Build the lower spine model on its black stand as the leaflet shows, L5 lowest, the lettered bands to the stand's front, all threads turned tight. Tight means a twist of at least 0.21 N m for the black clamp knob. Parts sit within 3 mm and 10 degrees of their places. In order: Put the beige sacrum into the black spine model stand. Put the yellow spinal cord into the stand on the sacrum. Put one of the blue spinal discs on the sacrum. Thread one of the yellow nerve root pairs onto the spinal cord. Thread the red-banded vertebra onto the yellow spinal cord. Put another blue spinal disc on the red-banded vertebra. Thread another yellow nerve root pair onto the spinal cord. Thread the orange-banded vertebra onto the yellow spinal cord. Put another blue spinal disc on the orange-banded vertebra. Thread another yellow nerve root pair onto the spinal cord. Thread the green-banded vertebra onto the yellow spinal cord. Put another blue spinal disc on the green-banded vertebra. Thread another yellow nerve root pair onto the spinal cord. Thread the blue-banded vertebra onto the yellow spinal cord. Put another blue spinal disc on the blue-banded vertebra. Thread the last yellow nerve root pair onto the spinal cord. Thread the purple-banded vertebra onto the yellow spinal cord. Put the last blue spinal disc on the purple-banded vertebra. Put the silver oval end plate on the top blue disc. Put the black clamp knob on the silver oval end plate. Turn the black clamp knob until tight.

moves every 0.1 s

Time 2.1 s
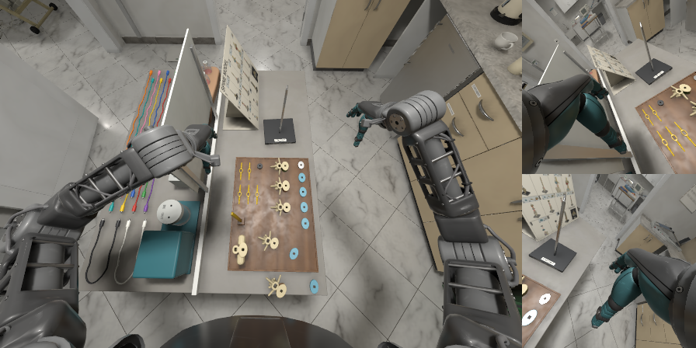C568 R578623339499600500502500600096t515488623i521606624m504606625r487607622e619609241 L463616312500600500497500400096t515512623i521394624m504394625r487393622e382601256

hold
L501490503503500500500
L502474507507500500500
L503460511510500500500
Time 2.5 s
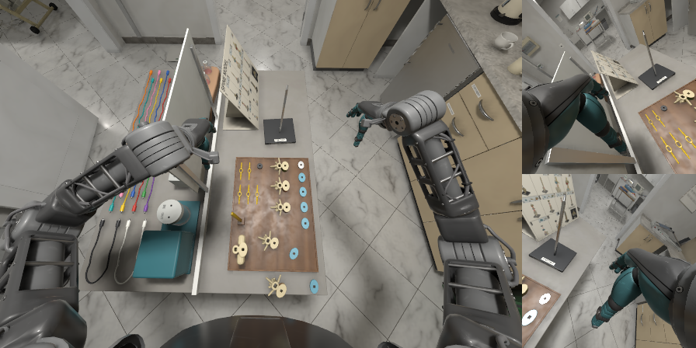C568 R578623339499600500502500600096t515488623i521606624m504606625r487607622e619609241 L463609314500600506497506400096t515512623i521394624m504394625r487393622e383599257

L504451514513500500500
L505448514514500500500
L505447514514500500500
L502448516514499500500e505481515
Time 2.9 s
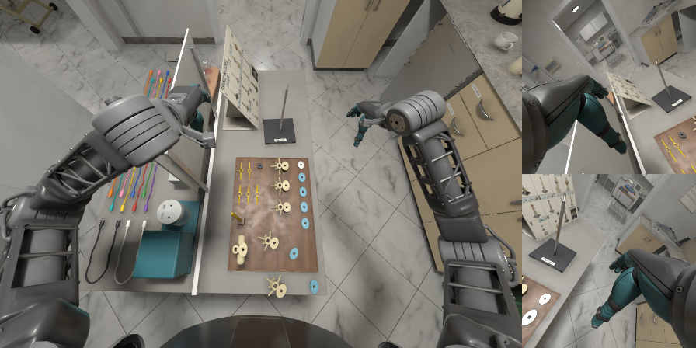C568 R578623339499600500502500600096t515488623i521606624m504606625r487607622e619609241 L465589320501597524497524403096t515512623i521394624m504394625r487393622e387594264

L497448517514499499500
L486453519514499500500
L474460521512498500500
L463470522510497500500
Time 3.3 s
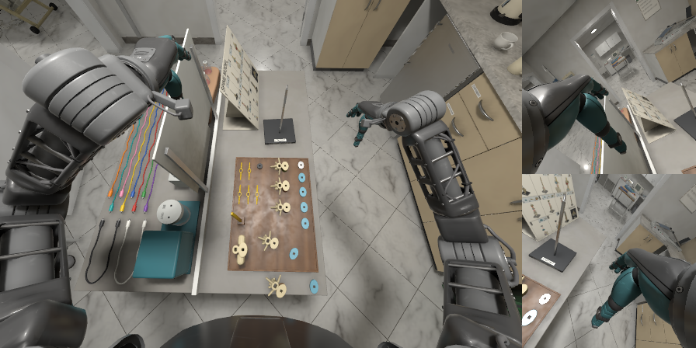C568 R578623339499600500502500600096t515488623i521606624m504606625r487607622e619609241 L457568330500590543500543410096t515512623i521394624m504394625r487393622e385586266

L455478522508497500500
L451485521507497501500
L450487521506497501500e475493473
L450487521505496500500e477492474
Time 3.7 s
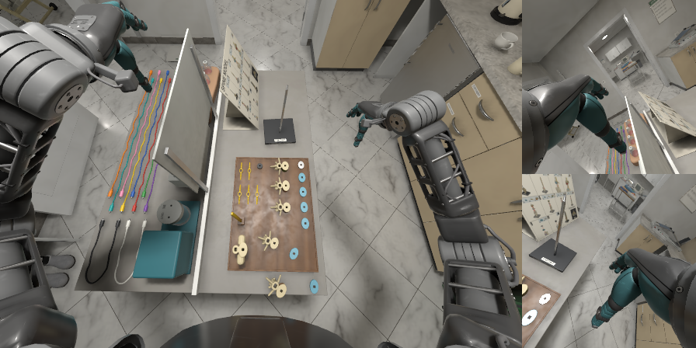C568 R578622339499600500502500600096t515488623i521606624m504606625r487607622e619609241 L437561340497586552503552414096t515512623i521394624m504394625r487393622e375584256

L450487521505496500500
L451488521506496500500
L450488521506496500500
L450487520506496501500
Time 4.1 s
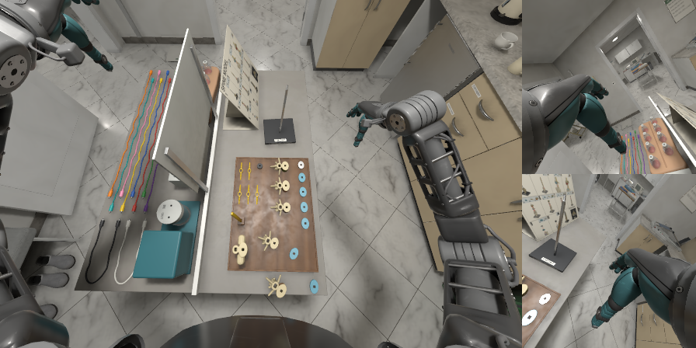C568 R578622339499600500502500600096t515488623i521606624m504606625r487607622e619609241 L416555349494581558508558419096t515512623i521394624m504394625r487393622e368581247

L450487520506497501500
L453489519505497500500
L458489518505497500500
L472492512
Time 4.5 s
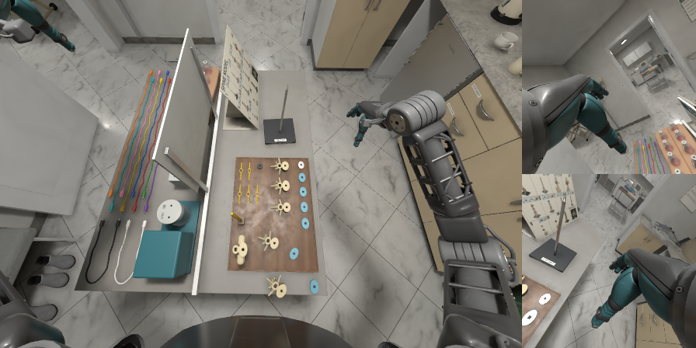C568 R578622339499600500502500600096t515488623i521606624m504606625r487607622e619609241 L399551356492578563511563423096t515512623i521394624m504394625r487393622e365579242

L487497505
L498500501501499500500
hold
L501500500
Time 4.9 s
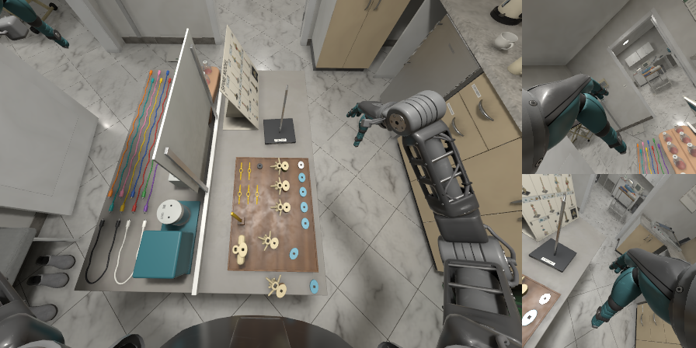C568 R578622339499600500502500600096t515488623i521606624m504606625r487607622e619609241 L395550358491576564512564424096t515512623i521394624m504394625r487393622e365579242

L500500500
Rm500498500
Ri498500500m500481499r500489501
Ri496500500m500456485r500458494
Ri495500500m502445462r502437467
Rm502460457r503451448
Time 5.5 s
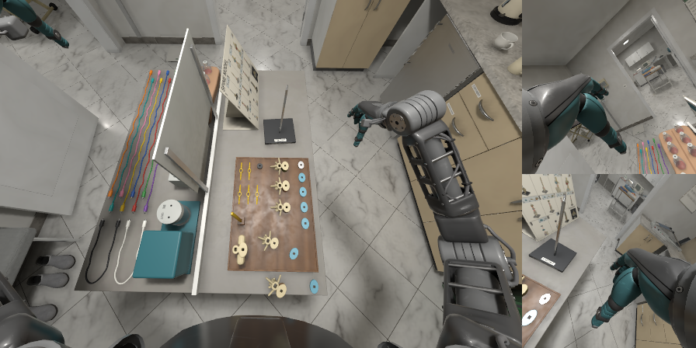C568 R578622339499600500502500600085t515488623i518605624m504571617r487575620e619609241 L395550358491577564512564424096t515512623i521394624m504394625r487393622e365579242

Ri498500500m502484470r502479458
Rm501496488r501497480
Rm500499494r500499493
Rt500501500i500499500m500500495r500500495
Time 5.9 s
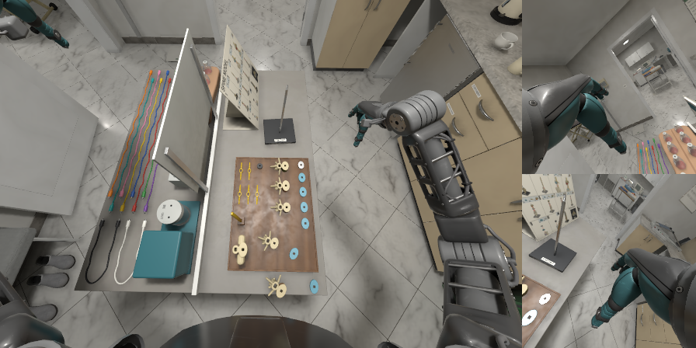C568 R578622339499600500502500600072t515488623i515605624m506543579r490540570e619609241 L396550358491577564512564424096t515512623i521394624m504394625r487393622e365579242

R493503493500498501500t500512501i500489501
R483509482500496503500t500515501i500487501
R473515472499494505500t500508502i500492502
R467517466499493506500t500520501i500480501m500500498r500501498
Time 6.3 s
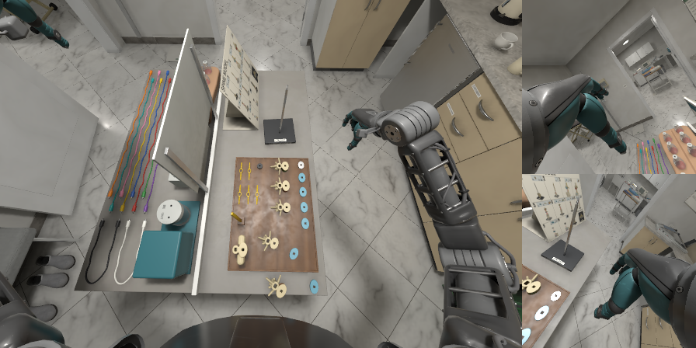C568 R571626332496600500497500600053t515501625i515593626m506544574r490540566e620611237 L396550358491577564512564424096t515512623i521394624m504394625r487393622e365579242

R464518463499492506500t500508500i500492500m500499500r500500499
R463519462499492506500t501520498i501481498m500500498r500500498
R463519462498492506500t500494499i500507499m500500501r500500501
R464519463498492507500t499490500i499510500
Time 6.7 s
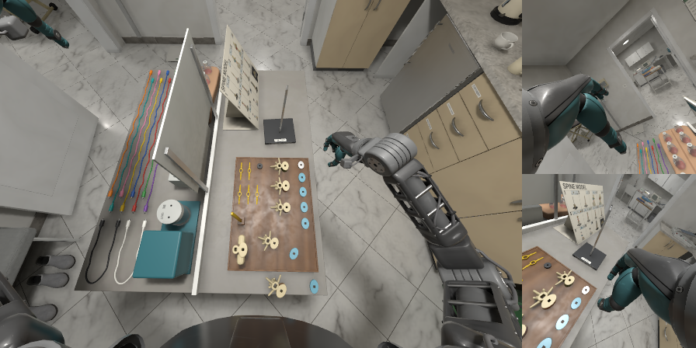C568 R555634317487599498486501599029t516516625i516577625m506544573r490540564e621615227 L396550358491577564512564424096t515512623i521394624m504394625r487393622e365579242

R464519463498492507500
R464519463498492506500
R463518463499492506500
R463519463498492506500
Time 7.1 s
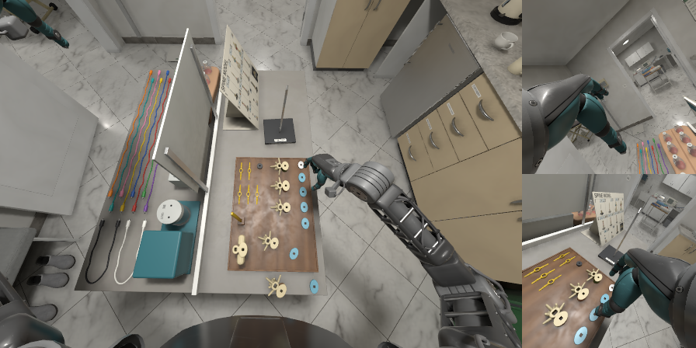C568 R540641301479598494474501597048t515504625i515589626m506544574r490541566e620620219 L395550358491577564512564424096t515512623i521394624m504394625r487393622e365579242

R464519463498492506500
R464519463498492506500
R463519463498492506500
R463519463497492506500
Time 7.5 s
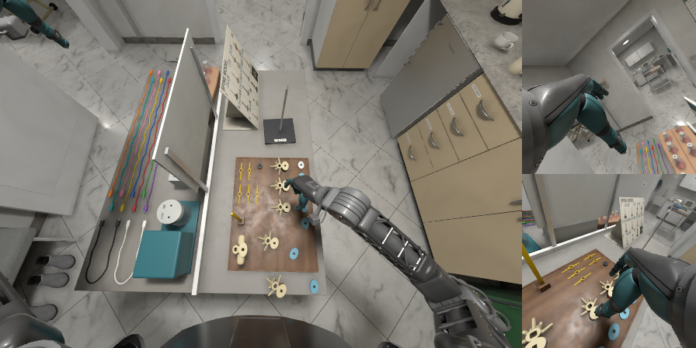C568 R524649285472595488463501593048t514503625i515589626m506544574r490541566e616625212 L396550358491577564512564424096t515512623i521394624m504394625r487393622e365579242

R464519463497492506500
R464519463497492506500
R463519463497491506500
R463519463497491506500
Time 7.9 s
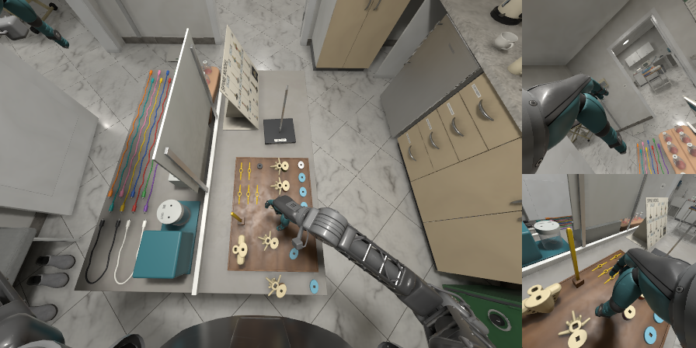C568 R508657269466592480452501588048t514503625i515589626m506544574r490541566e611630206 L396550358491577564512564424096t515512623i521394624m504394625r487393622e365579242

R463519463497492506500
R464519463497492506500
R466517466497493505500
R470515470498494504500
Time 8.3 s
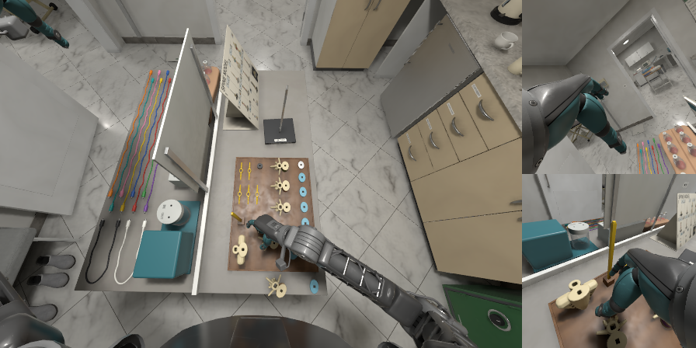C568 R493665253461588472442500582048t514503625i515589626m506544574r490541566e604635201 L396550358491577564512564424096t515512623i521394624m504394625r487393622e365579242

R479510479498495503500
R491505491
hold
hold
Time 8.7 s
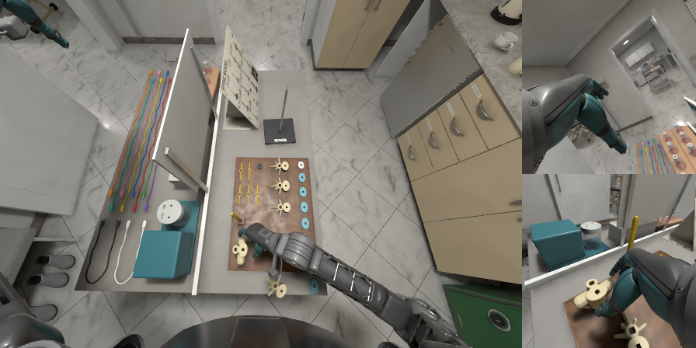C568 R487668248460586469439500579048t514503625i515589626m506544574r490541566e601637199 L396550358491576564512564424096t515512623i521394624m504394625r487393622e365579242

R499501499
R492505495
R486510490500501500500
R484515489
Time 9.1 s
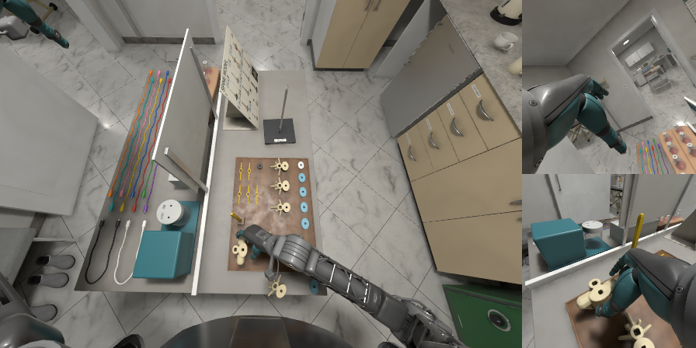C568 R484670246460586469439500579048t514503625i515589626m506544574r490541566e598638198 L396550358491576564512564424096t515512623i521394624m504394625r487393622e365579242

R488518491
R494516496
R498513499
R500507500
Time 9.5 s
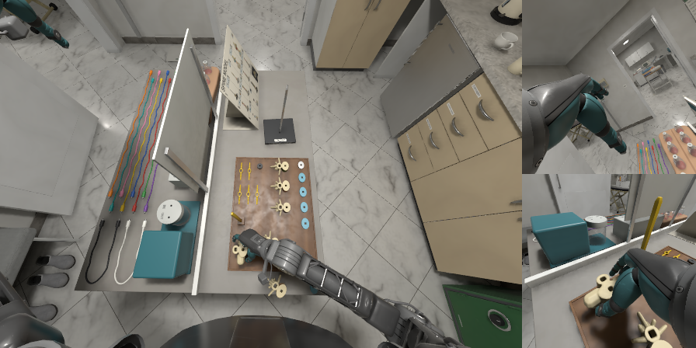C568 R481677244460586469439500580048t514503625i515589626m506543574r490541566e595639196 L396550358491577564512564424096t515512623i521394624m504394625r487393622e365579242

hold
Rm500500501
hold
Rt500502500i500497500
hold
Ri500497500
Rt500502500i500497500
Ri500497500
Ri500497500
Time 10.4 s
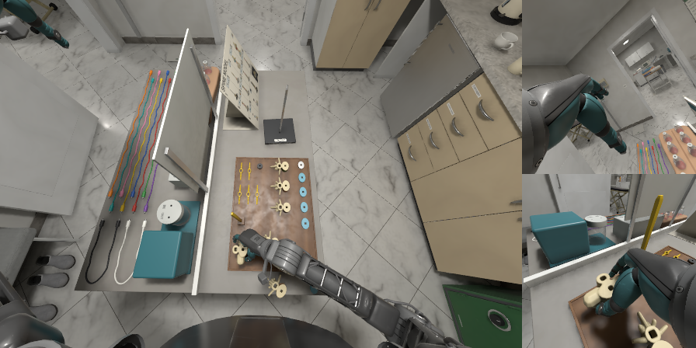C568 R481677244460587470439500580044t515506625i515585626m506543574r490541566e595639195 L396550358491577564512564424096t515512623i521394624m504394625r487393622e365579242

Rt500502500i500496500
Ri500496500
Rt500502500i500496500
Rt500502500i500495500
Ri500495500
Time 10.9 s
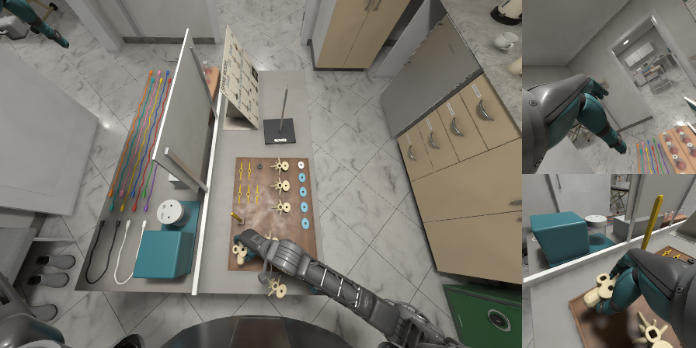C568 R481677244460587470439500580037t515509625i515578626m506543574r490541566e595639195 L396550358491577564512564424096t515512623i521394624m504394625r487393622e365579242

Rt500502500i500494500
Rt500503500i500494500
Ri500496500
Rt501499499
Rt501505499i501491498m500500499r500500499
Rt502512499i502485497m500500497r500500497
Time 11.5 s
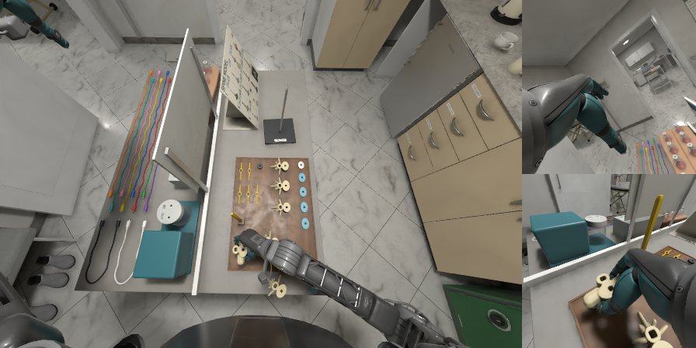C568 R481677244460587470439500580032t514511624i515573625m506543573r490541565e595639195 L396550358491576564512564424096t515512623i521394624m504394625r487393622e365579242

Rt501518498i502481495m500500497
R500500499t502516499i502483496m500500497r500500497
R500495499t502518498i502481496m500500497r500500497
R500489499500500500500m500500497
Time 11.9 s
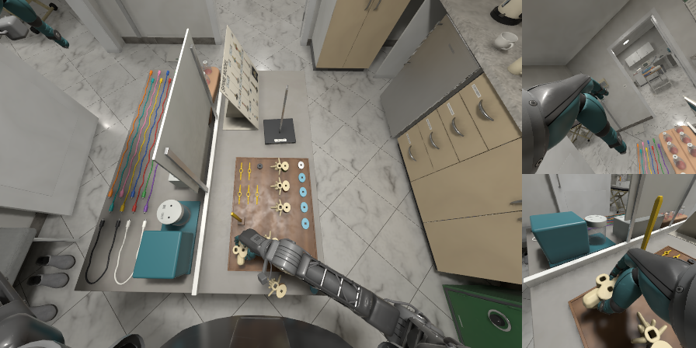C568 R481676244460587470439500579030t514512624i515571625m506543569r490541561e595639196 L396550358491577564512564424096t515512623i521394624m504394625r487393622e365579242

R500479500m500500497r500500497
R500471500m500500497
R500464500m500500497r500501497
R500462501t503513499i502487497m500500497
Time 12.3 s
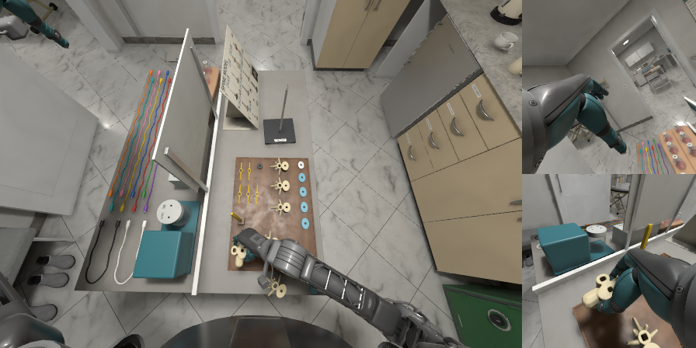C568 R481665244460587470439500579030t515512624i515570626m506544565r490541558e595639196 L396550358491577564512564424096t515512623i521394624m504394625r487393622e365579242

R502462507500502500500t501515499i502486497m500501498r500501498
R506463515500504500500t501517498i502484496m500501498r500501499
R512465527500508500500t500519497i502483495m500501499r500501499
R517466538500511500500r500501499
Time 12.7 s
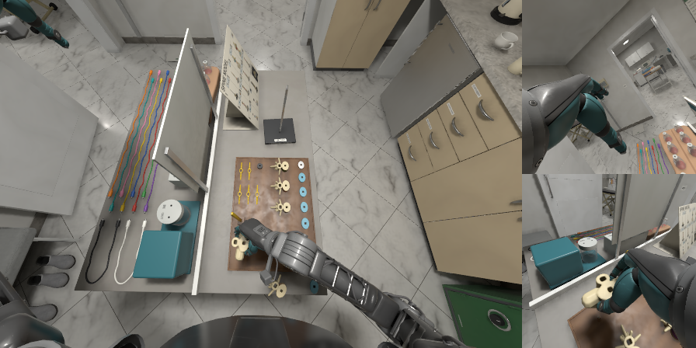C568 R485648252458587473446500584030t515512624i514570625m506545563r490543556e592641201 L396550358491577564512564424096t515512623i521394624m504394625r487393622e365579242

R519467543500513500500
R520467544500513500500
R519468543500513500500
R519468543500513500500
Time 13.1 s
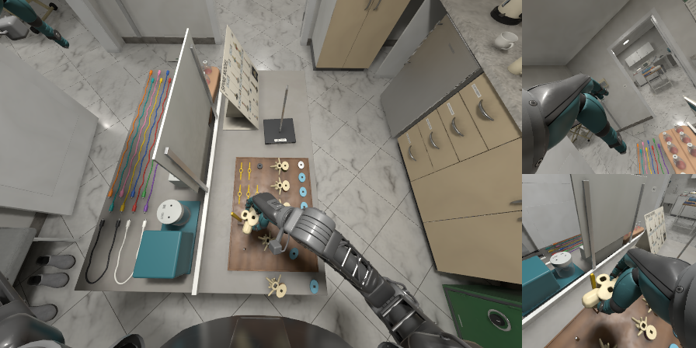C568 R493634271453586482463500593030t514512624i514569625m506545563r490543556e588642210 L396550358491576564512564424096t515512623i521394624m504394625r487393622e365579242

R519467543500513500500
R520467543500513500500
R520468543500513500500
R519468543500513499500
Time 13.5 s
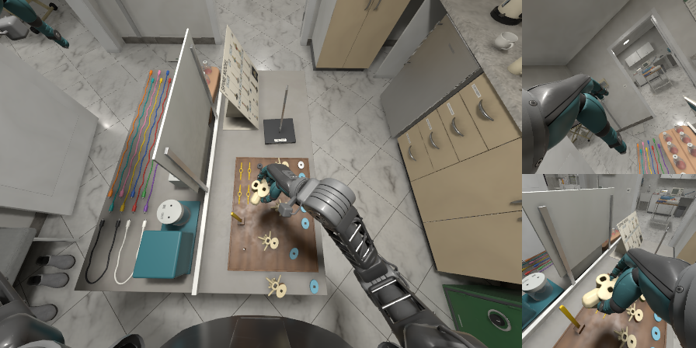C568 R501621289450586490481500598030t514512624i514569625m506545563r490543556e583641224 L396550358491576564512564424096t515512623i521394624m504394625r487393622e365579242

R519468543500513499500
R519468544500513500500
R519468544501513500500
R518468544501513500500
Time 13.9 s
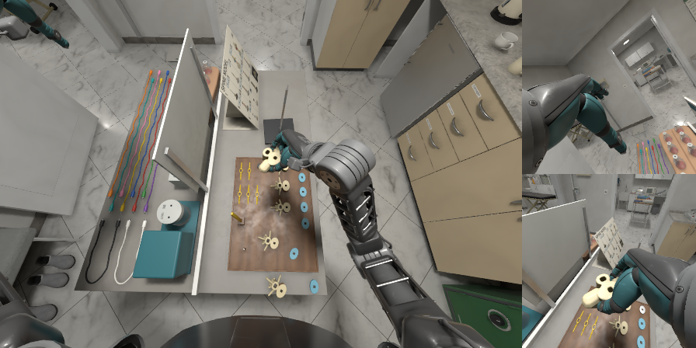C568 R508609305450586499498500600030t514512624i514569625m506545563r490543556e577636240 L396550358491576564512564424096t515512623i521394624m504394625r487393622e365579242

R518469544500513499500e503475540
R518470545500514500500e511470539
R519471546501514500500e506471535
R517473546501514500500
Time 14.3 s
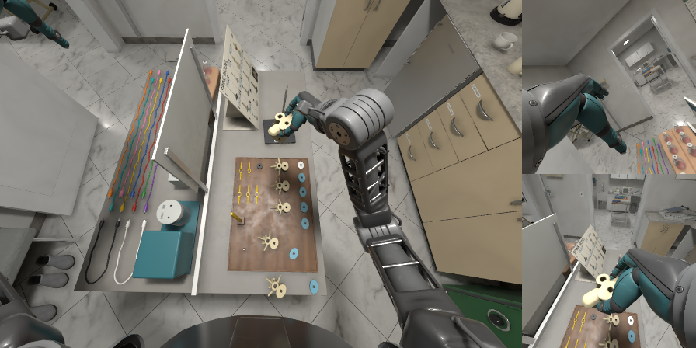C568 R517595327451586510520500598030t514512624i514569625m506545563r490543556e579625256 L396550358491576564512564424096t515512623i521394624m504394625r487393622e365579242

R515474547500514500500
R515476549500515500500e503466529
R514479551501515499500e505465527
R513482552501515499500e499467524 Le499497498
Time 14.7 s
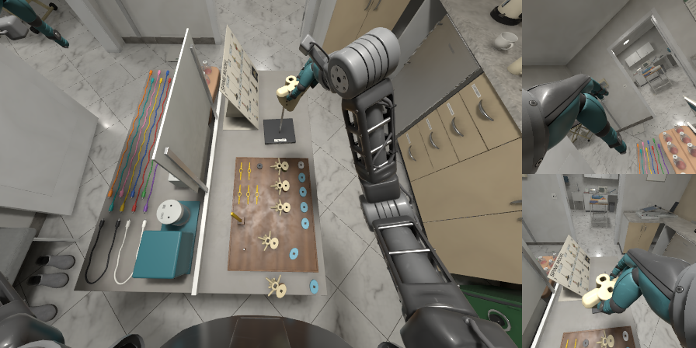C568 R523585349454587520540500592030t514512624i514569625m506545563r490543556e578612268 L396550358491577564512564424096t515512623i521394624m504394625r487393622e365579242

R509488553500515500500e497466522
R506494554500516500500e495465520
R502505554501516499500e495467517
R495515553501515500500e492468515
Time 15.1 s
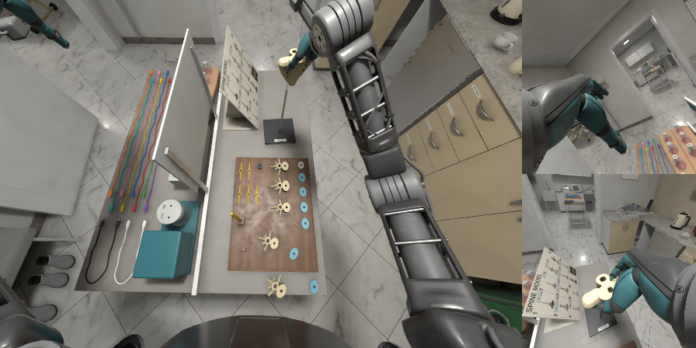C568 R525585372460587529559501580030t514512624i514569625m506545563r490543556e576597277 L396550358491576564512564424096t515512623i521394624m504394625r487393622e365579242

R492523551501514500500e482473513
R491525549501513500500e470478511
R490525544501511500500
R491521536501510500500
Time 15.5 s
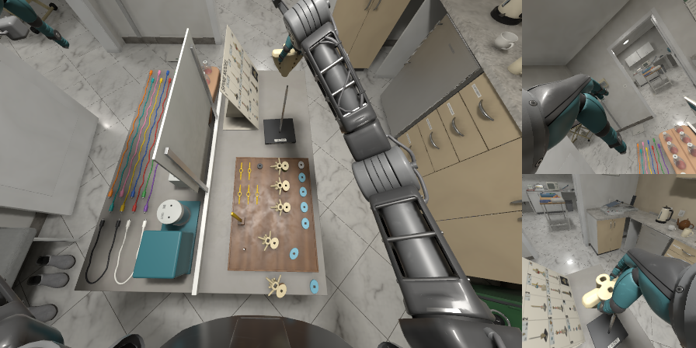C568 R521594392465587535573501569030t514512624i514569625m506545563r490543556e565586282 L396550358490577564512564424096t515512623i521394624m504394625r487393622e365579242

R495513521
R498505508501502499500
R500502501
hold
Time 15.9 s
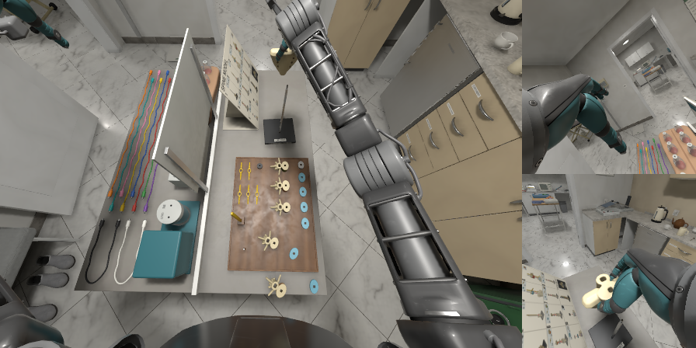C568 R520596395467587537575500566030t514512624i514569625m506545563r490543556e559583283 L396550358491577564512564424096t515512623i521394624m504394625r487393622e365579242

hold
hold
R503500492499499500500
R506500484497498500500
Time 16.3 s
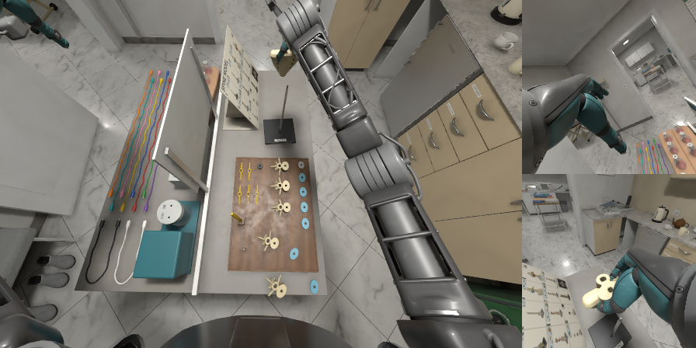C568 R521597393467587536575501567030t514512624i514569625m506545563r490543556e560584283 L395550358491577564512564424096t515512623i521394624m504394625r487393622e365579242

R509501480496498500500
R508501481496498500500
R505502486497498500500
R503503491498499500500
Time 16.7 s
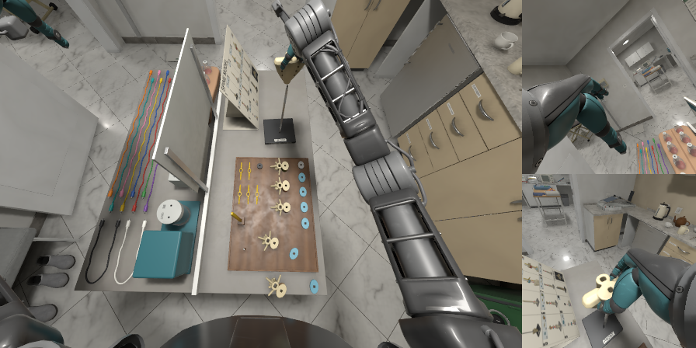C568 R524598386466589531573504569030t514512624i514569625m506545563r490543556e566590281 L396550358491577564512564424096t515512623i521394624m504394625r487393622e365579242

R501504496
R500505499499500500500
R500507501
R500508500
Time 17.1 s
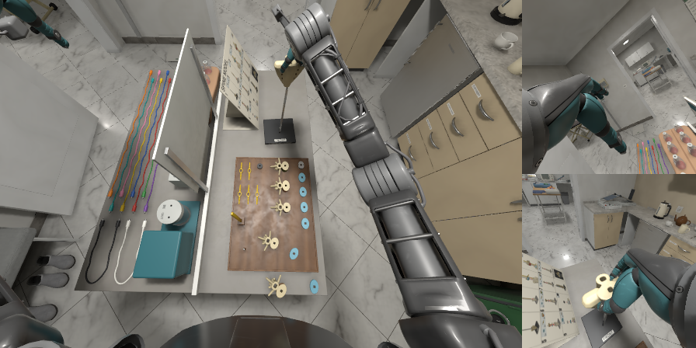C568 R524600386466589531573504569030t515512624i514569625m506545563r490543556e567591281 L396550358491576564512564424096t515512623i521394624m504394625r487393622e365579242

hold
R501506499t499518498i503484496
hold
hold
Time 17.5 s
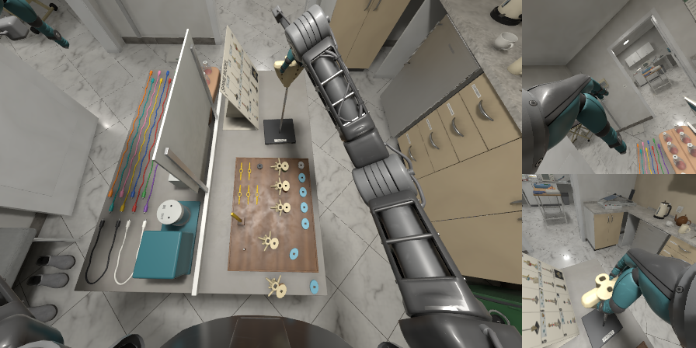C568 R524600386466589531573504569030t515512624i515569625m506545563r490543556e567592281 L396550358491576564512564424096t515512623i521394624m504394625r487393622e365579242

R501500499
R501495499
R500494498
R500494498
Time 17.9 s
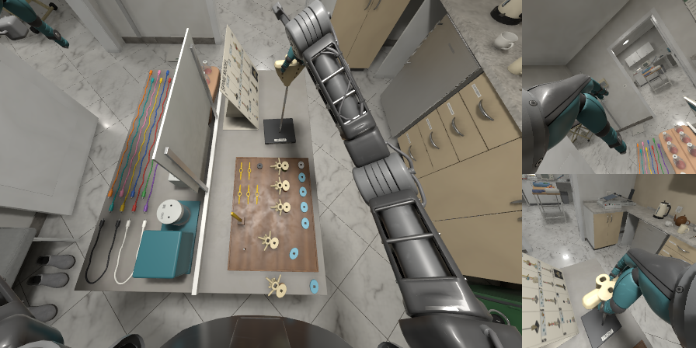C568 R524598385466589530573504569030t513512624i516569625m506545563r490543556e567591281 L396550358491577564512564424096t515512623i521394624m504394625r487393622e365579242

R500499498
R500504499
R500507500
R500507500t503519498
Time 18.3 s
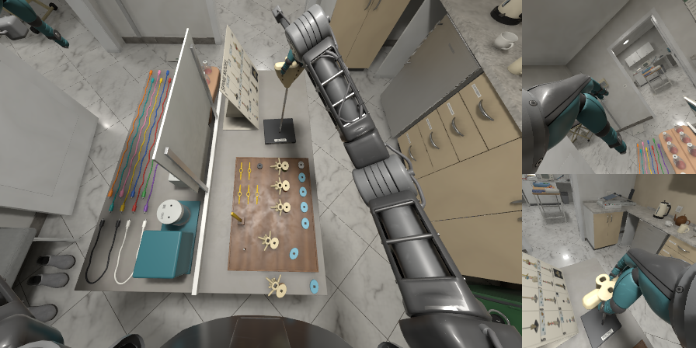C568 R524600385466589530573504568030t513512624i516569625m506545563r490543556e567592281 L396550358491577564512564424096t515512623i521394624m504394625r487393622e365579242

R500505500
hold
hold
hold
R500507501e503501499
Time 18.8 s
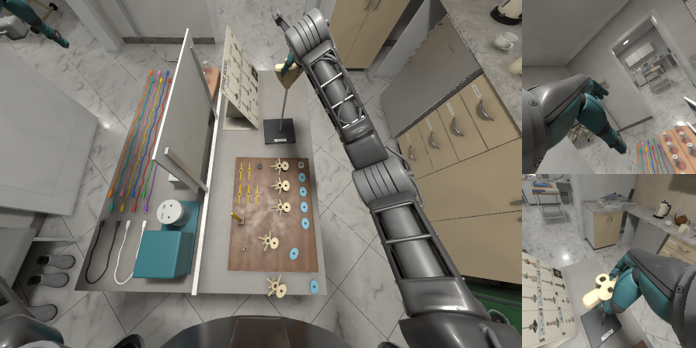C568 R524601385466589531573504568030t514512624i516569625m506545563r490543556e567593280 L396550358491577564512564424096t515512623i521394624m504394625r487393622e365579242

R500515502
R500521502
R499524501
R499534500
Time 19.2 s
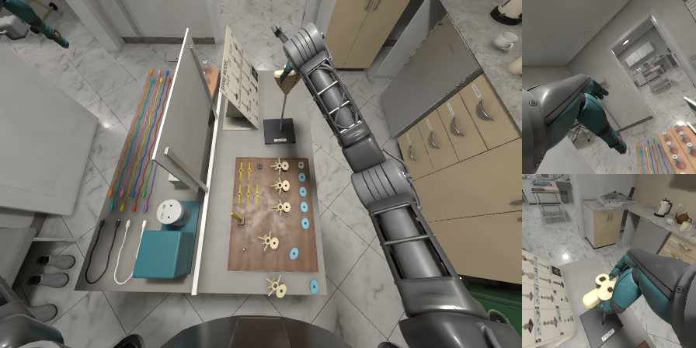C568 R524609385466589530573504568030t514512624i516569625m506545563r490543556e568595279 L396550358491577564512564424096t515512623i521394624m504394625r487393622e365579242

R500543500
R500549500
R499550500
R499550500e500515492
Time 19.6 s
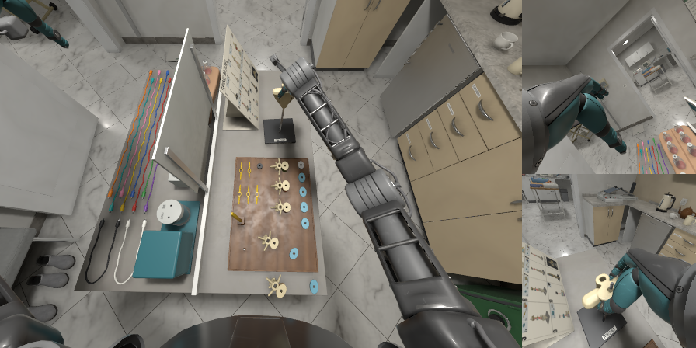C568 R524626386466589530573504568030t514512624i515569625m506545563r490543556e567603276 L396550358491577564512564424096t515512623i521394624m504394625r487393622e365579242

R499550499e499513492
R500551499t504518498
R499551499
R499551500
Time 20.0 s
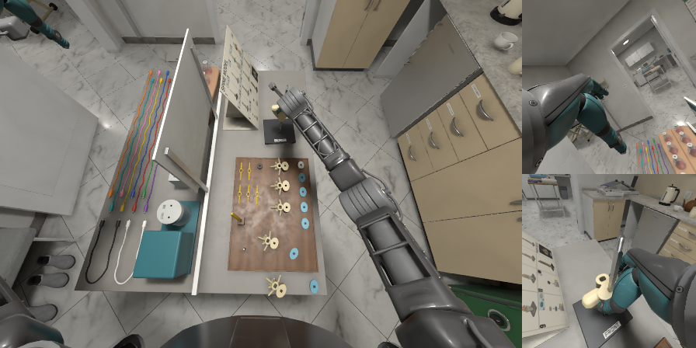C568 R524651386466589530573504568030t514512624i515570625m506545563r490543556e565609272 L396550358491577564512564424096t515512623i521394624m504394625r487393622e365579242

R499550500
R499545499
R499539499
R499527499
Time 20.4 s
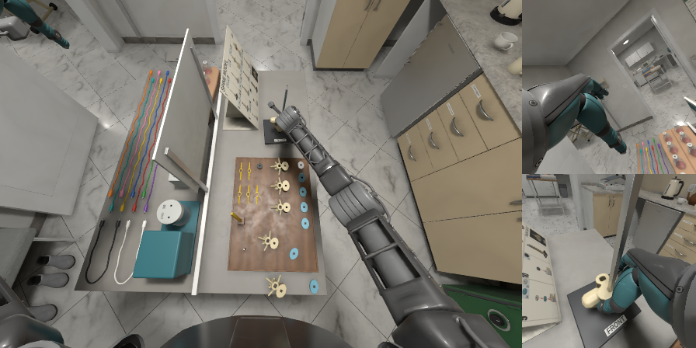C568 R524670386466589531573504568030t515512624i515570625m506545563r490543556e559611271 L396550358491577564512564424096t515512623i521394624m504394625r487393622e365579242

R499516500
R499507500
hold
hold
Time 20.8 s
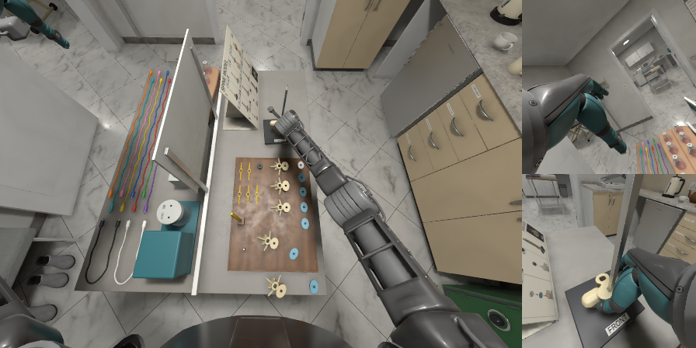C568 R524674386466589531573504568030t515513624i515570625m506545563r490543556e557611271 L396550358491576564512564424096t515512623i521394624m504394625r487393622e364579242

R499502499t501509499i501491498
Rt499500500i500499500
Rt500498500i500502500
Rt500496500i500504500
Rt501491500i500514500m500500502r500499502
Rt501487500i500521500m500497505r500498506
Rt500494500i500515500m500500507r500498508
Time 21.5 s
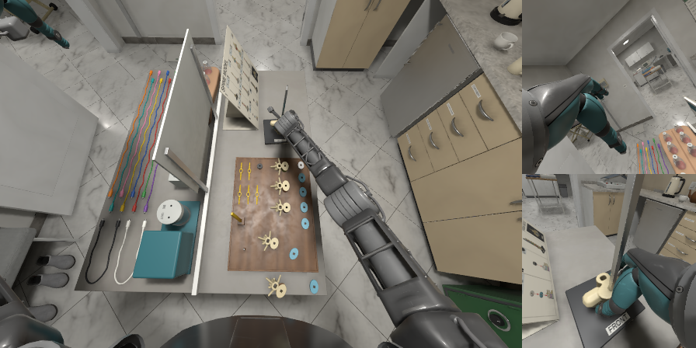C568 R524674386466589531573504568042t515505625i515581626m506544564r490542557e557611271 L396550358491577564512564424096t515512623i521394624m504394625r487393622e365579242

Rt500501500i500505500m500500507
R504496496m500500507r500499504
R509487488m500502508
R512479480500499501500m500501505r500500502e541518485
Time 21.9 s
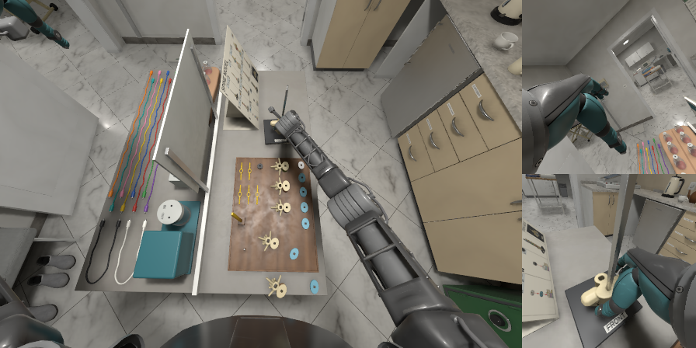C568 R525672384466589531573504568049t515503625i515591626m506543574r490540565e562614269 L395550358491577564512564424096t515512623i521394624m504394625r487393622e365579242

R511476473501498502500m500500501e545519481
R503482466503495504500m500499498e544521474
R493491457506492507500
R485499451508490510500
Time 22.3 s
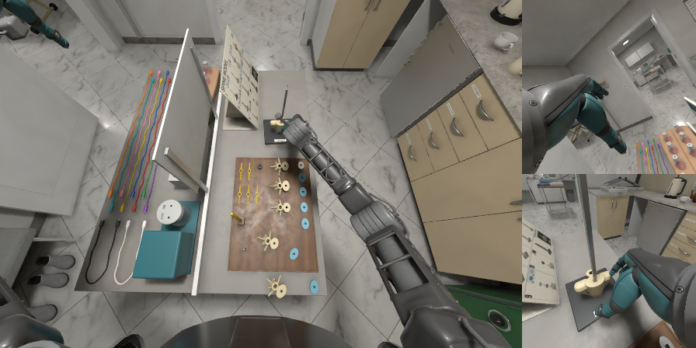C568 R526664370459585533568504573049t515504625i515591626m506544575r490540566e580623258 L396550358491577564512564424096t515512623i521394624m504394625r487393622e365579242

R482501449509489512500
R482501454508489511500e529516462
R485501460507491510500e524510468
R489501472505493508500
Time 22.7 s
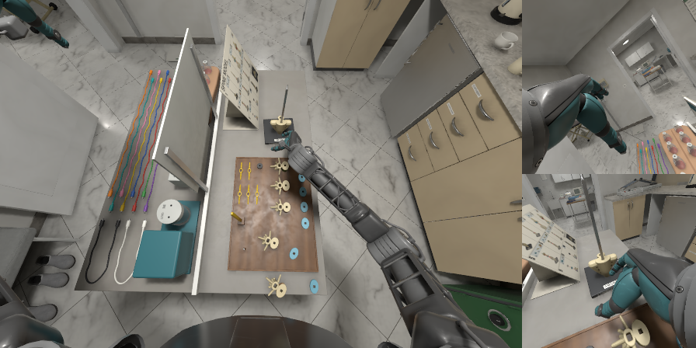C568 R518664350442574535556505583048t515504625i515591626m506543574r490540566e591630242 L396550358491577564512564424096t515512623i521394624m504394625r487393622e365579242

hold
R498500498
hold
hold
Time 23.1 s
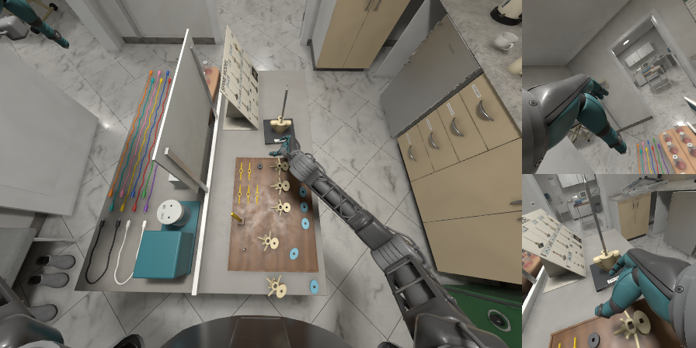C568 R517664347439571535553505585048t515504625i515590626m506543574r490540566e593631239 L396550358491576564512564424096t515512623i521394624m504394625r487393622e365579242

B500503500
B500512500
B500525500
R497501500 B500539500
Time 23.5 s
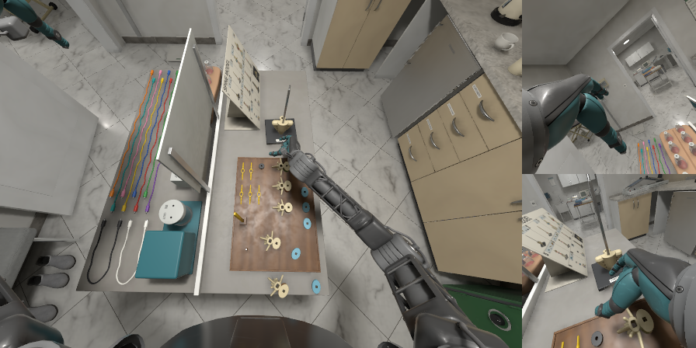C568 R517664347439571535553505585048t515504625i515591626m506543574r490540566e591631240 L396550358491577564512564424096t515512623i521394624m504394625r487393622e362579242

B499550499
B499558499
B500563499
B500565500
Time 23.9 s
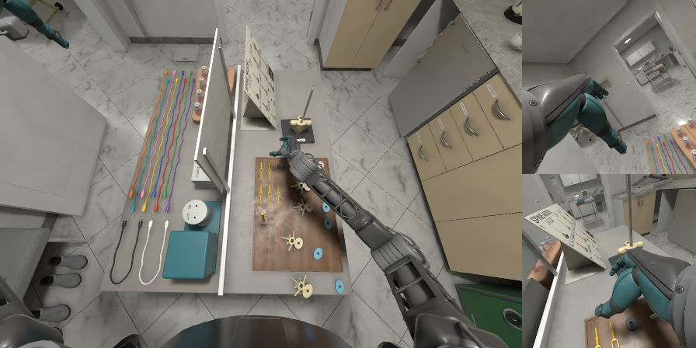C568 R517665347438571534553505585048t515504625i515590626m506543574r490540566e593631240 L396550358491577564512564424096t515512623i521394624m504394625r487393622e364579242

B499563500
B499559500
B500551499
B500541499
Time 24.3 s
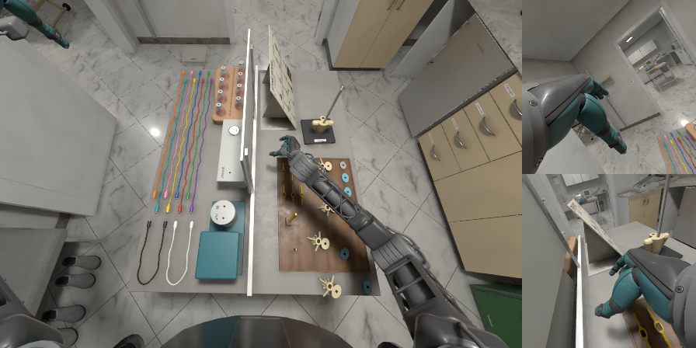C568 R517665347438571535553505585048t515504625i515590626m506543574r490540566e593631240 L395550358491577564512564424096t515512623i521394624m504394625r487393622e365579242

B499529500
B499516500
hold
R503499501
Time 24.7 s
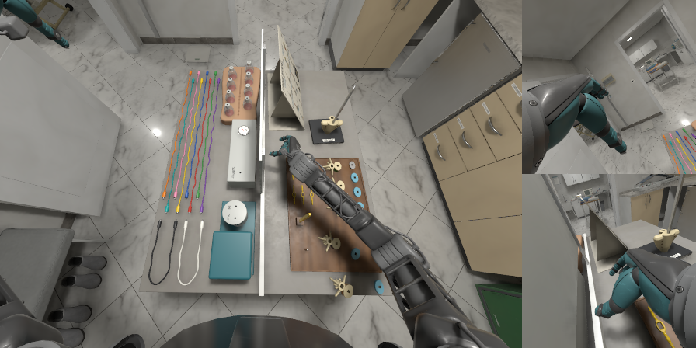C568 R517665347439571535553505584048t515504625i515590626m506543574r490540566e593631240 L395550358491577564512564424096t515512623i521394624m504394625r487393622e365579242

hold
hold
hold
hold
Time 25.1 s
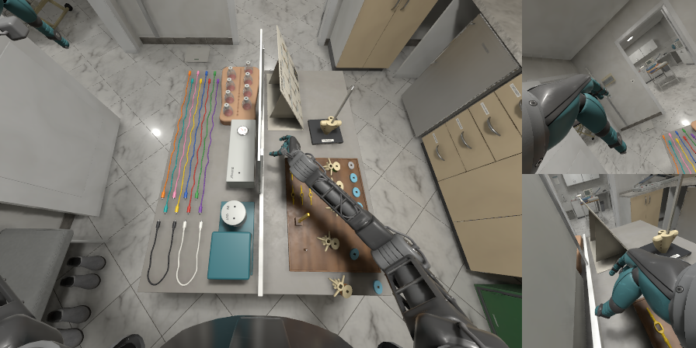C568 R517665347439571535553505585048t515504625i515590626m506543574r490540566e593631240 L396550358491577564512564424096t515512623i521394624m504394625r487393622e365579242

hold
hold
hold
Re491508493
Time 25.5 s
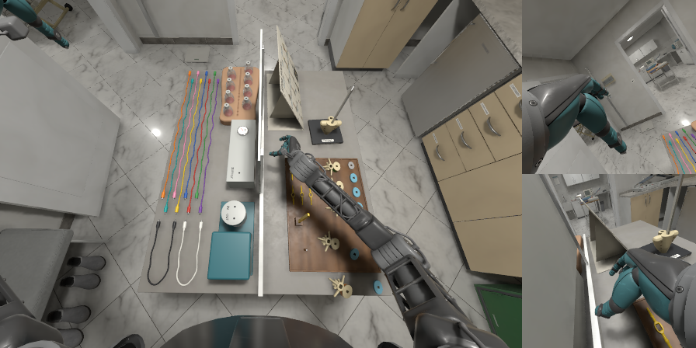C568 R517664347439571535553505585048t515504625i515590626m506543574r490540566e593631239 L396550358491577564512564424096t515512623i521394624m504394625r487393622e365579242

Re482515486
Re476518482
R499500500e474517482
Re472516483
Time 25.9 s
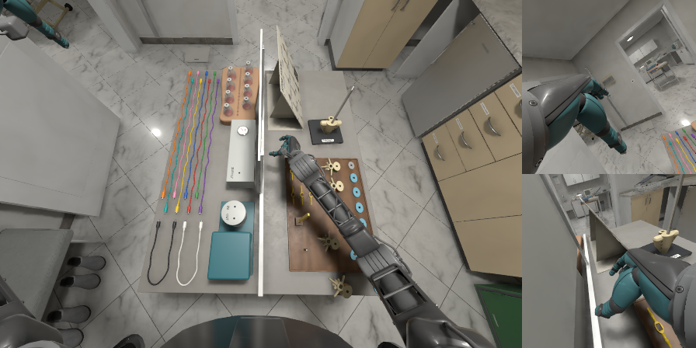C568 R517664347438571534553505585048t515504625i515590626m506543574r490540566e584638233 L396550358491577564512564424096t515512623i521394624m504394625r487393622e365579242

Re476512486
hold
R501500500
R501500500
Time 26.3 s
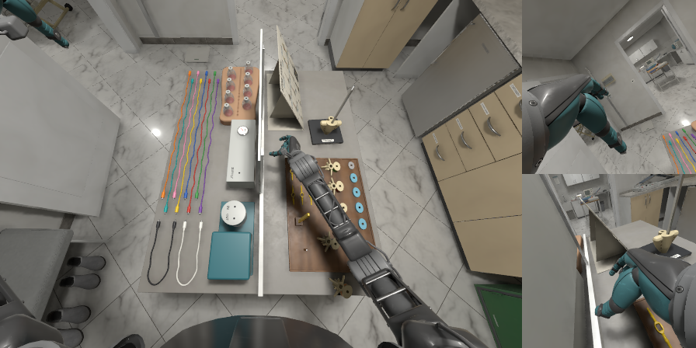C568 R517664347439571535553505585048t515504625i515590626m506543574r490540566e578641230 L396550358491576564512564424096t515512623i521394624m504394625r487393622e365579242

hold
hold
hold
Rt500497500i502504500m499501509
Rt500491500i505510500m499511531
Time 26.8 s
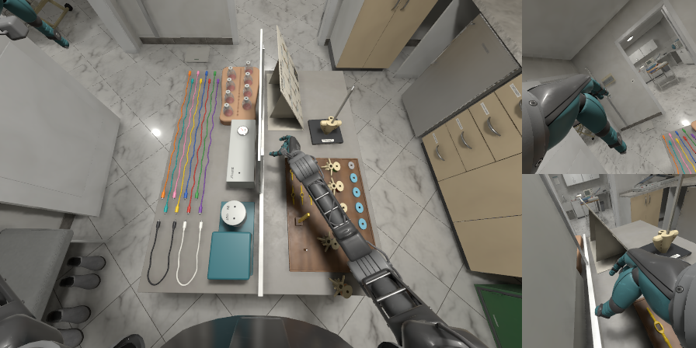C568 R517664347439571535553505585049t515503625i515591626m506543575r490540566e578641229 L396550358491577564512564424096t515512623i521394624m504394625r487393622e365579242

Rt500487499i506513499m499540547
Rt500488499i506509499m501553539
Ri504505499m501545517
Rm501527502
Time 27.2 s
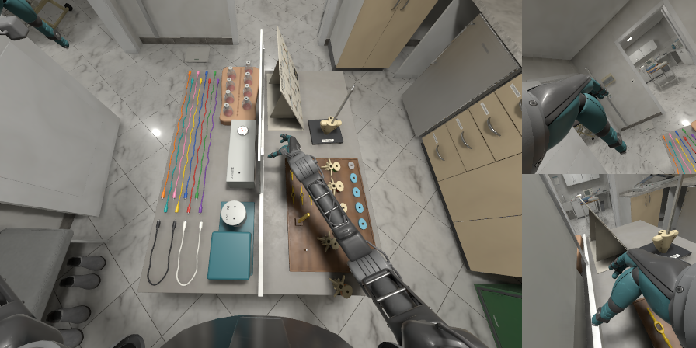C568 R517664347439571535553505585095t515489623i523605625m506594626r490540566e578641229 L396550358491577564512564424096t515512623i521394624m504394625r487393622e365579242

Rm500513499
hold
Rm500502500
R503500497500499501500t500513502i500492501m500493500
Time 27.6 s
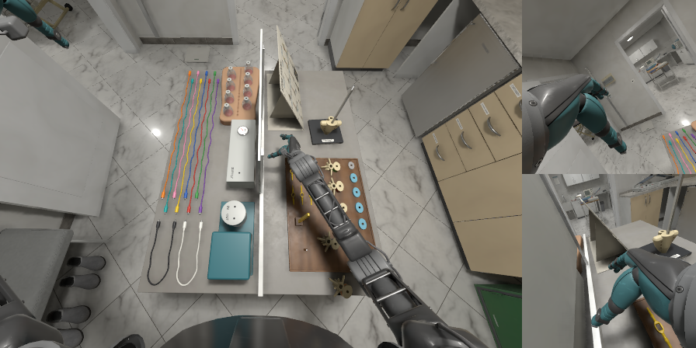C568 R517664347439571535553505585096t515488623i524605625m506606625r490540566e578641229 L396550358491577564512564424096t515512623i521394624m504394625r487393622e365579242

R512501486502496504500t500518502i500487501m500488500
R524502474504494507500t500516501i500490500m500489500
R533503464506491510500t500511500i500495498m500488500
R536503459507489512500t500512500i500493499m500488500
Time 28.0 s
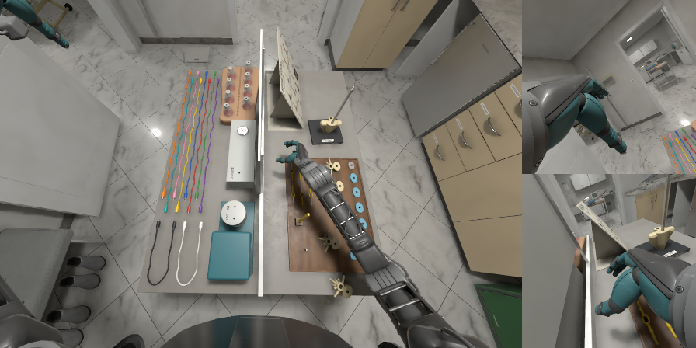C568 R523665339432565533547505588072t516506625i524592626m506594625r490540566e591640219 L396550358491577564512564424096t515512623i521394624m504394625r487393622e365579242

R535502456507489513500t500515500i500489500m500488500
R533502455507489513500t500512500i500488500m500488500
R530502454506488513500t500508500i500488500m500488500
R527502453505488514500t500502500i500489500m500490500
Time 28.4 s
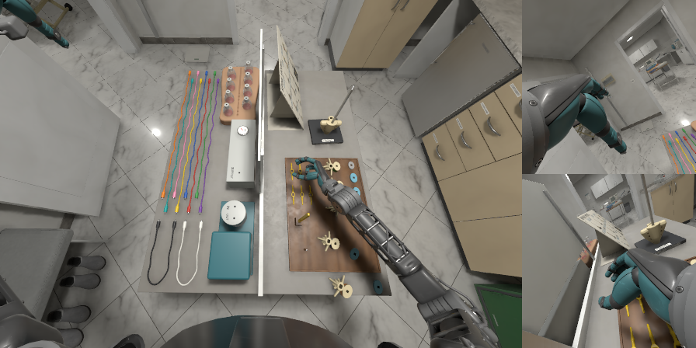C568 R538665318415546525529502596041t515522625i524578625m506576626r490540566e617625206 L396550358491577564512564424096t515512623i521394624m504394625r487393622e365579242

R523502451505488514500t500502500i500495500
R520504449504489514500t500500499i500499500m500499500e536448508
R518504447503488514500t500506499i500498500m500497499r500500499e522462503
R514503447503488514500t499500500i500499500m500499500r500499500e513475499
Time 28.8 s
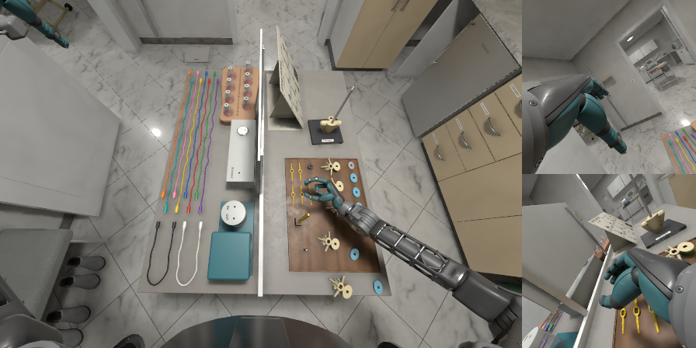C568 R546666296405527513514500599033t515524624i524572626m506571625r490540566e633603207 L396550358491577564512564424096t515512623i521394624m504394625r487393622e365579242

R511502453503489513500t500506499i500496499m500496499r500500499
R508502462502491510500t500498500i500499500m500501500r500500501
R504502479501494506500
R501501493
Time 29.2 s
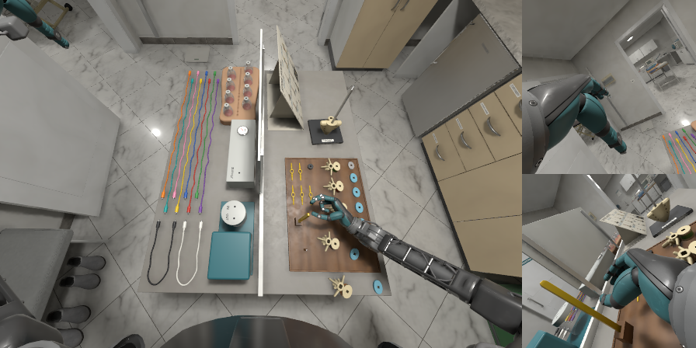C568 R550666280401513502502498600030t515525624i524570625m506570625r490540566e635599206 L396550358491577564512564424096t515512623i521394624m504394625r487393622e365579242

R499500500
hold
R499500498500500499500
R499498489498500494500
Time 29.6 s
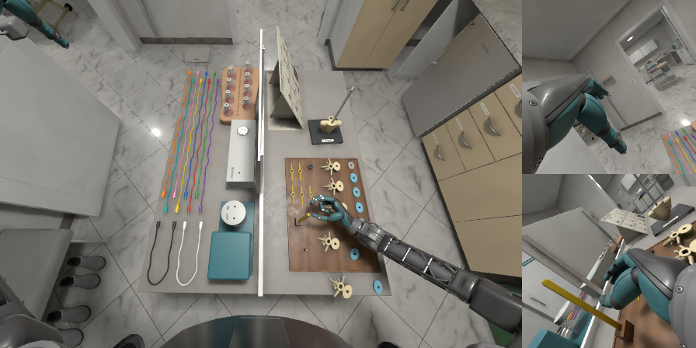C568 R550666280401513501501498600032t515524624i524570626m506570625r490540567e636599206 L396550358491577564512564424096t515512623i521394624m504394625r487393622e365579242

R497496479496501489500
R495496474495501487500
R491498476495500488500
R488500486497500493500
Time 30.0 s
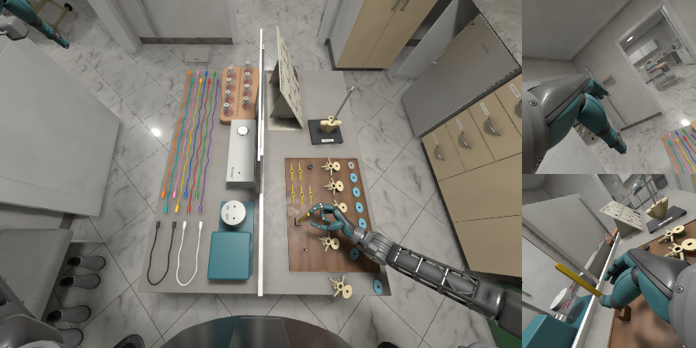C568 R548665270404529501502505600032t515524624i524570626m506570625r490540567e639589203 L396550358491577564512564424096t515512623i521394624m504394625r487393622e365579242

R487502495
R492502499
hold
hold
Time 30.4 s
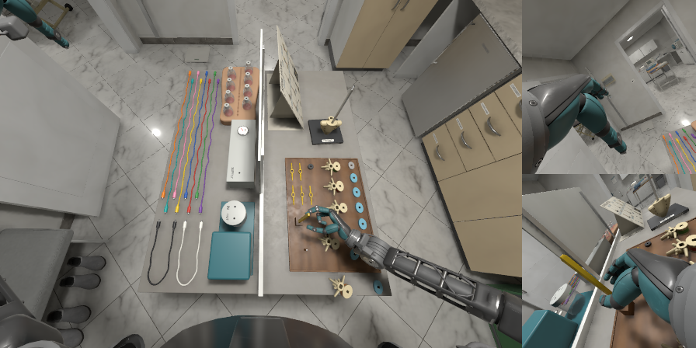C568 R545666269405531501503505600032t515524624i524570626m506570625r490540567e639590202 L395550358491577564512564424096t515512623i521394624m504394625r487393622e365579242

hold
R499500501t500504500i500495500m500496500
R499500502500499500500
Ri500494500m500495500
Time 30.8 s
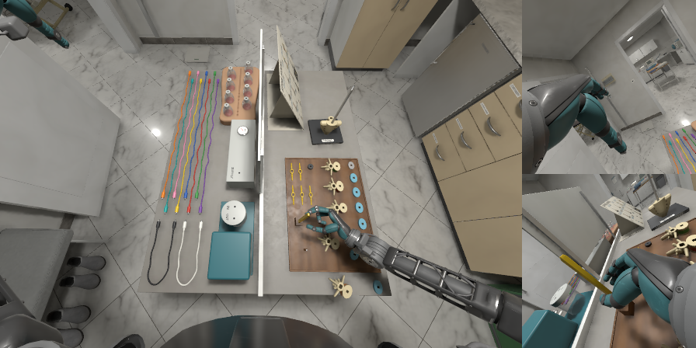C568 R544666269405531500502505600026t515526624i524566626m506568625r490540567e639590203 L396550358491577564512564424096t515512623i521394624m504394625r487393622e365579242

R500500500500500500500t500503500i500494500m500495500
Rt500503500i500494500m500495500
Rt500503500i500494499m500495500
Rt500503500i500494499m500495500
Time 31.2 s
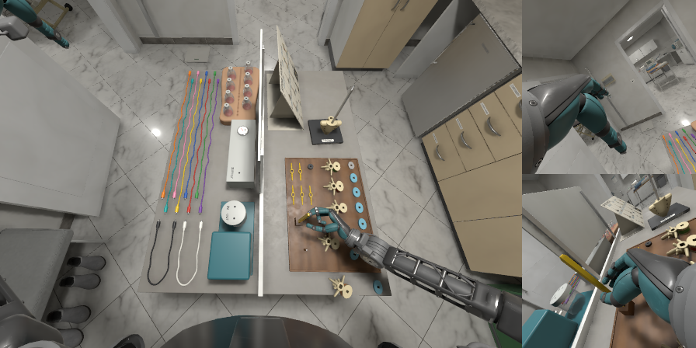C568 R544666269405531500502505600016t515530624i524559625m506562625r490540567e639590203 L396550358491577564512564424096t515512623i521394624m504394625r487393622e365579242

Rt500503500i500495500m500495500
Rt500504500m500495500
Rt500504500i500496500m500495500
Rt499504500i500496500m500495500
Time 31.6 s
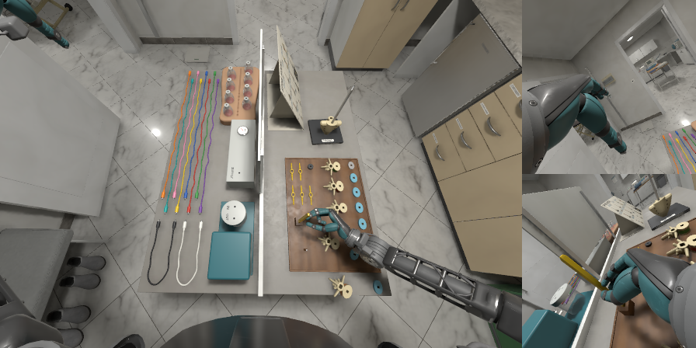C568 R544666269405531500502505600006t516534624i524554625m506555625r490540567e639590203 L396550358491577564512564424096t515512623i521394624m504394625r487393622e365579242

Rt499504500m500495500
Rt500504500i500498500
Rt500504500
Rt500504500
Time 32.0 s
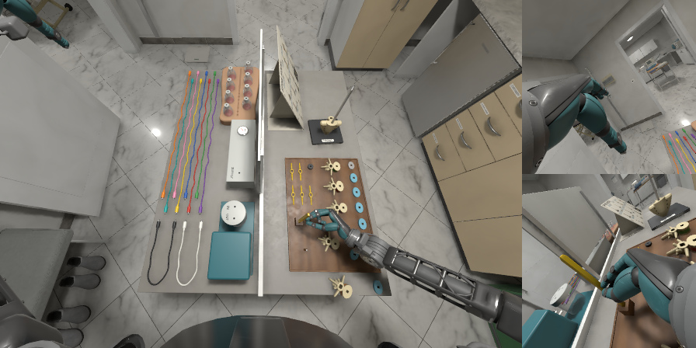C568 R544666269405531500502505600000t515539624i524551626m506550625r490540567e639590203 L396550358491577564512564424096t515512623i521394624m504394625r487393622e365579242

R500498500t500504500
R499492500t500502499i499498499m500499499r500500499
R499485500t501507497i499496498m500496498r500500498
R500476500t501513495i498493497m500493496r500500497
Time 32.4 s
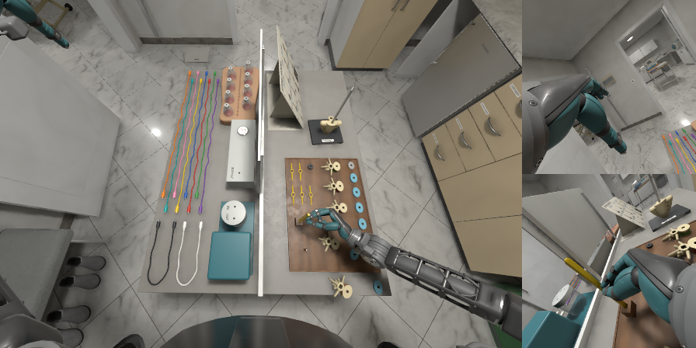C568 R544664269405531500502505600000t515540624i524550625m506550625r490540566e640588203 L396550358491577564512564424096t515512623i521394624m504394625r487393622e365579242

R501469502500501500500t501505498i499497499m500497499r500500497
R503468511501504500500t500502500i500499500m500499500r500500497
R506472521501508501500r500500497
R508477534502512502500r500501498
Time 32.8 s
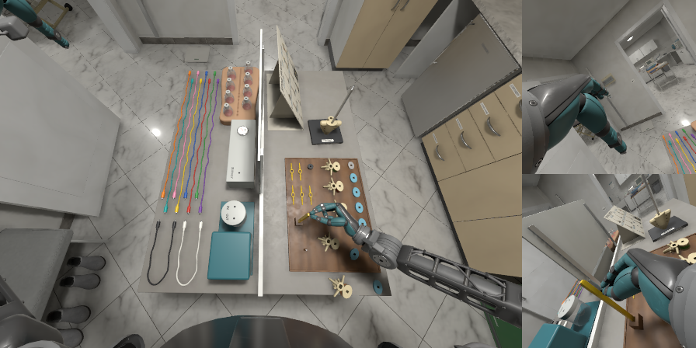C568 R545652272405531504506505600000t515541624i524550625m506550625r490540562e642578205 L396550358491577564512564424096t515512623i521394624m504394625r487393622e365579242

R511480543502516502500t500503499i499498499
R512482547502517502500
R512482547503518501500
R512483548503518501500
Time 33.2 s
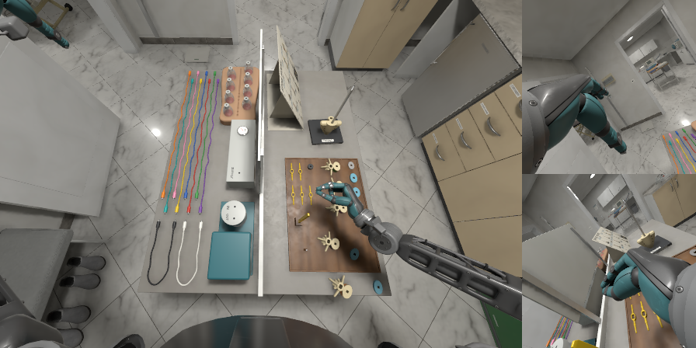C568 R550642293408528529531502595000t515541624i524550625m506550625r490541561e641581205 L396550358491577564512564424096t515512623i521394624m504394625r487393622e365579242

R512483548502518502500
R512482548502518502500
R512482548502518502500
R512483548502518501500
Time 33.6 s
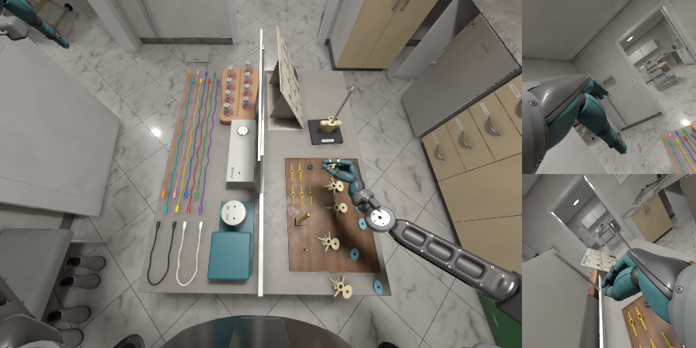C568 R556634314418524552553500585000t515541624i524550625m506550625r490541561e638591207 L396550358491577564512564424096t515512623i521394624m504394625r487393622e365579242

R511483548502518501500
R511483548502518501500
R511482548503517502500
R511483548503517502500
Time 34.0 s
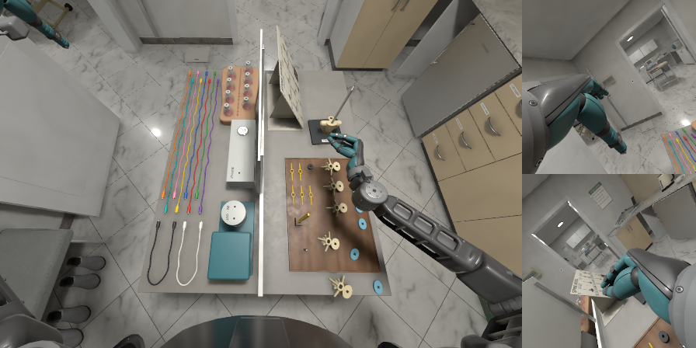C568 R561627335433520571573499569000t515541624i524550625m506550625r490541561e632604217 L396550358491577564512564424096t515512623i521394624m504394625r487393622e365579242

R512483548502518501500
R512482548502518501500e474521536
R512482548502518502500e471519538
R512482548502518502500e467517540
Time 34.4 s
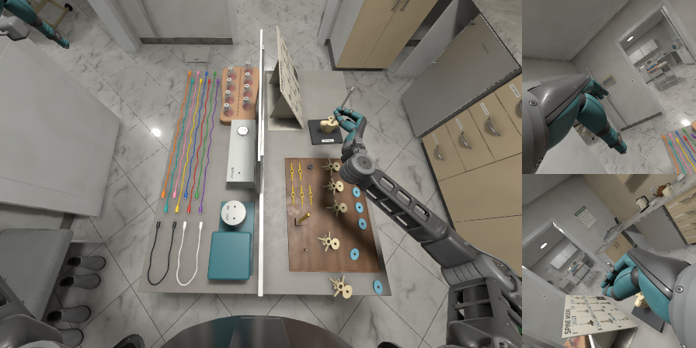C568 R567619357452517586587499548000t515541624i524550625m506550625r490541561e621613231 L396550358491576564512564424096t515512623i521394624m504394625r487393622e365579242

R513482548503519501500e464514541
R514482548503519501500
R516483546503518501500
R524485540503518501500
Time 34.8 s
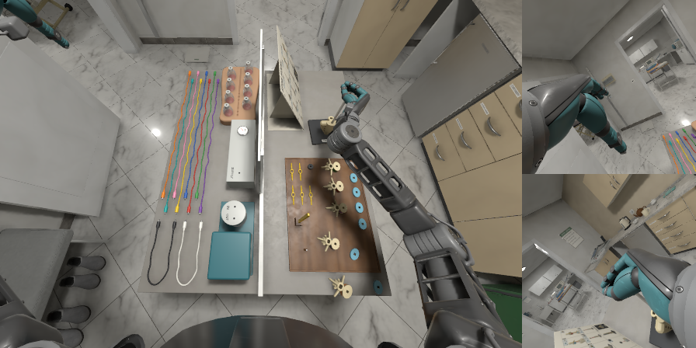C568 R573612375473513595596500527000t515541624i524550625m506550625r490541561e606617248 L396550358490577564512564424096t515512623i521394624m504394625r487393622e365579242

R529492532502518501500
R522512518502512501500
R510532507501506500500e488505503
R503546500e492508498
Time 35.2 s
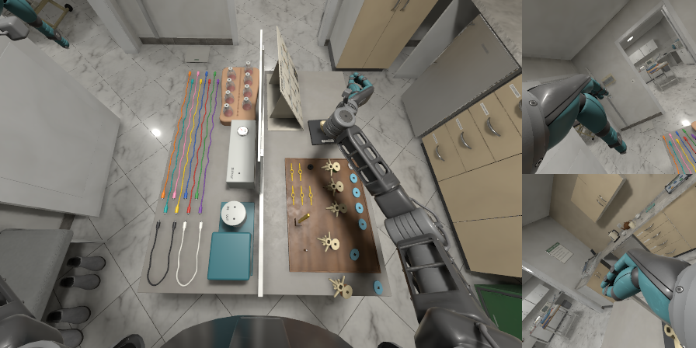C568 R583615387493510599600501507000t515541624i524550625m506550625r490541561e597617255 L396550358491576564512564424096t515512623i521394624m504394625r487393622e365579242

R500545499e491508498
R499542500i499496499m500497499
R497537499
R496525499
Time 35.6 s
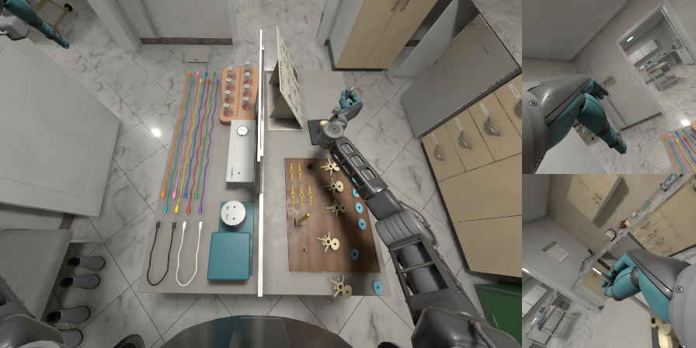C568 R583632387494510599600500506000t516541624i524553626m507549625r490541561e593620255 L396550358491577564512564424096t515512623i521394624m504394625r487393622e364579242

R497510499
Rm499498499
hold
Ri499494498
Rt500498500i499500500m500504500r500500501
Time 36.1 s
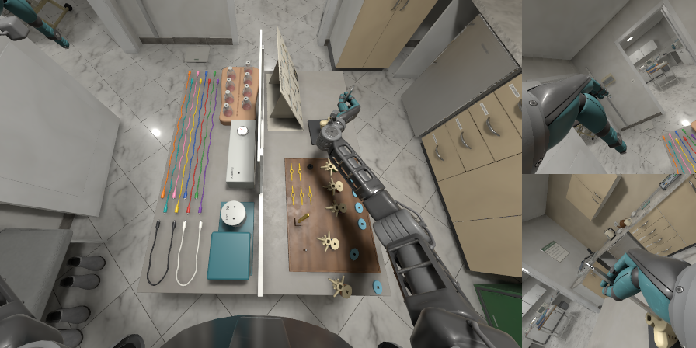C568 R583635387494510599600501506000t516541624i525553626m506549625r490541561e592621255 L396550358491577564512564424096t515512623i521394624m504394625r487393622e364579242

Rt499489500i501509500m501514500r500499504
Rt499483500i500511499m500518500r500499505
Ri500515499m500516500
Ri499511499r500500502
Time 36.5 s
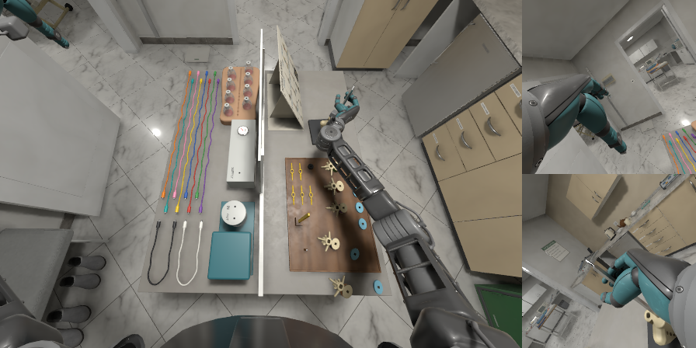C568 R582635387494510599600501506023t515527624i525564626m506567625r490540565e592621255 L395550358491577564512564424096t515512623i521394624m504394625r487393622e365579242

hold
hold
R500499498
R500498486
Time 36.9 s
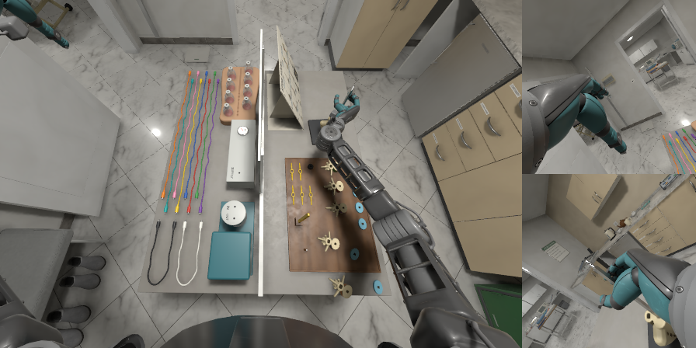C568 R582635386494510599600501506031t515524624i524570625m506570625r490540566e592621255 L396550358491577564512564424096t515512623i521394624m504394625r487393622e365579242

R500498473500499500500
R500500464500498500500e526506472
R498501460500495500500e530503469
R494505459500490500500e533500464
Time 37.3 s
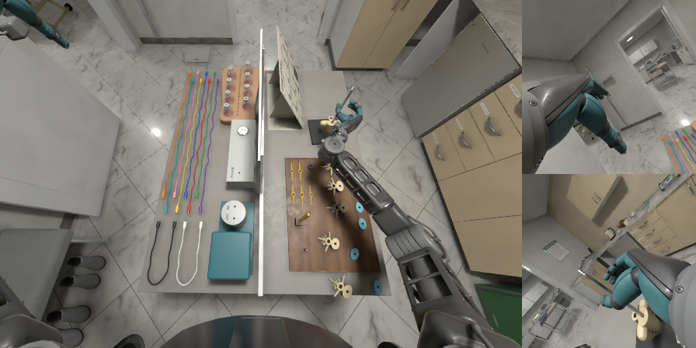C568 R582634375492510599600501508031t515524624i524570625m506570625r490540566e602623244 L396550358491577564512564424096t515512623i521394624m504394625r487393622e365579242

R491510458500485500500e535496462
R489514459500482500500e535491463
R488514461500481500500e533487466
R488513462500481500500
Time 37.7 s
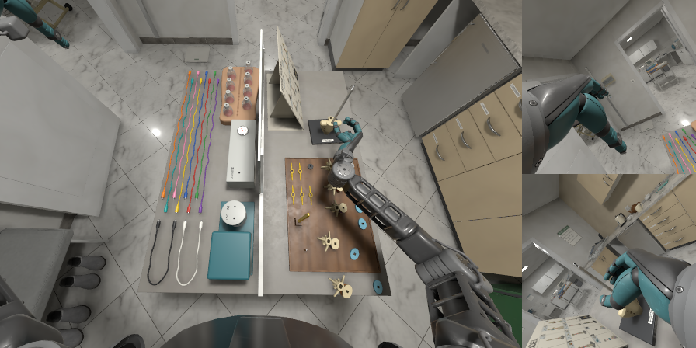C568 R577639355467511594594501533031t515524624i524570625m506570625r490540566e616620228 L396550358491577564512564424096t515512623i521394624m504394625r487393622e365579242

R488514462500481500500
R488514462500481499500
R488513462500481499500
R488513462499481500500
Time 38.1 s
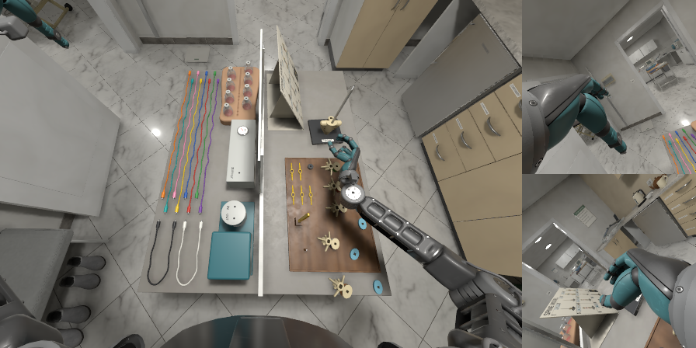C568 R570645338443511582582500557031t515524624i524570625m506570625r490540566e626613217 L396550358491577564512564424096t515512623i521394624m504394625r487393622e365579242

R488514463499481500500
R488514463500481500500
R488513463500482500500
R488513463500482500500
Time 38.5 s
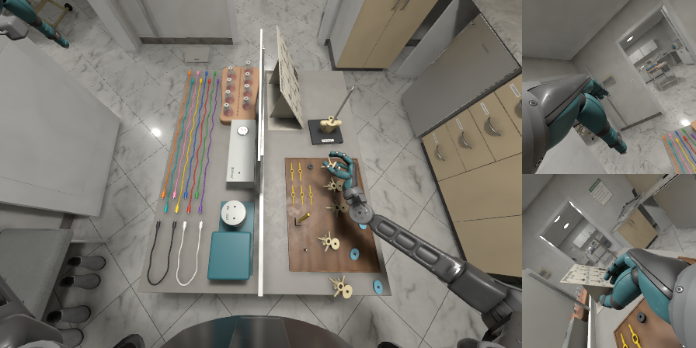C568 R565650324426512566567500575031t515524624i524570625m506570625r490540566e632605210 L396550358491577564512564424096t515512623i521394624m504394625r487393622e365579242

R487513463500481499500
R487514463500481499500
R487514463499481500500
R487513463499481500500
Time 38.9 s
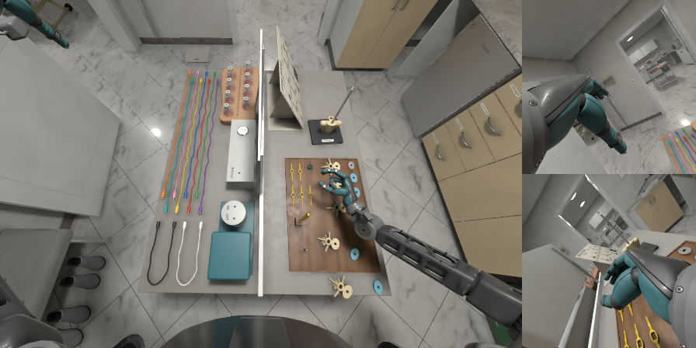C568 R558657305410513541542500591031t515524624i524570625m506570625r490540566e635599208 L396550358491577564512564424096t515512623i521394624m504394625r487393622e365579242

R487513463500481500500
R486513464500481500500
R485513464500481500500
R487512466500482499500
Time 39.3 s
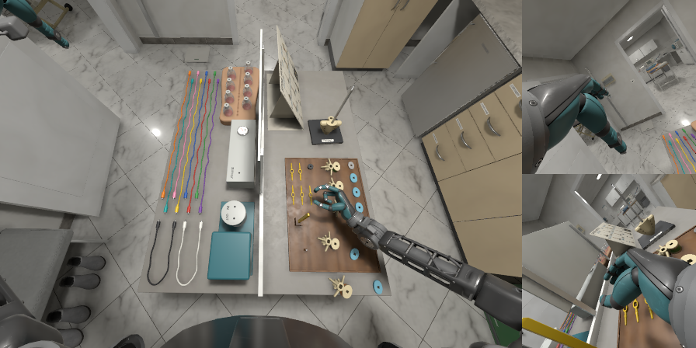C568 R553662291403514519519500598031t515524624i524570625m506570625r490540566e637596209 L396550358491577564512564424096t515512623i521394624m504394625r487393622e365579242

R489510471500484499500
R493506482500490500500
hold
hold
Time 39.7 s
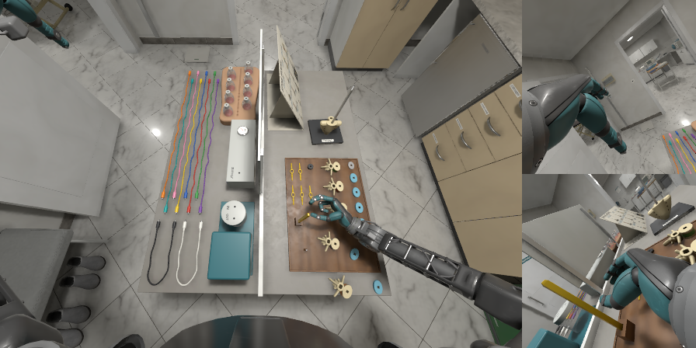C568 R549666280401514501501500600031t515524624i524570625m506570625r490540566e636596210 L396550358491577564512564424096t515512623i521394624m504394625r487393622e365579242

hold
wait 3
R500500501
hold
hold
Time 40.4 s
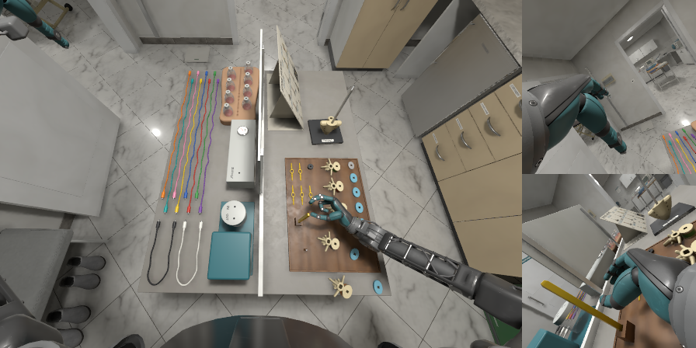C568 R549666280401514501501500600031t515524624i524570625m506570625r490540566e636596210 L396550358491577564512564424096t515512623i521394624m504394625r487393622e365579242

hold
R496500489
R492500478500501500500
R487502474
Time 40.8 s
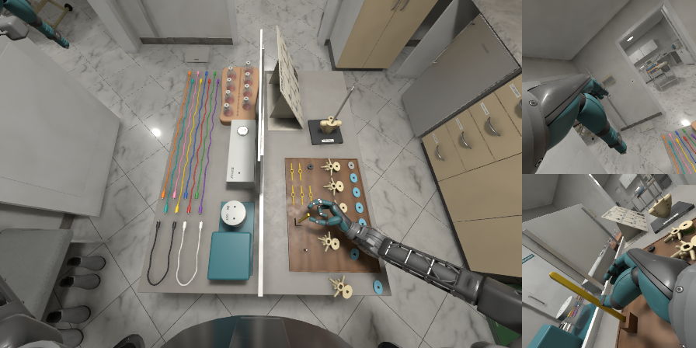C568 R547666275401514502502500600031t515524624i524570625m506570625r490540566e637595208 L396550358491577564512564424096t515512623i521394624m504394625r487393622e365579242

R484502480
R483502489
R486502496
R491501499
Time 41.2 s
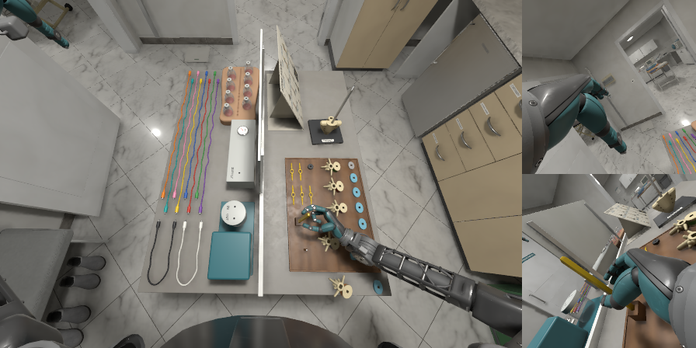C568 R541667270401514502502500600031t515524624i524570625m506570625r490540566e636598207 L396550358491577564512564424096t515512623i521394624m504394625r487393622e365579242

hold
hold
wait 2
R500501500
hold
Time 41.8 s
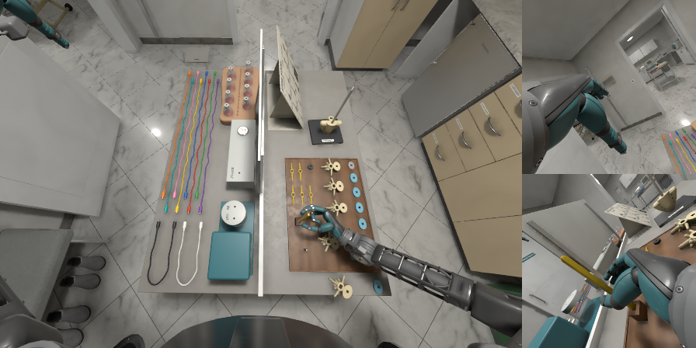C568 R540667270401514502502500600031t515524624i524570625m506570625r490540566e636598207 L396550358491577564512564424096t515512623i521394624m504394625r487393622e365579242

hold
hold
Rt500504500i500496500m500495500
hold
Ri500496500m500495500
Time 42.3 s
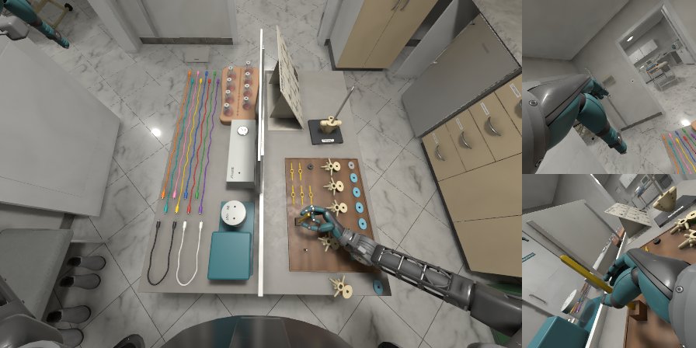C568 R540667270401514502502500600024t515527624i524567625m506566625r490540566e636598207 L396550358491577564512564424096t515512623i521394624m504394625r487393622e365579242

Rt500503500i500496500m500495500
Ri500496500m500495500
Rt500503500i500496500m500495500
Rt500503500i500496500m500495500
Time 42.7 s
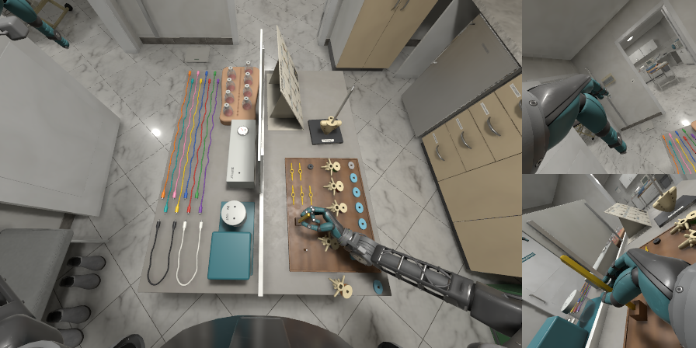C568 R540667270401514502502500600016t515530624i524562625m506560625r490540566e636598207 L396550358491577564512564424096t515512623i521394624m504394625r487393622e365579242

Rt500503500i500496500m500495500
Rt500503500i500496500m500495500
Rt500503500i500495500m500495500
Rt500499500i500495500m500500499
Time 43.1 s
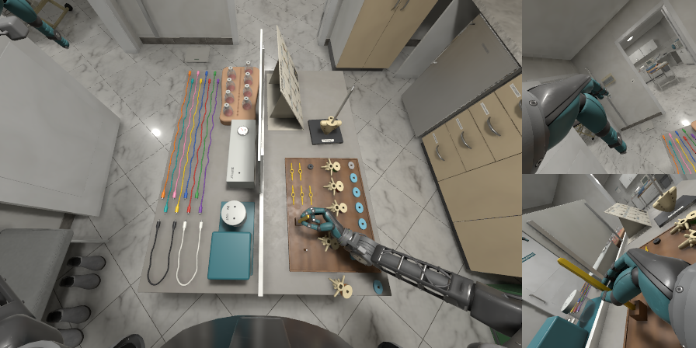C568 R540667270401514502502500600010t515532624i524558625m506556626r490540566e636598207 L396550358491577564512564424096t515512623i521394624m504394625r487393622e365579242

Ri500495500m500500499
Ri500495500
Rt500505499i499499499m500498499
Rt501512497i498497498m500495498r500500498
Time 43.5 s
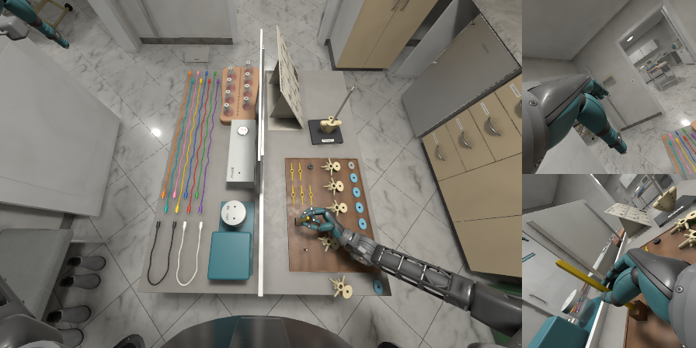C568 R540667270401514502502500600008t515531624i524554625m506555625r490540566e636598207 L396550358491577564512564424096t515512623i521394624m504394625r487393622e365579242

R500498500t502518495i498495497m499492497r500500497
R500493500t502517494i498493497r500500497
R500485500t502516495i498492497m499492496r500500497
R501476500m500491496r500500497
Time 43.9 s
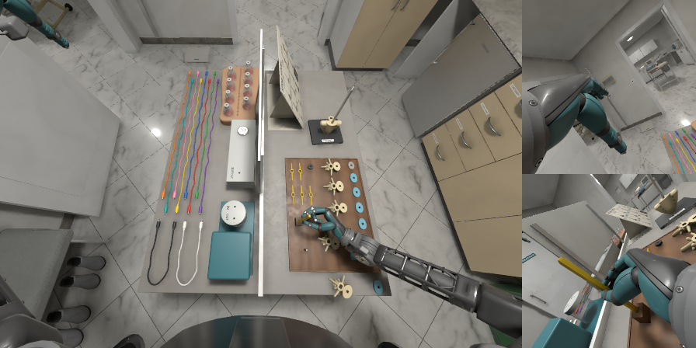C568 R540662270401514502502500600006t515533624i523554625m506555625r490540562e637596206 L396550358491577564512564424096t515512623i521394624m504394625r487393622e365579242

R501469502500501500500i499492497r500500497
R503468510500504500500r500501497
R506471521500508500500
R510476534501512501500t501516495m499492496r500501497
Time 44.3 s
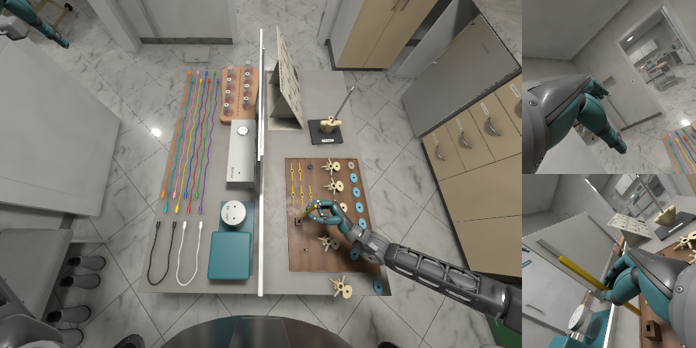C568 R542651275401515508508500600006t515533624i524554625m507554625r490541559e640587206 L396550358491577564512564424096t515512623i521394624m504394625r487393622e365579242

R513480543501515501500e501497505
R514481547500517501500
R514481547500518500500r500501499
R514482546501518500500
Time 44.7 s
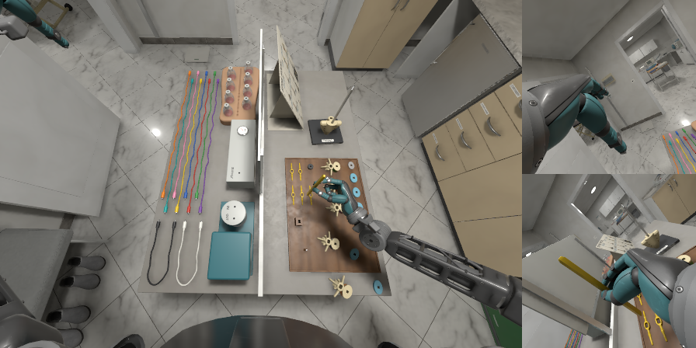C568 R548641297407514533533500594006t515533624i524554625m507554625r490542556e640587208 L396550358491577564512564424096t515512623i521394624m504394625r487393622e365579242

R513482547501518501500
R514482548500518501500
R514482548500518500500
R514482547500518500500
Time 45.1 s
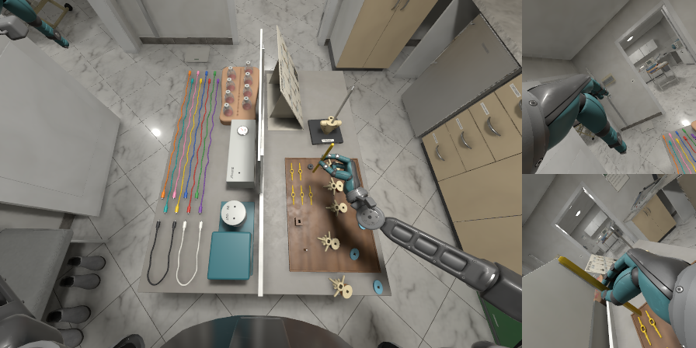C568 R555634318418513555556500583006t515533624i524554625m507554625r490543556e637593211 L396550358491577564512564424096t515512623i521394624m504394625r487393622e365579242

R513482547500518500500
R513481548501518500500
R513482548501518500500e485519527
R513482548500518501500
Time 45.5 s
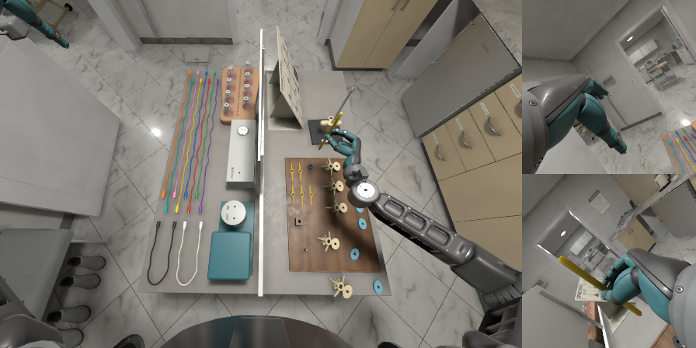C568 R560627336432512572573499569006t515533624i524554625m507554625r490543556e632602220 L396550358491577564512564424096t515512623i521394624m504394625r487393622e365579242

R513481548500518501500
R513482547500518500500
R513482547500518500500
R514481547500518501500
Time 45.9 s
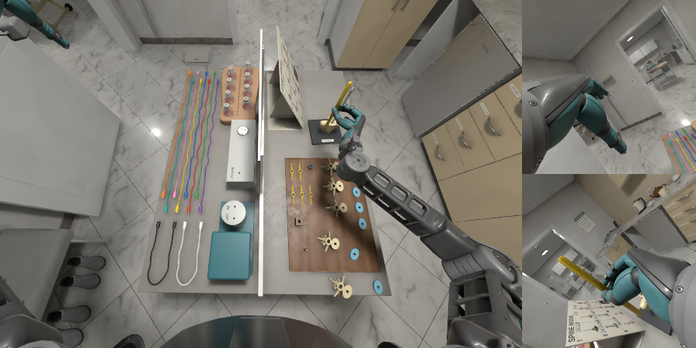C568 R566619357452511587588500548006t515533624i524554625m507554625r490543556e623610233 L396550358491577564512564424096t515512623i521394624m504394625r487393622e365579242

R515481547501518501500
R516482547501519500500
R518482546500519500500e466500541
R525484540500519500500
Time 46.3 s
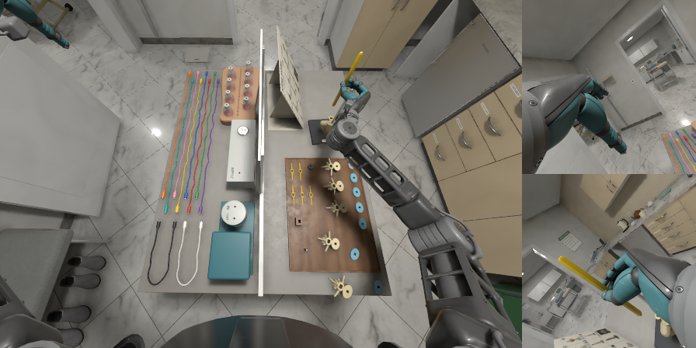C568 R575610379480510597598501520006t515533624i524554625m507554625r490543556e609613250 L395550358490576564512564424096t515512623i521394624m504394625r487393622e365579242

R530490531501517500500
R522512517501511500500
R510533506500506500500
R502545500
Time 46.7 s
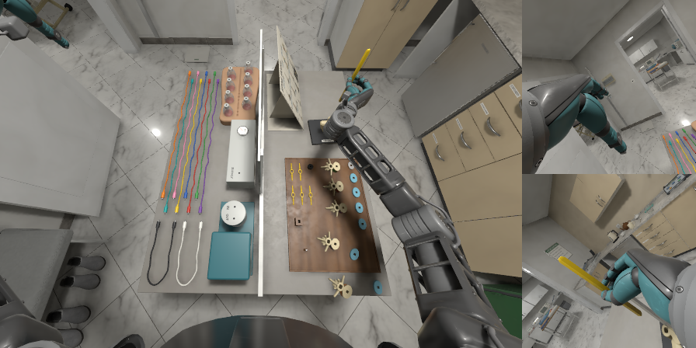C568 R583618386494510599600501506006t515533624i524554625m507554625r490543556e600613257 L396550358491577564512564424096t515512623i521394624m504394625r487393622e365579242

R499545500e489510499
R499542500e490508499
R499536500e490507500
R499522499
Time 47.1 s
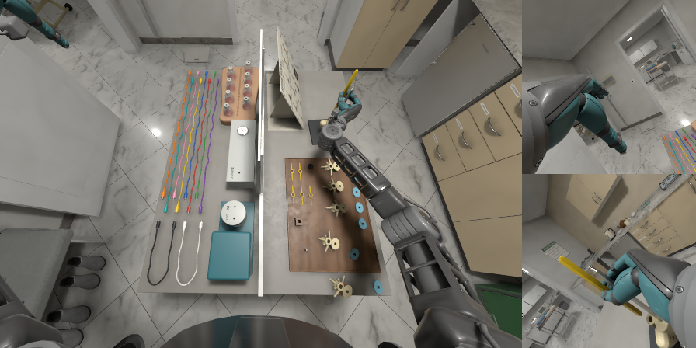C568 R583634386494510599600501506006t515533624i524554625m507554625r490543556e596617256 L396550358491577564512564424096t515512623i521394624m504394625r487393622e365579242

R499508500t500516495i498493498m499491495r500501500
hold
hold
R503506502
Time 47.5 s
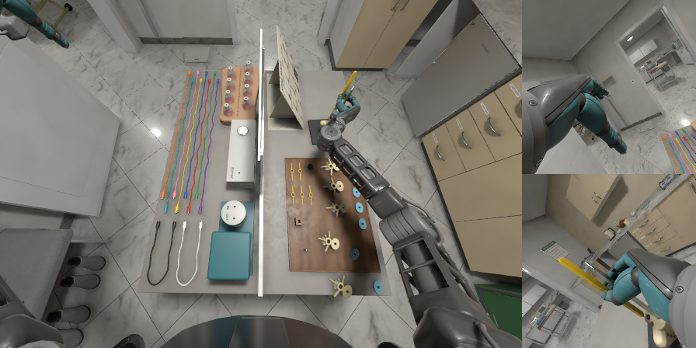C568 R583635386494510599600501506006t515533624i523554626m507554625r490543556e595618256 L396550358491577564512564424096t515512623i521394624m504394625r487393622e365579242

R506512504
R507515503
R505514502
R503513501
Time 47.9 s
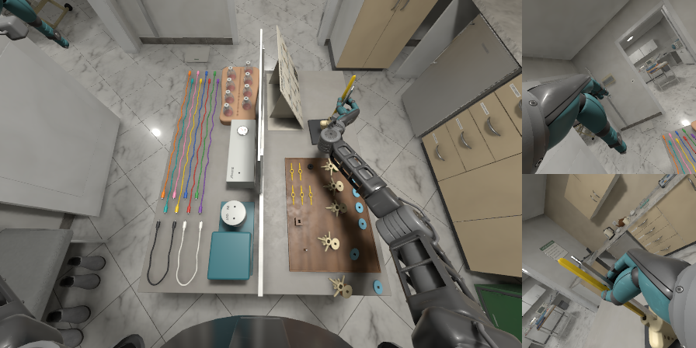C568 R585641388494510599600501506006t515533624i523554626m507554625r490543556e593618257 L396550358491577564512564424096t515512623i521394624m504394625r487393622e365579242

R500510501
R500508500
R500507500
R500506499
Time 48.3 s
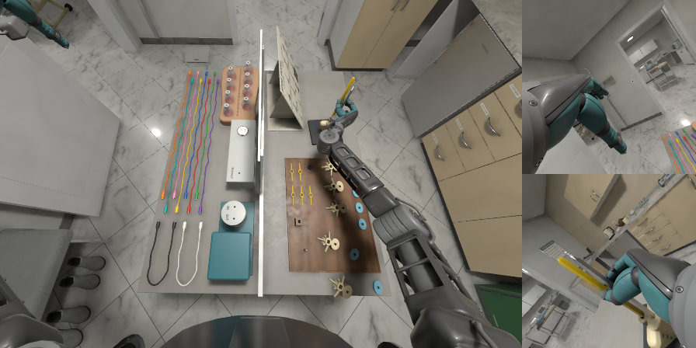C568 R586643388494510599600501506006t516533624i523554626m507554625r490543556e591619257 L396550358491576564512564424096t515512623i521394624m504394625r487393622e365579242

R499506498
hold
hold
R499499498
R498493497
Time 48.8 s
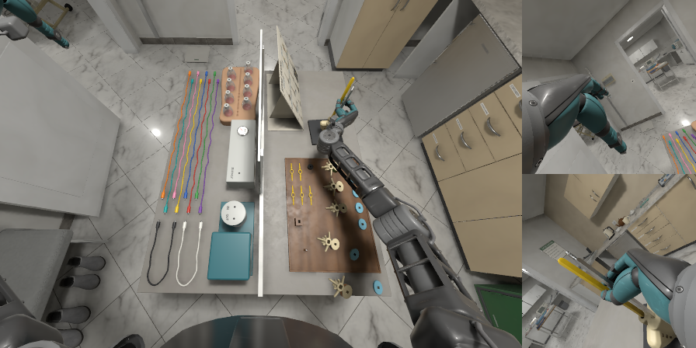C568 R585643388494510599600501506006t515533624i523554626m507554625r490543556e591619257 L396550358491577564512564424096t515512623i521394624m504394625r487393622e365579242

R498487498
R498484500
R498483500e507495500
R498485499e507495500
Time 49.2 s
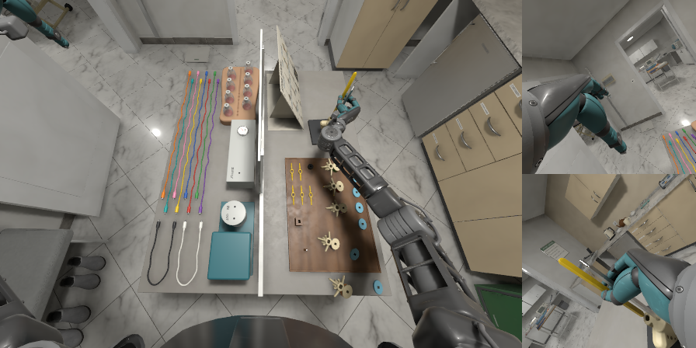C568 R584636387494510599600501506006t515533624i523554626m507554625r490543556e594618257 L396550358491577564512564424096t515512623i521394624m504394625r487393622e365579242

R499491499
hold
hold
hold
R502506500501500500500
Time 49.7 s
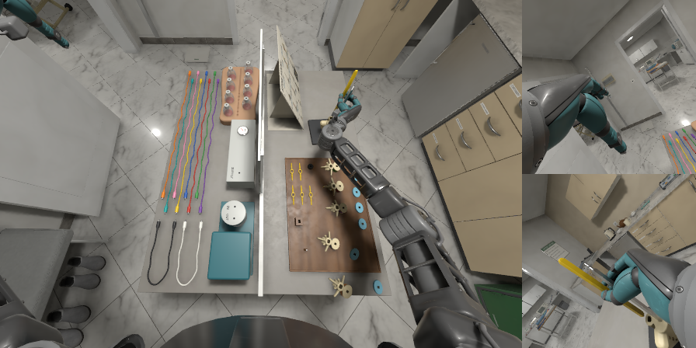C568 R584635387494510599600501506006t515533624i523554626m507554625r490543556e595617257 L396550358491577564512564424096t515512623i521394624m504394625r487393622e365579242

R503513499501500501500
R502516499
R501514499500500501500
R501512500
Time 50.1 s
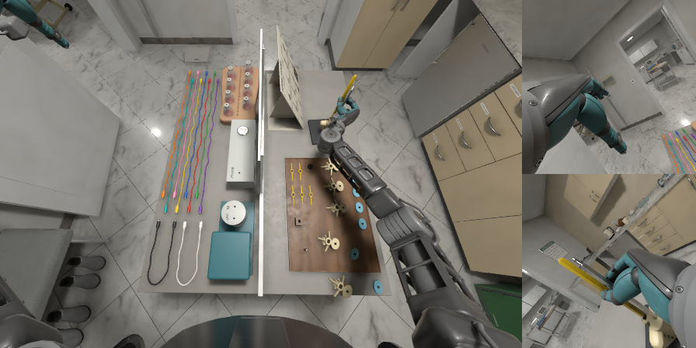C568 R585640387494509599600502506006t515533624i523554626m507554625r490543556e593619257 L396550358491577564512564424096t515512623i521394624m504394625r487393622e365579242

R500510500
R500508500
R500507500
Rt499516495i499493497m499492496
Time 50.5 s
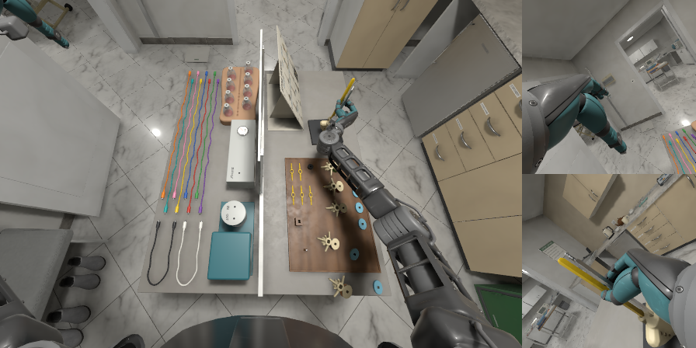C568 R585643387494509599600502506006t516533624i523554626m507554625r490543556e592619257 L396550358491576564512564424096t515512623i521394624m504394625r487393622e365579242

hold
R499505498
hold
R499504498
R499499498
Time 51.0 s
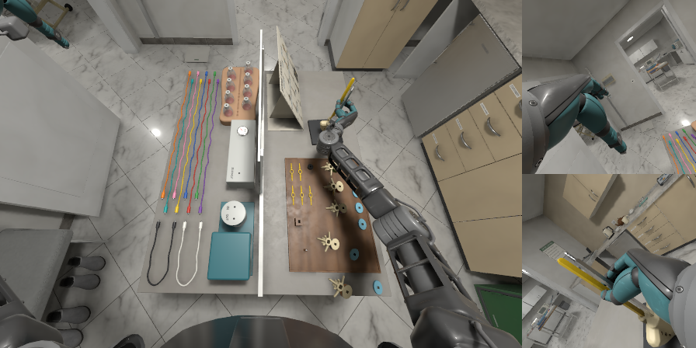C568 R585643387494509599600502506006t516533624i524554625m506554625r490543556e592619257 L396550358491576564512564424096t515512623i521394624m504394625r487393622e365579242

R499493497
R498487498
R498483500e508495500
R498483500
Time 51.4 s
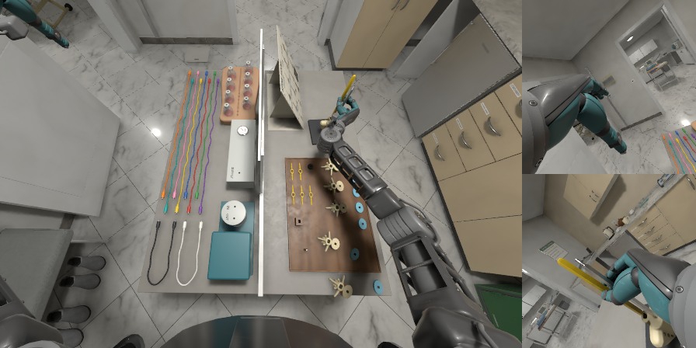C568 R584638387494509599600502506006t514533624i524554625m506554625r490543556e594618256 L395550358491577564512564424096t515512623i521394624m504394625r487393622e365579242

R499485499
R499491499
hold
hold
hold
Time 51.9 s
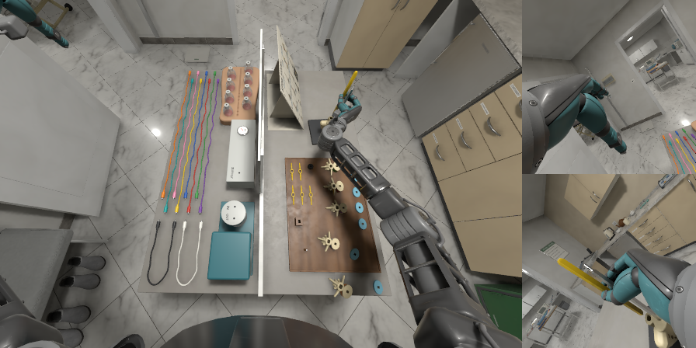C568 R584634386494509599600502506006t514533624i524554625m506554625r490543556e595618256 L396550358491577564512564424096t515512623i521394624m504394625r487393622e365579242

R502507502500500501500
R504513504
R504515504501500501500
R503514503
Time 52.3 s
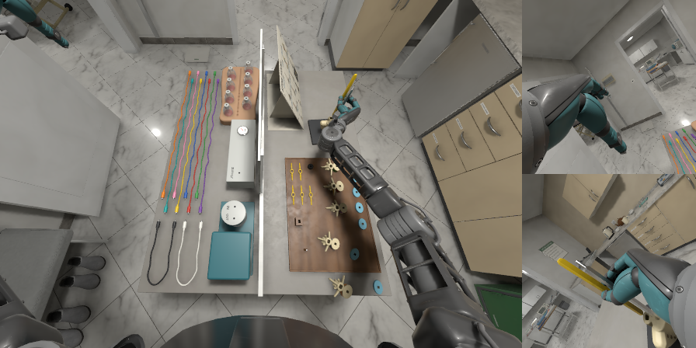C568 R585638388494509599600503506006t514533624i524554625m506554625r490543556e593618257 L396550358491577564512564424096t515512623i521394624m504394625r487393622e365579242

R502513502
R501510501
R500508500
R500507500
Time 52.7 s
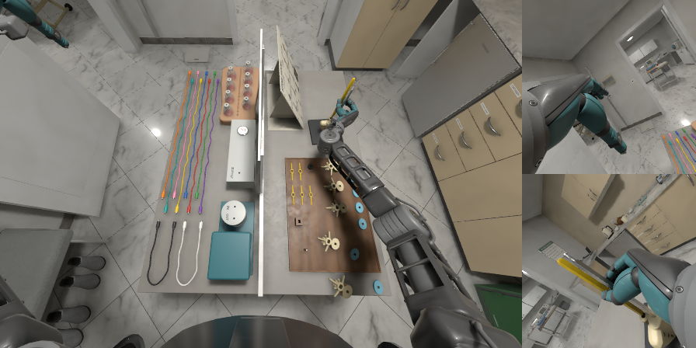C568 R586643388494508599600504506006t514533624i524554625m506554625r490543556e591619257 L396550358491577564512564424096t515512623i521394624m504394625r487393622e365579242

R500505500
R500502500
hold
hold
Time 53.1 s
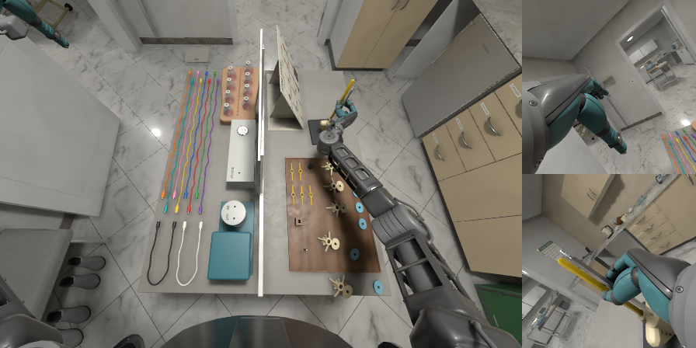C568 R586644388494508599600504506006t514533624i524554625m506554625r490543556e591619258 L396550358491577564512564424096t515512623i521394624m504394625r487393622e365579242

R500506500
R500512499
R499514499
R500512500
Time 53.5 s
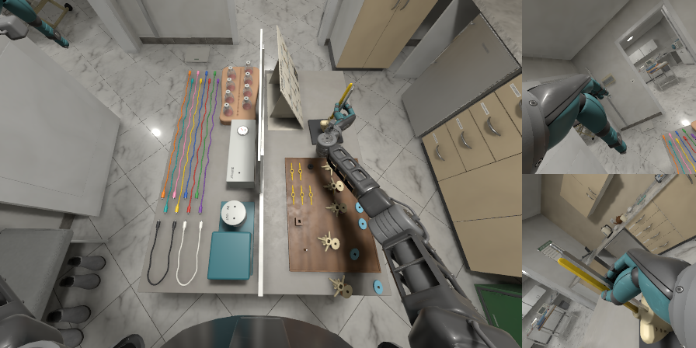C568 R585649388494508599600504506006t514533624i524554625m506554625r490543556e589620258 L396550358491577564512564424096t515512623i521394624m504394625r487393622e365579242

R500510500
R500507500
R500505500
hold
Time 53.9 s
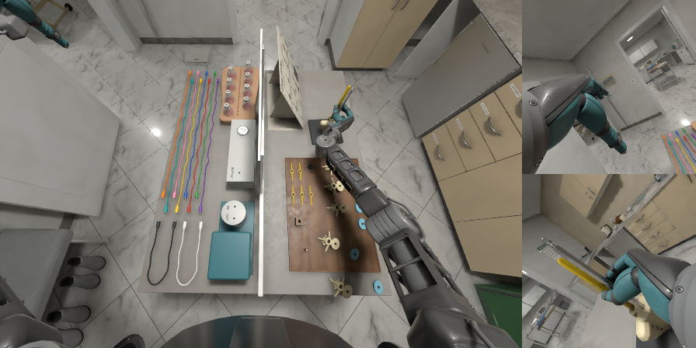C568 R586651388494508599600504506006t514533624i524554625m506554625r490543556e587620258 L396550358491577564512564424096t515512623i521394624m504394625r487393622e365579242

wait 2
Rt500512496i499496498m499494497
Rt500504499i500499499m500498499
Rt500499500i500501500m500501500
Rt500497500i500503500m500503500
Rt499495500i500505500m500505500
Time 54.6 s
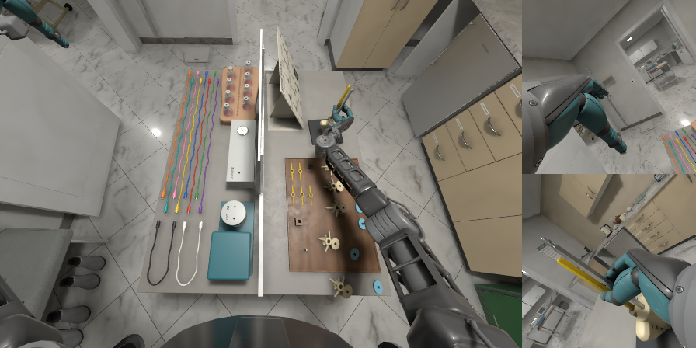C568 R586652388494509599600504506010t515531624i524556625m506556625r490543556e587620258 L396550358491577564512564424096t515512623i521394624m504394625r487393622e365579242

Rt500488500i500515500m500515500r500498504
Rt500493500i500513500m500513500r500499505
Rm500508500r500499505
Rt500501500r500499505
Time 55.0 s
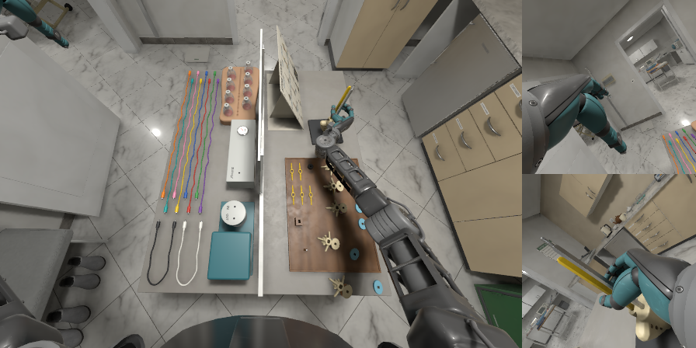C568 R586652388494509599600504506032t515522624i524570625m506570625r490542561e587620258 L396550358491577564512564424096t515512623i521394624m504394625r487393622e365579242

Rr500499504
R500499498r500499504
R501498487r500499502e515502490
R502498474e526505479
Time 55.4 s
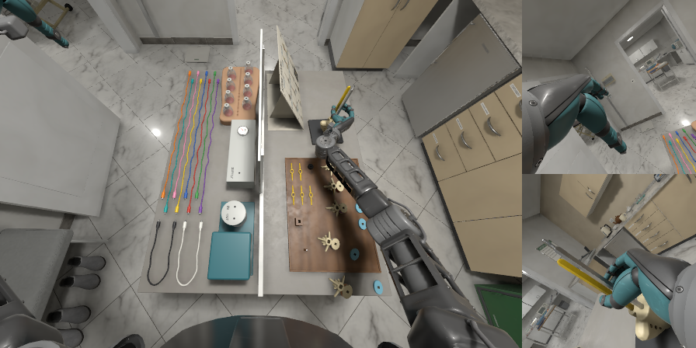C568 R585651386494508599600504506032t515523625i524570625m506570625r490540566e589621257 L396550358491576564512564424096t515512623i521394624m504394625r487393622e365579242

R504498464499499499500e533506471
R503499460498497499500e535504467
R504501456495495499500e540499463
R505504453493492498500e543493461
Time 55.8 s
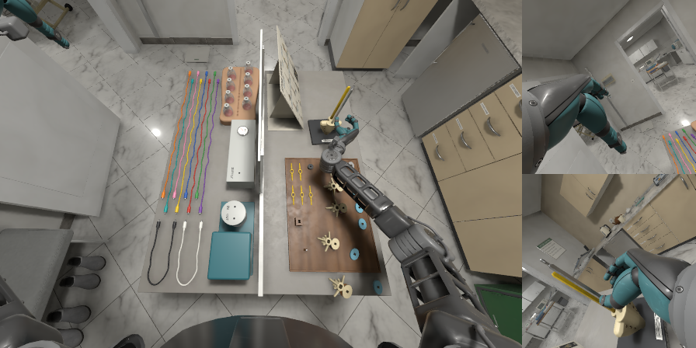C568 R587651369490513599600503509032t515523625i524570625m506570625r490540566e604622243 L396550358491576564512564424096t515512623i521394624m504394625r487393622e365579242

R506506450491490497500e545486460
R506506449490489496500
R506507450489489496500
R506507450489489496500
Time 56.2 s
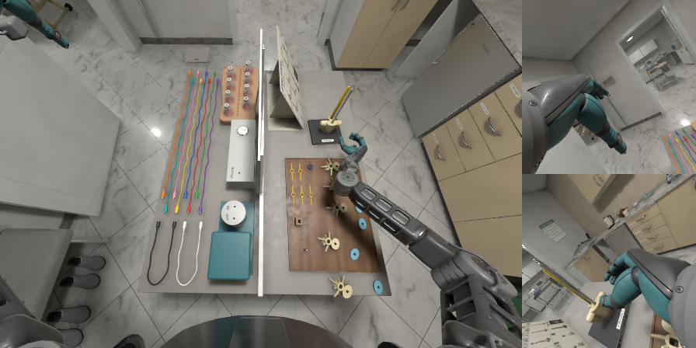C568 R589655348477527593597501523032t515523625i524570625m506570625r490540566e622615227 L396550358491577564512564424096t515512623i521394624m504394625r487393622e365579242

R505507450489489496500
R505507450490489496500
R506507450490489496500
R506507450490489495500
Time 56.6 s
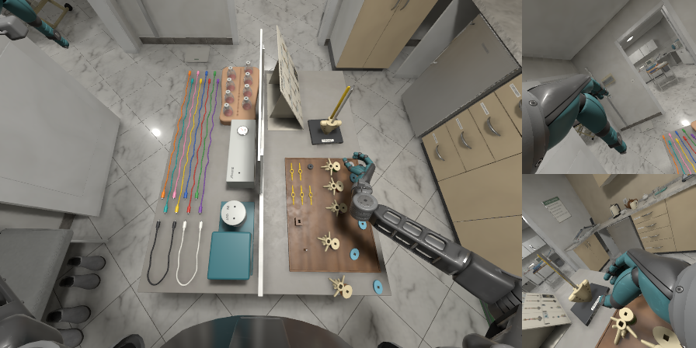C568 R590658326466543584592500538032t515523625i524570625m506570625r490540566e634600214 L396550358491577564512564424096t515512623i521394624m504394625r487393622e365579242

R505508450490489494500
R505508451490489494500
R505507451491489494500
R505507452491490494500
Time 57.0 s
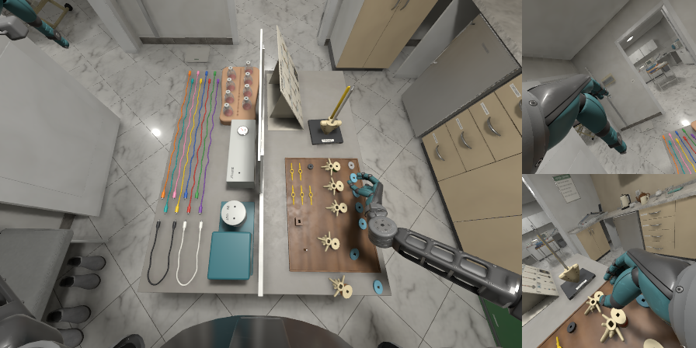C568 R592662304458557570585498552032t515523625i524570625m506570625r490540566e641582207 L396550358491577564512564424096t515512623i521394624m504394625r487393622e365579242

R504506457492491495500
R503505464493492496500
R501503479496495497500
hold
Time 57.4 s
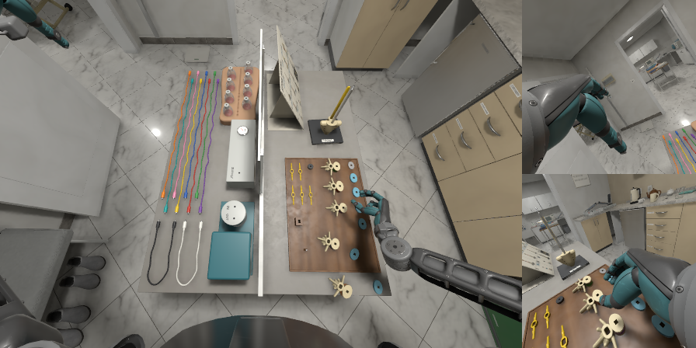C568 R593665289455566560579498561032t515523625i524570625m506570625r490540566e642570205 L396550358491577564512564424096t515512623i521394624m504394625r487393622e365579242

hold
hold
hold
hold
B500504500
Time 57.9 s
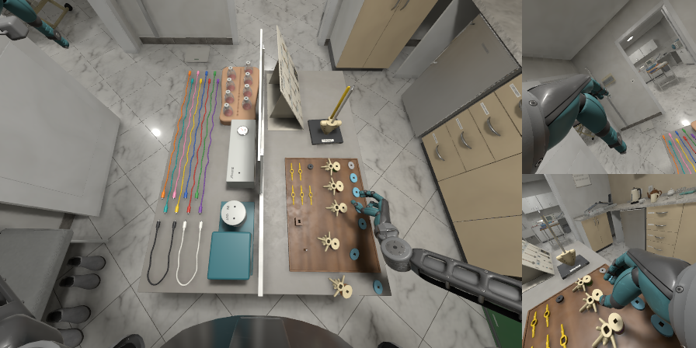C568 R593665289455566560579498562032t515523625i524570625m506570625r490540566e643570205 L396550358491577564512564424096t515512623i521394624m504394625r487393622e365579242

B500516500
R499501500 B500532500
B500546500
B499552499
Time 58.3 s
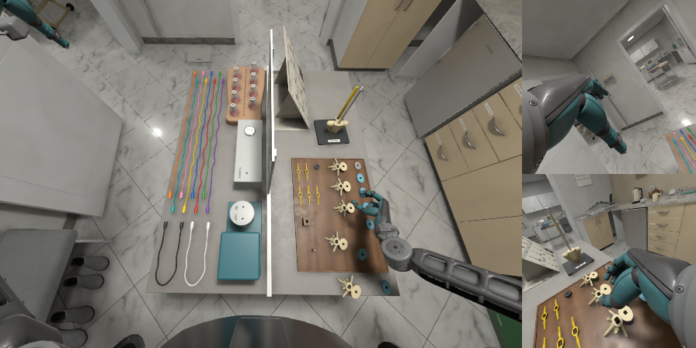C568 R594665289455566560579498562032t515523625i524570625m506570625r490540566e642570205 L396550358491576564512564424096t515512623i521394624m504394625r487393622e364579242

B499551499
B500542499
B500527500
hold
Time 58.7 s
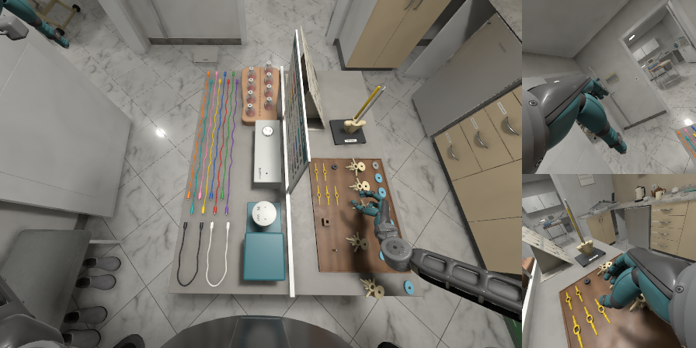C568 R593665289455566560579498561032t515523625i524570625m506570625r490540566e643570205 L395549358490576564511564424096t515512623i521394624m504394625r487393622e365579242

hold
hold
hold
hold
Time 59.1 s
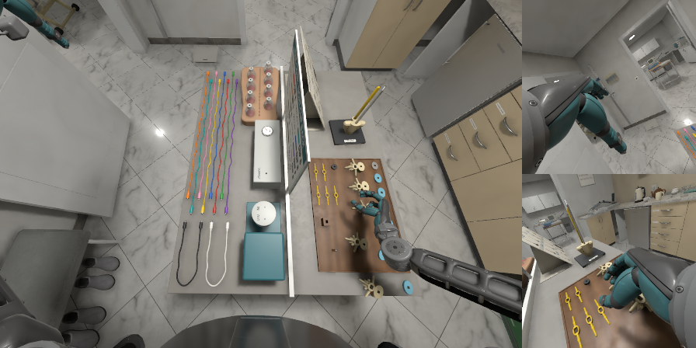C568 R594665289455566560579498561032t515523625i524570625m506570625r490540566e642570205 L396550358491577564512564424096t515512623i521394624m504394625r487393622e364579242

hold
hold
hold
R497500501500499500500
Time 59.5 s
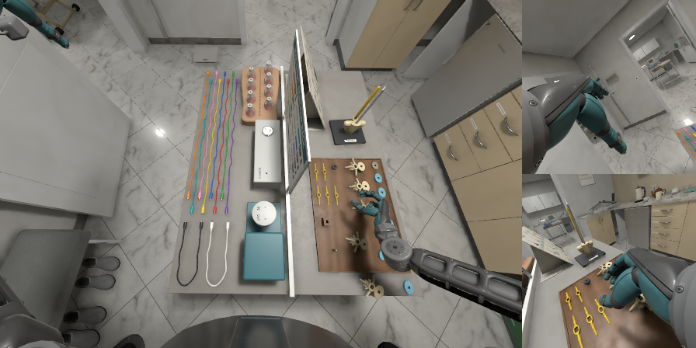C568 R593665289455566560579498561032t515523625i524570625m506570625r490540566e642570205 L396550358491577564512564424096t515512623i521394624m504394625r487393622e365579242

R491500504501497501500
R484499508502495503500
R477498510503493504500
R470496513505491504500
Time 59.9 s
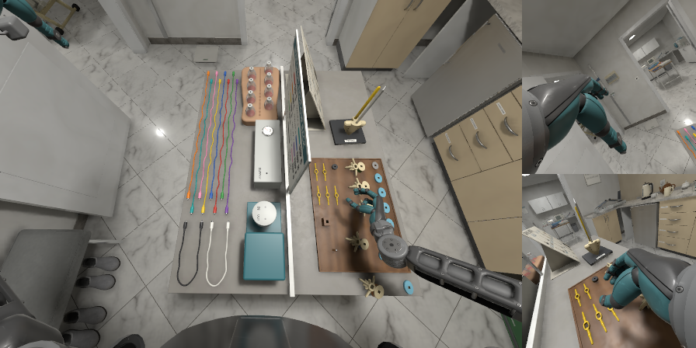C568 R587664292449563558575499567032t515523625i524570625m506570625r490540566e642574206 L396550358491577564512564424096t515512623i521394624m504394625r487393622e365579242

R464495514506489505500
R460493516507488505500e495528498
R458490517508487505500e493532495
R458487516509487505500e491534493
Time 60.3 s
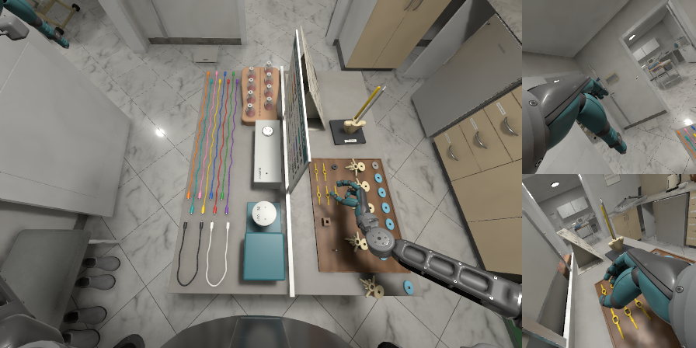C568 R570661298435553554562496578032t515523625i524570625m506570625r490540566e640585205 L396550358491577564512564424096t515512623i521394624m504394625r487393622e365579242

R460484517510487504500e489535492
R464483516511488503500e486537489
R469482516512489502500e483539485
R478483515512491500500e480539482
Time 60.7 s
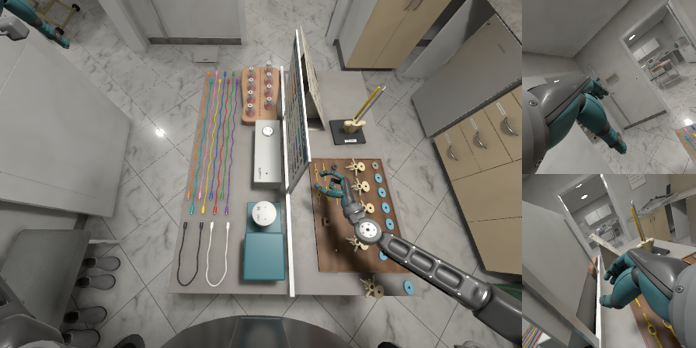C568 R554653305424542549548485587032t515523625i524570625m506570625r490540566e635601200 L396550358491577564512564424096t515512623i521394624m504394625r487393622e365579242

R488485515511493497500e477538478
R499488514510495495500e474536475
R511492512509497494500e471533472
R522498508507500492500e469530470
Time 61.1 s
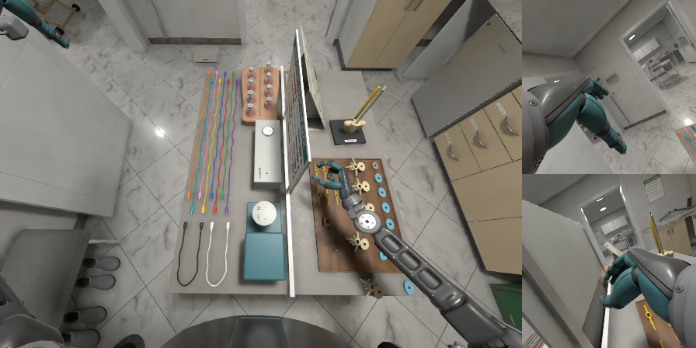C568 R553647311422539549539469587032t515523625i524570625m506570625r490540566e624615190 L396550358491577564512564424096t515512623i521394624m504394625r487393622e365579242

R533504504503502490500e468527468
R542510499501503489500e466522468
R549516492498504489500e465519468
R554522483496505489500e464515468
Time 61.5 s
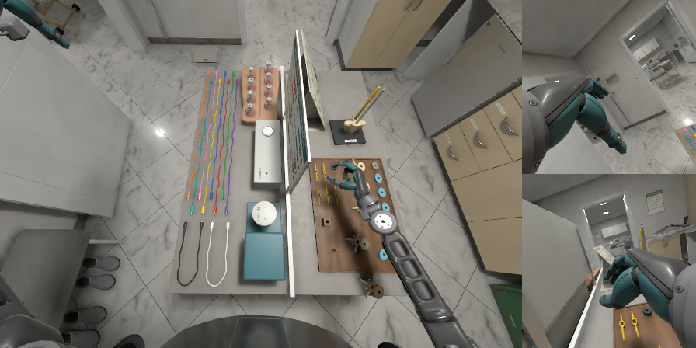C568 R570652311431550553537461585032t515523625i524570625m506570625r490540566e610625177 L396550358491576564512564424096t515512623i521394624m504394625r487393622e365579242

R559528473493506488500e465510468
R560532463490506488500e464506469
R559535454488507489500e465503470
R555535447487507491500e466500472
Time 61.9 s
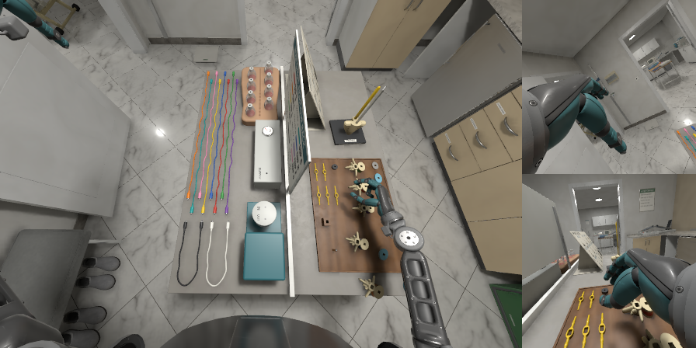C568 R596665296446567550538466586032t515523625i524570625m506570625r490540566e595628164 L396550358491576564512564424096t515512623i521394624m504394625r487393622e365579242

R551534440486506492500e467498475
R545532436485506493500e469496477
R539529434484506494500e471495479
R532525435485505496500e474494482
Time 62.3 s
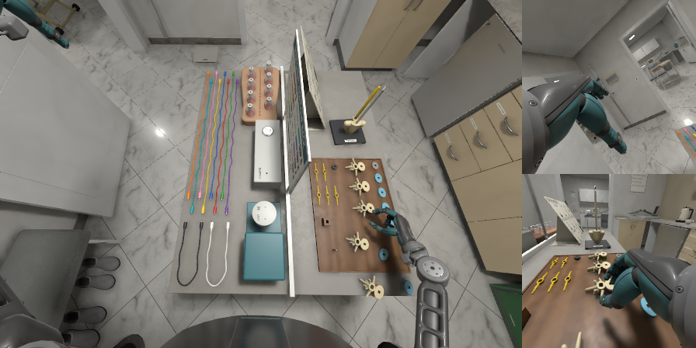C568 R616680269457582539544481588032t515523625i524570625m506570625r490540566e581627154 L396550358491577564512564424096t515512623i521394624m504394625r487393622e365579242

R526520439487505497500e477493485
R520516446488504498500e481493487
R514512453490503498500e484494490
R510508463492502499500e487495492
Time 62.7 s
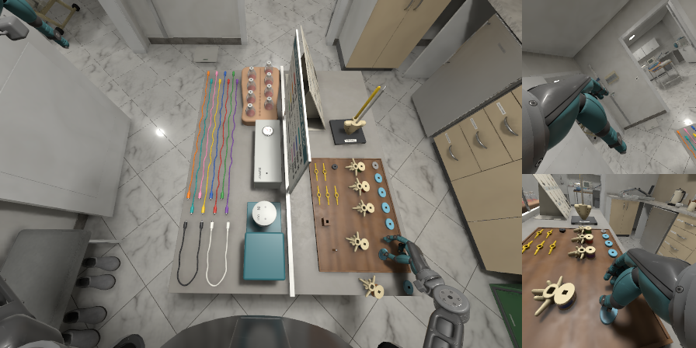C568 R624687247462588528548494587032t515523625i524570625m506570625r490540566e572624148 L396550358491577564512564424096t515512623i521394624m504394625r487393622e365579242

R506506473494502500500e491497495
R504503485e496498497
Re499499499
R501500499499500500500
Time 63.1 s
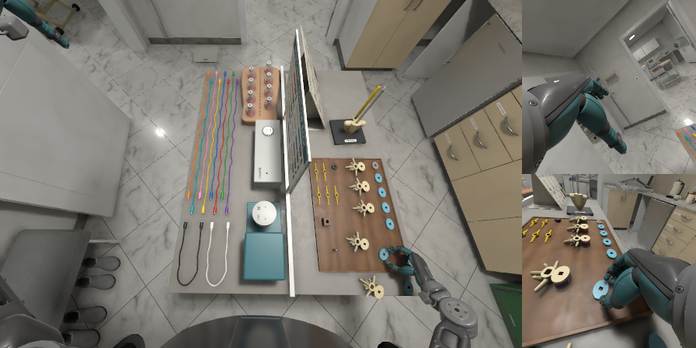C568 R627689237463590522550499587032t515523625i524570625m506570625r490540566e570623147 L396550358491577564512564424096t515512623i521394624m504394625r487393622e365579242

hold
hold
hold
Rt500496501i499505502m500496498
Rt500486502i497517503m499483487
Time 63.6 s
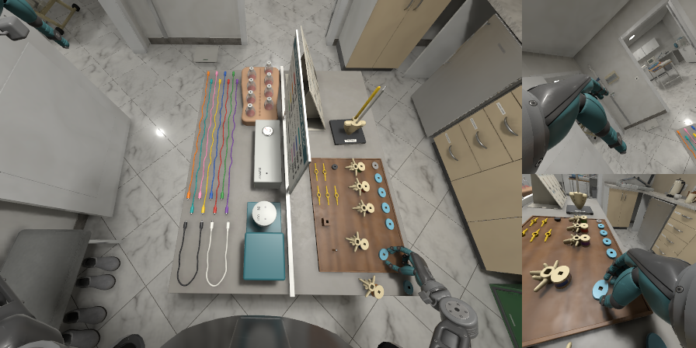C568 R627689237463590522550500587033t515522625i524572626m506569625r490540566e570623147 L396550358491577564512564424096t515512623i521394624m504394625r487393622e365579242

Rt500474501i494525501m499474467
Rt501471498i494527497m500481462
Rt500479496i494518495m501493470
Rt500489497m501499482
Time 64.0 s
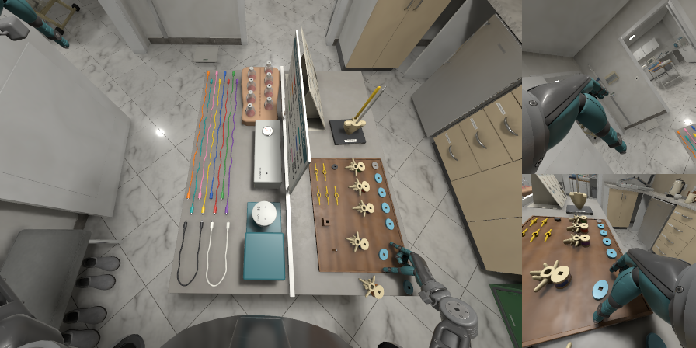C568 R627689237463590522550500587066t515492624i517602625m506544584r490540566e570623147 L396550358491577564512564424096t515512623i521394624m504394625r487393622e365579242

hold
Rm500500495
Ri500504499
R499500501t500510501i500490500
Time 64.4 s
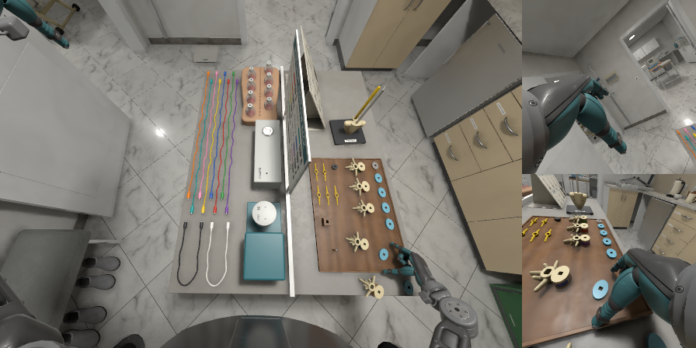C568 R627689237463590522550500587071t515488623i515602625m506544574r490540566e570623147 L396550358491577564512564424096t515512623i521394624m504394625r487393622e365579242

R498501501t500512502i500488501
R497502502t500513500i500488497
R497503502500501500500t500511495i500489487
R498502502t500511489i500495492
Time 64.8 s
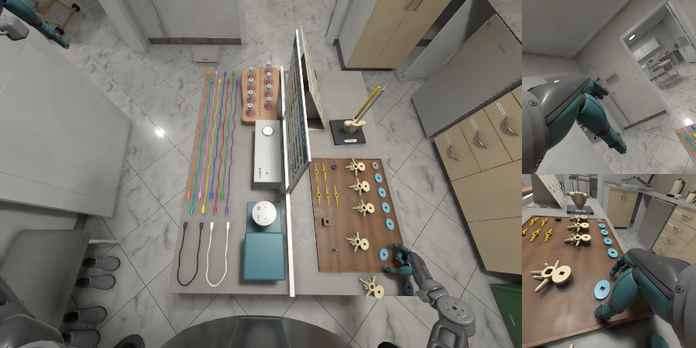C568 R626690237463590522551500586046t515504623i515585621m506544574r490540566e569623147 L396550358491577564512564424096t515512623i521394624m504394625r487393622e365579242

R498502501t500507491i500497492
R498502501t500503494i500498495
R497503501t500501499i500498499
R497503502500501499500t500506497i500495499m500500499r500500499
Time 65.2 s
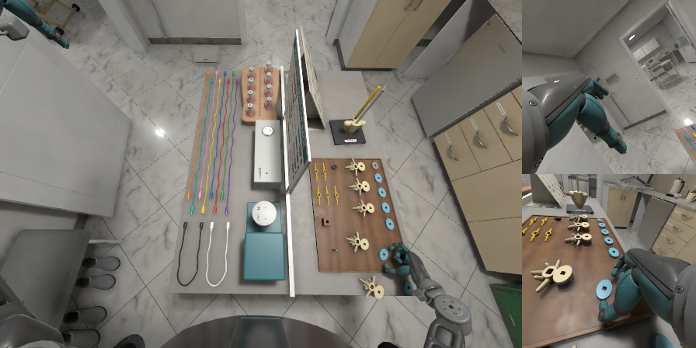C568 R625691238463590522551500586037t515511614i515581612m506544574r490540566e569624147 L396550358491577564512564424096t515512623i521394624m504394625r487393622e365579242

R497502502t500502499i500498499m500499500r501500500
R496503503t500505499i500495498m500499499r500500499
R495506503500501500500t500507499i501493498m500500497r500500497
R495510503t500498498i500503500m500500501r500500501
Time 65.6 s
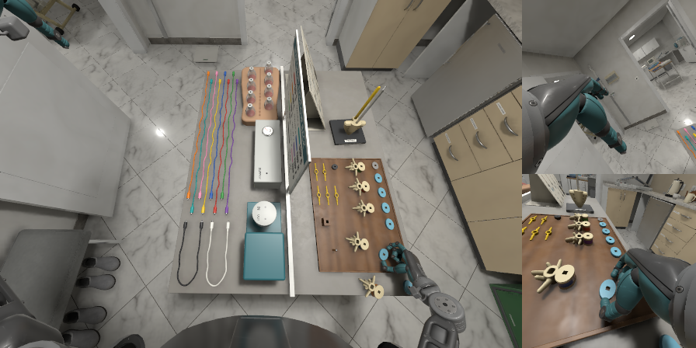C568 R624692239464591522552499586030t515515613i515577611m506543573r490540565e567624148 L396550358491577564512564424096t515512623i521394624m504394625r487393622e365579242

R497512502
R499511500t500494499i499507501r500500502
R499507499
R498506499
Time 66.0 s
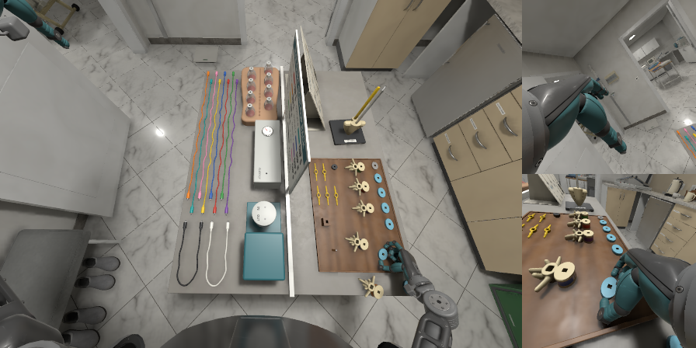C568 R623695240464591523552499585033t517513610i516579611m506543574r490540566e567625149 L396550358491577564512564424096t515512623i521394624m504394625r487393622e364579242

Rt498498501
Rt497498501i499504501
Rt499505497i500497497
R498505498
R498504498t499506498i500496498
Ri500500499
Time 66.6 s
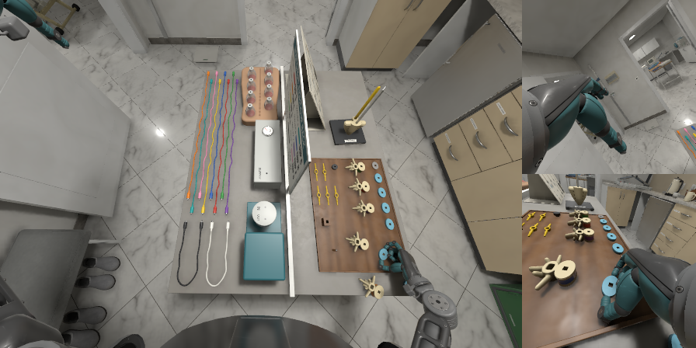C568 R623696239464591523552499585028t517517607i516577608m506543574r490540566e567625149 L396550358491577564512564424096t515512623i521394624m504394625r487393622e365579242

Ri500498499m500500499r500500499
Rt500505499i501495499m500500497r500500497
Rt500507499i501493499
Rm500500497r500500497
Ri501493499m500500497r500500497
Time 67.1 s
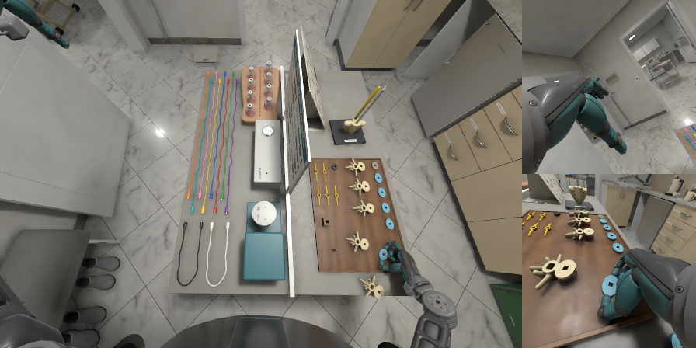C568 R623696239464591523552499585027t517518606i516576607m506543571r490540563e566625149 L396550358491577564512564424096t515512623i521394624m504394625r487393622e365579242

Rt500507499m500500497r500500497
R500499499m500500497r500500497
R500495500
R500487501m500500497r500501497
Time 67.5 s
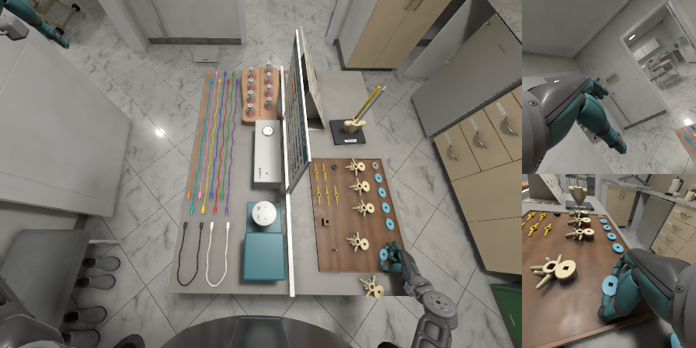C568 R623696239464591523552500585027t517518607i516576608m506543568r490540559e566625149 L396550358491577564512564424096t515512623i521394624m504394625r487393622e365579242

R500477502
R500471510500502499500m500500497
R498469527500505499500r500501499
R496470541501508500500e505510511
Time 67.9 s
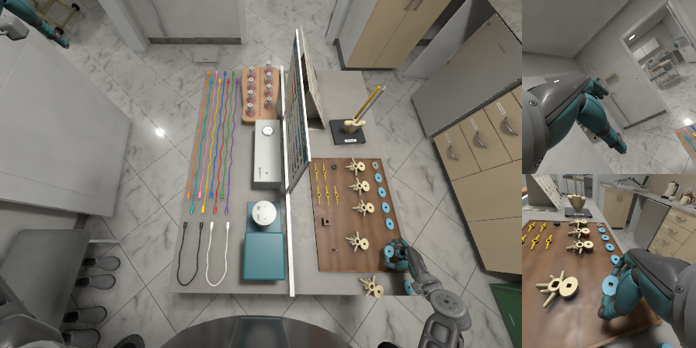C568 R622684244466591524555499583027t516518607i516576608m506543564r490541557e567624148 L396550358491577564512564424096t515512623i521394624m504394625r487393622e365579242

R496472549501510500500m500501499r500501499e517508511
R496473550500510500500e528505510
R496473550500510500500e534505514
R495474550500511501500e533508521
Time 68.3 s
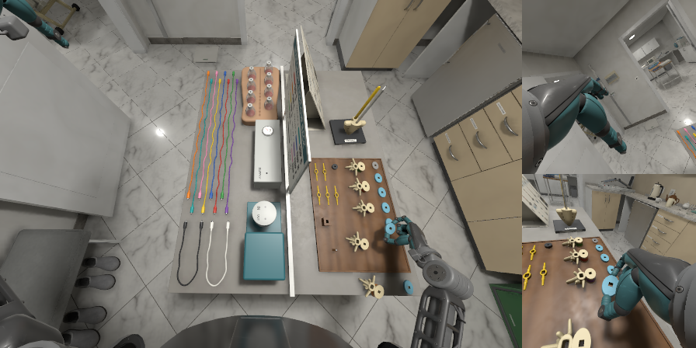C568 R621673265469591528567499575027t516518607i516576608m506544563r490542556e577627153 L396550358491577564512564424096t515512623i521394624m504394625r487393622e365579242

R495475551501511501500e523517532
R496474551501510500500
R495474550500510500500
R495474550500511500500
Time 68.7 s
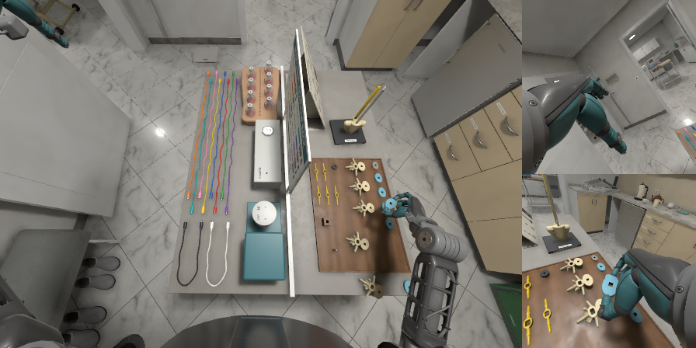C568 R619662286473590533577500564027t516518607i516576608m506544563r490542556e584636170 L396550358490577564512564424096t515512623i521394624m504394625r487393622e365579242

R496475550500511500500
R496474550500510500500
R495474551500510500500
R495474551500510500500
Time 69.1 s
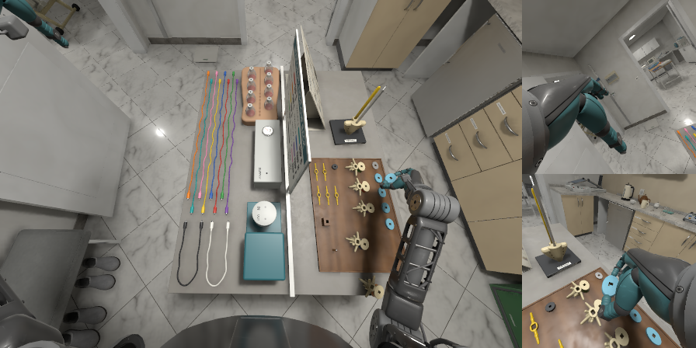C568 R618652305478590536585500553027t516518607i516576608m506544563r490542556e585643195 L396550358490576564512564424096t515512623i521394624m504394625r487393622e365579242

R495474550500510499500
R496474550500510499500e504494561
R496475550500510500500e502489560
R496475550500510500500e498485560
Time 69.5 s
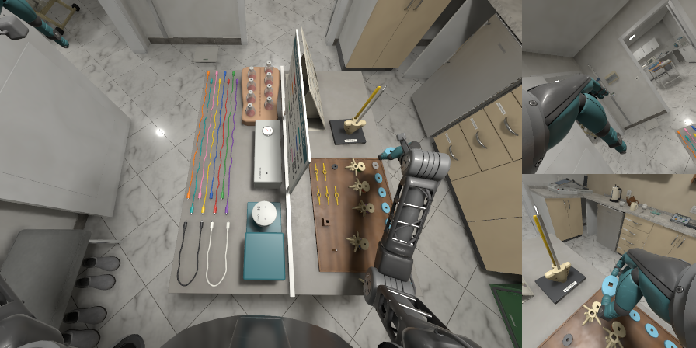C568 R616640329484590539593500538027t516518607i516576608m506544563r490542556e587641221 L396550358490577564512564424096t515512623i521394624m504394625r487393622e365579242

R495474550500510500500e495482559
R494474550500511500500e494478557
R495474550500511500500
R495474550500510500500
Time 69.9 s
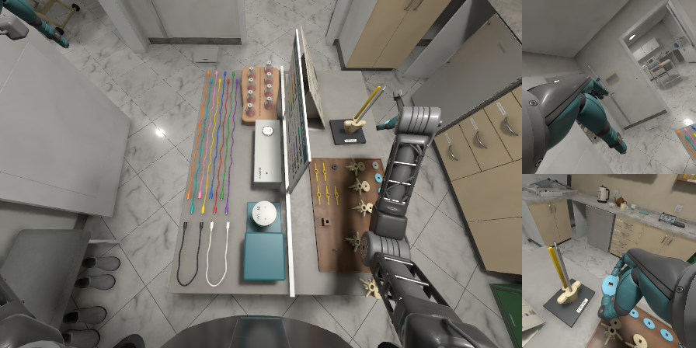C568 R614630348489591541597501524027t516518607i516576608m506544563r490542556e584631246 L396550358490577564512564424096t515512623i521394624m504394625r487393622e365579242

R495474550501510500500
R495476548501509500500e493460545
R496478543500509499500e496459538
R498484531500507499500
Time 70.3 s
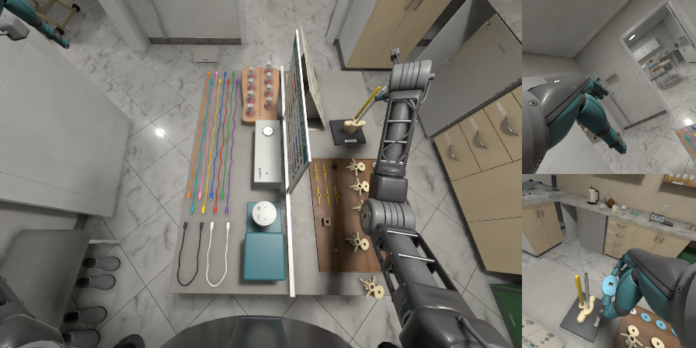C568 R612619371496591542600501509027t516518607i516576608m506544563r490542556e581615265 L396550358491576564512564424096t515512623i521394624m504394625r487393622e365579242

R499492515
R499499503t502507499m500501499r499501500
hold
hold
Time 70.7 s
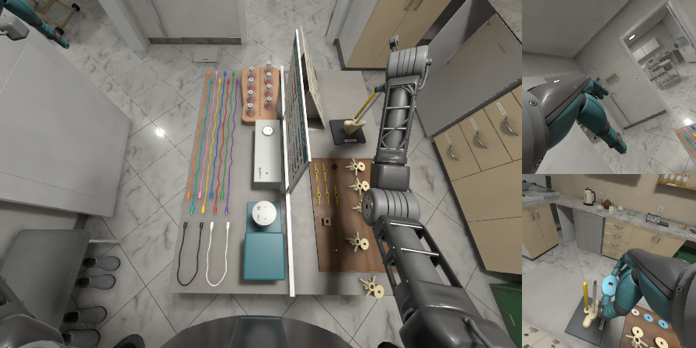C568 R612616374497591542600500506027t517518607i516576608m506545563r490543556e580611269 L396550358491577564512564424096t515512623i521394624m504394625r487393622e365579242

L500501500
R500500500e501502501 L500504500e500504500
Re501504503 L500508500e500508501
R501499500e501507504 L500512500e500513501
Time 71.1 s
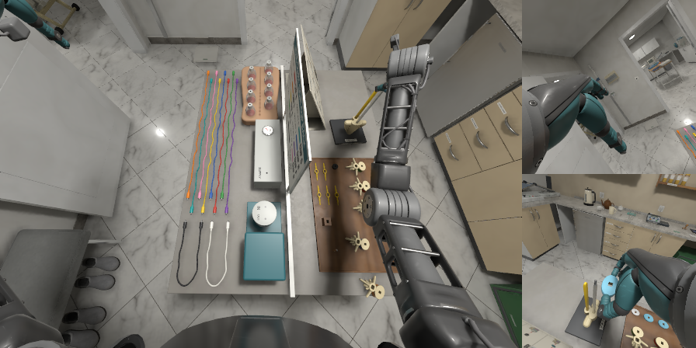C568 R612616374497591542600500506027t518518607i516576608m506545562r489543556e580611269 L396550358491577564512564424096t515512623i521394624m504394625r487393622e365579242

Re501508505 L500515500e500515500
Re500509505 L500517500e500518500
Re500509506 L500518500e500518500
Re500510506 L500519500e500519500
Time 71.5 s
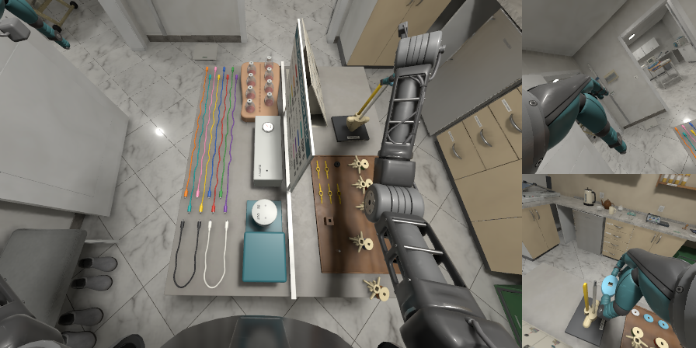C568 R612608374497591542600500506027t518518607i516576608m506545562r489543556e580607271 L396550358491577564512564424096t515512623i521394624m504394625r487393622e365579242

Re501510506 L500519500e500520501
R500500500e501508506 L500517500e500518501
Re500507504 L500513500e500514501
R500500501e500504503 L500509500e500510500
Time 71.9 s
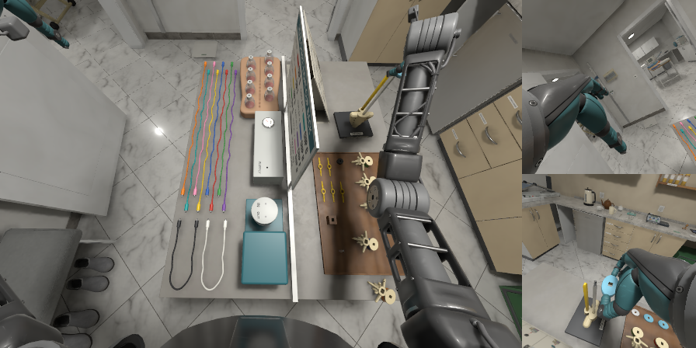C568 R612600374497591542600500506027t518518607i516576608m506545562r489543556e581603273 L396550358491577564512564424096t515512623i521394624m504394625r487393622e365579242

Re500503502 L500506500e500506500
hold
hold
hold
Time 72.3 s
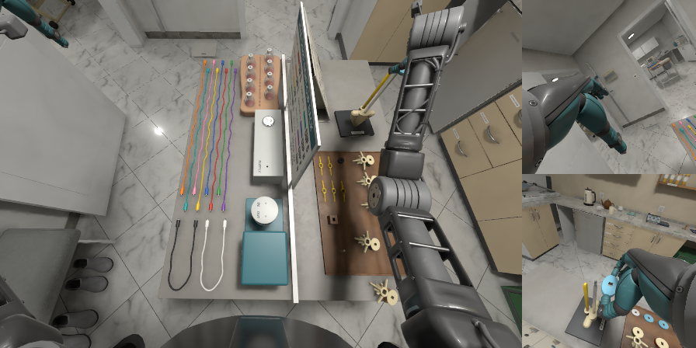C568 R612599375497591542600500506027t518518607i516576608m506545562r489543556e581602274 L396550358491577564512564424096t515512623i521394624m504394625r487393622e365578242

hold
R501501511
R502502521499501500500
R502505522
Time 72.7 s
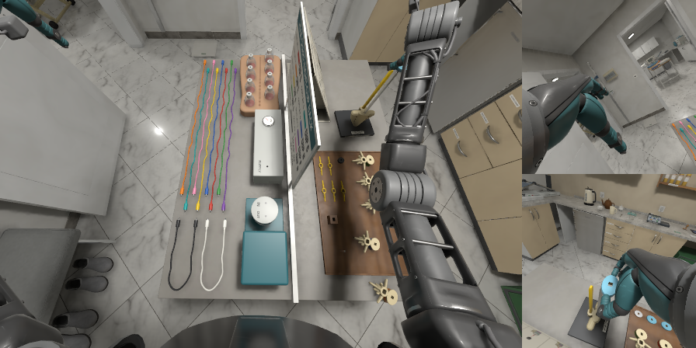C568 R613599379497591542600500506027t518518607i516576608m506545562r489543556e580598276 L396550358491577564512564424096t515512623i521394624m504394625r487393622e365578242

R502509515
R502514506500500499500t499506499
R501516502
R500518501
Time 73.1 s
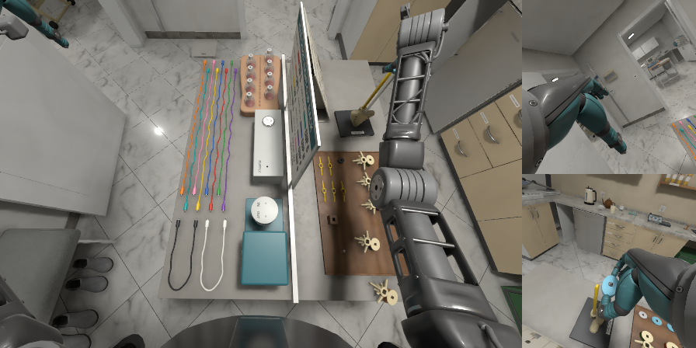C568 R613605383498591541600500505027t517518607i516576608m506545562r489543556e579596277 L396550358491577564512564424096t515512623i521394624m504394625r487393622e365578242

R500518500
R500524499
R500532499
R499540500
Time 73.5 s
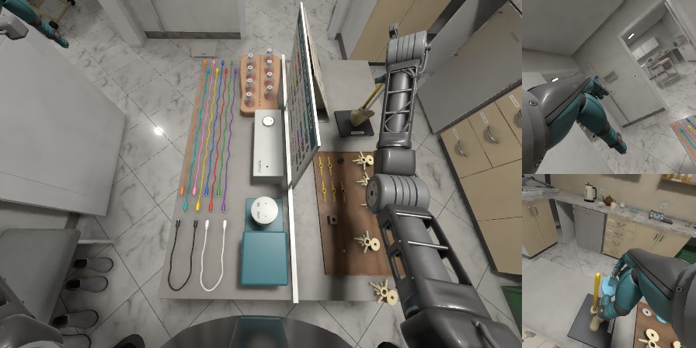C568 R613614383498591541600500505027t517519607i516576608m506545562r489543556e579601275 L396550358491577564512564424096t515512623i521394624m504394625r487393622e365578242

R499545500
R500548500
R500548500
R499547500
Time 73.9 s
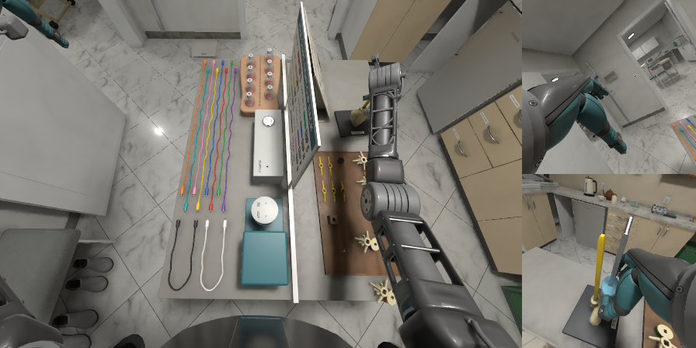C568 R613636383498591541600500505027t517519607i516576608m506545562r489543556e578607272 L396550358491577564512564424096t515512623i521394624m504394625r487393622e365578242

R499546500
R499542499
R500534499
R500523500
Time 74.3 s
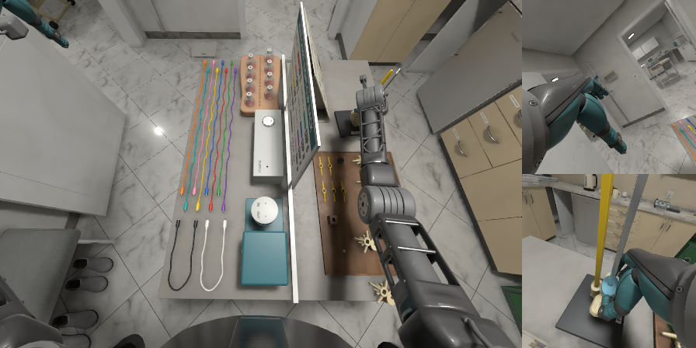C568 R613653383498591541600500505027t517519607i516576608m506545562r489543556e577609270 L396550358491577564512564424096t515512623i521394624m504394625r487393622e365578242

R499514500
R499506500
hold
hold
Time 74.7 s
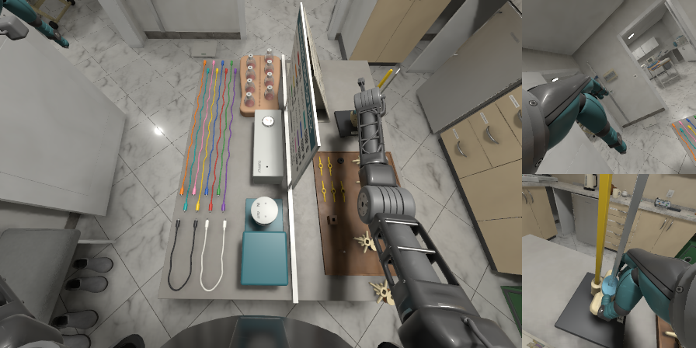C568 R613654383498591542600500505027t517519606i516576608m506545562r489543556e577609271 L396550358491576564512564424096t515512623i521394624m504394625r487393622e364578242

Rt500503499i500497499
Rt500499500i500499500
Rt499498501i500502501
Rt499495503i499504504
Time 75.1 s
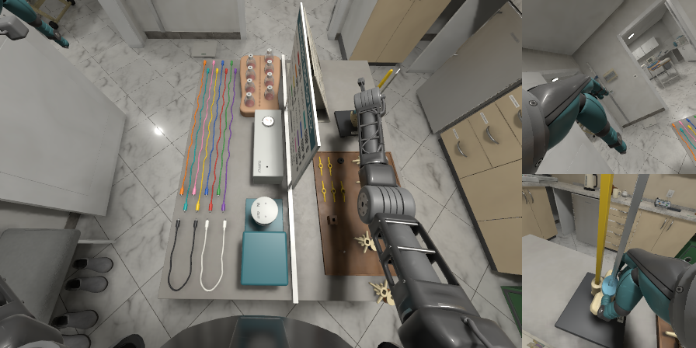C568 R613654383498591542600499505028t517518606i516577607m506545562r489543556e577609271 L396550358491577564512564424096t515512623i521394624m504394625r487393622e365578242

Ri499505505
Rt499496503
Rt498495503i500501501
Rt498495503i500500501
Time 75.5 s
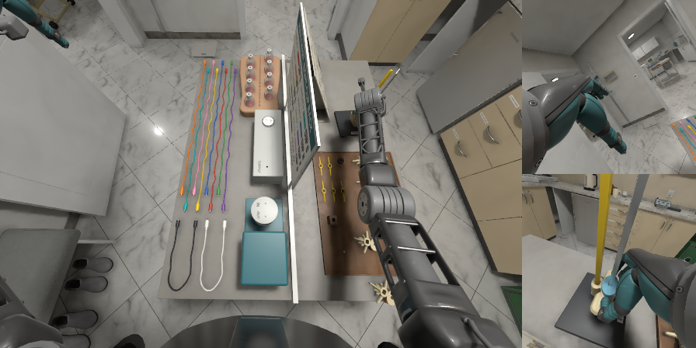C568 R613654383498591542600499505035t516514609i516582611m506545562r489543556e577609271 L396550358491576564512564424096t515512623i521394624m504394625r487393622e364578242

Rt499496503
Rt500499502
R500503491
R500501478i500501501
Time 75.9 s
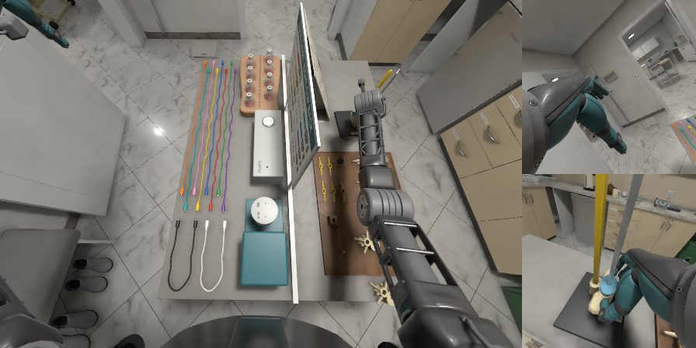C568 R613654382498591542600499505036t516513611i516581612m506545562r489543556e577611269 L396550358491576564512564424096t515512623i521394624m504394625r487393622e365579242

R500498469499496500500e511535468
R498495468499489500500m500499504r500499503
R496495473499484499500m500499506r501498506
R494496479499481499500m500500506r501497507
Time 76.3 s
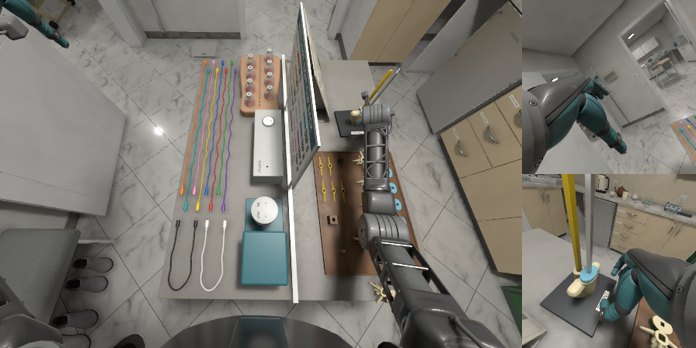C568 R612653369493591540598498522036t516513612i516582613m506544567r490541560e582625255 L396550358491577564512564424096t515512623i521394624m504394625r487393622e365578242

R493497484499480499500m500500506r500498506
R493497487499481499500m500499505
R493498488499481500500i499499500m500499504r500500502
R493498488499481500500
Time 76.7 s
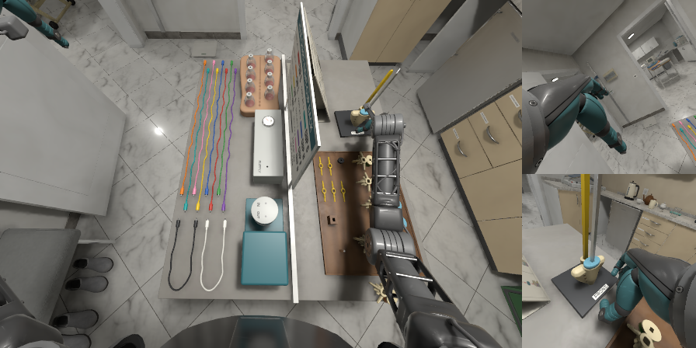C568 R608652363483592535587498548035t516512612i515582613m506543573r490540565e587630246 L396550358491577564512564424096t515512623i521394624m504394625r487393622e365578242

R493498488499481499500m500500501r500500501
R493498488499481499500m500500501
R492499488499481500500
R493498488499481500500
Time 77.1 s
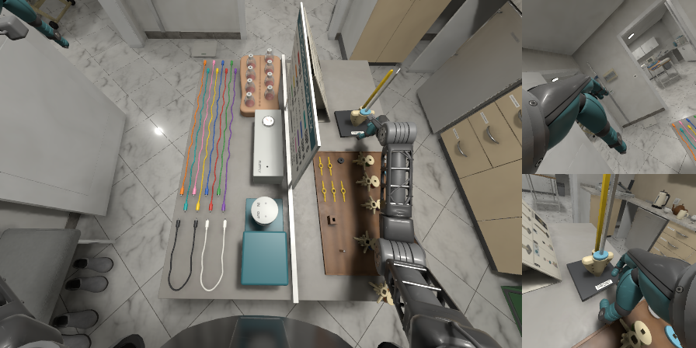C568 R605651357476593528571497571035t516512612i515581613m506543574r490540566e593632238 L396550358491577564512564424096t515512623i521394624m504394625r487393622e365578242

R493498488499481499500
R493498487499481499500
R492498487499481499500
R492498488499481500500
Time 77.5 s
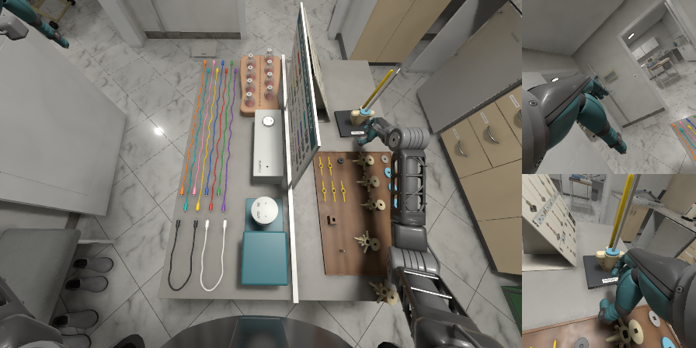C568 R601650352471594519548497588035t516513612i515581613m506543574r490540566e599631233 L396550358491577564512564424096t515512623i521394624m504394625r487393622e365578242

R492498489499481500500
R493498488499481499500
R492499488500481499500
R492498488500481499500
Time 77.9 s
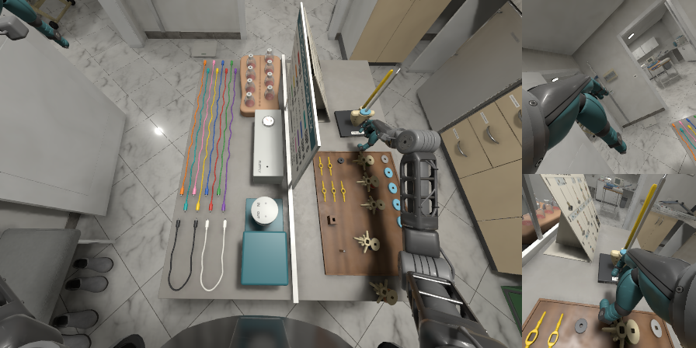C568 R598650347469594511525497597035t516513612i515581613m506543574r490540566e605629230 L396550358491577564512564424096t515512623i521394624m504394625r487393622e365578242

R492498488500481499500
R492498488500481499500
R492499488499481500500
R492499488499481500500
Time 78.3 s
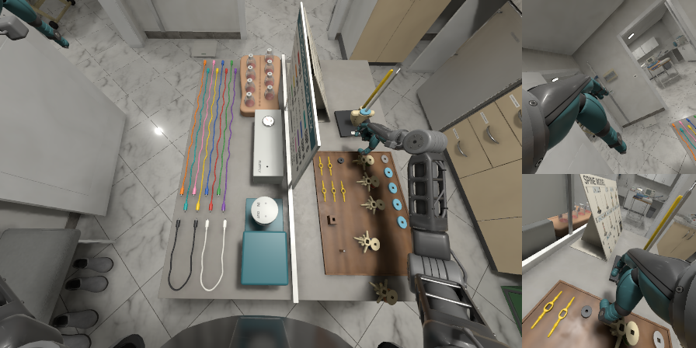C568 R594649341469595501494497600035t516513612i515581613m506543574r490540566e609627229 L396550358491577564512564424096t515512623i521394624m504394625r487393622e365578242

R492498488500481499500
R492498487500482499500
R491498487500482499500
R491498488501481499500
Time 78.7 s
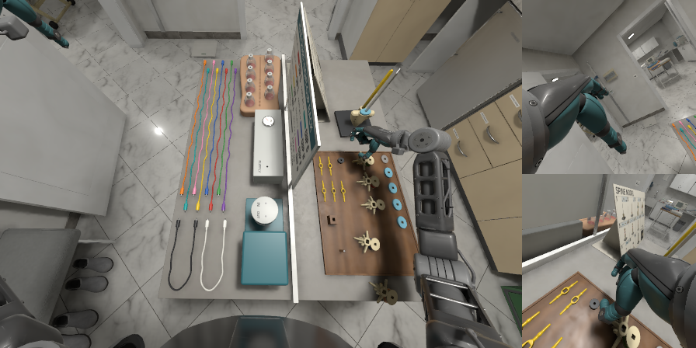C568 R591648335472596494467497594035t516513612i515581613m506543574r490540566e611625229 L396550358491577564512564424096t515512623i521394624m504394625r487393622e365578242

R491498488501481499500
R491498488500481499500
R492498488500481499500
R492498488500481499500
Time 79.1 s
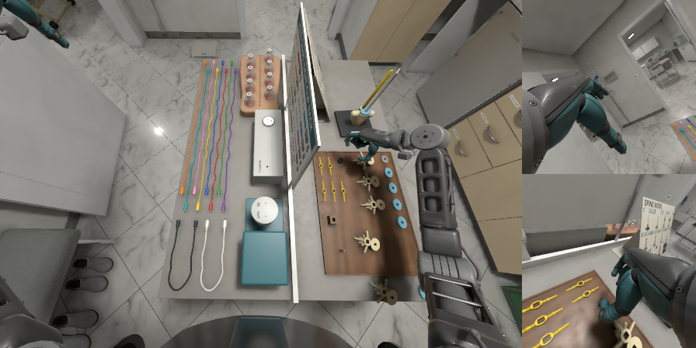C568 R587648329476596487442496581035t516513612i515581613m506543574r490540566e613623230 L396550358491577564512564424096t515512623i521394624m504394625r487393622e365578242

R492499488500481499500
R491498488501481499500
R490498487501481499500
R490498487500481499500
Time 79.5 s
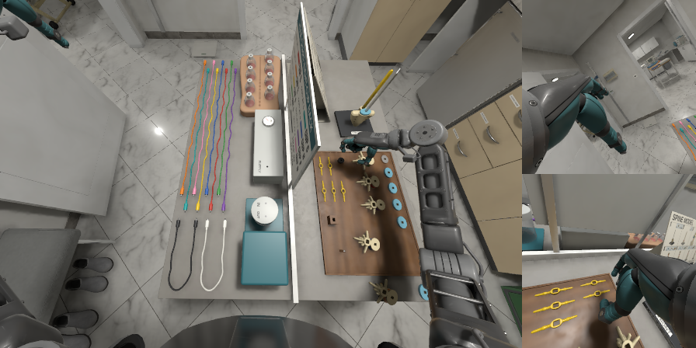C568 R584647325481597483424497565035t516513612i515581613m506543574r490540566e613621232 L396550358491577564512564424096t515512623i521394624m504394625r487393622e365578242

R491499488500481499500
R492499488500482499500
R493498490500486499500
R497499495500493500500
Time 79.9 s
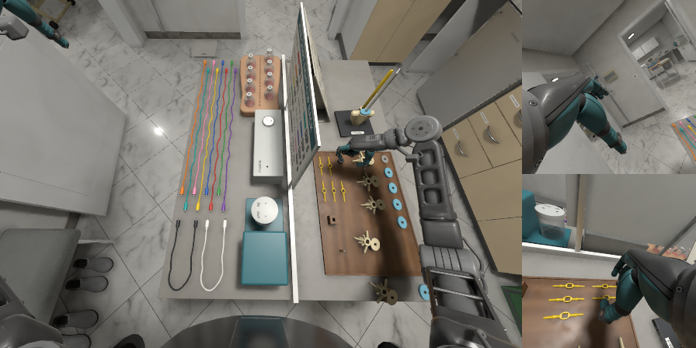C568 R581646319488597480410498543035t516513612i515581613m506543574r490540566e613620235 L396550358491577564512564424096t515512623i521394624m504394625r487393622e365578242

hold
hold
hold
B500496503
B500485512
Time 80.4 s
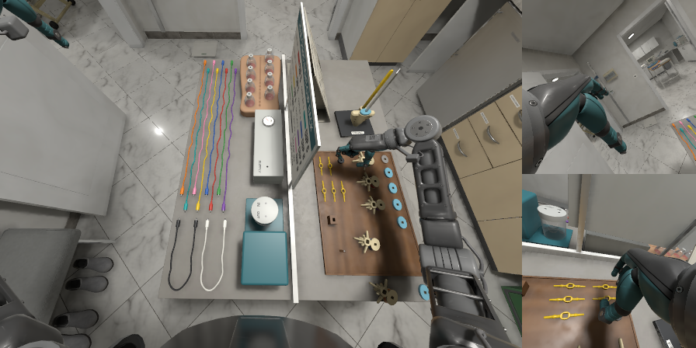C568 R581646319488597480409498542035t516513612i515581613m506543574r490540566e613620235 L396550358491577564512564424096t515512623i521394624m504394625r487393622e365578241

B500471524
B500457535
B499446543
B497441548
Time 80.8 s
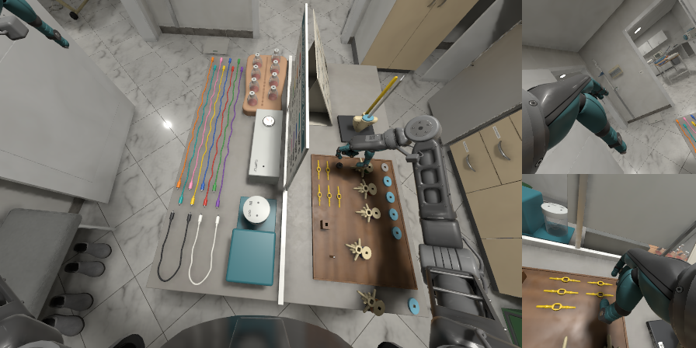C568 R581646319488597480409498542035t516513612i515581613m506543574r490540566e616620237 L395550358491577564512564424096t515512623i521394624m504394625r487393622e367578239

B495441549
B494445546
B493453540
B493465530
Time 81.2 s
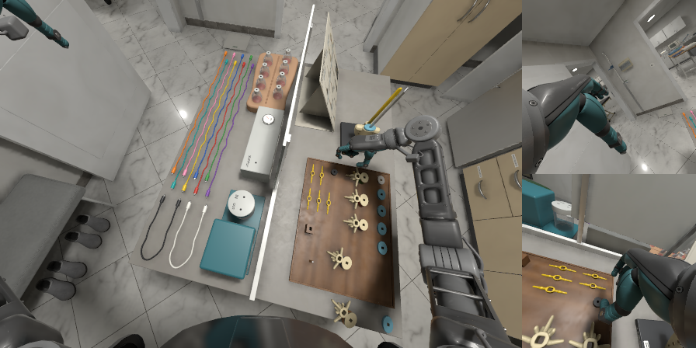C568 R581646319488597479409498542035t516513612i515581613m506543574r490540566e613620235 L396550358491576564512564424096t515512623i521394624m504394625r487393622e364578242

B496480518
hold
hold
hold
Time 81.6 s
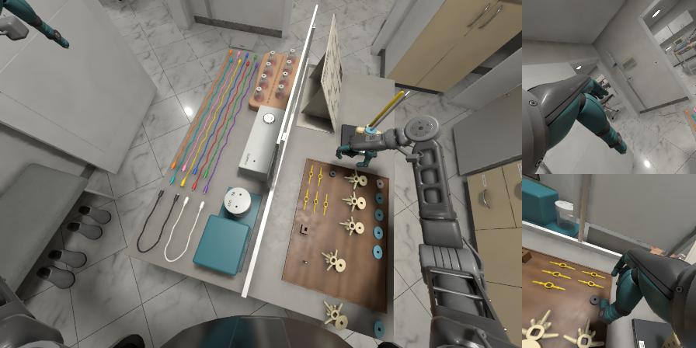C568 R581646319488597480409498542035t516513612i515581613m506543574r490540566e613620235 L396550358491576564512565424096t515512623i521394624m504394625r487393622e365579242

hold
hold
hold
hold
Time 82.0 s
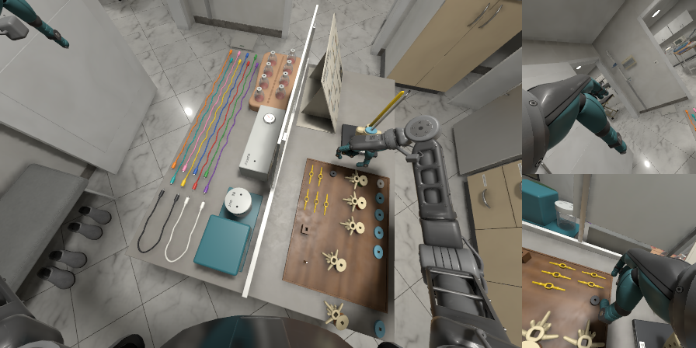C568 R581646319488597480409498542035t516513612i515581613m506543574r490540566e613620235 L396550358491577564512564424096t515512623i521394624m504394625r487393622e365579242

hold
hold
hold
hold
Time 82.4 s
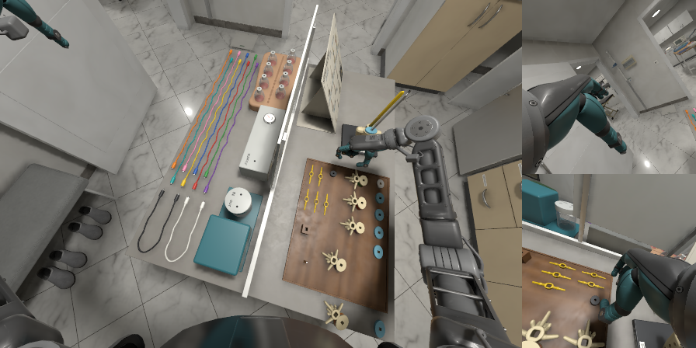C568 R581646319488597480409498542035t516513612i515581613m506543574r490540566e613620235 L396550358491577564512564424096t515512623i521394624m504394625r487393622e365578242

R500496500e500496500 L500496500e500496500
R500489500e500489500 L500489500e500489500
R500480500e500481500 L500480500e500482501
R500475500e500477500 L500475500e501478502
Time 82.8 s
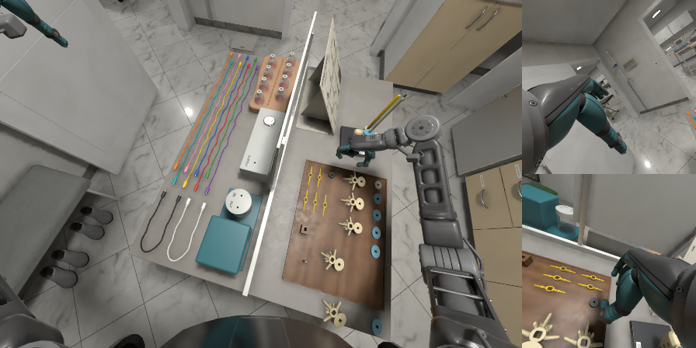C568 R581646319488597480409498542035t516513612i515581613m506543574r490540566e613621235 L396549357491576564512564424096t515512623i521394624m504394625r487393622e365580242

R500472500e501476501 L500473500e501476502
R500475500e501478501 L500475500e500477501
R500479500e500480500 L500479500e500479500
R500484500e499480500 L500484500e499481498
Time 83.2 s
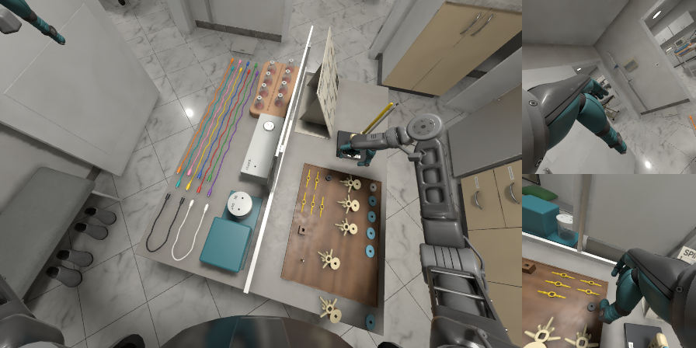C568 R581645319488597480409498542035t516513612i515581613m506543574r490540566e613621235 L395548357491577564512564424096t515512623i521394624m504394625r487393622e365579243

R500491500e499485499 L500491500e499485497
hold
hold
R500500500
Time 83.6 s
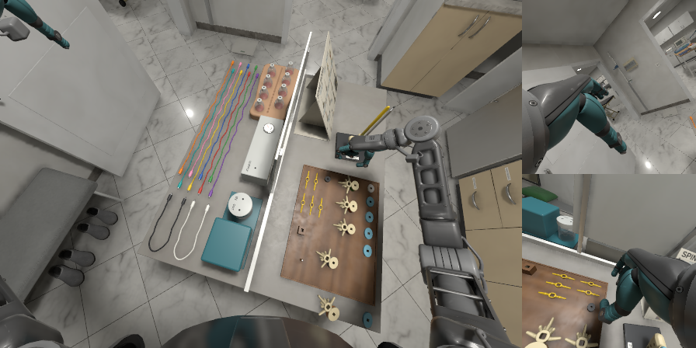C568 R581647319488597479409498542035t516513612i515581613m506543574r490540566e613620235 L395550358491577564512564424096t515512623i521394624m504394625r487393622e365579242

hold
L500499500
R499502499
R495510498501499500500e494507498
R489522495501497499500e485515496
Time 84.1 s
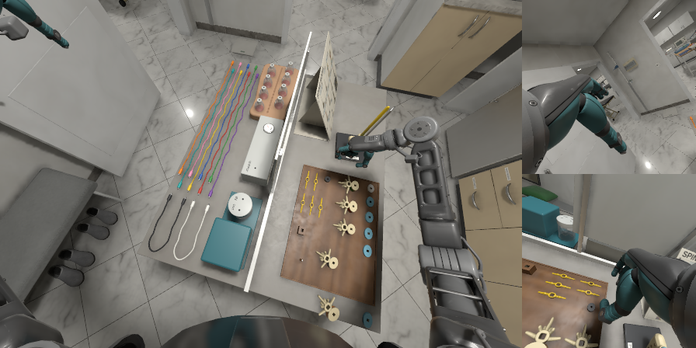C568 R580648319488597480409497542035t516513612i515581613m506543574r490540566e612621234 L396550357491577564512564424096t515512623i521394624m504394625r487393622e364579242

R482535491501495499500e476523492
R477544486502494499500e469528488
R473551481502493499500e463532482 L500500500
R472553476502494499500e460531479
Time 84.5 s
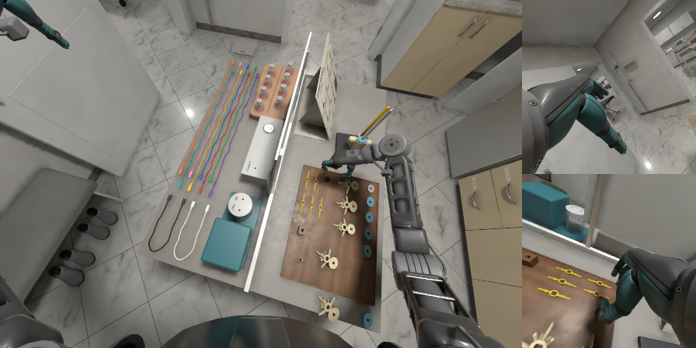C568 R571666314491598481406498534035t516513612i515581613m506543574r490540566e600632230 L396550357491576564512564424096t515512623i521394624m504394625r487393622e365579242

R473551473501494499500e459528476
R477546472500495499500e461522476
R481538474499496499500e466517479
R486527479e475511483
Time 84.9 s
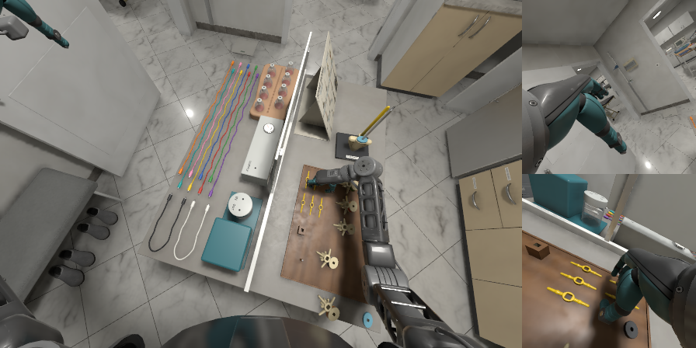C568 R561685302493598481404498528035t516513612i515581613m506543574r490540566e584642220 L396550358491577564512564424096t515512623i521394624m504394625r487393622e365579242

R491515487499499499500e485506490
R497506495e494502496
hold
hold
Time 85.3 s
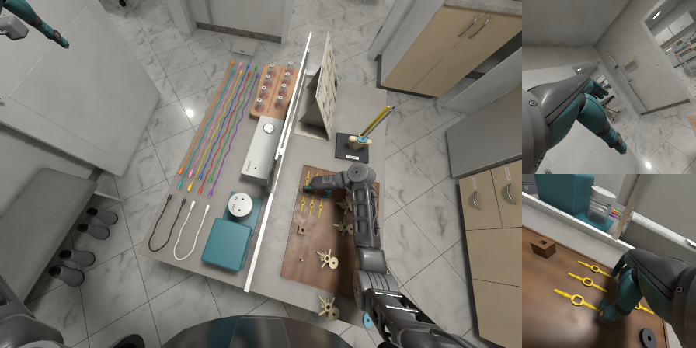C568 R559689299494598480404499527035t516513612i515581613m506543574r490540566e580644217 L396550358491577564512564424096t515512623i521394624m504394625r487393622e365579242

hold
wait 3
R499499500
hold
hold
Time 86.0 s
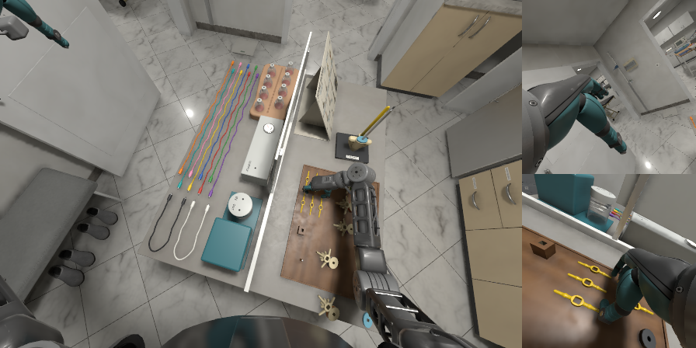C568 R559689299494598480404499527035t516513612i515581613m506543574r490540566e580644217 L396550358491577564512564424096t515512623i521394624m504394625r487393622e365579242

hold
R500501500t501511495i502489495
R500502499
R500502499t501509496i502491496
R499502498t501508498i501494499
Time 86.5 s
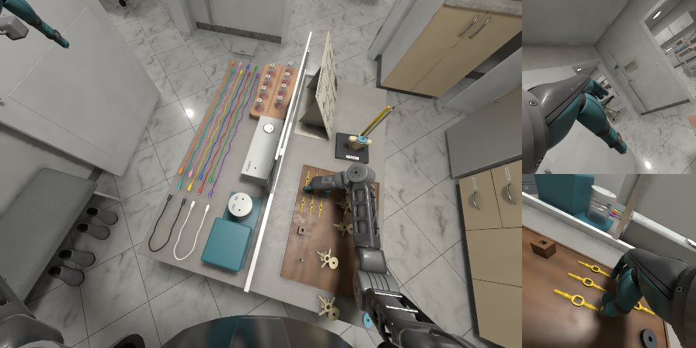C568 R559690299494598480404499527020t516522607i517571608m506543574r490540566e580644217 L396550358491577564512564424096t515512623i521394624m504394625r487393622e365579242

R499502498i501495500
R499503498t500496499i500498499
R500503499t500498499i501495498m500500498r500501498
R500503498t500501500i500498500m501500500r501500500
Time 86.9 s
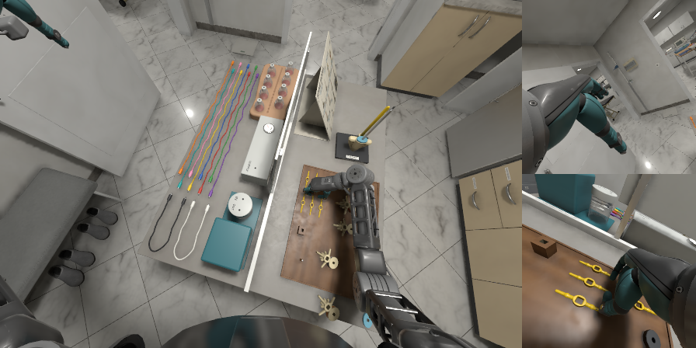C568 R559691298494598480404499527016t517524606i518566607m506543574r490540565e580644216 L396550358491577564512564424096t515512623i521394624m504394625r487393622e365579242

R499507497t500503501i500499501m500500501r500500501
R499511496t500504501
R499513498t500501499i500498499m499500500r499500500
R500511500t501502500i500501500r501500500
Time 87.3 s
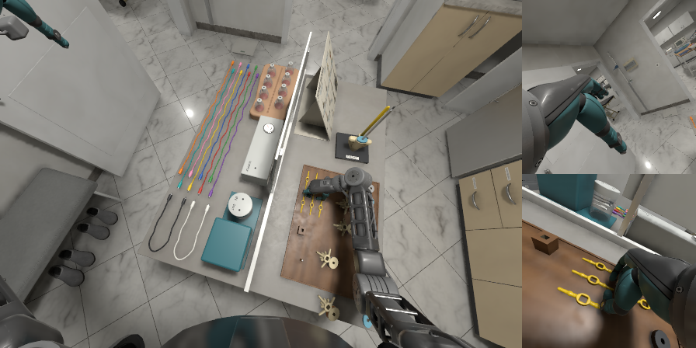C568 R558695297494598480404499527010t517528606i518564608m506543574r490540566e579644215 L396550358491577564512564424096t515512623i521394624m504394625r487393622e365579242

R500506501i500501500r501500500
Rt500501500
hold
Rr499500500
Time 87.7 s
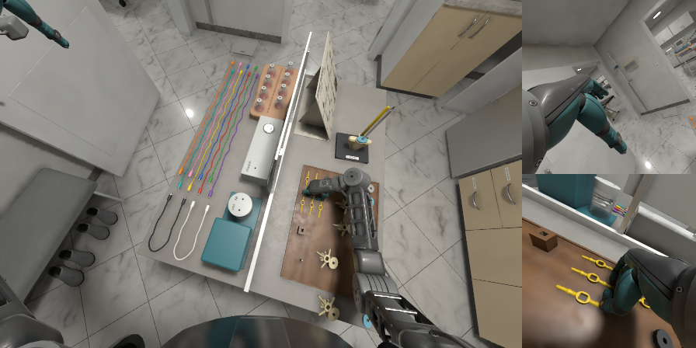C568 R558696297494598480404500527010t519529606i518565608m506543574r491540566e579644215 L396550358491577564512564424096t515512623i521394624m504394625r487393622e365579242

Rt498505500i500495500
Rt499505500
Ri500495500
Ri501495500
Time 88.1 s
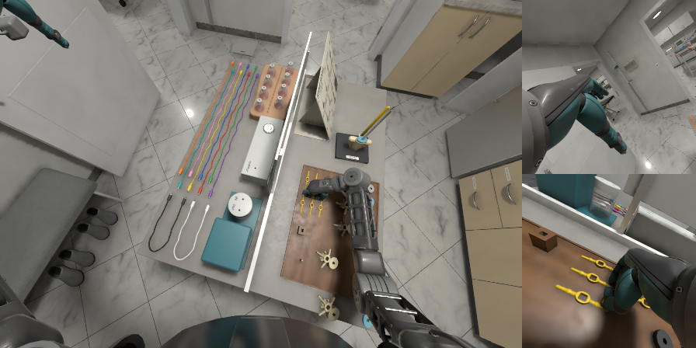C568 R558696297494598480404500527003t518534606i518561608m506543574r490540566e579644215 L396550358491576564512564424096t515512623i521394624m504394625r487393622e365579242

Ri501495500
R500502498t500501500i501495500
Rt500502500i500495500
R500501499500500500500t500503500i500495500
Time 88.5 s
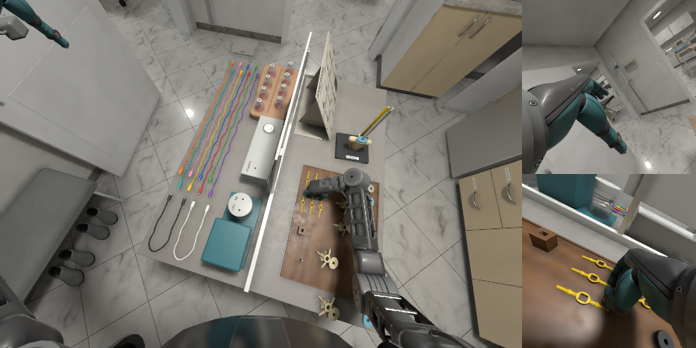C568 R558696297494598480404499527000t518535606i519555608m506543574r490540566e579644215 L396550358491577564512564424096t515512623i521394624m504394625r487393622e365579242

Ri500496500
Rt500503500
Rt500500499i500499500
Rt500502498i501497498m501501498r500500498
Rm501500497r500500497
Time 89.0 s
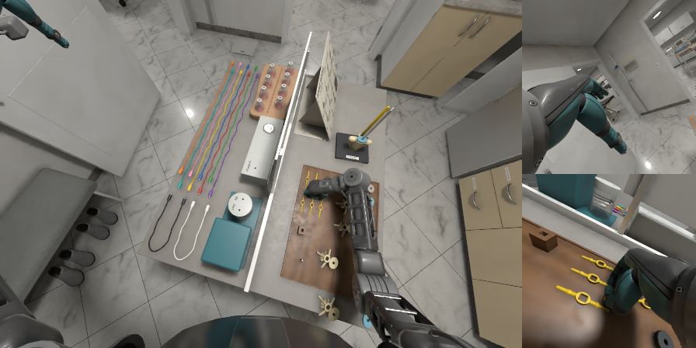C568 R558696297494598480404499527000t518537605i519553608m506543573r490540566e579644215 L396550358491577564512564424096t515512623i521394624m504394625r487393622e365579242

Rt500503499i500496498m500500497
R500500499m500500497r500500497
R501496500m500500497r500500497
R501491500m500500497
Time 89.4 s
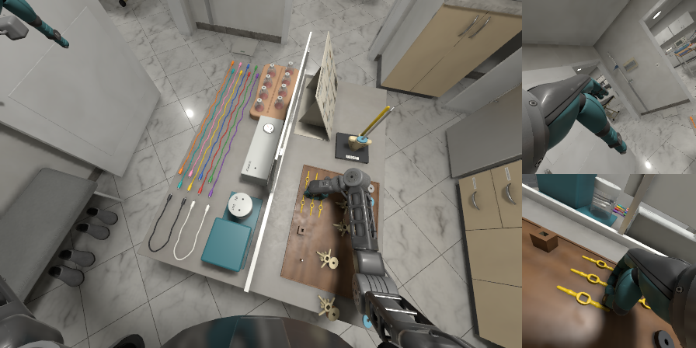C568 R558696297494598480404499527000t518537606i519552607m507544569r490540562e579644215 L396550358491577564512564424096t515512623i521394624m504394625r487393622e365579242

R501481501t500501500i500498500m500500497r500501497
R502472502500501499500i500498499r500501498
R510465508500505499500m500501500r500501500
R519461516500511500500t500503499m500500501e502498510
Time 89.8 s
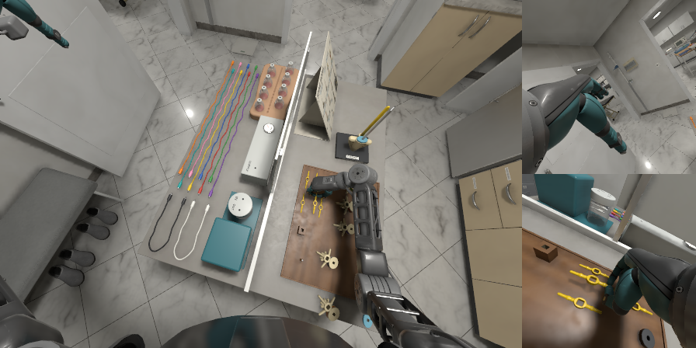C568 R560685298494598481404500530000t518536606i519552608m507544566r490541559e581644215 L396550358491577564512564424096t515512623i521394624m504394625r487393622e365579242

R527460523500515500500
R530461525500517500500
R532461526500518500500
R532461527500519500500
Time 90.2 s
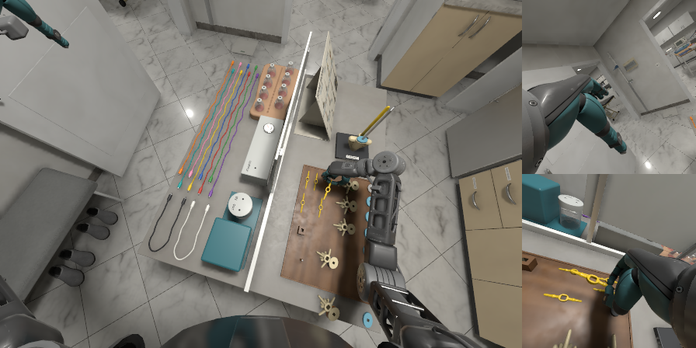C568 R572668308490598483414500551000t518537606i519552608m507544567r490542560e583642222 L396550358491577564512564424096t515512623i521394624m504394625r487393622e365579242

R532461527500519500500
R532461527500519500500
R532462526500519500500
R532462526500518500500e508487526
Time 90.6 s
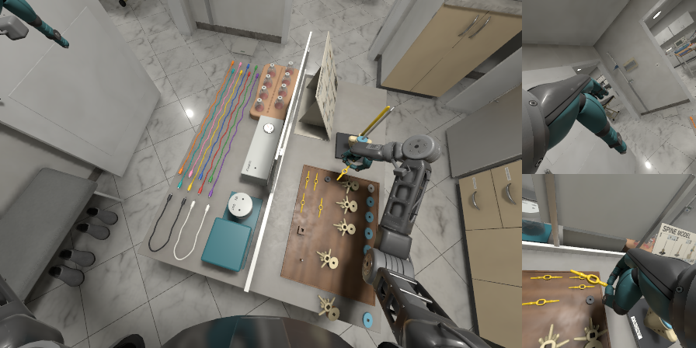C568 R585651320485598486432500573000t518537606i519552608m507544567r490542560e588637232 L396550358491576564512564424096t515512623i521394624m504394625r487393622e365579242

R532461527500518500500
R532461527500519500500
R533461527500519500500
R532462527501519499500
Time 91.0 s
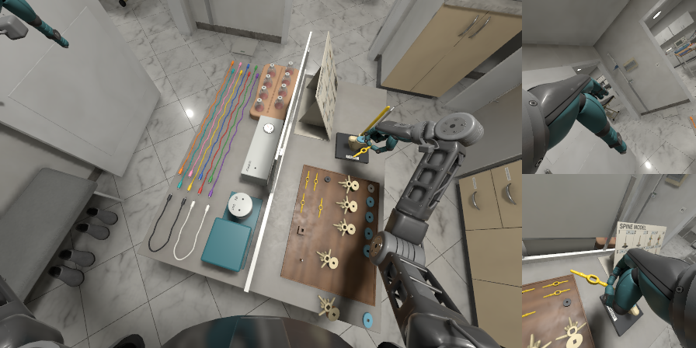C568 R599635331481598490454500589000t517537606i519552608m507544567r490542560e592630243 L396550358491577564512564424096t515512623i521394624m504394625r487393622e365579242

R532462528501519499500
R532463528500519499500
R532465529500519500500
R531466529501520500500
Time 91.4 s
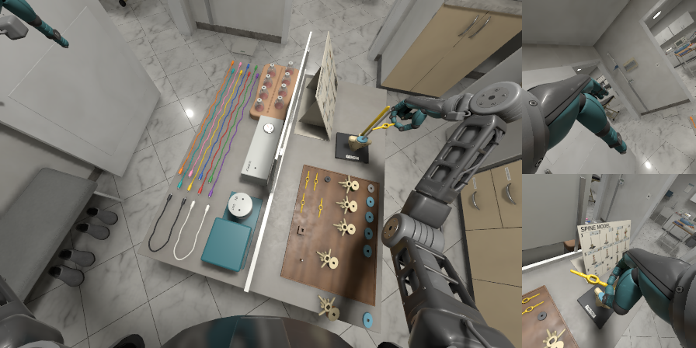C568 R613619343479598496481500598000t517537606i519552608m507544567r490542560e597619253 L396550358491576564512564424096t515512623i521394624m504394625r487393622e365579242

R530469530501520500500i501496498
R529474531500519499500t501503499
R523490532500518499500m500501499r500500499
R515508532501516499500t501504498i501496497m500501498r500501498
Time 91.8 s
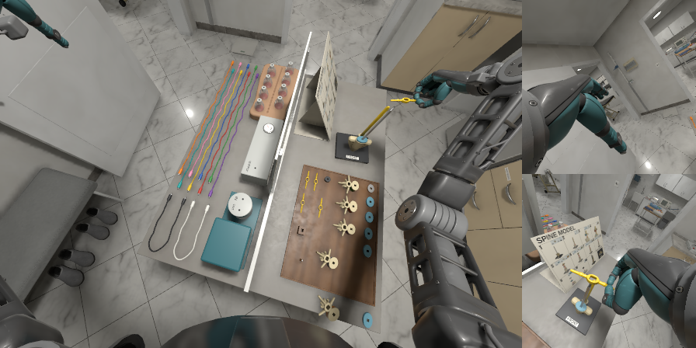C568 R625609357479598502509500600000t518537606i519552608m507544567r490542560e600607262 L396550358491576564512564424096t515512623i521394624m504394625r487393622e365579242

R505525526501511499500i501495497
R498532520501506499500m500500498r500501498
R496524511
hold
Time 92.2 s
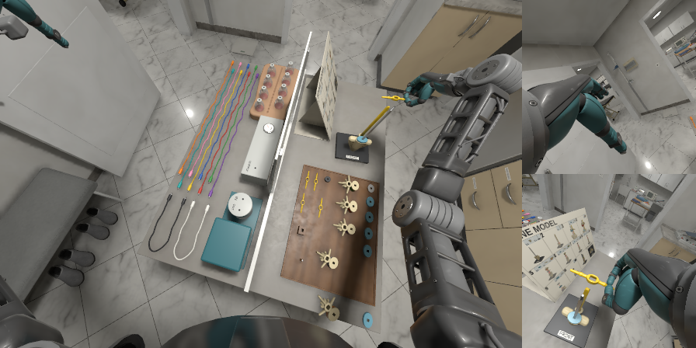C568 R625619365479598504519500598000t518537606i520552608m507544564r490543557e598606264 L396550358491577564512564424096t515512623i521394624m504394625r487393622e365579242

R500501500t500504499i500496498
Rt500502499i500497498m500500501r500499501
Rm500500502r500499502
Rm500500503
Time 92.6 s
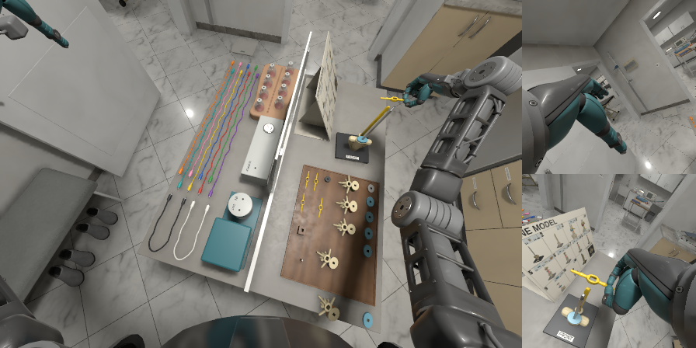C568 R625619365480598505519499598000t518537606i519552608m507544565r490542558e597607264 L396550358491577564512564424096t515512623i521394624m504394625r487393622e365579242

R500503498500500502500r500500502
R499509493501500505500
R498513491501500505500
R498514494501500504500
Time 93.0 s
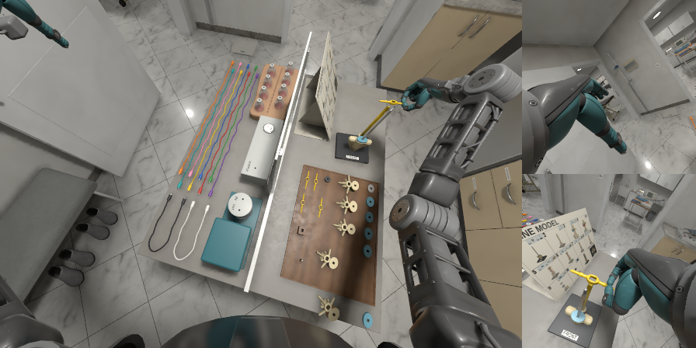C568 R625622363475597506519499598000t518537606i519552608m507544567r490542560e597610262 L396550358491577564512564424096t515512623i521394624m504394625r487393622e365579242

R499510499
R500508503500500501500
R500507504
R500506504
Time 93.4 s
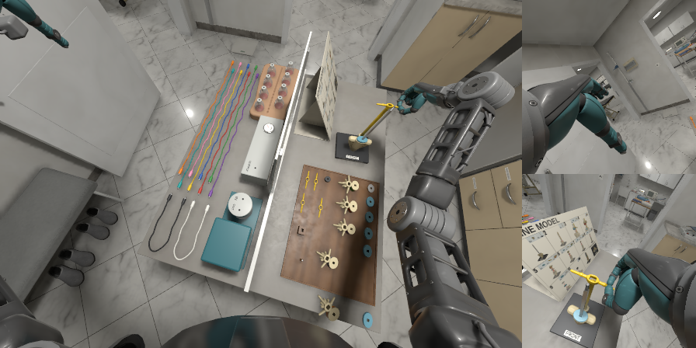C568 R624626364473596506519499598000t518537606i519552608m507544567r490542560e597611261 L396550358491577564512564424096t515512623i521394624m504394625r487393622e365579242

R500507503
R500509501
R500514499
R500521498
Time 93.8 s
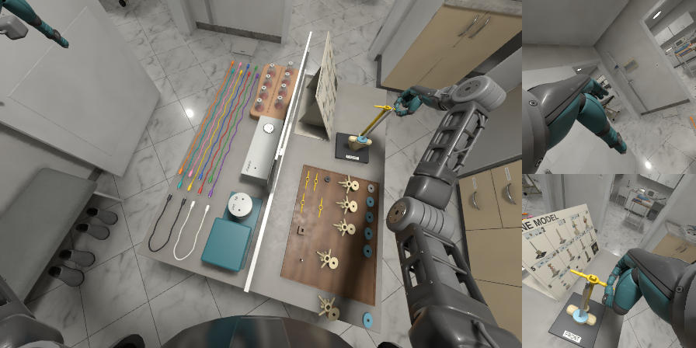C568 R624630364473596506519499598000t518537606i519552608m507544567r490542560e596612261 L396550358491577564512564424096t515512623i521394624m504394625r487393622e365579242

R500530499
R500538499
R500543500
R500545500
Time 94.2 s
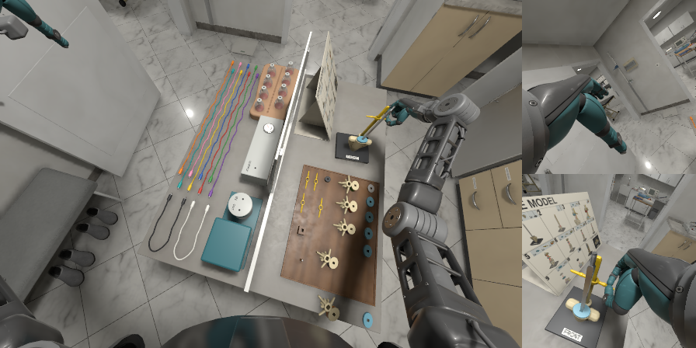C568 R624643364472596506519499598000t518537606i519552608m507544567r490542560e595615258 L396550358491577564512564424096t515512623i521394624m504394625r487393622e365579242

R499545500
R499545499
R499542499
R500534500
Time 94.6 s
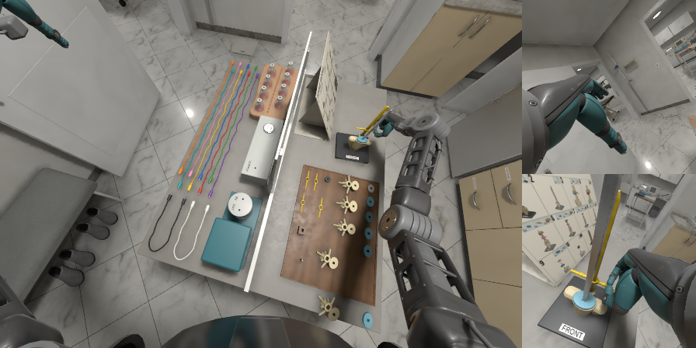C568 R624662364472596506519500598000t518537606i519552608m507544567r490542560e594617257 L396550358491577564512564424096t515512623i521394624m504394625r487393622e365579242

R500524501
R500516500
R500509500
hold
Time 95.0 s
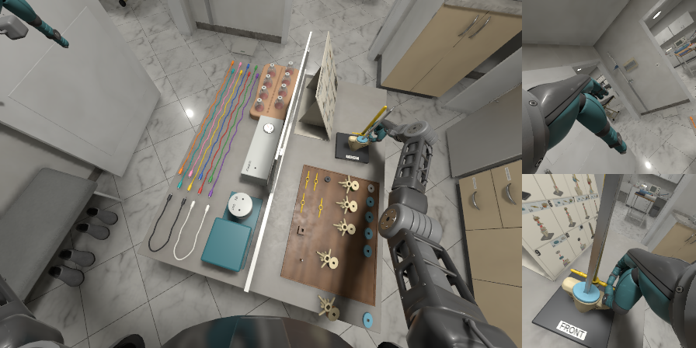C568 R624672364472596506520499598000t518537606i519552608m507544567r490542560e594617258 L396550358491577564512564424096t515512623i521394624m504394625r487393622e365579242

hold
hold
hold
hold
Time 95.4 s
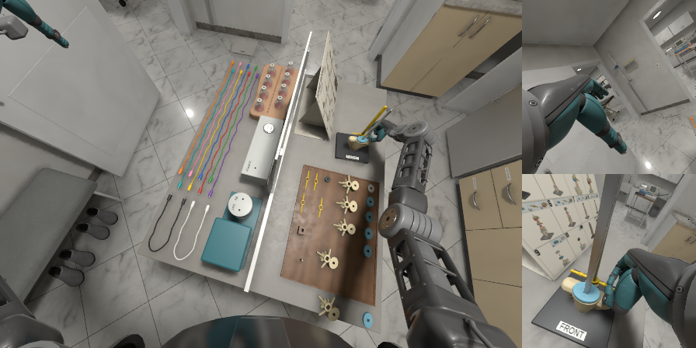C568 R624672364473596506520499598000t518537606i519552608m507544567r490542560e594617258 L396550358491577564512564424096t515512623i521394624m504394625r487393622e365579242

Ri500498499m500500501
Rt500501500i500499500m500500501
Rt500499500i500501500m500500499
Rt500496500i500503500m500500499
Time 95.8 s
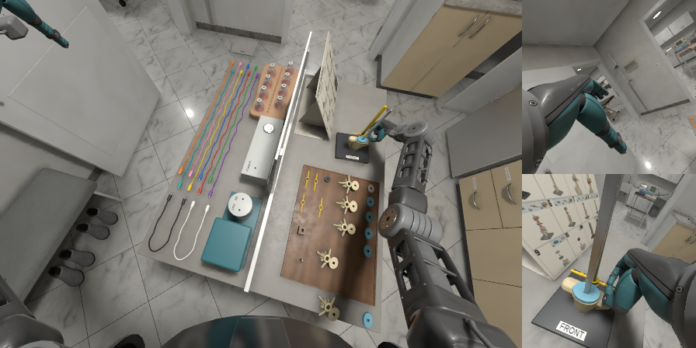C568 R624672364473596506520499598000t518536606i519552608m507544568r490542560e594617258 L396550358491577564512564424096t515512623i521394624m504394625r487393622e365579242

Rt500494501i500505499
Rt500492500i499511500m500499503r500499503
Rt500497500m500499505r500499504
Rm500500506r500499504
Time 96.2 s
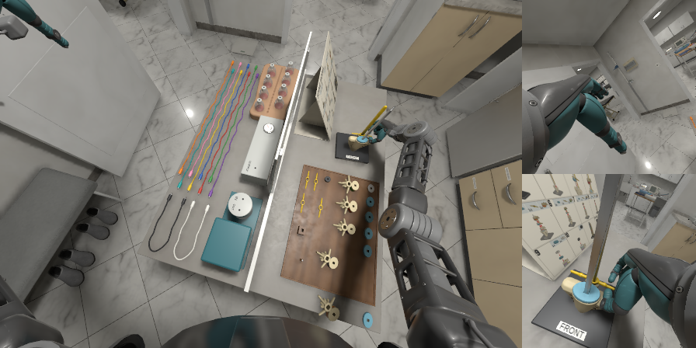C568 R624672364473596506520499598009t518529606i518562608m507543570r490541563e594617258 L396550358491577564512564424096t515512623i521394624m504394625r487393622e365579242

R501498499r500499503
R501487496
R501476491500500501500e497510491
R498472477500500502500
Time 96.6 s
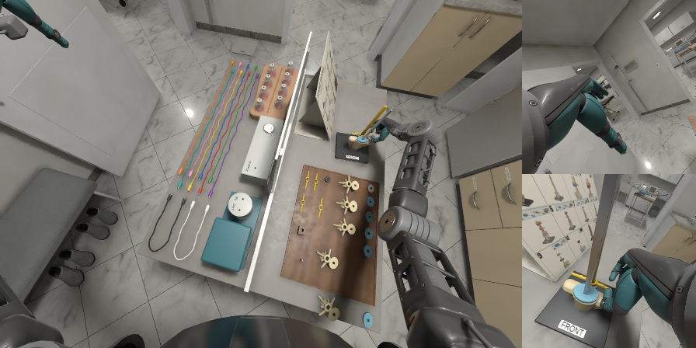C568 R624667363472596506520499598009t518530606i518564608m507544573r490540565e593619256 L396550358491577564512564424096t515512623i521394624m504394625r487393622e365579242

R493476463500501502500m499500501
R489485453500501503500
R487494450500501503500r500500501
R488502450500501503500
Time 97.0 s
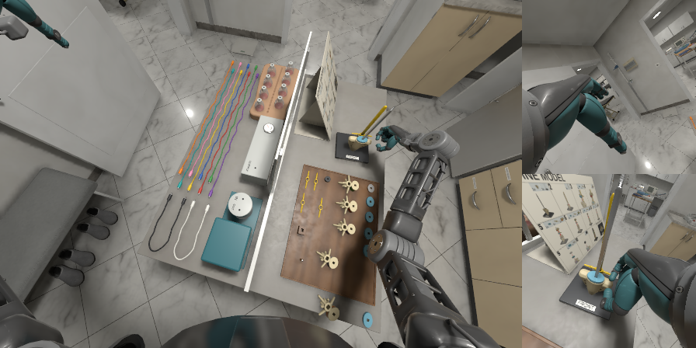C568 R621659345470595507521499598009t518530606i518564608m506544574r490540566e590633240 L396550358491577564512564424096t515512623i521394624m504394625r487393622e365579242

R488508449501501504500
R488513449500501504500e482522457
R488516451500501503500e482518456
R489518452500501503500e492512449
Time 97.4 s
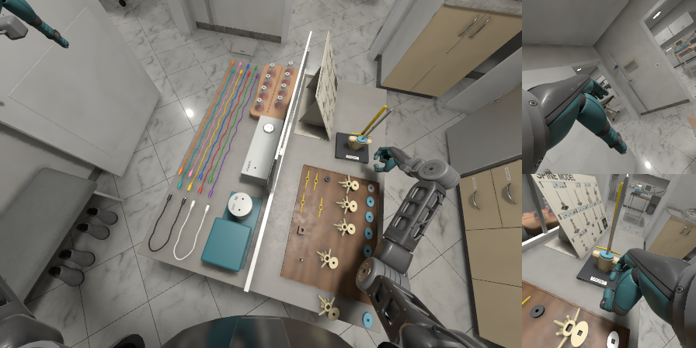C568 R616664324466594509523499597009t518530606i518564608m506544574r490540566e583642221 L396550358491577564512564424096t515512623i521394624m504394625r487393622e365579242

R490519452500501503500e501507442
R490520452500501503500e501503442
R489520453501501503500e498499443
R488520453501501503500e498494443
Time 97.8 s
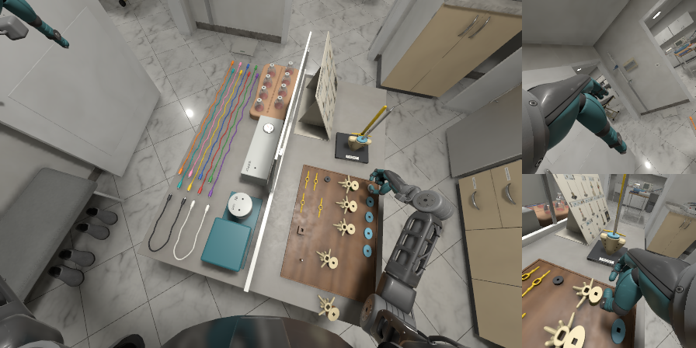C568 R611672304463592511525499597009t518530606i518564608m506544574r490540566e583644197 L396550358491577564512564424096t515512623i521394624m504394625r487393622e365579242

R489520453500501503500e501489443
R491518458500501503500e502487450
R493514466e504485458
R495508481500501502500e504489475
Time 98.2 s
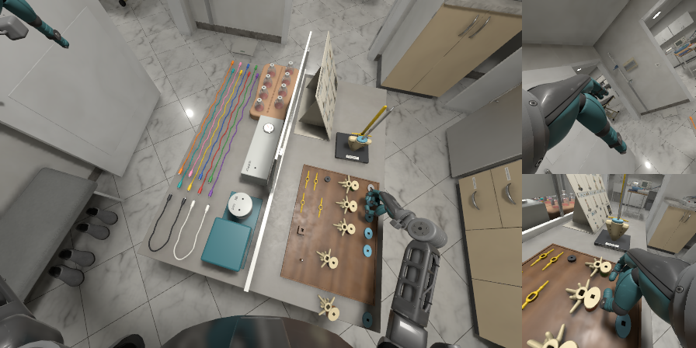C568 R607679286460591512527499596009t518530606i518564608m506544574r490540566e583639175 L396550358491577564512564424096t515512623i521394624m504394625r487393622e365579242

R498503493
hold
hold
hold
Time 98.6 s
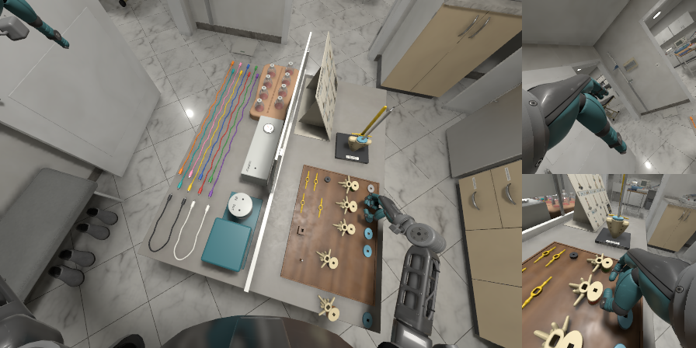C568 R606680284459590512528500596009t518530606i518564608m506544574r490540566e584637173 L396550358491577564512564424096t515512623i521394624m504394625r487393622e365579242

Rt500497504i498504505
Rt500486514i497516515
Rt501472518i497531516
Rt499468512i499534508
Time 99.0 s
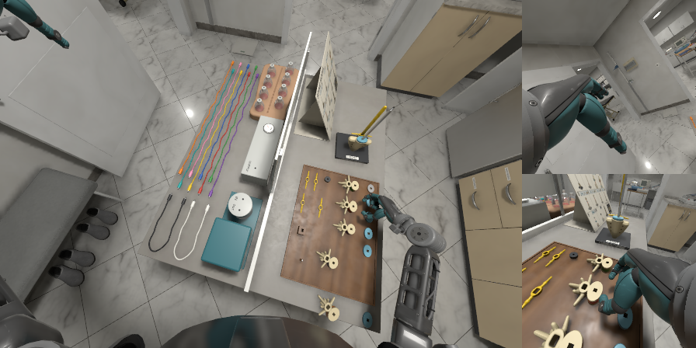C568 R606680284459590512527500596033t518516621i515583624m506544574r490540566e584637173 L396550358491577564512564424096t515512623i521394624m504394625r487393622e365579242

Rt499474503
Rt497486499i501509498
Rt498492498
hold
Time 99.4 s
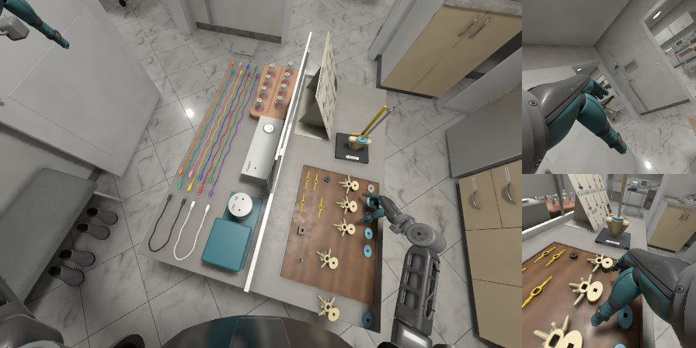C568 R606680284459590512527500596069t516489624i515603625m506544574r490540566e584637173 L396550358491577564512564424096t515512623i521394624m504394625r487393622e365579242

hold
hold
R497502501t500506501i500497500
R494504502t500517502i500488501
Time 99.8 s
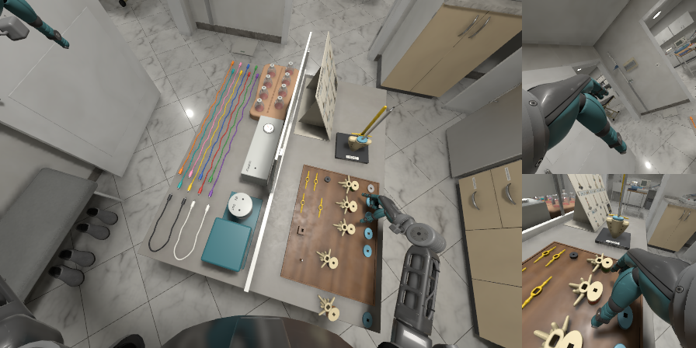C568 R606681284459590512527500596068t515489623i515600625m506544574r490540566e583638173 L396550358491577564512564424096t515512623i521394624m504394625r487393622e365579242

R493506502
R493506502t499506500
R493506502t499503500i499500499
R493506502501499500500t500501500i500502500
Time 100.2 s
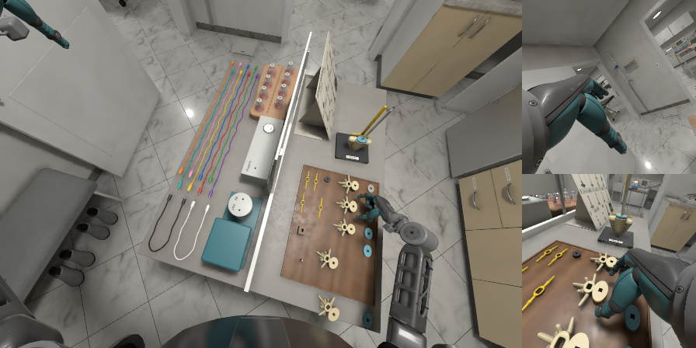C568 R603683285459590512527500596049t515502625i515590626m506544574r490540566e582638173 L396550358491577564512564424096t515512623i521394624m504394625r487393622e365579242

R492509502t500507500i500497500m501500498r500500498
R493512502t500501500i500499500m501500500r500500499e503499499
R495515502t500504500i500495500m500500498r500500498e511496497
R499515500t500499500i500501500m500500501r500500501e509497498
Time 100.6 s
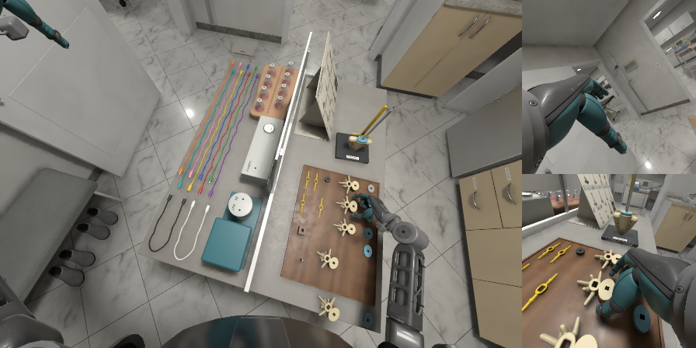C568 R600687286459590512527499596045t515506625i515589626m507544574r490540565e583638173 L395550358491576564512564424096t515512623i521394624m504394625r487393622e365579242

R500509500t500505500i500497500m500500499r501500500e503499500
Rt500498500i500502500m500500501r500500501
hold
Rr500500501
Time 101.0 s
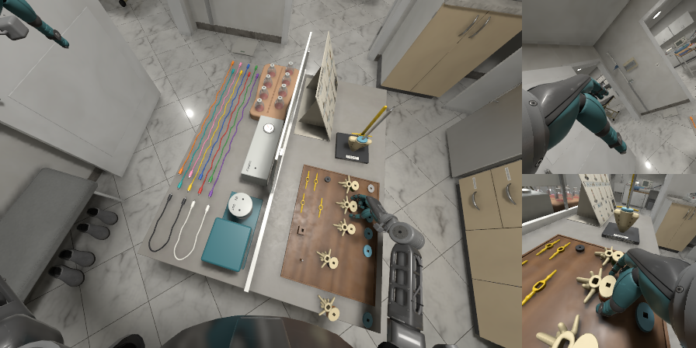C568 R600690286459590512527499596045t515507625i515589626m506544574r490540566e584637173 L396550358491577564512564424096t515512623i521394624m504394625r487393622e365579242

Rt500503500i500498500
Rt500503500
Rt500503500
Rt500503500i500498500
hold
Rt500503500i500498500
Rt500503500
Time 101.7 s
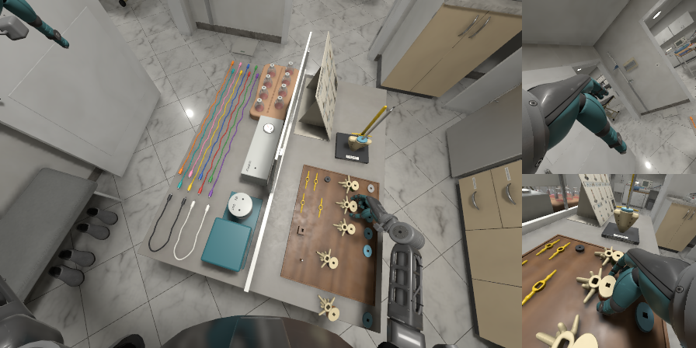C568 R600690286459590512527499596038t515512625i515585626m506544574r490540566e584637173 L396550358491577564512564424096t515512623i521394624m504394625r487393622e365579242

Ri500498500
Rt500503500i500498500
Rt500503500i500498500
Rt500503500i500497500
Rt500503500
Rt500504500i500496500
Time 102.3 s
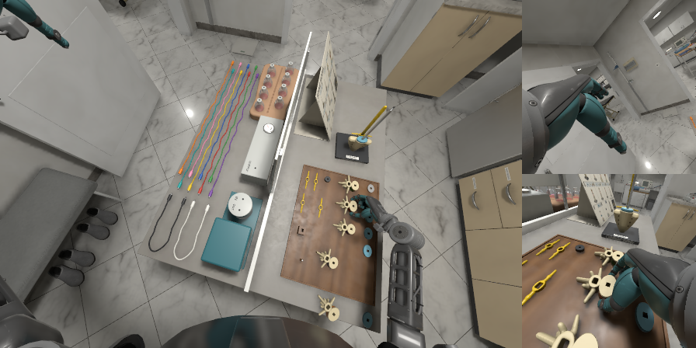C568 R600690286459590512527499596031t515516625i515581626m506544574r490540566e584637173 L396550358491577564512564424096t515512623i521394624m504394625r487393622e365579242

Ri500495500
R500499500t500504500
R500495500t500504499i500495499
R500489500t501511498i501489498m500500498r500500497
R500479501t502518496i502482496m500500497
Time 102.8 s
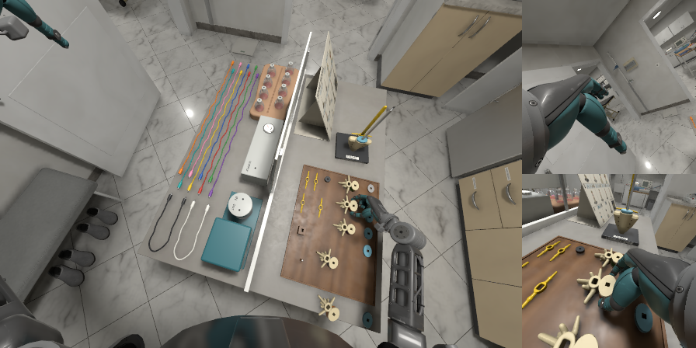C568 R600688286459590512527499596029t515517624i515578625m506544573r490540566e584637172 L396550358491577564512564424096t515512623i521394624m504394625r487393622e365579242

R501470503500502500500t502519496i502482497m500500497r500500497
R502463509500508500500t502520496i502481497m500500497r500500497
R503462514500514500500t501520496m500500497r500500497
R503463518500517500500m500500497r500500497
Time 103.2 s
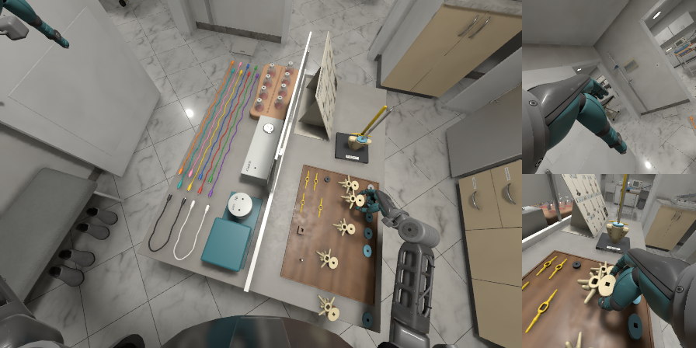C568 R601674290461590517537499593027t515519624i516577626m506544569r490540561e583638173 L396550358491577564512564424096t515512623i521394624m504394625r487393622e365579242

R504465520500518500500m500500497r500500497e499506514
R504466520500519500500e501506518
R504466520500519500500m500500497r500501498e497508523
R503466521500519501500e503507525
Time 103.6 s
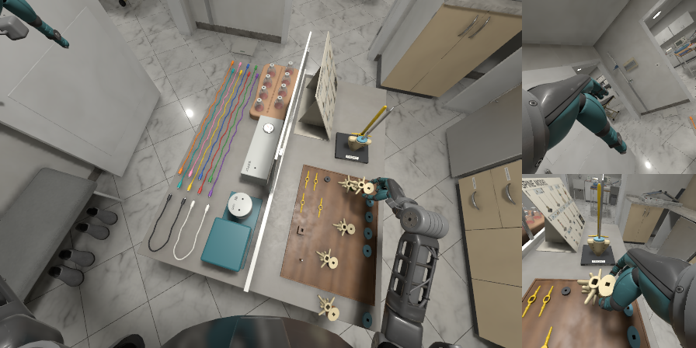C568 R603659298466590527561499579027t514519624i516577626m506544566r490540558e581641181 L396550358491577564512564424096t515512623i521394624m504394625r487393622e365579242

R503467521500518500500t502519496m500500497r500501498e507505528
R505466520500518500500e502506534
R504466520500519500500e496507540
R502467521500519500500m500501499r500502499e496506544
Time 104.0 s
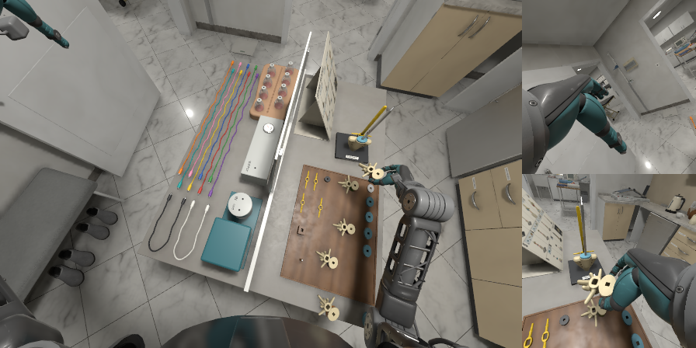C568 R605645307474590535580500560027t514519624i516577626m506544563r490541556e582644195 L396550358491577564512564424096t515512623i521394624m504394625r487393622e365579242

R503467521500519500500
R504467521500519500500
R503468521499518500500
R503468522499518500500
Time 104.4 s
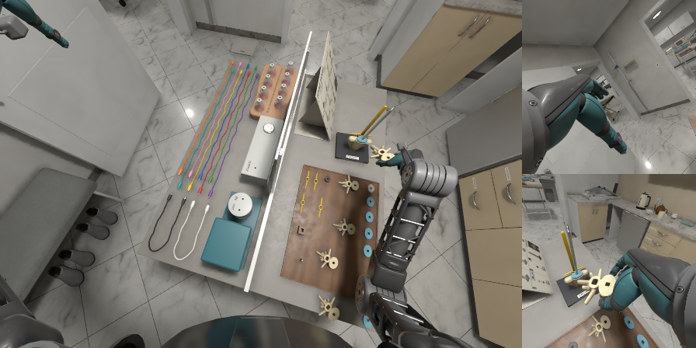C568 R607631316484590540593501536028t514519624i516577626m506545562r490543555e581644215 L396550358491577564512564424096t515512623i521394624m504394625r487393622e365579242

R504469522500519500500
R504470523500519499500
R503471524500518499500
R504473527500518500500
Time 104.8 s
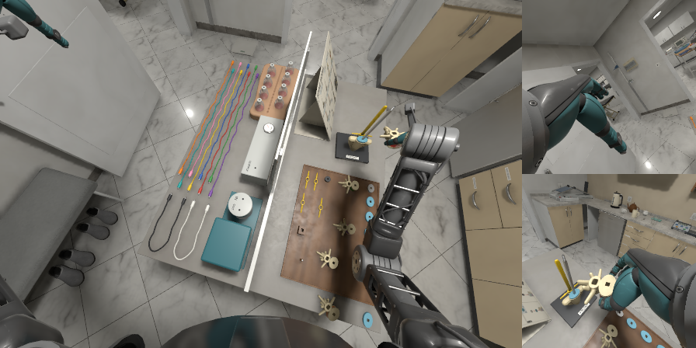C568 R609618326496590543600500509028t514519624i516577626m506545562r490543555e580638236 L396550358490576564512564424096t515512623i521394624m504394625r487393622e365579242

R505477528500519500500t503519496i501481496
R505483530500518500500e498475539
R505489529500515500500
R504494519500509500500
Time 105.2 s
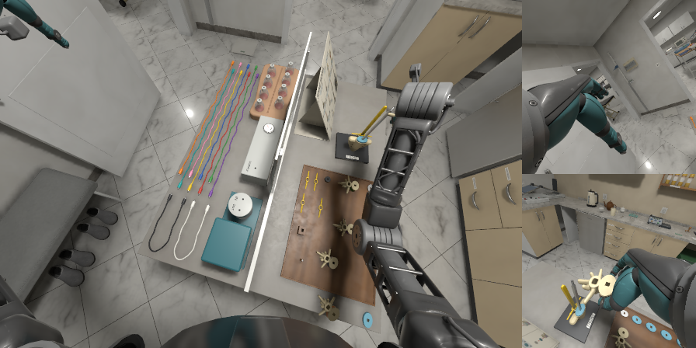C568 R611611338506590542599501483028t516519624i515577625m506545562r490543555e579628253 L396550358491576564512564424096t515512623i521394624m504394625r487393622e365579242

hold
hold
hold
hold
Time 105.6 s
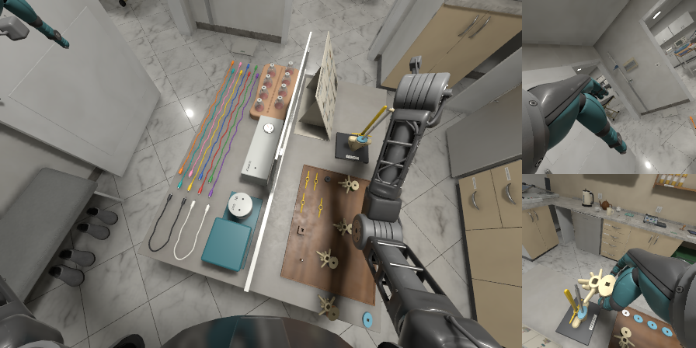C568 R612610340507590542598501481028t516518624i515577625m506545562r490543555e578627255 L396550358491577564512564424096t515512623i521394624m504394625r487393622e365579242

hold
R503501515503496499500
R506502531505492499500
R508501542507489499500
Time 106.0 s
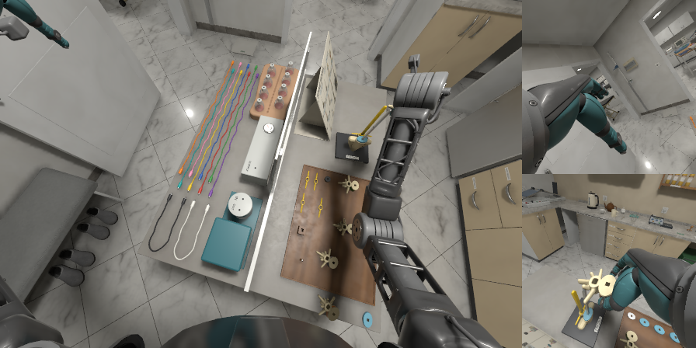C568 R613611346506589545599501486028t516518624i515577625m506545562r490543555e578626256 L396550358491577564512564424096t515512623i521394624m504394625r487393622e365579242

R509501545508488499500t500520496
R508505544508488499500
R507509540508489499500
R505516525505493499500
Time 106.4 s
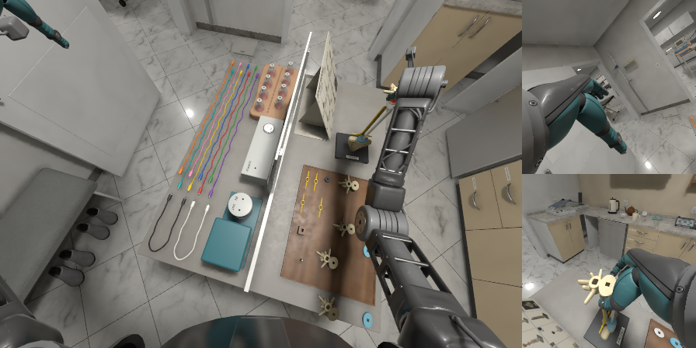C568 R616613364498584555600500503028t515519624i515577625m506545562r490543555e579622260 L396550358491576564512564424096t515512623i521394624m504394625r487393622e365579242

R503522509
R500520501
R500513500501500500500
R501506500e504503496
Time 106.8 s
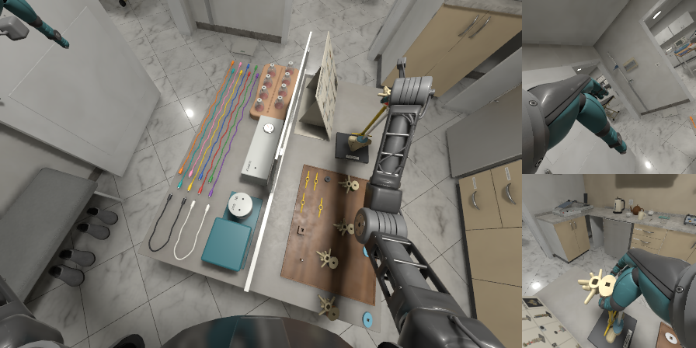C568 R616620367498583556600500505028t514519624i515577625m506545562r490543555e579624258 L396550358491577564512564424096t515512623i521394624m504394625r487393622e365579242

R503503500
R504501499
R503501499
R502501499
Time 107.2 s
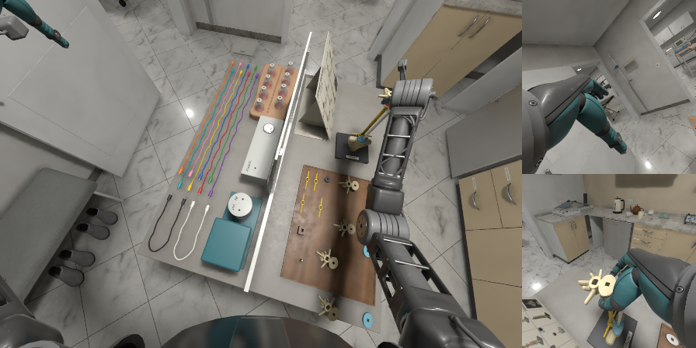C568 R617620367498582557600500505028t515519624i515577625m506545562r490543555e581624257 L396550358491577564512564424096t515512623i521394624m504394625r487393622e365579242

R502501499
R502500499
R501498500
R500493500
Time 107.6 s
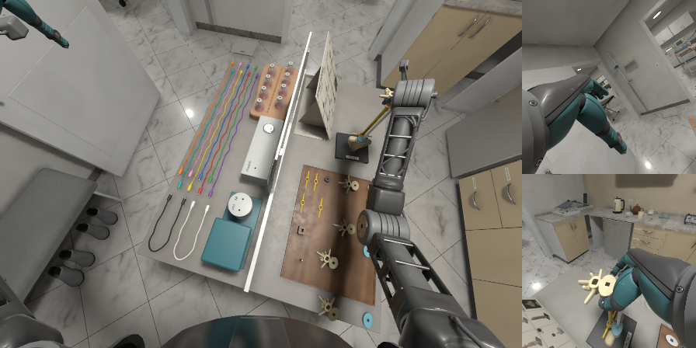C568 R618620366497583556600500505028t515519624i515577625m506545562r490543555e581624257 L396550358491577564512564424096t515512623i521394624m504394625r487393622e365579242

R500486500
R500478499
R499475495499501500500
R494482481497505500500
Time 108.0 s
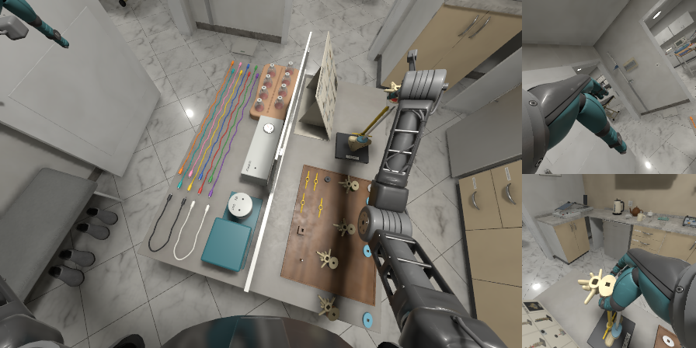C568 R618613365498583556600500504028t514519624i515577625m506545562r490543555e581621260 L396550358491577564512564424096t515512623i521394624m504394625r487393622e365579242

R490492466494509501500
R488499458492511501500
R489498458492512501500
R490498462493512501500e498507492
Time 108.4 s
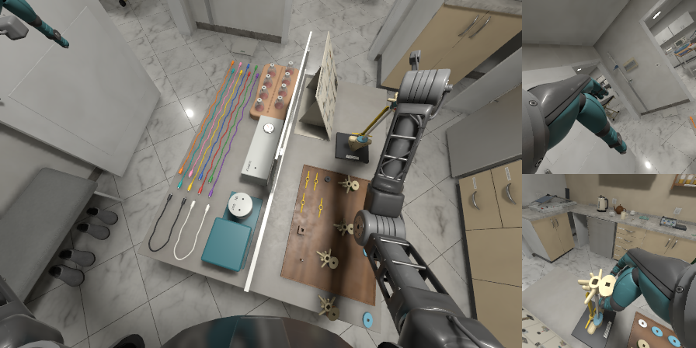C568 R614611351504587549600500492028t514519624i515577625m506545562r490543555e579625257 L396550358491577564512564424096t515512623i521394624m504394625r487393622e365579242

R491499466494510501500
R495500479496506501500
R498500492
hold
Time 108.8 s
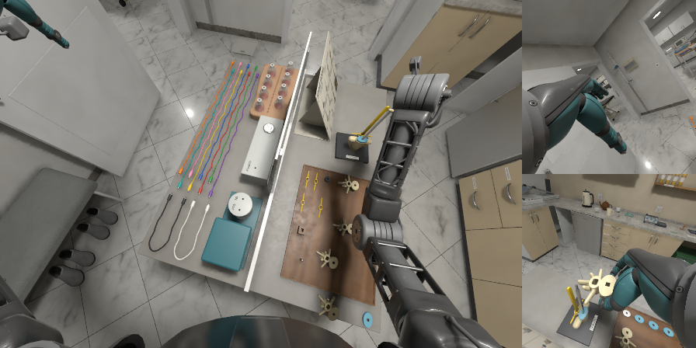C568 R612610340508590543598501480028t514519624i515577625m506545562r490543555e578627255 L396550358491577564512564424096t515512623i521394624m504394625r487393622e365579242

R500500500499500500500
R500501502
R502501512503500499500
R503502522506501499500
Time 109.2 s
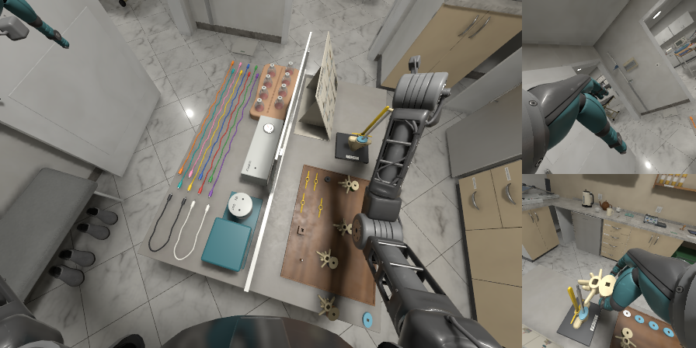C568 R612611341508590542598501480028t514519624i515577625m506545562r490543555e578626255 L396550358491577564512564424096t515512623i521394624m504394625r487393622e365579242

R504503528508501498500
R504502529509501498500
R503503527508500498500
R503505524507500498500e506495504
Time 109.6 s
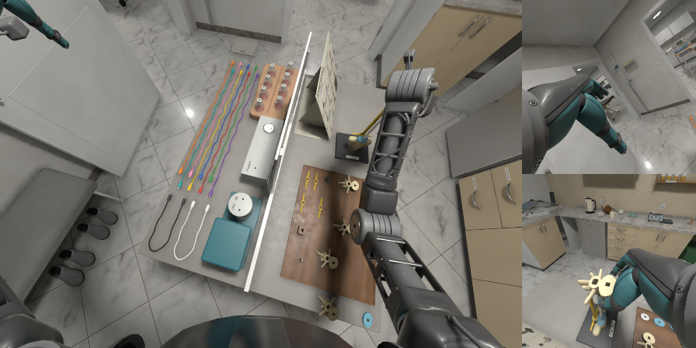C568 R614612354511584553598501479028t514519624i515577625m506545562r490543555e576624258 L396550358491577564512564424096t515512623i521394624m504394625r487393622e365579242

R502510515505500499500e513499498
R502515505e510504493
R500519500e503507492
R499519500e500507492
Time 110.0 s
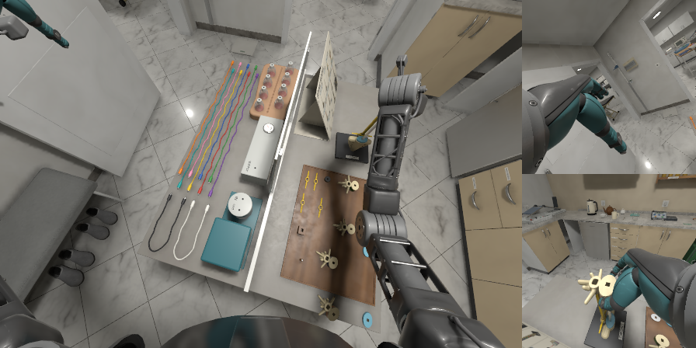C568 R614617358512582556598501479028t514519624i515577625m506545562r490543555e580624257 L396550358491577564512564424096t515512623i521394624m504394625r487393622e365579242

R500519500
R500520500
R500526499
R500534500
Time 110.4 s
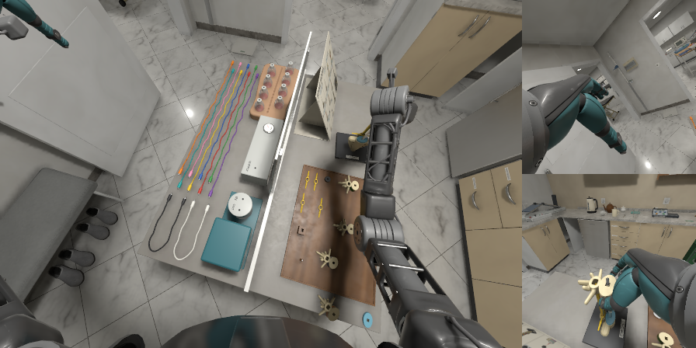C568 R614626358511582557598501479028t514519624i515577625m506545562r490543555e579628253 L396550358491577564512564424096t515512623i521394624m504394625r487393622e365579242

R500543500e500510486
R500549500e504509485
R500551499e505508486
R500551499e505507488
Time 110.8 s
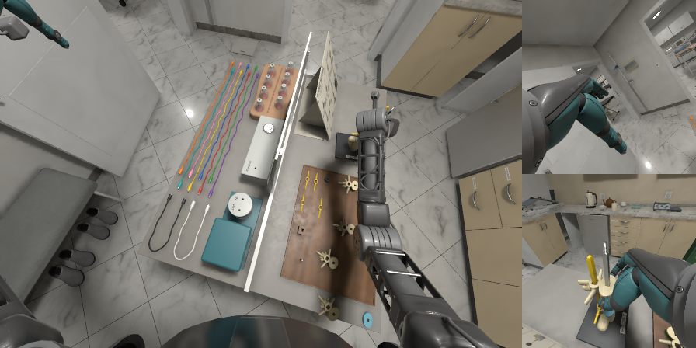C568 R614644358512582556598501479028t514519624i515577625m506545562r490543555e580631248 L396550358491577564512564424096t515512623i521394624m504394625r487393622e365579242

R500546500e503505491
R501539500
R500526500
R500516500
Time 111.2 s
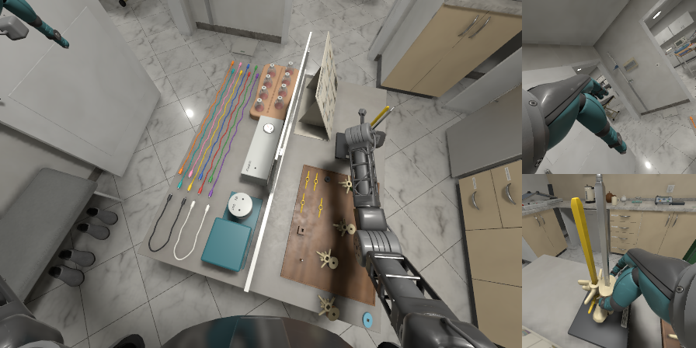C568 R614663358512582556598501479028t514519624i515577625m506545562r490543555e580633245 L396550358491577564512564424096t515512623i521394624m504394625r487393622e365579242

R500507500
hold
hold
Ri502482497
Rt501515498i502488499m500500501
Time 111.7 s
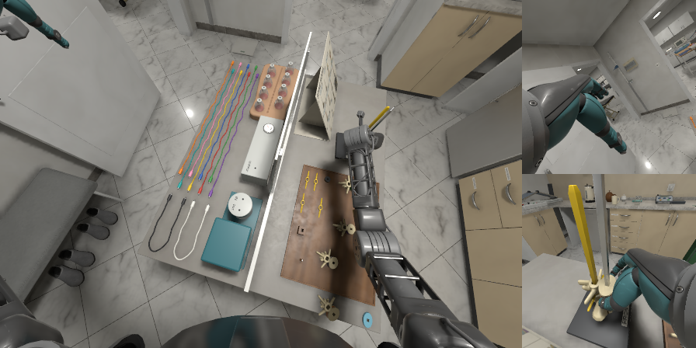C568 R614664358512582557598501479028t515519624i515577625m506545562r490543555e580633245 L396550358491577564512564424096t515512623i521394624m504394625r487393622e365579242

Rt500500502i501501502m500499504r500499502
Rt500484502i500515501m500498507r500498505
Rt500474500i499526498m500499509r500497507
Rt501477498m500499507r500498507
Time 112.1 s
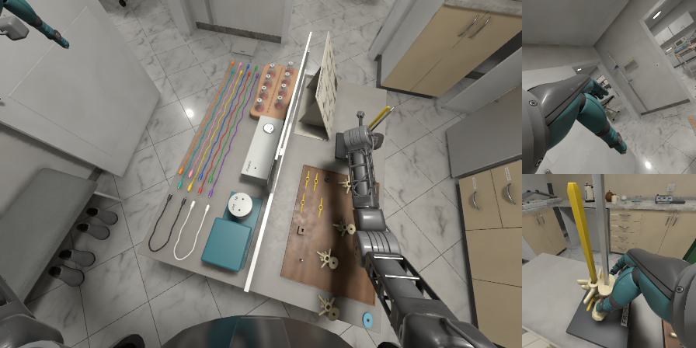C568 R614665358512582557598501479049t515504626i515593627m506543570r490541560e580633245 L396550358491577564512564424096t515512623i521394624m504394625r487393622e365579242

Rt500483497i500512497m500500505r500499506
hold
Rm500501501
hold
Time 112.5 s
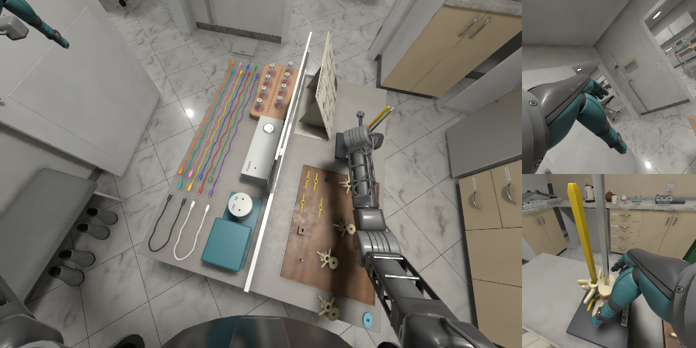C568 R614665358512582557598501479070t515488623i515603625m506543574r490540566e580633245 L396550358491577564512564424096t515512623i521394624m504394625r487393622e365579242

Rt500502501i500499501
R498498491t500515501i500488501
R496495478t500511501
R495495465500496500500t500511500i500488495
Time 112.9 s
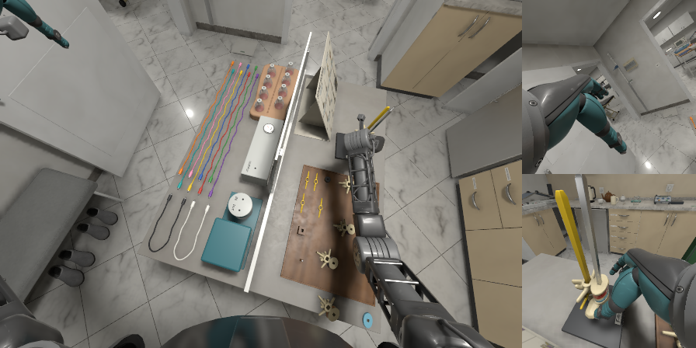C568 R613663352511582557598501479053t515500624i515591625m506544574r490540566e580636241 L396550358491577564512564424096t515512623i521394624m504394625r487393622e365579242

R496496458499490500500t500507495i500489487e515516453
R498498459498485499500t500511489i501488483e521512449
R500500465498482499500t501512484i501490488e523506452
R501502469498481500500t501510487i501490495e524501455
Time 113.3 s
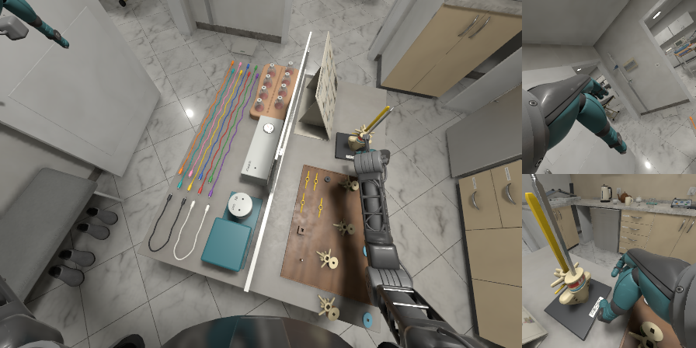C568 R612663336500583556600499502031t516514611i516576608m506544574r490540566e588641220 L396550358491577564512564424096t515512623i521394624m504394625r487393622e365579242

R501502470497480500500t501512492i501491499e526497456
R502502470497480499500t501510497i502488500e527492456
R502501470498480499500t501511499i501495500e527488457
R501501470498480499500i501495500e528484458
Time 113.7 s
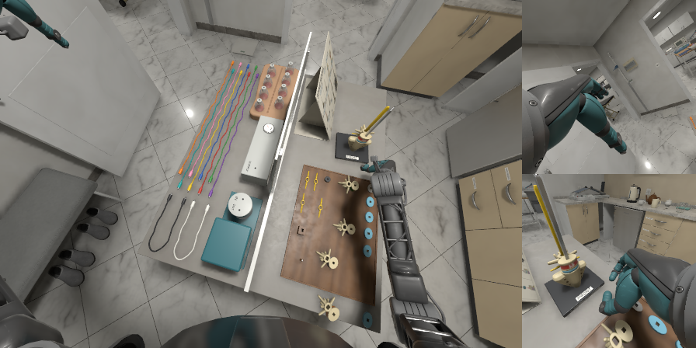C568 R612664323485585551595498530012t517527607i518565608m506544574r490540566e599638202 L396550358491577564512564424096t515512623i521394624m504394625r487393622e365578242

R501502470498481499500t500505500i500496500e527480460
R501501479499486500500t500501500i500498499
R500500491t500498499i501495498m500500499r500500499
R499500499t500502500i500499500m500499500r500501500
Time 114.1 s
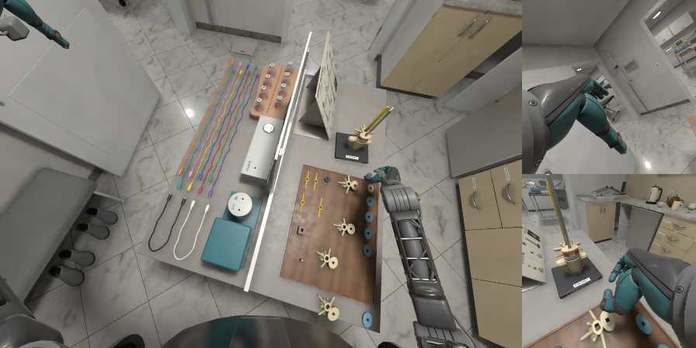C568 R611664315478586547589498546008t517529606i519560607m506544574r490540566e606632190 L396550358491577564512564424096t515512623i521394624m504394625r487393622e365579242

R500500501500500500500m500499500r500501500
Rt501504499i500497499m500500499r500500499
Rt501501499i500498499m500501500r500499500 B499497500
R500500500t501504498i501496498m500500498r500500498 B497489500
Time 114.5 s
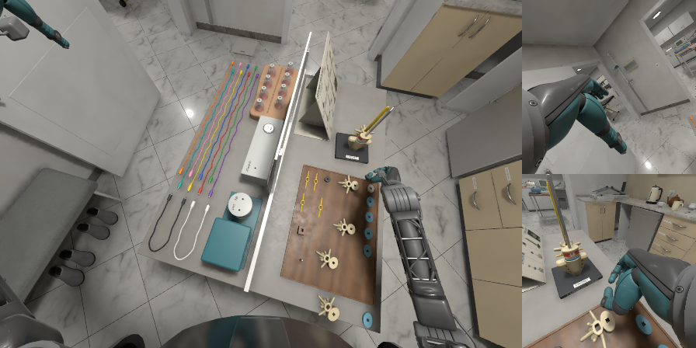C568 R611664316478586547589498546003t518533606i518558607m506543573r490540565e606632190 L395550358491576564512564424096t515512623i521394624m504394625r487393622e364579242

Rt500500501i500502501m500500501r500500501 B494477500
R503499499 B491465500
B488454500
B486446501
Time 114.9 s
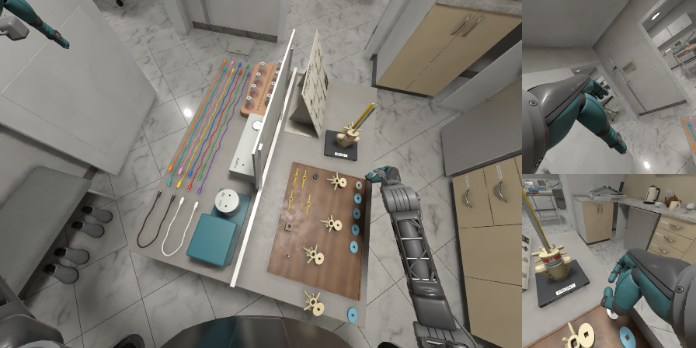C568 R611664315478586547589498545004t518533606i518560608m506543574r490540566e604632191 L396550358491577564512564424096t515512623i521394624m504394625r487393622e362579242

B485440501
B484437501
B483436500
B484436500
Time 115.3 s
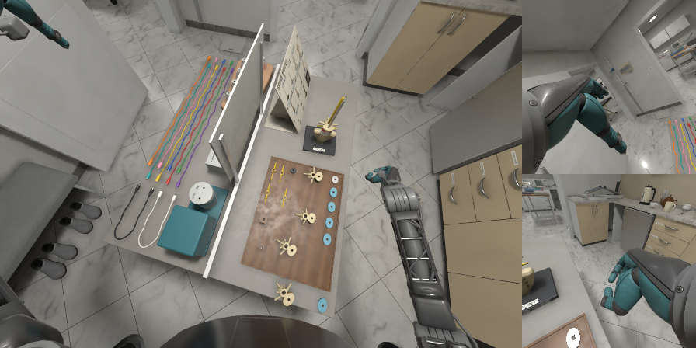C568 R612664315478586547589498545004t518533606i518560608m506543574r490540566e603632191 L396550358491577564512564424096t515512623i521394624m504394625r487393622e361579243

B485439500
B486445501
B488453501
B490462500
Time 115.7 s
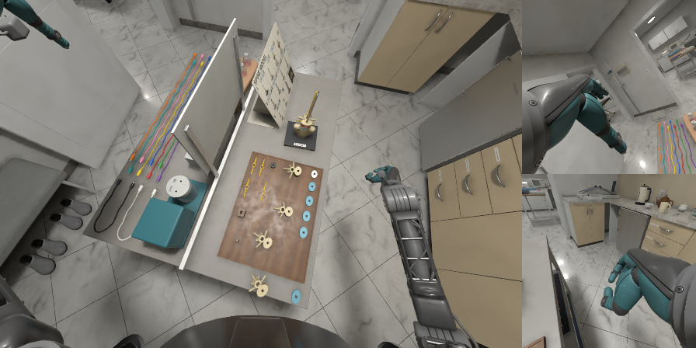C568 R612664315478586546589498546004t518533606i518560608m506543574r490540566e606632190 L396550357491577564512564424096t515512623i521394624m504394625r487393622e364579242

B492472500
B496484500
hold
hold
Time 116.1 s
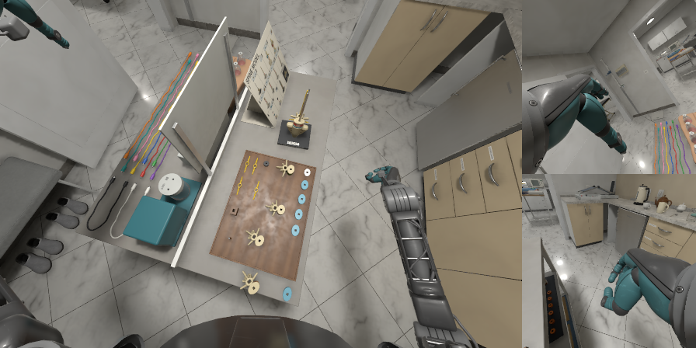C568 R612664315478586547589498546004t518533606i518560608m506543574r490540566e606632190 L396550357491577564512564424096t515512623i521394624m504394625r487393622e364579242

hold
hold
hold
hold
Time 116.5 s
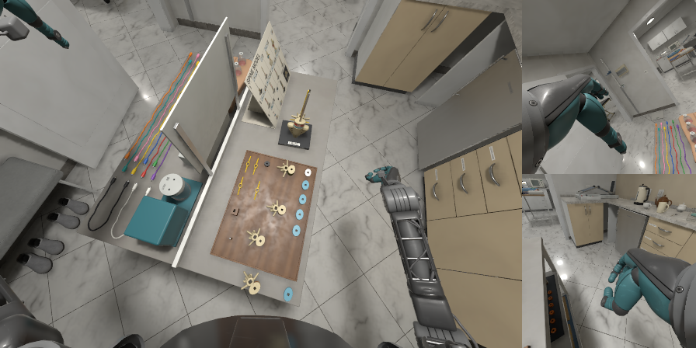C568 R612664315478586547589498546004t518533606i518560608m506543574r490540566e606632190 L396550358491577564512564424096t515512623i521394624m504394625r487393622e365579242

hold
hold
R490501492499493499500
R479503485499486499500
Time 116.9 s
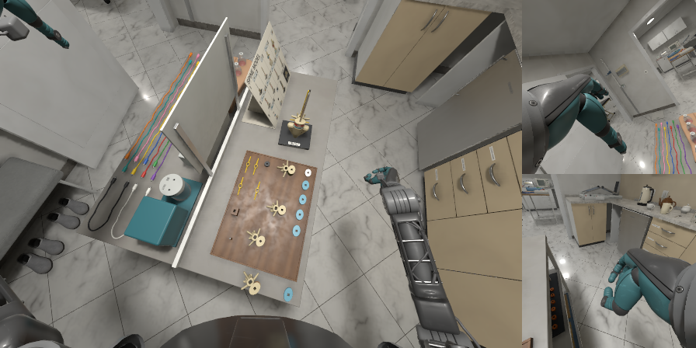C568 R609664313476586544586498551004t518533606i518560608m506543574r490540566e607631189 L396550358491576564512564424096t515512623i521394624m504394625r487393622e365579242

R473505479499483499500
R472504479499482499500
R471503480498482499500
R471504480498482499500e519478487
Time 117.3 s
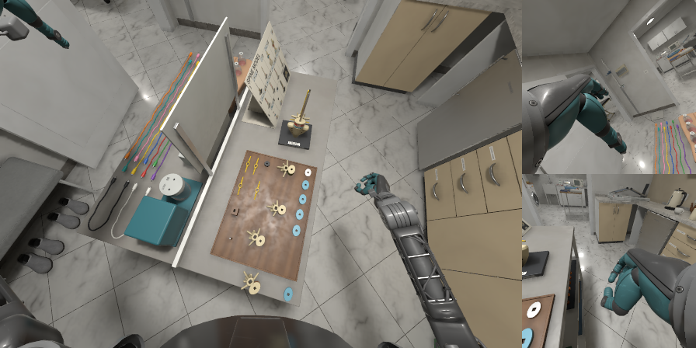C568 R596666304467588535570497571004t518533606i518560608m506543574r490540566e612624180 L396550358491577564512564424096t515512623i521394624m504394625r487393622e365579242

R471505480498481499500e519477489
R471505479498481499500e518478491
R471505480499482499500e517479494
R472506480499482499500e517479498
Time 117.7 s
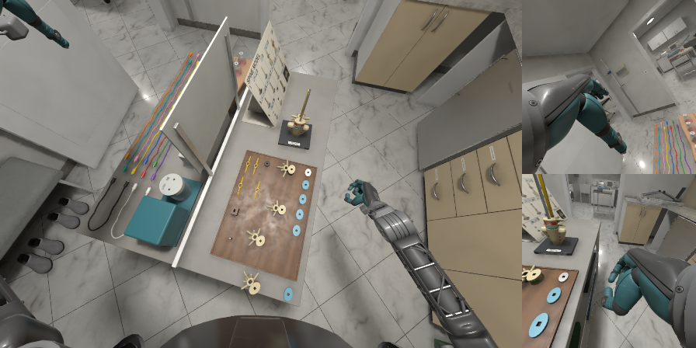C568 R584668295461589524548498588004t518533606i518560608m506543574r490540566e620615176 L396550358491577564512564424096t515512623i521394624m504394625r487393622e365579242

R472507480499481498500
R472508480499481498500
R472509480499482499500
R472510481499482499500
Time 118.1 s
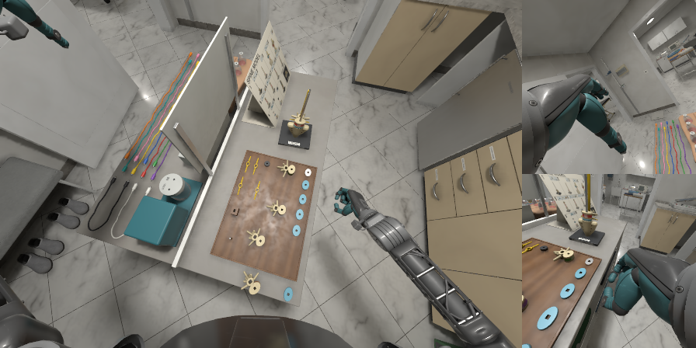C568 R573671287459590513526498596004t518533606i518560608m506543574r490540566e626608177 L396550358491577564512564424096t515512623i521394624m504394625r487393622e365579242

R472511481499482498500
R472511481499481498500
R472511481499481498500
R473512481500482498500
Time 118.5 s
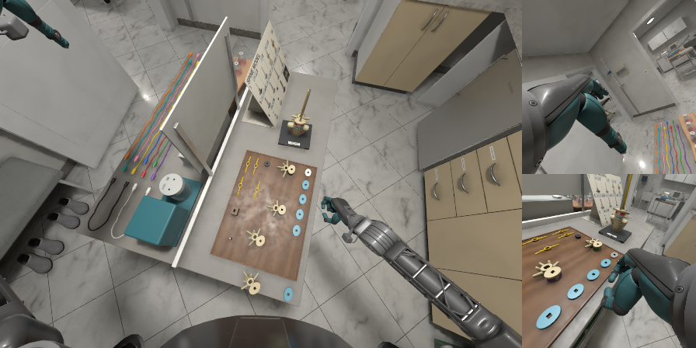C568 R560677278461592500496498600004t518533606i518560608m506543574r490540566e631603183 L396550358491577564512564424096t515512623i521394624m504394625r487393622e365579242

R472513481500482498500
R472514480500482498500
R472513481499482498500
R472513481499482498500
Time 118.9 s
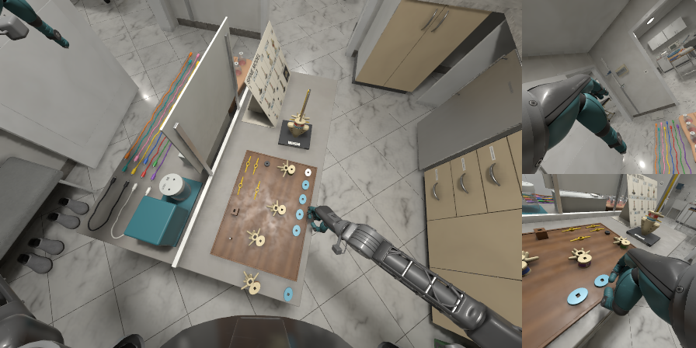C568 R548683269466593490470499595004t518533606i518560608m506543574r490540566e632604190 L396550358491577564512564424096t515512623i521394624m504394625r487393622e365579242

R473512482500482499500
R476511483500484499500
R486507490500490499500
R494502496
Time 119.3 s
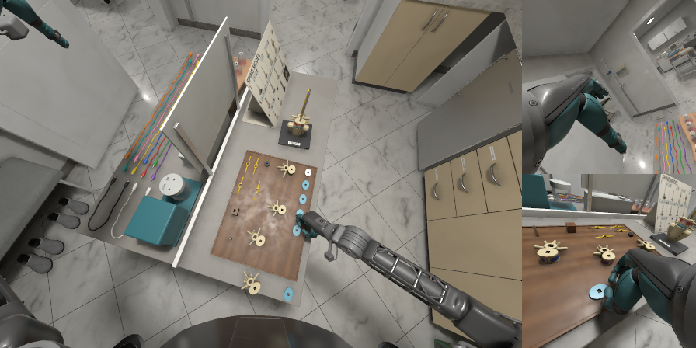C568 R540687263470594484452499588004t518533606i518560608m506543574r490540566e631607196 L396550358491577564512564424096t515512623i521394624m504394625r487393622e365579242

hold
hold
R493510497
R487519494500499500500
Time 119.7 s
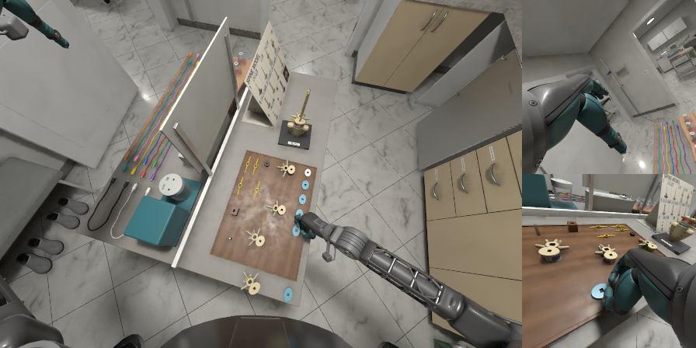C568 R538689262469594484452500588004t518533606i518560608m506543574r490540566e630609195 L396550358491576564512564424096t515512623i521394624m504394625r487393622e364579242

R489521495
R496515498
R501508501500500500500
R501503500
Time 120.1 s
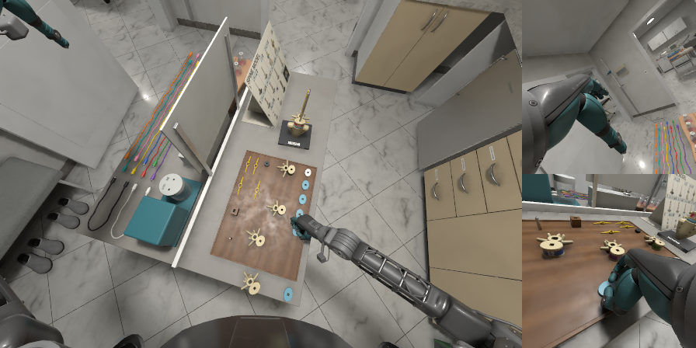C568 R536694262469594484452499588003t518533606i519560607m506543574r490540566e626613194 L396550358491577564512564424096t515512623i521394624m504394625r487393622e365579242

hold
Rt499500501
R500503498i499501501
R496502497
R492502496499499500500t498499501
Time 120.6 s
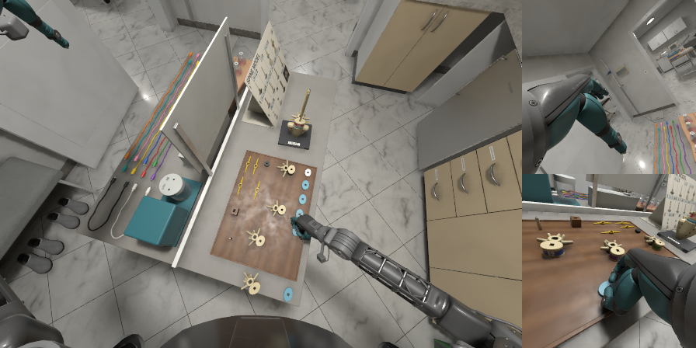C568 R536694262469594484452499588003t518534606i518560608m506543574r490540566e626614194 L396550358491577564512564424096t515512623i521394624m504394625r487393622e365579242

R489502495t499499501
R490502495500499500500
R494502495
Ri499501500
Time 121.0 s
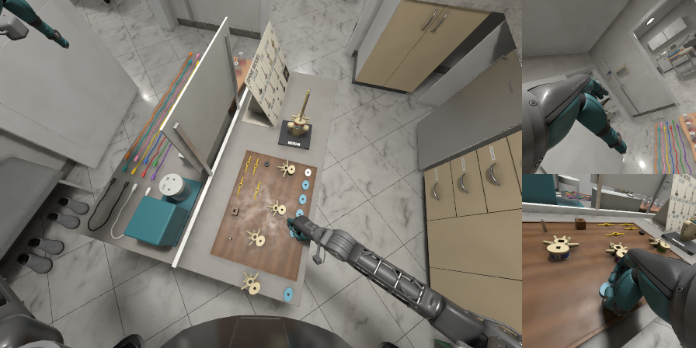C568 R532694260469594484450499587003t517534606i518560608m506543574r490540566e624616193 L396550358491577564512564424096t515512623i521394624m504394625r487393622e365579242

R500502498
hold
R500502499t500498502
R500501499t500491502i498507500
R500493499t499479503i496521500
R500487499t497474505i497521504
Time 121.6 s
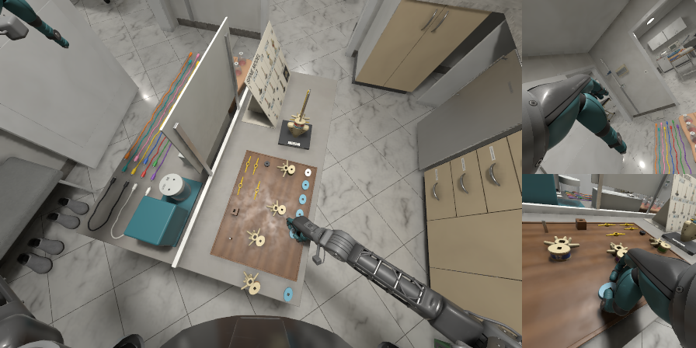C568 R532693260470594483450499587017t517525608i517570608m506543574r490540566e625616193 L396550358491577564512564424096t515512623i521394624m504394625r487393622e365579242

R500488500t498484502i498512503
R500495500t499496501i500502502
Rt500503500
hold
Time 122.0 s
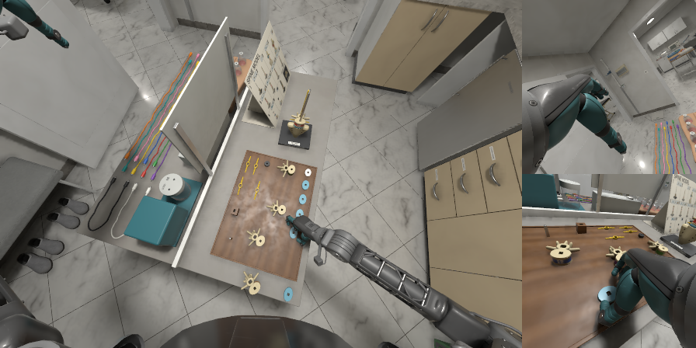C568 R532690260470594483450499587037t515510611i515582611m506543574r490540566e626614193 L396550358491577564512564424096t515512623i521394624m504394625r487393622e365579242

hold
R501497500e501495501 L500496500e500496500
R500490500e501489501 L500490500e500490500
R500483500e500483501 L500483500e500483499
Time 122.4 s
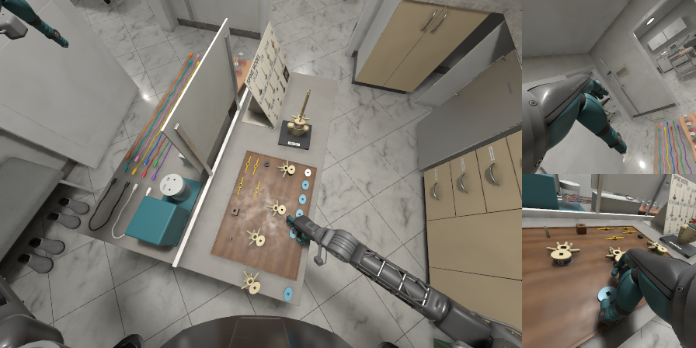C568 R532690260469594483450499587035t515513611i515581611m506543574r490540566e626614194 L396550358491577564512564424096t515512623i521394624m504394625r487393622e365578242

R500478500e500479500 L500478500e500479501
R500473500e502476500 L500473500e501478503
R500475500e501477500 L500476500e501479502
R500477500e500478500 L500477500e500478501
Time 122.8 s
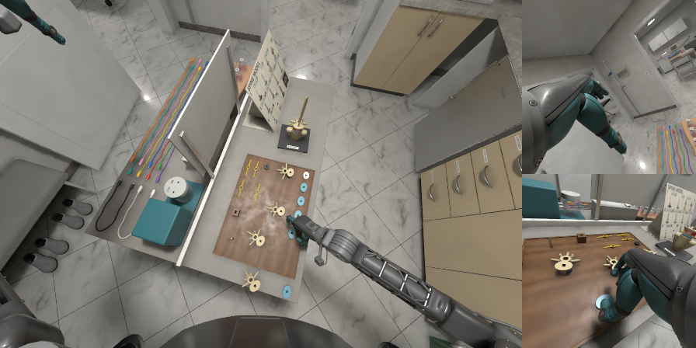C568 R532688260470594483450499587035t515513611i515581611m506543574r490540566e626613194 L395548357491577564512564424096t515512623i521394624m504394625r487393622e365578243

R500479500e500479500 L500479500e500478500
R500480500e500480500 L500480500e500479499
R500481501e500480500 L500481500e500480499
R500479500e500479500 L500479500e500479500
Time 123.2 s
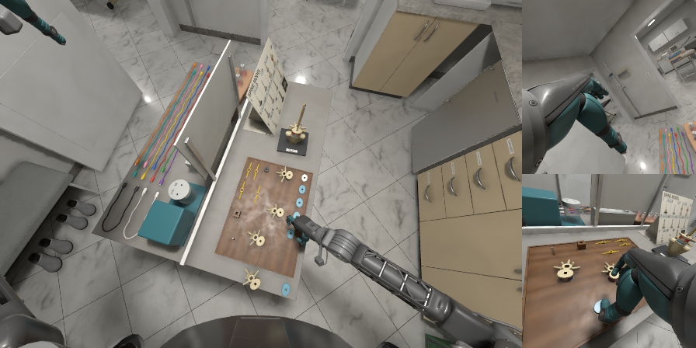C568 R532688260470594483450499587035t515513611i515581611m506543574r490540566e626613194 L395548357491577564512564424096t515512623i521394624m504394625r487393622e365578243

R500479500e500479500 L500479500e500479500
R500480500e500480500 L500480500e500480500
R500480500e500480500 L500481500e500480500
R500480500e500480500 L500480500e500480500
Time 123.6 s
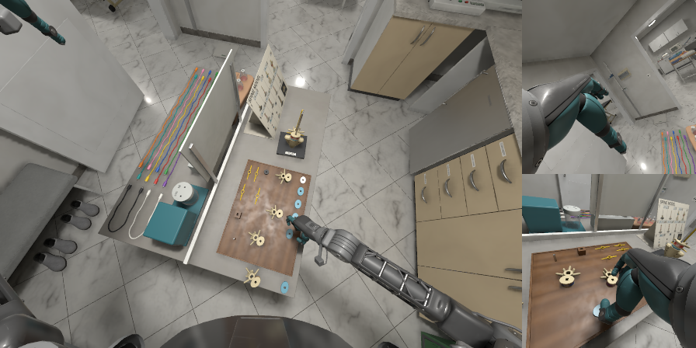C568 R532688260470594483450499587035t515513611i515581611m506543574r490540566e626613194 L395548357491577564512564424096t515512623i521394624m504394625r487393622e365578243

R500483500e499481500 L500483500e499480499
R500489500e498484500 L500488500e498482496
R500495500
hold
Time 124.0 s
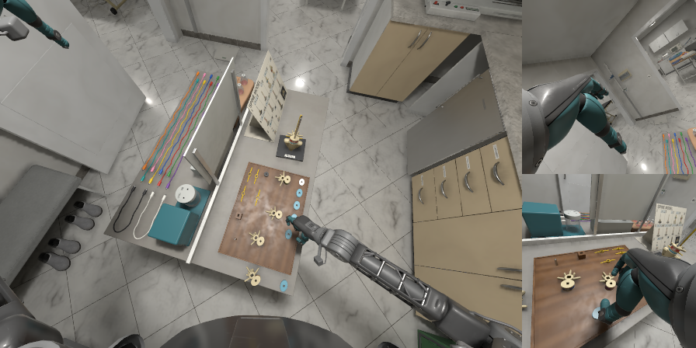C568 R532690260470594483450499587035t515513611i515581611m506543574r490540566e626614194 L396550358491576564512564424096t515512623i521394624m504394625r487393622e364579241

hold
hold
hold
B500501500
B502508500
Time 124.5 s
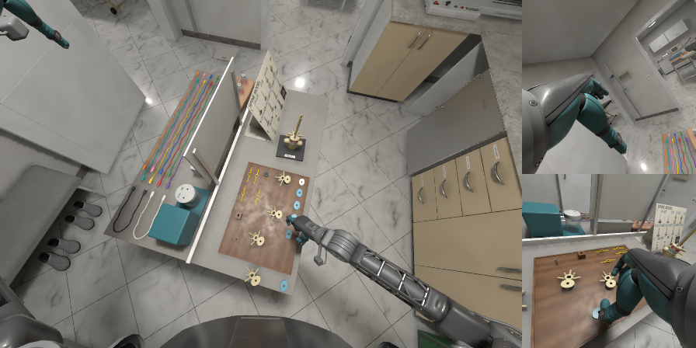C568 R532690260470594483450499587035t515513611i515581611m506543574r490540566e626614194 L396550357491577564512564424096t515512623i521394624m504394625r487393622e364578242

B505520500
B508533500
B511544500
B514553501
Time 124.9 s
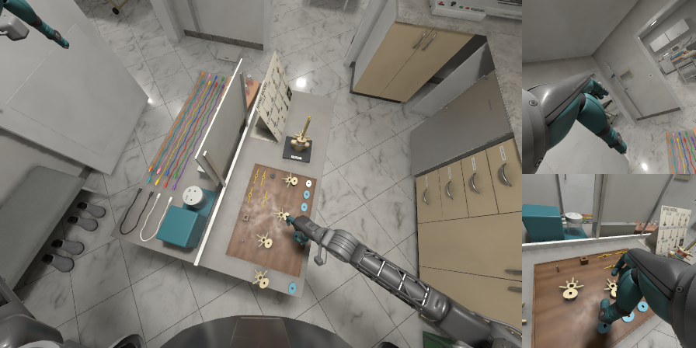C568 R532690260469594483450499587035t515513611i515581611m506543574r490540566e623614194 L396550357491577564512564424096t515512623i521394624m504394625r487393622e362578242

B516559501
B516562500
B516561500
R500500499 B515558500
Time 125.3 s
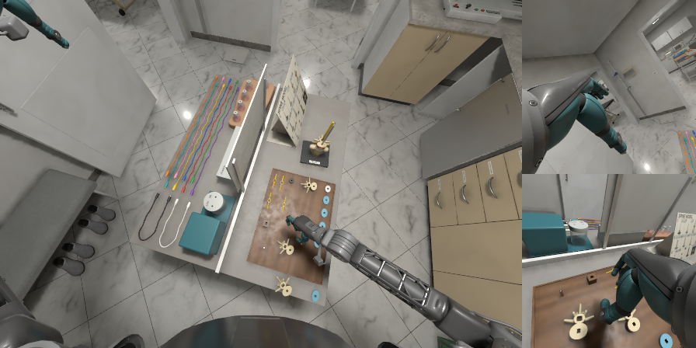C568 R532690260469594483450499587035t515513611i515581611m506543574r490540566e626614194 L395550357491577564512564424096t515512623i521394624m504394625r487393622e365578242

B513552501
B511543501
B509532500
B505519500
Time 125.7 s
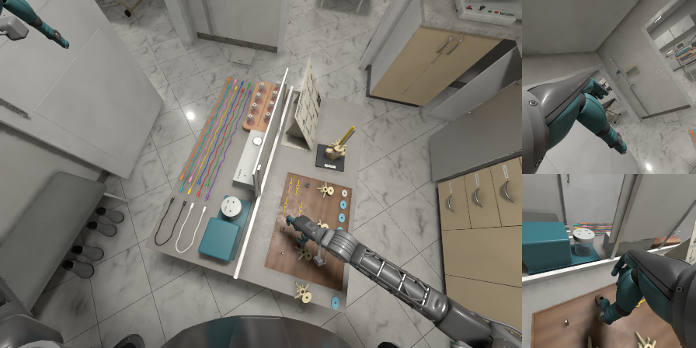C568 R532690260469594483450499587035t515513611i515581611m506543574r490540566e626614193 L395550358491576564512564424096t515512623i521394624m504394625r487393622e365578241

hold
hold
hold
hold
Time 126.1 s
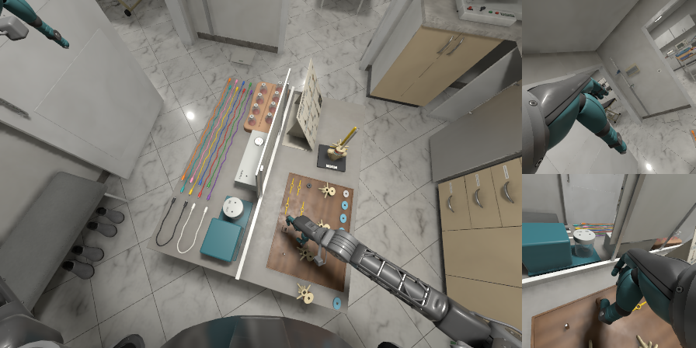C568 R532690260470594483450499587035t515513611i515581611m506543574r490540566e626614194 L396550357491577564512564424096t515512623i521394624m504394625r487393622e364578242

hold
hold
R514507496500505501500
R528515492500510501500
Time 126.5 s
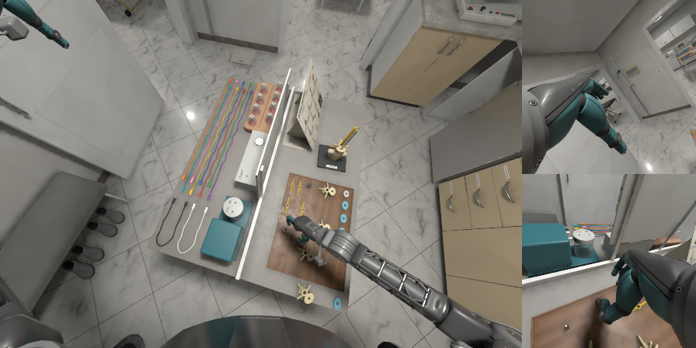C568 R534691260469594484453499588035t515513611i515581611m506543574r490540566e626613192 L395550358491576564512564424096t515512623i521394624m504394625r487393622e365578241

R540521487499514501500
R544524487499516502500
R546525486500516502500
R547525486500516501500
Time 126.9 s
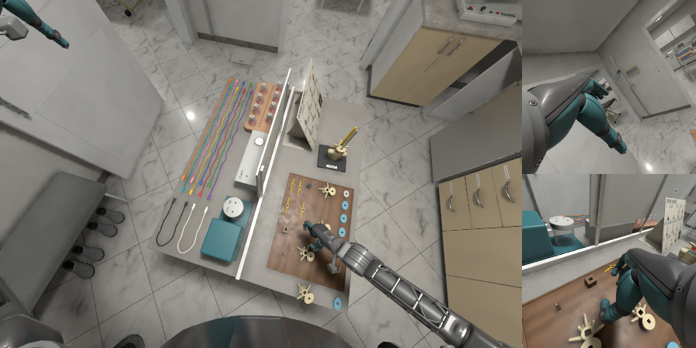C568 R552701255463593491473499596035t515513611i515581611m506543574r490540566e628606181 L395550357491577564512564424096t515512623i521394624m504394625r487393622e364578242

R546525486500517501500
R546526486500517501500
R546526485500517501500
R546525486500517502500
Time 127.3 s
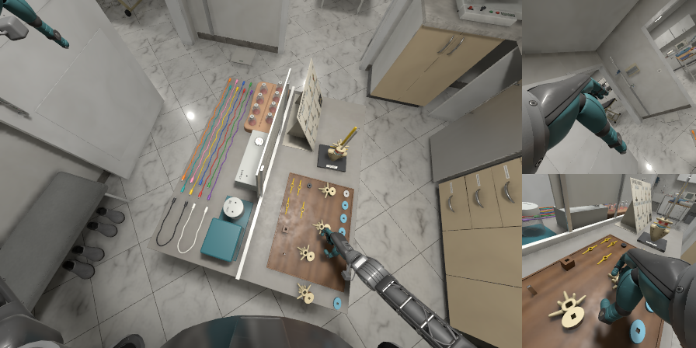C568 R569710250460592499494499600035t515513611i515581611m506543574r490540566e623605168 L395550357491577564512564424096t515512623i521394624m504394625r487393622e365578242

R546525486500517502500
R545525487500517501500
R540522488500515501500
R533518490500512501500
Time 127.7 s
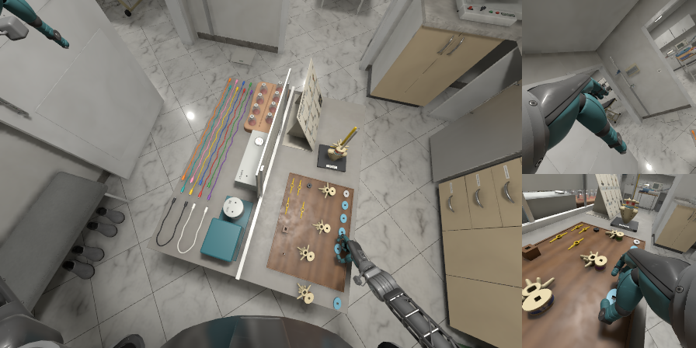C568 R588720244459591508519499598035t515513611i515581611m506543574r490540566e618607163 L395550357491577564512564424096t515512623i521394624m504394625r487393622e365578242

R520510495500507500500
R507504498
hold
hold
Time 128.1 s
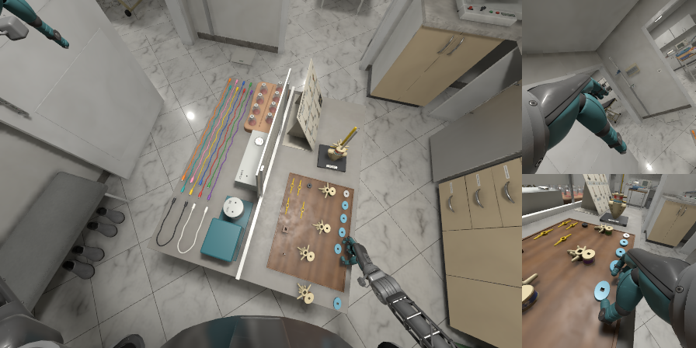C568 R595724242459590512527500596035t515513611i515581611m506543574r490540566e617608162 L395550357491577564512564424096t515512623i521394624m504394625r487393622e365578242

R493509502
R486517503
R488518503
R496514501
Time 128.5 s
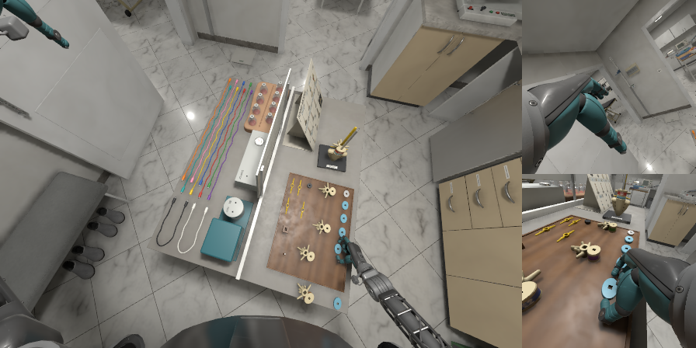C568 R591729243459590512527500596035t515513611i515581611m506543574r490540566e614613164 L395550357491577564512564424096t515512623i521394624m504394625r487393622e365578242

R501508500
hold
Ri499501501
hold
Rt498505497i500495497
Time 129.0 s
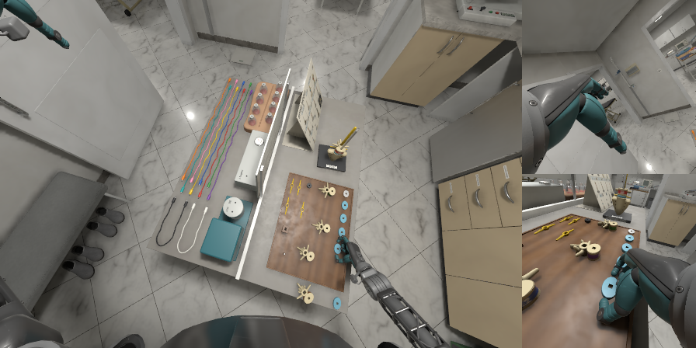C568 R591730244459590512527499596035t517512610i516580611m506543574r490540566e614614165 L396550357491577564512564424096t515512623i521394624m504394625r487393622e364578242

hold
R499504499t499506497
Rt499503499i500499499
Ri500497499m500500499r500500499
Rt499504500i500494499m500500497r500500497
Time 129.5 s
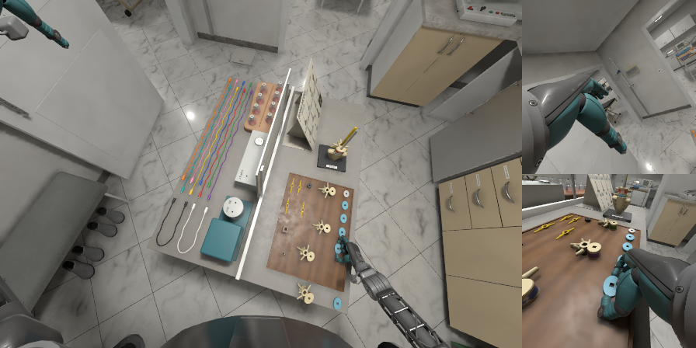C568 R591731244459590512527499596028t517518606i516577607m506543574r490540566e613614165 L395550357491577564512564424096t515512623i521394624m504394625r487393622e365578242

Rt500506499i501492498
R500501499m500500497r500500497
Rt500507499m500500497r500500497
Ri501493499m500500497r500500497
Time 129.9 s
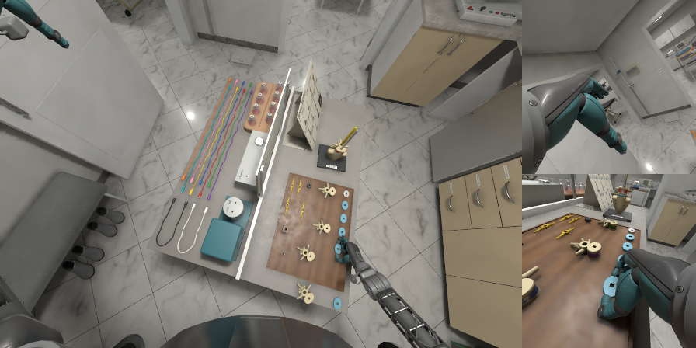C568 R591731243459590512527500596026t517518606i516576607m506543571r490540563e613614165 L395550357491577564512564424096t515512623i521394624m504394625r487393622e365578242

R500500500m500500497r500500497
R500497500
R500491500m500500497r500501497
R501482500
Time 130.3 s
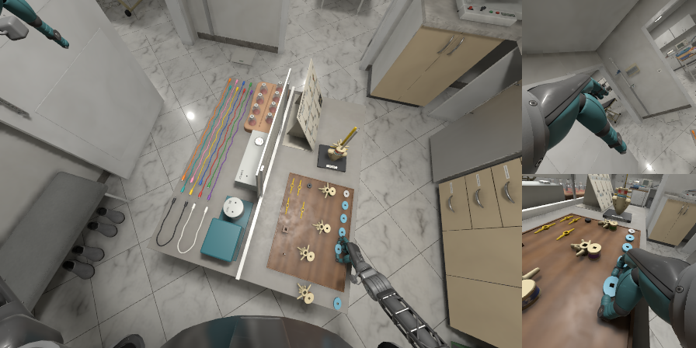C568 R591730243459590512527500596026t517518607i516575608m506544567r490541559e614613164 L395550357491577564512564424096t515512623i521394624m504394625r487393622e365578242

R501475503500501500500m500500497r500501498
R501470515500506500500
R501468529500511500500i501493498m500501498r500501499
R501469539500515500500
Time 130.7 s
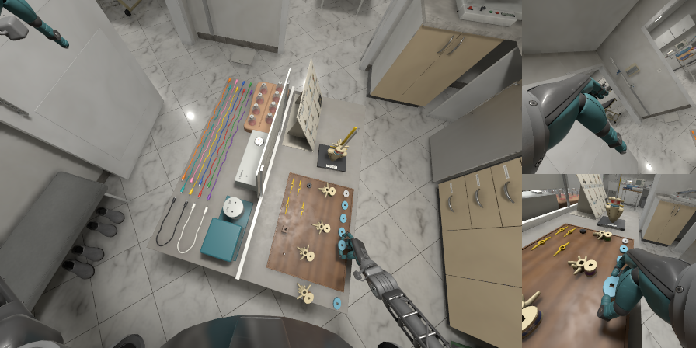C568 R592718250460590515535500594026t517518607i516575608m506544564r490542557e611610157 L396550357491577564512564424096t515512623i521394624m504394625r487393622e364578242

R503471543501517500500
R503472544501518500500
R503472545500518500500
R503472545500518500500e454535511
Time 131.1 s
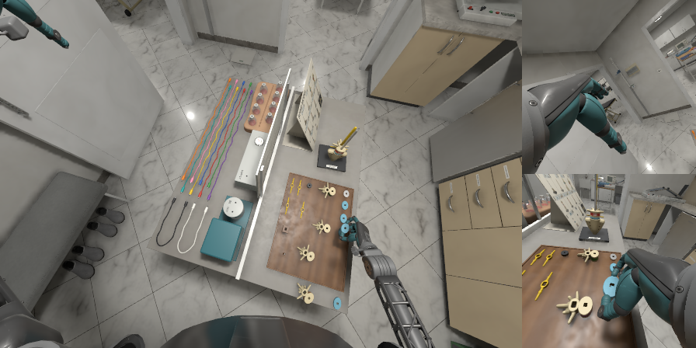C568 R593705268465590525557500582027t517518607i516575608m506545563r490542556e593622155 L395550357491576564512564424096t515512623i521394624m504394625r487393622e364578242

R502471545500518500500
R502471545500518500500e464532527
R502472545500518499500e481526533
R503472545500517499500e492523538
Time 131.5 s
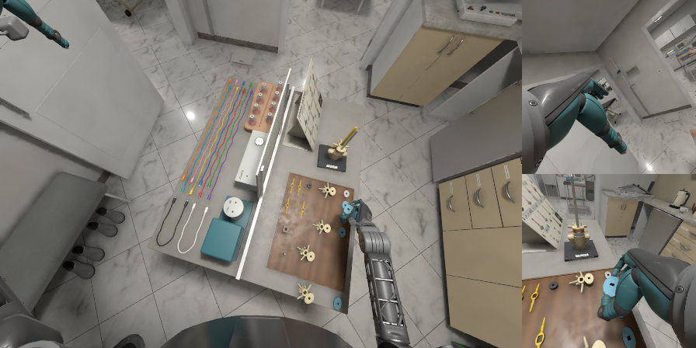C568 R594693287472590533577501564027t517518607i516575608m506545563r490542556e580635165 L395550357491576564512564424096t515512623i521394624m504394625r487393622e365578242

R503471545500517499500e497520543
R502472546500518500500e501518547
R503472546500518500500e500515552
R503472545500518500500e501512555
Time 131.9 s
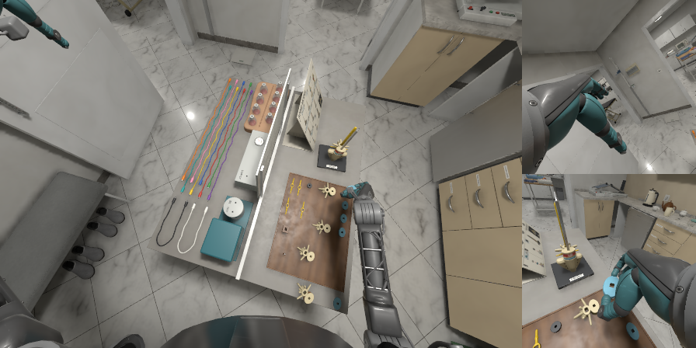C568 R596681307481590539591501542027t517518607i516575608m506545563r490542556e579643185 L395550358491576564512564424096t515512623i521394624m504394625r487393622e365578242

R502471545500518499500e501508558
R502472546500518499500e503504561
R502472546500518500500e502499563
R503471545500518500500e496494564
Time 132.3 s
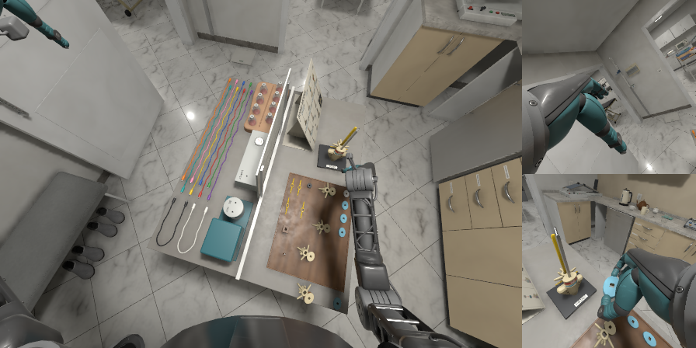C568 R597669326492590543599501517027t517518607i516575608m506545563r490542556e580644211 L395550358490577564512564424096t515512623i521394624m504394625r487393622e365578242

R503471545500517500500e499488564
R502472546500517500500e496483565
R503472545500517500500e496477563
R501475541500516500500e497473557
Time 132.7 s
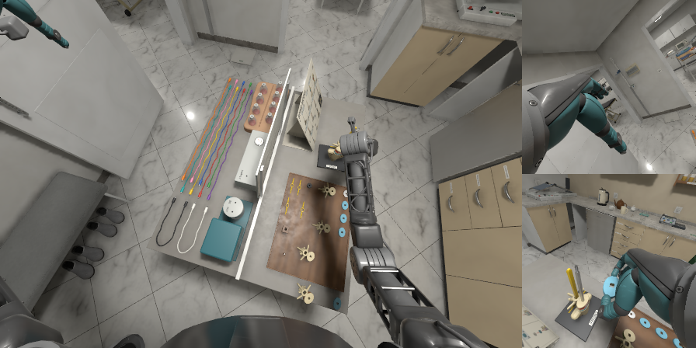C568 R599657345503590543600501492027t517518607i516575608m506545563r490542556e578638238 L396550358491576564512564424096t515512623i521394624m504394625r487393622e365578242

R502479533500513500500e501473546
R501488519500507500500e501483527
hold
hold
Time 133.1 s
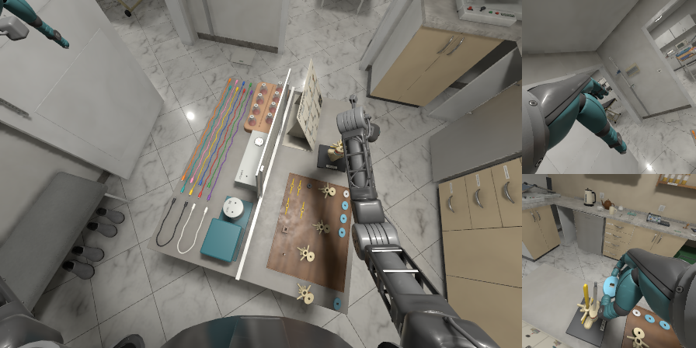C568 R600651354508590542598501479027t517518607i516575608m506545563r490542556e578630250 L396550358491576564512564424096t515512623i521394624m504394625r487393622e364579241

R500500499500500500500
R501500502
R504501511
R507502520
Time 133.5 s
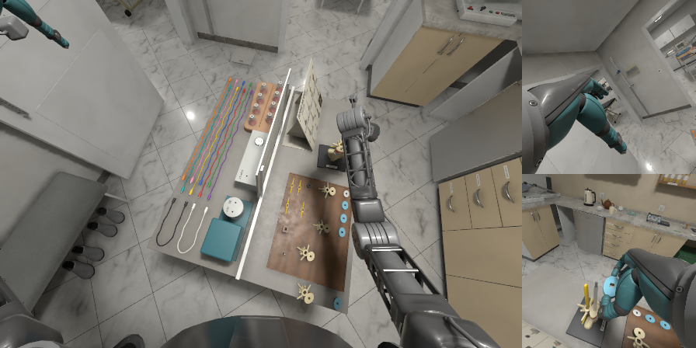C568 R600652356508590542598501479027t517518607i516575608m506545563r490542556e578629252 L395550357491577564512564424096t515512623i521394624m504394625r487393622e365578242

R508503522499501500500
R506507516
R503512508e504493506
R501516503e509497500
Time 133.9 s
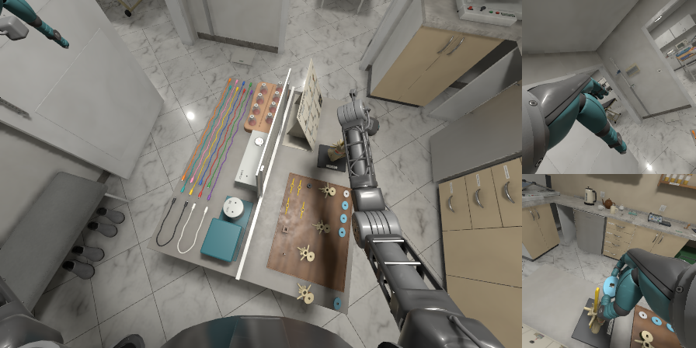C568 R603655363509591541598501478027t517518607i516575607m506545563r490542556e578624258 L395550358491576564512564424096t515512623i521394624m504394625r487393622e365578242

R501518500e507500498
R500519500
R499525500
R499532500
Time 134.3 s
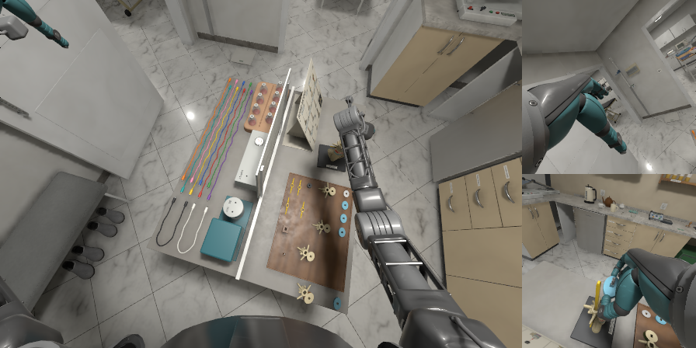C568 R603663363509591541598500478027t517518607i516575608m506545563r490542556e579624257 L395550357491577564512564424096t515512623i521394624m504394625r487393622e365578242

R499540499
R499546499
R499549500
R500548500
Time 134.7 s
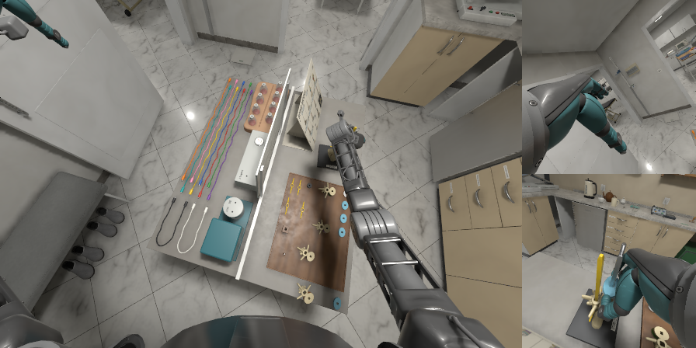C568 R603682363509591541598500478027t517518607i516575608m506545563r490542556e575624258 L395550357491577564512564424096t515512623i521394624m504394625r487393622e365578242

R499542500
R499535500
R499524500
R500515500
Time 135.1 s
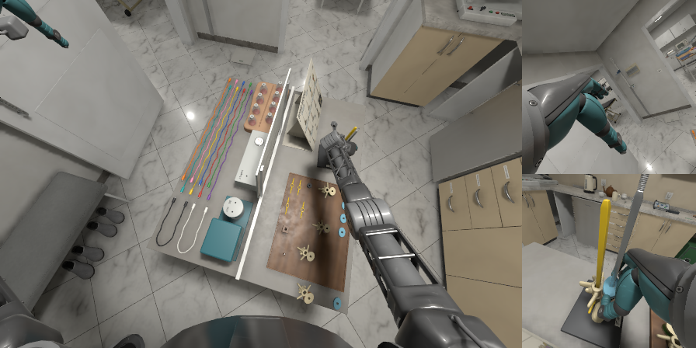C568 R603697363509591541598500478027t517518607i516575608m506545563r490542556e571619264 L395550358491576564512564424096t515512623i521394624m504394625r487393622e365578242

hold
R499502500500500501500
hold
hold
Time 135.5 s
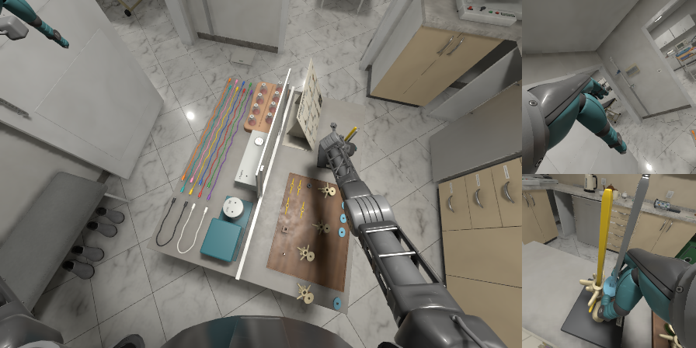C568 R603698363508591542598501478027t517518606i516575607m506545563r490543556e570618266 L396550358491577564512564424096t515512623i521394624m504394625r487393622e364578242

Rt500505499i500495499r500501500
Rt500502500i500498500r500501500
Rt499499500i500501500r500499500
Rt500497501i500503501r500499500
Rt499495503i499505505
Rt499494505i499505506m500499505r500499504
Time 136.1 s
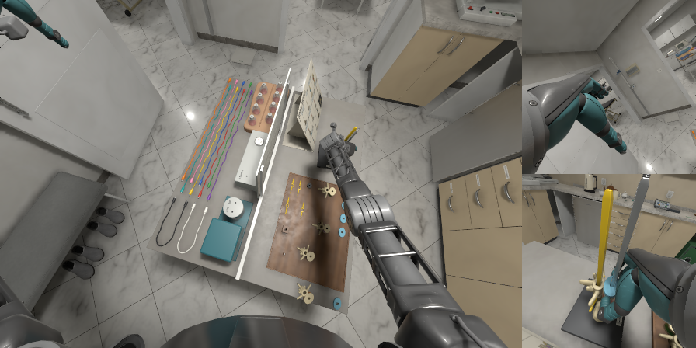C568 R603698364509591542598501478032t516514609i516578609m506544563r490542556e570617266 L395550358491577564512564424096t515512623i521394624m504394625r487393622e365578242

Rt498497504i498506507m500500506r500498506
Rt499499502i499502503m500500506r500498506
R500499499i500499500m500500506r500499505
R499498491m500499505r500500504
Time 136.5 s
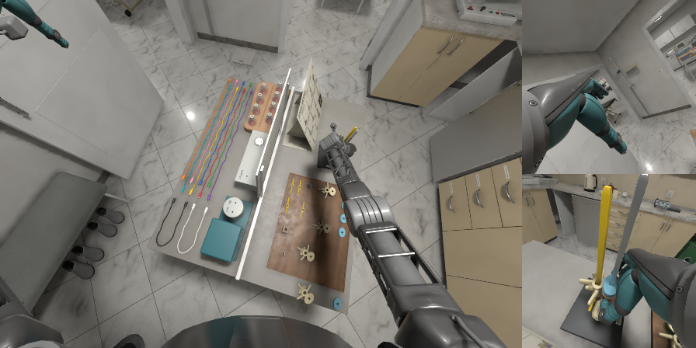C568 R603698363508591541598501478036t515512612i515582613m506544572r490540564e570618265 L395550358491576564512564424096t515512623i521394624m504394625r487393622e365578242

R497497481
R494497473
R488497467499500500500
R481499461498500500500e511526457
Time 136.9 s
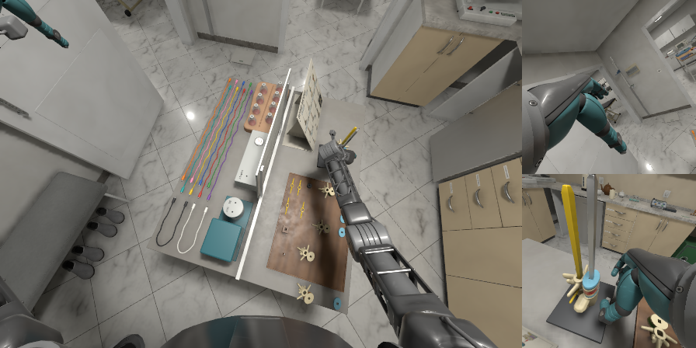C568 R599697351508591541598501478035t515512612i515581613m506543574r490540566e575631250 L396550358491577564512564424096t515512623i521394624m504394625r487393622e365578242

R475502456497501500500e514520461
R472504457497501500500e509516465
R473505462497501501500
R479504470497501501500
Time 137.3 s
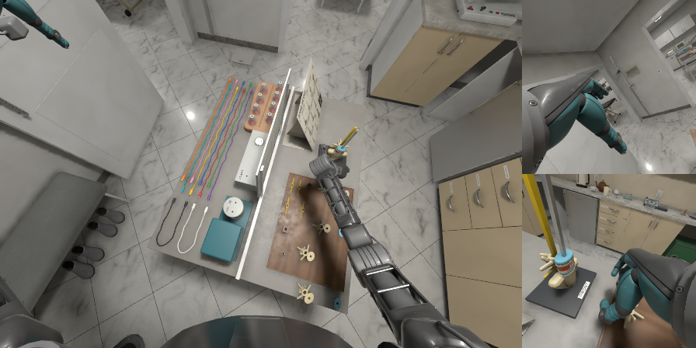C568 R588699333508593537597501477035t515512612i515581613m506543574r490540566e578639234 L395550357491577564512564424096t515512623i521394624m504394625r487393622e365578242

R489502484
hold
hold
hold
hold
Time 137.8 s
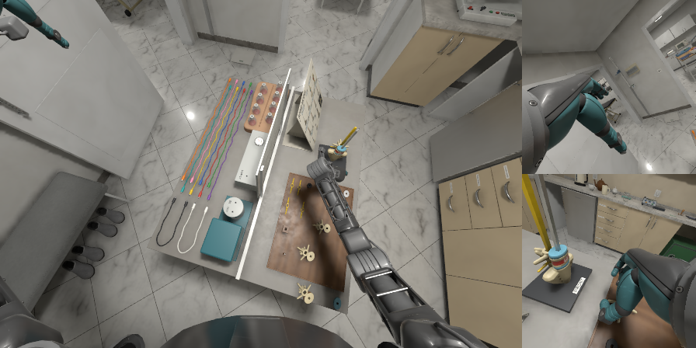C568 R586699331508593536597501476035t515512612i515581613m506543574r490540566e577640231 L395550357491577564512564424096t515512623i521394624m504394625r487393622e365578242

hold
B499497507
B498491522
B496484540
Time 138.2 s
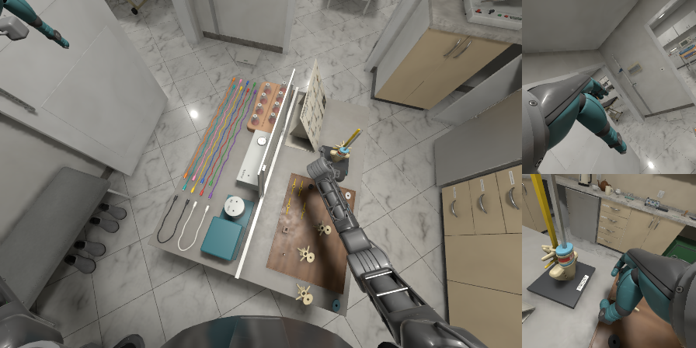C568 R586699331508593536597501476035t515512612i515581613m506543574r490540566e577640230 L395550358491577564512564424096t515512623i521394624m504394625r487393622e364578244

B494479554
B492477561
B492478560
B492481552
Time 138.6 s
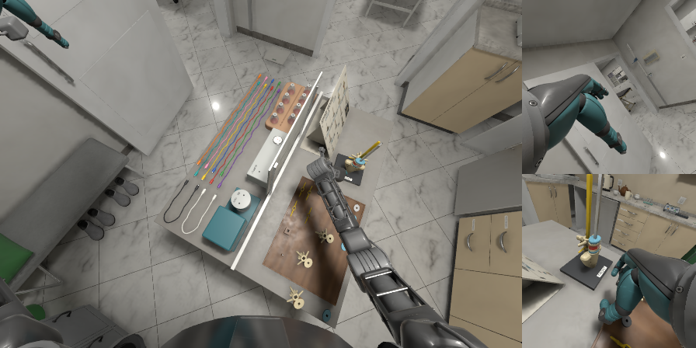C568 R586699331508593536597501476035t515512612i515581613m506543574r490540566e577640230 L395550357491576564512564424096t515512623i521394624m504394625r487393622e364578245

B494487537
B497494518
hold
hold
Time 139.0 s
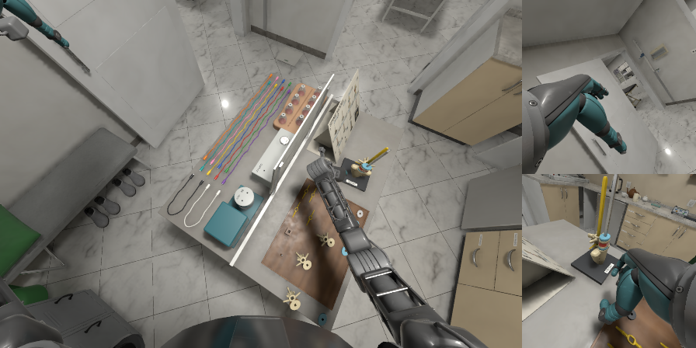C568 R586699331508593536597501476035t515512612i515581613m506543574r490540566e577640231 L396550357491576564512564424096t515512623i521394624m504394625r487393622e365578241

hold
hold
hold
R494505487499502500500t501502497i501497495
R487511473498504501500t502511495i502489495
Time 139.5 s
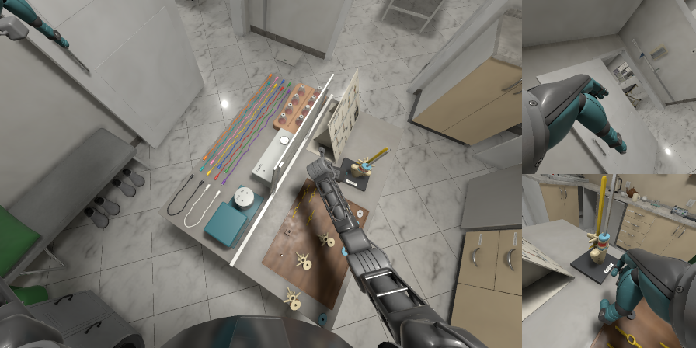C568 R586699330508593536597501476035t515512612i515581613m506543574r490540566e577641230 L395550358491577564512564424096t515512623i521394624m504394625r487393622e365578242

R481517462497505501500t502511495i502489496
R480518458497506501500t501510497i501491499e502506478
R479519456497507501500t501508499i501495500e504505478
R480519455497507501500t500505500i500498500e497505477
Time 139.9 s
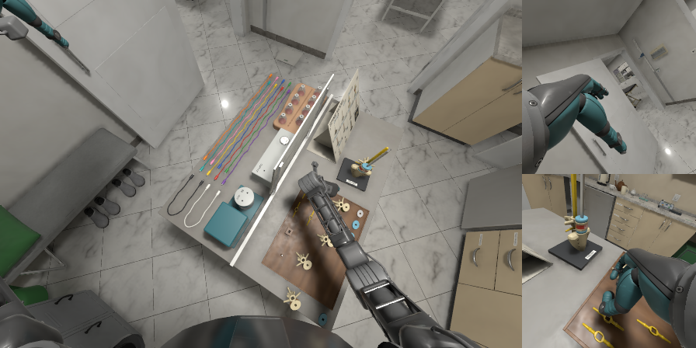C568 R577707312510595531594501467015t517526606i517568608m506543574r490540566e576644221 L395550358491577564512564424096t515512623i521394624m504394625r487393622e364578242

R478519455496506501500t499496500i500498499
R478519456496506501500t500498500i500497500
R480519456497506501500t500501500
R479519456497507502500
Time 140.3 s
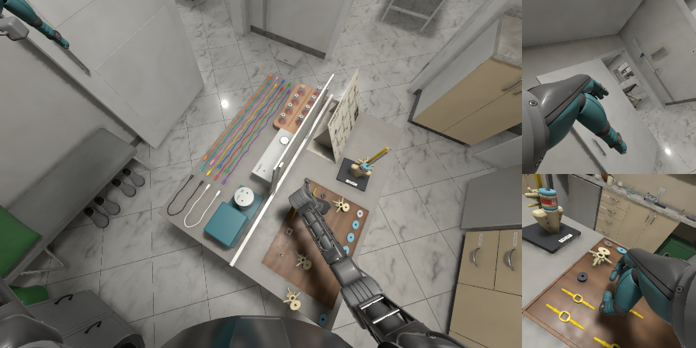C568 R568715293511596525591501459013t517526606i518565608m506543574r490540566e572646209 L395550358491577564512564424096t515512623i521394624m504394625r487393622e364578242

R479519456496507502500t500501500i500499500e490502477
R479518457496506501500t500503499i500497499m500500499r500500499
R482516461497505501500t500501500i500499500m500500501r500500501
R485514467498505501500i500501500r500500501
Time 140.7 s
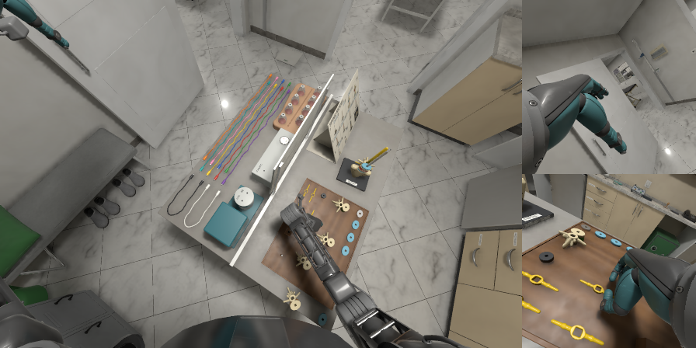C568 R560723275511597520587501451009t517529606i518563607m506543573r490540565e567647200 L395550357491577564512564424096t515512623i521394624m504394625r487393622e365578242

R491508482499503501500
Rt501500500
hold
hold
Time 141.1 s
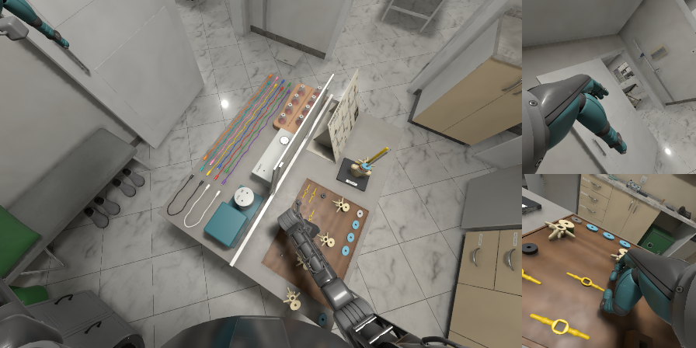C568 R557725270510598519586501448010t518529606i518565608m506543574r490540566e565647197 L395550358491577564512564424096t515512623i521394624m504394625r487393622e364578242

R503509505
R505517509
R504518508
R501513503
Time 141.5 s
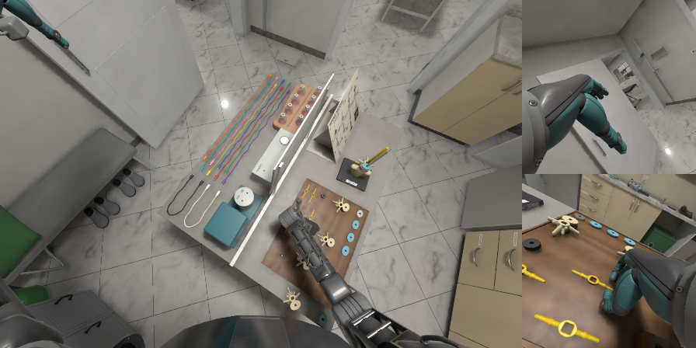C568 R559730273510598519586501448010t518529606i518565608m506543575r490540566e564647201 L395550358491576564512564424096t515512623i521394624m504394625r487393622e364578242

R500507499
hold
hold
R500502500t499505500i500495500
hold
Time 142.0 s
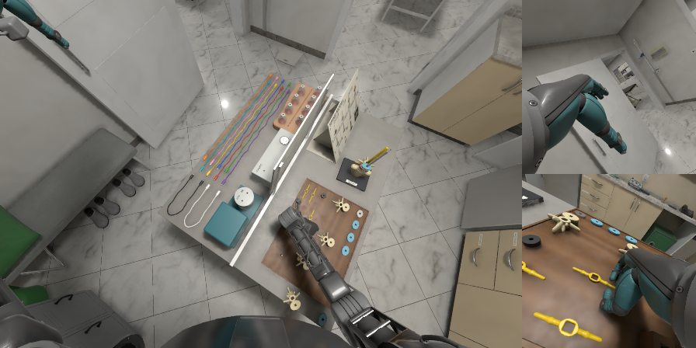C568 R559732273510598519586501448009t518529606i518564607m506543575r490540566e564647202 L396550358491577564512564424096t515512623i521394624m504394625r487393622e364578242

hold
Rt500502501i500496501
Ri500496501
Rt500498501i500495501
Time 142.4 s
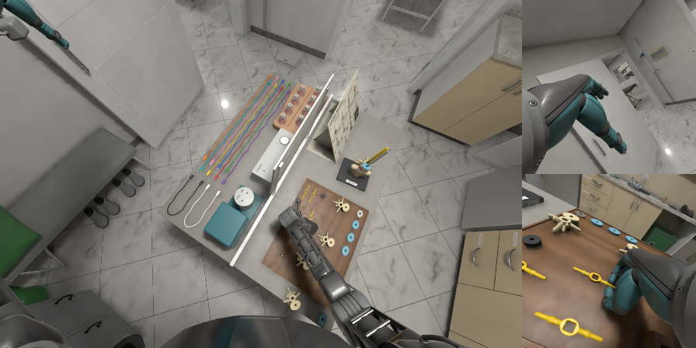C568 R559731273510598519586501448002t517534606i518558608m506543575r490540566e564647202 L395550358491577564512564424096t515512623i521394624m504394625r487393622e364578242

Rt500497500i500495500
Ri501495500
Rt500499500i500497500
Rt500503500i500499499m500500499r500500499
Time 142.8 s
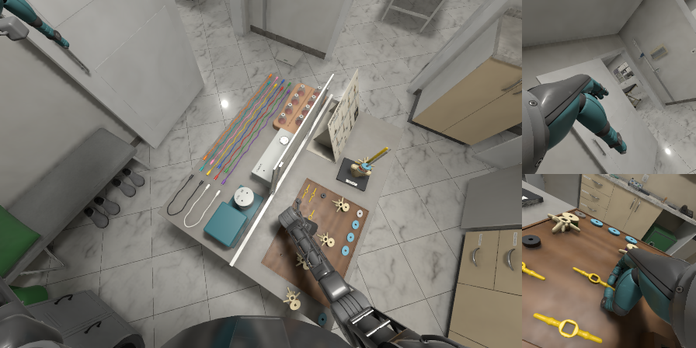C568 R559732273510598519586501448001t517532605i519553607m507543574r490540566e564647202 L395550357491577564512564424096t515512623i521394624m504394625r487393622e364578242

Rt500505499i500498498m500500497r500500497
hold
Ri500498499m500500497r500500497
R501500499t500502500i500498500m500500497r500500497
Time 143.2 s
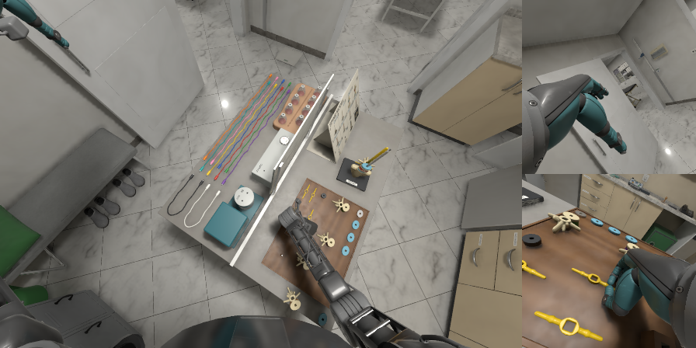C568 R559732273510598519586501448000t518536605i519552606m507543571r490540563e564647202 L395550357491577564512564424096t515512623i521394624m504394625r487393622e365578242

R501496499t500503500i500497500m500500497r500500497
R501491499m500500497r500500497
R500482500t500501500i500498499m500500497r500501498e507500495
R502473502500499500500m500501498
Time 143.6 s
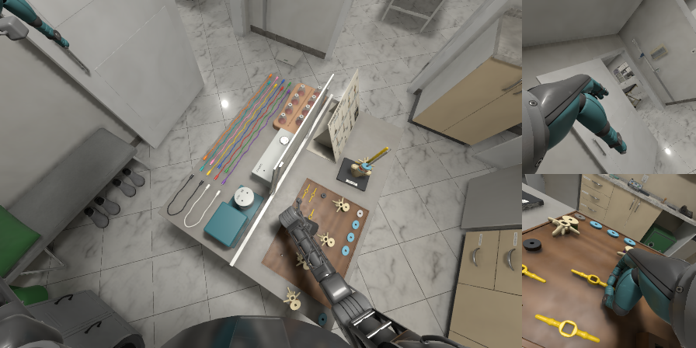C568 R559728273510598519586501448000t517536606i519552608m507543567r490540560e565647200 L395550357491577564512564424096t515512623i521394624m504394625r487393622e365578242

R510466508500495500500m500501500
R520462516500490500500t500502500r500501501
R528462523500486500500t501503499i501497498
R532463526500484500500e537493504
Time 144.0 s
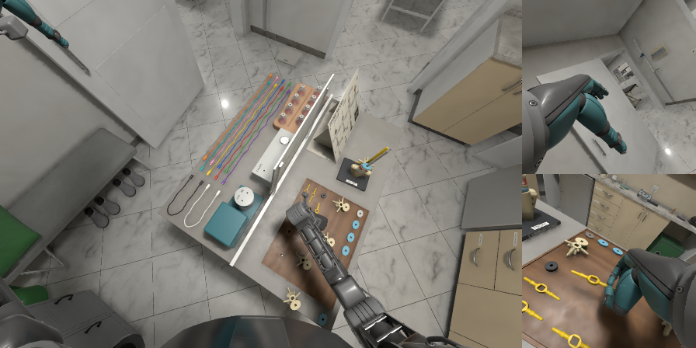C568 R564714277508598520590501457000t517536606i519552607m507544567r490542560e574646198 L395550357491577564512564424096t515512623i521394624m504394625r487393622e365578242

R533464527500483500500m500500499r500500499
R534464528500483499500t500502499i500498499m499500500
R534464528500483499500r500499500
R534464528500483500500m500500501r500500501
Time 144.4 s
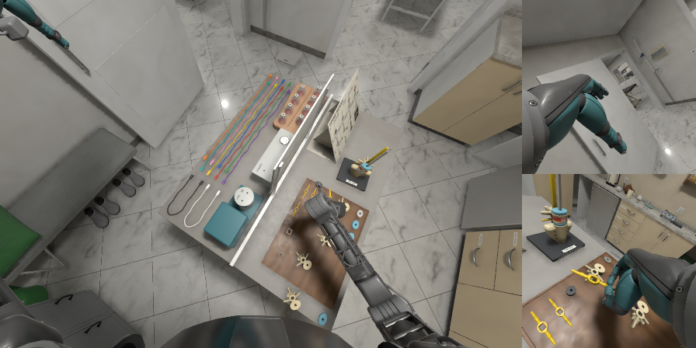C568 R578699289504598521598501481000t518536606i519552608m506544567r490542559e590642201 L395550357491577564512564424096t515512623i521394624m504394625r487393622e364578242

R534464528500483500500e538483508
R534464528501482500500
R534463528501482500500
R533463527500483500500
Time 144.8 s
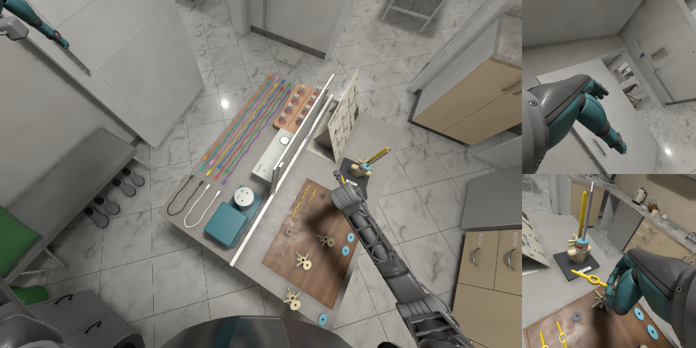C568 R592684300498598522600500507000t518536606i519552608m507544568r490542560e605634204 L395550358491577564512564424096t515512623i521394624m504394625r487393622e364578242

R533464528500483500500
R534464528500483500500
R535464528500482500500e530473509
R535465528500482500500e529472509
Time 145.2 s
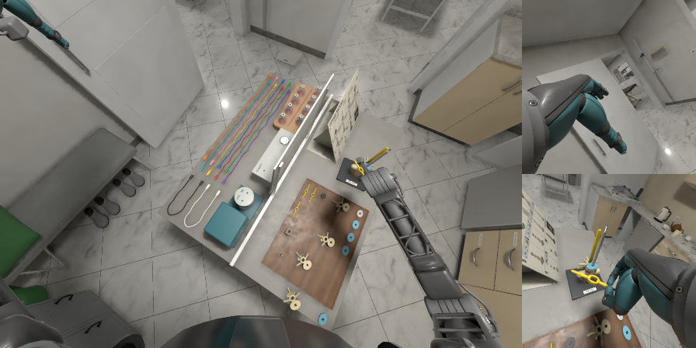C568 R606668312493598520595500532000t518536606i519552608m507544568r490542560e618624208 L395550357491577564512564424096t515512623i521394624m504394625r487393622e364578242

R536465529500482500500
R535466529500482501500
R535467529501481501500
R535469529501481500500i500497498
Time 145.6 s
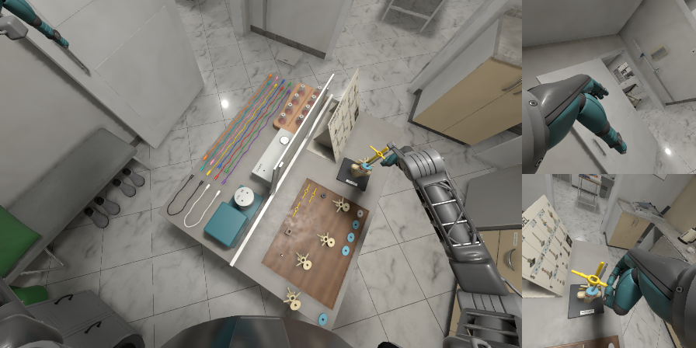C568 R623652325487598517581501559000t518536606i519552608m507544568r490542560e627613212 L395550358491577564512564424096t515512623i521394624m504394625r487393622e365578242

R535474528500481500500t501503499i501496498r500500499
R533480527500481500500m500500499
R529494524501481500500t500504499m500500498r500500498
R523510520501482500500i500495497m500500497r500501498
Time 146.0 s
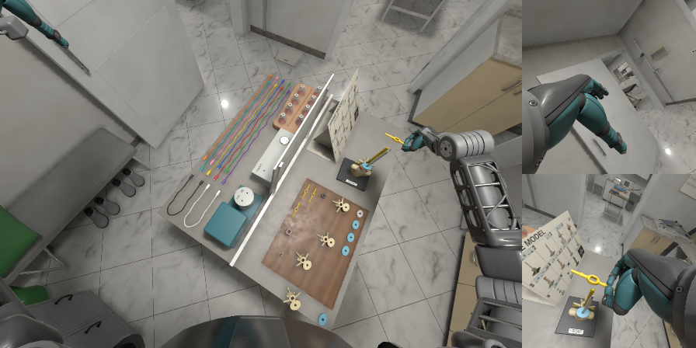C568 R636644337482598513561500579000t518536606i520551608m507544567r490542559e630606219 L395550358491576564512564424096t515512623i521394624m504394625r487393622e364578242

R516526513500484499500t500505498
R510534508500487499500i501495497r500501498
R505525503500492500500m500501499
hold
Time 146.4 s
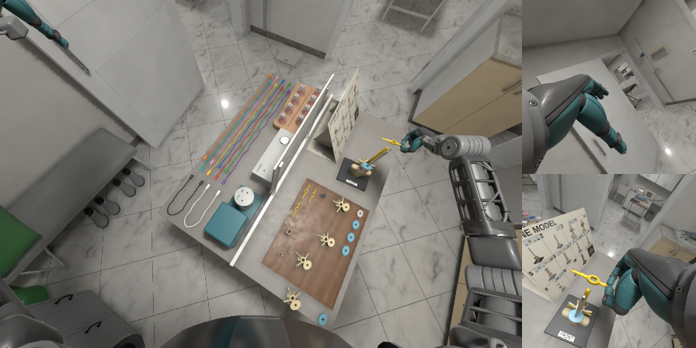C568 R641654341481598510546500589000t517536606i519551608m507544565r490543557e628608224 L395550357491577564512564424096t515512623i521394624m504394625r487393622e365578242

Rt501504498i501496497
Rt501502499i501497498m500499501r500499501
Rm500499502r500499502
Rm500499503r500499503
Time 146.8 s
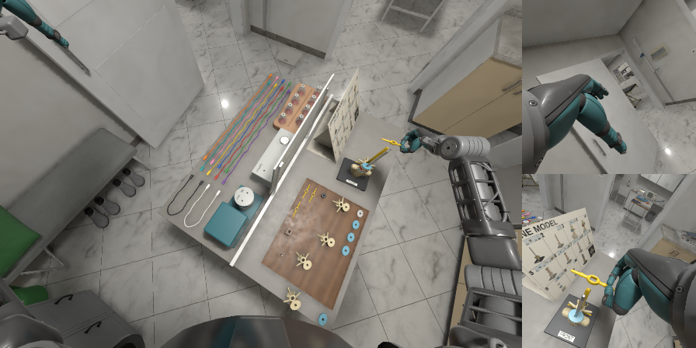C568 R641654341481598510545500589000t518536606i520551608m507544565r490542557e628608224 L396550357491577564512564424096t515512623i521394624m504394625r487393622e365578242

R499503498501500501500t500503499
R497509494502499504500
R496513492503499505500
R497514495502499504500
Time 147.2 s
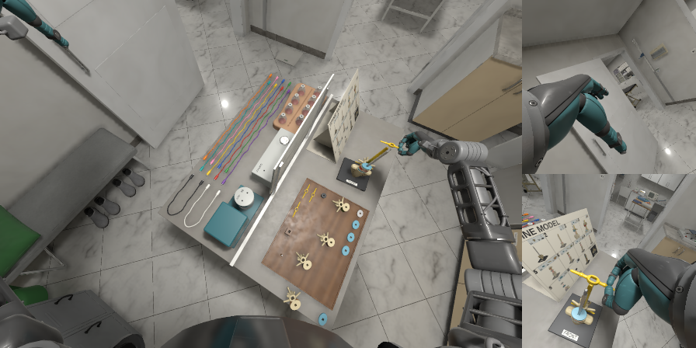C568 R640657339477597511544500590000t518536606i520551608m507544567r490542560e628609221 L395550357491577564512564424096t515512623i521394624m504394625r487393622e365578242

R499511499501499503500
R500508503
R501507504
R501507504
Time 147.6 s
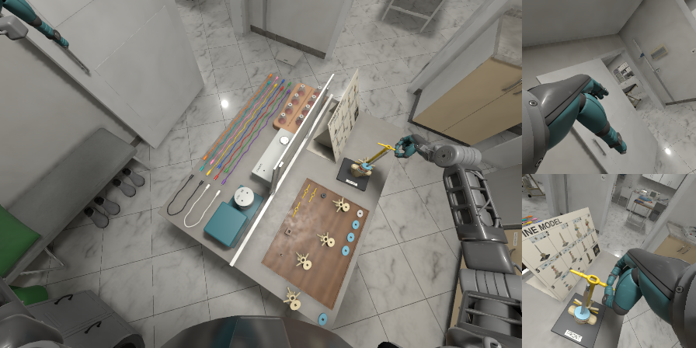C568 R640661340474596513543500590000t518536606i520551608m507544567r490542560e626611222 L395550357491577564512564424096t515512623i521394624m504394625r487393622e365578242

R501507503
R501508501
R500514499
R499522498
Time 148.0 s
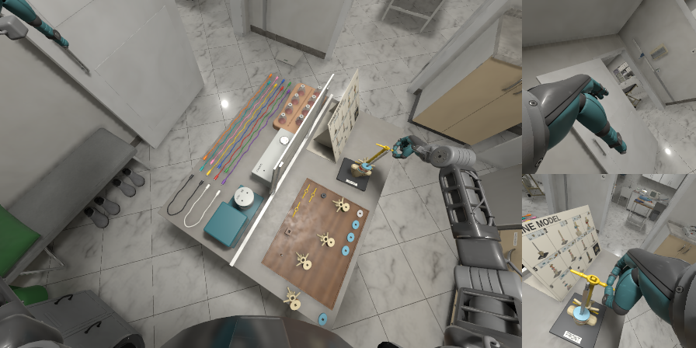C568 R640665340474596513543500590000t518536606i520551608m507544567r490542560e625612223 L395550358491577564512564424096t515512623i521394624m504394625r487393622e365578242

R499531498
R499538500
R499543500
R500546500
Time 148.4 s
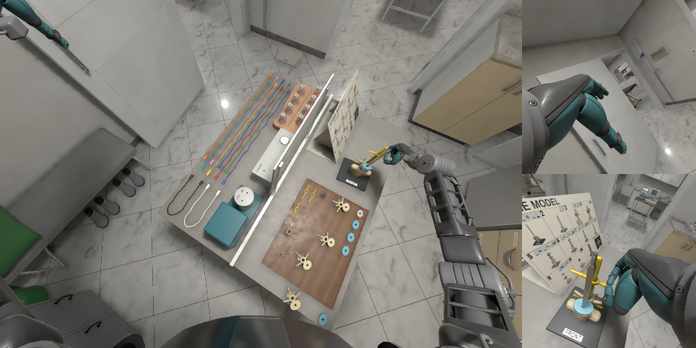C568 R640681340473596512543500590000t518536606i520551608m507544567r490542560e620617226 L395550358491577564512564424096t515512623i521394624m504394625r487393622e365578242

R500543500
R500535500
R500525500
R500516500
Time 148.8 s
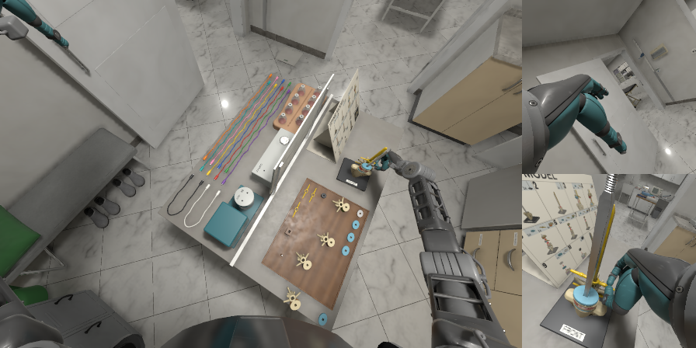C568 R640696340473596513543500590000t518536606i520551608m507544567r490542560e614621231 L395550357491577564512564424096t515512623i521394624m504394625r487393622e365578242

R500509500
hold
hold
hold
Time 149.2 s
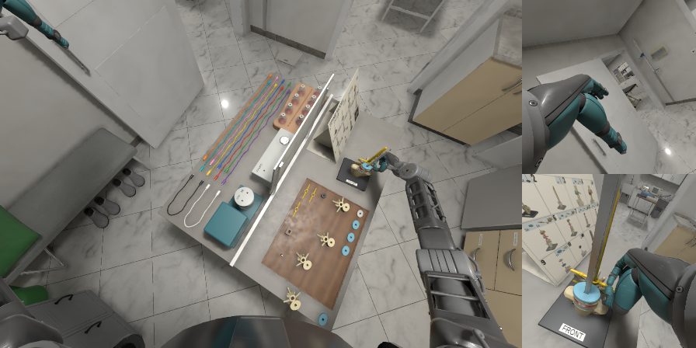C568 R640698340474596513543500590000t518536606i520551608m507544567r490542560e613622232 L396550357491577564512564424096t515512623i521394624m504394625r487393622e365578242

Rt500501500i500498499
Rt501500500i500499500
Rt500498500i500502500
Rt500496500i500505500
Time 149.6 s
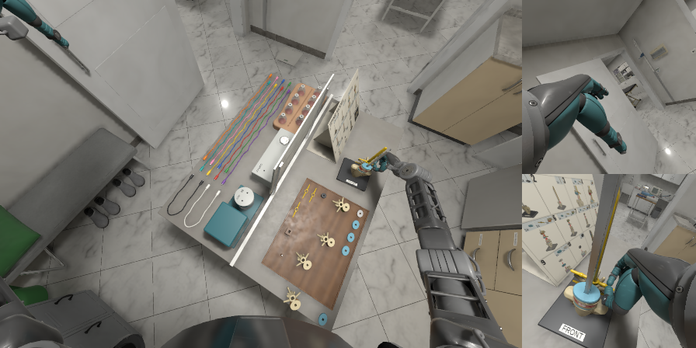C568 R640698340474596513543500590000t518535607i520552608m507544567r490542560e613622232 L395550357491577564512564424096t515512623i521394624m504394625r487393622e365578242

Rt499491500i499513500m500500502r500499502
Rt500495501i499511500m500500504r500499504
Rt500499500i499506500m500500505r500499505
Ri499501500m500500504
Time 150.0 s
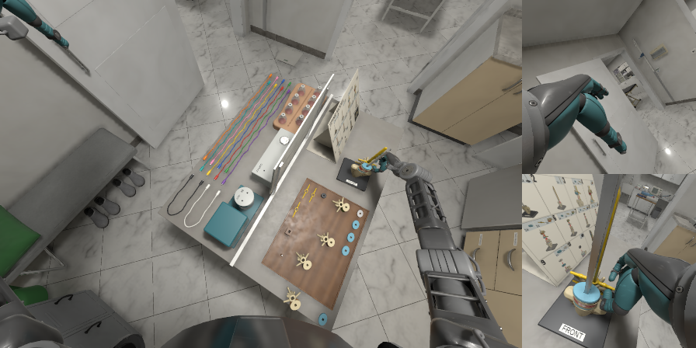C568 R640698340474596513543500590009t518529607i519564608m507544571r490541563e613622232 L395550357491577564512564424096t515512623i521394624m504394625r487393622e365578242

R500493498m500500503r500500502
R500480494r500500501
R496473482501502500500r500500501
R487475468501504501500
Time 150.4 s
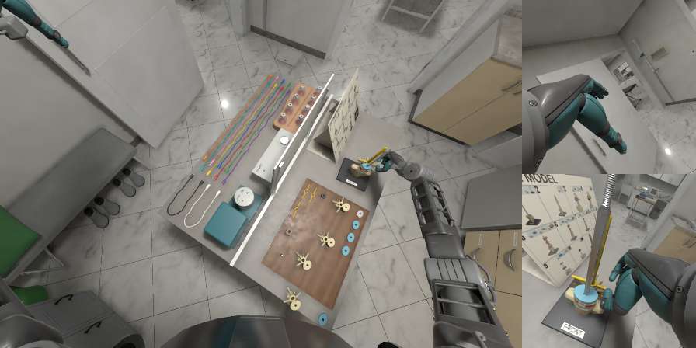C568 R639691337474596514544499590008t518530607i518564608m507544574r490540566e617621224 L395550358491576564512564424096t515512623i521394624m504394625r487393622e364578242

R479483456500506501500e521492442
R476491452500506502500e514492443
R475498451501506502500
R474503450501506502500
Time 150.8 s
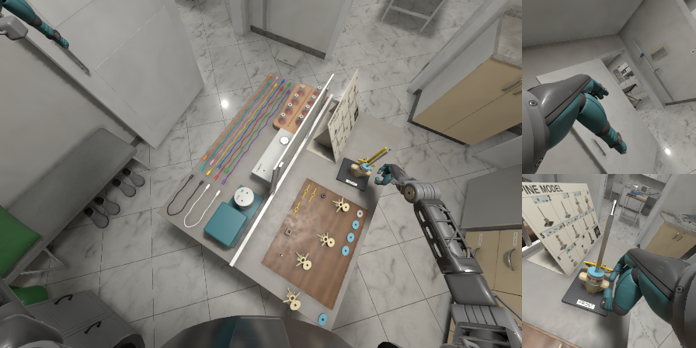C568 R631686320474595516551499586008t518531607i518564608m507544574r490540566e623618201 L396550358491577564512564424096t515512623i521394624m504394625r487393622e364578242

R474506450501506502500
R476506451501506502500
R478506454500506501500
R480506459500505501500
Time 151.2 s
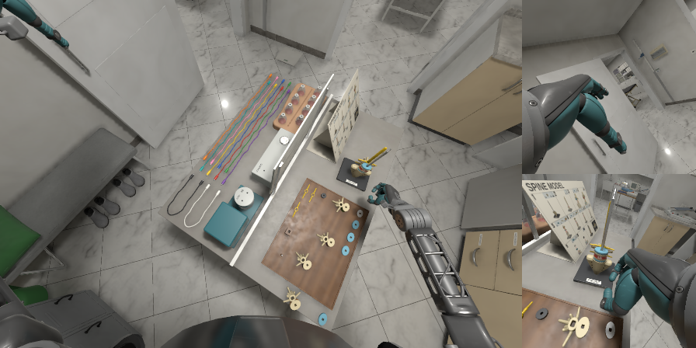C568 R620689297474594520560499580008t518531607i518564608m507544574r490540566e616621179 L395550357491577564512564424096t515512623i521394624m504394625r487393622e364578242

R486504472501503501500
R494502487
hold
hold
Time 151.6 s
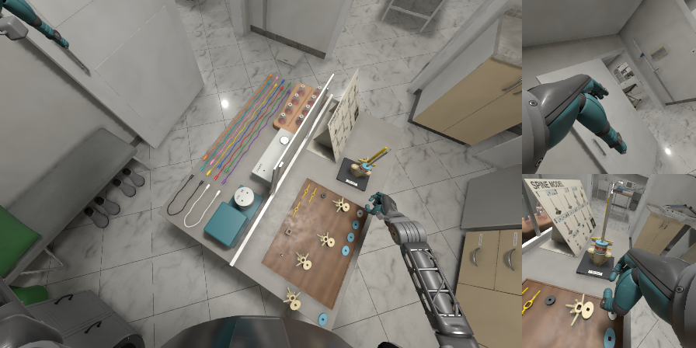C568 R616690290474594522562499579008t518531607i518564608m507544574r490540566e611621172 L395550358491577564512564424096t515512623i521394624m504394625r487393622e364578242

R500500500499500500500
hold
R500500500
hold
hold
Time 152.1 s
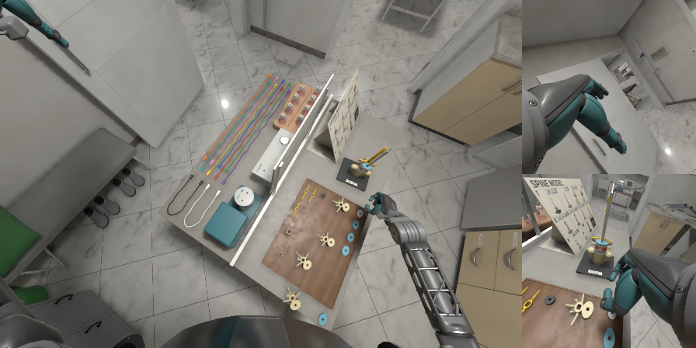C568 R616690290474594521562499579008t518531607i518564608m507544574r490540566e611621172 L395550357491577564512564424096t515512623i521394624m504394625r487393622e365578242

R499501499
hold
hold
hold
B500500499
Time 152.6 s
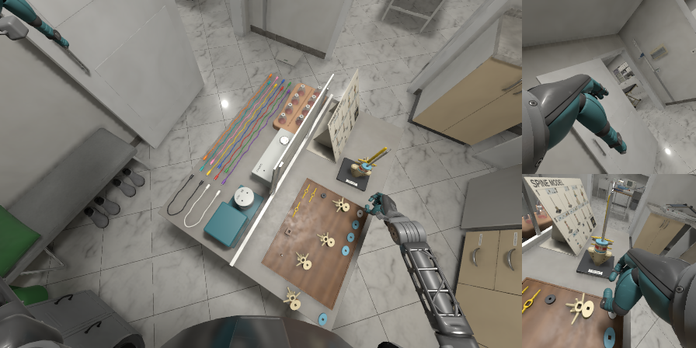C568 R616690290474594521562499579008t518531607i518564608m507544574r490540566e611621172 L396550358491577564512564424096t515512623i521394624m504394625r487393622e365578242

B501502495
B503505487
B504508477
B506511468
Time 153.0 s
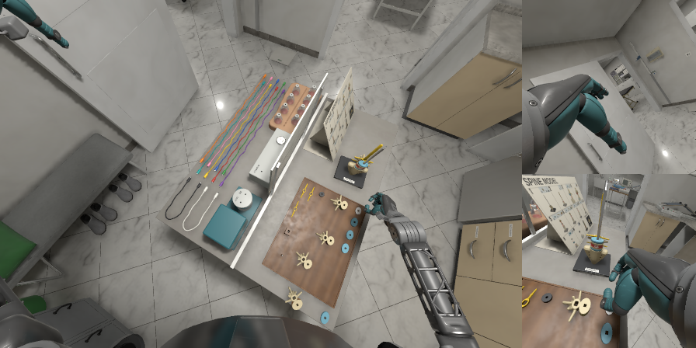C568 R616690290474594521562499579008t518531607i518564608m507544574r490540566e612621173 L395550358491577564512564424096t515512623i521394624m504394625r487393622e365578240

R500501499 B508515459
B509518450
B509521443
B509523436
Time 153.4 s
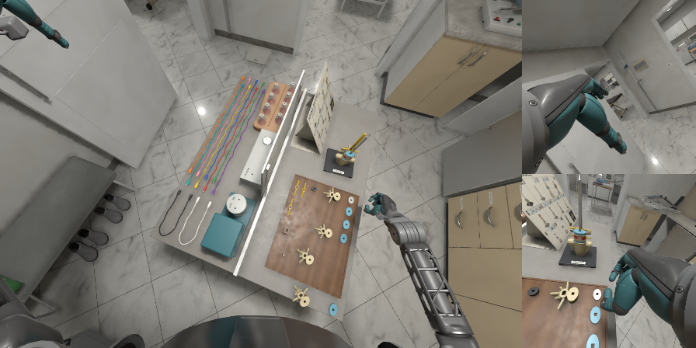C568 R616690290474594521562499579008t518531607i518564608m507544574r490540566e613621174 L396550358491577564512564424096t515512623i521394624m504394625r487393622e365578238

B509526430
B509528425
B507529422
B505529419
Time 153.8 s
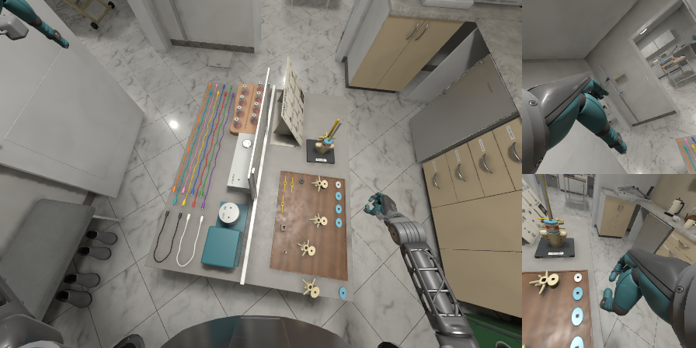C568 R616690290474594521562499579008t518531607i518564608m507544574r490540566e613621175 L395550358491577564512564424096t515512623i521394624m504394625r487393622e365578238

B504529417
B502529416
B500528417
B498526418
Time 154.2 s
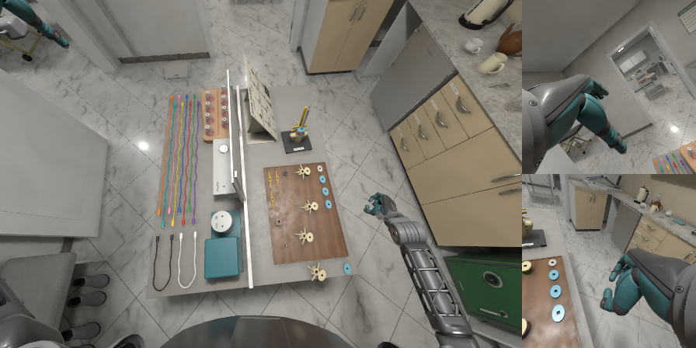C568 R616690289474594521562499579008t518531607i518564608m507544574r490540566e613621175 L395550358491577563512564424096t515512623i521394624m504394625r487393622e365578238

B497523421
B497521425
B496518431
R500500501 B495516437
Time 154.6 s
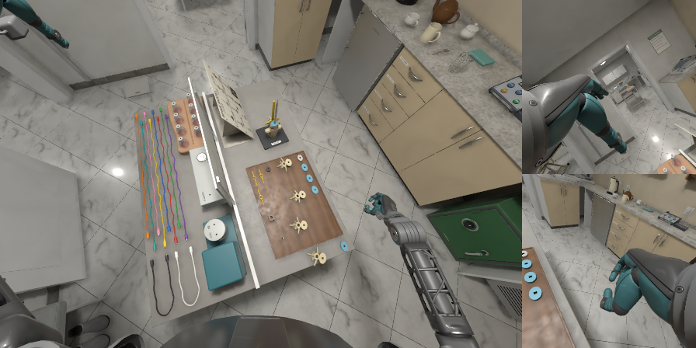C568 R616690290474594521562499579008t518531607i518564608m507544574r490540566e612621174 L395550358490577564512564424096t515512623i521394624m504394625r487393622e364578239

B495513443
B495510451
B496508459
B497506468
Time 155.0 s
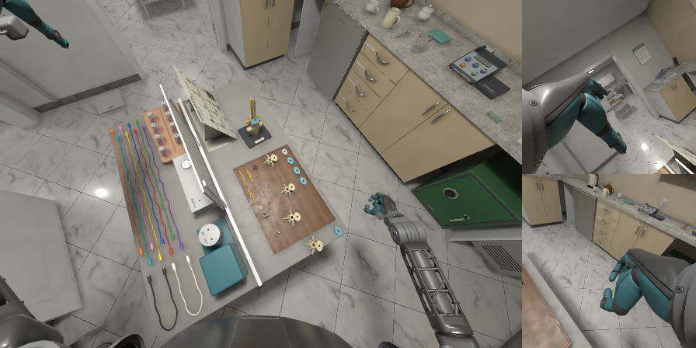C568 R616690290474594521562499579008t518531607i518564608m507544574r490540566e611621172 L396550357491577563512564424096t515512623i521394624m504394625r487393622e365578242

B498504477
B499503487
hold
hold
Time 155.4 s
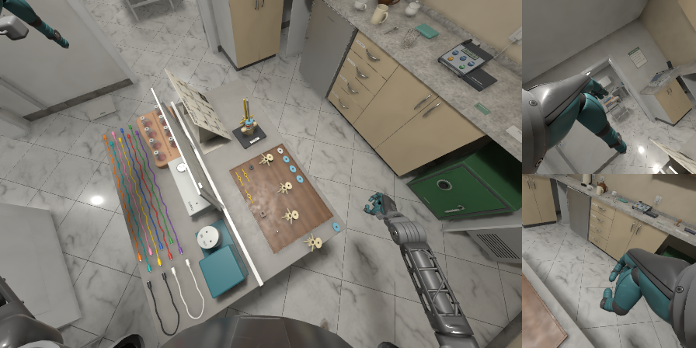C568 R616690290474594521562499579008t518531607i518564608m507544574r490540566e611621172 L395550358491577564512564424096t515512623i521394624m504394625r487393622e365578242

hold
hold
hold
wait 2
Rt500498503i499503504
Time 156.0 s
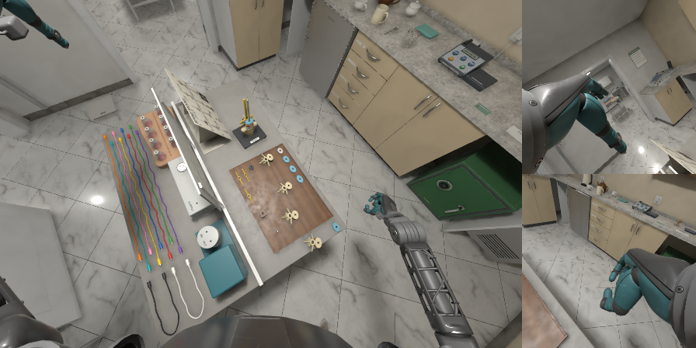C568 R616690290474594521562499579008t518531607i518564608m507544574r490540566e611621172 L396550357491577564512564424096t515512623i521394624m504394625r487393622e365578242

Rt500489512i497514513
Rt501477517i497529516
Rt499466513i499532510
Rt498470505i501525502
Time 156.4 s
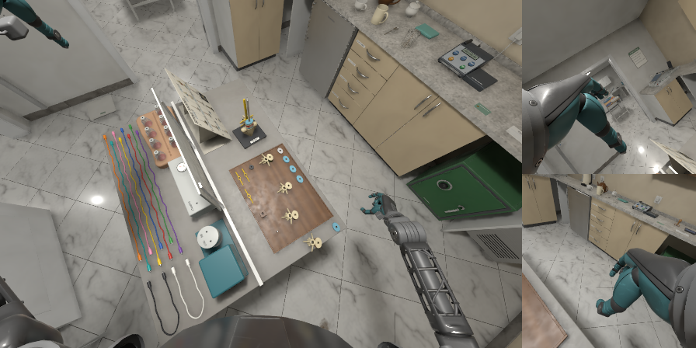C568 R616690290474594521562499579046t518507624i514593625m507544574r490540566e611621172 L395550357491577564512564424096t515512623i521394624m504394625r487393622e365578242

Rt497481499i501513499
hold
hold
R490507490500496501500t500504501i500497501
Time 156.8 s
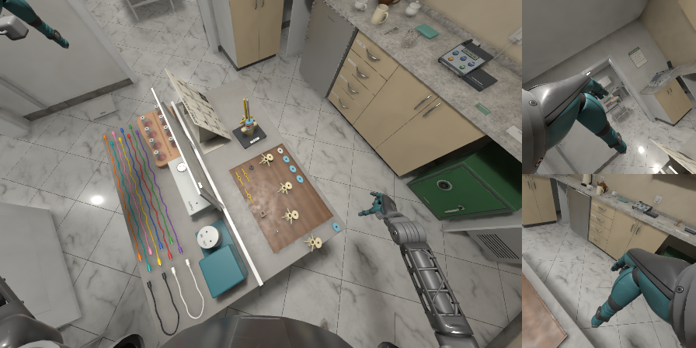C568 R616690290474594521562499579071t515488623i515604624m507544574r490540566e611621172 L395550357491577564512564424096t515512623i521394624m504394625r487393622e365578242

R479514479501491501500t500511501i500488501
R470521469501488502500t500514501i500488501
R466523467501486503500t500512500i500489500
R465523466501485503500t500503500i500499500
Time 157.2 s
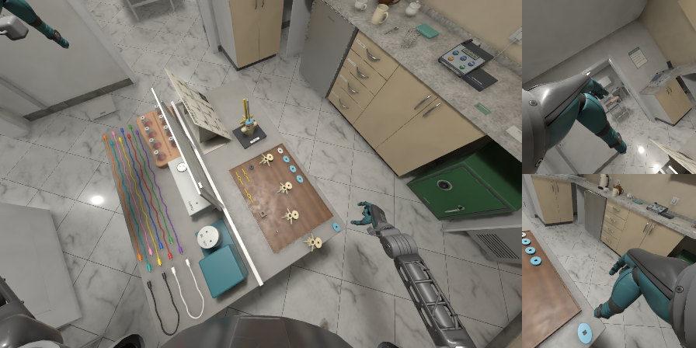C568 R605698279469593518548500587050t516503625i516591626m507544574r490540566e612616165 L395550357491577564512564424096t515512623i521394624m504394625r487393622e365578242

R465523466501485502500t500508500i500492500m500500497r500500497
R465524465501486503500t500503500i500499500m499500500r499500500
R465524465501486503500t500507500i500495500m500500499r500500499
R466524466500485503500t499498500i499502500m500500502r500500502
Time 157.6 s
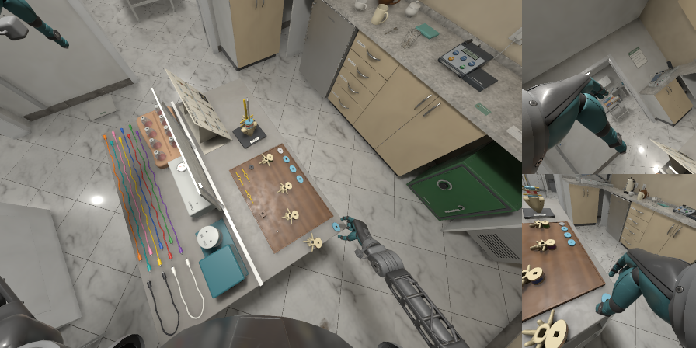C568 R590708264462592512529499596042t516508625i516587626m506544573r490540565e615611162 L395550357491577564512564424096t515512623i521394624m504394625r487393622e365578242

R466523467500485503500
R470521470500487502500t500497500
R474517474500489502500
R484510485
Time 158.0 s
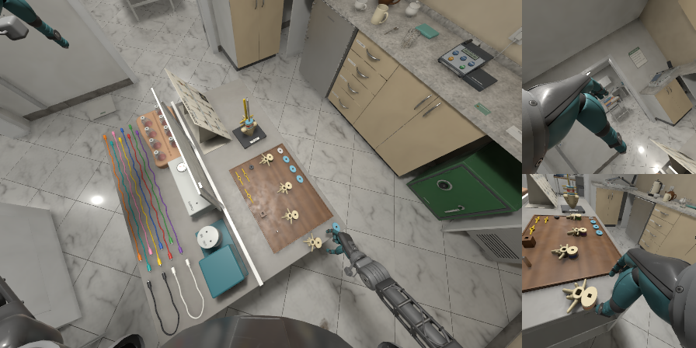C568 R576717251458591505510500599045t515506625i515588626m506544574r490540566e618609165 L395550357491577564512564424096t515512623i521394624m504394625r487393622e365578242

R495503496500498501500
hold
hold
hold
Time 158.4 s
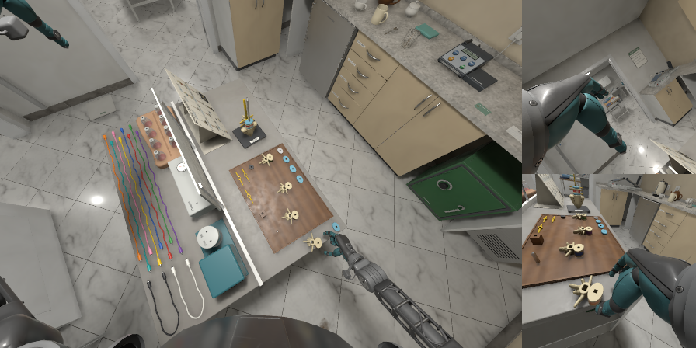C568 R575717250457590504508500600045t515506625i515588626m506544574r490540566e618609166 L396550358491577564512564424096t515512623i521394624m504394625r487393622e365578242

hold
R500499501
hold
hold
hold
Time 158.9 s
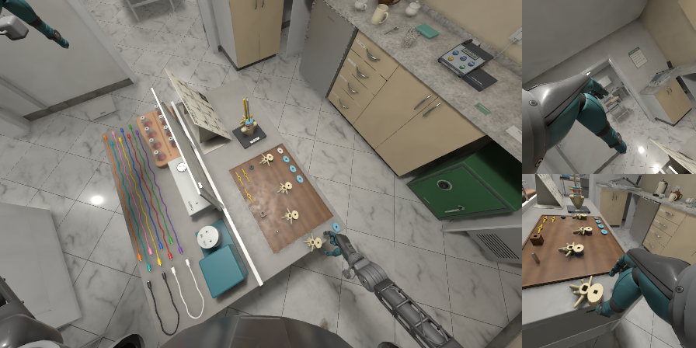C568 R575717250457590504508500600045t515506625i515588626m506544574r490540566e619609166 L395550357491577564512564424096t515512623i521394624m504394625r487393622e365578242

R493506500
R485513501
R483518501
R488519501
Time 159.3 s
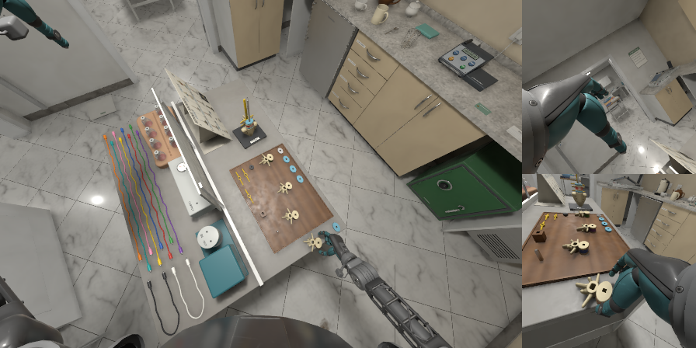C568 R570723250457590504508500600045t515506625i515588626m506544574r490540566e615614166 L395550357491577564512564424096t515512623i521394624m504394625r487393622e365578242

R495516500
R498512499
R500506500
R500502500
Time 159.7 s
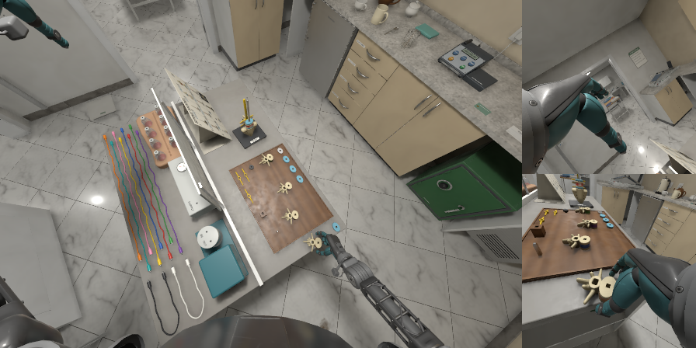C568 R569727250457590504508500600045t515506625i515588626m506544574r490540566e612618168 L395550357491577564512564424096t515512623i521394624m504394625r487393622e365578242

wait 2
Rt500504500i501498500
hold
Ri500497500
Rt500503500i500497500
Rt500503500i500497500
Rt500503500i500497500
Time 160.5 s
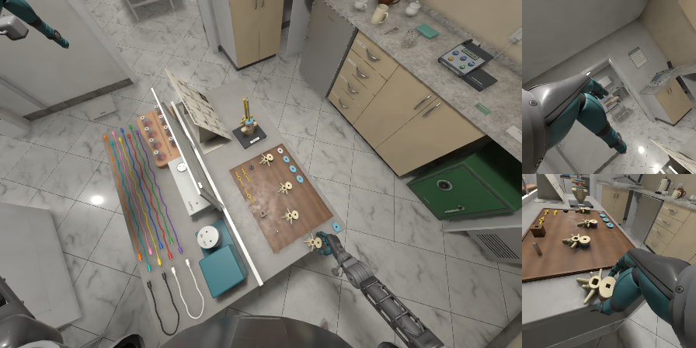C568 R569727250457590504509500600037t515511625i515583626m506544574r490540566e612618168 L395550357491577564512564424096t515512623i521394624m504394625r487393622e365578242

Rt500503500i500497500
Rt500503500i500496500
Rt500503500i500496500
Rt500503500i500495500
Rt500504500i500495500
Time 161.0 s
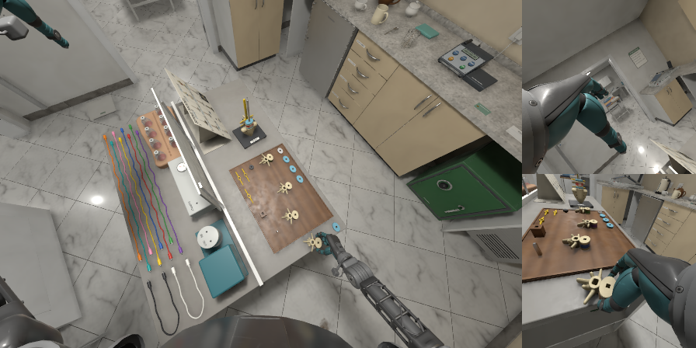C568 R569727250457590504509500600031t515515625i515578626m506544574r490540566e612618168 L395550357491577564512564424096t515512623i521394624m504394625r487393622e365578242

Rt500504500i500494500
Rt500501500i500497500
R500499500t501507499i501491498m500500499r500500499
R500496500t501515497i502485496m500500497r500500497
R500491501t501520496i502481496
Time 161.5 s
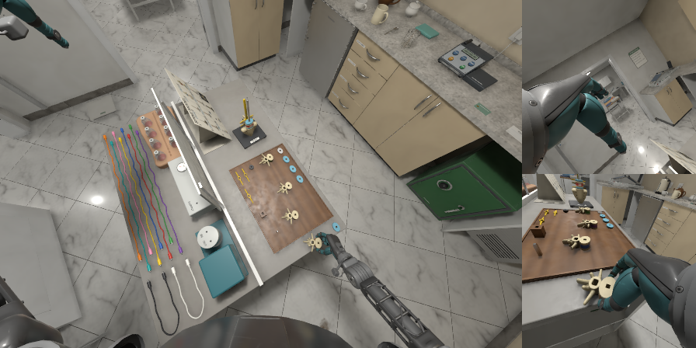C568 R569726250457590504509500600027t515516625i516574625m506544573r490540565e612618168 L395550357491577564512564424096t515512623i521394624m504394625r487393622e365578242

R500482501i501483496m500500497r500500497
R499474503t501520496i501481496m500500497r500500497
R493470513500502500500t502519496i502481496m500500497
R486470526500505500500m500500497r500500497
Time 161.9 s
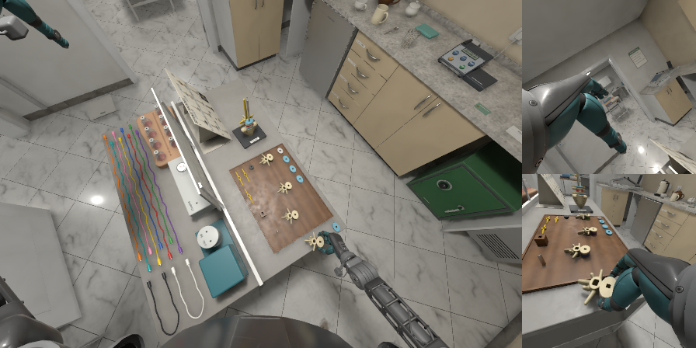C568 R568717252457590504509500600026t515518624i515574625m506544569r490541561e612614164 L396550357491577564512564424096t515512623i521394624m504394625r487393622e364578242

R479472537500507500500
R477476542500508500500m500500497r500501497e467527499
R477477544501508500500
R477477544501508500500m500500497r500501498
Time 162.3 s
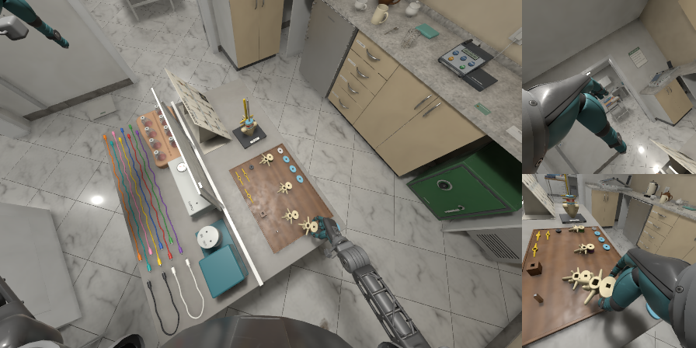C568 R559706269458590509520500598026t515518624i515574625m506544565r490541558e599624162 L395550357491576564512564424096t515512623i521394624m504394625r487393622e365578242

R476478543500508500500
R476478542500508500500m500501498r500501499
R479480538500508500500
R483484531500506500500
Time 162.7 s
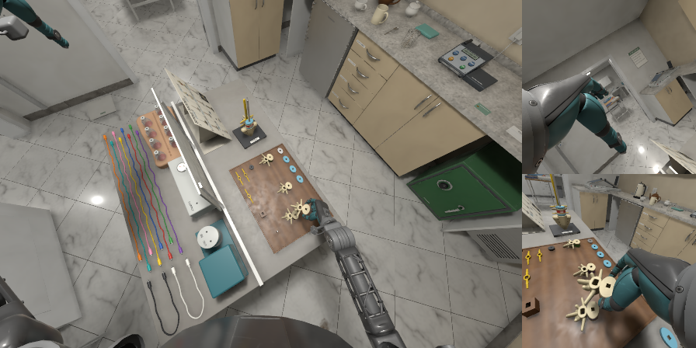C568 R549697287459590514532500595027t515518624i515574625m506545563r490542557e583636169 L395550358491576564512564424096t515512623i521394624m504394625r487393622e365578242

R490491518500503500500
R497496507
hold
hold
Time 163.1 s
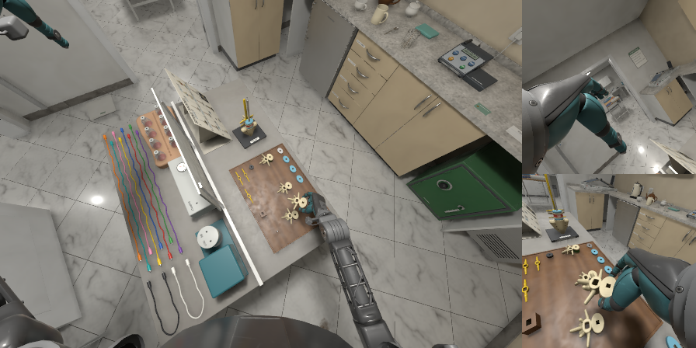C568 R547694292460590515534500594027t515518624i515574625m506545563r490543556e578639173 L396550357491577564512564424096t515512623i521394624m504394625r487393622e364578242

B500500501
B500500508
B500500521
B500500536
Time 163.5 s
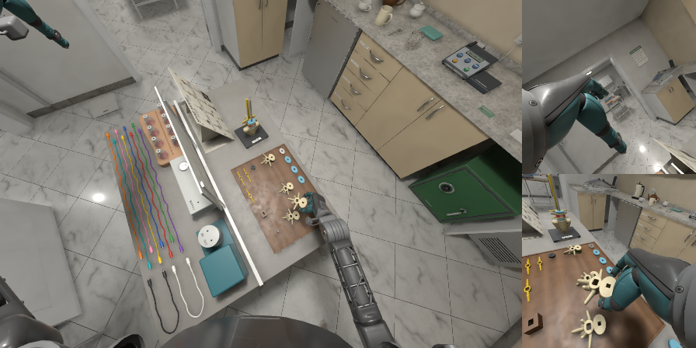C568 R547694292460590515534500594027t515518624i515574625m506545563r490543556e578639174 L396550357491577564512564424096t515512623i521394624m504394625r487393622e364578240

B500500550
B500500561
B500500568
B500500573
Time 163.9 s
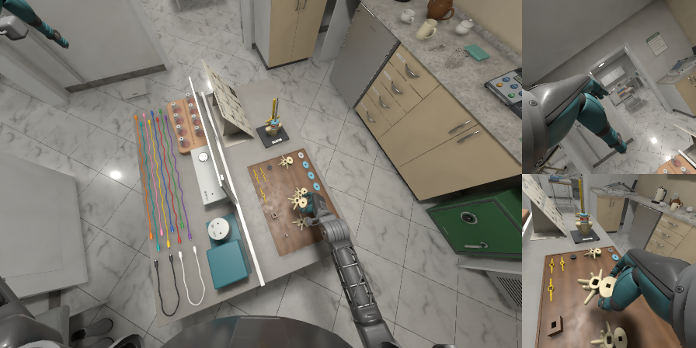C568 R547694292460590515534500594027t515518624i515574625m506545563r490543556e578639173 L395550357491576564512564424096t515512623i521394624m504394625r487393622e364578242

B500500575
B500500573
B500500568
B500500559
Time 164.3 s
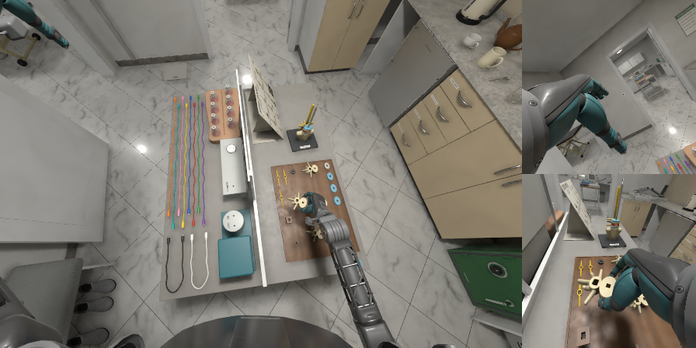C568 R547694292460590515534500594027t515518624i515574625m506545563r490543556e578639173 L395550357491576564512565424096t515512623i521394624m504394625r487393622e364578241

B500500548
B500500534
B500500520
hold
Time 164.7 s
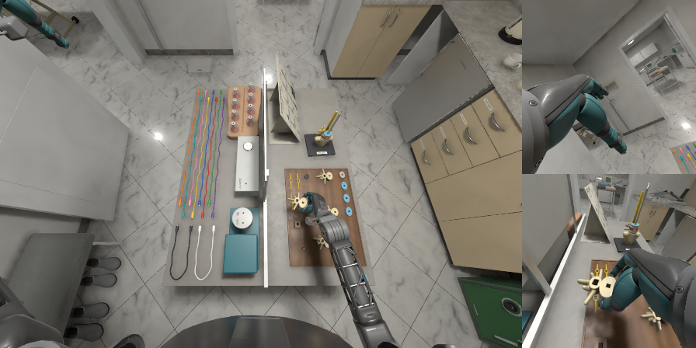C568 R547694292460590515534500594027t515518624i515574625m506545563r490543556e578639173 L396550357491576564512564424096t515512623i521394624m504394625r487393622e365578242

hold
hold
hold
hold
R500502500 L500502500
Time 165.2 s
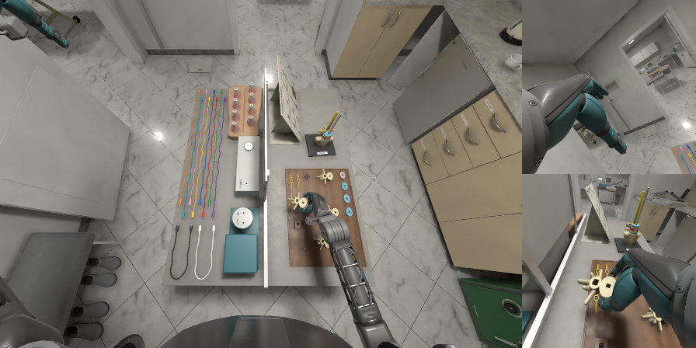C568 R547694292460590515534500594027t515518624i515574625m506545563r490543556e578639173 L395550357491577564512564424096t515512623i521394624m504394625r487393622e365578242

R500508500e500508500 L500508500e500508500
R500516500e500517500 L500516500e500517500
R500522500t500518497r500501499e500522500 L500524500e500523500
R500526500e499522501 L500526500e499522497
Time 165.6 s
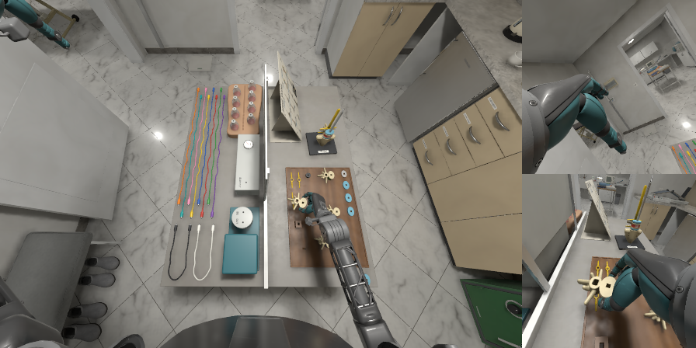C568 R547695291460590515534500594027t515518624i515574625m506545563r490543556e578640173 L395550358491577564512564424096t515512623i521394624m504394625r487393622e364580241

R500525500e499521501 L500525500e499521497
R500521500e500521500 L500522500e500521499
R500518500t502519496e501521500 L500519500e501521501
R500513500e501520499 L500513500e502520504
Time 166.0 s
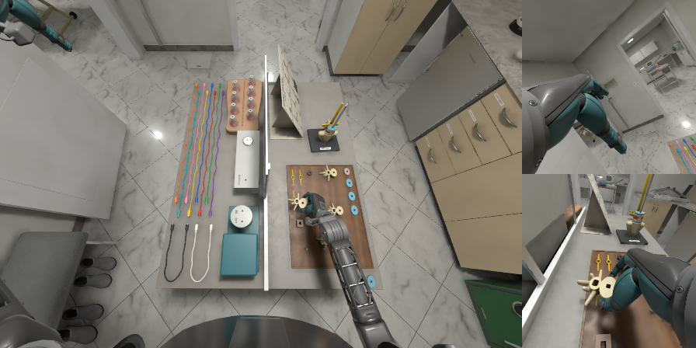C568 R547696292459590515534500594027t514517624i515574625m506545563r490543556e578639173 L395551358491577564512564424096t515512623i521394624m504394625r487393622e364579241

R500506500
hold
hold
hold
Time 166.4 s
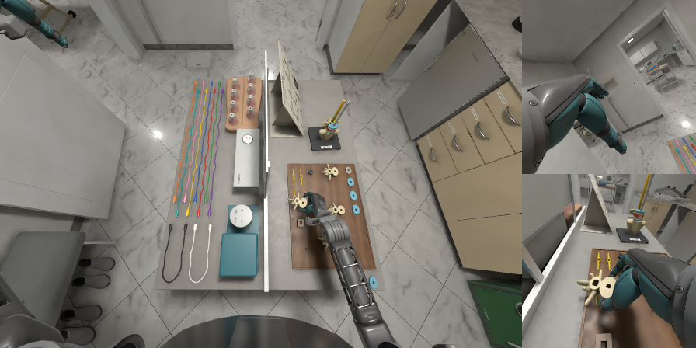C568 R547694292460590515534500594027t514518624i515574625m506545563r490543556e578639173 L395550358491576564512564424096t515512623i521394624m504394625r487393622e365579242

hold
R506489510500505500500e497503506
R513478521500510500500e499506514
R518469531500514500500e497509521
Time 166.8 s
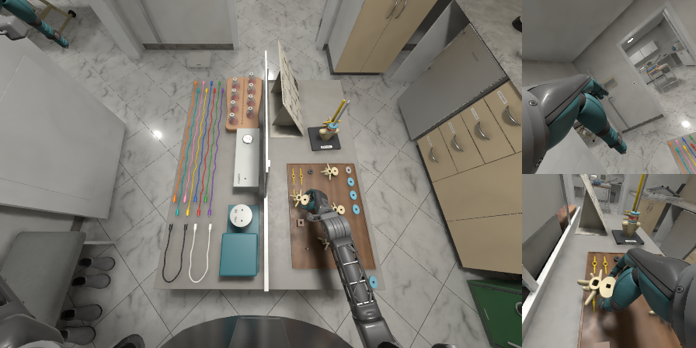C568 R549691294460590517539500592027t514518624i515574625m506545563r490543556e578640175 L395550357491577564512564424096t515512623i521394624m504394625r487393622e365579242

R520466534500516500500e500509527
R520464534500517500500e499509532
R521464535500516499500e504508536
R520464535500516499500e499508539
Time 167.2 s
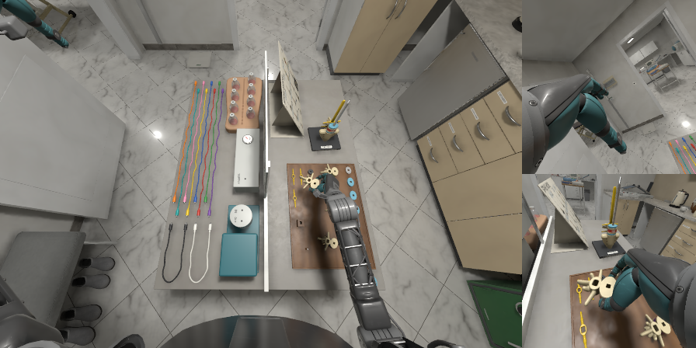C568 R558675310466590526561500579027t514518624i515574625m506545563r490543556e578644188 L395550357491577564512564424096t515512623i521394624m504394625r487393622e365579242

R520464535500517500500e501505542
R520464535500517500500t503519496e503502545 L500500500
R521464535500516499500e499501547
R521465535500516500500e501498550
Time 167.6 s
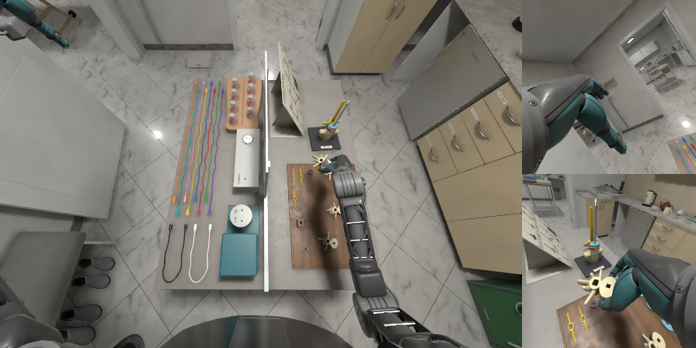C568 R567660325473590534578500563027t515518624i515574625m506545563r490543556e578645207 L395550357491576564512564424096t515512623i521394624m504394625r487393622e365579242

R520466535500517500500e505493551
R521465536500517499500e500490552
R522465536500517499500e495487552
R521467537500517500500e500482552
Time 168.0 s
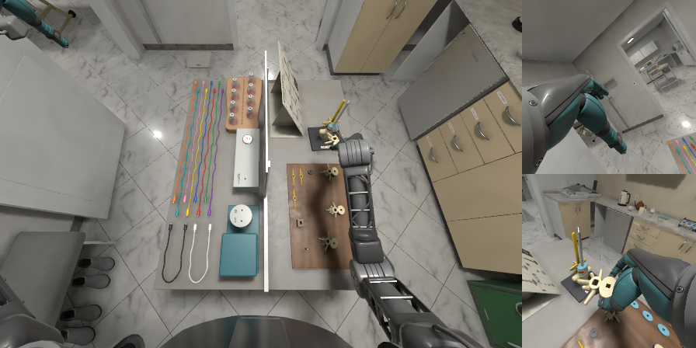C568 R577645340482590539591500541027t515518624i515574625m506545563r490543556e578641229 L395550357491576564512564424096t515512623i521394624m504394625r487393622e365579242

R521468537500516500500e504476551
R523469539500516500500e500474550
R522473539500516500500e496471548
R520477536500515500500e502469542
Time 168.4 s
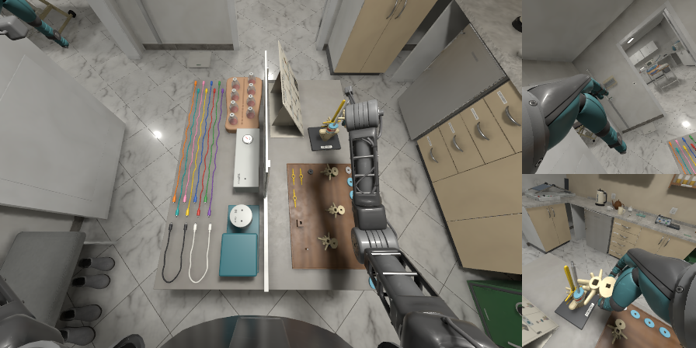C568 R585634355490590542598501521027t515518624i515574625m506545563r490543556e578630250 L395550357491576564512564424096t515512623i521394624m504394625r487393622e365579242

R517482530500512499500e505470533
R512490517500507499500e503482519
R504496506
hold
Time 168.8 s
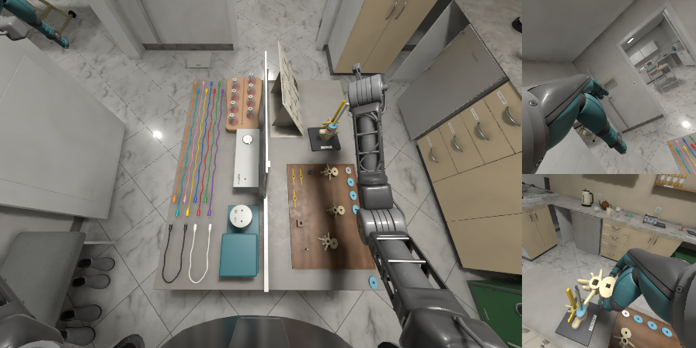C568 R591628365497591542600501507027t515518624i515574625m506545563r490543556e579622259 L395550358491576564512564424096t515512623i521394624m504394625r487393622e365579242

R500500500501500500500
R500500500
hold
hold
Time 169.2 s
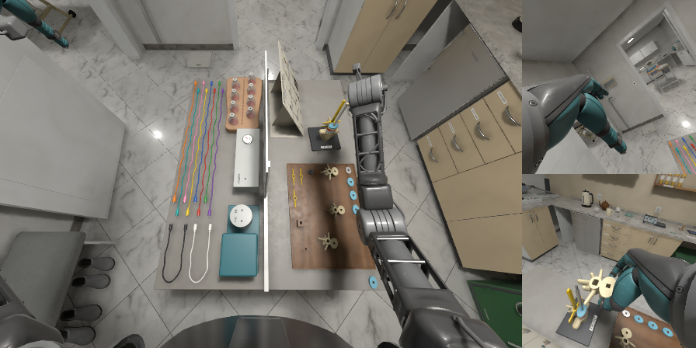C568 R591628365497590543600501507027t515518624i515574625m506545563r490543556e579622259 L395550357491577564512564424096t515512623i521394624m504394625r487393622e365579242

hold
R499501511502499500500
R498502522503497500500
R497501528504496501500
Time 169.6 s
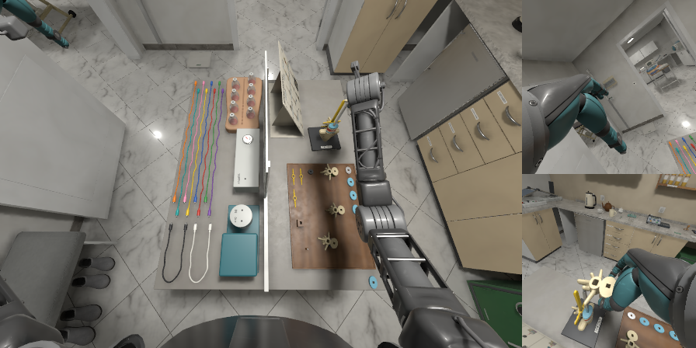C568 R591628369496589545600500509027t515518624i515574625m506545563r490543556e578621261 L395550357491577564512564424096t515512623i521394624m504394625r487393622e365579242

R496500528504496501500
R496501527505497501500e501486512
R497502525505497500500e507486510
R500507517503498500500e505492505
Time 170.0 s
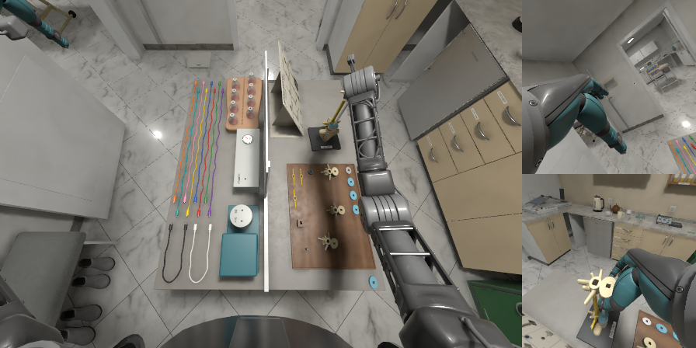C568 R589629382492586550599500514027t515518624i515574625m506545563r490543556e578615266 L395550357491576564512564424096t515512623i521394624m504394625r487393622e365579242

R500513507e501499500
R499517502501499500500
R500517500
R501517500
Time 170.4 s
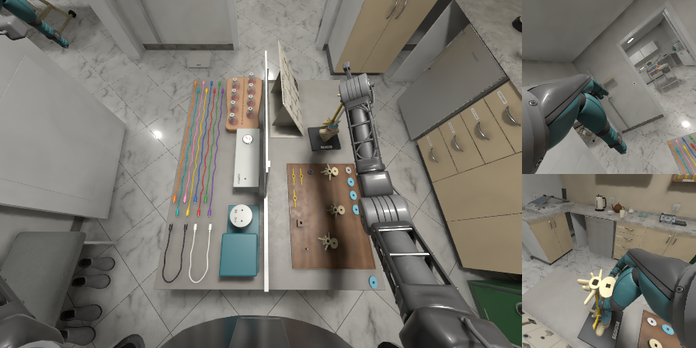C568 R589635383492586551599500515027t515518624i515574625m506545563r490543556e579615266 L395550357491577564512564424096t515512623i521394624m504394625r487393622e365579242

R500517500
R499519500500501500500
R499523500
R500532500500502500500
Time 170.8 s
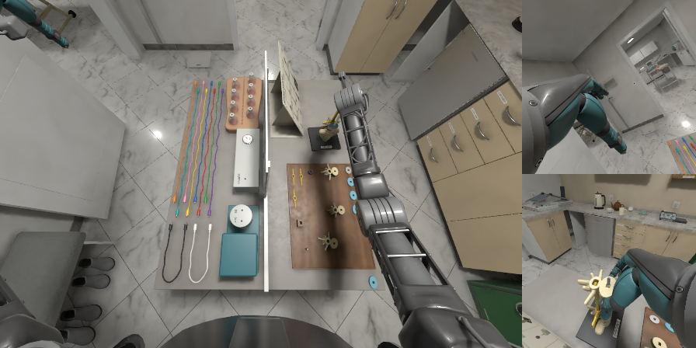C568 R589644383493586551599500514027t515518624i515574625m506545563r490543556e577617265 L395550357491577564512564424096t515512623i521394624m504394625r487393622e365579242

R500541499500502501500
R500546499500503500500
R500546500500503500500
R499541500500503500500
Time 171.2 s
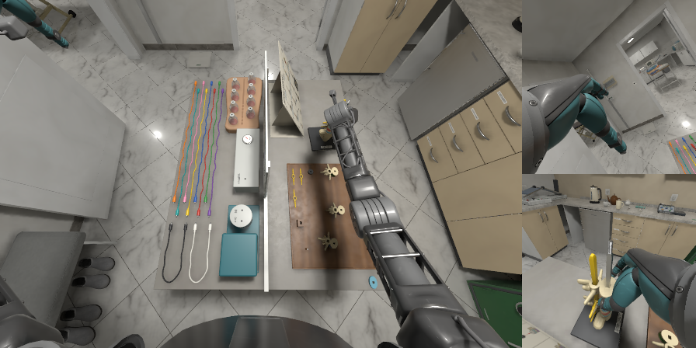C568 R589664383494586551600501510027t515518624i515574625m506545563r490543556e574618265 L395550357491577564512564424096t515512623i521394624m504394625r487393622e365579242

R500532500
R500522500500501500500
R500513500t500519496
R500506500
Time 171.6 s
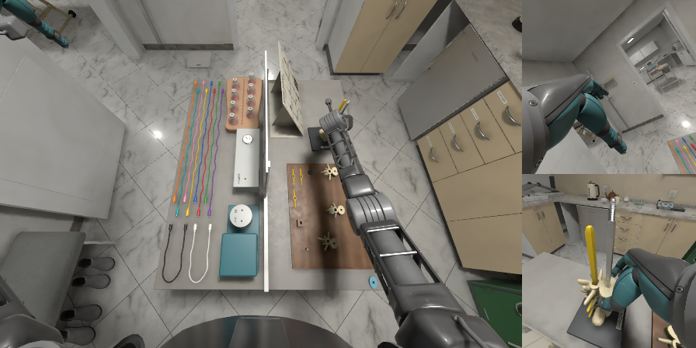C568 R589672383495586551600501508027t515518624i515574625m506545563r490543556e571617266 L395550357491577564512564424096t515512623i521394624m504394625r487393622e365579242

hold
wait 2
Rt500514499i501488499
Rt500499502i500504502m500499503r500499502
Rt501487502i500521501m500499506r500498505
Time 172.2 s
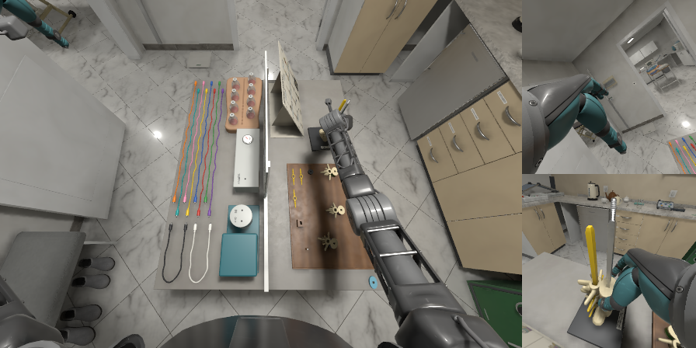C568 R589672383495586551600501508029t515517626i515578627m506544565r490543557e571617266 L395550357491577564512564424096t515512623i521394624m504394625r487393622e365579242

Rt500473499i500528498m500501508r500498507
Rt500477498i500521497m500500506
Rt500483497i500511497m500500505r500499505
Rm500499504r500499504
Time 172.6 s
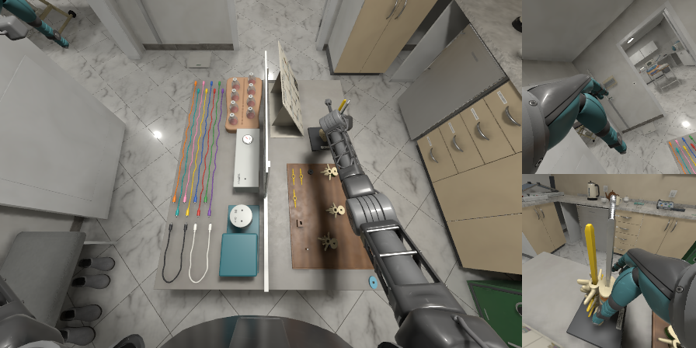C568 R589672383495586551600501508069t515490624i515604624m506544573r490541564e571617266 L395550357491577564512564424096t515512623i521394624m504394625r487393622e365579242

R500500500
R500500498t500507501i500494501m500500501
R501497486t500515501i500488502
R503496472500499500500t500515498i500486499e520529468
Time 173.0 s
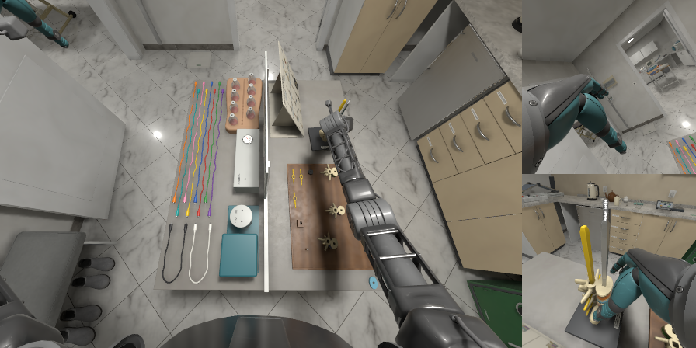C568 R589672381495586551600501508060t515496624i515598625m506544575r490540566e572620264 L395550358491576564512564424096t515512623i521394624m504394625r487393622e365579242

R507499464500494500500t500511494i500488494
R508502464499487499500t500511487i500488486
R509505470499483499500t500510485i501489484
R509508476499481499500t501512488i501490489
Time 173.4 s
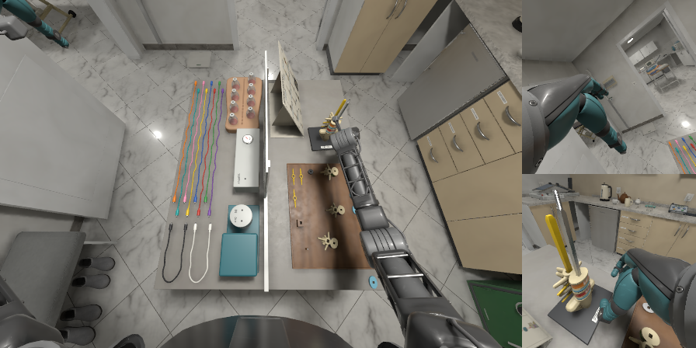C568 R592673366487587548596500527031t516514610i516578610m506544574r490540566e584631246 L395550357491577564512564424096t515512623i521394624m504394625r487393622e365579242

R509510481499480499500t501512494i501490496
R509510482499480499500t501510498i501489499
R509510482498480500500t501510500i501488500
R510510482498480500500t501506500i501495500e532493478
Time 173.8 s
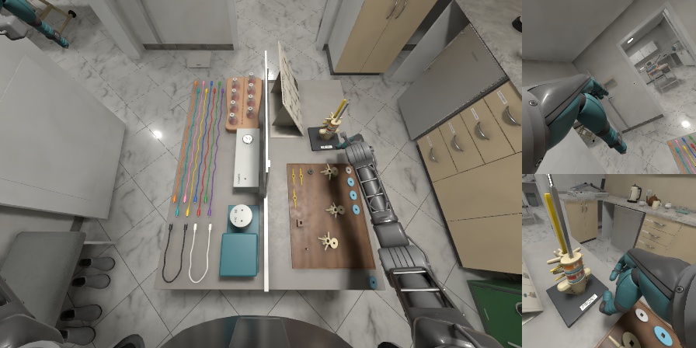C568 R595677358475588541584499554011t517528607i518564608m506544574r490540566e596632234 L395550357491577564512564424096t515512623i521394624m504394625r487393622e365579242

R510510482499481499500t501504500i501495500e532490479
R509510481499481499500t500501500i500499500
R508510481499480499500t499497499i500495498m500500499r500500499
R509509482499480500500t500499500i500499500m499500500r500500499
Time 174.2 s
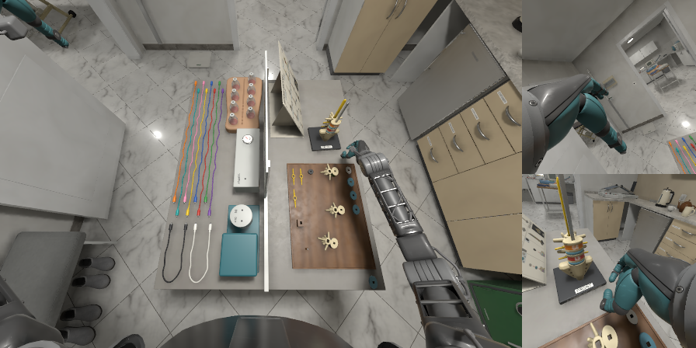C568 R599681349467589531565498576009t517529606i518561607m506544574r490540566e609628226 L395550357491577564512564424096t515512623i521394624m504394625r487393622e365579242

R509510482499480500500t500501499i500499499r500500499
R509510482499481499500t501506498i501496498m500500498r500500499
R509510482499481499500t500502500i500499500m501500500r500500501
R509509482499480499500t500503499i500496499m500500499r500500499
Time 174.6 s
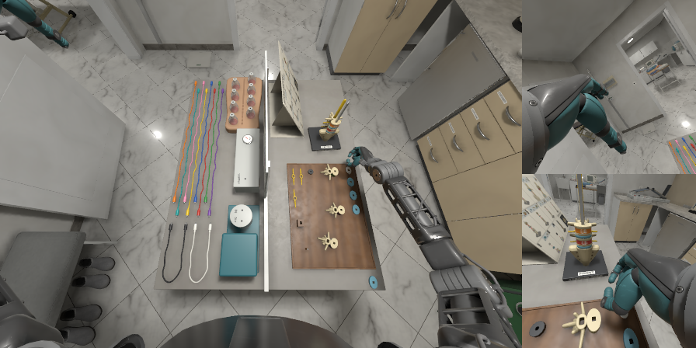C568 R602686341461590519541499591004t518532606i518559607m506544573r490540565e619619223 L395550357491577564512564424096t515512623i521394624m504394625r487393622e365579242

R509509483499480499500t500501501i499502501m500500501r500500501
R509510482499481499500i500502501
R508510482499481499500m500500501
R508510482500480499500i500501501
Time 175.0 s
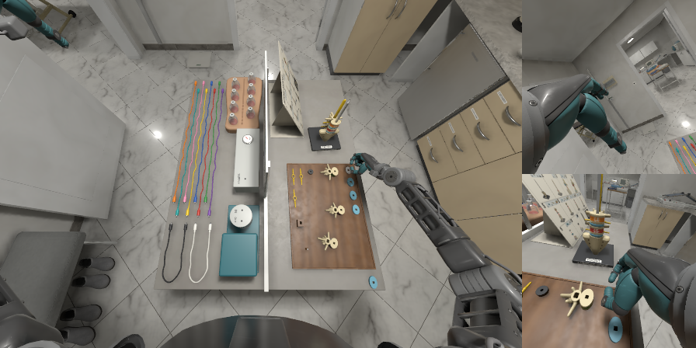C568 R605690334459591508518499598003t518533606i518560607m506544574r490540566e625612223 L395550357491577564512564424096t515512623i521394624m504394625r487393622e365579242

R507509482500480499500
R506510481500480499500
R506510482500480498500
R507510482501480498500
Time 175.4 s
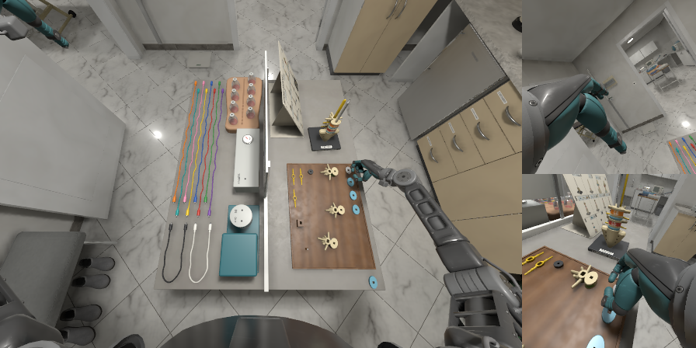C568 R608694325461592496485498599004t518533606i518561608m506544574r490540566e624614222 L395550357491577564512564424096t515512623i521394624m504394625r487393622e365579242

R508510482500480498500
R507510482500480499500
R507509482500480499500
R507510482500481498500
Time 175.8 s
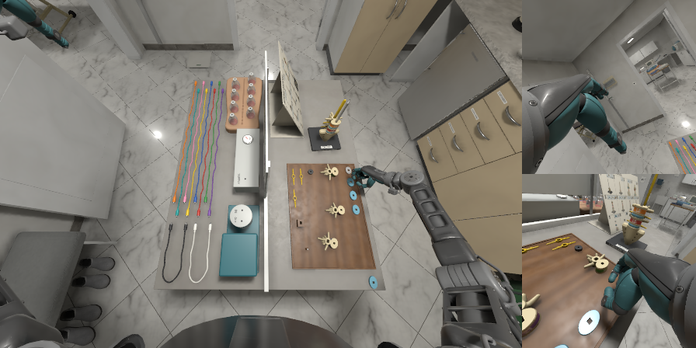C568 R612698317465593486458498591004t518533606i518561608m506544574r490540566e621616225 L395550357491577564512564424096t515512623i521394624m504394625r487393622e365579242

R508510482500481498500
R507510482500480498500
R506510482500480498500
R506509483500482498500
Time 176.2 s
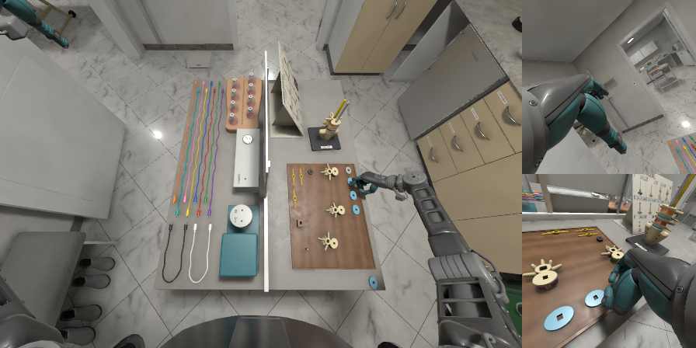C568 R615703309473594478434499575004t518533606i518561608m506544574r490540566e619617230 L395550357491577564512564424096t515512623i521394624m504394625r487393622e365579242

R504505489500489499500
R502502496
hold
hold
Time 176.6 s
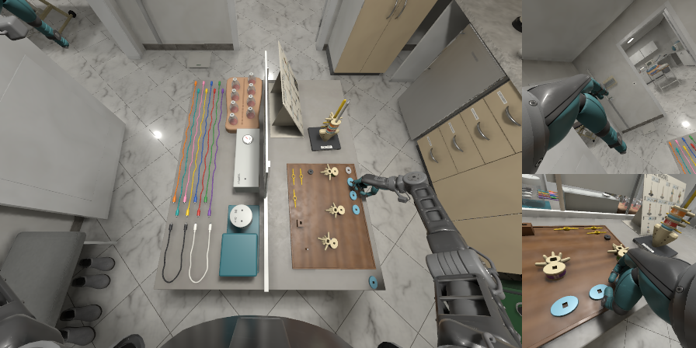C568 R616704307475594477429499571004t518533606i518561608m506544574r490540566e618617232 L395550357491577564512564424096t515512623i521394624m504394625r487393622e365579242

R494510495
R489519490500499500500
R491521491
R497516497
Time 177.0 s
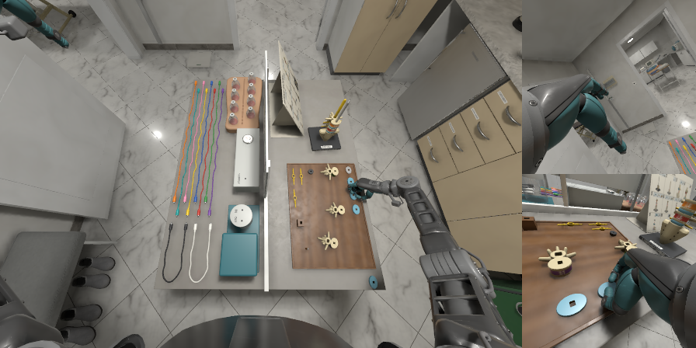C568 R613711304475594476429499570004t518533606i518561608m506544574r490540566e616620231 L395550357491577564512564424096t515512623i521394624m504394625r487393622e365579242

R500508501
hold
hold
R495502499t499499501
R490502500i499501501
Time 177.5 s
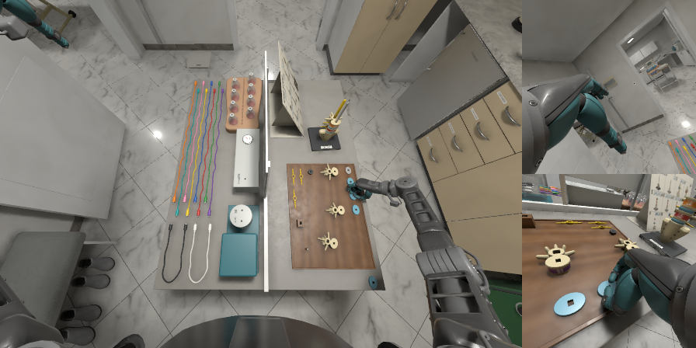C568 R612711305475594477429499570003t518534606i518560607m506543574r490540566e614620232 L395550358491576564512564424096t515512623i521394624m504394625r487393622e365579242

R486502501
R486502501500501500500
R486502501
R487502501i499502500
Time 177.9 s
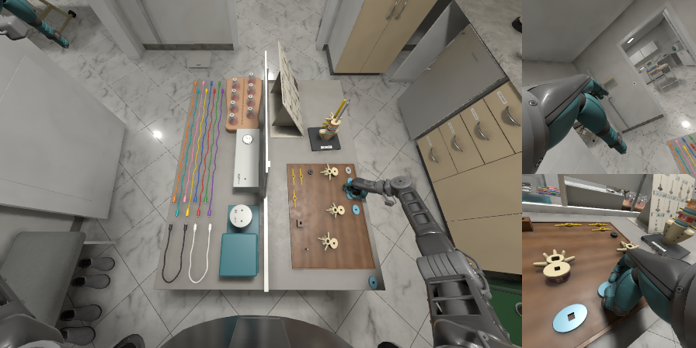C568 R607711306475594477429499571003t517533606i518560608m506543574r490540566e615621230 L395550357491577564512564424096t515512623i521394624m504394625r487393622e365579242

R491502501t500499501
hold
hold
hold
Rt500499502i500500501
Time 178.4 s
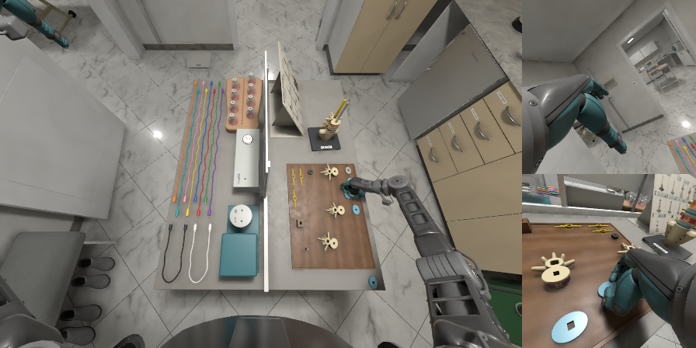C568 R606711306475594477429499571004t518533606i518562608m506544574r490540566e614621230 L395550357491577564512564424096t515512623i521394624m504394625r487393622e365579242

R499497498t499485501i498514500
R499489498t496474504i496525503
R499486499t496479503i497518503
Rt499492502i499507502
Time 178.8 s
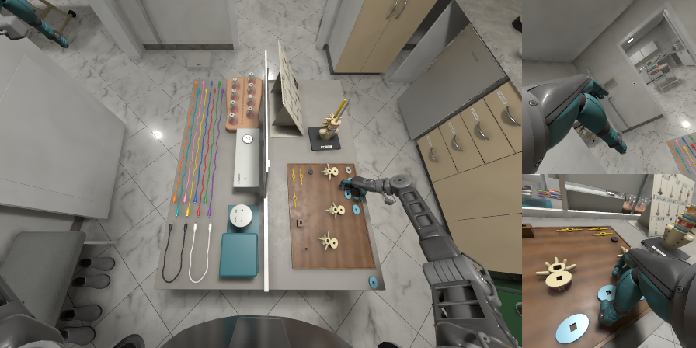C568 R605707306475594477429499571038t514510610i515583611m506544574r490540566e617620227 L395550357491577564512564424096t515512623i521394624m504394625r487393622e365579242

Rt500501501i500499501
R500500500
Rt500501500i500499500
hold
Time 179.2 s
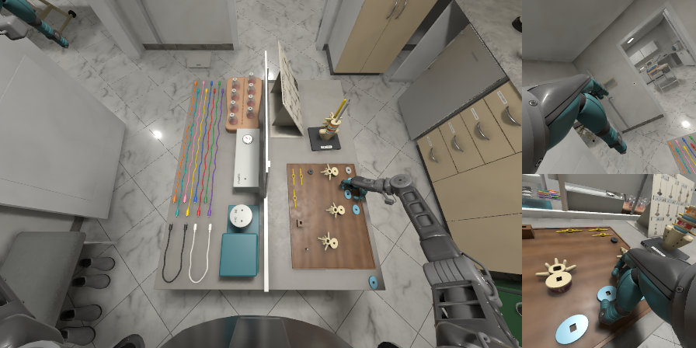C568 R605707306475594477429499571035t515512611i515581611m506544574r490540566e617620227 L395550357491577564512564424096t515512623i521394624m504394625r487393622e365579242

hold
R501500500
hold
hold
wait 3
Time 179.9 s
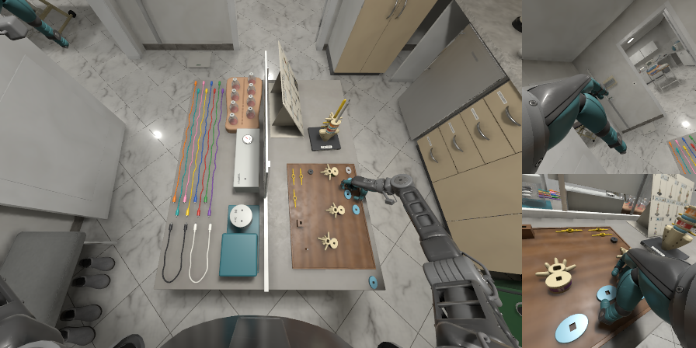C568 R606707306475594477429499571035t515512611i515581611m506544574r490540566e617620227 L395550357491577564512564424096t515512623i521394624m504394625r487393622e365579242

Re494507498
Re490511497
R499501499e488512497
Re488511498
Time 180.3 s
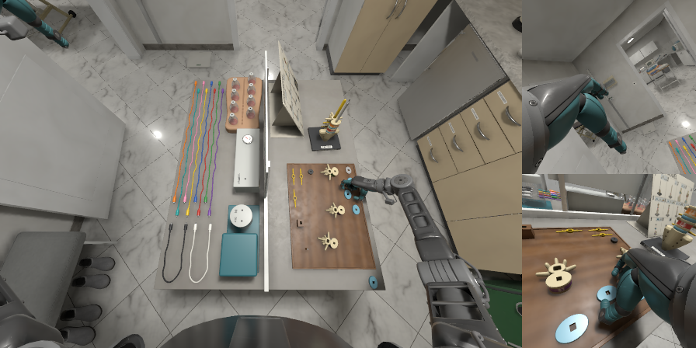C568 R606707306475594477429499571035t515512611i515581611m506544574r490540566e614624226 L395550357491577564512564424096t515512623i521394624m504394625r487393622e365579242

R500500500e488511499
Re491508500
hold
R500500500
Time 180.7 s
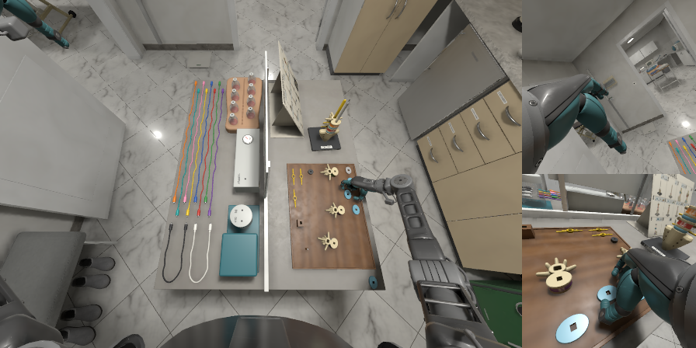C568 R606707306475594477429499571035t515512611i515581611m506544574r490540566e610627226 L395550357491577564512564424096t515512623i521394624m504394625r487393622e365579242

hold
hold
R501496500499507501500
R503492500499514502500
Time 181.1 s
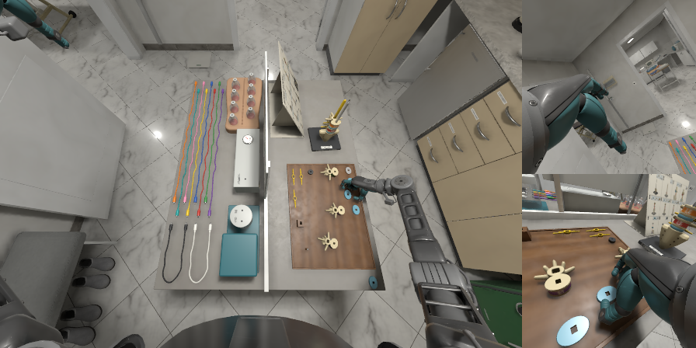C568 R606706306473594478434499575035t515512611i515581611m506544574r490540566e611627224 L395550358491576564512564424096t515512623i521394624m504394625r487393622e365579242

R505490499499518502500
R504491499499518502500
R504492499499518502500
R504495499499518502500
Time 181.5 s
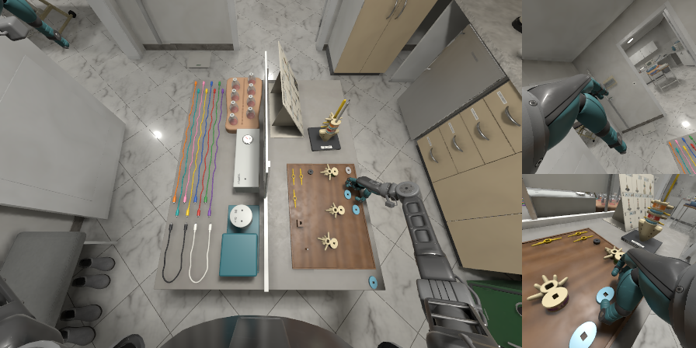C568 R607702306465592484456499590035t515512611i515581611m506544574r490540566e613628214 L395550357491577564512564424096t515512623i521394624m504394625r487393622e365579242

R504498499499518502500
R504501500499518502500
R503505500499518502500
R504508499500518502500
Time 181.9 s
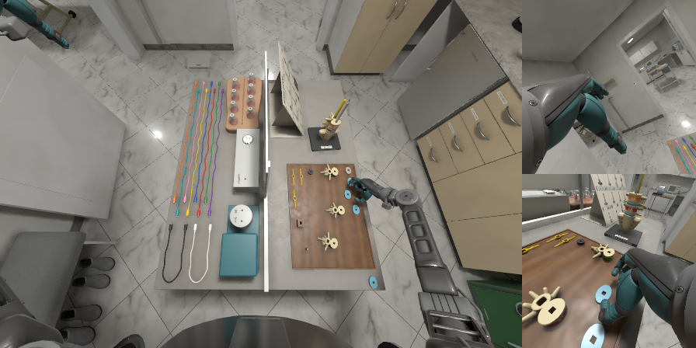C568 R609703306460591491478500598035t515512611i515581611m506544574r490540566e612629207 L395550357491577564512564424096t515512623i521394624m504394625r487393622e365579242

R504509499500518502500
R504508499500516501500
R502505500500510501500
hold
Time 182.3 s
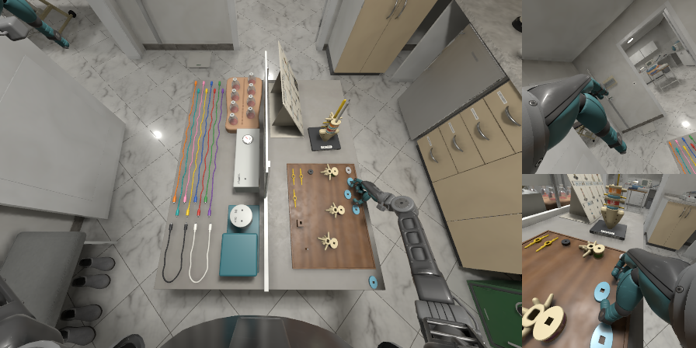C568 R610706306457590500500500600035t515512611i515581611m506544574r490540566e610631202 L395550357491577564512564424096t515512623i521394624m504394625r487393622e365579242

hold
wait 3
R500501500
R499501500
hold
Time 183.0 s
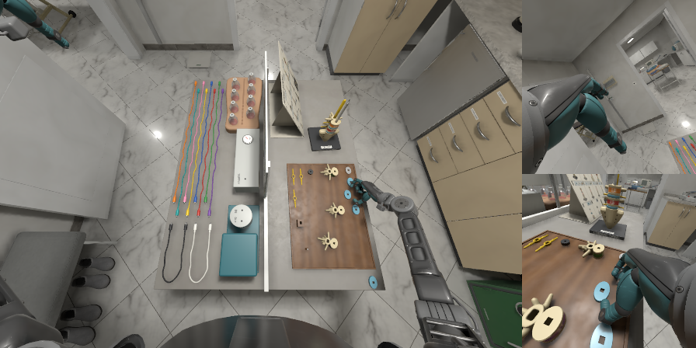C568 R610706306457590501500499600035t515512611i515581611m506544574r490540566e610631202 L395550357491577564512564424096t515512623i521394624m504394625r487393622e365579242

hold
hold
R493509499500501500500
R486517498500502500500
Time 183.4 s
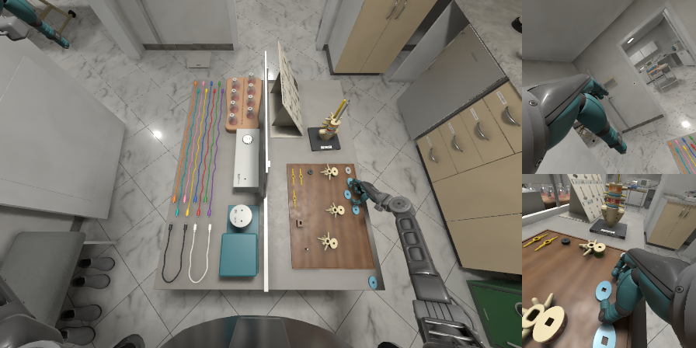C568 R609708306457590501501499600035t515512611i515581611m506544574r490540566e609631202 L396550357491577564512564424096t515512623i521394624m504394625r487393622e364579242

R487519498500502500500
R495514500
R500507501
hold
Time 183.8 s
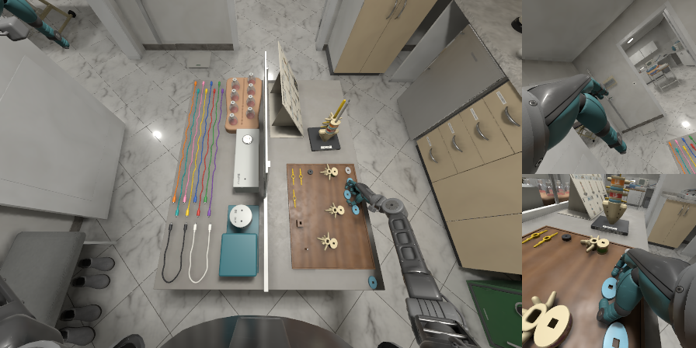C568 R606712306457590502502499600035t517512610i515580611m506543574r490540566e606633202 L396550358491577564512564424096t515512623i521394624m504394625r487393622e364579242

hold
Rt499506496i501495497
R499505497
hold
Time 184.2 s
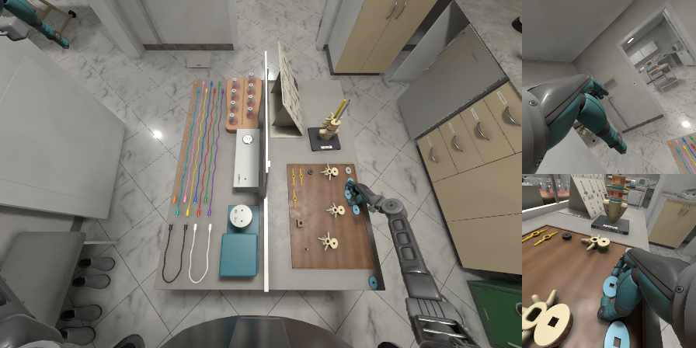C568 R606713306457590502502499600028t517517607i516577608m506543574r490540566e606633202 L395550357491576564512564424096t515512623i521394624m504394625r487393622e365579242

Rt499502499i500500499
Rt500503499i500498499m500500499r500500499
Rt500506499i500495499m500500497r500500497
Rt500506499i501493499
Rm500500497r500500497
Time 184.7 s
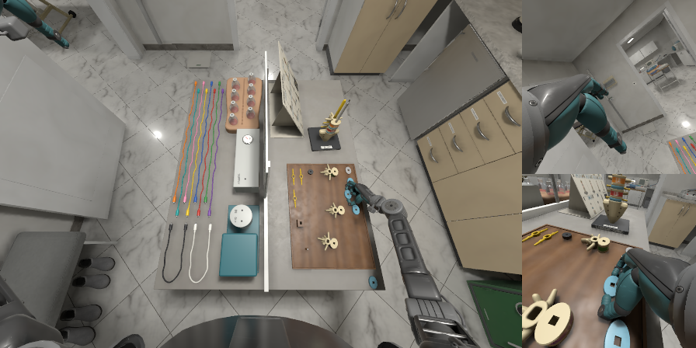C568 R606713306457590502502499600026t517519606i516576607m506544572r490540563e606633202 L395550357491577564512564424096t515512623i521394624m504394625r487393622e365579242

Rt500506500m500500497r500500497
R500500500m500500497
R500497500t500506499m500500497r500500497
R499492501
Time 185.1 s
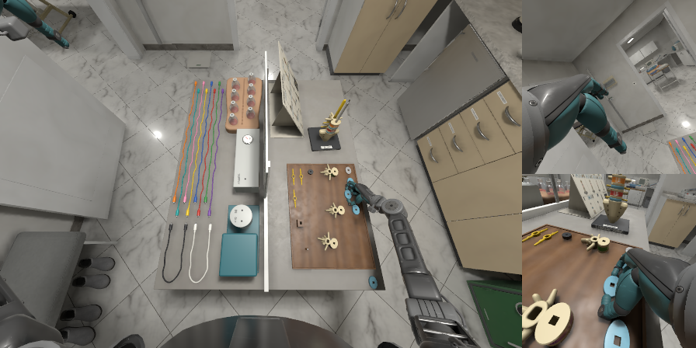C568 R606713306457590502502499600026t517519607i517576607m506544568r490540561e606633202 L395550357491577564512564424096t515512623i521394624m504394625r487393622e365579242

R500482501m500500497r500501497
R500474503500502501500
R498468511500507501500i500493498m500500497r500501498
R494465520500512500500
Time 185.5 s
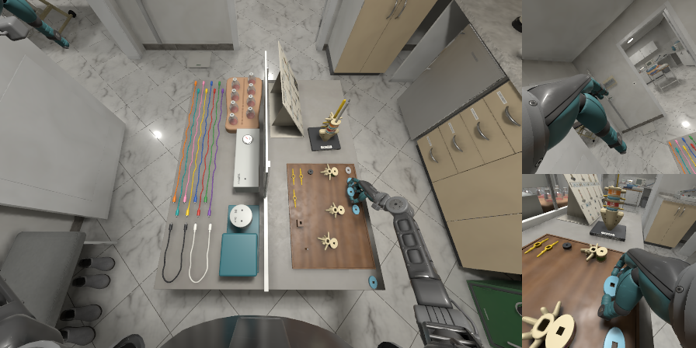C568 R605703307456590503507500600026t517519606i516576607m506544565r490541557e610631199 L395550357491577564512564424096t515512623i521394624m504394625r487393622e365579242

R491466527500516500500
R491468529500518500500m500501499r500501499
R491469530500519500500
R491469531500519500500
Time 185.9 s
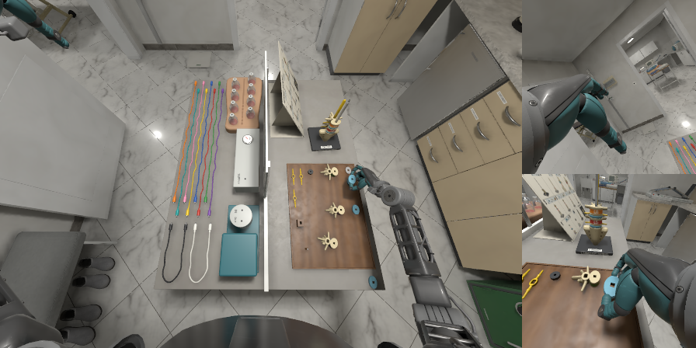C568 R602689320459590513531500595026t517519606i516576607m506544563r490542556e608632200 L395550357491577564512564424096t515512623i521394624m504394625r487393622e365579242

R491470531500519500500
R491470530500519500500
R492470530500519500500
R492469530500519500500
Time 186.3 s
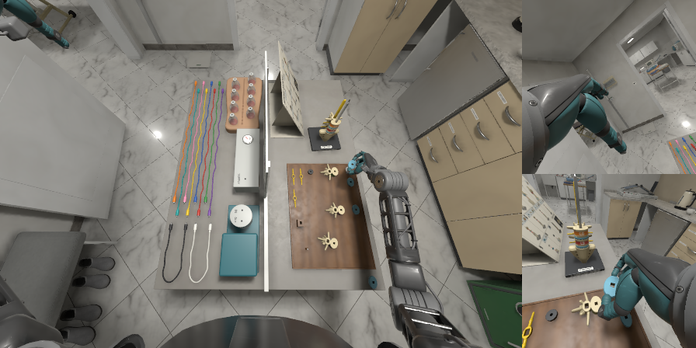C568 R599676333463590524556501583026t517519606i516576607m506545563r490542556e598638209 L395550357491577564512564424096t515512623i521394624m504394625r487393622e365579242

R491469530500519499500
R491470530500519499500
R491470531500519500500
R491470531500519500500
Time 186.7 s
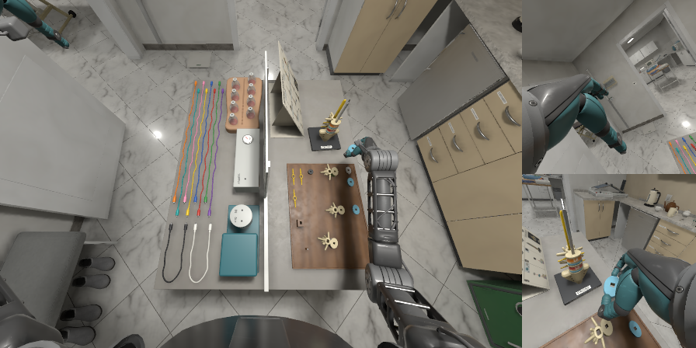C568 R596663346471590533577501564026t517519606i516576607m506545563r490542556e586640224 L395550357491576564512564424096t515512623i521394624m504394625r487393622e365579242

R490470530500518499500
R490470530500518499500e487487542
R490470531500519500500e495482543
R492469531500519500500e497477544
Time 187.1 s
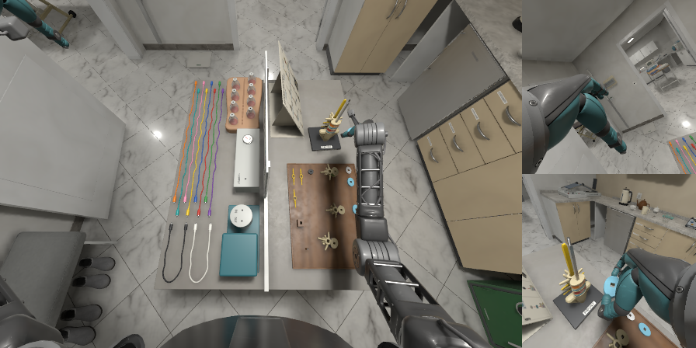C568 R592650359481590540591501541026t517519606i516576607m506545563r490542556e580635241 L395550357490576564512564424096t515512623i521394624m504394625r487393622e365579242

R491469531500518500500e494473544
R490470530500518499500e493468544
R491472528499518499500e495465542
R493475525500515500500e497465537
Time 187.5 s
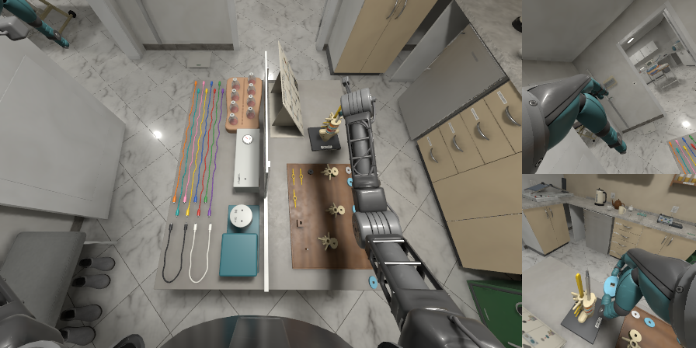C568 R589639370491590543598501518026t517519606i516576607m506545563r490542556e577622260 L395550357491576564512564424096t515512623i521394624m504394625r487393622e365579242

R497484515500509500500e499477522
Re500491508
hold
hold
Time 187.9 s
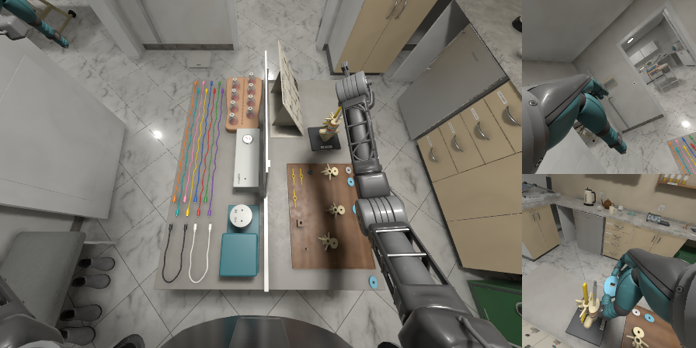C568 R588634375496590543600501507026t517519606i516576607m506545563r490542556e577616265 L395550357491577564512564424096t515512623i521394624m504394625r487393622e365579242

R500500512500500500500e500488509
R501502523e499477518
R502503525500501500500e496476518
R501508517
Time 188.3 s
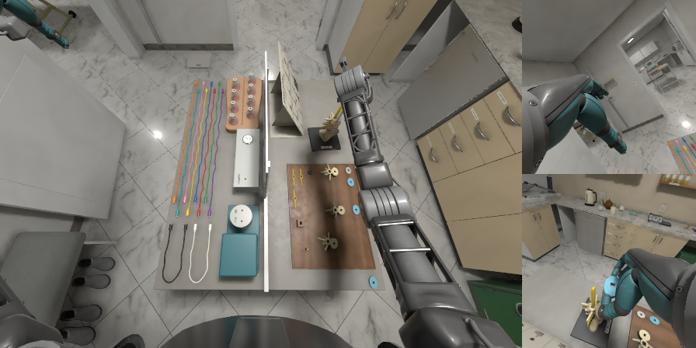C568 R588635383497590543600501506026t517519606i516576607m506545563r490542556e576609271 L395550358491576564512564424096t515512623i521394624m504394625r487393622e365579242

R500513508
R500517503
R499518501
R499519500
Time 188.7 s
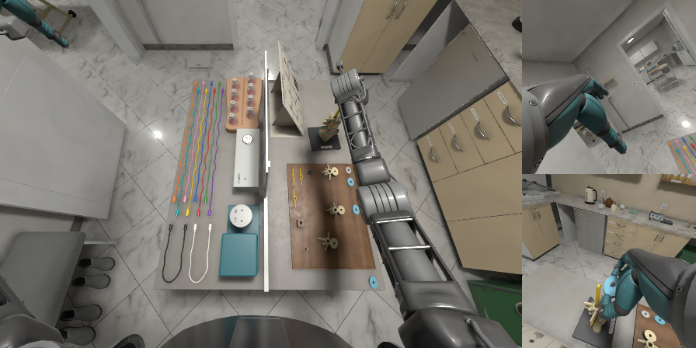C568 R588640385497590543600501506026t517519606i516576607m506545563r490542556e575608272 L395550357491577564512564424096t515512623i521394624m504394625r487393622e365579242

R500526500
R499536499
R499544499
R499547500
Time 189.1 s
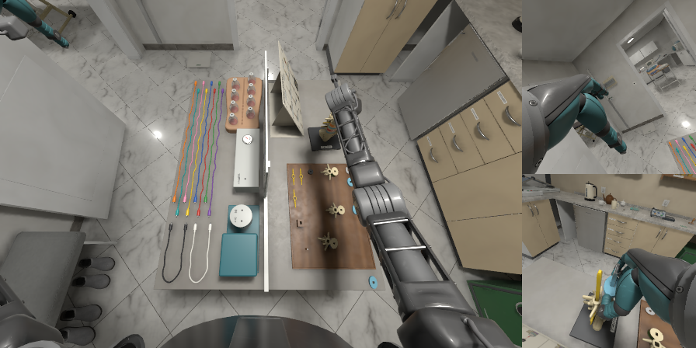C568 R588655385497590543600501506026t517519606i516576607m506545563r490542556e572610271 L395550357491577564512564424096t515512623i521394624m504394625r487393622e365579242

R498543500
R499536499
R499526499
R499516499
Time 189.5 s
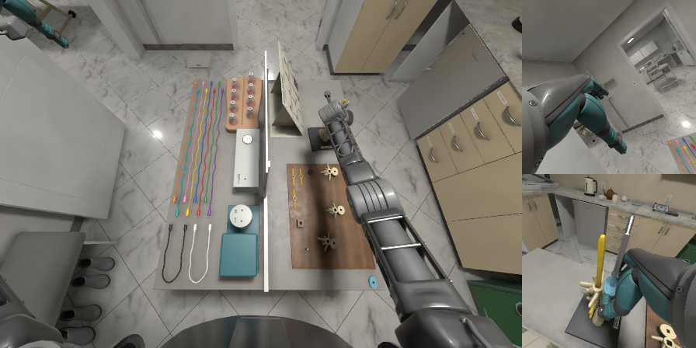C568 R588670385497590543600501506026t517519606i516576607m506545563r490542556e568607273 L395550358491576564512564424096t515512623i521394624m504394625r487393622e365579242

R499507500
hold
R498502499
hold
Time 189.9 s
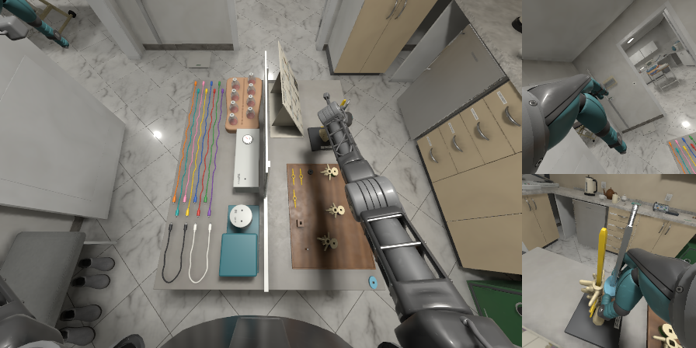C568 R588671385497590543600501506026t517519606i516576607m506545563r490542556e567606274 L396550358491576564512564424096t515512623i521394624m504394625r487393622e365579242

hold
Rt500504500i500496500r500501500
Rt500501500i500498500r500501500
Rt499499500i500501500r500499500
Rt499497501i499503503r500499500
Rt499495503i499504506
Rt500496504
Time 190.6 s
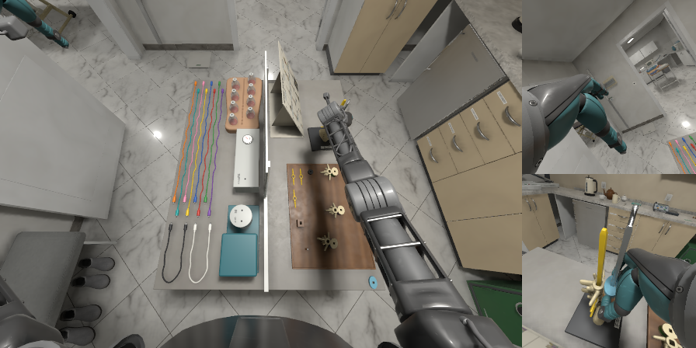C568 R588672385497590543600501506031t516516608i515580610m506545563r490542556e567606274 L395550358491576564512564424096t515512623i521394624m504394625r487393622e365579242

Ri500502503
R500499501
R500499500
R501498492i500499499
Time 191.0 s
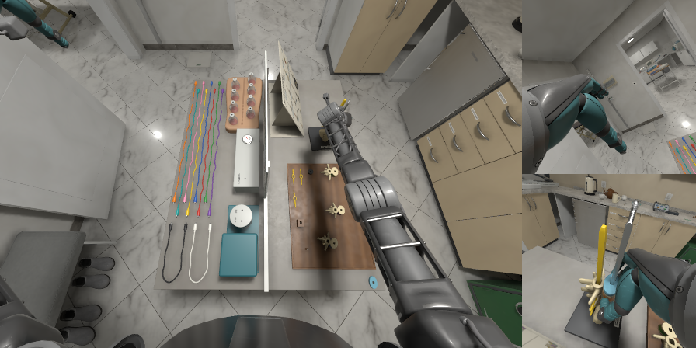C568 R588672385497590543600501506034t517514610i515582613m506545563r490542556e567606274 L395550357491577564512564424096t515512623i521394624m504394625r487393622e365579242

R502497482
R501499473
R495503467499500500500t499499501m500499503r500499503e519534467
R488509463498501500500i500501501m500499507r500499505
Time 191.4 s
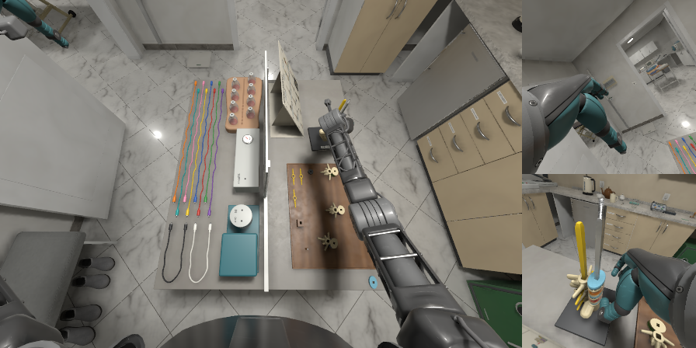C568 R588671377497590543600501506034t517514611i515581612m506545563r490542556e575621262 L395550357491577564512564424096t515512623i521394624m504394625r487393622e365579242

R482517462497501500500t499499501m500498507r500499505
R478521465496501500500t499499500m500500506r500499506
R479520470496501500500m500500505r500499505
R484515478497501500500e502509488
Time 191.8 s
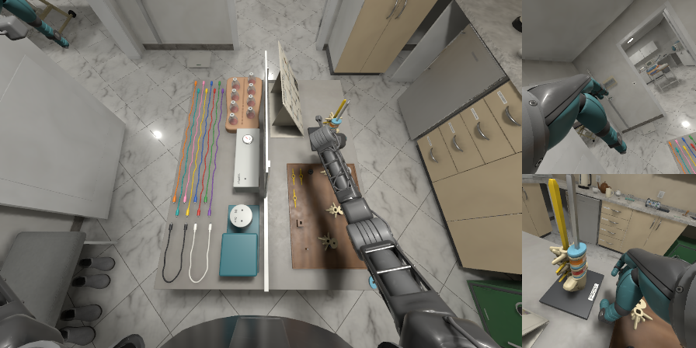C568 R579679360498592538600501504035t515512611i515582613m506543572r490540564e575631251 L395550357491577564512564424096t515512623i521394624m504394625r487393622e365579242

R492508489r500500502
R499502497
hold
hold
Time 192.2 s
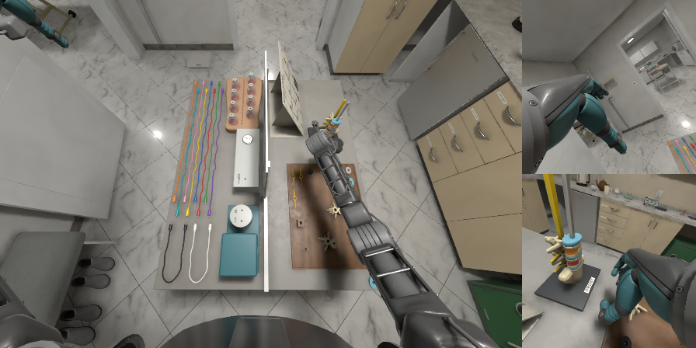C568 R577681357498593537600501504035t515512611i515582613m506543574r490540566e576631249 L395550357491577564512564424096t515512623i521394624m504394625r487393622e365579242

B500498503
B500488514
B500474532
B500460549
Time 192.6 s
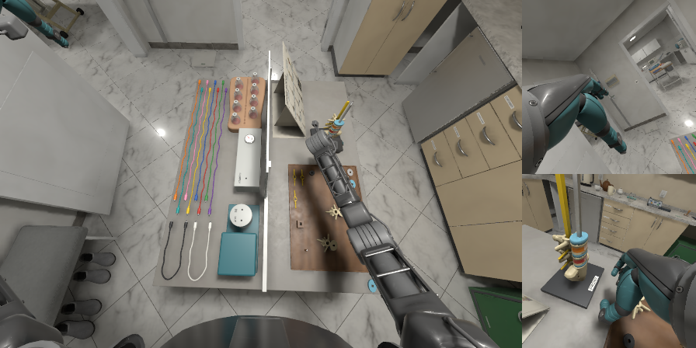C568 R577681357498593537600501504035t515512611i515582613m506543574r490540566e577631249 L395549358491576564512564424096t515512623i521394624m504394625r487393622e365579242

B499452559
B497451562
B495456557
B495466544
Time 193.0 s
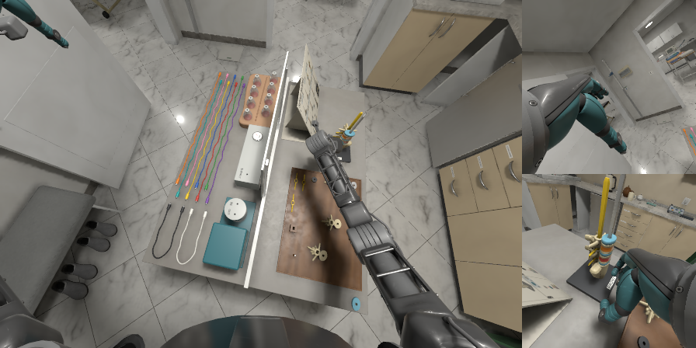C568 R578681357498593537600501504035t515512611i515582613m506543574r490540566e576631249 L395550357491576564512564424096t515512623i521394624m504394625r487393622e364579242

B496480526
hold
hold
hold
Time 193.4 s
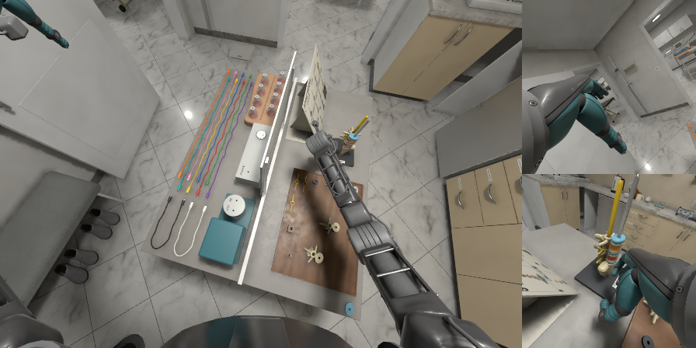C568 R577681357498593537600501504035t515512611i515582613m506543574r490540566e576631249 L395550357491576564512564424096t515512623i521394624m504394625r487393622e365579242

hold
hold
hold
hold
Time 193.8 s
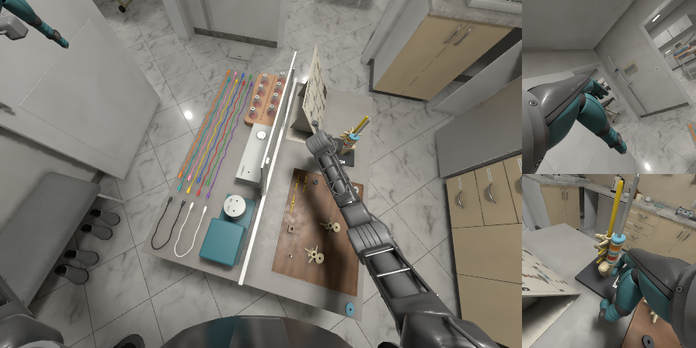C568 R577681357498593537600501504035t515512611i515582613m506543574r490540566e576631249 L395550357491577564512564424096t515512623i521394624m504394625r487393622e365579242

R494506488499502500500t501510495i501490495
R487513475498504500500t502512495i502488495
R481520464496506500500i501490496e501510484
R479521461496507500500t502509499i501494499e501509484
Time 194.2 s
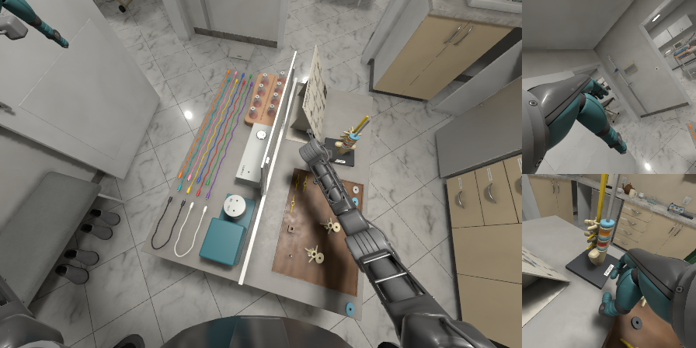C568 R572687346500594533600501497018t517524606i517570608m506543574r490540566e576634245 L395550357491577564512564424096t515512623i521394624m504394625r487393622e365579242

R480521459496508500500t501506500i501495500e496511482
R477523457495508500500t500499500i500499500e490512480
R477523458495508500500t499497499i500496499m500500499r500500499
R479522459496508501500t500501500i500498500m500501500r500500501
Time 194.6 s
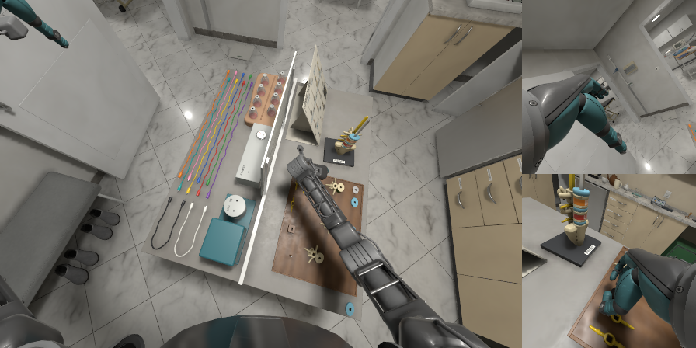C568 R562697328503596527599501485014t517525606i517565607m506543573r490540566e573639236 L395550357491577564512564424096t515512623i521394624m504394625r487393622e365579242

R478522459496508501500r500500501
R479522459496507500500t500499500m500500501
R480519464496506500500t500502499i500497499m500500499r500500499
R485516470497506500500t500502500i500499500m500500501
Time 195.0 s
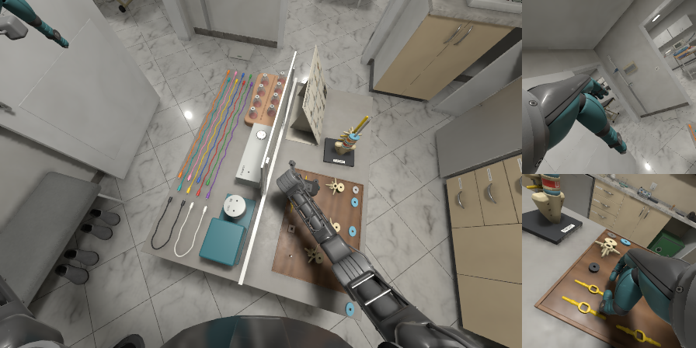C568 R554705311505597522597501476011t517528606i518564607m506543573r490540566e567643227 L395550357491577564512564424096t515512623i521394624m504394625r487393622e365579242

R491509483498504501500t500502499i500498499m499500500e496502494
R497503494t500501500i500501500m500500501
Rr500500501
Ri500501501
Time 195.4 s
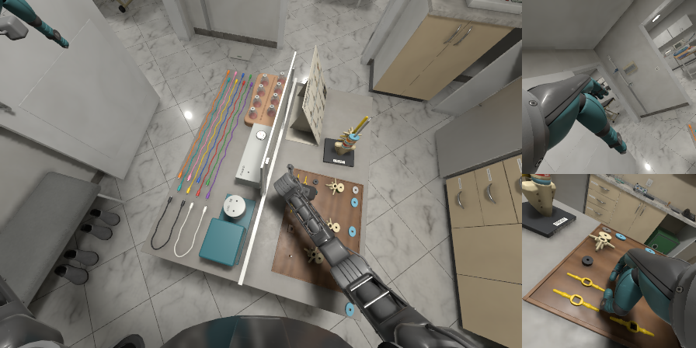C568 R552707308505598521596501473009t517529606i518564607m506543574r490540566e566644225 L395550357491577564512564424096t515512623i521394624m504394625r487393622e365579242

R501502501
R504509505
R505517509
R504517507
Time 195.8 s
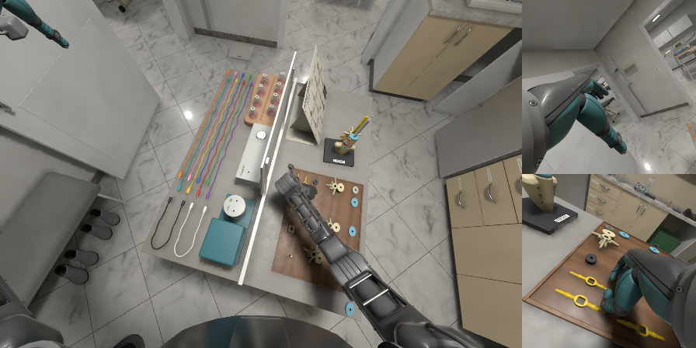C568 R554711310505598520596501473009t517530606i518565608m506543574r490540566e565643227 L395550357491577564512564424096t515512623i521394624m504394625r487393622e365579242

R501513503
R500507499
R500502499
hold
Rt500499501
Rt500504500i500495500
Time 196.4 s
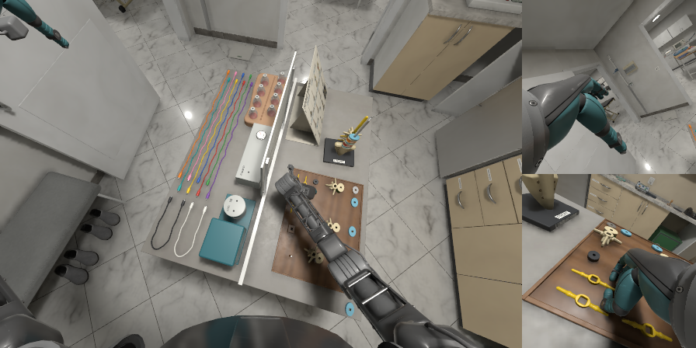C568 R554714311505598521596501473009t517530606i518564608m506543574r490540566e565643228 L395550357491577564512564424096t515512623i521394624m504394625r487393622e365579242

R499502500
R498502500t500504500i500495500
Ri500495500
Rt500502501
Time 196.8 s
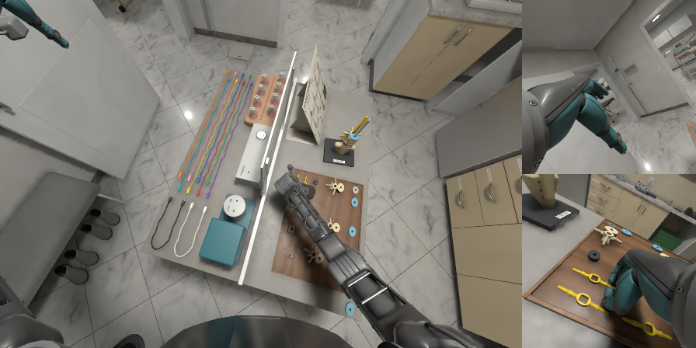C568 R554714311505598521596501473002t517534606i518559608m506543574r490540566e564643229 L395550358491577564512564424096t515512623i521394624m504394625r487393622e365579242

Ri500495500
Rt500503500i500495500
Rt500503500
Rt500503500i500497500
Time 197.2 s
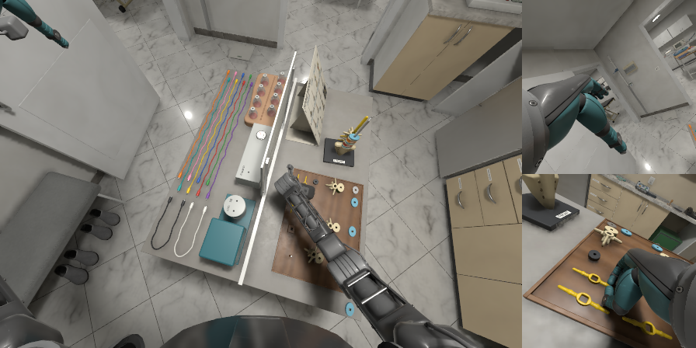C568 R553714311505598521596501473000t517536606i519553608m506543574r490540566e564643229 L395550357491577564512564424096t515512623i521394624m504394625r487393622e365579242

Rt500499500i500499500
Rt500501499i500498499m500500498r500500498
Rt501502499i501497498m500500497r500500497
R500500499t501503499i501496499m500500497r500500497
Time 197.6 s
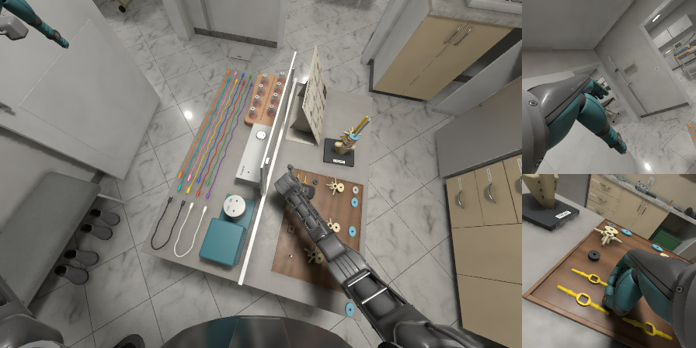C568 R554714311505598521596501473000t518536605i519552607m506543572r490540565e564643229 L395550357491577564512564424096t515512623i521394624m504394625r487393622e365579242

R500496500t500503499m500500497r500500497
R500491500m500500497r500500497
R500481501t500502499i500498499m500500497r500500497
R502472501500499500500r500501498
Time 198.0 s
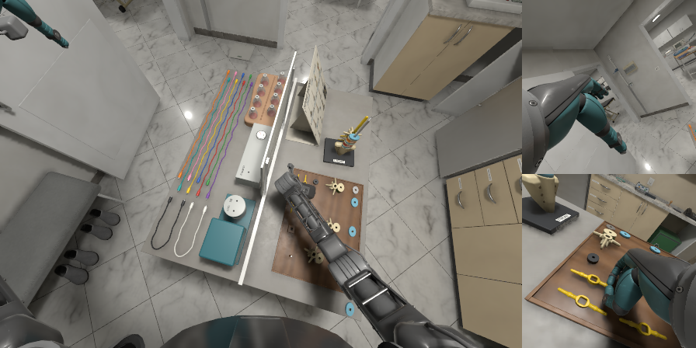C568 R554710311505598521596501473000t518536606i520552608m507544569r490540561e565643228 L395550357491577564512564424096t515512623i521394624m504394625r487393622e365579242

R510464507500494500500
R519460514500488500500e529497501
R528457520500484500500
R532457523500482500500
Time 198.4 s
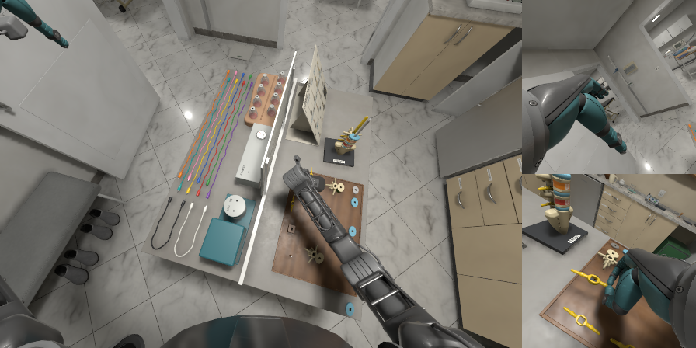C568 R561693316501598521599501488000t518536606i519552608m507543568r490541560e576642227 L395550357491577564512564424096t515512623i521394624m504394625r487393622e365579242

R532459524500481500500
R532459524500481500500
R533458524500481500500e537484507
R533458524500480500500e537481507
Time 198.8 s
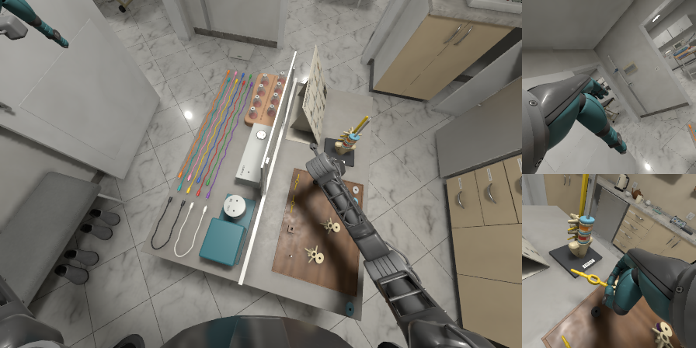C568 R574675326496598521599501516000t518536606i519552608m507543568r490541560e591637229 L395550357491577564512564424096t515512623i521394624m504394625r487393622e365579242

R533458524500480500500e535480506
R532458524500481500500e532480506
R532459524500481500500e529479507
R532459525500481500500e527477507
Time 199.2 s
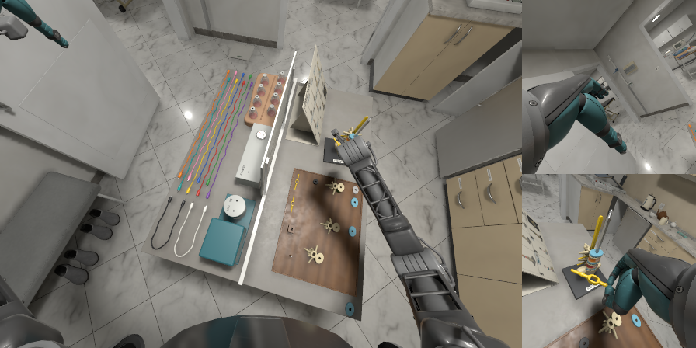C568 R586660335491598519591501540000t518536606i519552608m507543568r490541560e605628232 L395550357491577564512564424096t515512623i521394624m504394625r487393622e365579242

R533459525501481500500
R532460525501480500500
R531462524500480500500
R531464524500480500500
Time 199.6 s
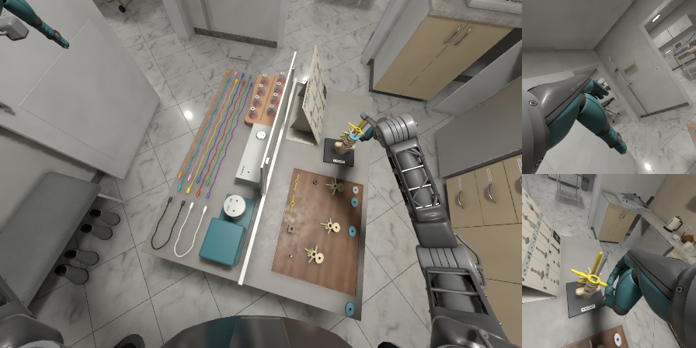C568 R601641346486598515574500568000t518536606i519552608m507543568r490541560e614618236 L395550357491577564512564424096t515512623i521394624m504394625r487393622e365579242

R530466525500480501500
R528469525500480501500
R526474525501480500500
R523481524501481500500
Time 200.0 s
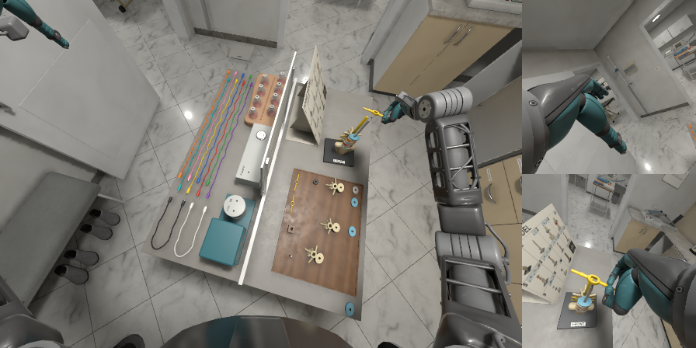C568 R611629356481598511554501584000t518536606i519552608m507543568r490541560e618609243 L395550357491576564512564424096t515512623i521394624m504394625r487393622e365579242

R516497524501481500500t501503499i501497498
R509512523501482500500
R501527520500483499500t501504499m500501499r500501499
R497532517500486499500i500496498m500501498r500501498
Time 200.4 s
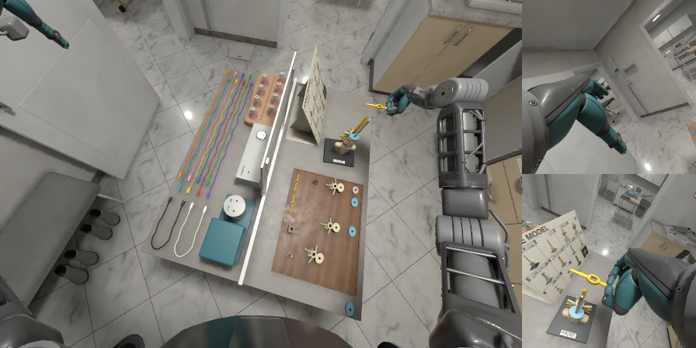C568 R617631366479598506526500597000t518537606i520552608m506544567r490541560e614605252 L395550357491577564512564424096t515512623i521394624m504394625r487393622e365579242

R497522511501492500500t500505498i500495497m500500497
R499508504m500500497r500501498
Rt500504498i501496497
R500500499500500499500t500502499i500497498m500500501r499500500
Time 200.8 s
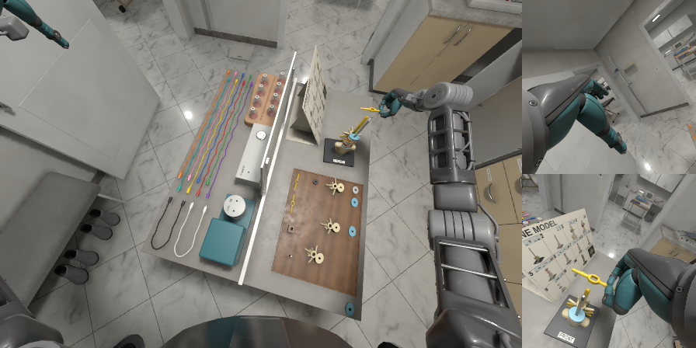C568 R616637369479598505519499598000t518537606i519552608m507544564r490543557e612605254 L395550357491577564512564424096t515512623i521394624m504394625r487393622e365579242

R500501499500500500500m500500502r500499502
R499506495500499502500m500500503
R498511491500498504500r500499502
R498514492500497503500
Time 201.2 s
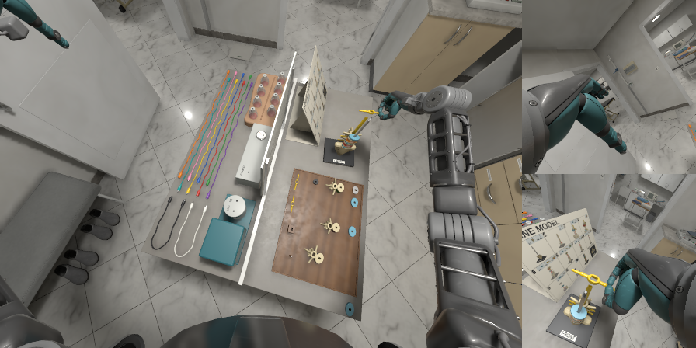C568 R616638368477597505518499598000t518537606i519552608m507544566r490542559e612606252 L395550358491576564512564424096t515512623i521394624m504394625r487393622e365579242

R498513497501498502500
R499510502
R500507503500500501500
R500506504
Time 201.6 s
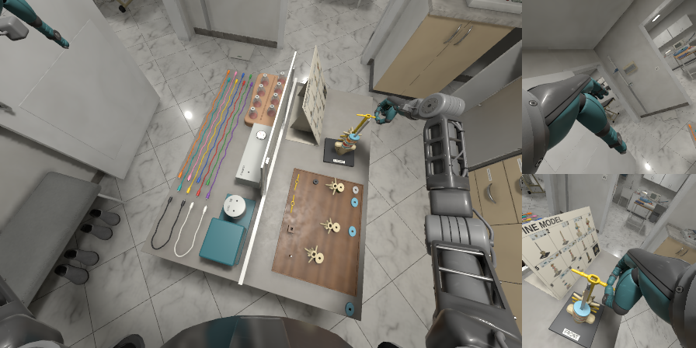C568 R615644367474596505516499599000t518537606i519552608m507544567r490541560e611608252 L395550357491577564512564424096t515512623i521394624m504394625r487393622e365579242

R500506504
R501508502
R500511500
R500518499
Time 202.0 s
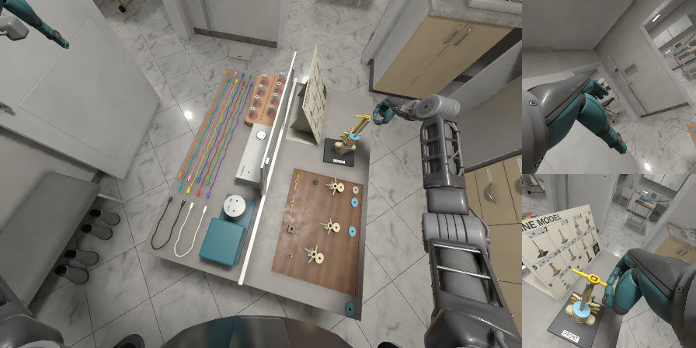C568 R615647368474596505516499599000t518537606i519552608m507544567r490541560e610608253 L395550357491577564512564424096t515512623i521394624m504394625r487393622e365579242

R499526498
R499535499
R500542499
R500540499
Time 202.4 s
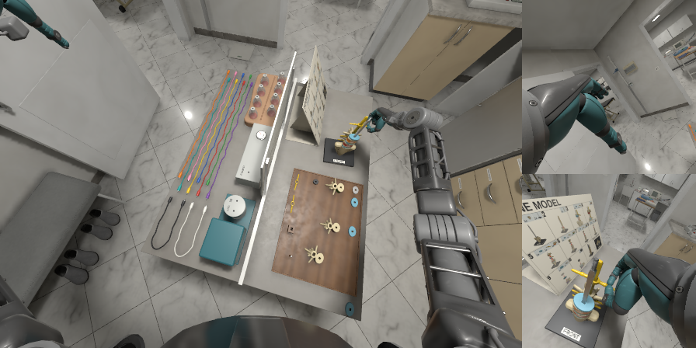C568 R615658368474596505516500599000t518537606i519552608m507544567r490541560e607611253 L395550357491577564512564424096t515512623i521394624m504394625r487393622e365579242

R500532500
R500521500
R500513500
hold
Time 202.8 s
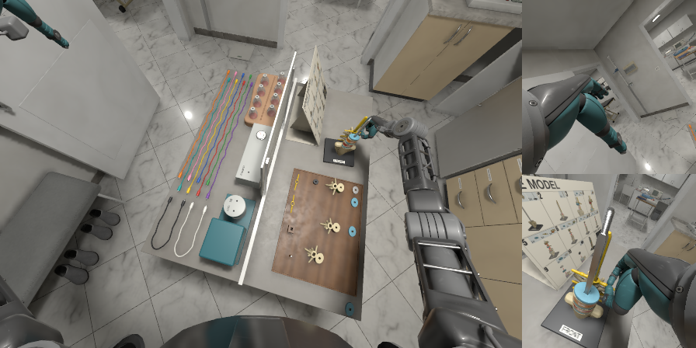C568 R615671368474596505516499599000t518537606i519552608m507544567r490541560e604613255 L395550357491577564512564424096t515512623i521394624m504394625r487393622e365579242

hold
hold
hold
R500501500i500498499m500500501
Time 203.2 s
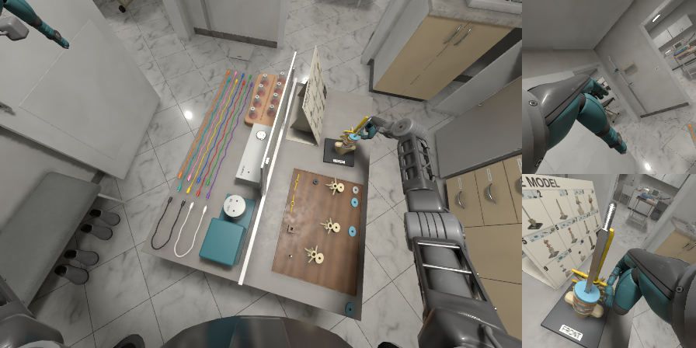C568 R615671368474596505516499599000t518537606i519552608m507544567r490541560e604613255 L395550357491577564512564424096t515512623i521394624m504394625r487393622e365579242

Rt500501500i500499500
Rt500499500i500501500m500500499
Rt500496500i500503500m500500499
Rt500494500i499505499
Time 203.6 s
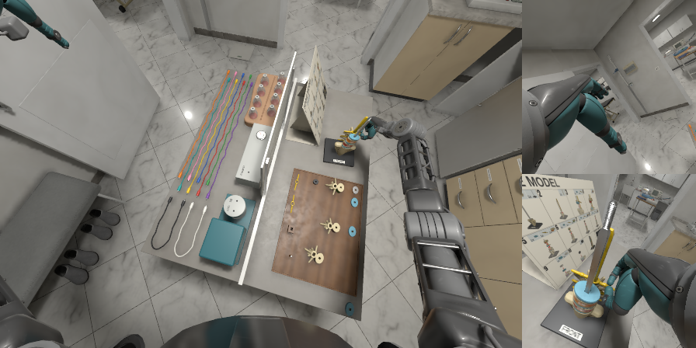C568 R615672368474596505516499599000t518534606i519554608m507544567r490541560e604613255 L395550357491577564512564424096t515512623i521394624m504394625r487393622e365579242

Rt500491501i499511499m500499503r500499503
Rt500497500i499509500m500498504r500499504
Rm500498504r500499505
R501498500m500501504
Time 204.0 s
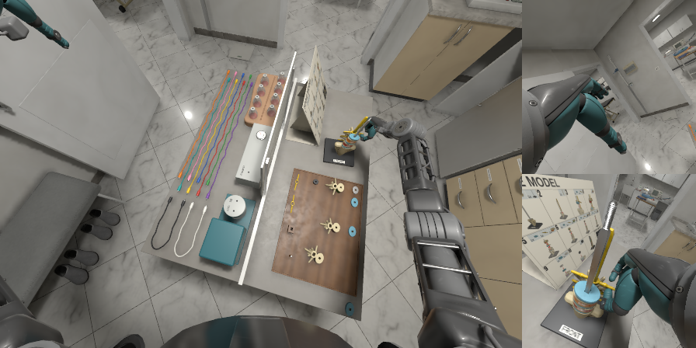C568 R615672368474596505516499599008t518530606i518564608m507542571r490540564e604613255 L395550357491577564512564424096t515512623i521394624m504394625r487393622e365579242

R505488496m499501503
R511480491
R521485479500501502500m500500501r500500501
R527497467500501503500
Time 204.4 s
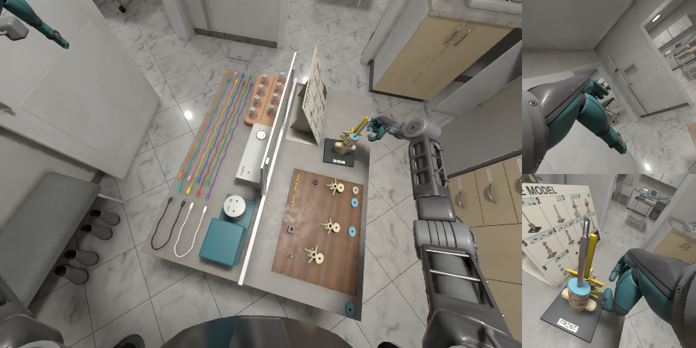C568 R621666362473596505517499599008t518530606i518564608m506543573r490540566e609613249 L395550358491576564512564424096t515512623i521394624m504394625r487393622e365579241

R523509458500502504500
R513516456501502504500e522512453
R500521456501502504500e517512452
R491525457501502504500
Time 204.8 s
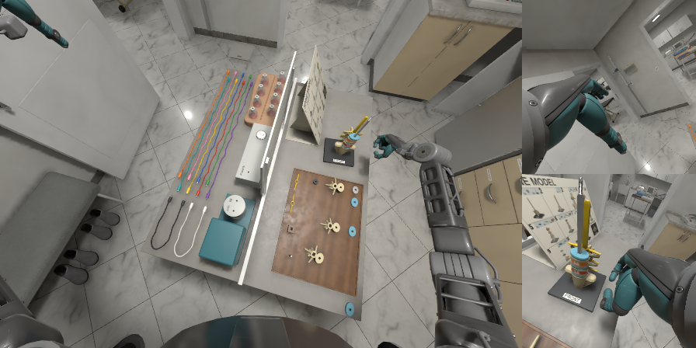C568 R625673343468595507519499598008t518530606i518564608m506543574r490540566e617618230 L395550357491577564512564424096t515512623i521394624m504394625r487393622e365579242

R483527460501502504500
R479528463501502504500
R477528464501502504500
R476529465500502504500
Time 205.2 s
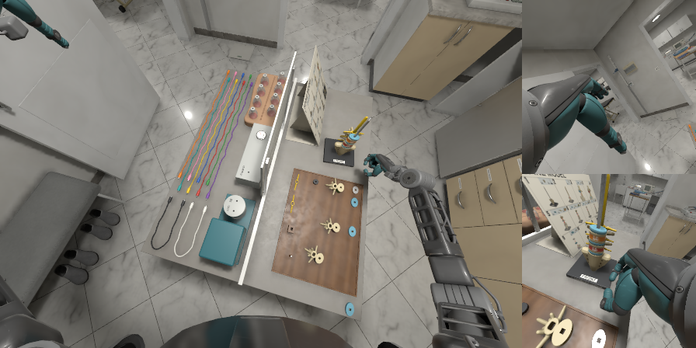C568 R616685327463593510523499597008t518530606i518564608m506543574r490540566e618623213 L395550357491577564512564424096t515512623i521394624m504394625r487393622e365579242

R476529465500502504500
R476527466501502504500
R478524469501502503500
R482521474500501502500
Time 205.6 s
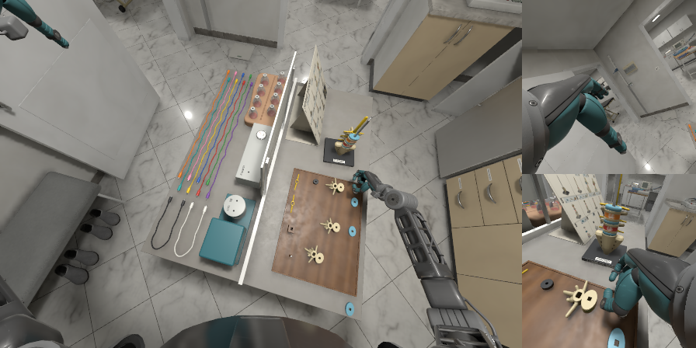C568 R607695315460591511525499597008t518530606i518564608m506543574r490540566e615627199 L395550357491577564512564424096t515512623i521394624m504394625r487393622e365579242

R490512486
hold
hold
hold
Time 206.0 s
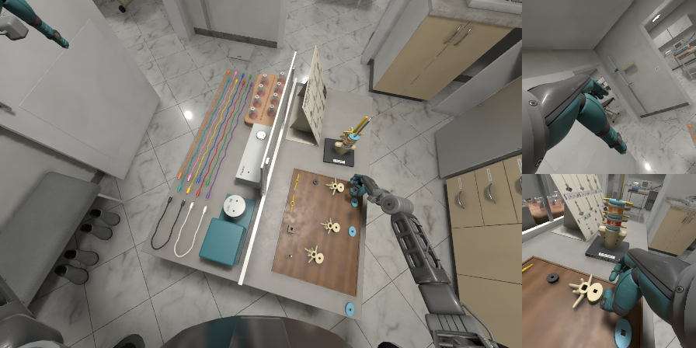C568 R604698312459590511526500597008t518530606i518564608m506543574r490540566e614627196 L395550357491577564512564424096t515512623i521394624m504394625r487393622e365579242

hold
Rt500499501i499501502
Rt501494508i498509511
Rt501480517i497525517
Rt500467516i498533513
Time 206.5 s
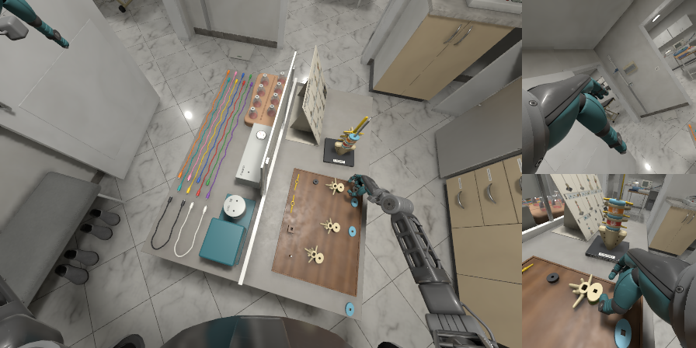C568 R604698312459590511526500597022t519522616i515576621m506543574r490540566e614627196 L395550357491577564512564424096t515512623i521394624m504394625r487393622e365579242

Rt499468508i500526504
Rt497478500i501516498
hold
hold
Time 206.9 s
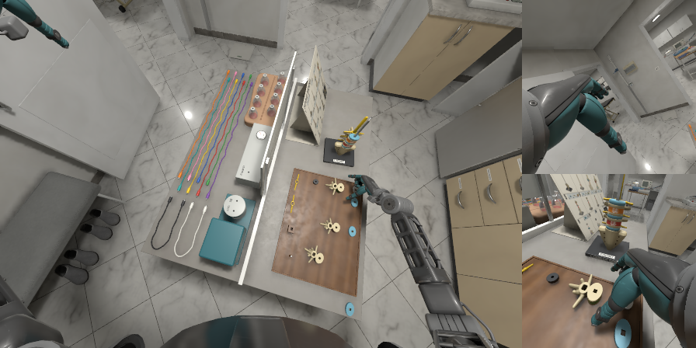C568 R604698312459590511526500597069t516489623i515603624m506543574r490540566e614627196 L395550357491577564512564424096t515512623i521394624m504394625r487393622e365579242

hold
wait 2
R498502500t500511501i500493501
R495504501t500516501i500488501
R494505501t500515501i500488501
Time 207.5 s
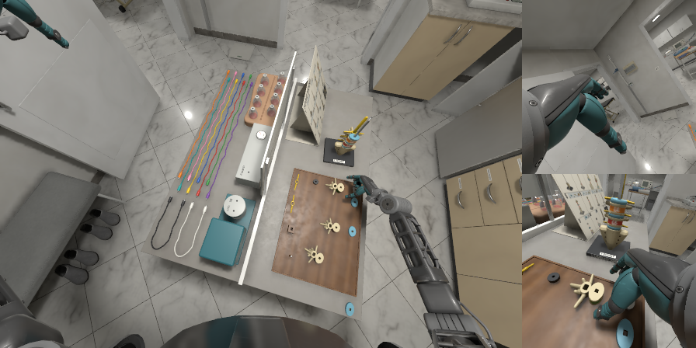C568 R603698312459590511526500597057t516498624i515597626m506543574r490540566e613628197 L395550357491577564512564424096t515512623i521394624m504394625r487393622e365579242

R494505501t500505500i500493499
R494505501t500503500i500502500
R494505502t500509500i500497500m500500499r500500498
R494505502t500502500i500499500m500500501r501500500
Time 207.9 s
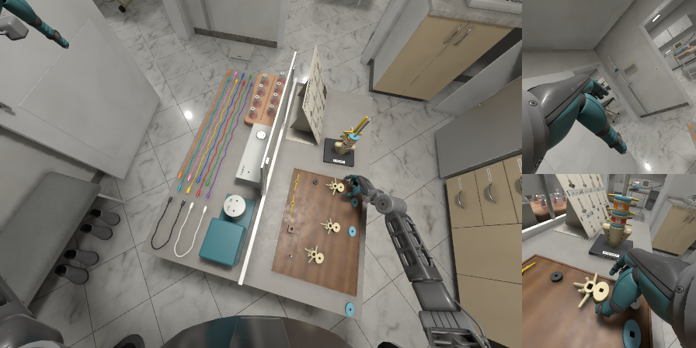C568 R601700312459590511526500597046t516507624i515592626m506543573r490540566e611629197 L395550357491577564512564424096t515512623i521394624m504394625r487393622e365579242

R494505502t500504500i500494500m500500499r500500499
R494508501t499497500i499498500m500500501r500500501
R494512501t500502500i500499500
R496514501500501500500t500506500i500495500m500500498r500501498
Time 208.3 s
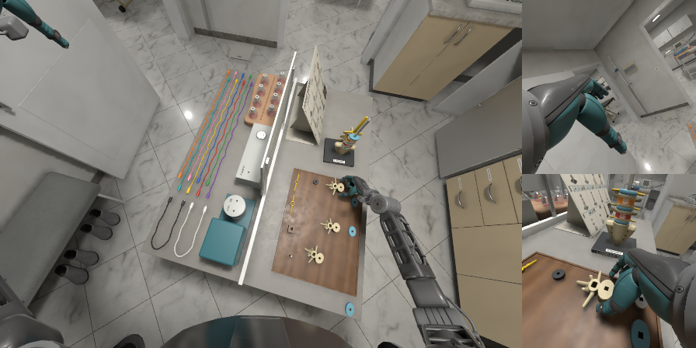C568 R599704313459590511526500597042t515508625i515587626m506543574r490540566e609631199 L395550357491577564512564424096t515512623i521394624m504394625r487393622e365579242

R498513501t500501500i500501500m500501500r500501500
R500508500t500496500i500501500r500500501
hold
Rm500500501
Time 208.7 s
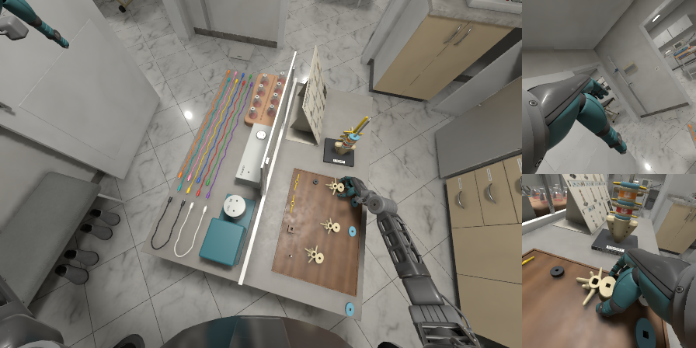C568 R598707313459590512527500596043t515507625i515587626m506544574r490540566e608632200 L395550357491577564512564424096t515512623i521394624m504394625r487393622e365579242

hold
Rt500504500i500498500
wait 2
Rt500503500i500498500
Rt500503500i500498500
Rt500503500i500498500
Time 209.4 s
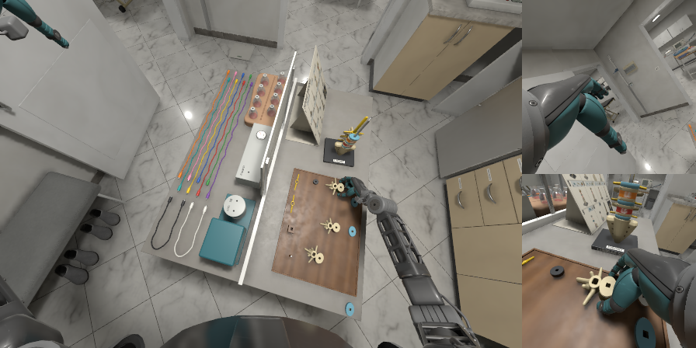C568 R598707313459590512527500596037t515512625i515584626m506544574r490540566e608632200 L395550357491577564512564424096t515512623i521394624m504394625r487393622e365579242

Rt500503500i500498500
Rt500503500i500497500
Rt500503500
Rt500503500i500496500
Rt500504500i500495500
Ri500494500
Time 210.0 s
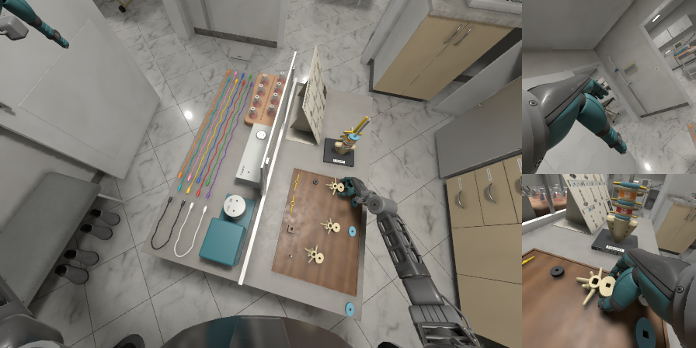C568 R598707313459590512527500596030t515517625i515579626m506544574r490540566e608632200 L395550357491577564512564424096t515512623i521394624m504394625r487393622e365579242

Rt500504500i500494500
Rt500502499i500495499
R500499500t500510498i501489498m500500498r500500498
R500495500t501517496i502483496m500500497r500500497
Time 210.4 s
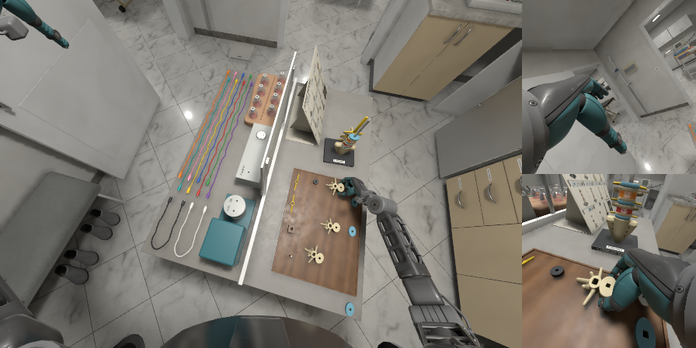C568 R598707313459590512527500596027t515518624i515575626m506544574r490540566e608632200 L395550357491577564512564424096t515512623i521394624m504394625r487393622e365579242

R500490500t501520496i502482496m500500497r500500497
R500480501t502520496i502481496m500500497r500500497
R500472502500502500500m500500497r500500497
R501465504500507500500m500500497r500500497
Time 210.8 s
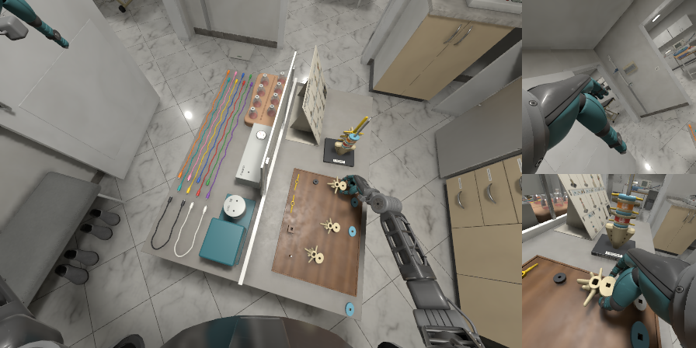C568 R598700313459590512528500596025t515519624i515574625m506544570r490540562e609631197 L395550357491577564512564424096t515512623i521394624m504394625r487393622e365579242

R501463507500513500500m500500497r500500497
R500464509500517500500
R500466510500518500500m500500497r500501497
R501468511500518500500
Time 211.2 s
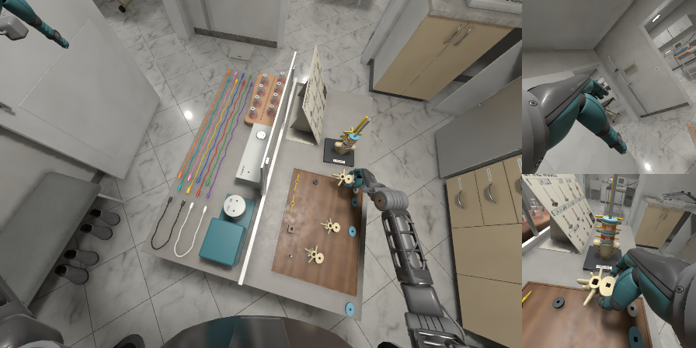C568 R599685317463590521548500588025t515520624i515574625m507544566r490541558e603635194 L395550357491577564512564424096t515512623i521394624m504394625r487393622e365579242

R502468511500519500500m500500497
R501468511500519500500m500501498r500501499
R501468510500519500500
R501468511500518500500
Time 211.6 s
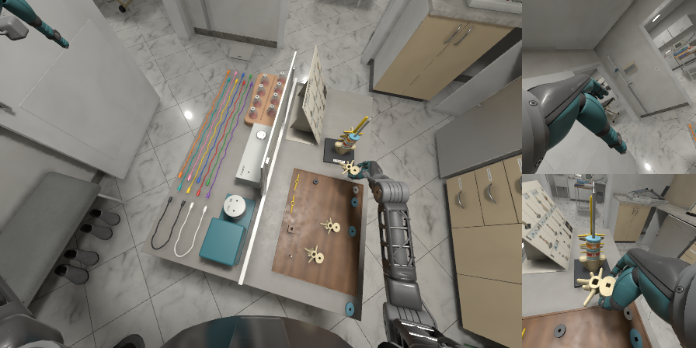C568 R600673321468590529568500573025t515520624i515574625m507545564r490542556e593640198 L395550357491577564512564424096t515512623i521394624m504394625r487393622e365579242

R500468511500518500500
R500468511500519500500
R500469511500519500500
R500469511500518499500e486502530
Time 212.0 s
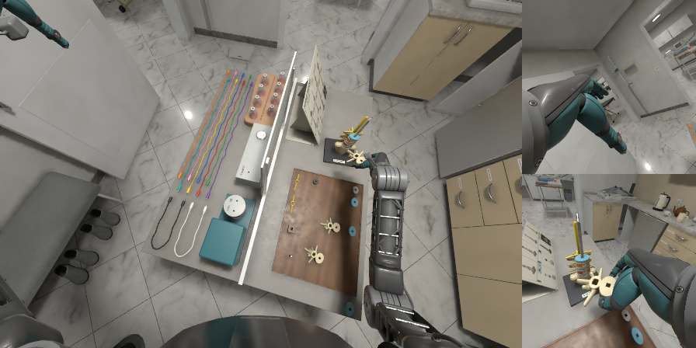C568 R601658326478590538587501549025t515520624i515574625m507545563r490542556e584644208 L395550357491576564512564424096t515512623i521394624m504394625r487393622e365579242

R500469512500518499500e488500532
R501469512500519500500e488498535
R500469512500519500500e494494536
R500469513499518500500e502490537
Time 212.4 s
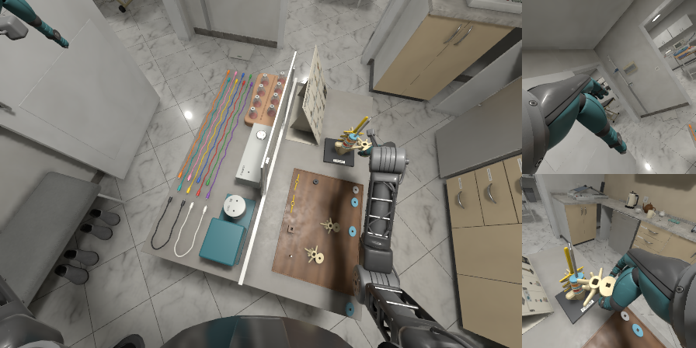C568 R601646330488590542596501527025t515520624i515574625m507545563r490542556e580643222 L395550357491577564512564424096t515512623i521394624m504394625r487393622e365579242

R501470513499518500500e502488538
R502471514500519500500e496487539
R501473516500519500500
R502477520500518500500
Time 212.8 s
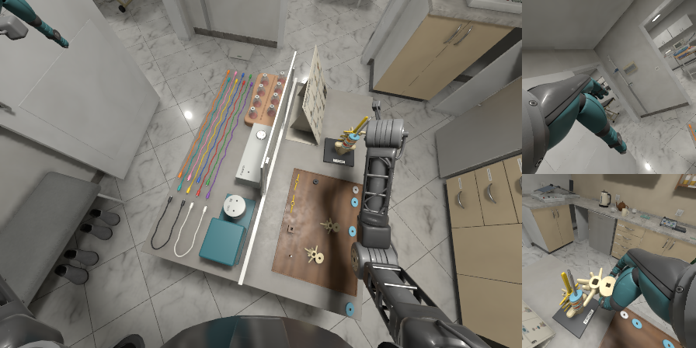C568 R602633336499590543600501499025t515520624i515574625m507545563r490542556e578637239 L395550357491577564512564424096t515512623i521394624m504394625r487393622e365579242

R502483522500516499500
R502491514500510499500
R500497505
hold
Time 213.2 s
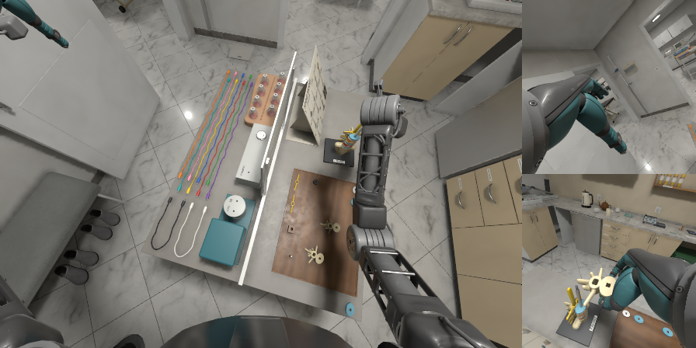C568 R603627343508590542598500481025t515520624i515574625m507545563r490542556e575632249 L395550357491576564512564424096t515512623i521394624m504394625r487393622e365579242

hold
R502501512501500500500
R503502522503500500500
R504501528504500499500
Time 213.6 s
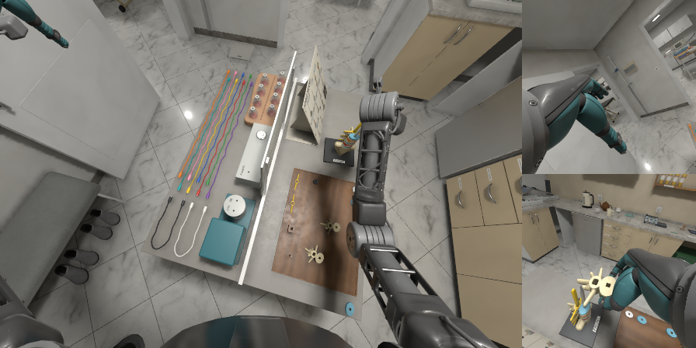C568 R604628346508590543598500481025t515520624i515574625m507545563r490542556e575630251 L395550357491577564512564424096t515512623i521394624m504394625r487393622e365579242

R503502528504500499500
R503502528504501499500
R503502526504501500500e506487513
R503507517e514491506
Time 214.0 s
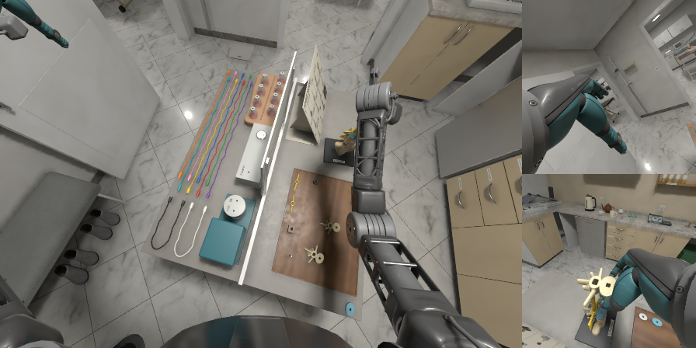C568 R605629358509587548598501480025t515520624i515574625m507545563r490542556e575625258 L395550357491576564512564424096t515512623i521394624m504394625r487393622e365579242

R503513506e515497499
R501517500e510502495
R500518500e508503494
R500517500e505503495
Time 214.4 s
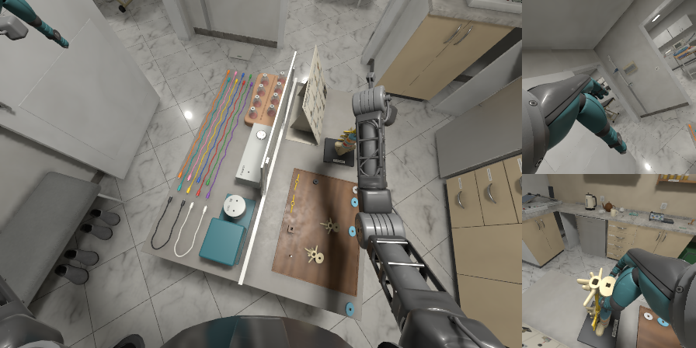C568 R606634361509587549598501480025t515520624i515574625m507545563r490542556e580625256 L395550357491577564512564424096t515512623i521394624m504394625r487393622e365579242

R500518500
R500520500
R500524500
R500532500
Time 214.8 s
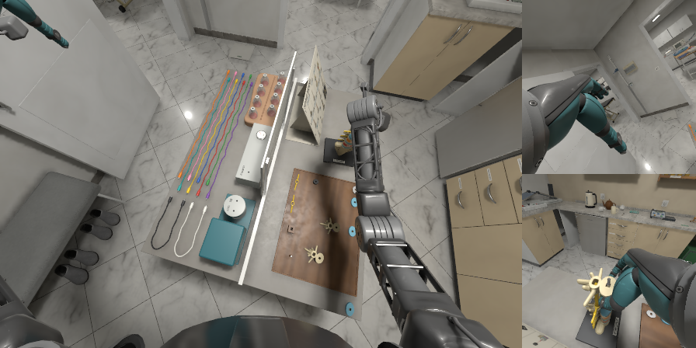C568 R606642361509587549598501480025t515520624i515574625m507545563r490542556e580627254 L395550357491577564512564424096t515512623i521394624m504394625r487393622e365579242

R500541500
R499541500
R499534500
R500523500
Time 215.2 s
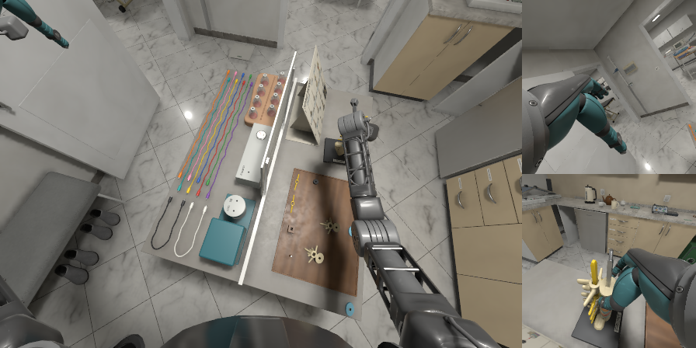C568 R606660361509587549598501480025t515520624i515574625m507545563r490542556e578629252 L395550357491577564512564424096t515512623i521394624m504394625r487393622e365579242

R500513500
R500506500
hold
hold
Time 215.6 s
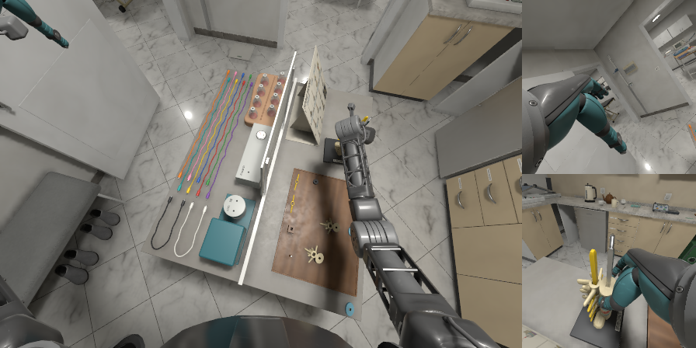C568 R606664362509587549598501480025t515520624i515574625m507545563r490543556e577629251 L395550357491577564512564424096t515512623i521394624m504394625r487393622e365579242

Rm500500499r500501499
Rt501514498i501488499m500500499
Rt500499502i500504502m500499503r500500501
Rt500485502i500521501m500499506r500499505
Rt500475500i500528498m500497508
Rt500474498i501521497m500499508r500499505
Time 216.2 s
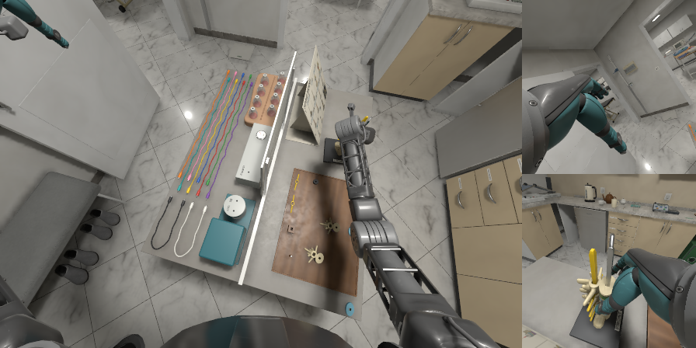C568 R606664361509587549598501480054t515501626i515599626m507542570r490542560e577630251 L395550357491577564512564424096t515512623i521394624m504394625r487393622e365579242

Rt500483497i501511497m500501506r500499505
Rt500491498r500499505
hold
Rr500499502
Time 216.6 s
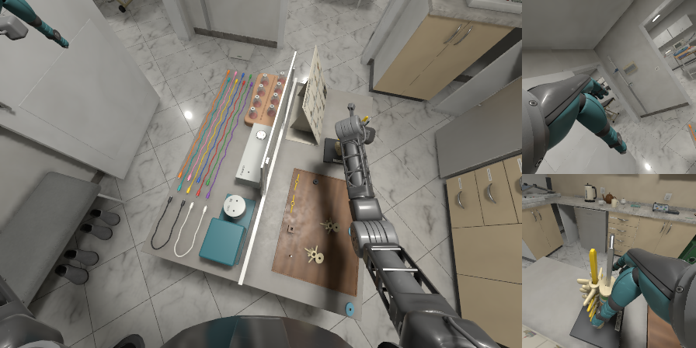C568 R606664361509587549598501480071t515488623i516605624m507544574r490541565e577630251 L395550357491577564512564424096t515512623i521394624m504394625r487393622e365579242

R499499497t500507501i500494501
R497497485t500515501i500489501e506509486
R495496471500499500500t500515499i500487501e510516472
R496501459499494499500t499512494i499487493
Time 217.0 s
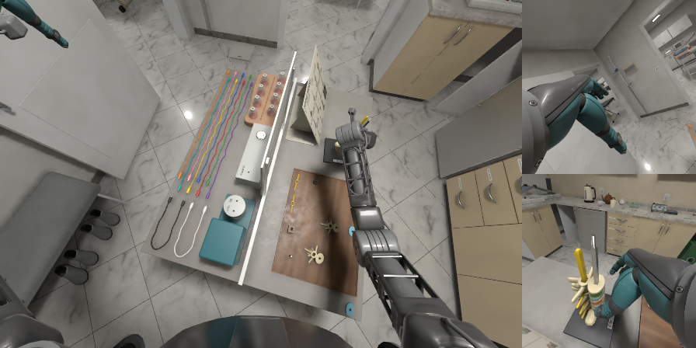C568 R604662353509586549598501481049t515504623i516592625m507544575r490540566e580633246 L395550357491577564512564424096t515512623i521394624m504394625r487393622e365579242

R498507455499489500500t500510489i500487486
R501514456499485500500t500503494i500495492
R503518459499482500500t500503494i500498493
R504520460499481500500t500502498i500499500
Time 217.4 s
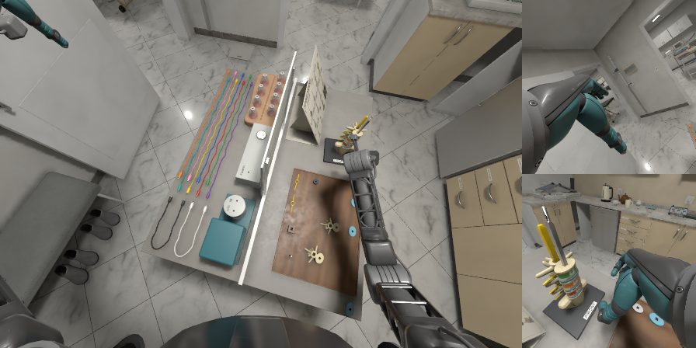C568 R604668335498587549600500504037t515511614i515582613m507544575r490540566e587640223 L395550357491577564512564424096t515512623i521394624m504394625r487393622e365579242

R504520460499480500500t500507498i500494499m500500498r500501498e530497444
R504520460499480500500t500502499i500498500m500500499r500500499e531491445
R504520461499480500500t500505499i500495498m500499498r500500498e529486448
R504520461499481500500t500508498i501492497m500500497r500500497e528481450
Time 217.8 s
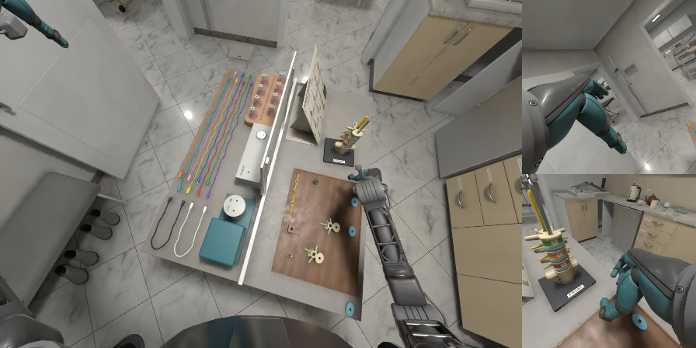C568 R605677318485588545595500533029t515516613i515576612m507544573r490540564e599637199 L395550357491577564512564424096t515512623i521394624m504394625r487393622e365579242

R504520461499481500500t500498499i500504500m500500501r500500501
R504520461499480500500t500495498i499506500
R504520461499480500500i499507500
R504520460499481500500
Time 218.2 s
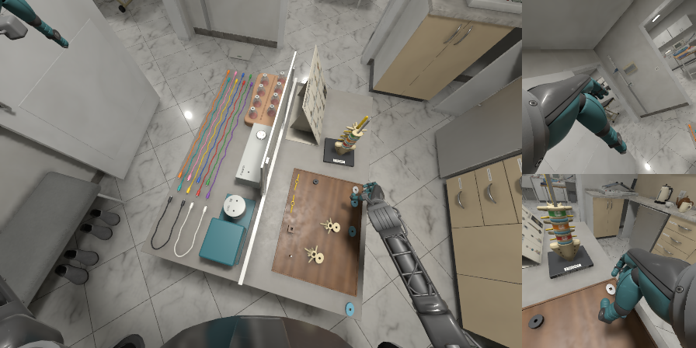C568 R606685303475589539583500555033t515514611i515580612m507544574r490540566e611626181 L395550357491577564512564424096t515512623i521394624m504394625r487393622e365579242

R503520461499481500500e526463474
R503520461499481499500e526462481
R504520461500480499500
R503520461499480500500
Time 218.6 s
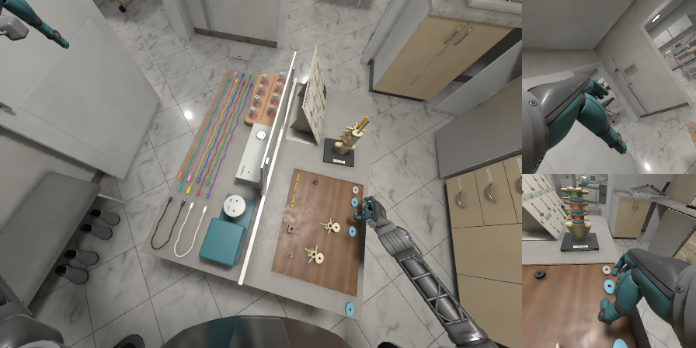C568 R607693286466589530565499576035t515513610i515581611m507544574r490540566e621611172 L395550357491577564512564424096t515512623i521394624m504394625r487393622e365579242

R503520461499481500500
R503520462499481500500
R503520462499481500500
R503519464499482499500
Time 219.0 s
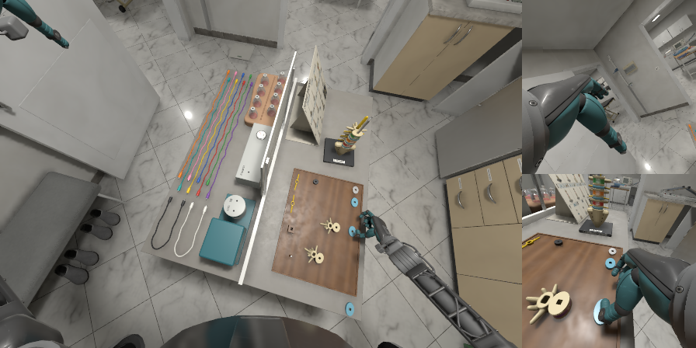C568 R608703268460590517538500593035t515513610i515581611m507544574r490540566e628599172 L395550357491577564512564424096t515512623i521394624m504394625r487393622e365579242

R502516469500484499500
R500509481500491500500
hold
hold
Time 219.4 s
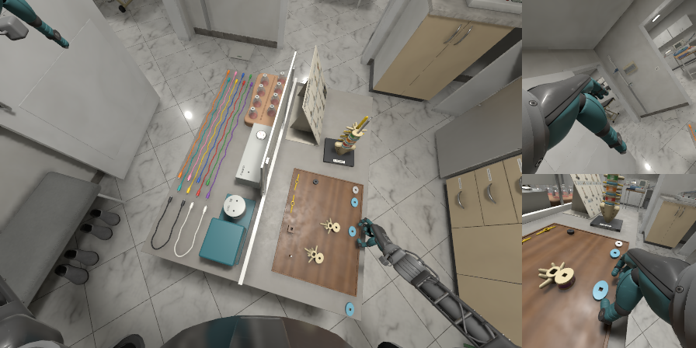C568 R608706261459590512527499596035t515513610i515581611m507544574r490540566e630596173 L395550357491577564512564424096t515512623i521394624m504394625r487393622e365579242

hold
R491509503
R484518505
R486519504
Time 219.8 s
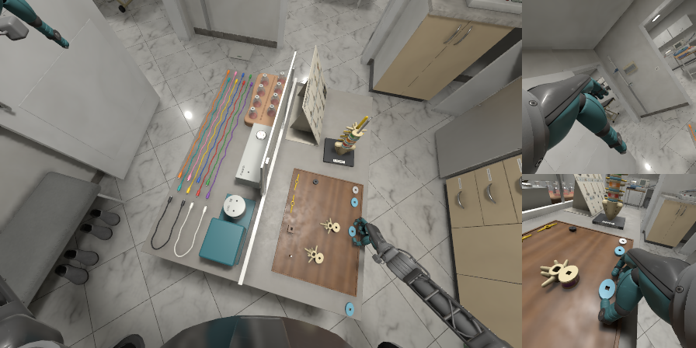C568 R604711262458590512527500596035t515513610i515581611m507544574r490540566e629600174 L395550357491577564512564424096t515512623i521394624m504394625r487393622e365579242

R495514502
R500507500
hold
Rt498500501
hold
Rt499505497i501496497
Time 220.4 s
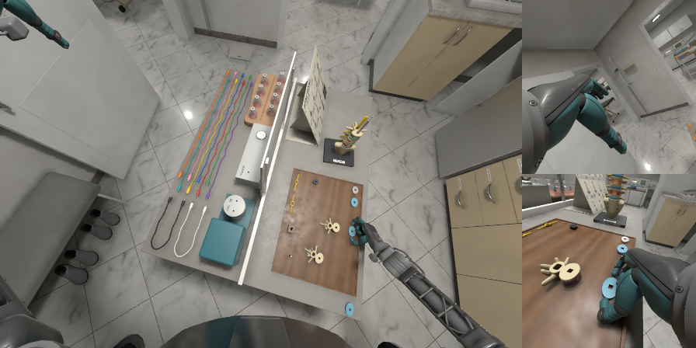C568 R604713263459590512527499596034t517513610i516580611m507544574r490540566e627603174 L396550357491577564512564424096t515512623i521394624m504394625r487393622e364579242

hold
R500504499500499500500t499505497i500496497
Ri499501499
Ri500498499
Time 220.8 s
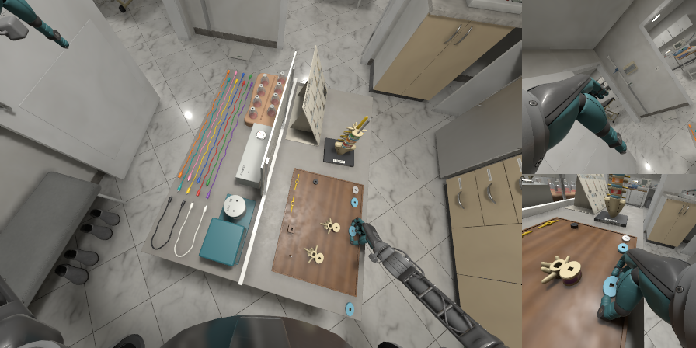C568 R604714263458590512526500596028t517517607i516577607m507544574r490540566e627603175 L395550357491577564512564424096t515512623i521394624m504394625r487393622e365579242

R500501499t499504500i500496499m500500497r500500497
Rt499505500i501493499
Ri501494499m500500497r500500497
Rt500506499i501493499m500500497r500500497
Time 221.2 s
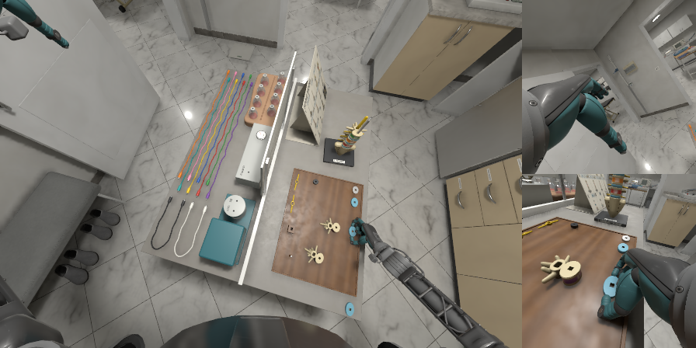C568 R604714262458590512526500596027t517518607i516576607m507544571r490540563e627603175 L395550357491577564512564424096t515512623i521394624m504394625r487393622e365579242

Rt500507499m500500497
R500500500m500500497r500500497
R500496500500501500500m500500497r500501497
R501491501
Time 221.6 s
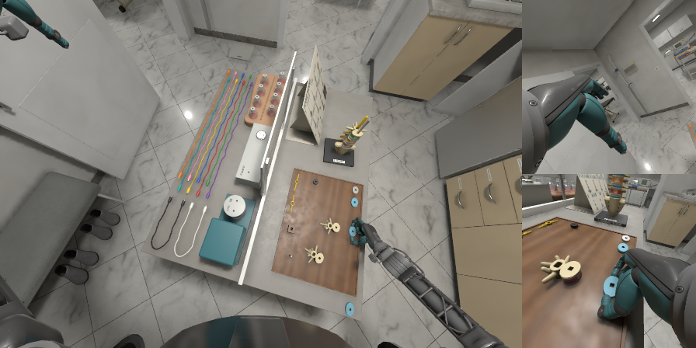C568 R604713262459590512527500596027t517518607i516576607m507544567r490541559e627603175 L395550357491577564512564424096t515512623i521394624m504394625r487393622e365579242

R501482501m500500497r500501498
R500474504501501500500
R500468515500507500500m500501497r500501498
R499466527500513500500
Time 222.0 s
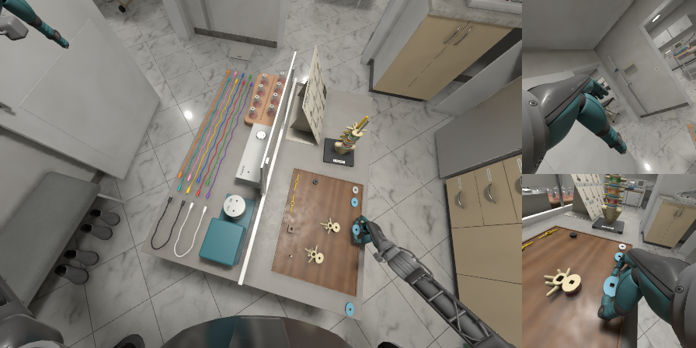C568 R604703265459590514531500595027t517518607i516576607m507544564r490542557e629597172 L395550357491577564512564424096t515512623i521394624m504394625r487393622e365579242

R498466536500517500500e495506495
R498469538500519500500e492514498
R499469540500519500500
R499469541500519500500
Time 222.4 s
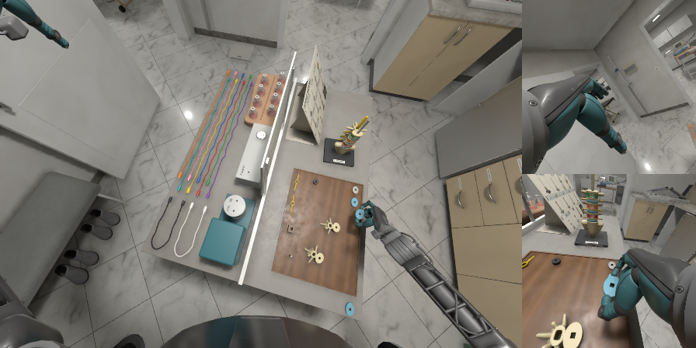C568 R604689281464590524555500584027t517518607i516576607m507545563r490542556e627602172 L395550357491577564512564424096t515512623i521394624m504394625r487393622e365579242

R499469540500519500500
R498470540500519500500
R498470540500519499500e488531526
R498469541500519499500e488531533
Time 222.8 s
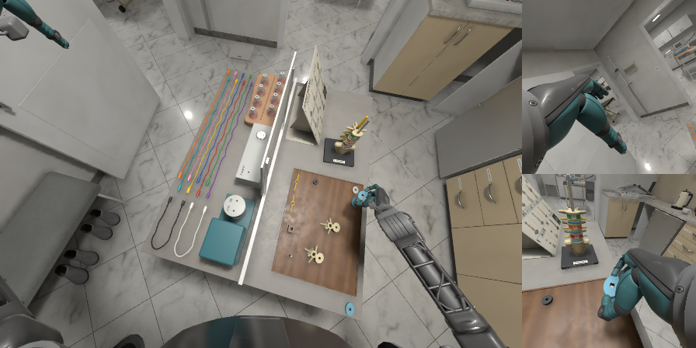C568 R603676298471590532576500565027t517518607i516576607m507545563r490542556e621615179 L395550357491577564512564424096t515512623i521394624m504394625r487393622e365579242

R499469540500519499500e486530539
R499470540500519500500e484529544
R499470540500519500500e482526550
R498469541500519500500e480522554
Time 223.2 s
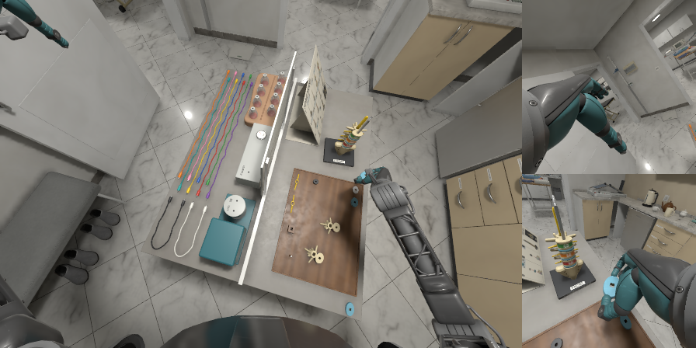C568 R603663315481590539591501542027t517518607i516576607m507545563r490542556e615627198 L395550357490577564512564424096t515512623i521394624m504394625r487393622e365579242

R499469541500519500500
R499469541500519499500
R498470541500519499500
R498469541500519500500
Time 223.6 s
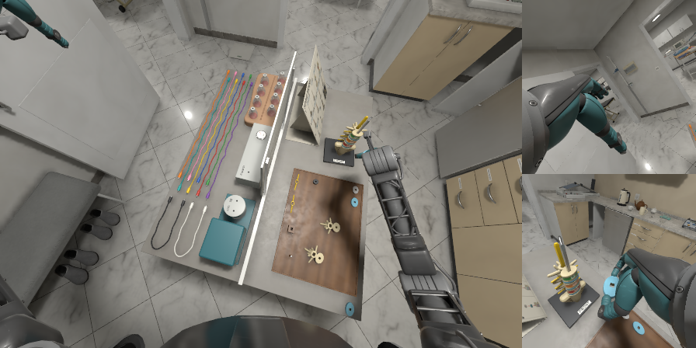C568 R603650333493590542599500515027t517518607i516576607m507545563r490542556e604632223 L395550357490577564512564424096t515512623i521394624m504394625r487393622e365579242

R498469541500519500500
R499470540500519500500e476483560
R498472537500517500500
R499476532500514499500
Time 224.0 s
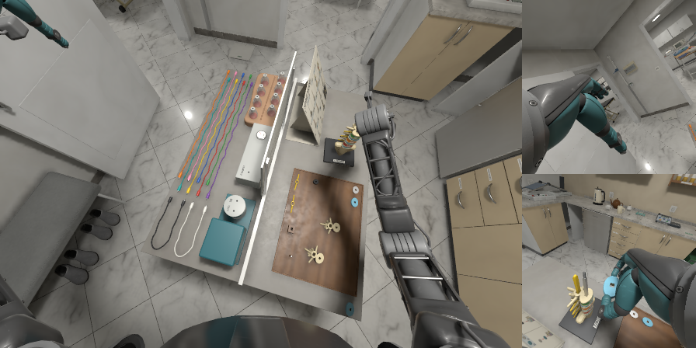C568 R603637349504590543599501488027t517518607i516576607m507545563r490542556e594626248 L395550358490576564512564424096t515512623i521394624m504394625r487393622e365579242

R499486519500508499500
hold
R500501499
hold
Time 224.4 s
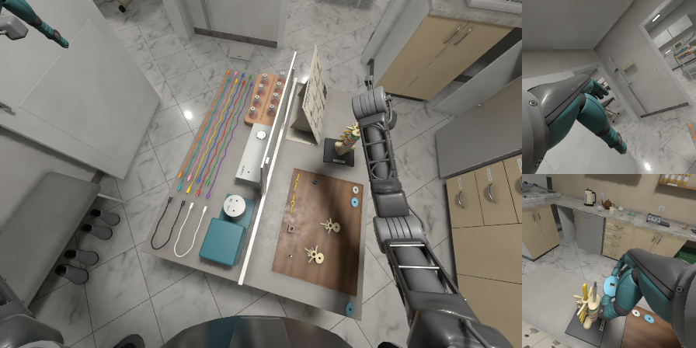C568 R603634354508591542598500481027t517518607i516576607m507545563r490542556e590622254 L395550357491577564512564424096t515512623i521394624m504394625r487393622e365579242

hold
R500500500
R503500506500501500500
R507501517
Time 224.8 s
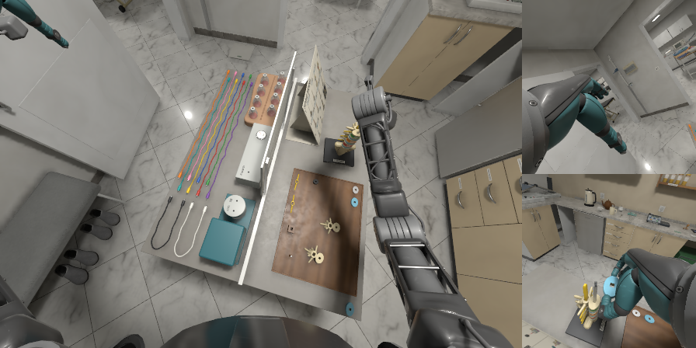C568 R603634354508590542598500481027t517518607i516576607m507545563r490542556e590622255 L395550357491577564512564424096t515512623i521394624m504394625r487393622e365579242

R508503523499501500500
R507507519
R504511511
R501515505
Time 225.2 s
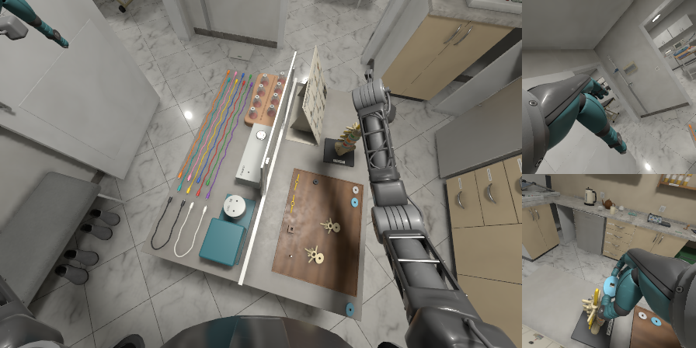C568 R606637363508591541598500480027t517518607i516576607m507545563r490542556e587618260 L395550357491576564512564424096t515512623i521394624m504394625r487393622e365579242

R500518501
R500519500
R501524499
R500532500
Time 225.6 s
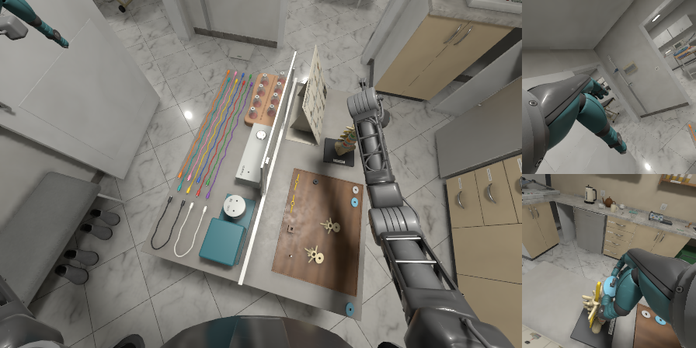C568 R606643363508591541598500480027t517518607i516576607m507545563r490542556e586620259 L395550357491577564512564424096t515512623i521394624m504394625r487393622e365579242

R500538500
R500538500e497505496
R500531500e498503498
R500520500e498502499
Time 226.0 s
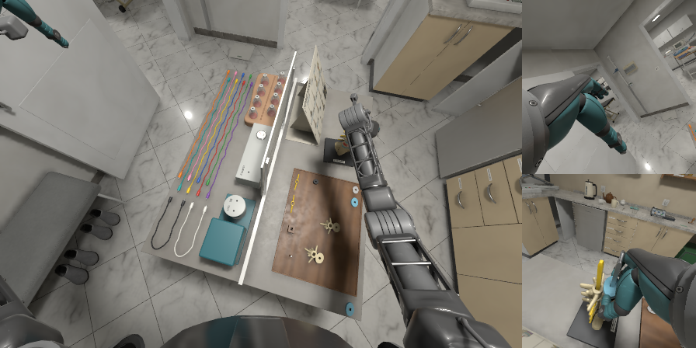C568 R606660363508591541598500480027t517518607i516576607m507545563r490542556e585622257 L395550357491577564512564424096t515512623i521394624m504394625r487393622e365579242

R499511500
hold
R500502499
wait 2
Rt500503499i500497499
Rt499500500i500499500
Rt499498501i500502500
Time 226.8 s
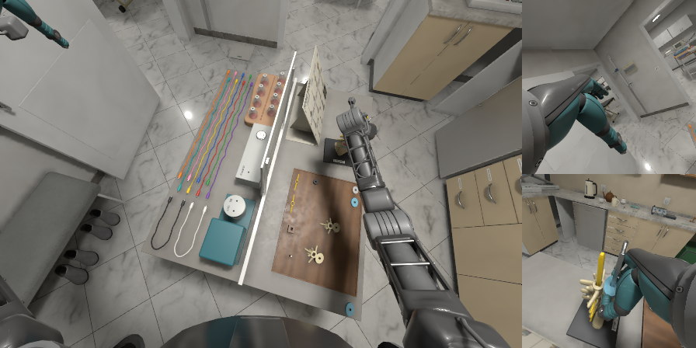C568 R606663363508591541598500480027t517519606i516577607m507545563r490542556e584623257 L395550357491577564512564424096t515512623i521394624m504394625r487393622e365579242

Rt499495503i499504503
Rt499494505i499505506m500499503r500499502
Rt499495504m500499507r500499505
Rt499498502i500501502m500498507r500499505
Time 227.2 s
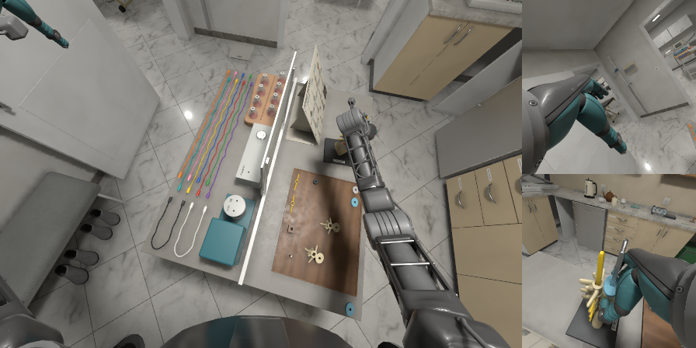C568 R606663363508591541598500480036t516512611i515582613m507544566r490541558e584623257 L395550357491577564512564424096t515512623i521394624m504394625r487393622e365579242

Rm500500506r500499506
R499498493m500500505r500499505
R496496480
R491499471500496500500r500500502
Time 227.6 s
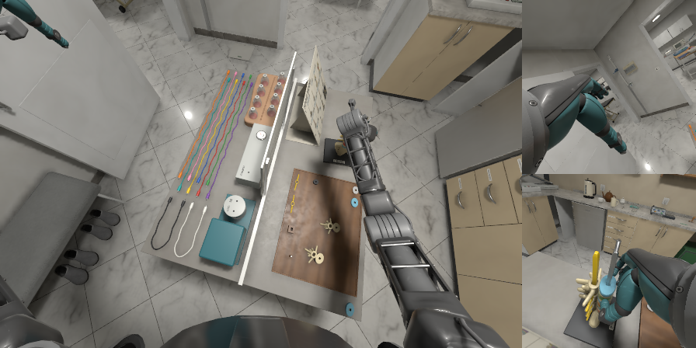C568 R605662361508591541598500480035t515512611i515582613m507543573r490540564e586625254 L395550358491576564512564424096t515512623i521394624m504394625r487393622e365579242

R486505471499489499500
R483510479498484499500r500500501
R482513487498482499500
R483514493499481500500e514505480
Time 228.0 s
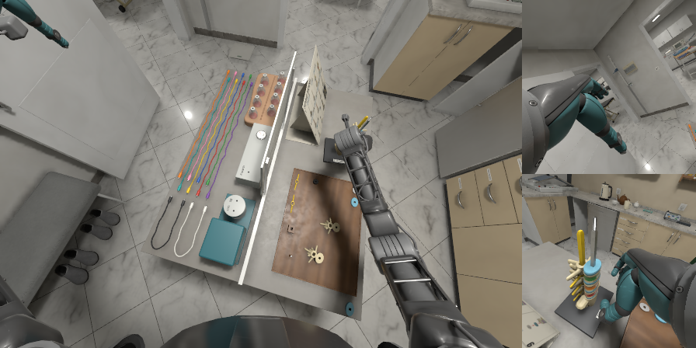C568 R598666350502591541600498500035t515512611i515582613m507543574r490540566e591632241 L395550357491577564512564424096t515512623i521394624m504394625r487393622e365579242

R483515494499481500500
R484514494499481499500
R483515494499481499500
R483515494499481500500
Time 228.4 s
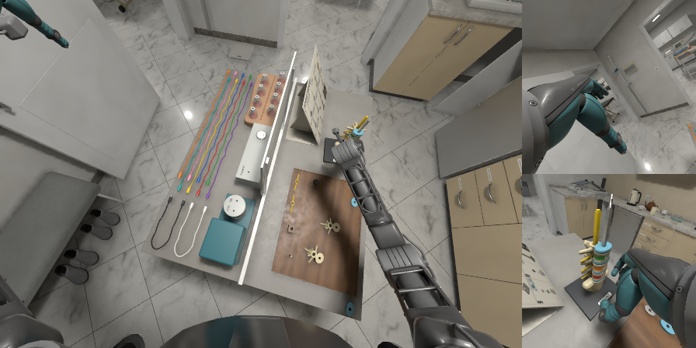C568 R591672348492592538596497527035t515512611i515582613m507543574r490540566e596633234 L395550357491577564512564424096t515512623i521394624m504394625r487393622e365579242

R484514494499481500500
R484514494499481500500
R483514494499481500500
R483515494498481499500
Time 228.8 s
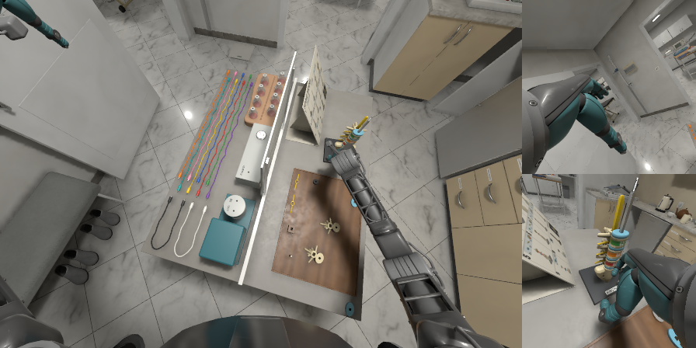C568 R583678345482593533585497553035t515512611i515582613m507543574r490540566e600633228 L395550357491577564512564424096t515512623i521394624m504394625r487393622e365579242

R484514495499481499500e513494494
R485514495499481500500
R485513495499481500500
R485513495499481499500
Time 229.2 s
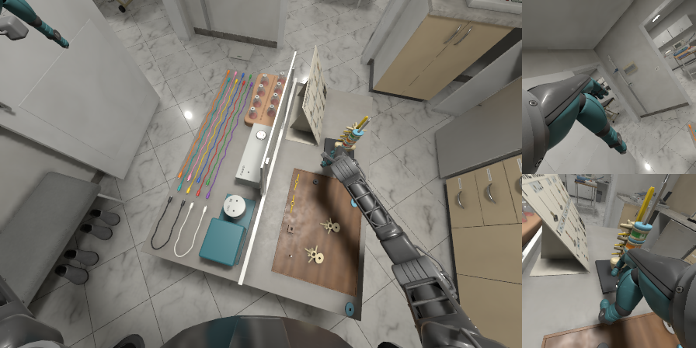C568 R576684342476594525567497574035t515512611i515582613m507543574r490540566e605631226 L395550357491577564512564424096t515512623i521394624m504394625r487393622e365579242

R485512495499481499500
R487511496499481499500
R487511496499481499500
R487511496499481499500
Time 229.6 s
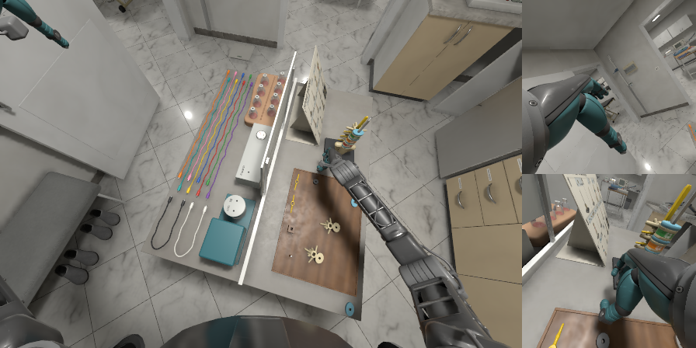C568 R570689340472595517544497590035t515512611i515582613m507543574r490540566e608628227 L395550357491577564512564424096t515512623i521394624m504394625r487393622e365579242

R487510497500481500500
R488509497500481500500
R489509497500481499500
R489509497499481499500
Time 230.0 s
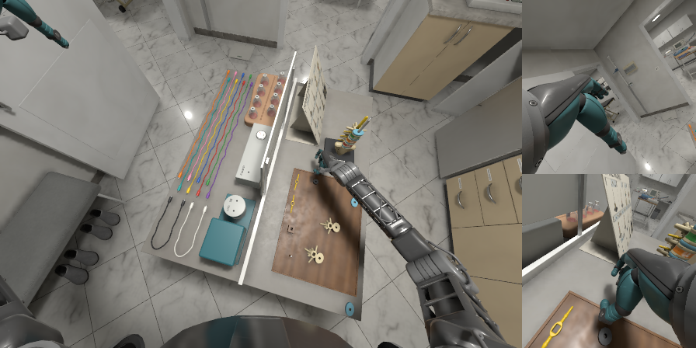C568 R564693338470595508517497599035t515512611i515582613m507543574r490540566e611624230 L395550357491577564512564424096t515512623i521394624m504394625r487393622e365579242

R489509497499481499500
R490508497500481499500
R491508497500481499500
R492507498500481499500
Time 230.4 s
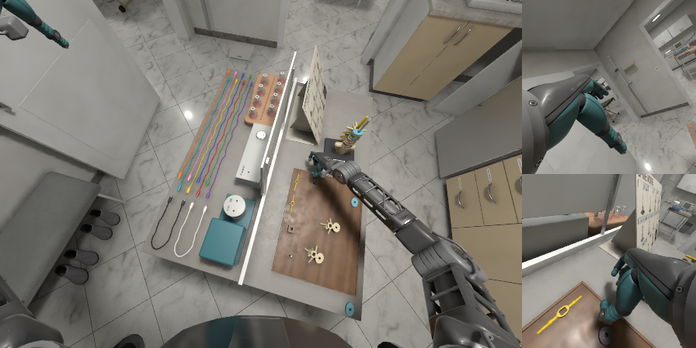C568 R560697337471596499489497599035t515512611i515582613m507543574r490540566e613619236 L395550357491577564512564424096t515512623i521394624m504394625r487393622e365579242

R491506498500481499500
R491506498500481499500
R491506498501480499500
R492506498501480499500
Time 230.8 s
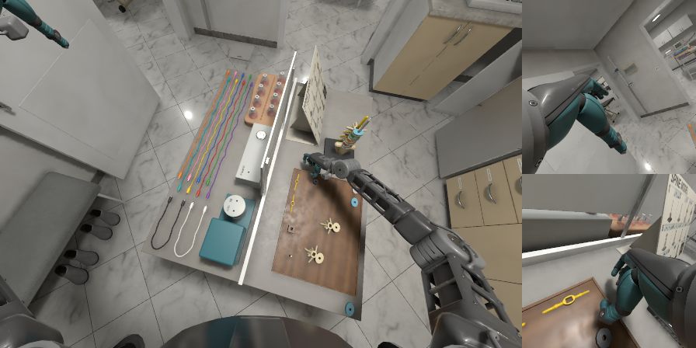C568 R556700336474596492461497592035t515512611i515582613m507543574r490540566e611617242 L395550357491577564512564424096t515512623i521394624m504394625r487393622e365579242

R493505498501481499500
R493505498500481499500
R493505498500481499500
R493504499501481499500
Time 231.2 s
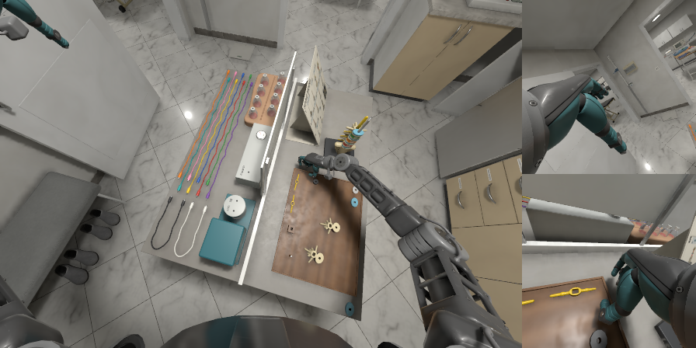C568 R554702335478597486437497578035t515512611i515582613m507543574r490540566e605619246 L395550357491577564512564424096t515512623i521394624m504394625r487393622e365579242

R494504499501481498500
R494505498501480498500
R493505498501480498500
R493505498501481499500
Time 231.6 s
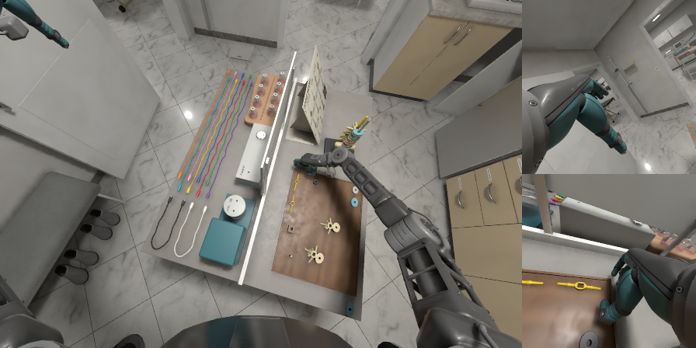C568 R551704334485597483418497557035t515512611i515582613m507543574r490540566e598620252 L395550357491577564512564424096t515512623i521394624m504394625r487393622e365579242

R493505498500481499500
R493505499500481498500
R493505499501481498500
R495503499501486499500
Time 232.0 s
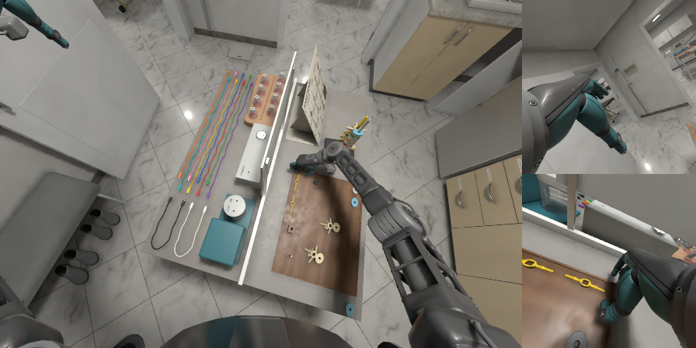C568 R548706333492598481405498532035t515512611i515582613m507543574r490540566e587618260 L395550358491576564512564424096t515512623i521394624m504394625r487393622e365579242

R498502499500493499500
hold
hold
hold
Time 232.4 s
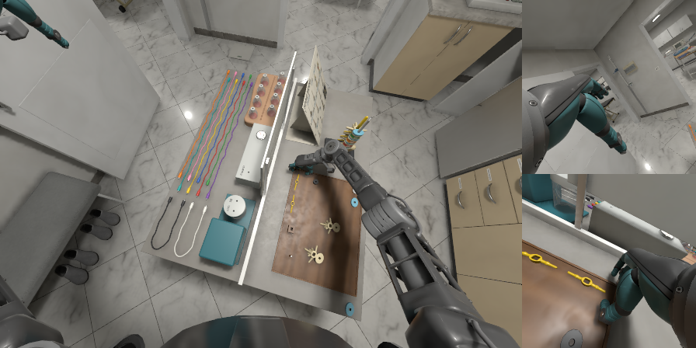C568 R548707333494598480403499526035t515512611i515582613m507543574r490540566e584618262 L395550357491577564512564424096t515512623i521394624m504394625r487393622e365579242

R499501499t502511495i502488495
Rt502512495
R500502498i501491496
R500502498t501508499i500494499
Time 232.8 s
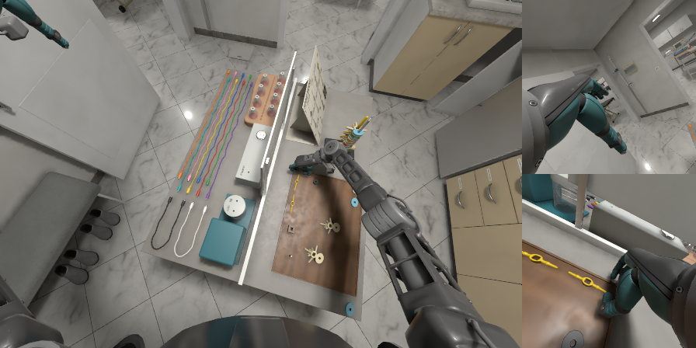C568 R548707332494598480403499526018t517524607i517570608m507543574r490540566e584618262 L395550357491577564512564424096t515512623i521394624m504394625r487393622e365579242

R499502498t501506500i501495500
R499502498500501500500t499496499i500498499
R499503498t500499500i500498500
R500504498t500501500
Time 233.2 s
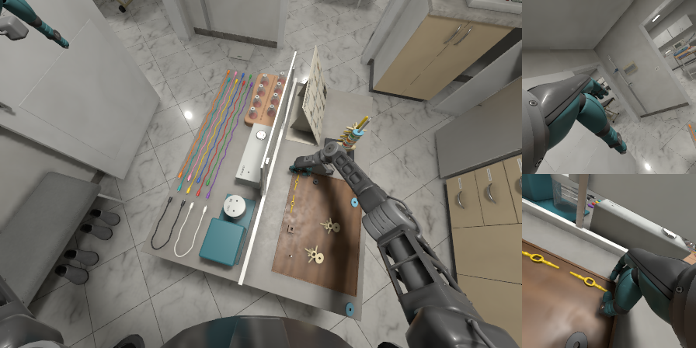C568 R547708331494598480404499527015t517525607i517566608m507543574r490540566e585619261 L395550357491577564512564424096t515512623i521394624m504394625r487393622e365579242

R499507497t501503500
R498510497t500501500
R498512497t500501499i500497499r500500499
R499511499t500502500i500499500r500501500
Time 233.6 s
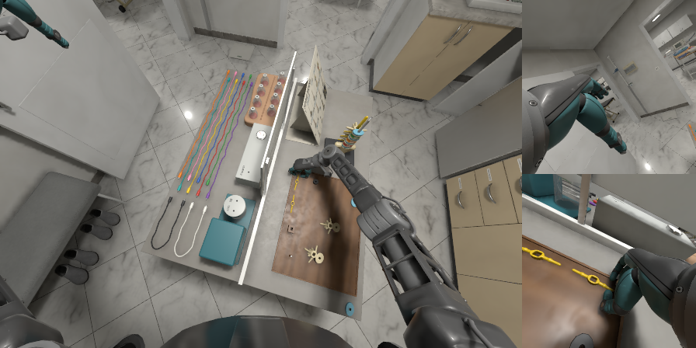C568 R547713330494598480404499527011t517528606i518564607m507543574r490540566e582619261 L395550357491577564512564424096t515512623i521394624m504394625r487393622e365579242

R500507500500501500500t500502499i500498499r500500499
R501503500t500501500i499502501r500500501
Ri499504502
Ri499504503
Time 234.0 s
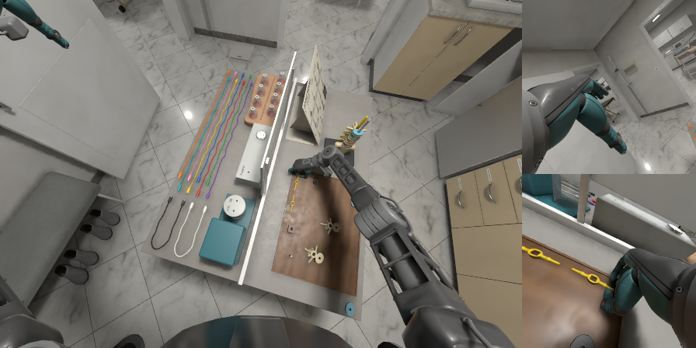C568 R547713331493598480404498528009t517529606i518563606m507543574r490540566e580619262 L395550357491577564512564424096t515512623i521394624m504394625r487393622e365579242

Rt501504500i500498502
R503502499
R505502498t500504500i500497501
R506502497t500503500i500496501
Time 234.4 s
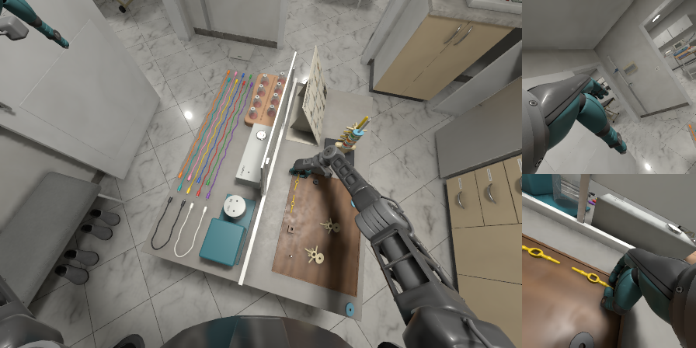C568 R548713331493598481404499528003t518533606i518560607m507543574r490540566e580620262 L395550358491577564512564424096t515512623i521394624m504394625r487393622e365579242

Ri500496501
Rt500502500i501496500
Rt500497500i501495500
Ri501495500
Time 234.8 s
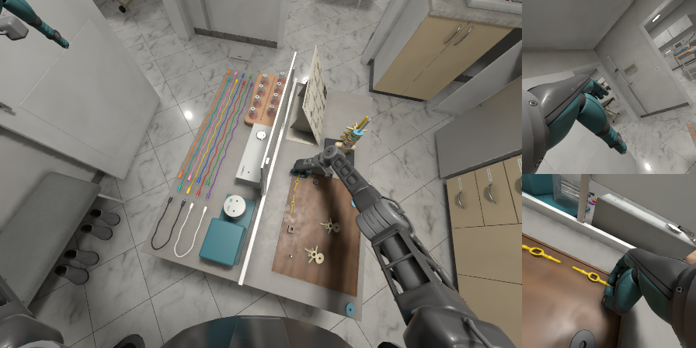C568 R548713331493598481404498528001t518534606i519556608m507543574r490540566e581620261 L395550358491576564512564424096t515512623i521394624m504394625r487393622e365579242

Ri500495500
Rt500501500i500499499
Rt500504499i500498498m500500499r500500498
Rt500506498i500498498m500500497r500500497
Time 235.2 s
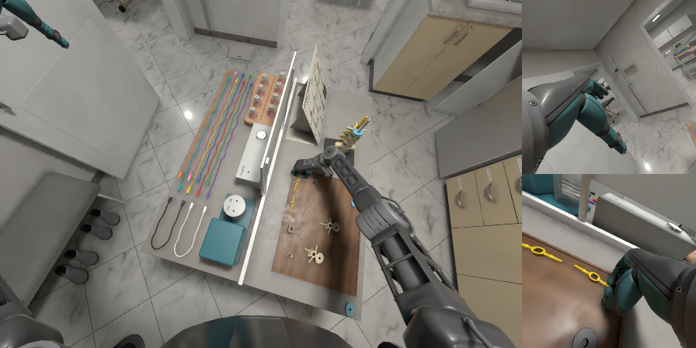C568 R548713330493598480404499528000t518534606i519553607m507543574r490540566e581620261 L395550357491577564512564424096t515512623i521394624m504394625r487393622e365579242

Rt500504499r500500497
Ri500498499m500500497r500500497
R500499500t500503499i500497499m500500497r500500497
R499496501m500500497r500500497
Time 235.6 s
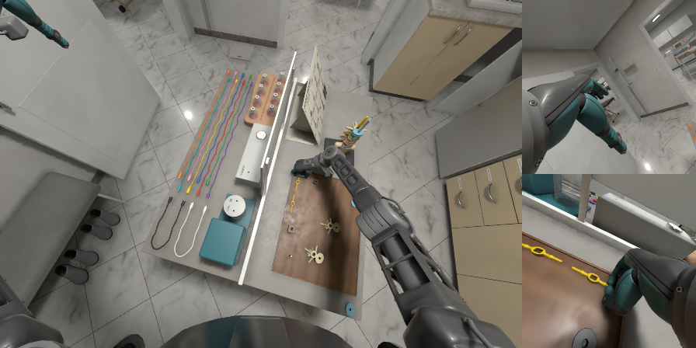C568 R548713330493598480404499528000t517536606i519552607m507544569r490540561e581620261 L395550357491577564512564424096t515512623i521394624m504394625r487393622e365579242

R500491501500500501500m500500497r500500497
R500483500t501504499i501496499m500500497r500501497e523497493
R502475500500501500500m500500497
R507466504500504500500i501496498r500501498
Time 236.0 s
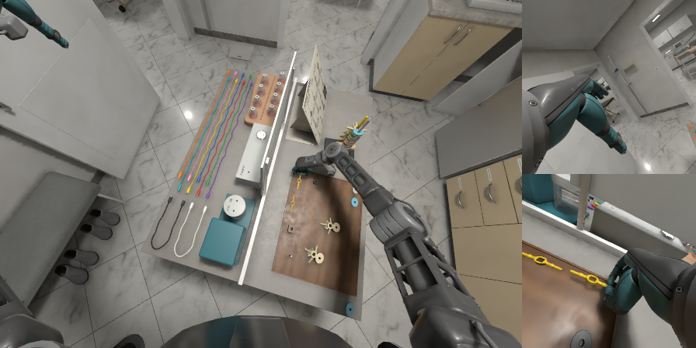C568 R549705330493598480404499529000t518536606i520552608m507544565r490541558e589619259 L395550357491577564512564424096t515512623i521394624m504394625r487393622e365579242

R512460509500508500500m500501498r500501498
R518456515500513501500i500496497r500501499
R523455518500516501500
R525455519500517500500
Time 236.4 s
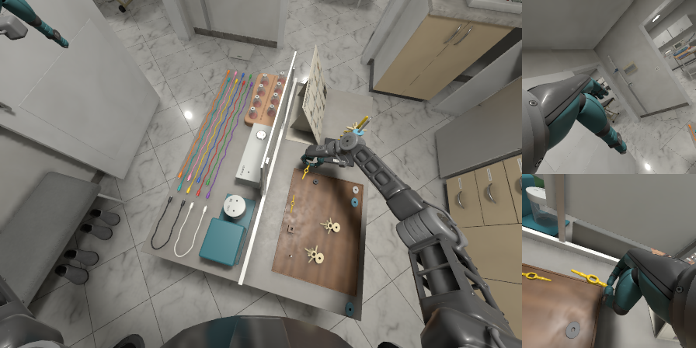C568 R557686337489598482412499547000t518536606i519552608m507545564r490542557e603613254 L395550357491577564512564424096t515512623i521394624m504394625r487393622e365579242

R524456519500517500500e526480495
R524455519500517500500
R525455519500517500500
R525455519499517501500
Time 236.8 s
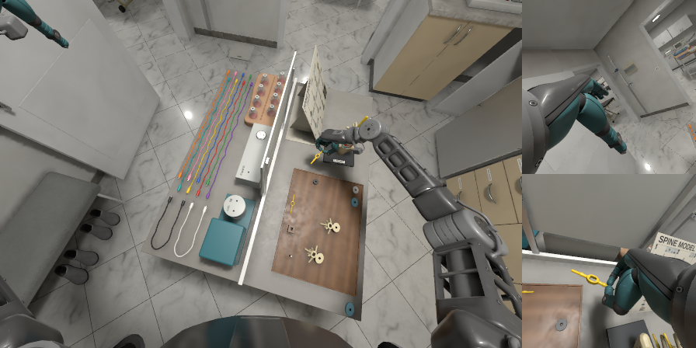C568 R567667344485598485426499567000t518536606i519552608m507545564r490542557e613605252 L395550357491577564512564424096t515512623i521394624m504394625r487393622e365579242

R524456519499517501500
R524455519500517500500
R525456519500517499500
R526457519500518500500
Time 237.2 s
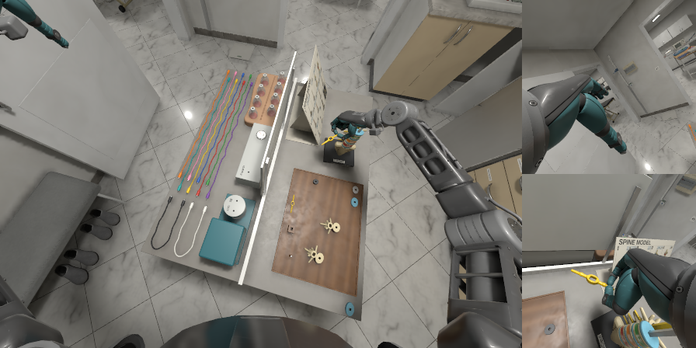C568 R576651352482598488443499582000t518536606i519552608m507545564r490542557e619598251 L395550357491577564512564424096t515512623i521394624m504394625r487393622e365579242

R527458519500518500500e510479500
R528460518500518500500
R529462518500519500500
R529467518500519500500
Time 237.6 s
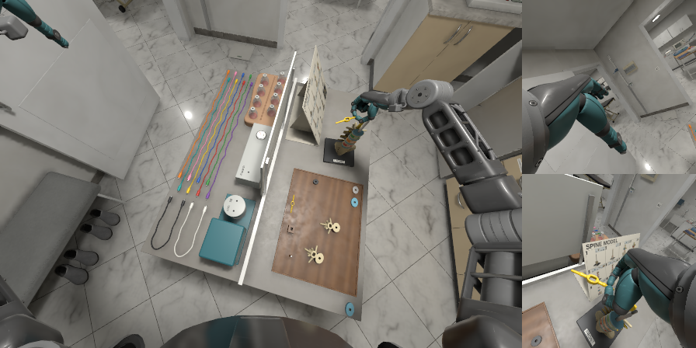C568 R589632360479598494470500595000t518536606i519552608m507545564r490542557e622590252 L395550357491577564512564424096t515512623i521394624m504394625r487393622e365579242

R529472517500519499500
R531481515500518499500
R533491513500518500500
R535508509500518500500
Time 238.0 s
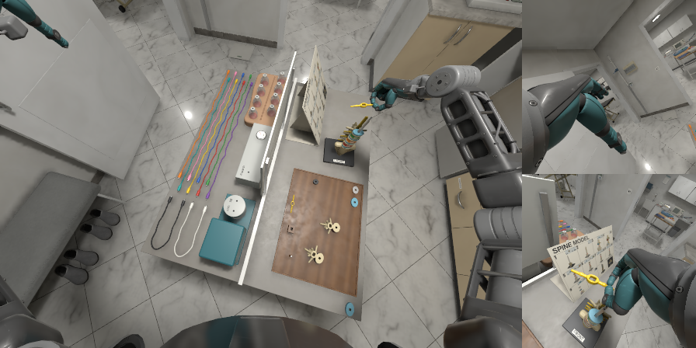C568 R603625367478598499497500600000t518536606i519552608m507545564r490542557e623586253 L395550357491577564512564424096t515512623i521394624m504394625r487393622e365579242

R535523506501518500500
R533530504500516499500
R528527503500513499500
R516516502
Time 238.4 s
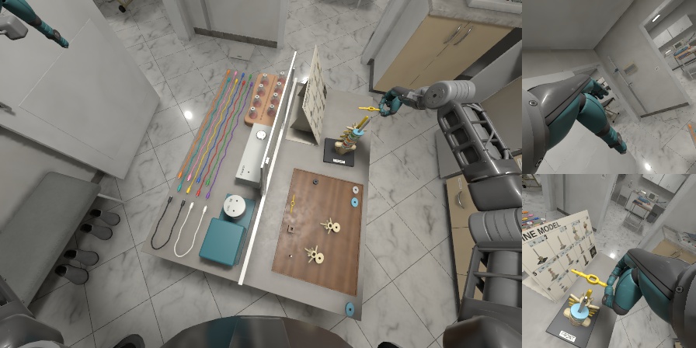C568 R615636369479598504518500598000t518536606i519552608m507545564r490542557e623588252 L395550357491577564512564424096t515512623i521394624m504394625r487393622e365579242

R506507500501502500500
hold
hold
hold
hold
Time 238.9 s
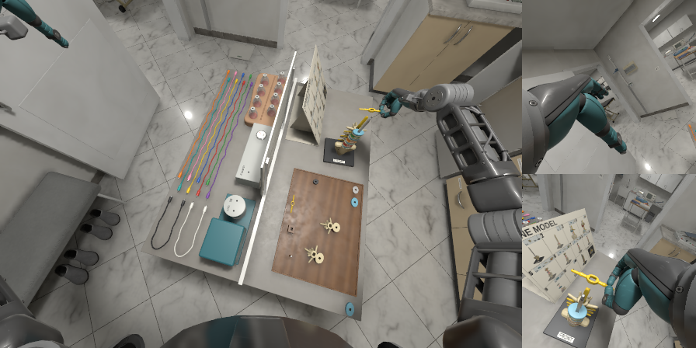C568 R616637369479598505518499598000t518536606i519552608m507545564r490542557e623589252 L395550357491577564512564424096t515512623i521394624m504394625r487393622e365579242

R499506495500499504500
R499512492501497507500
R500515493501497507500
R500512497501498505500
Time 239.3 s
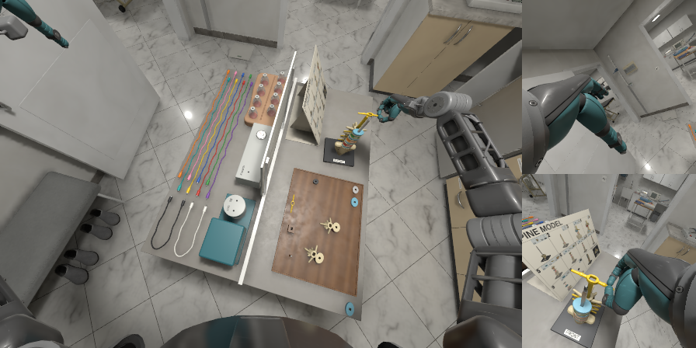C568 R615642366471596505515500599000t518536606i519552608m507545564r490542557e623591250 L395550357491577564512564424096t515512623i521394624m504394625r487393622e365579242

R499509502
R499508503
R499507504
R500507504
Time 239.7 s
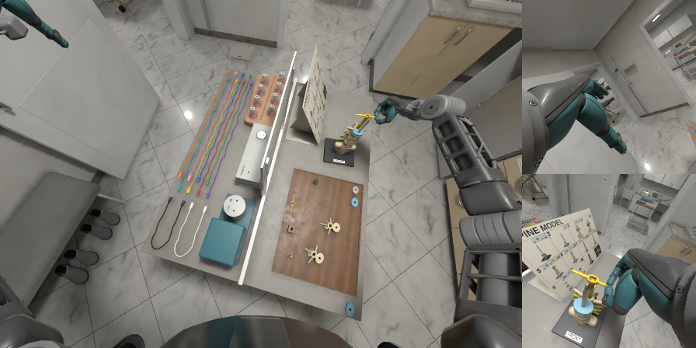C568 R615644368470595505515500599000t518536606i519552608m507545564r490542557e622593251 L395550357491577564512564424096t515512623i521394624m504394625r487393622e365579242

R500508502
R500510500e499500502
R500518498
R500525499
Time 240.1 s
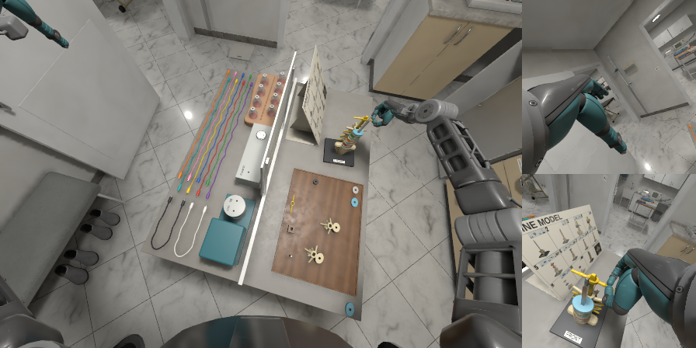C568 R615649368470595505515499599000t518536606i519552608m507545564r490542557e621594252 L395550357491577564512564424096t515512623i521394624m504394625r487393622e365579242

R499531499
R500530499
R500523500
R500514500
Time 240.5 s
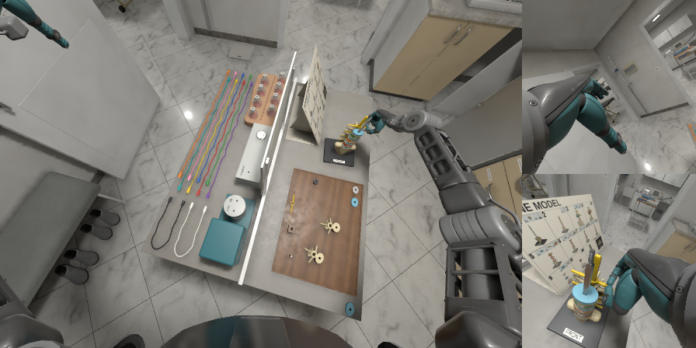C568 R615662368469595505515500599000t518536606i519552608m507545564r490542557e617598253 L395550357491577564512564424096t515512623i521394624m504394625r487393622e365579242

R500506500
R501502500500500500500
hold
hold
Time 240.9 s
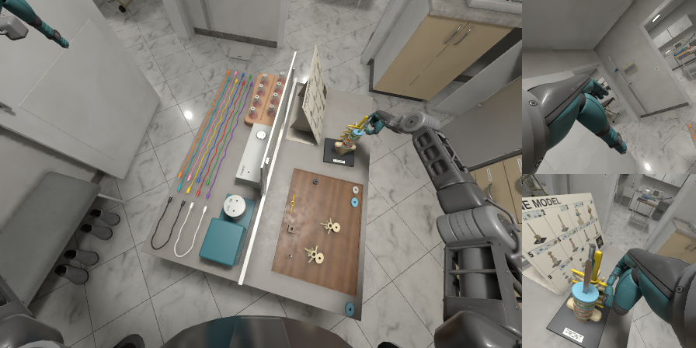C568 R615663368469595505515500599000t518536606i519552608m507545564r490542557e616599254 L395550357491577564512564424096t515512623i521394624m504394625r487393622e365579242

Rt500503499
Rt500501499i500499499
Rt500499500i500501500
Rt500496500i499503500
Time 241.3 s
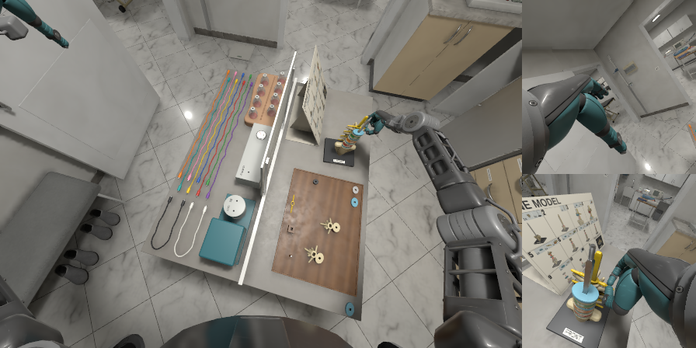C568 R615663368469595505515500599000t518536606i519552608m507545564r490542557e616599254 L395550357491577564512564424096t515512623i521394624m504394625r487393622e365579242

Rt500494500i499505500
Rt500493501i499511500m500501503r500499504
Rt500497500i499509500m500500504r500499505
Rm499500506r500499505
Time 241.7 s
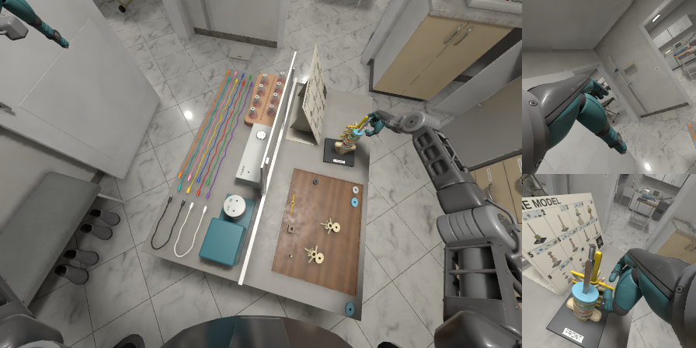C568 R615663368469595505515500599009t518529607i518563608m507545567r490541561e616599254 L395550357491577564512564424096t515512623i521394624m504394625r487393622e365579242

R500497499t500501500m499500506r500499505
R501486496m500499505r500499504
R503475490m500499504
R502470476500502501500m500500502
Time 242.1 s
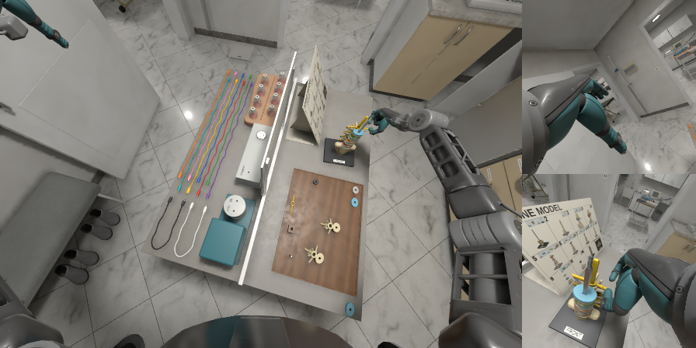C568 R616655365470595505515499599009t518530607i518564608m506544573r490540565e620597250 L395550358491576564512564424096t515512623i521394624m504394625r487393622e365579242

R500472461500504501500m500500501r500500501
R497476452500504502500e537475450
R495479450500504502500
R491487449500504502500
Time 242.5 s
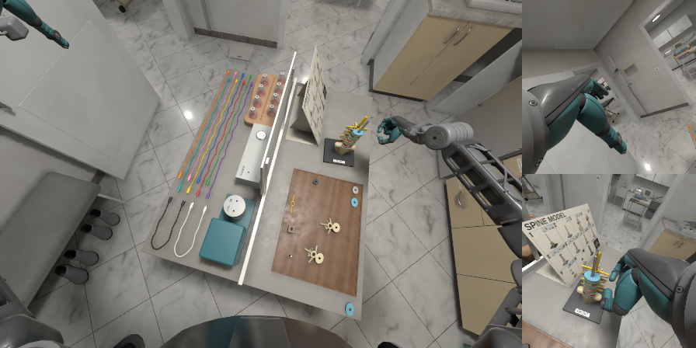C568 R615647348469595507521499598009t518530607i518564608m506544574r490540566e635588231 L395550357491576564512564424096t515512623i521394624m504394625r487393622e365579242

R487496448500504502500
R484504448500504503500
R483508449500504502500
R482512450500504502500
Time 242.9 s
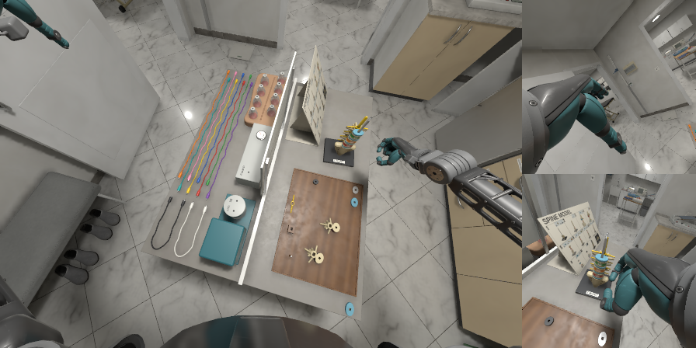C568 R608648323467594511528499596009t518530607i518564608m506544574r490540566e641575214 L395550357491577564512564424096t515512623i521394624m504394625r487393622e365579242

R482515451500504502500
R481517452500504502500
R480518452500504502500
R480520453500505502500
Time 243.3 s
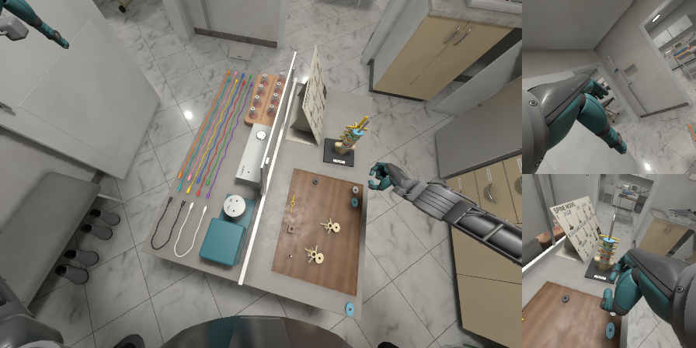C568 R600655303466593513534499594009t518530607i518564608m506544574r490540566e643564205 L395550357491577564512564424096t515512623i521394624m504394625r487393622e365579242

R481522454500505502500
R480522455500504501500
R480522455500504501500
R480522455500504502500
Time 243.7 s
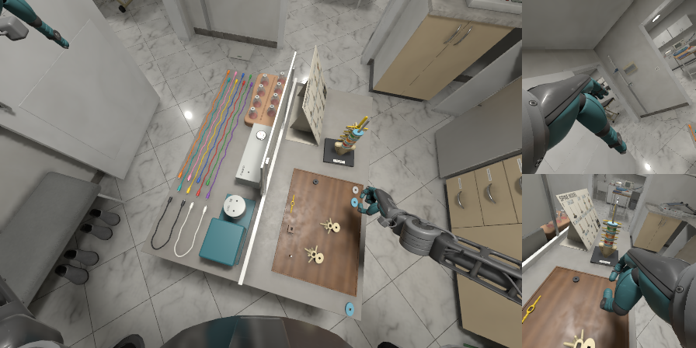C568 R593663286466593515540499592009t518530607i518564608m506544574r490540566e643561201 L395550357491577564512564424096t515512623i521394624m504394625r487393622e365579242

R480522455500504502500
R480522455501504501500
R479522455501504501500
R479522455500504501500
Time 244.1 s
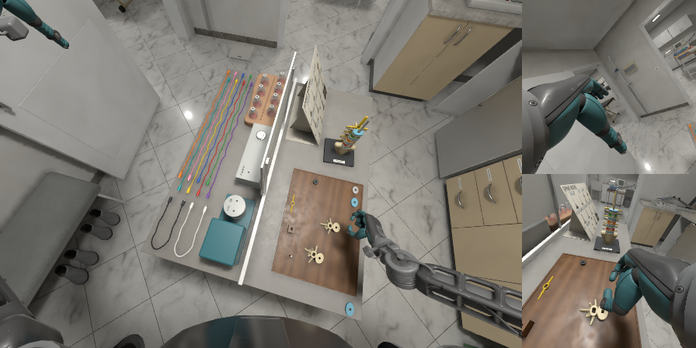C568 R584673267465592519545499589009t518530607i518564608m506544574r490540566e643564201 L395550357491577564512564424096t515512623i521394624m504394625r487393622e365579242

R480522456500504501500
R482520460500503501500
R485516467500503501500
R492509481
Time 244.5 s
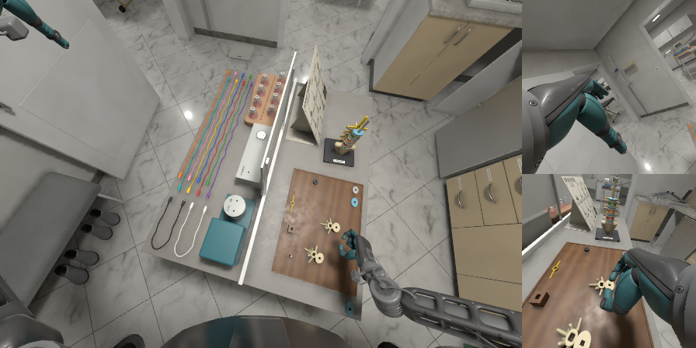C568 R576681249464591521551500586009t518530607i518564608m506544574r490540566e642573203 L395550357491577564512564424096t515512623i521394624m504394625r487393622e365579242

R497504493
hold
hold
hold
B499493500
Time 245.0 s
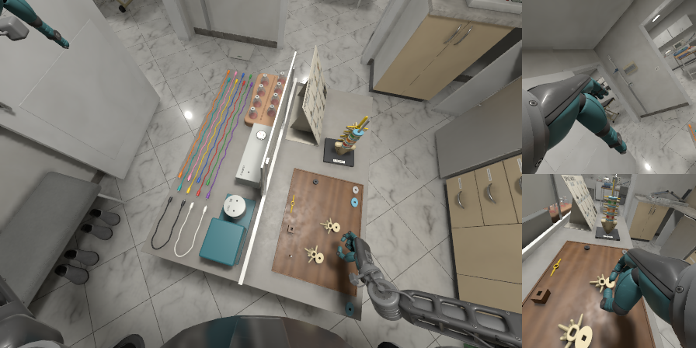C568 R576682249465591521551500586009t518530607i518564608m506544574r490540566e642575203 L395550357491577564512564424096t515512623i521394624m504394625r487393622e365579242

B495479500
B491464499
R505499498 B488452499
B486445499
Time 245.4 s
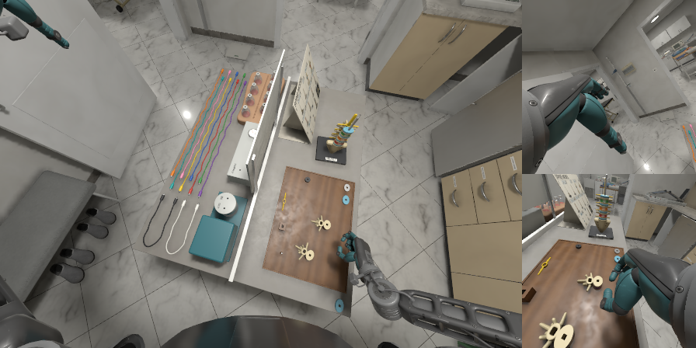C568 R576682249465591521551500586009t518530607i518564608m506544574r490540566e642575203 L395550358491577564512564424096t515512623i521394624m504394625r487393622e365579242

B486441500
B487442500
B487449500
B489459499
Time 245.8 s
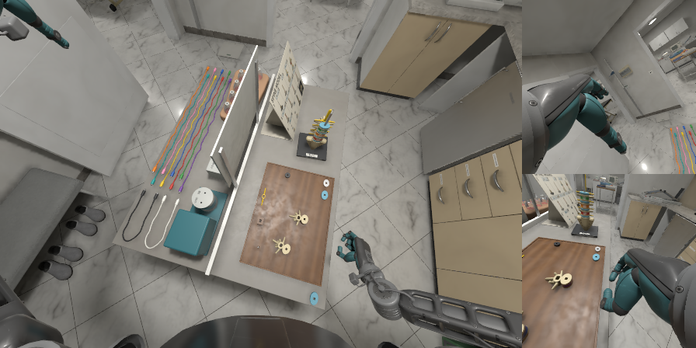C568 R576682249465591521550500586009t518530607i518564608m506544574r490540566e642574203 L396550357491577564512564424096t515512623i521394624m504394625r487393622e364579242

B494472499
B497487500
hold
hold
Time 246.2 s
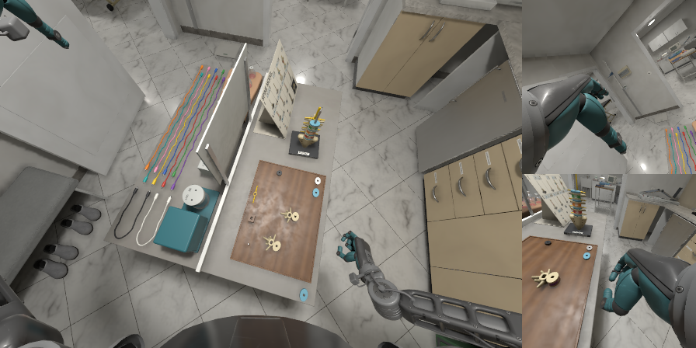C568 R576682249465591521550500586009t518530607i518564608m506544574r490540566e642574203 L396550357491576564512564424096t515512623i521394624m504394625r487393622e364579242

hold
hold
hold
hold
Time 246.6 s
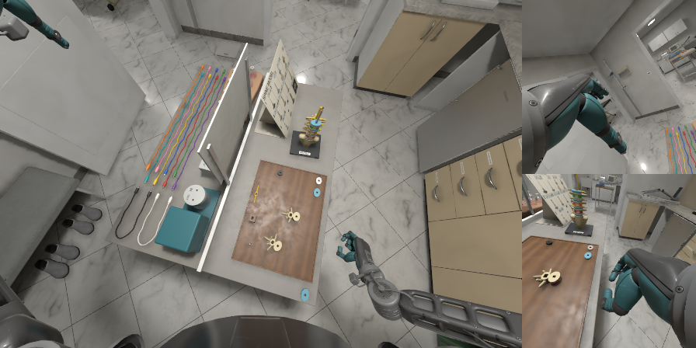C568 R576682249465591521550500586009t518530607i518564608m506544574r490540566e642574203 L395550357491577564512564424096t515512623i521394624m504394625r487393622e365579242

hold
hold
hold
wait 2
R497501500500499500500
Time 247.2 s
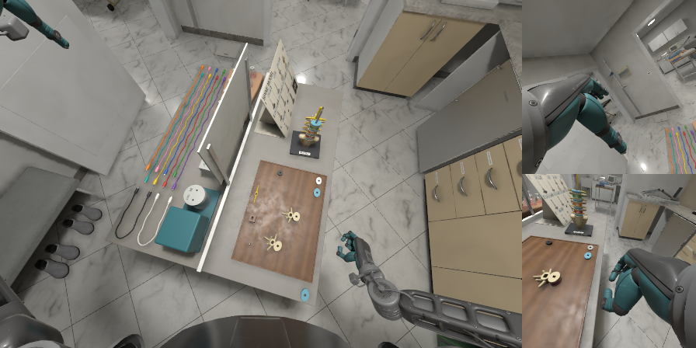C568 R576682249465591521550500586009t518530607i518564608m506544574r490540566e642574203 L395550357491577564512564424096t515512623i521394624m504394625r487393622e365579242

R490503500500498501500
R482506500501496502500
R473508500501494502500
R466509500501493502500e495528501
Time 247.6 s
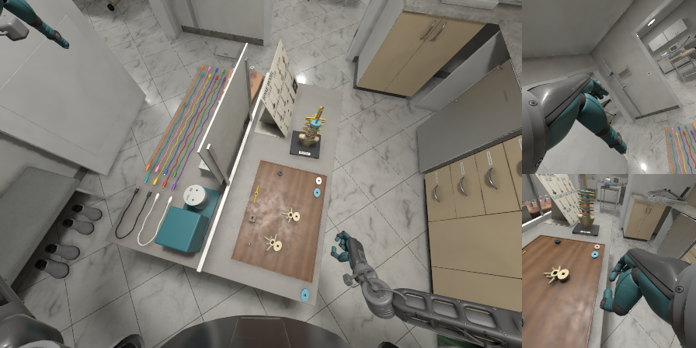C568 R569684249462590520546500589009t518530607i518564608m506544574r490540566e641580205 L395550357491577564512564424096t515512623i521394624m504394625r487393622e365579242

R459509499502492504500e492533499
R455509497502492504500e489537496
R451508498503493505500e485541493
R449507498503495505500e481544486
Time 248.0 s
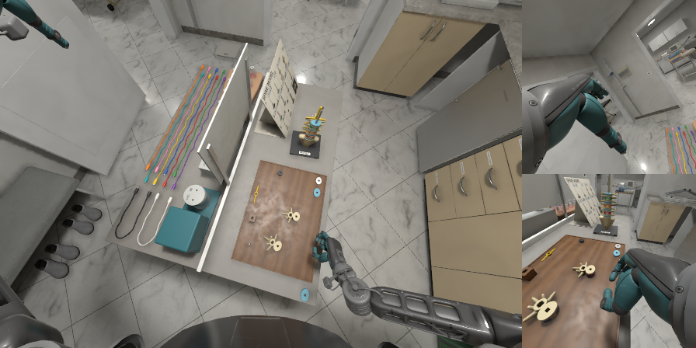C568 R553687248456588518537500593009t518530607i518564608m506544574r490540566e637596203 L395550357491577564512564424096t515512623i521394624m504394625r487393622e365579242

R450506497503497504500e477544480
R453504498503500504500e474542474
R458503498503502503500e470539468
R465503498502504502500e468534463
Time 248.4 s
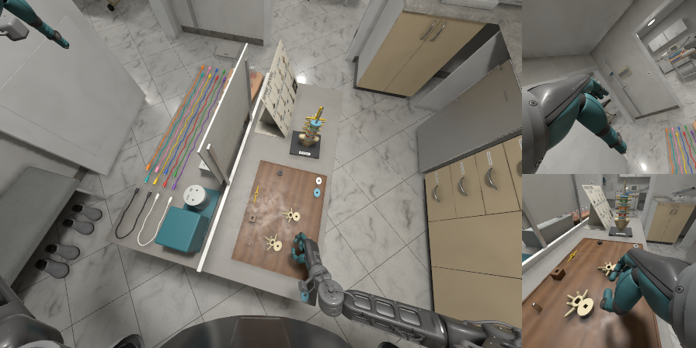C568 R530689248450584521535497594009t518530607i518564608m506544574r490540566e626614193 L395550357491576564512564424096t515512623i521394624m504394625r487393622e365579242

R473504498500506500500e466527460
R481506499499507499500e465521458
R488508497498508497500e465515458
R495510495497508496500e466509460
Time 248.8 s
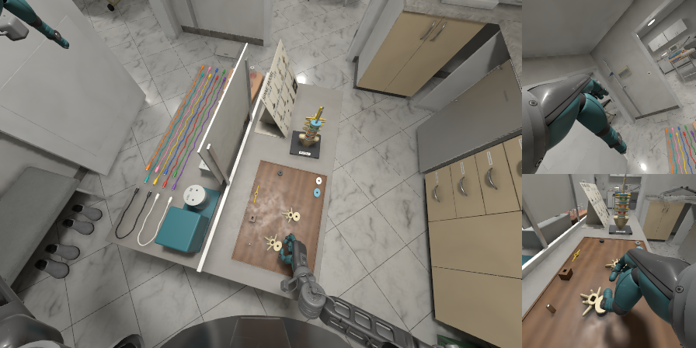C568 R521692247453585525544498590009t518530607i518564608m506544574r490540566e611623175 L395550357491577564512564424096t515512623i521394624m504394625r487393622e365579242

R501510494497508496500e469504463
R504510493497507496500e472501468
R506510492496506495500e476499474
R505508493497505496500e481498480
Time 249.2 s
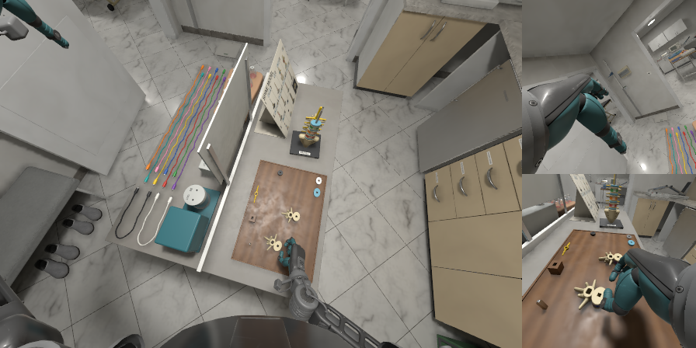C568 R523696244461589524552500585009t518530607i518564608m506544574r490540566e599624162 L395550357491577564512564424096t515512623i521394624m504394625r487393622e365579242

R504506495498504497500e487498486
R503503497e493499493
Re497499497
hold
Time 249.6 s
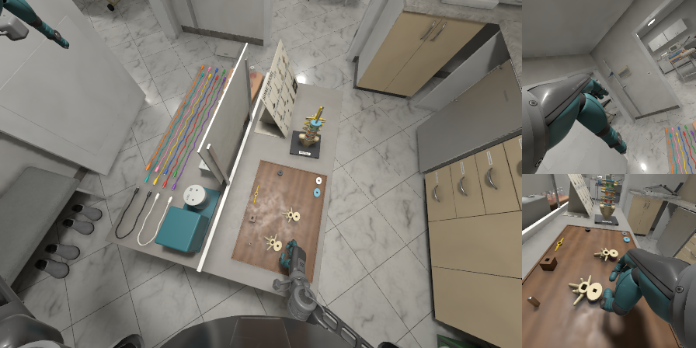C568 R524698243464590524555500583009t518530607i518564608m506544574r490540566e596623158 L395550357491577564512564424096t515512623i521394624m504394625r487393622e365579242

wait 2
Rt500499502i499502503
Rt501490511i498512513
Rt501476517i497528517
Rt500465514i498535511
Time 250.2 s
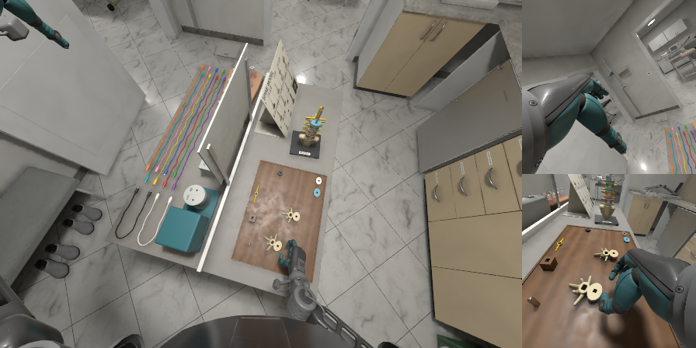C568 R524698243464590524555500583027t519519618i515579622m506544574r490540566e596623158 L395550357491577564512564424096t515512623i521394624m504394625r487393622e365579242

Rt498471506i500524503
Rt497483499i501512498
Rt498492498i501504499
hold
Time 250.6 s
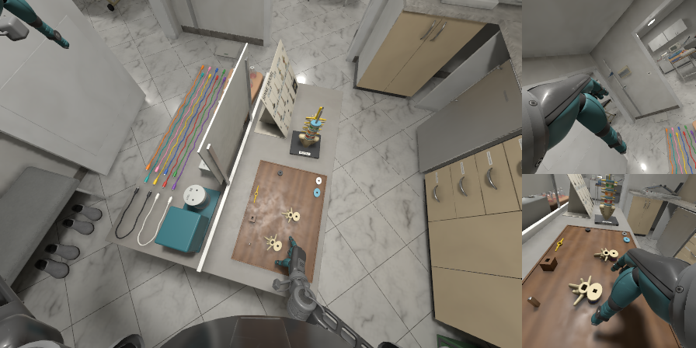C568 R524698243464590524555500583069t516490624i515605624m506544574r490540566e596623158 L395550357491577564512564424096t515512623i521394624m504394625r487393622e365579242

hold
R497503501t499510501i499495501
R494505503499500500500t499512501i499489501
R493505504t500515501i500487501
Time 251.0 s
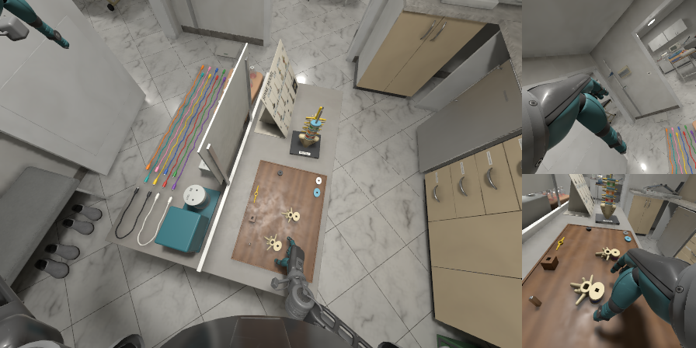C568 R523699244464590524555500583057t515498624i515596625m506544574r490540566e594624158 L395550357491577564512564424096t515512623i521394624m504394625r487393622e365579242

R494505504t500511500i500487500
R494506503t500505501i500496501r500500499
R494506504t500509500i500491500m500500497r500500497
R493508505t500503500i500497500m500500501r500499500
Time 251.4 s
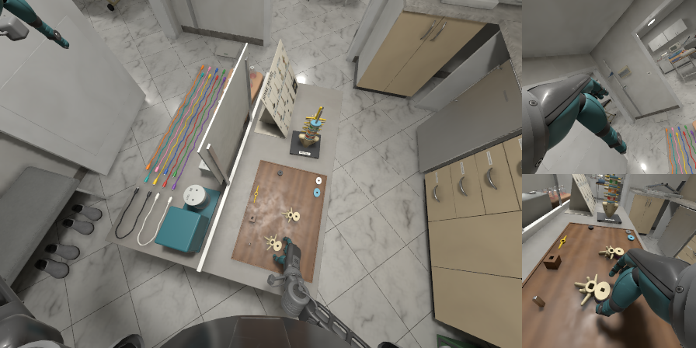C568 R520702245464590523555500583040t515509625i515585626m506544572r490540564e591627159 L395550357491577564512564424096t515512623i521394624m504394625r487393622e365579242

R493511504t500506500i500494500m500500499r500500499
R495515503t500498500i500502500m500500502r500500502
R498516502
R500511500
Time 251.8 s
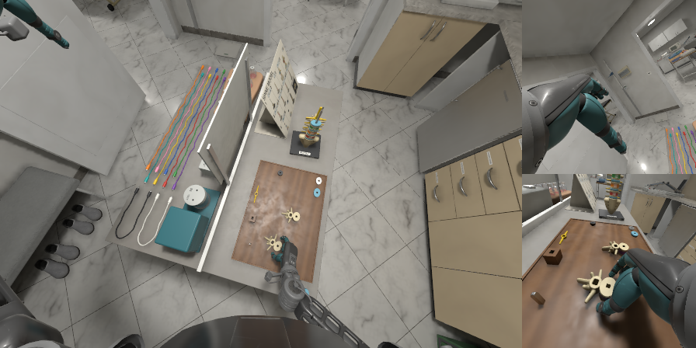C568 R518708246464591523555500583041t515509625i515586626m506544574r490540566e588630161 L395550357491577564512564424096t515512623i521394624m504394625r487393622e365579242

hold
hold
hold
Rt500503500i500496500
hold
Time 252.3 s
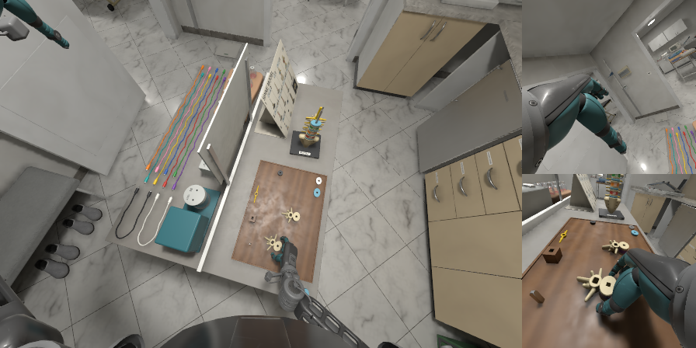C568 R518708246464590523555500583039t515509625i515584626m506544574r490540566e588630161 L395550357491577564512564424096t515512623i521394624m504394625r487393622e365579242

Ri500496500
Rt500503500i500495500
hold
Rt500503500i500495500
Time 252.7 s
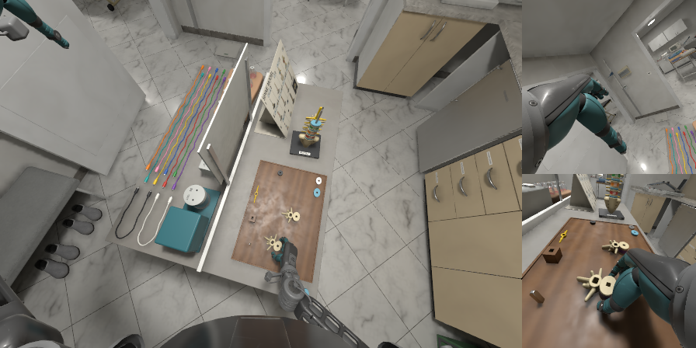C568 R518708246464590523555500583033t515513625i515578626m506544574r490540566e588630161 L395550357491577564512564424096t515512623i521394624m504394625r487393622e365579242

Rt500503500i500495500
Rt500504500i500494500
Rt500504500i500494500
Rt500504500i500494500
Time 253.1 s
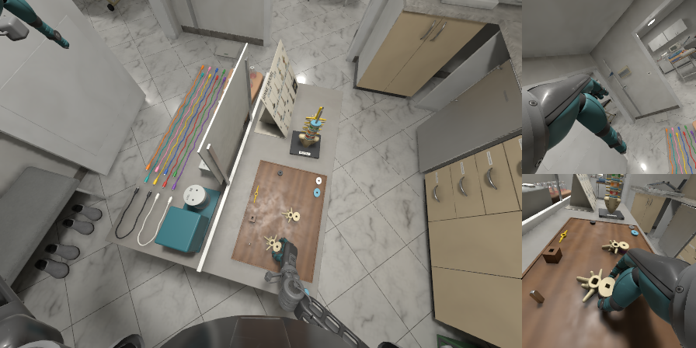C568 R518708246464590523555500583027t515516625i515573626m506544574r490540566e588630161 L395550357491577564512564424096t515512623i521394624m504394625r487393622e365579242

Rt500501500i500498500
Rt500508498i501492498m500500499r500500499
R500499500t501515497i502485496m500500497r500500497
Rt501520496i502481495
R500495500m500500497r500500497
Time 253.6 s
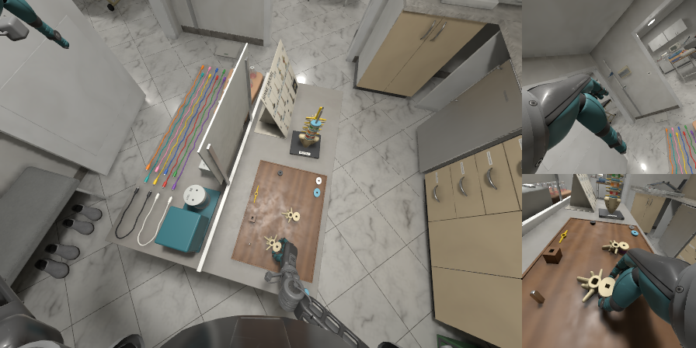C568 R518708246464590523555500583025t515517624i515571625m506544572r490540564e588630161 L395550357491577564512564424096t515512623i521394624m504394625r487393622e365579242

R499488500t501520496m500500497r500500497
R500478502i503482495m500500497r500500497e506496498
R502469506500502500500m500500497r500500497e507496498
R507467519500506500500
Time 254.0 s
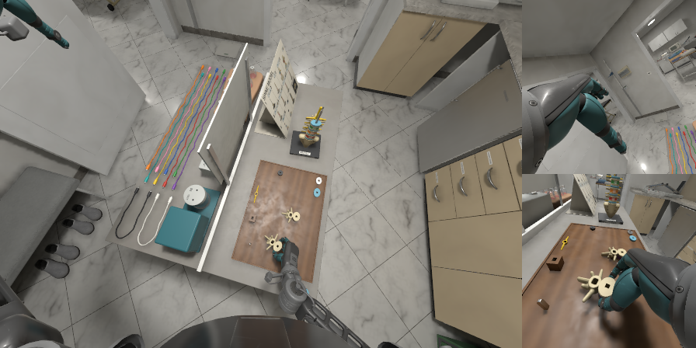C568 R519699247465590524556500583024t515518624i515570625m507544568r490540560e590628160 L395550357491577564512564424096t515512623i521394624m504394625r487393622e365579242

R511468532500510500500m500500497r500501497
R514470541500513500500
R515471544500514500500m500500497r500501498e481515514
R516472544500514500500e479517518
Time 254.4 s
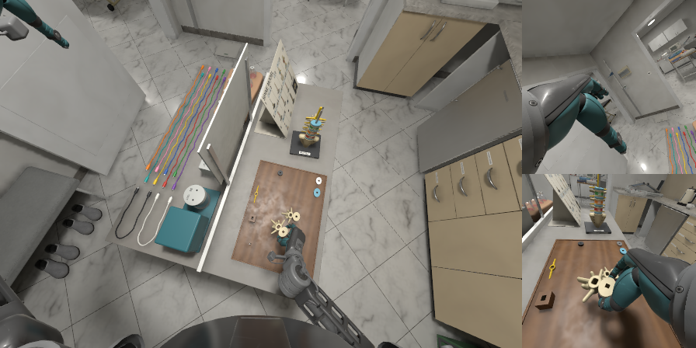C568 R524687263469591529570501572024t515518624i515570625m507544565r490541557e584632163 L395550357491577564512564424096t515512623i521394624m504394625r487393622e365579242

R516472544500513500500m500501498r500501499e477518521
R515473543500513500500e474519524
R515472543500514500500e480519535
R515472544500514500500e488519545
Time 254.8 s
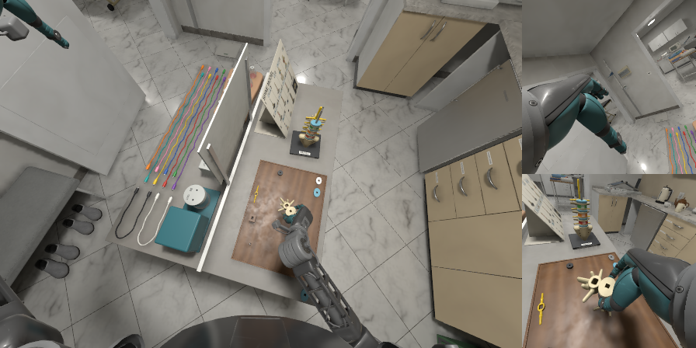C568 R531675281474590534582502557025t515518624i515570625m507545563r490542556e574640174 L395550357491577564512564424096t515512623i521394624m504394625r487393622e365579242

R516472545501514499500e498517555
R516472544501514499500e503513561
R516472544500514500500e495508557
R516472544500514500500e483505551
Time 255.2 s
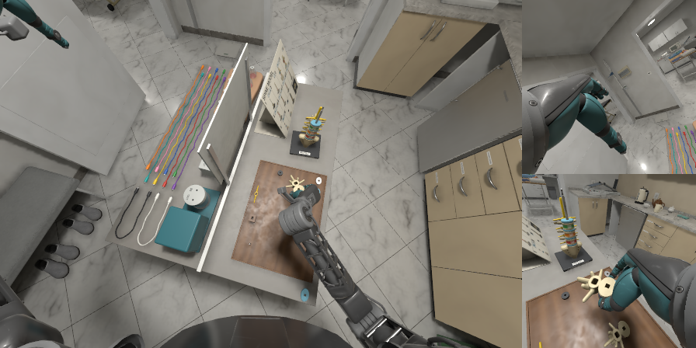C568 R538663300482590539592501539025t515518624i515570625m507545563r490542556e573646198 L395550358491576564512564424096t515512623i521394624m504394625r487393622e365579242

R514473543500513500500e477502548
R515472544500513500500e477499549
R516472545500513500500e478494551
R516472544500514500500e481490551
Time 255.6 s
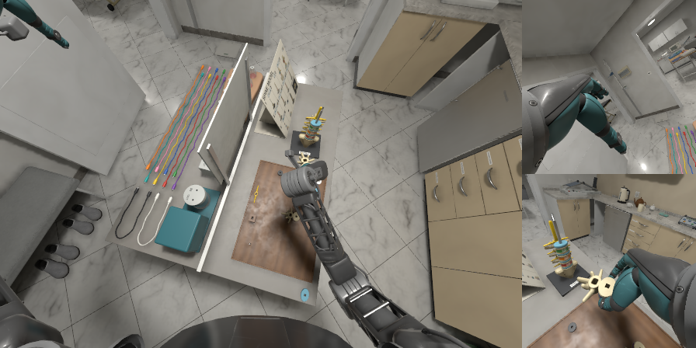C568 R545651319490590542598502520025t515518624i515570625m507545563r490542556e564645219 L395550357491576564512564424096t515512623i521394624m504394625r487393622e365579242

R515472543500514499500
R515472544500514499500
R515472544501513500500e494477553
R515472544501513500500e502472553
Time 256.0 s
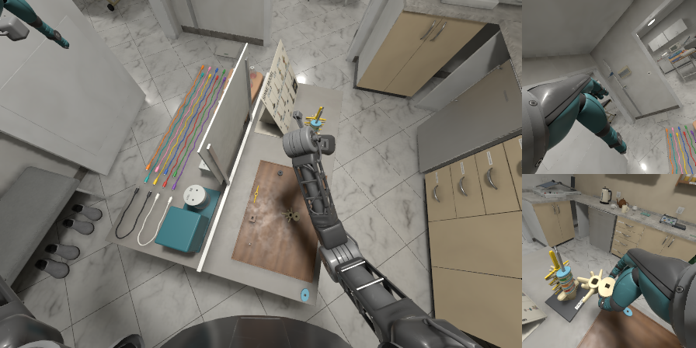C568 R551641335498591542600501503025t515518624i515570625m507545563r490542556e558638241 L395550357491576564512564424096t515512623i521394624m504394625r487393622e365579242

R517472543500513500500e500468550
R514475539500512500500e501467544
R510480532501510500500e503470535
R507488518501506500500
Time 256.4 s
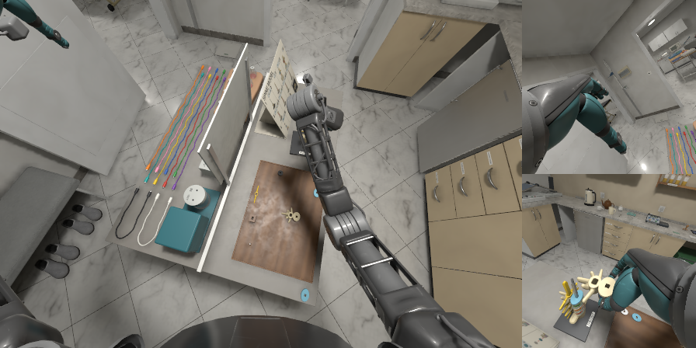C568 R557630352505591542599501484025t515518624i515570625m507545563r490542556e559624260 L395550358490576564512564424096t515512623i521394624m504394625r487393622e365579242

R503495506500502500500
hold
R500500500
R500500502t502520496r500501499
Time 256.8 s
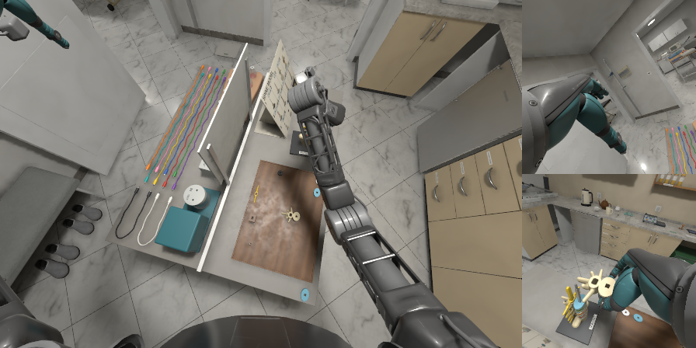C568 R558628355507591542598501481025t515518624i515570625m507545563r490542556e558623262 L395550357491577564512564424096t515512623i521394624m504394625r487393622e365579242

R501501511502499500500
R503502522503497500500
R505502528503497500500
R505502528503497500500
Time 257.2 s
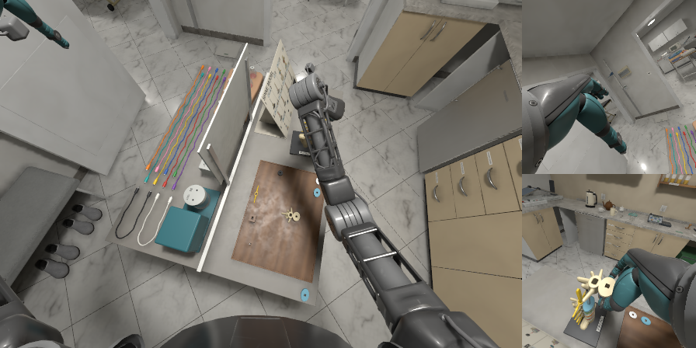C568 R559629361506589544599502483025t515518624i515570625m507545563r490543555e558619265 L395550357491577564512564424096t515512623i521394624m504394625r487393622e365579242

R503502527503497500500
R503504524503497500500
R502509515
R501514505501499500500
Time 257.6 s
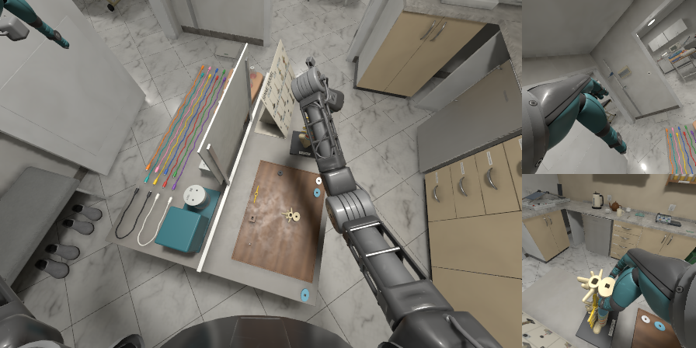C568 R561631373504588548599502487025t515518624i515570625m507545563r490543555e557615268 L395550358491576564512564424096t515512623i521394624m504394625r487393622e365579242

R500518500
R500522499
R500527498
R498520499
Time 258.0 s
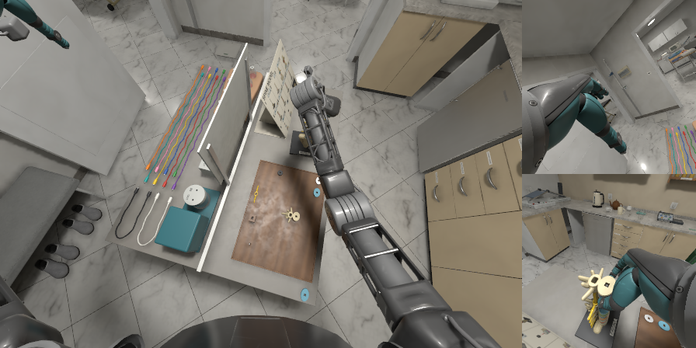C568 R561638373504587549599502487024t517519624i516571625m507545563r490543555e557617267 L395550357491577564512564424096t515512623i521394624m504394625r487393622e365579242

R498523499
R498526498e503505496
R498530499500499500500t500517496i502480495e508504497
R498530499e508503498
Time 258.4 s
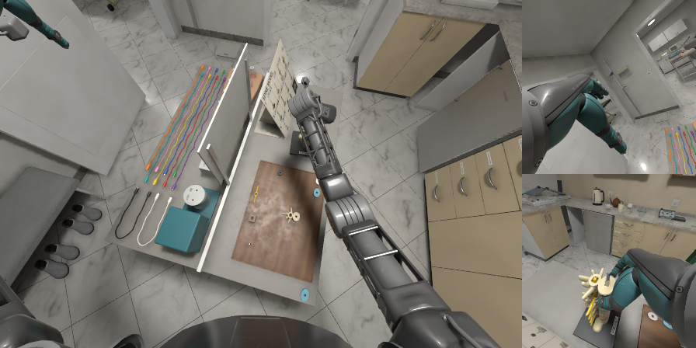C568 R561648373504587549599502488024t516520624i515572625m507545563r490543555e559619265 L395550358491577564512564424096t515512623i521394624m504394625r487393622e365579242

R498524499
R498515499
R498507499
hold
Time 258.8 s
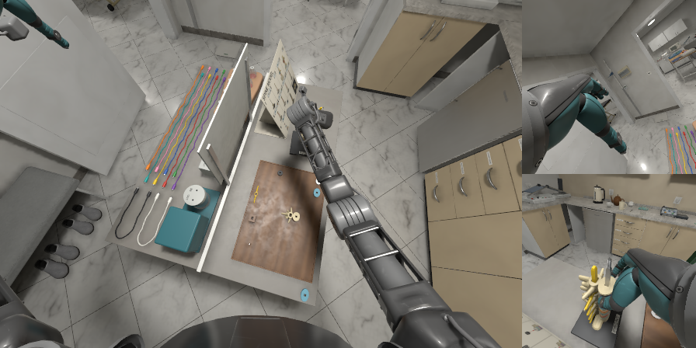C568 R561655373504587549599502488024t516520624i515572625m507545563r490543555e559619265 L395550358491577564512564424096t515512623i521394624m504394625r487393622e365579242

hold
R498501499
Rt499517497i502482496
Rt499512499i502487499
Rt499499502i501502502m500499503r500499502
Rt499484502i500519501m500499507r500499505
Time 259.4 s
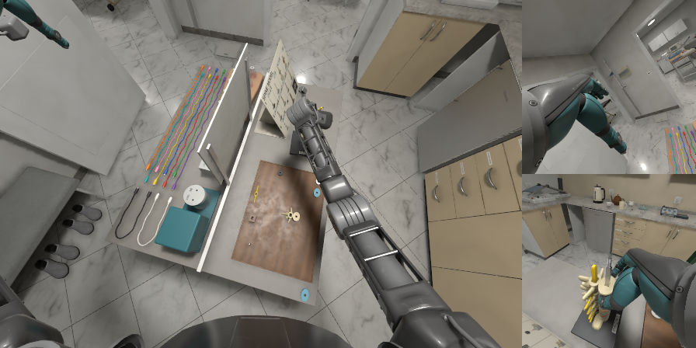C568 R561655373504587549599502488024t516520625i515573626m507545563r490543555e559619265 L395550358491577564512564424096t515512623i521394624m504394625r487393622e365579242

Rt500472499i500531497m500498508r500498508
Rm500499507r500498508
Rt500483497i500515497m500500505r500499505
Rr500500503
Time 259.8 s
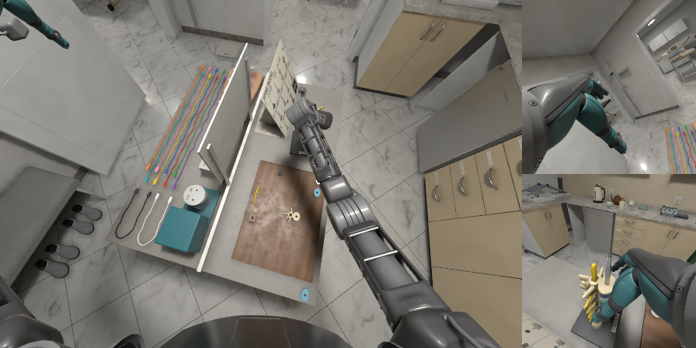C568 R561655373504587548599502488064t516494624i515603624m507543573r490540564e559619265 L395550357491577564512564424096t515512623i521394624m504394625r487393622e365579242

Ri500501500r500500501
hold
R500499497t500506501i500488502
R497497484t500511501
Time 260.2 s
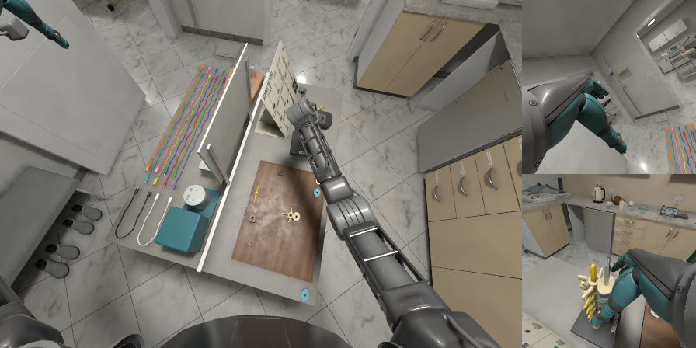C568 R560655372504587549599502488064t515492624i515598625m507543575r490540566e559620265 L395550358491576564512564424096t515512623i521394624m504394625r487393622e365579242

R496496471500498500500t500514500i500488500
R497500465499492500500t500512496i500489491
R501504467499486500500t500511490i500488486e527527466
R504507474499482499500t500512484i501489484e538519470
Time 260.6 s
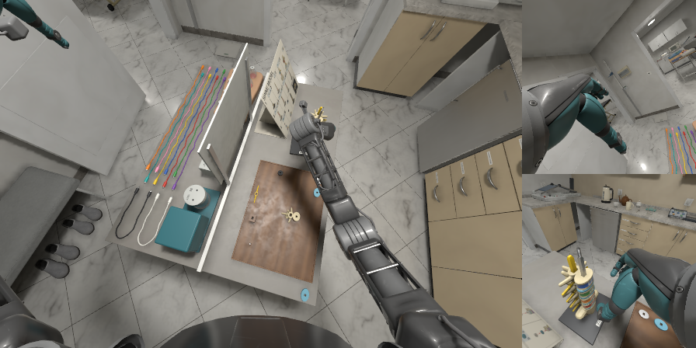C568 R559655358497588548600502502038t516509618i515581614m507543575r490540566e566630253 L395550357491577564512564424096t515512623i521394624m504394625r487393622e365579242

R505509480499480499500t501510486i502490490e538513473
R505510484498480499500t501512492i502490496e529511473
R505511484498480500500t501510497i501489499
R505511484499480500500t501512499i501488500
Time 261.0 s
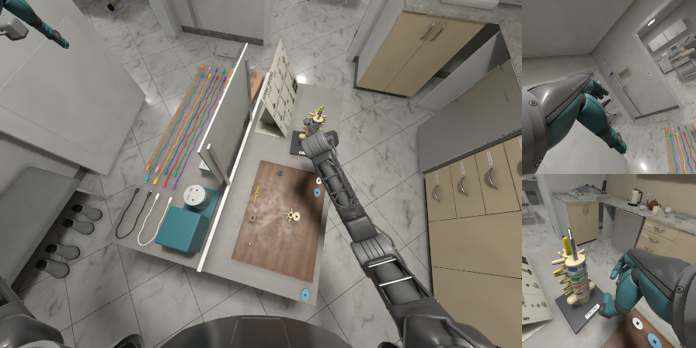C568 R561659352487589544596501528020t517522607i517570608m507543575r490540566e580635241 L395550357491577564512564424096t515512623i521394624m504394625r487393622e365579242

R506510485499480500500i501495500
R506510485499480499500i501495500
R506510485499480499500t500505500
R506510484499481499500t499496499i500496499m500500499
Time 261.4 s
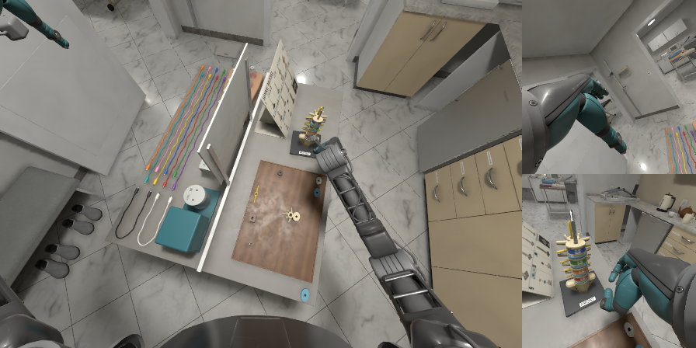C568 R563664344475590536582500557006t517532606i518561608m507543575r490540566e592636231 L395550357491577564512564424096t515512623i521394624m504394625r487393622e365579242

R505510485499481500500t500499500i500499500m500501500
R505510485499480500500t501502500e530489482
R505510485499480499500t501503501e531486484
R506511485499480499500t500501500i500499500
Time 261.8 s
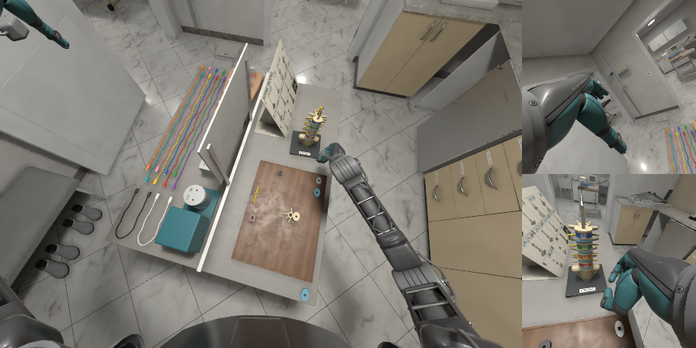C568 R565668337467591527562499578006t518532607i518561608m507544574r490540566e604632223 L395550357491577564512564424096t515512623i521394624m504394625r487393622e365579242

R505511485499480499500t500503498i500495498m500500498r500500499
R505510485499480499500t500501500i499500500m500499500r500499500
R505510485500481499500i500502501r500500501
R505510485500481499500t500500501r500500501
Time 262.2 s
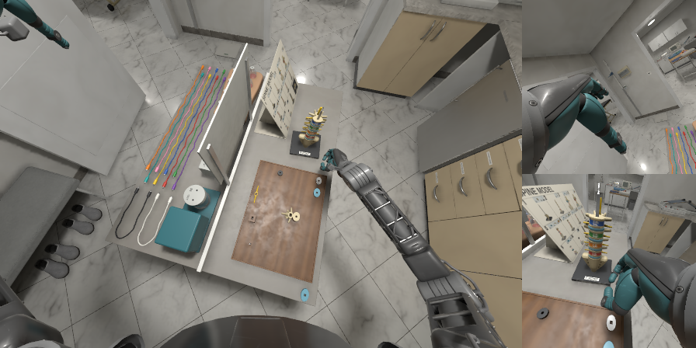C568 R566673330463591516537499593004t518533606i518560608m507543574r490540566e615625218 L395550357491577564512564424096t515512623i521394624m504394625r487393622e365579242

R504511485499480499500
R504510485499480499500
R504510485500480499500
R504510485500480499500
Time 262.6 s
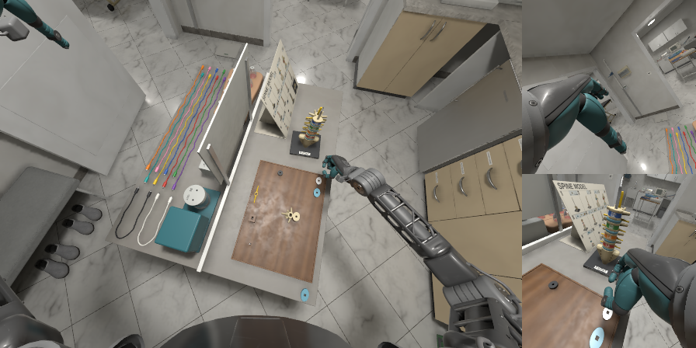C568 R568677324462592506512499599004t518533607i518561608m507543574r490540566e623616217 L395550357491577564512564424096t515512623i521394624m504394625r487393622e365579242

R505510485499480499500
R505510486499481499500
R504509487500483499500
R502505492500489500500
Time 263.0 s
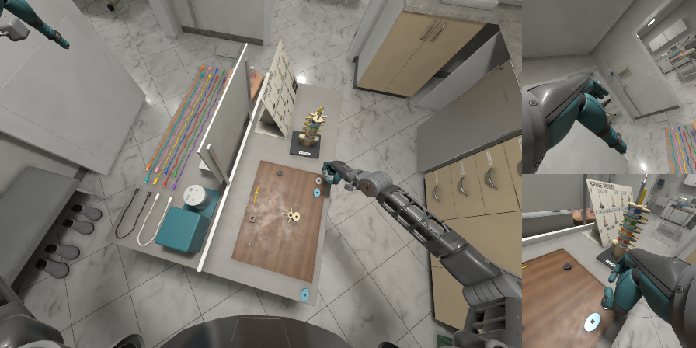C568 R570682317464593494483499598004t518533607i518561608m507543574r490540566e629609218 L395550357491577564512564424096t515512623i521394624m504394625r487393622e365579242

hold
R499500500
hold
B501502500
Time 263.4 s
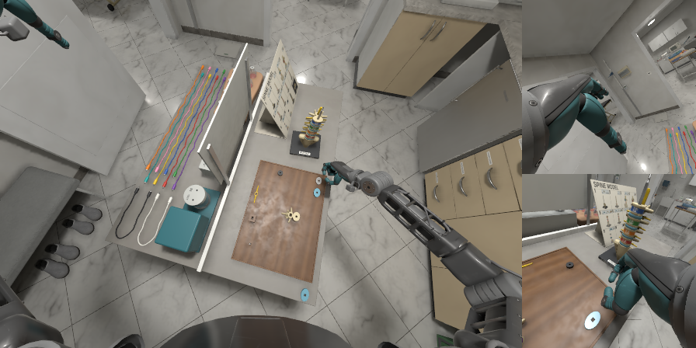C568 R570682317464593494481499598004t518533607i518561608m507543574r490540566e629608219 L395550357491577564512564424096t515512623i521394624m504394625r487393622e365579242

B503511500
B506524500
B508535500
B508535500
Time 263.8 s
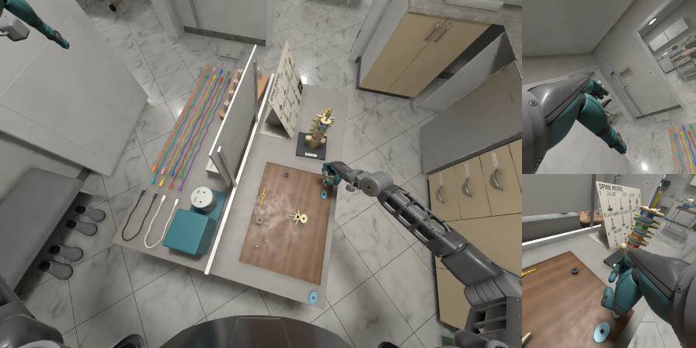C568 R569682317463593494481499598004t518533607i518561608m507543574r490540566e631608218 L395550358490576564512564424096t515512623i521394624m504394625r487393622e367579241

B506524500
hold
hold
hold
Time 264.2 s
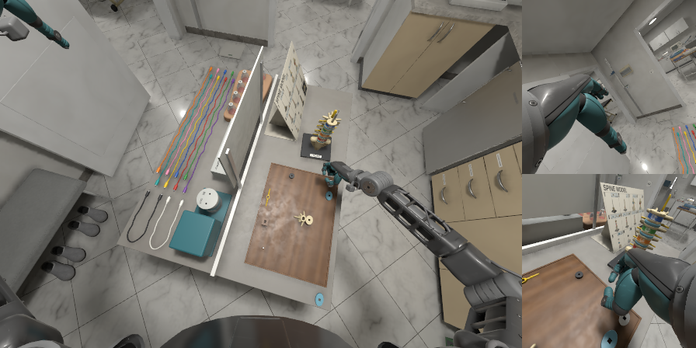C568 R570682317464593493481500598004t518533607i518561608m507543574r490540566e629608219 L396550357491577564512564424096t515512623i521394624m504394625r487393622e364579242

hold
hold
hold
hold
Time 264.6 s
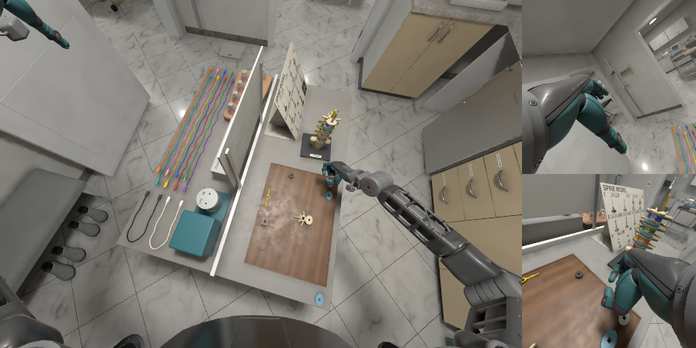C568 R570682317464593494481499598004t518533607i518561608m507543574r490540566e629608219 L395550357491577564512564424096t515512623i521394624m504394625r487393622e365579242

hold
hold
R500496500e500496500 L500496500e500496500
R500488500e500488500 L500488500e500488500
R500479500e500480500 L500479500e500481501
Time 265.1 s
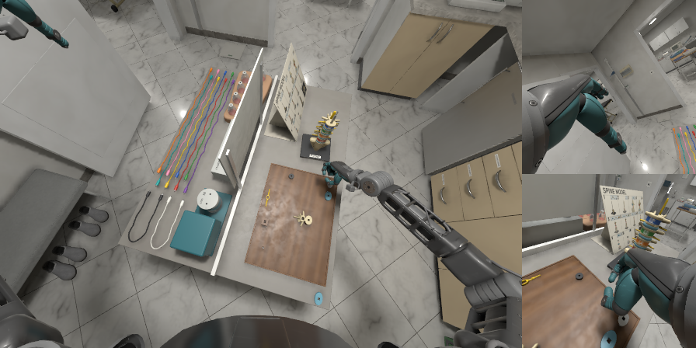C568 R570681317463593494481499598004t518533607i518561608m507543574r490540566e629609219 L395550357491577564512564424096t515512623i521394624m504394625r487393622e365580242

R500474500e501476500 L500474500e501477502
R500474500e501476500 L500474500e501477502
R500475500e501477500 L500475500e501477502
R500478500e500478500 L500478500e500478500
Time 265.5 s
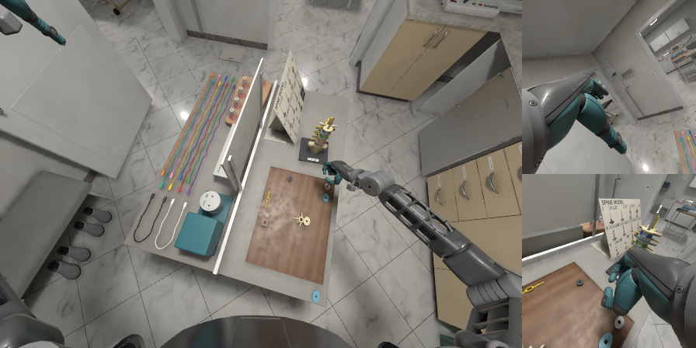C568 R569680317464593494481499598004t518533607i518561608m507543574r490540566e629609219 L395548357491577564512564424096t515512623i521394624m504394625r487393622e365580243

R500484500e498481501 L500484500e499479497
R500492500e498488501 L500493500e498486496
hold
hold
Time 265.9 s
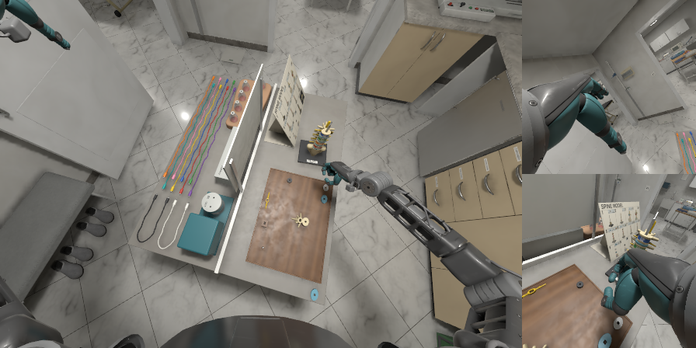C568 R569682317463593493481500598004t518533607i518561608m507543574r490540566e629608219 L395550357491577564512564424096t515512623i521394624m504394625r487393622e364579241

L500499500
hold
R501501500
R505511497500497500500
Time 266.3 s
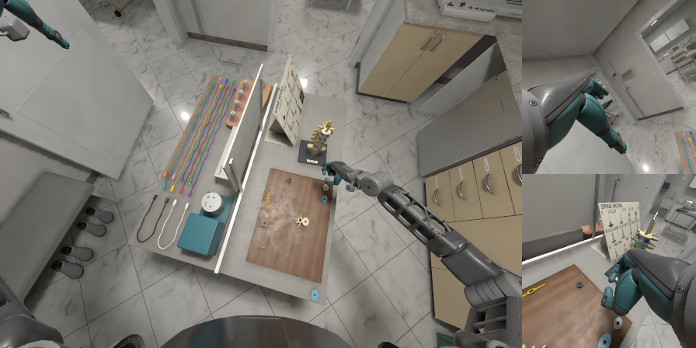C568 R570682317464593493481499598004t518533607i518561608m507543574r490540566e629608219 L395550357491577564512564424096t515512623i521394624m504394625r487393622e365579242

R509523494500495500500
R514533491500493499500
R516540488500491499500
R518543488500490499500
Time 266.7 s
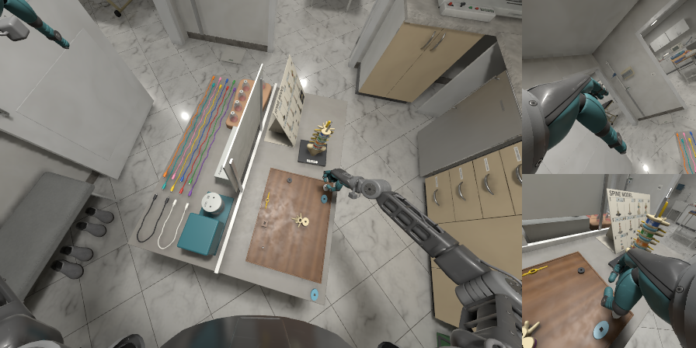C568 R575694313465593490471500596004t518533607i518561608m507543574r490540566e627611219 L395550357491577564512564424096t515512623i521394624m504394625r487393622e364579242

R518543488501490499500
R518543488501490499500
R518543487500490499500
R516537489500491499500
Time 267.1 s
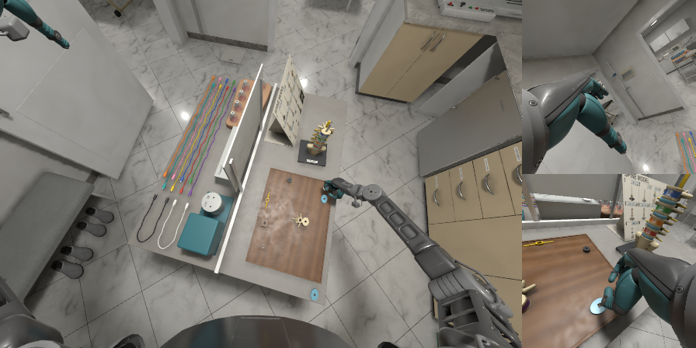C568 R583715308468593485456499590004t518533607i518561608m507543574r490540566e619621219 L395550357491577564512564424096t515512623i521394624m504394625r487393622e365579242

R513530492501492499500
R508519495
hold
hold
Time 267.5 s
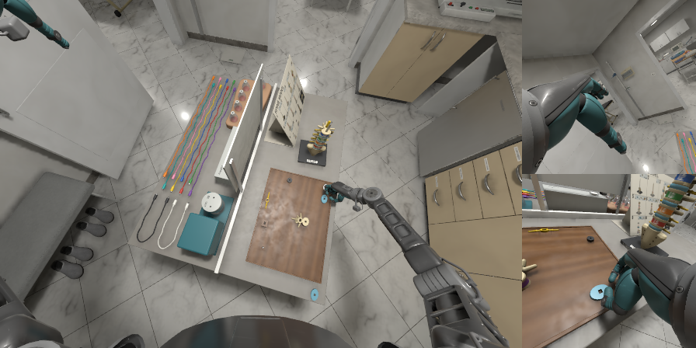C568 R586721306469594484452499587004t518533607i518561608m507543574r490540566e614625221 L395550357491577564512564424096t515512623i521394624m504394625r487393622e365579242

hold
hold
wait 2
R501500501
hold
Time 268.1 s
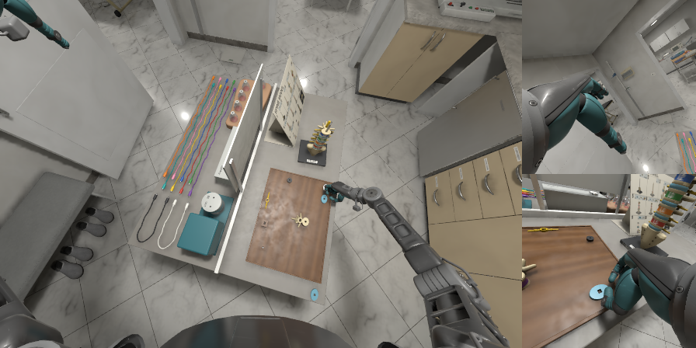C568 R586721306469594484452499588004t518533607i518561608m507543574r490540566e614625221 L395550357491577564512564424096t515512623i521394624m504394625r487393622e365579242

hold
hold
R493510496500499500500
R487519493
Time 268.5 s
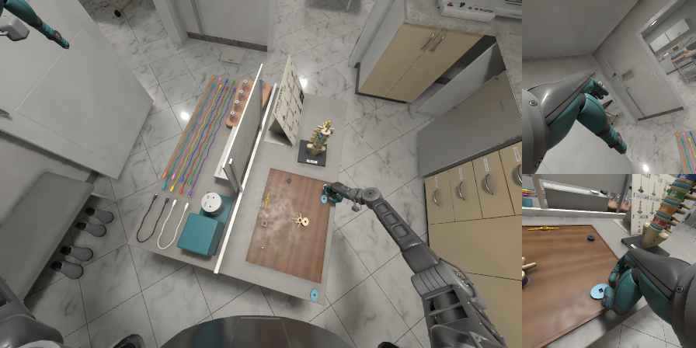C568 R585724305469594484451499587004t518533607i518561608m507543574r490540566e613626222 L395550358491577564512564424096t515512623i521394624m504394625r487393622e364579241

R488521494
R496515498
R501507501
hold
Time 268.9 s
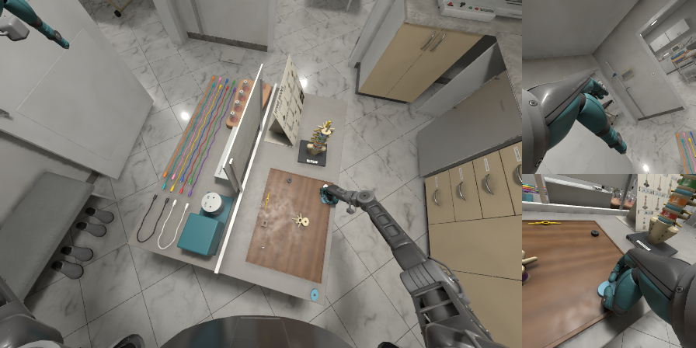C568 R583729305469594484451499587003t518534606i518561608m507543574r490540566e608629223 L395550358491577564512564424096t515512623i521394624m504394625r487393622e364579242

hold
hold
R495501496t499499500
R490501493i499500500
R488501492
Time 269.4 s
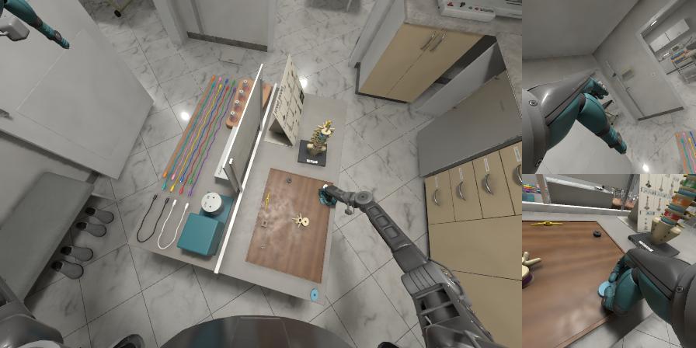C568 R580729303469594484451499587004t517533606i518561608m507543574r490540566e609629222 L395550357491577564512564424096t515512623i521394624m504394625r487393622e364579241

R489501493t500499501
R493501495
hold
hold
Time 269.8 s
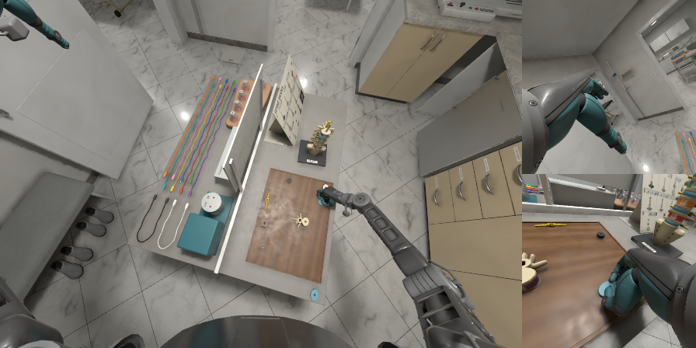C568 R578729302469594484451499587004t517533606i518561608m507543574r490540566e609629220 L395550358491577564512564424096t515512623i521394624m504394625r487393622e364579241

Rt500499501
hold
R499500499t500493501i499507500
R499493499t498480502i496521499
R500486499t496475504i497521503
R501487500t498485503i498512504
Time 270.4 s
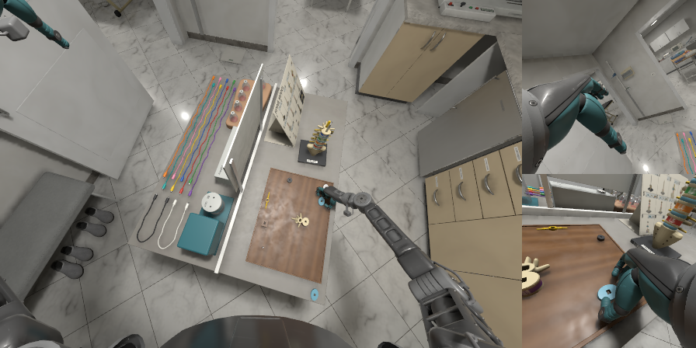C568 R578725302470594484451499587035t515512610i515581610m507543574r490540566e612628219 L395550357491577564512564424096t515512623i521394624m504394625r487393622e364579242

Rt499496502
Rt500502501i500499501
Rt500502500
hold
R502500500
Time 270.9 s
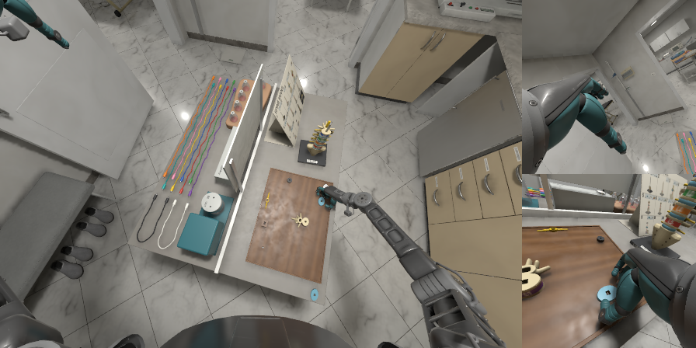C568 R578725302469594484451499587035t515512611i515581612m507543574r490540566e613627218 L395550357491577564512564424096t515512623i521394624m504394625r487393622e364579242

R503500500 B501502500
R505500499 B501505500
R506500499 B501507500
R508501496 B502508500
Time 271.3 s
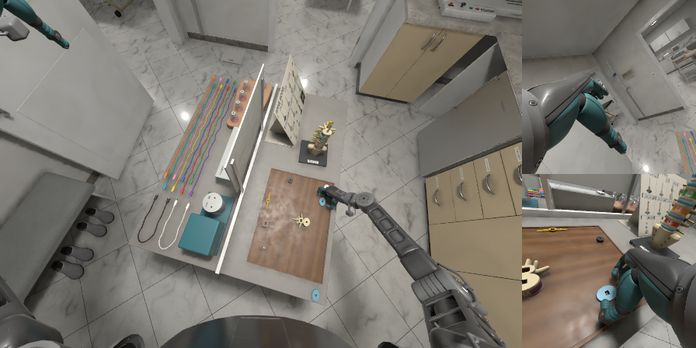C568 R580725301469594484451499587035t515512611i515581612m507543574r490540566e613627218 L395550357491577564512564424096t515512623i521394624m504394625r487393622e365579242

R511500497 B503510500
R512499498 B503511500
R511500496 B503513500
R514500496 B503514500
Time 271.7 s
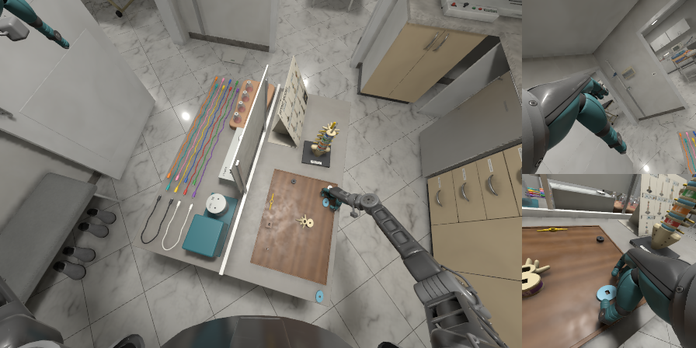C568 R584725300469594484451499587035t515512611i515581612m507543574r490540566e613626217 L395550357491576564512564424096t515512623i521394624m504394625r487393622e364579242

R515500496e504496501 B504515500
R515501496e504496501 B504515500
R517500496 B504516500
R516500495 B504516500
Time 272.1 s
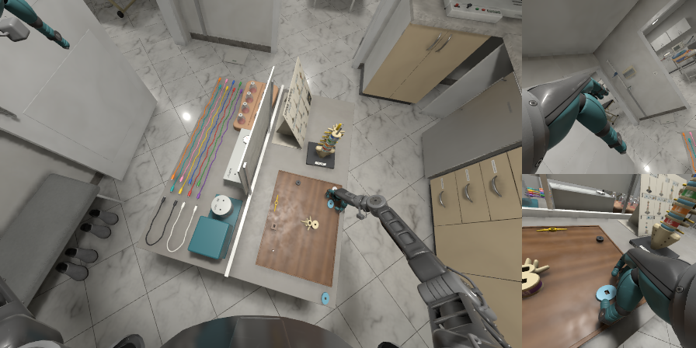C568 R591725298469594484451499587035t515512611i515581612m507543574r490540566e615625217 L395550357491577564512564424096t515512623i521394624m504394625r487393622e364579241

R516500496 B504516500
R516500496 B504516500
R516500495 B503515500
R515500496 B503515500
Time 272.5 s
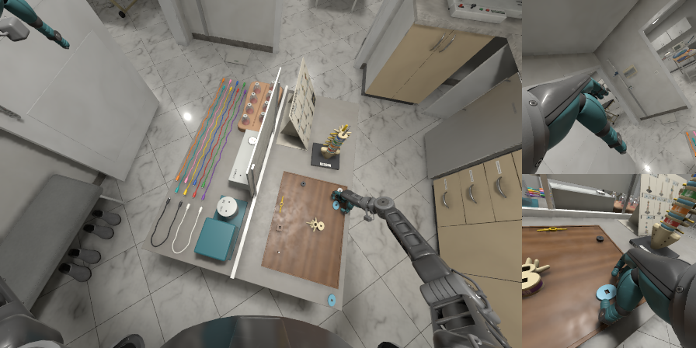C568 R598725296469594484451499587035t515512611i515581612m507543574r490540566e616624216 L395550358491576564512564424096t515512623i521394624m504394625r487393622e365579241

R514500496 B504514500
R513500497 B504513500
R511500497 B502511500
R510500496 B502510500
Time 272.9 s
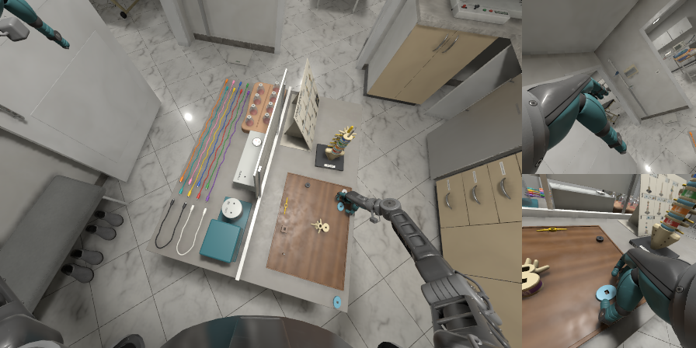C568 R603725295469594484451498587035t515512611i515581612m507543574r490540566e616624216 L395550358491576564512564424096t515512623i521394624m504394625r487393622e364579241

R509500497 B502509500
R508499501500500500500 B502507500
R505500498 B502505500
R503500499
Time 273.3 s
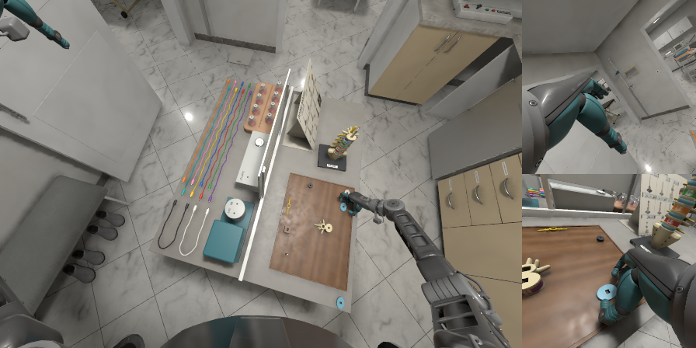C568 R607725294469594484451499587035t515512611i515581612m507543574r490540566e617624216 L395550357491577564512564424096t515512623i521394624m504394625r487393622e365579242

hold
hold
R501500500
hold
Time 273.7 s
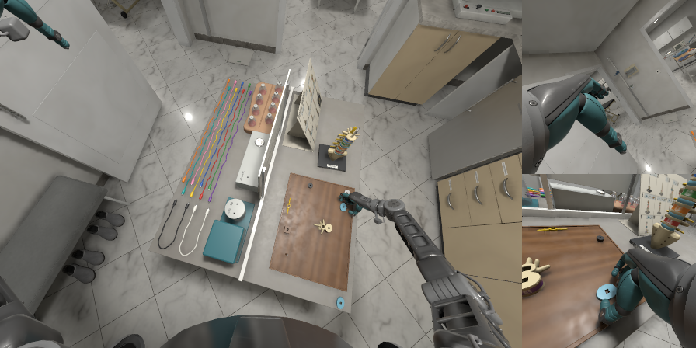C568 R607725294469594484451499587035t515512611i515581612m507543574r490540566e616624216 L395550357491577564512564424096t515512623i521394624m504394625r487393622e364579241

hold
hold
Re496504498
Re491509495
Re489511495
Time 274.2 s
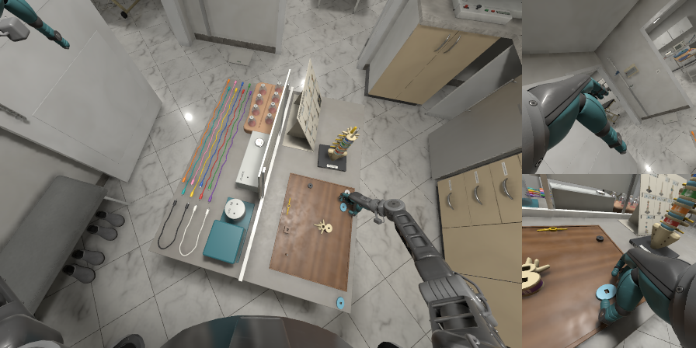C568 R607725294469594484451499587035t515512611i515581612m507543574r490540566e615626216 L395550358491577564512564424096t515512623i521394624m504394625r487393622e364579241

Re488511495
R500500500e488511496
Re487511497
Re487510498
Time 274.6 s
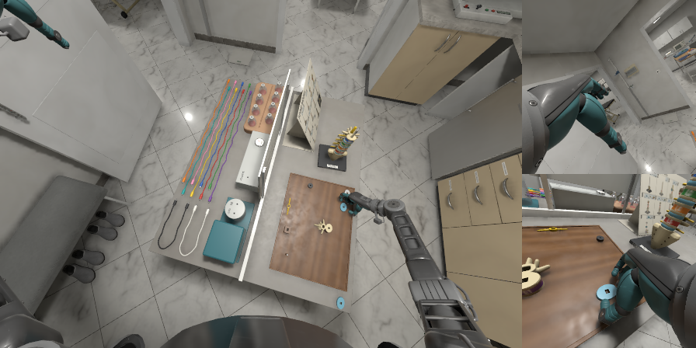C568 R607725294469594484451499587035t515512611i515581612m507543574r490540566e610630214 L395550357491577564512564424096t515512623i521394624m504394625r487393622e365579242

hold
hold
hold
R502499500500507501500
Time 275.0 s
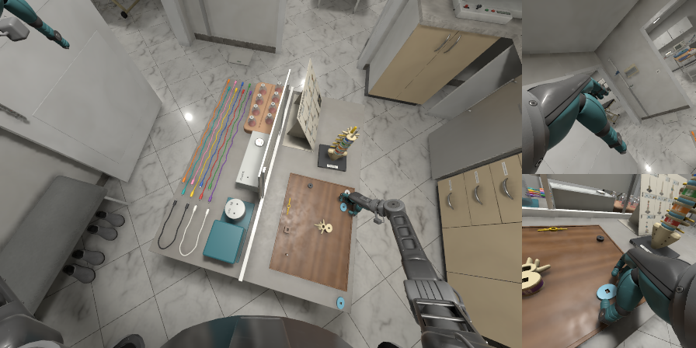C568 R607725294469594484451499587035t515512611i515581612m507543574r490540566e608632214 L395550357491577564512564424096t515512623i521394624m504394625r487393622e364579241

R503499499500514502500
R503500497499518502500
R503499498499518502500
R503499499500518502500
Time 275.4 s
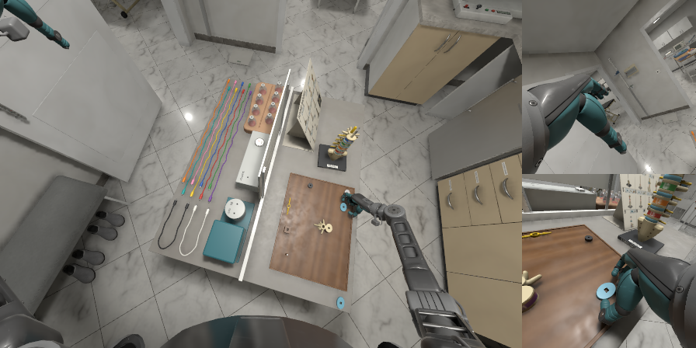C568 R608724293464593491472499596035t515512611i515581612m507543574r490540566e607633206 L395550357491577564512564424096t515512623i521394624m504394625r487393622e364579241

R504499499500518502500
R503500498500518502500
R503499499500518502500
R503499498500518502500
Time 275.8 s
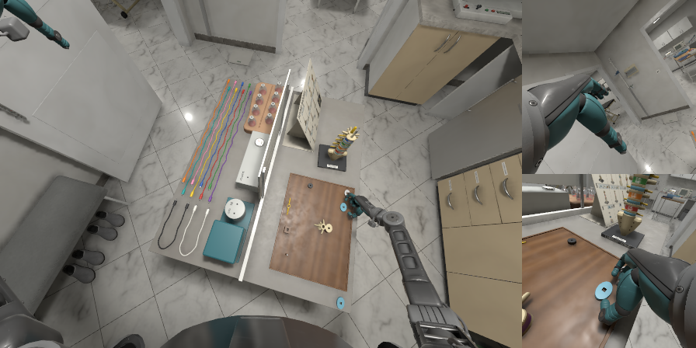C568 R609724293459591500498499600035t515512611i515581612m507543574r490540566e606633198 L395550357491577564512564424096t515512623i521394624m504394625r487393622e364579241

R503499498500518501500
R503500498500517501500
R502500499500516502500
R501500499500510501500
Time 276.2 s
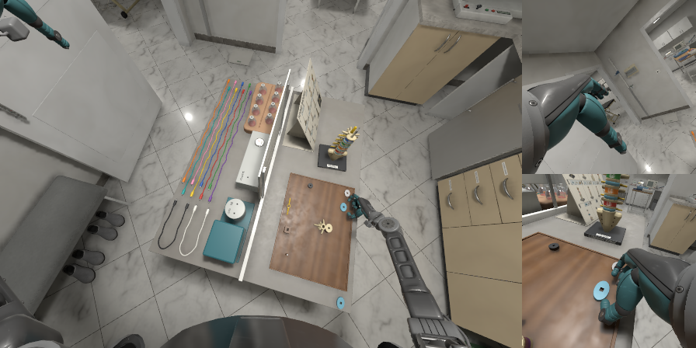C568 R611724293458590510524500597035t515512611i515581612m507543574r490540566e605633191 L395550357491577564512564424096t515512623i521394624m504394625r487393622e364579241

R500500500500504500500
R500500500
hold
R499501500
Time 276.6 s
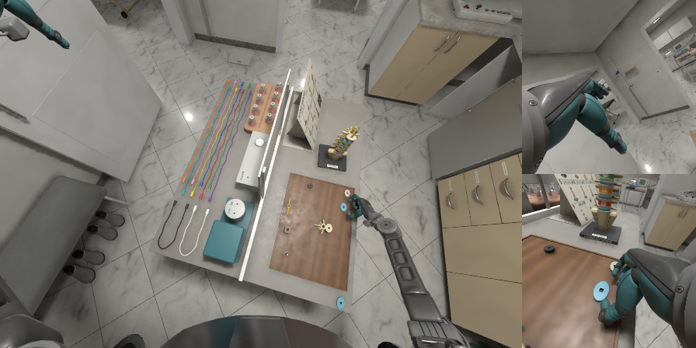C568 R611724293459590512527500596035t515512611i515581612m507543574r490540566e605633191 L395550357491577564512564424096t515512623i521394624m504394625r487393622e364579241

R492509502
R486516503
R488518502
R496514501
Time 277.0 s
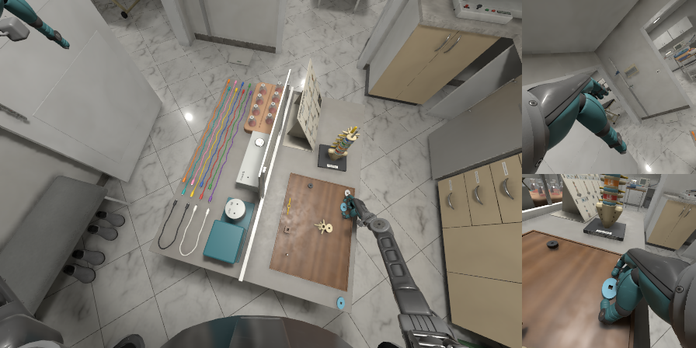C568 R607729294458590512527500596035t515512611i515581612m507543574r490540566e601636193 L395550357491577564512564424096t515512623i521394624m504394625r487393622e365579241

R501508500
hold
hold
R499504498500499500500t499506497i500496497
hold
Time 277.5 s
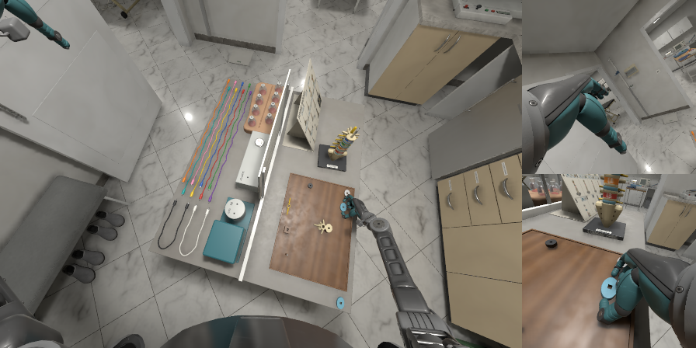C568 R607730294459590512526500596033t517513609i516579610m507543574r490540566e600636194 L395550358491576564512564424096t515512623i521394624m504394625r487393622e364579241

Rt499505497
Rt499501500i500501500
Rt499501500i500499500m500501499r500500499
Rt500504500i501496500m500500497r500500497
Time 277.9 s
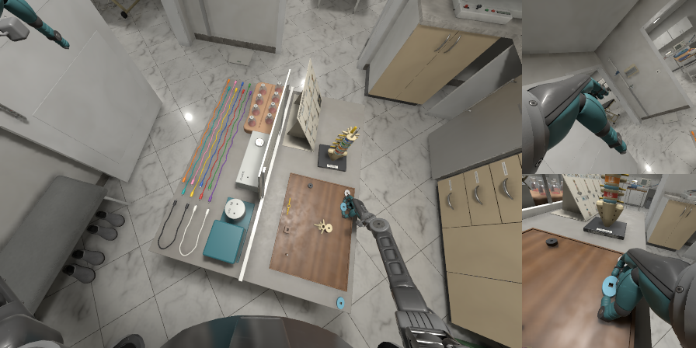C568 R607731294458590512526499597029t516517607i516577608m507544574r490540566e600636195 L395550357491577564512564424096t515512623i521394624m504394625r487393622e364579241

Rt500506500i501494499m500500497
Rm500500497r500500497
Rt501508498i501493497m500500497r500500497
Rm500500497r500500497
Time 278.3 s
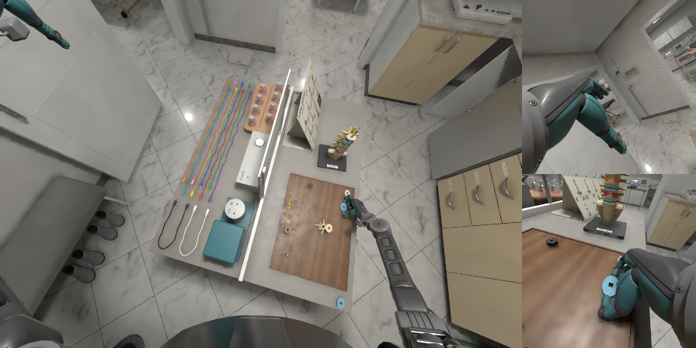C568 R607731294458590512526500597027t517518607i516576608m507543570r490540562e600636195 L395550357491577564512564424096t515512623i521394624m504394625r487393622e364579241

R500497500500501500500m500500497r500500497
R500491501t500507499m500500497r500501497
R501482501
R501474503500502500500m500500497r500501497
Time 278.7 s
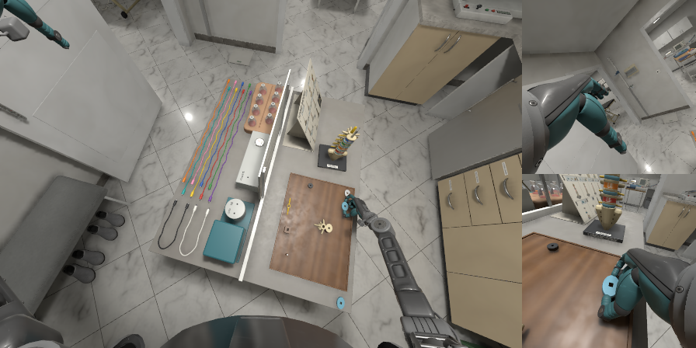C568 R607727294459590512527500596026t517518607i516576607m507543566r490541558e602635192 L395550357491577564512564424096t515512623i521394624m504394625r487393622e365579241

R499468509500507500500
R496465518500512500500
R495466524500516500500i501493499m500501498r500501499
R496468526500519501500
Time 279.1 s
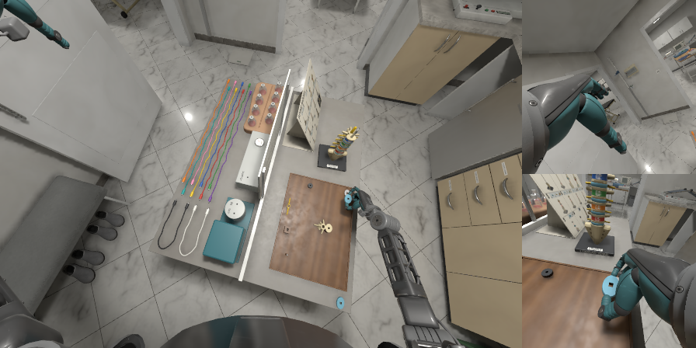C568 R606712302462590519545500589027t516518607i517576608m507544563r490542556e601635188 L395550357491576564512564424096t515512623i521394624m504394625r487393622e364579241

R497469526500520500500
R497470527500519500500
R497470527500519500500
R497470526500519499500e465513521
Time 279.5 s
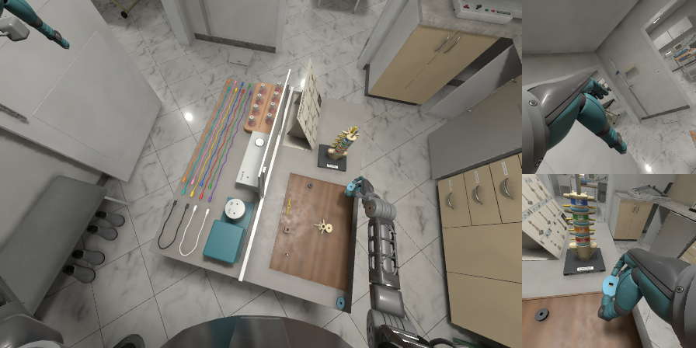C568 R605698313468590529568501573027t516518607i517576608m507545563r490543556e583643192 L395550357491576564512564424096t515512623i521394624m504394625r487393622e364579241

R496470526500519499500e478508522
R497470526500519499500e488504523
R497469527500519500500e494502526
R496470527500519500500e499501528
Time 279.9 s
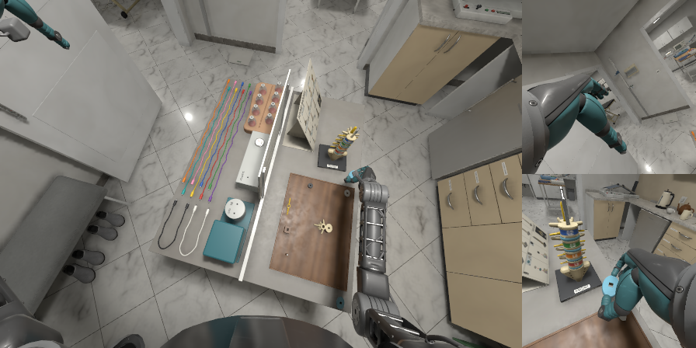C568 R604687323476590536584501555027t516518607i517576608m507545563r490543556e577645202 L395550357491576564512564424096t515512623i521394624m504394625r487393622e364579241

R496470527500519500500e503499531
R496470526500518500500e506497533
R496469527500518500500e507494537
R496470527500519499500e503493540
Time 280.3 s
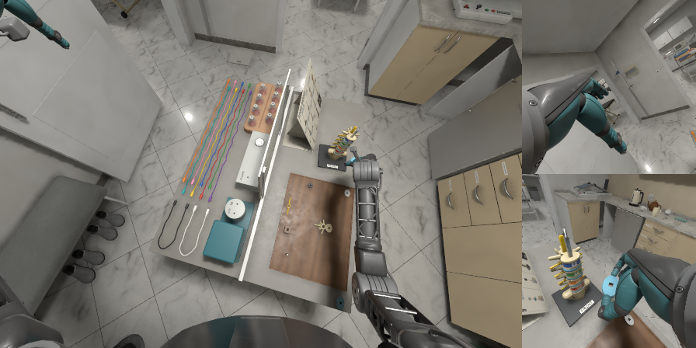C568 R603673336488590542596501526027t516518607i517576608m507545563r490543556e579644216 L395550357491577564512564424096t515512623i521394624m504394625r487393622e364579242

R496470527499519500500e502490543
R496471527499519500500e499487545
R497470527500519500500e500483546
R495470527500518500500e498480546
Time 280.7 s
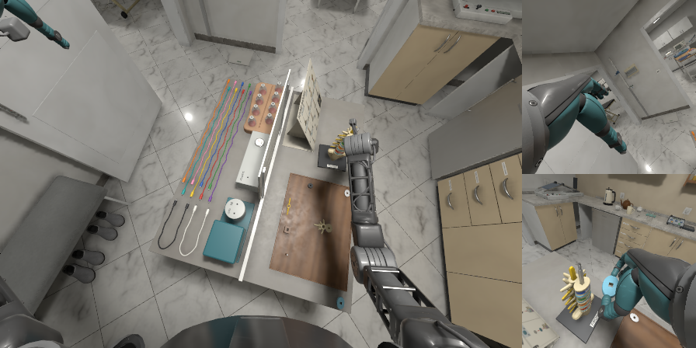C568 R602660347500590543600501499027t516518607i517576608m507545563r490543556e579639234 L395550357491576564512564424096t515512623i521394624m504394625r487393622e365579241

R496471525500517500500t502507499i500493498r500501500e500477545
R496474523500516500500e498477540
R499484514500510500500
hold
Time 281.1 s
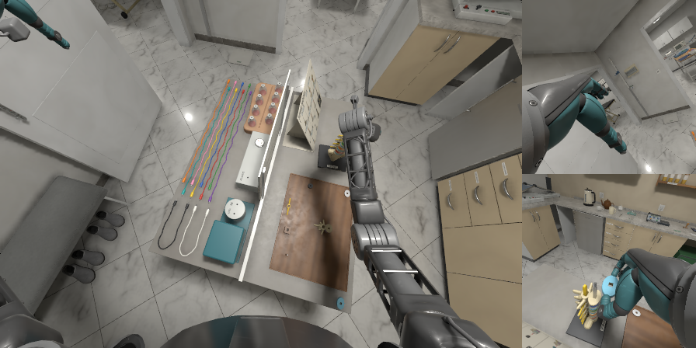C568 R601651355508590543598501480027t518518607i516576608m507545563r490543556e578630250 L395550358491576564512564424096t515512623i521394624m504394625r487393622e364579241

hold
hold
R504500512499501500500
R507502522497502499500e501481524
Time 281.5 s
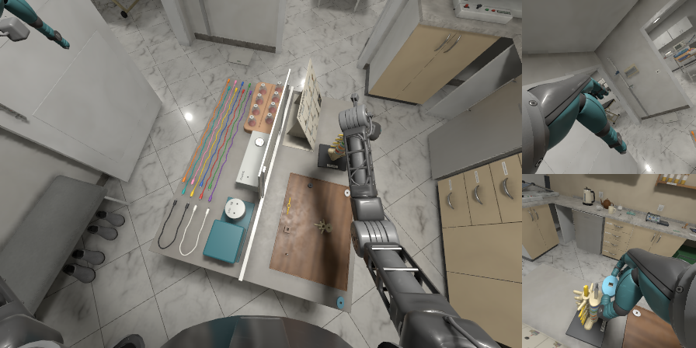C568 R601652356508591542598501480027t518518607i516576608m507545563r490543556e578629252 L395550357491577564512564424096t515512623i521394624m504394625r487393622e365579242

R507505523e505480523
R506510514499501500500e504487513
R502516505e500495505
R499517502500500500500e498500501
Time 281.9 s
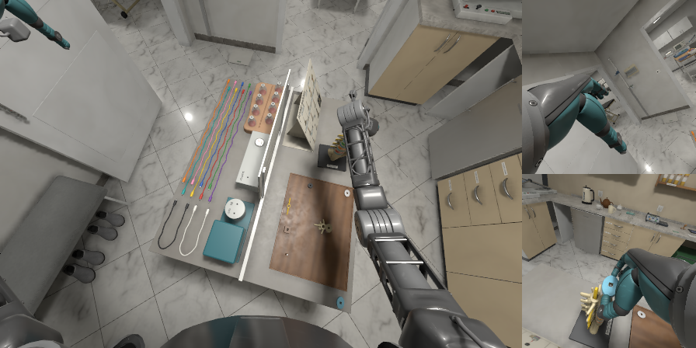C568 R604657363509592539598500478027t518518607i516576608m507545563r490543556e579623258 L395550358491576564512564424096t515512623i521394624m504394625r487393622e364579241

R499519500
R500521499
R500525499
R500528500
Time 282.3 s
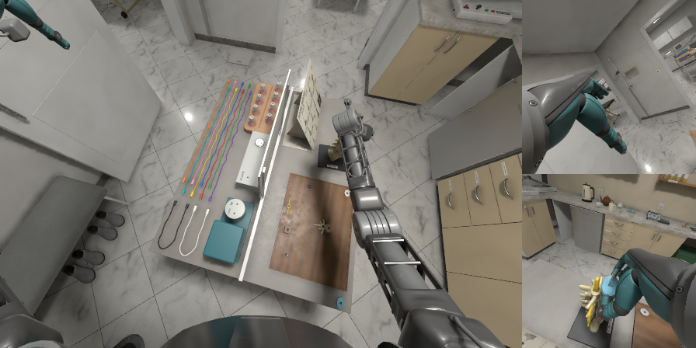C568 R603667363509592539598500478027t518518607i516576608m507545563r490543556e578624258 L395550357491577564512564424096t515512623i521394624m504394625r487393622e364579241

R500523500
R500514500
R500506500
R500502500
hold
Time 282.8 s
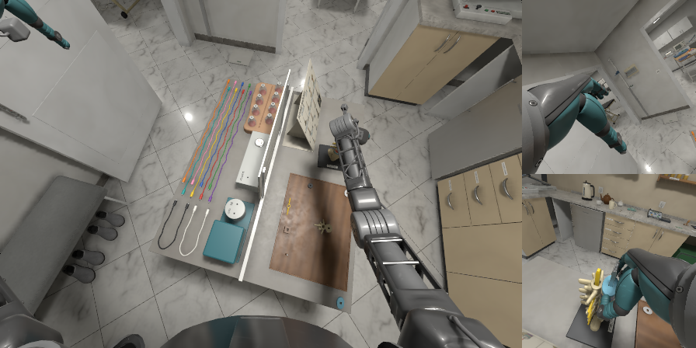C568 R604672363509591539598500478027t518518606i516576607m507545563r490543556e576624258 L395550358491577564512564424096t515512623i521394624m504394625r487393622e364579241

hold
Rt500503499i501497499
Rt499500500i500499500
Rt499498500i500502500
Rt499495503i499504503
Rt499494505i499505505m500499503r500499502
Rt498495504m500499506r500499505
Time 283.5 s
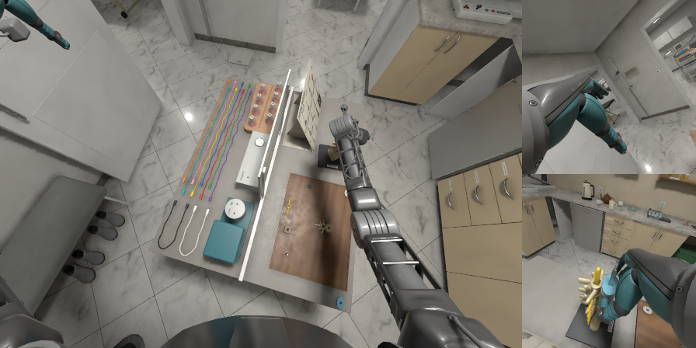C568 R604672363509592539598500478035t517513610i515582612m507544564r490543557e576624258 L395550357491577564512564424096t515512623i521394624m504394625r487393622e364579241

Rt499498502m500500506r500499505
Rt499500500m500500506r500499505
R499498494i500499500m500500506r500499505
R497496482r500498504
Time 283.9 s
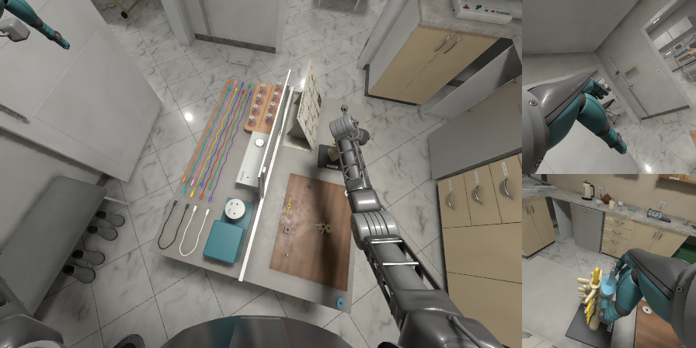C568 R603671361509591540598500478036t516512611i515582612m507543573r490541564e577625257 L395550358491576564512564424096t515512623i521394624m504394625r487393622e364579241

R493499470r500499503
R489504464499501500500
R483510463
R479517464498500501500e500518470
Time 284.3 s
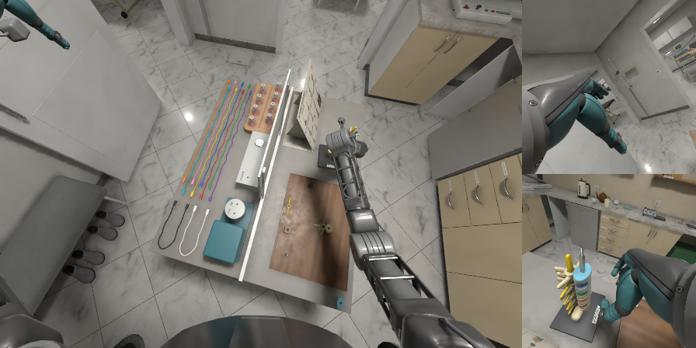C568 R599673348509592539597500477035t516512611i515581612m507544574r490540566e578634244 L395550358491577564512564424096t515512623i521394624m504394625r487393622e364579241

R476523464497500501500e498516471
R476525465497500500500e495514472
R476523468497500501500e494512474
R480520472e499508479
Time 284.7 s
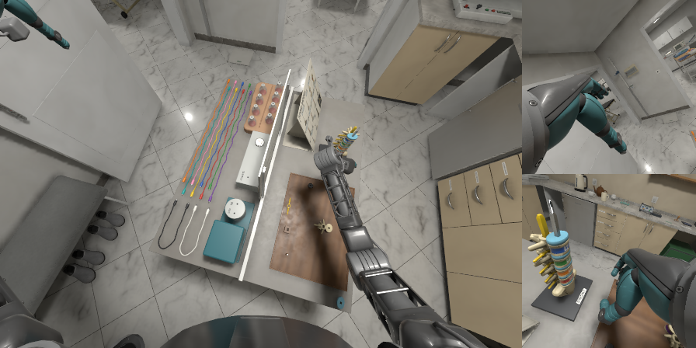C568 R588683332508593535597500477035t516512611i515581612m507544574r490540566e576640232 L395550357491577564512564424096t515512623i521394624m504394625r487393622e365579241

R487513480e502505486
R494506490499500500500
hold
hold
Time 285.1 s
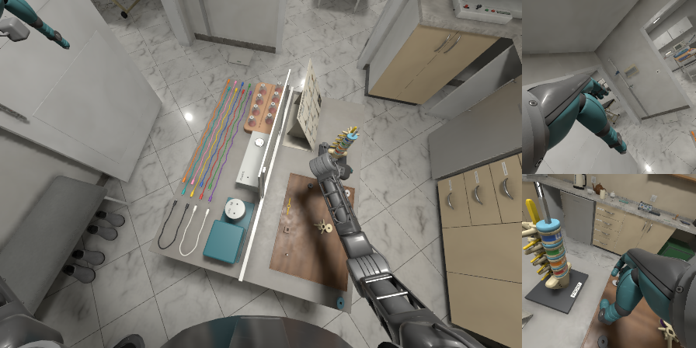C568 R585686328508594534597500477035t516512611i515581612m507544574r490540566e577642228 L395550358491577564512564424096t515512623i521394624m504394625r487393622e364579241

hold
B499496500
B496484500
R502500500 B492470500
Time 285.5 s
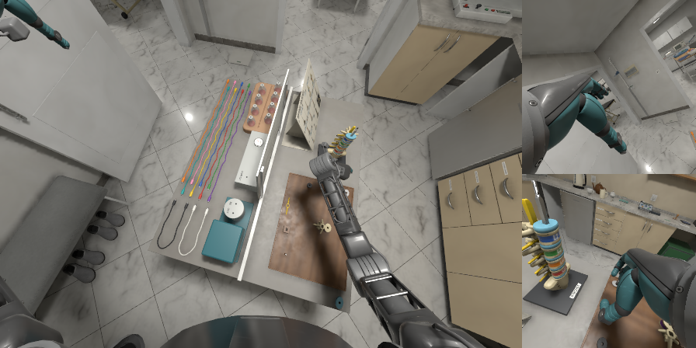C568 R584686328507594534597500477035t516512611i515581612m507544574r490540566e577642228 L395550358490576564511564424096t515512623i521394624m504394625r487393622e365579241

B491463500
B493468499
B496484499
hold
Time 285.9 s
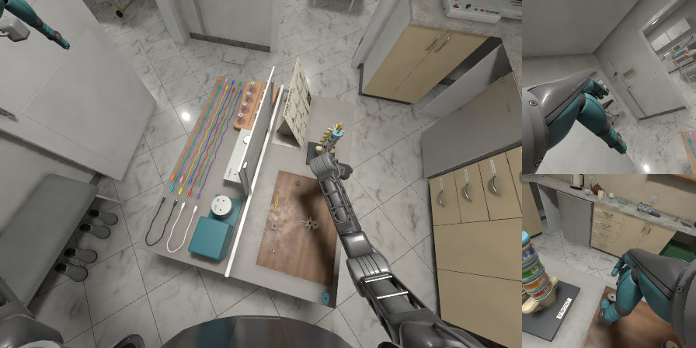C568 R586686328508594534597500477035t516512611i515581612m507544574r490540566e577642228 L396551357491577564512564424096t515512623i521394624m504394625r487393622e364579242

hold
hold
hold
hold
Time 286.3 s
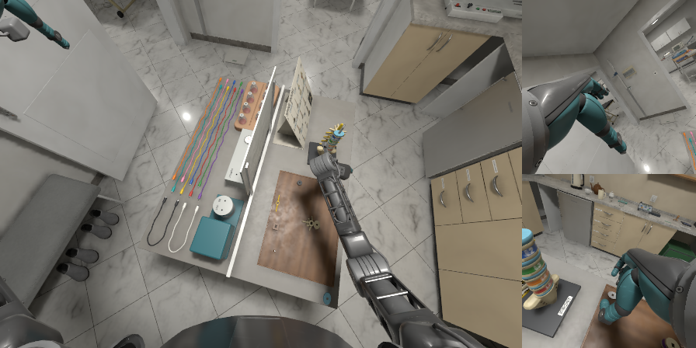C568 R585686328508594534597500477035t516512611i515581612m507544574r490540566e577642228 L395550357491577564512564424096t515512623i521394624m504394625r487393622e364579241

hold
hold
hold
R499501500
R497502500498498501500
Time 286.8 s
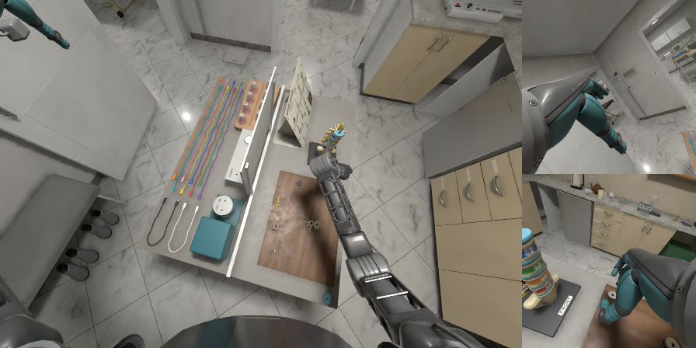C568 R585686328508594534597500477035t516512611i515581612m507544574r490540566e577642228 L395550357491577564512564424096t515512623i521394624m504394625r487393622e364579241

R494505501496495502500
R490507501495492502500
R486510501493489503500
R483512501491486504500
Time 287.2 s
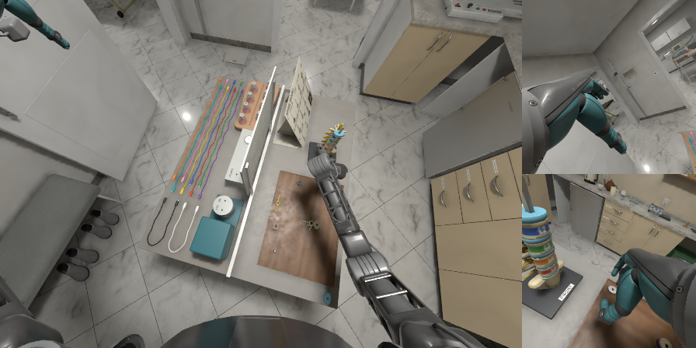C568 R580690328500597526600502491035t516512611i515581612m507544574r490540566e577641229 L395550357491577564512564424096t515512623i521394624m504394625r487393622e365579241

R480514501490483506500
R477516500488481506500
R474517498487478506500e503497505
R471518497487475507500e504497505
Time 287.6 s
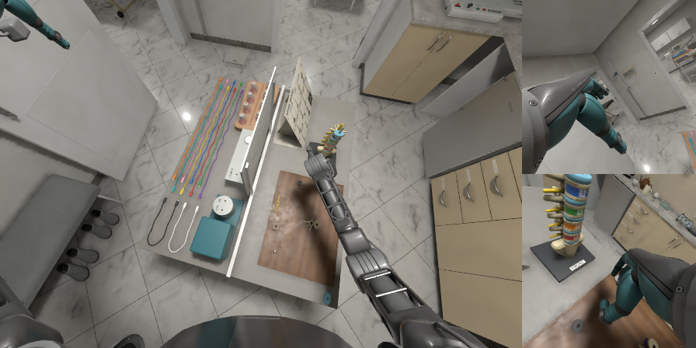C568 R571696328488599509598510515035t516512611i515581612m507544574r490540566e577641231 L395550357491577564512564424096t515512623i521394624m504394625r487393622e365579241

R470519494486473508500e503498505
R468519493486471509500e502498506
R468518491486470510500e502497506
R468517489487468510500e502497506
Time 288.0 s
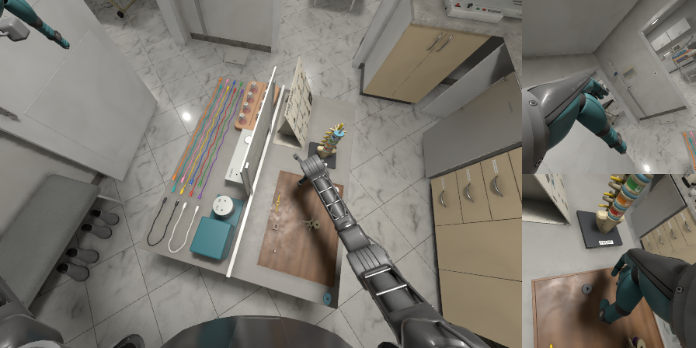C568 R555705323478595478578531554035t516512611i515581612m507544574r490540566e578640233 L395550358491577564512564424096t515512623i521394624m504394625r487393622e364579241

R468517487488466510500e502497506
R469516486489465511500e503497507
R470515485490464512500e503496507
R472513484491464513500e502496507
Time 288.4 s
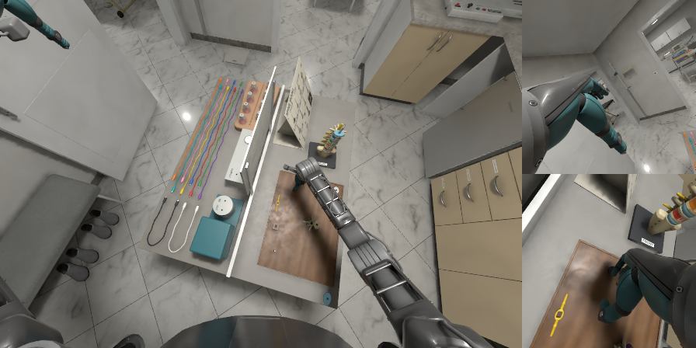C568 R542711316482586453536550579035t516512611i515581612m507544574r490540566e579638236 L395550357491577564512564424096t515512623i521394624m504394625r487393622e364579242

R473512484493465513500e502496507
R476511485495465514500e502496507
R479509486497466514500e503496507
R481508487499467514500e503496507
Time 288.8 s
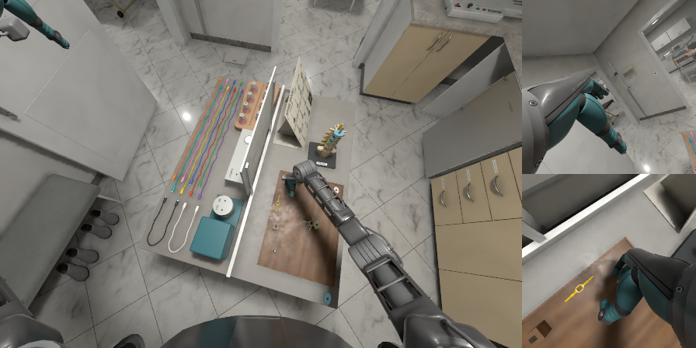C568 R532715309494581441484557580035t516512611i515581612m507544574r490540566e579636240 L395550357491577564512564424096t515512623i521394624m504394625r487393622e364579241

R483508488501469514500e503496507
R485508490502471515500e502495506
R488507491504472515500e502495506
R490506494506474514500e503496506
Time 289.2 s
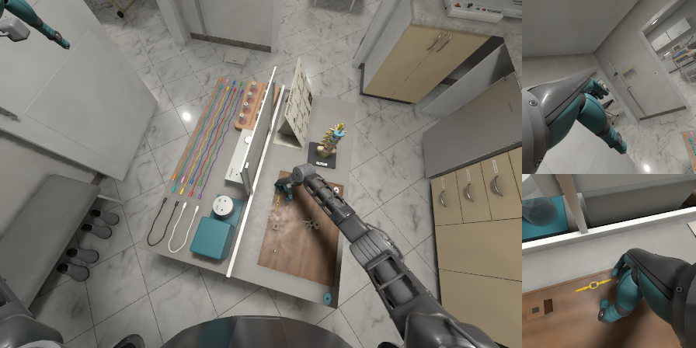C568 R527719305502583444441546566035t516512611i515581612m507544574r490540566e580635243 L395550358491577564512564424096t515512623i521394624m504394625r487393622e364579241

R492506495507477513500e503496506
R494506498507479512500e502496506
R495505500508481512500e502496506
R496505501509483511500e502497505
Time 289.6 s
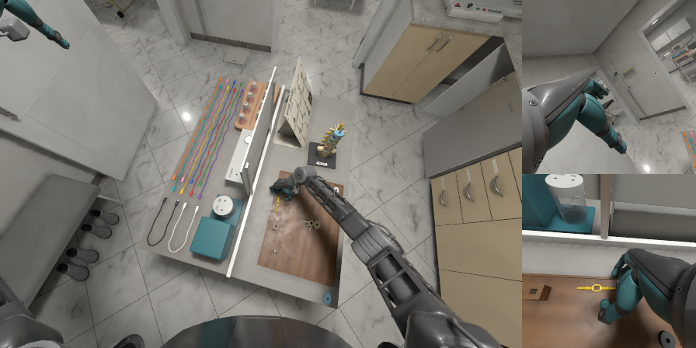C568 R524721304502588453419529551035t516512611i515581612m507544574r490540566e581633245 L395550357491577564512564424096t515512623i521394624m504394625r487393622e365579241

R498504502509485510500e502496504
R499504503509487508500e501497504
R499504504509488507500e501497504
R500503504509490507500e502497504
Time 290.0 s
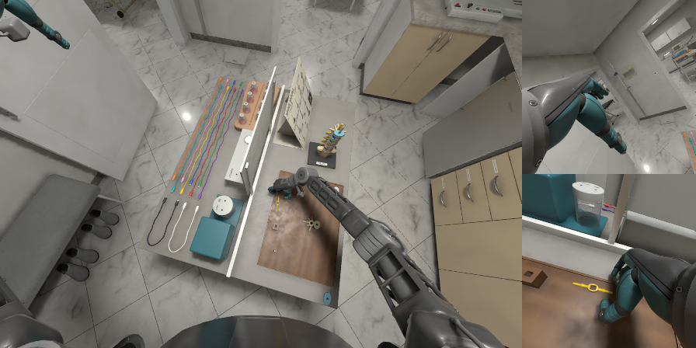C568 R523723306499594467407511534035t516512611i515581612m507544574r490540566e582631247 L395550357491577564512564424096t515512623i521394624m504394625r487393622e364579241

R501503505508492506500e502497503
R501503504507493504500e501498503
R501503504506494503500e501499503
R501502504505496503500e501498502
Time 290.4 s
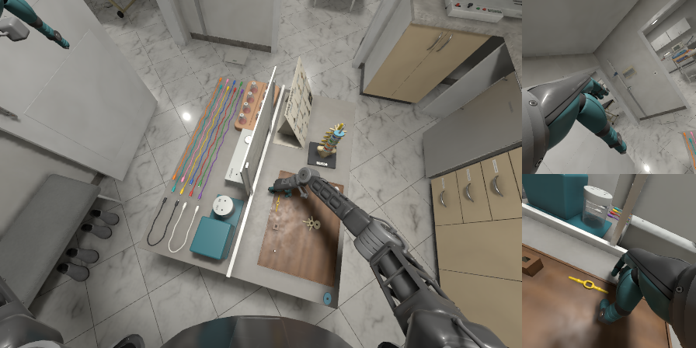C568 R523724309496597476403502526035t516512611i515581612m507544574r490540566e582630248 L395550357491577564512564424096t515512623i521394624m504394625r487393622e365579241

R502501503504497502500
R501500502503498501500
hold
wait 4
R499501500
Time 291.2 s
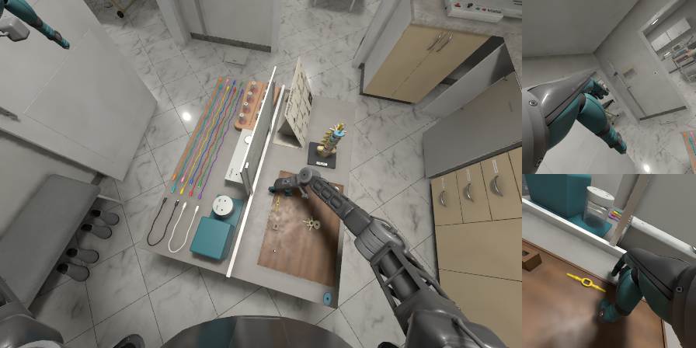C568 R524724309495598480403500523035t516512611i515581612m507544574r490540566e582630248 L395550357491577564512564424096t515512623i521394624m504394625r487393622e364579241

hold
R499500500
hold
hold
R500501499t501507495i502492495
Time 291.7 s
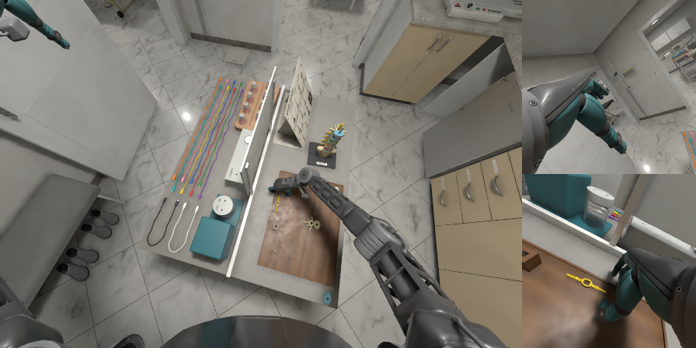C568 R523724309495598480403500523035t516512611i515581612m507544574r490540566e582630248 L395550357491577564512564424096t515512623i521394624m504394625r487393622e364579241

R500502499t502512495i502488495
R500502498t501511497
R500502498500499501500t501511499i500494499
R500502498i500495500
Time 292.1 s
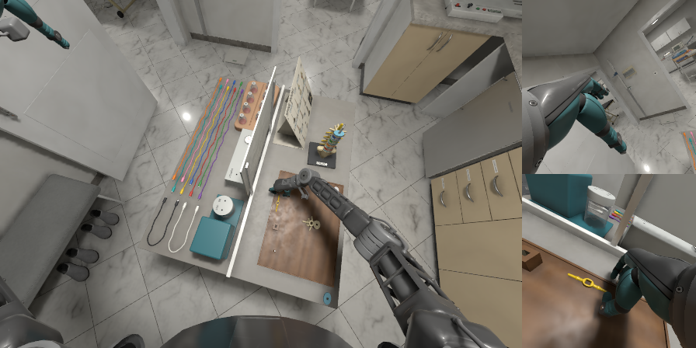C568 R523725309494598480403499523016t517525607i517569607m507544574r490540566e582631248 L395550357491577564512564424096t515512623i521394624m504394625r487393622e364579241

R499502498500500500500t500503500i500498500
R499503498t499495499i500497499r500500499
R499504498t500498500i500498500r500499500
R499507497t500498500i500499500r500499500
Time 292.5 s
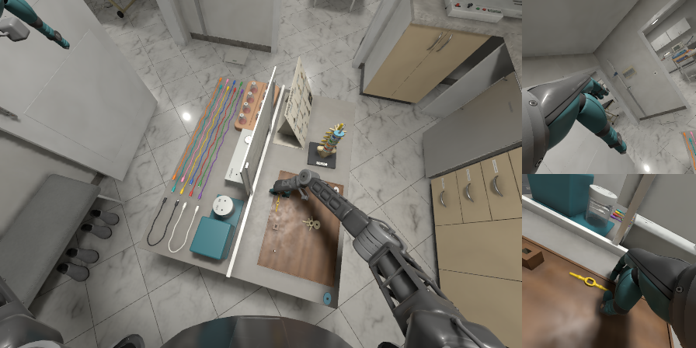C568 R523727308494598480403499523014t517526606i517566607m507544574r490540566e581631248 L395550357491577564512564424096t515512623i521394624m504394625r487393622e364579241

R499510496t500502499i500498499m500500499r500500499
R499512497t500501500i500499500m499500500r500501500
R500511499t500503499i500497499m500500499r500501499
Rt500501500i500500501m500500501r500500501
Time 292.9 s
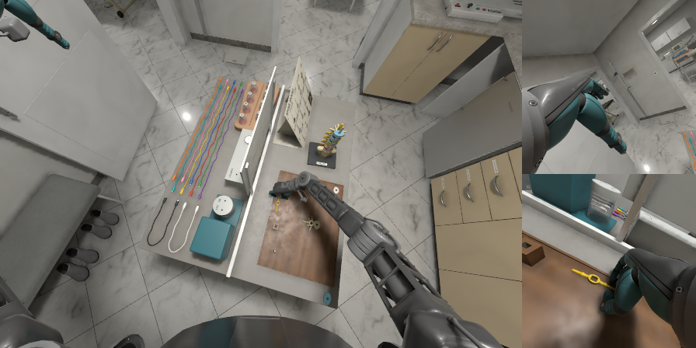C568 R523731307494598480403499523012t517527606i518564607m506543573r490540565e577632248 L395550357491577564512564424096t515512623i521394624m504394625r487393622e364579241

R501503500t500503499i500498500m500500499r500500499
Rt500501501i499502502m500500501r500500501
Ri499503502
Rt501504501i500498503
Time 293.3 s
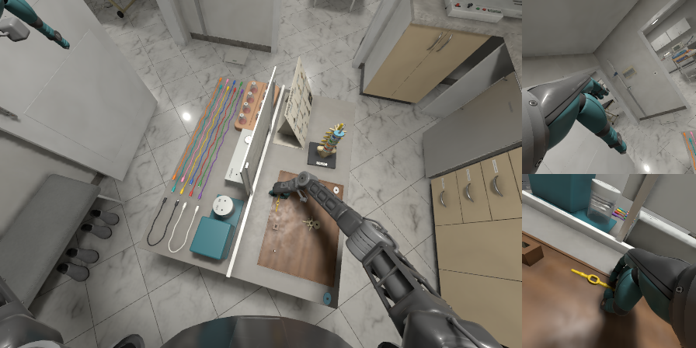C568 R522731307494598480403498523008t517530606i518562606m506543574r490540566e577632248 L395550357491577564512564424096t515512623i521394624m504394625r487393622e364579241

R505502499i500497502
R507502498t500504500
Rt500503500i500496501
Ri500496501
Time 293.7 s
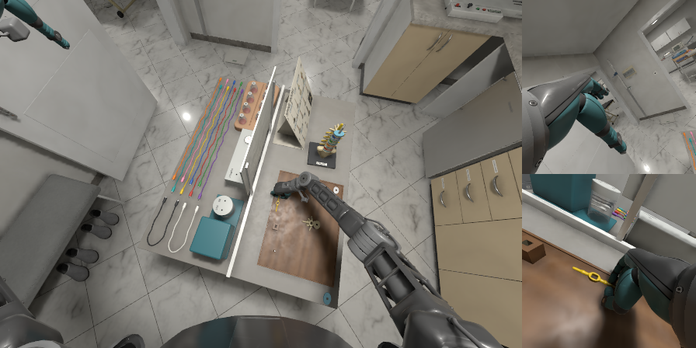C568 R524731307494598480403498523002t517534607i518560608m506543574r490541566e578632248 L395550357491577564512564424096t515512623i521394624m504394625r487393622e364579241

Rt500502500i501495500
Rt500497500i501494500
hold
Rt500498499i500497499
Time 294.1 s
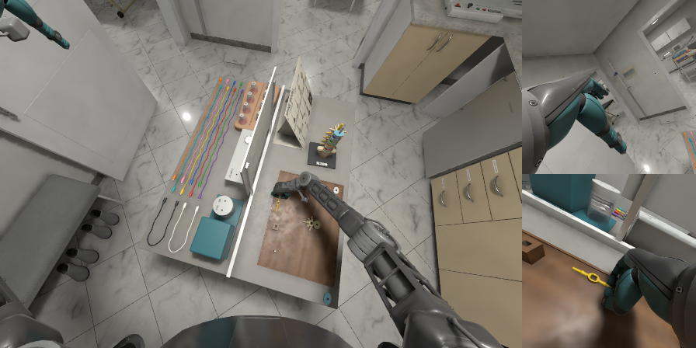C568 R524731307494598480403498523001t517533607i519555609m506543574r490541566e578632248 L395550358491576564512564424096t515512623i521394624m504394625r487393622e365579241

Rt500503499i500498498m500500499r500500499
Rt501506498i501497497m500500497r500500497
R502502499m500500497
Ri500498499m500500497r500500497
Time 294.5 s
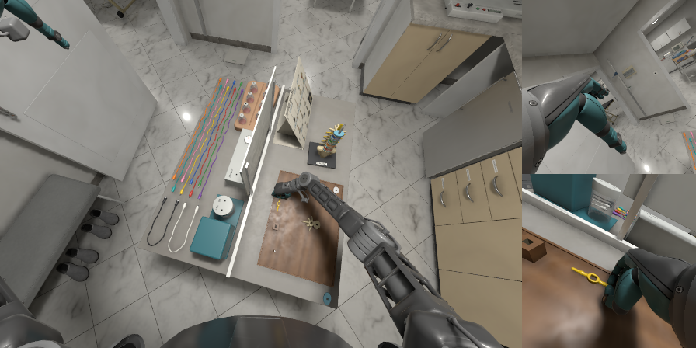C568 R524731307494598480403499523000t518537605i520553606m507543571r490541563e578632248 L395550357491577564512564424096t515512623i521394624m504394625r487393622e364579241

Rm500500497r500500497
R500499500m500500497
R499496500t500503499i501497499m500500497r500500497
R499490500500500501500m500500497
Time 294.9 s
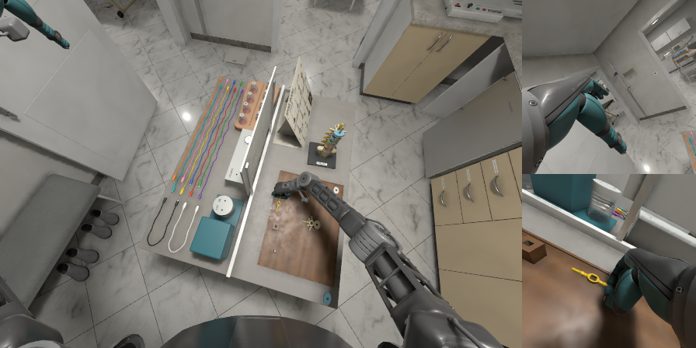C568 R524730307494598480403499523000t518537605i519553607m507543567r490541560e579632247 L395550357491577564512564424096t515512623i521394624m504394625r487393622e365579241

R500481501m500500497r500501497
R503472503i500496498
R509466511500505500500t500504499m500501498e530489499
R516463521500510500500r500501499
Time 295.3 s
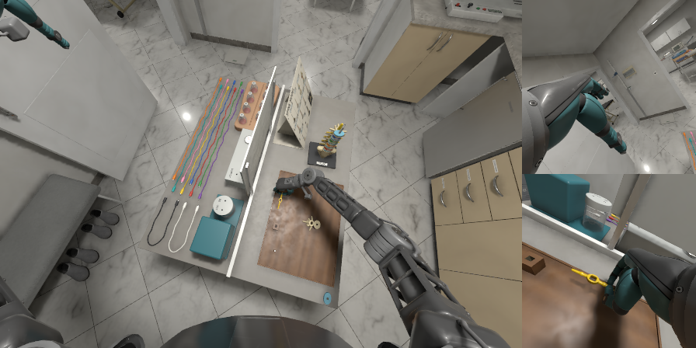C568 R526718310493598480404499527000t518537606i519552607m507544564r490542557e589630246 L395550357491577564512564424096t515512623i521394624m504394625r487393622e365579241

R524462530500514500500
R526463535500517501500
R528465536500518501500
R528466536499517500500
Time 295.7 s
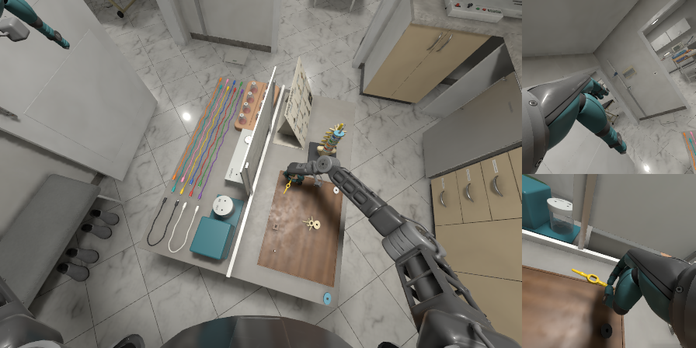C568 R537703324488598483413498550000t518537606i519553608m507545564r490542557e598624247 L395550357491577564512564424096t515512623i521394624m504394625r487393622e364579241

R528465536499517500500
R528465536500517500500
R528465536500517500500
R527465536500518500500
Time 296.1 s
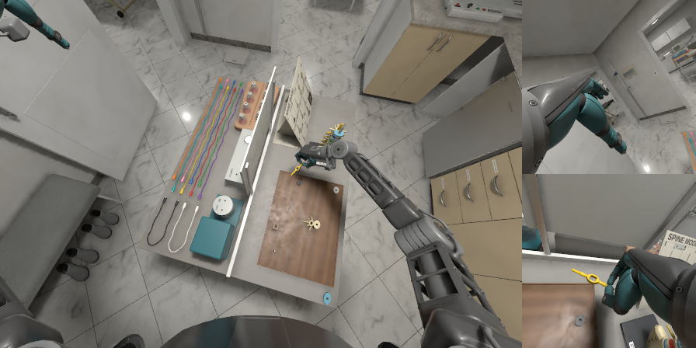C568 R549688339484598485428499570000t518537606i519553608m507545564r490542557e604618249 L395550357491577564512564424096t515512623i521394624m504394625r487393622e364579241

R527465536500518500500e510482510
R528465535501517499500
R529466536501517499500
R529466535500518500500
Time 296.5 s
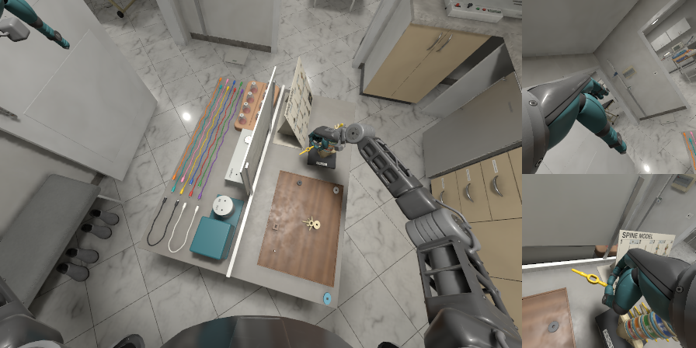C568 R561673354481598490448499586000t518537606i519553608m507545564r490542557e607611254 L395550357491576564512564424096t515512623i521394624m504394625r487393622e364579241

R529466535500518500500
R530466534500518500500
R531467533500519500500
R532468532500520499500
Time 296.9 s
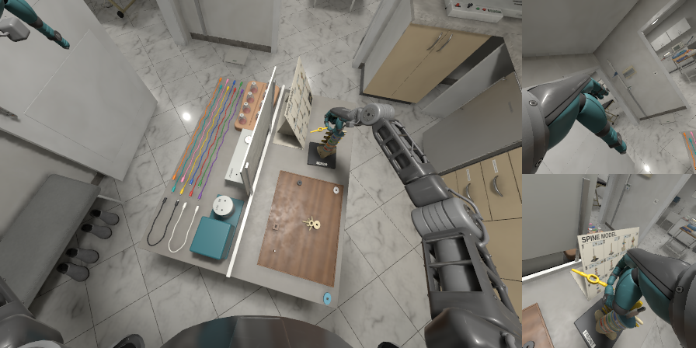C568 R574659369478598495474499597000t518537606i519553608m507545564r490542557e607604259 L395550357491576564512564424096t515512623i521394624m504394625r487393622e364579241

R533471530500520499500
R534475526500520500500
R537486514500519500500
R538497502500519499500
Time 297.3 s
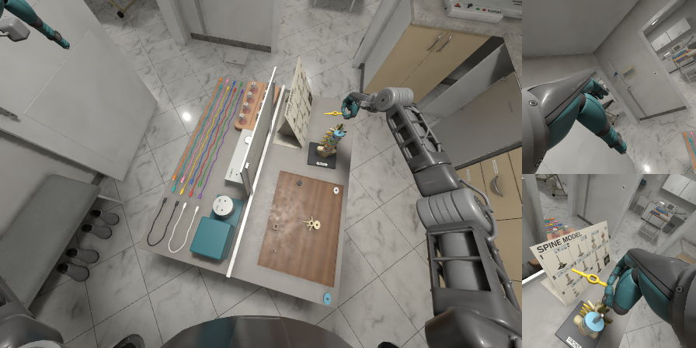C568 R589650378478598501502500600000t518537606i519553608m507545564r490542557e606598263 L395550358491576564512564424096t515512623i521394624m504394625r487393622e364579241

R536510490500517499500
R530516485500513500500e519503481
R518512488501507500500
hold
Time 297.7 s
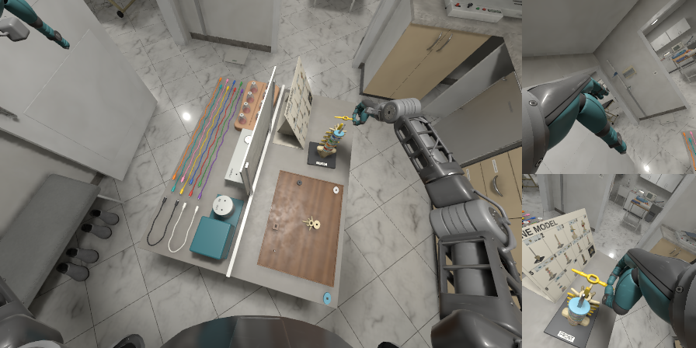C568 R599655373479598505518499598000t518537606i519553608m507545564r490542557e613599257 L395550357491577564512564424096t515512623i521394624m504394625r487393622e364579242

R500500500500500500500
hold
hold
R500506495500498503500
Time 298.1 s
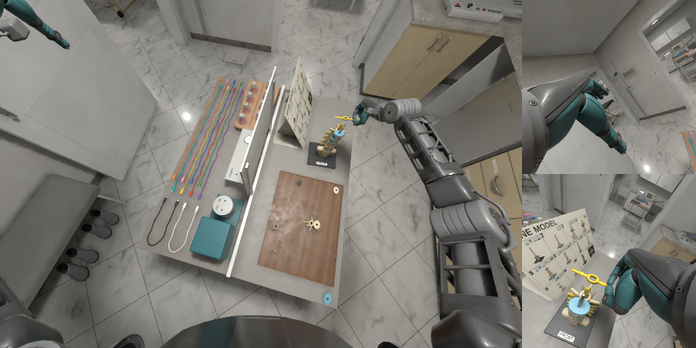C568 R599655373478597504518500598000t518537606i519553608m507545564r490542557e613599257 L395550357491577564512564424096t515512623i521394624m504394625r487393622e364579241

R499512492501496506500
R500514492501497506500
R499512497501498504500
R499509502
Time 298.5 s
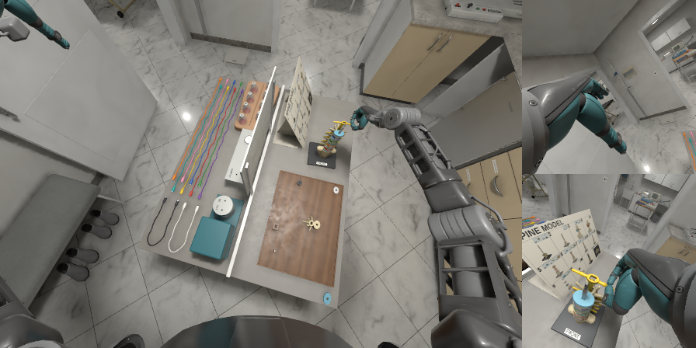C568 R599660371471596504514499599000t518537606i519553608m507545564r490542557e613602255 L395550357491577564512564424096t515512623i521394624m504394625r487393622e364579241

R499508504500499501500
R500506504
R500506504
R500508502
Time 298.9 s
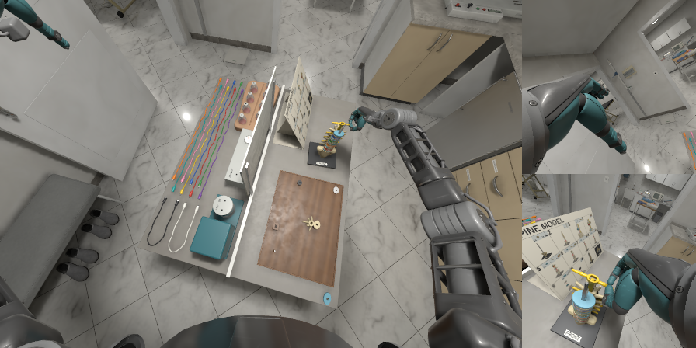C568 R598663373470595504513500599000t518537606i519553608m507545564r490542557e611602257 L395550357491577564512564424096t515512623i521394624m504394625r487393622e364579241

R500510500
R500512498
R499513498t500503499i501495497
R499512499
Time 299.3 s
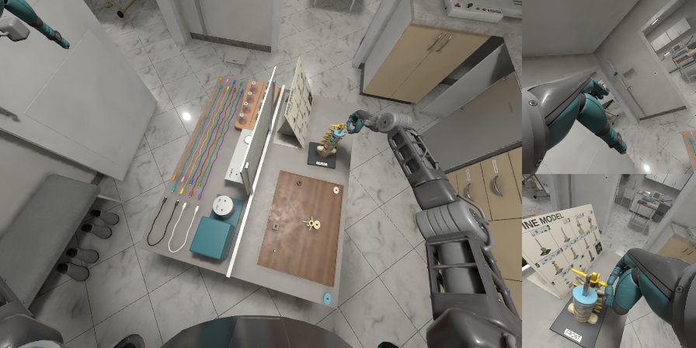C568 R598667372470595504513500599000t518537606i519553608m507545564r490542557e609604257 L395550357491577564512564424096t515512623i521394624m504394625r487393622e364579241

R500510499
R501508500
R500507500
hold
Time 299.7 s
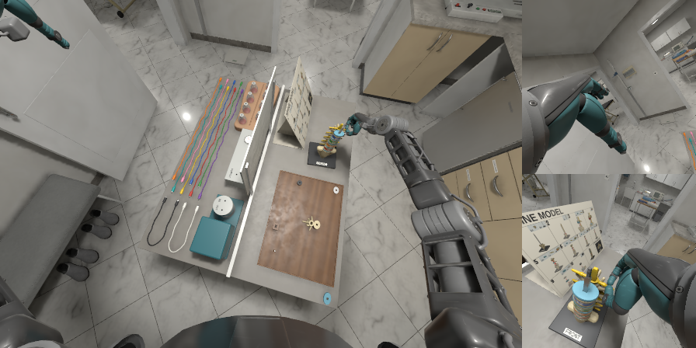C568 R598671372470595504513500599000t518537606i519552608m507544564r490542557e607605258 L395550357491577564512564424096t515512623i521394624m504394625r487393622e364579241

hold
hold
Rt500502499i501498498
Rt500500499i500499500
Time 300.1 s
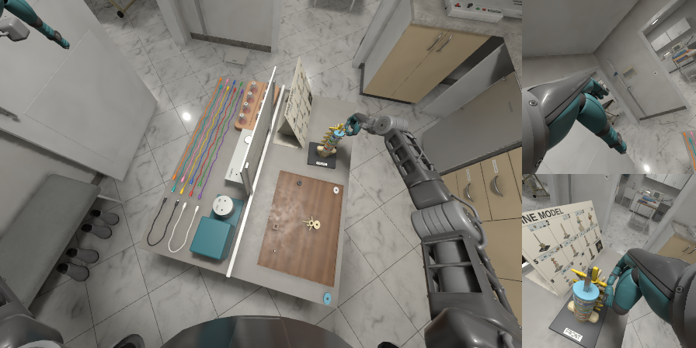C568 R598671372470595504513500599000t518537606i519552608m507544564r490542557e607605258 L395550357491577564512564424096t515512623i521394624m504394625r487393622e364579241

Rt500498500i500502500
Rt500495500i499504500
Rt500491501i499511500m500500502r500499502
Rt500495501m500499506r500499505
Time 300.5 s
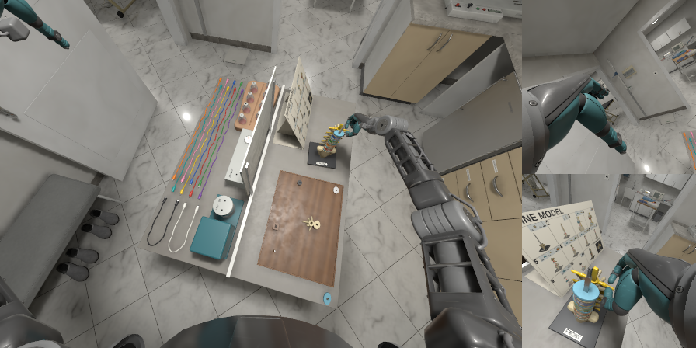C568 R598671372470595504513500599007t518530607i518560608m507544565r490542558e607605258 L395550357491577564512564424096t515512623i521394624m504394625r487393622e364579241

Rt500498500i499506500m500499507r500499505
Rm500500506r500499506
R500493498m500500504
R501480493r500499503
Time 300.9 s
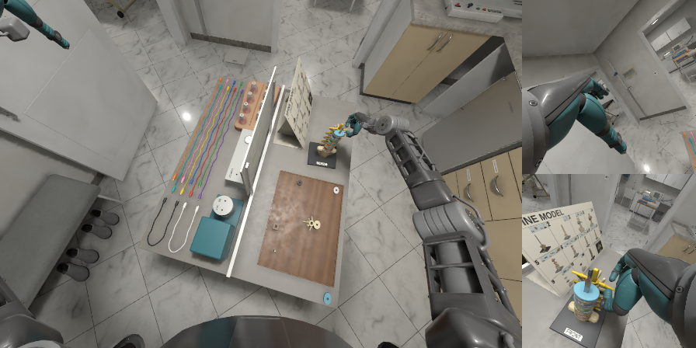C568 R598669371470595504513499599009t518530606i518564608m507543573r490540565e608605257 L395550357491577564512564424096t515512623i521394624m504394625r487393622e365579241

R501473482500501500500m500500502
R496474467500501501500r500500501e538490464
R490482454500501502500
R488491449500502503500
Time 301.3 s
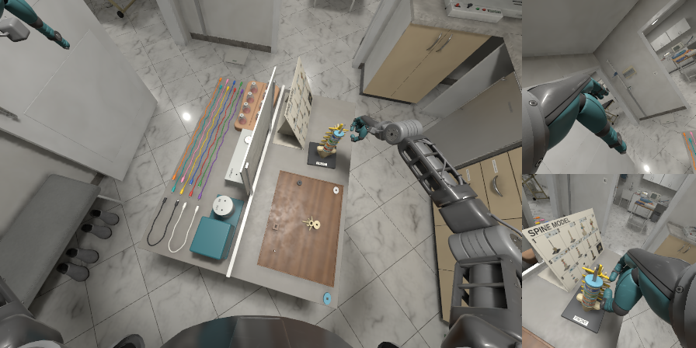C568 R596660356470595506515499599009t518530606i518564608m507544574r490540566e622602244 L395550357491577564512564424096t515512623i521394624m504394625r487393622e364579241

R488502448
R488511449500501503500
R488519451500501503500
R489525453500501503500
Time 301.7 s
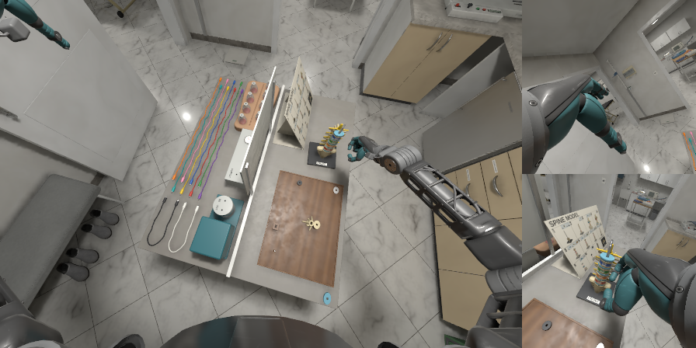C568 R591665335467594507518499598009t518530606i518564608m507544574r490540566e632598227 L395550357491577564512564424096t515512623i521394624m504394625r487393622e364579241

R489527454500501502500
R490529455500502502500
R490530456500502502500
R490532456500501502500
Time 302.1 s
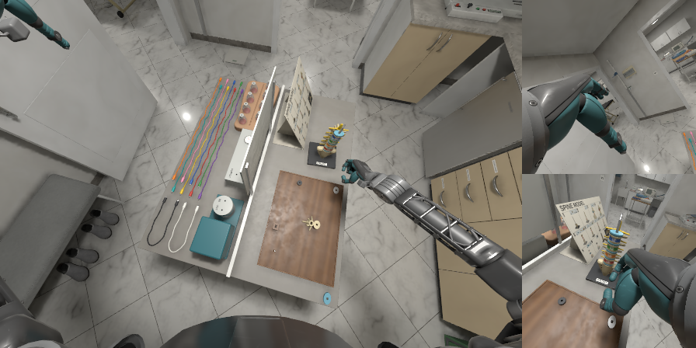C568 R587676319465593508520499598009t518530606i518564608m507544574r490540566e636596215 L395550357491577564512564424096t515512623i521394624m504394625r487393622e364579241

R490532457500501502500e502502480
R490533458500501502500
R490533459500501502500
R490533458500502502500
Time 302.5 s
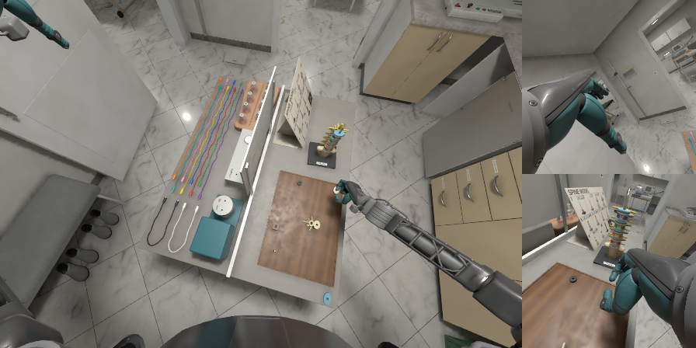C568 R582691299462592509522499598009t518530606i518564608m507544574r490540566e636598206 L395550357491577564512564424096t515512623i521394624m504394625r487393622e364579242

R490533458
R490533458500502502500
R491534458
R491534458501501502500
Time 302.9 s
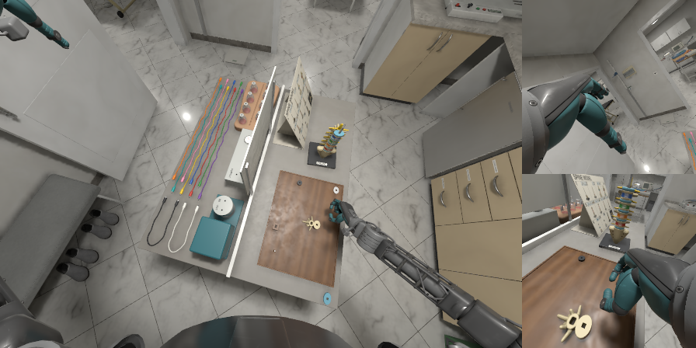C568 R579703284460591510525500597009t518530606i518564608m507544574r490540566e631607192 L395550357491577564512564424096t515512623i521394624m504394625r487393622e364579241

R491531461501501501500
R492528465500502501500
R495520475
R498509488
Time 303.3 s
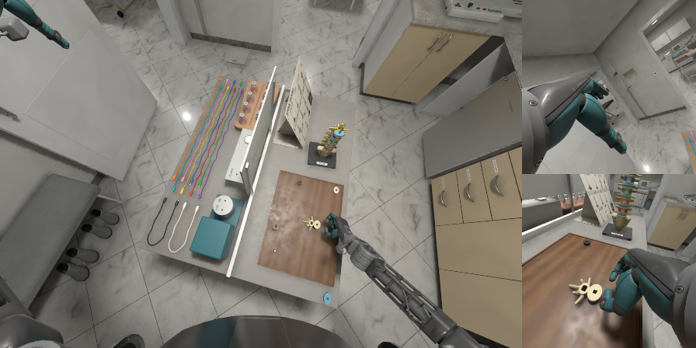C568 R576715269459590512527500596009t518530606i518564608m507544574r490540566e621614178 L395550357491577564512564424096t515512623i521394624m504394625r487393622e365579242

hold
hold
hold
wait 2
R500500501
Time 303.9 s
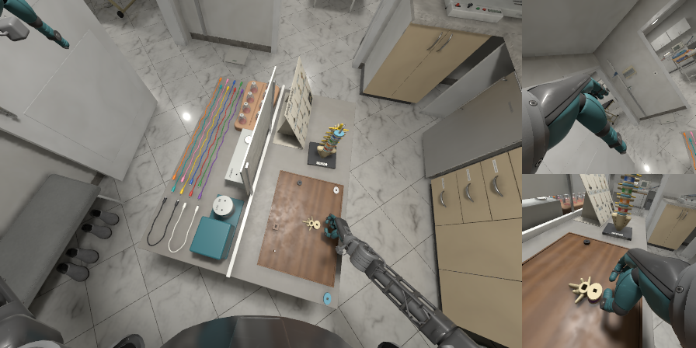C568 R576715269459590512527500596009t518530606i518564608m507544574r490540566e621614177 L395550357491577564512564424096t515512623i521394624m504394625r487393622e365579242

R499500501
hold
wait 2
Rt500500501i500501502
Rt500493509i498510511
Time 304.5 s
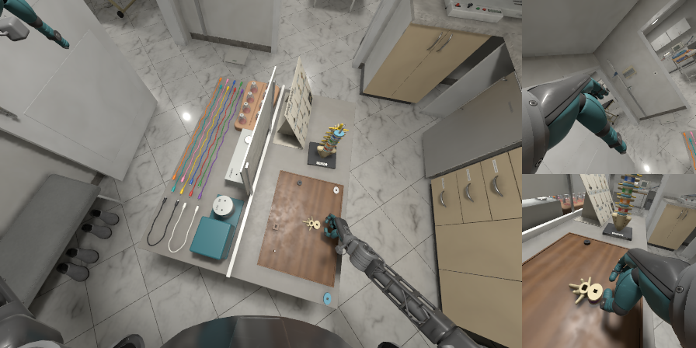C568 R575715269459590512527500596010t518529607i517565610m507544574r490540566e621615177 L395550357491577564512564424096t515512623i521394624m504394625r487393622e365579242

Rt501482517i497525517
Rt500469516i498533513
Rt498468507i500526504
Rt498478500i501514499
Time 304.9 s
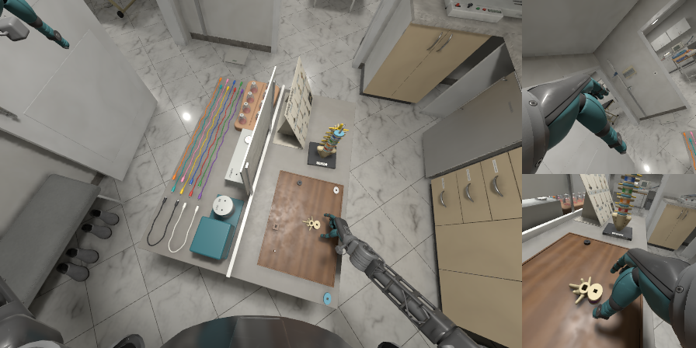C568 R575715269459590512527500596062t517495625i515600625m507544574r490540566e621615177 L395550357491577564512564424096t515512623i521394624m504394625r487393622e365579242

Rt498489498i501507498
Ri500504499
Rt499498499
hold
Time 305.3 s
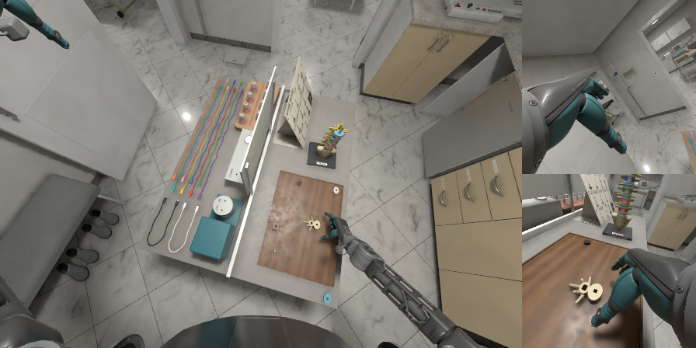C568 R575715269459590512527500596071t515488623i515606624m507544574r490540566e621615177 L395550357491577564512564424096t515512623i521394624m504394625r487393622e365579242

hold
R498502501t500516502i500489502
R495505502t500518502i500488502
R493506502t500516501i500487501
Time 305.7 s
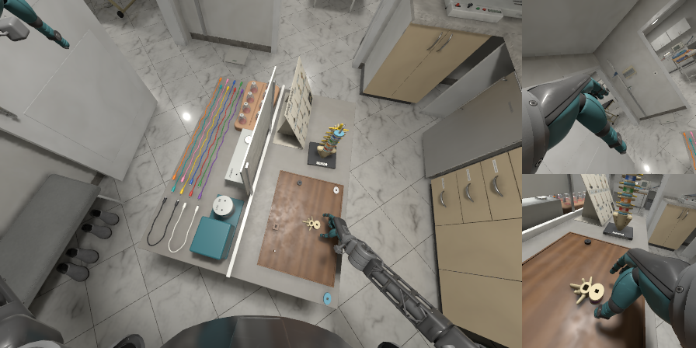C568 R575716269459590512527500596054t515500625i515596626m507544574r490540566e620616178 L395550357491577564512564424096t515512623i521394624m504394625r487393622e364579242

R493506502t500505500i500489500
R493506502i500499500
R493506502t500507500i500496500m500500499r500500499
R492508501t500503500i500497500m499500500r499500500
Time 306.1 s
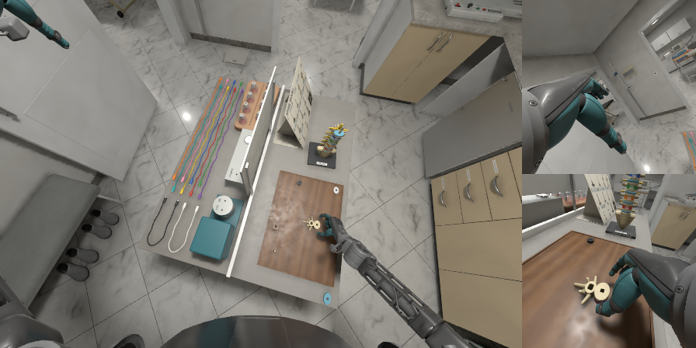C568 R571719270459590512527500596042t515509625i515588626m507544574r490540566e617619178 L395550357491577564512564424096t515512623i521394624m504394625r487393622e365579242

R492510502t500502500i500497500r500500499e493508504
R495514501i500498500r500500501e492509504
R498515501t500503500i500498500r501500500
R499511499t500499500i500501500r500500501
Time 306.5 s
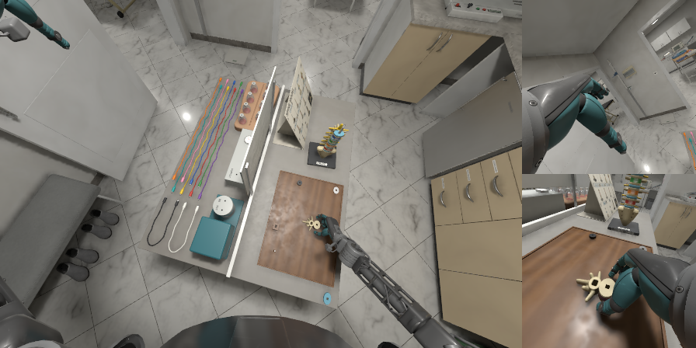C568 R569725271459590512527500596038t515511625i515585626m506544574r490540566e614623180 L395550357491577564512564424096t515512623i521394624m504394625r487393622e364579241

Rt500504500i500496500m500500499r500500499
Rt500498500i500500499m501500500r499500500
hold
Ri500502500m500500501r500500501
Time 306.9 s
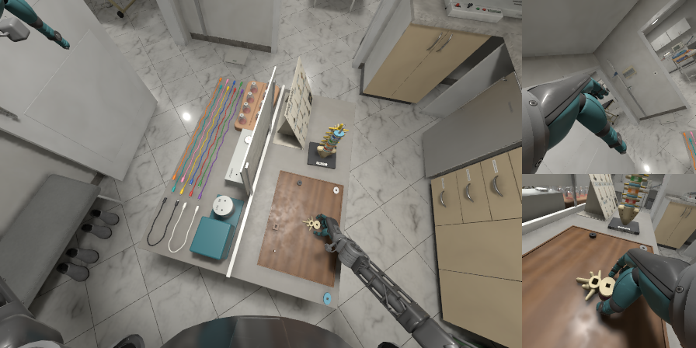C568 R569725271459590512527500596040t515509625i515585625m506544574r490540566e613623180 L395550357491577564512564424096t515512623i521394624m504394625r487393622e364579241

hold
Rt500504500i500494501
Ri500495500
Rt500504500i500495500
Rt500503500i500495500
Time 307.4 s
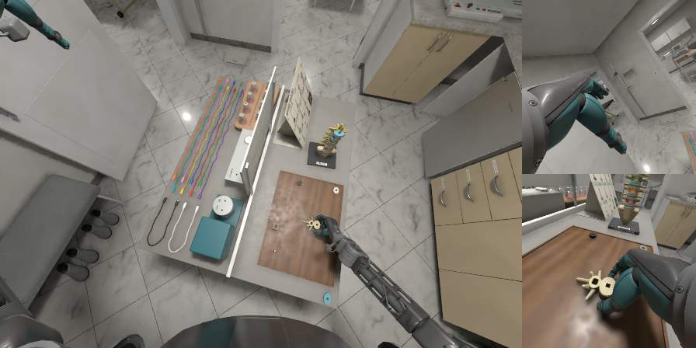C568 R569725271459590512527500596034t515513625i515580626m506544574r490540566e613623179 L395550357491577564512564424096t515512623i521394624m504394625r487393622e364579241

Rt500503500i500495500
Rt500503500i500495500
Rt500504500i500494500
Rt500504500i500495500
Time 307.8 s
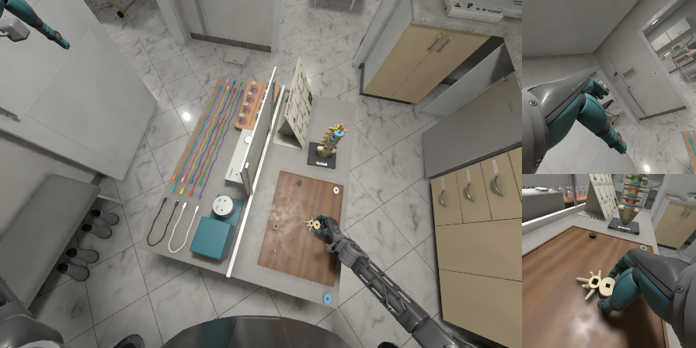C568 R569725271459590512527500596027t515516625i515574626m506544574r490540566e613623180 L395550357491577564512564424096t515512623i521394624m504394625r487393622e364579241

Rt500505500i500494500
Rt500501500i500498500
Rt500508499i500491498m500500499r500500498
Rt501515497i502484496m500500497r500500497
R500498500t501519496i502481495r500500497
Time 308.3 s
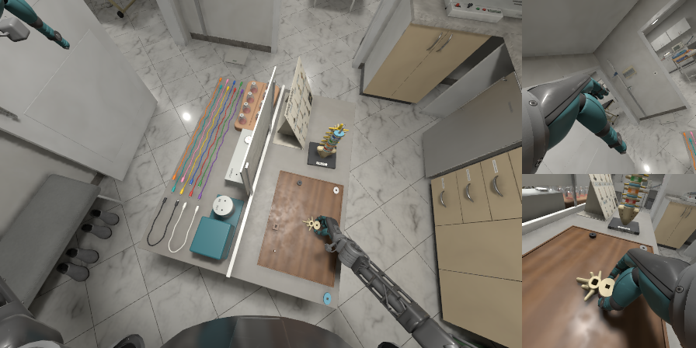C568 R569725271459590512527500596024t515518625i515570625m506544573r490540565e613623180 L395550357491577564512564424096t515512623i521394624m504394625r487393622e364579241

R500493501t501519496m500500497r500500497
R501485501t501520496i502480495m500500497r500500497
R501475501m500500497r500500497
R502467506500504500500m500500497r500500497
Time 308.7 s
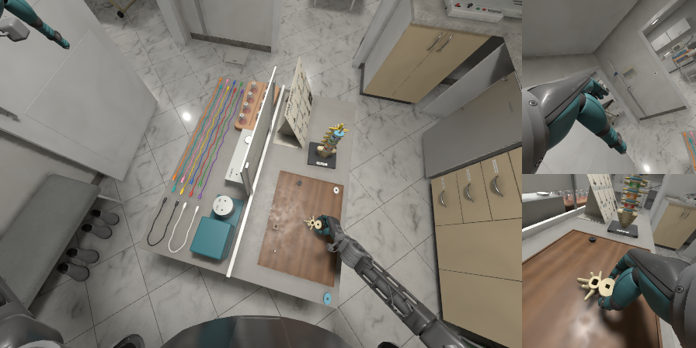C568 R569721271459590512527500596023t515519625i515570626m506544570r490540561e617620179 L395550357491577564512564424096t515512623i521394624m504394625r487393622e365579241

R503462515500510500500
R504461523500515500500m500500497r500501497e506493500
R505462527500517500500e502499502
R506463528501518500500m500500497e497504503
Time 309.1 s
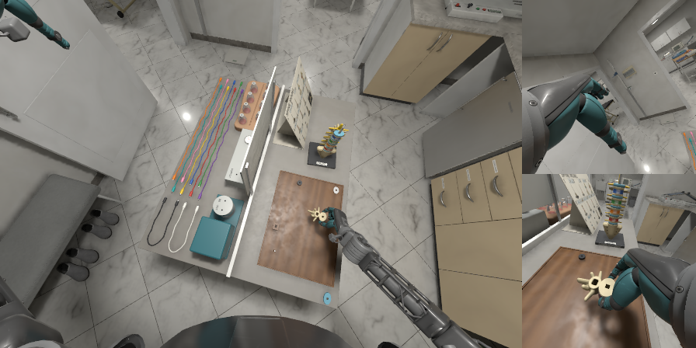C568 R571703279462591519544500590023t515519625i515570626m506544566r490541557e620616179 L395550357491577564512564424096t515512623i521394624m504394625r487393622e364579241

R505463528501519500500r500501499e494509504
R505464529500519500500
R506464530500519500500m500501499r500501499
R506464530500519500500
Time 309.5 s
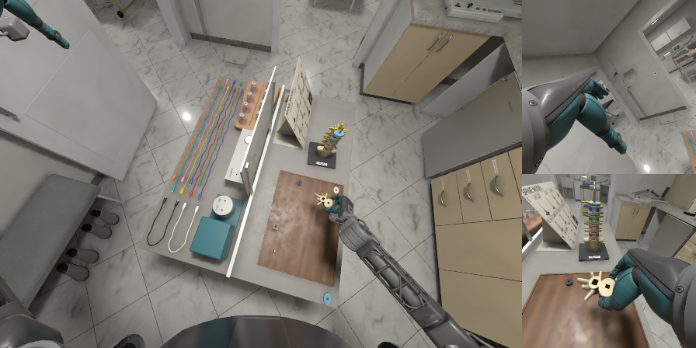C568 R574688292468590529567500574023t515519625i515570626m506544564r490542556e616621182 L395550357491577564512564424096t515512623i521394624m504394625r487393622e364579241

R505465530500519500500
R505467531500519500500e480524525
R506467532500519500500e478523531
R507469533500519500500e476522536
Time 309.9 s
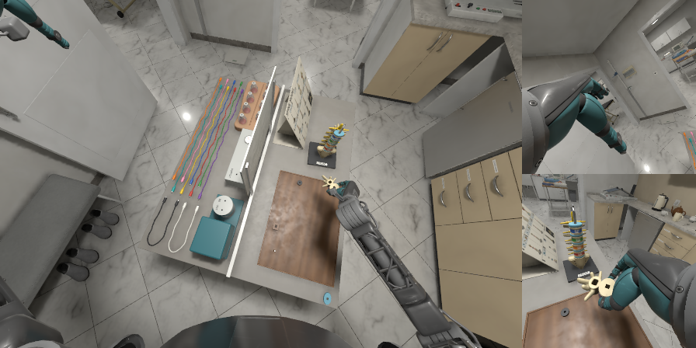C568 R577673305477590536585500553023t515519625i515570626m506545563r490543556e608631192 L395550357491577564512564424096t515512623i521394624m504394625r487393622e365579242

R506470534500519499500e474521541
R506471536500519499500e473517546
R507473537500519500500e473512550
R507475538500519500500e473507552
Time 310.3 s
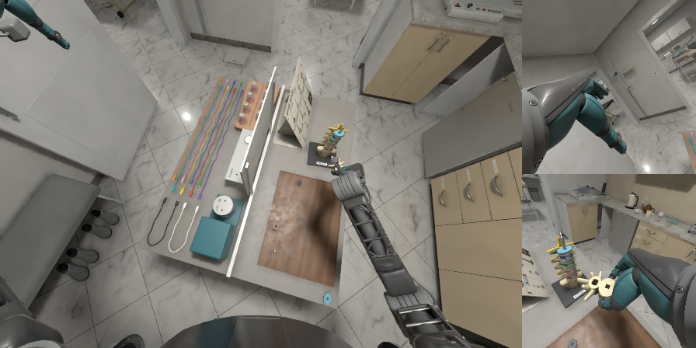C568 R580661320488590541596501527023t515519625i515570626m506545563r490543556e597638210 L395550357491576564512564424096t515512623i521394624m504394625r487393622e364579241

R507476539500519500500e474502554
R508477540500519499500
R508478541500519499500
R507479540500519500500
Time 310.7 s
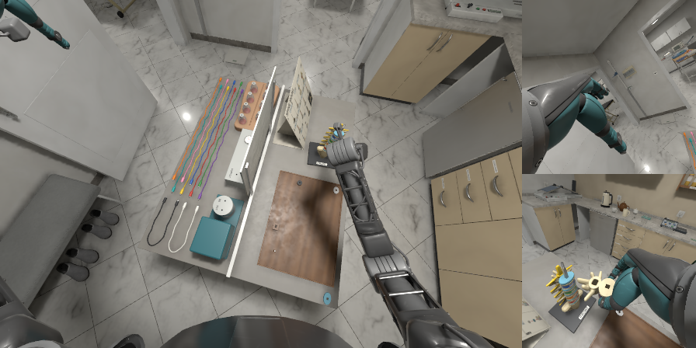C568 R584651337500591542600500499023t515519625i515570626m506545563r490543556e586637234 L395550357491576564512564424096t515512623i521394624m504394625r487393622e364579241

R506480537501517500500
R505485526501512500500t500520495i503480494r500501500
R503493512500506499500
hold
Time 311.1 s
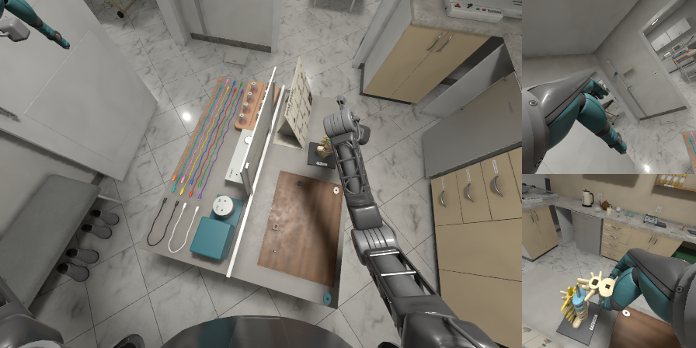C568 R586645348507590542598501481023t514519624i514570625m506545563r490543556e579631248 L395550358491576564512564424096t515512623i521394624m504394625r487393622e364579241

hold
hold
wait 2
R501501499
hold
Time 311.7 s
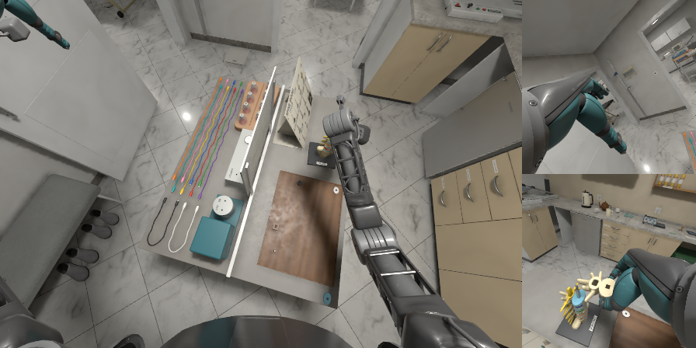C568 R586645348508590542598500481023t514519624i514569625m506545563r490543556e579632248 L395550357491577564512564424096t515512623i521394624m504394625r487393622e364579241

hold
hold
R502500511502499500500
R504501522503498500500
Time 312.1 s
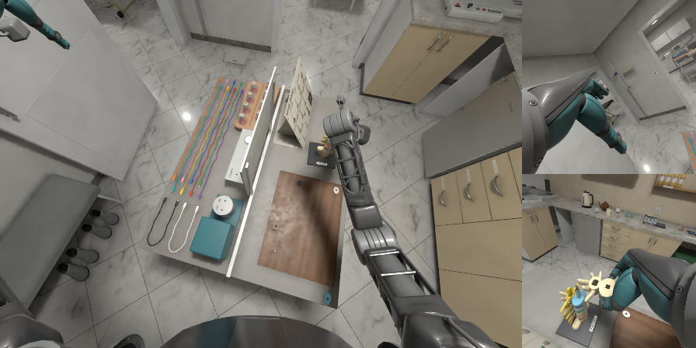C568 R587646348508590542598500481023t514519624i514569625m506545563r490543556e579631249 L395550357491577564512564424096t515512623i521394624m504394625r487393622e364579241

R505501528504498500500e500489515
R504501528504498500500
R505502528504498499500
R504503526503498499500
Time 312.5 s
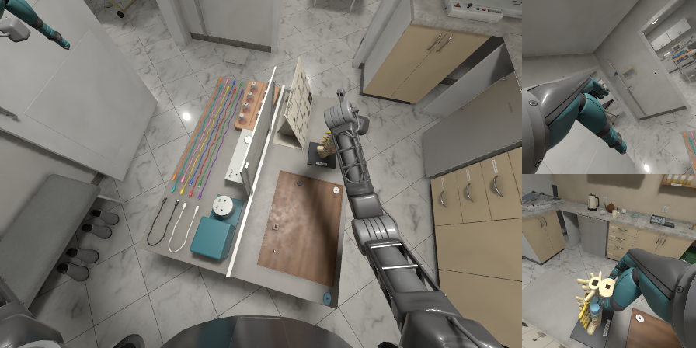C568 R589647361507588548599500484023t514519624i514569625m506545563r490543556e578627255 L395550357491577564512564424096t515512623i521394624m504394625r487393622e364579241

R502507517
R501512507501499500500
R500517501
R500518500501500500500
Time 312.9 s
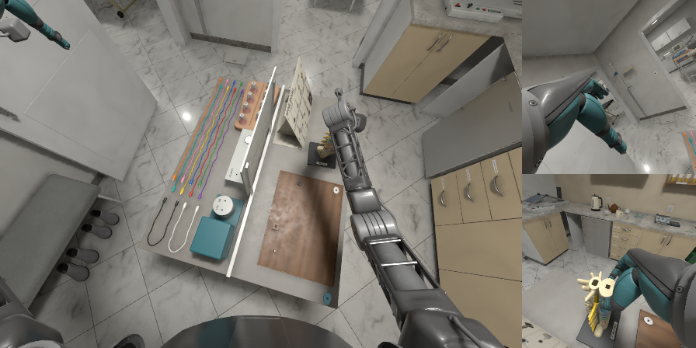C568 R590650366507587549599500486023t514519624i514569625m506545563r490543556e577625257 L395550357491577564512564424096t515512623i521394624m504394625r487393622e364579241

R500518500
R500518499
R500518499e506500499
R500517500e510498500
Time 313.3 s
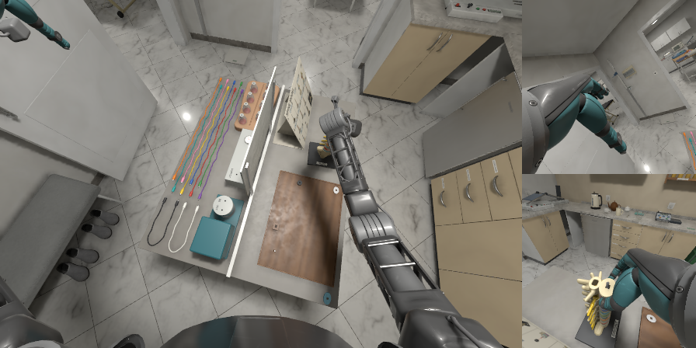C568 R589659366507587549599500485023t514519624i514570625m506545563r490543556e577626256 L395550357491577564512564424096t515512623i521394624m504394625r487393622e364579241

R501514500e506498500
R500511500e501500500
R500506500
hold
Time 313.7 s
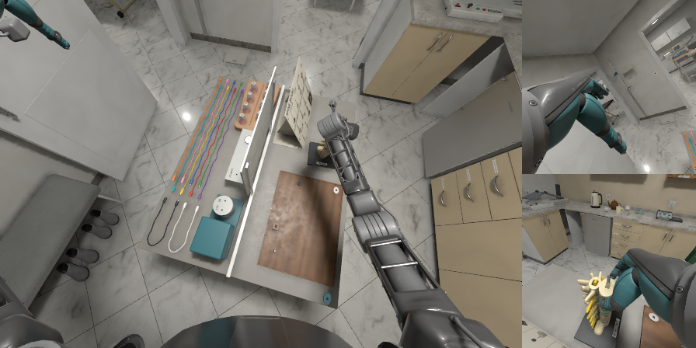C568 R590663366507587550599500485023t514519624i514570625m506545563r490543556e578626256 L395550357491577564512564424096t515512623i521394624m504394625r487393622e364579241

R500502499
hold
Rt502519496i503482495
Rt501515498i502489498
Rt501500502i501506502m500500503r500499501
Rt501487502i500521502m500499507r500498504
Rt500473499i500533498m500498508r500498507
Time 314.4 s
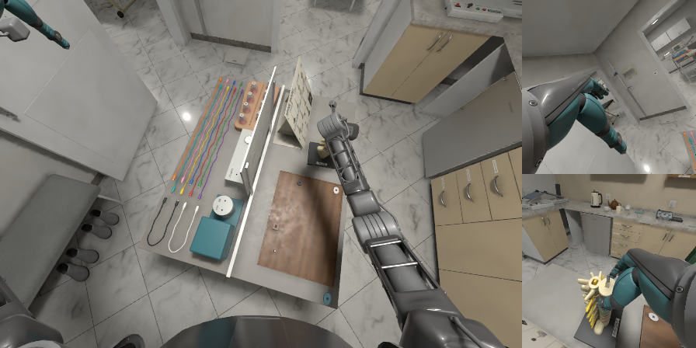C568 R590664366507587549599501486030t515516626i515578628m506544567r490542557e578626256 L395550358491577564512564424096t515512623i521394624m504394625r487393622e365579241

Rt500473497i500527496m500499508r500500507
Rt500482497r500499506
Rm500501502
hold
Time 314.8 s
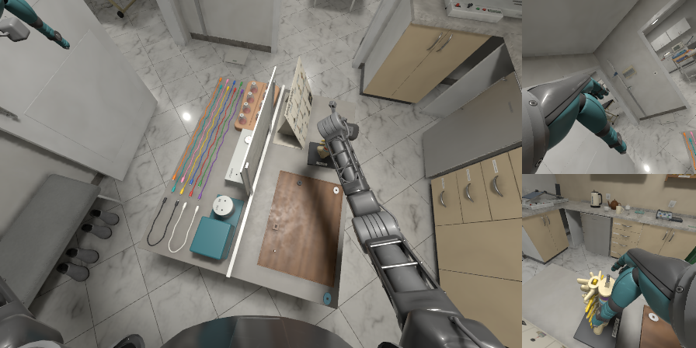C568 R590664366507587549599500486071t515488623i515605624m506544574r490540566e578626256 L395550357491577564512564424096t515512623i521394624m504394625r487393622e364579241

Ri500501500
hold
R499499494t500510501i500484500
R496496481t500511501i500488502
R495496468t500513500i500489499
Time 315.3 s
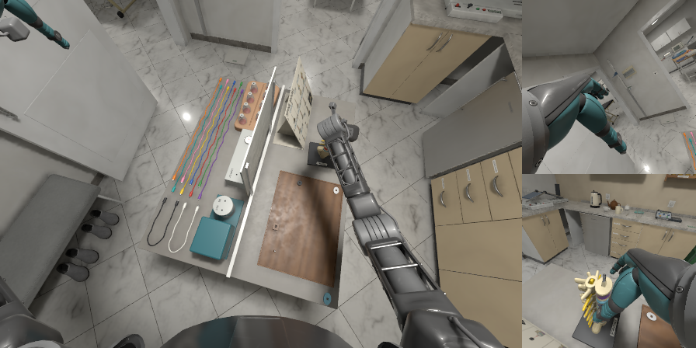C568 R589663363507587550599500486057t515496624i515593625m506544574r490540566e579628253 L395550358491576564512564424096t515512623i521394624m504394625r487393622e365579241

R494499459499500500500t500510496i500488488
R494505454497501500500t500511490i501486483
R495511451496502501500t500512483i501490485e511516464
R495515449495502501500t501510486i501498493e511514463
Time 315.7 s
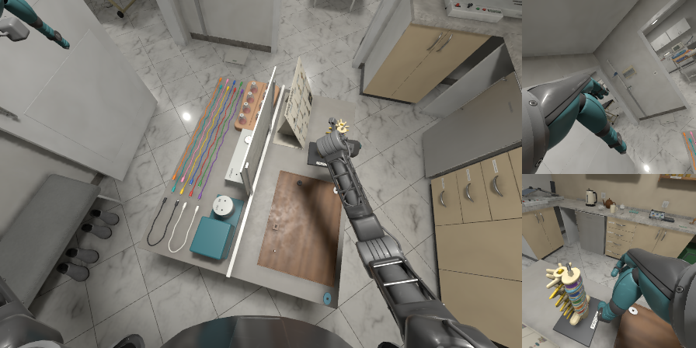C568 R586664344507588547599501484034t516512614i516578609m506544574r490540566e584636238 L395550357491577564512564424096t515512623i521394624m504394625r487393622e365579241

R496517448495502501500t500505492i500499498e510513462
R495518448495502501500t499501499i500498499e508511461
R495517448495502501500t500501499i500499500e507509461
R495517449495502501500t500501500e506506461
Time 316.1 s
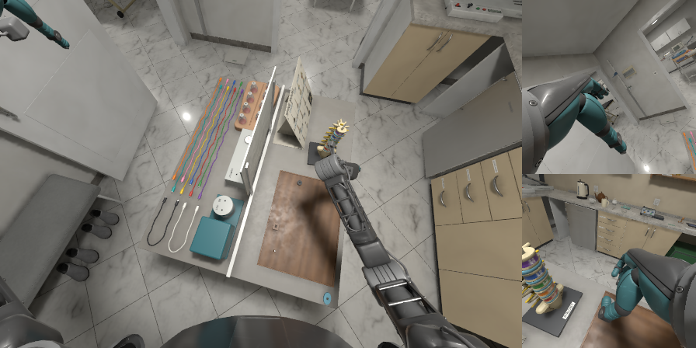C568 R584672321507591541598501482028t516517607i516576607m506544574r490540566e588640221 L395550357491577564512564424096t515512623i521394624m504394625r487393622e364579241

R496517448495502501500e506504461
R496517448495502501500e505502460
R495518449495502501500e504501461
R495518449495502501500e504499461
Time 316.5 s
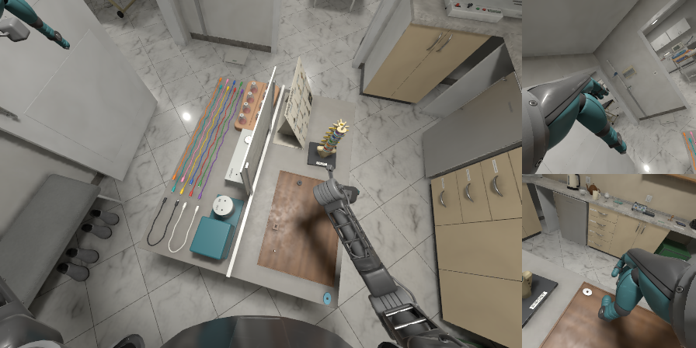C568 R582679299506594534598501479027t516518607i516576607m506544574r490540566e590642204 L395550357491577564512564424096t515512623i521394624m504394625r487393622e364579241

R496518449495502501500e504496461
R496519449495502501500e504494462
R495519450495502501500e503492463
R495520450495502501500e502491464
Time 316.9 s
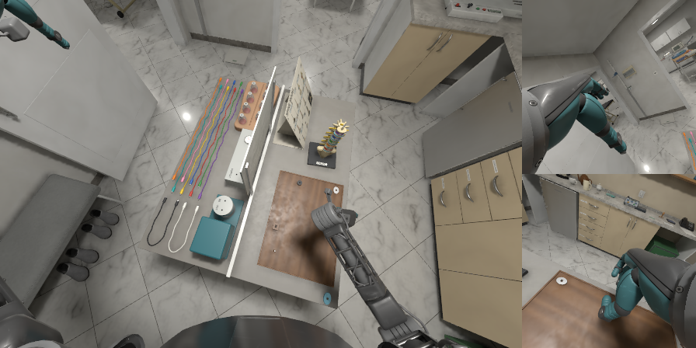C568 R581687277506596528597501476027t516518607i516576607m506544574r490540566e592639188 L395550357491577564512564424096t515512623i521394624m504394625r487393622e364579241

R496520450495502501500e502489464
R496521450495502501500e502488466
R496521450496502501500e502486467
R495521450496502501500e502485469
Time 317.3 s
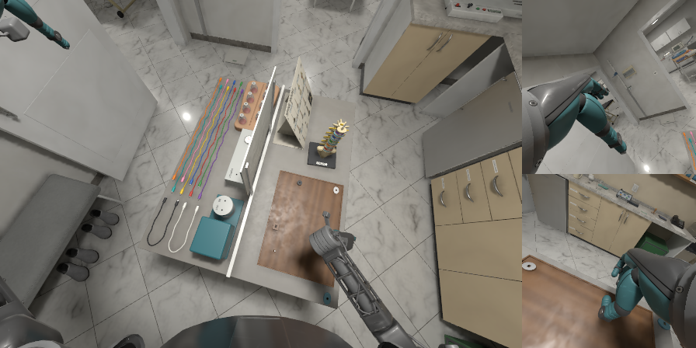C568 R579696256505598521596501473027t516518607i516576607m506544574r490540566e593634173 L395550357491577564512564424096t515512623i521394624m504394625r487393622e364579241

R496521450495502502500e501484471
R496522451495502502500e500484473
R496523451495503501500e499485476
R496523451495502501500e499485478
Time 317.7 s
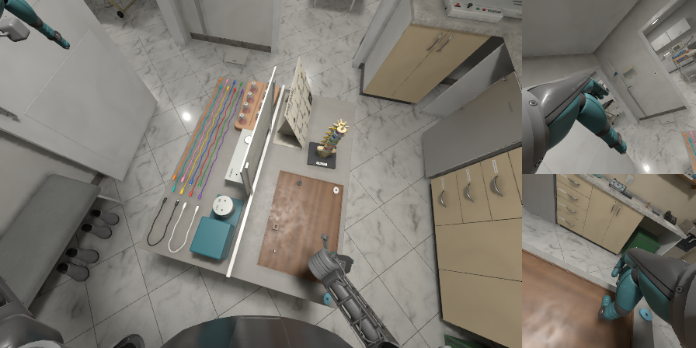C568 R577704237504599515596501471027t516518607i516576607m506544574r490540566e593627161 L395550357491577564512564424096t515512623i521394624m504394625r487393622e364579241

R495523451496502501500e499485479
R496523451496502501500e499486481
R496523451495502502500e498487483
R496523451495502502500e497488485
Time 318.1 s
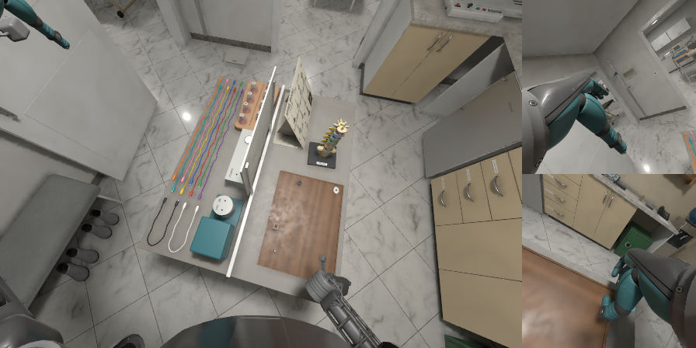C568 R575714216503600509595500468027t516518607i516576607m506544574r490540566e592621153 L395550357491577564512564424096t515512623i521394624m504394625r487393622e364579241

R495523451495502501500e496490487
R496522453496502501500e495491489
R497519459497502501500e496493491
R497514469497501501500
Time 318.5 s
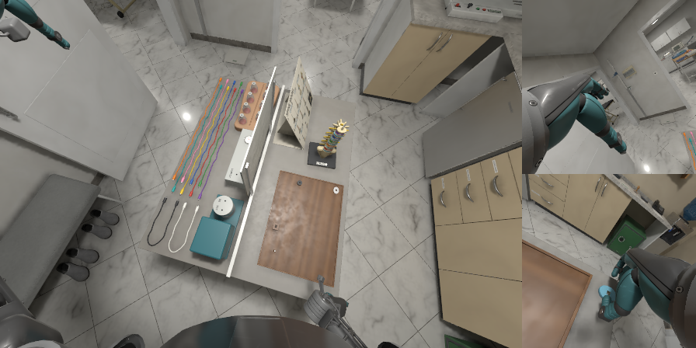C568 R573724196501600503594500465027t516518607i516576607m506544574r490540566e590618148 L395550358491577564512564424096t515512623i521394624m504394625r487393622e364579241

R498507485
hold
hold
hold
hold
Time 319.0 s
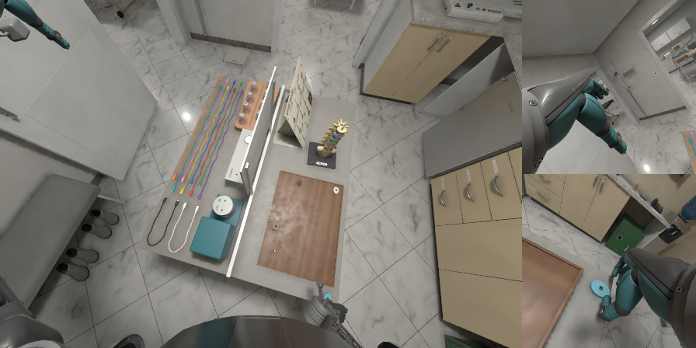C568 R573727190500600501594500465027t516518607i516576607m506544574r490540566e590617148 L395550357491577564512564424096t515512623i521394624m504394625r487393622e364579241

hold
hold
R500500501
hold
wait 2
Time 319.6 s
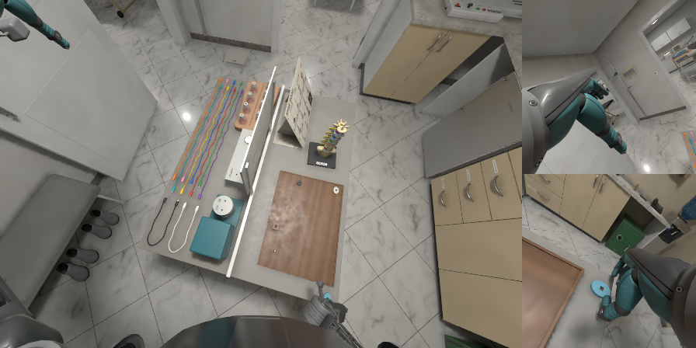C568 R573727190500600501594500465027t516518607i516576607m506544574r490540566e590617148 L395550357491577564512564424096t515512623i521394624m504394625r487393622e364579241

R501510503
R502520506
R501521505
R500514502
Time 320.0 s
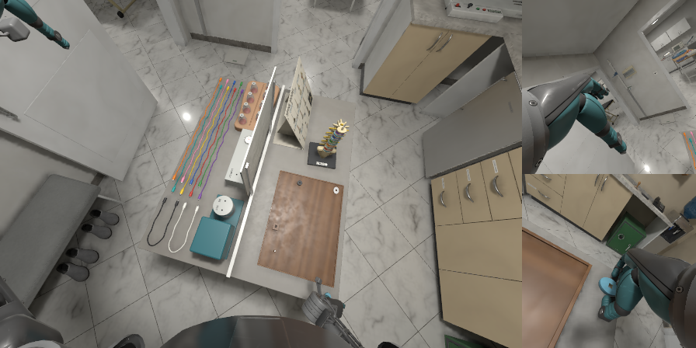C568 R573734192500600501593500465027t516518607i516576607m506544574r490540566e587621150 L395550358491576564512564424096t515512623i521394624m504394625r487393622e365579241

R500507500
hold
hold
Rt501505500i500495501
R501501499
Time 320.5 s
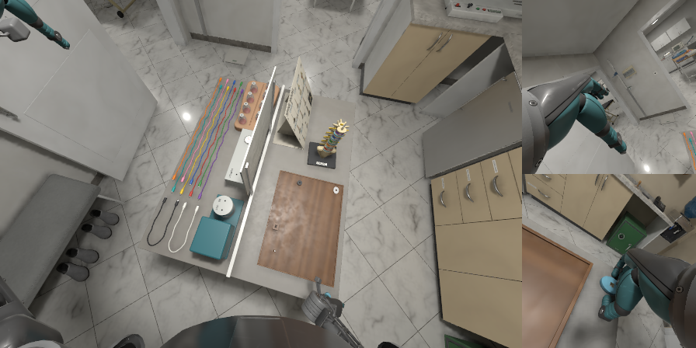C568 R573734192500600501593500465024t516520606i516574607m506544574r490540566e587622151 L395550357491577564512564424096t515512623i521394624m504394625r487393622e364579241

hold
Ri501495500
hold
Rt500501500i500495500
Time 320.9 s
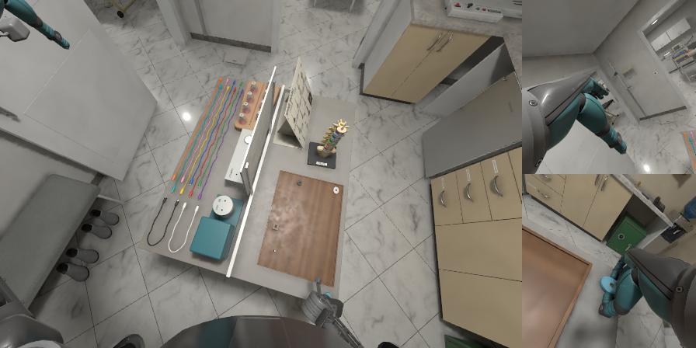C568 R574734192500600501593500465018t517523606i517569607m506544574r490540566e587622151 L395550357491577564512564424096t515512623i521394624m504394625r487393622e364579241

Ri500500501
R499500500i500499500
Rt500503499i500497499m500500497r500500497
R499499500t501505498i501495498
R499493500m500500497r500500497
R500486502500498500500i501494499m500500497r500500497
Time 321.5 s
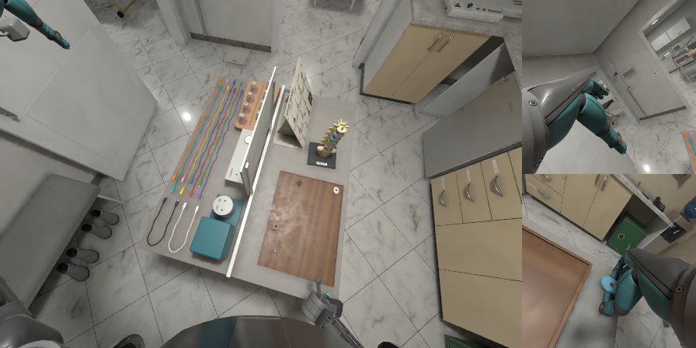C568 R573733192500600501593500465016t517524606i517568607m506544571r490540563e587621150 L395550357491577564512564424096t515512623i521394624m504394625r487393622e365579241

R501482507500493500500t500503499i501495499m500500497
R501481515500487500500m500500497r500500497e518494503
R501484519500483500500m500500497r500501497e520496507
R502488521500481500500m500500497e519497509
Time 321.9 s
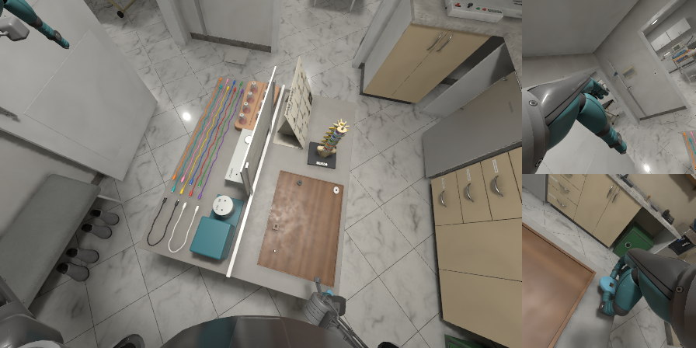C568 R574725197500600501598500481016t517525606i518568608m506544567r490541559e593618151 L395550358491577564512564424096t515512623i521394624m504394625r487393622e365579242

R501492521500480500500e517498510
R500494521500480500500m500501498r500501498e516500512
R501497521500481500500
R501499521500481500500
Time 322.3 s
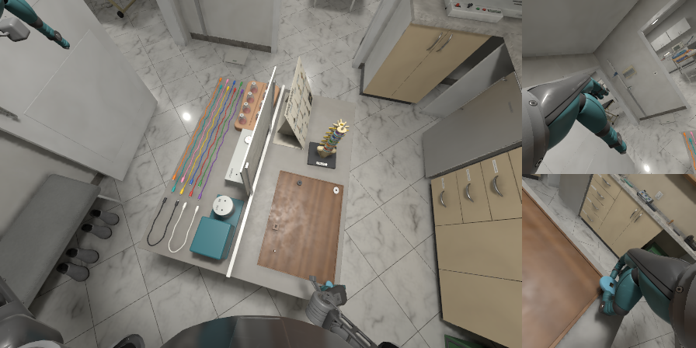C568 R574723206500600500600500509017t517525606i518568608m506545564r490542557e600618155 L395550358491577564512564424096t515512623i521394624m504394625r487393622e364579241

R501502522500480501500
R501504522501480501500
R501506521501481500500
R501508520500481500500
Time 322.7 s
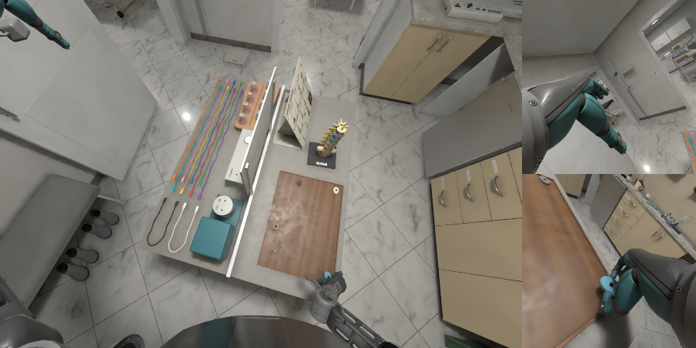C568 R574724215500600501593500537017t517525606i518568608m506545564r490542556e606619161 L395550357491577564512564424096t515512623i521394624m504394625r487393622e364579241

R501513519500483500500
R501516517500485500500e506506516
R500516509500491501500
R501512503
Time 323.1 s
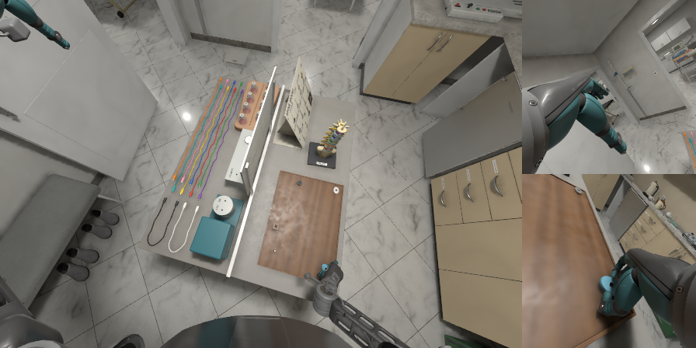C568 R575730222500600501583500556017t517525606i518568608m506545564r490542556e608621167 L395550358491576564512564424096t515512623i521394624m504394625r487393622e364579241

R500507499t499503499i500494498m500500499r500501499
hold
R500501500m500500499
Rt500504499i501494498
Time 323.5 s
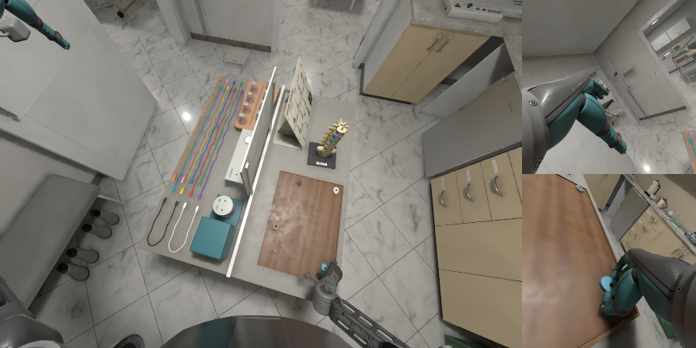C568 R575732222499600501583500556017t517525607i517568607m506545563r490543555e607622167 L395550357491577564512564424096t515512623i521394624m504394625r487393622e364579241

Rt500503499i501495499
Rt500501500i500498500
Rt500499500i500501500
Rt500496500i500503500
Rt499494500i499505500
Rt497489504i498514504m500499505r500498504
Rt496488504i497515505m500498507r500497506
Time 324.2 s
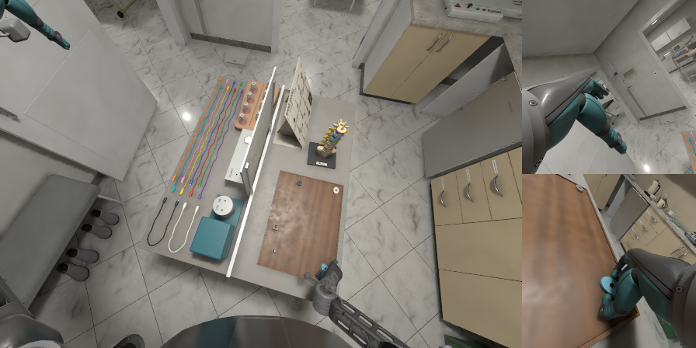C568 R574732222499600501583500556025t516519607i517573607m506544564r490543556e607622167 L395550357491577564512564424096t515512623i521394624m504394625r487393622e364579241

Rt497489504i498515505m500498507r500497507
Rt499490504i498512504m500500506r500499506
Rt501492503r500500504
R500503498t501493503i499508503m500501503
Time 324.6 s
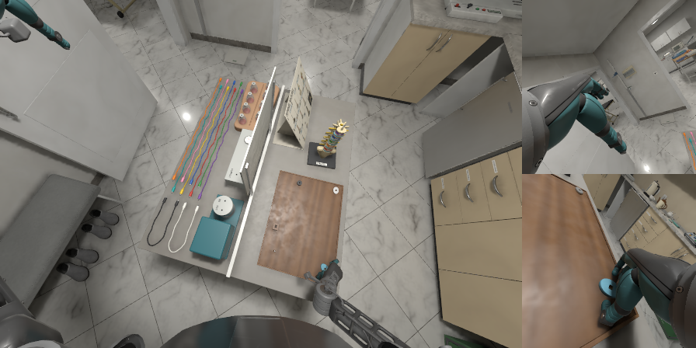C568 R575731222500600501583500556037t513511610i515583611m506543573r490540565e608621167 L395550358491576564512564424096t515512623i521394624m504394625r487393622e364579241

R499497498499500500500t502494502r500500501
R499490498t502495502i499504502r500500501
R500490499t502501500i500499500
Rt501506499i501494499
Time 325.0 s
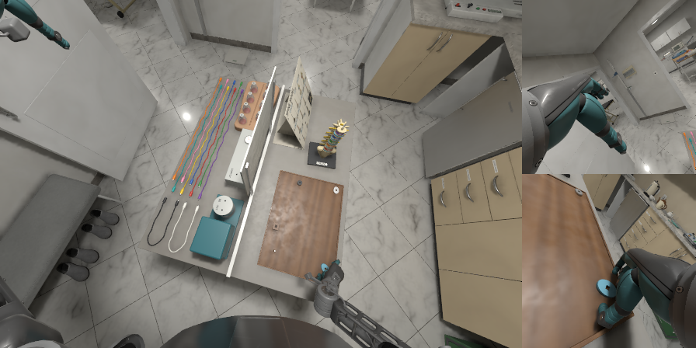C568 R575728222499600501583500556045t515506613i514588614m506544574r490540566e609620166 L395550357491577564512564424096t515512623i521394624m504394625r487393622e364579241

Rt500506498i501493498
hold
hold
R500495501e501496501 L500495500e500495500
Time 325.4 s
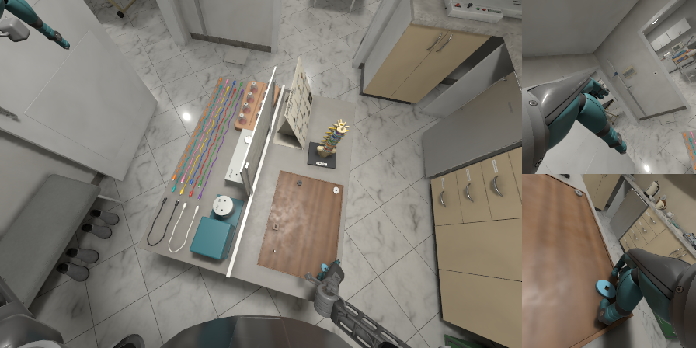C568 R575728222499600501583500556035t515512611i515581612m506544574r490540566e609620166 L395550357491577564512564424096t515512623i521394624m504394625r487393622e364579241

R500487500e501488501 L500487500e500487500
R500479500e501480500 L500479500e501481501
R499474500e501477500 L500475500e501478503
R500475500e501477500 L500475500e501478502
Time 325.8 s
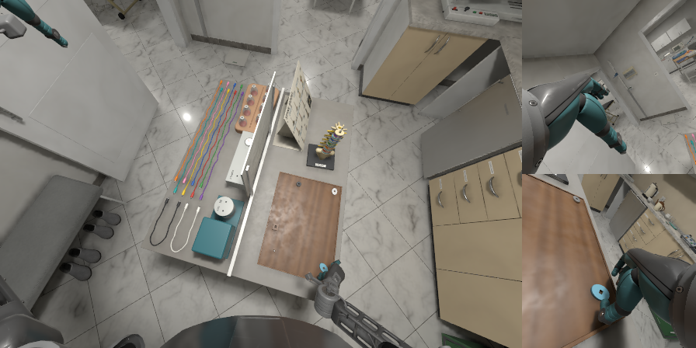C568 R575726222500600501583500556035t515512611i515581612m506544574r490540566e610619166 L395549357491577564512564424096t515512623i521394624m504394625r487393622e365578242

R500478500e500478500 L500477500e500478501
R500480500e499479500 L500479500e500479500
R500484500e497481501 L500484500e499479497
R500491500e497488501 L500491500e499486497
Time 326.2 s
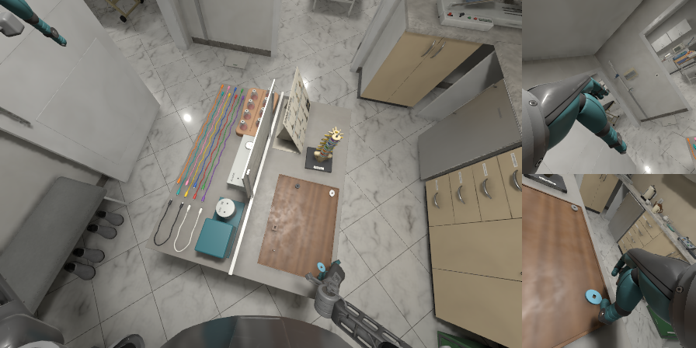C568 R575727222500600501583500556035t515512611i515581612m506544574r490540566e610619166 L395549357491577564512564424096t515512623i521394624m504394625r487393622e365579242

L500498500e499494498
hold
hold
hold
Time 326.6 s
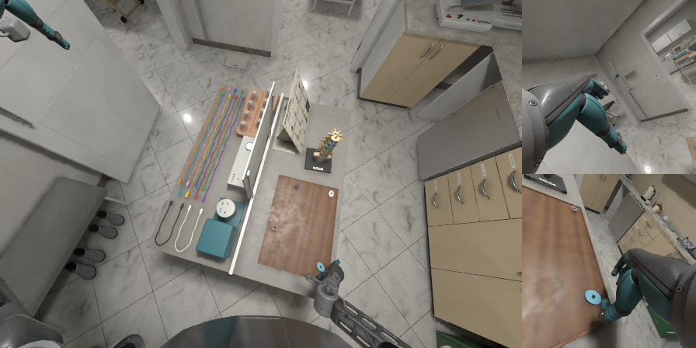C568 R575728222499600501583500556035t515512611i515581612m506544574r490540566e609620166 L395550358491577564512564424096t515512623i521394624m504394625r487393622e364579241

hold
B500498504
B498493511
B496486521
B495479531
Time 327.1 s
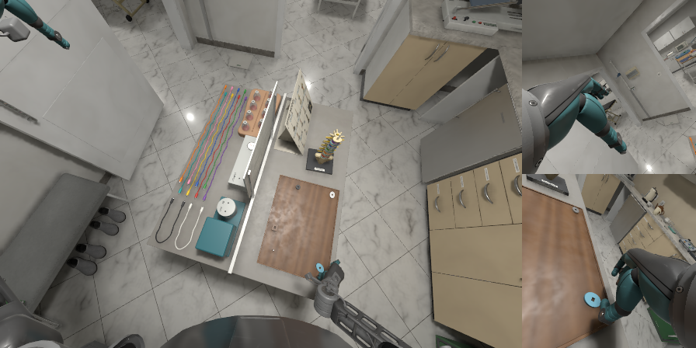C568 R574728222499600501583500556035t515512611i515581612m506544574r490540566e611620167 L395550358491576564512564424096t515512623i521394624m504394625r487393622e365579240

B493473540
B490468548
B488463556
B485460563
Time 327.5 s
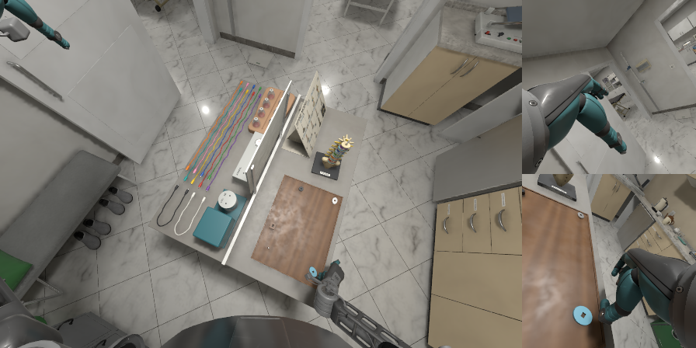C568 R574728222500600501583500556035t515512611i515581612m506544574r490540566e609620166 L395550357491577564512564424096t515512623i521394624m504394625r487393622e364579241

B481458569
B478456574
B476455578
B473456581
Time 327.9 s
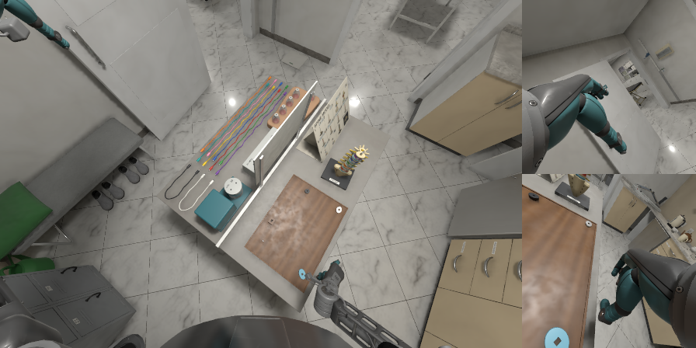C568 R575728222500600501583500556035t515512611i515581612m506544574r490540566e609620166 L395550357491576564512564424096t515512623i521394624m504394625r487393622e364579241

B470458582
B468461583
B467465583
B468469581
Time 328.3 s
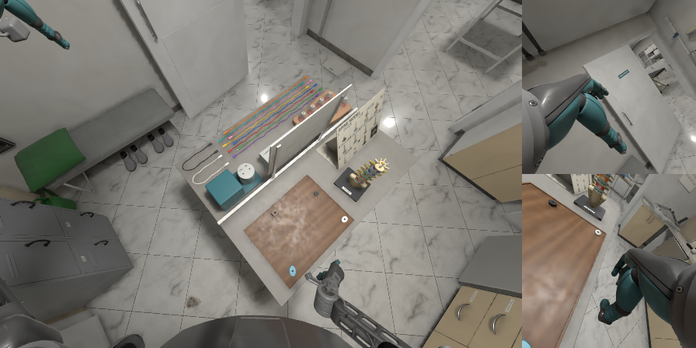C568 R575728222500600501583500556035t515512611i515581612m506544574r490540566e609620166 L395550357491576564512564424096t515512623i521394624m504394625r487393622e364579241

B469473578
B470477574
B472481570
B475485564
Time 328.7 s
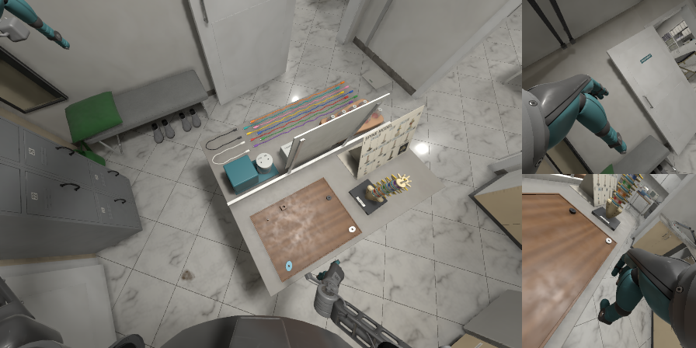C568 R575728222500600501583500556035t515512611i515581612m506544574r490540566e611620168 L395550357491576564512564424096t515512623i521394624m504394625r487393622e364579236

B479489556
B482492548
B486494540
B489496532
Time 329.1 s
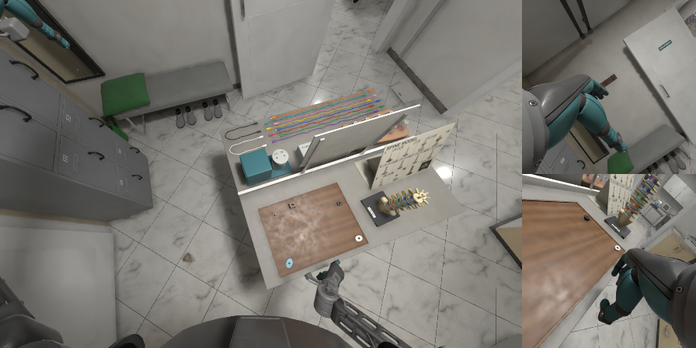C568 R574728222499600500583500556035t515512611i515581612m506544574r490540566e609620167 L395550357491576564512564424096t515512623i521394624m504394625r487393622e364579241

B492498522
B496498512
hold
hold
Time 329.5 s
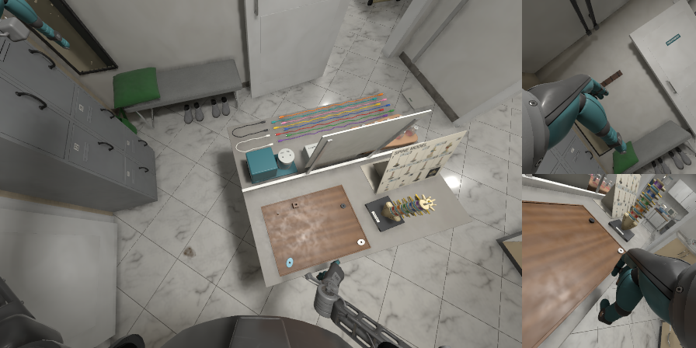C568 R575728222500600501583500556035t515512611i515581612m506544574r490540566e609620166 L396550358491576564512564424096t515512623i521394624m504394625r487393622e364579241

hold
hold
hold
hold
hold
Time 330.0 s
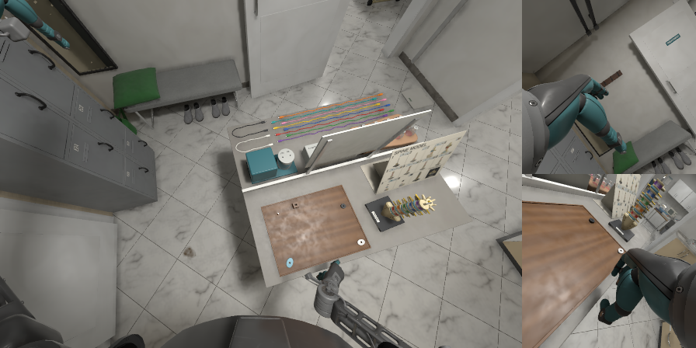C568 R575728222499600501583500556035t515512611i515581612m506544574r490540566e609620166 L395550358491577564512564424096t515512623i521394624m504394625r487393622e364579241

R499501502501500500500
R497502506504498501500
R493504511507496503500e493503496
R488507515510494504500e488505492
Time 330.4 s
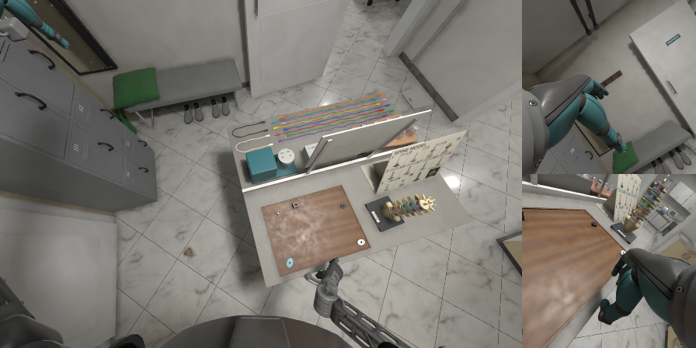C568 R574728224498600504582499557035t515512611i515581612m506544574r490540566e608620166 L395550358491577564512564424096t515512623i521394624m504394625r487393622e364579241

R482509517513492506500e484507491
R477510517514489507500e483507491
R472510512513486508500e480507490
R467512507511485508500e479507490
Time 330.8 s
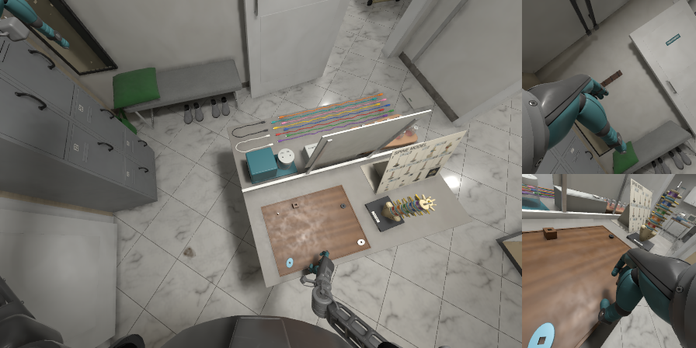C568 R564732232486596523572494569035t515512611i515581612m506544574r490540566e601623162 L395550357491577564512564424096t515512623i521394624m504394625r487393622e364579241

R464513500508484509500e478507491
R464514494505483509500e479506491
R466515487502484508500e481504492
R470514484499486507500e483504494
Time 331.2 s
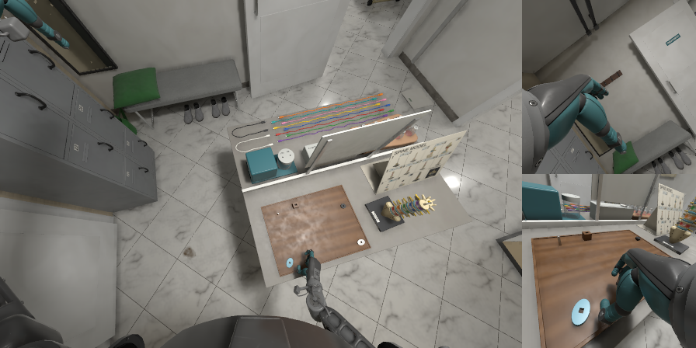C568 R550737231471592526557494582035t515512611i515581612m506544574r490540566e592626158 L395550358491577564512564424096t515512623i521394624m504394625r487393622e364579241

R476511484498489505500e487502495
R484508488498493503500e491502497
R492505493499496502500e495501498
Re498500499
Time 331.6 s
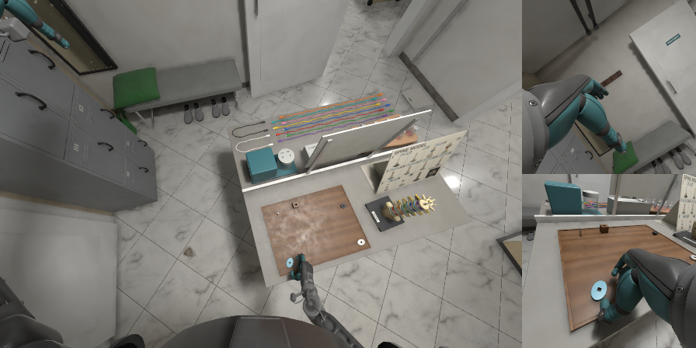C568 R540742225462590520544499590035t515512611i515581612m506544574r490540566e587627157 L395550357491577564512564424096t515512623i521394624m504394625r487393622e364579241

R500500500
hold
hold
R491508505
R483516508500499499500
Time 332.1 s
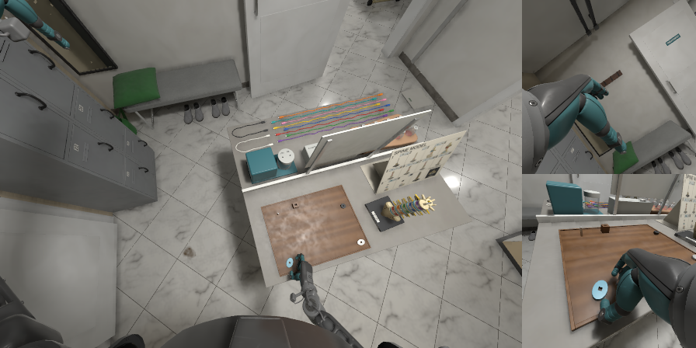C568 R539743226462590519544499590035t515512611i515581612m506544574r490540566e586628158 L395550357491577564512564424096t515512623i521394624m504394625r487393622e364579241

R485517508
R495514503
R502508500
R501504499
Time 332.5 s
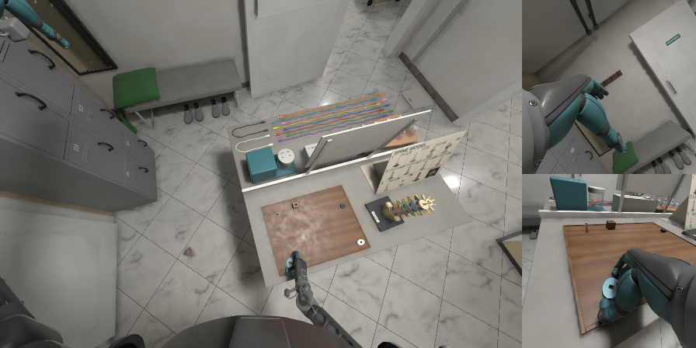C568 R535748228462590519543499590035t517512610i515581611m506544574r490540566e582632162 L395550358491577564512564424096t515512623i521394624m504394625r487393622e364579241

Rt498500501
hold
Rt499505497i501495497
hold
R501504499500500500500i500495497
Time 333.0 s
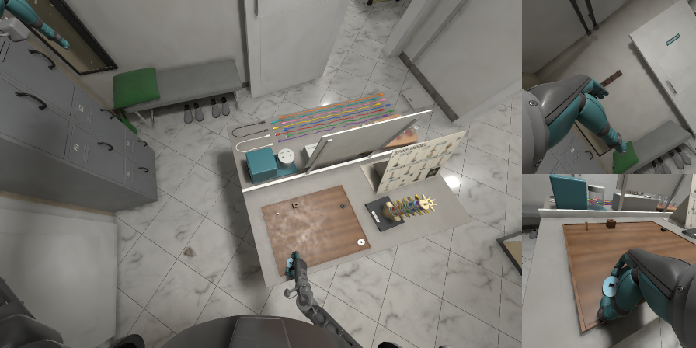C568 R535749227462590519543499590029t517516607i516577608m506544574r490540566e582632162 L395550357491577564512564424096t515512623i521394624m504394625r487393622e364579241

Rt499503499i499500499
Rt499502500i500499499m500500499
Rt499504500i500496499m500500497r500500498
Rt499506499i501494498r500500497
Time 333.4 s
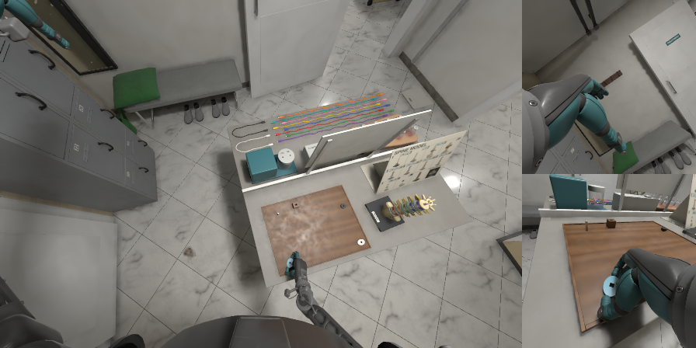C568 R535749227462590519543499590028t517517607i516576607m506544572r490540565e582632162 L395550357491577564512564424096t515512623i521394624m504394625r487393622e364579241

Rm500500497r500500497
Rt499507499i501494499m500500497r500500497
Rm500500497r500500497
R500499500m500500497r500500497
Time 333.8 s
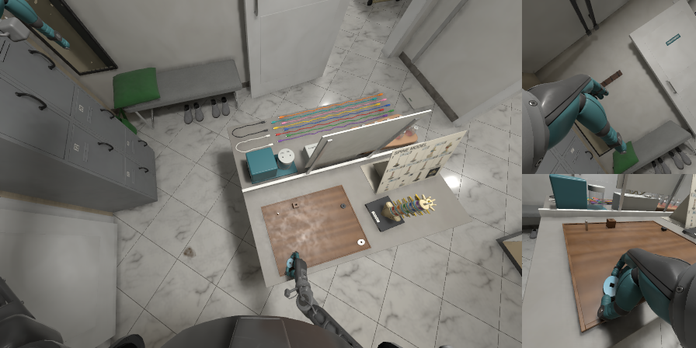C568 R535749227462590519543499590027t517518606i516576607m506544569r490540561e582632162 L395550357491577564512564424096t515512623i521394624m504394625r487393622e364579241

R500496501i501494499m500500497r500501497
R500490501
R501481501t501507499m500500497r500501497
R504474501500502500500
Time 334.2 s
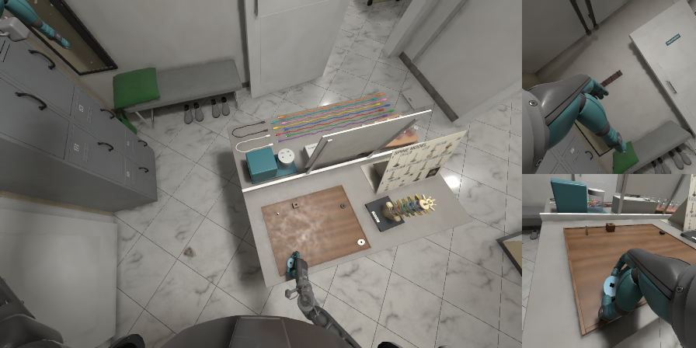C568 R536743228462590519543499590026t516518607i517576607m506544565r490541557e583630159 L395550358491577564512564424096t515512623i521394624m504394625r487393622e364579241

R514472506500508500500
R525473511501514500500m500501498r500501499
R532476515501518500500
R534479515500519500500
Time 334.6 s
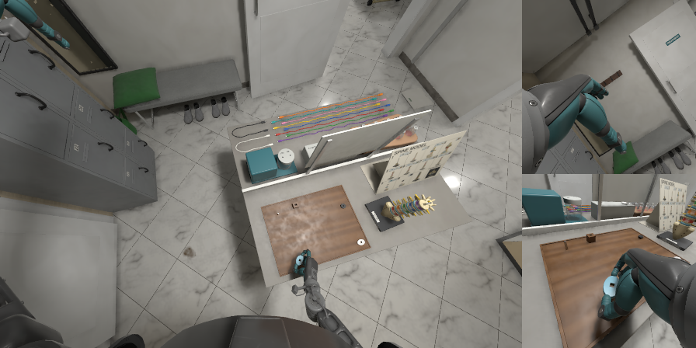C568 R545734232466590525558499581027t516518607i517576608m506545563r490542556e584623151 L395550357491577564512564424096t515512623i521394624m504394625r487393622e364579241

R534481516500519500500
R535481516500519499500
R535481516500519499500
R534481516500519500500
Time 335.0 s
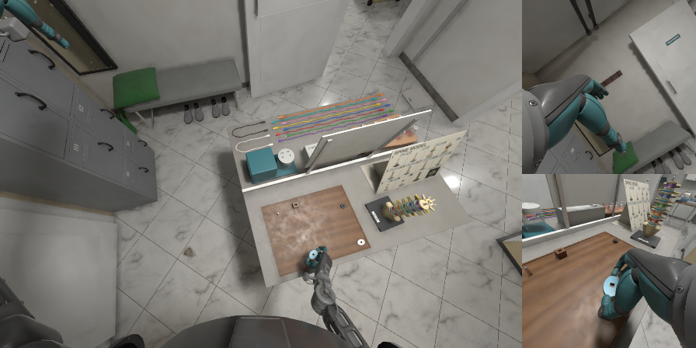C568 R560725238474591533578500562027t516518607i517576608m506545563r490542556e582620147 L395550357491577564512564424096t515512623i521394624m504394625r487393622e364579241

R534481516500519500500e497498497
R534480516500519500500e497500499
R534480516500520499500e496502500
R534481516500520499500
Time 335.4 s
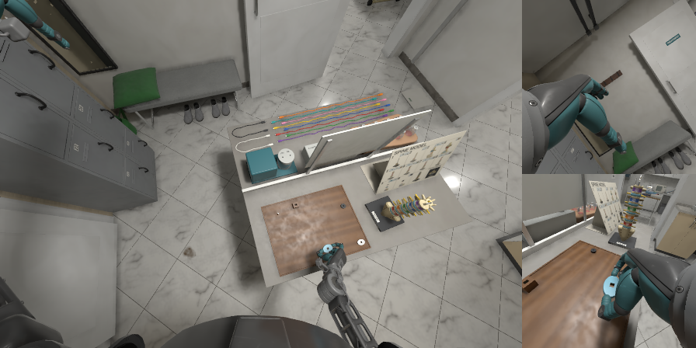C568 R577716246485591540594500534027t516518607i517576608m506545563r490542556e581620147 L395550357491577564512564424096t515512623i521394624m504394625r487393622e364579241

R533481516501519500500
R534481516500519500500
R534481517500519499500e494510509
R534481517500519499500e495512512
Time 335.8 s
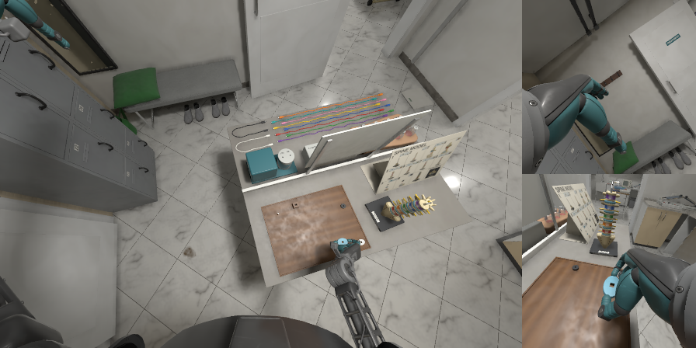C568 R591708253497590543600500507027t516518607i517576608m506545563r490542556e578623149 L395550358491576564512564424096t515512623i521394624m504394625r487393622e364579241

R534481517500519500500e494514514
R534481516500519500500e500515517
R534480517500519500500e507515521
R534480517500519499500e508516524
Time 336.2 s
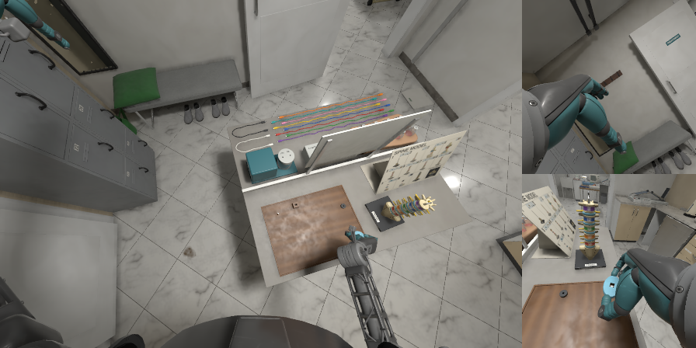C568 R606699260508590542598501479027t516518607i517576608m506545563r490542556e579629156 L395550357491577564512564424096t515512623i521394624m504394625r487393622e364579241

R534480517500519499500e502518527
R534481517500519500500e498519530
R534481517500519500500e497519534
R534481517499519500500e499518537
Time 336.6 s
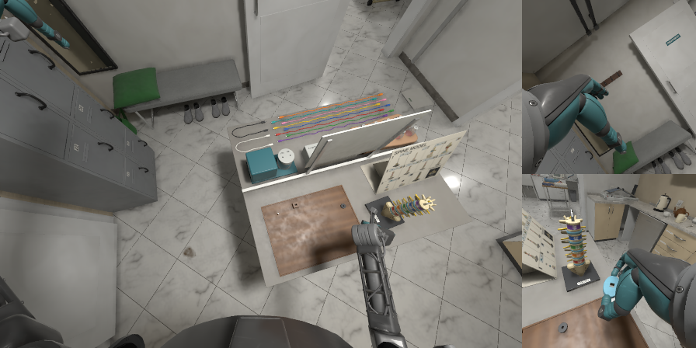C568 R621691267519590538588501453027t516518607i517576608m506545563r490542556e579636168 L395550358491576564512564424096t515512623i521394624m504394625r487393622e364579241

R534481517499519500500e502517540
R535480518500519499500e504514543
R535480518500519499500e506511545
R534480518500520500500
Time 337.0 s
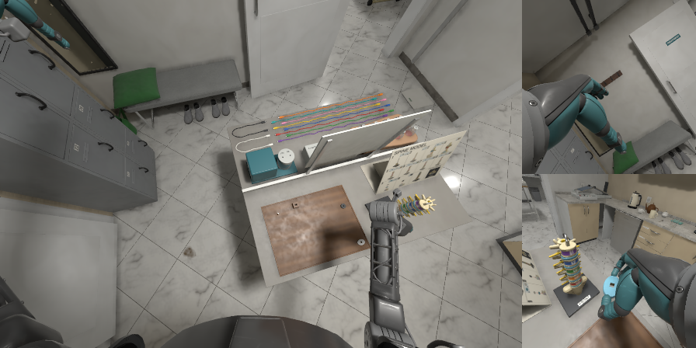C568 R636683274529591531572501431027t516518607i517576608m506545563r490542556e580643185 L395550358491576564512564424096t515512623i521394624m504394625r487393622e364579241

R534480517500520500500e504507550
R534481517500519500500
R534481518500519500500
R535480518500519499500
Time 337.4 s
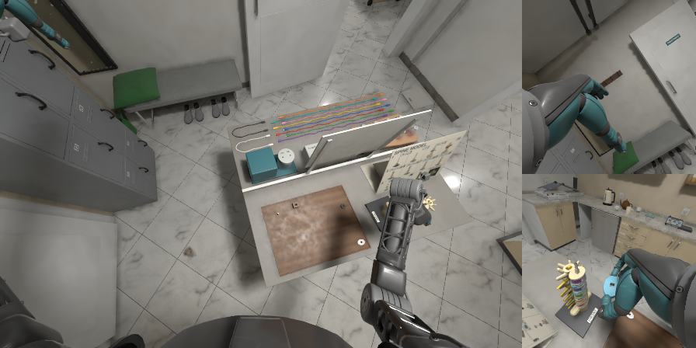C568 R649676280535591523553502415027t516518607i517576608m506545563r490542556e584644207 L395550357491576564512564424096t515512623i521394624m504394625r487393622e364579241

R533481517500518499500
R529484514499515500500
R517490508499509500500t502506499i500494499r500501500
R506496503
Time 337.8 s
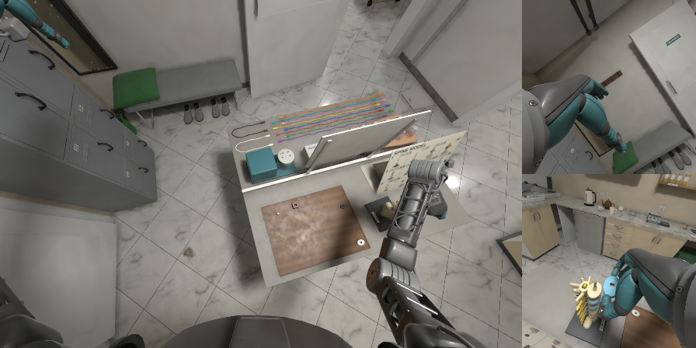C568 R661669285539591515533501406027t517518607i517576608m506545563r490543556e589639223 L395550358491576564512564424096t515512623i521394624m504394625r487393622e364579241

hold
hold
R512501503
R522503505500499501500
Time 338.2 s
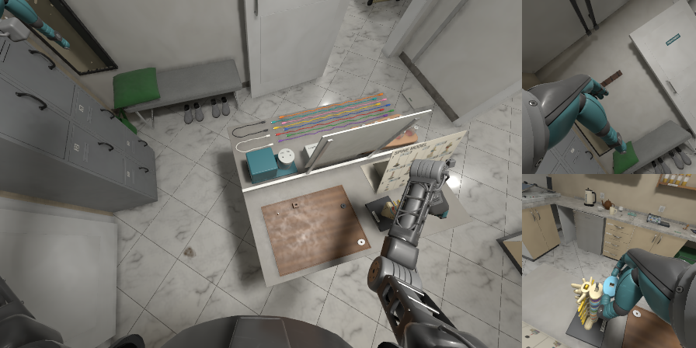C568 R664670286539591514533501406027t518518607i516576608m506545563r490543556e590639225 L395550357491577564512564424096t515512623i521394624m504394625r487393622e365579241

R524504505499499501500
R517509503
R508519502
R502525501e501500500
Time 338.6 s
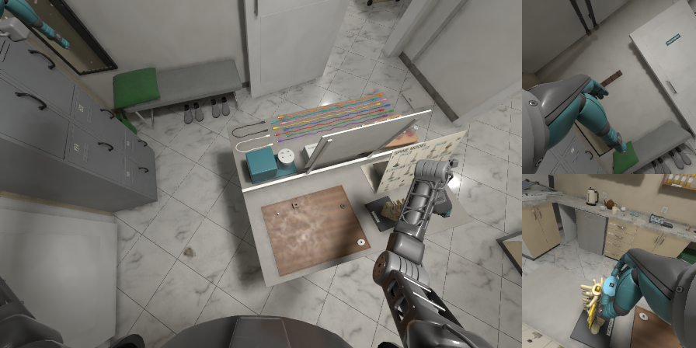C568 R670676287538591514534500406027t518518607i516576608m506545563r490543556e594636228 L395550358491577564512564424096t515512623i521394624m504394625r487393622e364579241

R499522500
R500514499
hold
R500502500t499506498i501493498
hold
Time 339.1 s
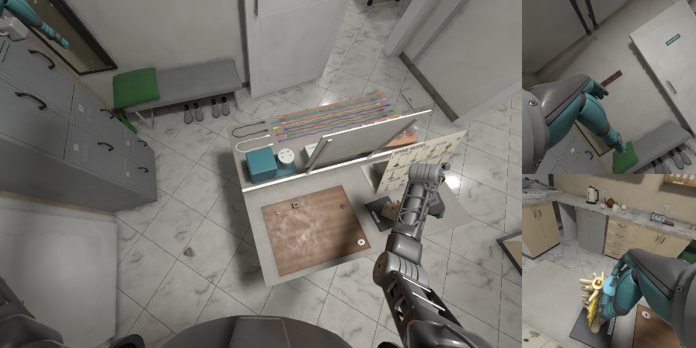C568 R670680287538591514534500406027t518519606i516576608m506545563r490543556e594636228 L395550358491577564512564424096t515512623i521394624m504394625r487393622e364579241

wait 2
Rt499503499i500496499
Rt500501500i500499500
Rt499498500i500502500
Rt499496503i499503503
Rt499495504i499505505m500499502r500499502
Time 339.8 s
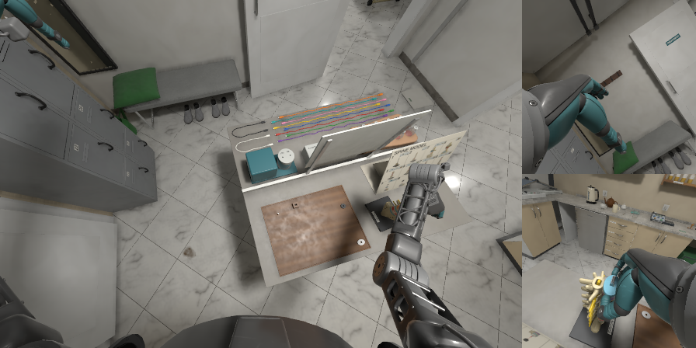C568 R670681287538591514534500406029t517517607i516579608m506545563r490543556e594636228 L395550358491577564512564424096t515512623i521394624m504394625r487393622e364579241

R500500500t498494505i499504505m500499506r500499505
Ri500501502r500499505
Rt499499501m500500506r500499505
R494499498m500500506r500499505
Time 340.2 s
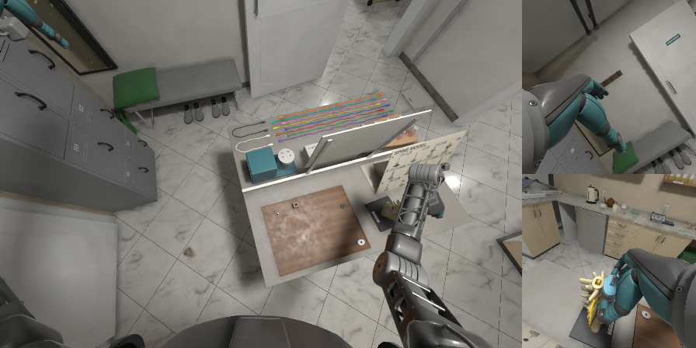C568 R670681287538591514534500406036t516512612i515582613m506544569r490542562e594636228 L395550357491577564512564424096t515512623i521394624m504394625r487393622e364579241

R481497493r500498504
R470502486500500501500m500500503
R467515480499501504500
R471529477498502506500
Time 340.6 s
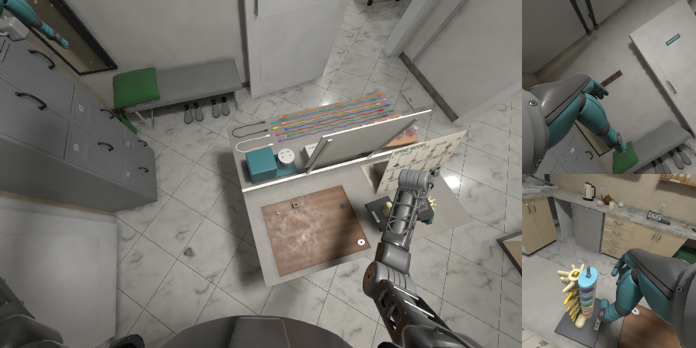C568 R658684281535593513533501406035t516513611i515582613m506544574r490540566e587641221 L395550357491577564512564424096t515512623i521394624m504394625r487393622e364579241

R476539475497502507500
R479544474497502508500
R480546474497502509500e490505486
R479546475497502509500e491504488
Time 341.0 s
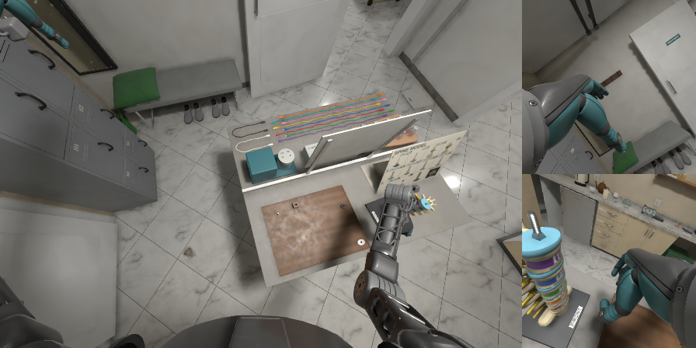C568 R648703270524597508531500405035t516513611i515582613m506544574r490540566e581644215 L395550357491577564512564424096t515512623i521394624m504394625r487393622e364579241

R480546474497502509500e490503490
R480546474498502509500e490502492
R480546474498502509500e492502494
R480545474498502508500e494502496
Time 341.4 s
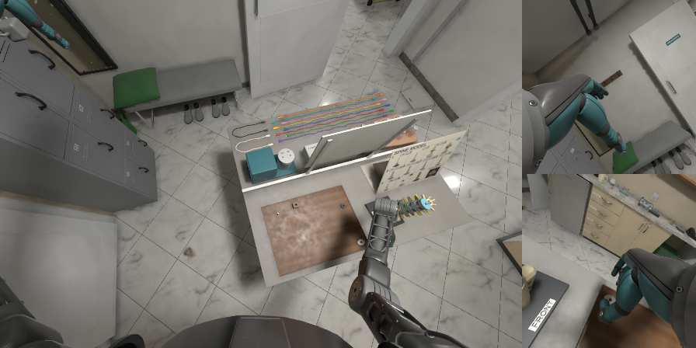C568 R639723259512599504528501404035t516513611i515582613m506544574r490540566e577645211 L395550357491577564512564424096t515512623i521394624m504394625r487393622e364579241

R480545475498502508500
R481543476498502508500
R483539478498502508500
R487528484498501506500
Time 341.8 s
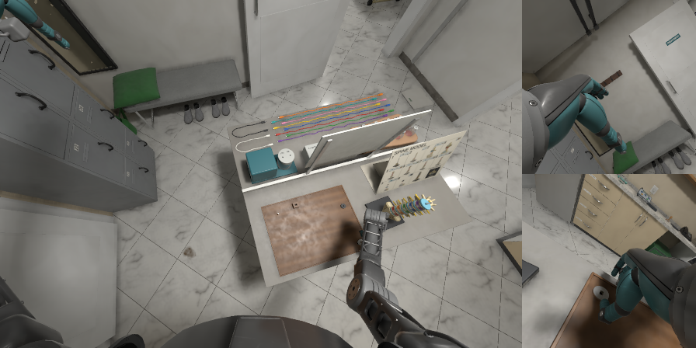C568 R631741249501600501525501403035t516513611i515582613m506544574r490540566e576645212 L395550357491577564512564424096t515512623i521394624m504394625r487393622e364579241

R494513492
hold
hold
R500500500
R501504501t499501500i500499500
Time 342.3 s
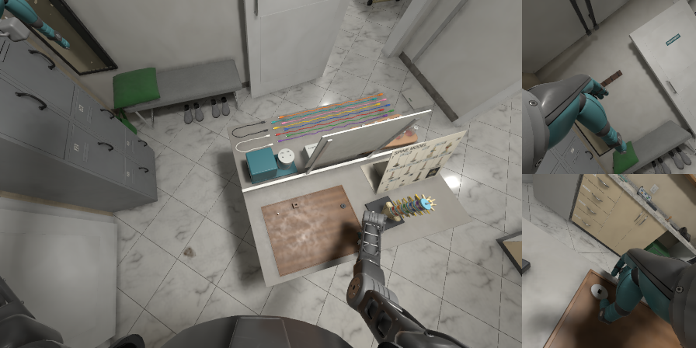C568 R630742248499600500525501403035t516513611i515582613m506544574r490540566e576645213 L395550357491577564512564424096t515512623i521394624m504394625r487393622e364579241

R504513502t500504500i501495500m500500499r500501499
R506517502t500501500i500499500m499500500r500500501
R503514501t500503500i500497500m500500499r500500499
R500509500t500505499i500496499m500500497r500500497
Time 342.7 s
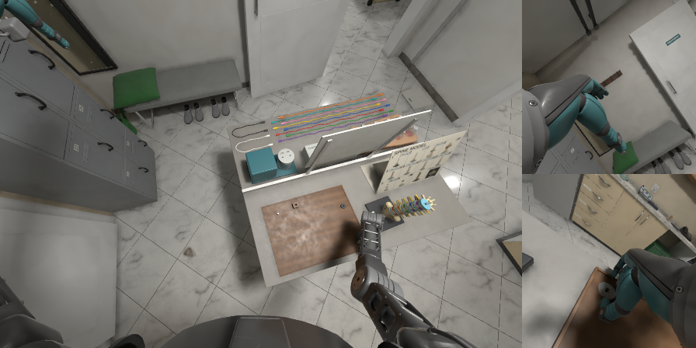C568 R632748249500600500525500403031t515515611i515578611m506544574r490540566e580643218 L395550358491576564512564424096t515512623i521394624m504394625r487393622e364579241

R499507500501499500500t500506498i501495499r500500497
Rt500497498i500503500m500500502r500500502
Ri499505501m500500503
Ri499506502
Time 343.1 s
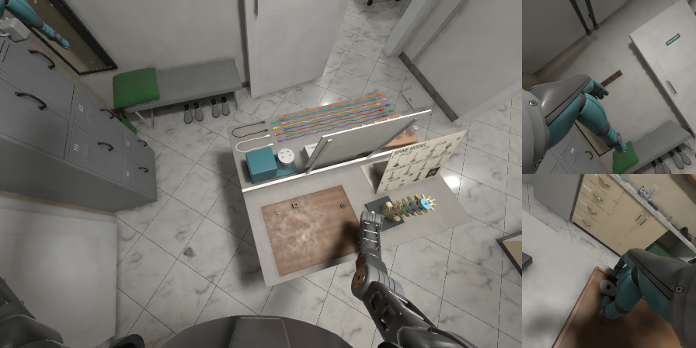C568 R632748248500600500525500403030t515515609i516578608m506543574r490540565e580643219 L395550358491577564512564424096t515512623i521394624m504394625r487393622e364579241

Rt501503497i501496500
R499504500
R499504501
Rt501505499i501495500
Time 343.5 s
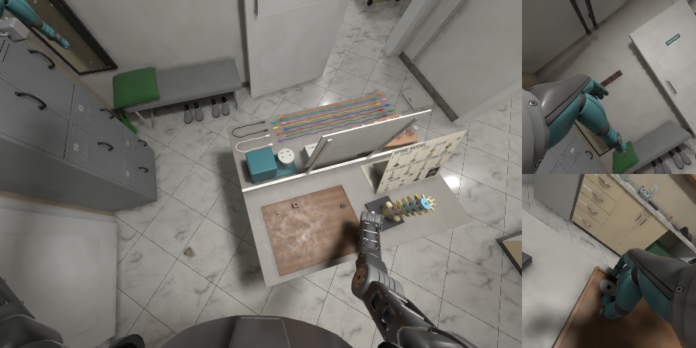C568 R632749248500600500525500403027t516518607i516576607m506544574r490540566e580643219 L395550357491577564512564424096t515512623i521394624m504394625r487393622e364579241

Ri500496501
Ri500496501
Rt500502500i500496501
hold
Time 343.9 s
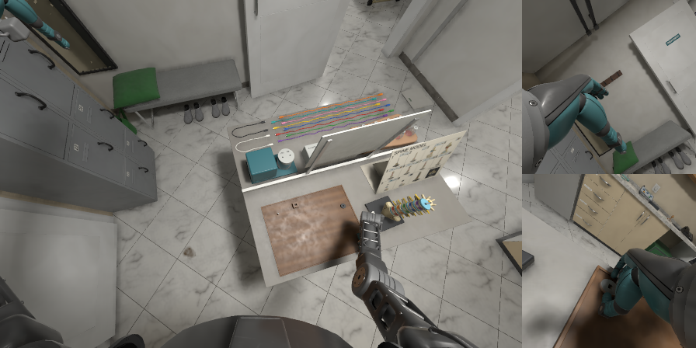C568 R632749249500600500525500403020t517522606i517572607m506544574r490540566e580643220 L395550357491577564512564424096t515512623i521394624m504394625r487393622e364579241

Rt500501500i500496501
Rt500503500i500496501
hold
R498502501t500503500i500496501
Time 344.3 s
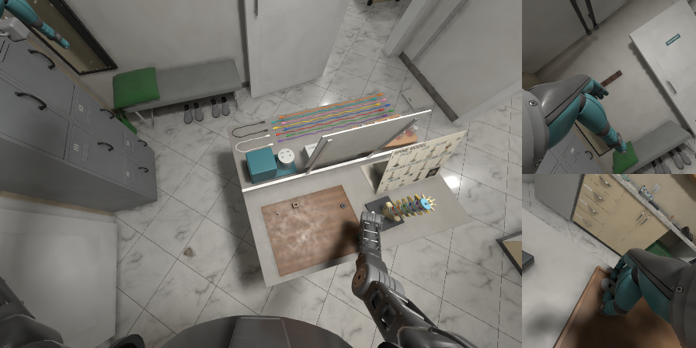C568 R632749249500600500525500403016t517525606i517569607m506544574r490540566e580643219 L395550357491577564512564424096t515512623i521394624m504394625r487393622e364579241

R498500501t500503500i500496501
R498496501500500500500
R499489500499500500500t500499499i500500499
R501480500t500502499i500498498m500500498r500500498
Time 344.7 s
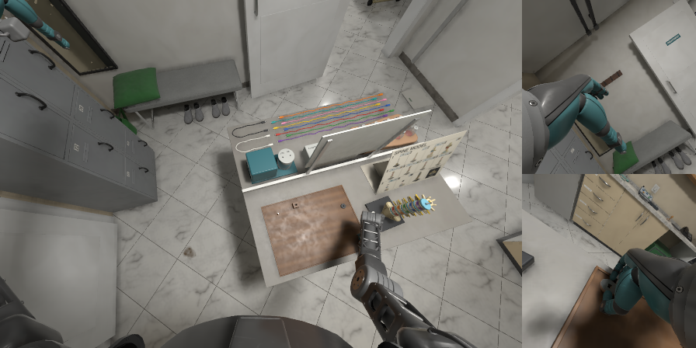C568 R631747249500600500525500403014t517526606i517567608m506544574r490540566e579644218 L395550357491577564512564424096t515512623i521394624m504394625r487393622e364579241

R503471501500497500500i501497498m500500497r500500497
R507464506500491500500t501504499i501495499m500500497r500500497
R511461510500485500500t501502500i500498501m500500502r500500502e503501475
R515461513500482500500t501503501i500497502e514498474
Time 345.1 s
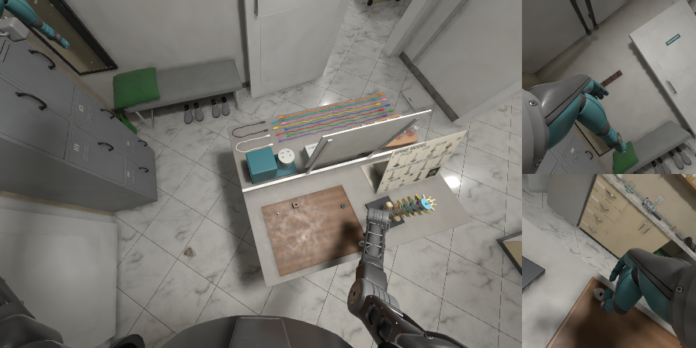C568 R634733251500600500537500407009t517530605i518563607m506543572r490540564e577645208 L395550358491577564512564424096t515512623i521394624m504394625r487393622e364579241

R515463513500481500500t500503501i500497501e517497477
R513467512500482501500i501495500e513497482
R507480508500489501500t500503500i501495500e506498491
R503493503t500503500i500495500
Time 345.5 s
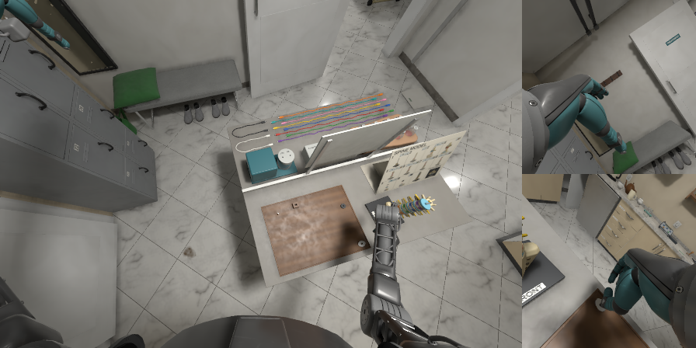C568 R639719255500600500557500418003t518533606i519558608m506544574r490540566e582644200 L395550358491577564512564424096t515512623i521394624m504394625r487393622e364579241

Rt500503500i500495500
R500500500t500503500i500495500
Rt500503500i501495500
Rt500503500
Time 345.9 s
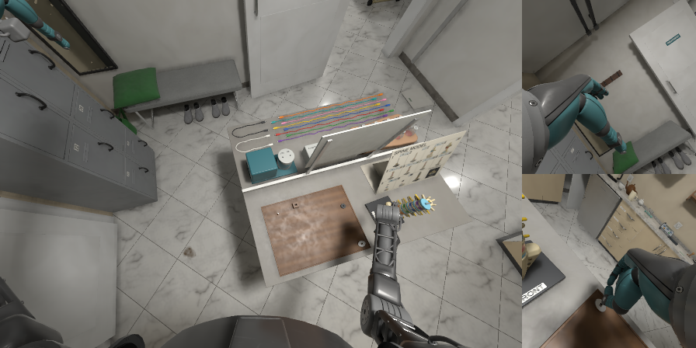C568 R639719255500600500557500418000t518536607i519553608m506544574r490540566e582644200 L395550358491577564512564424096t515512623i521394624m504394625r487393622e364579241

R498504499500502500500t500501500i500504500
R493515495500507500500
R487526491500512500500t500499500i499505500e498501507
R484533488501516500500e500500508
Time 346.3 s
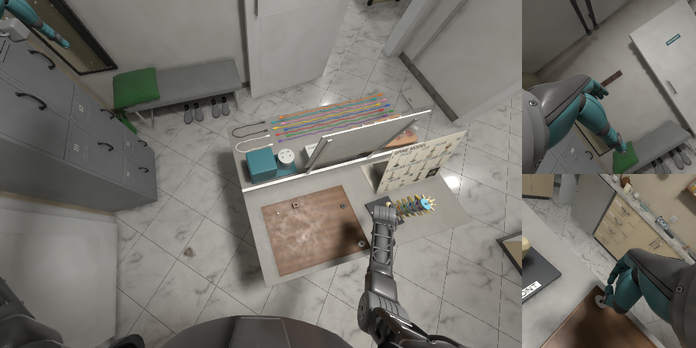C568 R636725254499600500549500413000t518537607i519556608m506544574r490540566e581644202 L395550357491576564512564424096t515512623i521394624m504394625r487393622e364579241

R485534487501517500500
R485533488501516500500
R486528490500513500500
R493515494500507500500
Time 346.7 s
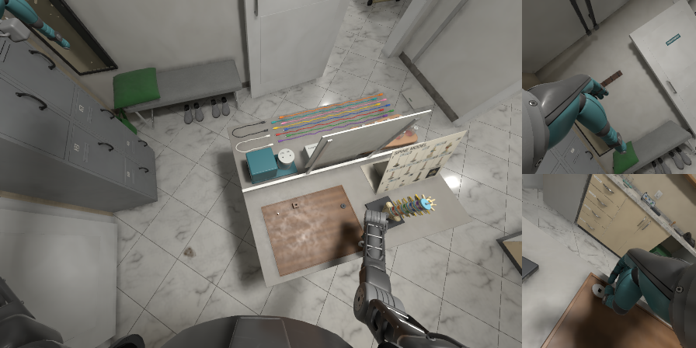C568 R631738249500600501530501405000t518537607i519557608m506544574r490540566e579645208 L395550358491576564512564424096t515512623i521394624m504394625r487393622e364579241

hold
hold
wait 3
R501500499
hold
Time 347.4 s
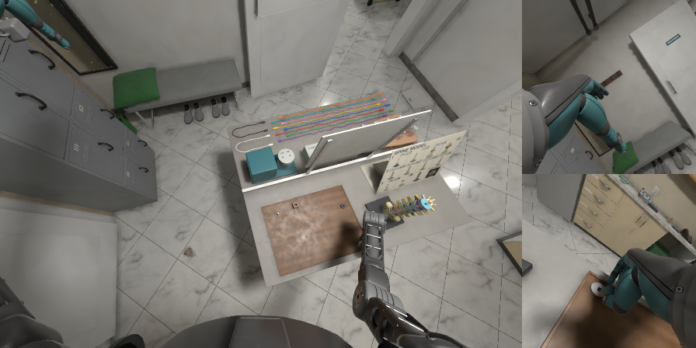C568 R630740248500600501527501404000t518537607i519557608m506544574r490540566e579645208 L395550358491577564512564424096t515512623i521394624m504394625r487393622e364579241

hold
hold
R502511501
R505521502500501500500
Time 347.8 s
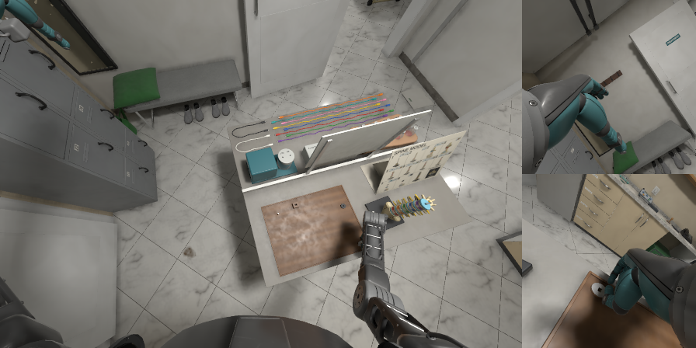C568 R630742248500600501527501404000t518537607i519557608m506544574r490540566e580645210 L395550357491577564512564424096t515512623i521394624m504394625r487393622e364579241

R504520502
R502513501
R500507499
hold
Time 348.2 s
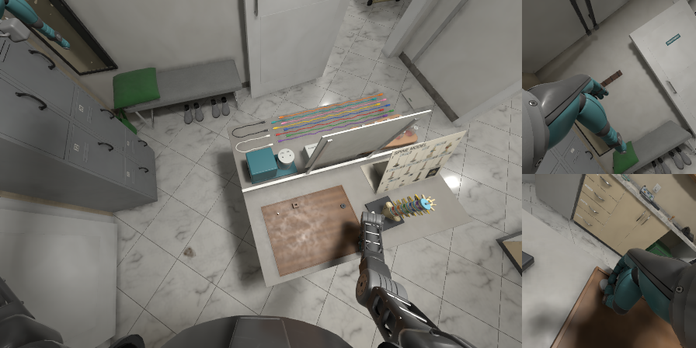C568 R632748249500600501526501403000t518537607i519557607m506544574r490540566e582643216 L395550357491577564512564424096t515512623i521394624m504394625r487393622e364579241

hold
hold
R497501504
R495501509
R493502513
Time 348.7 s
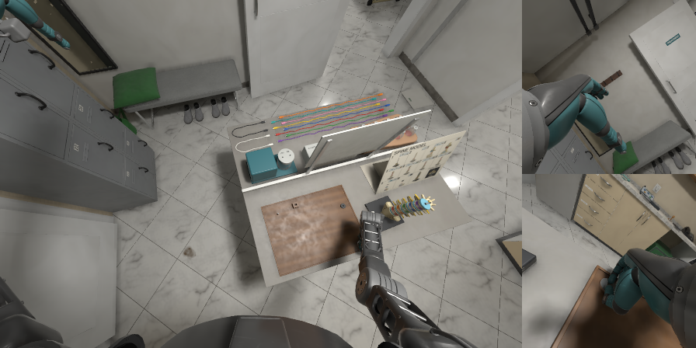C568 R631748249500600501526501403000t518537606i519557607m506544574r490540566e582643217 L395551357491577564512564424096t515512623i521394624m504394625r487393622e364579241

R493502513
R493501512
R493501512
R493502512
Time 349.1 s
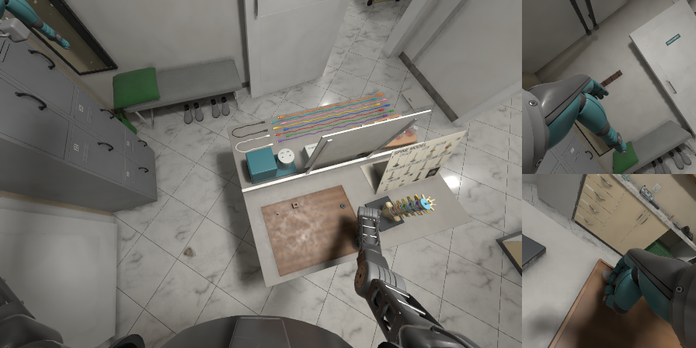C568 R629748255500600501526501403000t518537607i519557607m506544574r490540566e582642222 L395550357491577564512564424096t515512623i521394624m504394625r487393622e364579241

R493501512500499500500i499501502
R495501507
hold
R501500500i500499499
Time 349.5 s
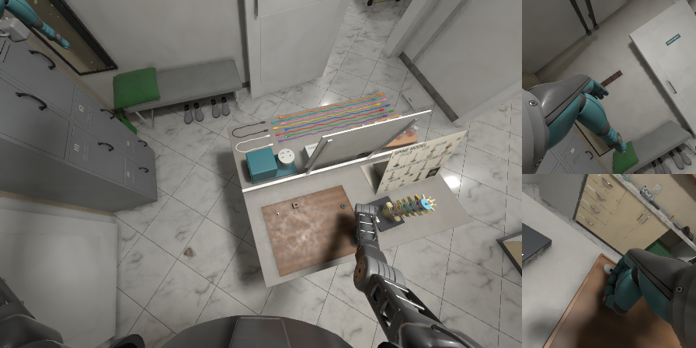C568 R627748258500600501527501404000t518537607i518558609m506544574r490540566e582641225 L395550357491577564512564424096t515512623i521394624m504394625r487393622e364579241

hold
hold
R500492500500496500500t500495500i499506500
R501484499500491500500t499483501i498518499
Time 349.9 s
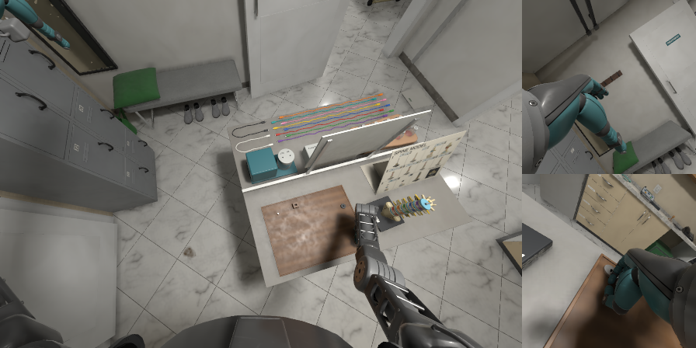C568 R627747259500600501529501404000t518536607i518558608m506544574r490540566e581642223 L395550358491576564512564424096t515512623i521394624m504394625r487393622e364579241

R500485498500486500500t498479503i497522502
R500491498500482500500t498484502
R500495499500481500500t499491501e502503474
R501496499500480500500e506501475
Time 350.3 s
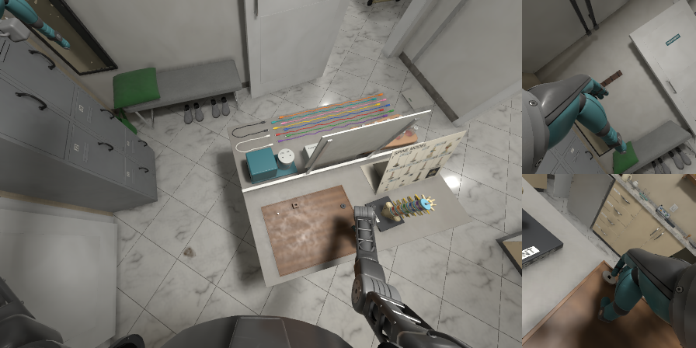C568 R627742258500600501550501414032t516515609i515580610m506544574r490540566e579645211 L395550358491577564512564424096t515512623i521394624m504394625r487393622e364579241

R502496499500480500500e505500476
R501496499500480500500
R501497498500481500500
R502497498500481500500
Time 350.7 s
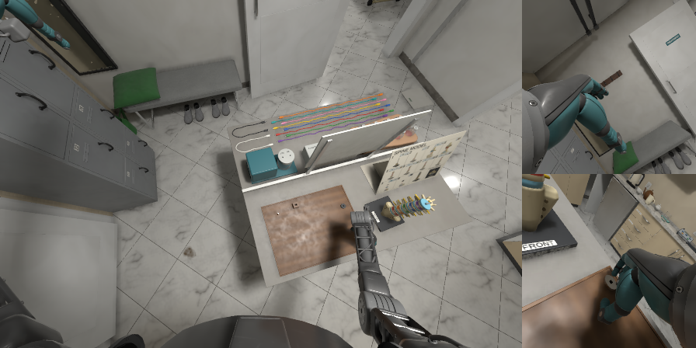C568 R628741257500600501571500430034t516513609i515580610m506544574r490540566e581644202 L395550357491577564512564424096t515512623i521394624m504394625r487393622e364579241

R502497499501481500500
R501497499501480500500
R501498499500480500500
R501498499500481500500
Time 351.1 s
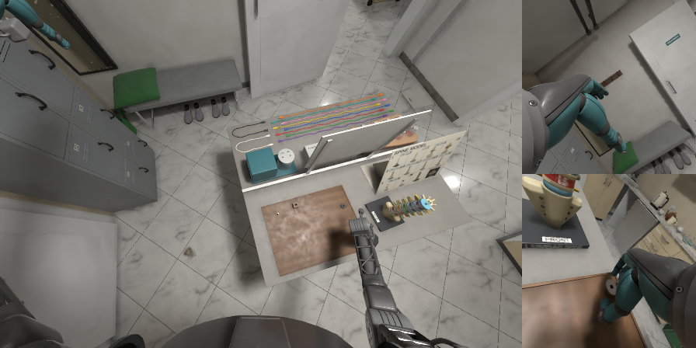C568 R628739257500600501588500453034t516513609i515580610m506544574r490540566e584643193 L395550357491577564512564424096t515512623i521394624m504394625r487393622e364579241

R501498499500481500500
R501498498500480500500
R502498498500480500500e516490482
R502498499500481501500
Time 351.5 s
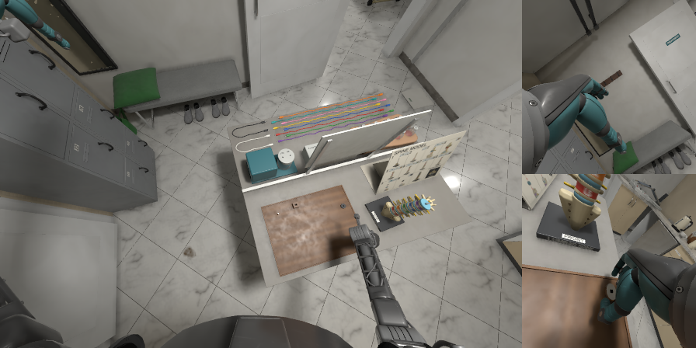C568 R629739256500600501599500483034t516513609i515580610m506544574r490540566e589640185 L395550357491577564512564424096t515512623i521394624m504394625r487393622e364579241

R502499499500481501500
R500499499501480500500
R501499498500480500500
R501499498500481500500
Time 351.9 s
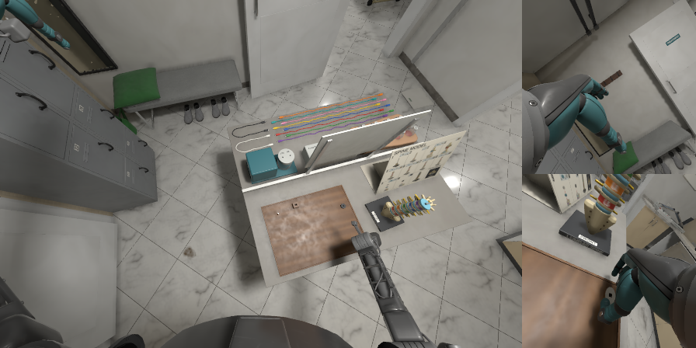C568 R629738256500600501599500512034t516513609i515580610m506544574r490540566e595635179 L395551357491577564512564424096t515512623i521394624m504394625r487393622e364579241

R502500499500481500500
R501500499500480500500
R501500499501480501500e519486493
R501500499501481501500
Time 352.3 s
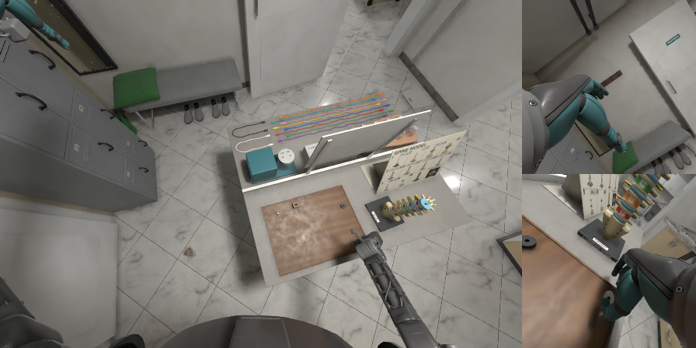C568 R630738255500600501592500540034t516513609i515580610m506544574r490540566e601630175 L395550357491577564512564424096t515512623i521394624m504394625r487393622e364579241

R502501498500481500500
R501501499500481500500
R501501498500480500500
R502501498500480500500
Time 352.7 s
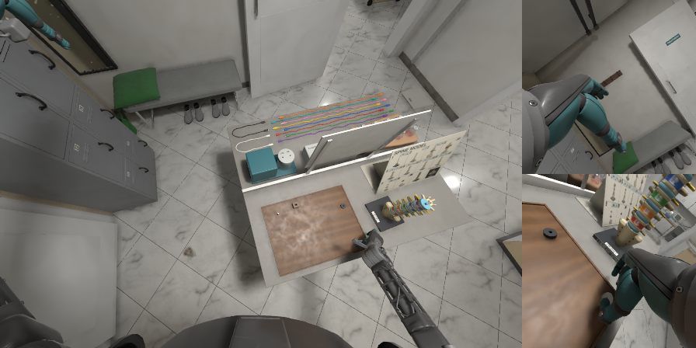C568 R630738255500600501577500564034t516513609i515580610m506544574r490540566e608625174 L395551357491577564512564424096t515512623i521394624m504394625r487393622e364579241

R501501499500481500500
R501501499500481501500
R501502499500481501500
R502502499500480500500
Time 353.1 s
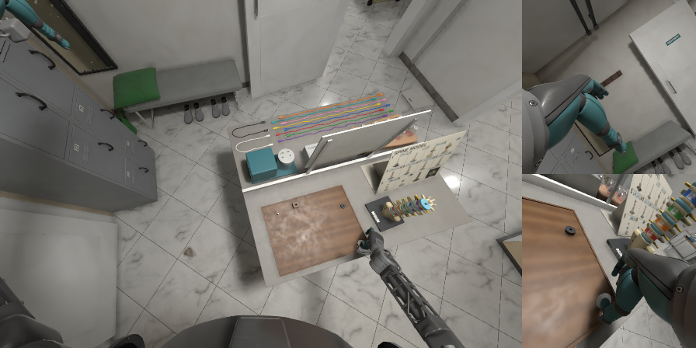C568 R631739254499600501558500581034t516513609i515580610m506544574r490540566e613621175 L395550358491577564512564424096t515512623i521394624m504394625r487393622e364579241

R501502499500480500500
R501502499500481500500
R502503499500481500500
R501503498500480501500
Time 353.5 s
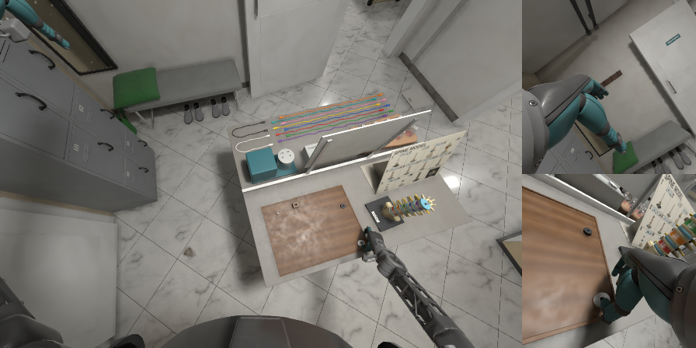C568 R631740254500600501533500594034t516513609i515580610m506544574r490540566e616620177 L395551358491577564512564424096t515512623i521394624m504394625r487393622e364579241

R501502499500480501500
R501502499500481500500
R501503499500481500500
R502503498500481500500e499504507
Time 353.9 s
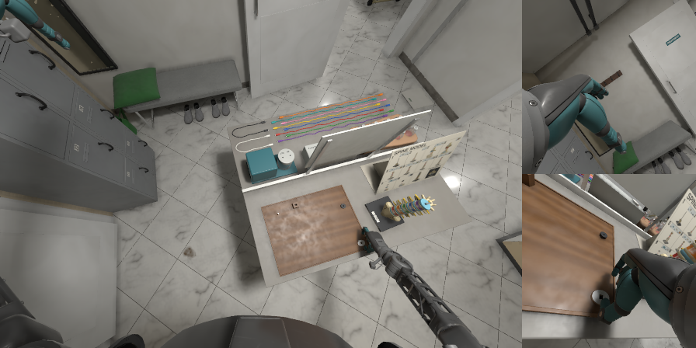C568 R631741253500600501501499600034t516513609i515580610m506544574r490540566e618619181 L395550357491577564512564424096t515512623i521394624m504394625r487393622e364579241

R502502499500481500500
R501503498500481501500
R501502499500480500500
R501502499500482500500
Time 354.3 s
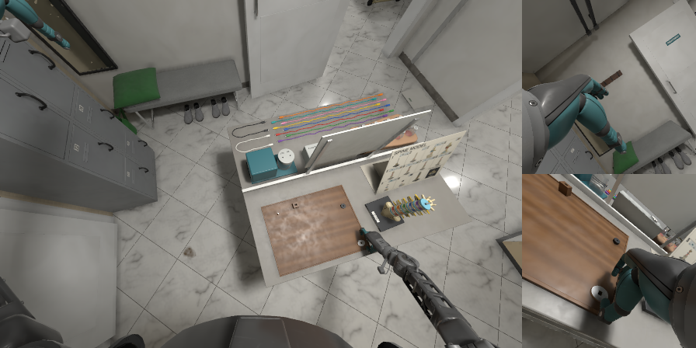C568 R632742253500600501472499596034t516513609i515580610m506544574r490540566e618621185 L395550358491577564512564424096t515512623i521394624m504394625r487393622e364579241

R501501499500489500500
R501501500
hold
hold
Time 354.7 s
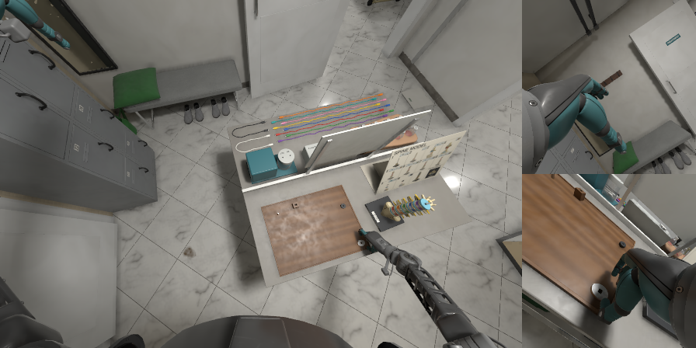C568 R632743253500600501463499593034t516513609i515580610m506544574r490540566e618622187 L395550358491577564512564424096t515512623i521394624m504394625r487393622e364579241

hold
hold
R497509499500504500500
R495517498500507500500
R495518499500506500500
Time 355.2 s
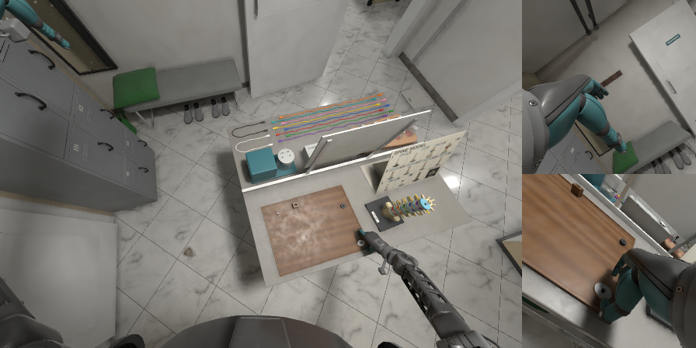C568 R632745252500600501466499594034t516513609i515580610m506544574r490540566e615625188 L395551358491577564512564424096t515512623i521394624m504394625r487393622e364579241

R499512500
hold
R500503498t499500500
hold
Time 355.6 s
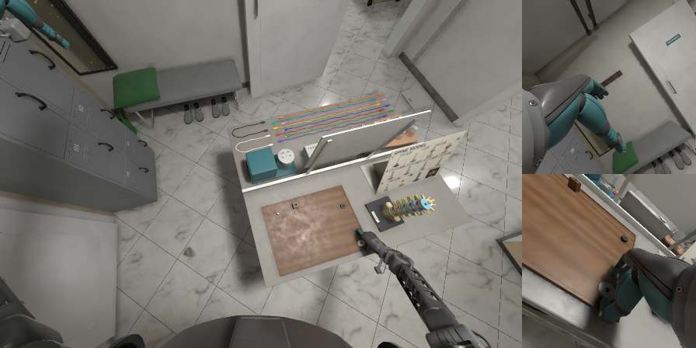C568 R631749253500600501470499595033t516514609i515580610m506544574r490540566e613627190 L395551358491576564512564424096t515512623i521394624m504394625r487393622e364579241

Rt499500501
hold
Ri500500501e502499504
Rt499499501e507496506
Re508495508
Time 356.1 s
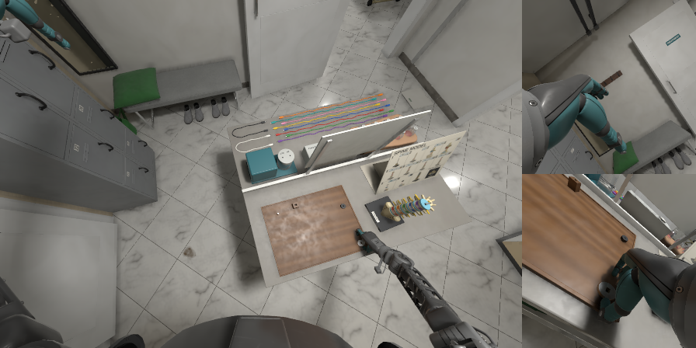C568 R631749253500600501470499595033t516514609i515580610m506544574r490540566e614626191 L395551358491576564512564424096t515512623i521394624m504394625r487393622e364578241

Rt499499501e508495509
R500503498e507496509
Rt498499501e506496509
Re505496510
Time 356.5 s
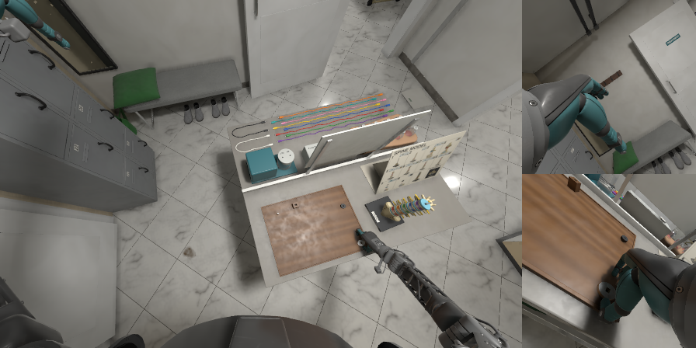C568 R631749253500600501470499595033t516514609i515580610m506544574r490540566e618623194 L395550358491577564512564424096t515512623i521394624m504394625r487393622e364579241

R500502498e505496510
Re505497510
R501503498t501504498i501496498
R501504498t501504497
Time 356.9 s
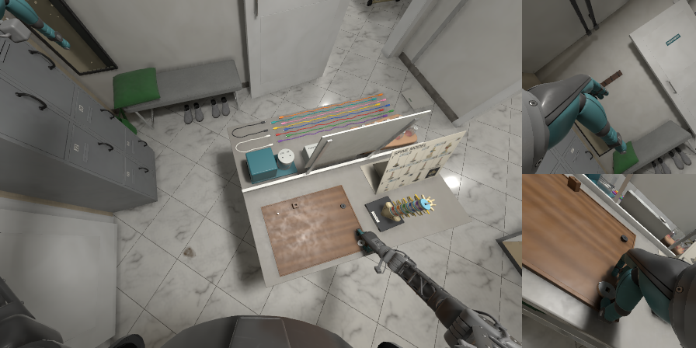C568 R631749253500600501470499595030t516516608i516578609m506544574r490540566e620621197 L395551358491577564512564424096t515512623i521394624m504394625r487393622e364579241

R500504498t501504498i501496498
R498503498t500503499i500496499
Rt501505500i501495500
Ri501495500
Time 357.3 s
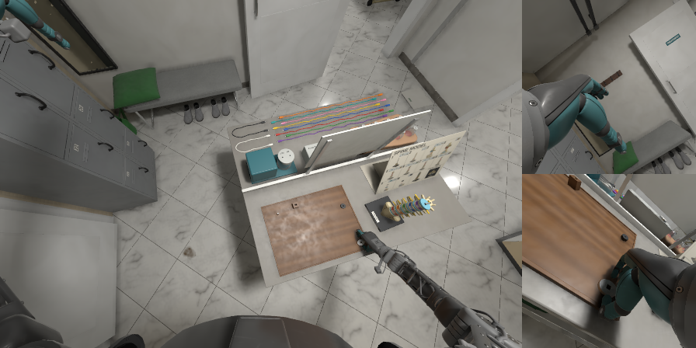C568 R632750252500600500470500595023t516520606i517572608m506544574r490540566e620621198 L395551357491577564512564424096t515512623i521394624m504394625r487393622e364579241

Rt501504500i501495500
Ri500495500
Rt500502500i500495500
Rt500498500i500495500
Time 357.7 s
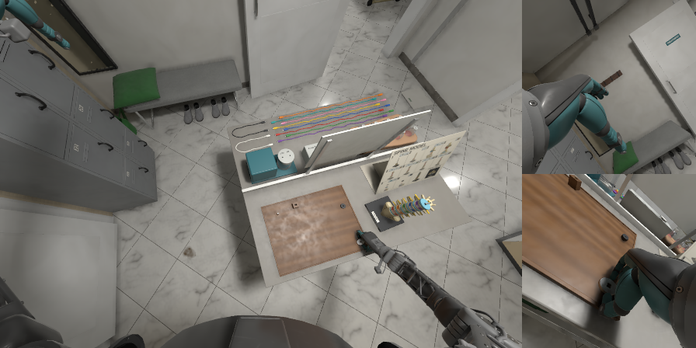C568 R632750252500600500470500595018t516522606i517567608m506544574r490540566e620622198 L395551357491577564512564424096t515512623i521394624m504394625r487393622e364579241

Rt500497500i501495500
R499501499i500495500
Ri500495500
Ri500499500
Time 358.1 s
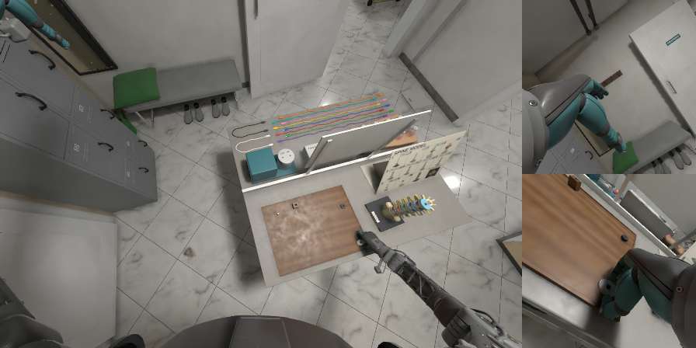C568 R631750253500600501470499595018t516519606i518561608m506544574r490540566e620622198 L395550358491577564512564424096t515512623i521394624m504394625r487393622e364579241

R499499498t500503500i500499499m500500499r500500499
R499495498t501506499i501497498m500500497r500500497
R500487499t501507499i501495497
R502477501501501500500t500502499i501496498m500500497r500500497
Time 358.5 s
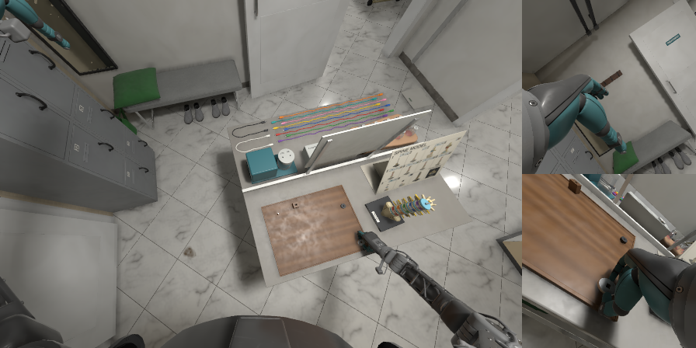C568 R631746252500600501470499595015t517523607i518563608m506544571r490540564e622619196 L395550358491577564512564424096t515512623i521394624m504394625r487393622e364579241

R505468501501504500500t499499499i500497498m500500497r500500497
R510460500500510500500m500500497
R515455501500515501500m500500497r500501497
R519454501500518501500t500501499m500500497
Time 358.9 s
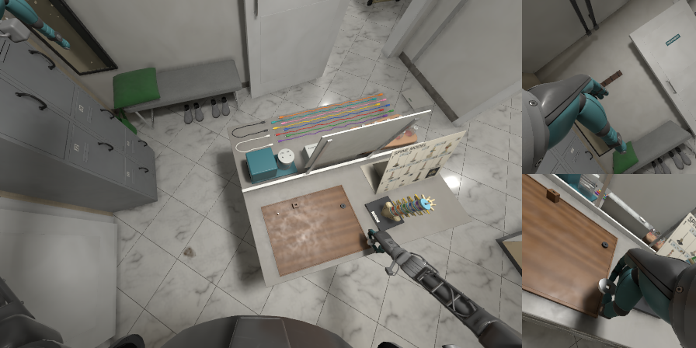C568 R636729252500600501486499599017t516521606i518562607m506544567r490541560e631605187 L395551357491577564512564424096t515512623i521394624m504394625r487393622e364579241

R519455501500519500500t500502499i501496499r500501498
R519456501500519500500t500503499m500501497r500501498
R520456501500520500500t500504499i501495498r500501498
R521455501500520500500m500501498r500501498
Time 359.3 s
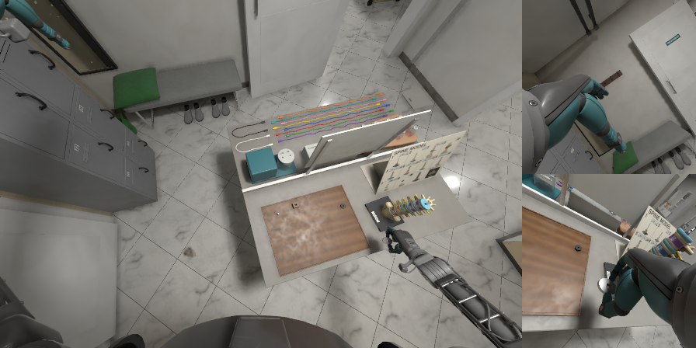C568 R644710253499600500514500599016t516523606i518562608m506545564r490542557e633592176 L395551357491577564512564424096t515512623i521394624m504394625r487393622e364579241

R521458501500519500500r500501498e489488467
R519463502500517500500i501494497m500500499e481502464
R516467501500516500500e477512467
R517466502500516500500t500502499e473519470
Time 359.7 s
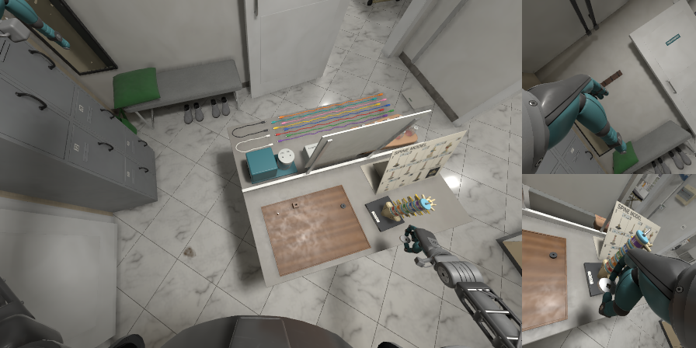C568 R652694253499600500538500592016t517523606i518563608m506545563r490543556e627590162 L395550357491577564512564424096t515512623i521394624m504394625r487393622e364579241

R520463504501518500500t500500499i501496498e467530474
R519463507501519500500t499499499i500497499m500500501r500500501e467536483
R519464509500520499500m500500502r500499502e478530495
R519467513499520499500e491522506
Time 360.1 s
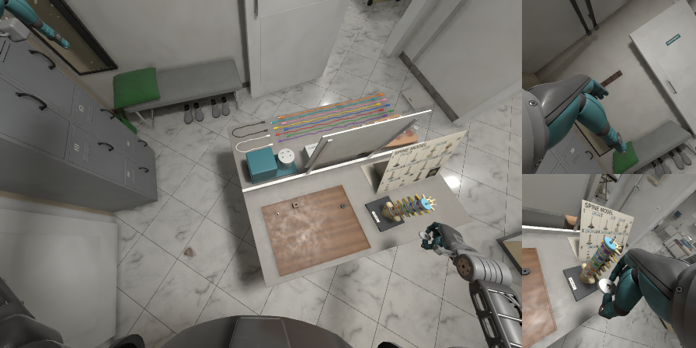C568 R660678256499600501562500578017t516521606i518562607m506545564r490542557e615602155 L395550357491576564512564424096t515512623i521394624m504394625r487393622e364578241

R519470516500519500500
R518476522500519500500m500499501r500500501
R517482527500520500500t500501500e506522531
R516490535500520500500e509523541
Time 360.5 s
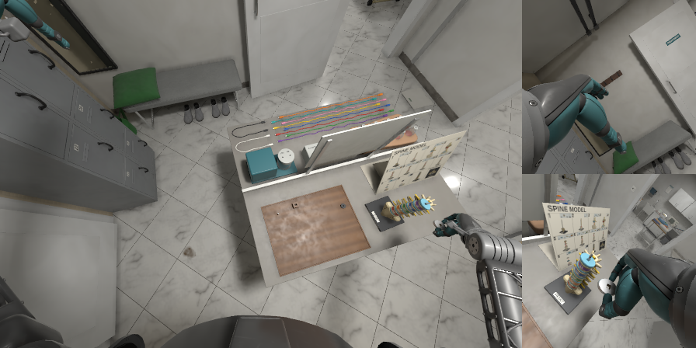C568 R666669264499600501580500561017t516521606i518562607m506544566r490542558e616610164 L395550358491577564512564424096t515512623i521394624m504394625r487393622e364579241

R514498541500519500500
R514501543499518499500t500502499
R512502541499517499500i501497499
R508501527500511499500t501503499i501496499m500501499r500500499
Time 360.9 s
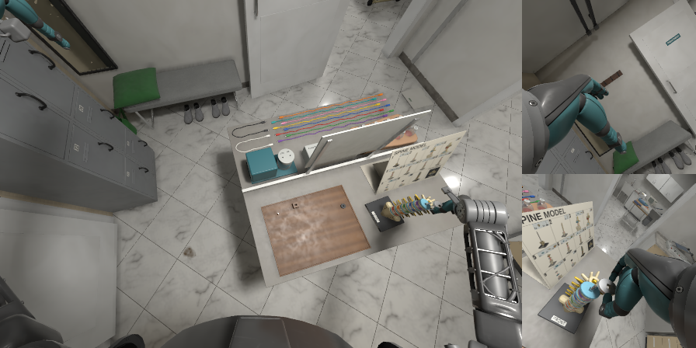C568 R673669283499600501594501535016t516522606i518562608m506544566r490542558e621617185 L395550358490576564512564424096t515512623i521394624m504394625r487393622e364579241

R504500511i501495498m500501498r500501498
Rm500501498
R500501500500500500500t499500499i500497498
R499500501t499499499i500497499m500500501r500499501
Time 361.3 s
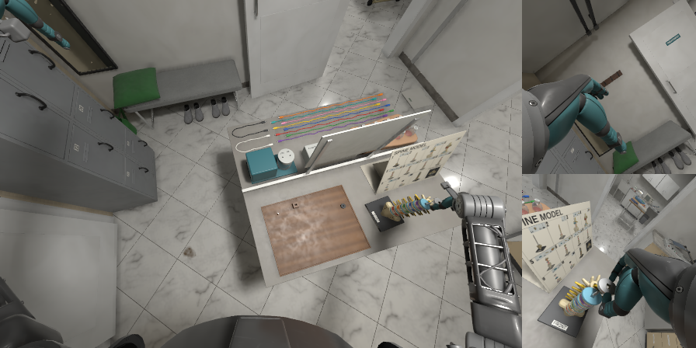C568 R673669285499600501594500533017t516522606i518562608m506545564r490543556e622618188 L395550358491577564512564424096t515512623i521394624m504394625r487393622e364579241

Rm500499502r500499502
Ri500498499
Rt500503499i500497499m500500502
R499502500
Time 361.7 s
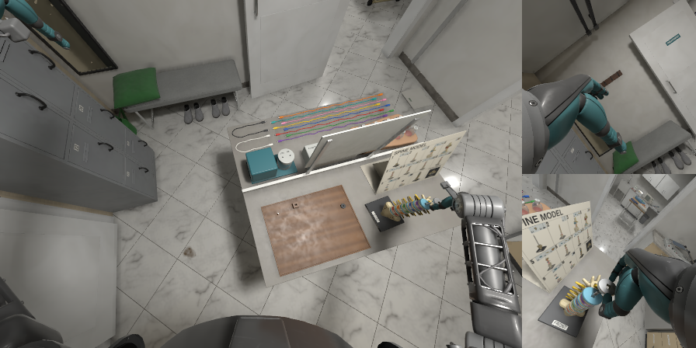C568 R673669285499600501594500533016t516522606i518562608m506544566r490542558e622618188 L395550358491577564512564424096t515512623i521394624m504394625r487393622e364579241

R494506503502501502500
R491511505503502503500
R493517503502502502500
R498520500500501501500e497504503
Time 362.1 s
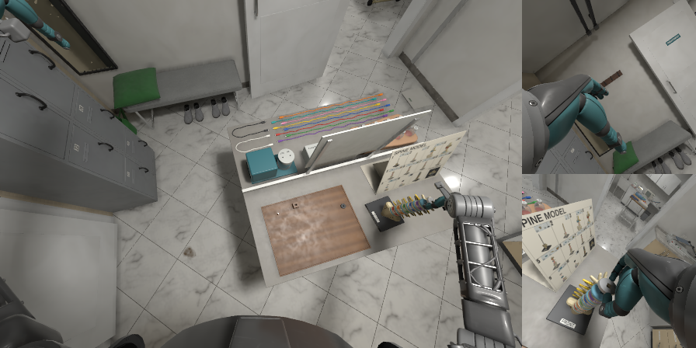C568 R670675286496600504595502531016t516522606i518562608m506545567r490542558e620620189 L395550358491577564512564424096t515512623i521394624m504394625r487393622e364579241

R500518499i501496499r500499501e499502502
R501510501t500501500
R500505500
Rt500502499
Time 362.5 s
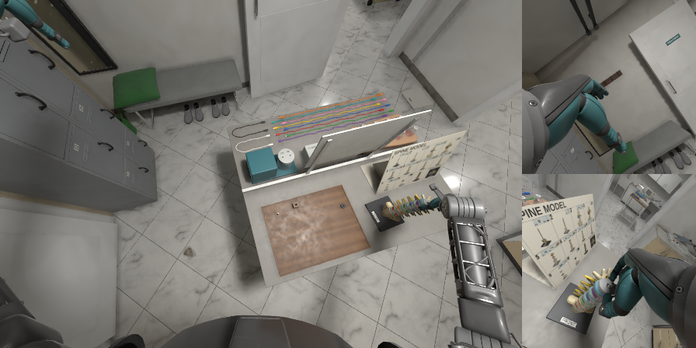C568 R670678286496600503595503531016t516522607i518562608m506545567r490541559e619621190 L395550357491577564512564424096t515512623i521394624m504394625r487393622e364579241

Ri500496498m500500499r500501499
Rt500504498i500495498m500500498r500501498
Ri501495498
Rt500502499i500498499r500499500
Rt500499500i501500500m500500501r500499501
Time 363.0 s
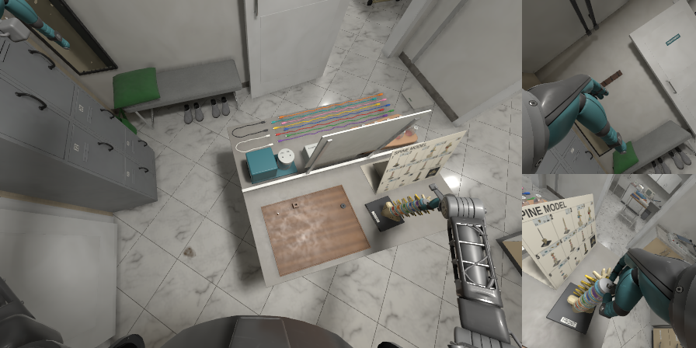C568 R670678286496600503595503531016t516522607i518562608m506545565r490542558e619621190 L395550357491577564512564424096t515512623i521394624m504394625r487393622e364579241

Rt500497500i500502500m500500502
Rt498495500i499504500r500500501
Rt498490506i497517500m500500503r500500503
Rt498486511i498517503m500499505r500499505
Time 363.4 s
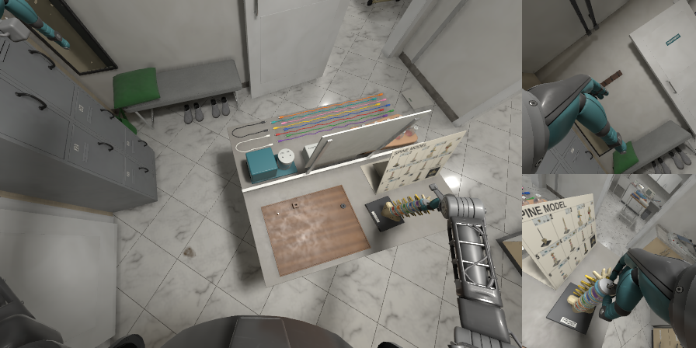C568 R670679286496600503595503531022t515518607i517565608m506545567r490541559e619621190 L395550358491577564512564424096t515512623i521394624m504394625r487393622e364579241

Rt500494505m500499505r500499505
Rt501502497i499503502m500499504r500499504
R500492500m500500503
R500479501t501503496
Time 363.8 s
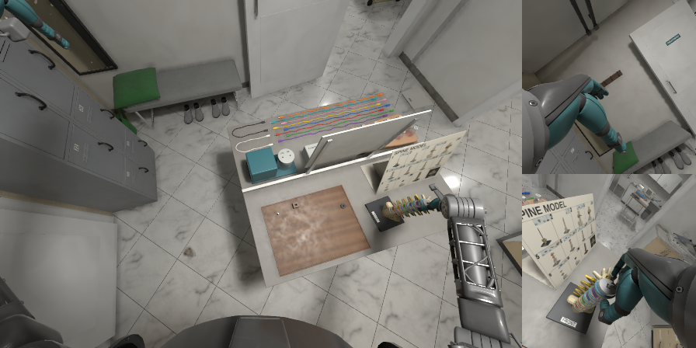C568 R670678286496600503595503531034t515513611i515580611m506543573r490540565e620620190 L395550357491577564512564424096t515512623i521394624m504394625r487393622e364579241

R494475508500498500500r500500501
R484480519500494500500
R474494528500491500500
R468507532500489499500
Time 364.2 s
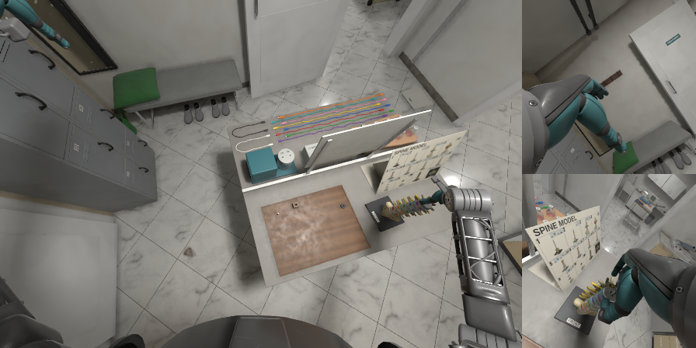C568 R664670293496600503592502538033t515514609i515580611m506544574r490540566e621619192 L395550358491577564512564424096t515512623i521394624m504394625r487393622e364579241

R466520528499488499500e498505515
R465529521499487500500e495506510
R467535513500488500500e491509505
R467540508501488500500
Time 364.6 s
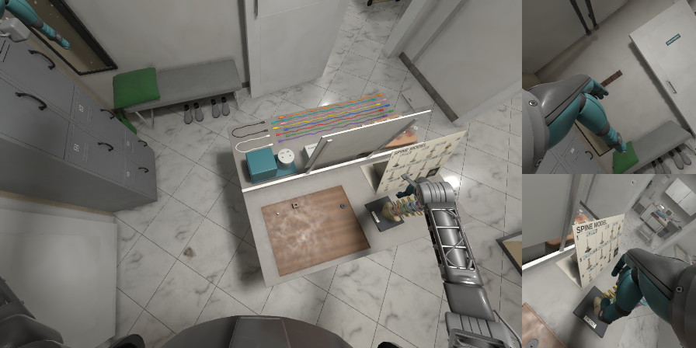C568 R650681302497600501584502554033t515514609i515580611m506544574r490540566e619623197 L395550358491577564512564424096t515512623i521394624m504394625r487393622e364579241

R469542504500488500500
R470542502500488499500
R473539501500490499500
R476534501501491500500
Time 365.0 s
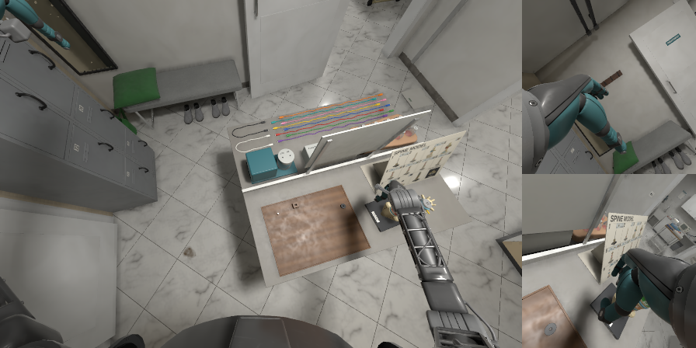C568 R637699304498600501574501567033t515514609i515580611m506544574r490540566e613628198 L395551357491577564512564424096t515512623i521394624m504394625r487393622e364579241

R485522501501494500500
R493510500500497500500
hold
hold
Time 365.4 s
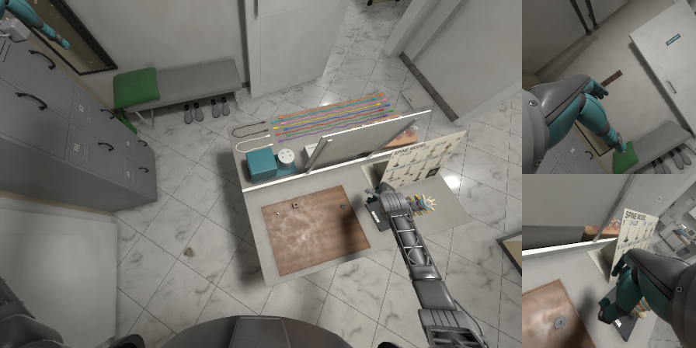C568 R633704304498600501570501571033t515514609i515580611m506544574r490540566e611630198 L395551357491577564512564424096t515512623i521394624m504394625r487393622e364579241

hold
B505502500
B517506500
B533510500
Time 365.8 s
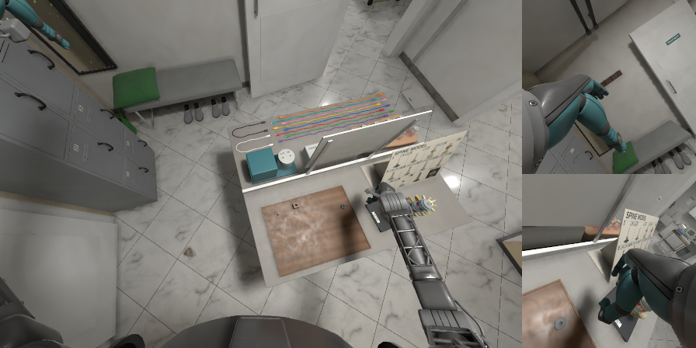C569 R633704303498600501570501571033t515514609i515580611m506544574r490540566e611629198 L395551357491577564512564424096t515512623i521394624m504394625r487393622e364578241

B545513500
B551515500
B549515500
B540512500
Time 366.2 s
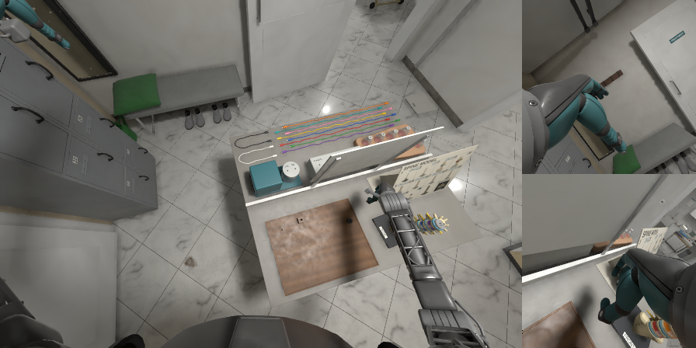C568 R633704304498600501570501571033t515514609i515580611m506544574r490540566e611630198 L395550358491576564512565424096t515512623i521394624m504394625r487393622e364579241

B525508500
B509503500
hold
hold
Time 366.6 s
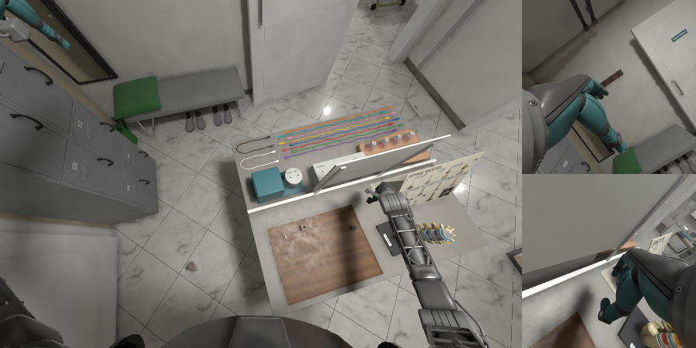C568 R633704304498600501570501571033t515514609i515580611m506544574r490540566e611629198 L395551358491577564512564424096t515512623i521394624m504394625r487393622e364579241

hold
hold
hold
hold
hold
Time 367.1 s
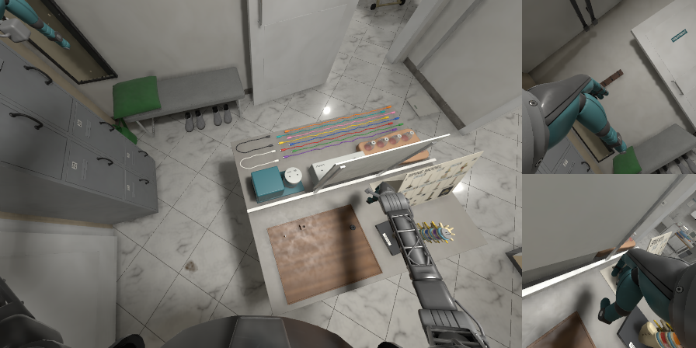C568 R633704304498600501570501571033t515514609i515580611m506544574r490540566e611629198 L395551357491577564512564424096t515512623i521394624m504394625r487393622e364579241

Rt500499502i500502503m500500502
Rt501494509i501509510m499502516
Rt501486513i502518513m498515536
Rt500479511i504518510m499547546
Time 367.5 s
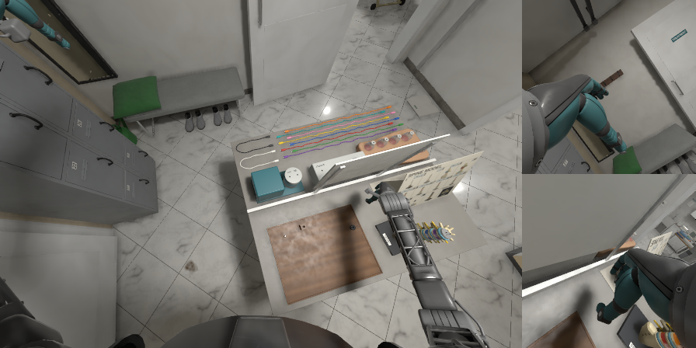C568 R633704304498600501570501571055t516503621i516596623m505551603r490540566e611629198 L395551357491577564512564424096t515512623i521394624m504394625r487393622e364579241

Rt499483505i507511504m501558532
Rt501490501i506504501m502540514
Rt499495499i504503499m502521500
hold
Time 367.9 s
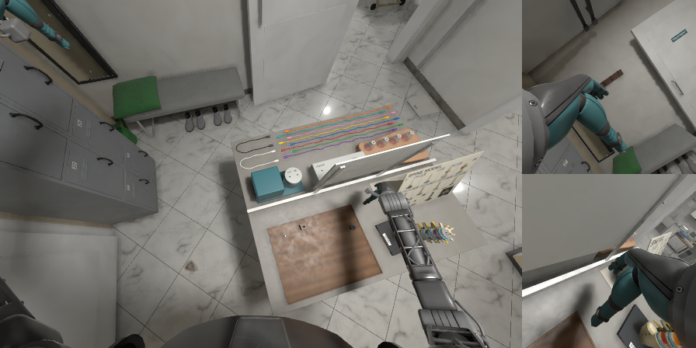C568 R633704304498600501570501571096t516489623i523603625m506602626r490540566e611629198 L395551357491577564512564424096t515512623i521394624m504394625r487393622e364579241

Rm500505499
hold
R499503497500497500500t500515501i500487501m500489500
R497509489500491500500t500517501i500484501m500488500
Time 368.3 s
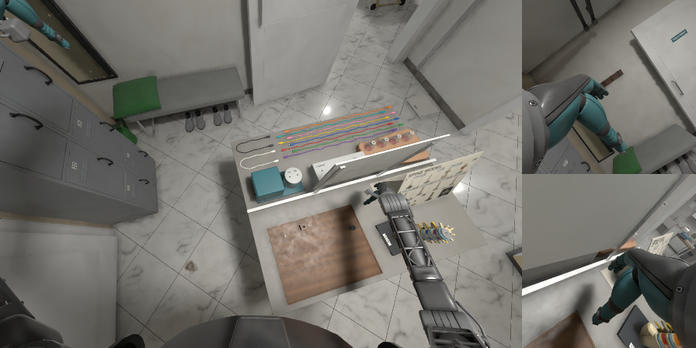C568 R633705304498600501569501572096t515491624i523602625m506603625r490540566e612629197 L395550358491576564512564424096t515512623i521394624m504394625r487393622e364579241

R496515482500485500500t500515501i500487500m500488500
R496519479500483500500t500513500i500488500m500488500
R495519480500482500500t500507500i500494500m500488500
R494519480500482500500t500506500i500495500m500489500
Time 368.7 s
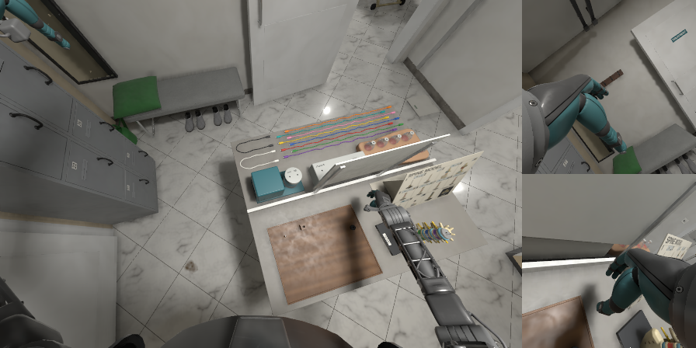C568 R631713295499600500547500588059t515511624i523584625m506584625r490540566e616624192 L395551357491577564512564424096t515512623i521394624m504394625r487393622e364579241

R495518480500482500500t500504500i500496500m500495500
R495519479500482500500t500501500i500499500m499500500
R495519479501482500500t500506500i500496500m500498500r500500499
R495519479500482500500t500501500i500499500m500499500r500501500
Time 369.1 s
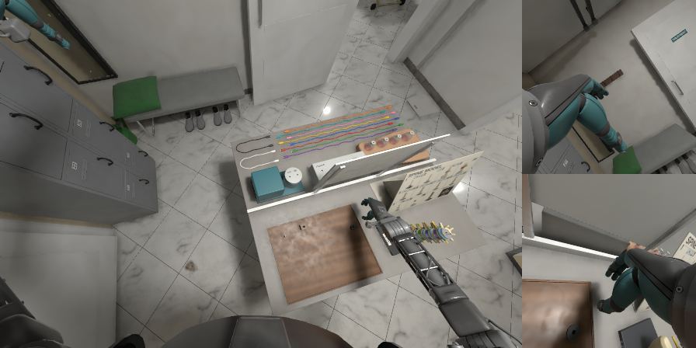C568 R628721286499600501522500597050t515515624i523580625m506581625r490540566e622618190 L395551357491577564512564424096t515512623i521394624m504394625r487393622e364579241

R495518480500482501500t500505500i500497500m500496500r500500499
R495518480500482501500t500498500i501500500m500499500r500500501
R495518479500482500500
R495519479500482500500i500501500m500501500
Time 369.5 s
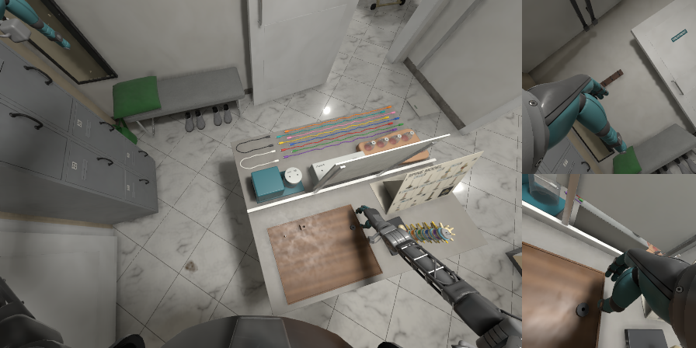C568 R626729277499600500496499600050t515514624i524580625m506579625r490540566e628611197 L395551357491577564512564424096t515512623i521394624m504394625r487393622e364579241

R496518479500483500500
R497517479500483500500
R496515481499485500500
R498508490
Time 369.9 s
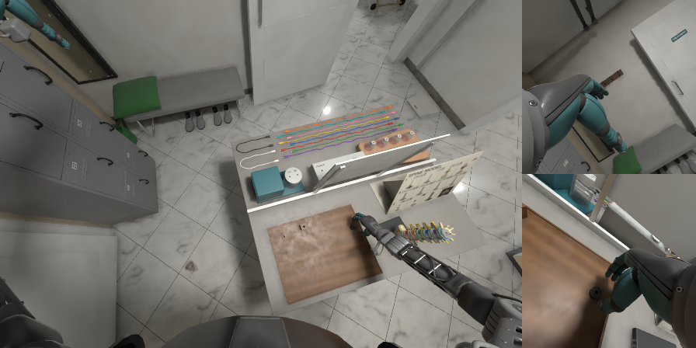C568 R625736270500600500474500596051t515514624i524580625m506580625r490540566e630608205 L395551358491577564512564424096t515512623i521394624m504394625r487393622e364579241

hold
R499501499500500501500
hold
hold
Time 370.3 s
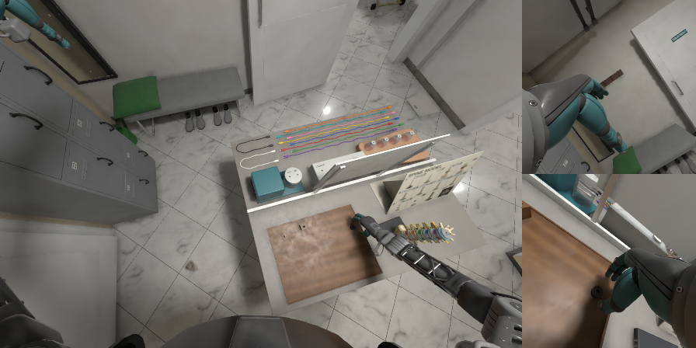C568 R625736269499600501473499596051t515514624i524580625m506580625r490540566e630608206 L395551358491577564512564424096t515512623i521394624m504394625r487393622e364579241

R496511499
R493521499
R493522499
R499515501500500499500
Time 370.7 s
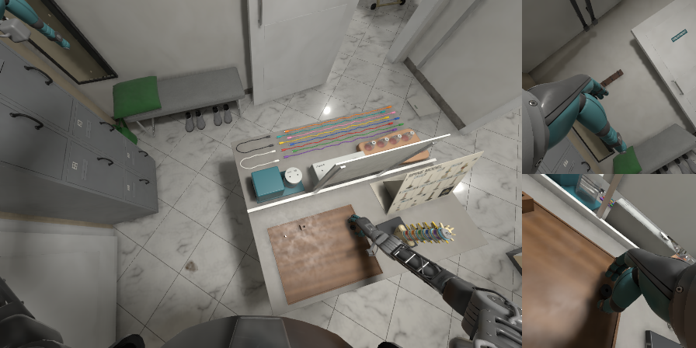C568 R623743269498600500473499596051t515514624i524580625m506580625r490540566e626614208 L395550357491577564512564424096t515512623i521394624m504394625r487393622e364579241

R502508500
hold
hold
hold
Rt500505500i500495500m500495500
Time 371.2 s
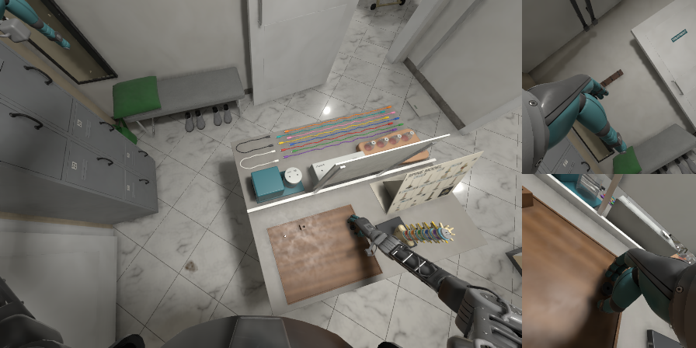C568 R623745269499600500473500596051t515514624i524580625m506579625r490540566e625616209 L395551358491577564512564424096t515512623i521394624m504394625r487393622e364579241

hold
Rt500505500i500495500m500495500
Rt500504500i500495500m500495500
Rt500504500i500495500m500495500
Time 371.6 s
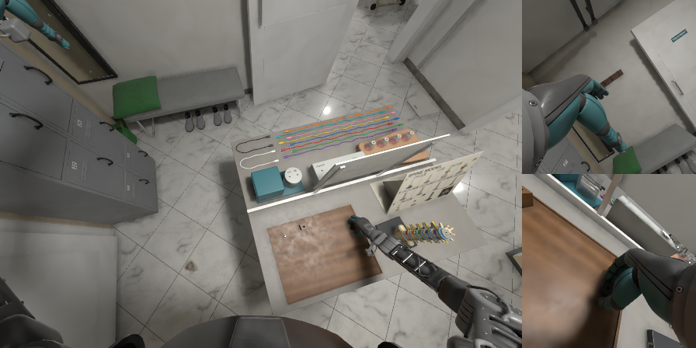C568 R623745269499600500473500596038t515520624i524573625m506572625r490540566e625616209 L395551358491577564512564424096t515512623i521394624m504394625r487393622e364579241

Rt500504500i500495500m500495500
Rt500504500i500495500m500495500
Rt500504500i500495500m500495500
Rt500504500i500495500m500495500
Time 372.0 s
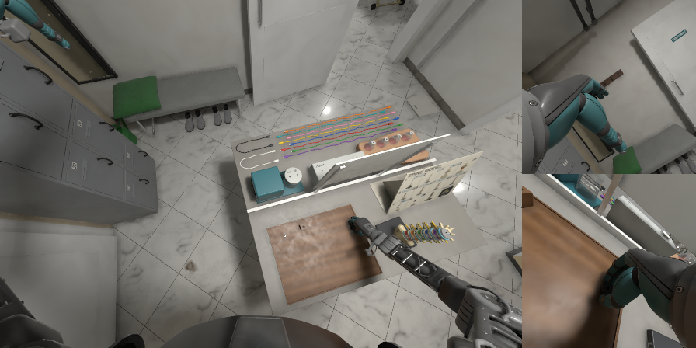C568 R623745269499600500473500596027t515525624i524566625m506566625r490540566e625616209 L395551357491577564512564424096t515512623i521394624m504394625r487393622e364579241

Rt500504500i500495500m500495500
R500499500t500505500i500495500m500495500
Rt499500500i500495500m501500500
Rt500505499i500498499m500498499r500500499
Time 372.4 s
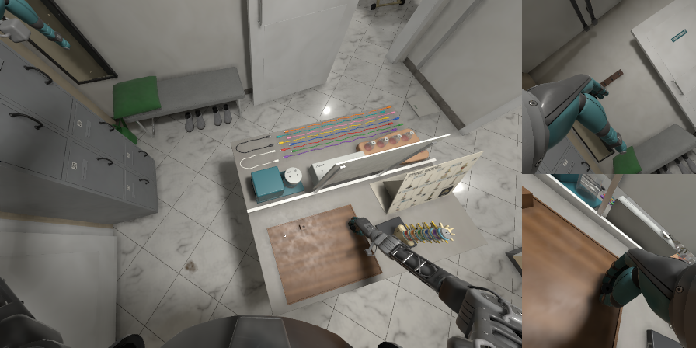C568 R623744269499600500473500596023t515525625i524562626m507563626r490540566e625616208 L395551357491577564512564424096t515512623i521394624m504394625r487393622e364579241

Rt501511497i499497498m500496497r500500497
Rt501512497m499495498
R500499500i499496499r500500497
R500495500i499495499m500494499r500500497
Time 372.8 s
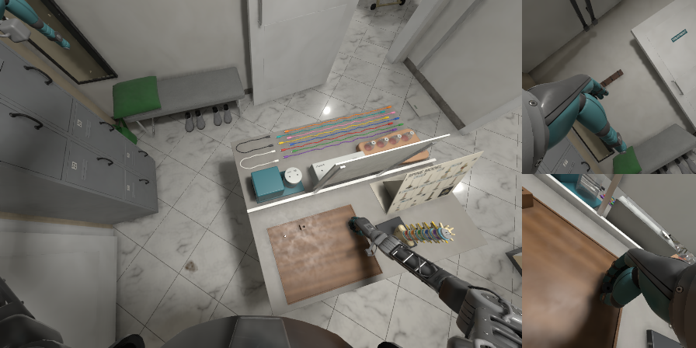C568 R623744269499600500473500596020t515528624i524563625m506563625r490540563e625616208 L395551357491577564512564424096t515512623i521394624m504394625r487393622e364579241

R500489500t501510498i499494499m500494498r500500497
R501478500500498500500r500500497
R502470500500496500500t501511497r500501497
R506468499500490500500t501512497
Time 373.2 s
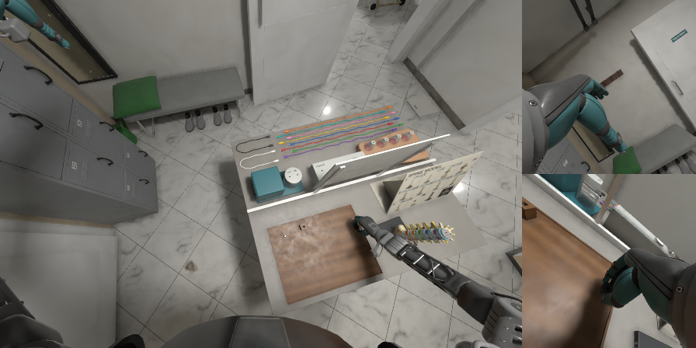C568 R623736269500600500471500596020t515527624i524562626m506563625r490541559e630608206 L395551357491577564512564424096t515512623i521394624m504394625r487393622e364579241

R508471496500484501500t501513497i499494498m500494498r500501498
R510475495500481501500t501514497i499493498r500501498
R511479494500481500500t501514496m500493497
R510481494500481500500r500501499
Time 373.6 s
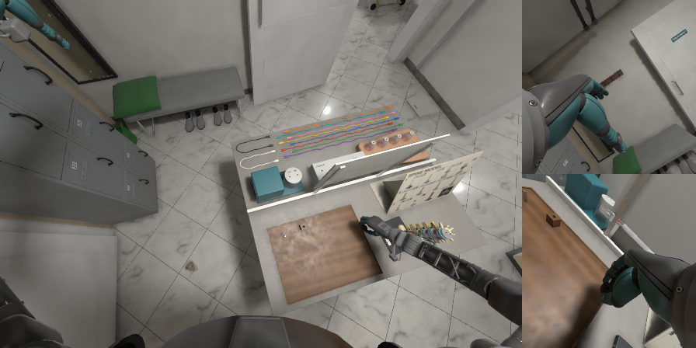C568 R627725267500600501448499585020t515528624i524562625m506563625r490542557e636597210 L395551358491577564512564424096t515512623i521394624m504394625r487393622e364579241

R511481494499481501500r500501499
R512480495499481501500
R511480495500481500500
R510481495500481500500
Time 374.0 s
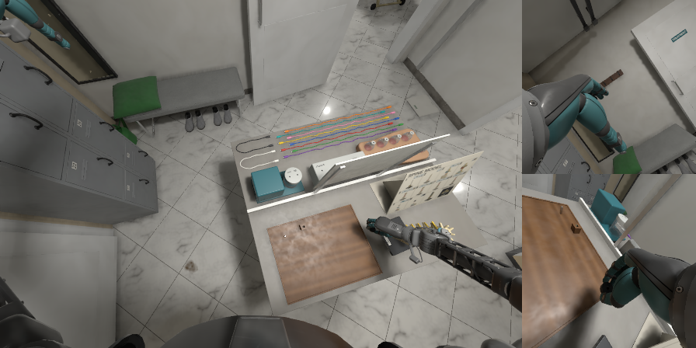C568 R632716265500600501424499565020t516528624i524562626m506563625r490543556e638590212 L395551358491577564512564424096t515512623i521394624m504394625r487393622e364579241

R510481495500481500500
R511480495499481500500
R511480495499481500500
R511481496500481500500
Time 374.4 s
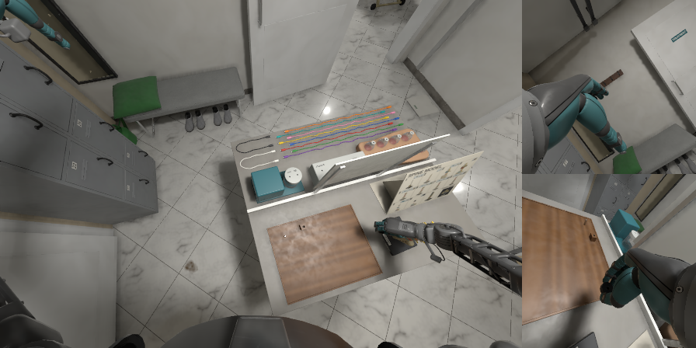C568 R637707263500600501409500541019t516528624i524562626m506563625r490543556e640585212 L395551358491577564512564424096t515512623i521394624m504394625r487393622e364579241

R510481495500481501500
R511480495499481501500
R511480496499481500500
R511481496500481500500
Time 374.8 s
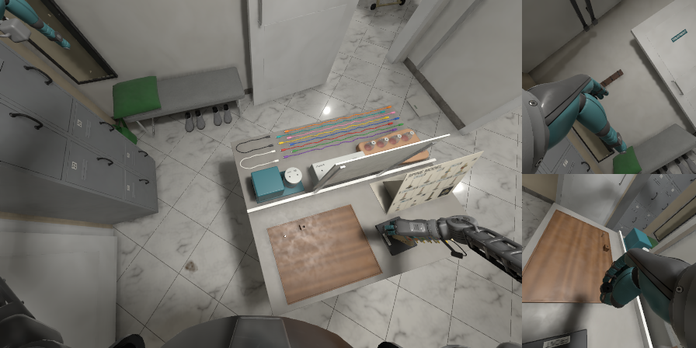C568 R641699261500600501401499514019t516528624i524562626m506563625r490543556e641582212 L395551358491577564512564424096t515512623i521394624m504394625r487393622e364579241

R510481495500481500500
R511481496500481500500
R511481496500481500500
R511481496500481500500
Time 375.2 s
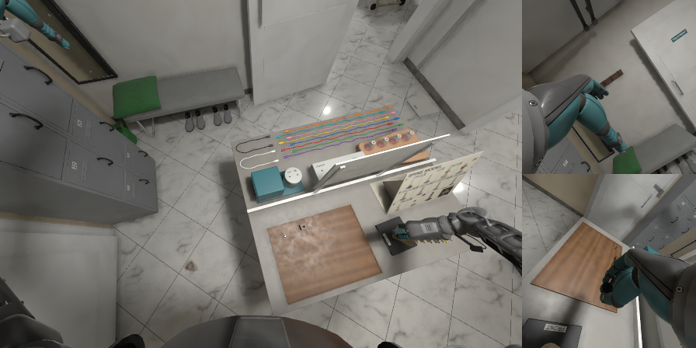C568 R646691259500600501401500486019t516528624i524562626m506563625r490543556e641579212 L395551358491577564512564424096t515512623i521394624m504394625r487393622e364579241

R511481495499481500500
R511481496499481500500
R511481497500481500500
R511482497500481500500
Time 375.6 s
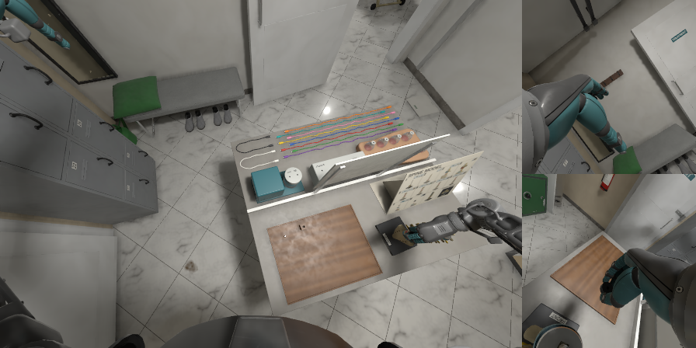C568 R650684257500600501408500462019t516528624i524562626m506563625r490543556e642577212 L395551358491577564512564424096t515512623i521394624m504394625r487393622e364579241

R512482496499481500500
R512482497499481500500
R512482497500481500500
R512483497500481500500
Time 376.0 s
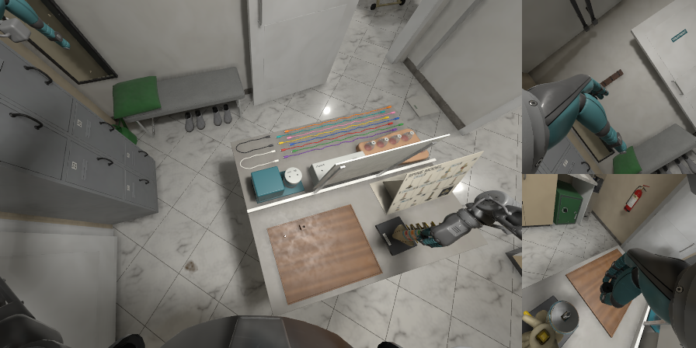C568 R656675255500600501424500435019t516528624i524562626m506563625r490543556e642574211 L395551358491577564512564424096t515512623i521394624m504394625r487393622e364579241

R512484498500481500500
R513484499500481500500
R513485499499481500500
R514486500499481500500
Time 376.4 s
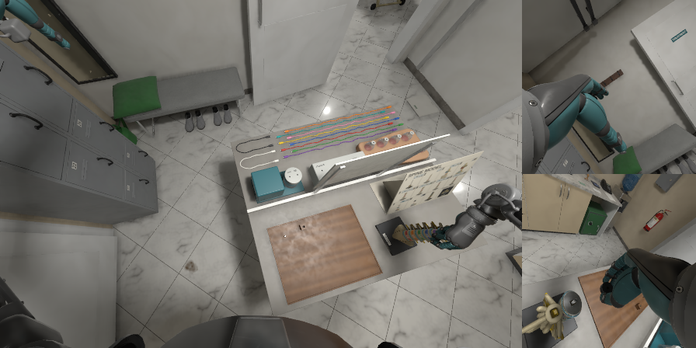C568 R662669255499600501446500416019t516528624i524562626m506563625r490543556e642573210 L395551357491577564512564424096t515512623i521394624m504394625r487393622e364579241

R515487502500481500500
R518490504500482500500
R519493506500482500500
R519494508500481500500
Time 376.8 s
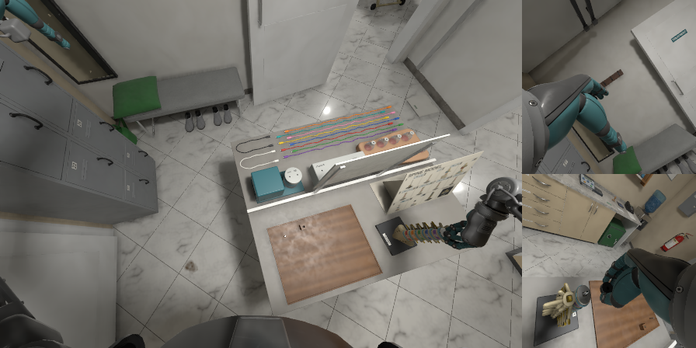C568 R668665256499600501467500406019t516528624i524562626m506563625r490543556e642573212 L395551358491577564512564424096t515512623i521394624m504394625r487393622e364579241

R518495508500482499500
R512497505500489499500
hold
hold
hold
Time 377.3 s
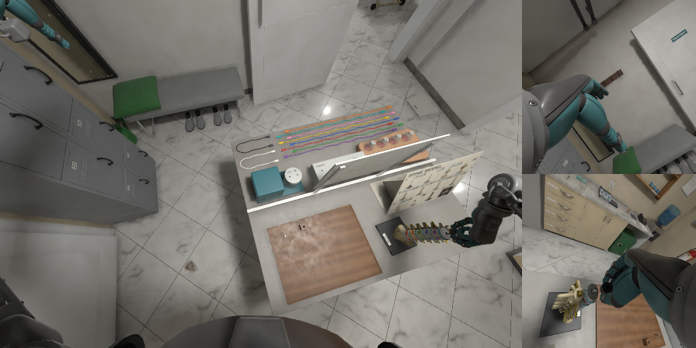C568 R673664258499600501484501401019t516528624i524562626m506563625r490543556e642574213 L395551357491577564512564424096t515512623i521394624m504394625r487393622e364579241

R505503498
R510506497
R508508498
R503509499
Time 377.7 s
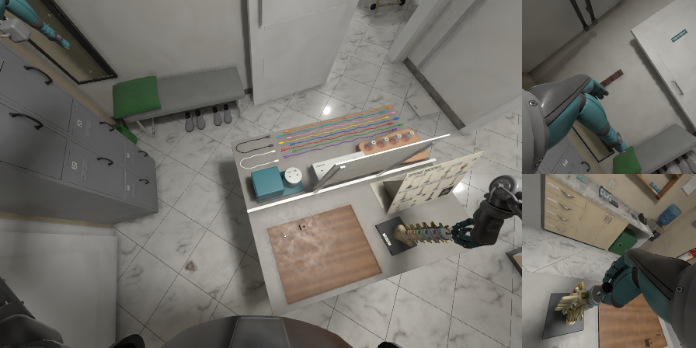C568 R676666258500600501483501401019t516528624i524562626m506563625r490543556e641575214 L395551357491577564512564424096t515512623i521394624m504394625r487393622e364579241

R501506500
Ri499492497
R500500500
hold
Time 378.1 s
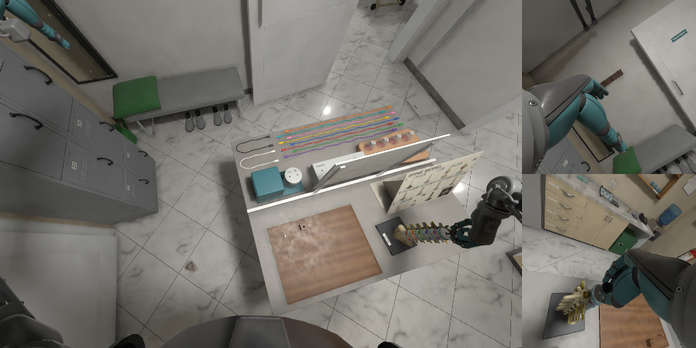C568 R676667258500600501483501401019t515528624i524562625m506562625r490543556e641576215 L395551358491577564512564424096t515512623i521394624m504394625r487393622e364579241

hold
R501502500
R500504500
R500505500
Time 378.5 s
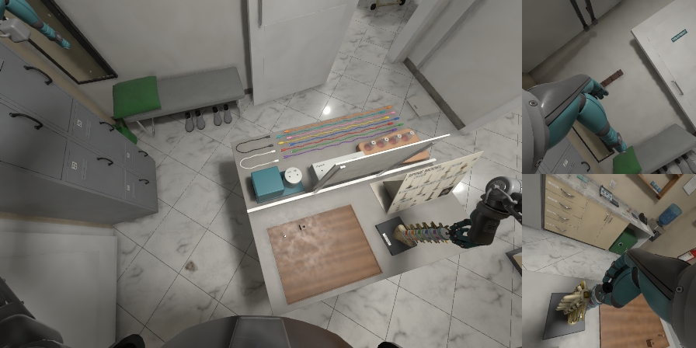C568 R676668258500600501483501401019t515528624i524562625m506562625r490543556e641576215 L395551358491577564512564424096t515512623i521394624m504394625r487393622e364579241

R500505500
hold
hold
hold
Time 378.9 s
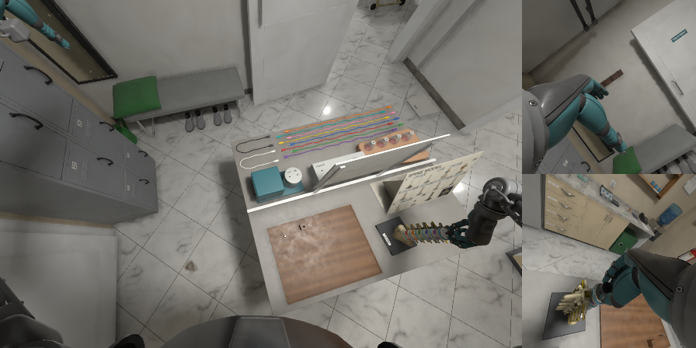C568 R676669258500600501483501401019t515528624i524562625m506562625r490543556e641577216 L395551357491577564512564424096t515512623i521394624m504394625r487393622e364579241

R500502500
R500505500
R500506500
R500505500
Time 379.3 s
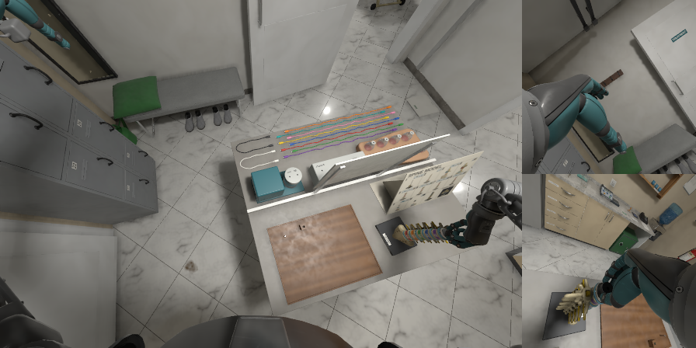C568 R676671258500600501483501401019t515528624i524562625m506562625r490543556e641578216 L395551357491577564512564424096t515512623i521394624m504394625r487393622e364579241

R500503500
R499502500
hold
hold
R499502500500513500500
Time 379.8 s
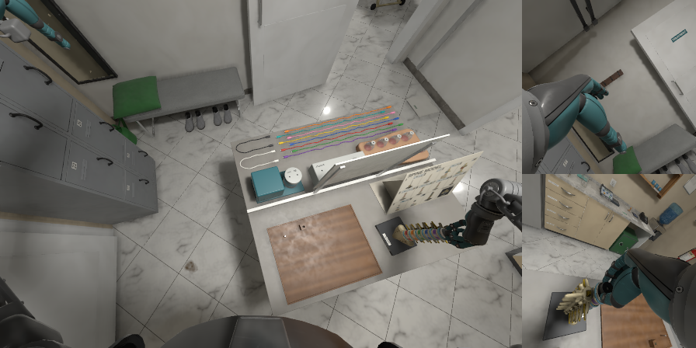C568 R676671257500600501482501402019t515528624i524562625m506562625r490543556e641578216 L395551358491577564512564424096t515512623i521394624m504394625r487393622e364579241

R499502501500527500500
R499502501500541500500
R498501501500549500500
R498502501500553500500
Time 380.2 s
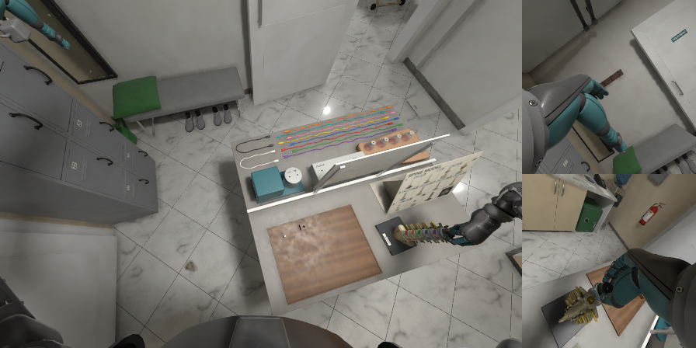C568 R676671258500600500428500430019t515528624i524562625m506562625r490543556e639582220 L395551357491577564512564424096t515512623i521394624m504394625r487393622e364579241

R498502502501554500500
R499502502501554500500
R499502502500555501500
R499501502500555501500
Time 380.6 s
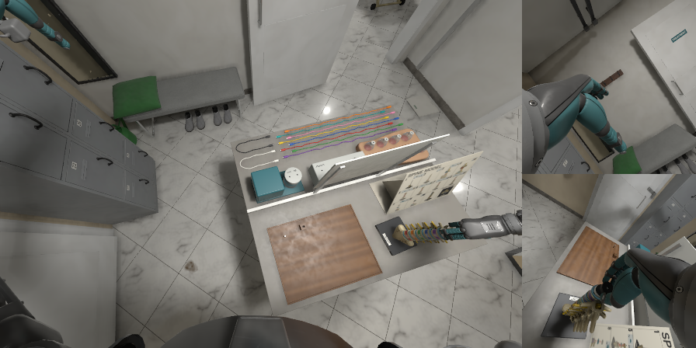C568 R676671258500600500400500492019t515528624i524562625m506562625r490543556e640582216 L395551357491577564512564424096t515512623i521394624m504394625r487393622e364579241

R499501502501554500500
R499501502501554500500
R500501502501554500500m500495499
R500501502501554500500e501461478
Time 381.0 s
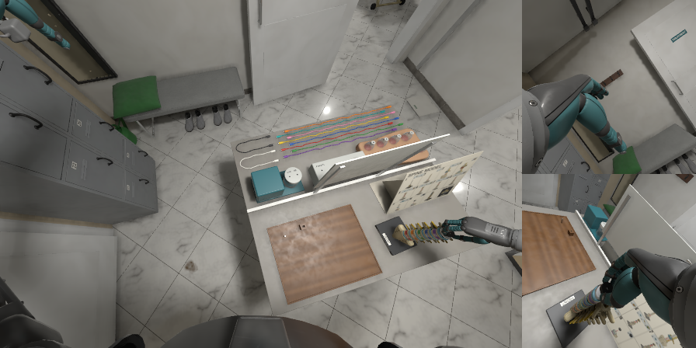C568 R676671258500600500431500572019t516527624i524562625m506561625r490543556e643567205 L395551357491577564512564424096t515512623i521394624m504394625r487393622e364579241

R500501502501554500500
R500501502501555500500
R501501502501553500500
R501501501501545500500
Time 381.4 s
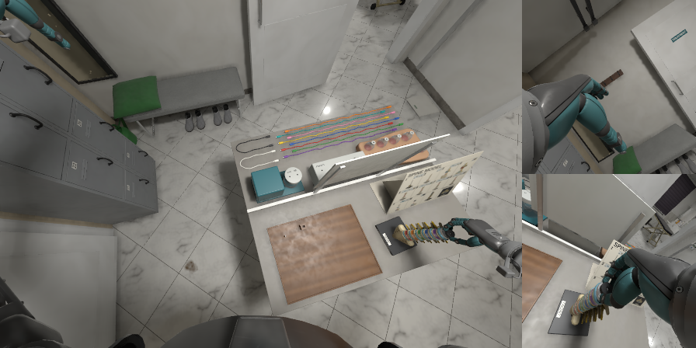C568 R676672258499600500493499600019t516526624i524561625m506561625r490543556e641553197 L395551357491577564512564424096t515512623i521394624m504394625r487393622e364579241

R500501501500535500500
R500501501500520500500
hold
hold
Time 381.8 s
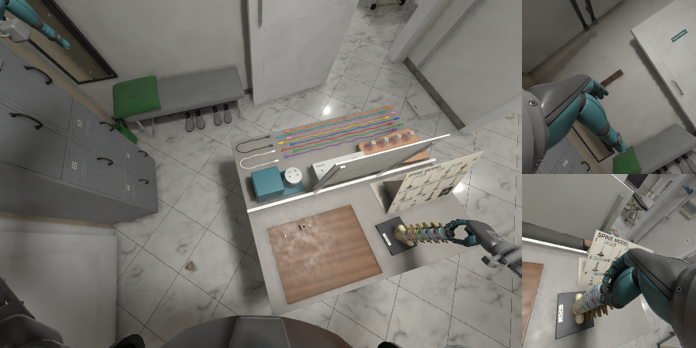C568 R677672258499600501526500597020t515527624i524561625m506561625r490543556e641551192 L395551357491577564512564424096t515512623i521394624m504394625r487393622e364579241

hold
Rt501508498i499497499m500498499
Rt500499500i500499500m500499500
Rt500498500i500502500m500502500
R500501501500497500500t500496500i500504500m500504500
R500500501500486500500t500493500i500510500m500512500r500499502e501502506
R499498502500473499500i500510500m500511500r500499505
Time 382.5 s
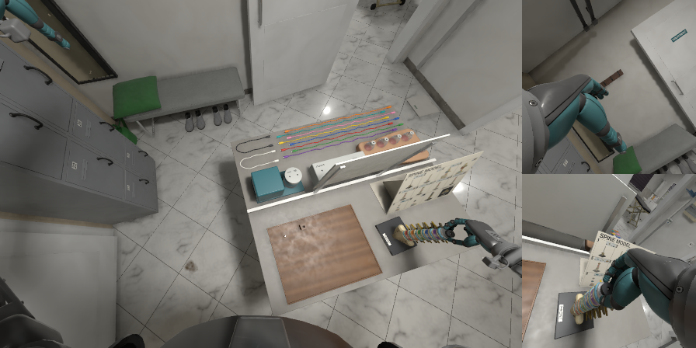C568 R676672258499600501518500598030t515522624i524566625m506567625r490543556e641552193 L395551357491577564512564424096t515512623i521394624m504394625r487393622e364579241

R499498501500460499500t500498500m500507500r500499505
R499499500500451500500t500501500r500499506
R499500499500446501500i499501501r500499505
R499500499499446501500r500499504
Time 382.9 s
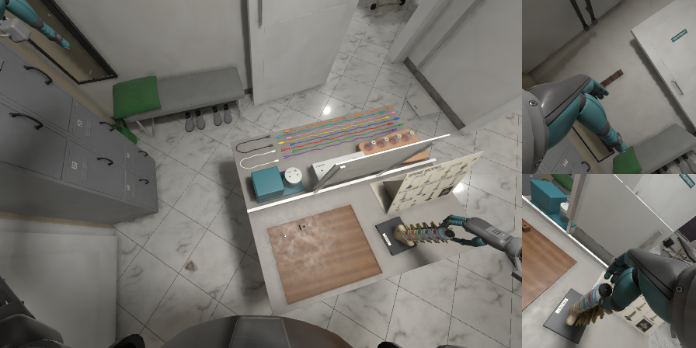C568 R676671259500600501453499588039t515520624i524573625m506573625r490541564e642559200 L395551358491577564512564424096t515512623i521394624m504394625r487393622e364579241

R499501499499446500500
R500501499500446500500
R500500499500446500500
R499500500500446500500
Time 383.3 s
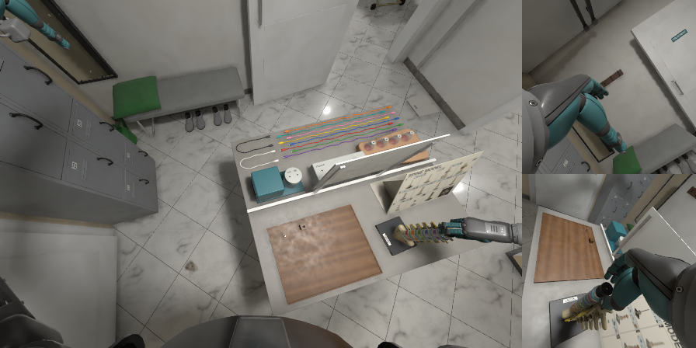C568 R676671258499600501404499528038t515520624i523573626m506573625r490540566e642576210 L395551358491577564512564424096t515512623i521394624m504394625r487393622e364579241

R499500501500446500500
R500500501500446500500
R500500501500445499500
R500500501500445499500
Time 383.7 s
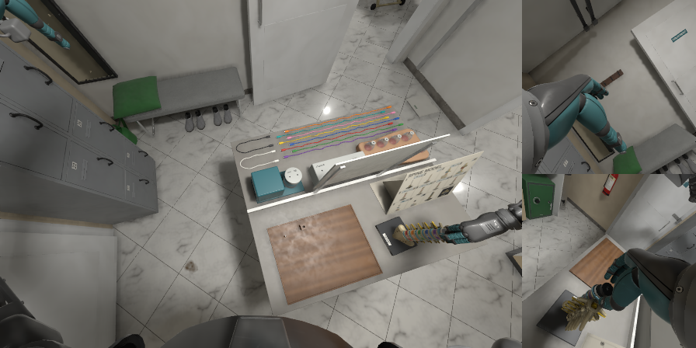C568 R676671257500600501412500452038t515520624i523573626m506573625r490540566e639583219 L395550358491577564512564424096t515512623i521394624m504394625r487393622e364579241

R500500501500445500500
R501500501500445500500
R501499501500446500500
R501500500500446499500
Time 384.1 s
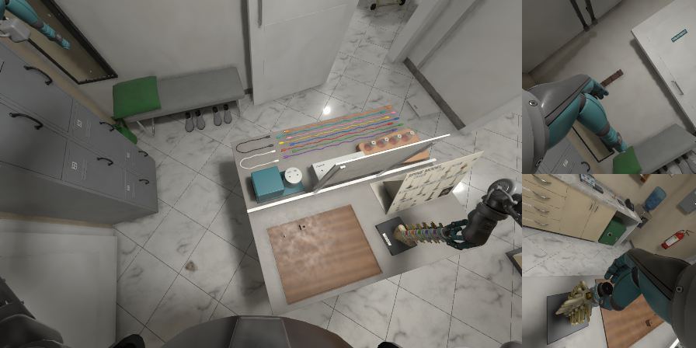C568 R676671257499600501464501407038t515520624i523573626m506573625r490540566e640579217 L395551358491577564512564424096t515512623i521394624m504394625r487393622e364579241

R501500501500446499500
R501500500500446500500
R501500500500447500500
R501500500500447500500
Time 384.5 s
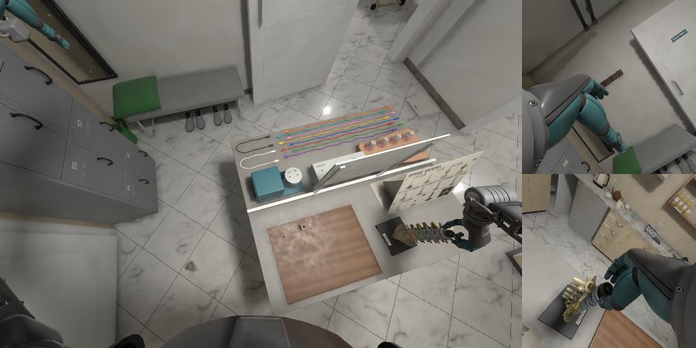C568 R677671258499600501542501409038t515520624i523573626m506573625r490540566e642571208 L395551358491577564512564424096t515512623i521394624m504394625r487393622e364579241

R500500501500446500500
R500500501500447500500e500475475
R500500500500455500500
R500500500501466500500
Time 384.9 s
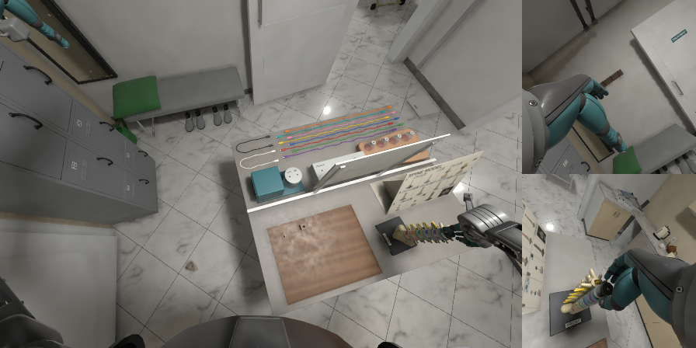C568 R677671258499600500596501471038t515520624i523573626m506573625r490540566e642560199 L395550357491577564512564424096t515512623i521394624m504394625r487393622e364579241

R500499500501481500500
hold
hold
R501500500
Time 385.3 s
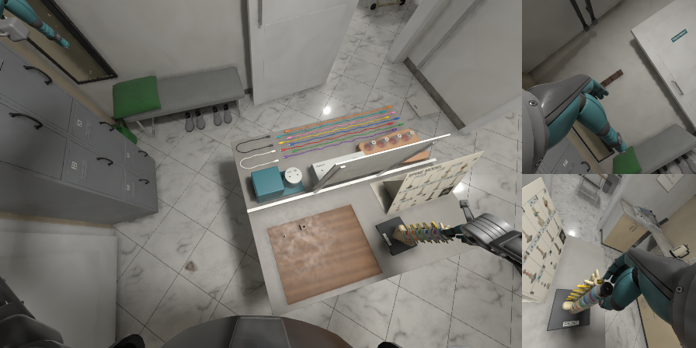C568 R676671258499600501599501488038t515520624i523573626m506573625r490540566e642558197 L395550358491577564512564424096t515512623i521394624m504394625r487393622e364579241

R501500500500500500500
hold
Rt500505500i500494500m500495500
hold
Ri500494500m500495500
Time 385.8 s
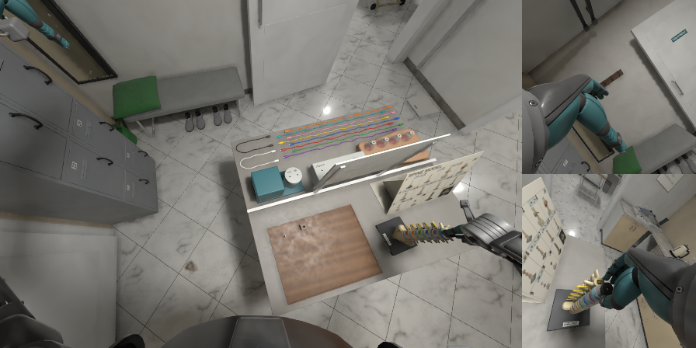C568 R677671258499600501599501488031t515524624i523569626m506570625r490540566e642558197 L395550357491577564512564424096t515512623i521394624m504394625r487393622e364579241

Rt500504500i500494500m500495500
Ri500494500m500495500
Rt500504500i500494500m500495500
Rt500499500i500493500m500495500
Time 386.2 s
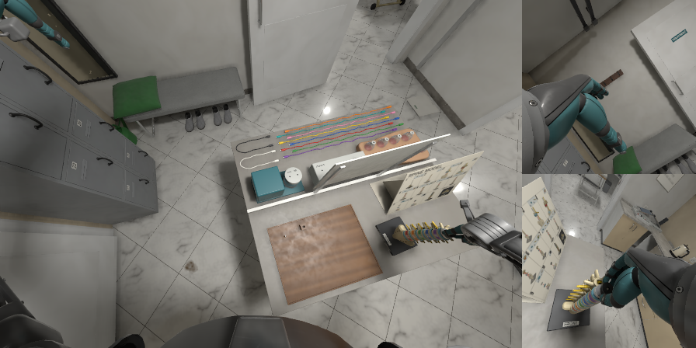C568 R677671258499600501599501488022t515526624i524563626m506564625r490540566e642558197 L395550358491577564512564424096t515512623i521394624m504394625r487393622e364579241

Rt500501500i500498499m500499500
Rt501508498i499496498m500498498r500500499
Rt501514497i499495498m500496498r500500497
Rt501516496i499493498m500494498
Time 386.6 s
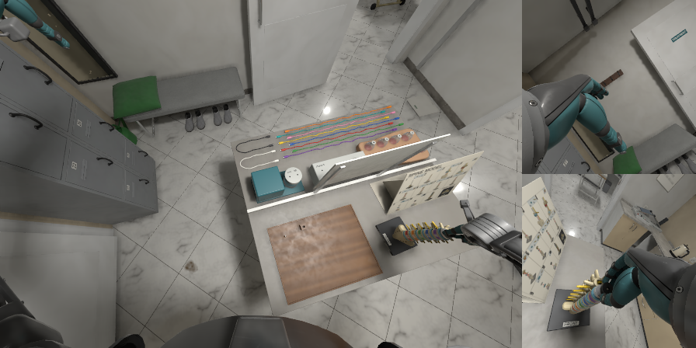C568 R677671258499600501599501488020t515527624i524561626m506563625r490540564e642558197 L395550358491577564512564424096t515512623i521394624m504394625r487393622e364579241

Rm500494498r500500497
R500500500500507500500i499491497m500493497r500500497
R500500500500520500500
R500500500500534500500r500500497
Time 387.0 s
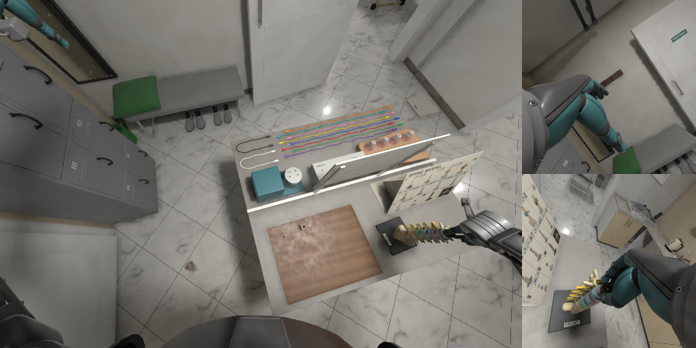C568 R677671258499600501597501475019t514528624i525560625m506563625r490540560e642559198 L395550357491577564512564424096t515512623i521394624m504394625r487393622e364579241

R500500499500545500500
R500500499500552500500t503515496i498493498r500501497
R499500499499554500500
R499500500499554500500
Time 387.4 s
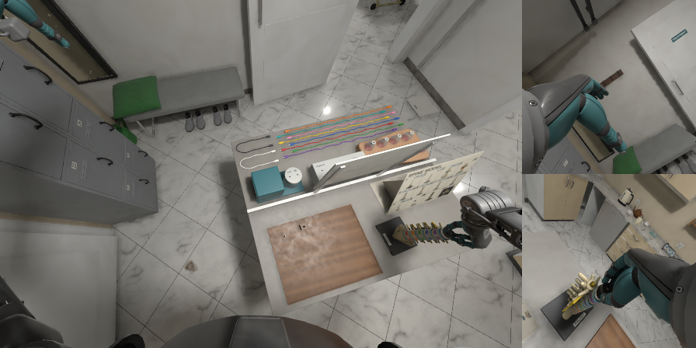C568 R677671258500600501557501418019t515528624i524561626m506563625r490541557e643569207 L395550358491577564512564424096t515512623i521394624m504394625r487393622e364579241

R499500500500554500500r500501499
R499500500500554500500
R498500500500554500500e495515521
R498500501500553500500
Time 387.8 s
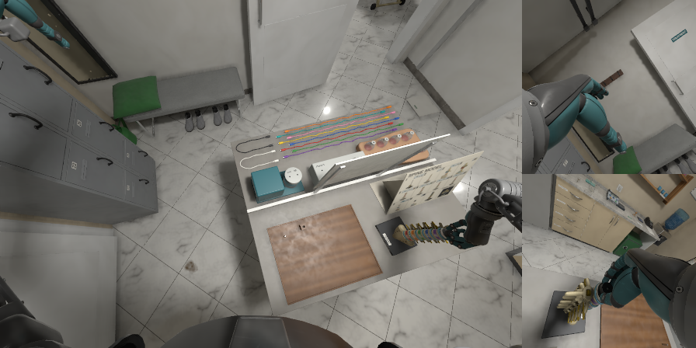C568 R676671257500600501480501402019t516528624i524561626m506563625r490542556e641578216 L395550358491577564512564424096t515512623i521394624m504394625r487393622e364579241

R499500501500553500500
R499500501500554501500
R498500501500554500500
R498501502500554500500
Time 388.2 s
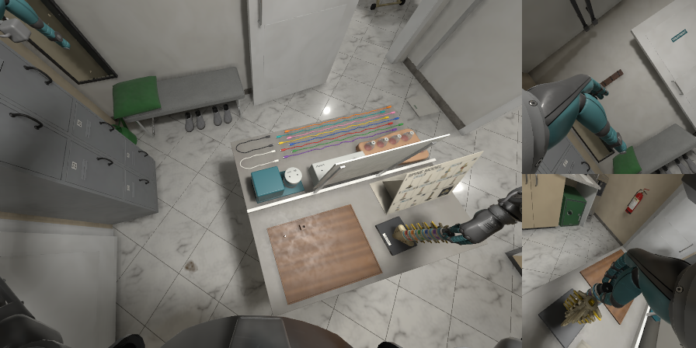C568 R676671258500600500422500437019t516528624i524561626m506563625r490542556e639583220 L395551357491577564512564424096t515512623i521394624m504394625r487393622e364579241

R499500502501554500500
R499500502501553500500
R499500502501553500500
R500500503501554500500
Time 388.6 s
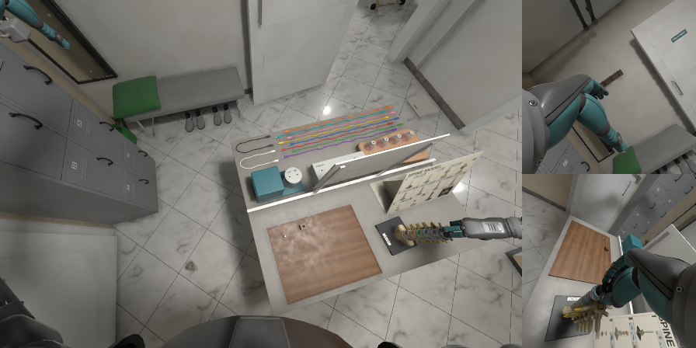C568 R676671258500600500402500520019t517528624i524561626m506563625r490542556e641577211 L395551357491577564512564424096t515512623i521394624m504394625r487393622e364579241

R500500503501555501500
R500500502501554501500
R500500502501554500500
R501500503501554500500e497465480
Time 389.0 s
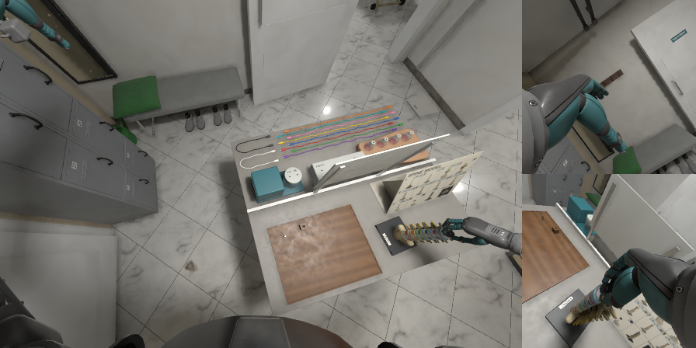C568 R676671258499600500446500584019t516527624i524560626m506562625r490542556e642561202 L395551357491577564512564424096t515512623i521394624m504394625r487393622e364579241

R501500503501555500500t499516496m500495499r500501499
R501499502501550499500
R501499501501541499500
R501500501500527500500
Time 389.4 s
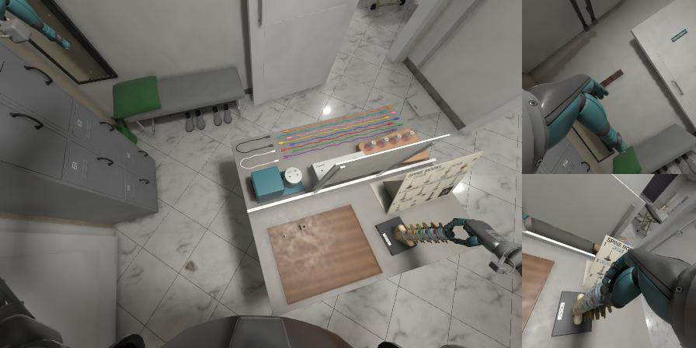C568 R676671258499600501515500599019t514527624i524560625m507563625r490543555e641551194 L395551357491577564512564424096t515512623i521394624m504394625r487393622e364579241

R501500501500512500500t503516496
hold
hold
R501500501t502512497i499495498m500495498
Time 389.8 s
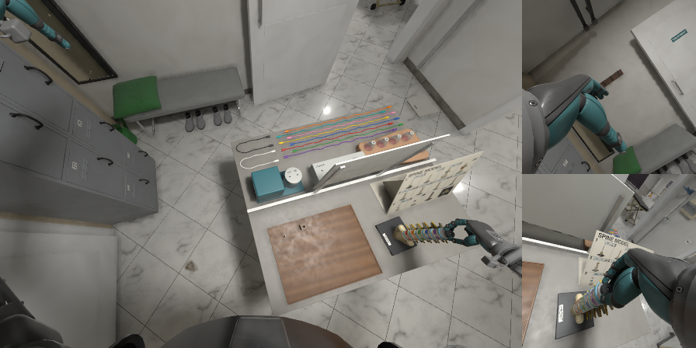C568 R676671258499600500525500597019t515527624i524560626m507563625r490543555e641551192 L395551357491577564512564424096t515512623i521394624m504394625r487393622e364579241

Rt500504499i500498499m500498499
Rt499499500i500501500m500501500
R501500501500498500500t500497500i500503500m500504500
R501500501500487500500t500496500i500505500m500506500
R500500501500474500500t500492500i499514500m500510500r500498504
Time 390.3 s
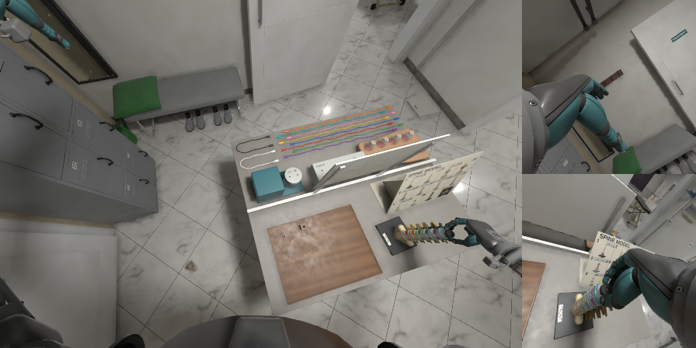C568 R677671259499600501518500598027t515523625i524563625m507566625r490543555e641551194 L395551357491577564512564424096t515512623i521394624m504394625r487393622e364579241

R499500501500460500500t500493499i499511500m500507500r500497506
R498500500500450500500t500497500i499506500r500498508
R499500499500446500500t501502500i500501500
R499501498500446500500r500500504
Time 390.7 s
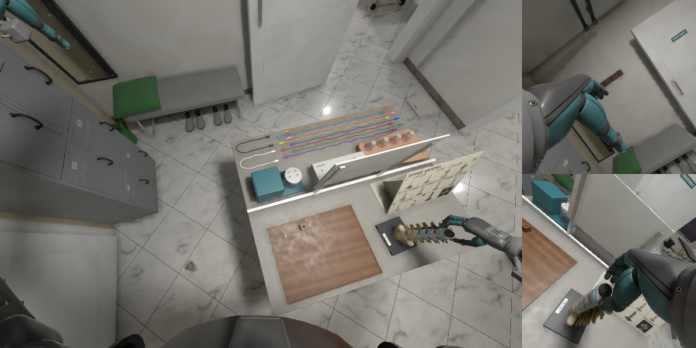C568 R676671259500600501453499588041t515518624i523573625m507573625r490540563e642559201 L395551358491577564512564424096t515512623i521394624m504394625r487393622e364579241

R499501499499446500500t500503500
R499500499499446500500
R500500499499447500500t500501500r500500501
R500500499500446500500
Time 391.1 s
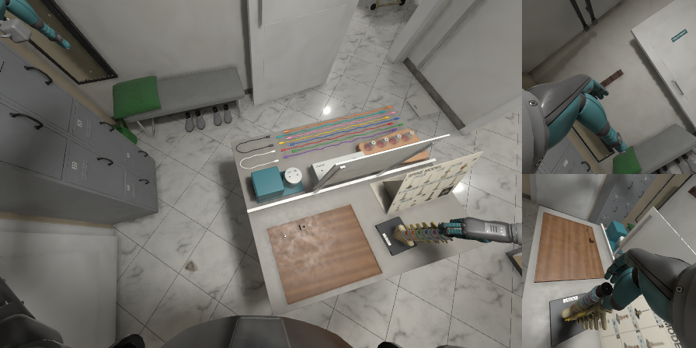C568 R676671258500600501404500528038t515520624i524573625m507573625r490540565e642576209 L395551358491577564512564424096t515512623i521394624m504394625r487393622e364579241

R499500501500446501500
R499500502499446500500
R499500501499446500500
R500499501500445500500e499495509
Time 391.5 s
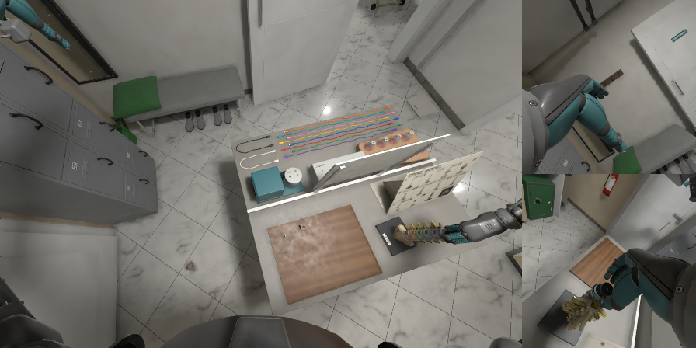C568 R676672257499600501412500452038t515521624i524573625m507573625r490540566e639584219 L395551358491577564512564424096t515512623i521394624m504394625r487393622e364579241

R501500501500445500500
R501500501500445500500
R500500500500446500500
R501500501501446500500
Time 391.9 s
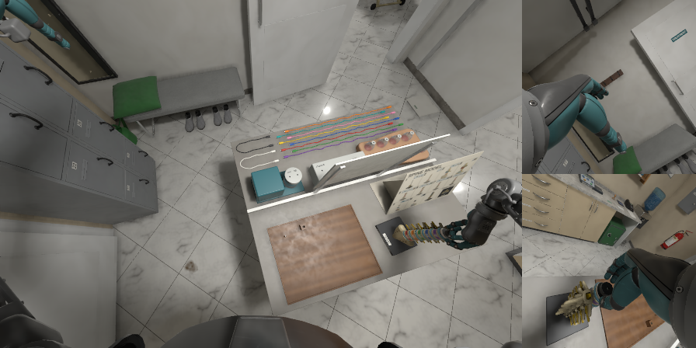C568 R676671257499600501474500403038t515521624i524573625m507573625r490540566e640579217 L395550358491577564512564424096t515512623i521394624m504394625r487393622e364579241

R501500500501446500500
R500500500500446500500
R501500500500446499500
R501500501500447500500
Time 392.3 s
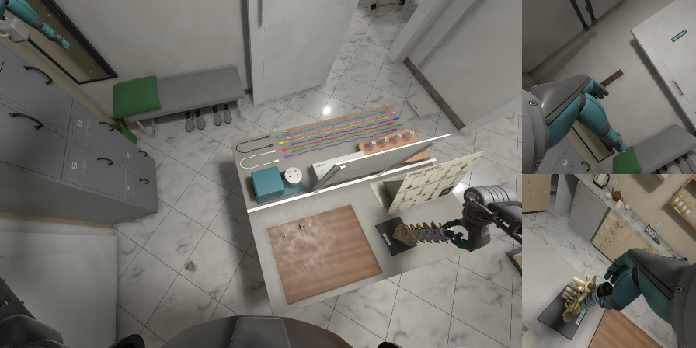C568 R676671257499600501542501409038t515521624i524573625m507573625r490540566e642571208 L395550357491577564512564424096t515512623i521394624m504394625r487393622e364579241

R501500501500447500500
R500500501500448500500
R500500500500455500500
R500499500501465500500e498482482
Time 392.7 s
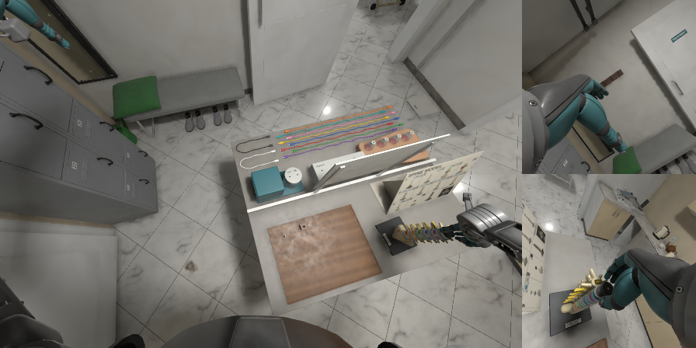C568 R677672258499600500596501471038t515521624i524573625m507573625r490540566e642560200 L395551357491577564512564424096t515512623i521394624m504394625r487393622e364579241

R500500500501481500500
R500500500
R500500500500499500500
hold
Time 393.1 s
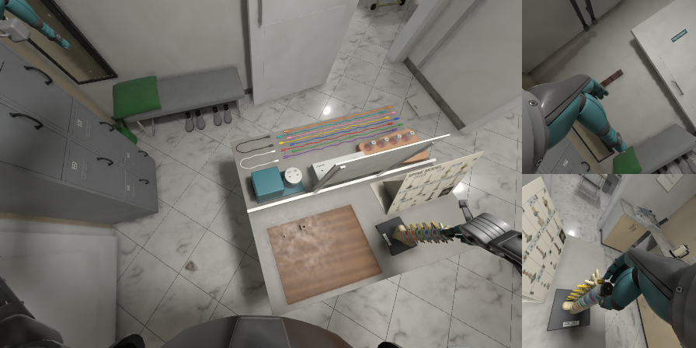C568 R676671258499600501599501488038t515521624i524573625m507573625r490540566e642558197 L395550358491577564512564424096t515512623i521394624m504394625r487393622e364579241

hold
Rt500505500i500495500m500495500
R501500500
Rt500505500i500495500m500495500
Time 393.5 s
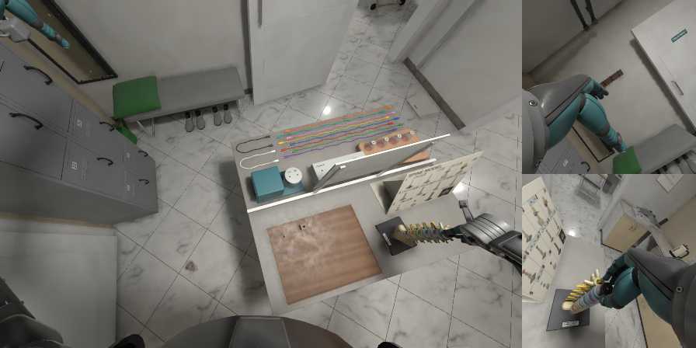C568 R677671258499600501599501488029t515525624i524569625m507569625r490540566e642558197 L395550357491577564512564424096t515512623i521394624m504394625r487393622e364579241

Rt500504500i500495500m500495500
Rt500504500i500495500m500495500
Rt500499500i500495500m500495500
Ri500495500m500495500
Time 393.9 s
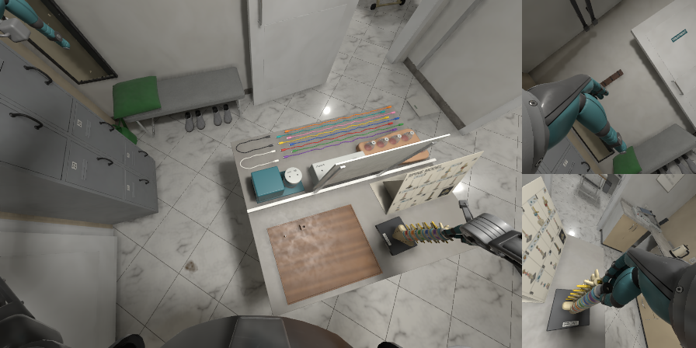C568 R677671258499600501599501488023t515525625i524563626m507564626r490540566e642558197 L395550358491577564512564424096t515512623i521394624m504394625r487393622e364579241

Ri500495500m500499500
Ri500494500
Rt500505499i500498499m499497499
Rt501510498i499497498m499494498r500500498
Ri499496498r500500497
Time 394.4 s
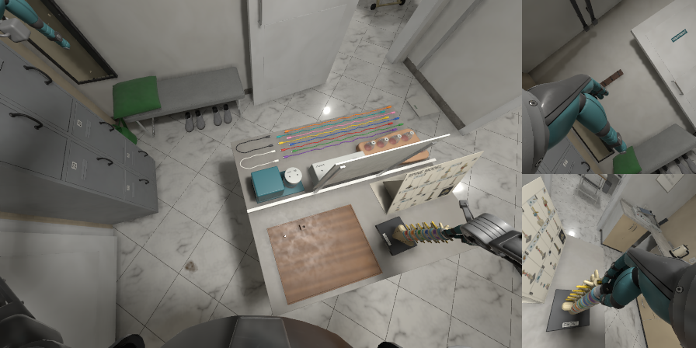C568 R677671258499600501599501488021t515525624i524561626m506562626r490540566e642558197 L395550358491577564512564424096t515512623i521394624m504394625r487393622e364579241

R500500500500502500500t500510498i499495498r500500497
R500500500500514500500m500494498r500500497
R500500500500527500500r500500497
R499500500500540500500t501510498r500500497
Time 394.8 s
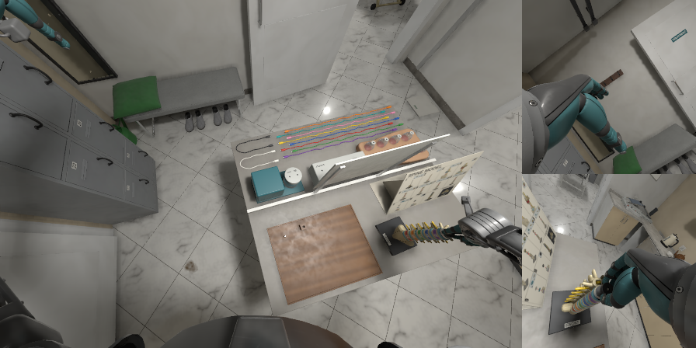C568 R677671258499600501595501469020t514526624i524560625m506562626r490540561e642561199 L395550358491577564512564424096t515512623i521394624m504394625r487393622e364579241

R499500499500549500500t502511498i499495499r500500497
R499500499500553500500t502512497m500493497r500501497
R499500500500554500500t502513497i499493498m500492497
R499500500500554500500t501514496r500501498
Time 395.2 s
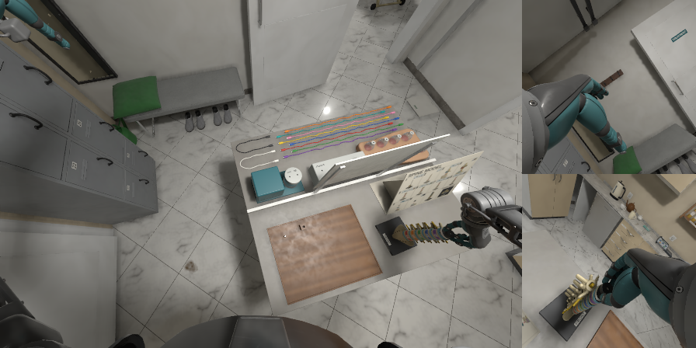C568 R677671257500600501549501413019t515527624i524560625m507562626r490541558e642571209 L395550358491577564512564424096t515512623i521394624m504394625r487393622e364579241

R498500501500554500500r500501498
R498500501500554500500m499491496
R498500501500554500500r500501499
R498500501500554501500
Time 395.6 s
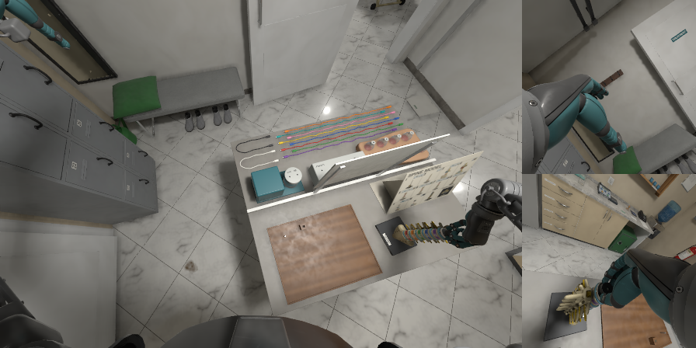C568 R676671257500600501471501404019t515527624i525560625m507562626r490542556e640579217 L395551357491577564512564424096t515512623i521394624m504394625r487393622e364579241

R499500502500554501500
R499500502500554500500
R499500502500553500500
R499500502501553500500
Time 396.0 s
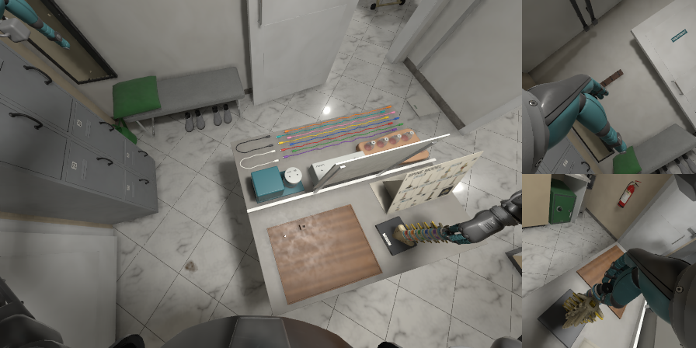C568 R676671258500600500416500445019t515527624i525560625m507562625r490543556e639584220 L395550357491577564512564424096t515512623i521394624m504394625r487393622e364579241

R499500502501554500500
R500500502500554500500
R500500503500554500500
R500499503501554500500
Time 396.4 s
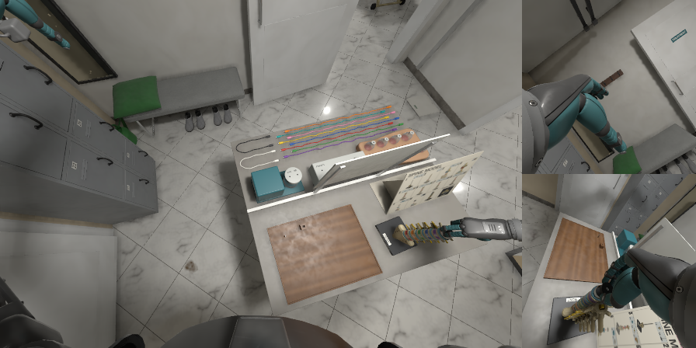C568 R676672258500600500405500530019t516527624i525560625m507562625r490543556e642576210 L395551357491577564512564424096t515512623i521394624m504394625r487393622e364579241

R501499503501554500500
R501499503501554500500e501459480
R501499503501554500500
R502499502501555500500i498495498m499494497
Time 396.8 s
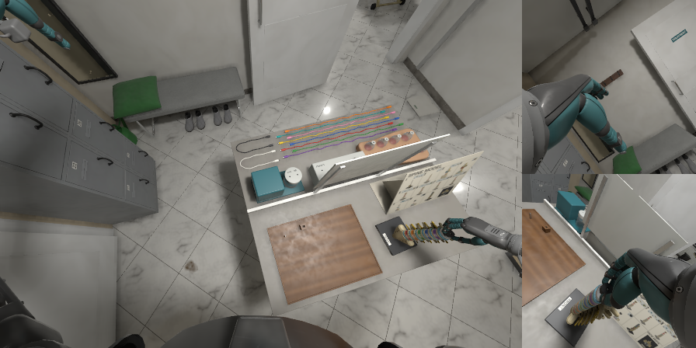C568 R676672258499600500446500584019t515526624i524559625m506561625r490543556e642559201 L395551357491577564512564424096t515512623i521394624m504394625r487393622e364579241

R502499502501553499500
R502499501501545499500
R502499500500535500500
R501499500500520500500
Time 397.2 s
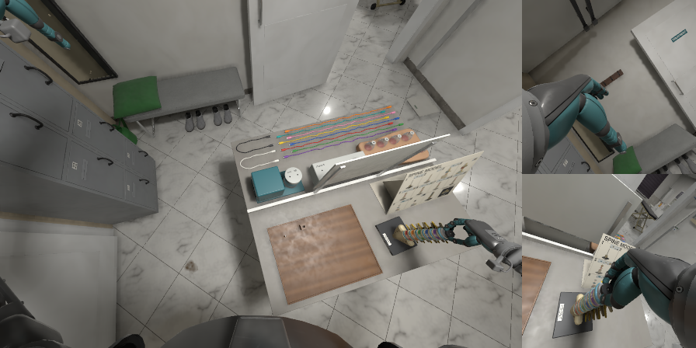C568 R676672258499600500519500598019t515526624i523559625m506561625r490543556e641551194 L395551357491577564512564424096t515512623i521394624m504394625r487393622e364579241

hold
Rt501510498i499497499m500495498
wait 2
Rt501511498
hold
R502499500
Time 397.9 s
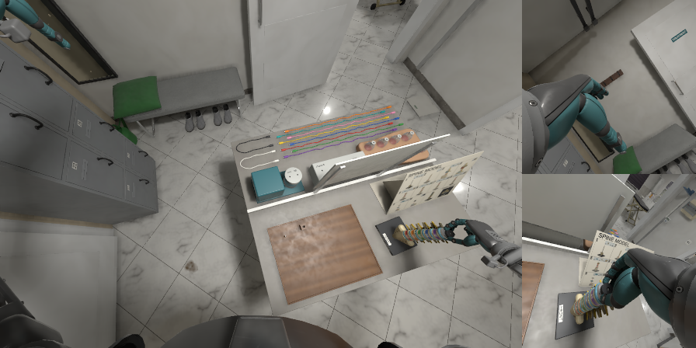C568 R676672258499600501525500597020t514526624i523560625m506562625r490543556e641551193 L395551357491577564512564424096t515512623i521394624m504394625r487393622e364579241

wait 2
Rt500509498
Rt500503500i500499500m500498500
Rt500499500i500501500m500501500
R501499500500498500500t500497500i500503500m500503500
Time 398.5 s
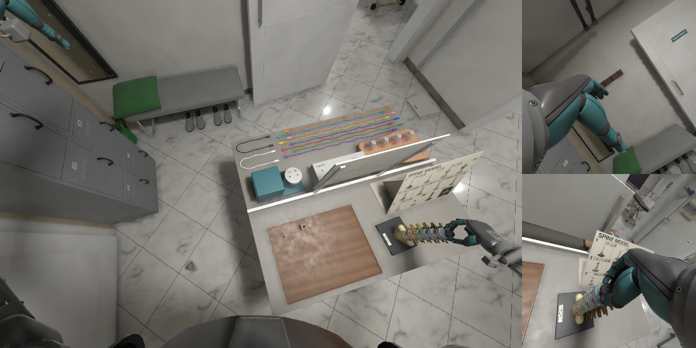C568 R676672258499600501525500597022t515525625i523561625m506562626r490543556e641551193 L395551358491577564512564424096t515512623i521394624m504394625r487393622e364579241

R501499501500487500500t500495500i500505500m500505500
R500500501500474500500t500492500i500512500m500510500r500498504
R499500501500460500500t500495500i500510500r500497506
R498501500500451500500t500500499i500506500r500498508
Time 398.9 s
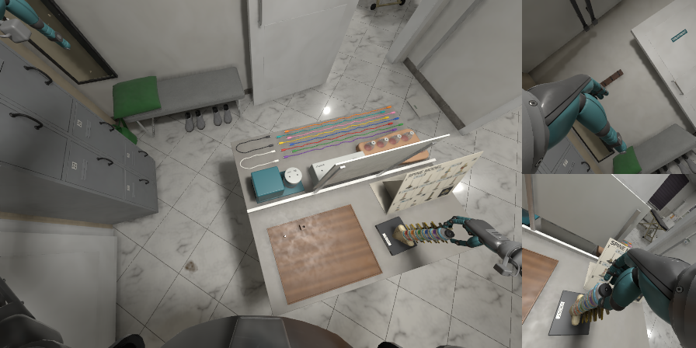C568 R677671259499600501490499600039t515518625i523572625m506571625r490541559e642553198 L395551357491577564512564424096t515512623i521394624m504394625r487393622e364579241

R499501499500447500500
R499501498500446500500t500502500r500500504
R499500498499446500500
R499500499499446500500
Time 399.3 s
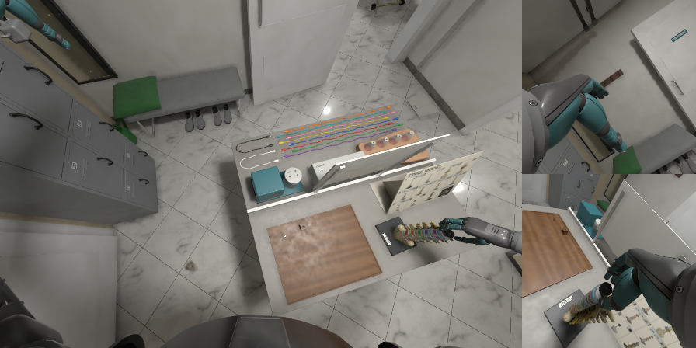C568 R676671258500600501422499563038t515520624i523573625m506573625r490540565e643567205 L395551357491577564512564424096t515512623i521394624m504394625r487393622e364579241

R499500500499446500500
R499501500500446500500
R499500500500446500500
R500500501499446500500e493516529
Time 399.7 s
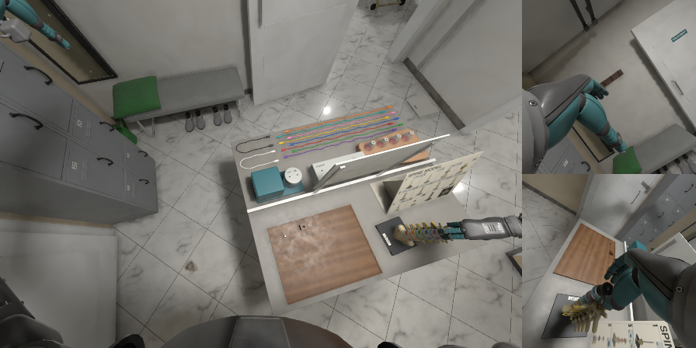C568 R676672258500600501400500499038t515520624i523573625m506573625r490540566e640583215 L395551358491577564512564424096t515512623i521394624m504394625r487393622e364579241

R500499502499445500500
R500499502500445500500
R500500500500445500500
R500500500500446500500
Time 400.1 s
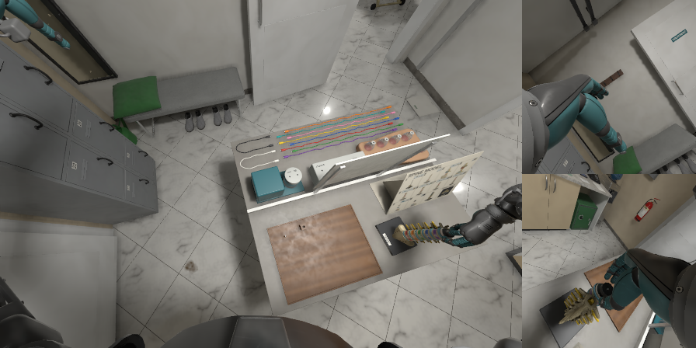C568 R676671257499600501438500421038t515520624i523573625m506573625r490540566e639582219 L395550358491577564512564424096t515512623i521394624m504394625r487393622e364579241

R500500501500446500500
R501500501500446500500
R501500500500446500500
R501500500500446500500
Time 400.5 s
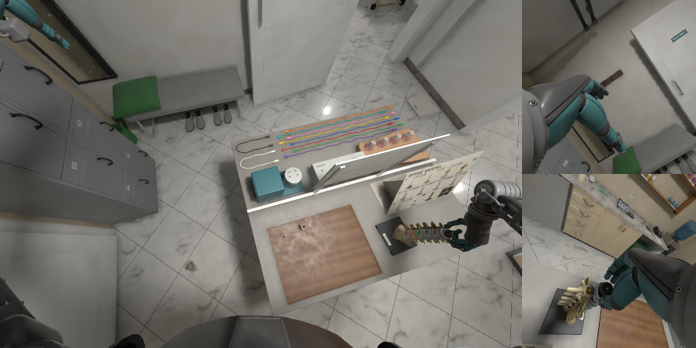C568 R677671257499600501513501401038t515520624i523573625m506573625r490540566e641576213 L395550358491577564512564424096t515512623i521394624m504394625r487393622e364579241

R501500500500446500500
R501500501501447500500
R501500501501447500500
R500500500500448500500
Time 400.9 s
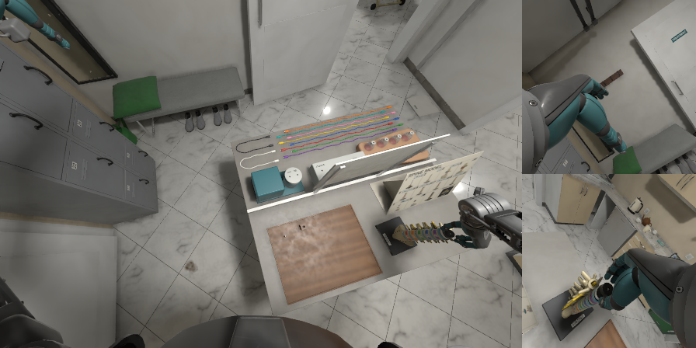C568 R677672258499600501574501432038t515520624i523573625m506573625r490540566e643565204 L395550357491577564512564424096t515512623i521394624m504394625r487393622e364579241

R500500500500455500500
R500499500501465500500
R500499501501480500500
R500500500
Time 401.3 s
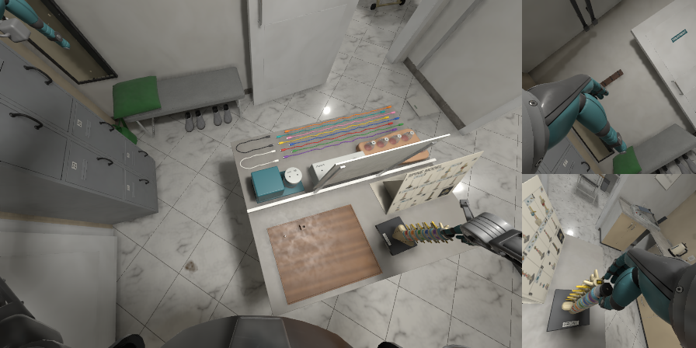C568 R677671258499600501599501486038t515520624i523573625m506573625r490540566e642557198 L395551357491577564512564424096t515512623i521394624m504394625r487393622e364579241

hold
hold
hold
hold
Rt500505500i500495500m500495500
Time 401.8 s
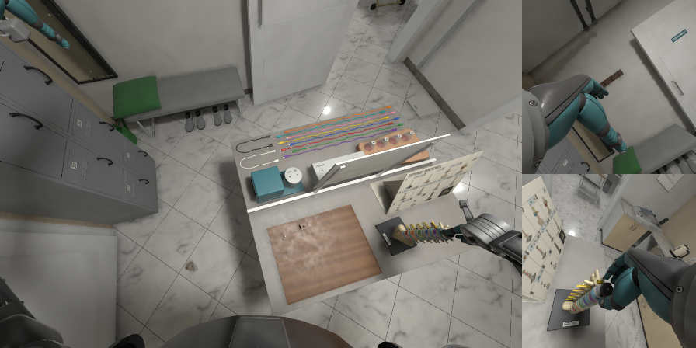C568 R677672258499600501599501488038t515520624i523573625m506573625r490540566e642557198 L395550357491577564512564424096t515512623i521394624m504394625r487393622e364579241

hold
Rt500505500i500495500m500495500
Rt500505500i500495500m500495500
Rt500502500i500495500m501495500
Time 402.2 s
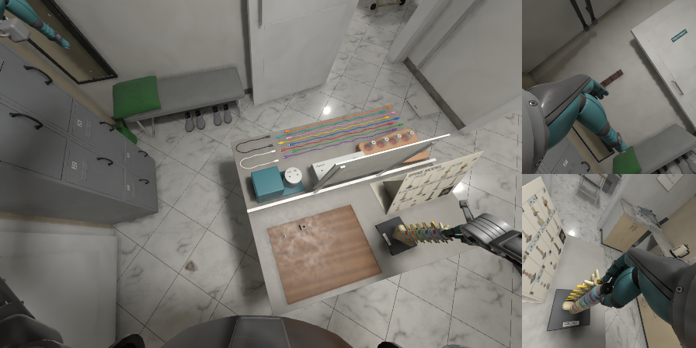C568 R677672258499600501599501488027t515525625i523567625m506567625r490540566e642557198 L395550358491577564512564424096t515512623i521394624m504394625r487393622e364579241

Rt500499500i500495500m501495500
Ri500495500m500495500
Ri500495500m500499500
R500500500i500494500
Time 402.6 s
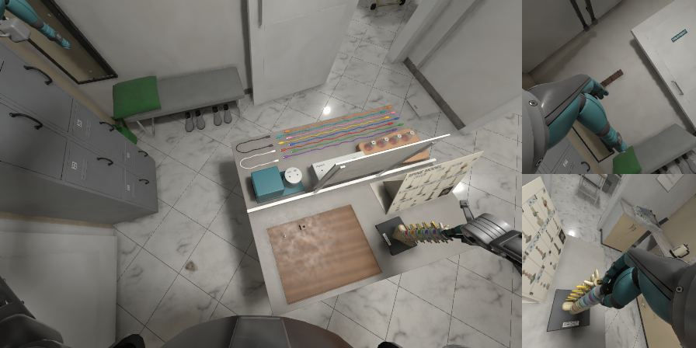C568 R677671258499600501599501488023t515524625i524561626m506562626r490540566e642557198 L395551358491577564512564424096t515512623i521394624m504394625r487393622e364579241

Rt500506499i500499499m500497499
Rt501511498i499497498m500495498r500501498
Rr500500497
R500500500500507500500t500511497i499495498m499495498r500500497
R500500500500520500500r500500497
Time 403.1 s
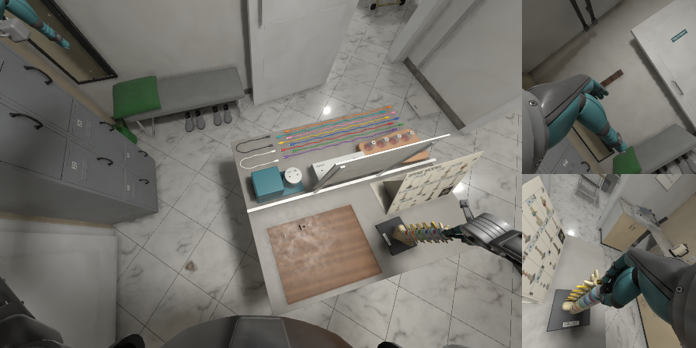C568 R677671258499600501599501484020t515526624i524561625m507562625r490540563e642558199 L395551357491577564512564424096t515512623i521394624m504394625r487393622e364579241

R500500499500534500500r500500497
R500500499500545500500t501510498r500500497
R500500499500552500500t502510498m500494498r500501497
R499500499499554500500
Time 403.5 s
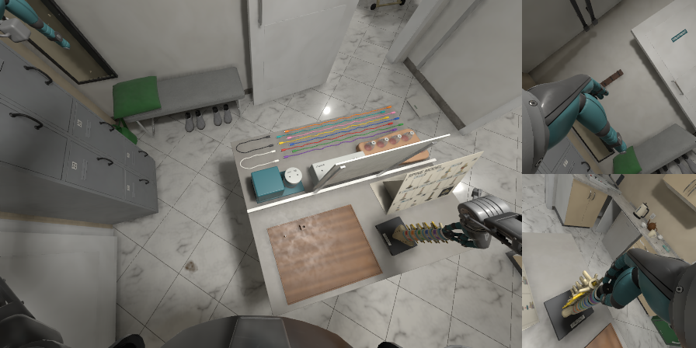C568 R677672257499600502572502430020t514526624i524560625m506562625r490541559e643567205 L395550358491577564512564424096t515512623i521394624m504394625r487393622e364579241

R499500500499554500500t502513497i499495499r500501498
R499500500500554500500t502514496i499494498m500493497r500501498
R499500500500554500500t502515496
R499500501500553500500i499493498r500501499e495517522
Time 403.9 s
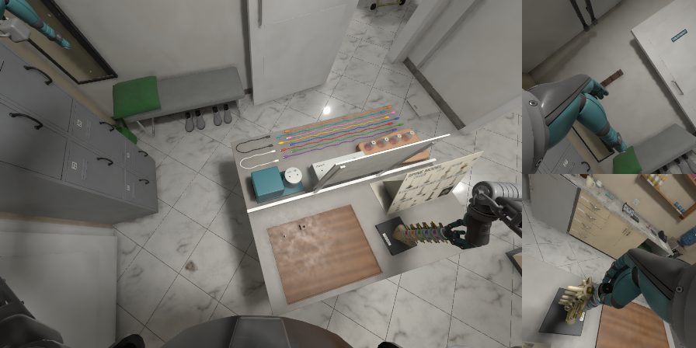C568 R677672257500600501500501400019t515527624i524560625m506562625r490542556e641577214 L395550357491577564512564424096t515512623i521394624m504394625r487393622e364579241

R499500501500553500500
R499499502500554500500t501514497
R499500501500554500500
R499500501500553500500
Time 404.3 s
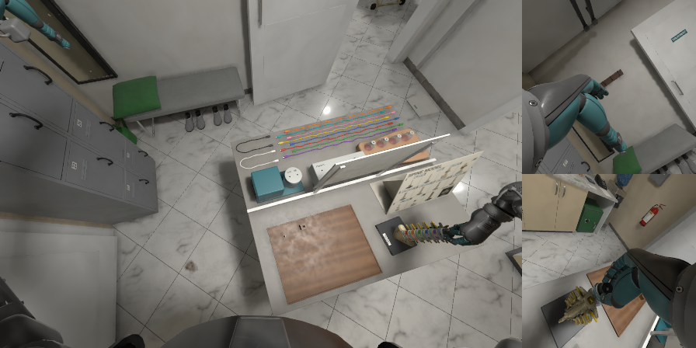C568 R676671258500600500429500430019t515527624i524561625m507562625r490543556e639583220 L395551357491577564512564424096t515512623i521394624m504394625r487393622e364579241

R499500502501553500500
R499500502501554500500
R500500502501554500500
R500500502500554500500
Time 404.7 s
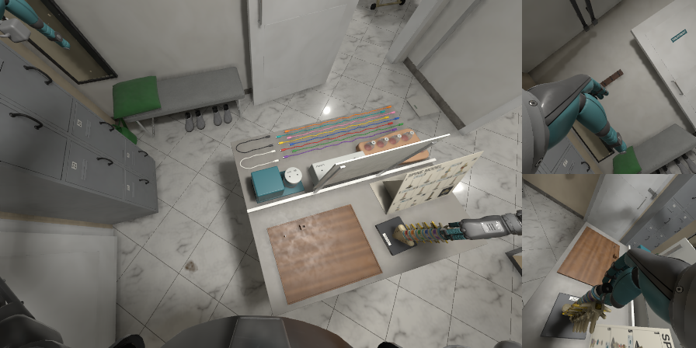C568 R676672258500600500400500501019t515527624i524561625m507562625r490543556e641581214 L395551357491577564512564424096t515512623i521394624m504394625r487393622e364579241

R500500503501554500500
R501500503501554500500
R501499502501554500500
R501499503501554500500
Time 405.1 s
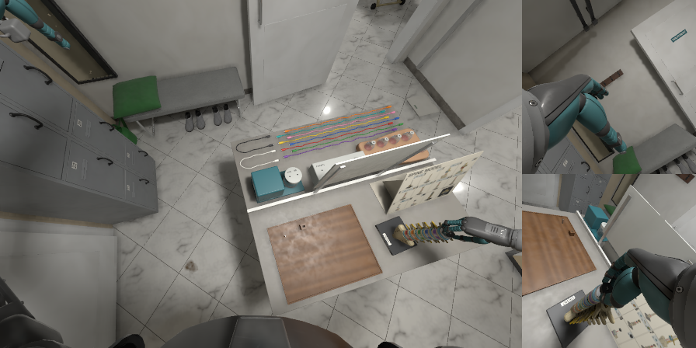C568 R676672258499600500430500572019t516526625i524560625m507561625r490543556e643565204 L395551357491577564512564424096t515512623i521394624m504394625r487393622e364579241

R502500502501555500500
R502499502501555500500
R502499501501549500500
R502499501501541499500
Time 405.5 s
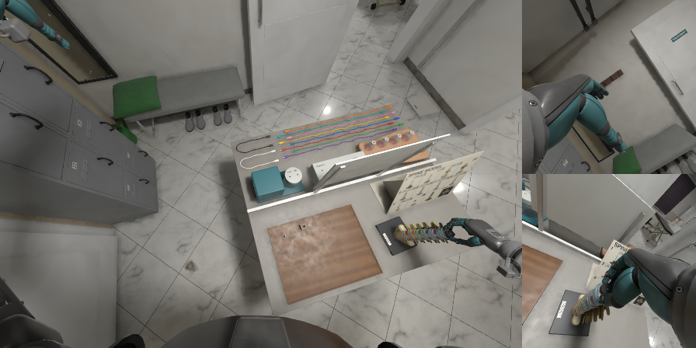C568 R676672258499600501501499600019t516526625i524560625m507561625r490543556e641552198 L395551357491577564512564424096t515512623i521394624m504394625r487393622e364579241

R502500500500528499500
R501500500
R501500500500502500500t500513496i499495498m499495498
Rt500514496m499494498
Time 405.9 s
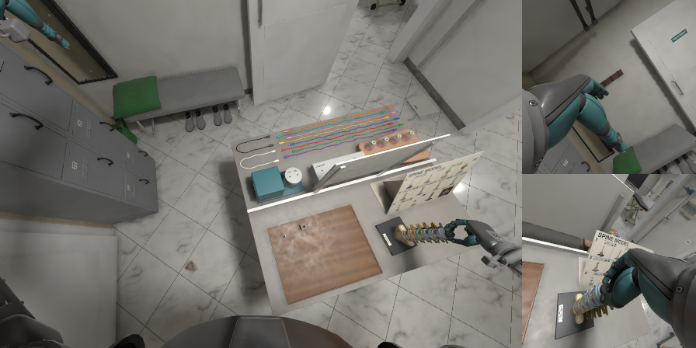C568 R676672258499600500526500597019t515526625i524560625m506561625r490543556e641550194 L395550357491577564512564424096t515512623i521394624m504394625r487393622e364579241

Rt501515496i499494498m500493497
Rt500507499i499497499m500496499
Rt500500501i500499500m500499500
Rt500498500i500502500m500502500
R501500500t500496500i500504500m500504500
R501500501500493500500t500492499i500513500m500511500r500499502e500501501
R500499501500480500500i500513500m500510500r500499505
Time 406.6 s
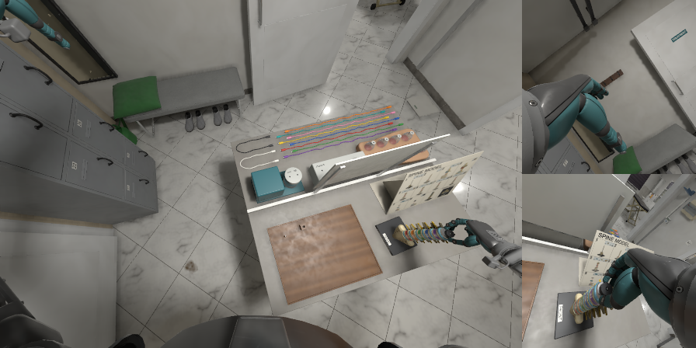C568 R677672258499600501522500598030t515521625i524566625m506567625r490542557e641551194 L395551357491577564512564424096t515512623i521394624m504394625r487393622e364579241

R499500501500466500500t500499500i500508500r500498506
R498501501500455500500i500502500m500502500r500498506
R498501500500448500500t500503500i500499500r500499505
R499500499500446500500
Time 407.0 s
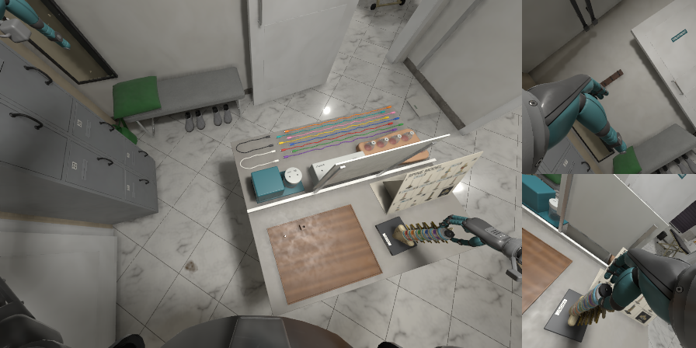C568 R676672259500600501462499592039t515520625i524574625m506573625r490540564e642557201 L395551358491577564512564424096t515512623i521394624m504394625r487393622e364579241

R499500498500446500500
R499500499499446500500
R500501499499446500500
R500501500499446500500
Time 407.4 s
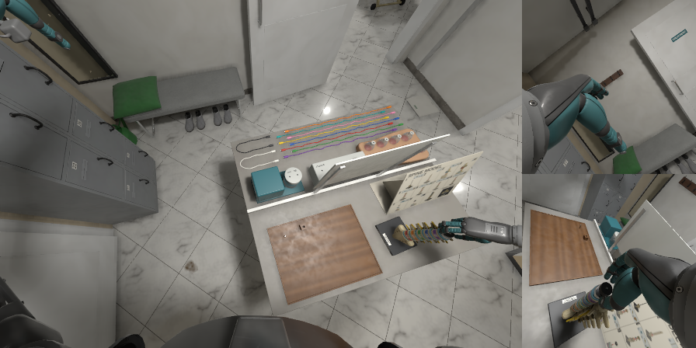C568 R676671258500600501411499547038t515520624i524573625m506573625r490540566e642575208 L395551357491577564512564424096t515512623i521394624m504394625r487393622e364579241

R499500500500446500500
R499499501500446500500
R500499501500446500500
R500500501500445500500
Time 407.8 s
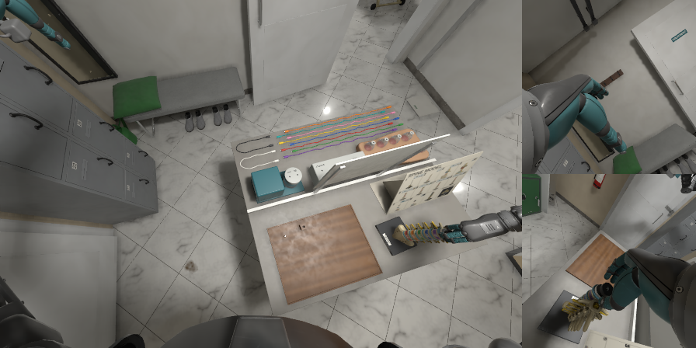C568 R676672257500600501408500461038t515520624i524573625m506573625r490540566e639585218 L395551358491577564512564424096t515512623i521394624m504394625r487393622e364579241

R500500501500445500500
R500500502500445500500
R501500501500445499500
R500500501500446499500
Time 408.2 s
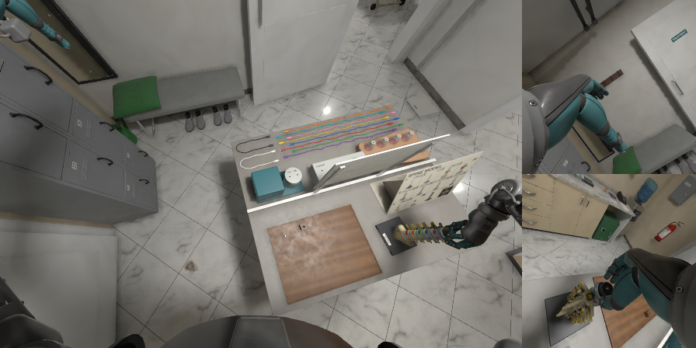C568 R676672258499600501455501411038t515520624i524573625m506573625r490540566e640581217 L395551358491577564512564424096t515512623i521394624m504394625r487393622e364579241

R501500500500446500500
R501500500500446500500
R501500500500446500500
R500500500500447500500
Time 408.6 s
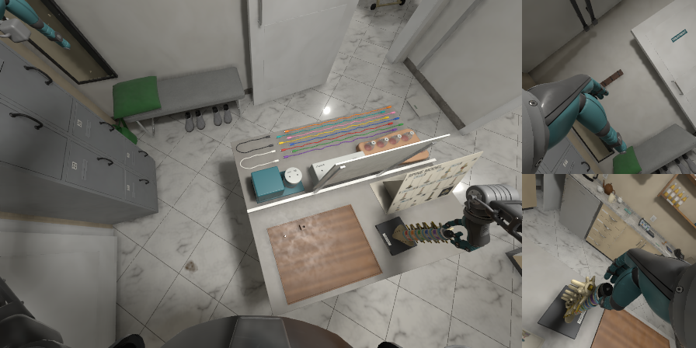C568 R677672257499600501542501409038t515520624i524573625m506573625r490540566e642572209 L395551357491577564512564424096t515512623i521394624m504394625r487393622e364579241

R500500501500447500500
R500500501500446500500e501472478
R500500501500451500500
R500500500501460500500
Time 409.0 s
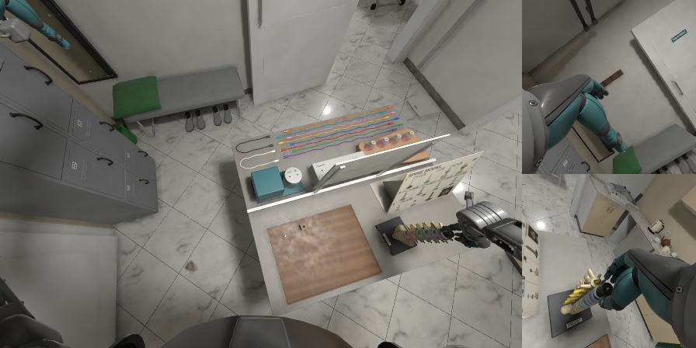C568 R677672258499600500590501457038t515520624i524573625m506573625r490540566e643561201 L395551357491577564512564424096t515512623i521394624m504394625r487393622e364579241

R500500500501473500500
R500499500500488500500
hold
hold
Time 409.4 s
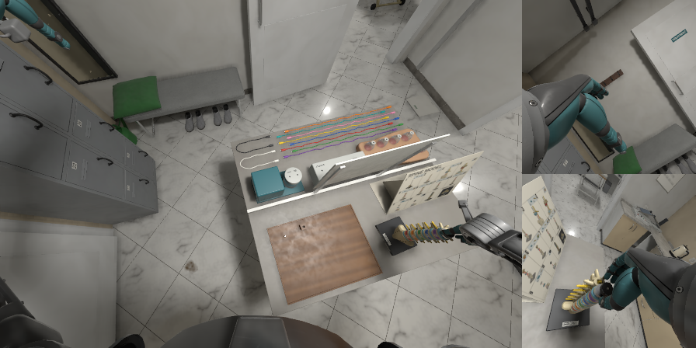C568 R676672258499600500599501488038t515520624i524573625m506573625r490540566e642557199 L395551357491577564512564424096t515512623i521394624m504394625r487393622e364579241

R501500500
hold
hold
R500501500
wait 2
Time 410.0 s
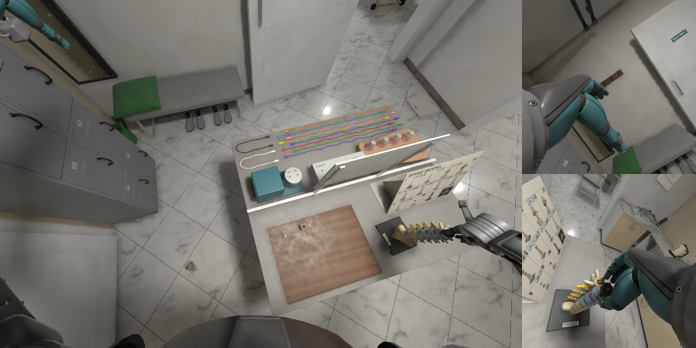C568 R677672258499600501599501487038t515520624i524573625m506573625r490540566e642557199 L395551358491577564512564424096t515512623i521394624m504394625r487393622e364579241

hold
Rt500505500i500495500m500495500
hold
Ri500495500m500495500
Rt500504500i500495500m500495500
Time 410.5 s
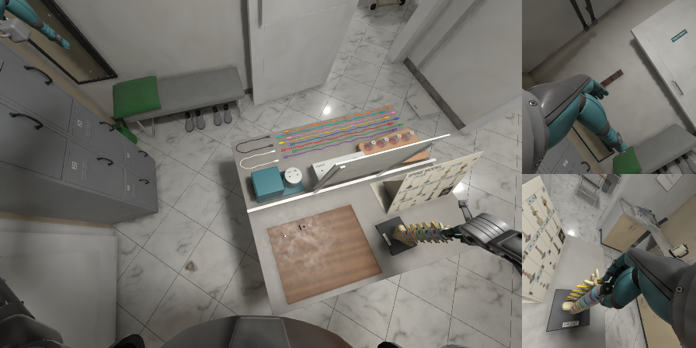C568 R677672258499600501599501487028t515524624i524568625m506568625r490540566e642557199 L395551358491577564512564424096t515512623i521394624m504394625r487393622e364579241

Rt500499500i500495500m500495500
Ri500495500m500495500
Ri499495500m500495500
Ri499495500m500495500
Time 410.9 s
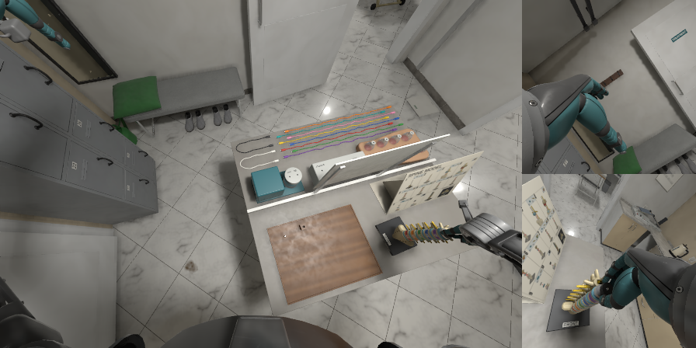C568 R677672258500600501599501487023t515523624i524561626m506562626r490540566e642557199 L395551358491577564512564424096t515512623i521394624m504394625r487393622e364579241

Ri500495500m500499500
Rt500505499i500499499m500498498
Rt500511498i499497498m500496497r500500498
Rt501514497i499495498m500494497r500500497
R500500500500507500500t500509498m499494498r500500497
R500500500500519500500r500500497
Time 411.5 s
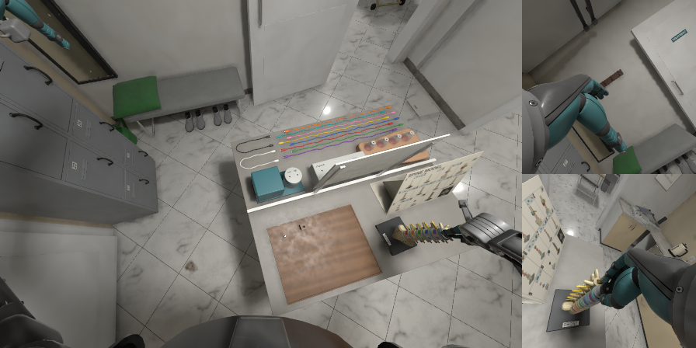C568 R677672258499600501599501484020t515526624i524560625m507561625r490540563e642558199 L395551357491577564512564424096t515512623i521394624m504394625r487393622e364579241

R500500500500533500500r500500497
R500500499500545500500t502509498
R499500499500552500500i499496499r500501497
R499500500500554500500t502511498m500494498
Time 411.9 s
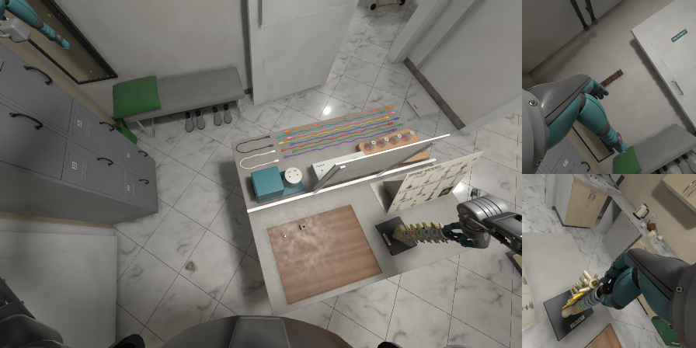C568 R677672257500600501572501431020t514525624i524560625m506561625r490541559e643567205 L395551358491577564512564424096t515512623i521394624m504394625r487393622e364579241

R498500500500555500500t502512497i499495498r500501497
R498500500500555500500t502513497i499494498m500493497r500501498
R499500501500554500500m500492497
R499500501500553500500i498493498r500501499
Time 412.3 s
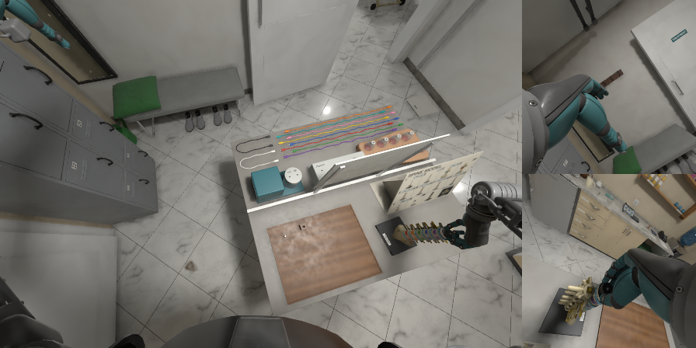C568 R677672257500600501500501400020t515526624i524560625m506561625r490542557e641578214 L395551357491577564512564424096t515512623i521394624m504394625r487393622e364579241

R499500501500554500500
R499500502500554500500e494513515
R499500502500554500500
R499500502501554500500
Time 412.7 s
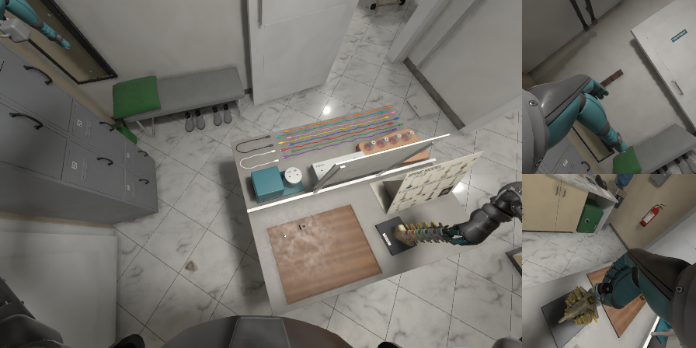C568 R676672257500600500436500423020t515526624i523561626m506561626r490543556e639584220 L395551357491577564512564424096t515512623i521394624m504394625r487393622e364579241

R500500502501554500500
R500500502501553500500
R500500502501554500500
R501500502501554500500
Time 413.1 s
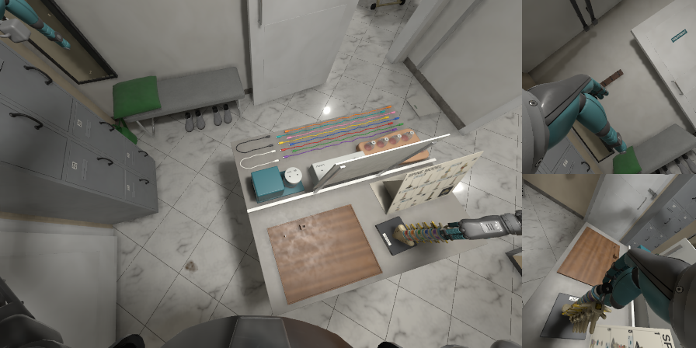C568 R676672258500600501400500491020t516526624i523560625m506561625r490543556e640582214 L395551357491577564512564424096t515512623i521394624m504394625r487393622e364579241

R501500503500554500500
R501500503500554500500
R501500503501554499500
R501500502501554499500t498513497m499494498
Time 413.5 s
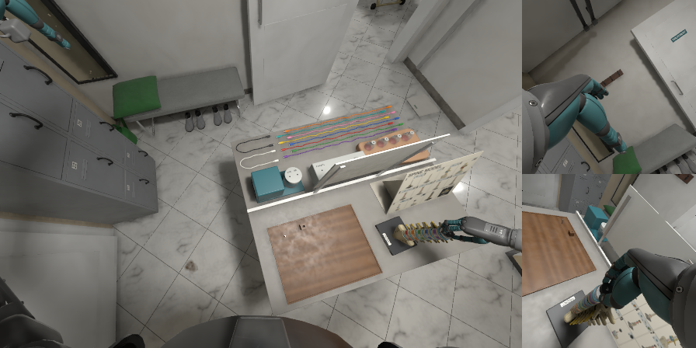C568 R676672258499600500431499572020t517525624i523560625m506560625r490543556e643565205 L395551357491577564512564424096t515512623i521394624m504394625r487393622e364579241

R502499502501554500500e497462484
R502499501501555500500
R502500501500550499500
R502500500500541499500t499515496i499496498m500496498
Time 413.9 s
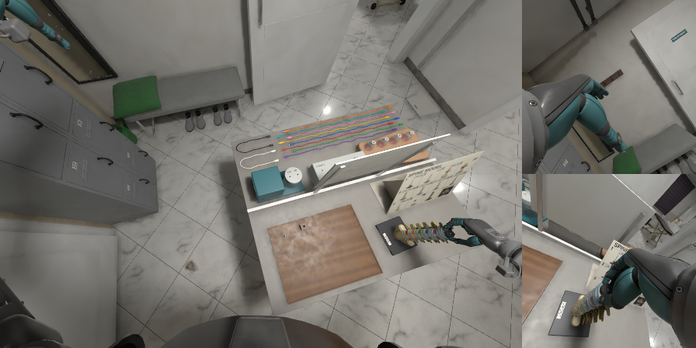C568 R676672259499600501501499600020t515524624i523559625m506559625r490543556e641552198 L395551357491577564512564424096t515512623i521394624m504394625r487393622e364579241

R501500499500527499500
R501500499500512499500
hold
hold
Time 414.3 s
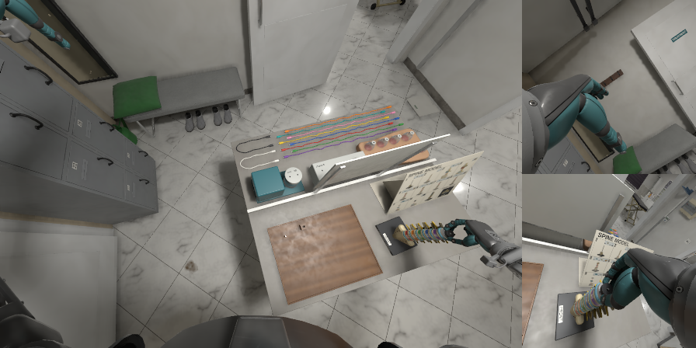C568 R676672258499600501526499597020t514525624i523559625m506560625r490543556e641551194 L395551357491577564512564424096t515512623i521394624m504394625r487393622e364579241

Rt501511498i500496499m500496498
Rt500504500i500499500m500498500
Rt500499500i500501500m500501500
R501499500499497500500t500497500i499503500m500503500
R501500500500486500500t500496500i500505500m500505500
R500500501500473499500t500493500i500513500m500512500r500498504
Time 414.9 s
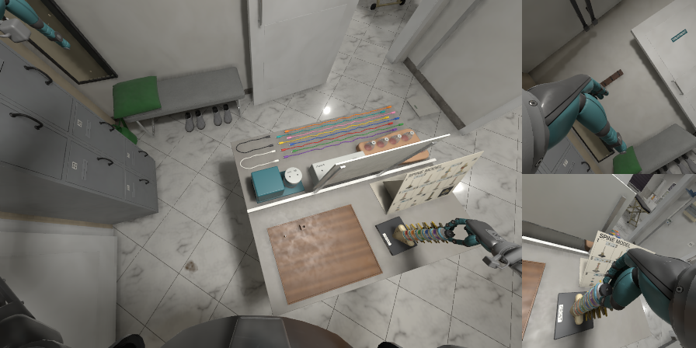C568 R677672259499600500523500597025t515522624i523562625m506563625r490543556e641551196 L395551357491577564512564424096t515512623i521394624m504394625r487393622e364579241

R498500500500459499500i500510500m500510500r500499505
R497501500500450500500t501500500r500500506
R498501499499447501500t500503500i500502500r500499506
R499501499499446500500
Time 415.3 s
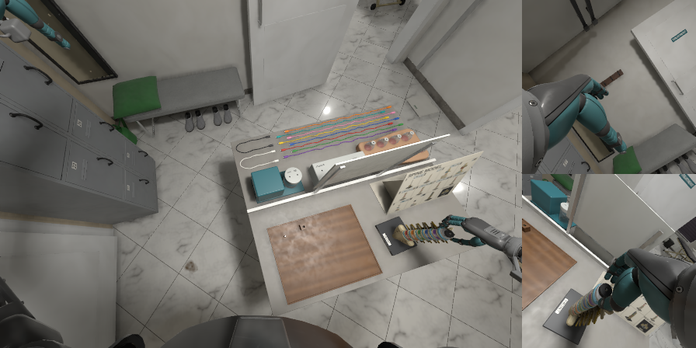C568 R676672259499600501453499588039t515519624i523573625m506573625r490541563e642559203 L395551357491577564512564424096t515512623i521394624m504394625r487393622e364579241

R500500498500446500500t500502500r500499503
R499500498500446500500
R499501499499446500500
R500501500499446500500
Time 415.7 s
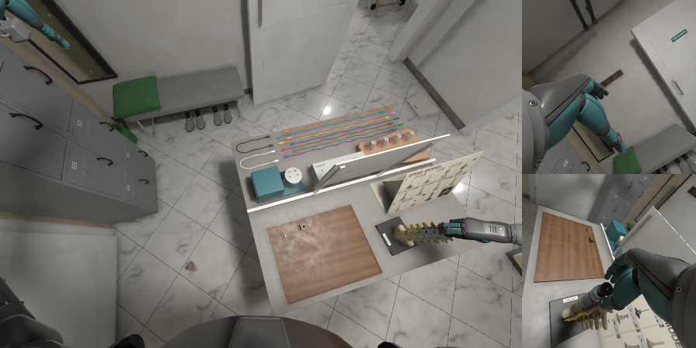C568 R676672258500600501404499529038t515520624i523573625m506573625r490540566e642577209 L395551357491577564512564424096t515512623i521394624m504394625r487393622e364579241

R499500500500446500500
R499499501500445500500
R500499502500445500500
R500500502500445500500
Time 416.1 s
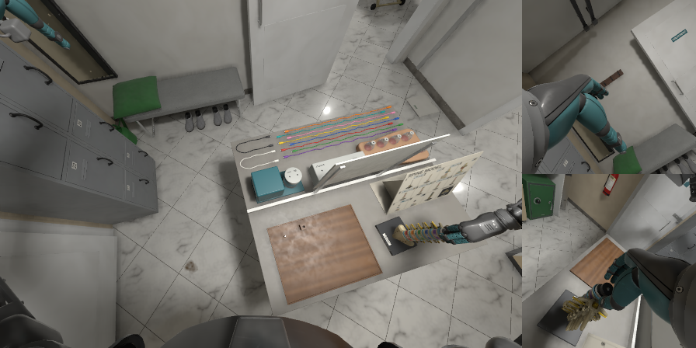C568 R676672257499600501412500452038t515520624i523573625m506573625r490540566e639586219 L395551358491577564512564424096t515512623i521394624m504394625r487393622e364579241

R500500501500445500500
R501500501500445500500
R501500501500445500500
R500500501500446500500
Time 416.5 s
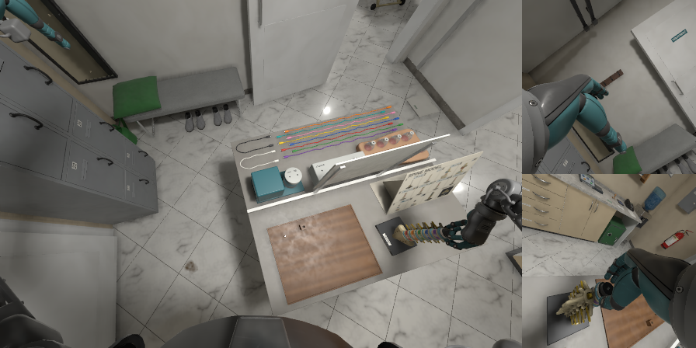C568 R677672257499600501474501403038t515520624i523573625m506573625r490540566e640581217 L395551358491577564512564424096t515512623i521394624m504394625r487393622e364579241

R500500500500446500500
R501500500501446500500
R501500500500446500500
R500500501500447500500
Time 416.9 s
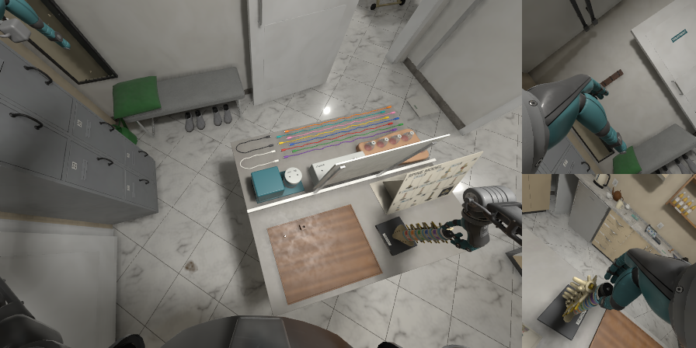C568 R677672257499600501542501409038t515520624i523573625m506573625r490540566e642571209 L395551357491577564512564424096t515512623i521394624m504394625r487393622e364579241

R500500501500447500500
R501500500501448500500e500470478
R500500500501455500500
R500499501500465500500
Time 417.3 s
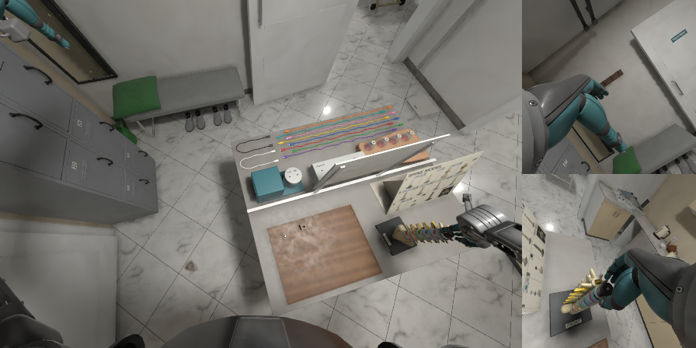C568 R677672258499600501596501471038t515520624i523573625m506573625r490540566e642560201 L395550357491577564512564424096t515512623i521394624m504394625r487393622e364579241

R500499500500481500500
hold
hold
R501500501500500500500
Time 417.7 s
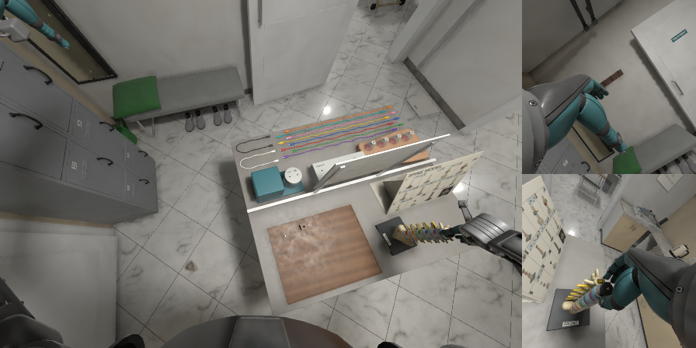C568 R676672258499600501599501488038t515520624i523573625m506573625r490540566e642557199 L395550358491577564512564424096t515512623i521394624m504394625r487393622e364579241

hold
R500500500
Rt500506500i500495500m500494500
Rt500512500i500489500m500488500
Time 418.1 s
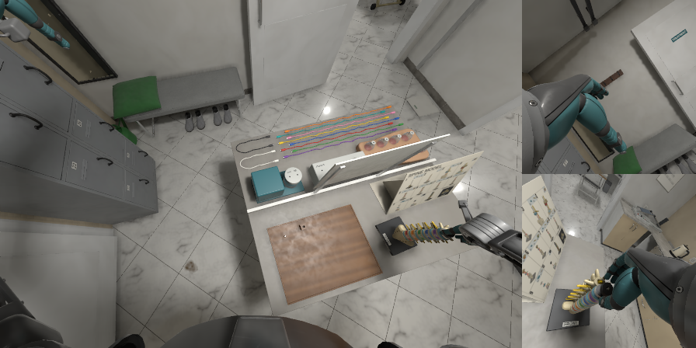C568 R677672258499600501599501488035t515522624i523572625m506572625r490540566e642557199 L395550357491577564512564424096t515512623i521394624m504394625r487393622e364579241

Ri500489500
Rt501506498i500500499m500499498
Rt502516495i499499499m500498497r500500497
Rt503527490i499493497m500492495
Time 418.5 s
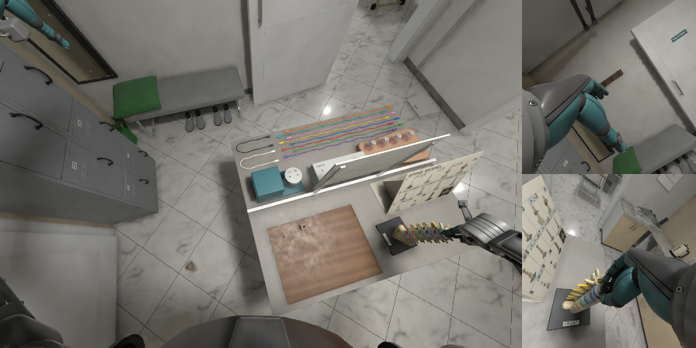C568 R676672258499600501599501488022t515528624i523565624m506565624r490540565e642557199 L395550358491577564512564424096t515512623i521394624m504394625r487393622e364579241

R502499500500502500500t503528489i499490497m500490496r500500497
R503499500500513500500t503529489i499488497m499487496r500500497
R503499500500527499500i499488496
R503499499500541499500m499487495r500500497
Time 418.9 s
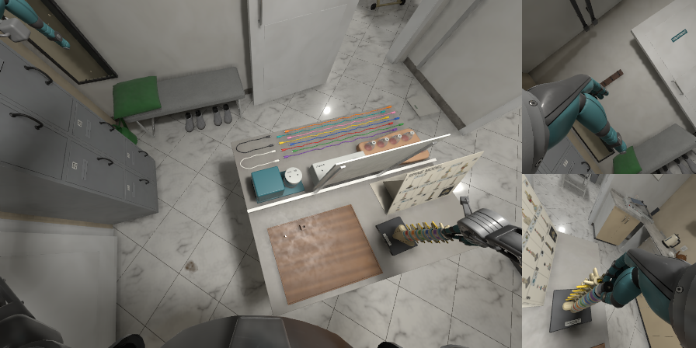C568 R676672258499600501595501470019t515529624i524563624m505564624r490540561e642560201 L395550358491577564512564424096t515512623i521394624m504394625r487393622e364579241

R502499498500550500500i498490497m500488495r500501497
R501499498500554500500t504529488i498491497
R501499498499555500500
R500500498499555500500r500501498
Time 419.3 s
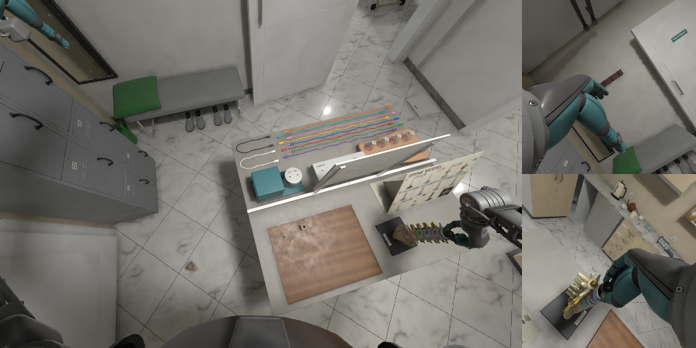C568 R677672258499600502549502413019t515530624i523563624m506563624r490541558e642571209 L395550358491576564512564424096t515512623i521394624m504394625r487393622e364579241

R500500498499555500500
R499499498499555500500
R498500499500555500500
R498500499500555500500
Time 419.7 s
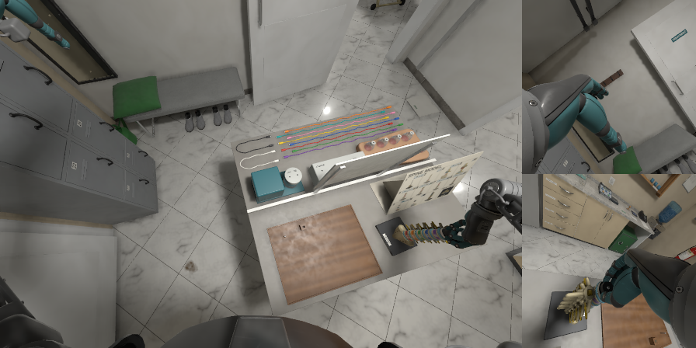C568 R677672258500600501472501404018t515530624i523563624m506564624r490542556e640581217 L395550358491576564512564424096t515512623i521394624m504394625r487393622e364579241

R498499499500554500500e496511511
R498500500500554500500
R498500501500555500500
R498500501500555501500
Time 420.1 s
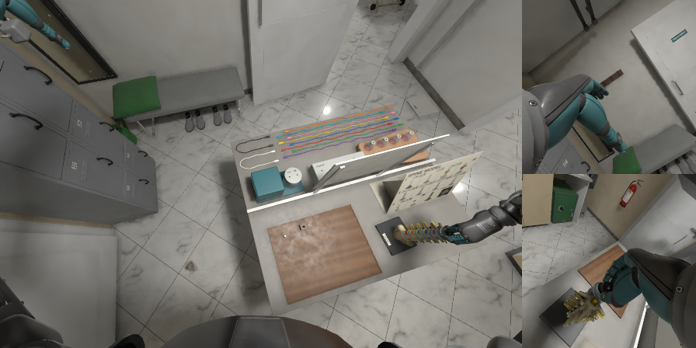C568 R677672258501600501412501453018t515530624i523563624m506564624r490542556e639586219 L395551357491577564512564424096t515512623i521394624m504394625r487393622e364579241

R498500502500554501500
R498500502501554501500
R498500503501555500500
R498499504501555500500
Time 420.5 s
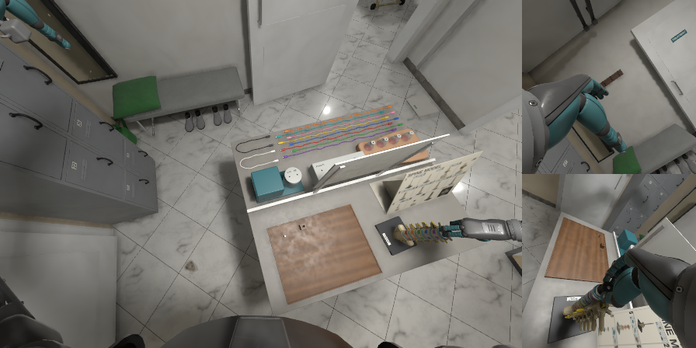C568 R676673258500600500404500529018t515530624i523563624m506564624r490542556e641578210 L395551357491577564512564424096t515512623i521394624m504394625r487393622e364579241

R499499504501555500500t503525491i499491497m500489495r500501499
R500499504501555500500t502521493i499494498m500491496e501454484
R500499503501555500500t503524491i498492497m499489495
R501499503502555500500t504528489i498491497m499488495
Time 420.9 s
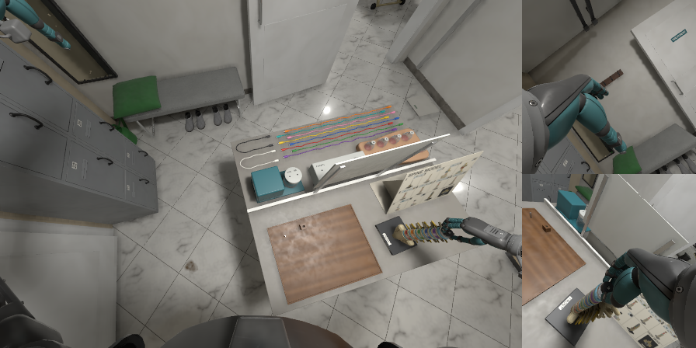C568 R676672258499600500446500584019t514529624i524562624m507564624r490543556e642559202 L395551357491577564512564424096t515512623i521394624m504394625r487393622e364579241

R503499503501553500500t505529488m499487494
R503499503500546499500
R503499502500536499500
R502499501500520499500t507529489
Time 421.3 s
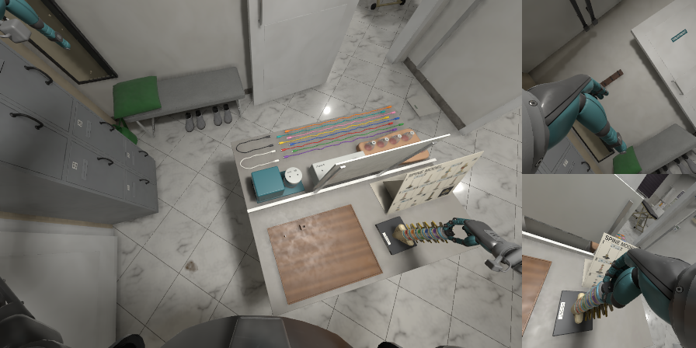C568 R676673258499600500514500599018t512530624i524562624m506564624r490543555e641550196 L395551357491577564512564424096t515512623i521394624m504394625r487393622e364579241

R502499501500507499500
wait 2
Rt506522493i499493498m499489496
Rt502508498i499498499m500496499
Rt500499500i500501500m500501500
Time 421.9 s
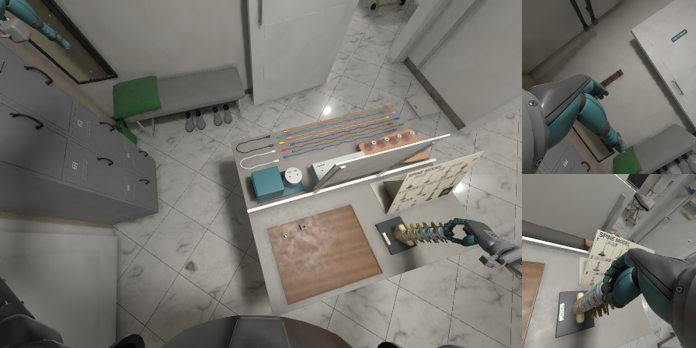C568 R676673258499600500525500597020t512529624i524562624m507565624r490543555e641550195 L395551357491577564512564424096t515512623i521394624m504394625r487393622e364579241

R504499501500498500500t500497500i500503500m500503500
R503499501501488500500t500496500i500505500m500505500
R502499502501475499500t501492500i500510501m500508501r500498504
R500500502500463499500t502492500i500509501m500505501r500499505
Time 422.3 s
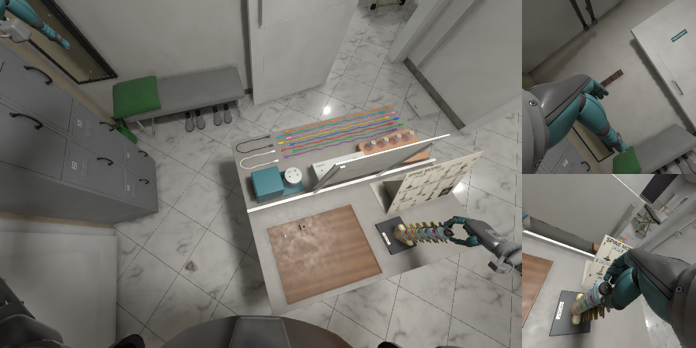C568 R677672259500600501502499600034t513522624i524571625m507572625r490542558e641551198 L395551357491577564512564424096t515512623i521394624m504394625r487393622e364579241

R498501501500455500500t502496500i500504501r500500506
R498501499500451500500r500499506
R499500498500451500500t501501500
R499500499499451500500r500498503
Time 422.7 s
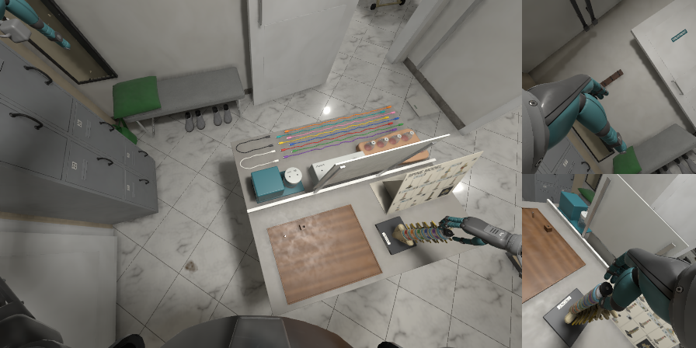C568 R676672259500600501436499577038t515520624i524573625m507573625r490541564e643561204 L395551358491577564512564424096t515512623i521394624m504394625r487393622e364579241

R499500499499451500500r500499502
R500500499499451500500
R500500499500451500500
R499501500500451500500
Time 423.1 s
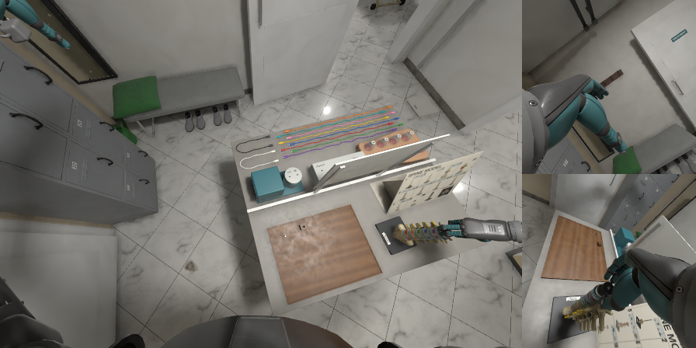C568 R676672258500600501401499516038t515520624i524573625m507573625r490540566e641578210 L395551358491577564512564424096t515512623i521394624m504394625r487393622e364579241

R499501501499451500500
R500500501499451500500
R500499502500451500500
R500499501500450500500
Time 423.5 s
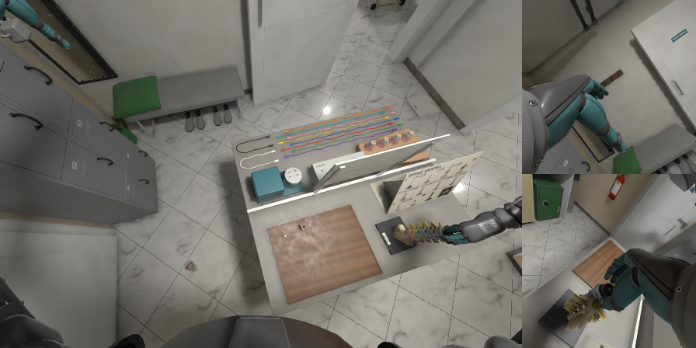C568 R676672257499600501415500447038t515520624i524573625m507573625r490540566e638586219 L395551358491577564512564424096t515512623i521394624m504394625r487393622e364579241

R500500501500450500500
R500500501500450500500
R500500501500452500500
R500500501500459500500
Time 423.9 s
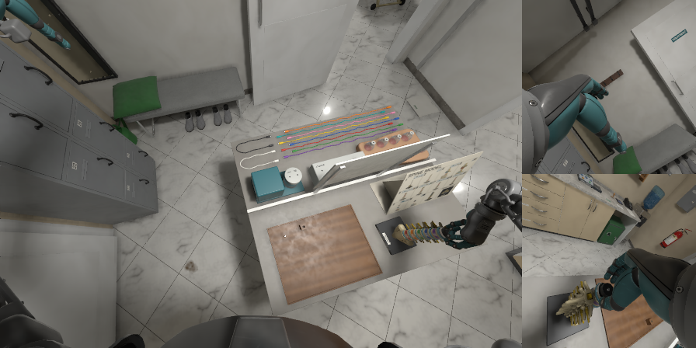C568 R676672258499600501470500405038t515520624i524573625m507573625r490540566e640583218 L395551358491577564512564424096t515512623i521394624m504394625r487393622e364579241

R500500500500468500500
R500500500501482500500
hold
R500500500
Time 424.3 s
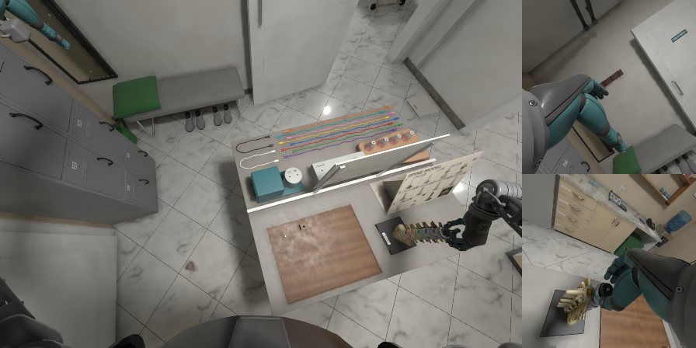C568 R676672258499600501493501400038t515520624i524573625m507573625r490540566e641579215 L395551357491577564512564424096t515512623i521394624m504394625r487393622e364579241

hold
Rt500505500i500494500m500494500
Rt500511500i500489500m500489500
Rt500511500i500495500m500495500
Rt500498500i500494500m500494500
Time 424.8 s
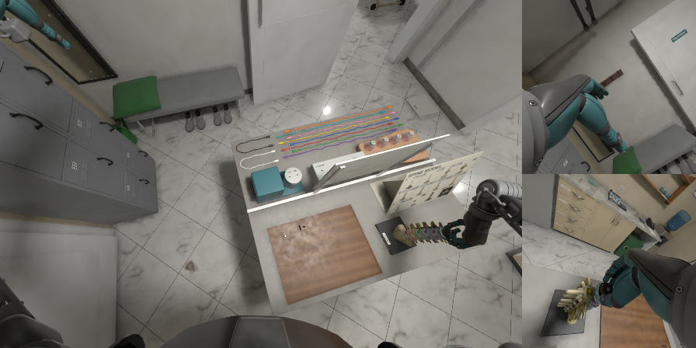C568 R676672258499600502492502400023t515526625i524564626m507564625r490540566e641579215 L395551358491576564512564424096t515512623i521394624m504394625r487393622e364579241

Rt500506498i499497499m500498499r500500499
Rt501517494i499492497m499492496r500500497
Rt502524492i498491496m499491495
Rt502525492i499490497m499490496r500500497
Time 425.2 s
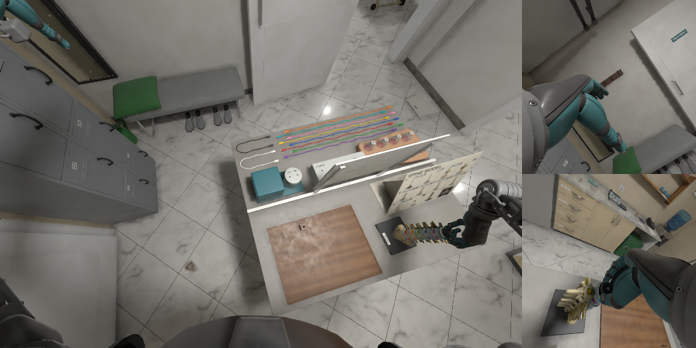C568 R676673258499600502492502400019t516527623i523561624m506562624r490540564e641580215 L395551358491576564512564424096t515512623i521394624m504394625r487393622e364579241

R500499499499502500500t502527490i498489496m500489495r500500497
R498499501499510500500t503530488i498488495m500488494r500500497
R497500503500521500500r500500497
R497500503500532500500t503532488i498485495m499485494r500501497
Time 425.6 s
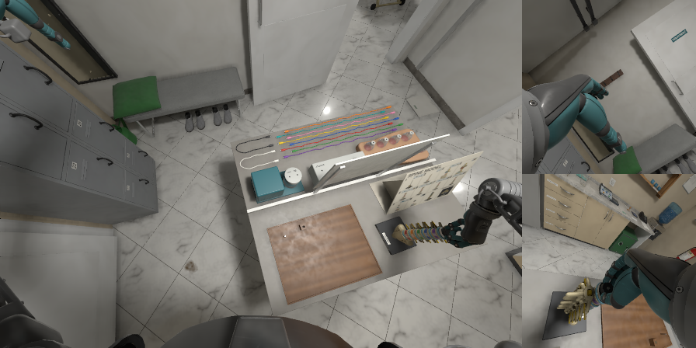C568 R676672258500600501477501403018t514529623i523561624m507563624r490540560e640582217 L395551357491577564512564424096t515512623i521394624m504394625r487393622e364579241

R497500503500539500500m499483493
R497500504501542500500
R497500504501543500500t509528489i497488495m498482492r500501498
R498500504501544501500t510524492i497491496m497485494
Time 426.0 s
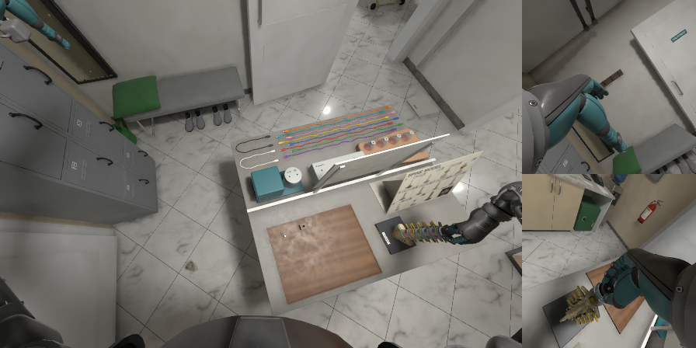C568 R676672258501600500428501431017t509529623i524559624m509564625r490541557e638586220 L395551357491577564512564424096t515512623i521394624m504394625r487393622e364579241

R498500505501543501500t511521494i498493497m497487495r500501499
R499500504501537500500t511519495i498493498m498488496r500502499
R500500504501529500500t510518495i498493498m498486495
R500500504501517500500t511517495
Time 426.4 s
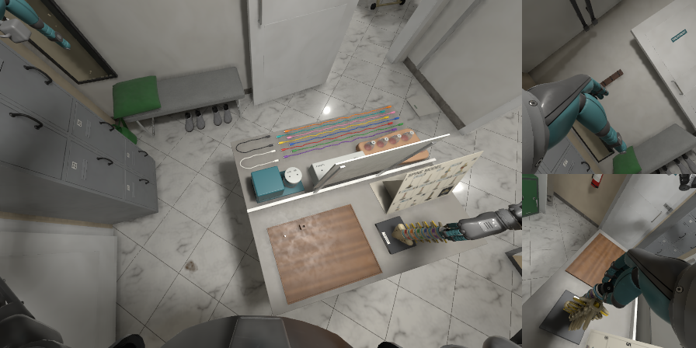C568 R676672258500600500403500476018t511530624i525560625m506565626r490543556e638587218 L395551357491577564512564424096t515512623i521394624m504394625r487393622e364579241

Rt511515495m499487494
hold
Rt510517495i497491497
R500500504501502500500t510520494i497489496m500487494
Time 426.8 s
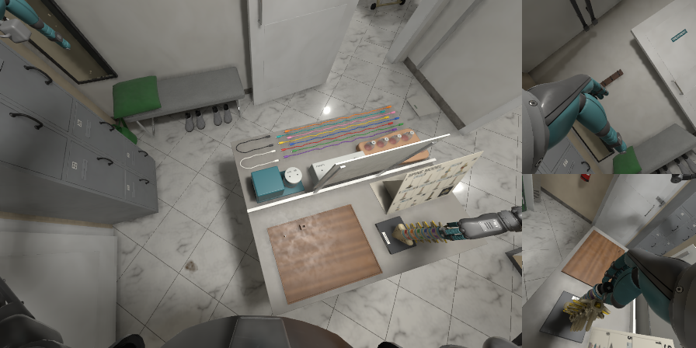C568 R676672258500600500402500481018t513529624i525561625m505564625r490544556e639587218 L395551357491577564512564424096t515512623i521394624m504394625r487393622e364579241

R500500504501508500500t510521493m500486494
R500500504501515500500i497488496
R500500504501519500500
R501499504501518500500
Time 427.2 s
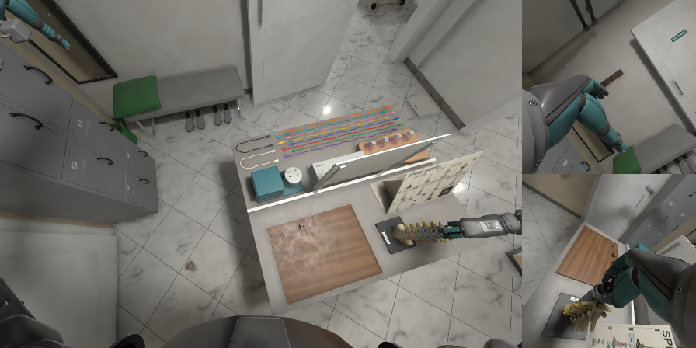C568 R676672258499600500400499497017t513530624i525560625m506564625r490544556e639585215 L395551357491577564512564424096t515512623i521394624m504394625r487393622e364579241

R501499504501512500500
Rt511520494i496489496
hold
Rt511519494i496490496m500487494
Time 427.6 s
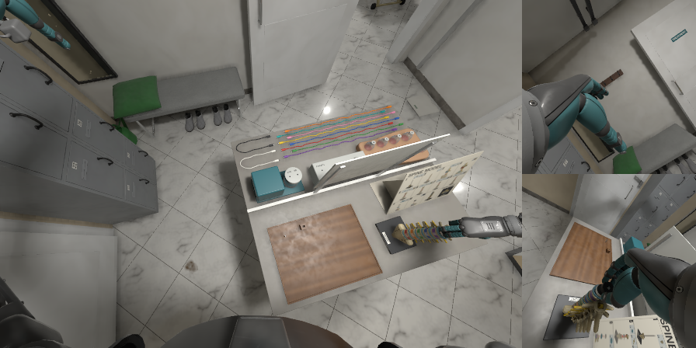C568 R676672259499600500400499507018t514529624i525561625m506564625r490544556e640584214 L395551357491577564512564424096t515512623i521394624m504394625r487393622e364579241

Rt510518494
R501500504501504499500t510518494m500487495
R501500504501511499500t510519494i497489496
R501500503501517500500t510520493i497488496m499486494
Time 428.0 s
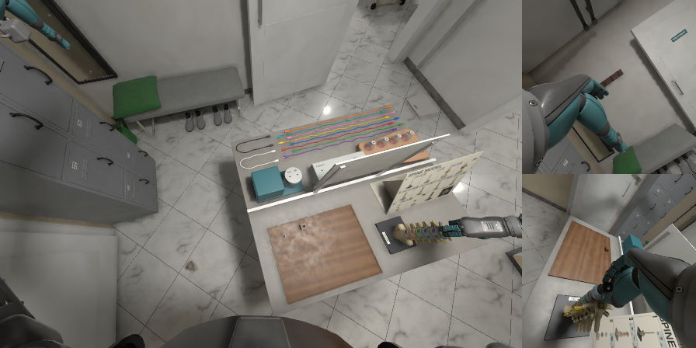C568 R676672259499600500400499510018t515529624i524561625m506564625r490544556e640583212 L395551357491577564512564424096t515512623i521394624m504394625r487393622e364579241

R502500503501519500500
R502500503501516499500
R502499503501510499500
hold
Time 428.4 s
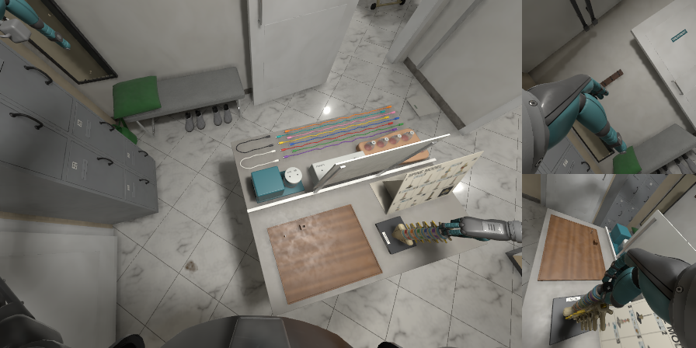C568 R676672259499600500405499532018t516530624i525562625m505563625r490544556e642578209 L395551357491577564512564424096t515512623i521394624m504394625r487393622e364579241

hold
R502500503501509500500
R502500503501516500500
R502500503500519499500
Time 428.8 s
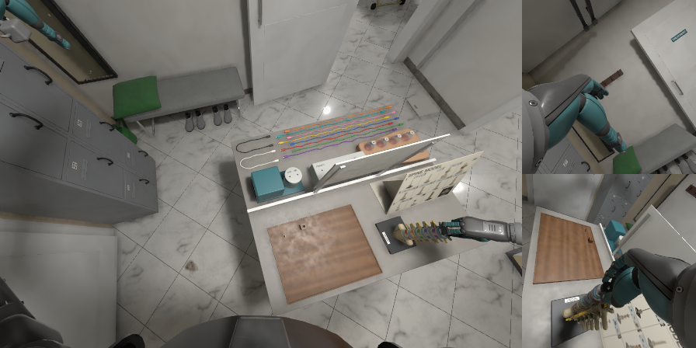C568 R676672259499600500408499539018t516530624i525562625m505563625r490544556e642576208 L395551357491577564512564424096t515512623i521394624m504394625r487393622e364579241

R502500503500518499500t508519494
R502499503501512499500
R502499503501506499500
R503500503
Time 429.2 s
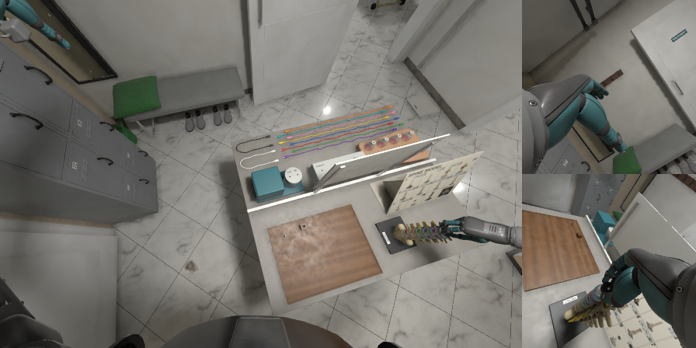C568 R676672259499600500417499556018t515529624i525561625m505563625r490544556e643571206 L395551357491577564512564424096t515512623i521394624m504394625r487393622e364579241

Rm501488495
hold
R503500503501503500500
R503500502501509500500
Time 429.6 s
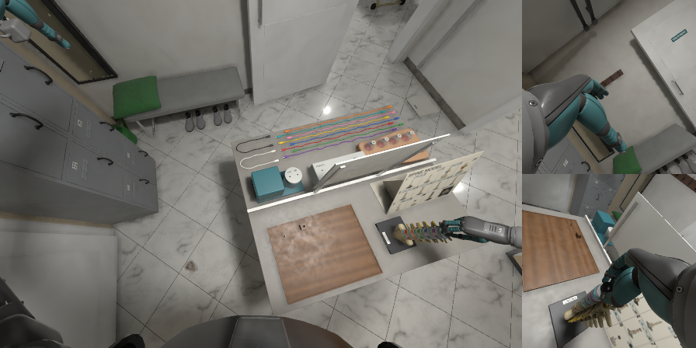C568 R676672259499600500418499557018t516529624i525561625m507563625r490544556e642571206 L395551357491577564512564424096t515512623i521394624m504394625r487393622e364579241

R503500502501515499500
R503499502500518499500t508518494m499488495
R503499502500518499500
R503500502500512499500
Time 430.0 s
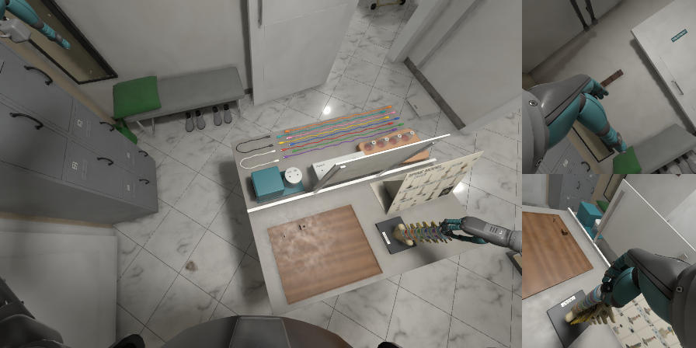C568 R676672259499600500430499571018t515529624i525561625m507563625r490544556e643565206 L395551357491577564512564424096t515512623i521394624m504394625r487393622e364579241

hold
hold
R504500502501509499500t511518495m499489495e500496496
R504499502501517499500
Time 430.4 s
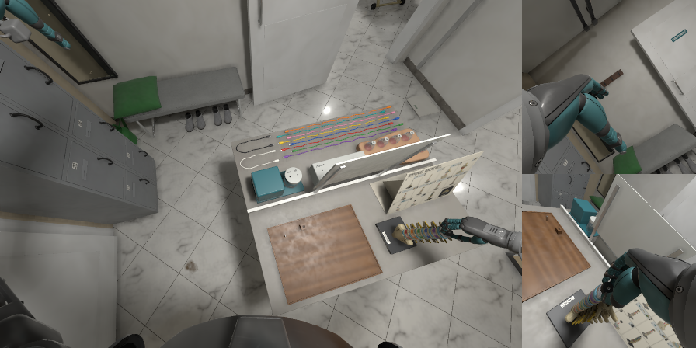C568 R676673258499600500435499576019t514528624i525561625m507563625r490544556e643563205 L395551357491577564512564424096t515512623i521394624m504394625r487393622e364579241

R504499502500520499500
R502500500500518500500t509519494i497487495m499492497
R501500499500512500500
hold
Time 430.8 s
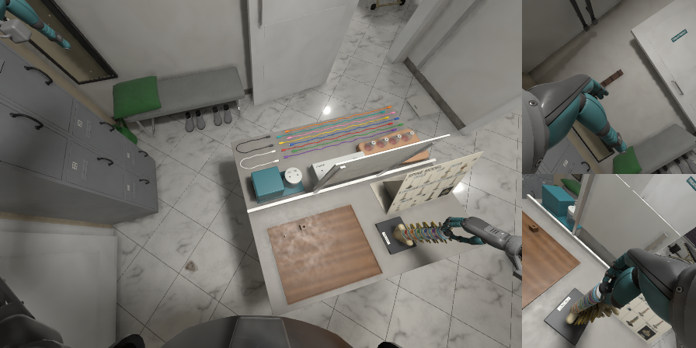C568 R676672259499600501456499590019t514528624i524562625m506561625r490544556e642559204 L395551358491577564512564424096t515512623i521394624m504394625r487393622e364579241

hold
R501500500500508500500t511520494i497486495
R501500500500515500500
R501500499500518499500
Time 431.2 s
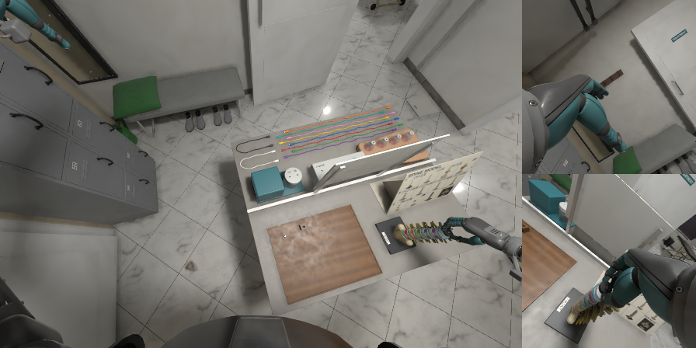C568 R677673259499600500463499593018t514528624i525563625m505560624r490544556e642557203 L395551358491577564512564424096t515512623i521394624m504394625r487393622e364579241

R501500499500518499500
R501500500500512500500i496487495m500494497
hold
hold
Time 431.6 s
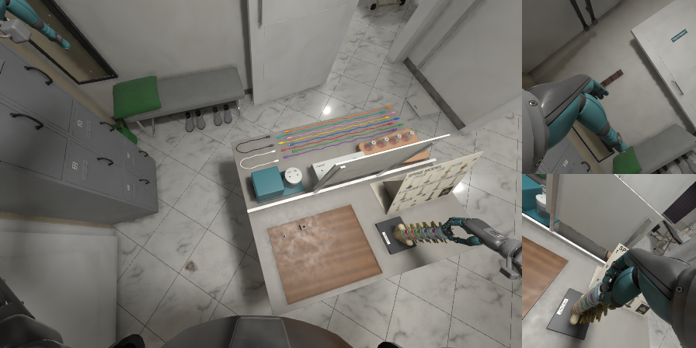C568 R676673259499600500482499598018t517528624i524562625m505561624r490544556e642554202 L395551357491577564512564424096t515512623i521394624m504394625r487393622e364579241

Rt507520493m501492496
Rt505516495i498489496m500493497
Rt502506499i499496499m500498499
Rt500499500i500501500m499501500
Rt500497500i499503500m500503500
Rt501495500i499505500m500505500
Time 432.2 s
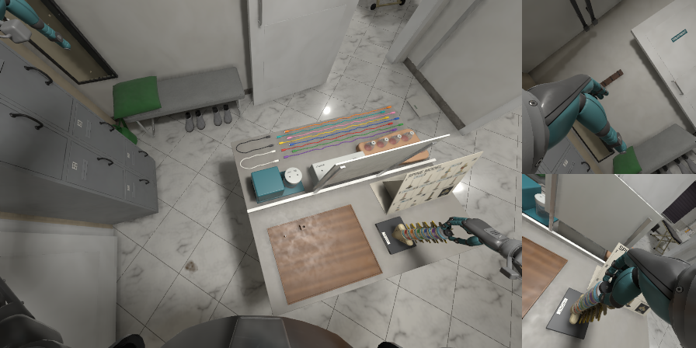C568 R677673259499600500482500598022t517527624i525565626m505563624r490544556e642554202 L395551358491577564512564424096t515512623i521394624m504394625r487393622e364579241

Rt499486500i500514500m500515501r500498504
Rt498490500i500514500m501513501r500497506
Ri500508500r500498507
Rt499499500r500499506
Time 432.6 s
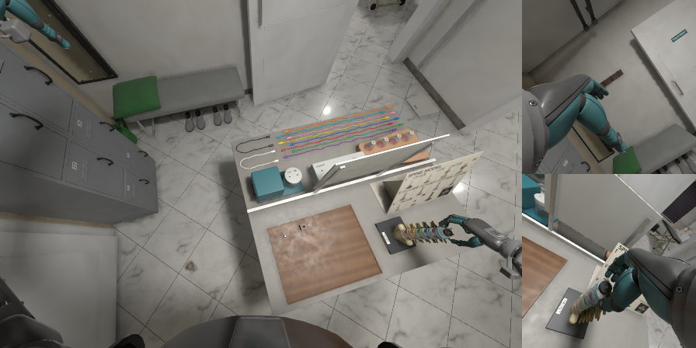C568 R677673259499600500482499598047t516516624i524579626m506577625r490541561e642554202 L395551357491577564512564424096t515512623i521394624m504394625r487393622e364579241

Ri500499500m500501500
R500498500r500500503
R500489500
R500479500r500500501
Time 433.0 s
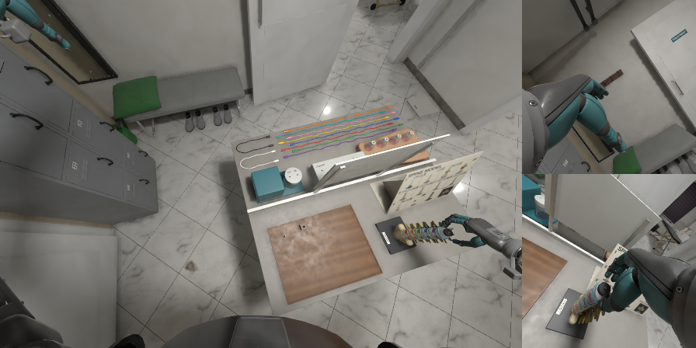C568 R677670259499600500482499598048t515515625i524578626m506578625r490541566e642553202 L395551357491577564512564424096t515512623i521394624m504394625r487393622e364579241

R500468500
R500462500
R500458500
R500459500
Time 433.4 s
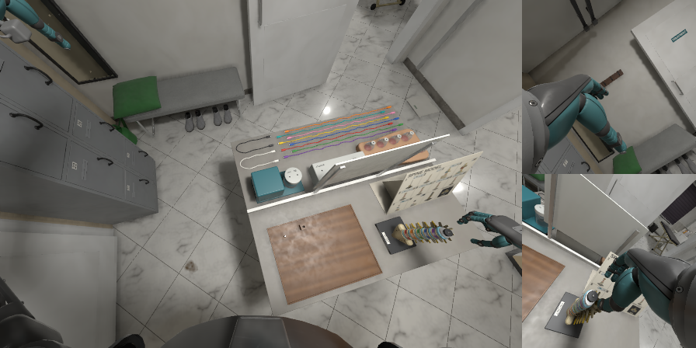C568 R677653259500600501482499598048t515515625i524578626m506578625r490540566e639540201 L395551358491577564512564424096t515512623i521394624m504394625r487393622e364579241

R500462500
R500468500
R500481500
hold
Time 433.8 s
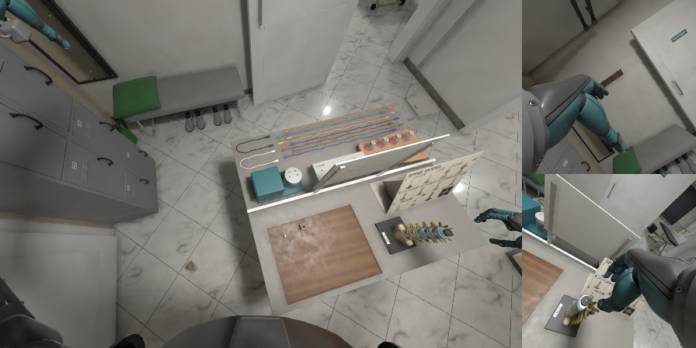C568 R677643259499600501482499598048t515515625i524578626m506578625r490540566e635530200 L395551358491577564512564424096t515512623i521394624m504394625r487393622e364579241

hold
hold
hold
hold
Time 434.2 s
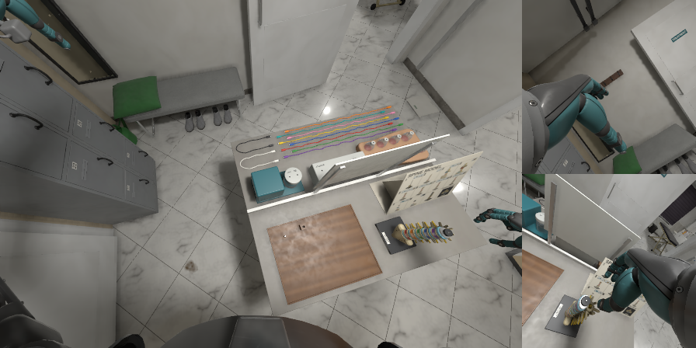C568 R677643259499600500482499598048t515515625i524578626m506578625r490540566e635530200 L395551357491577564512564424096t515512623i521394624m504394625r487393622e364579241

hold
hold
hold
hold
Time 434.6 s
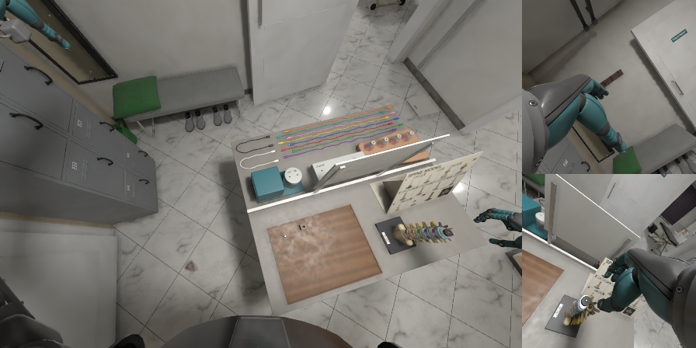C568 R677643259499600500482499598048t515515625i524578626m506578625r490540566e635530200 L395551357491577564512564424096t515512623i521394624m504394625r487393622e364579241

done
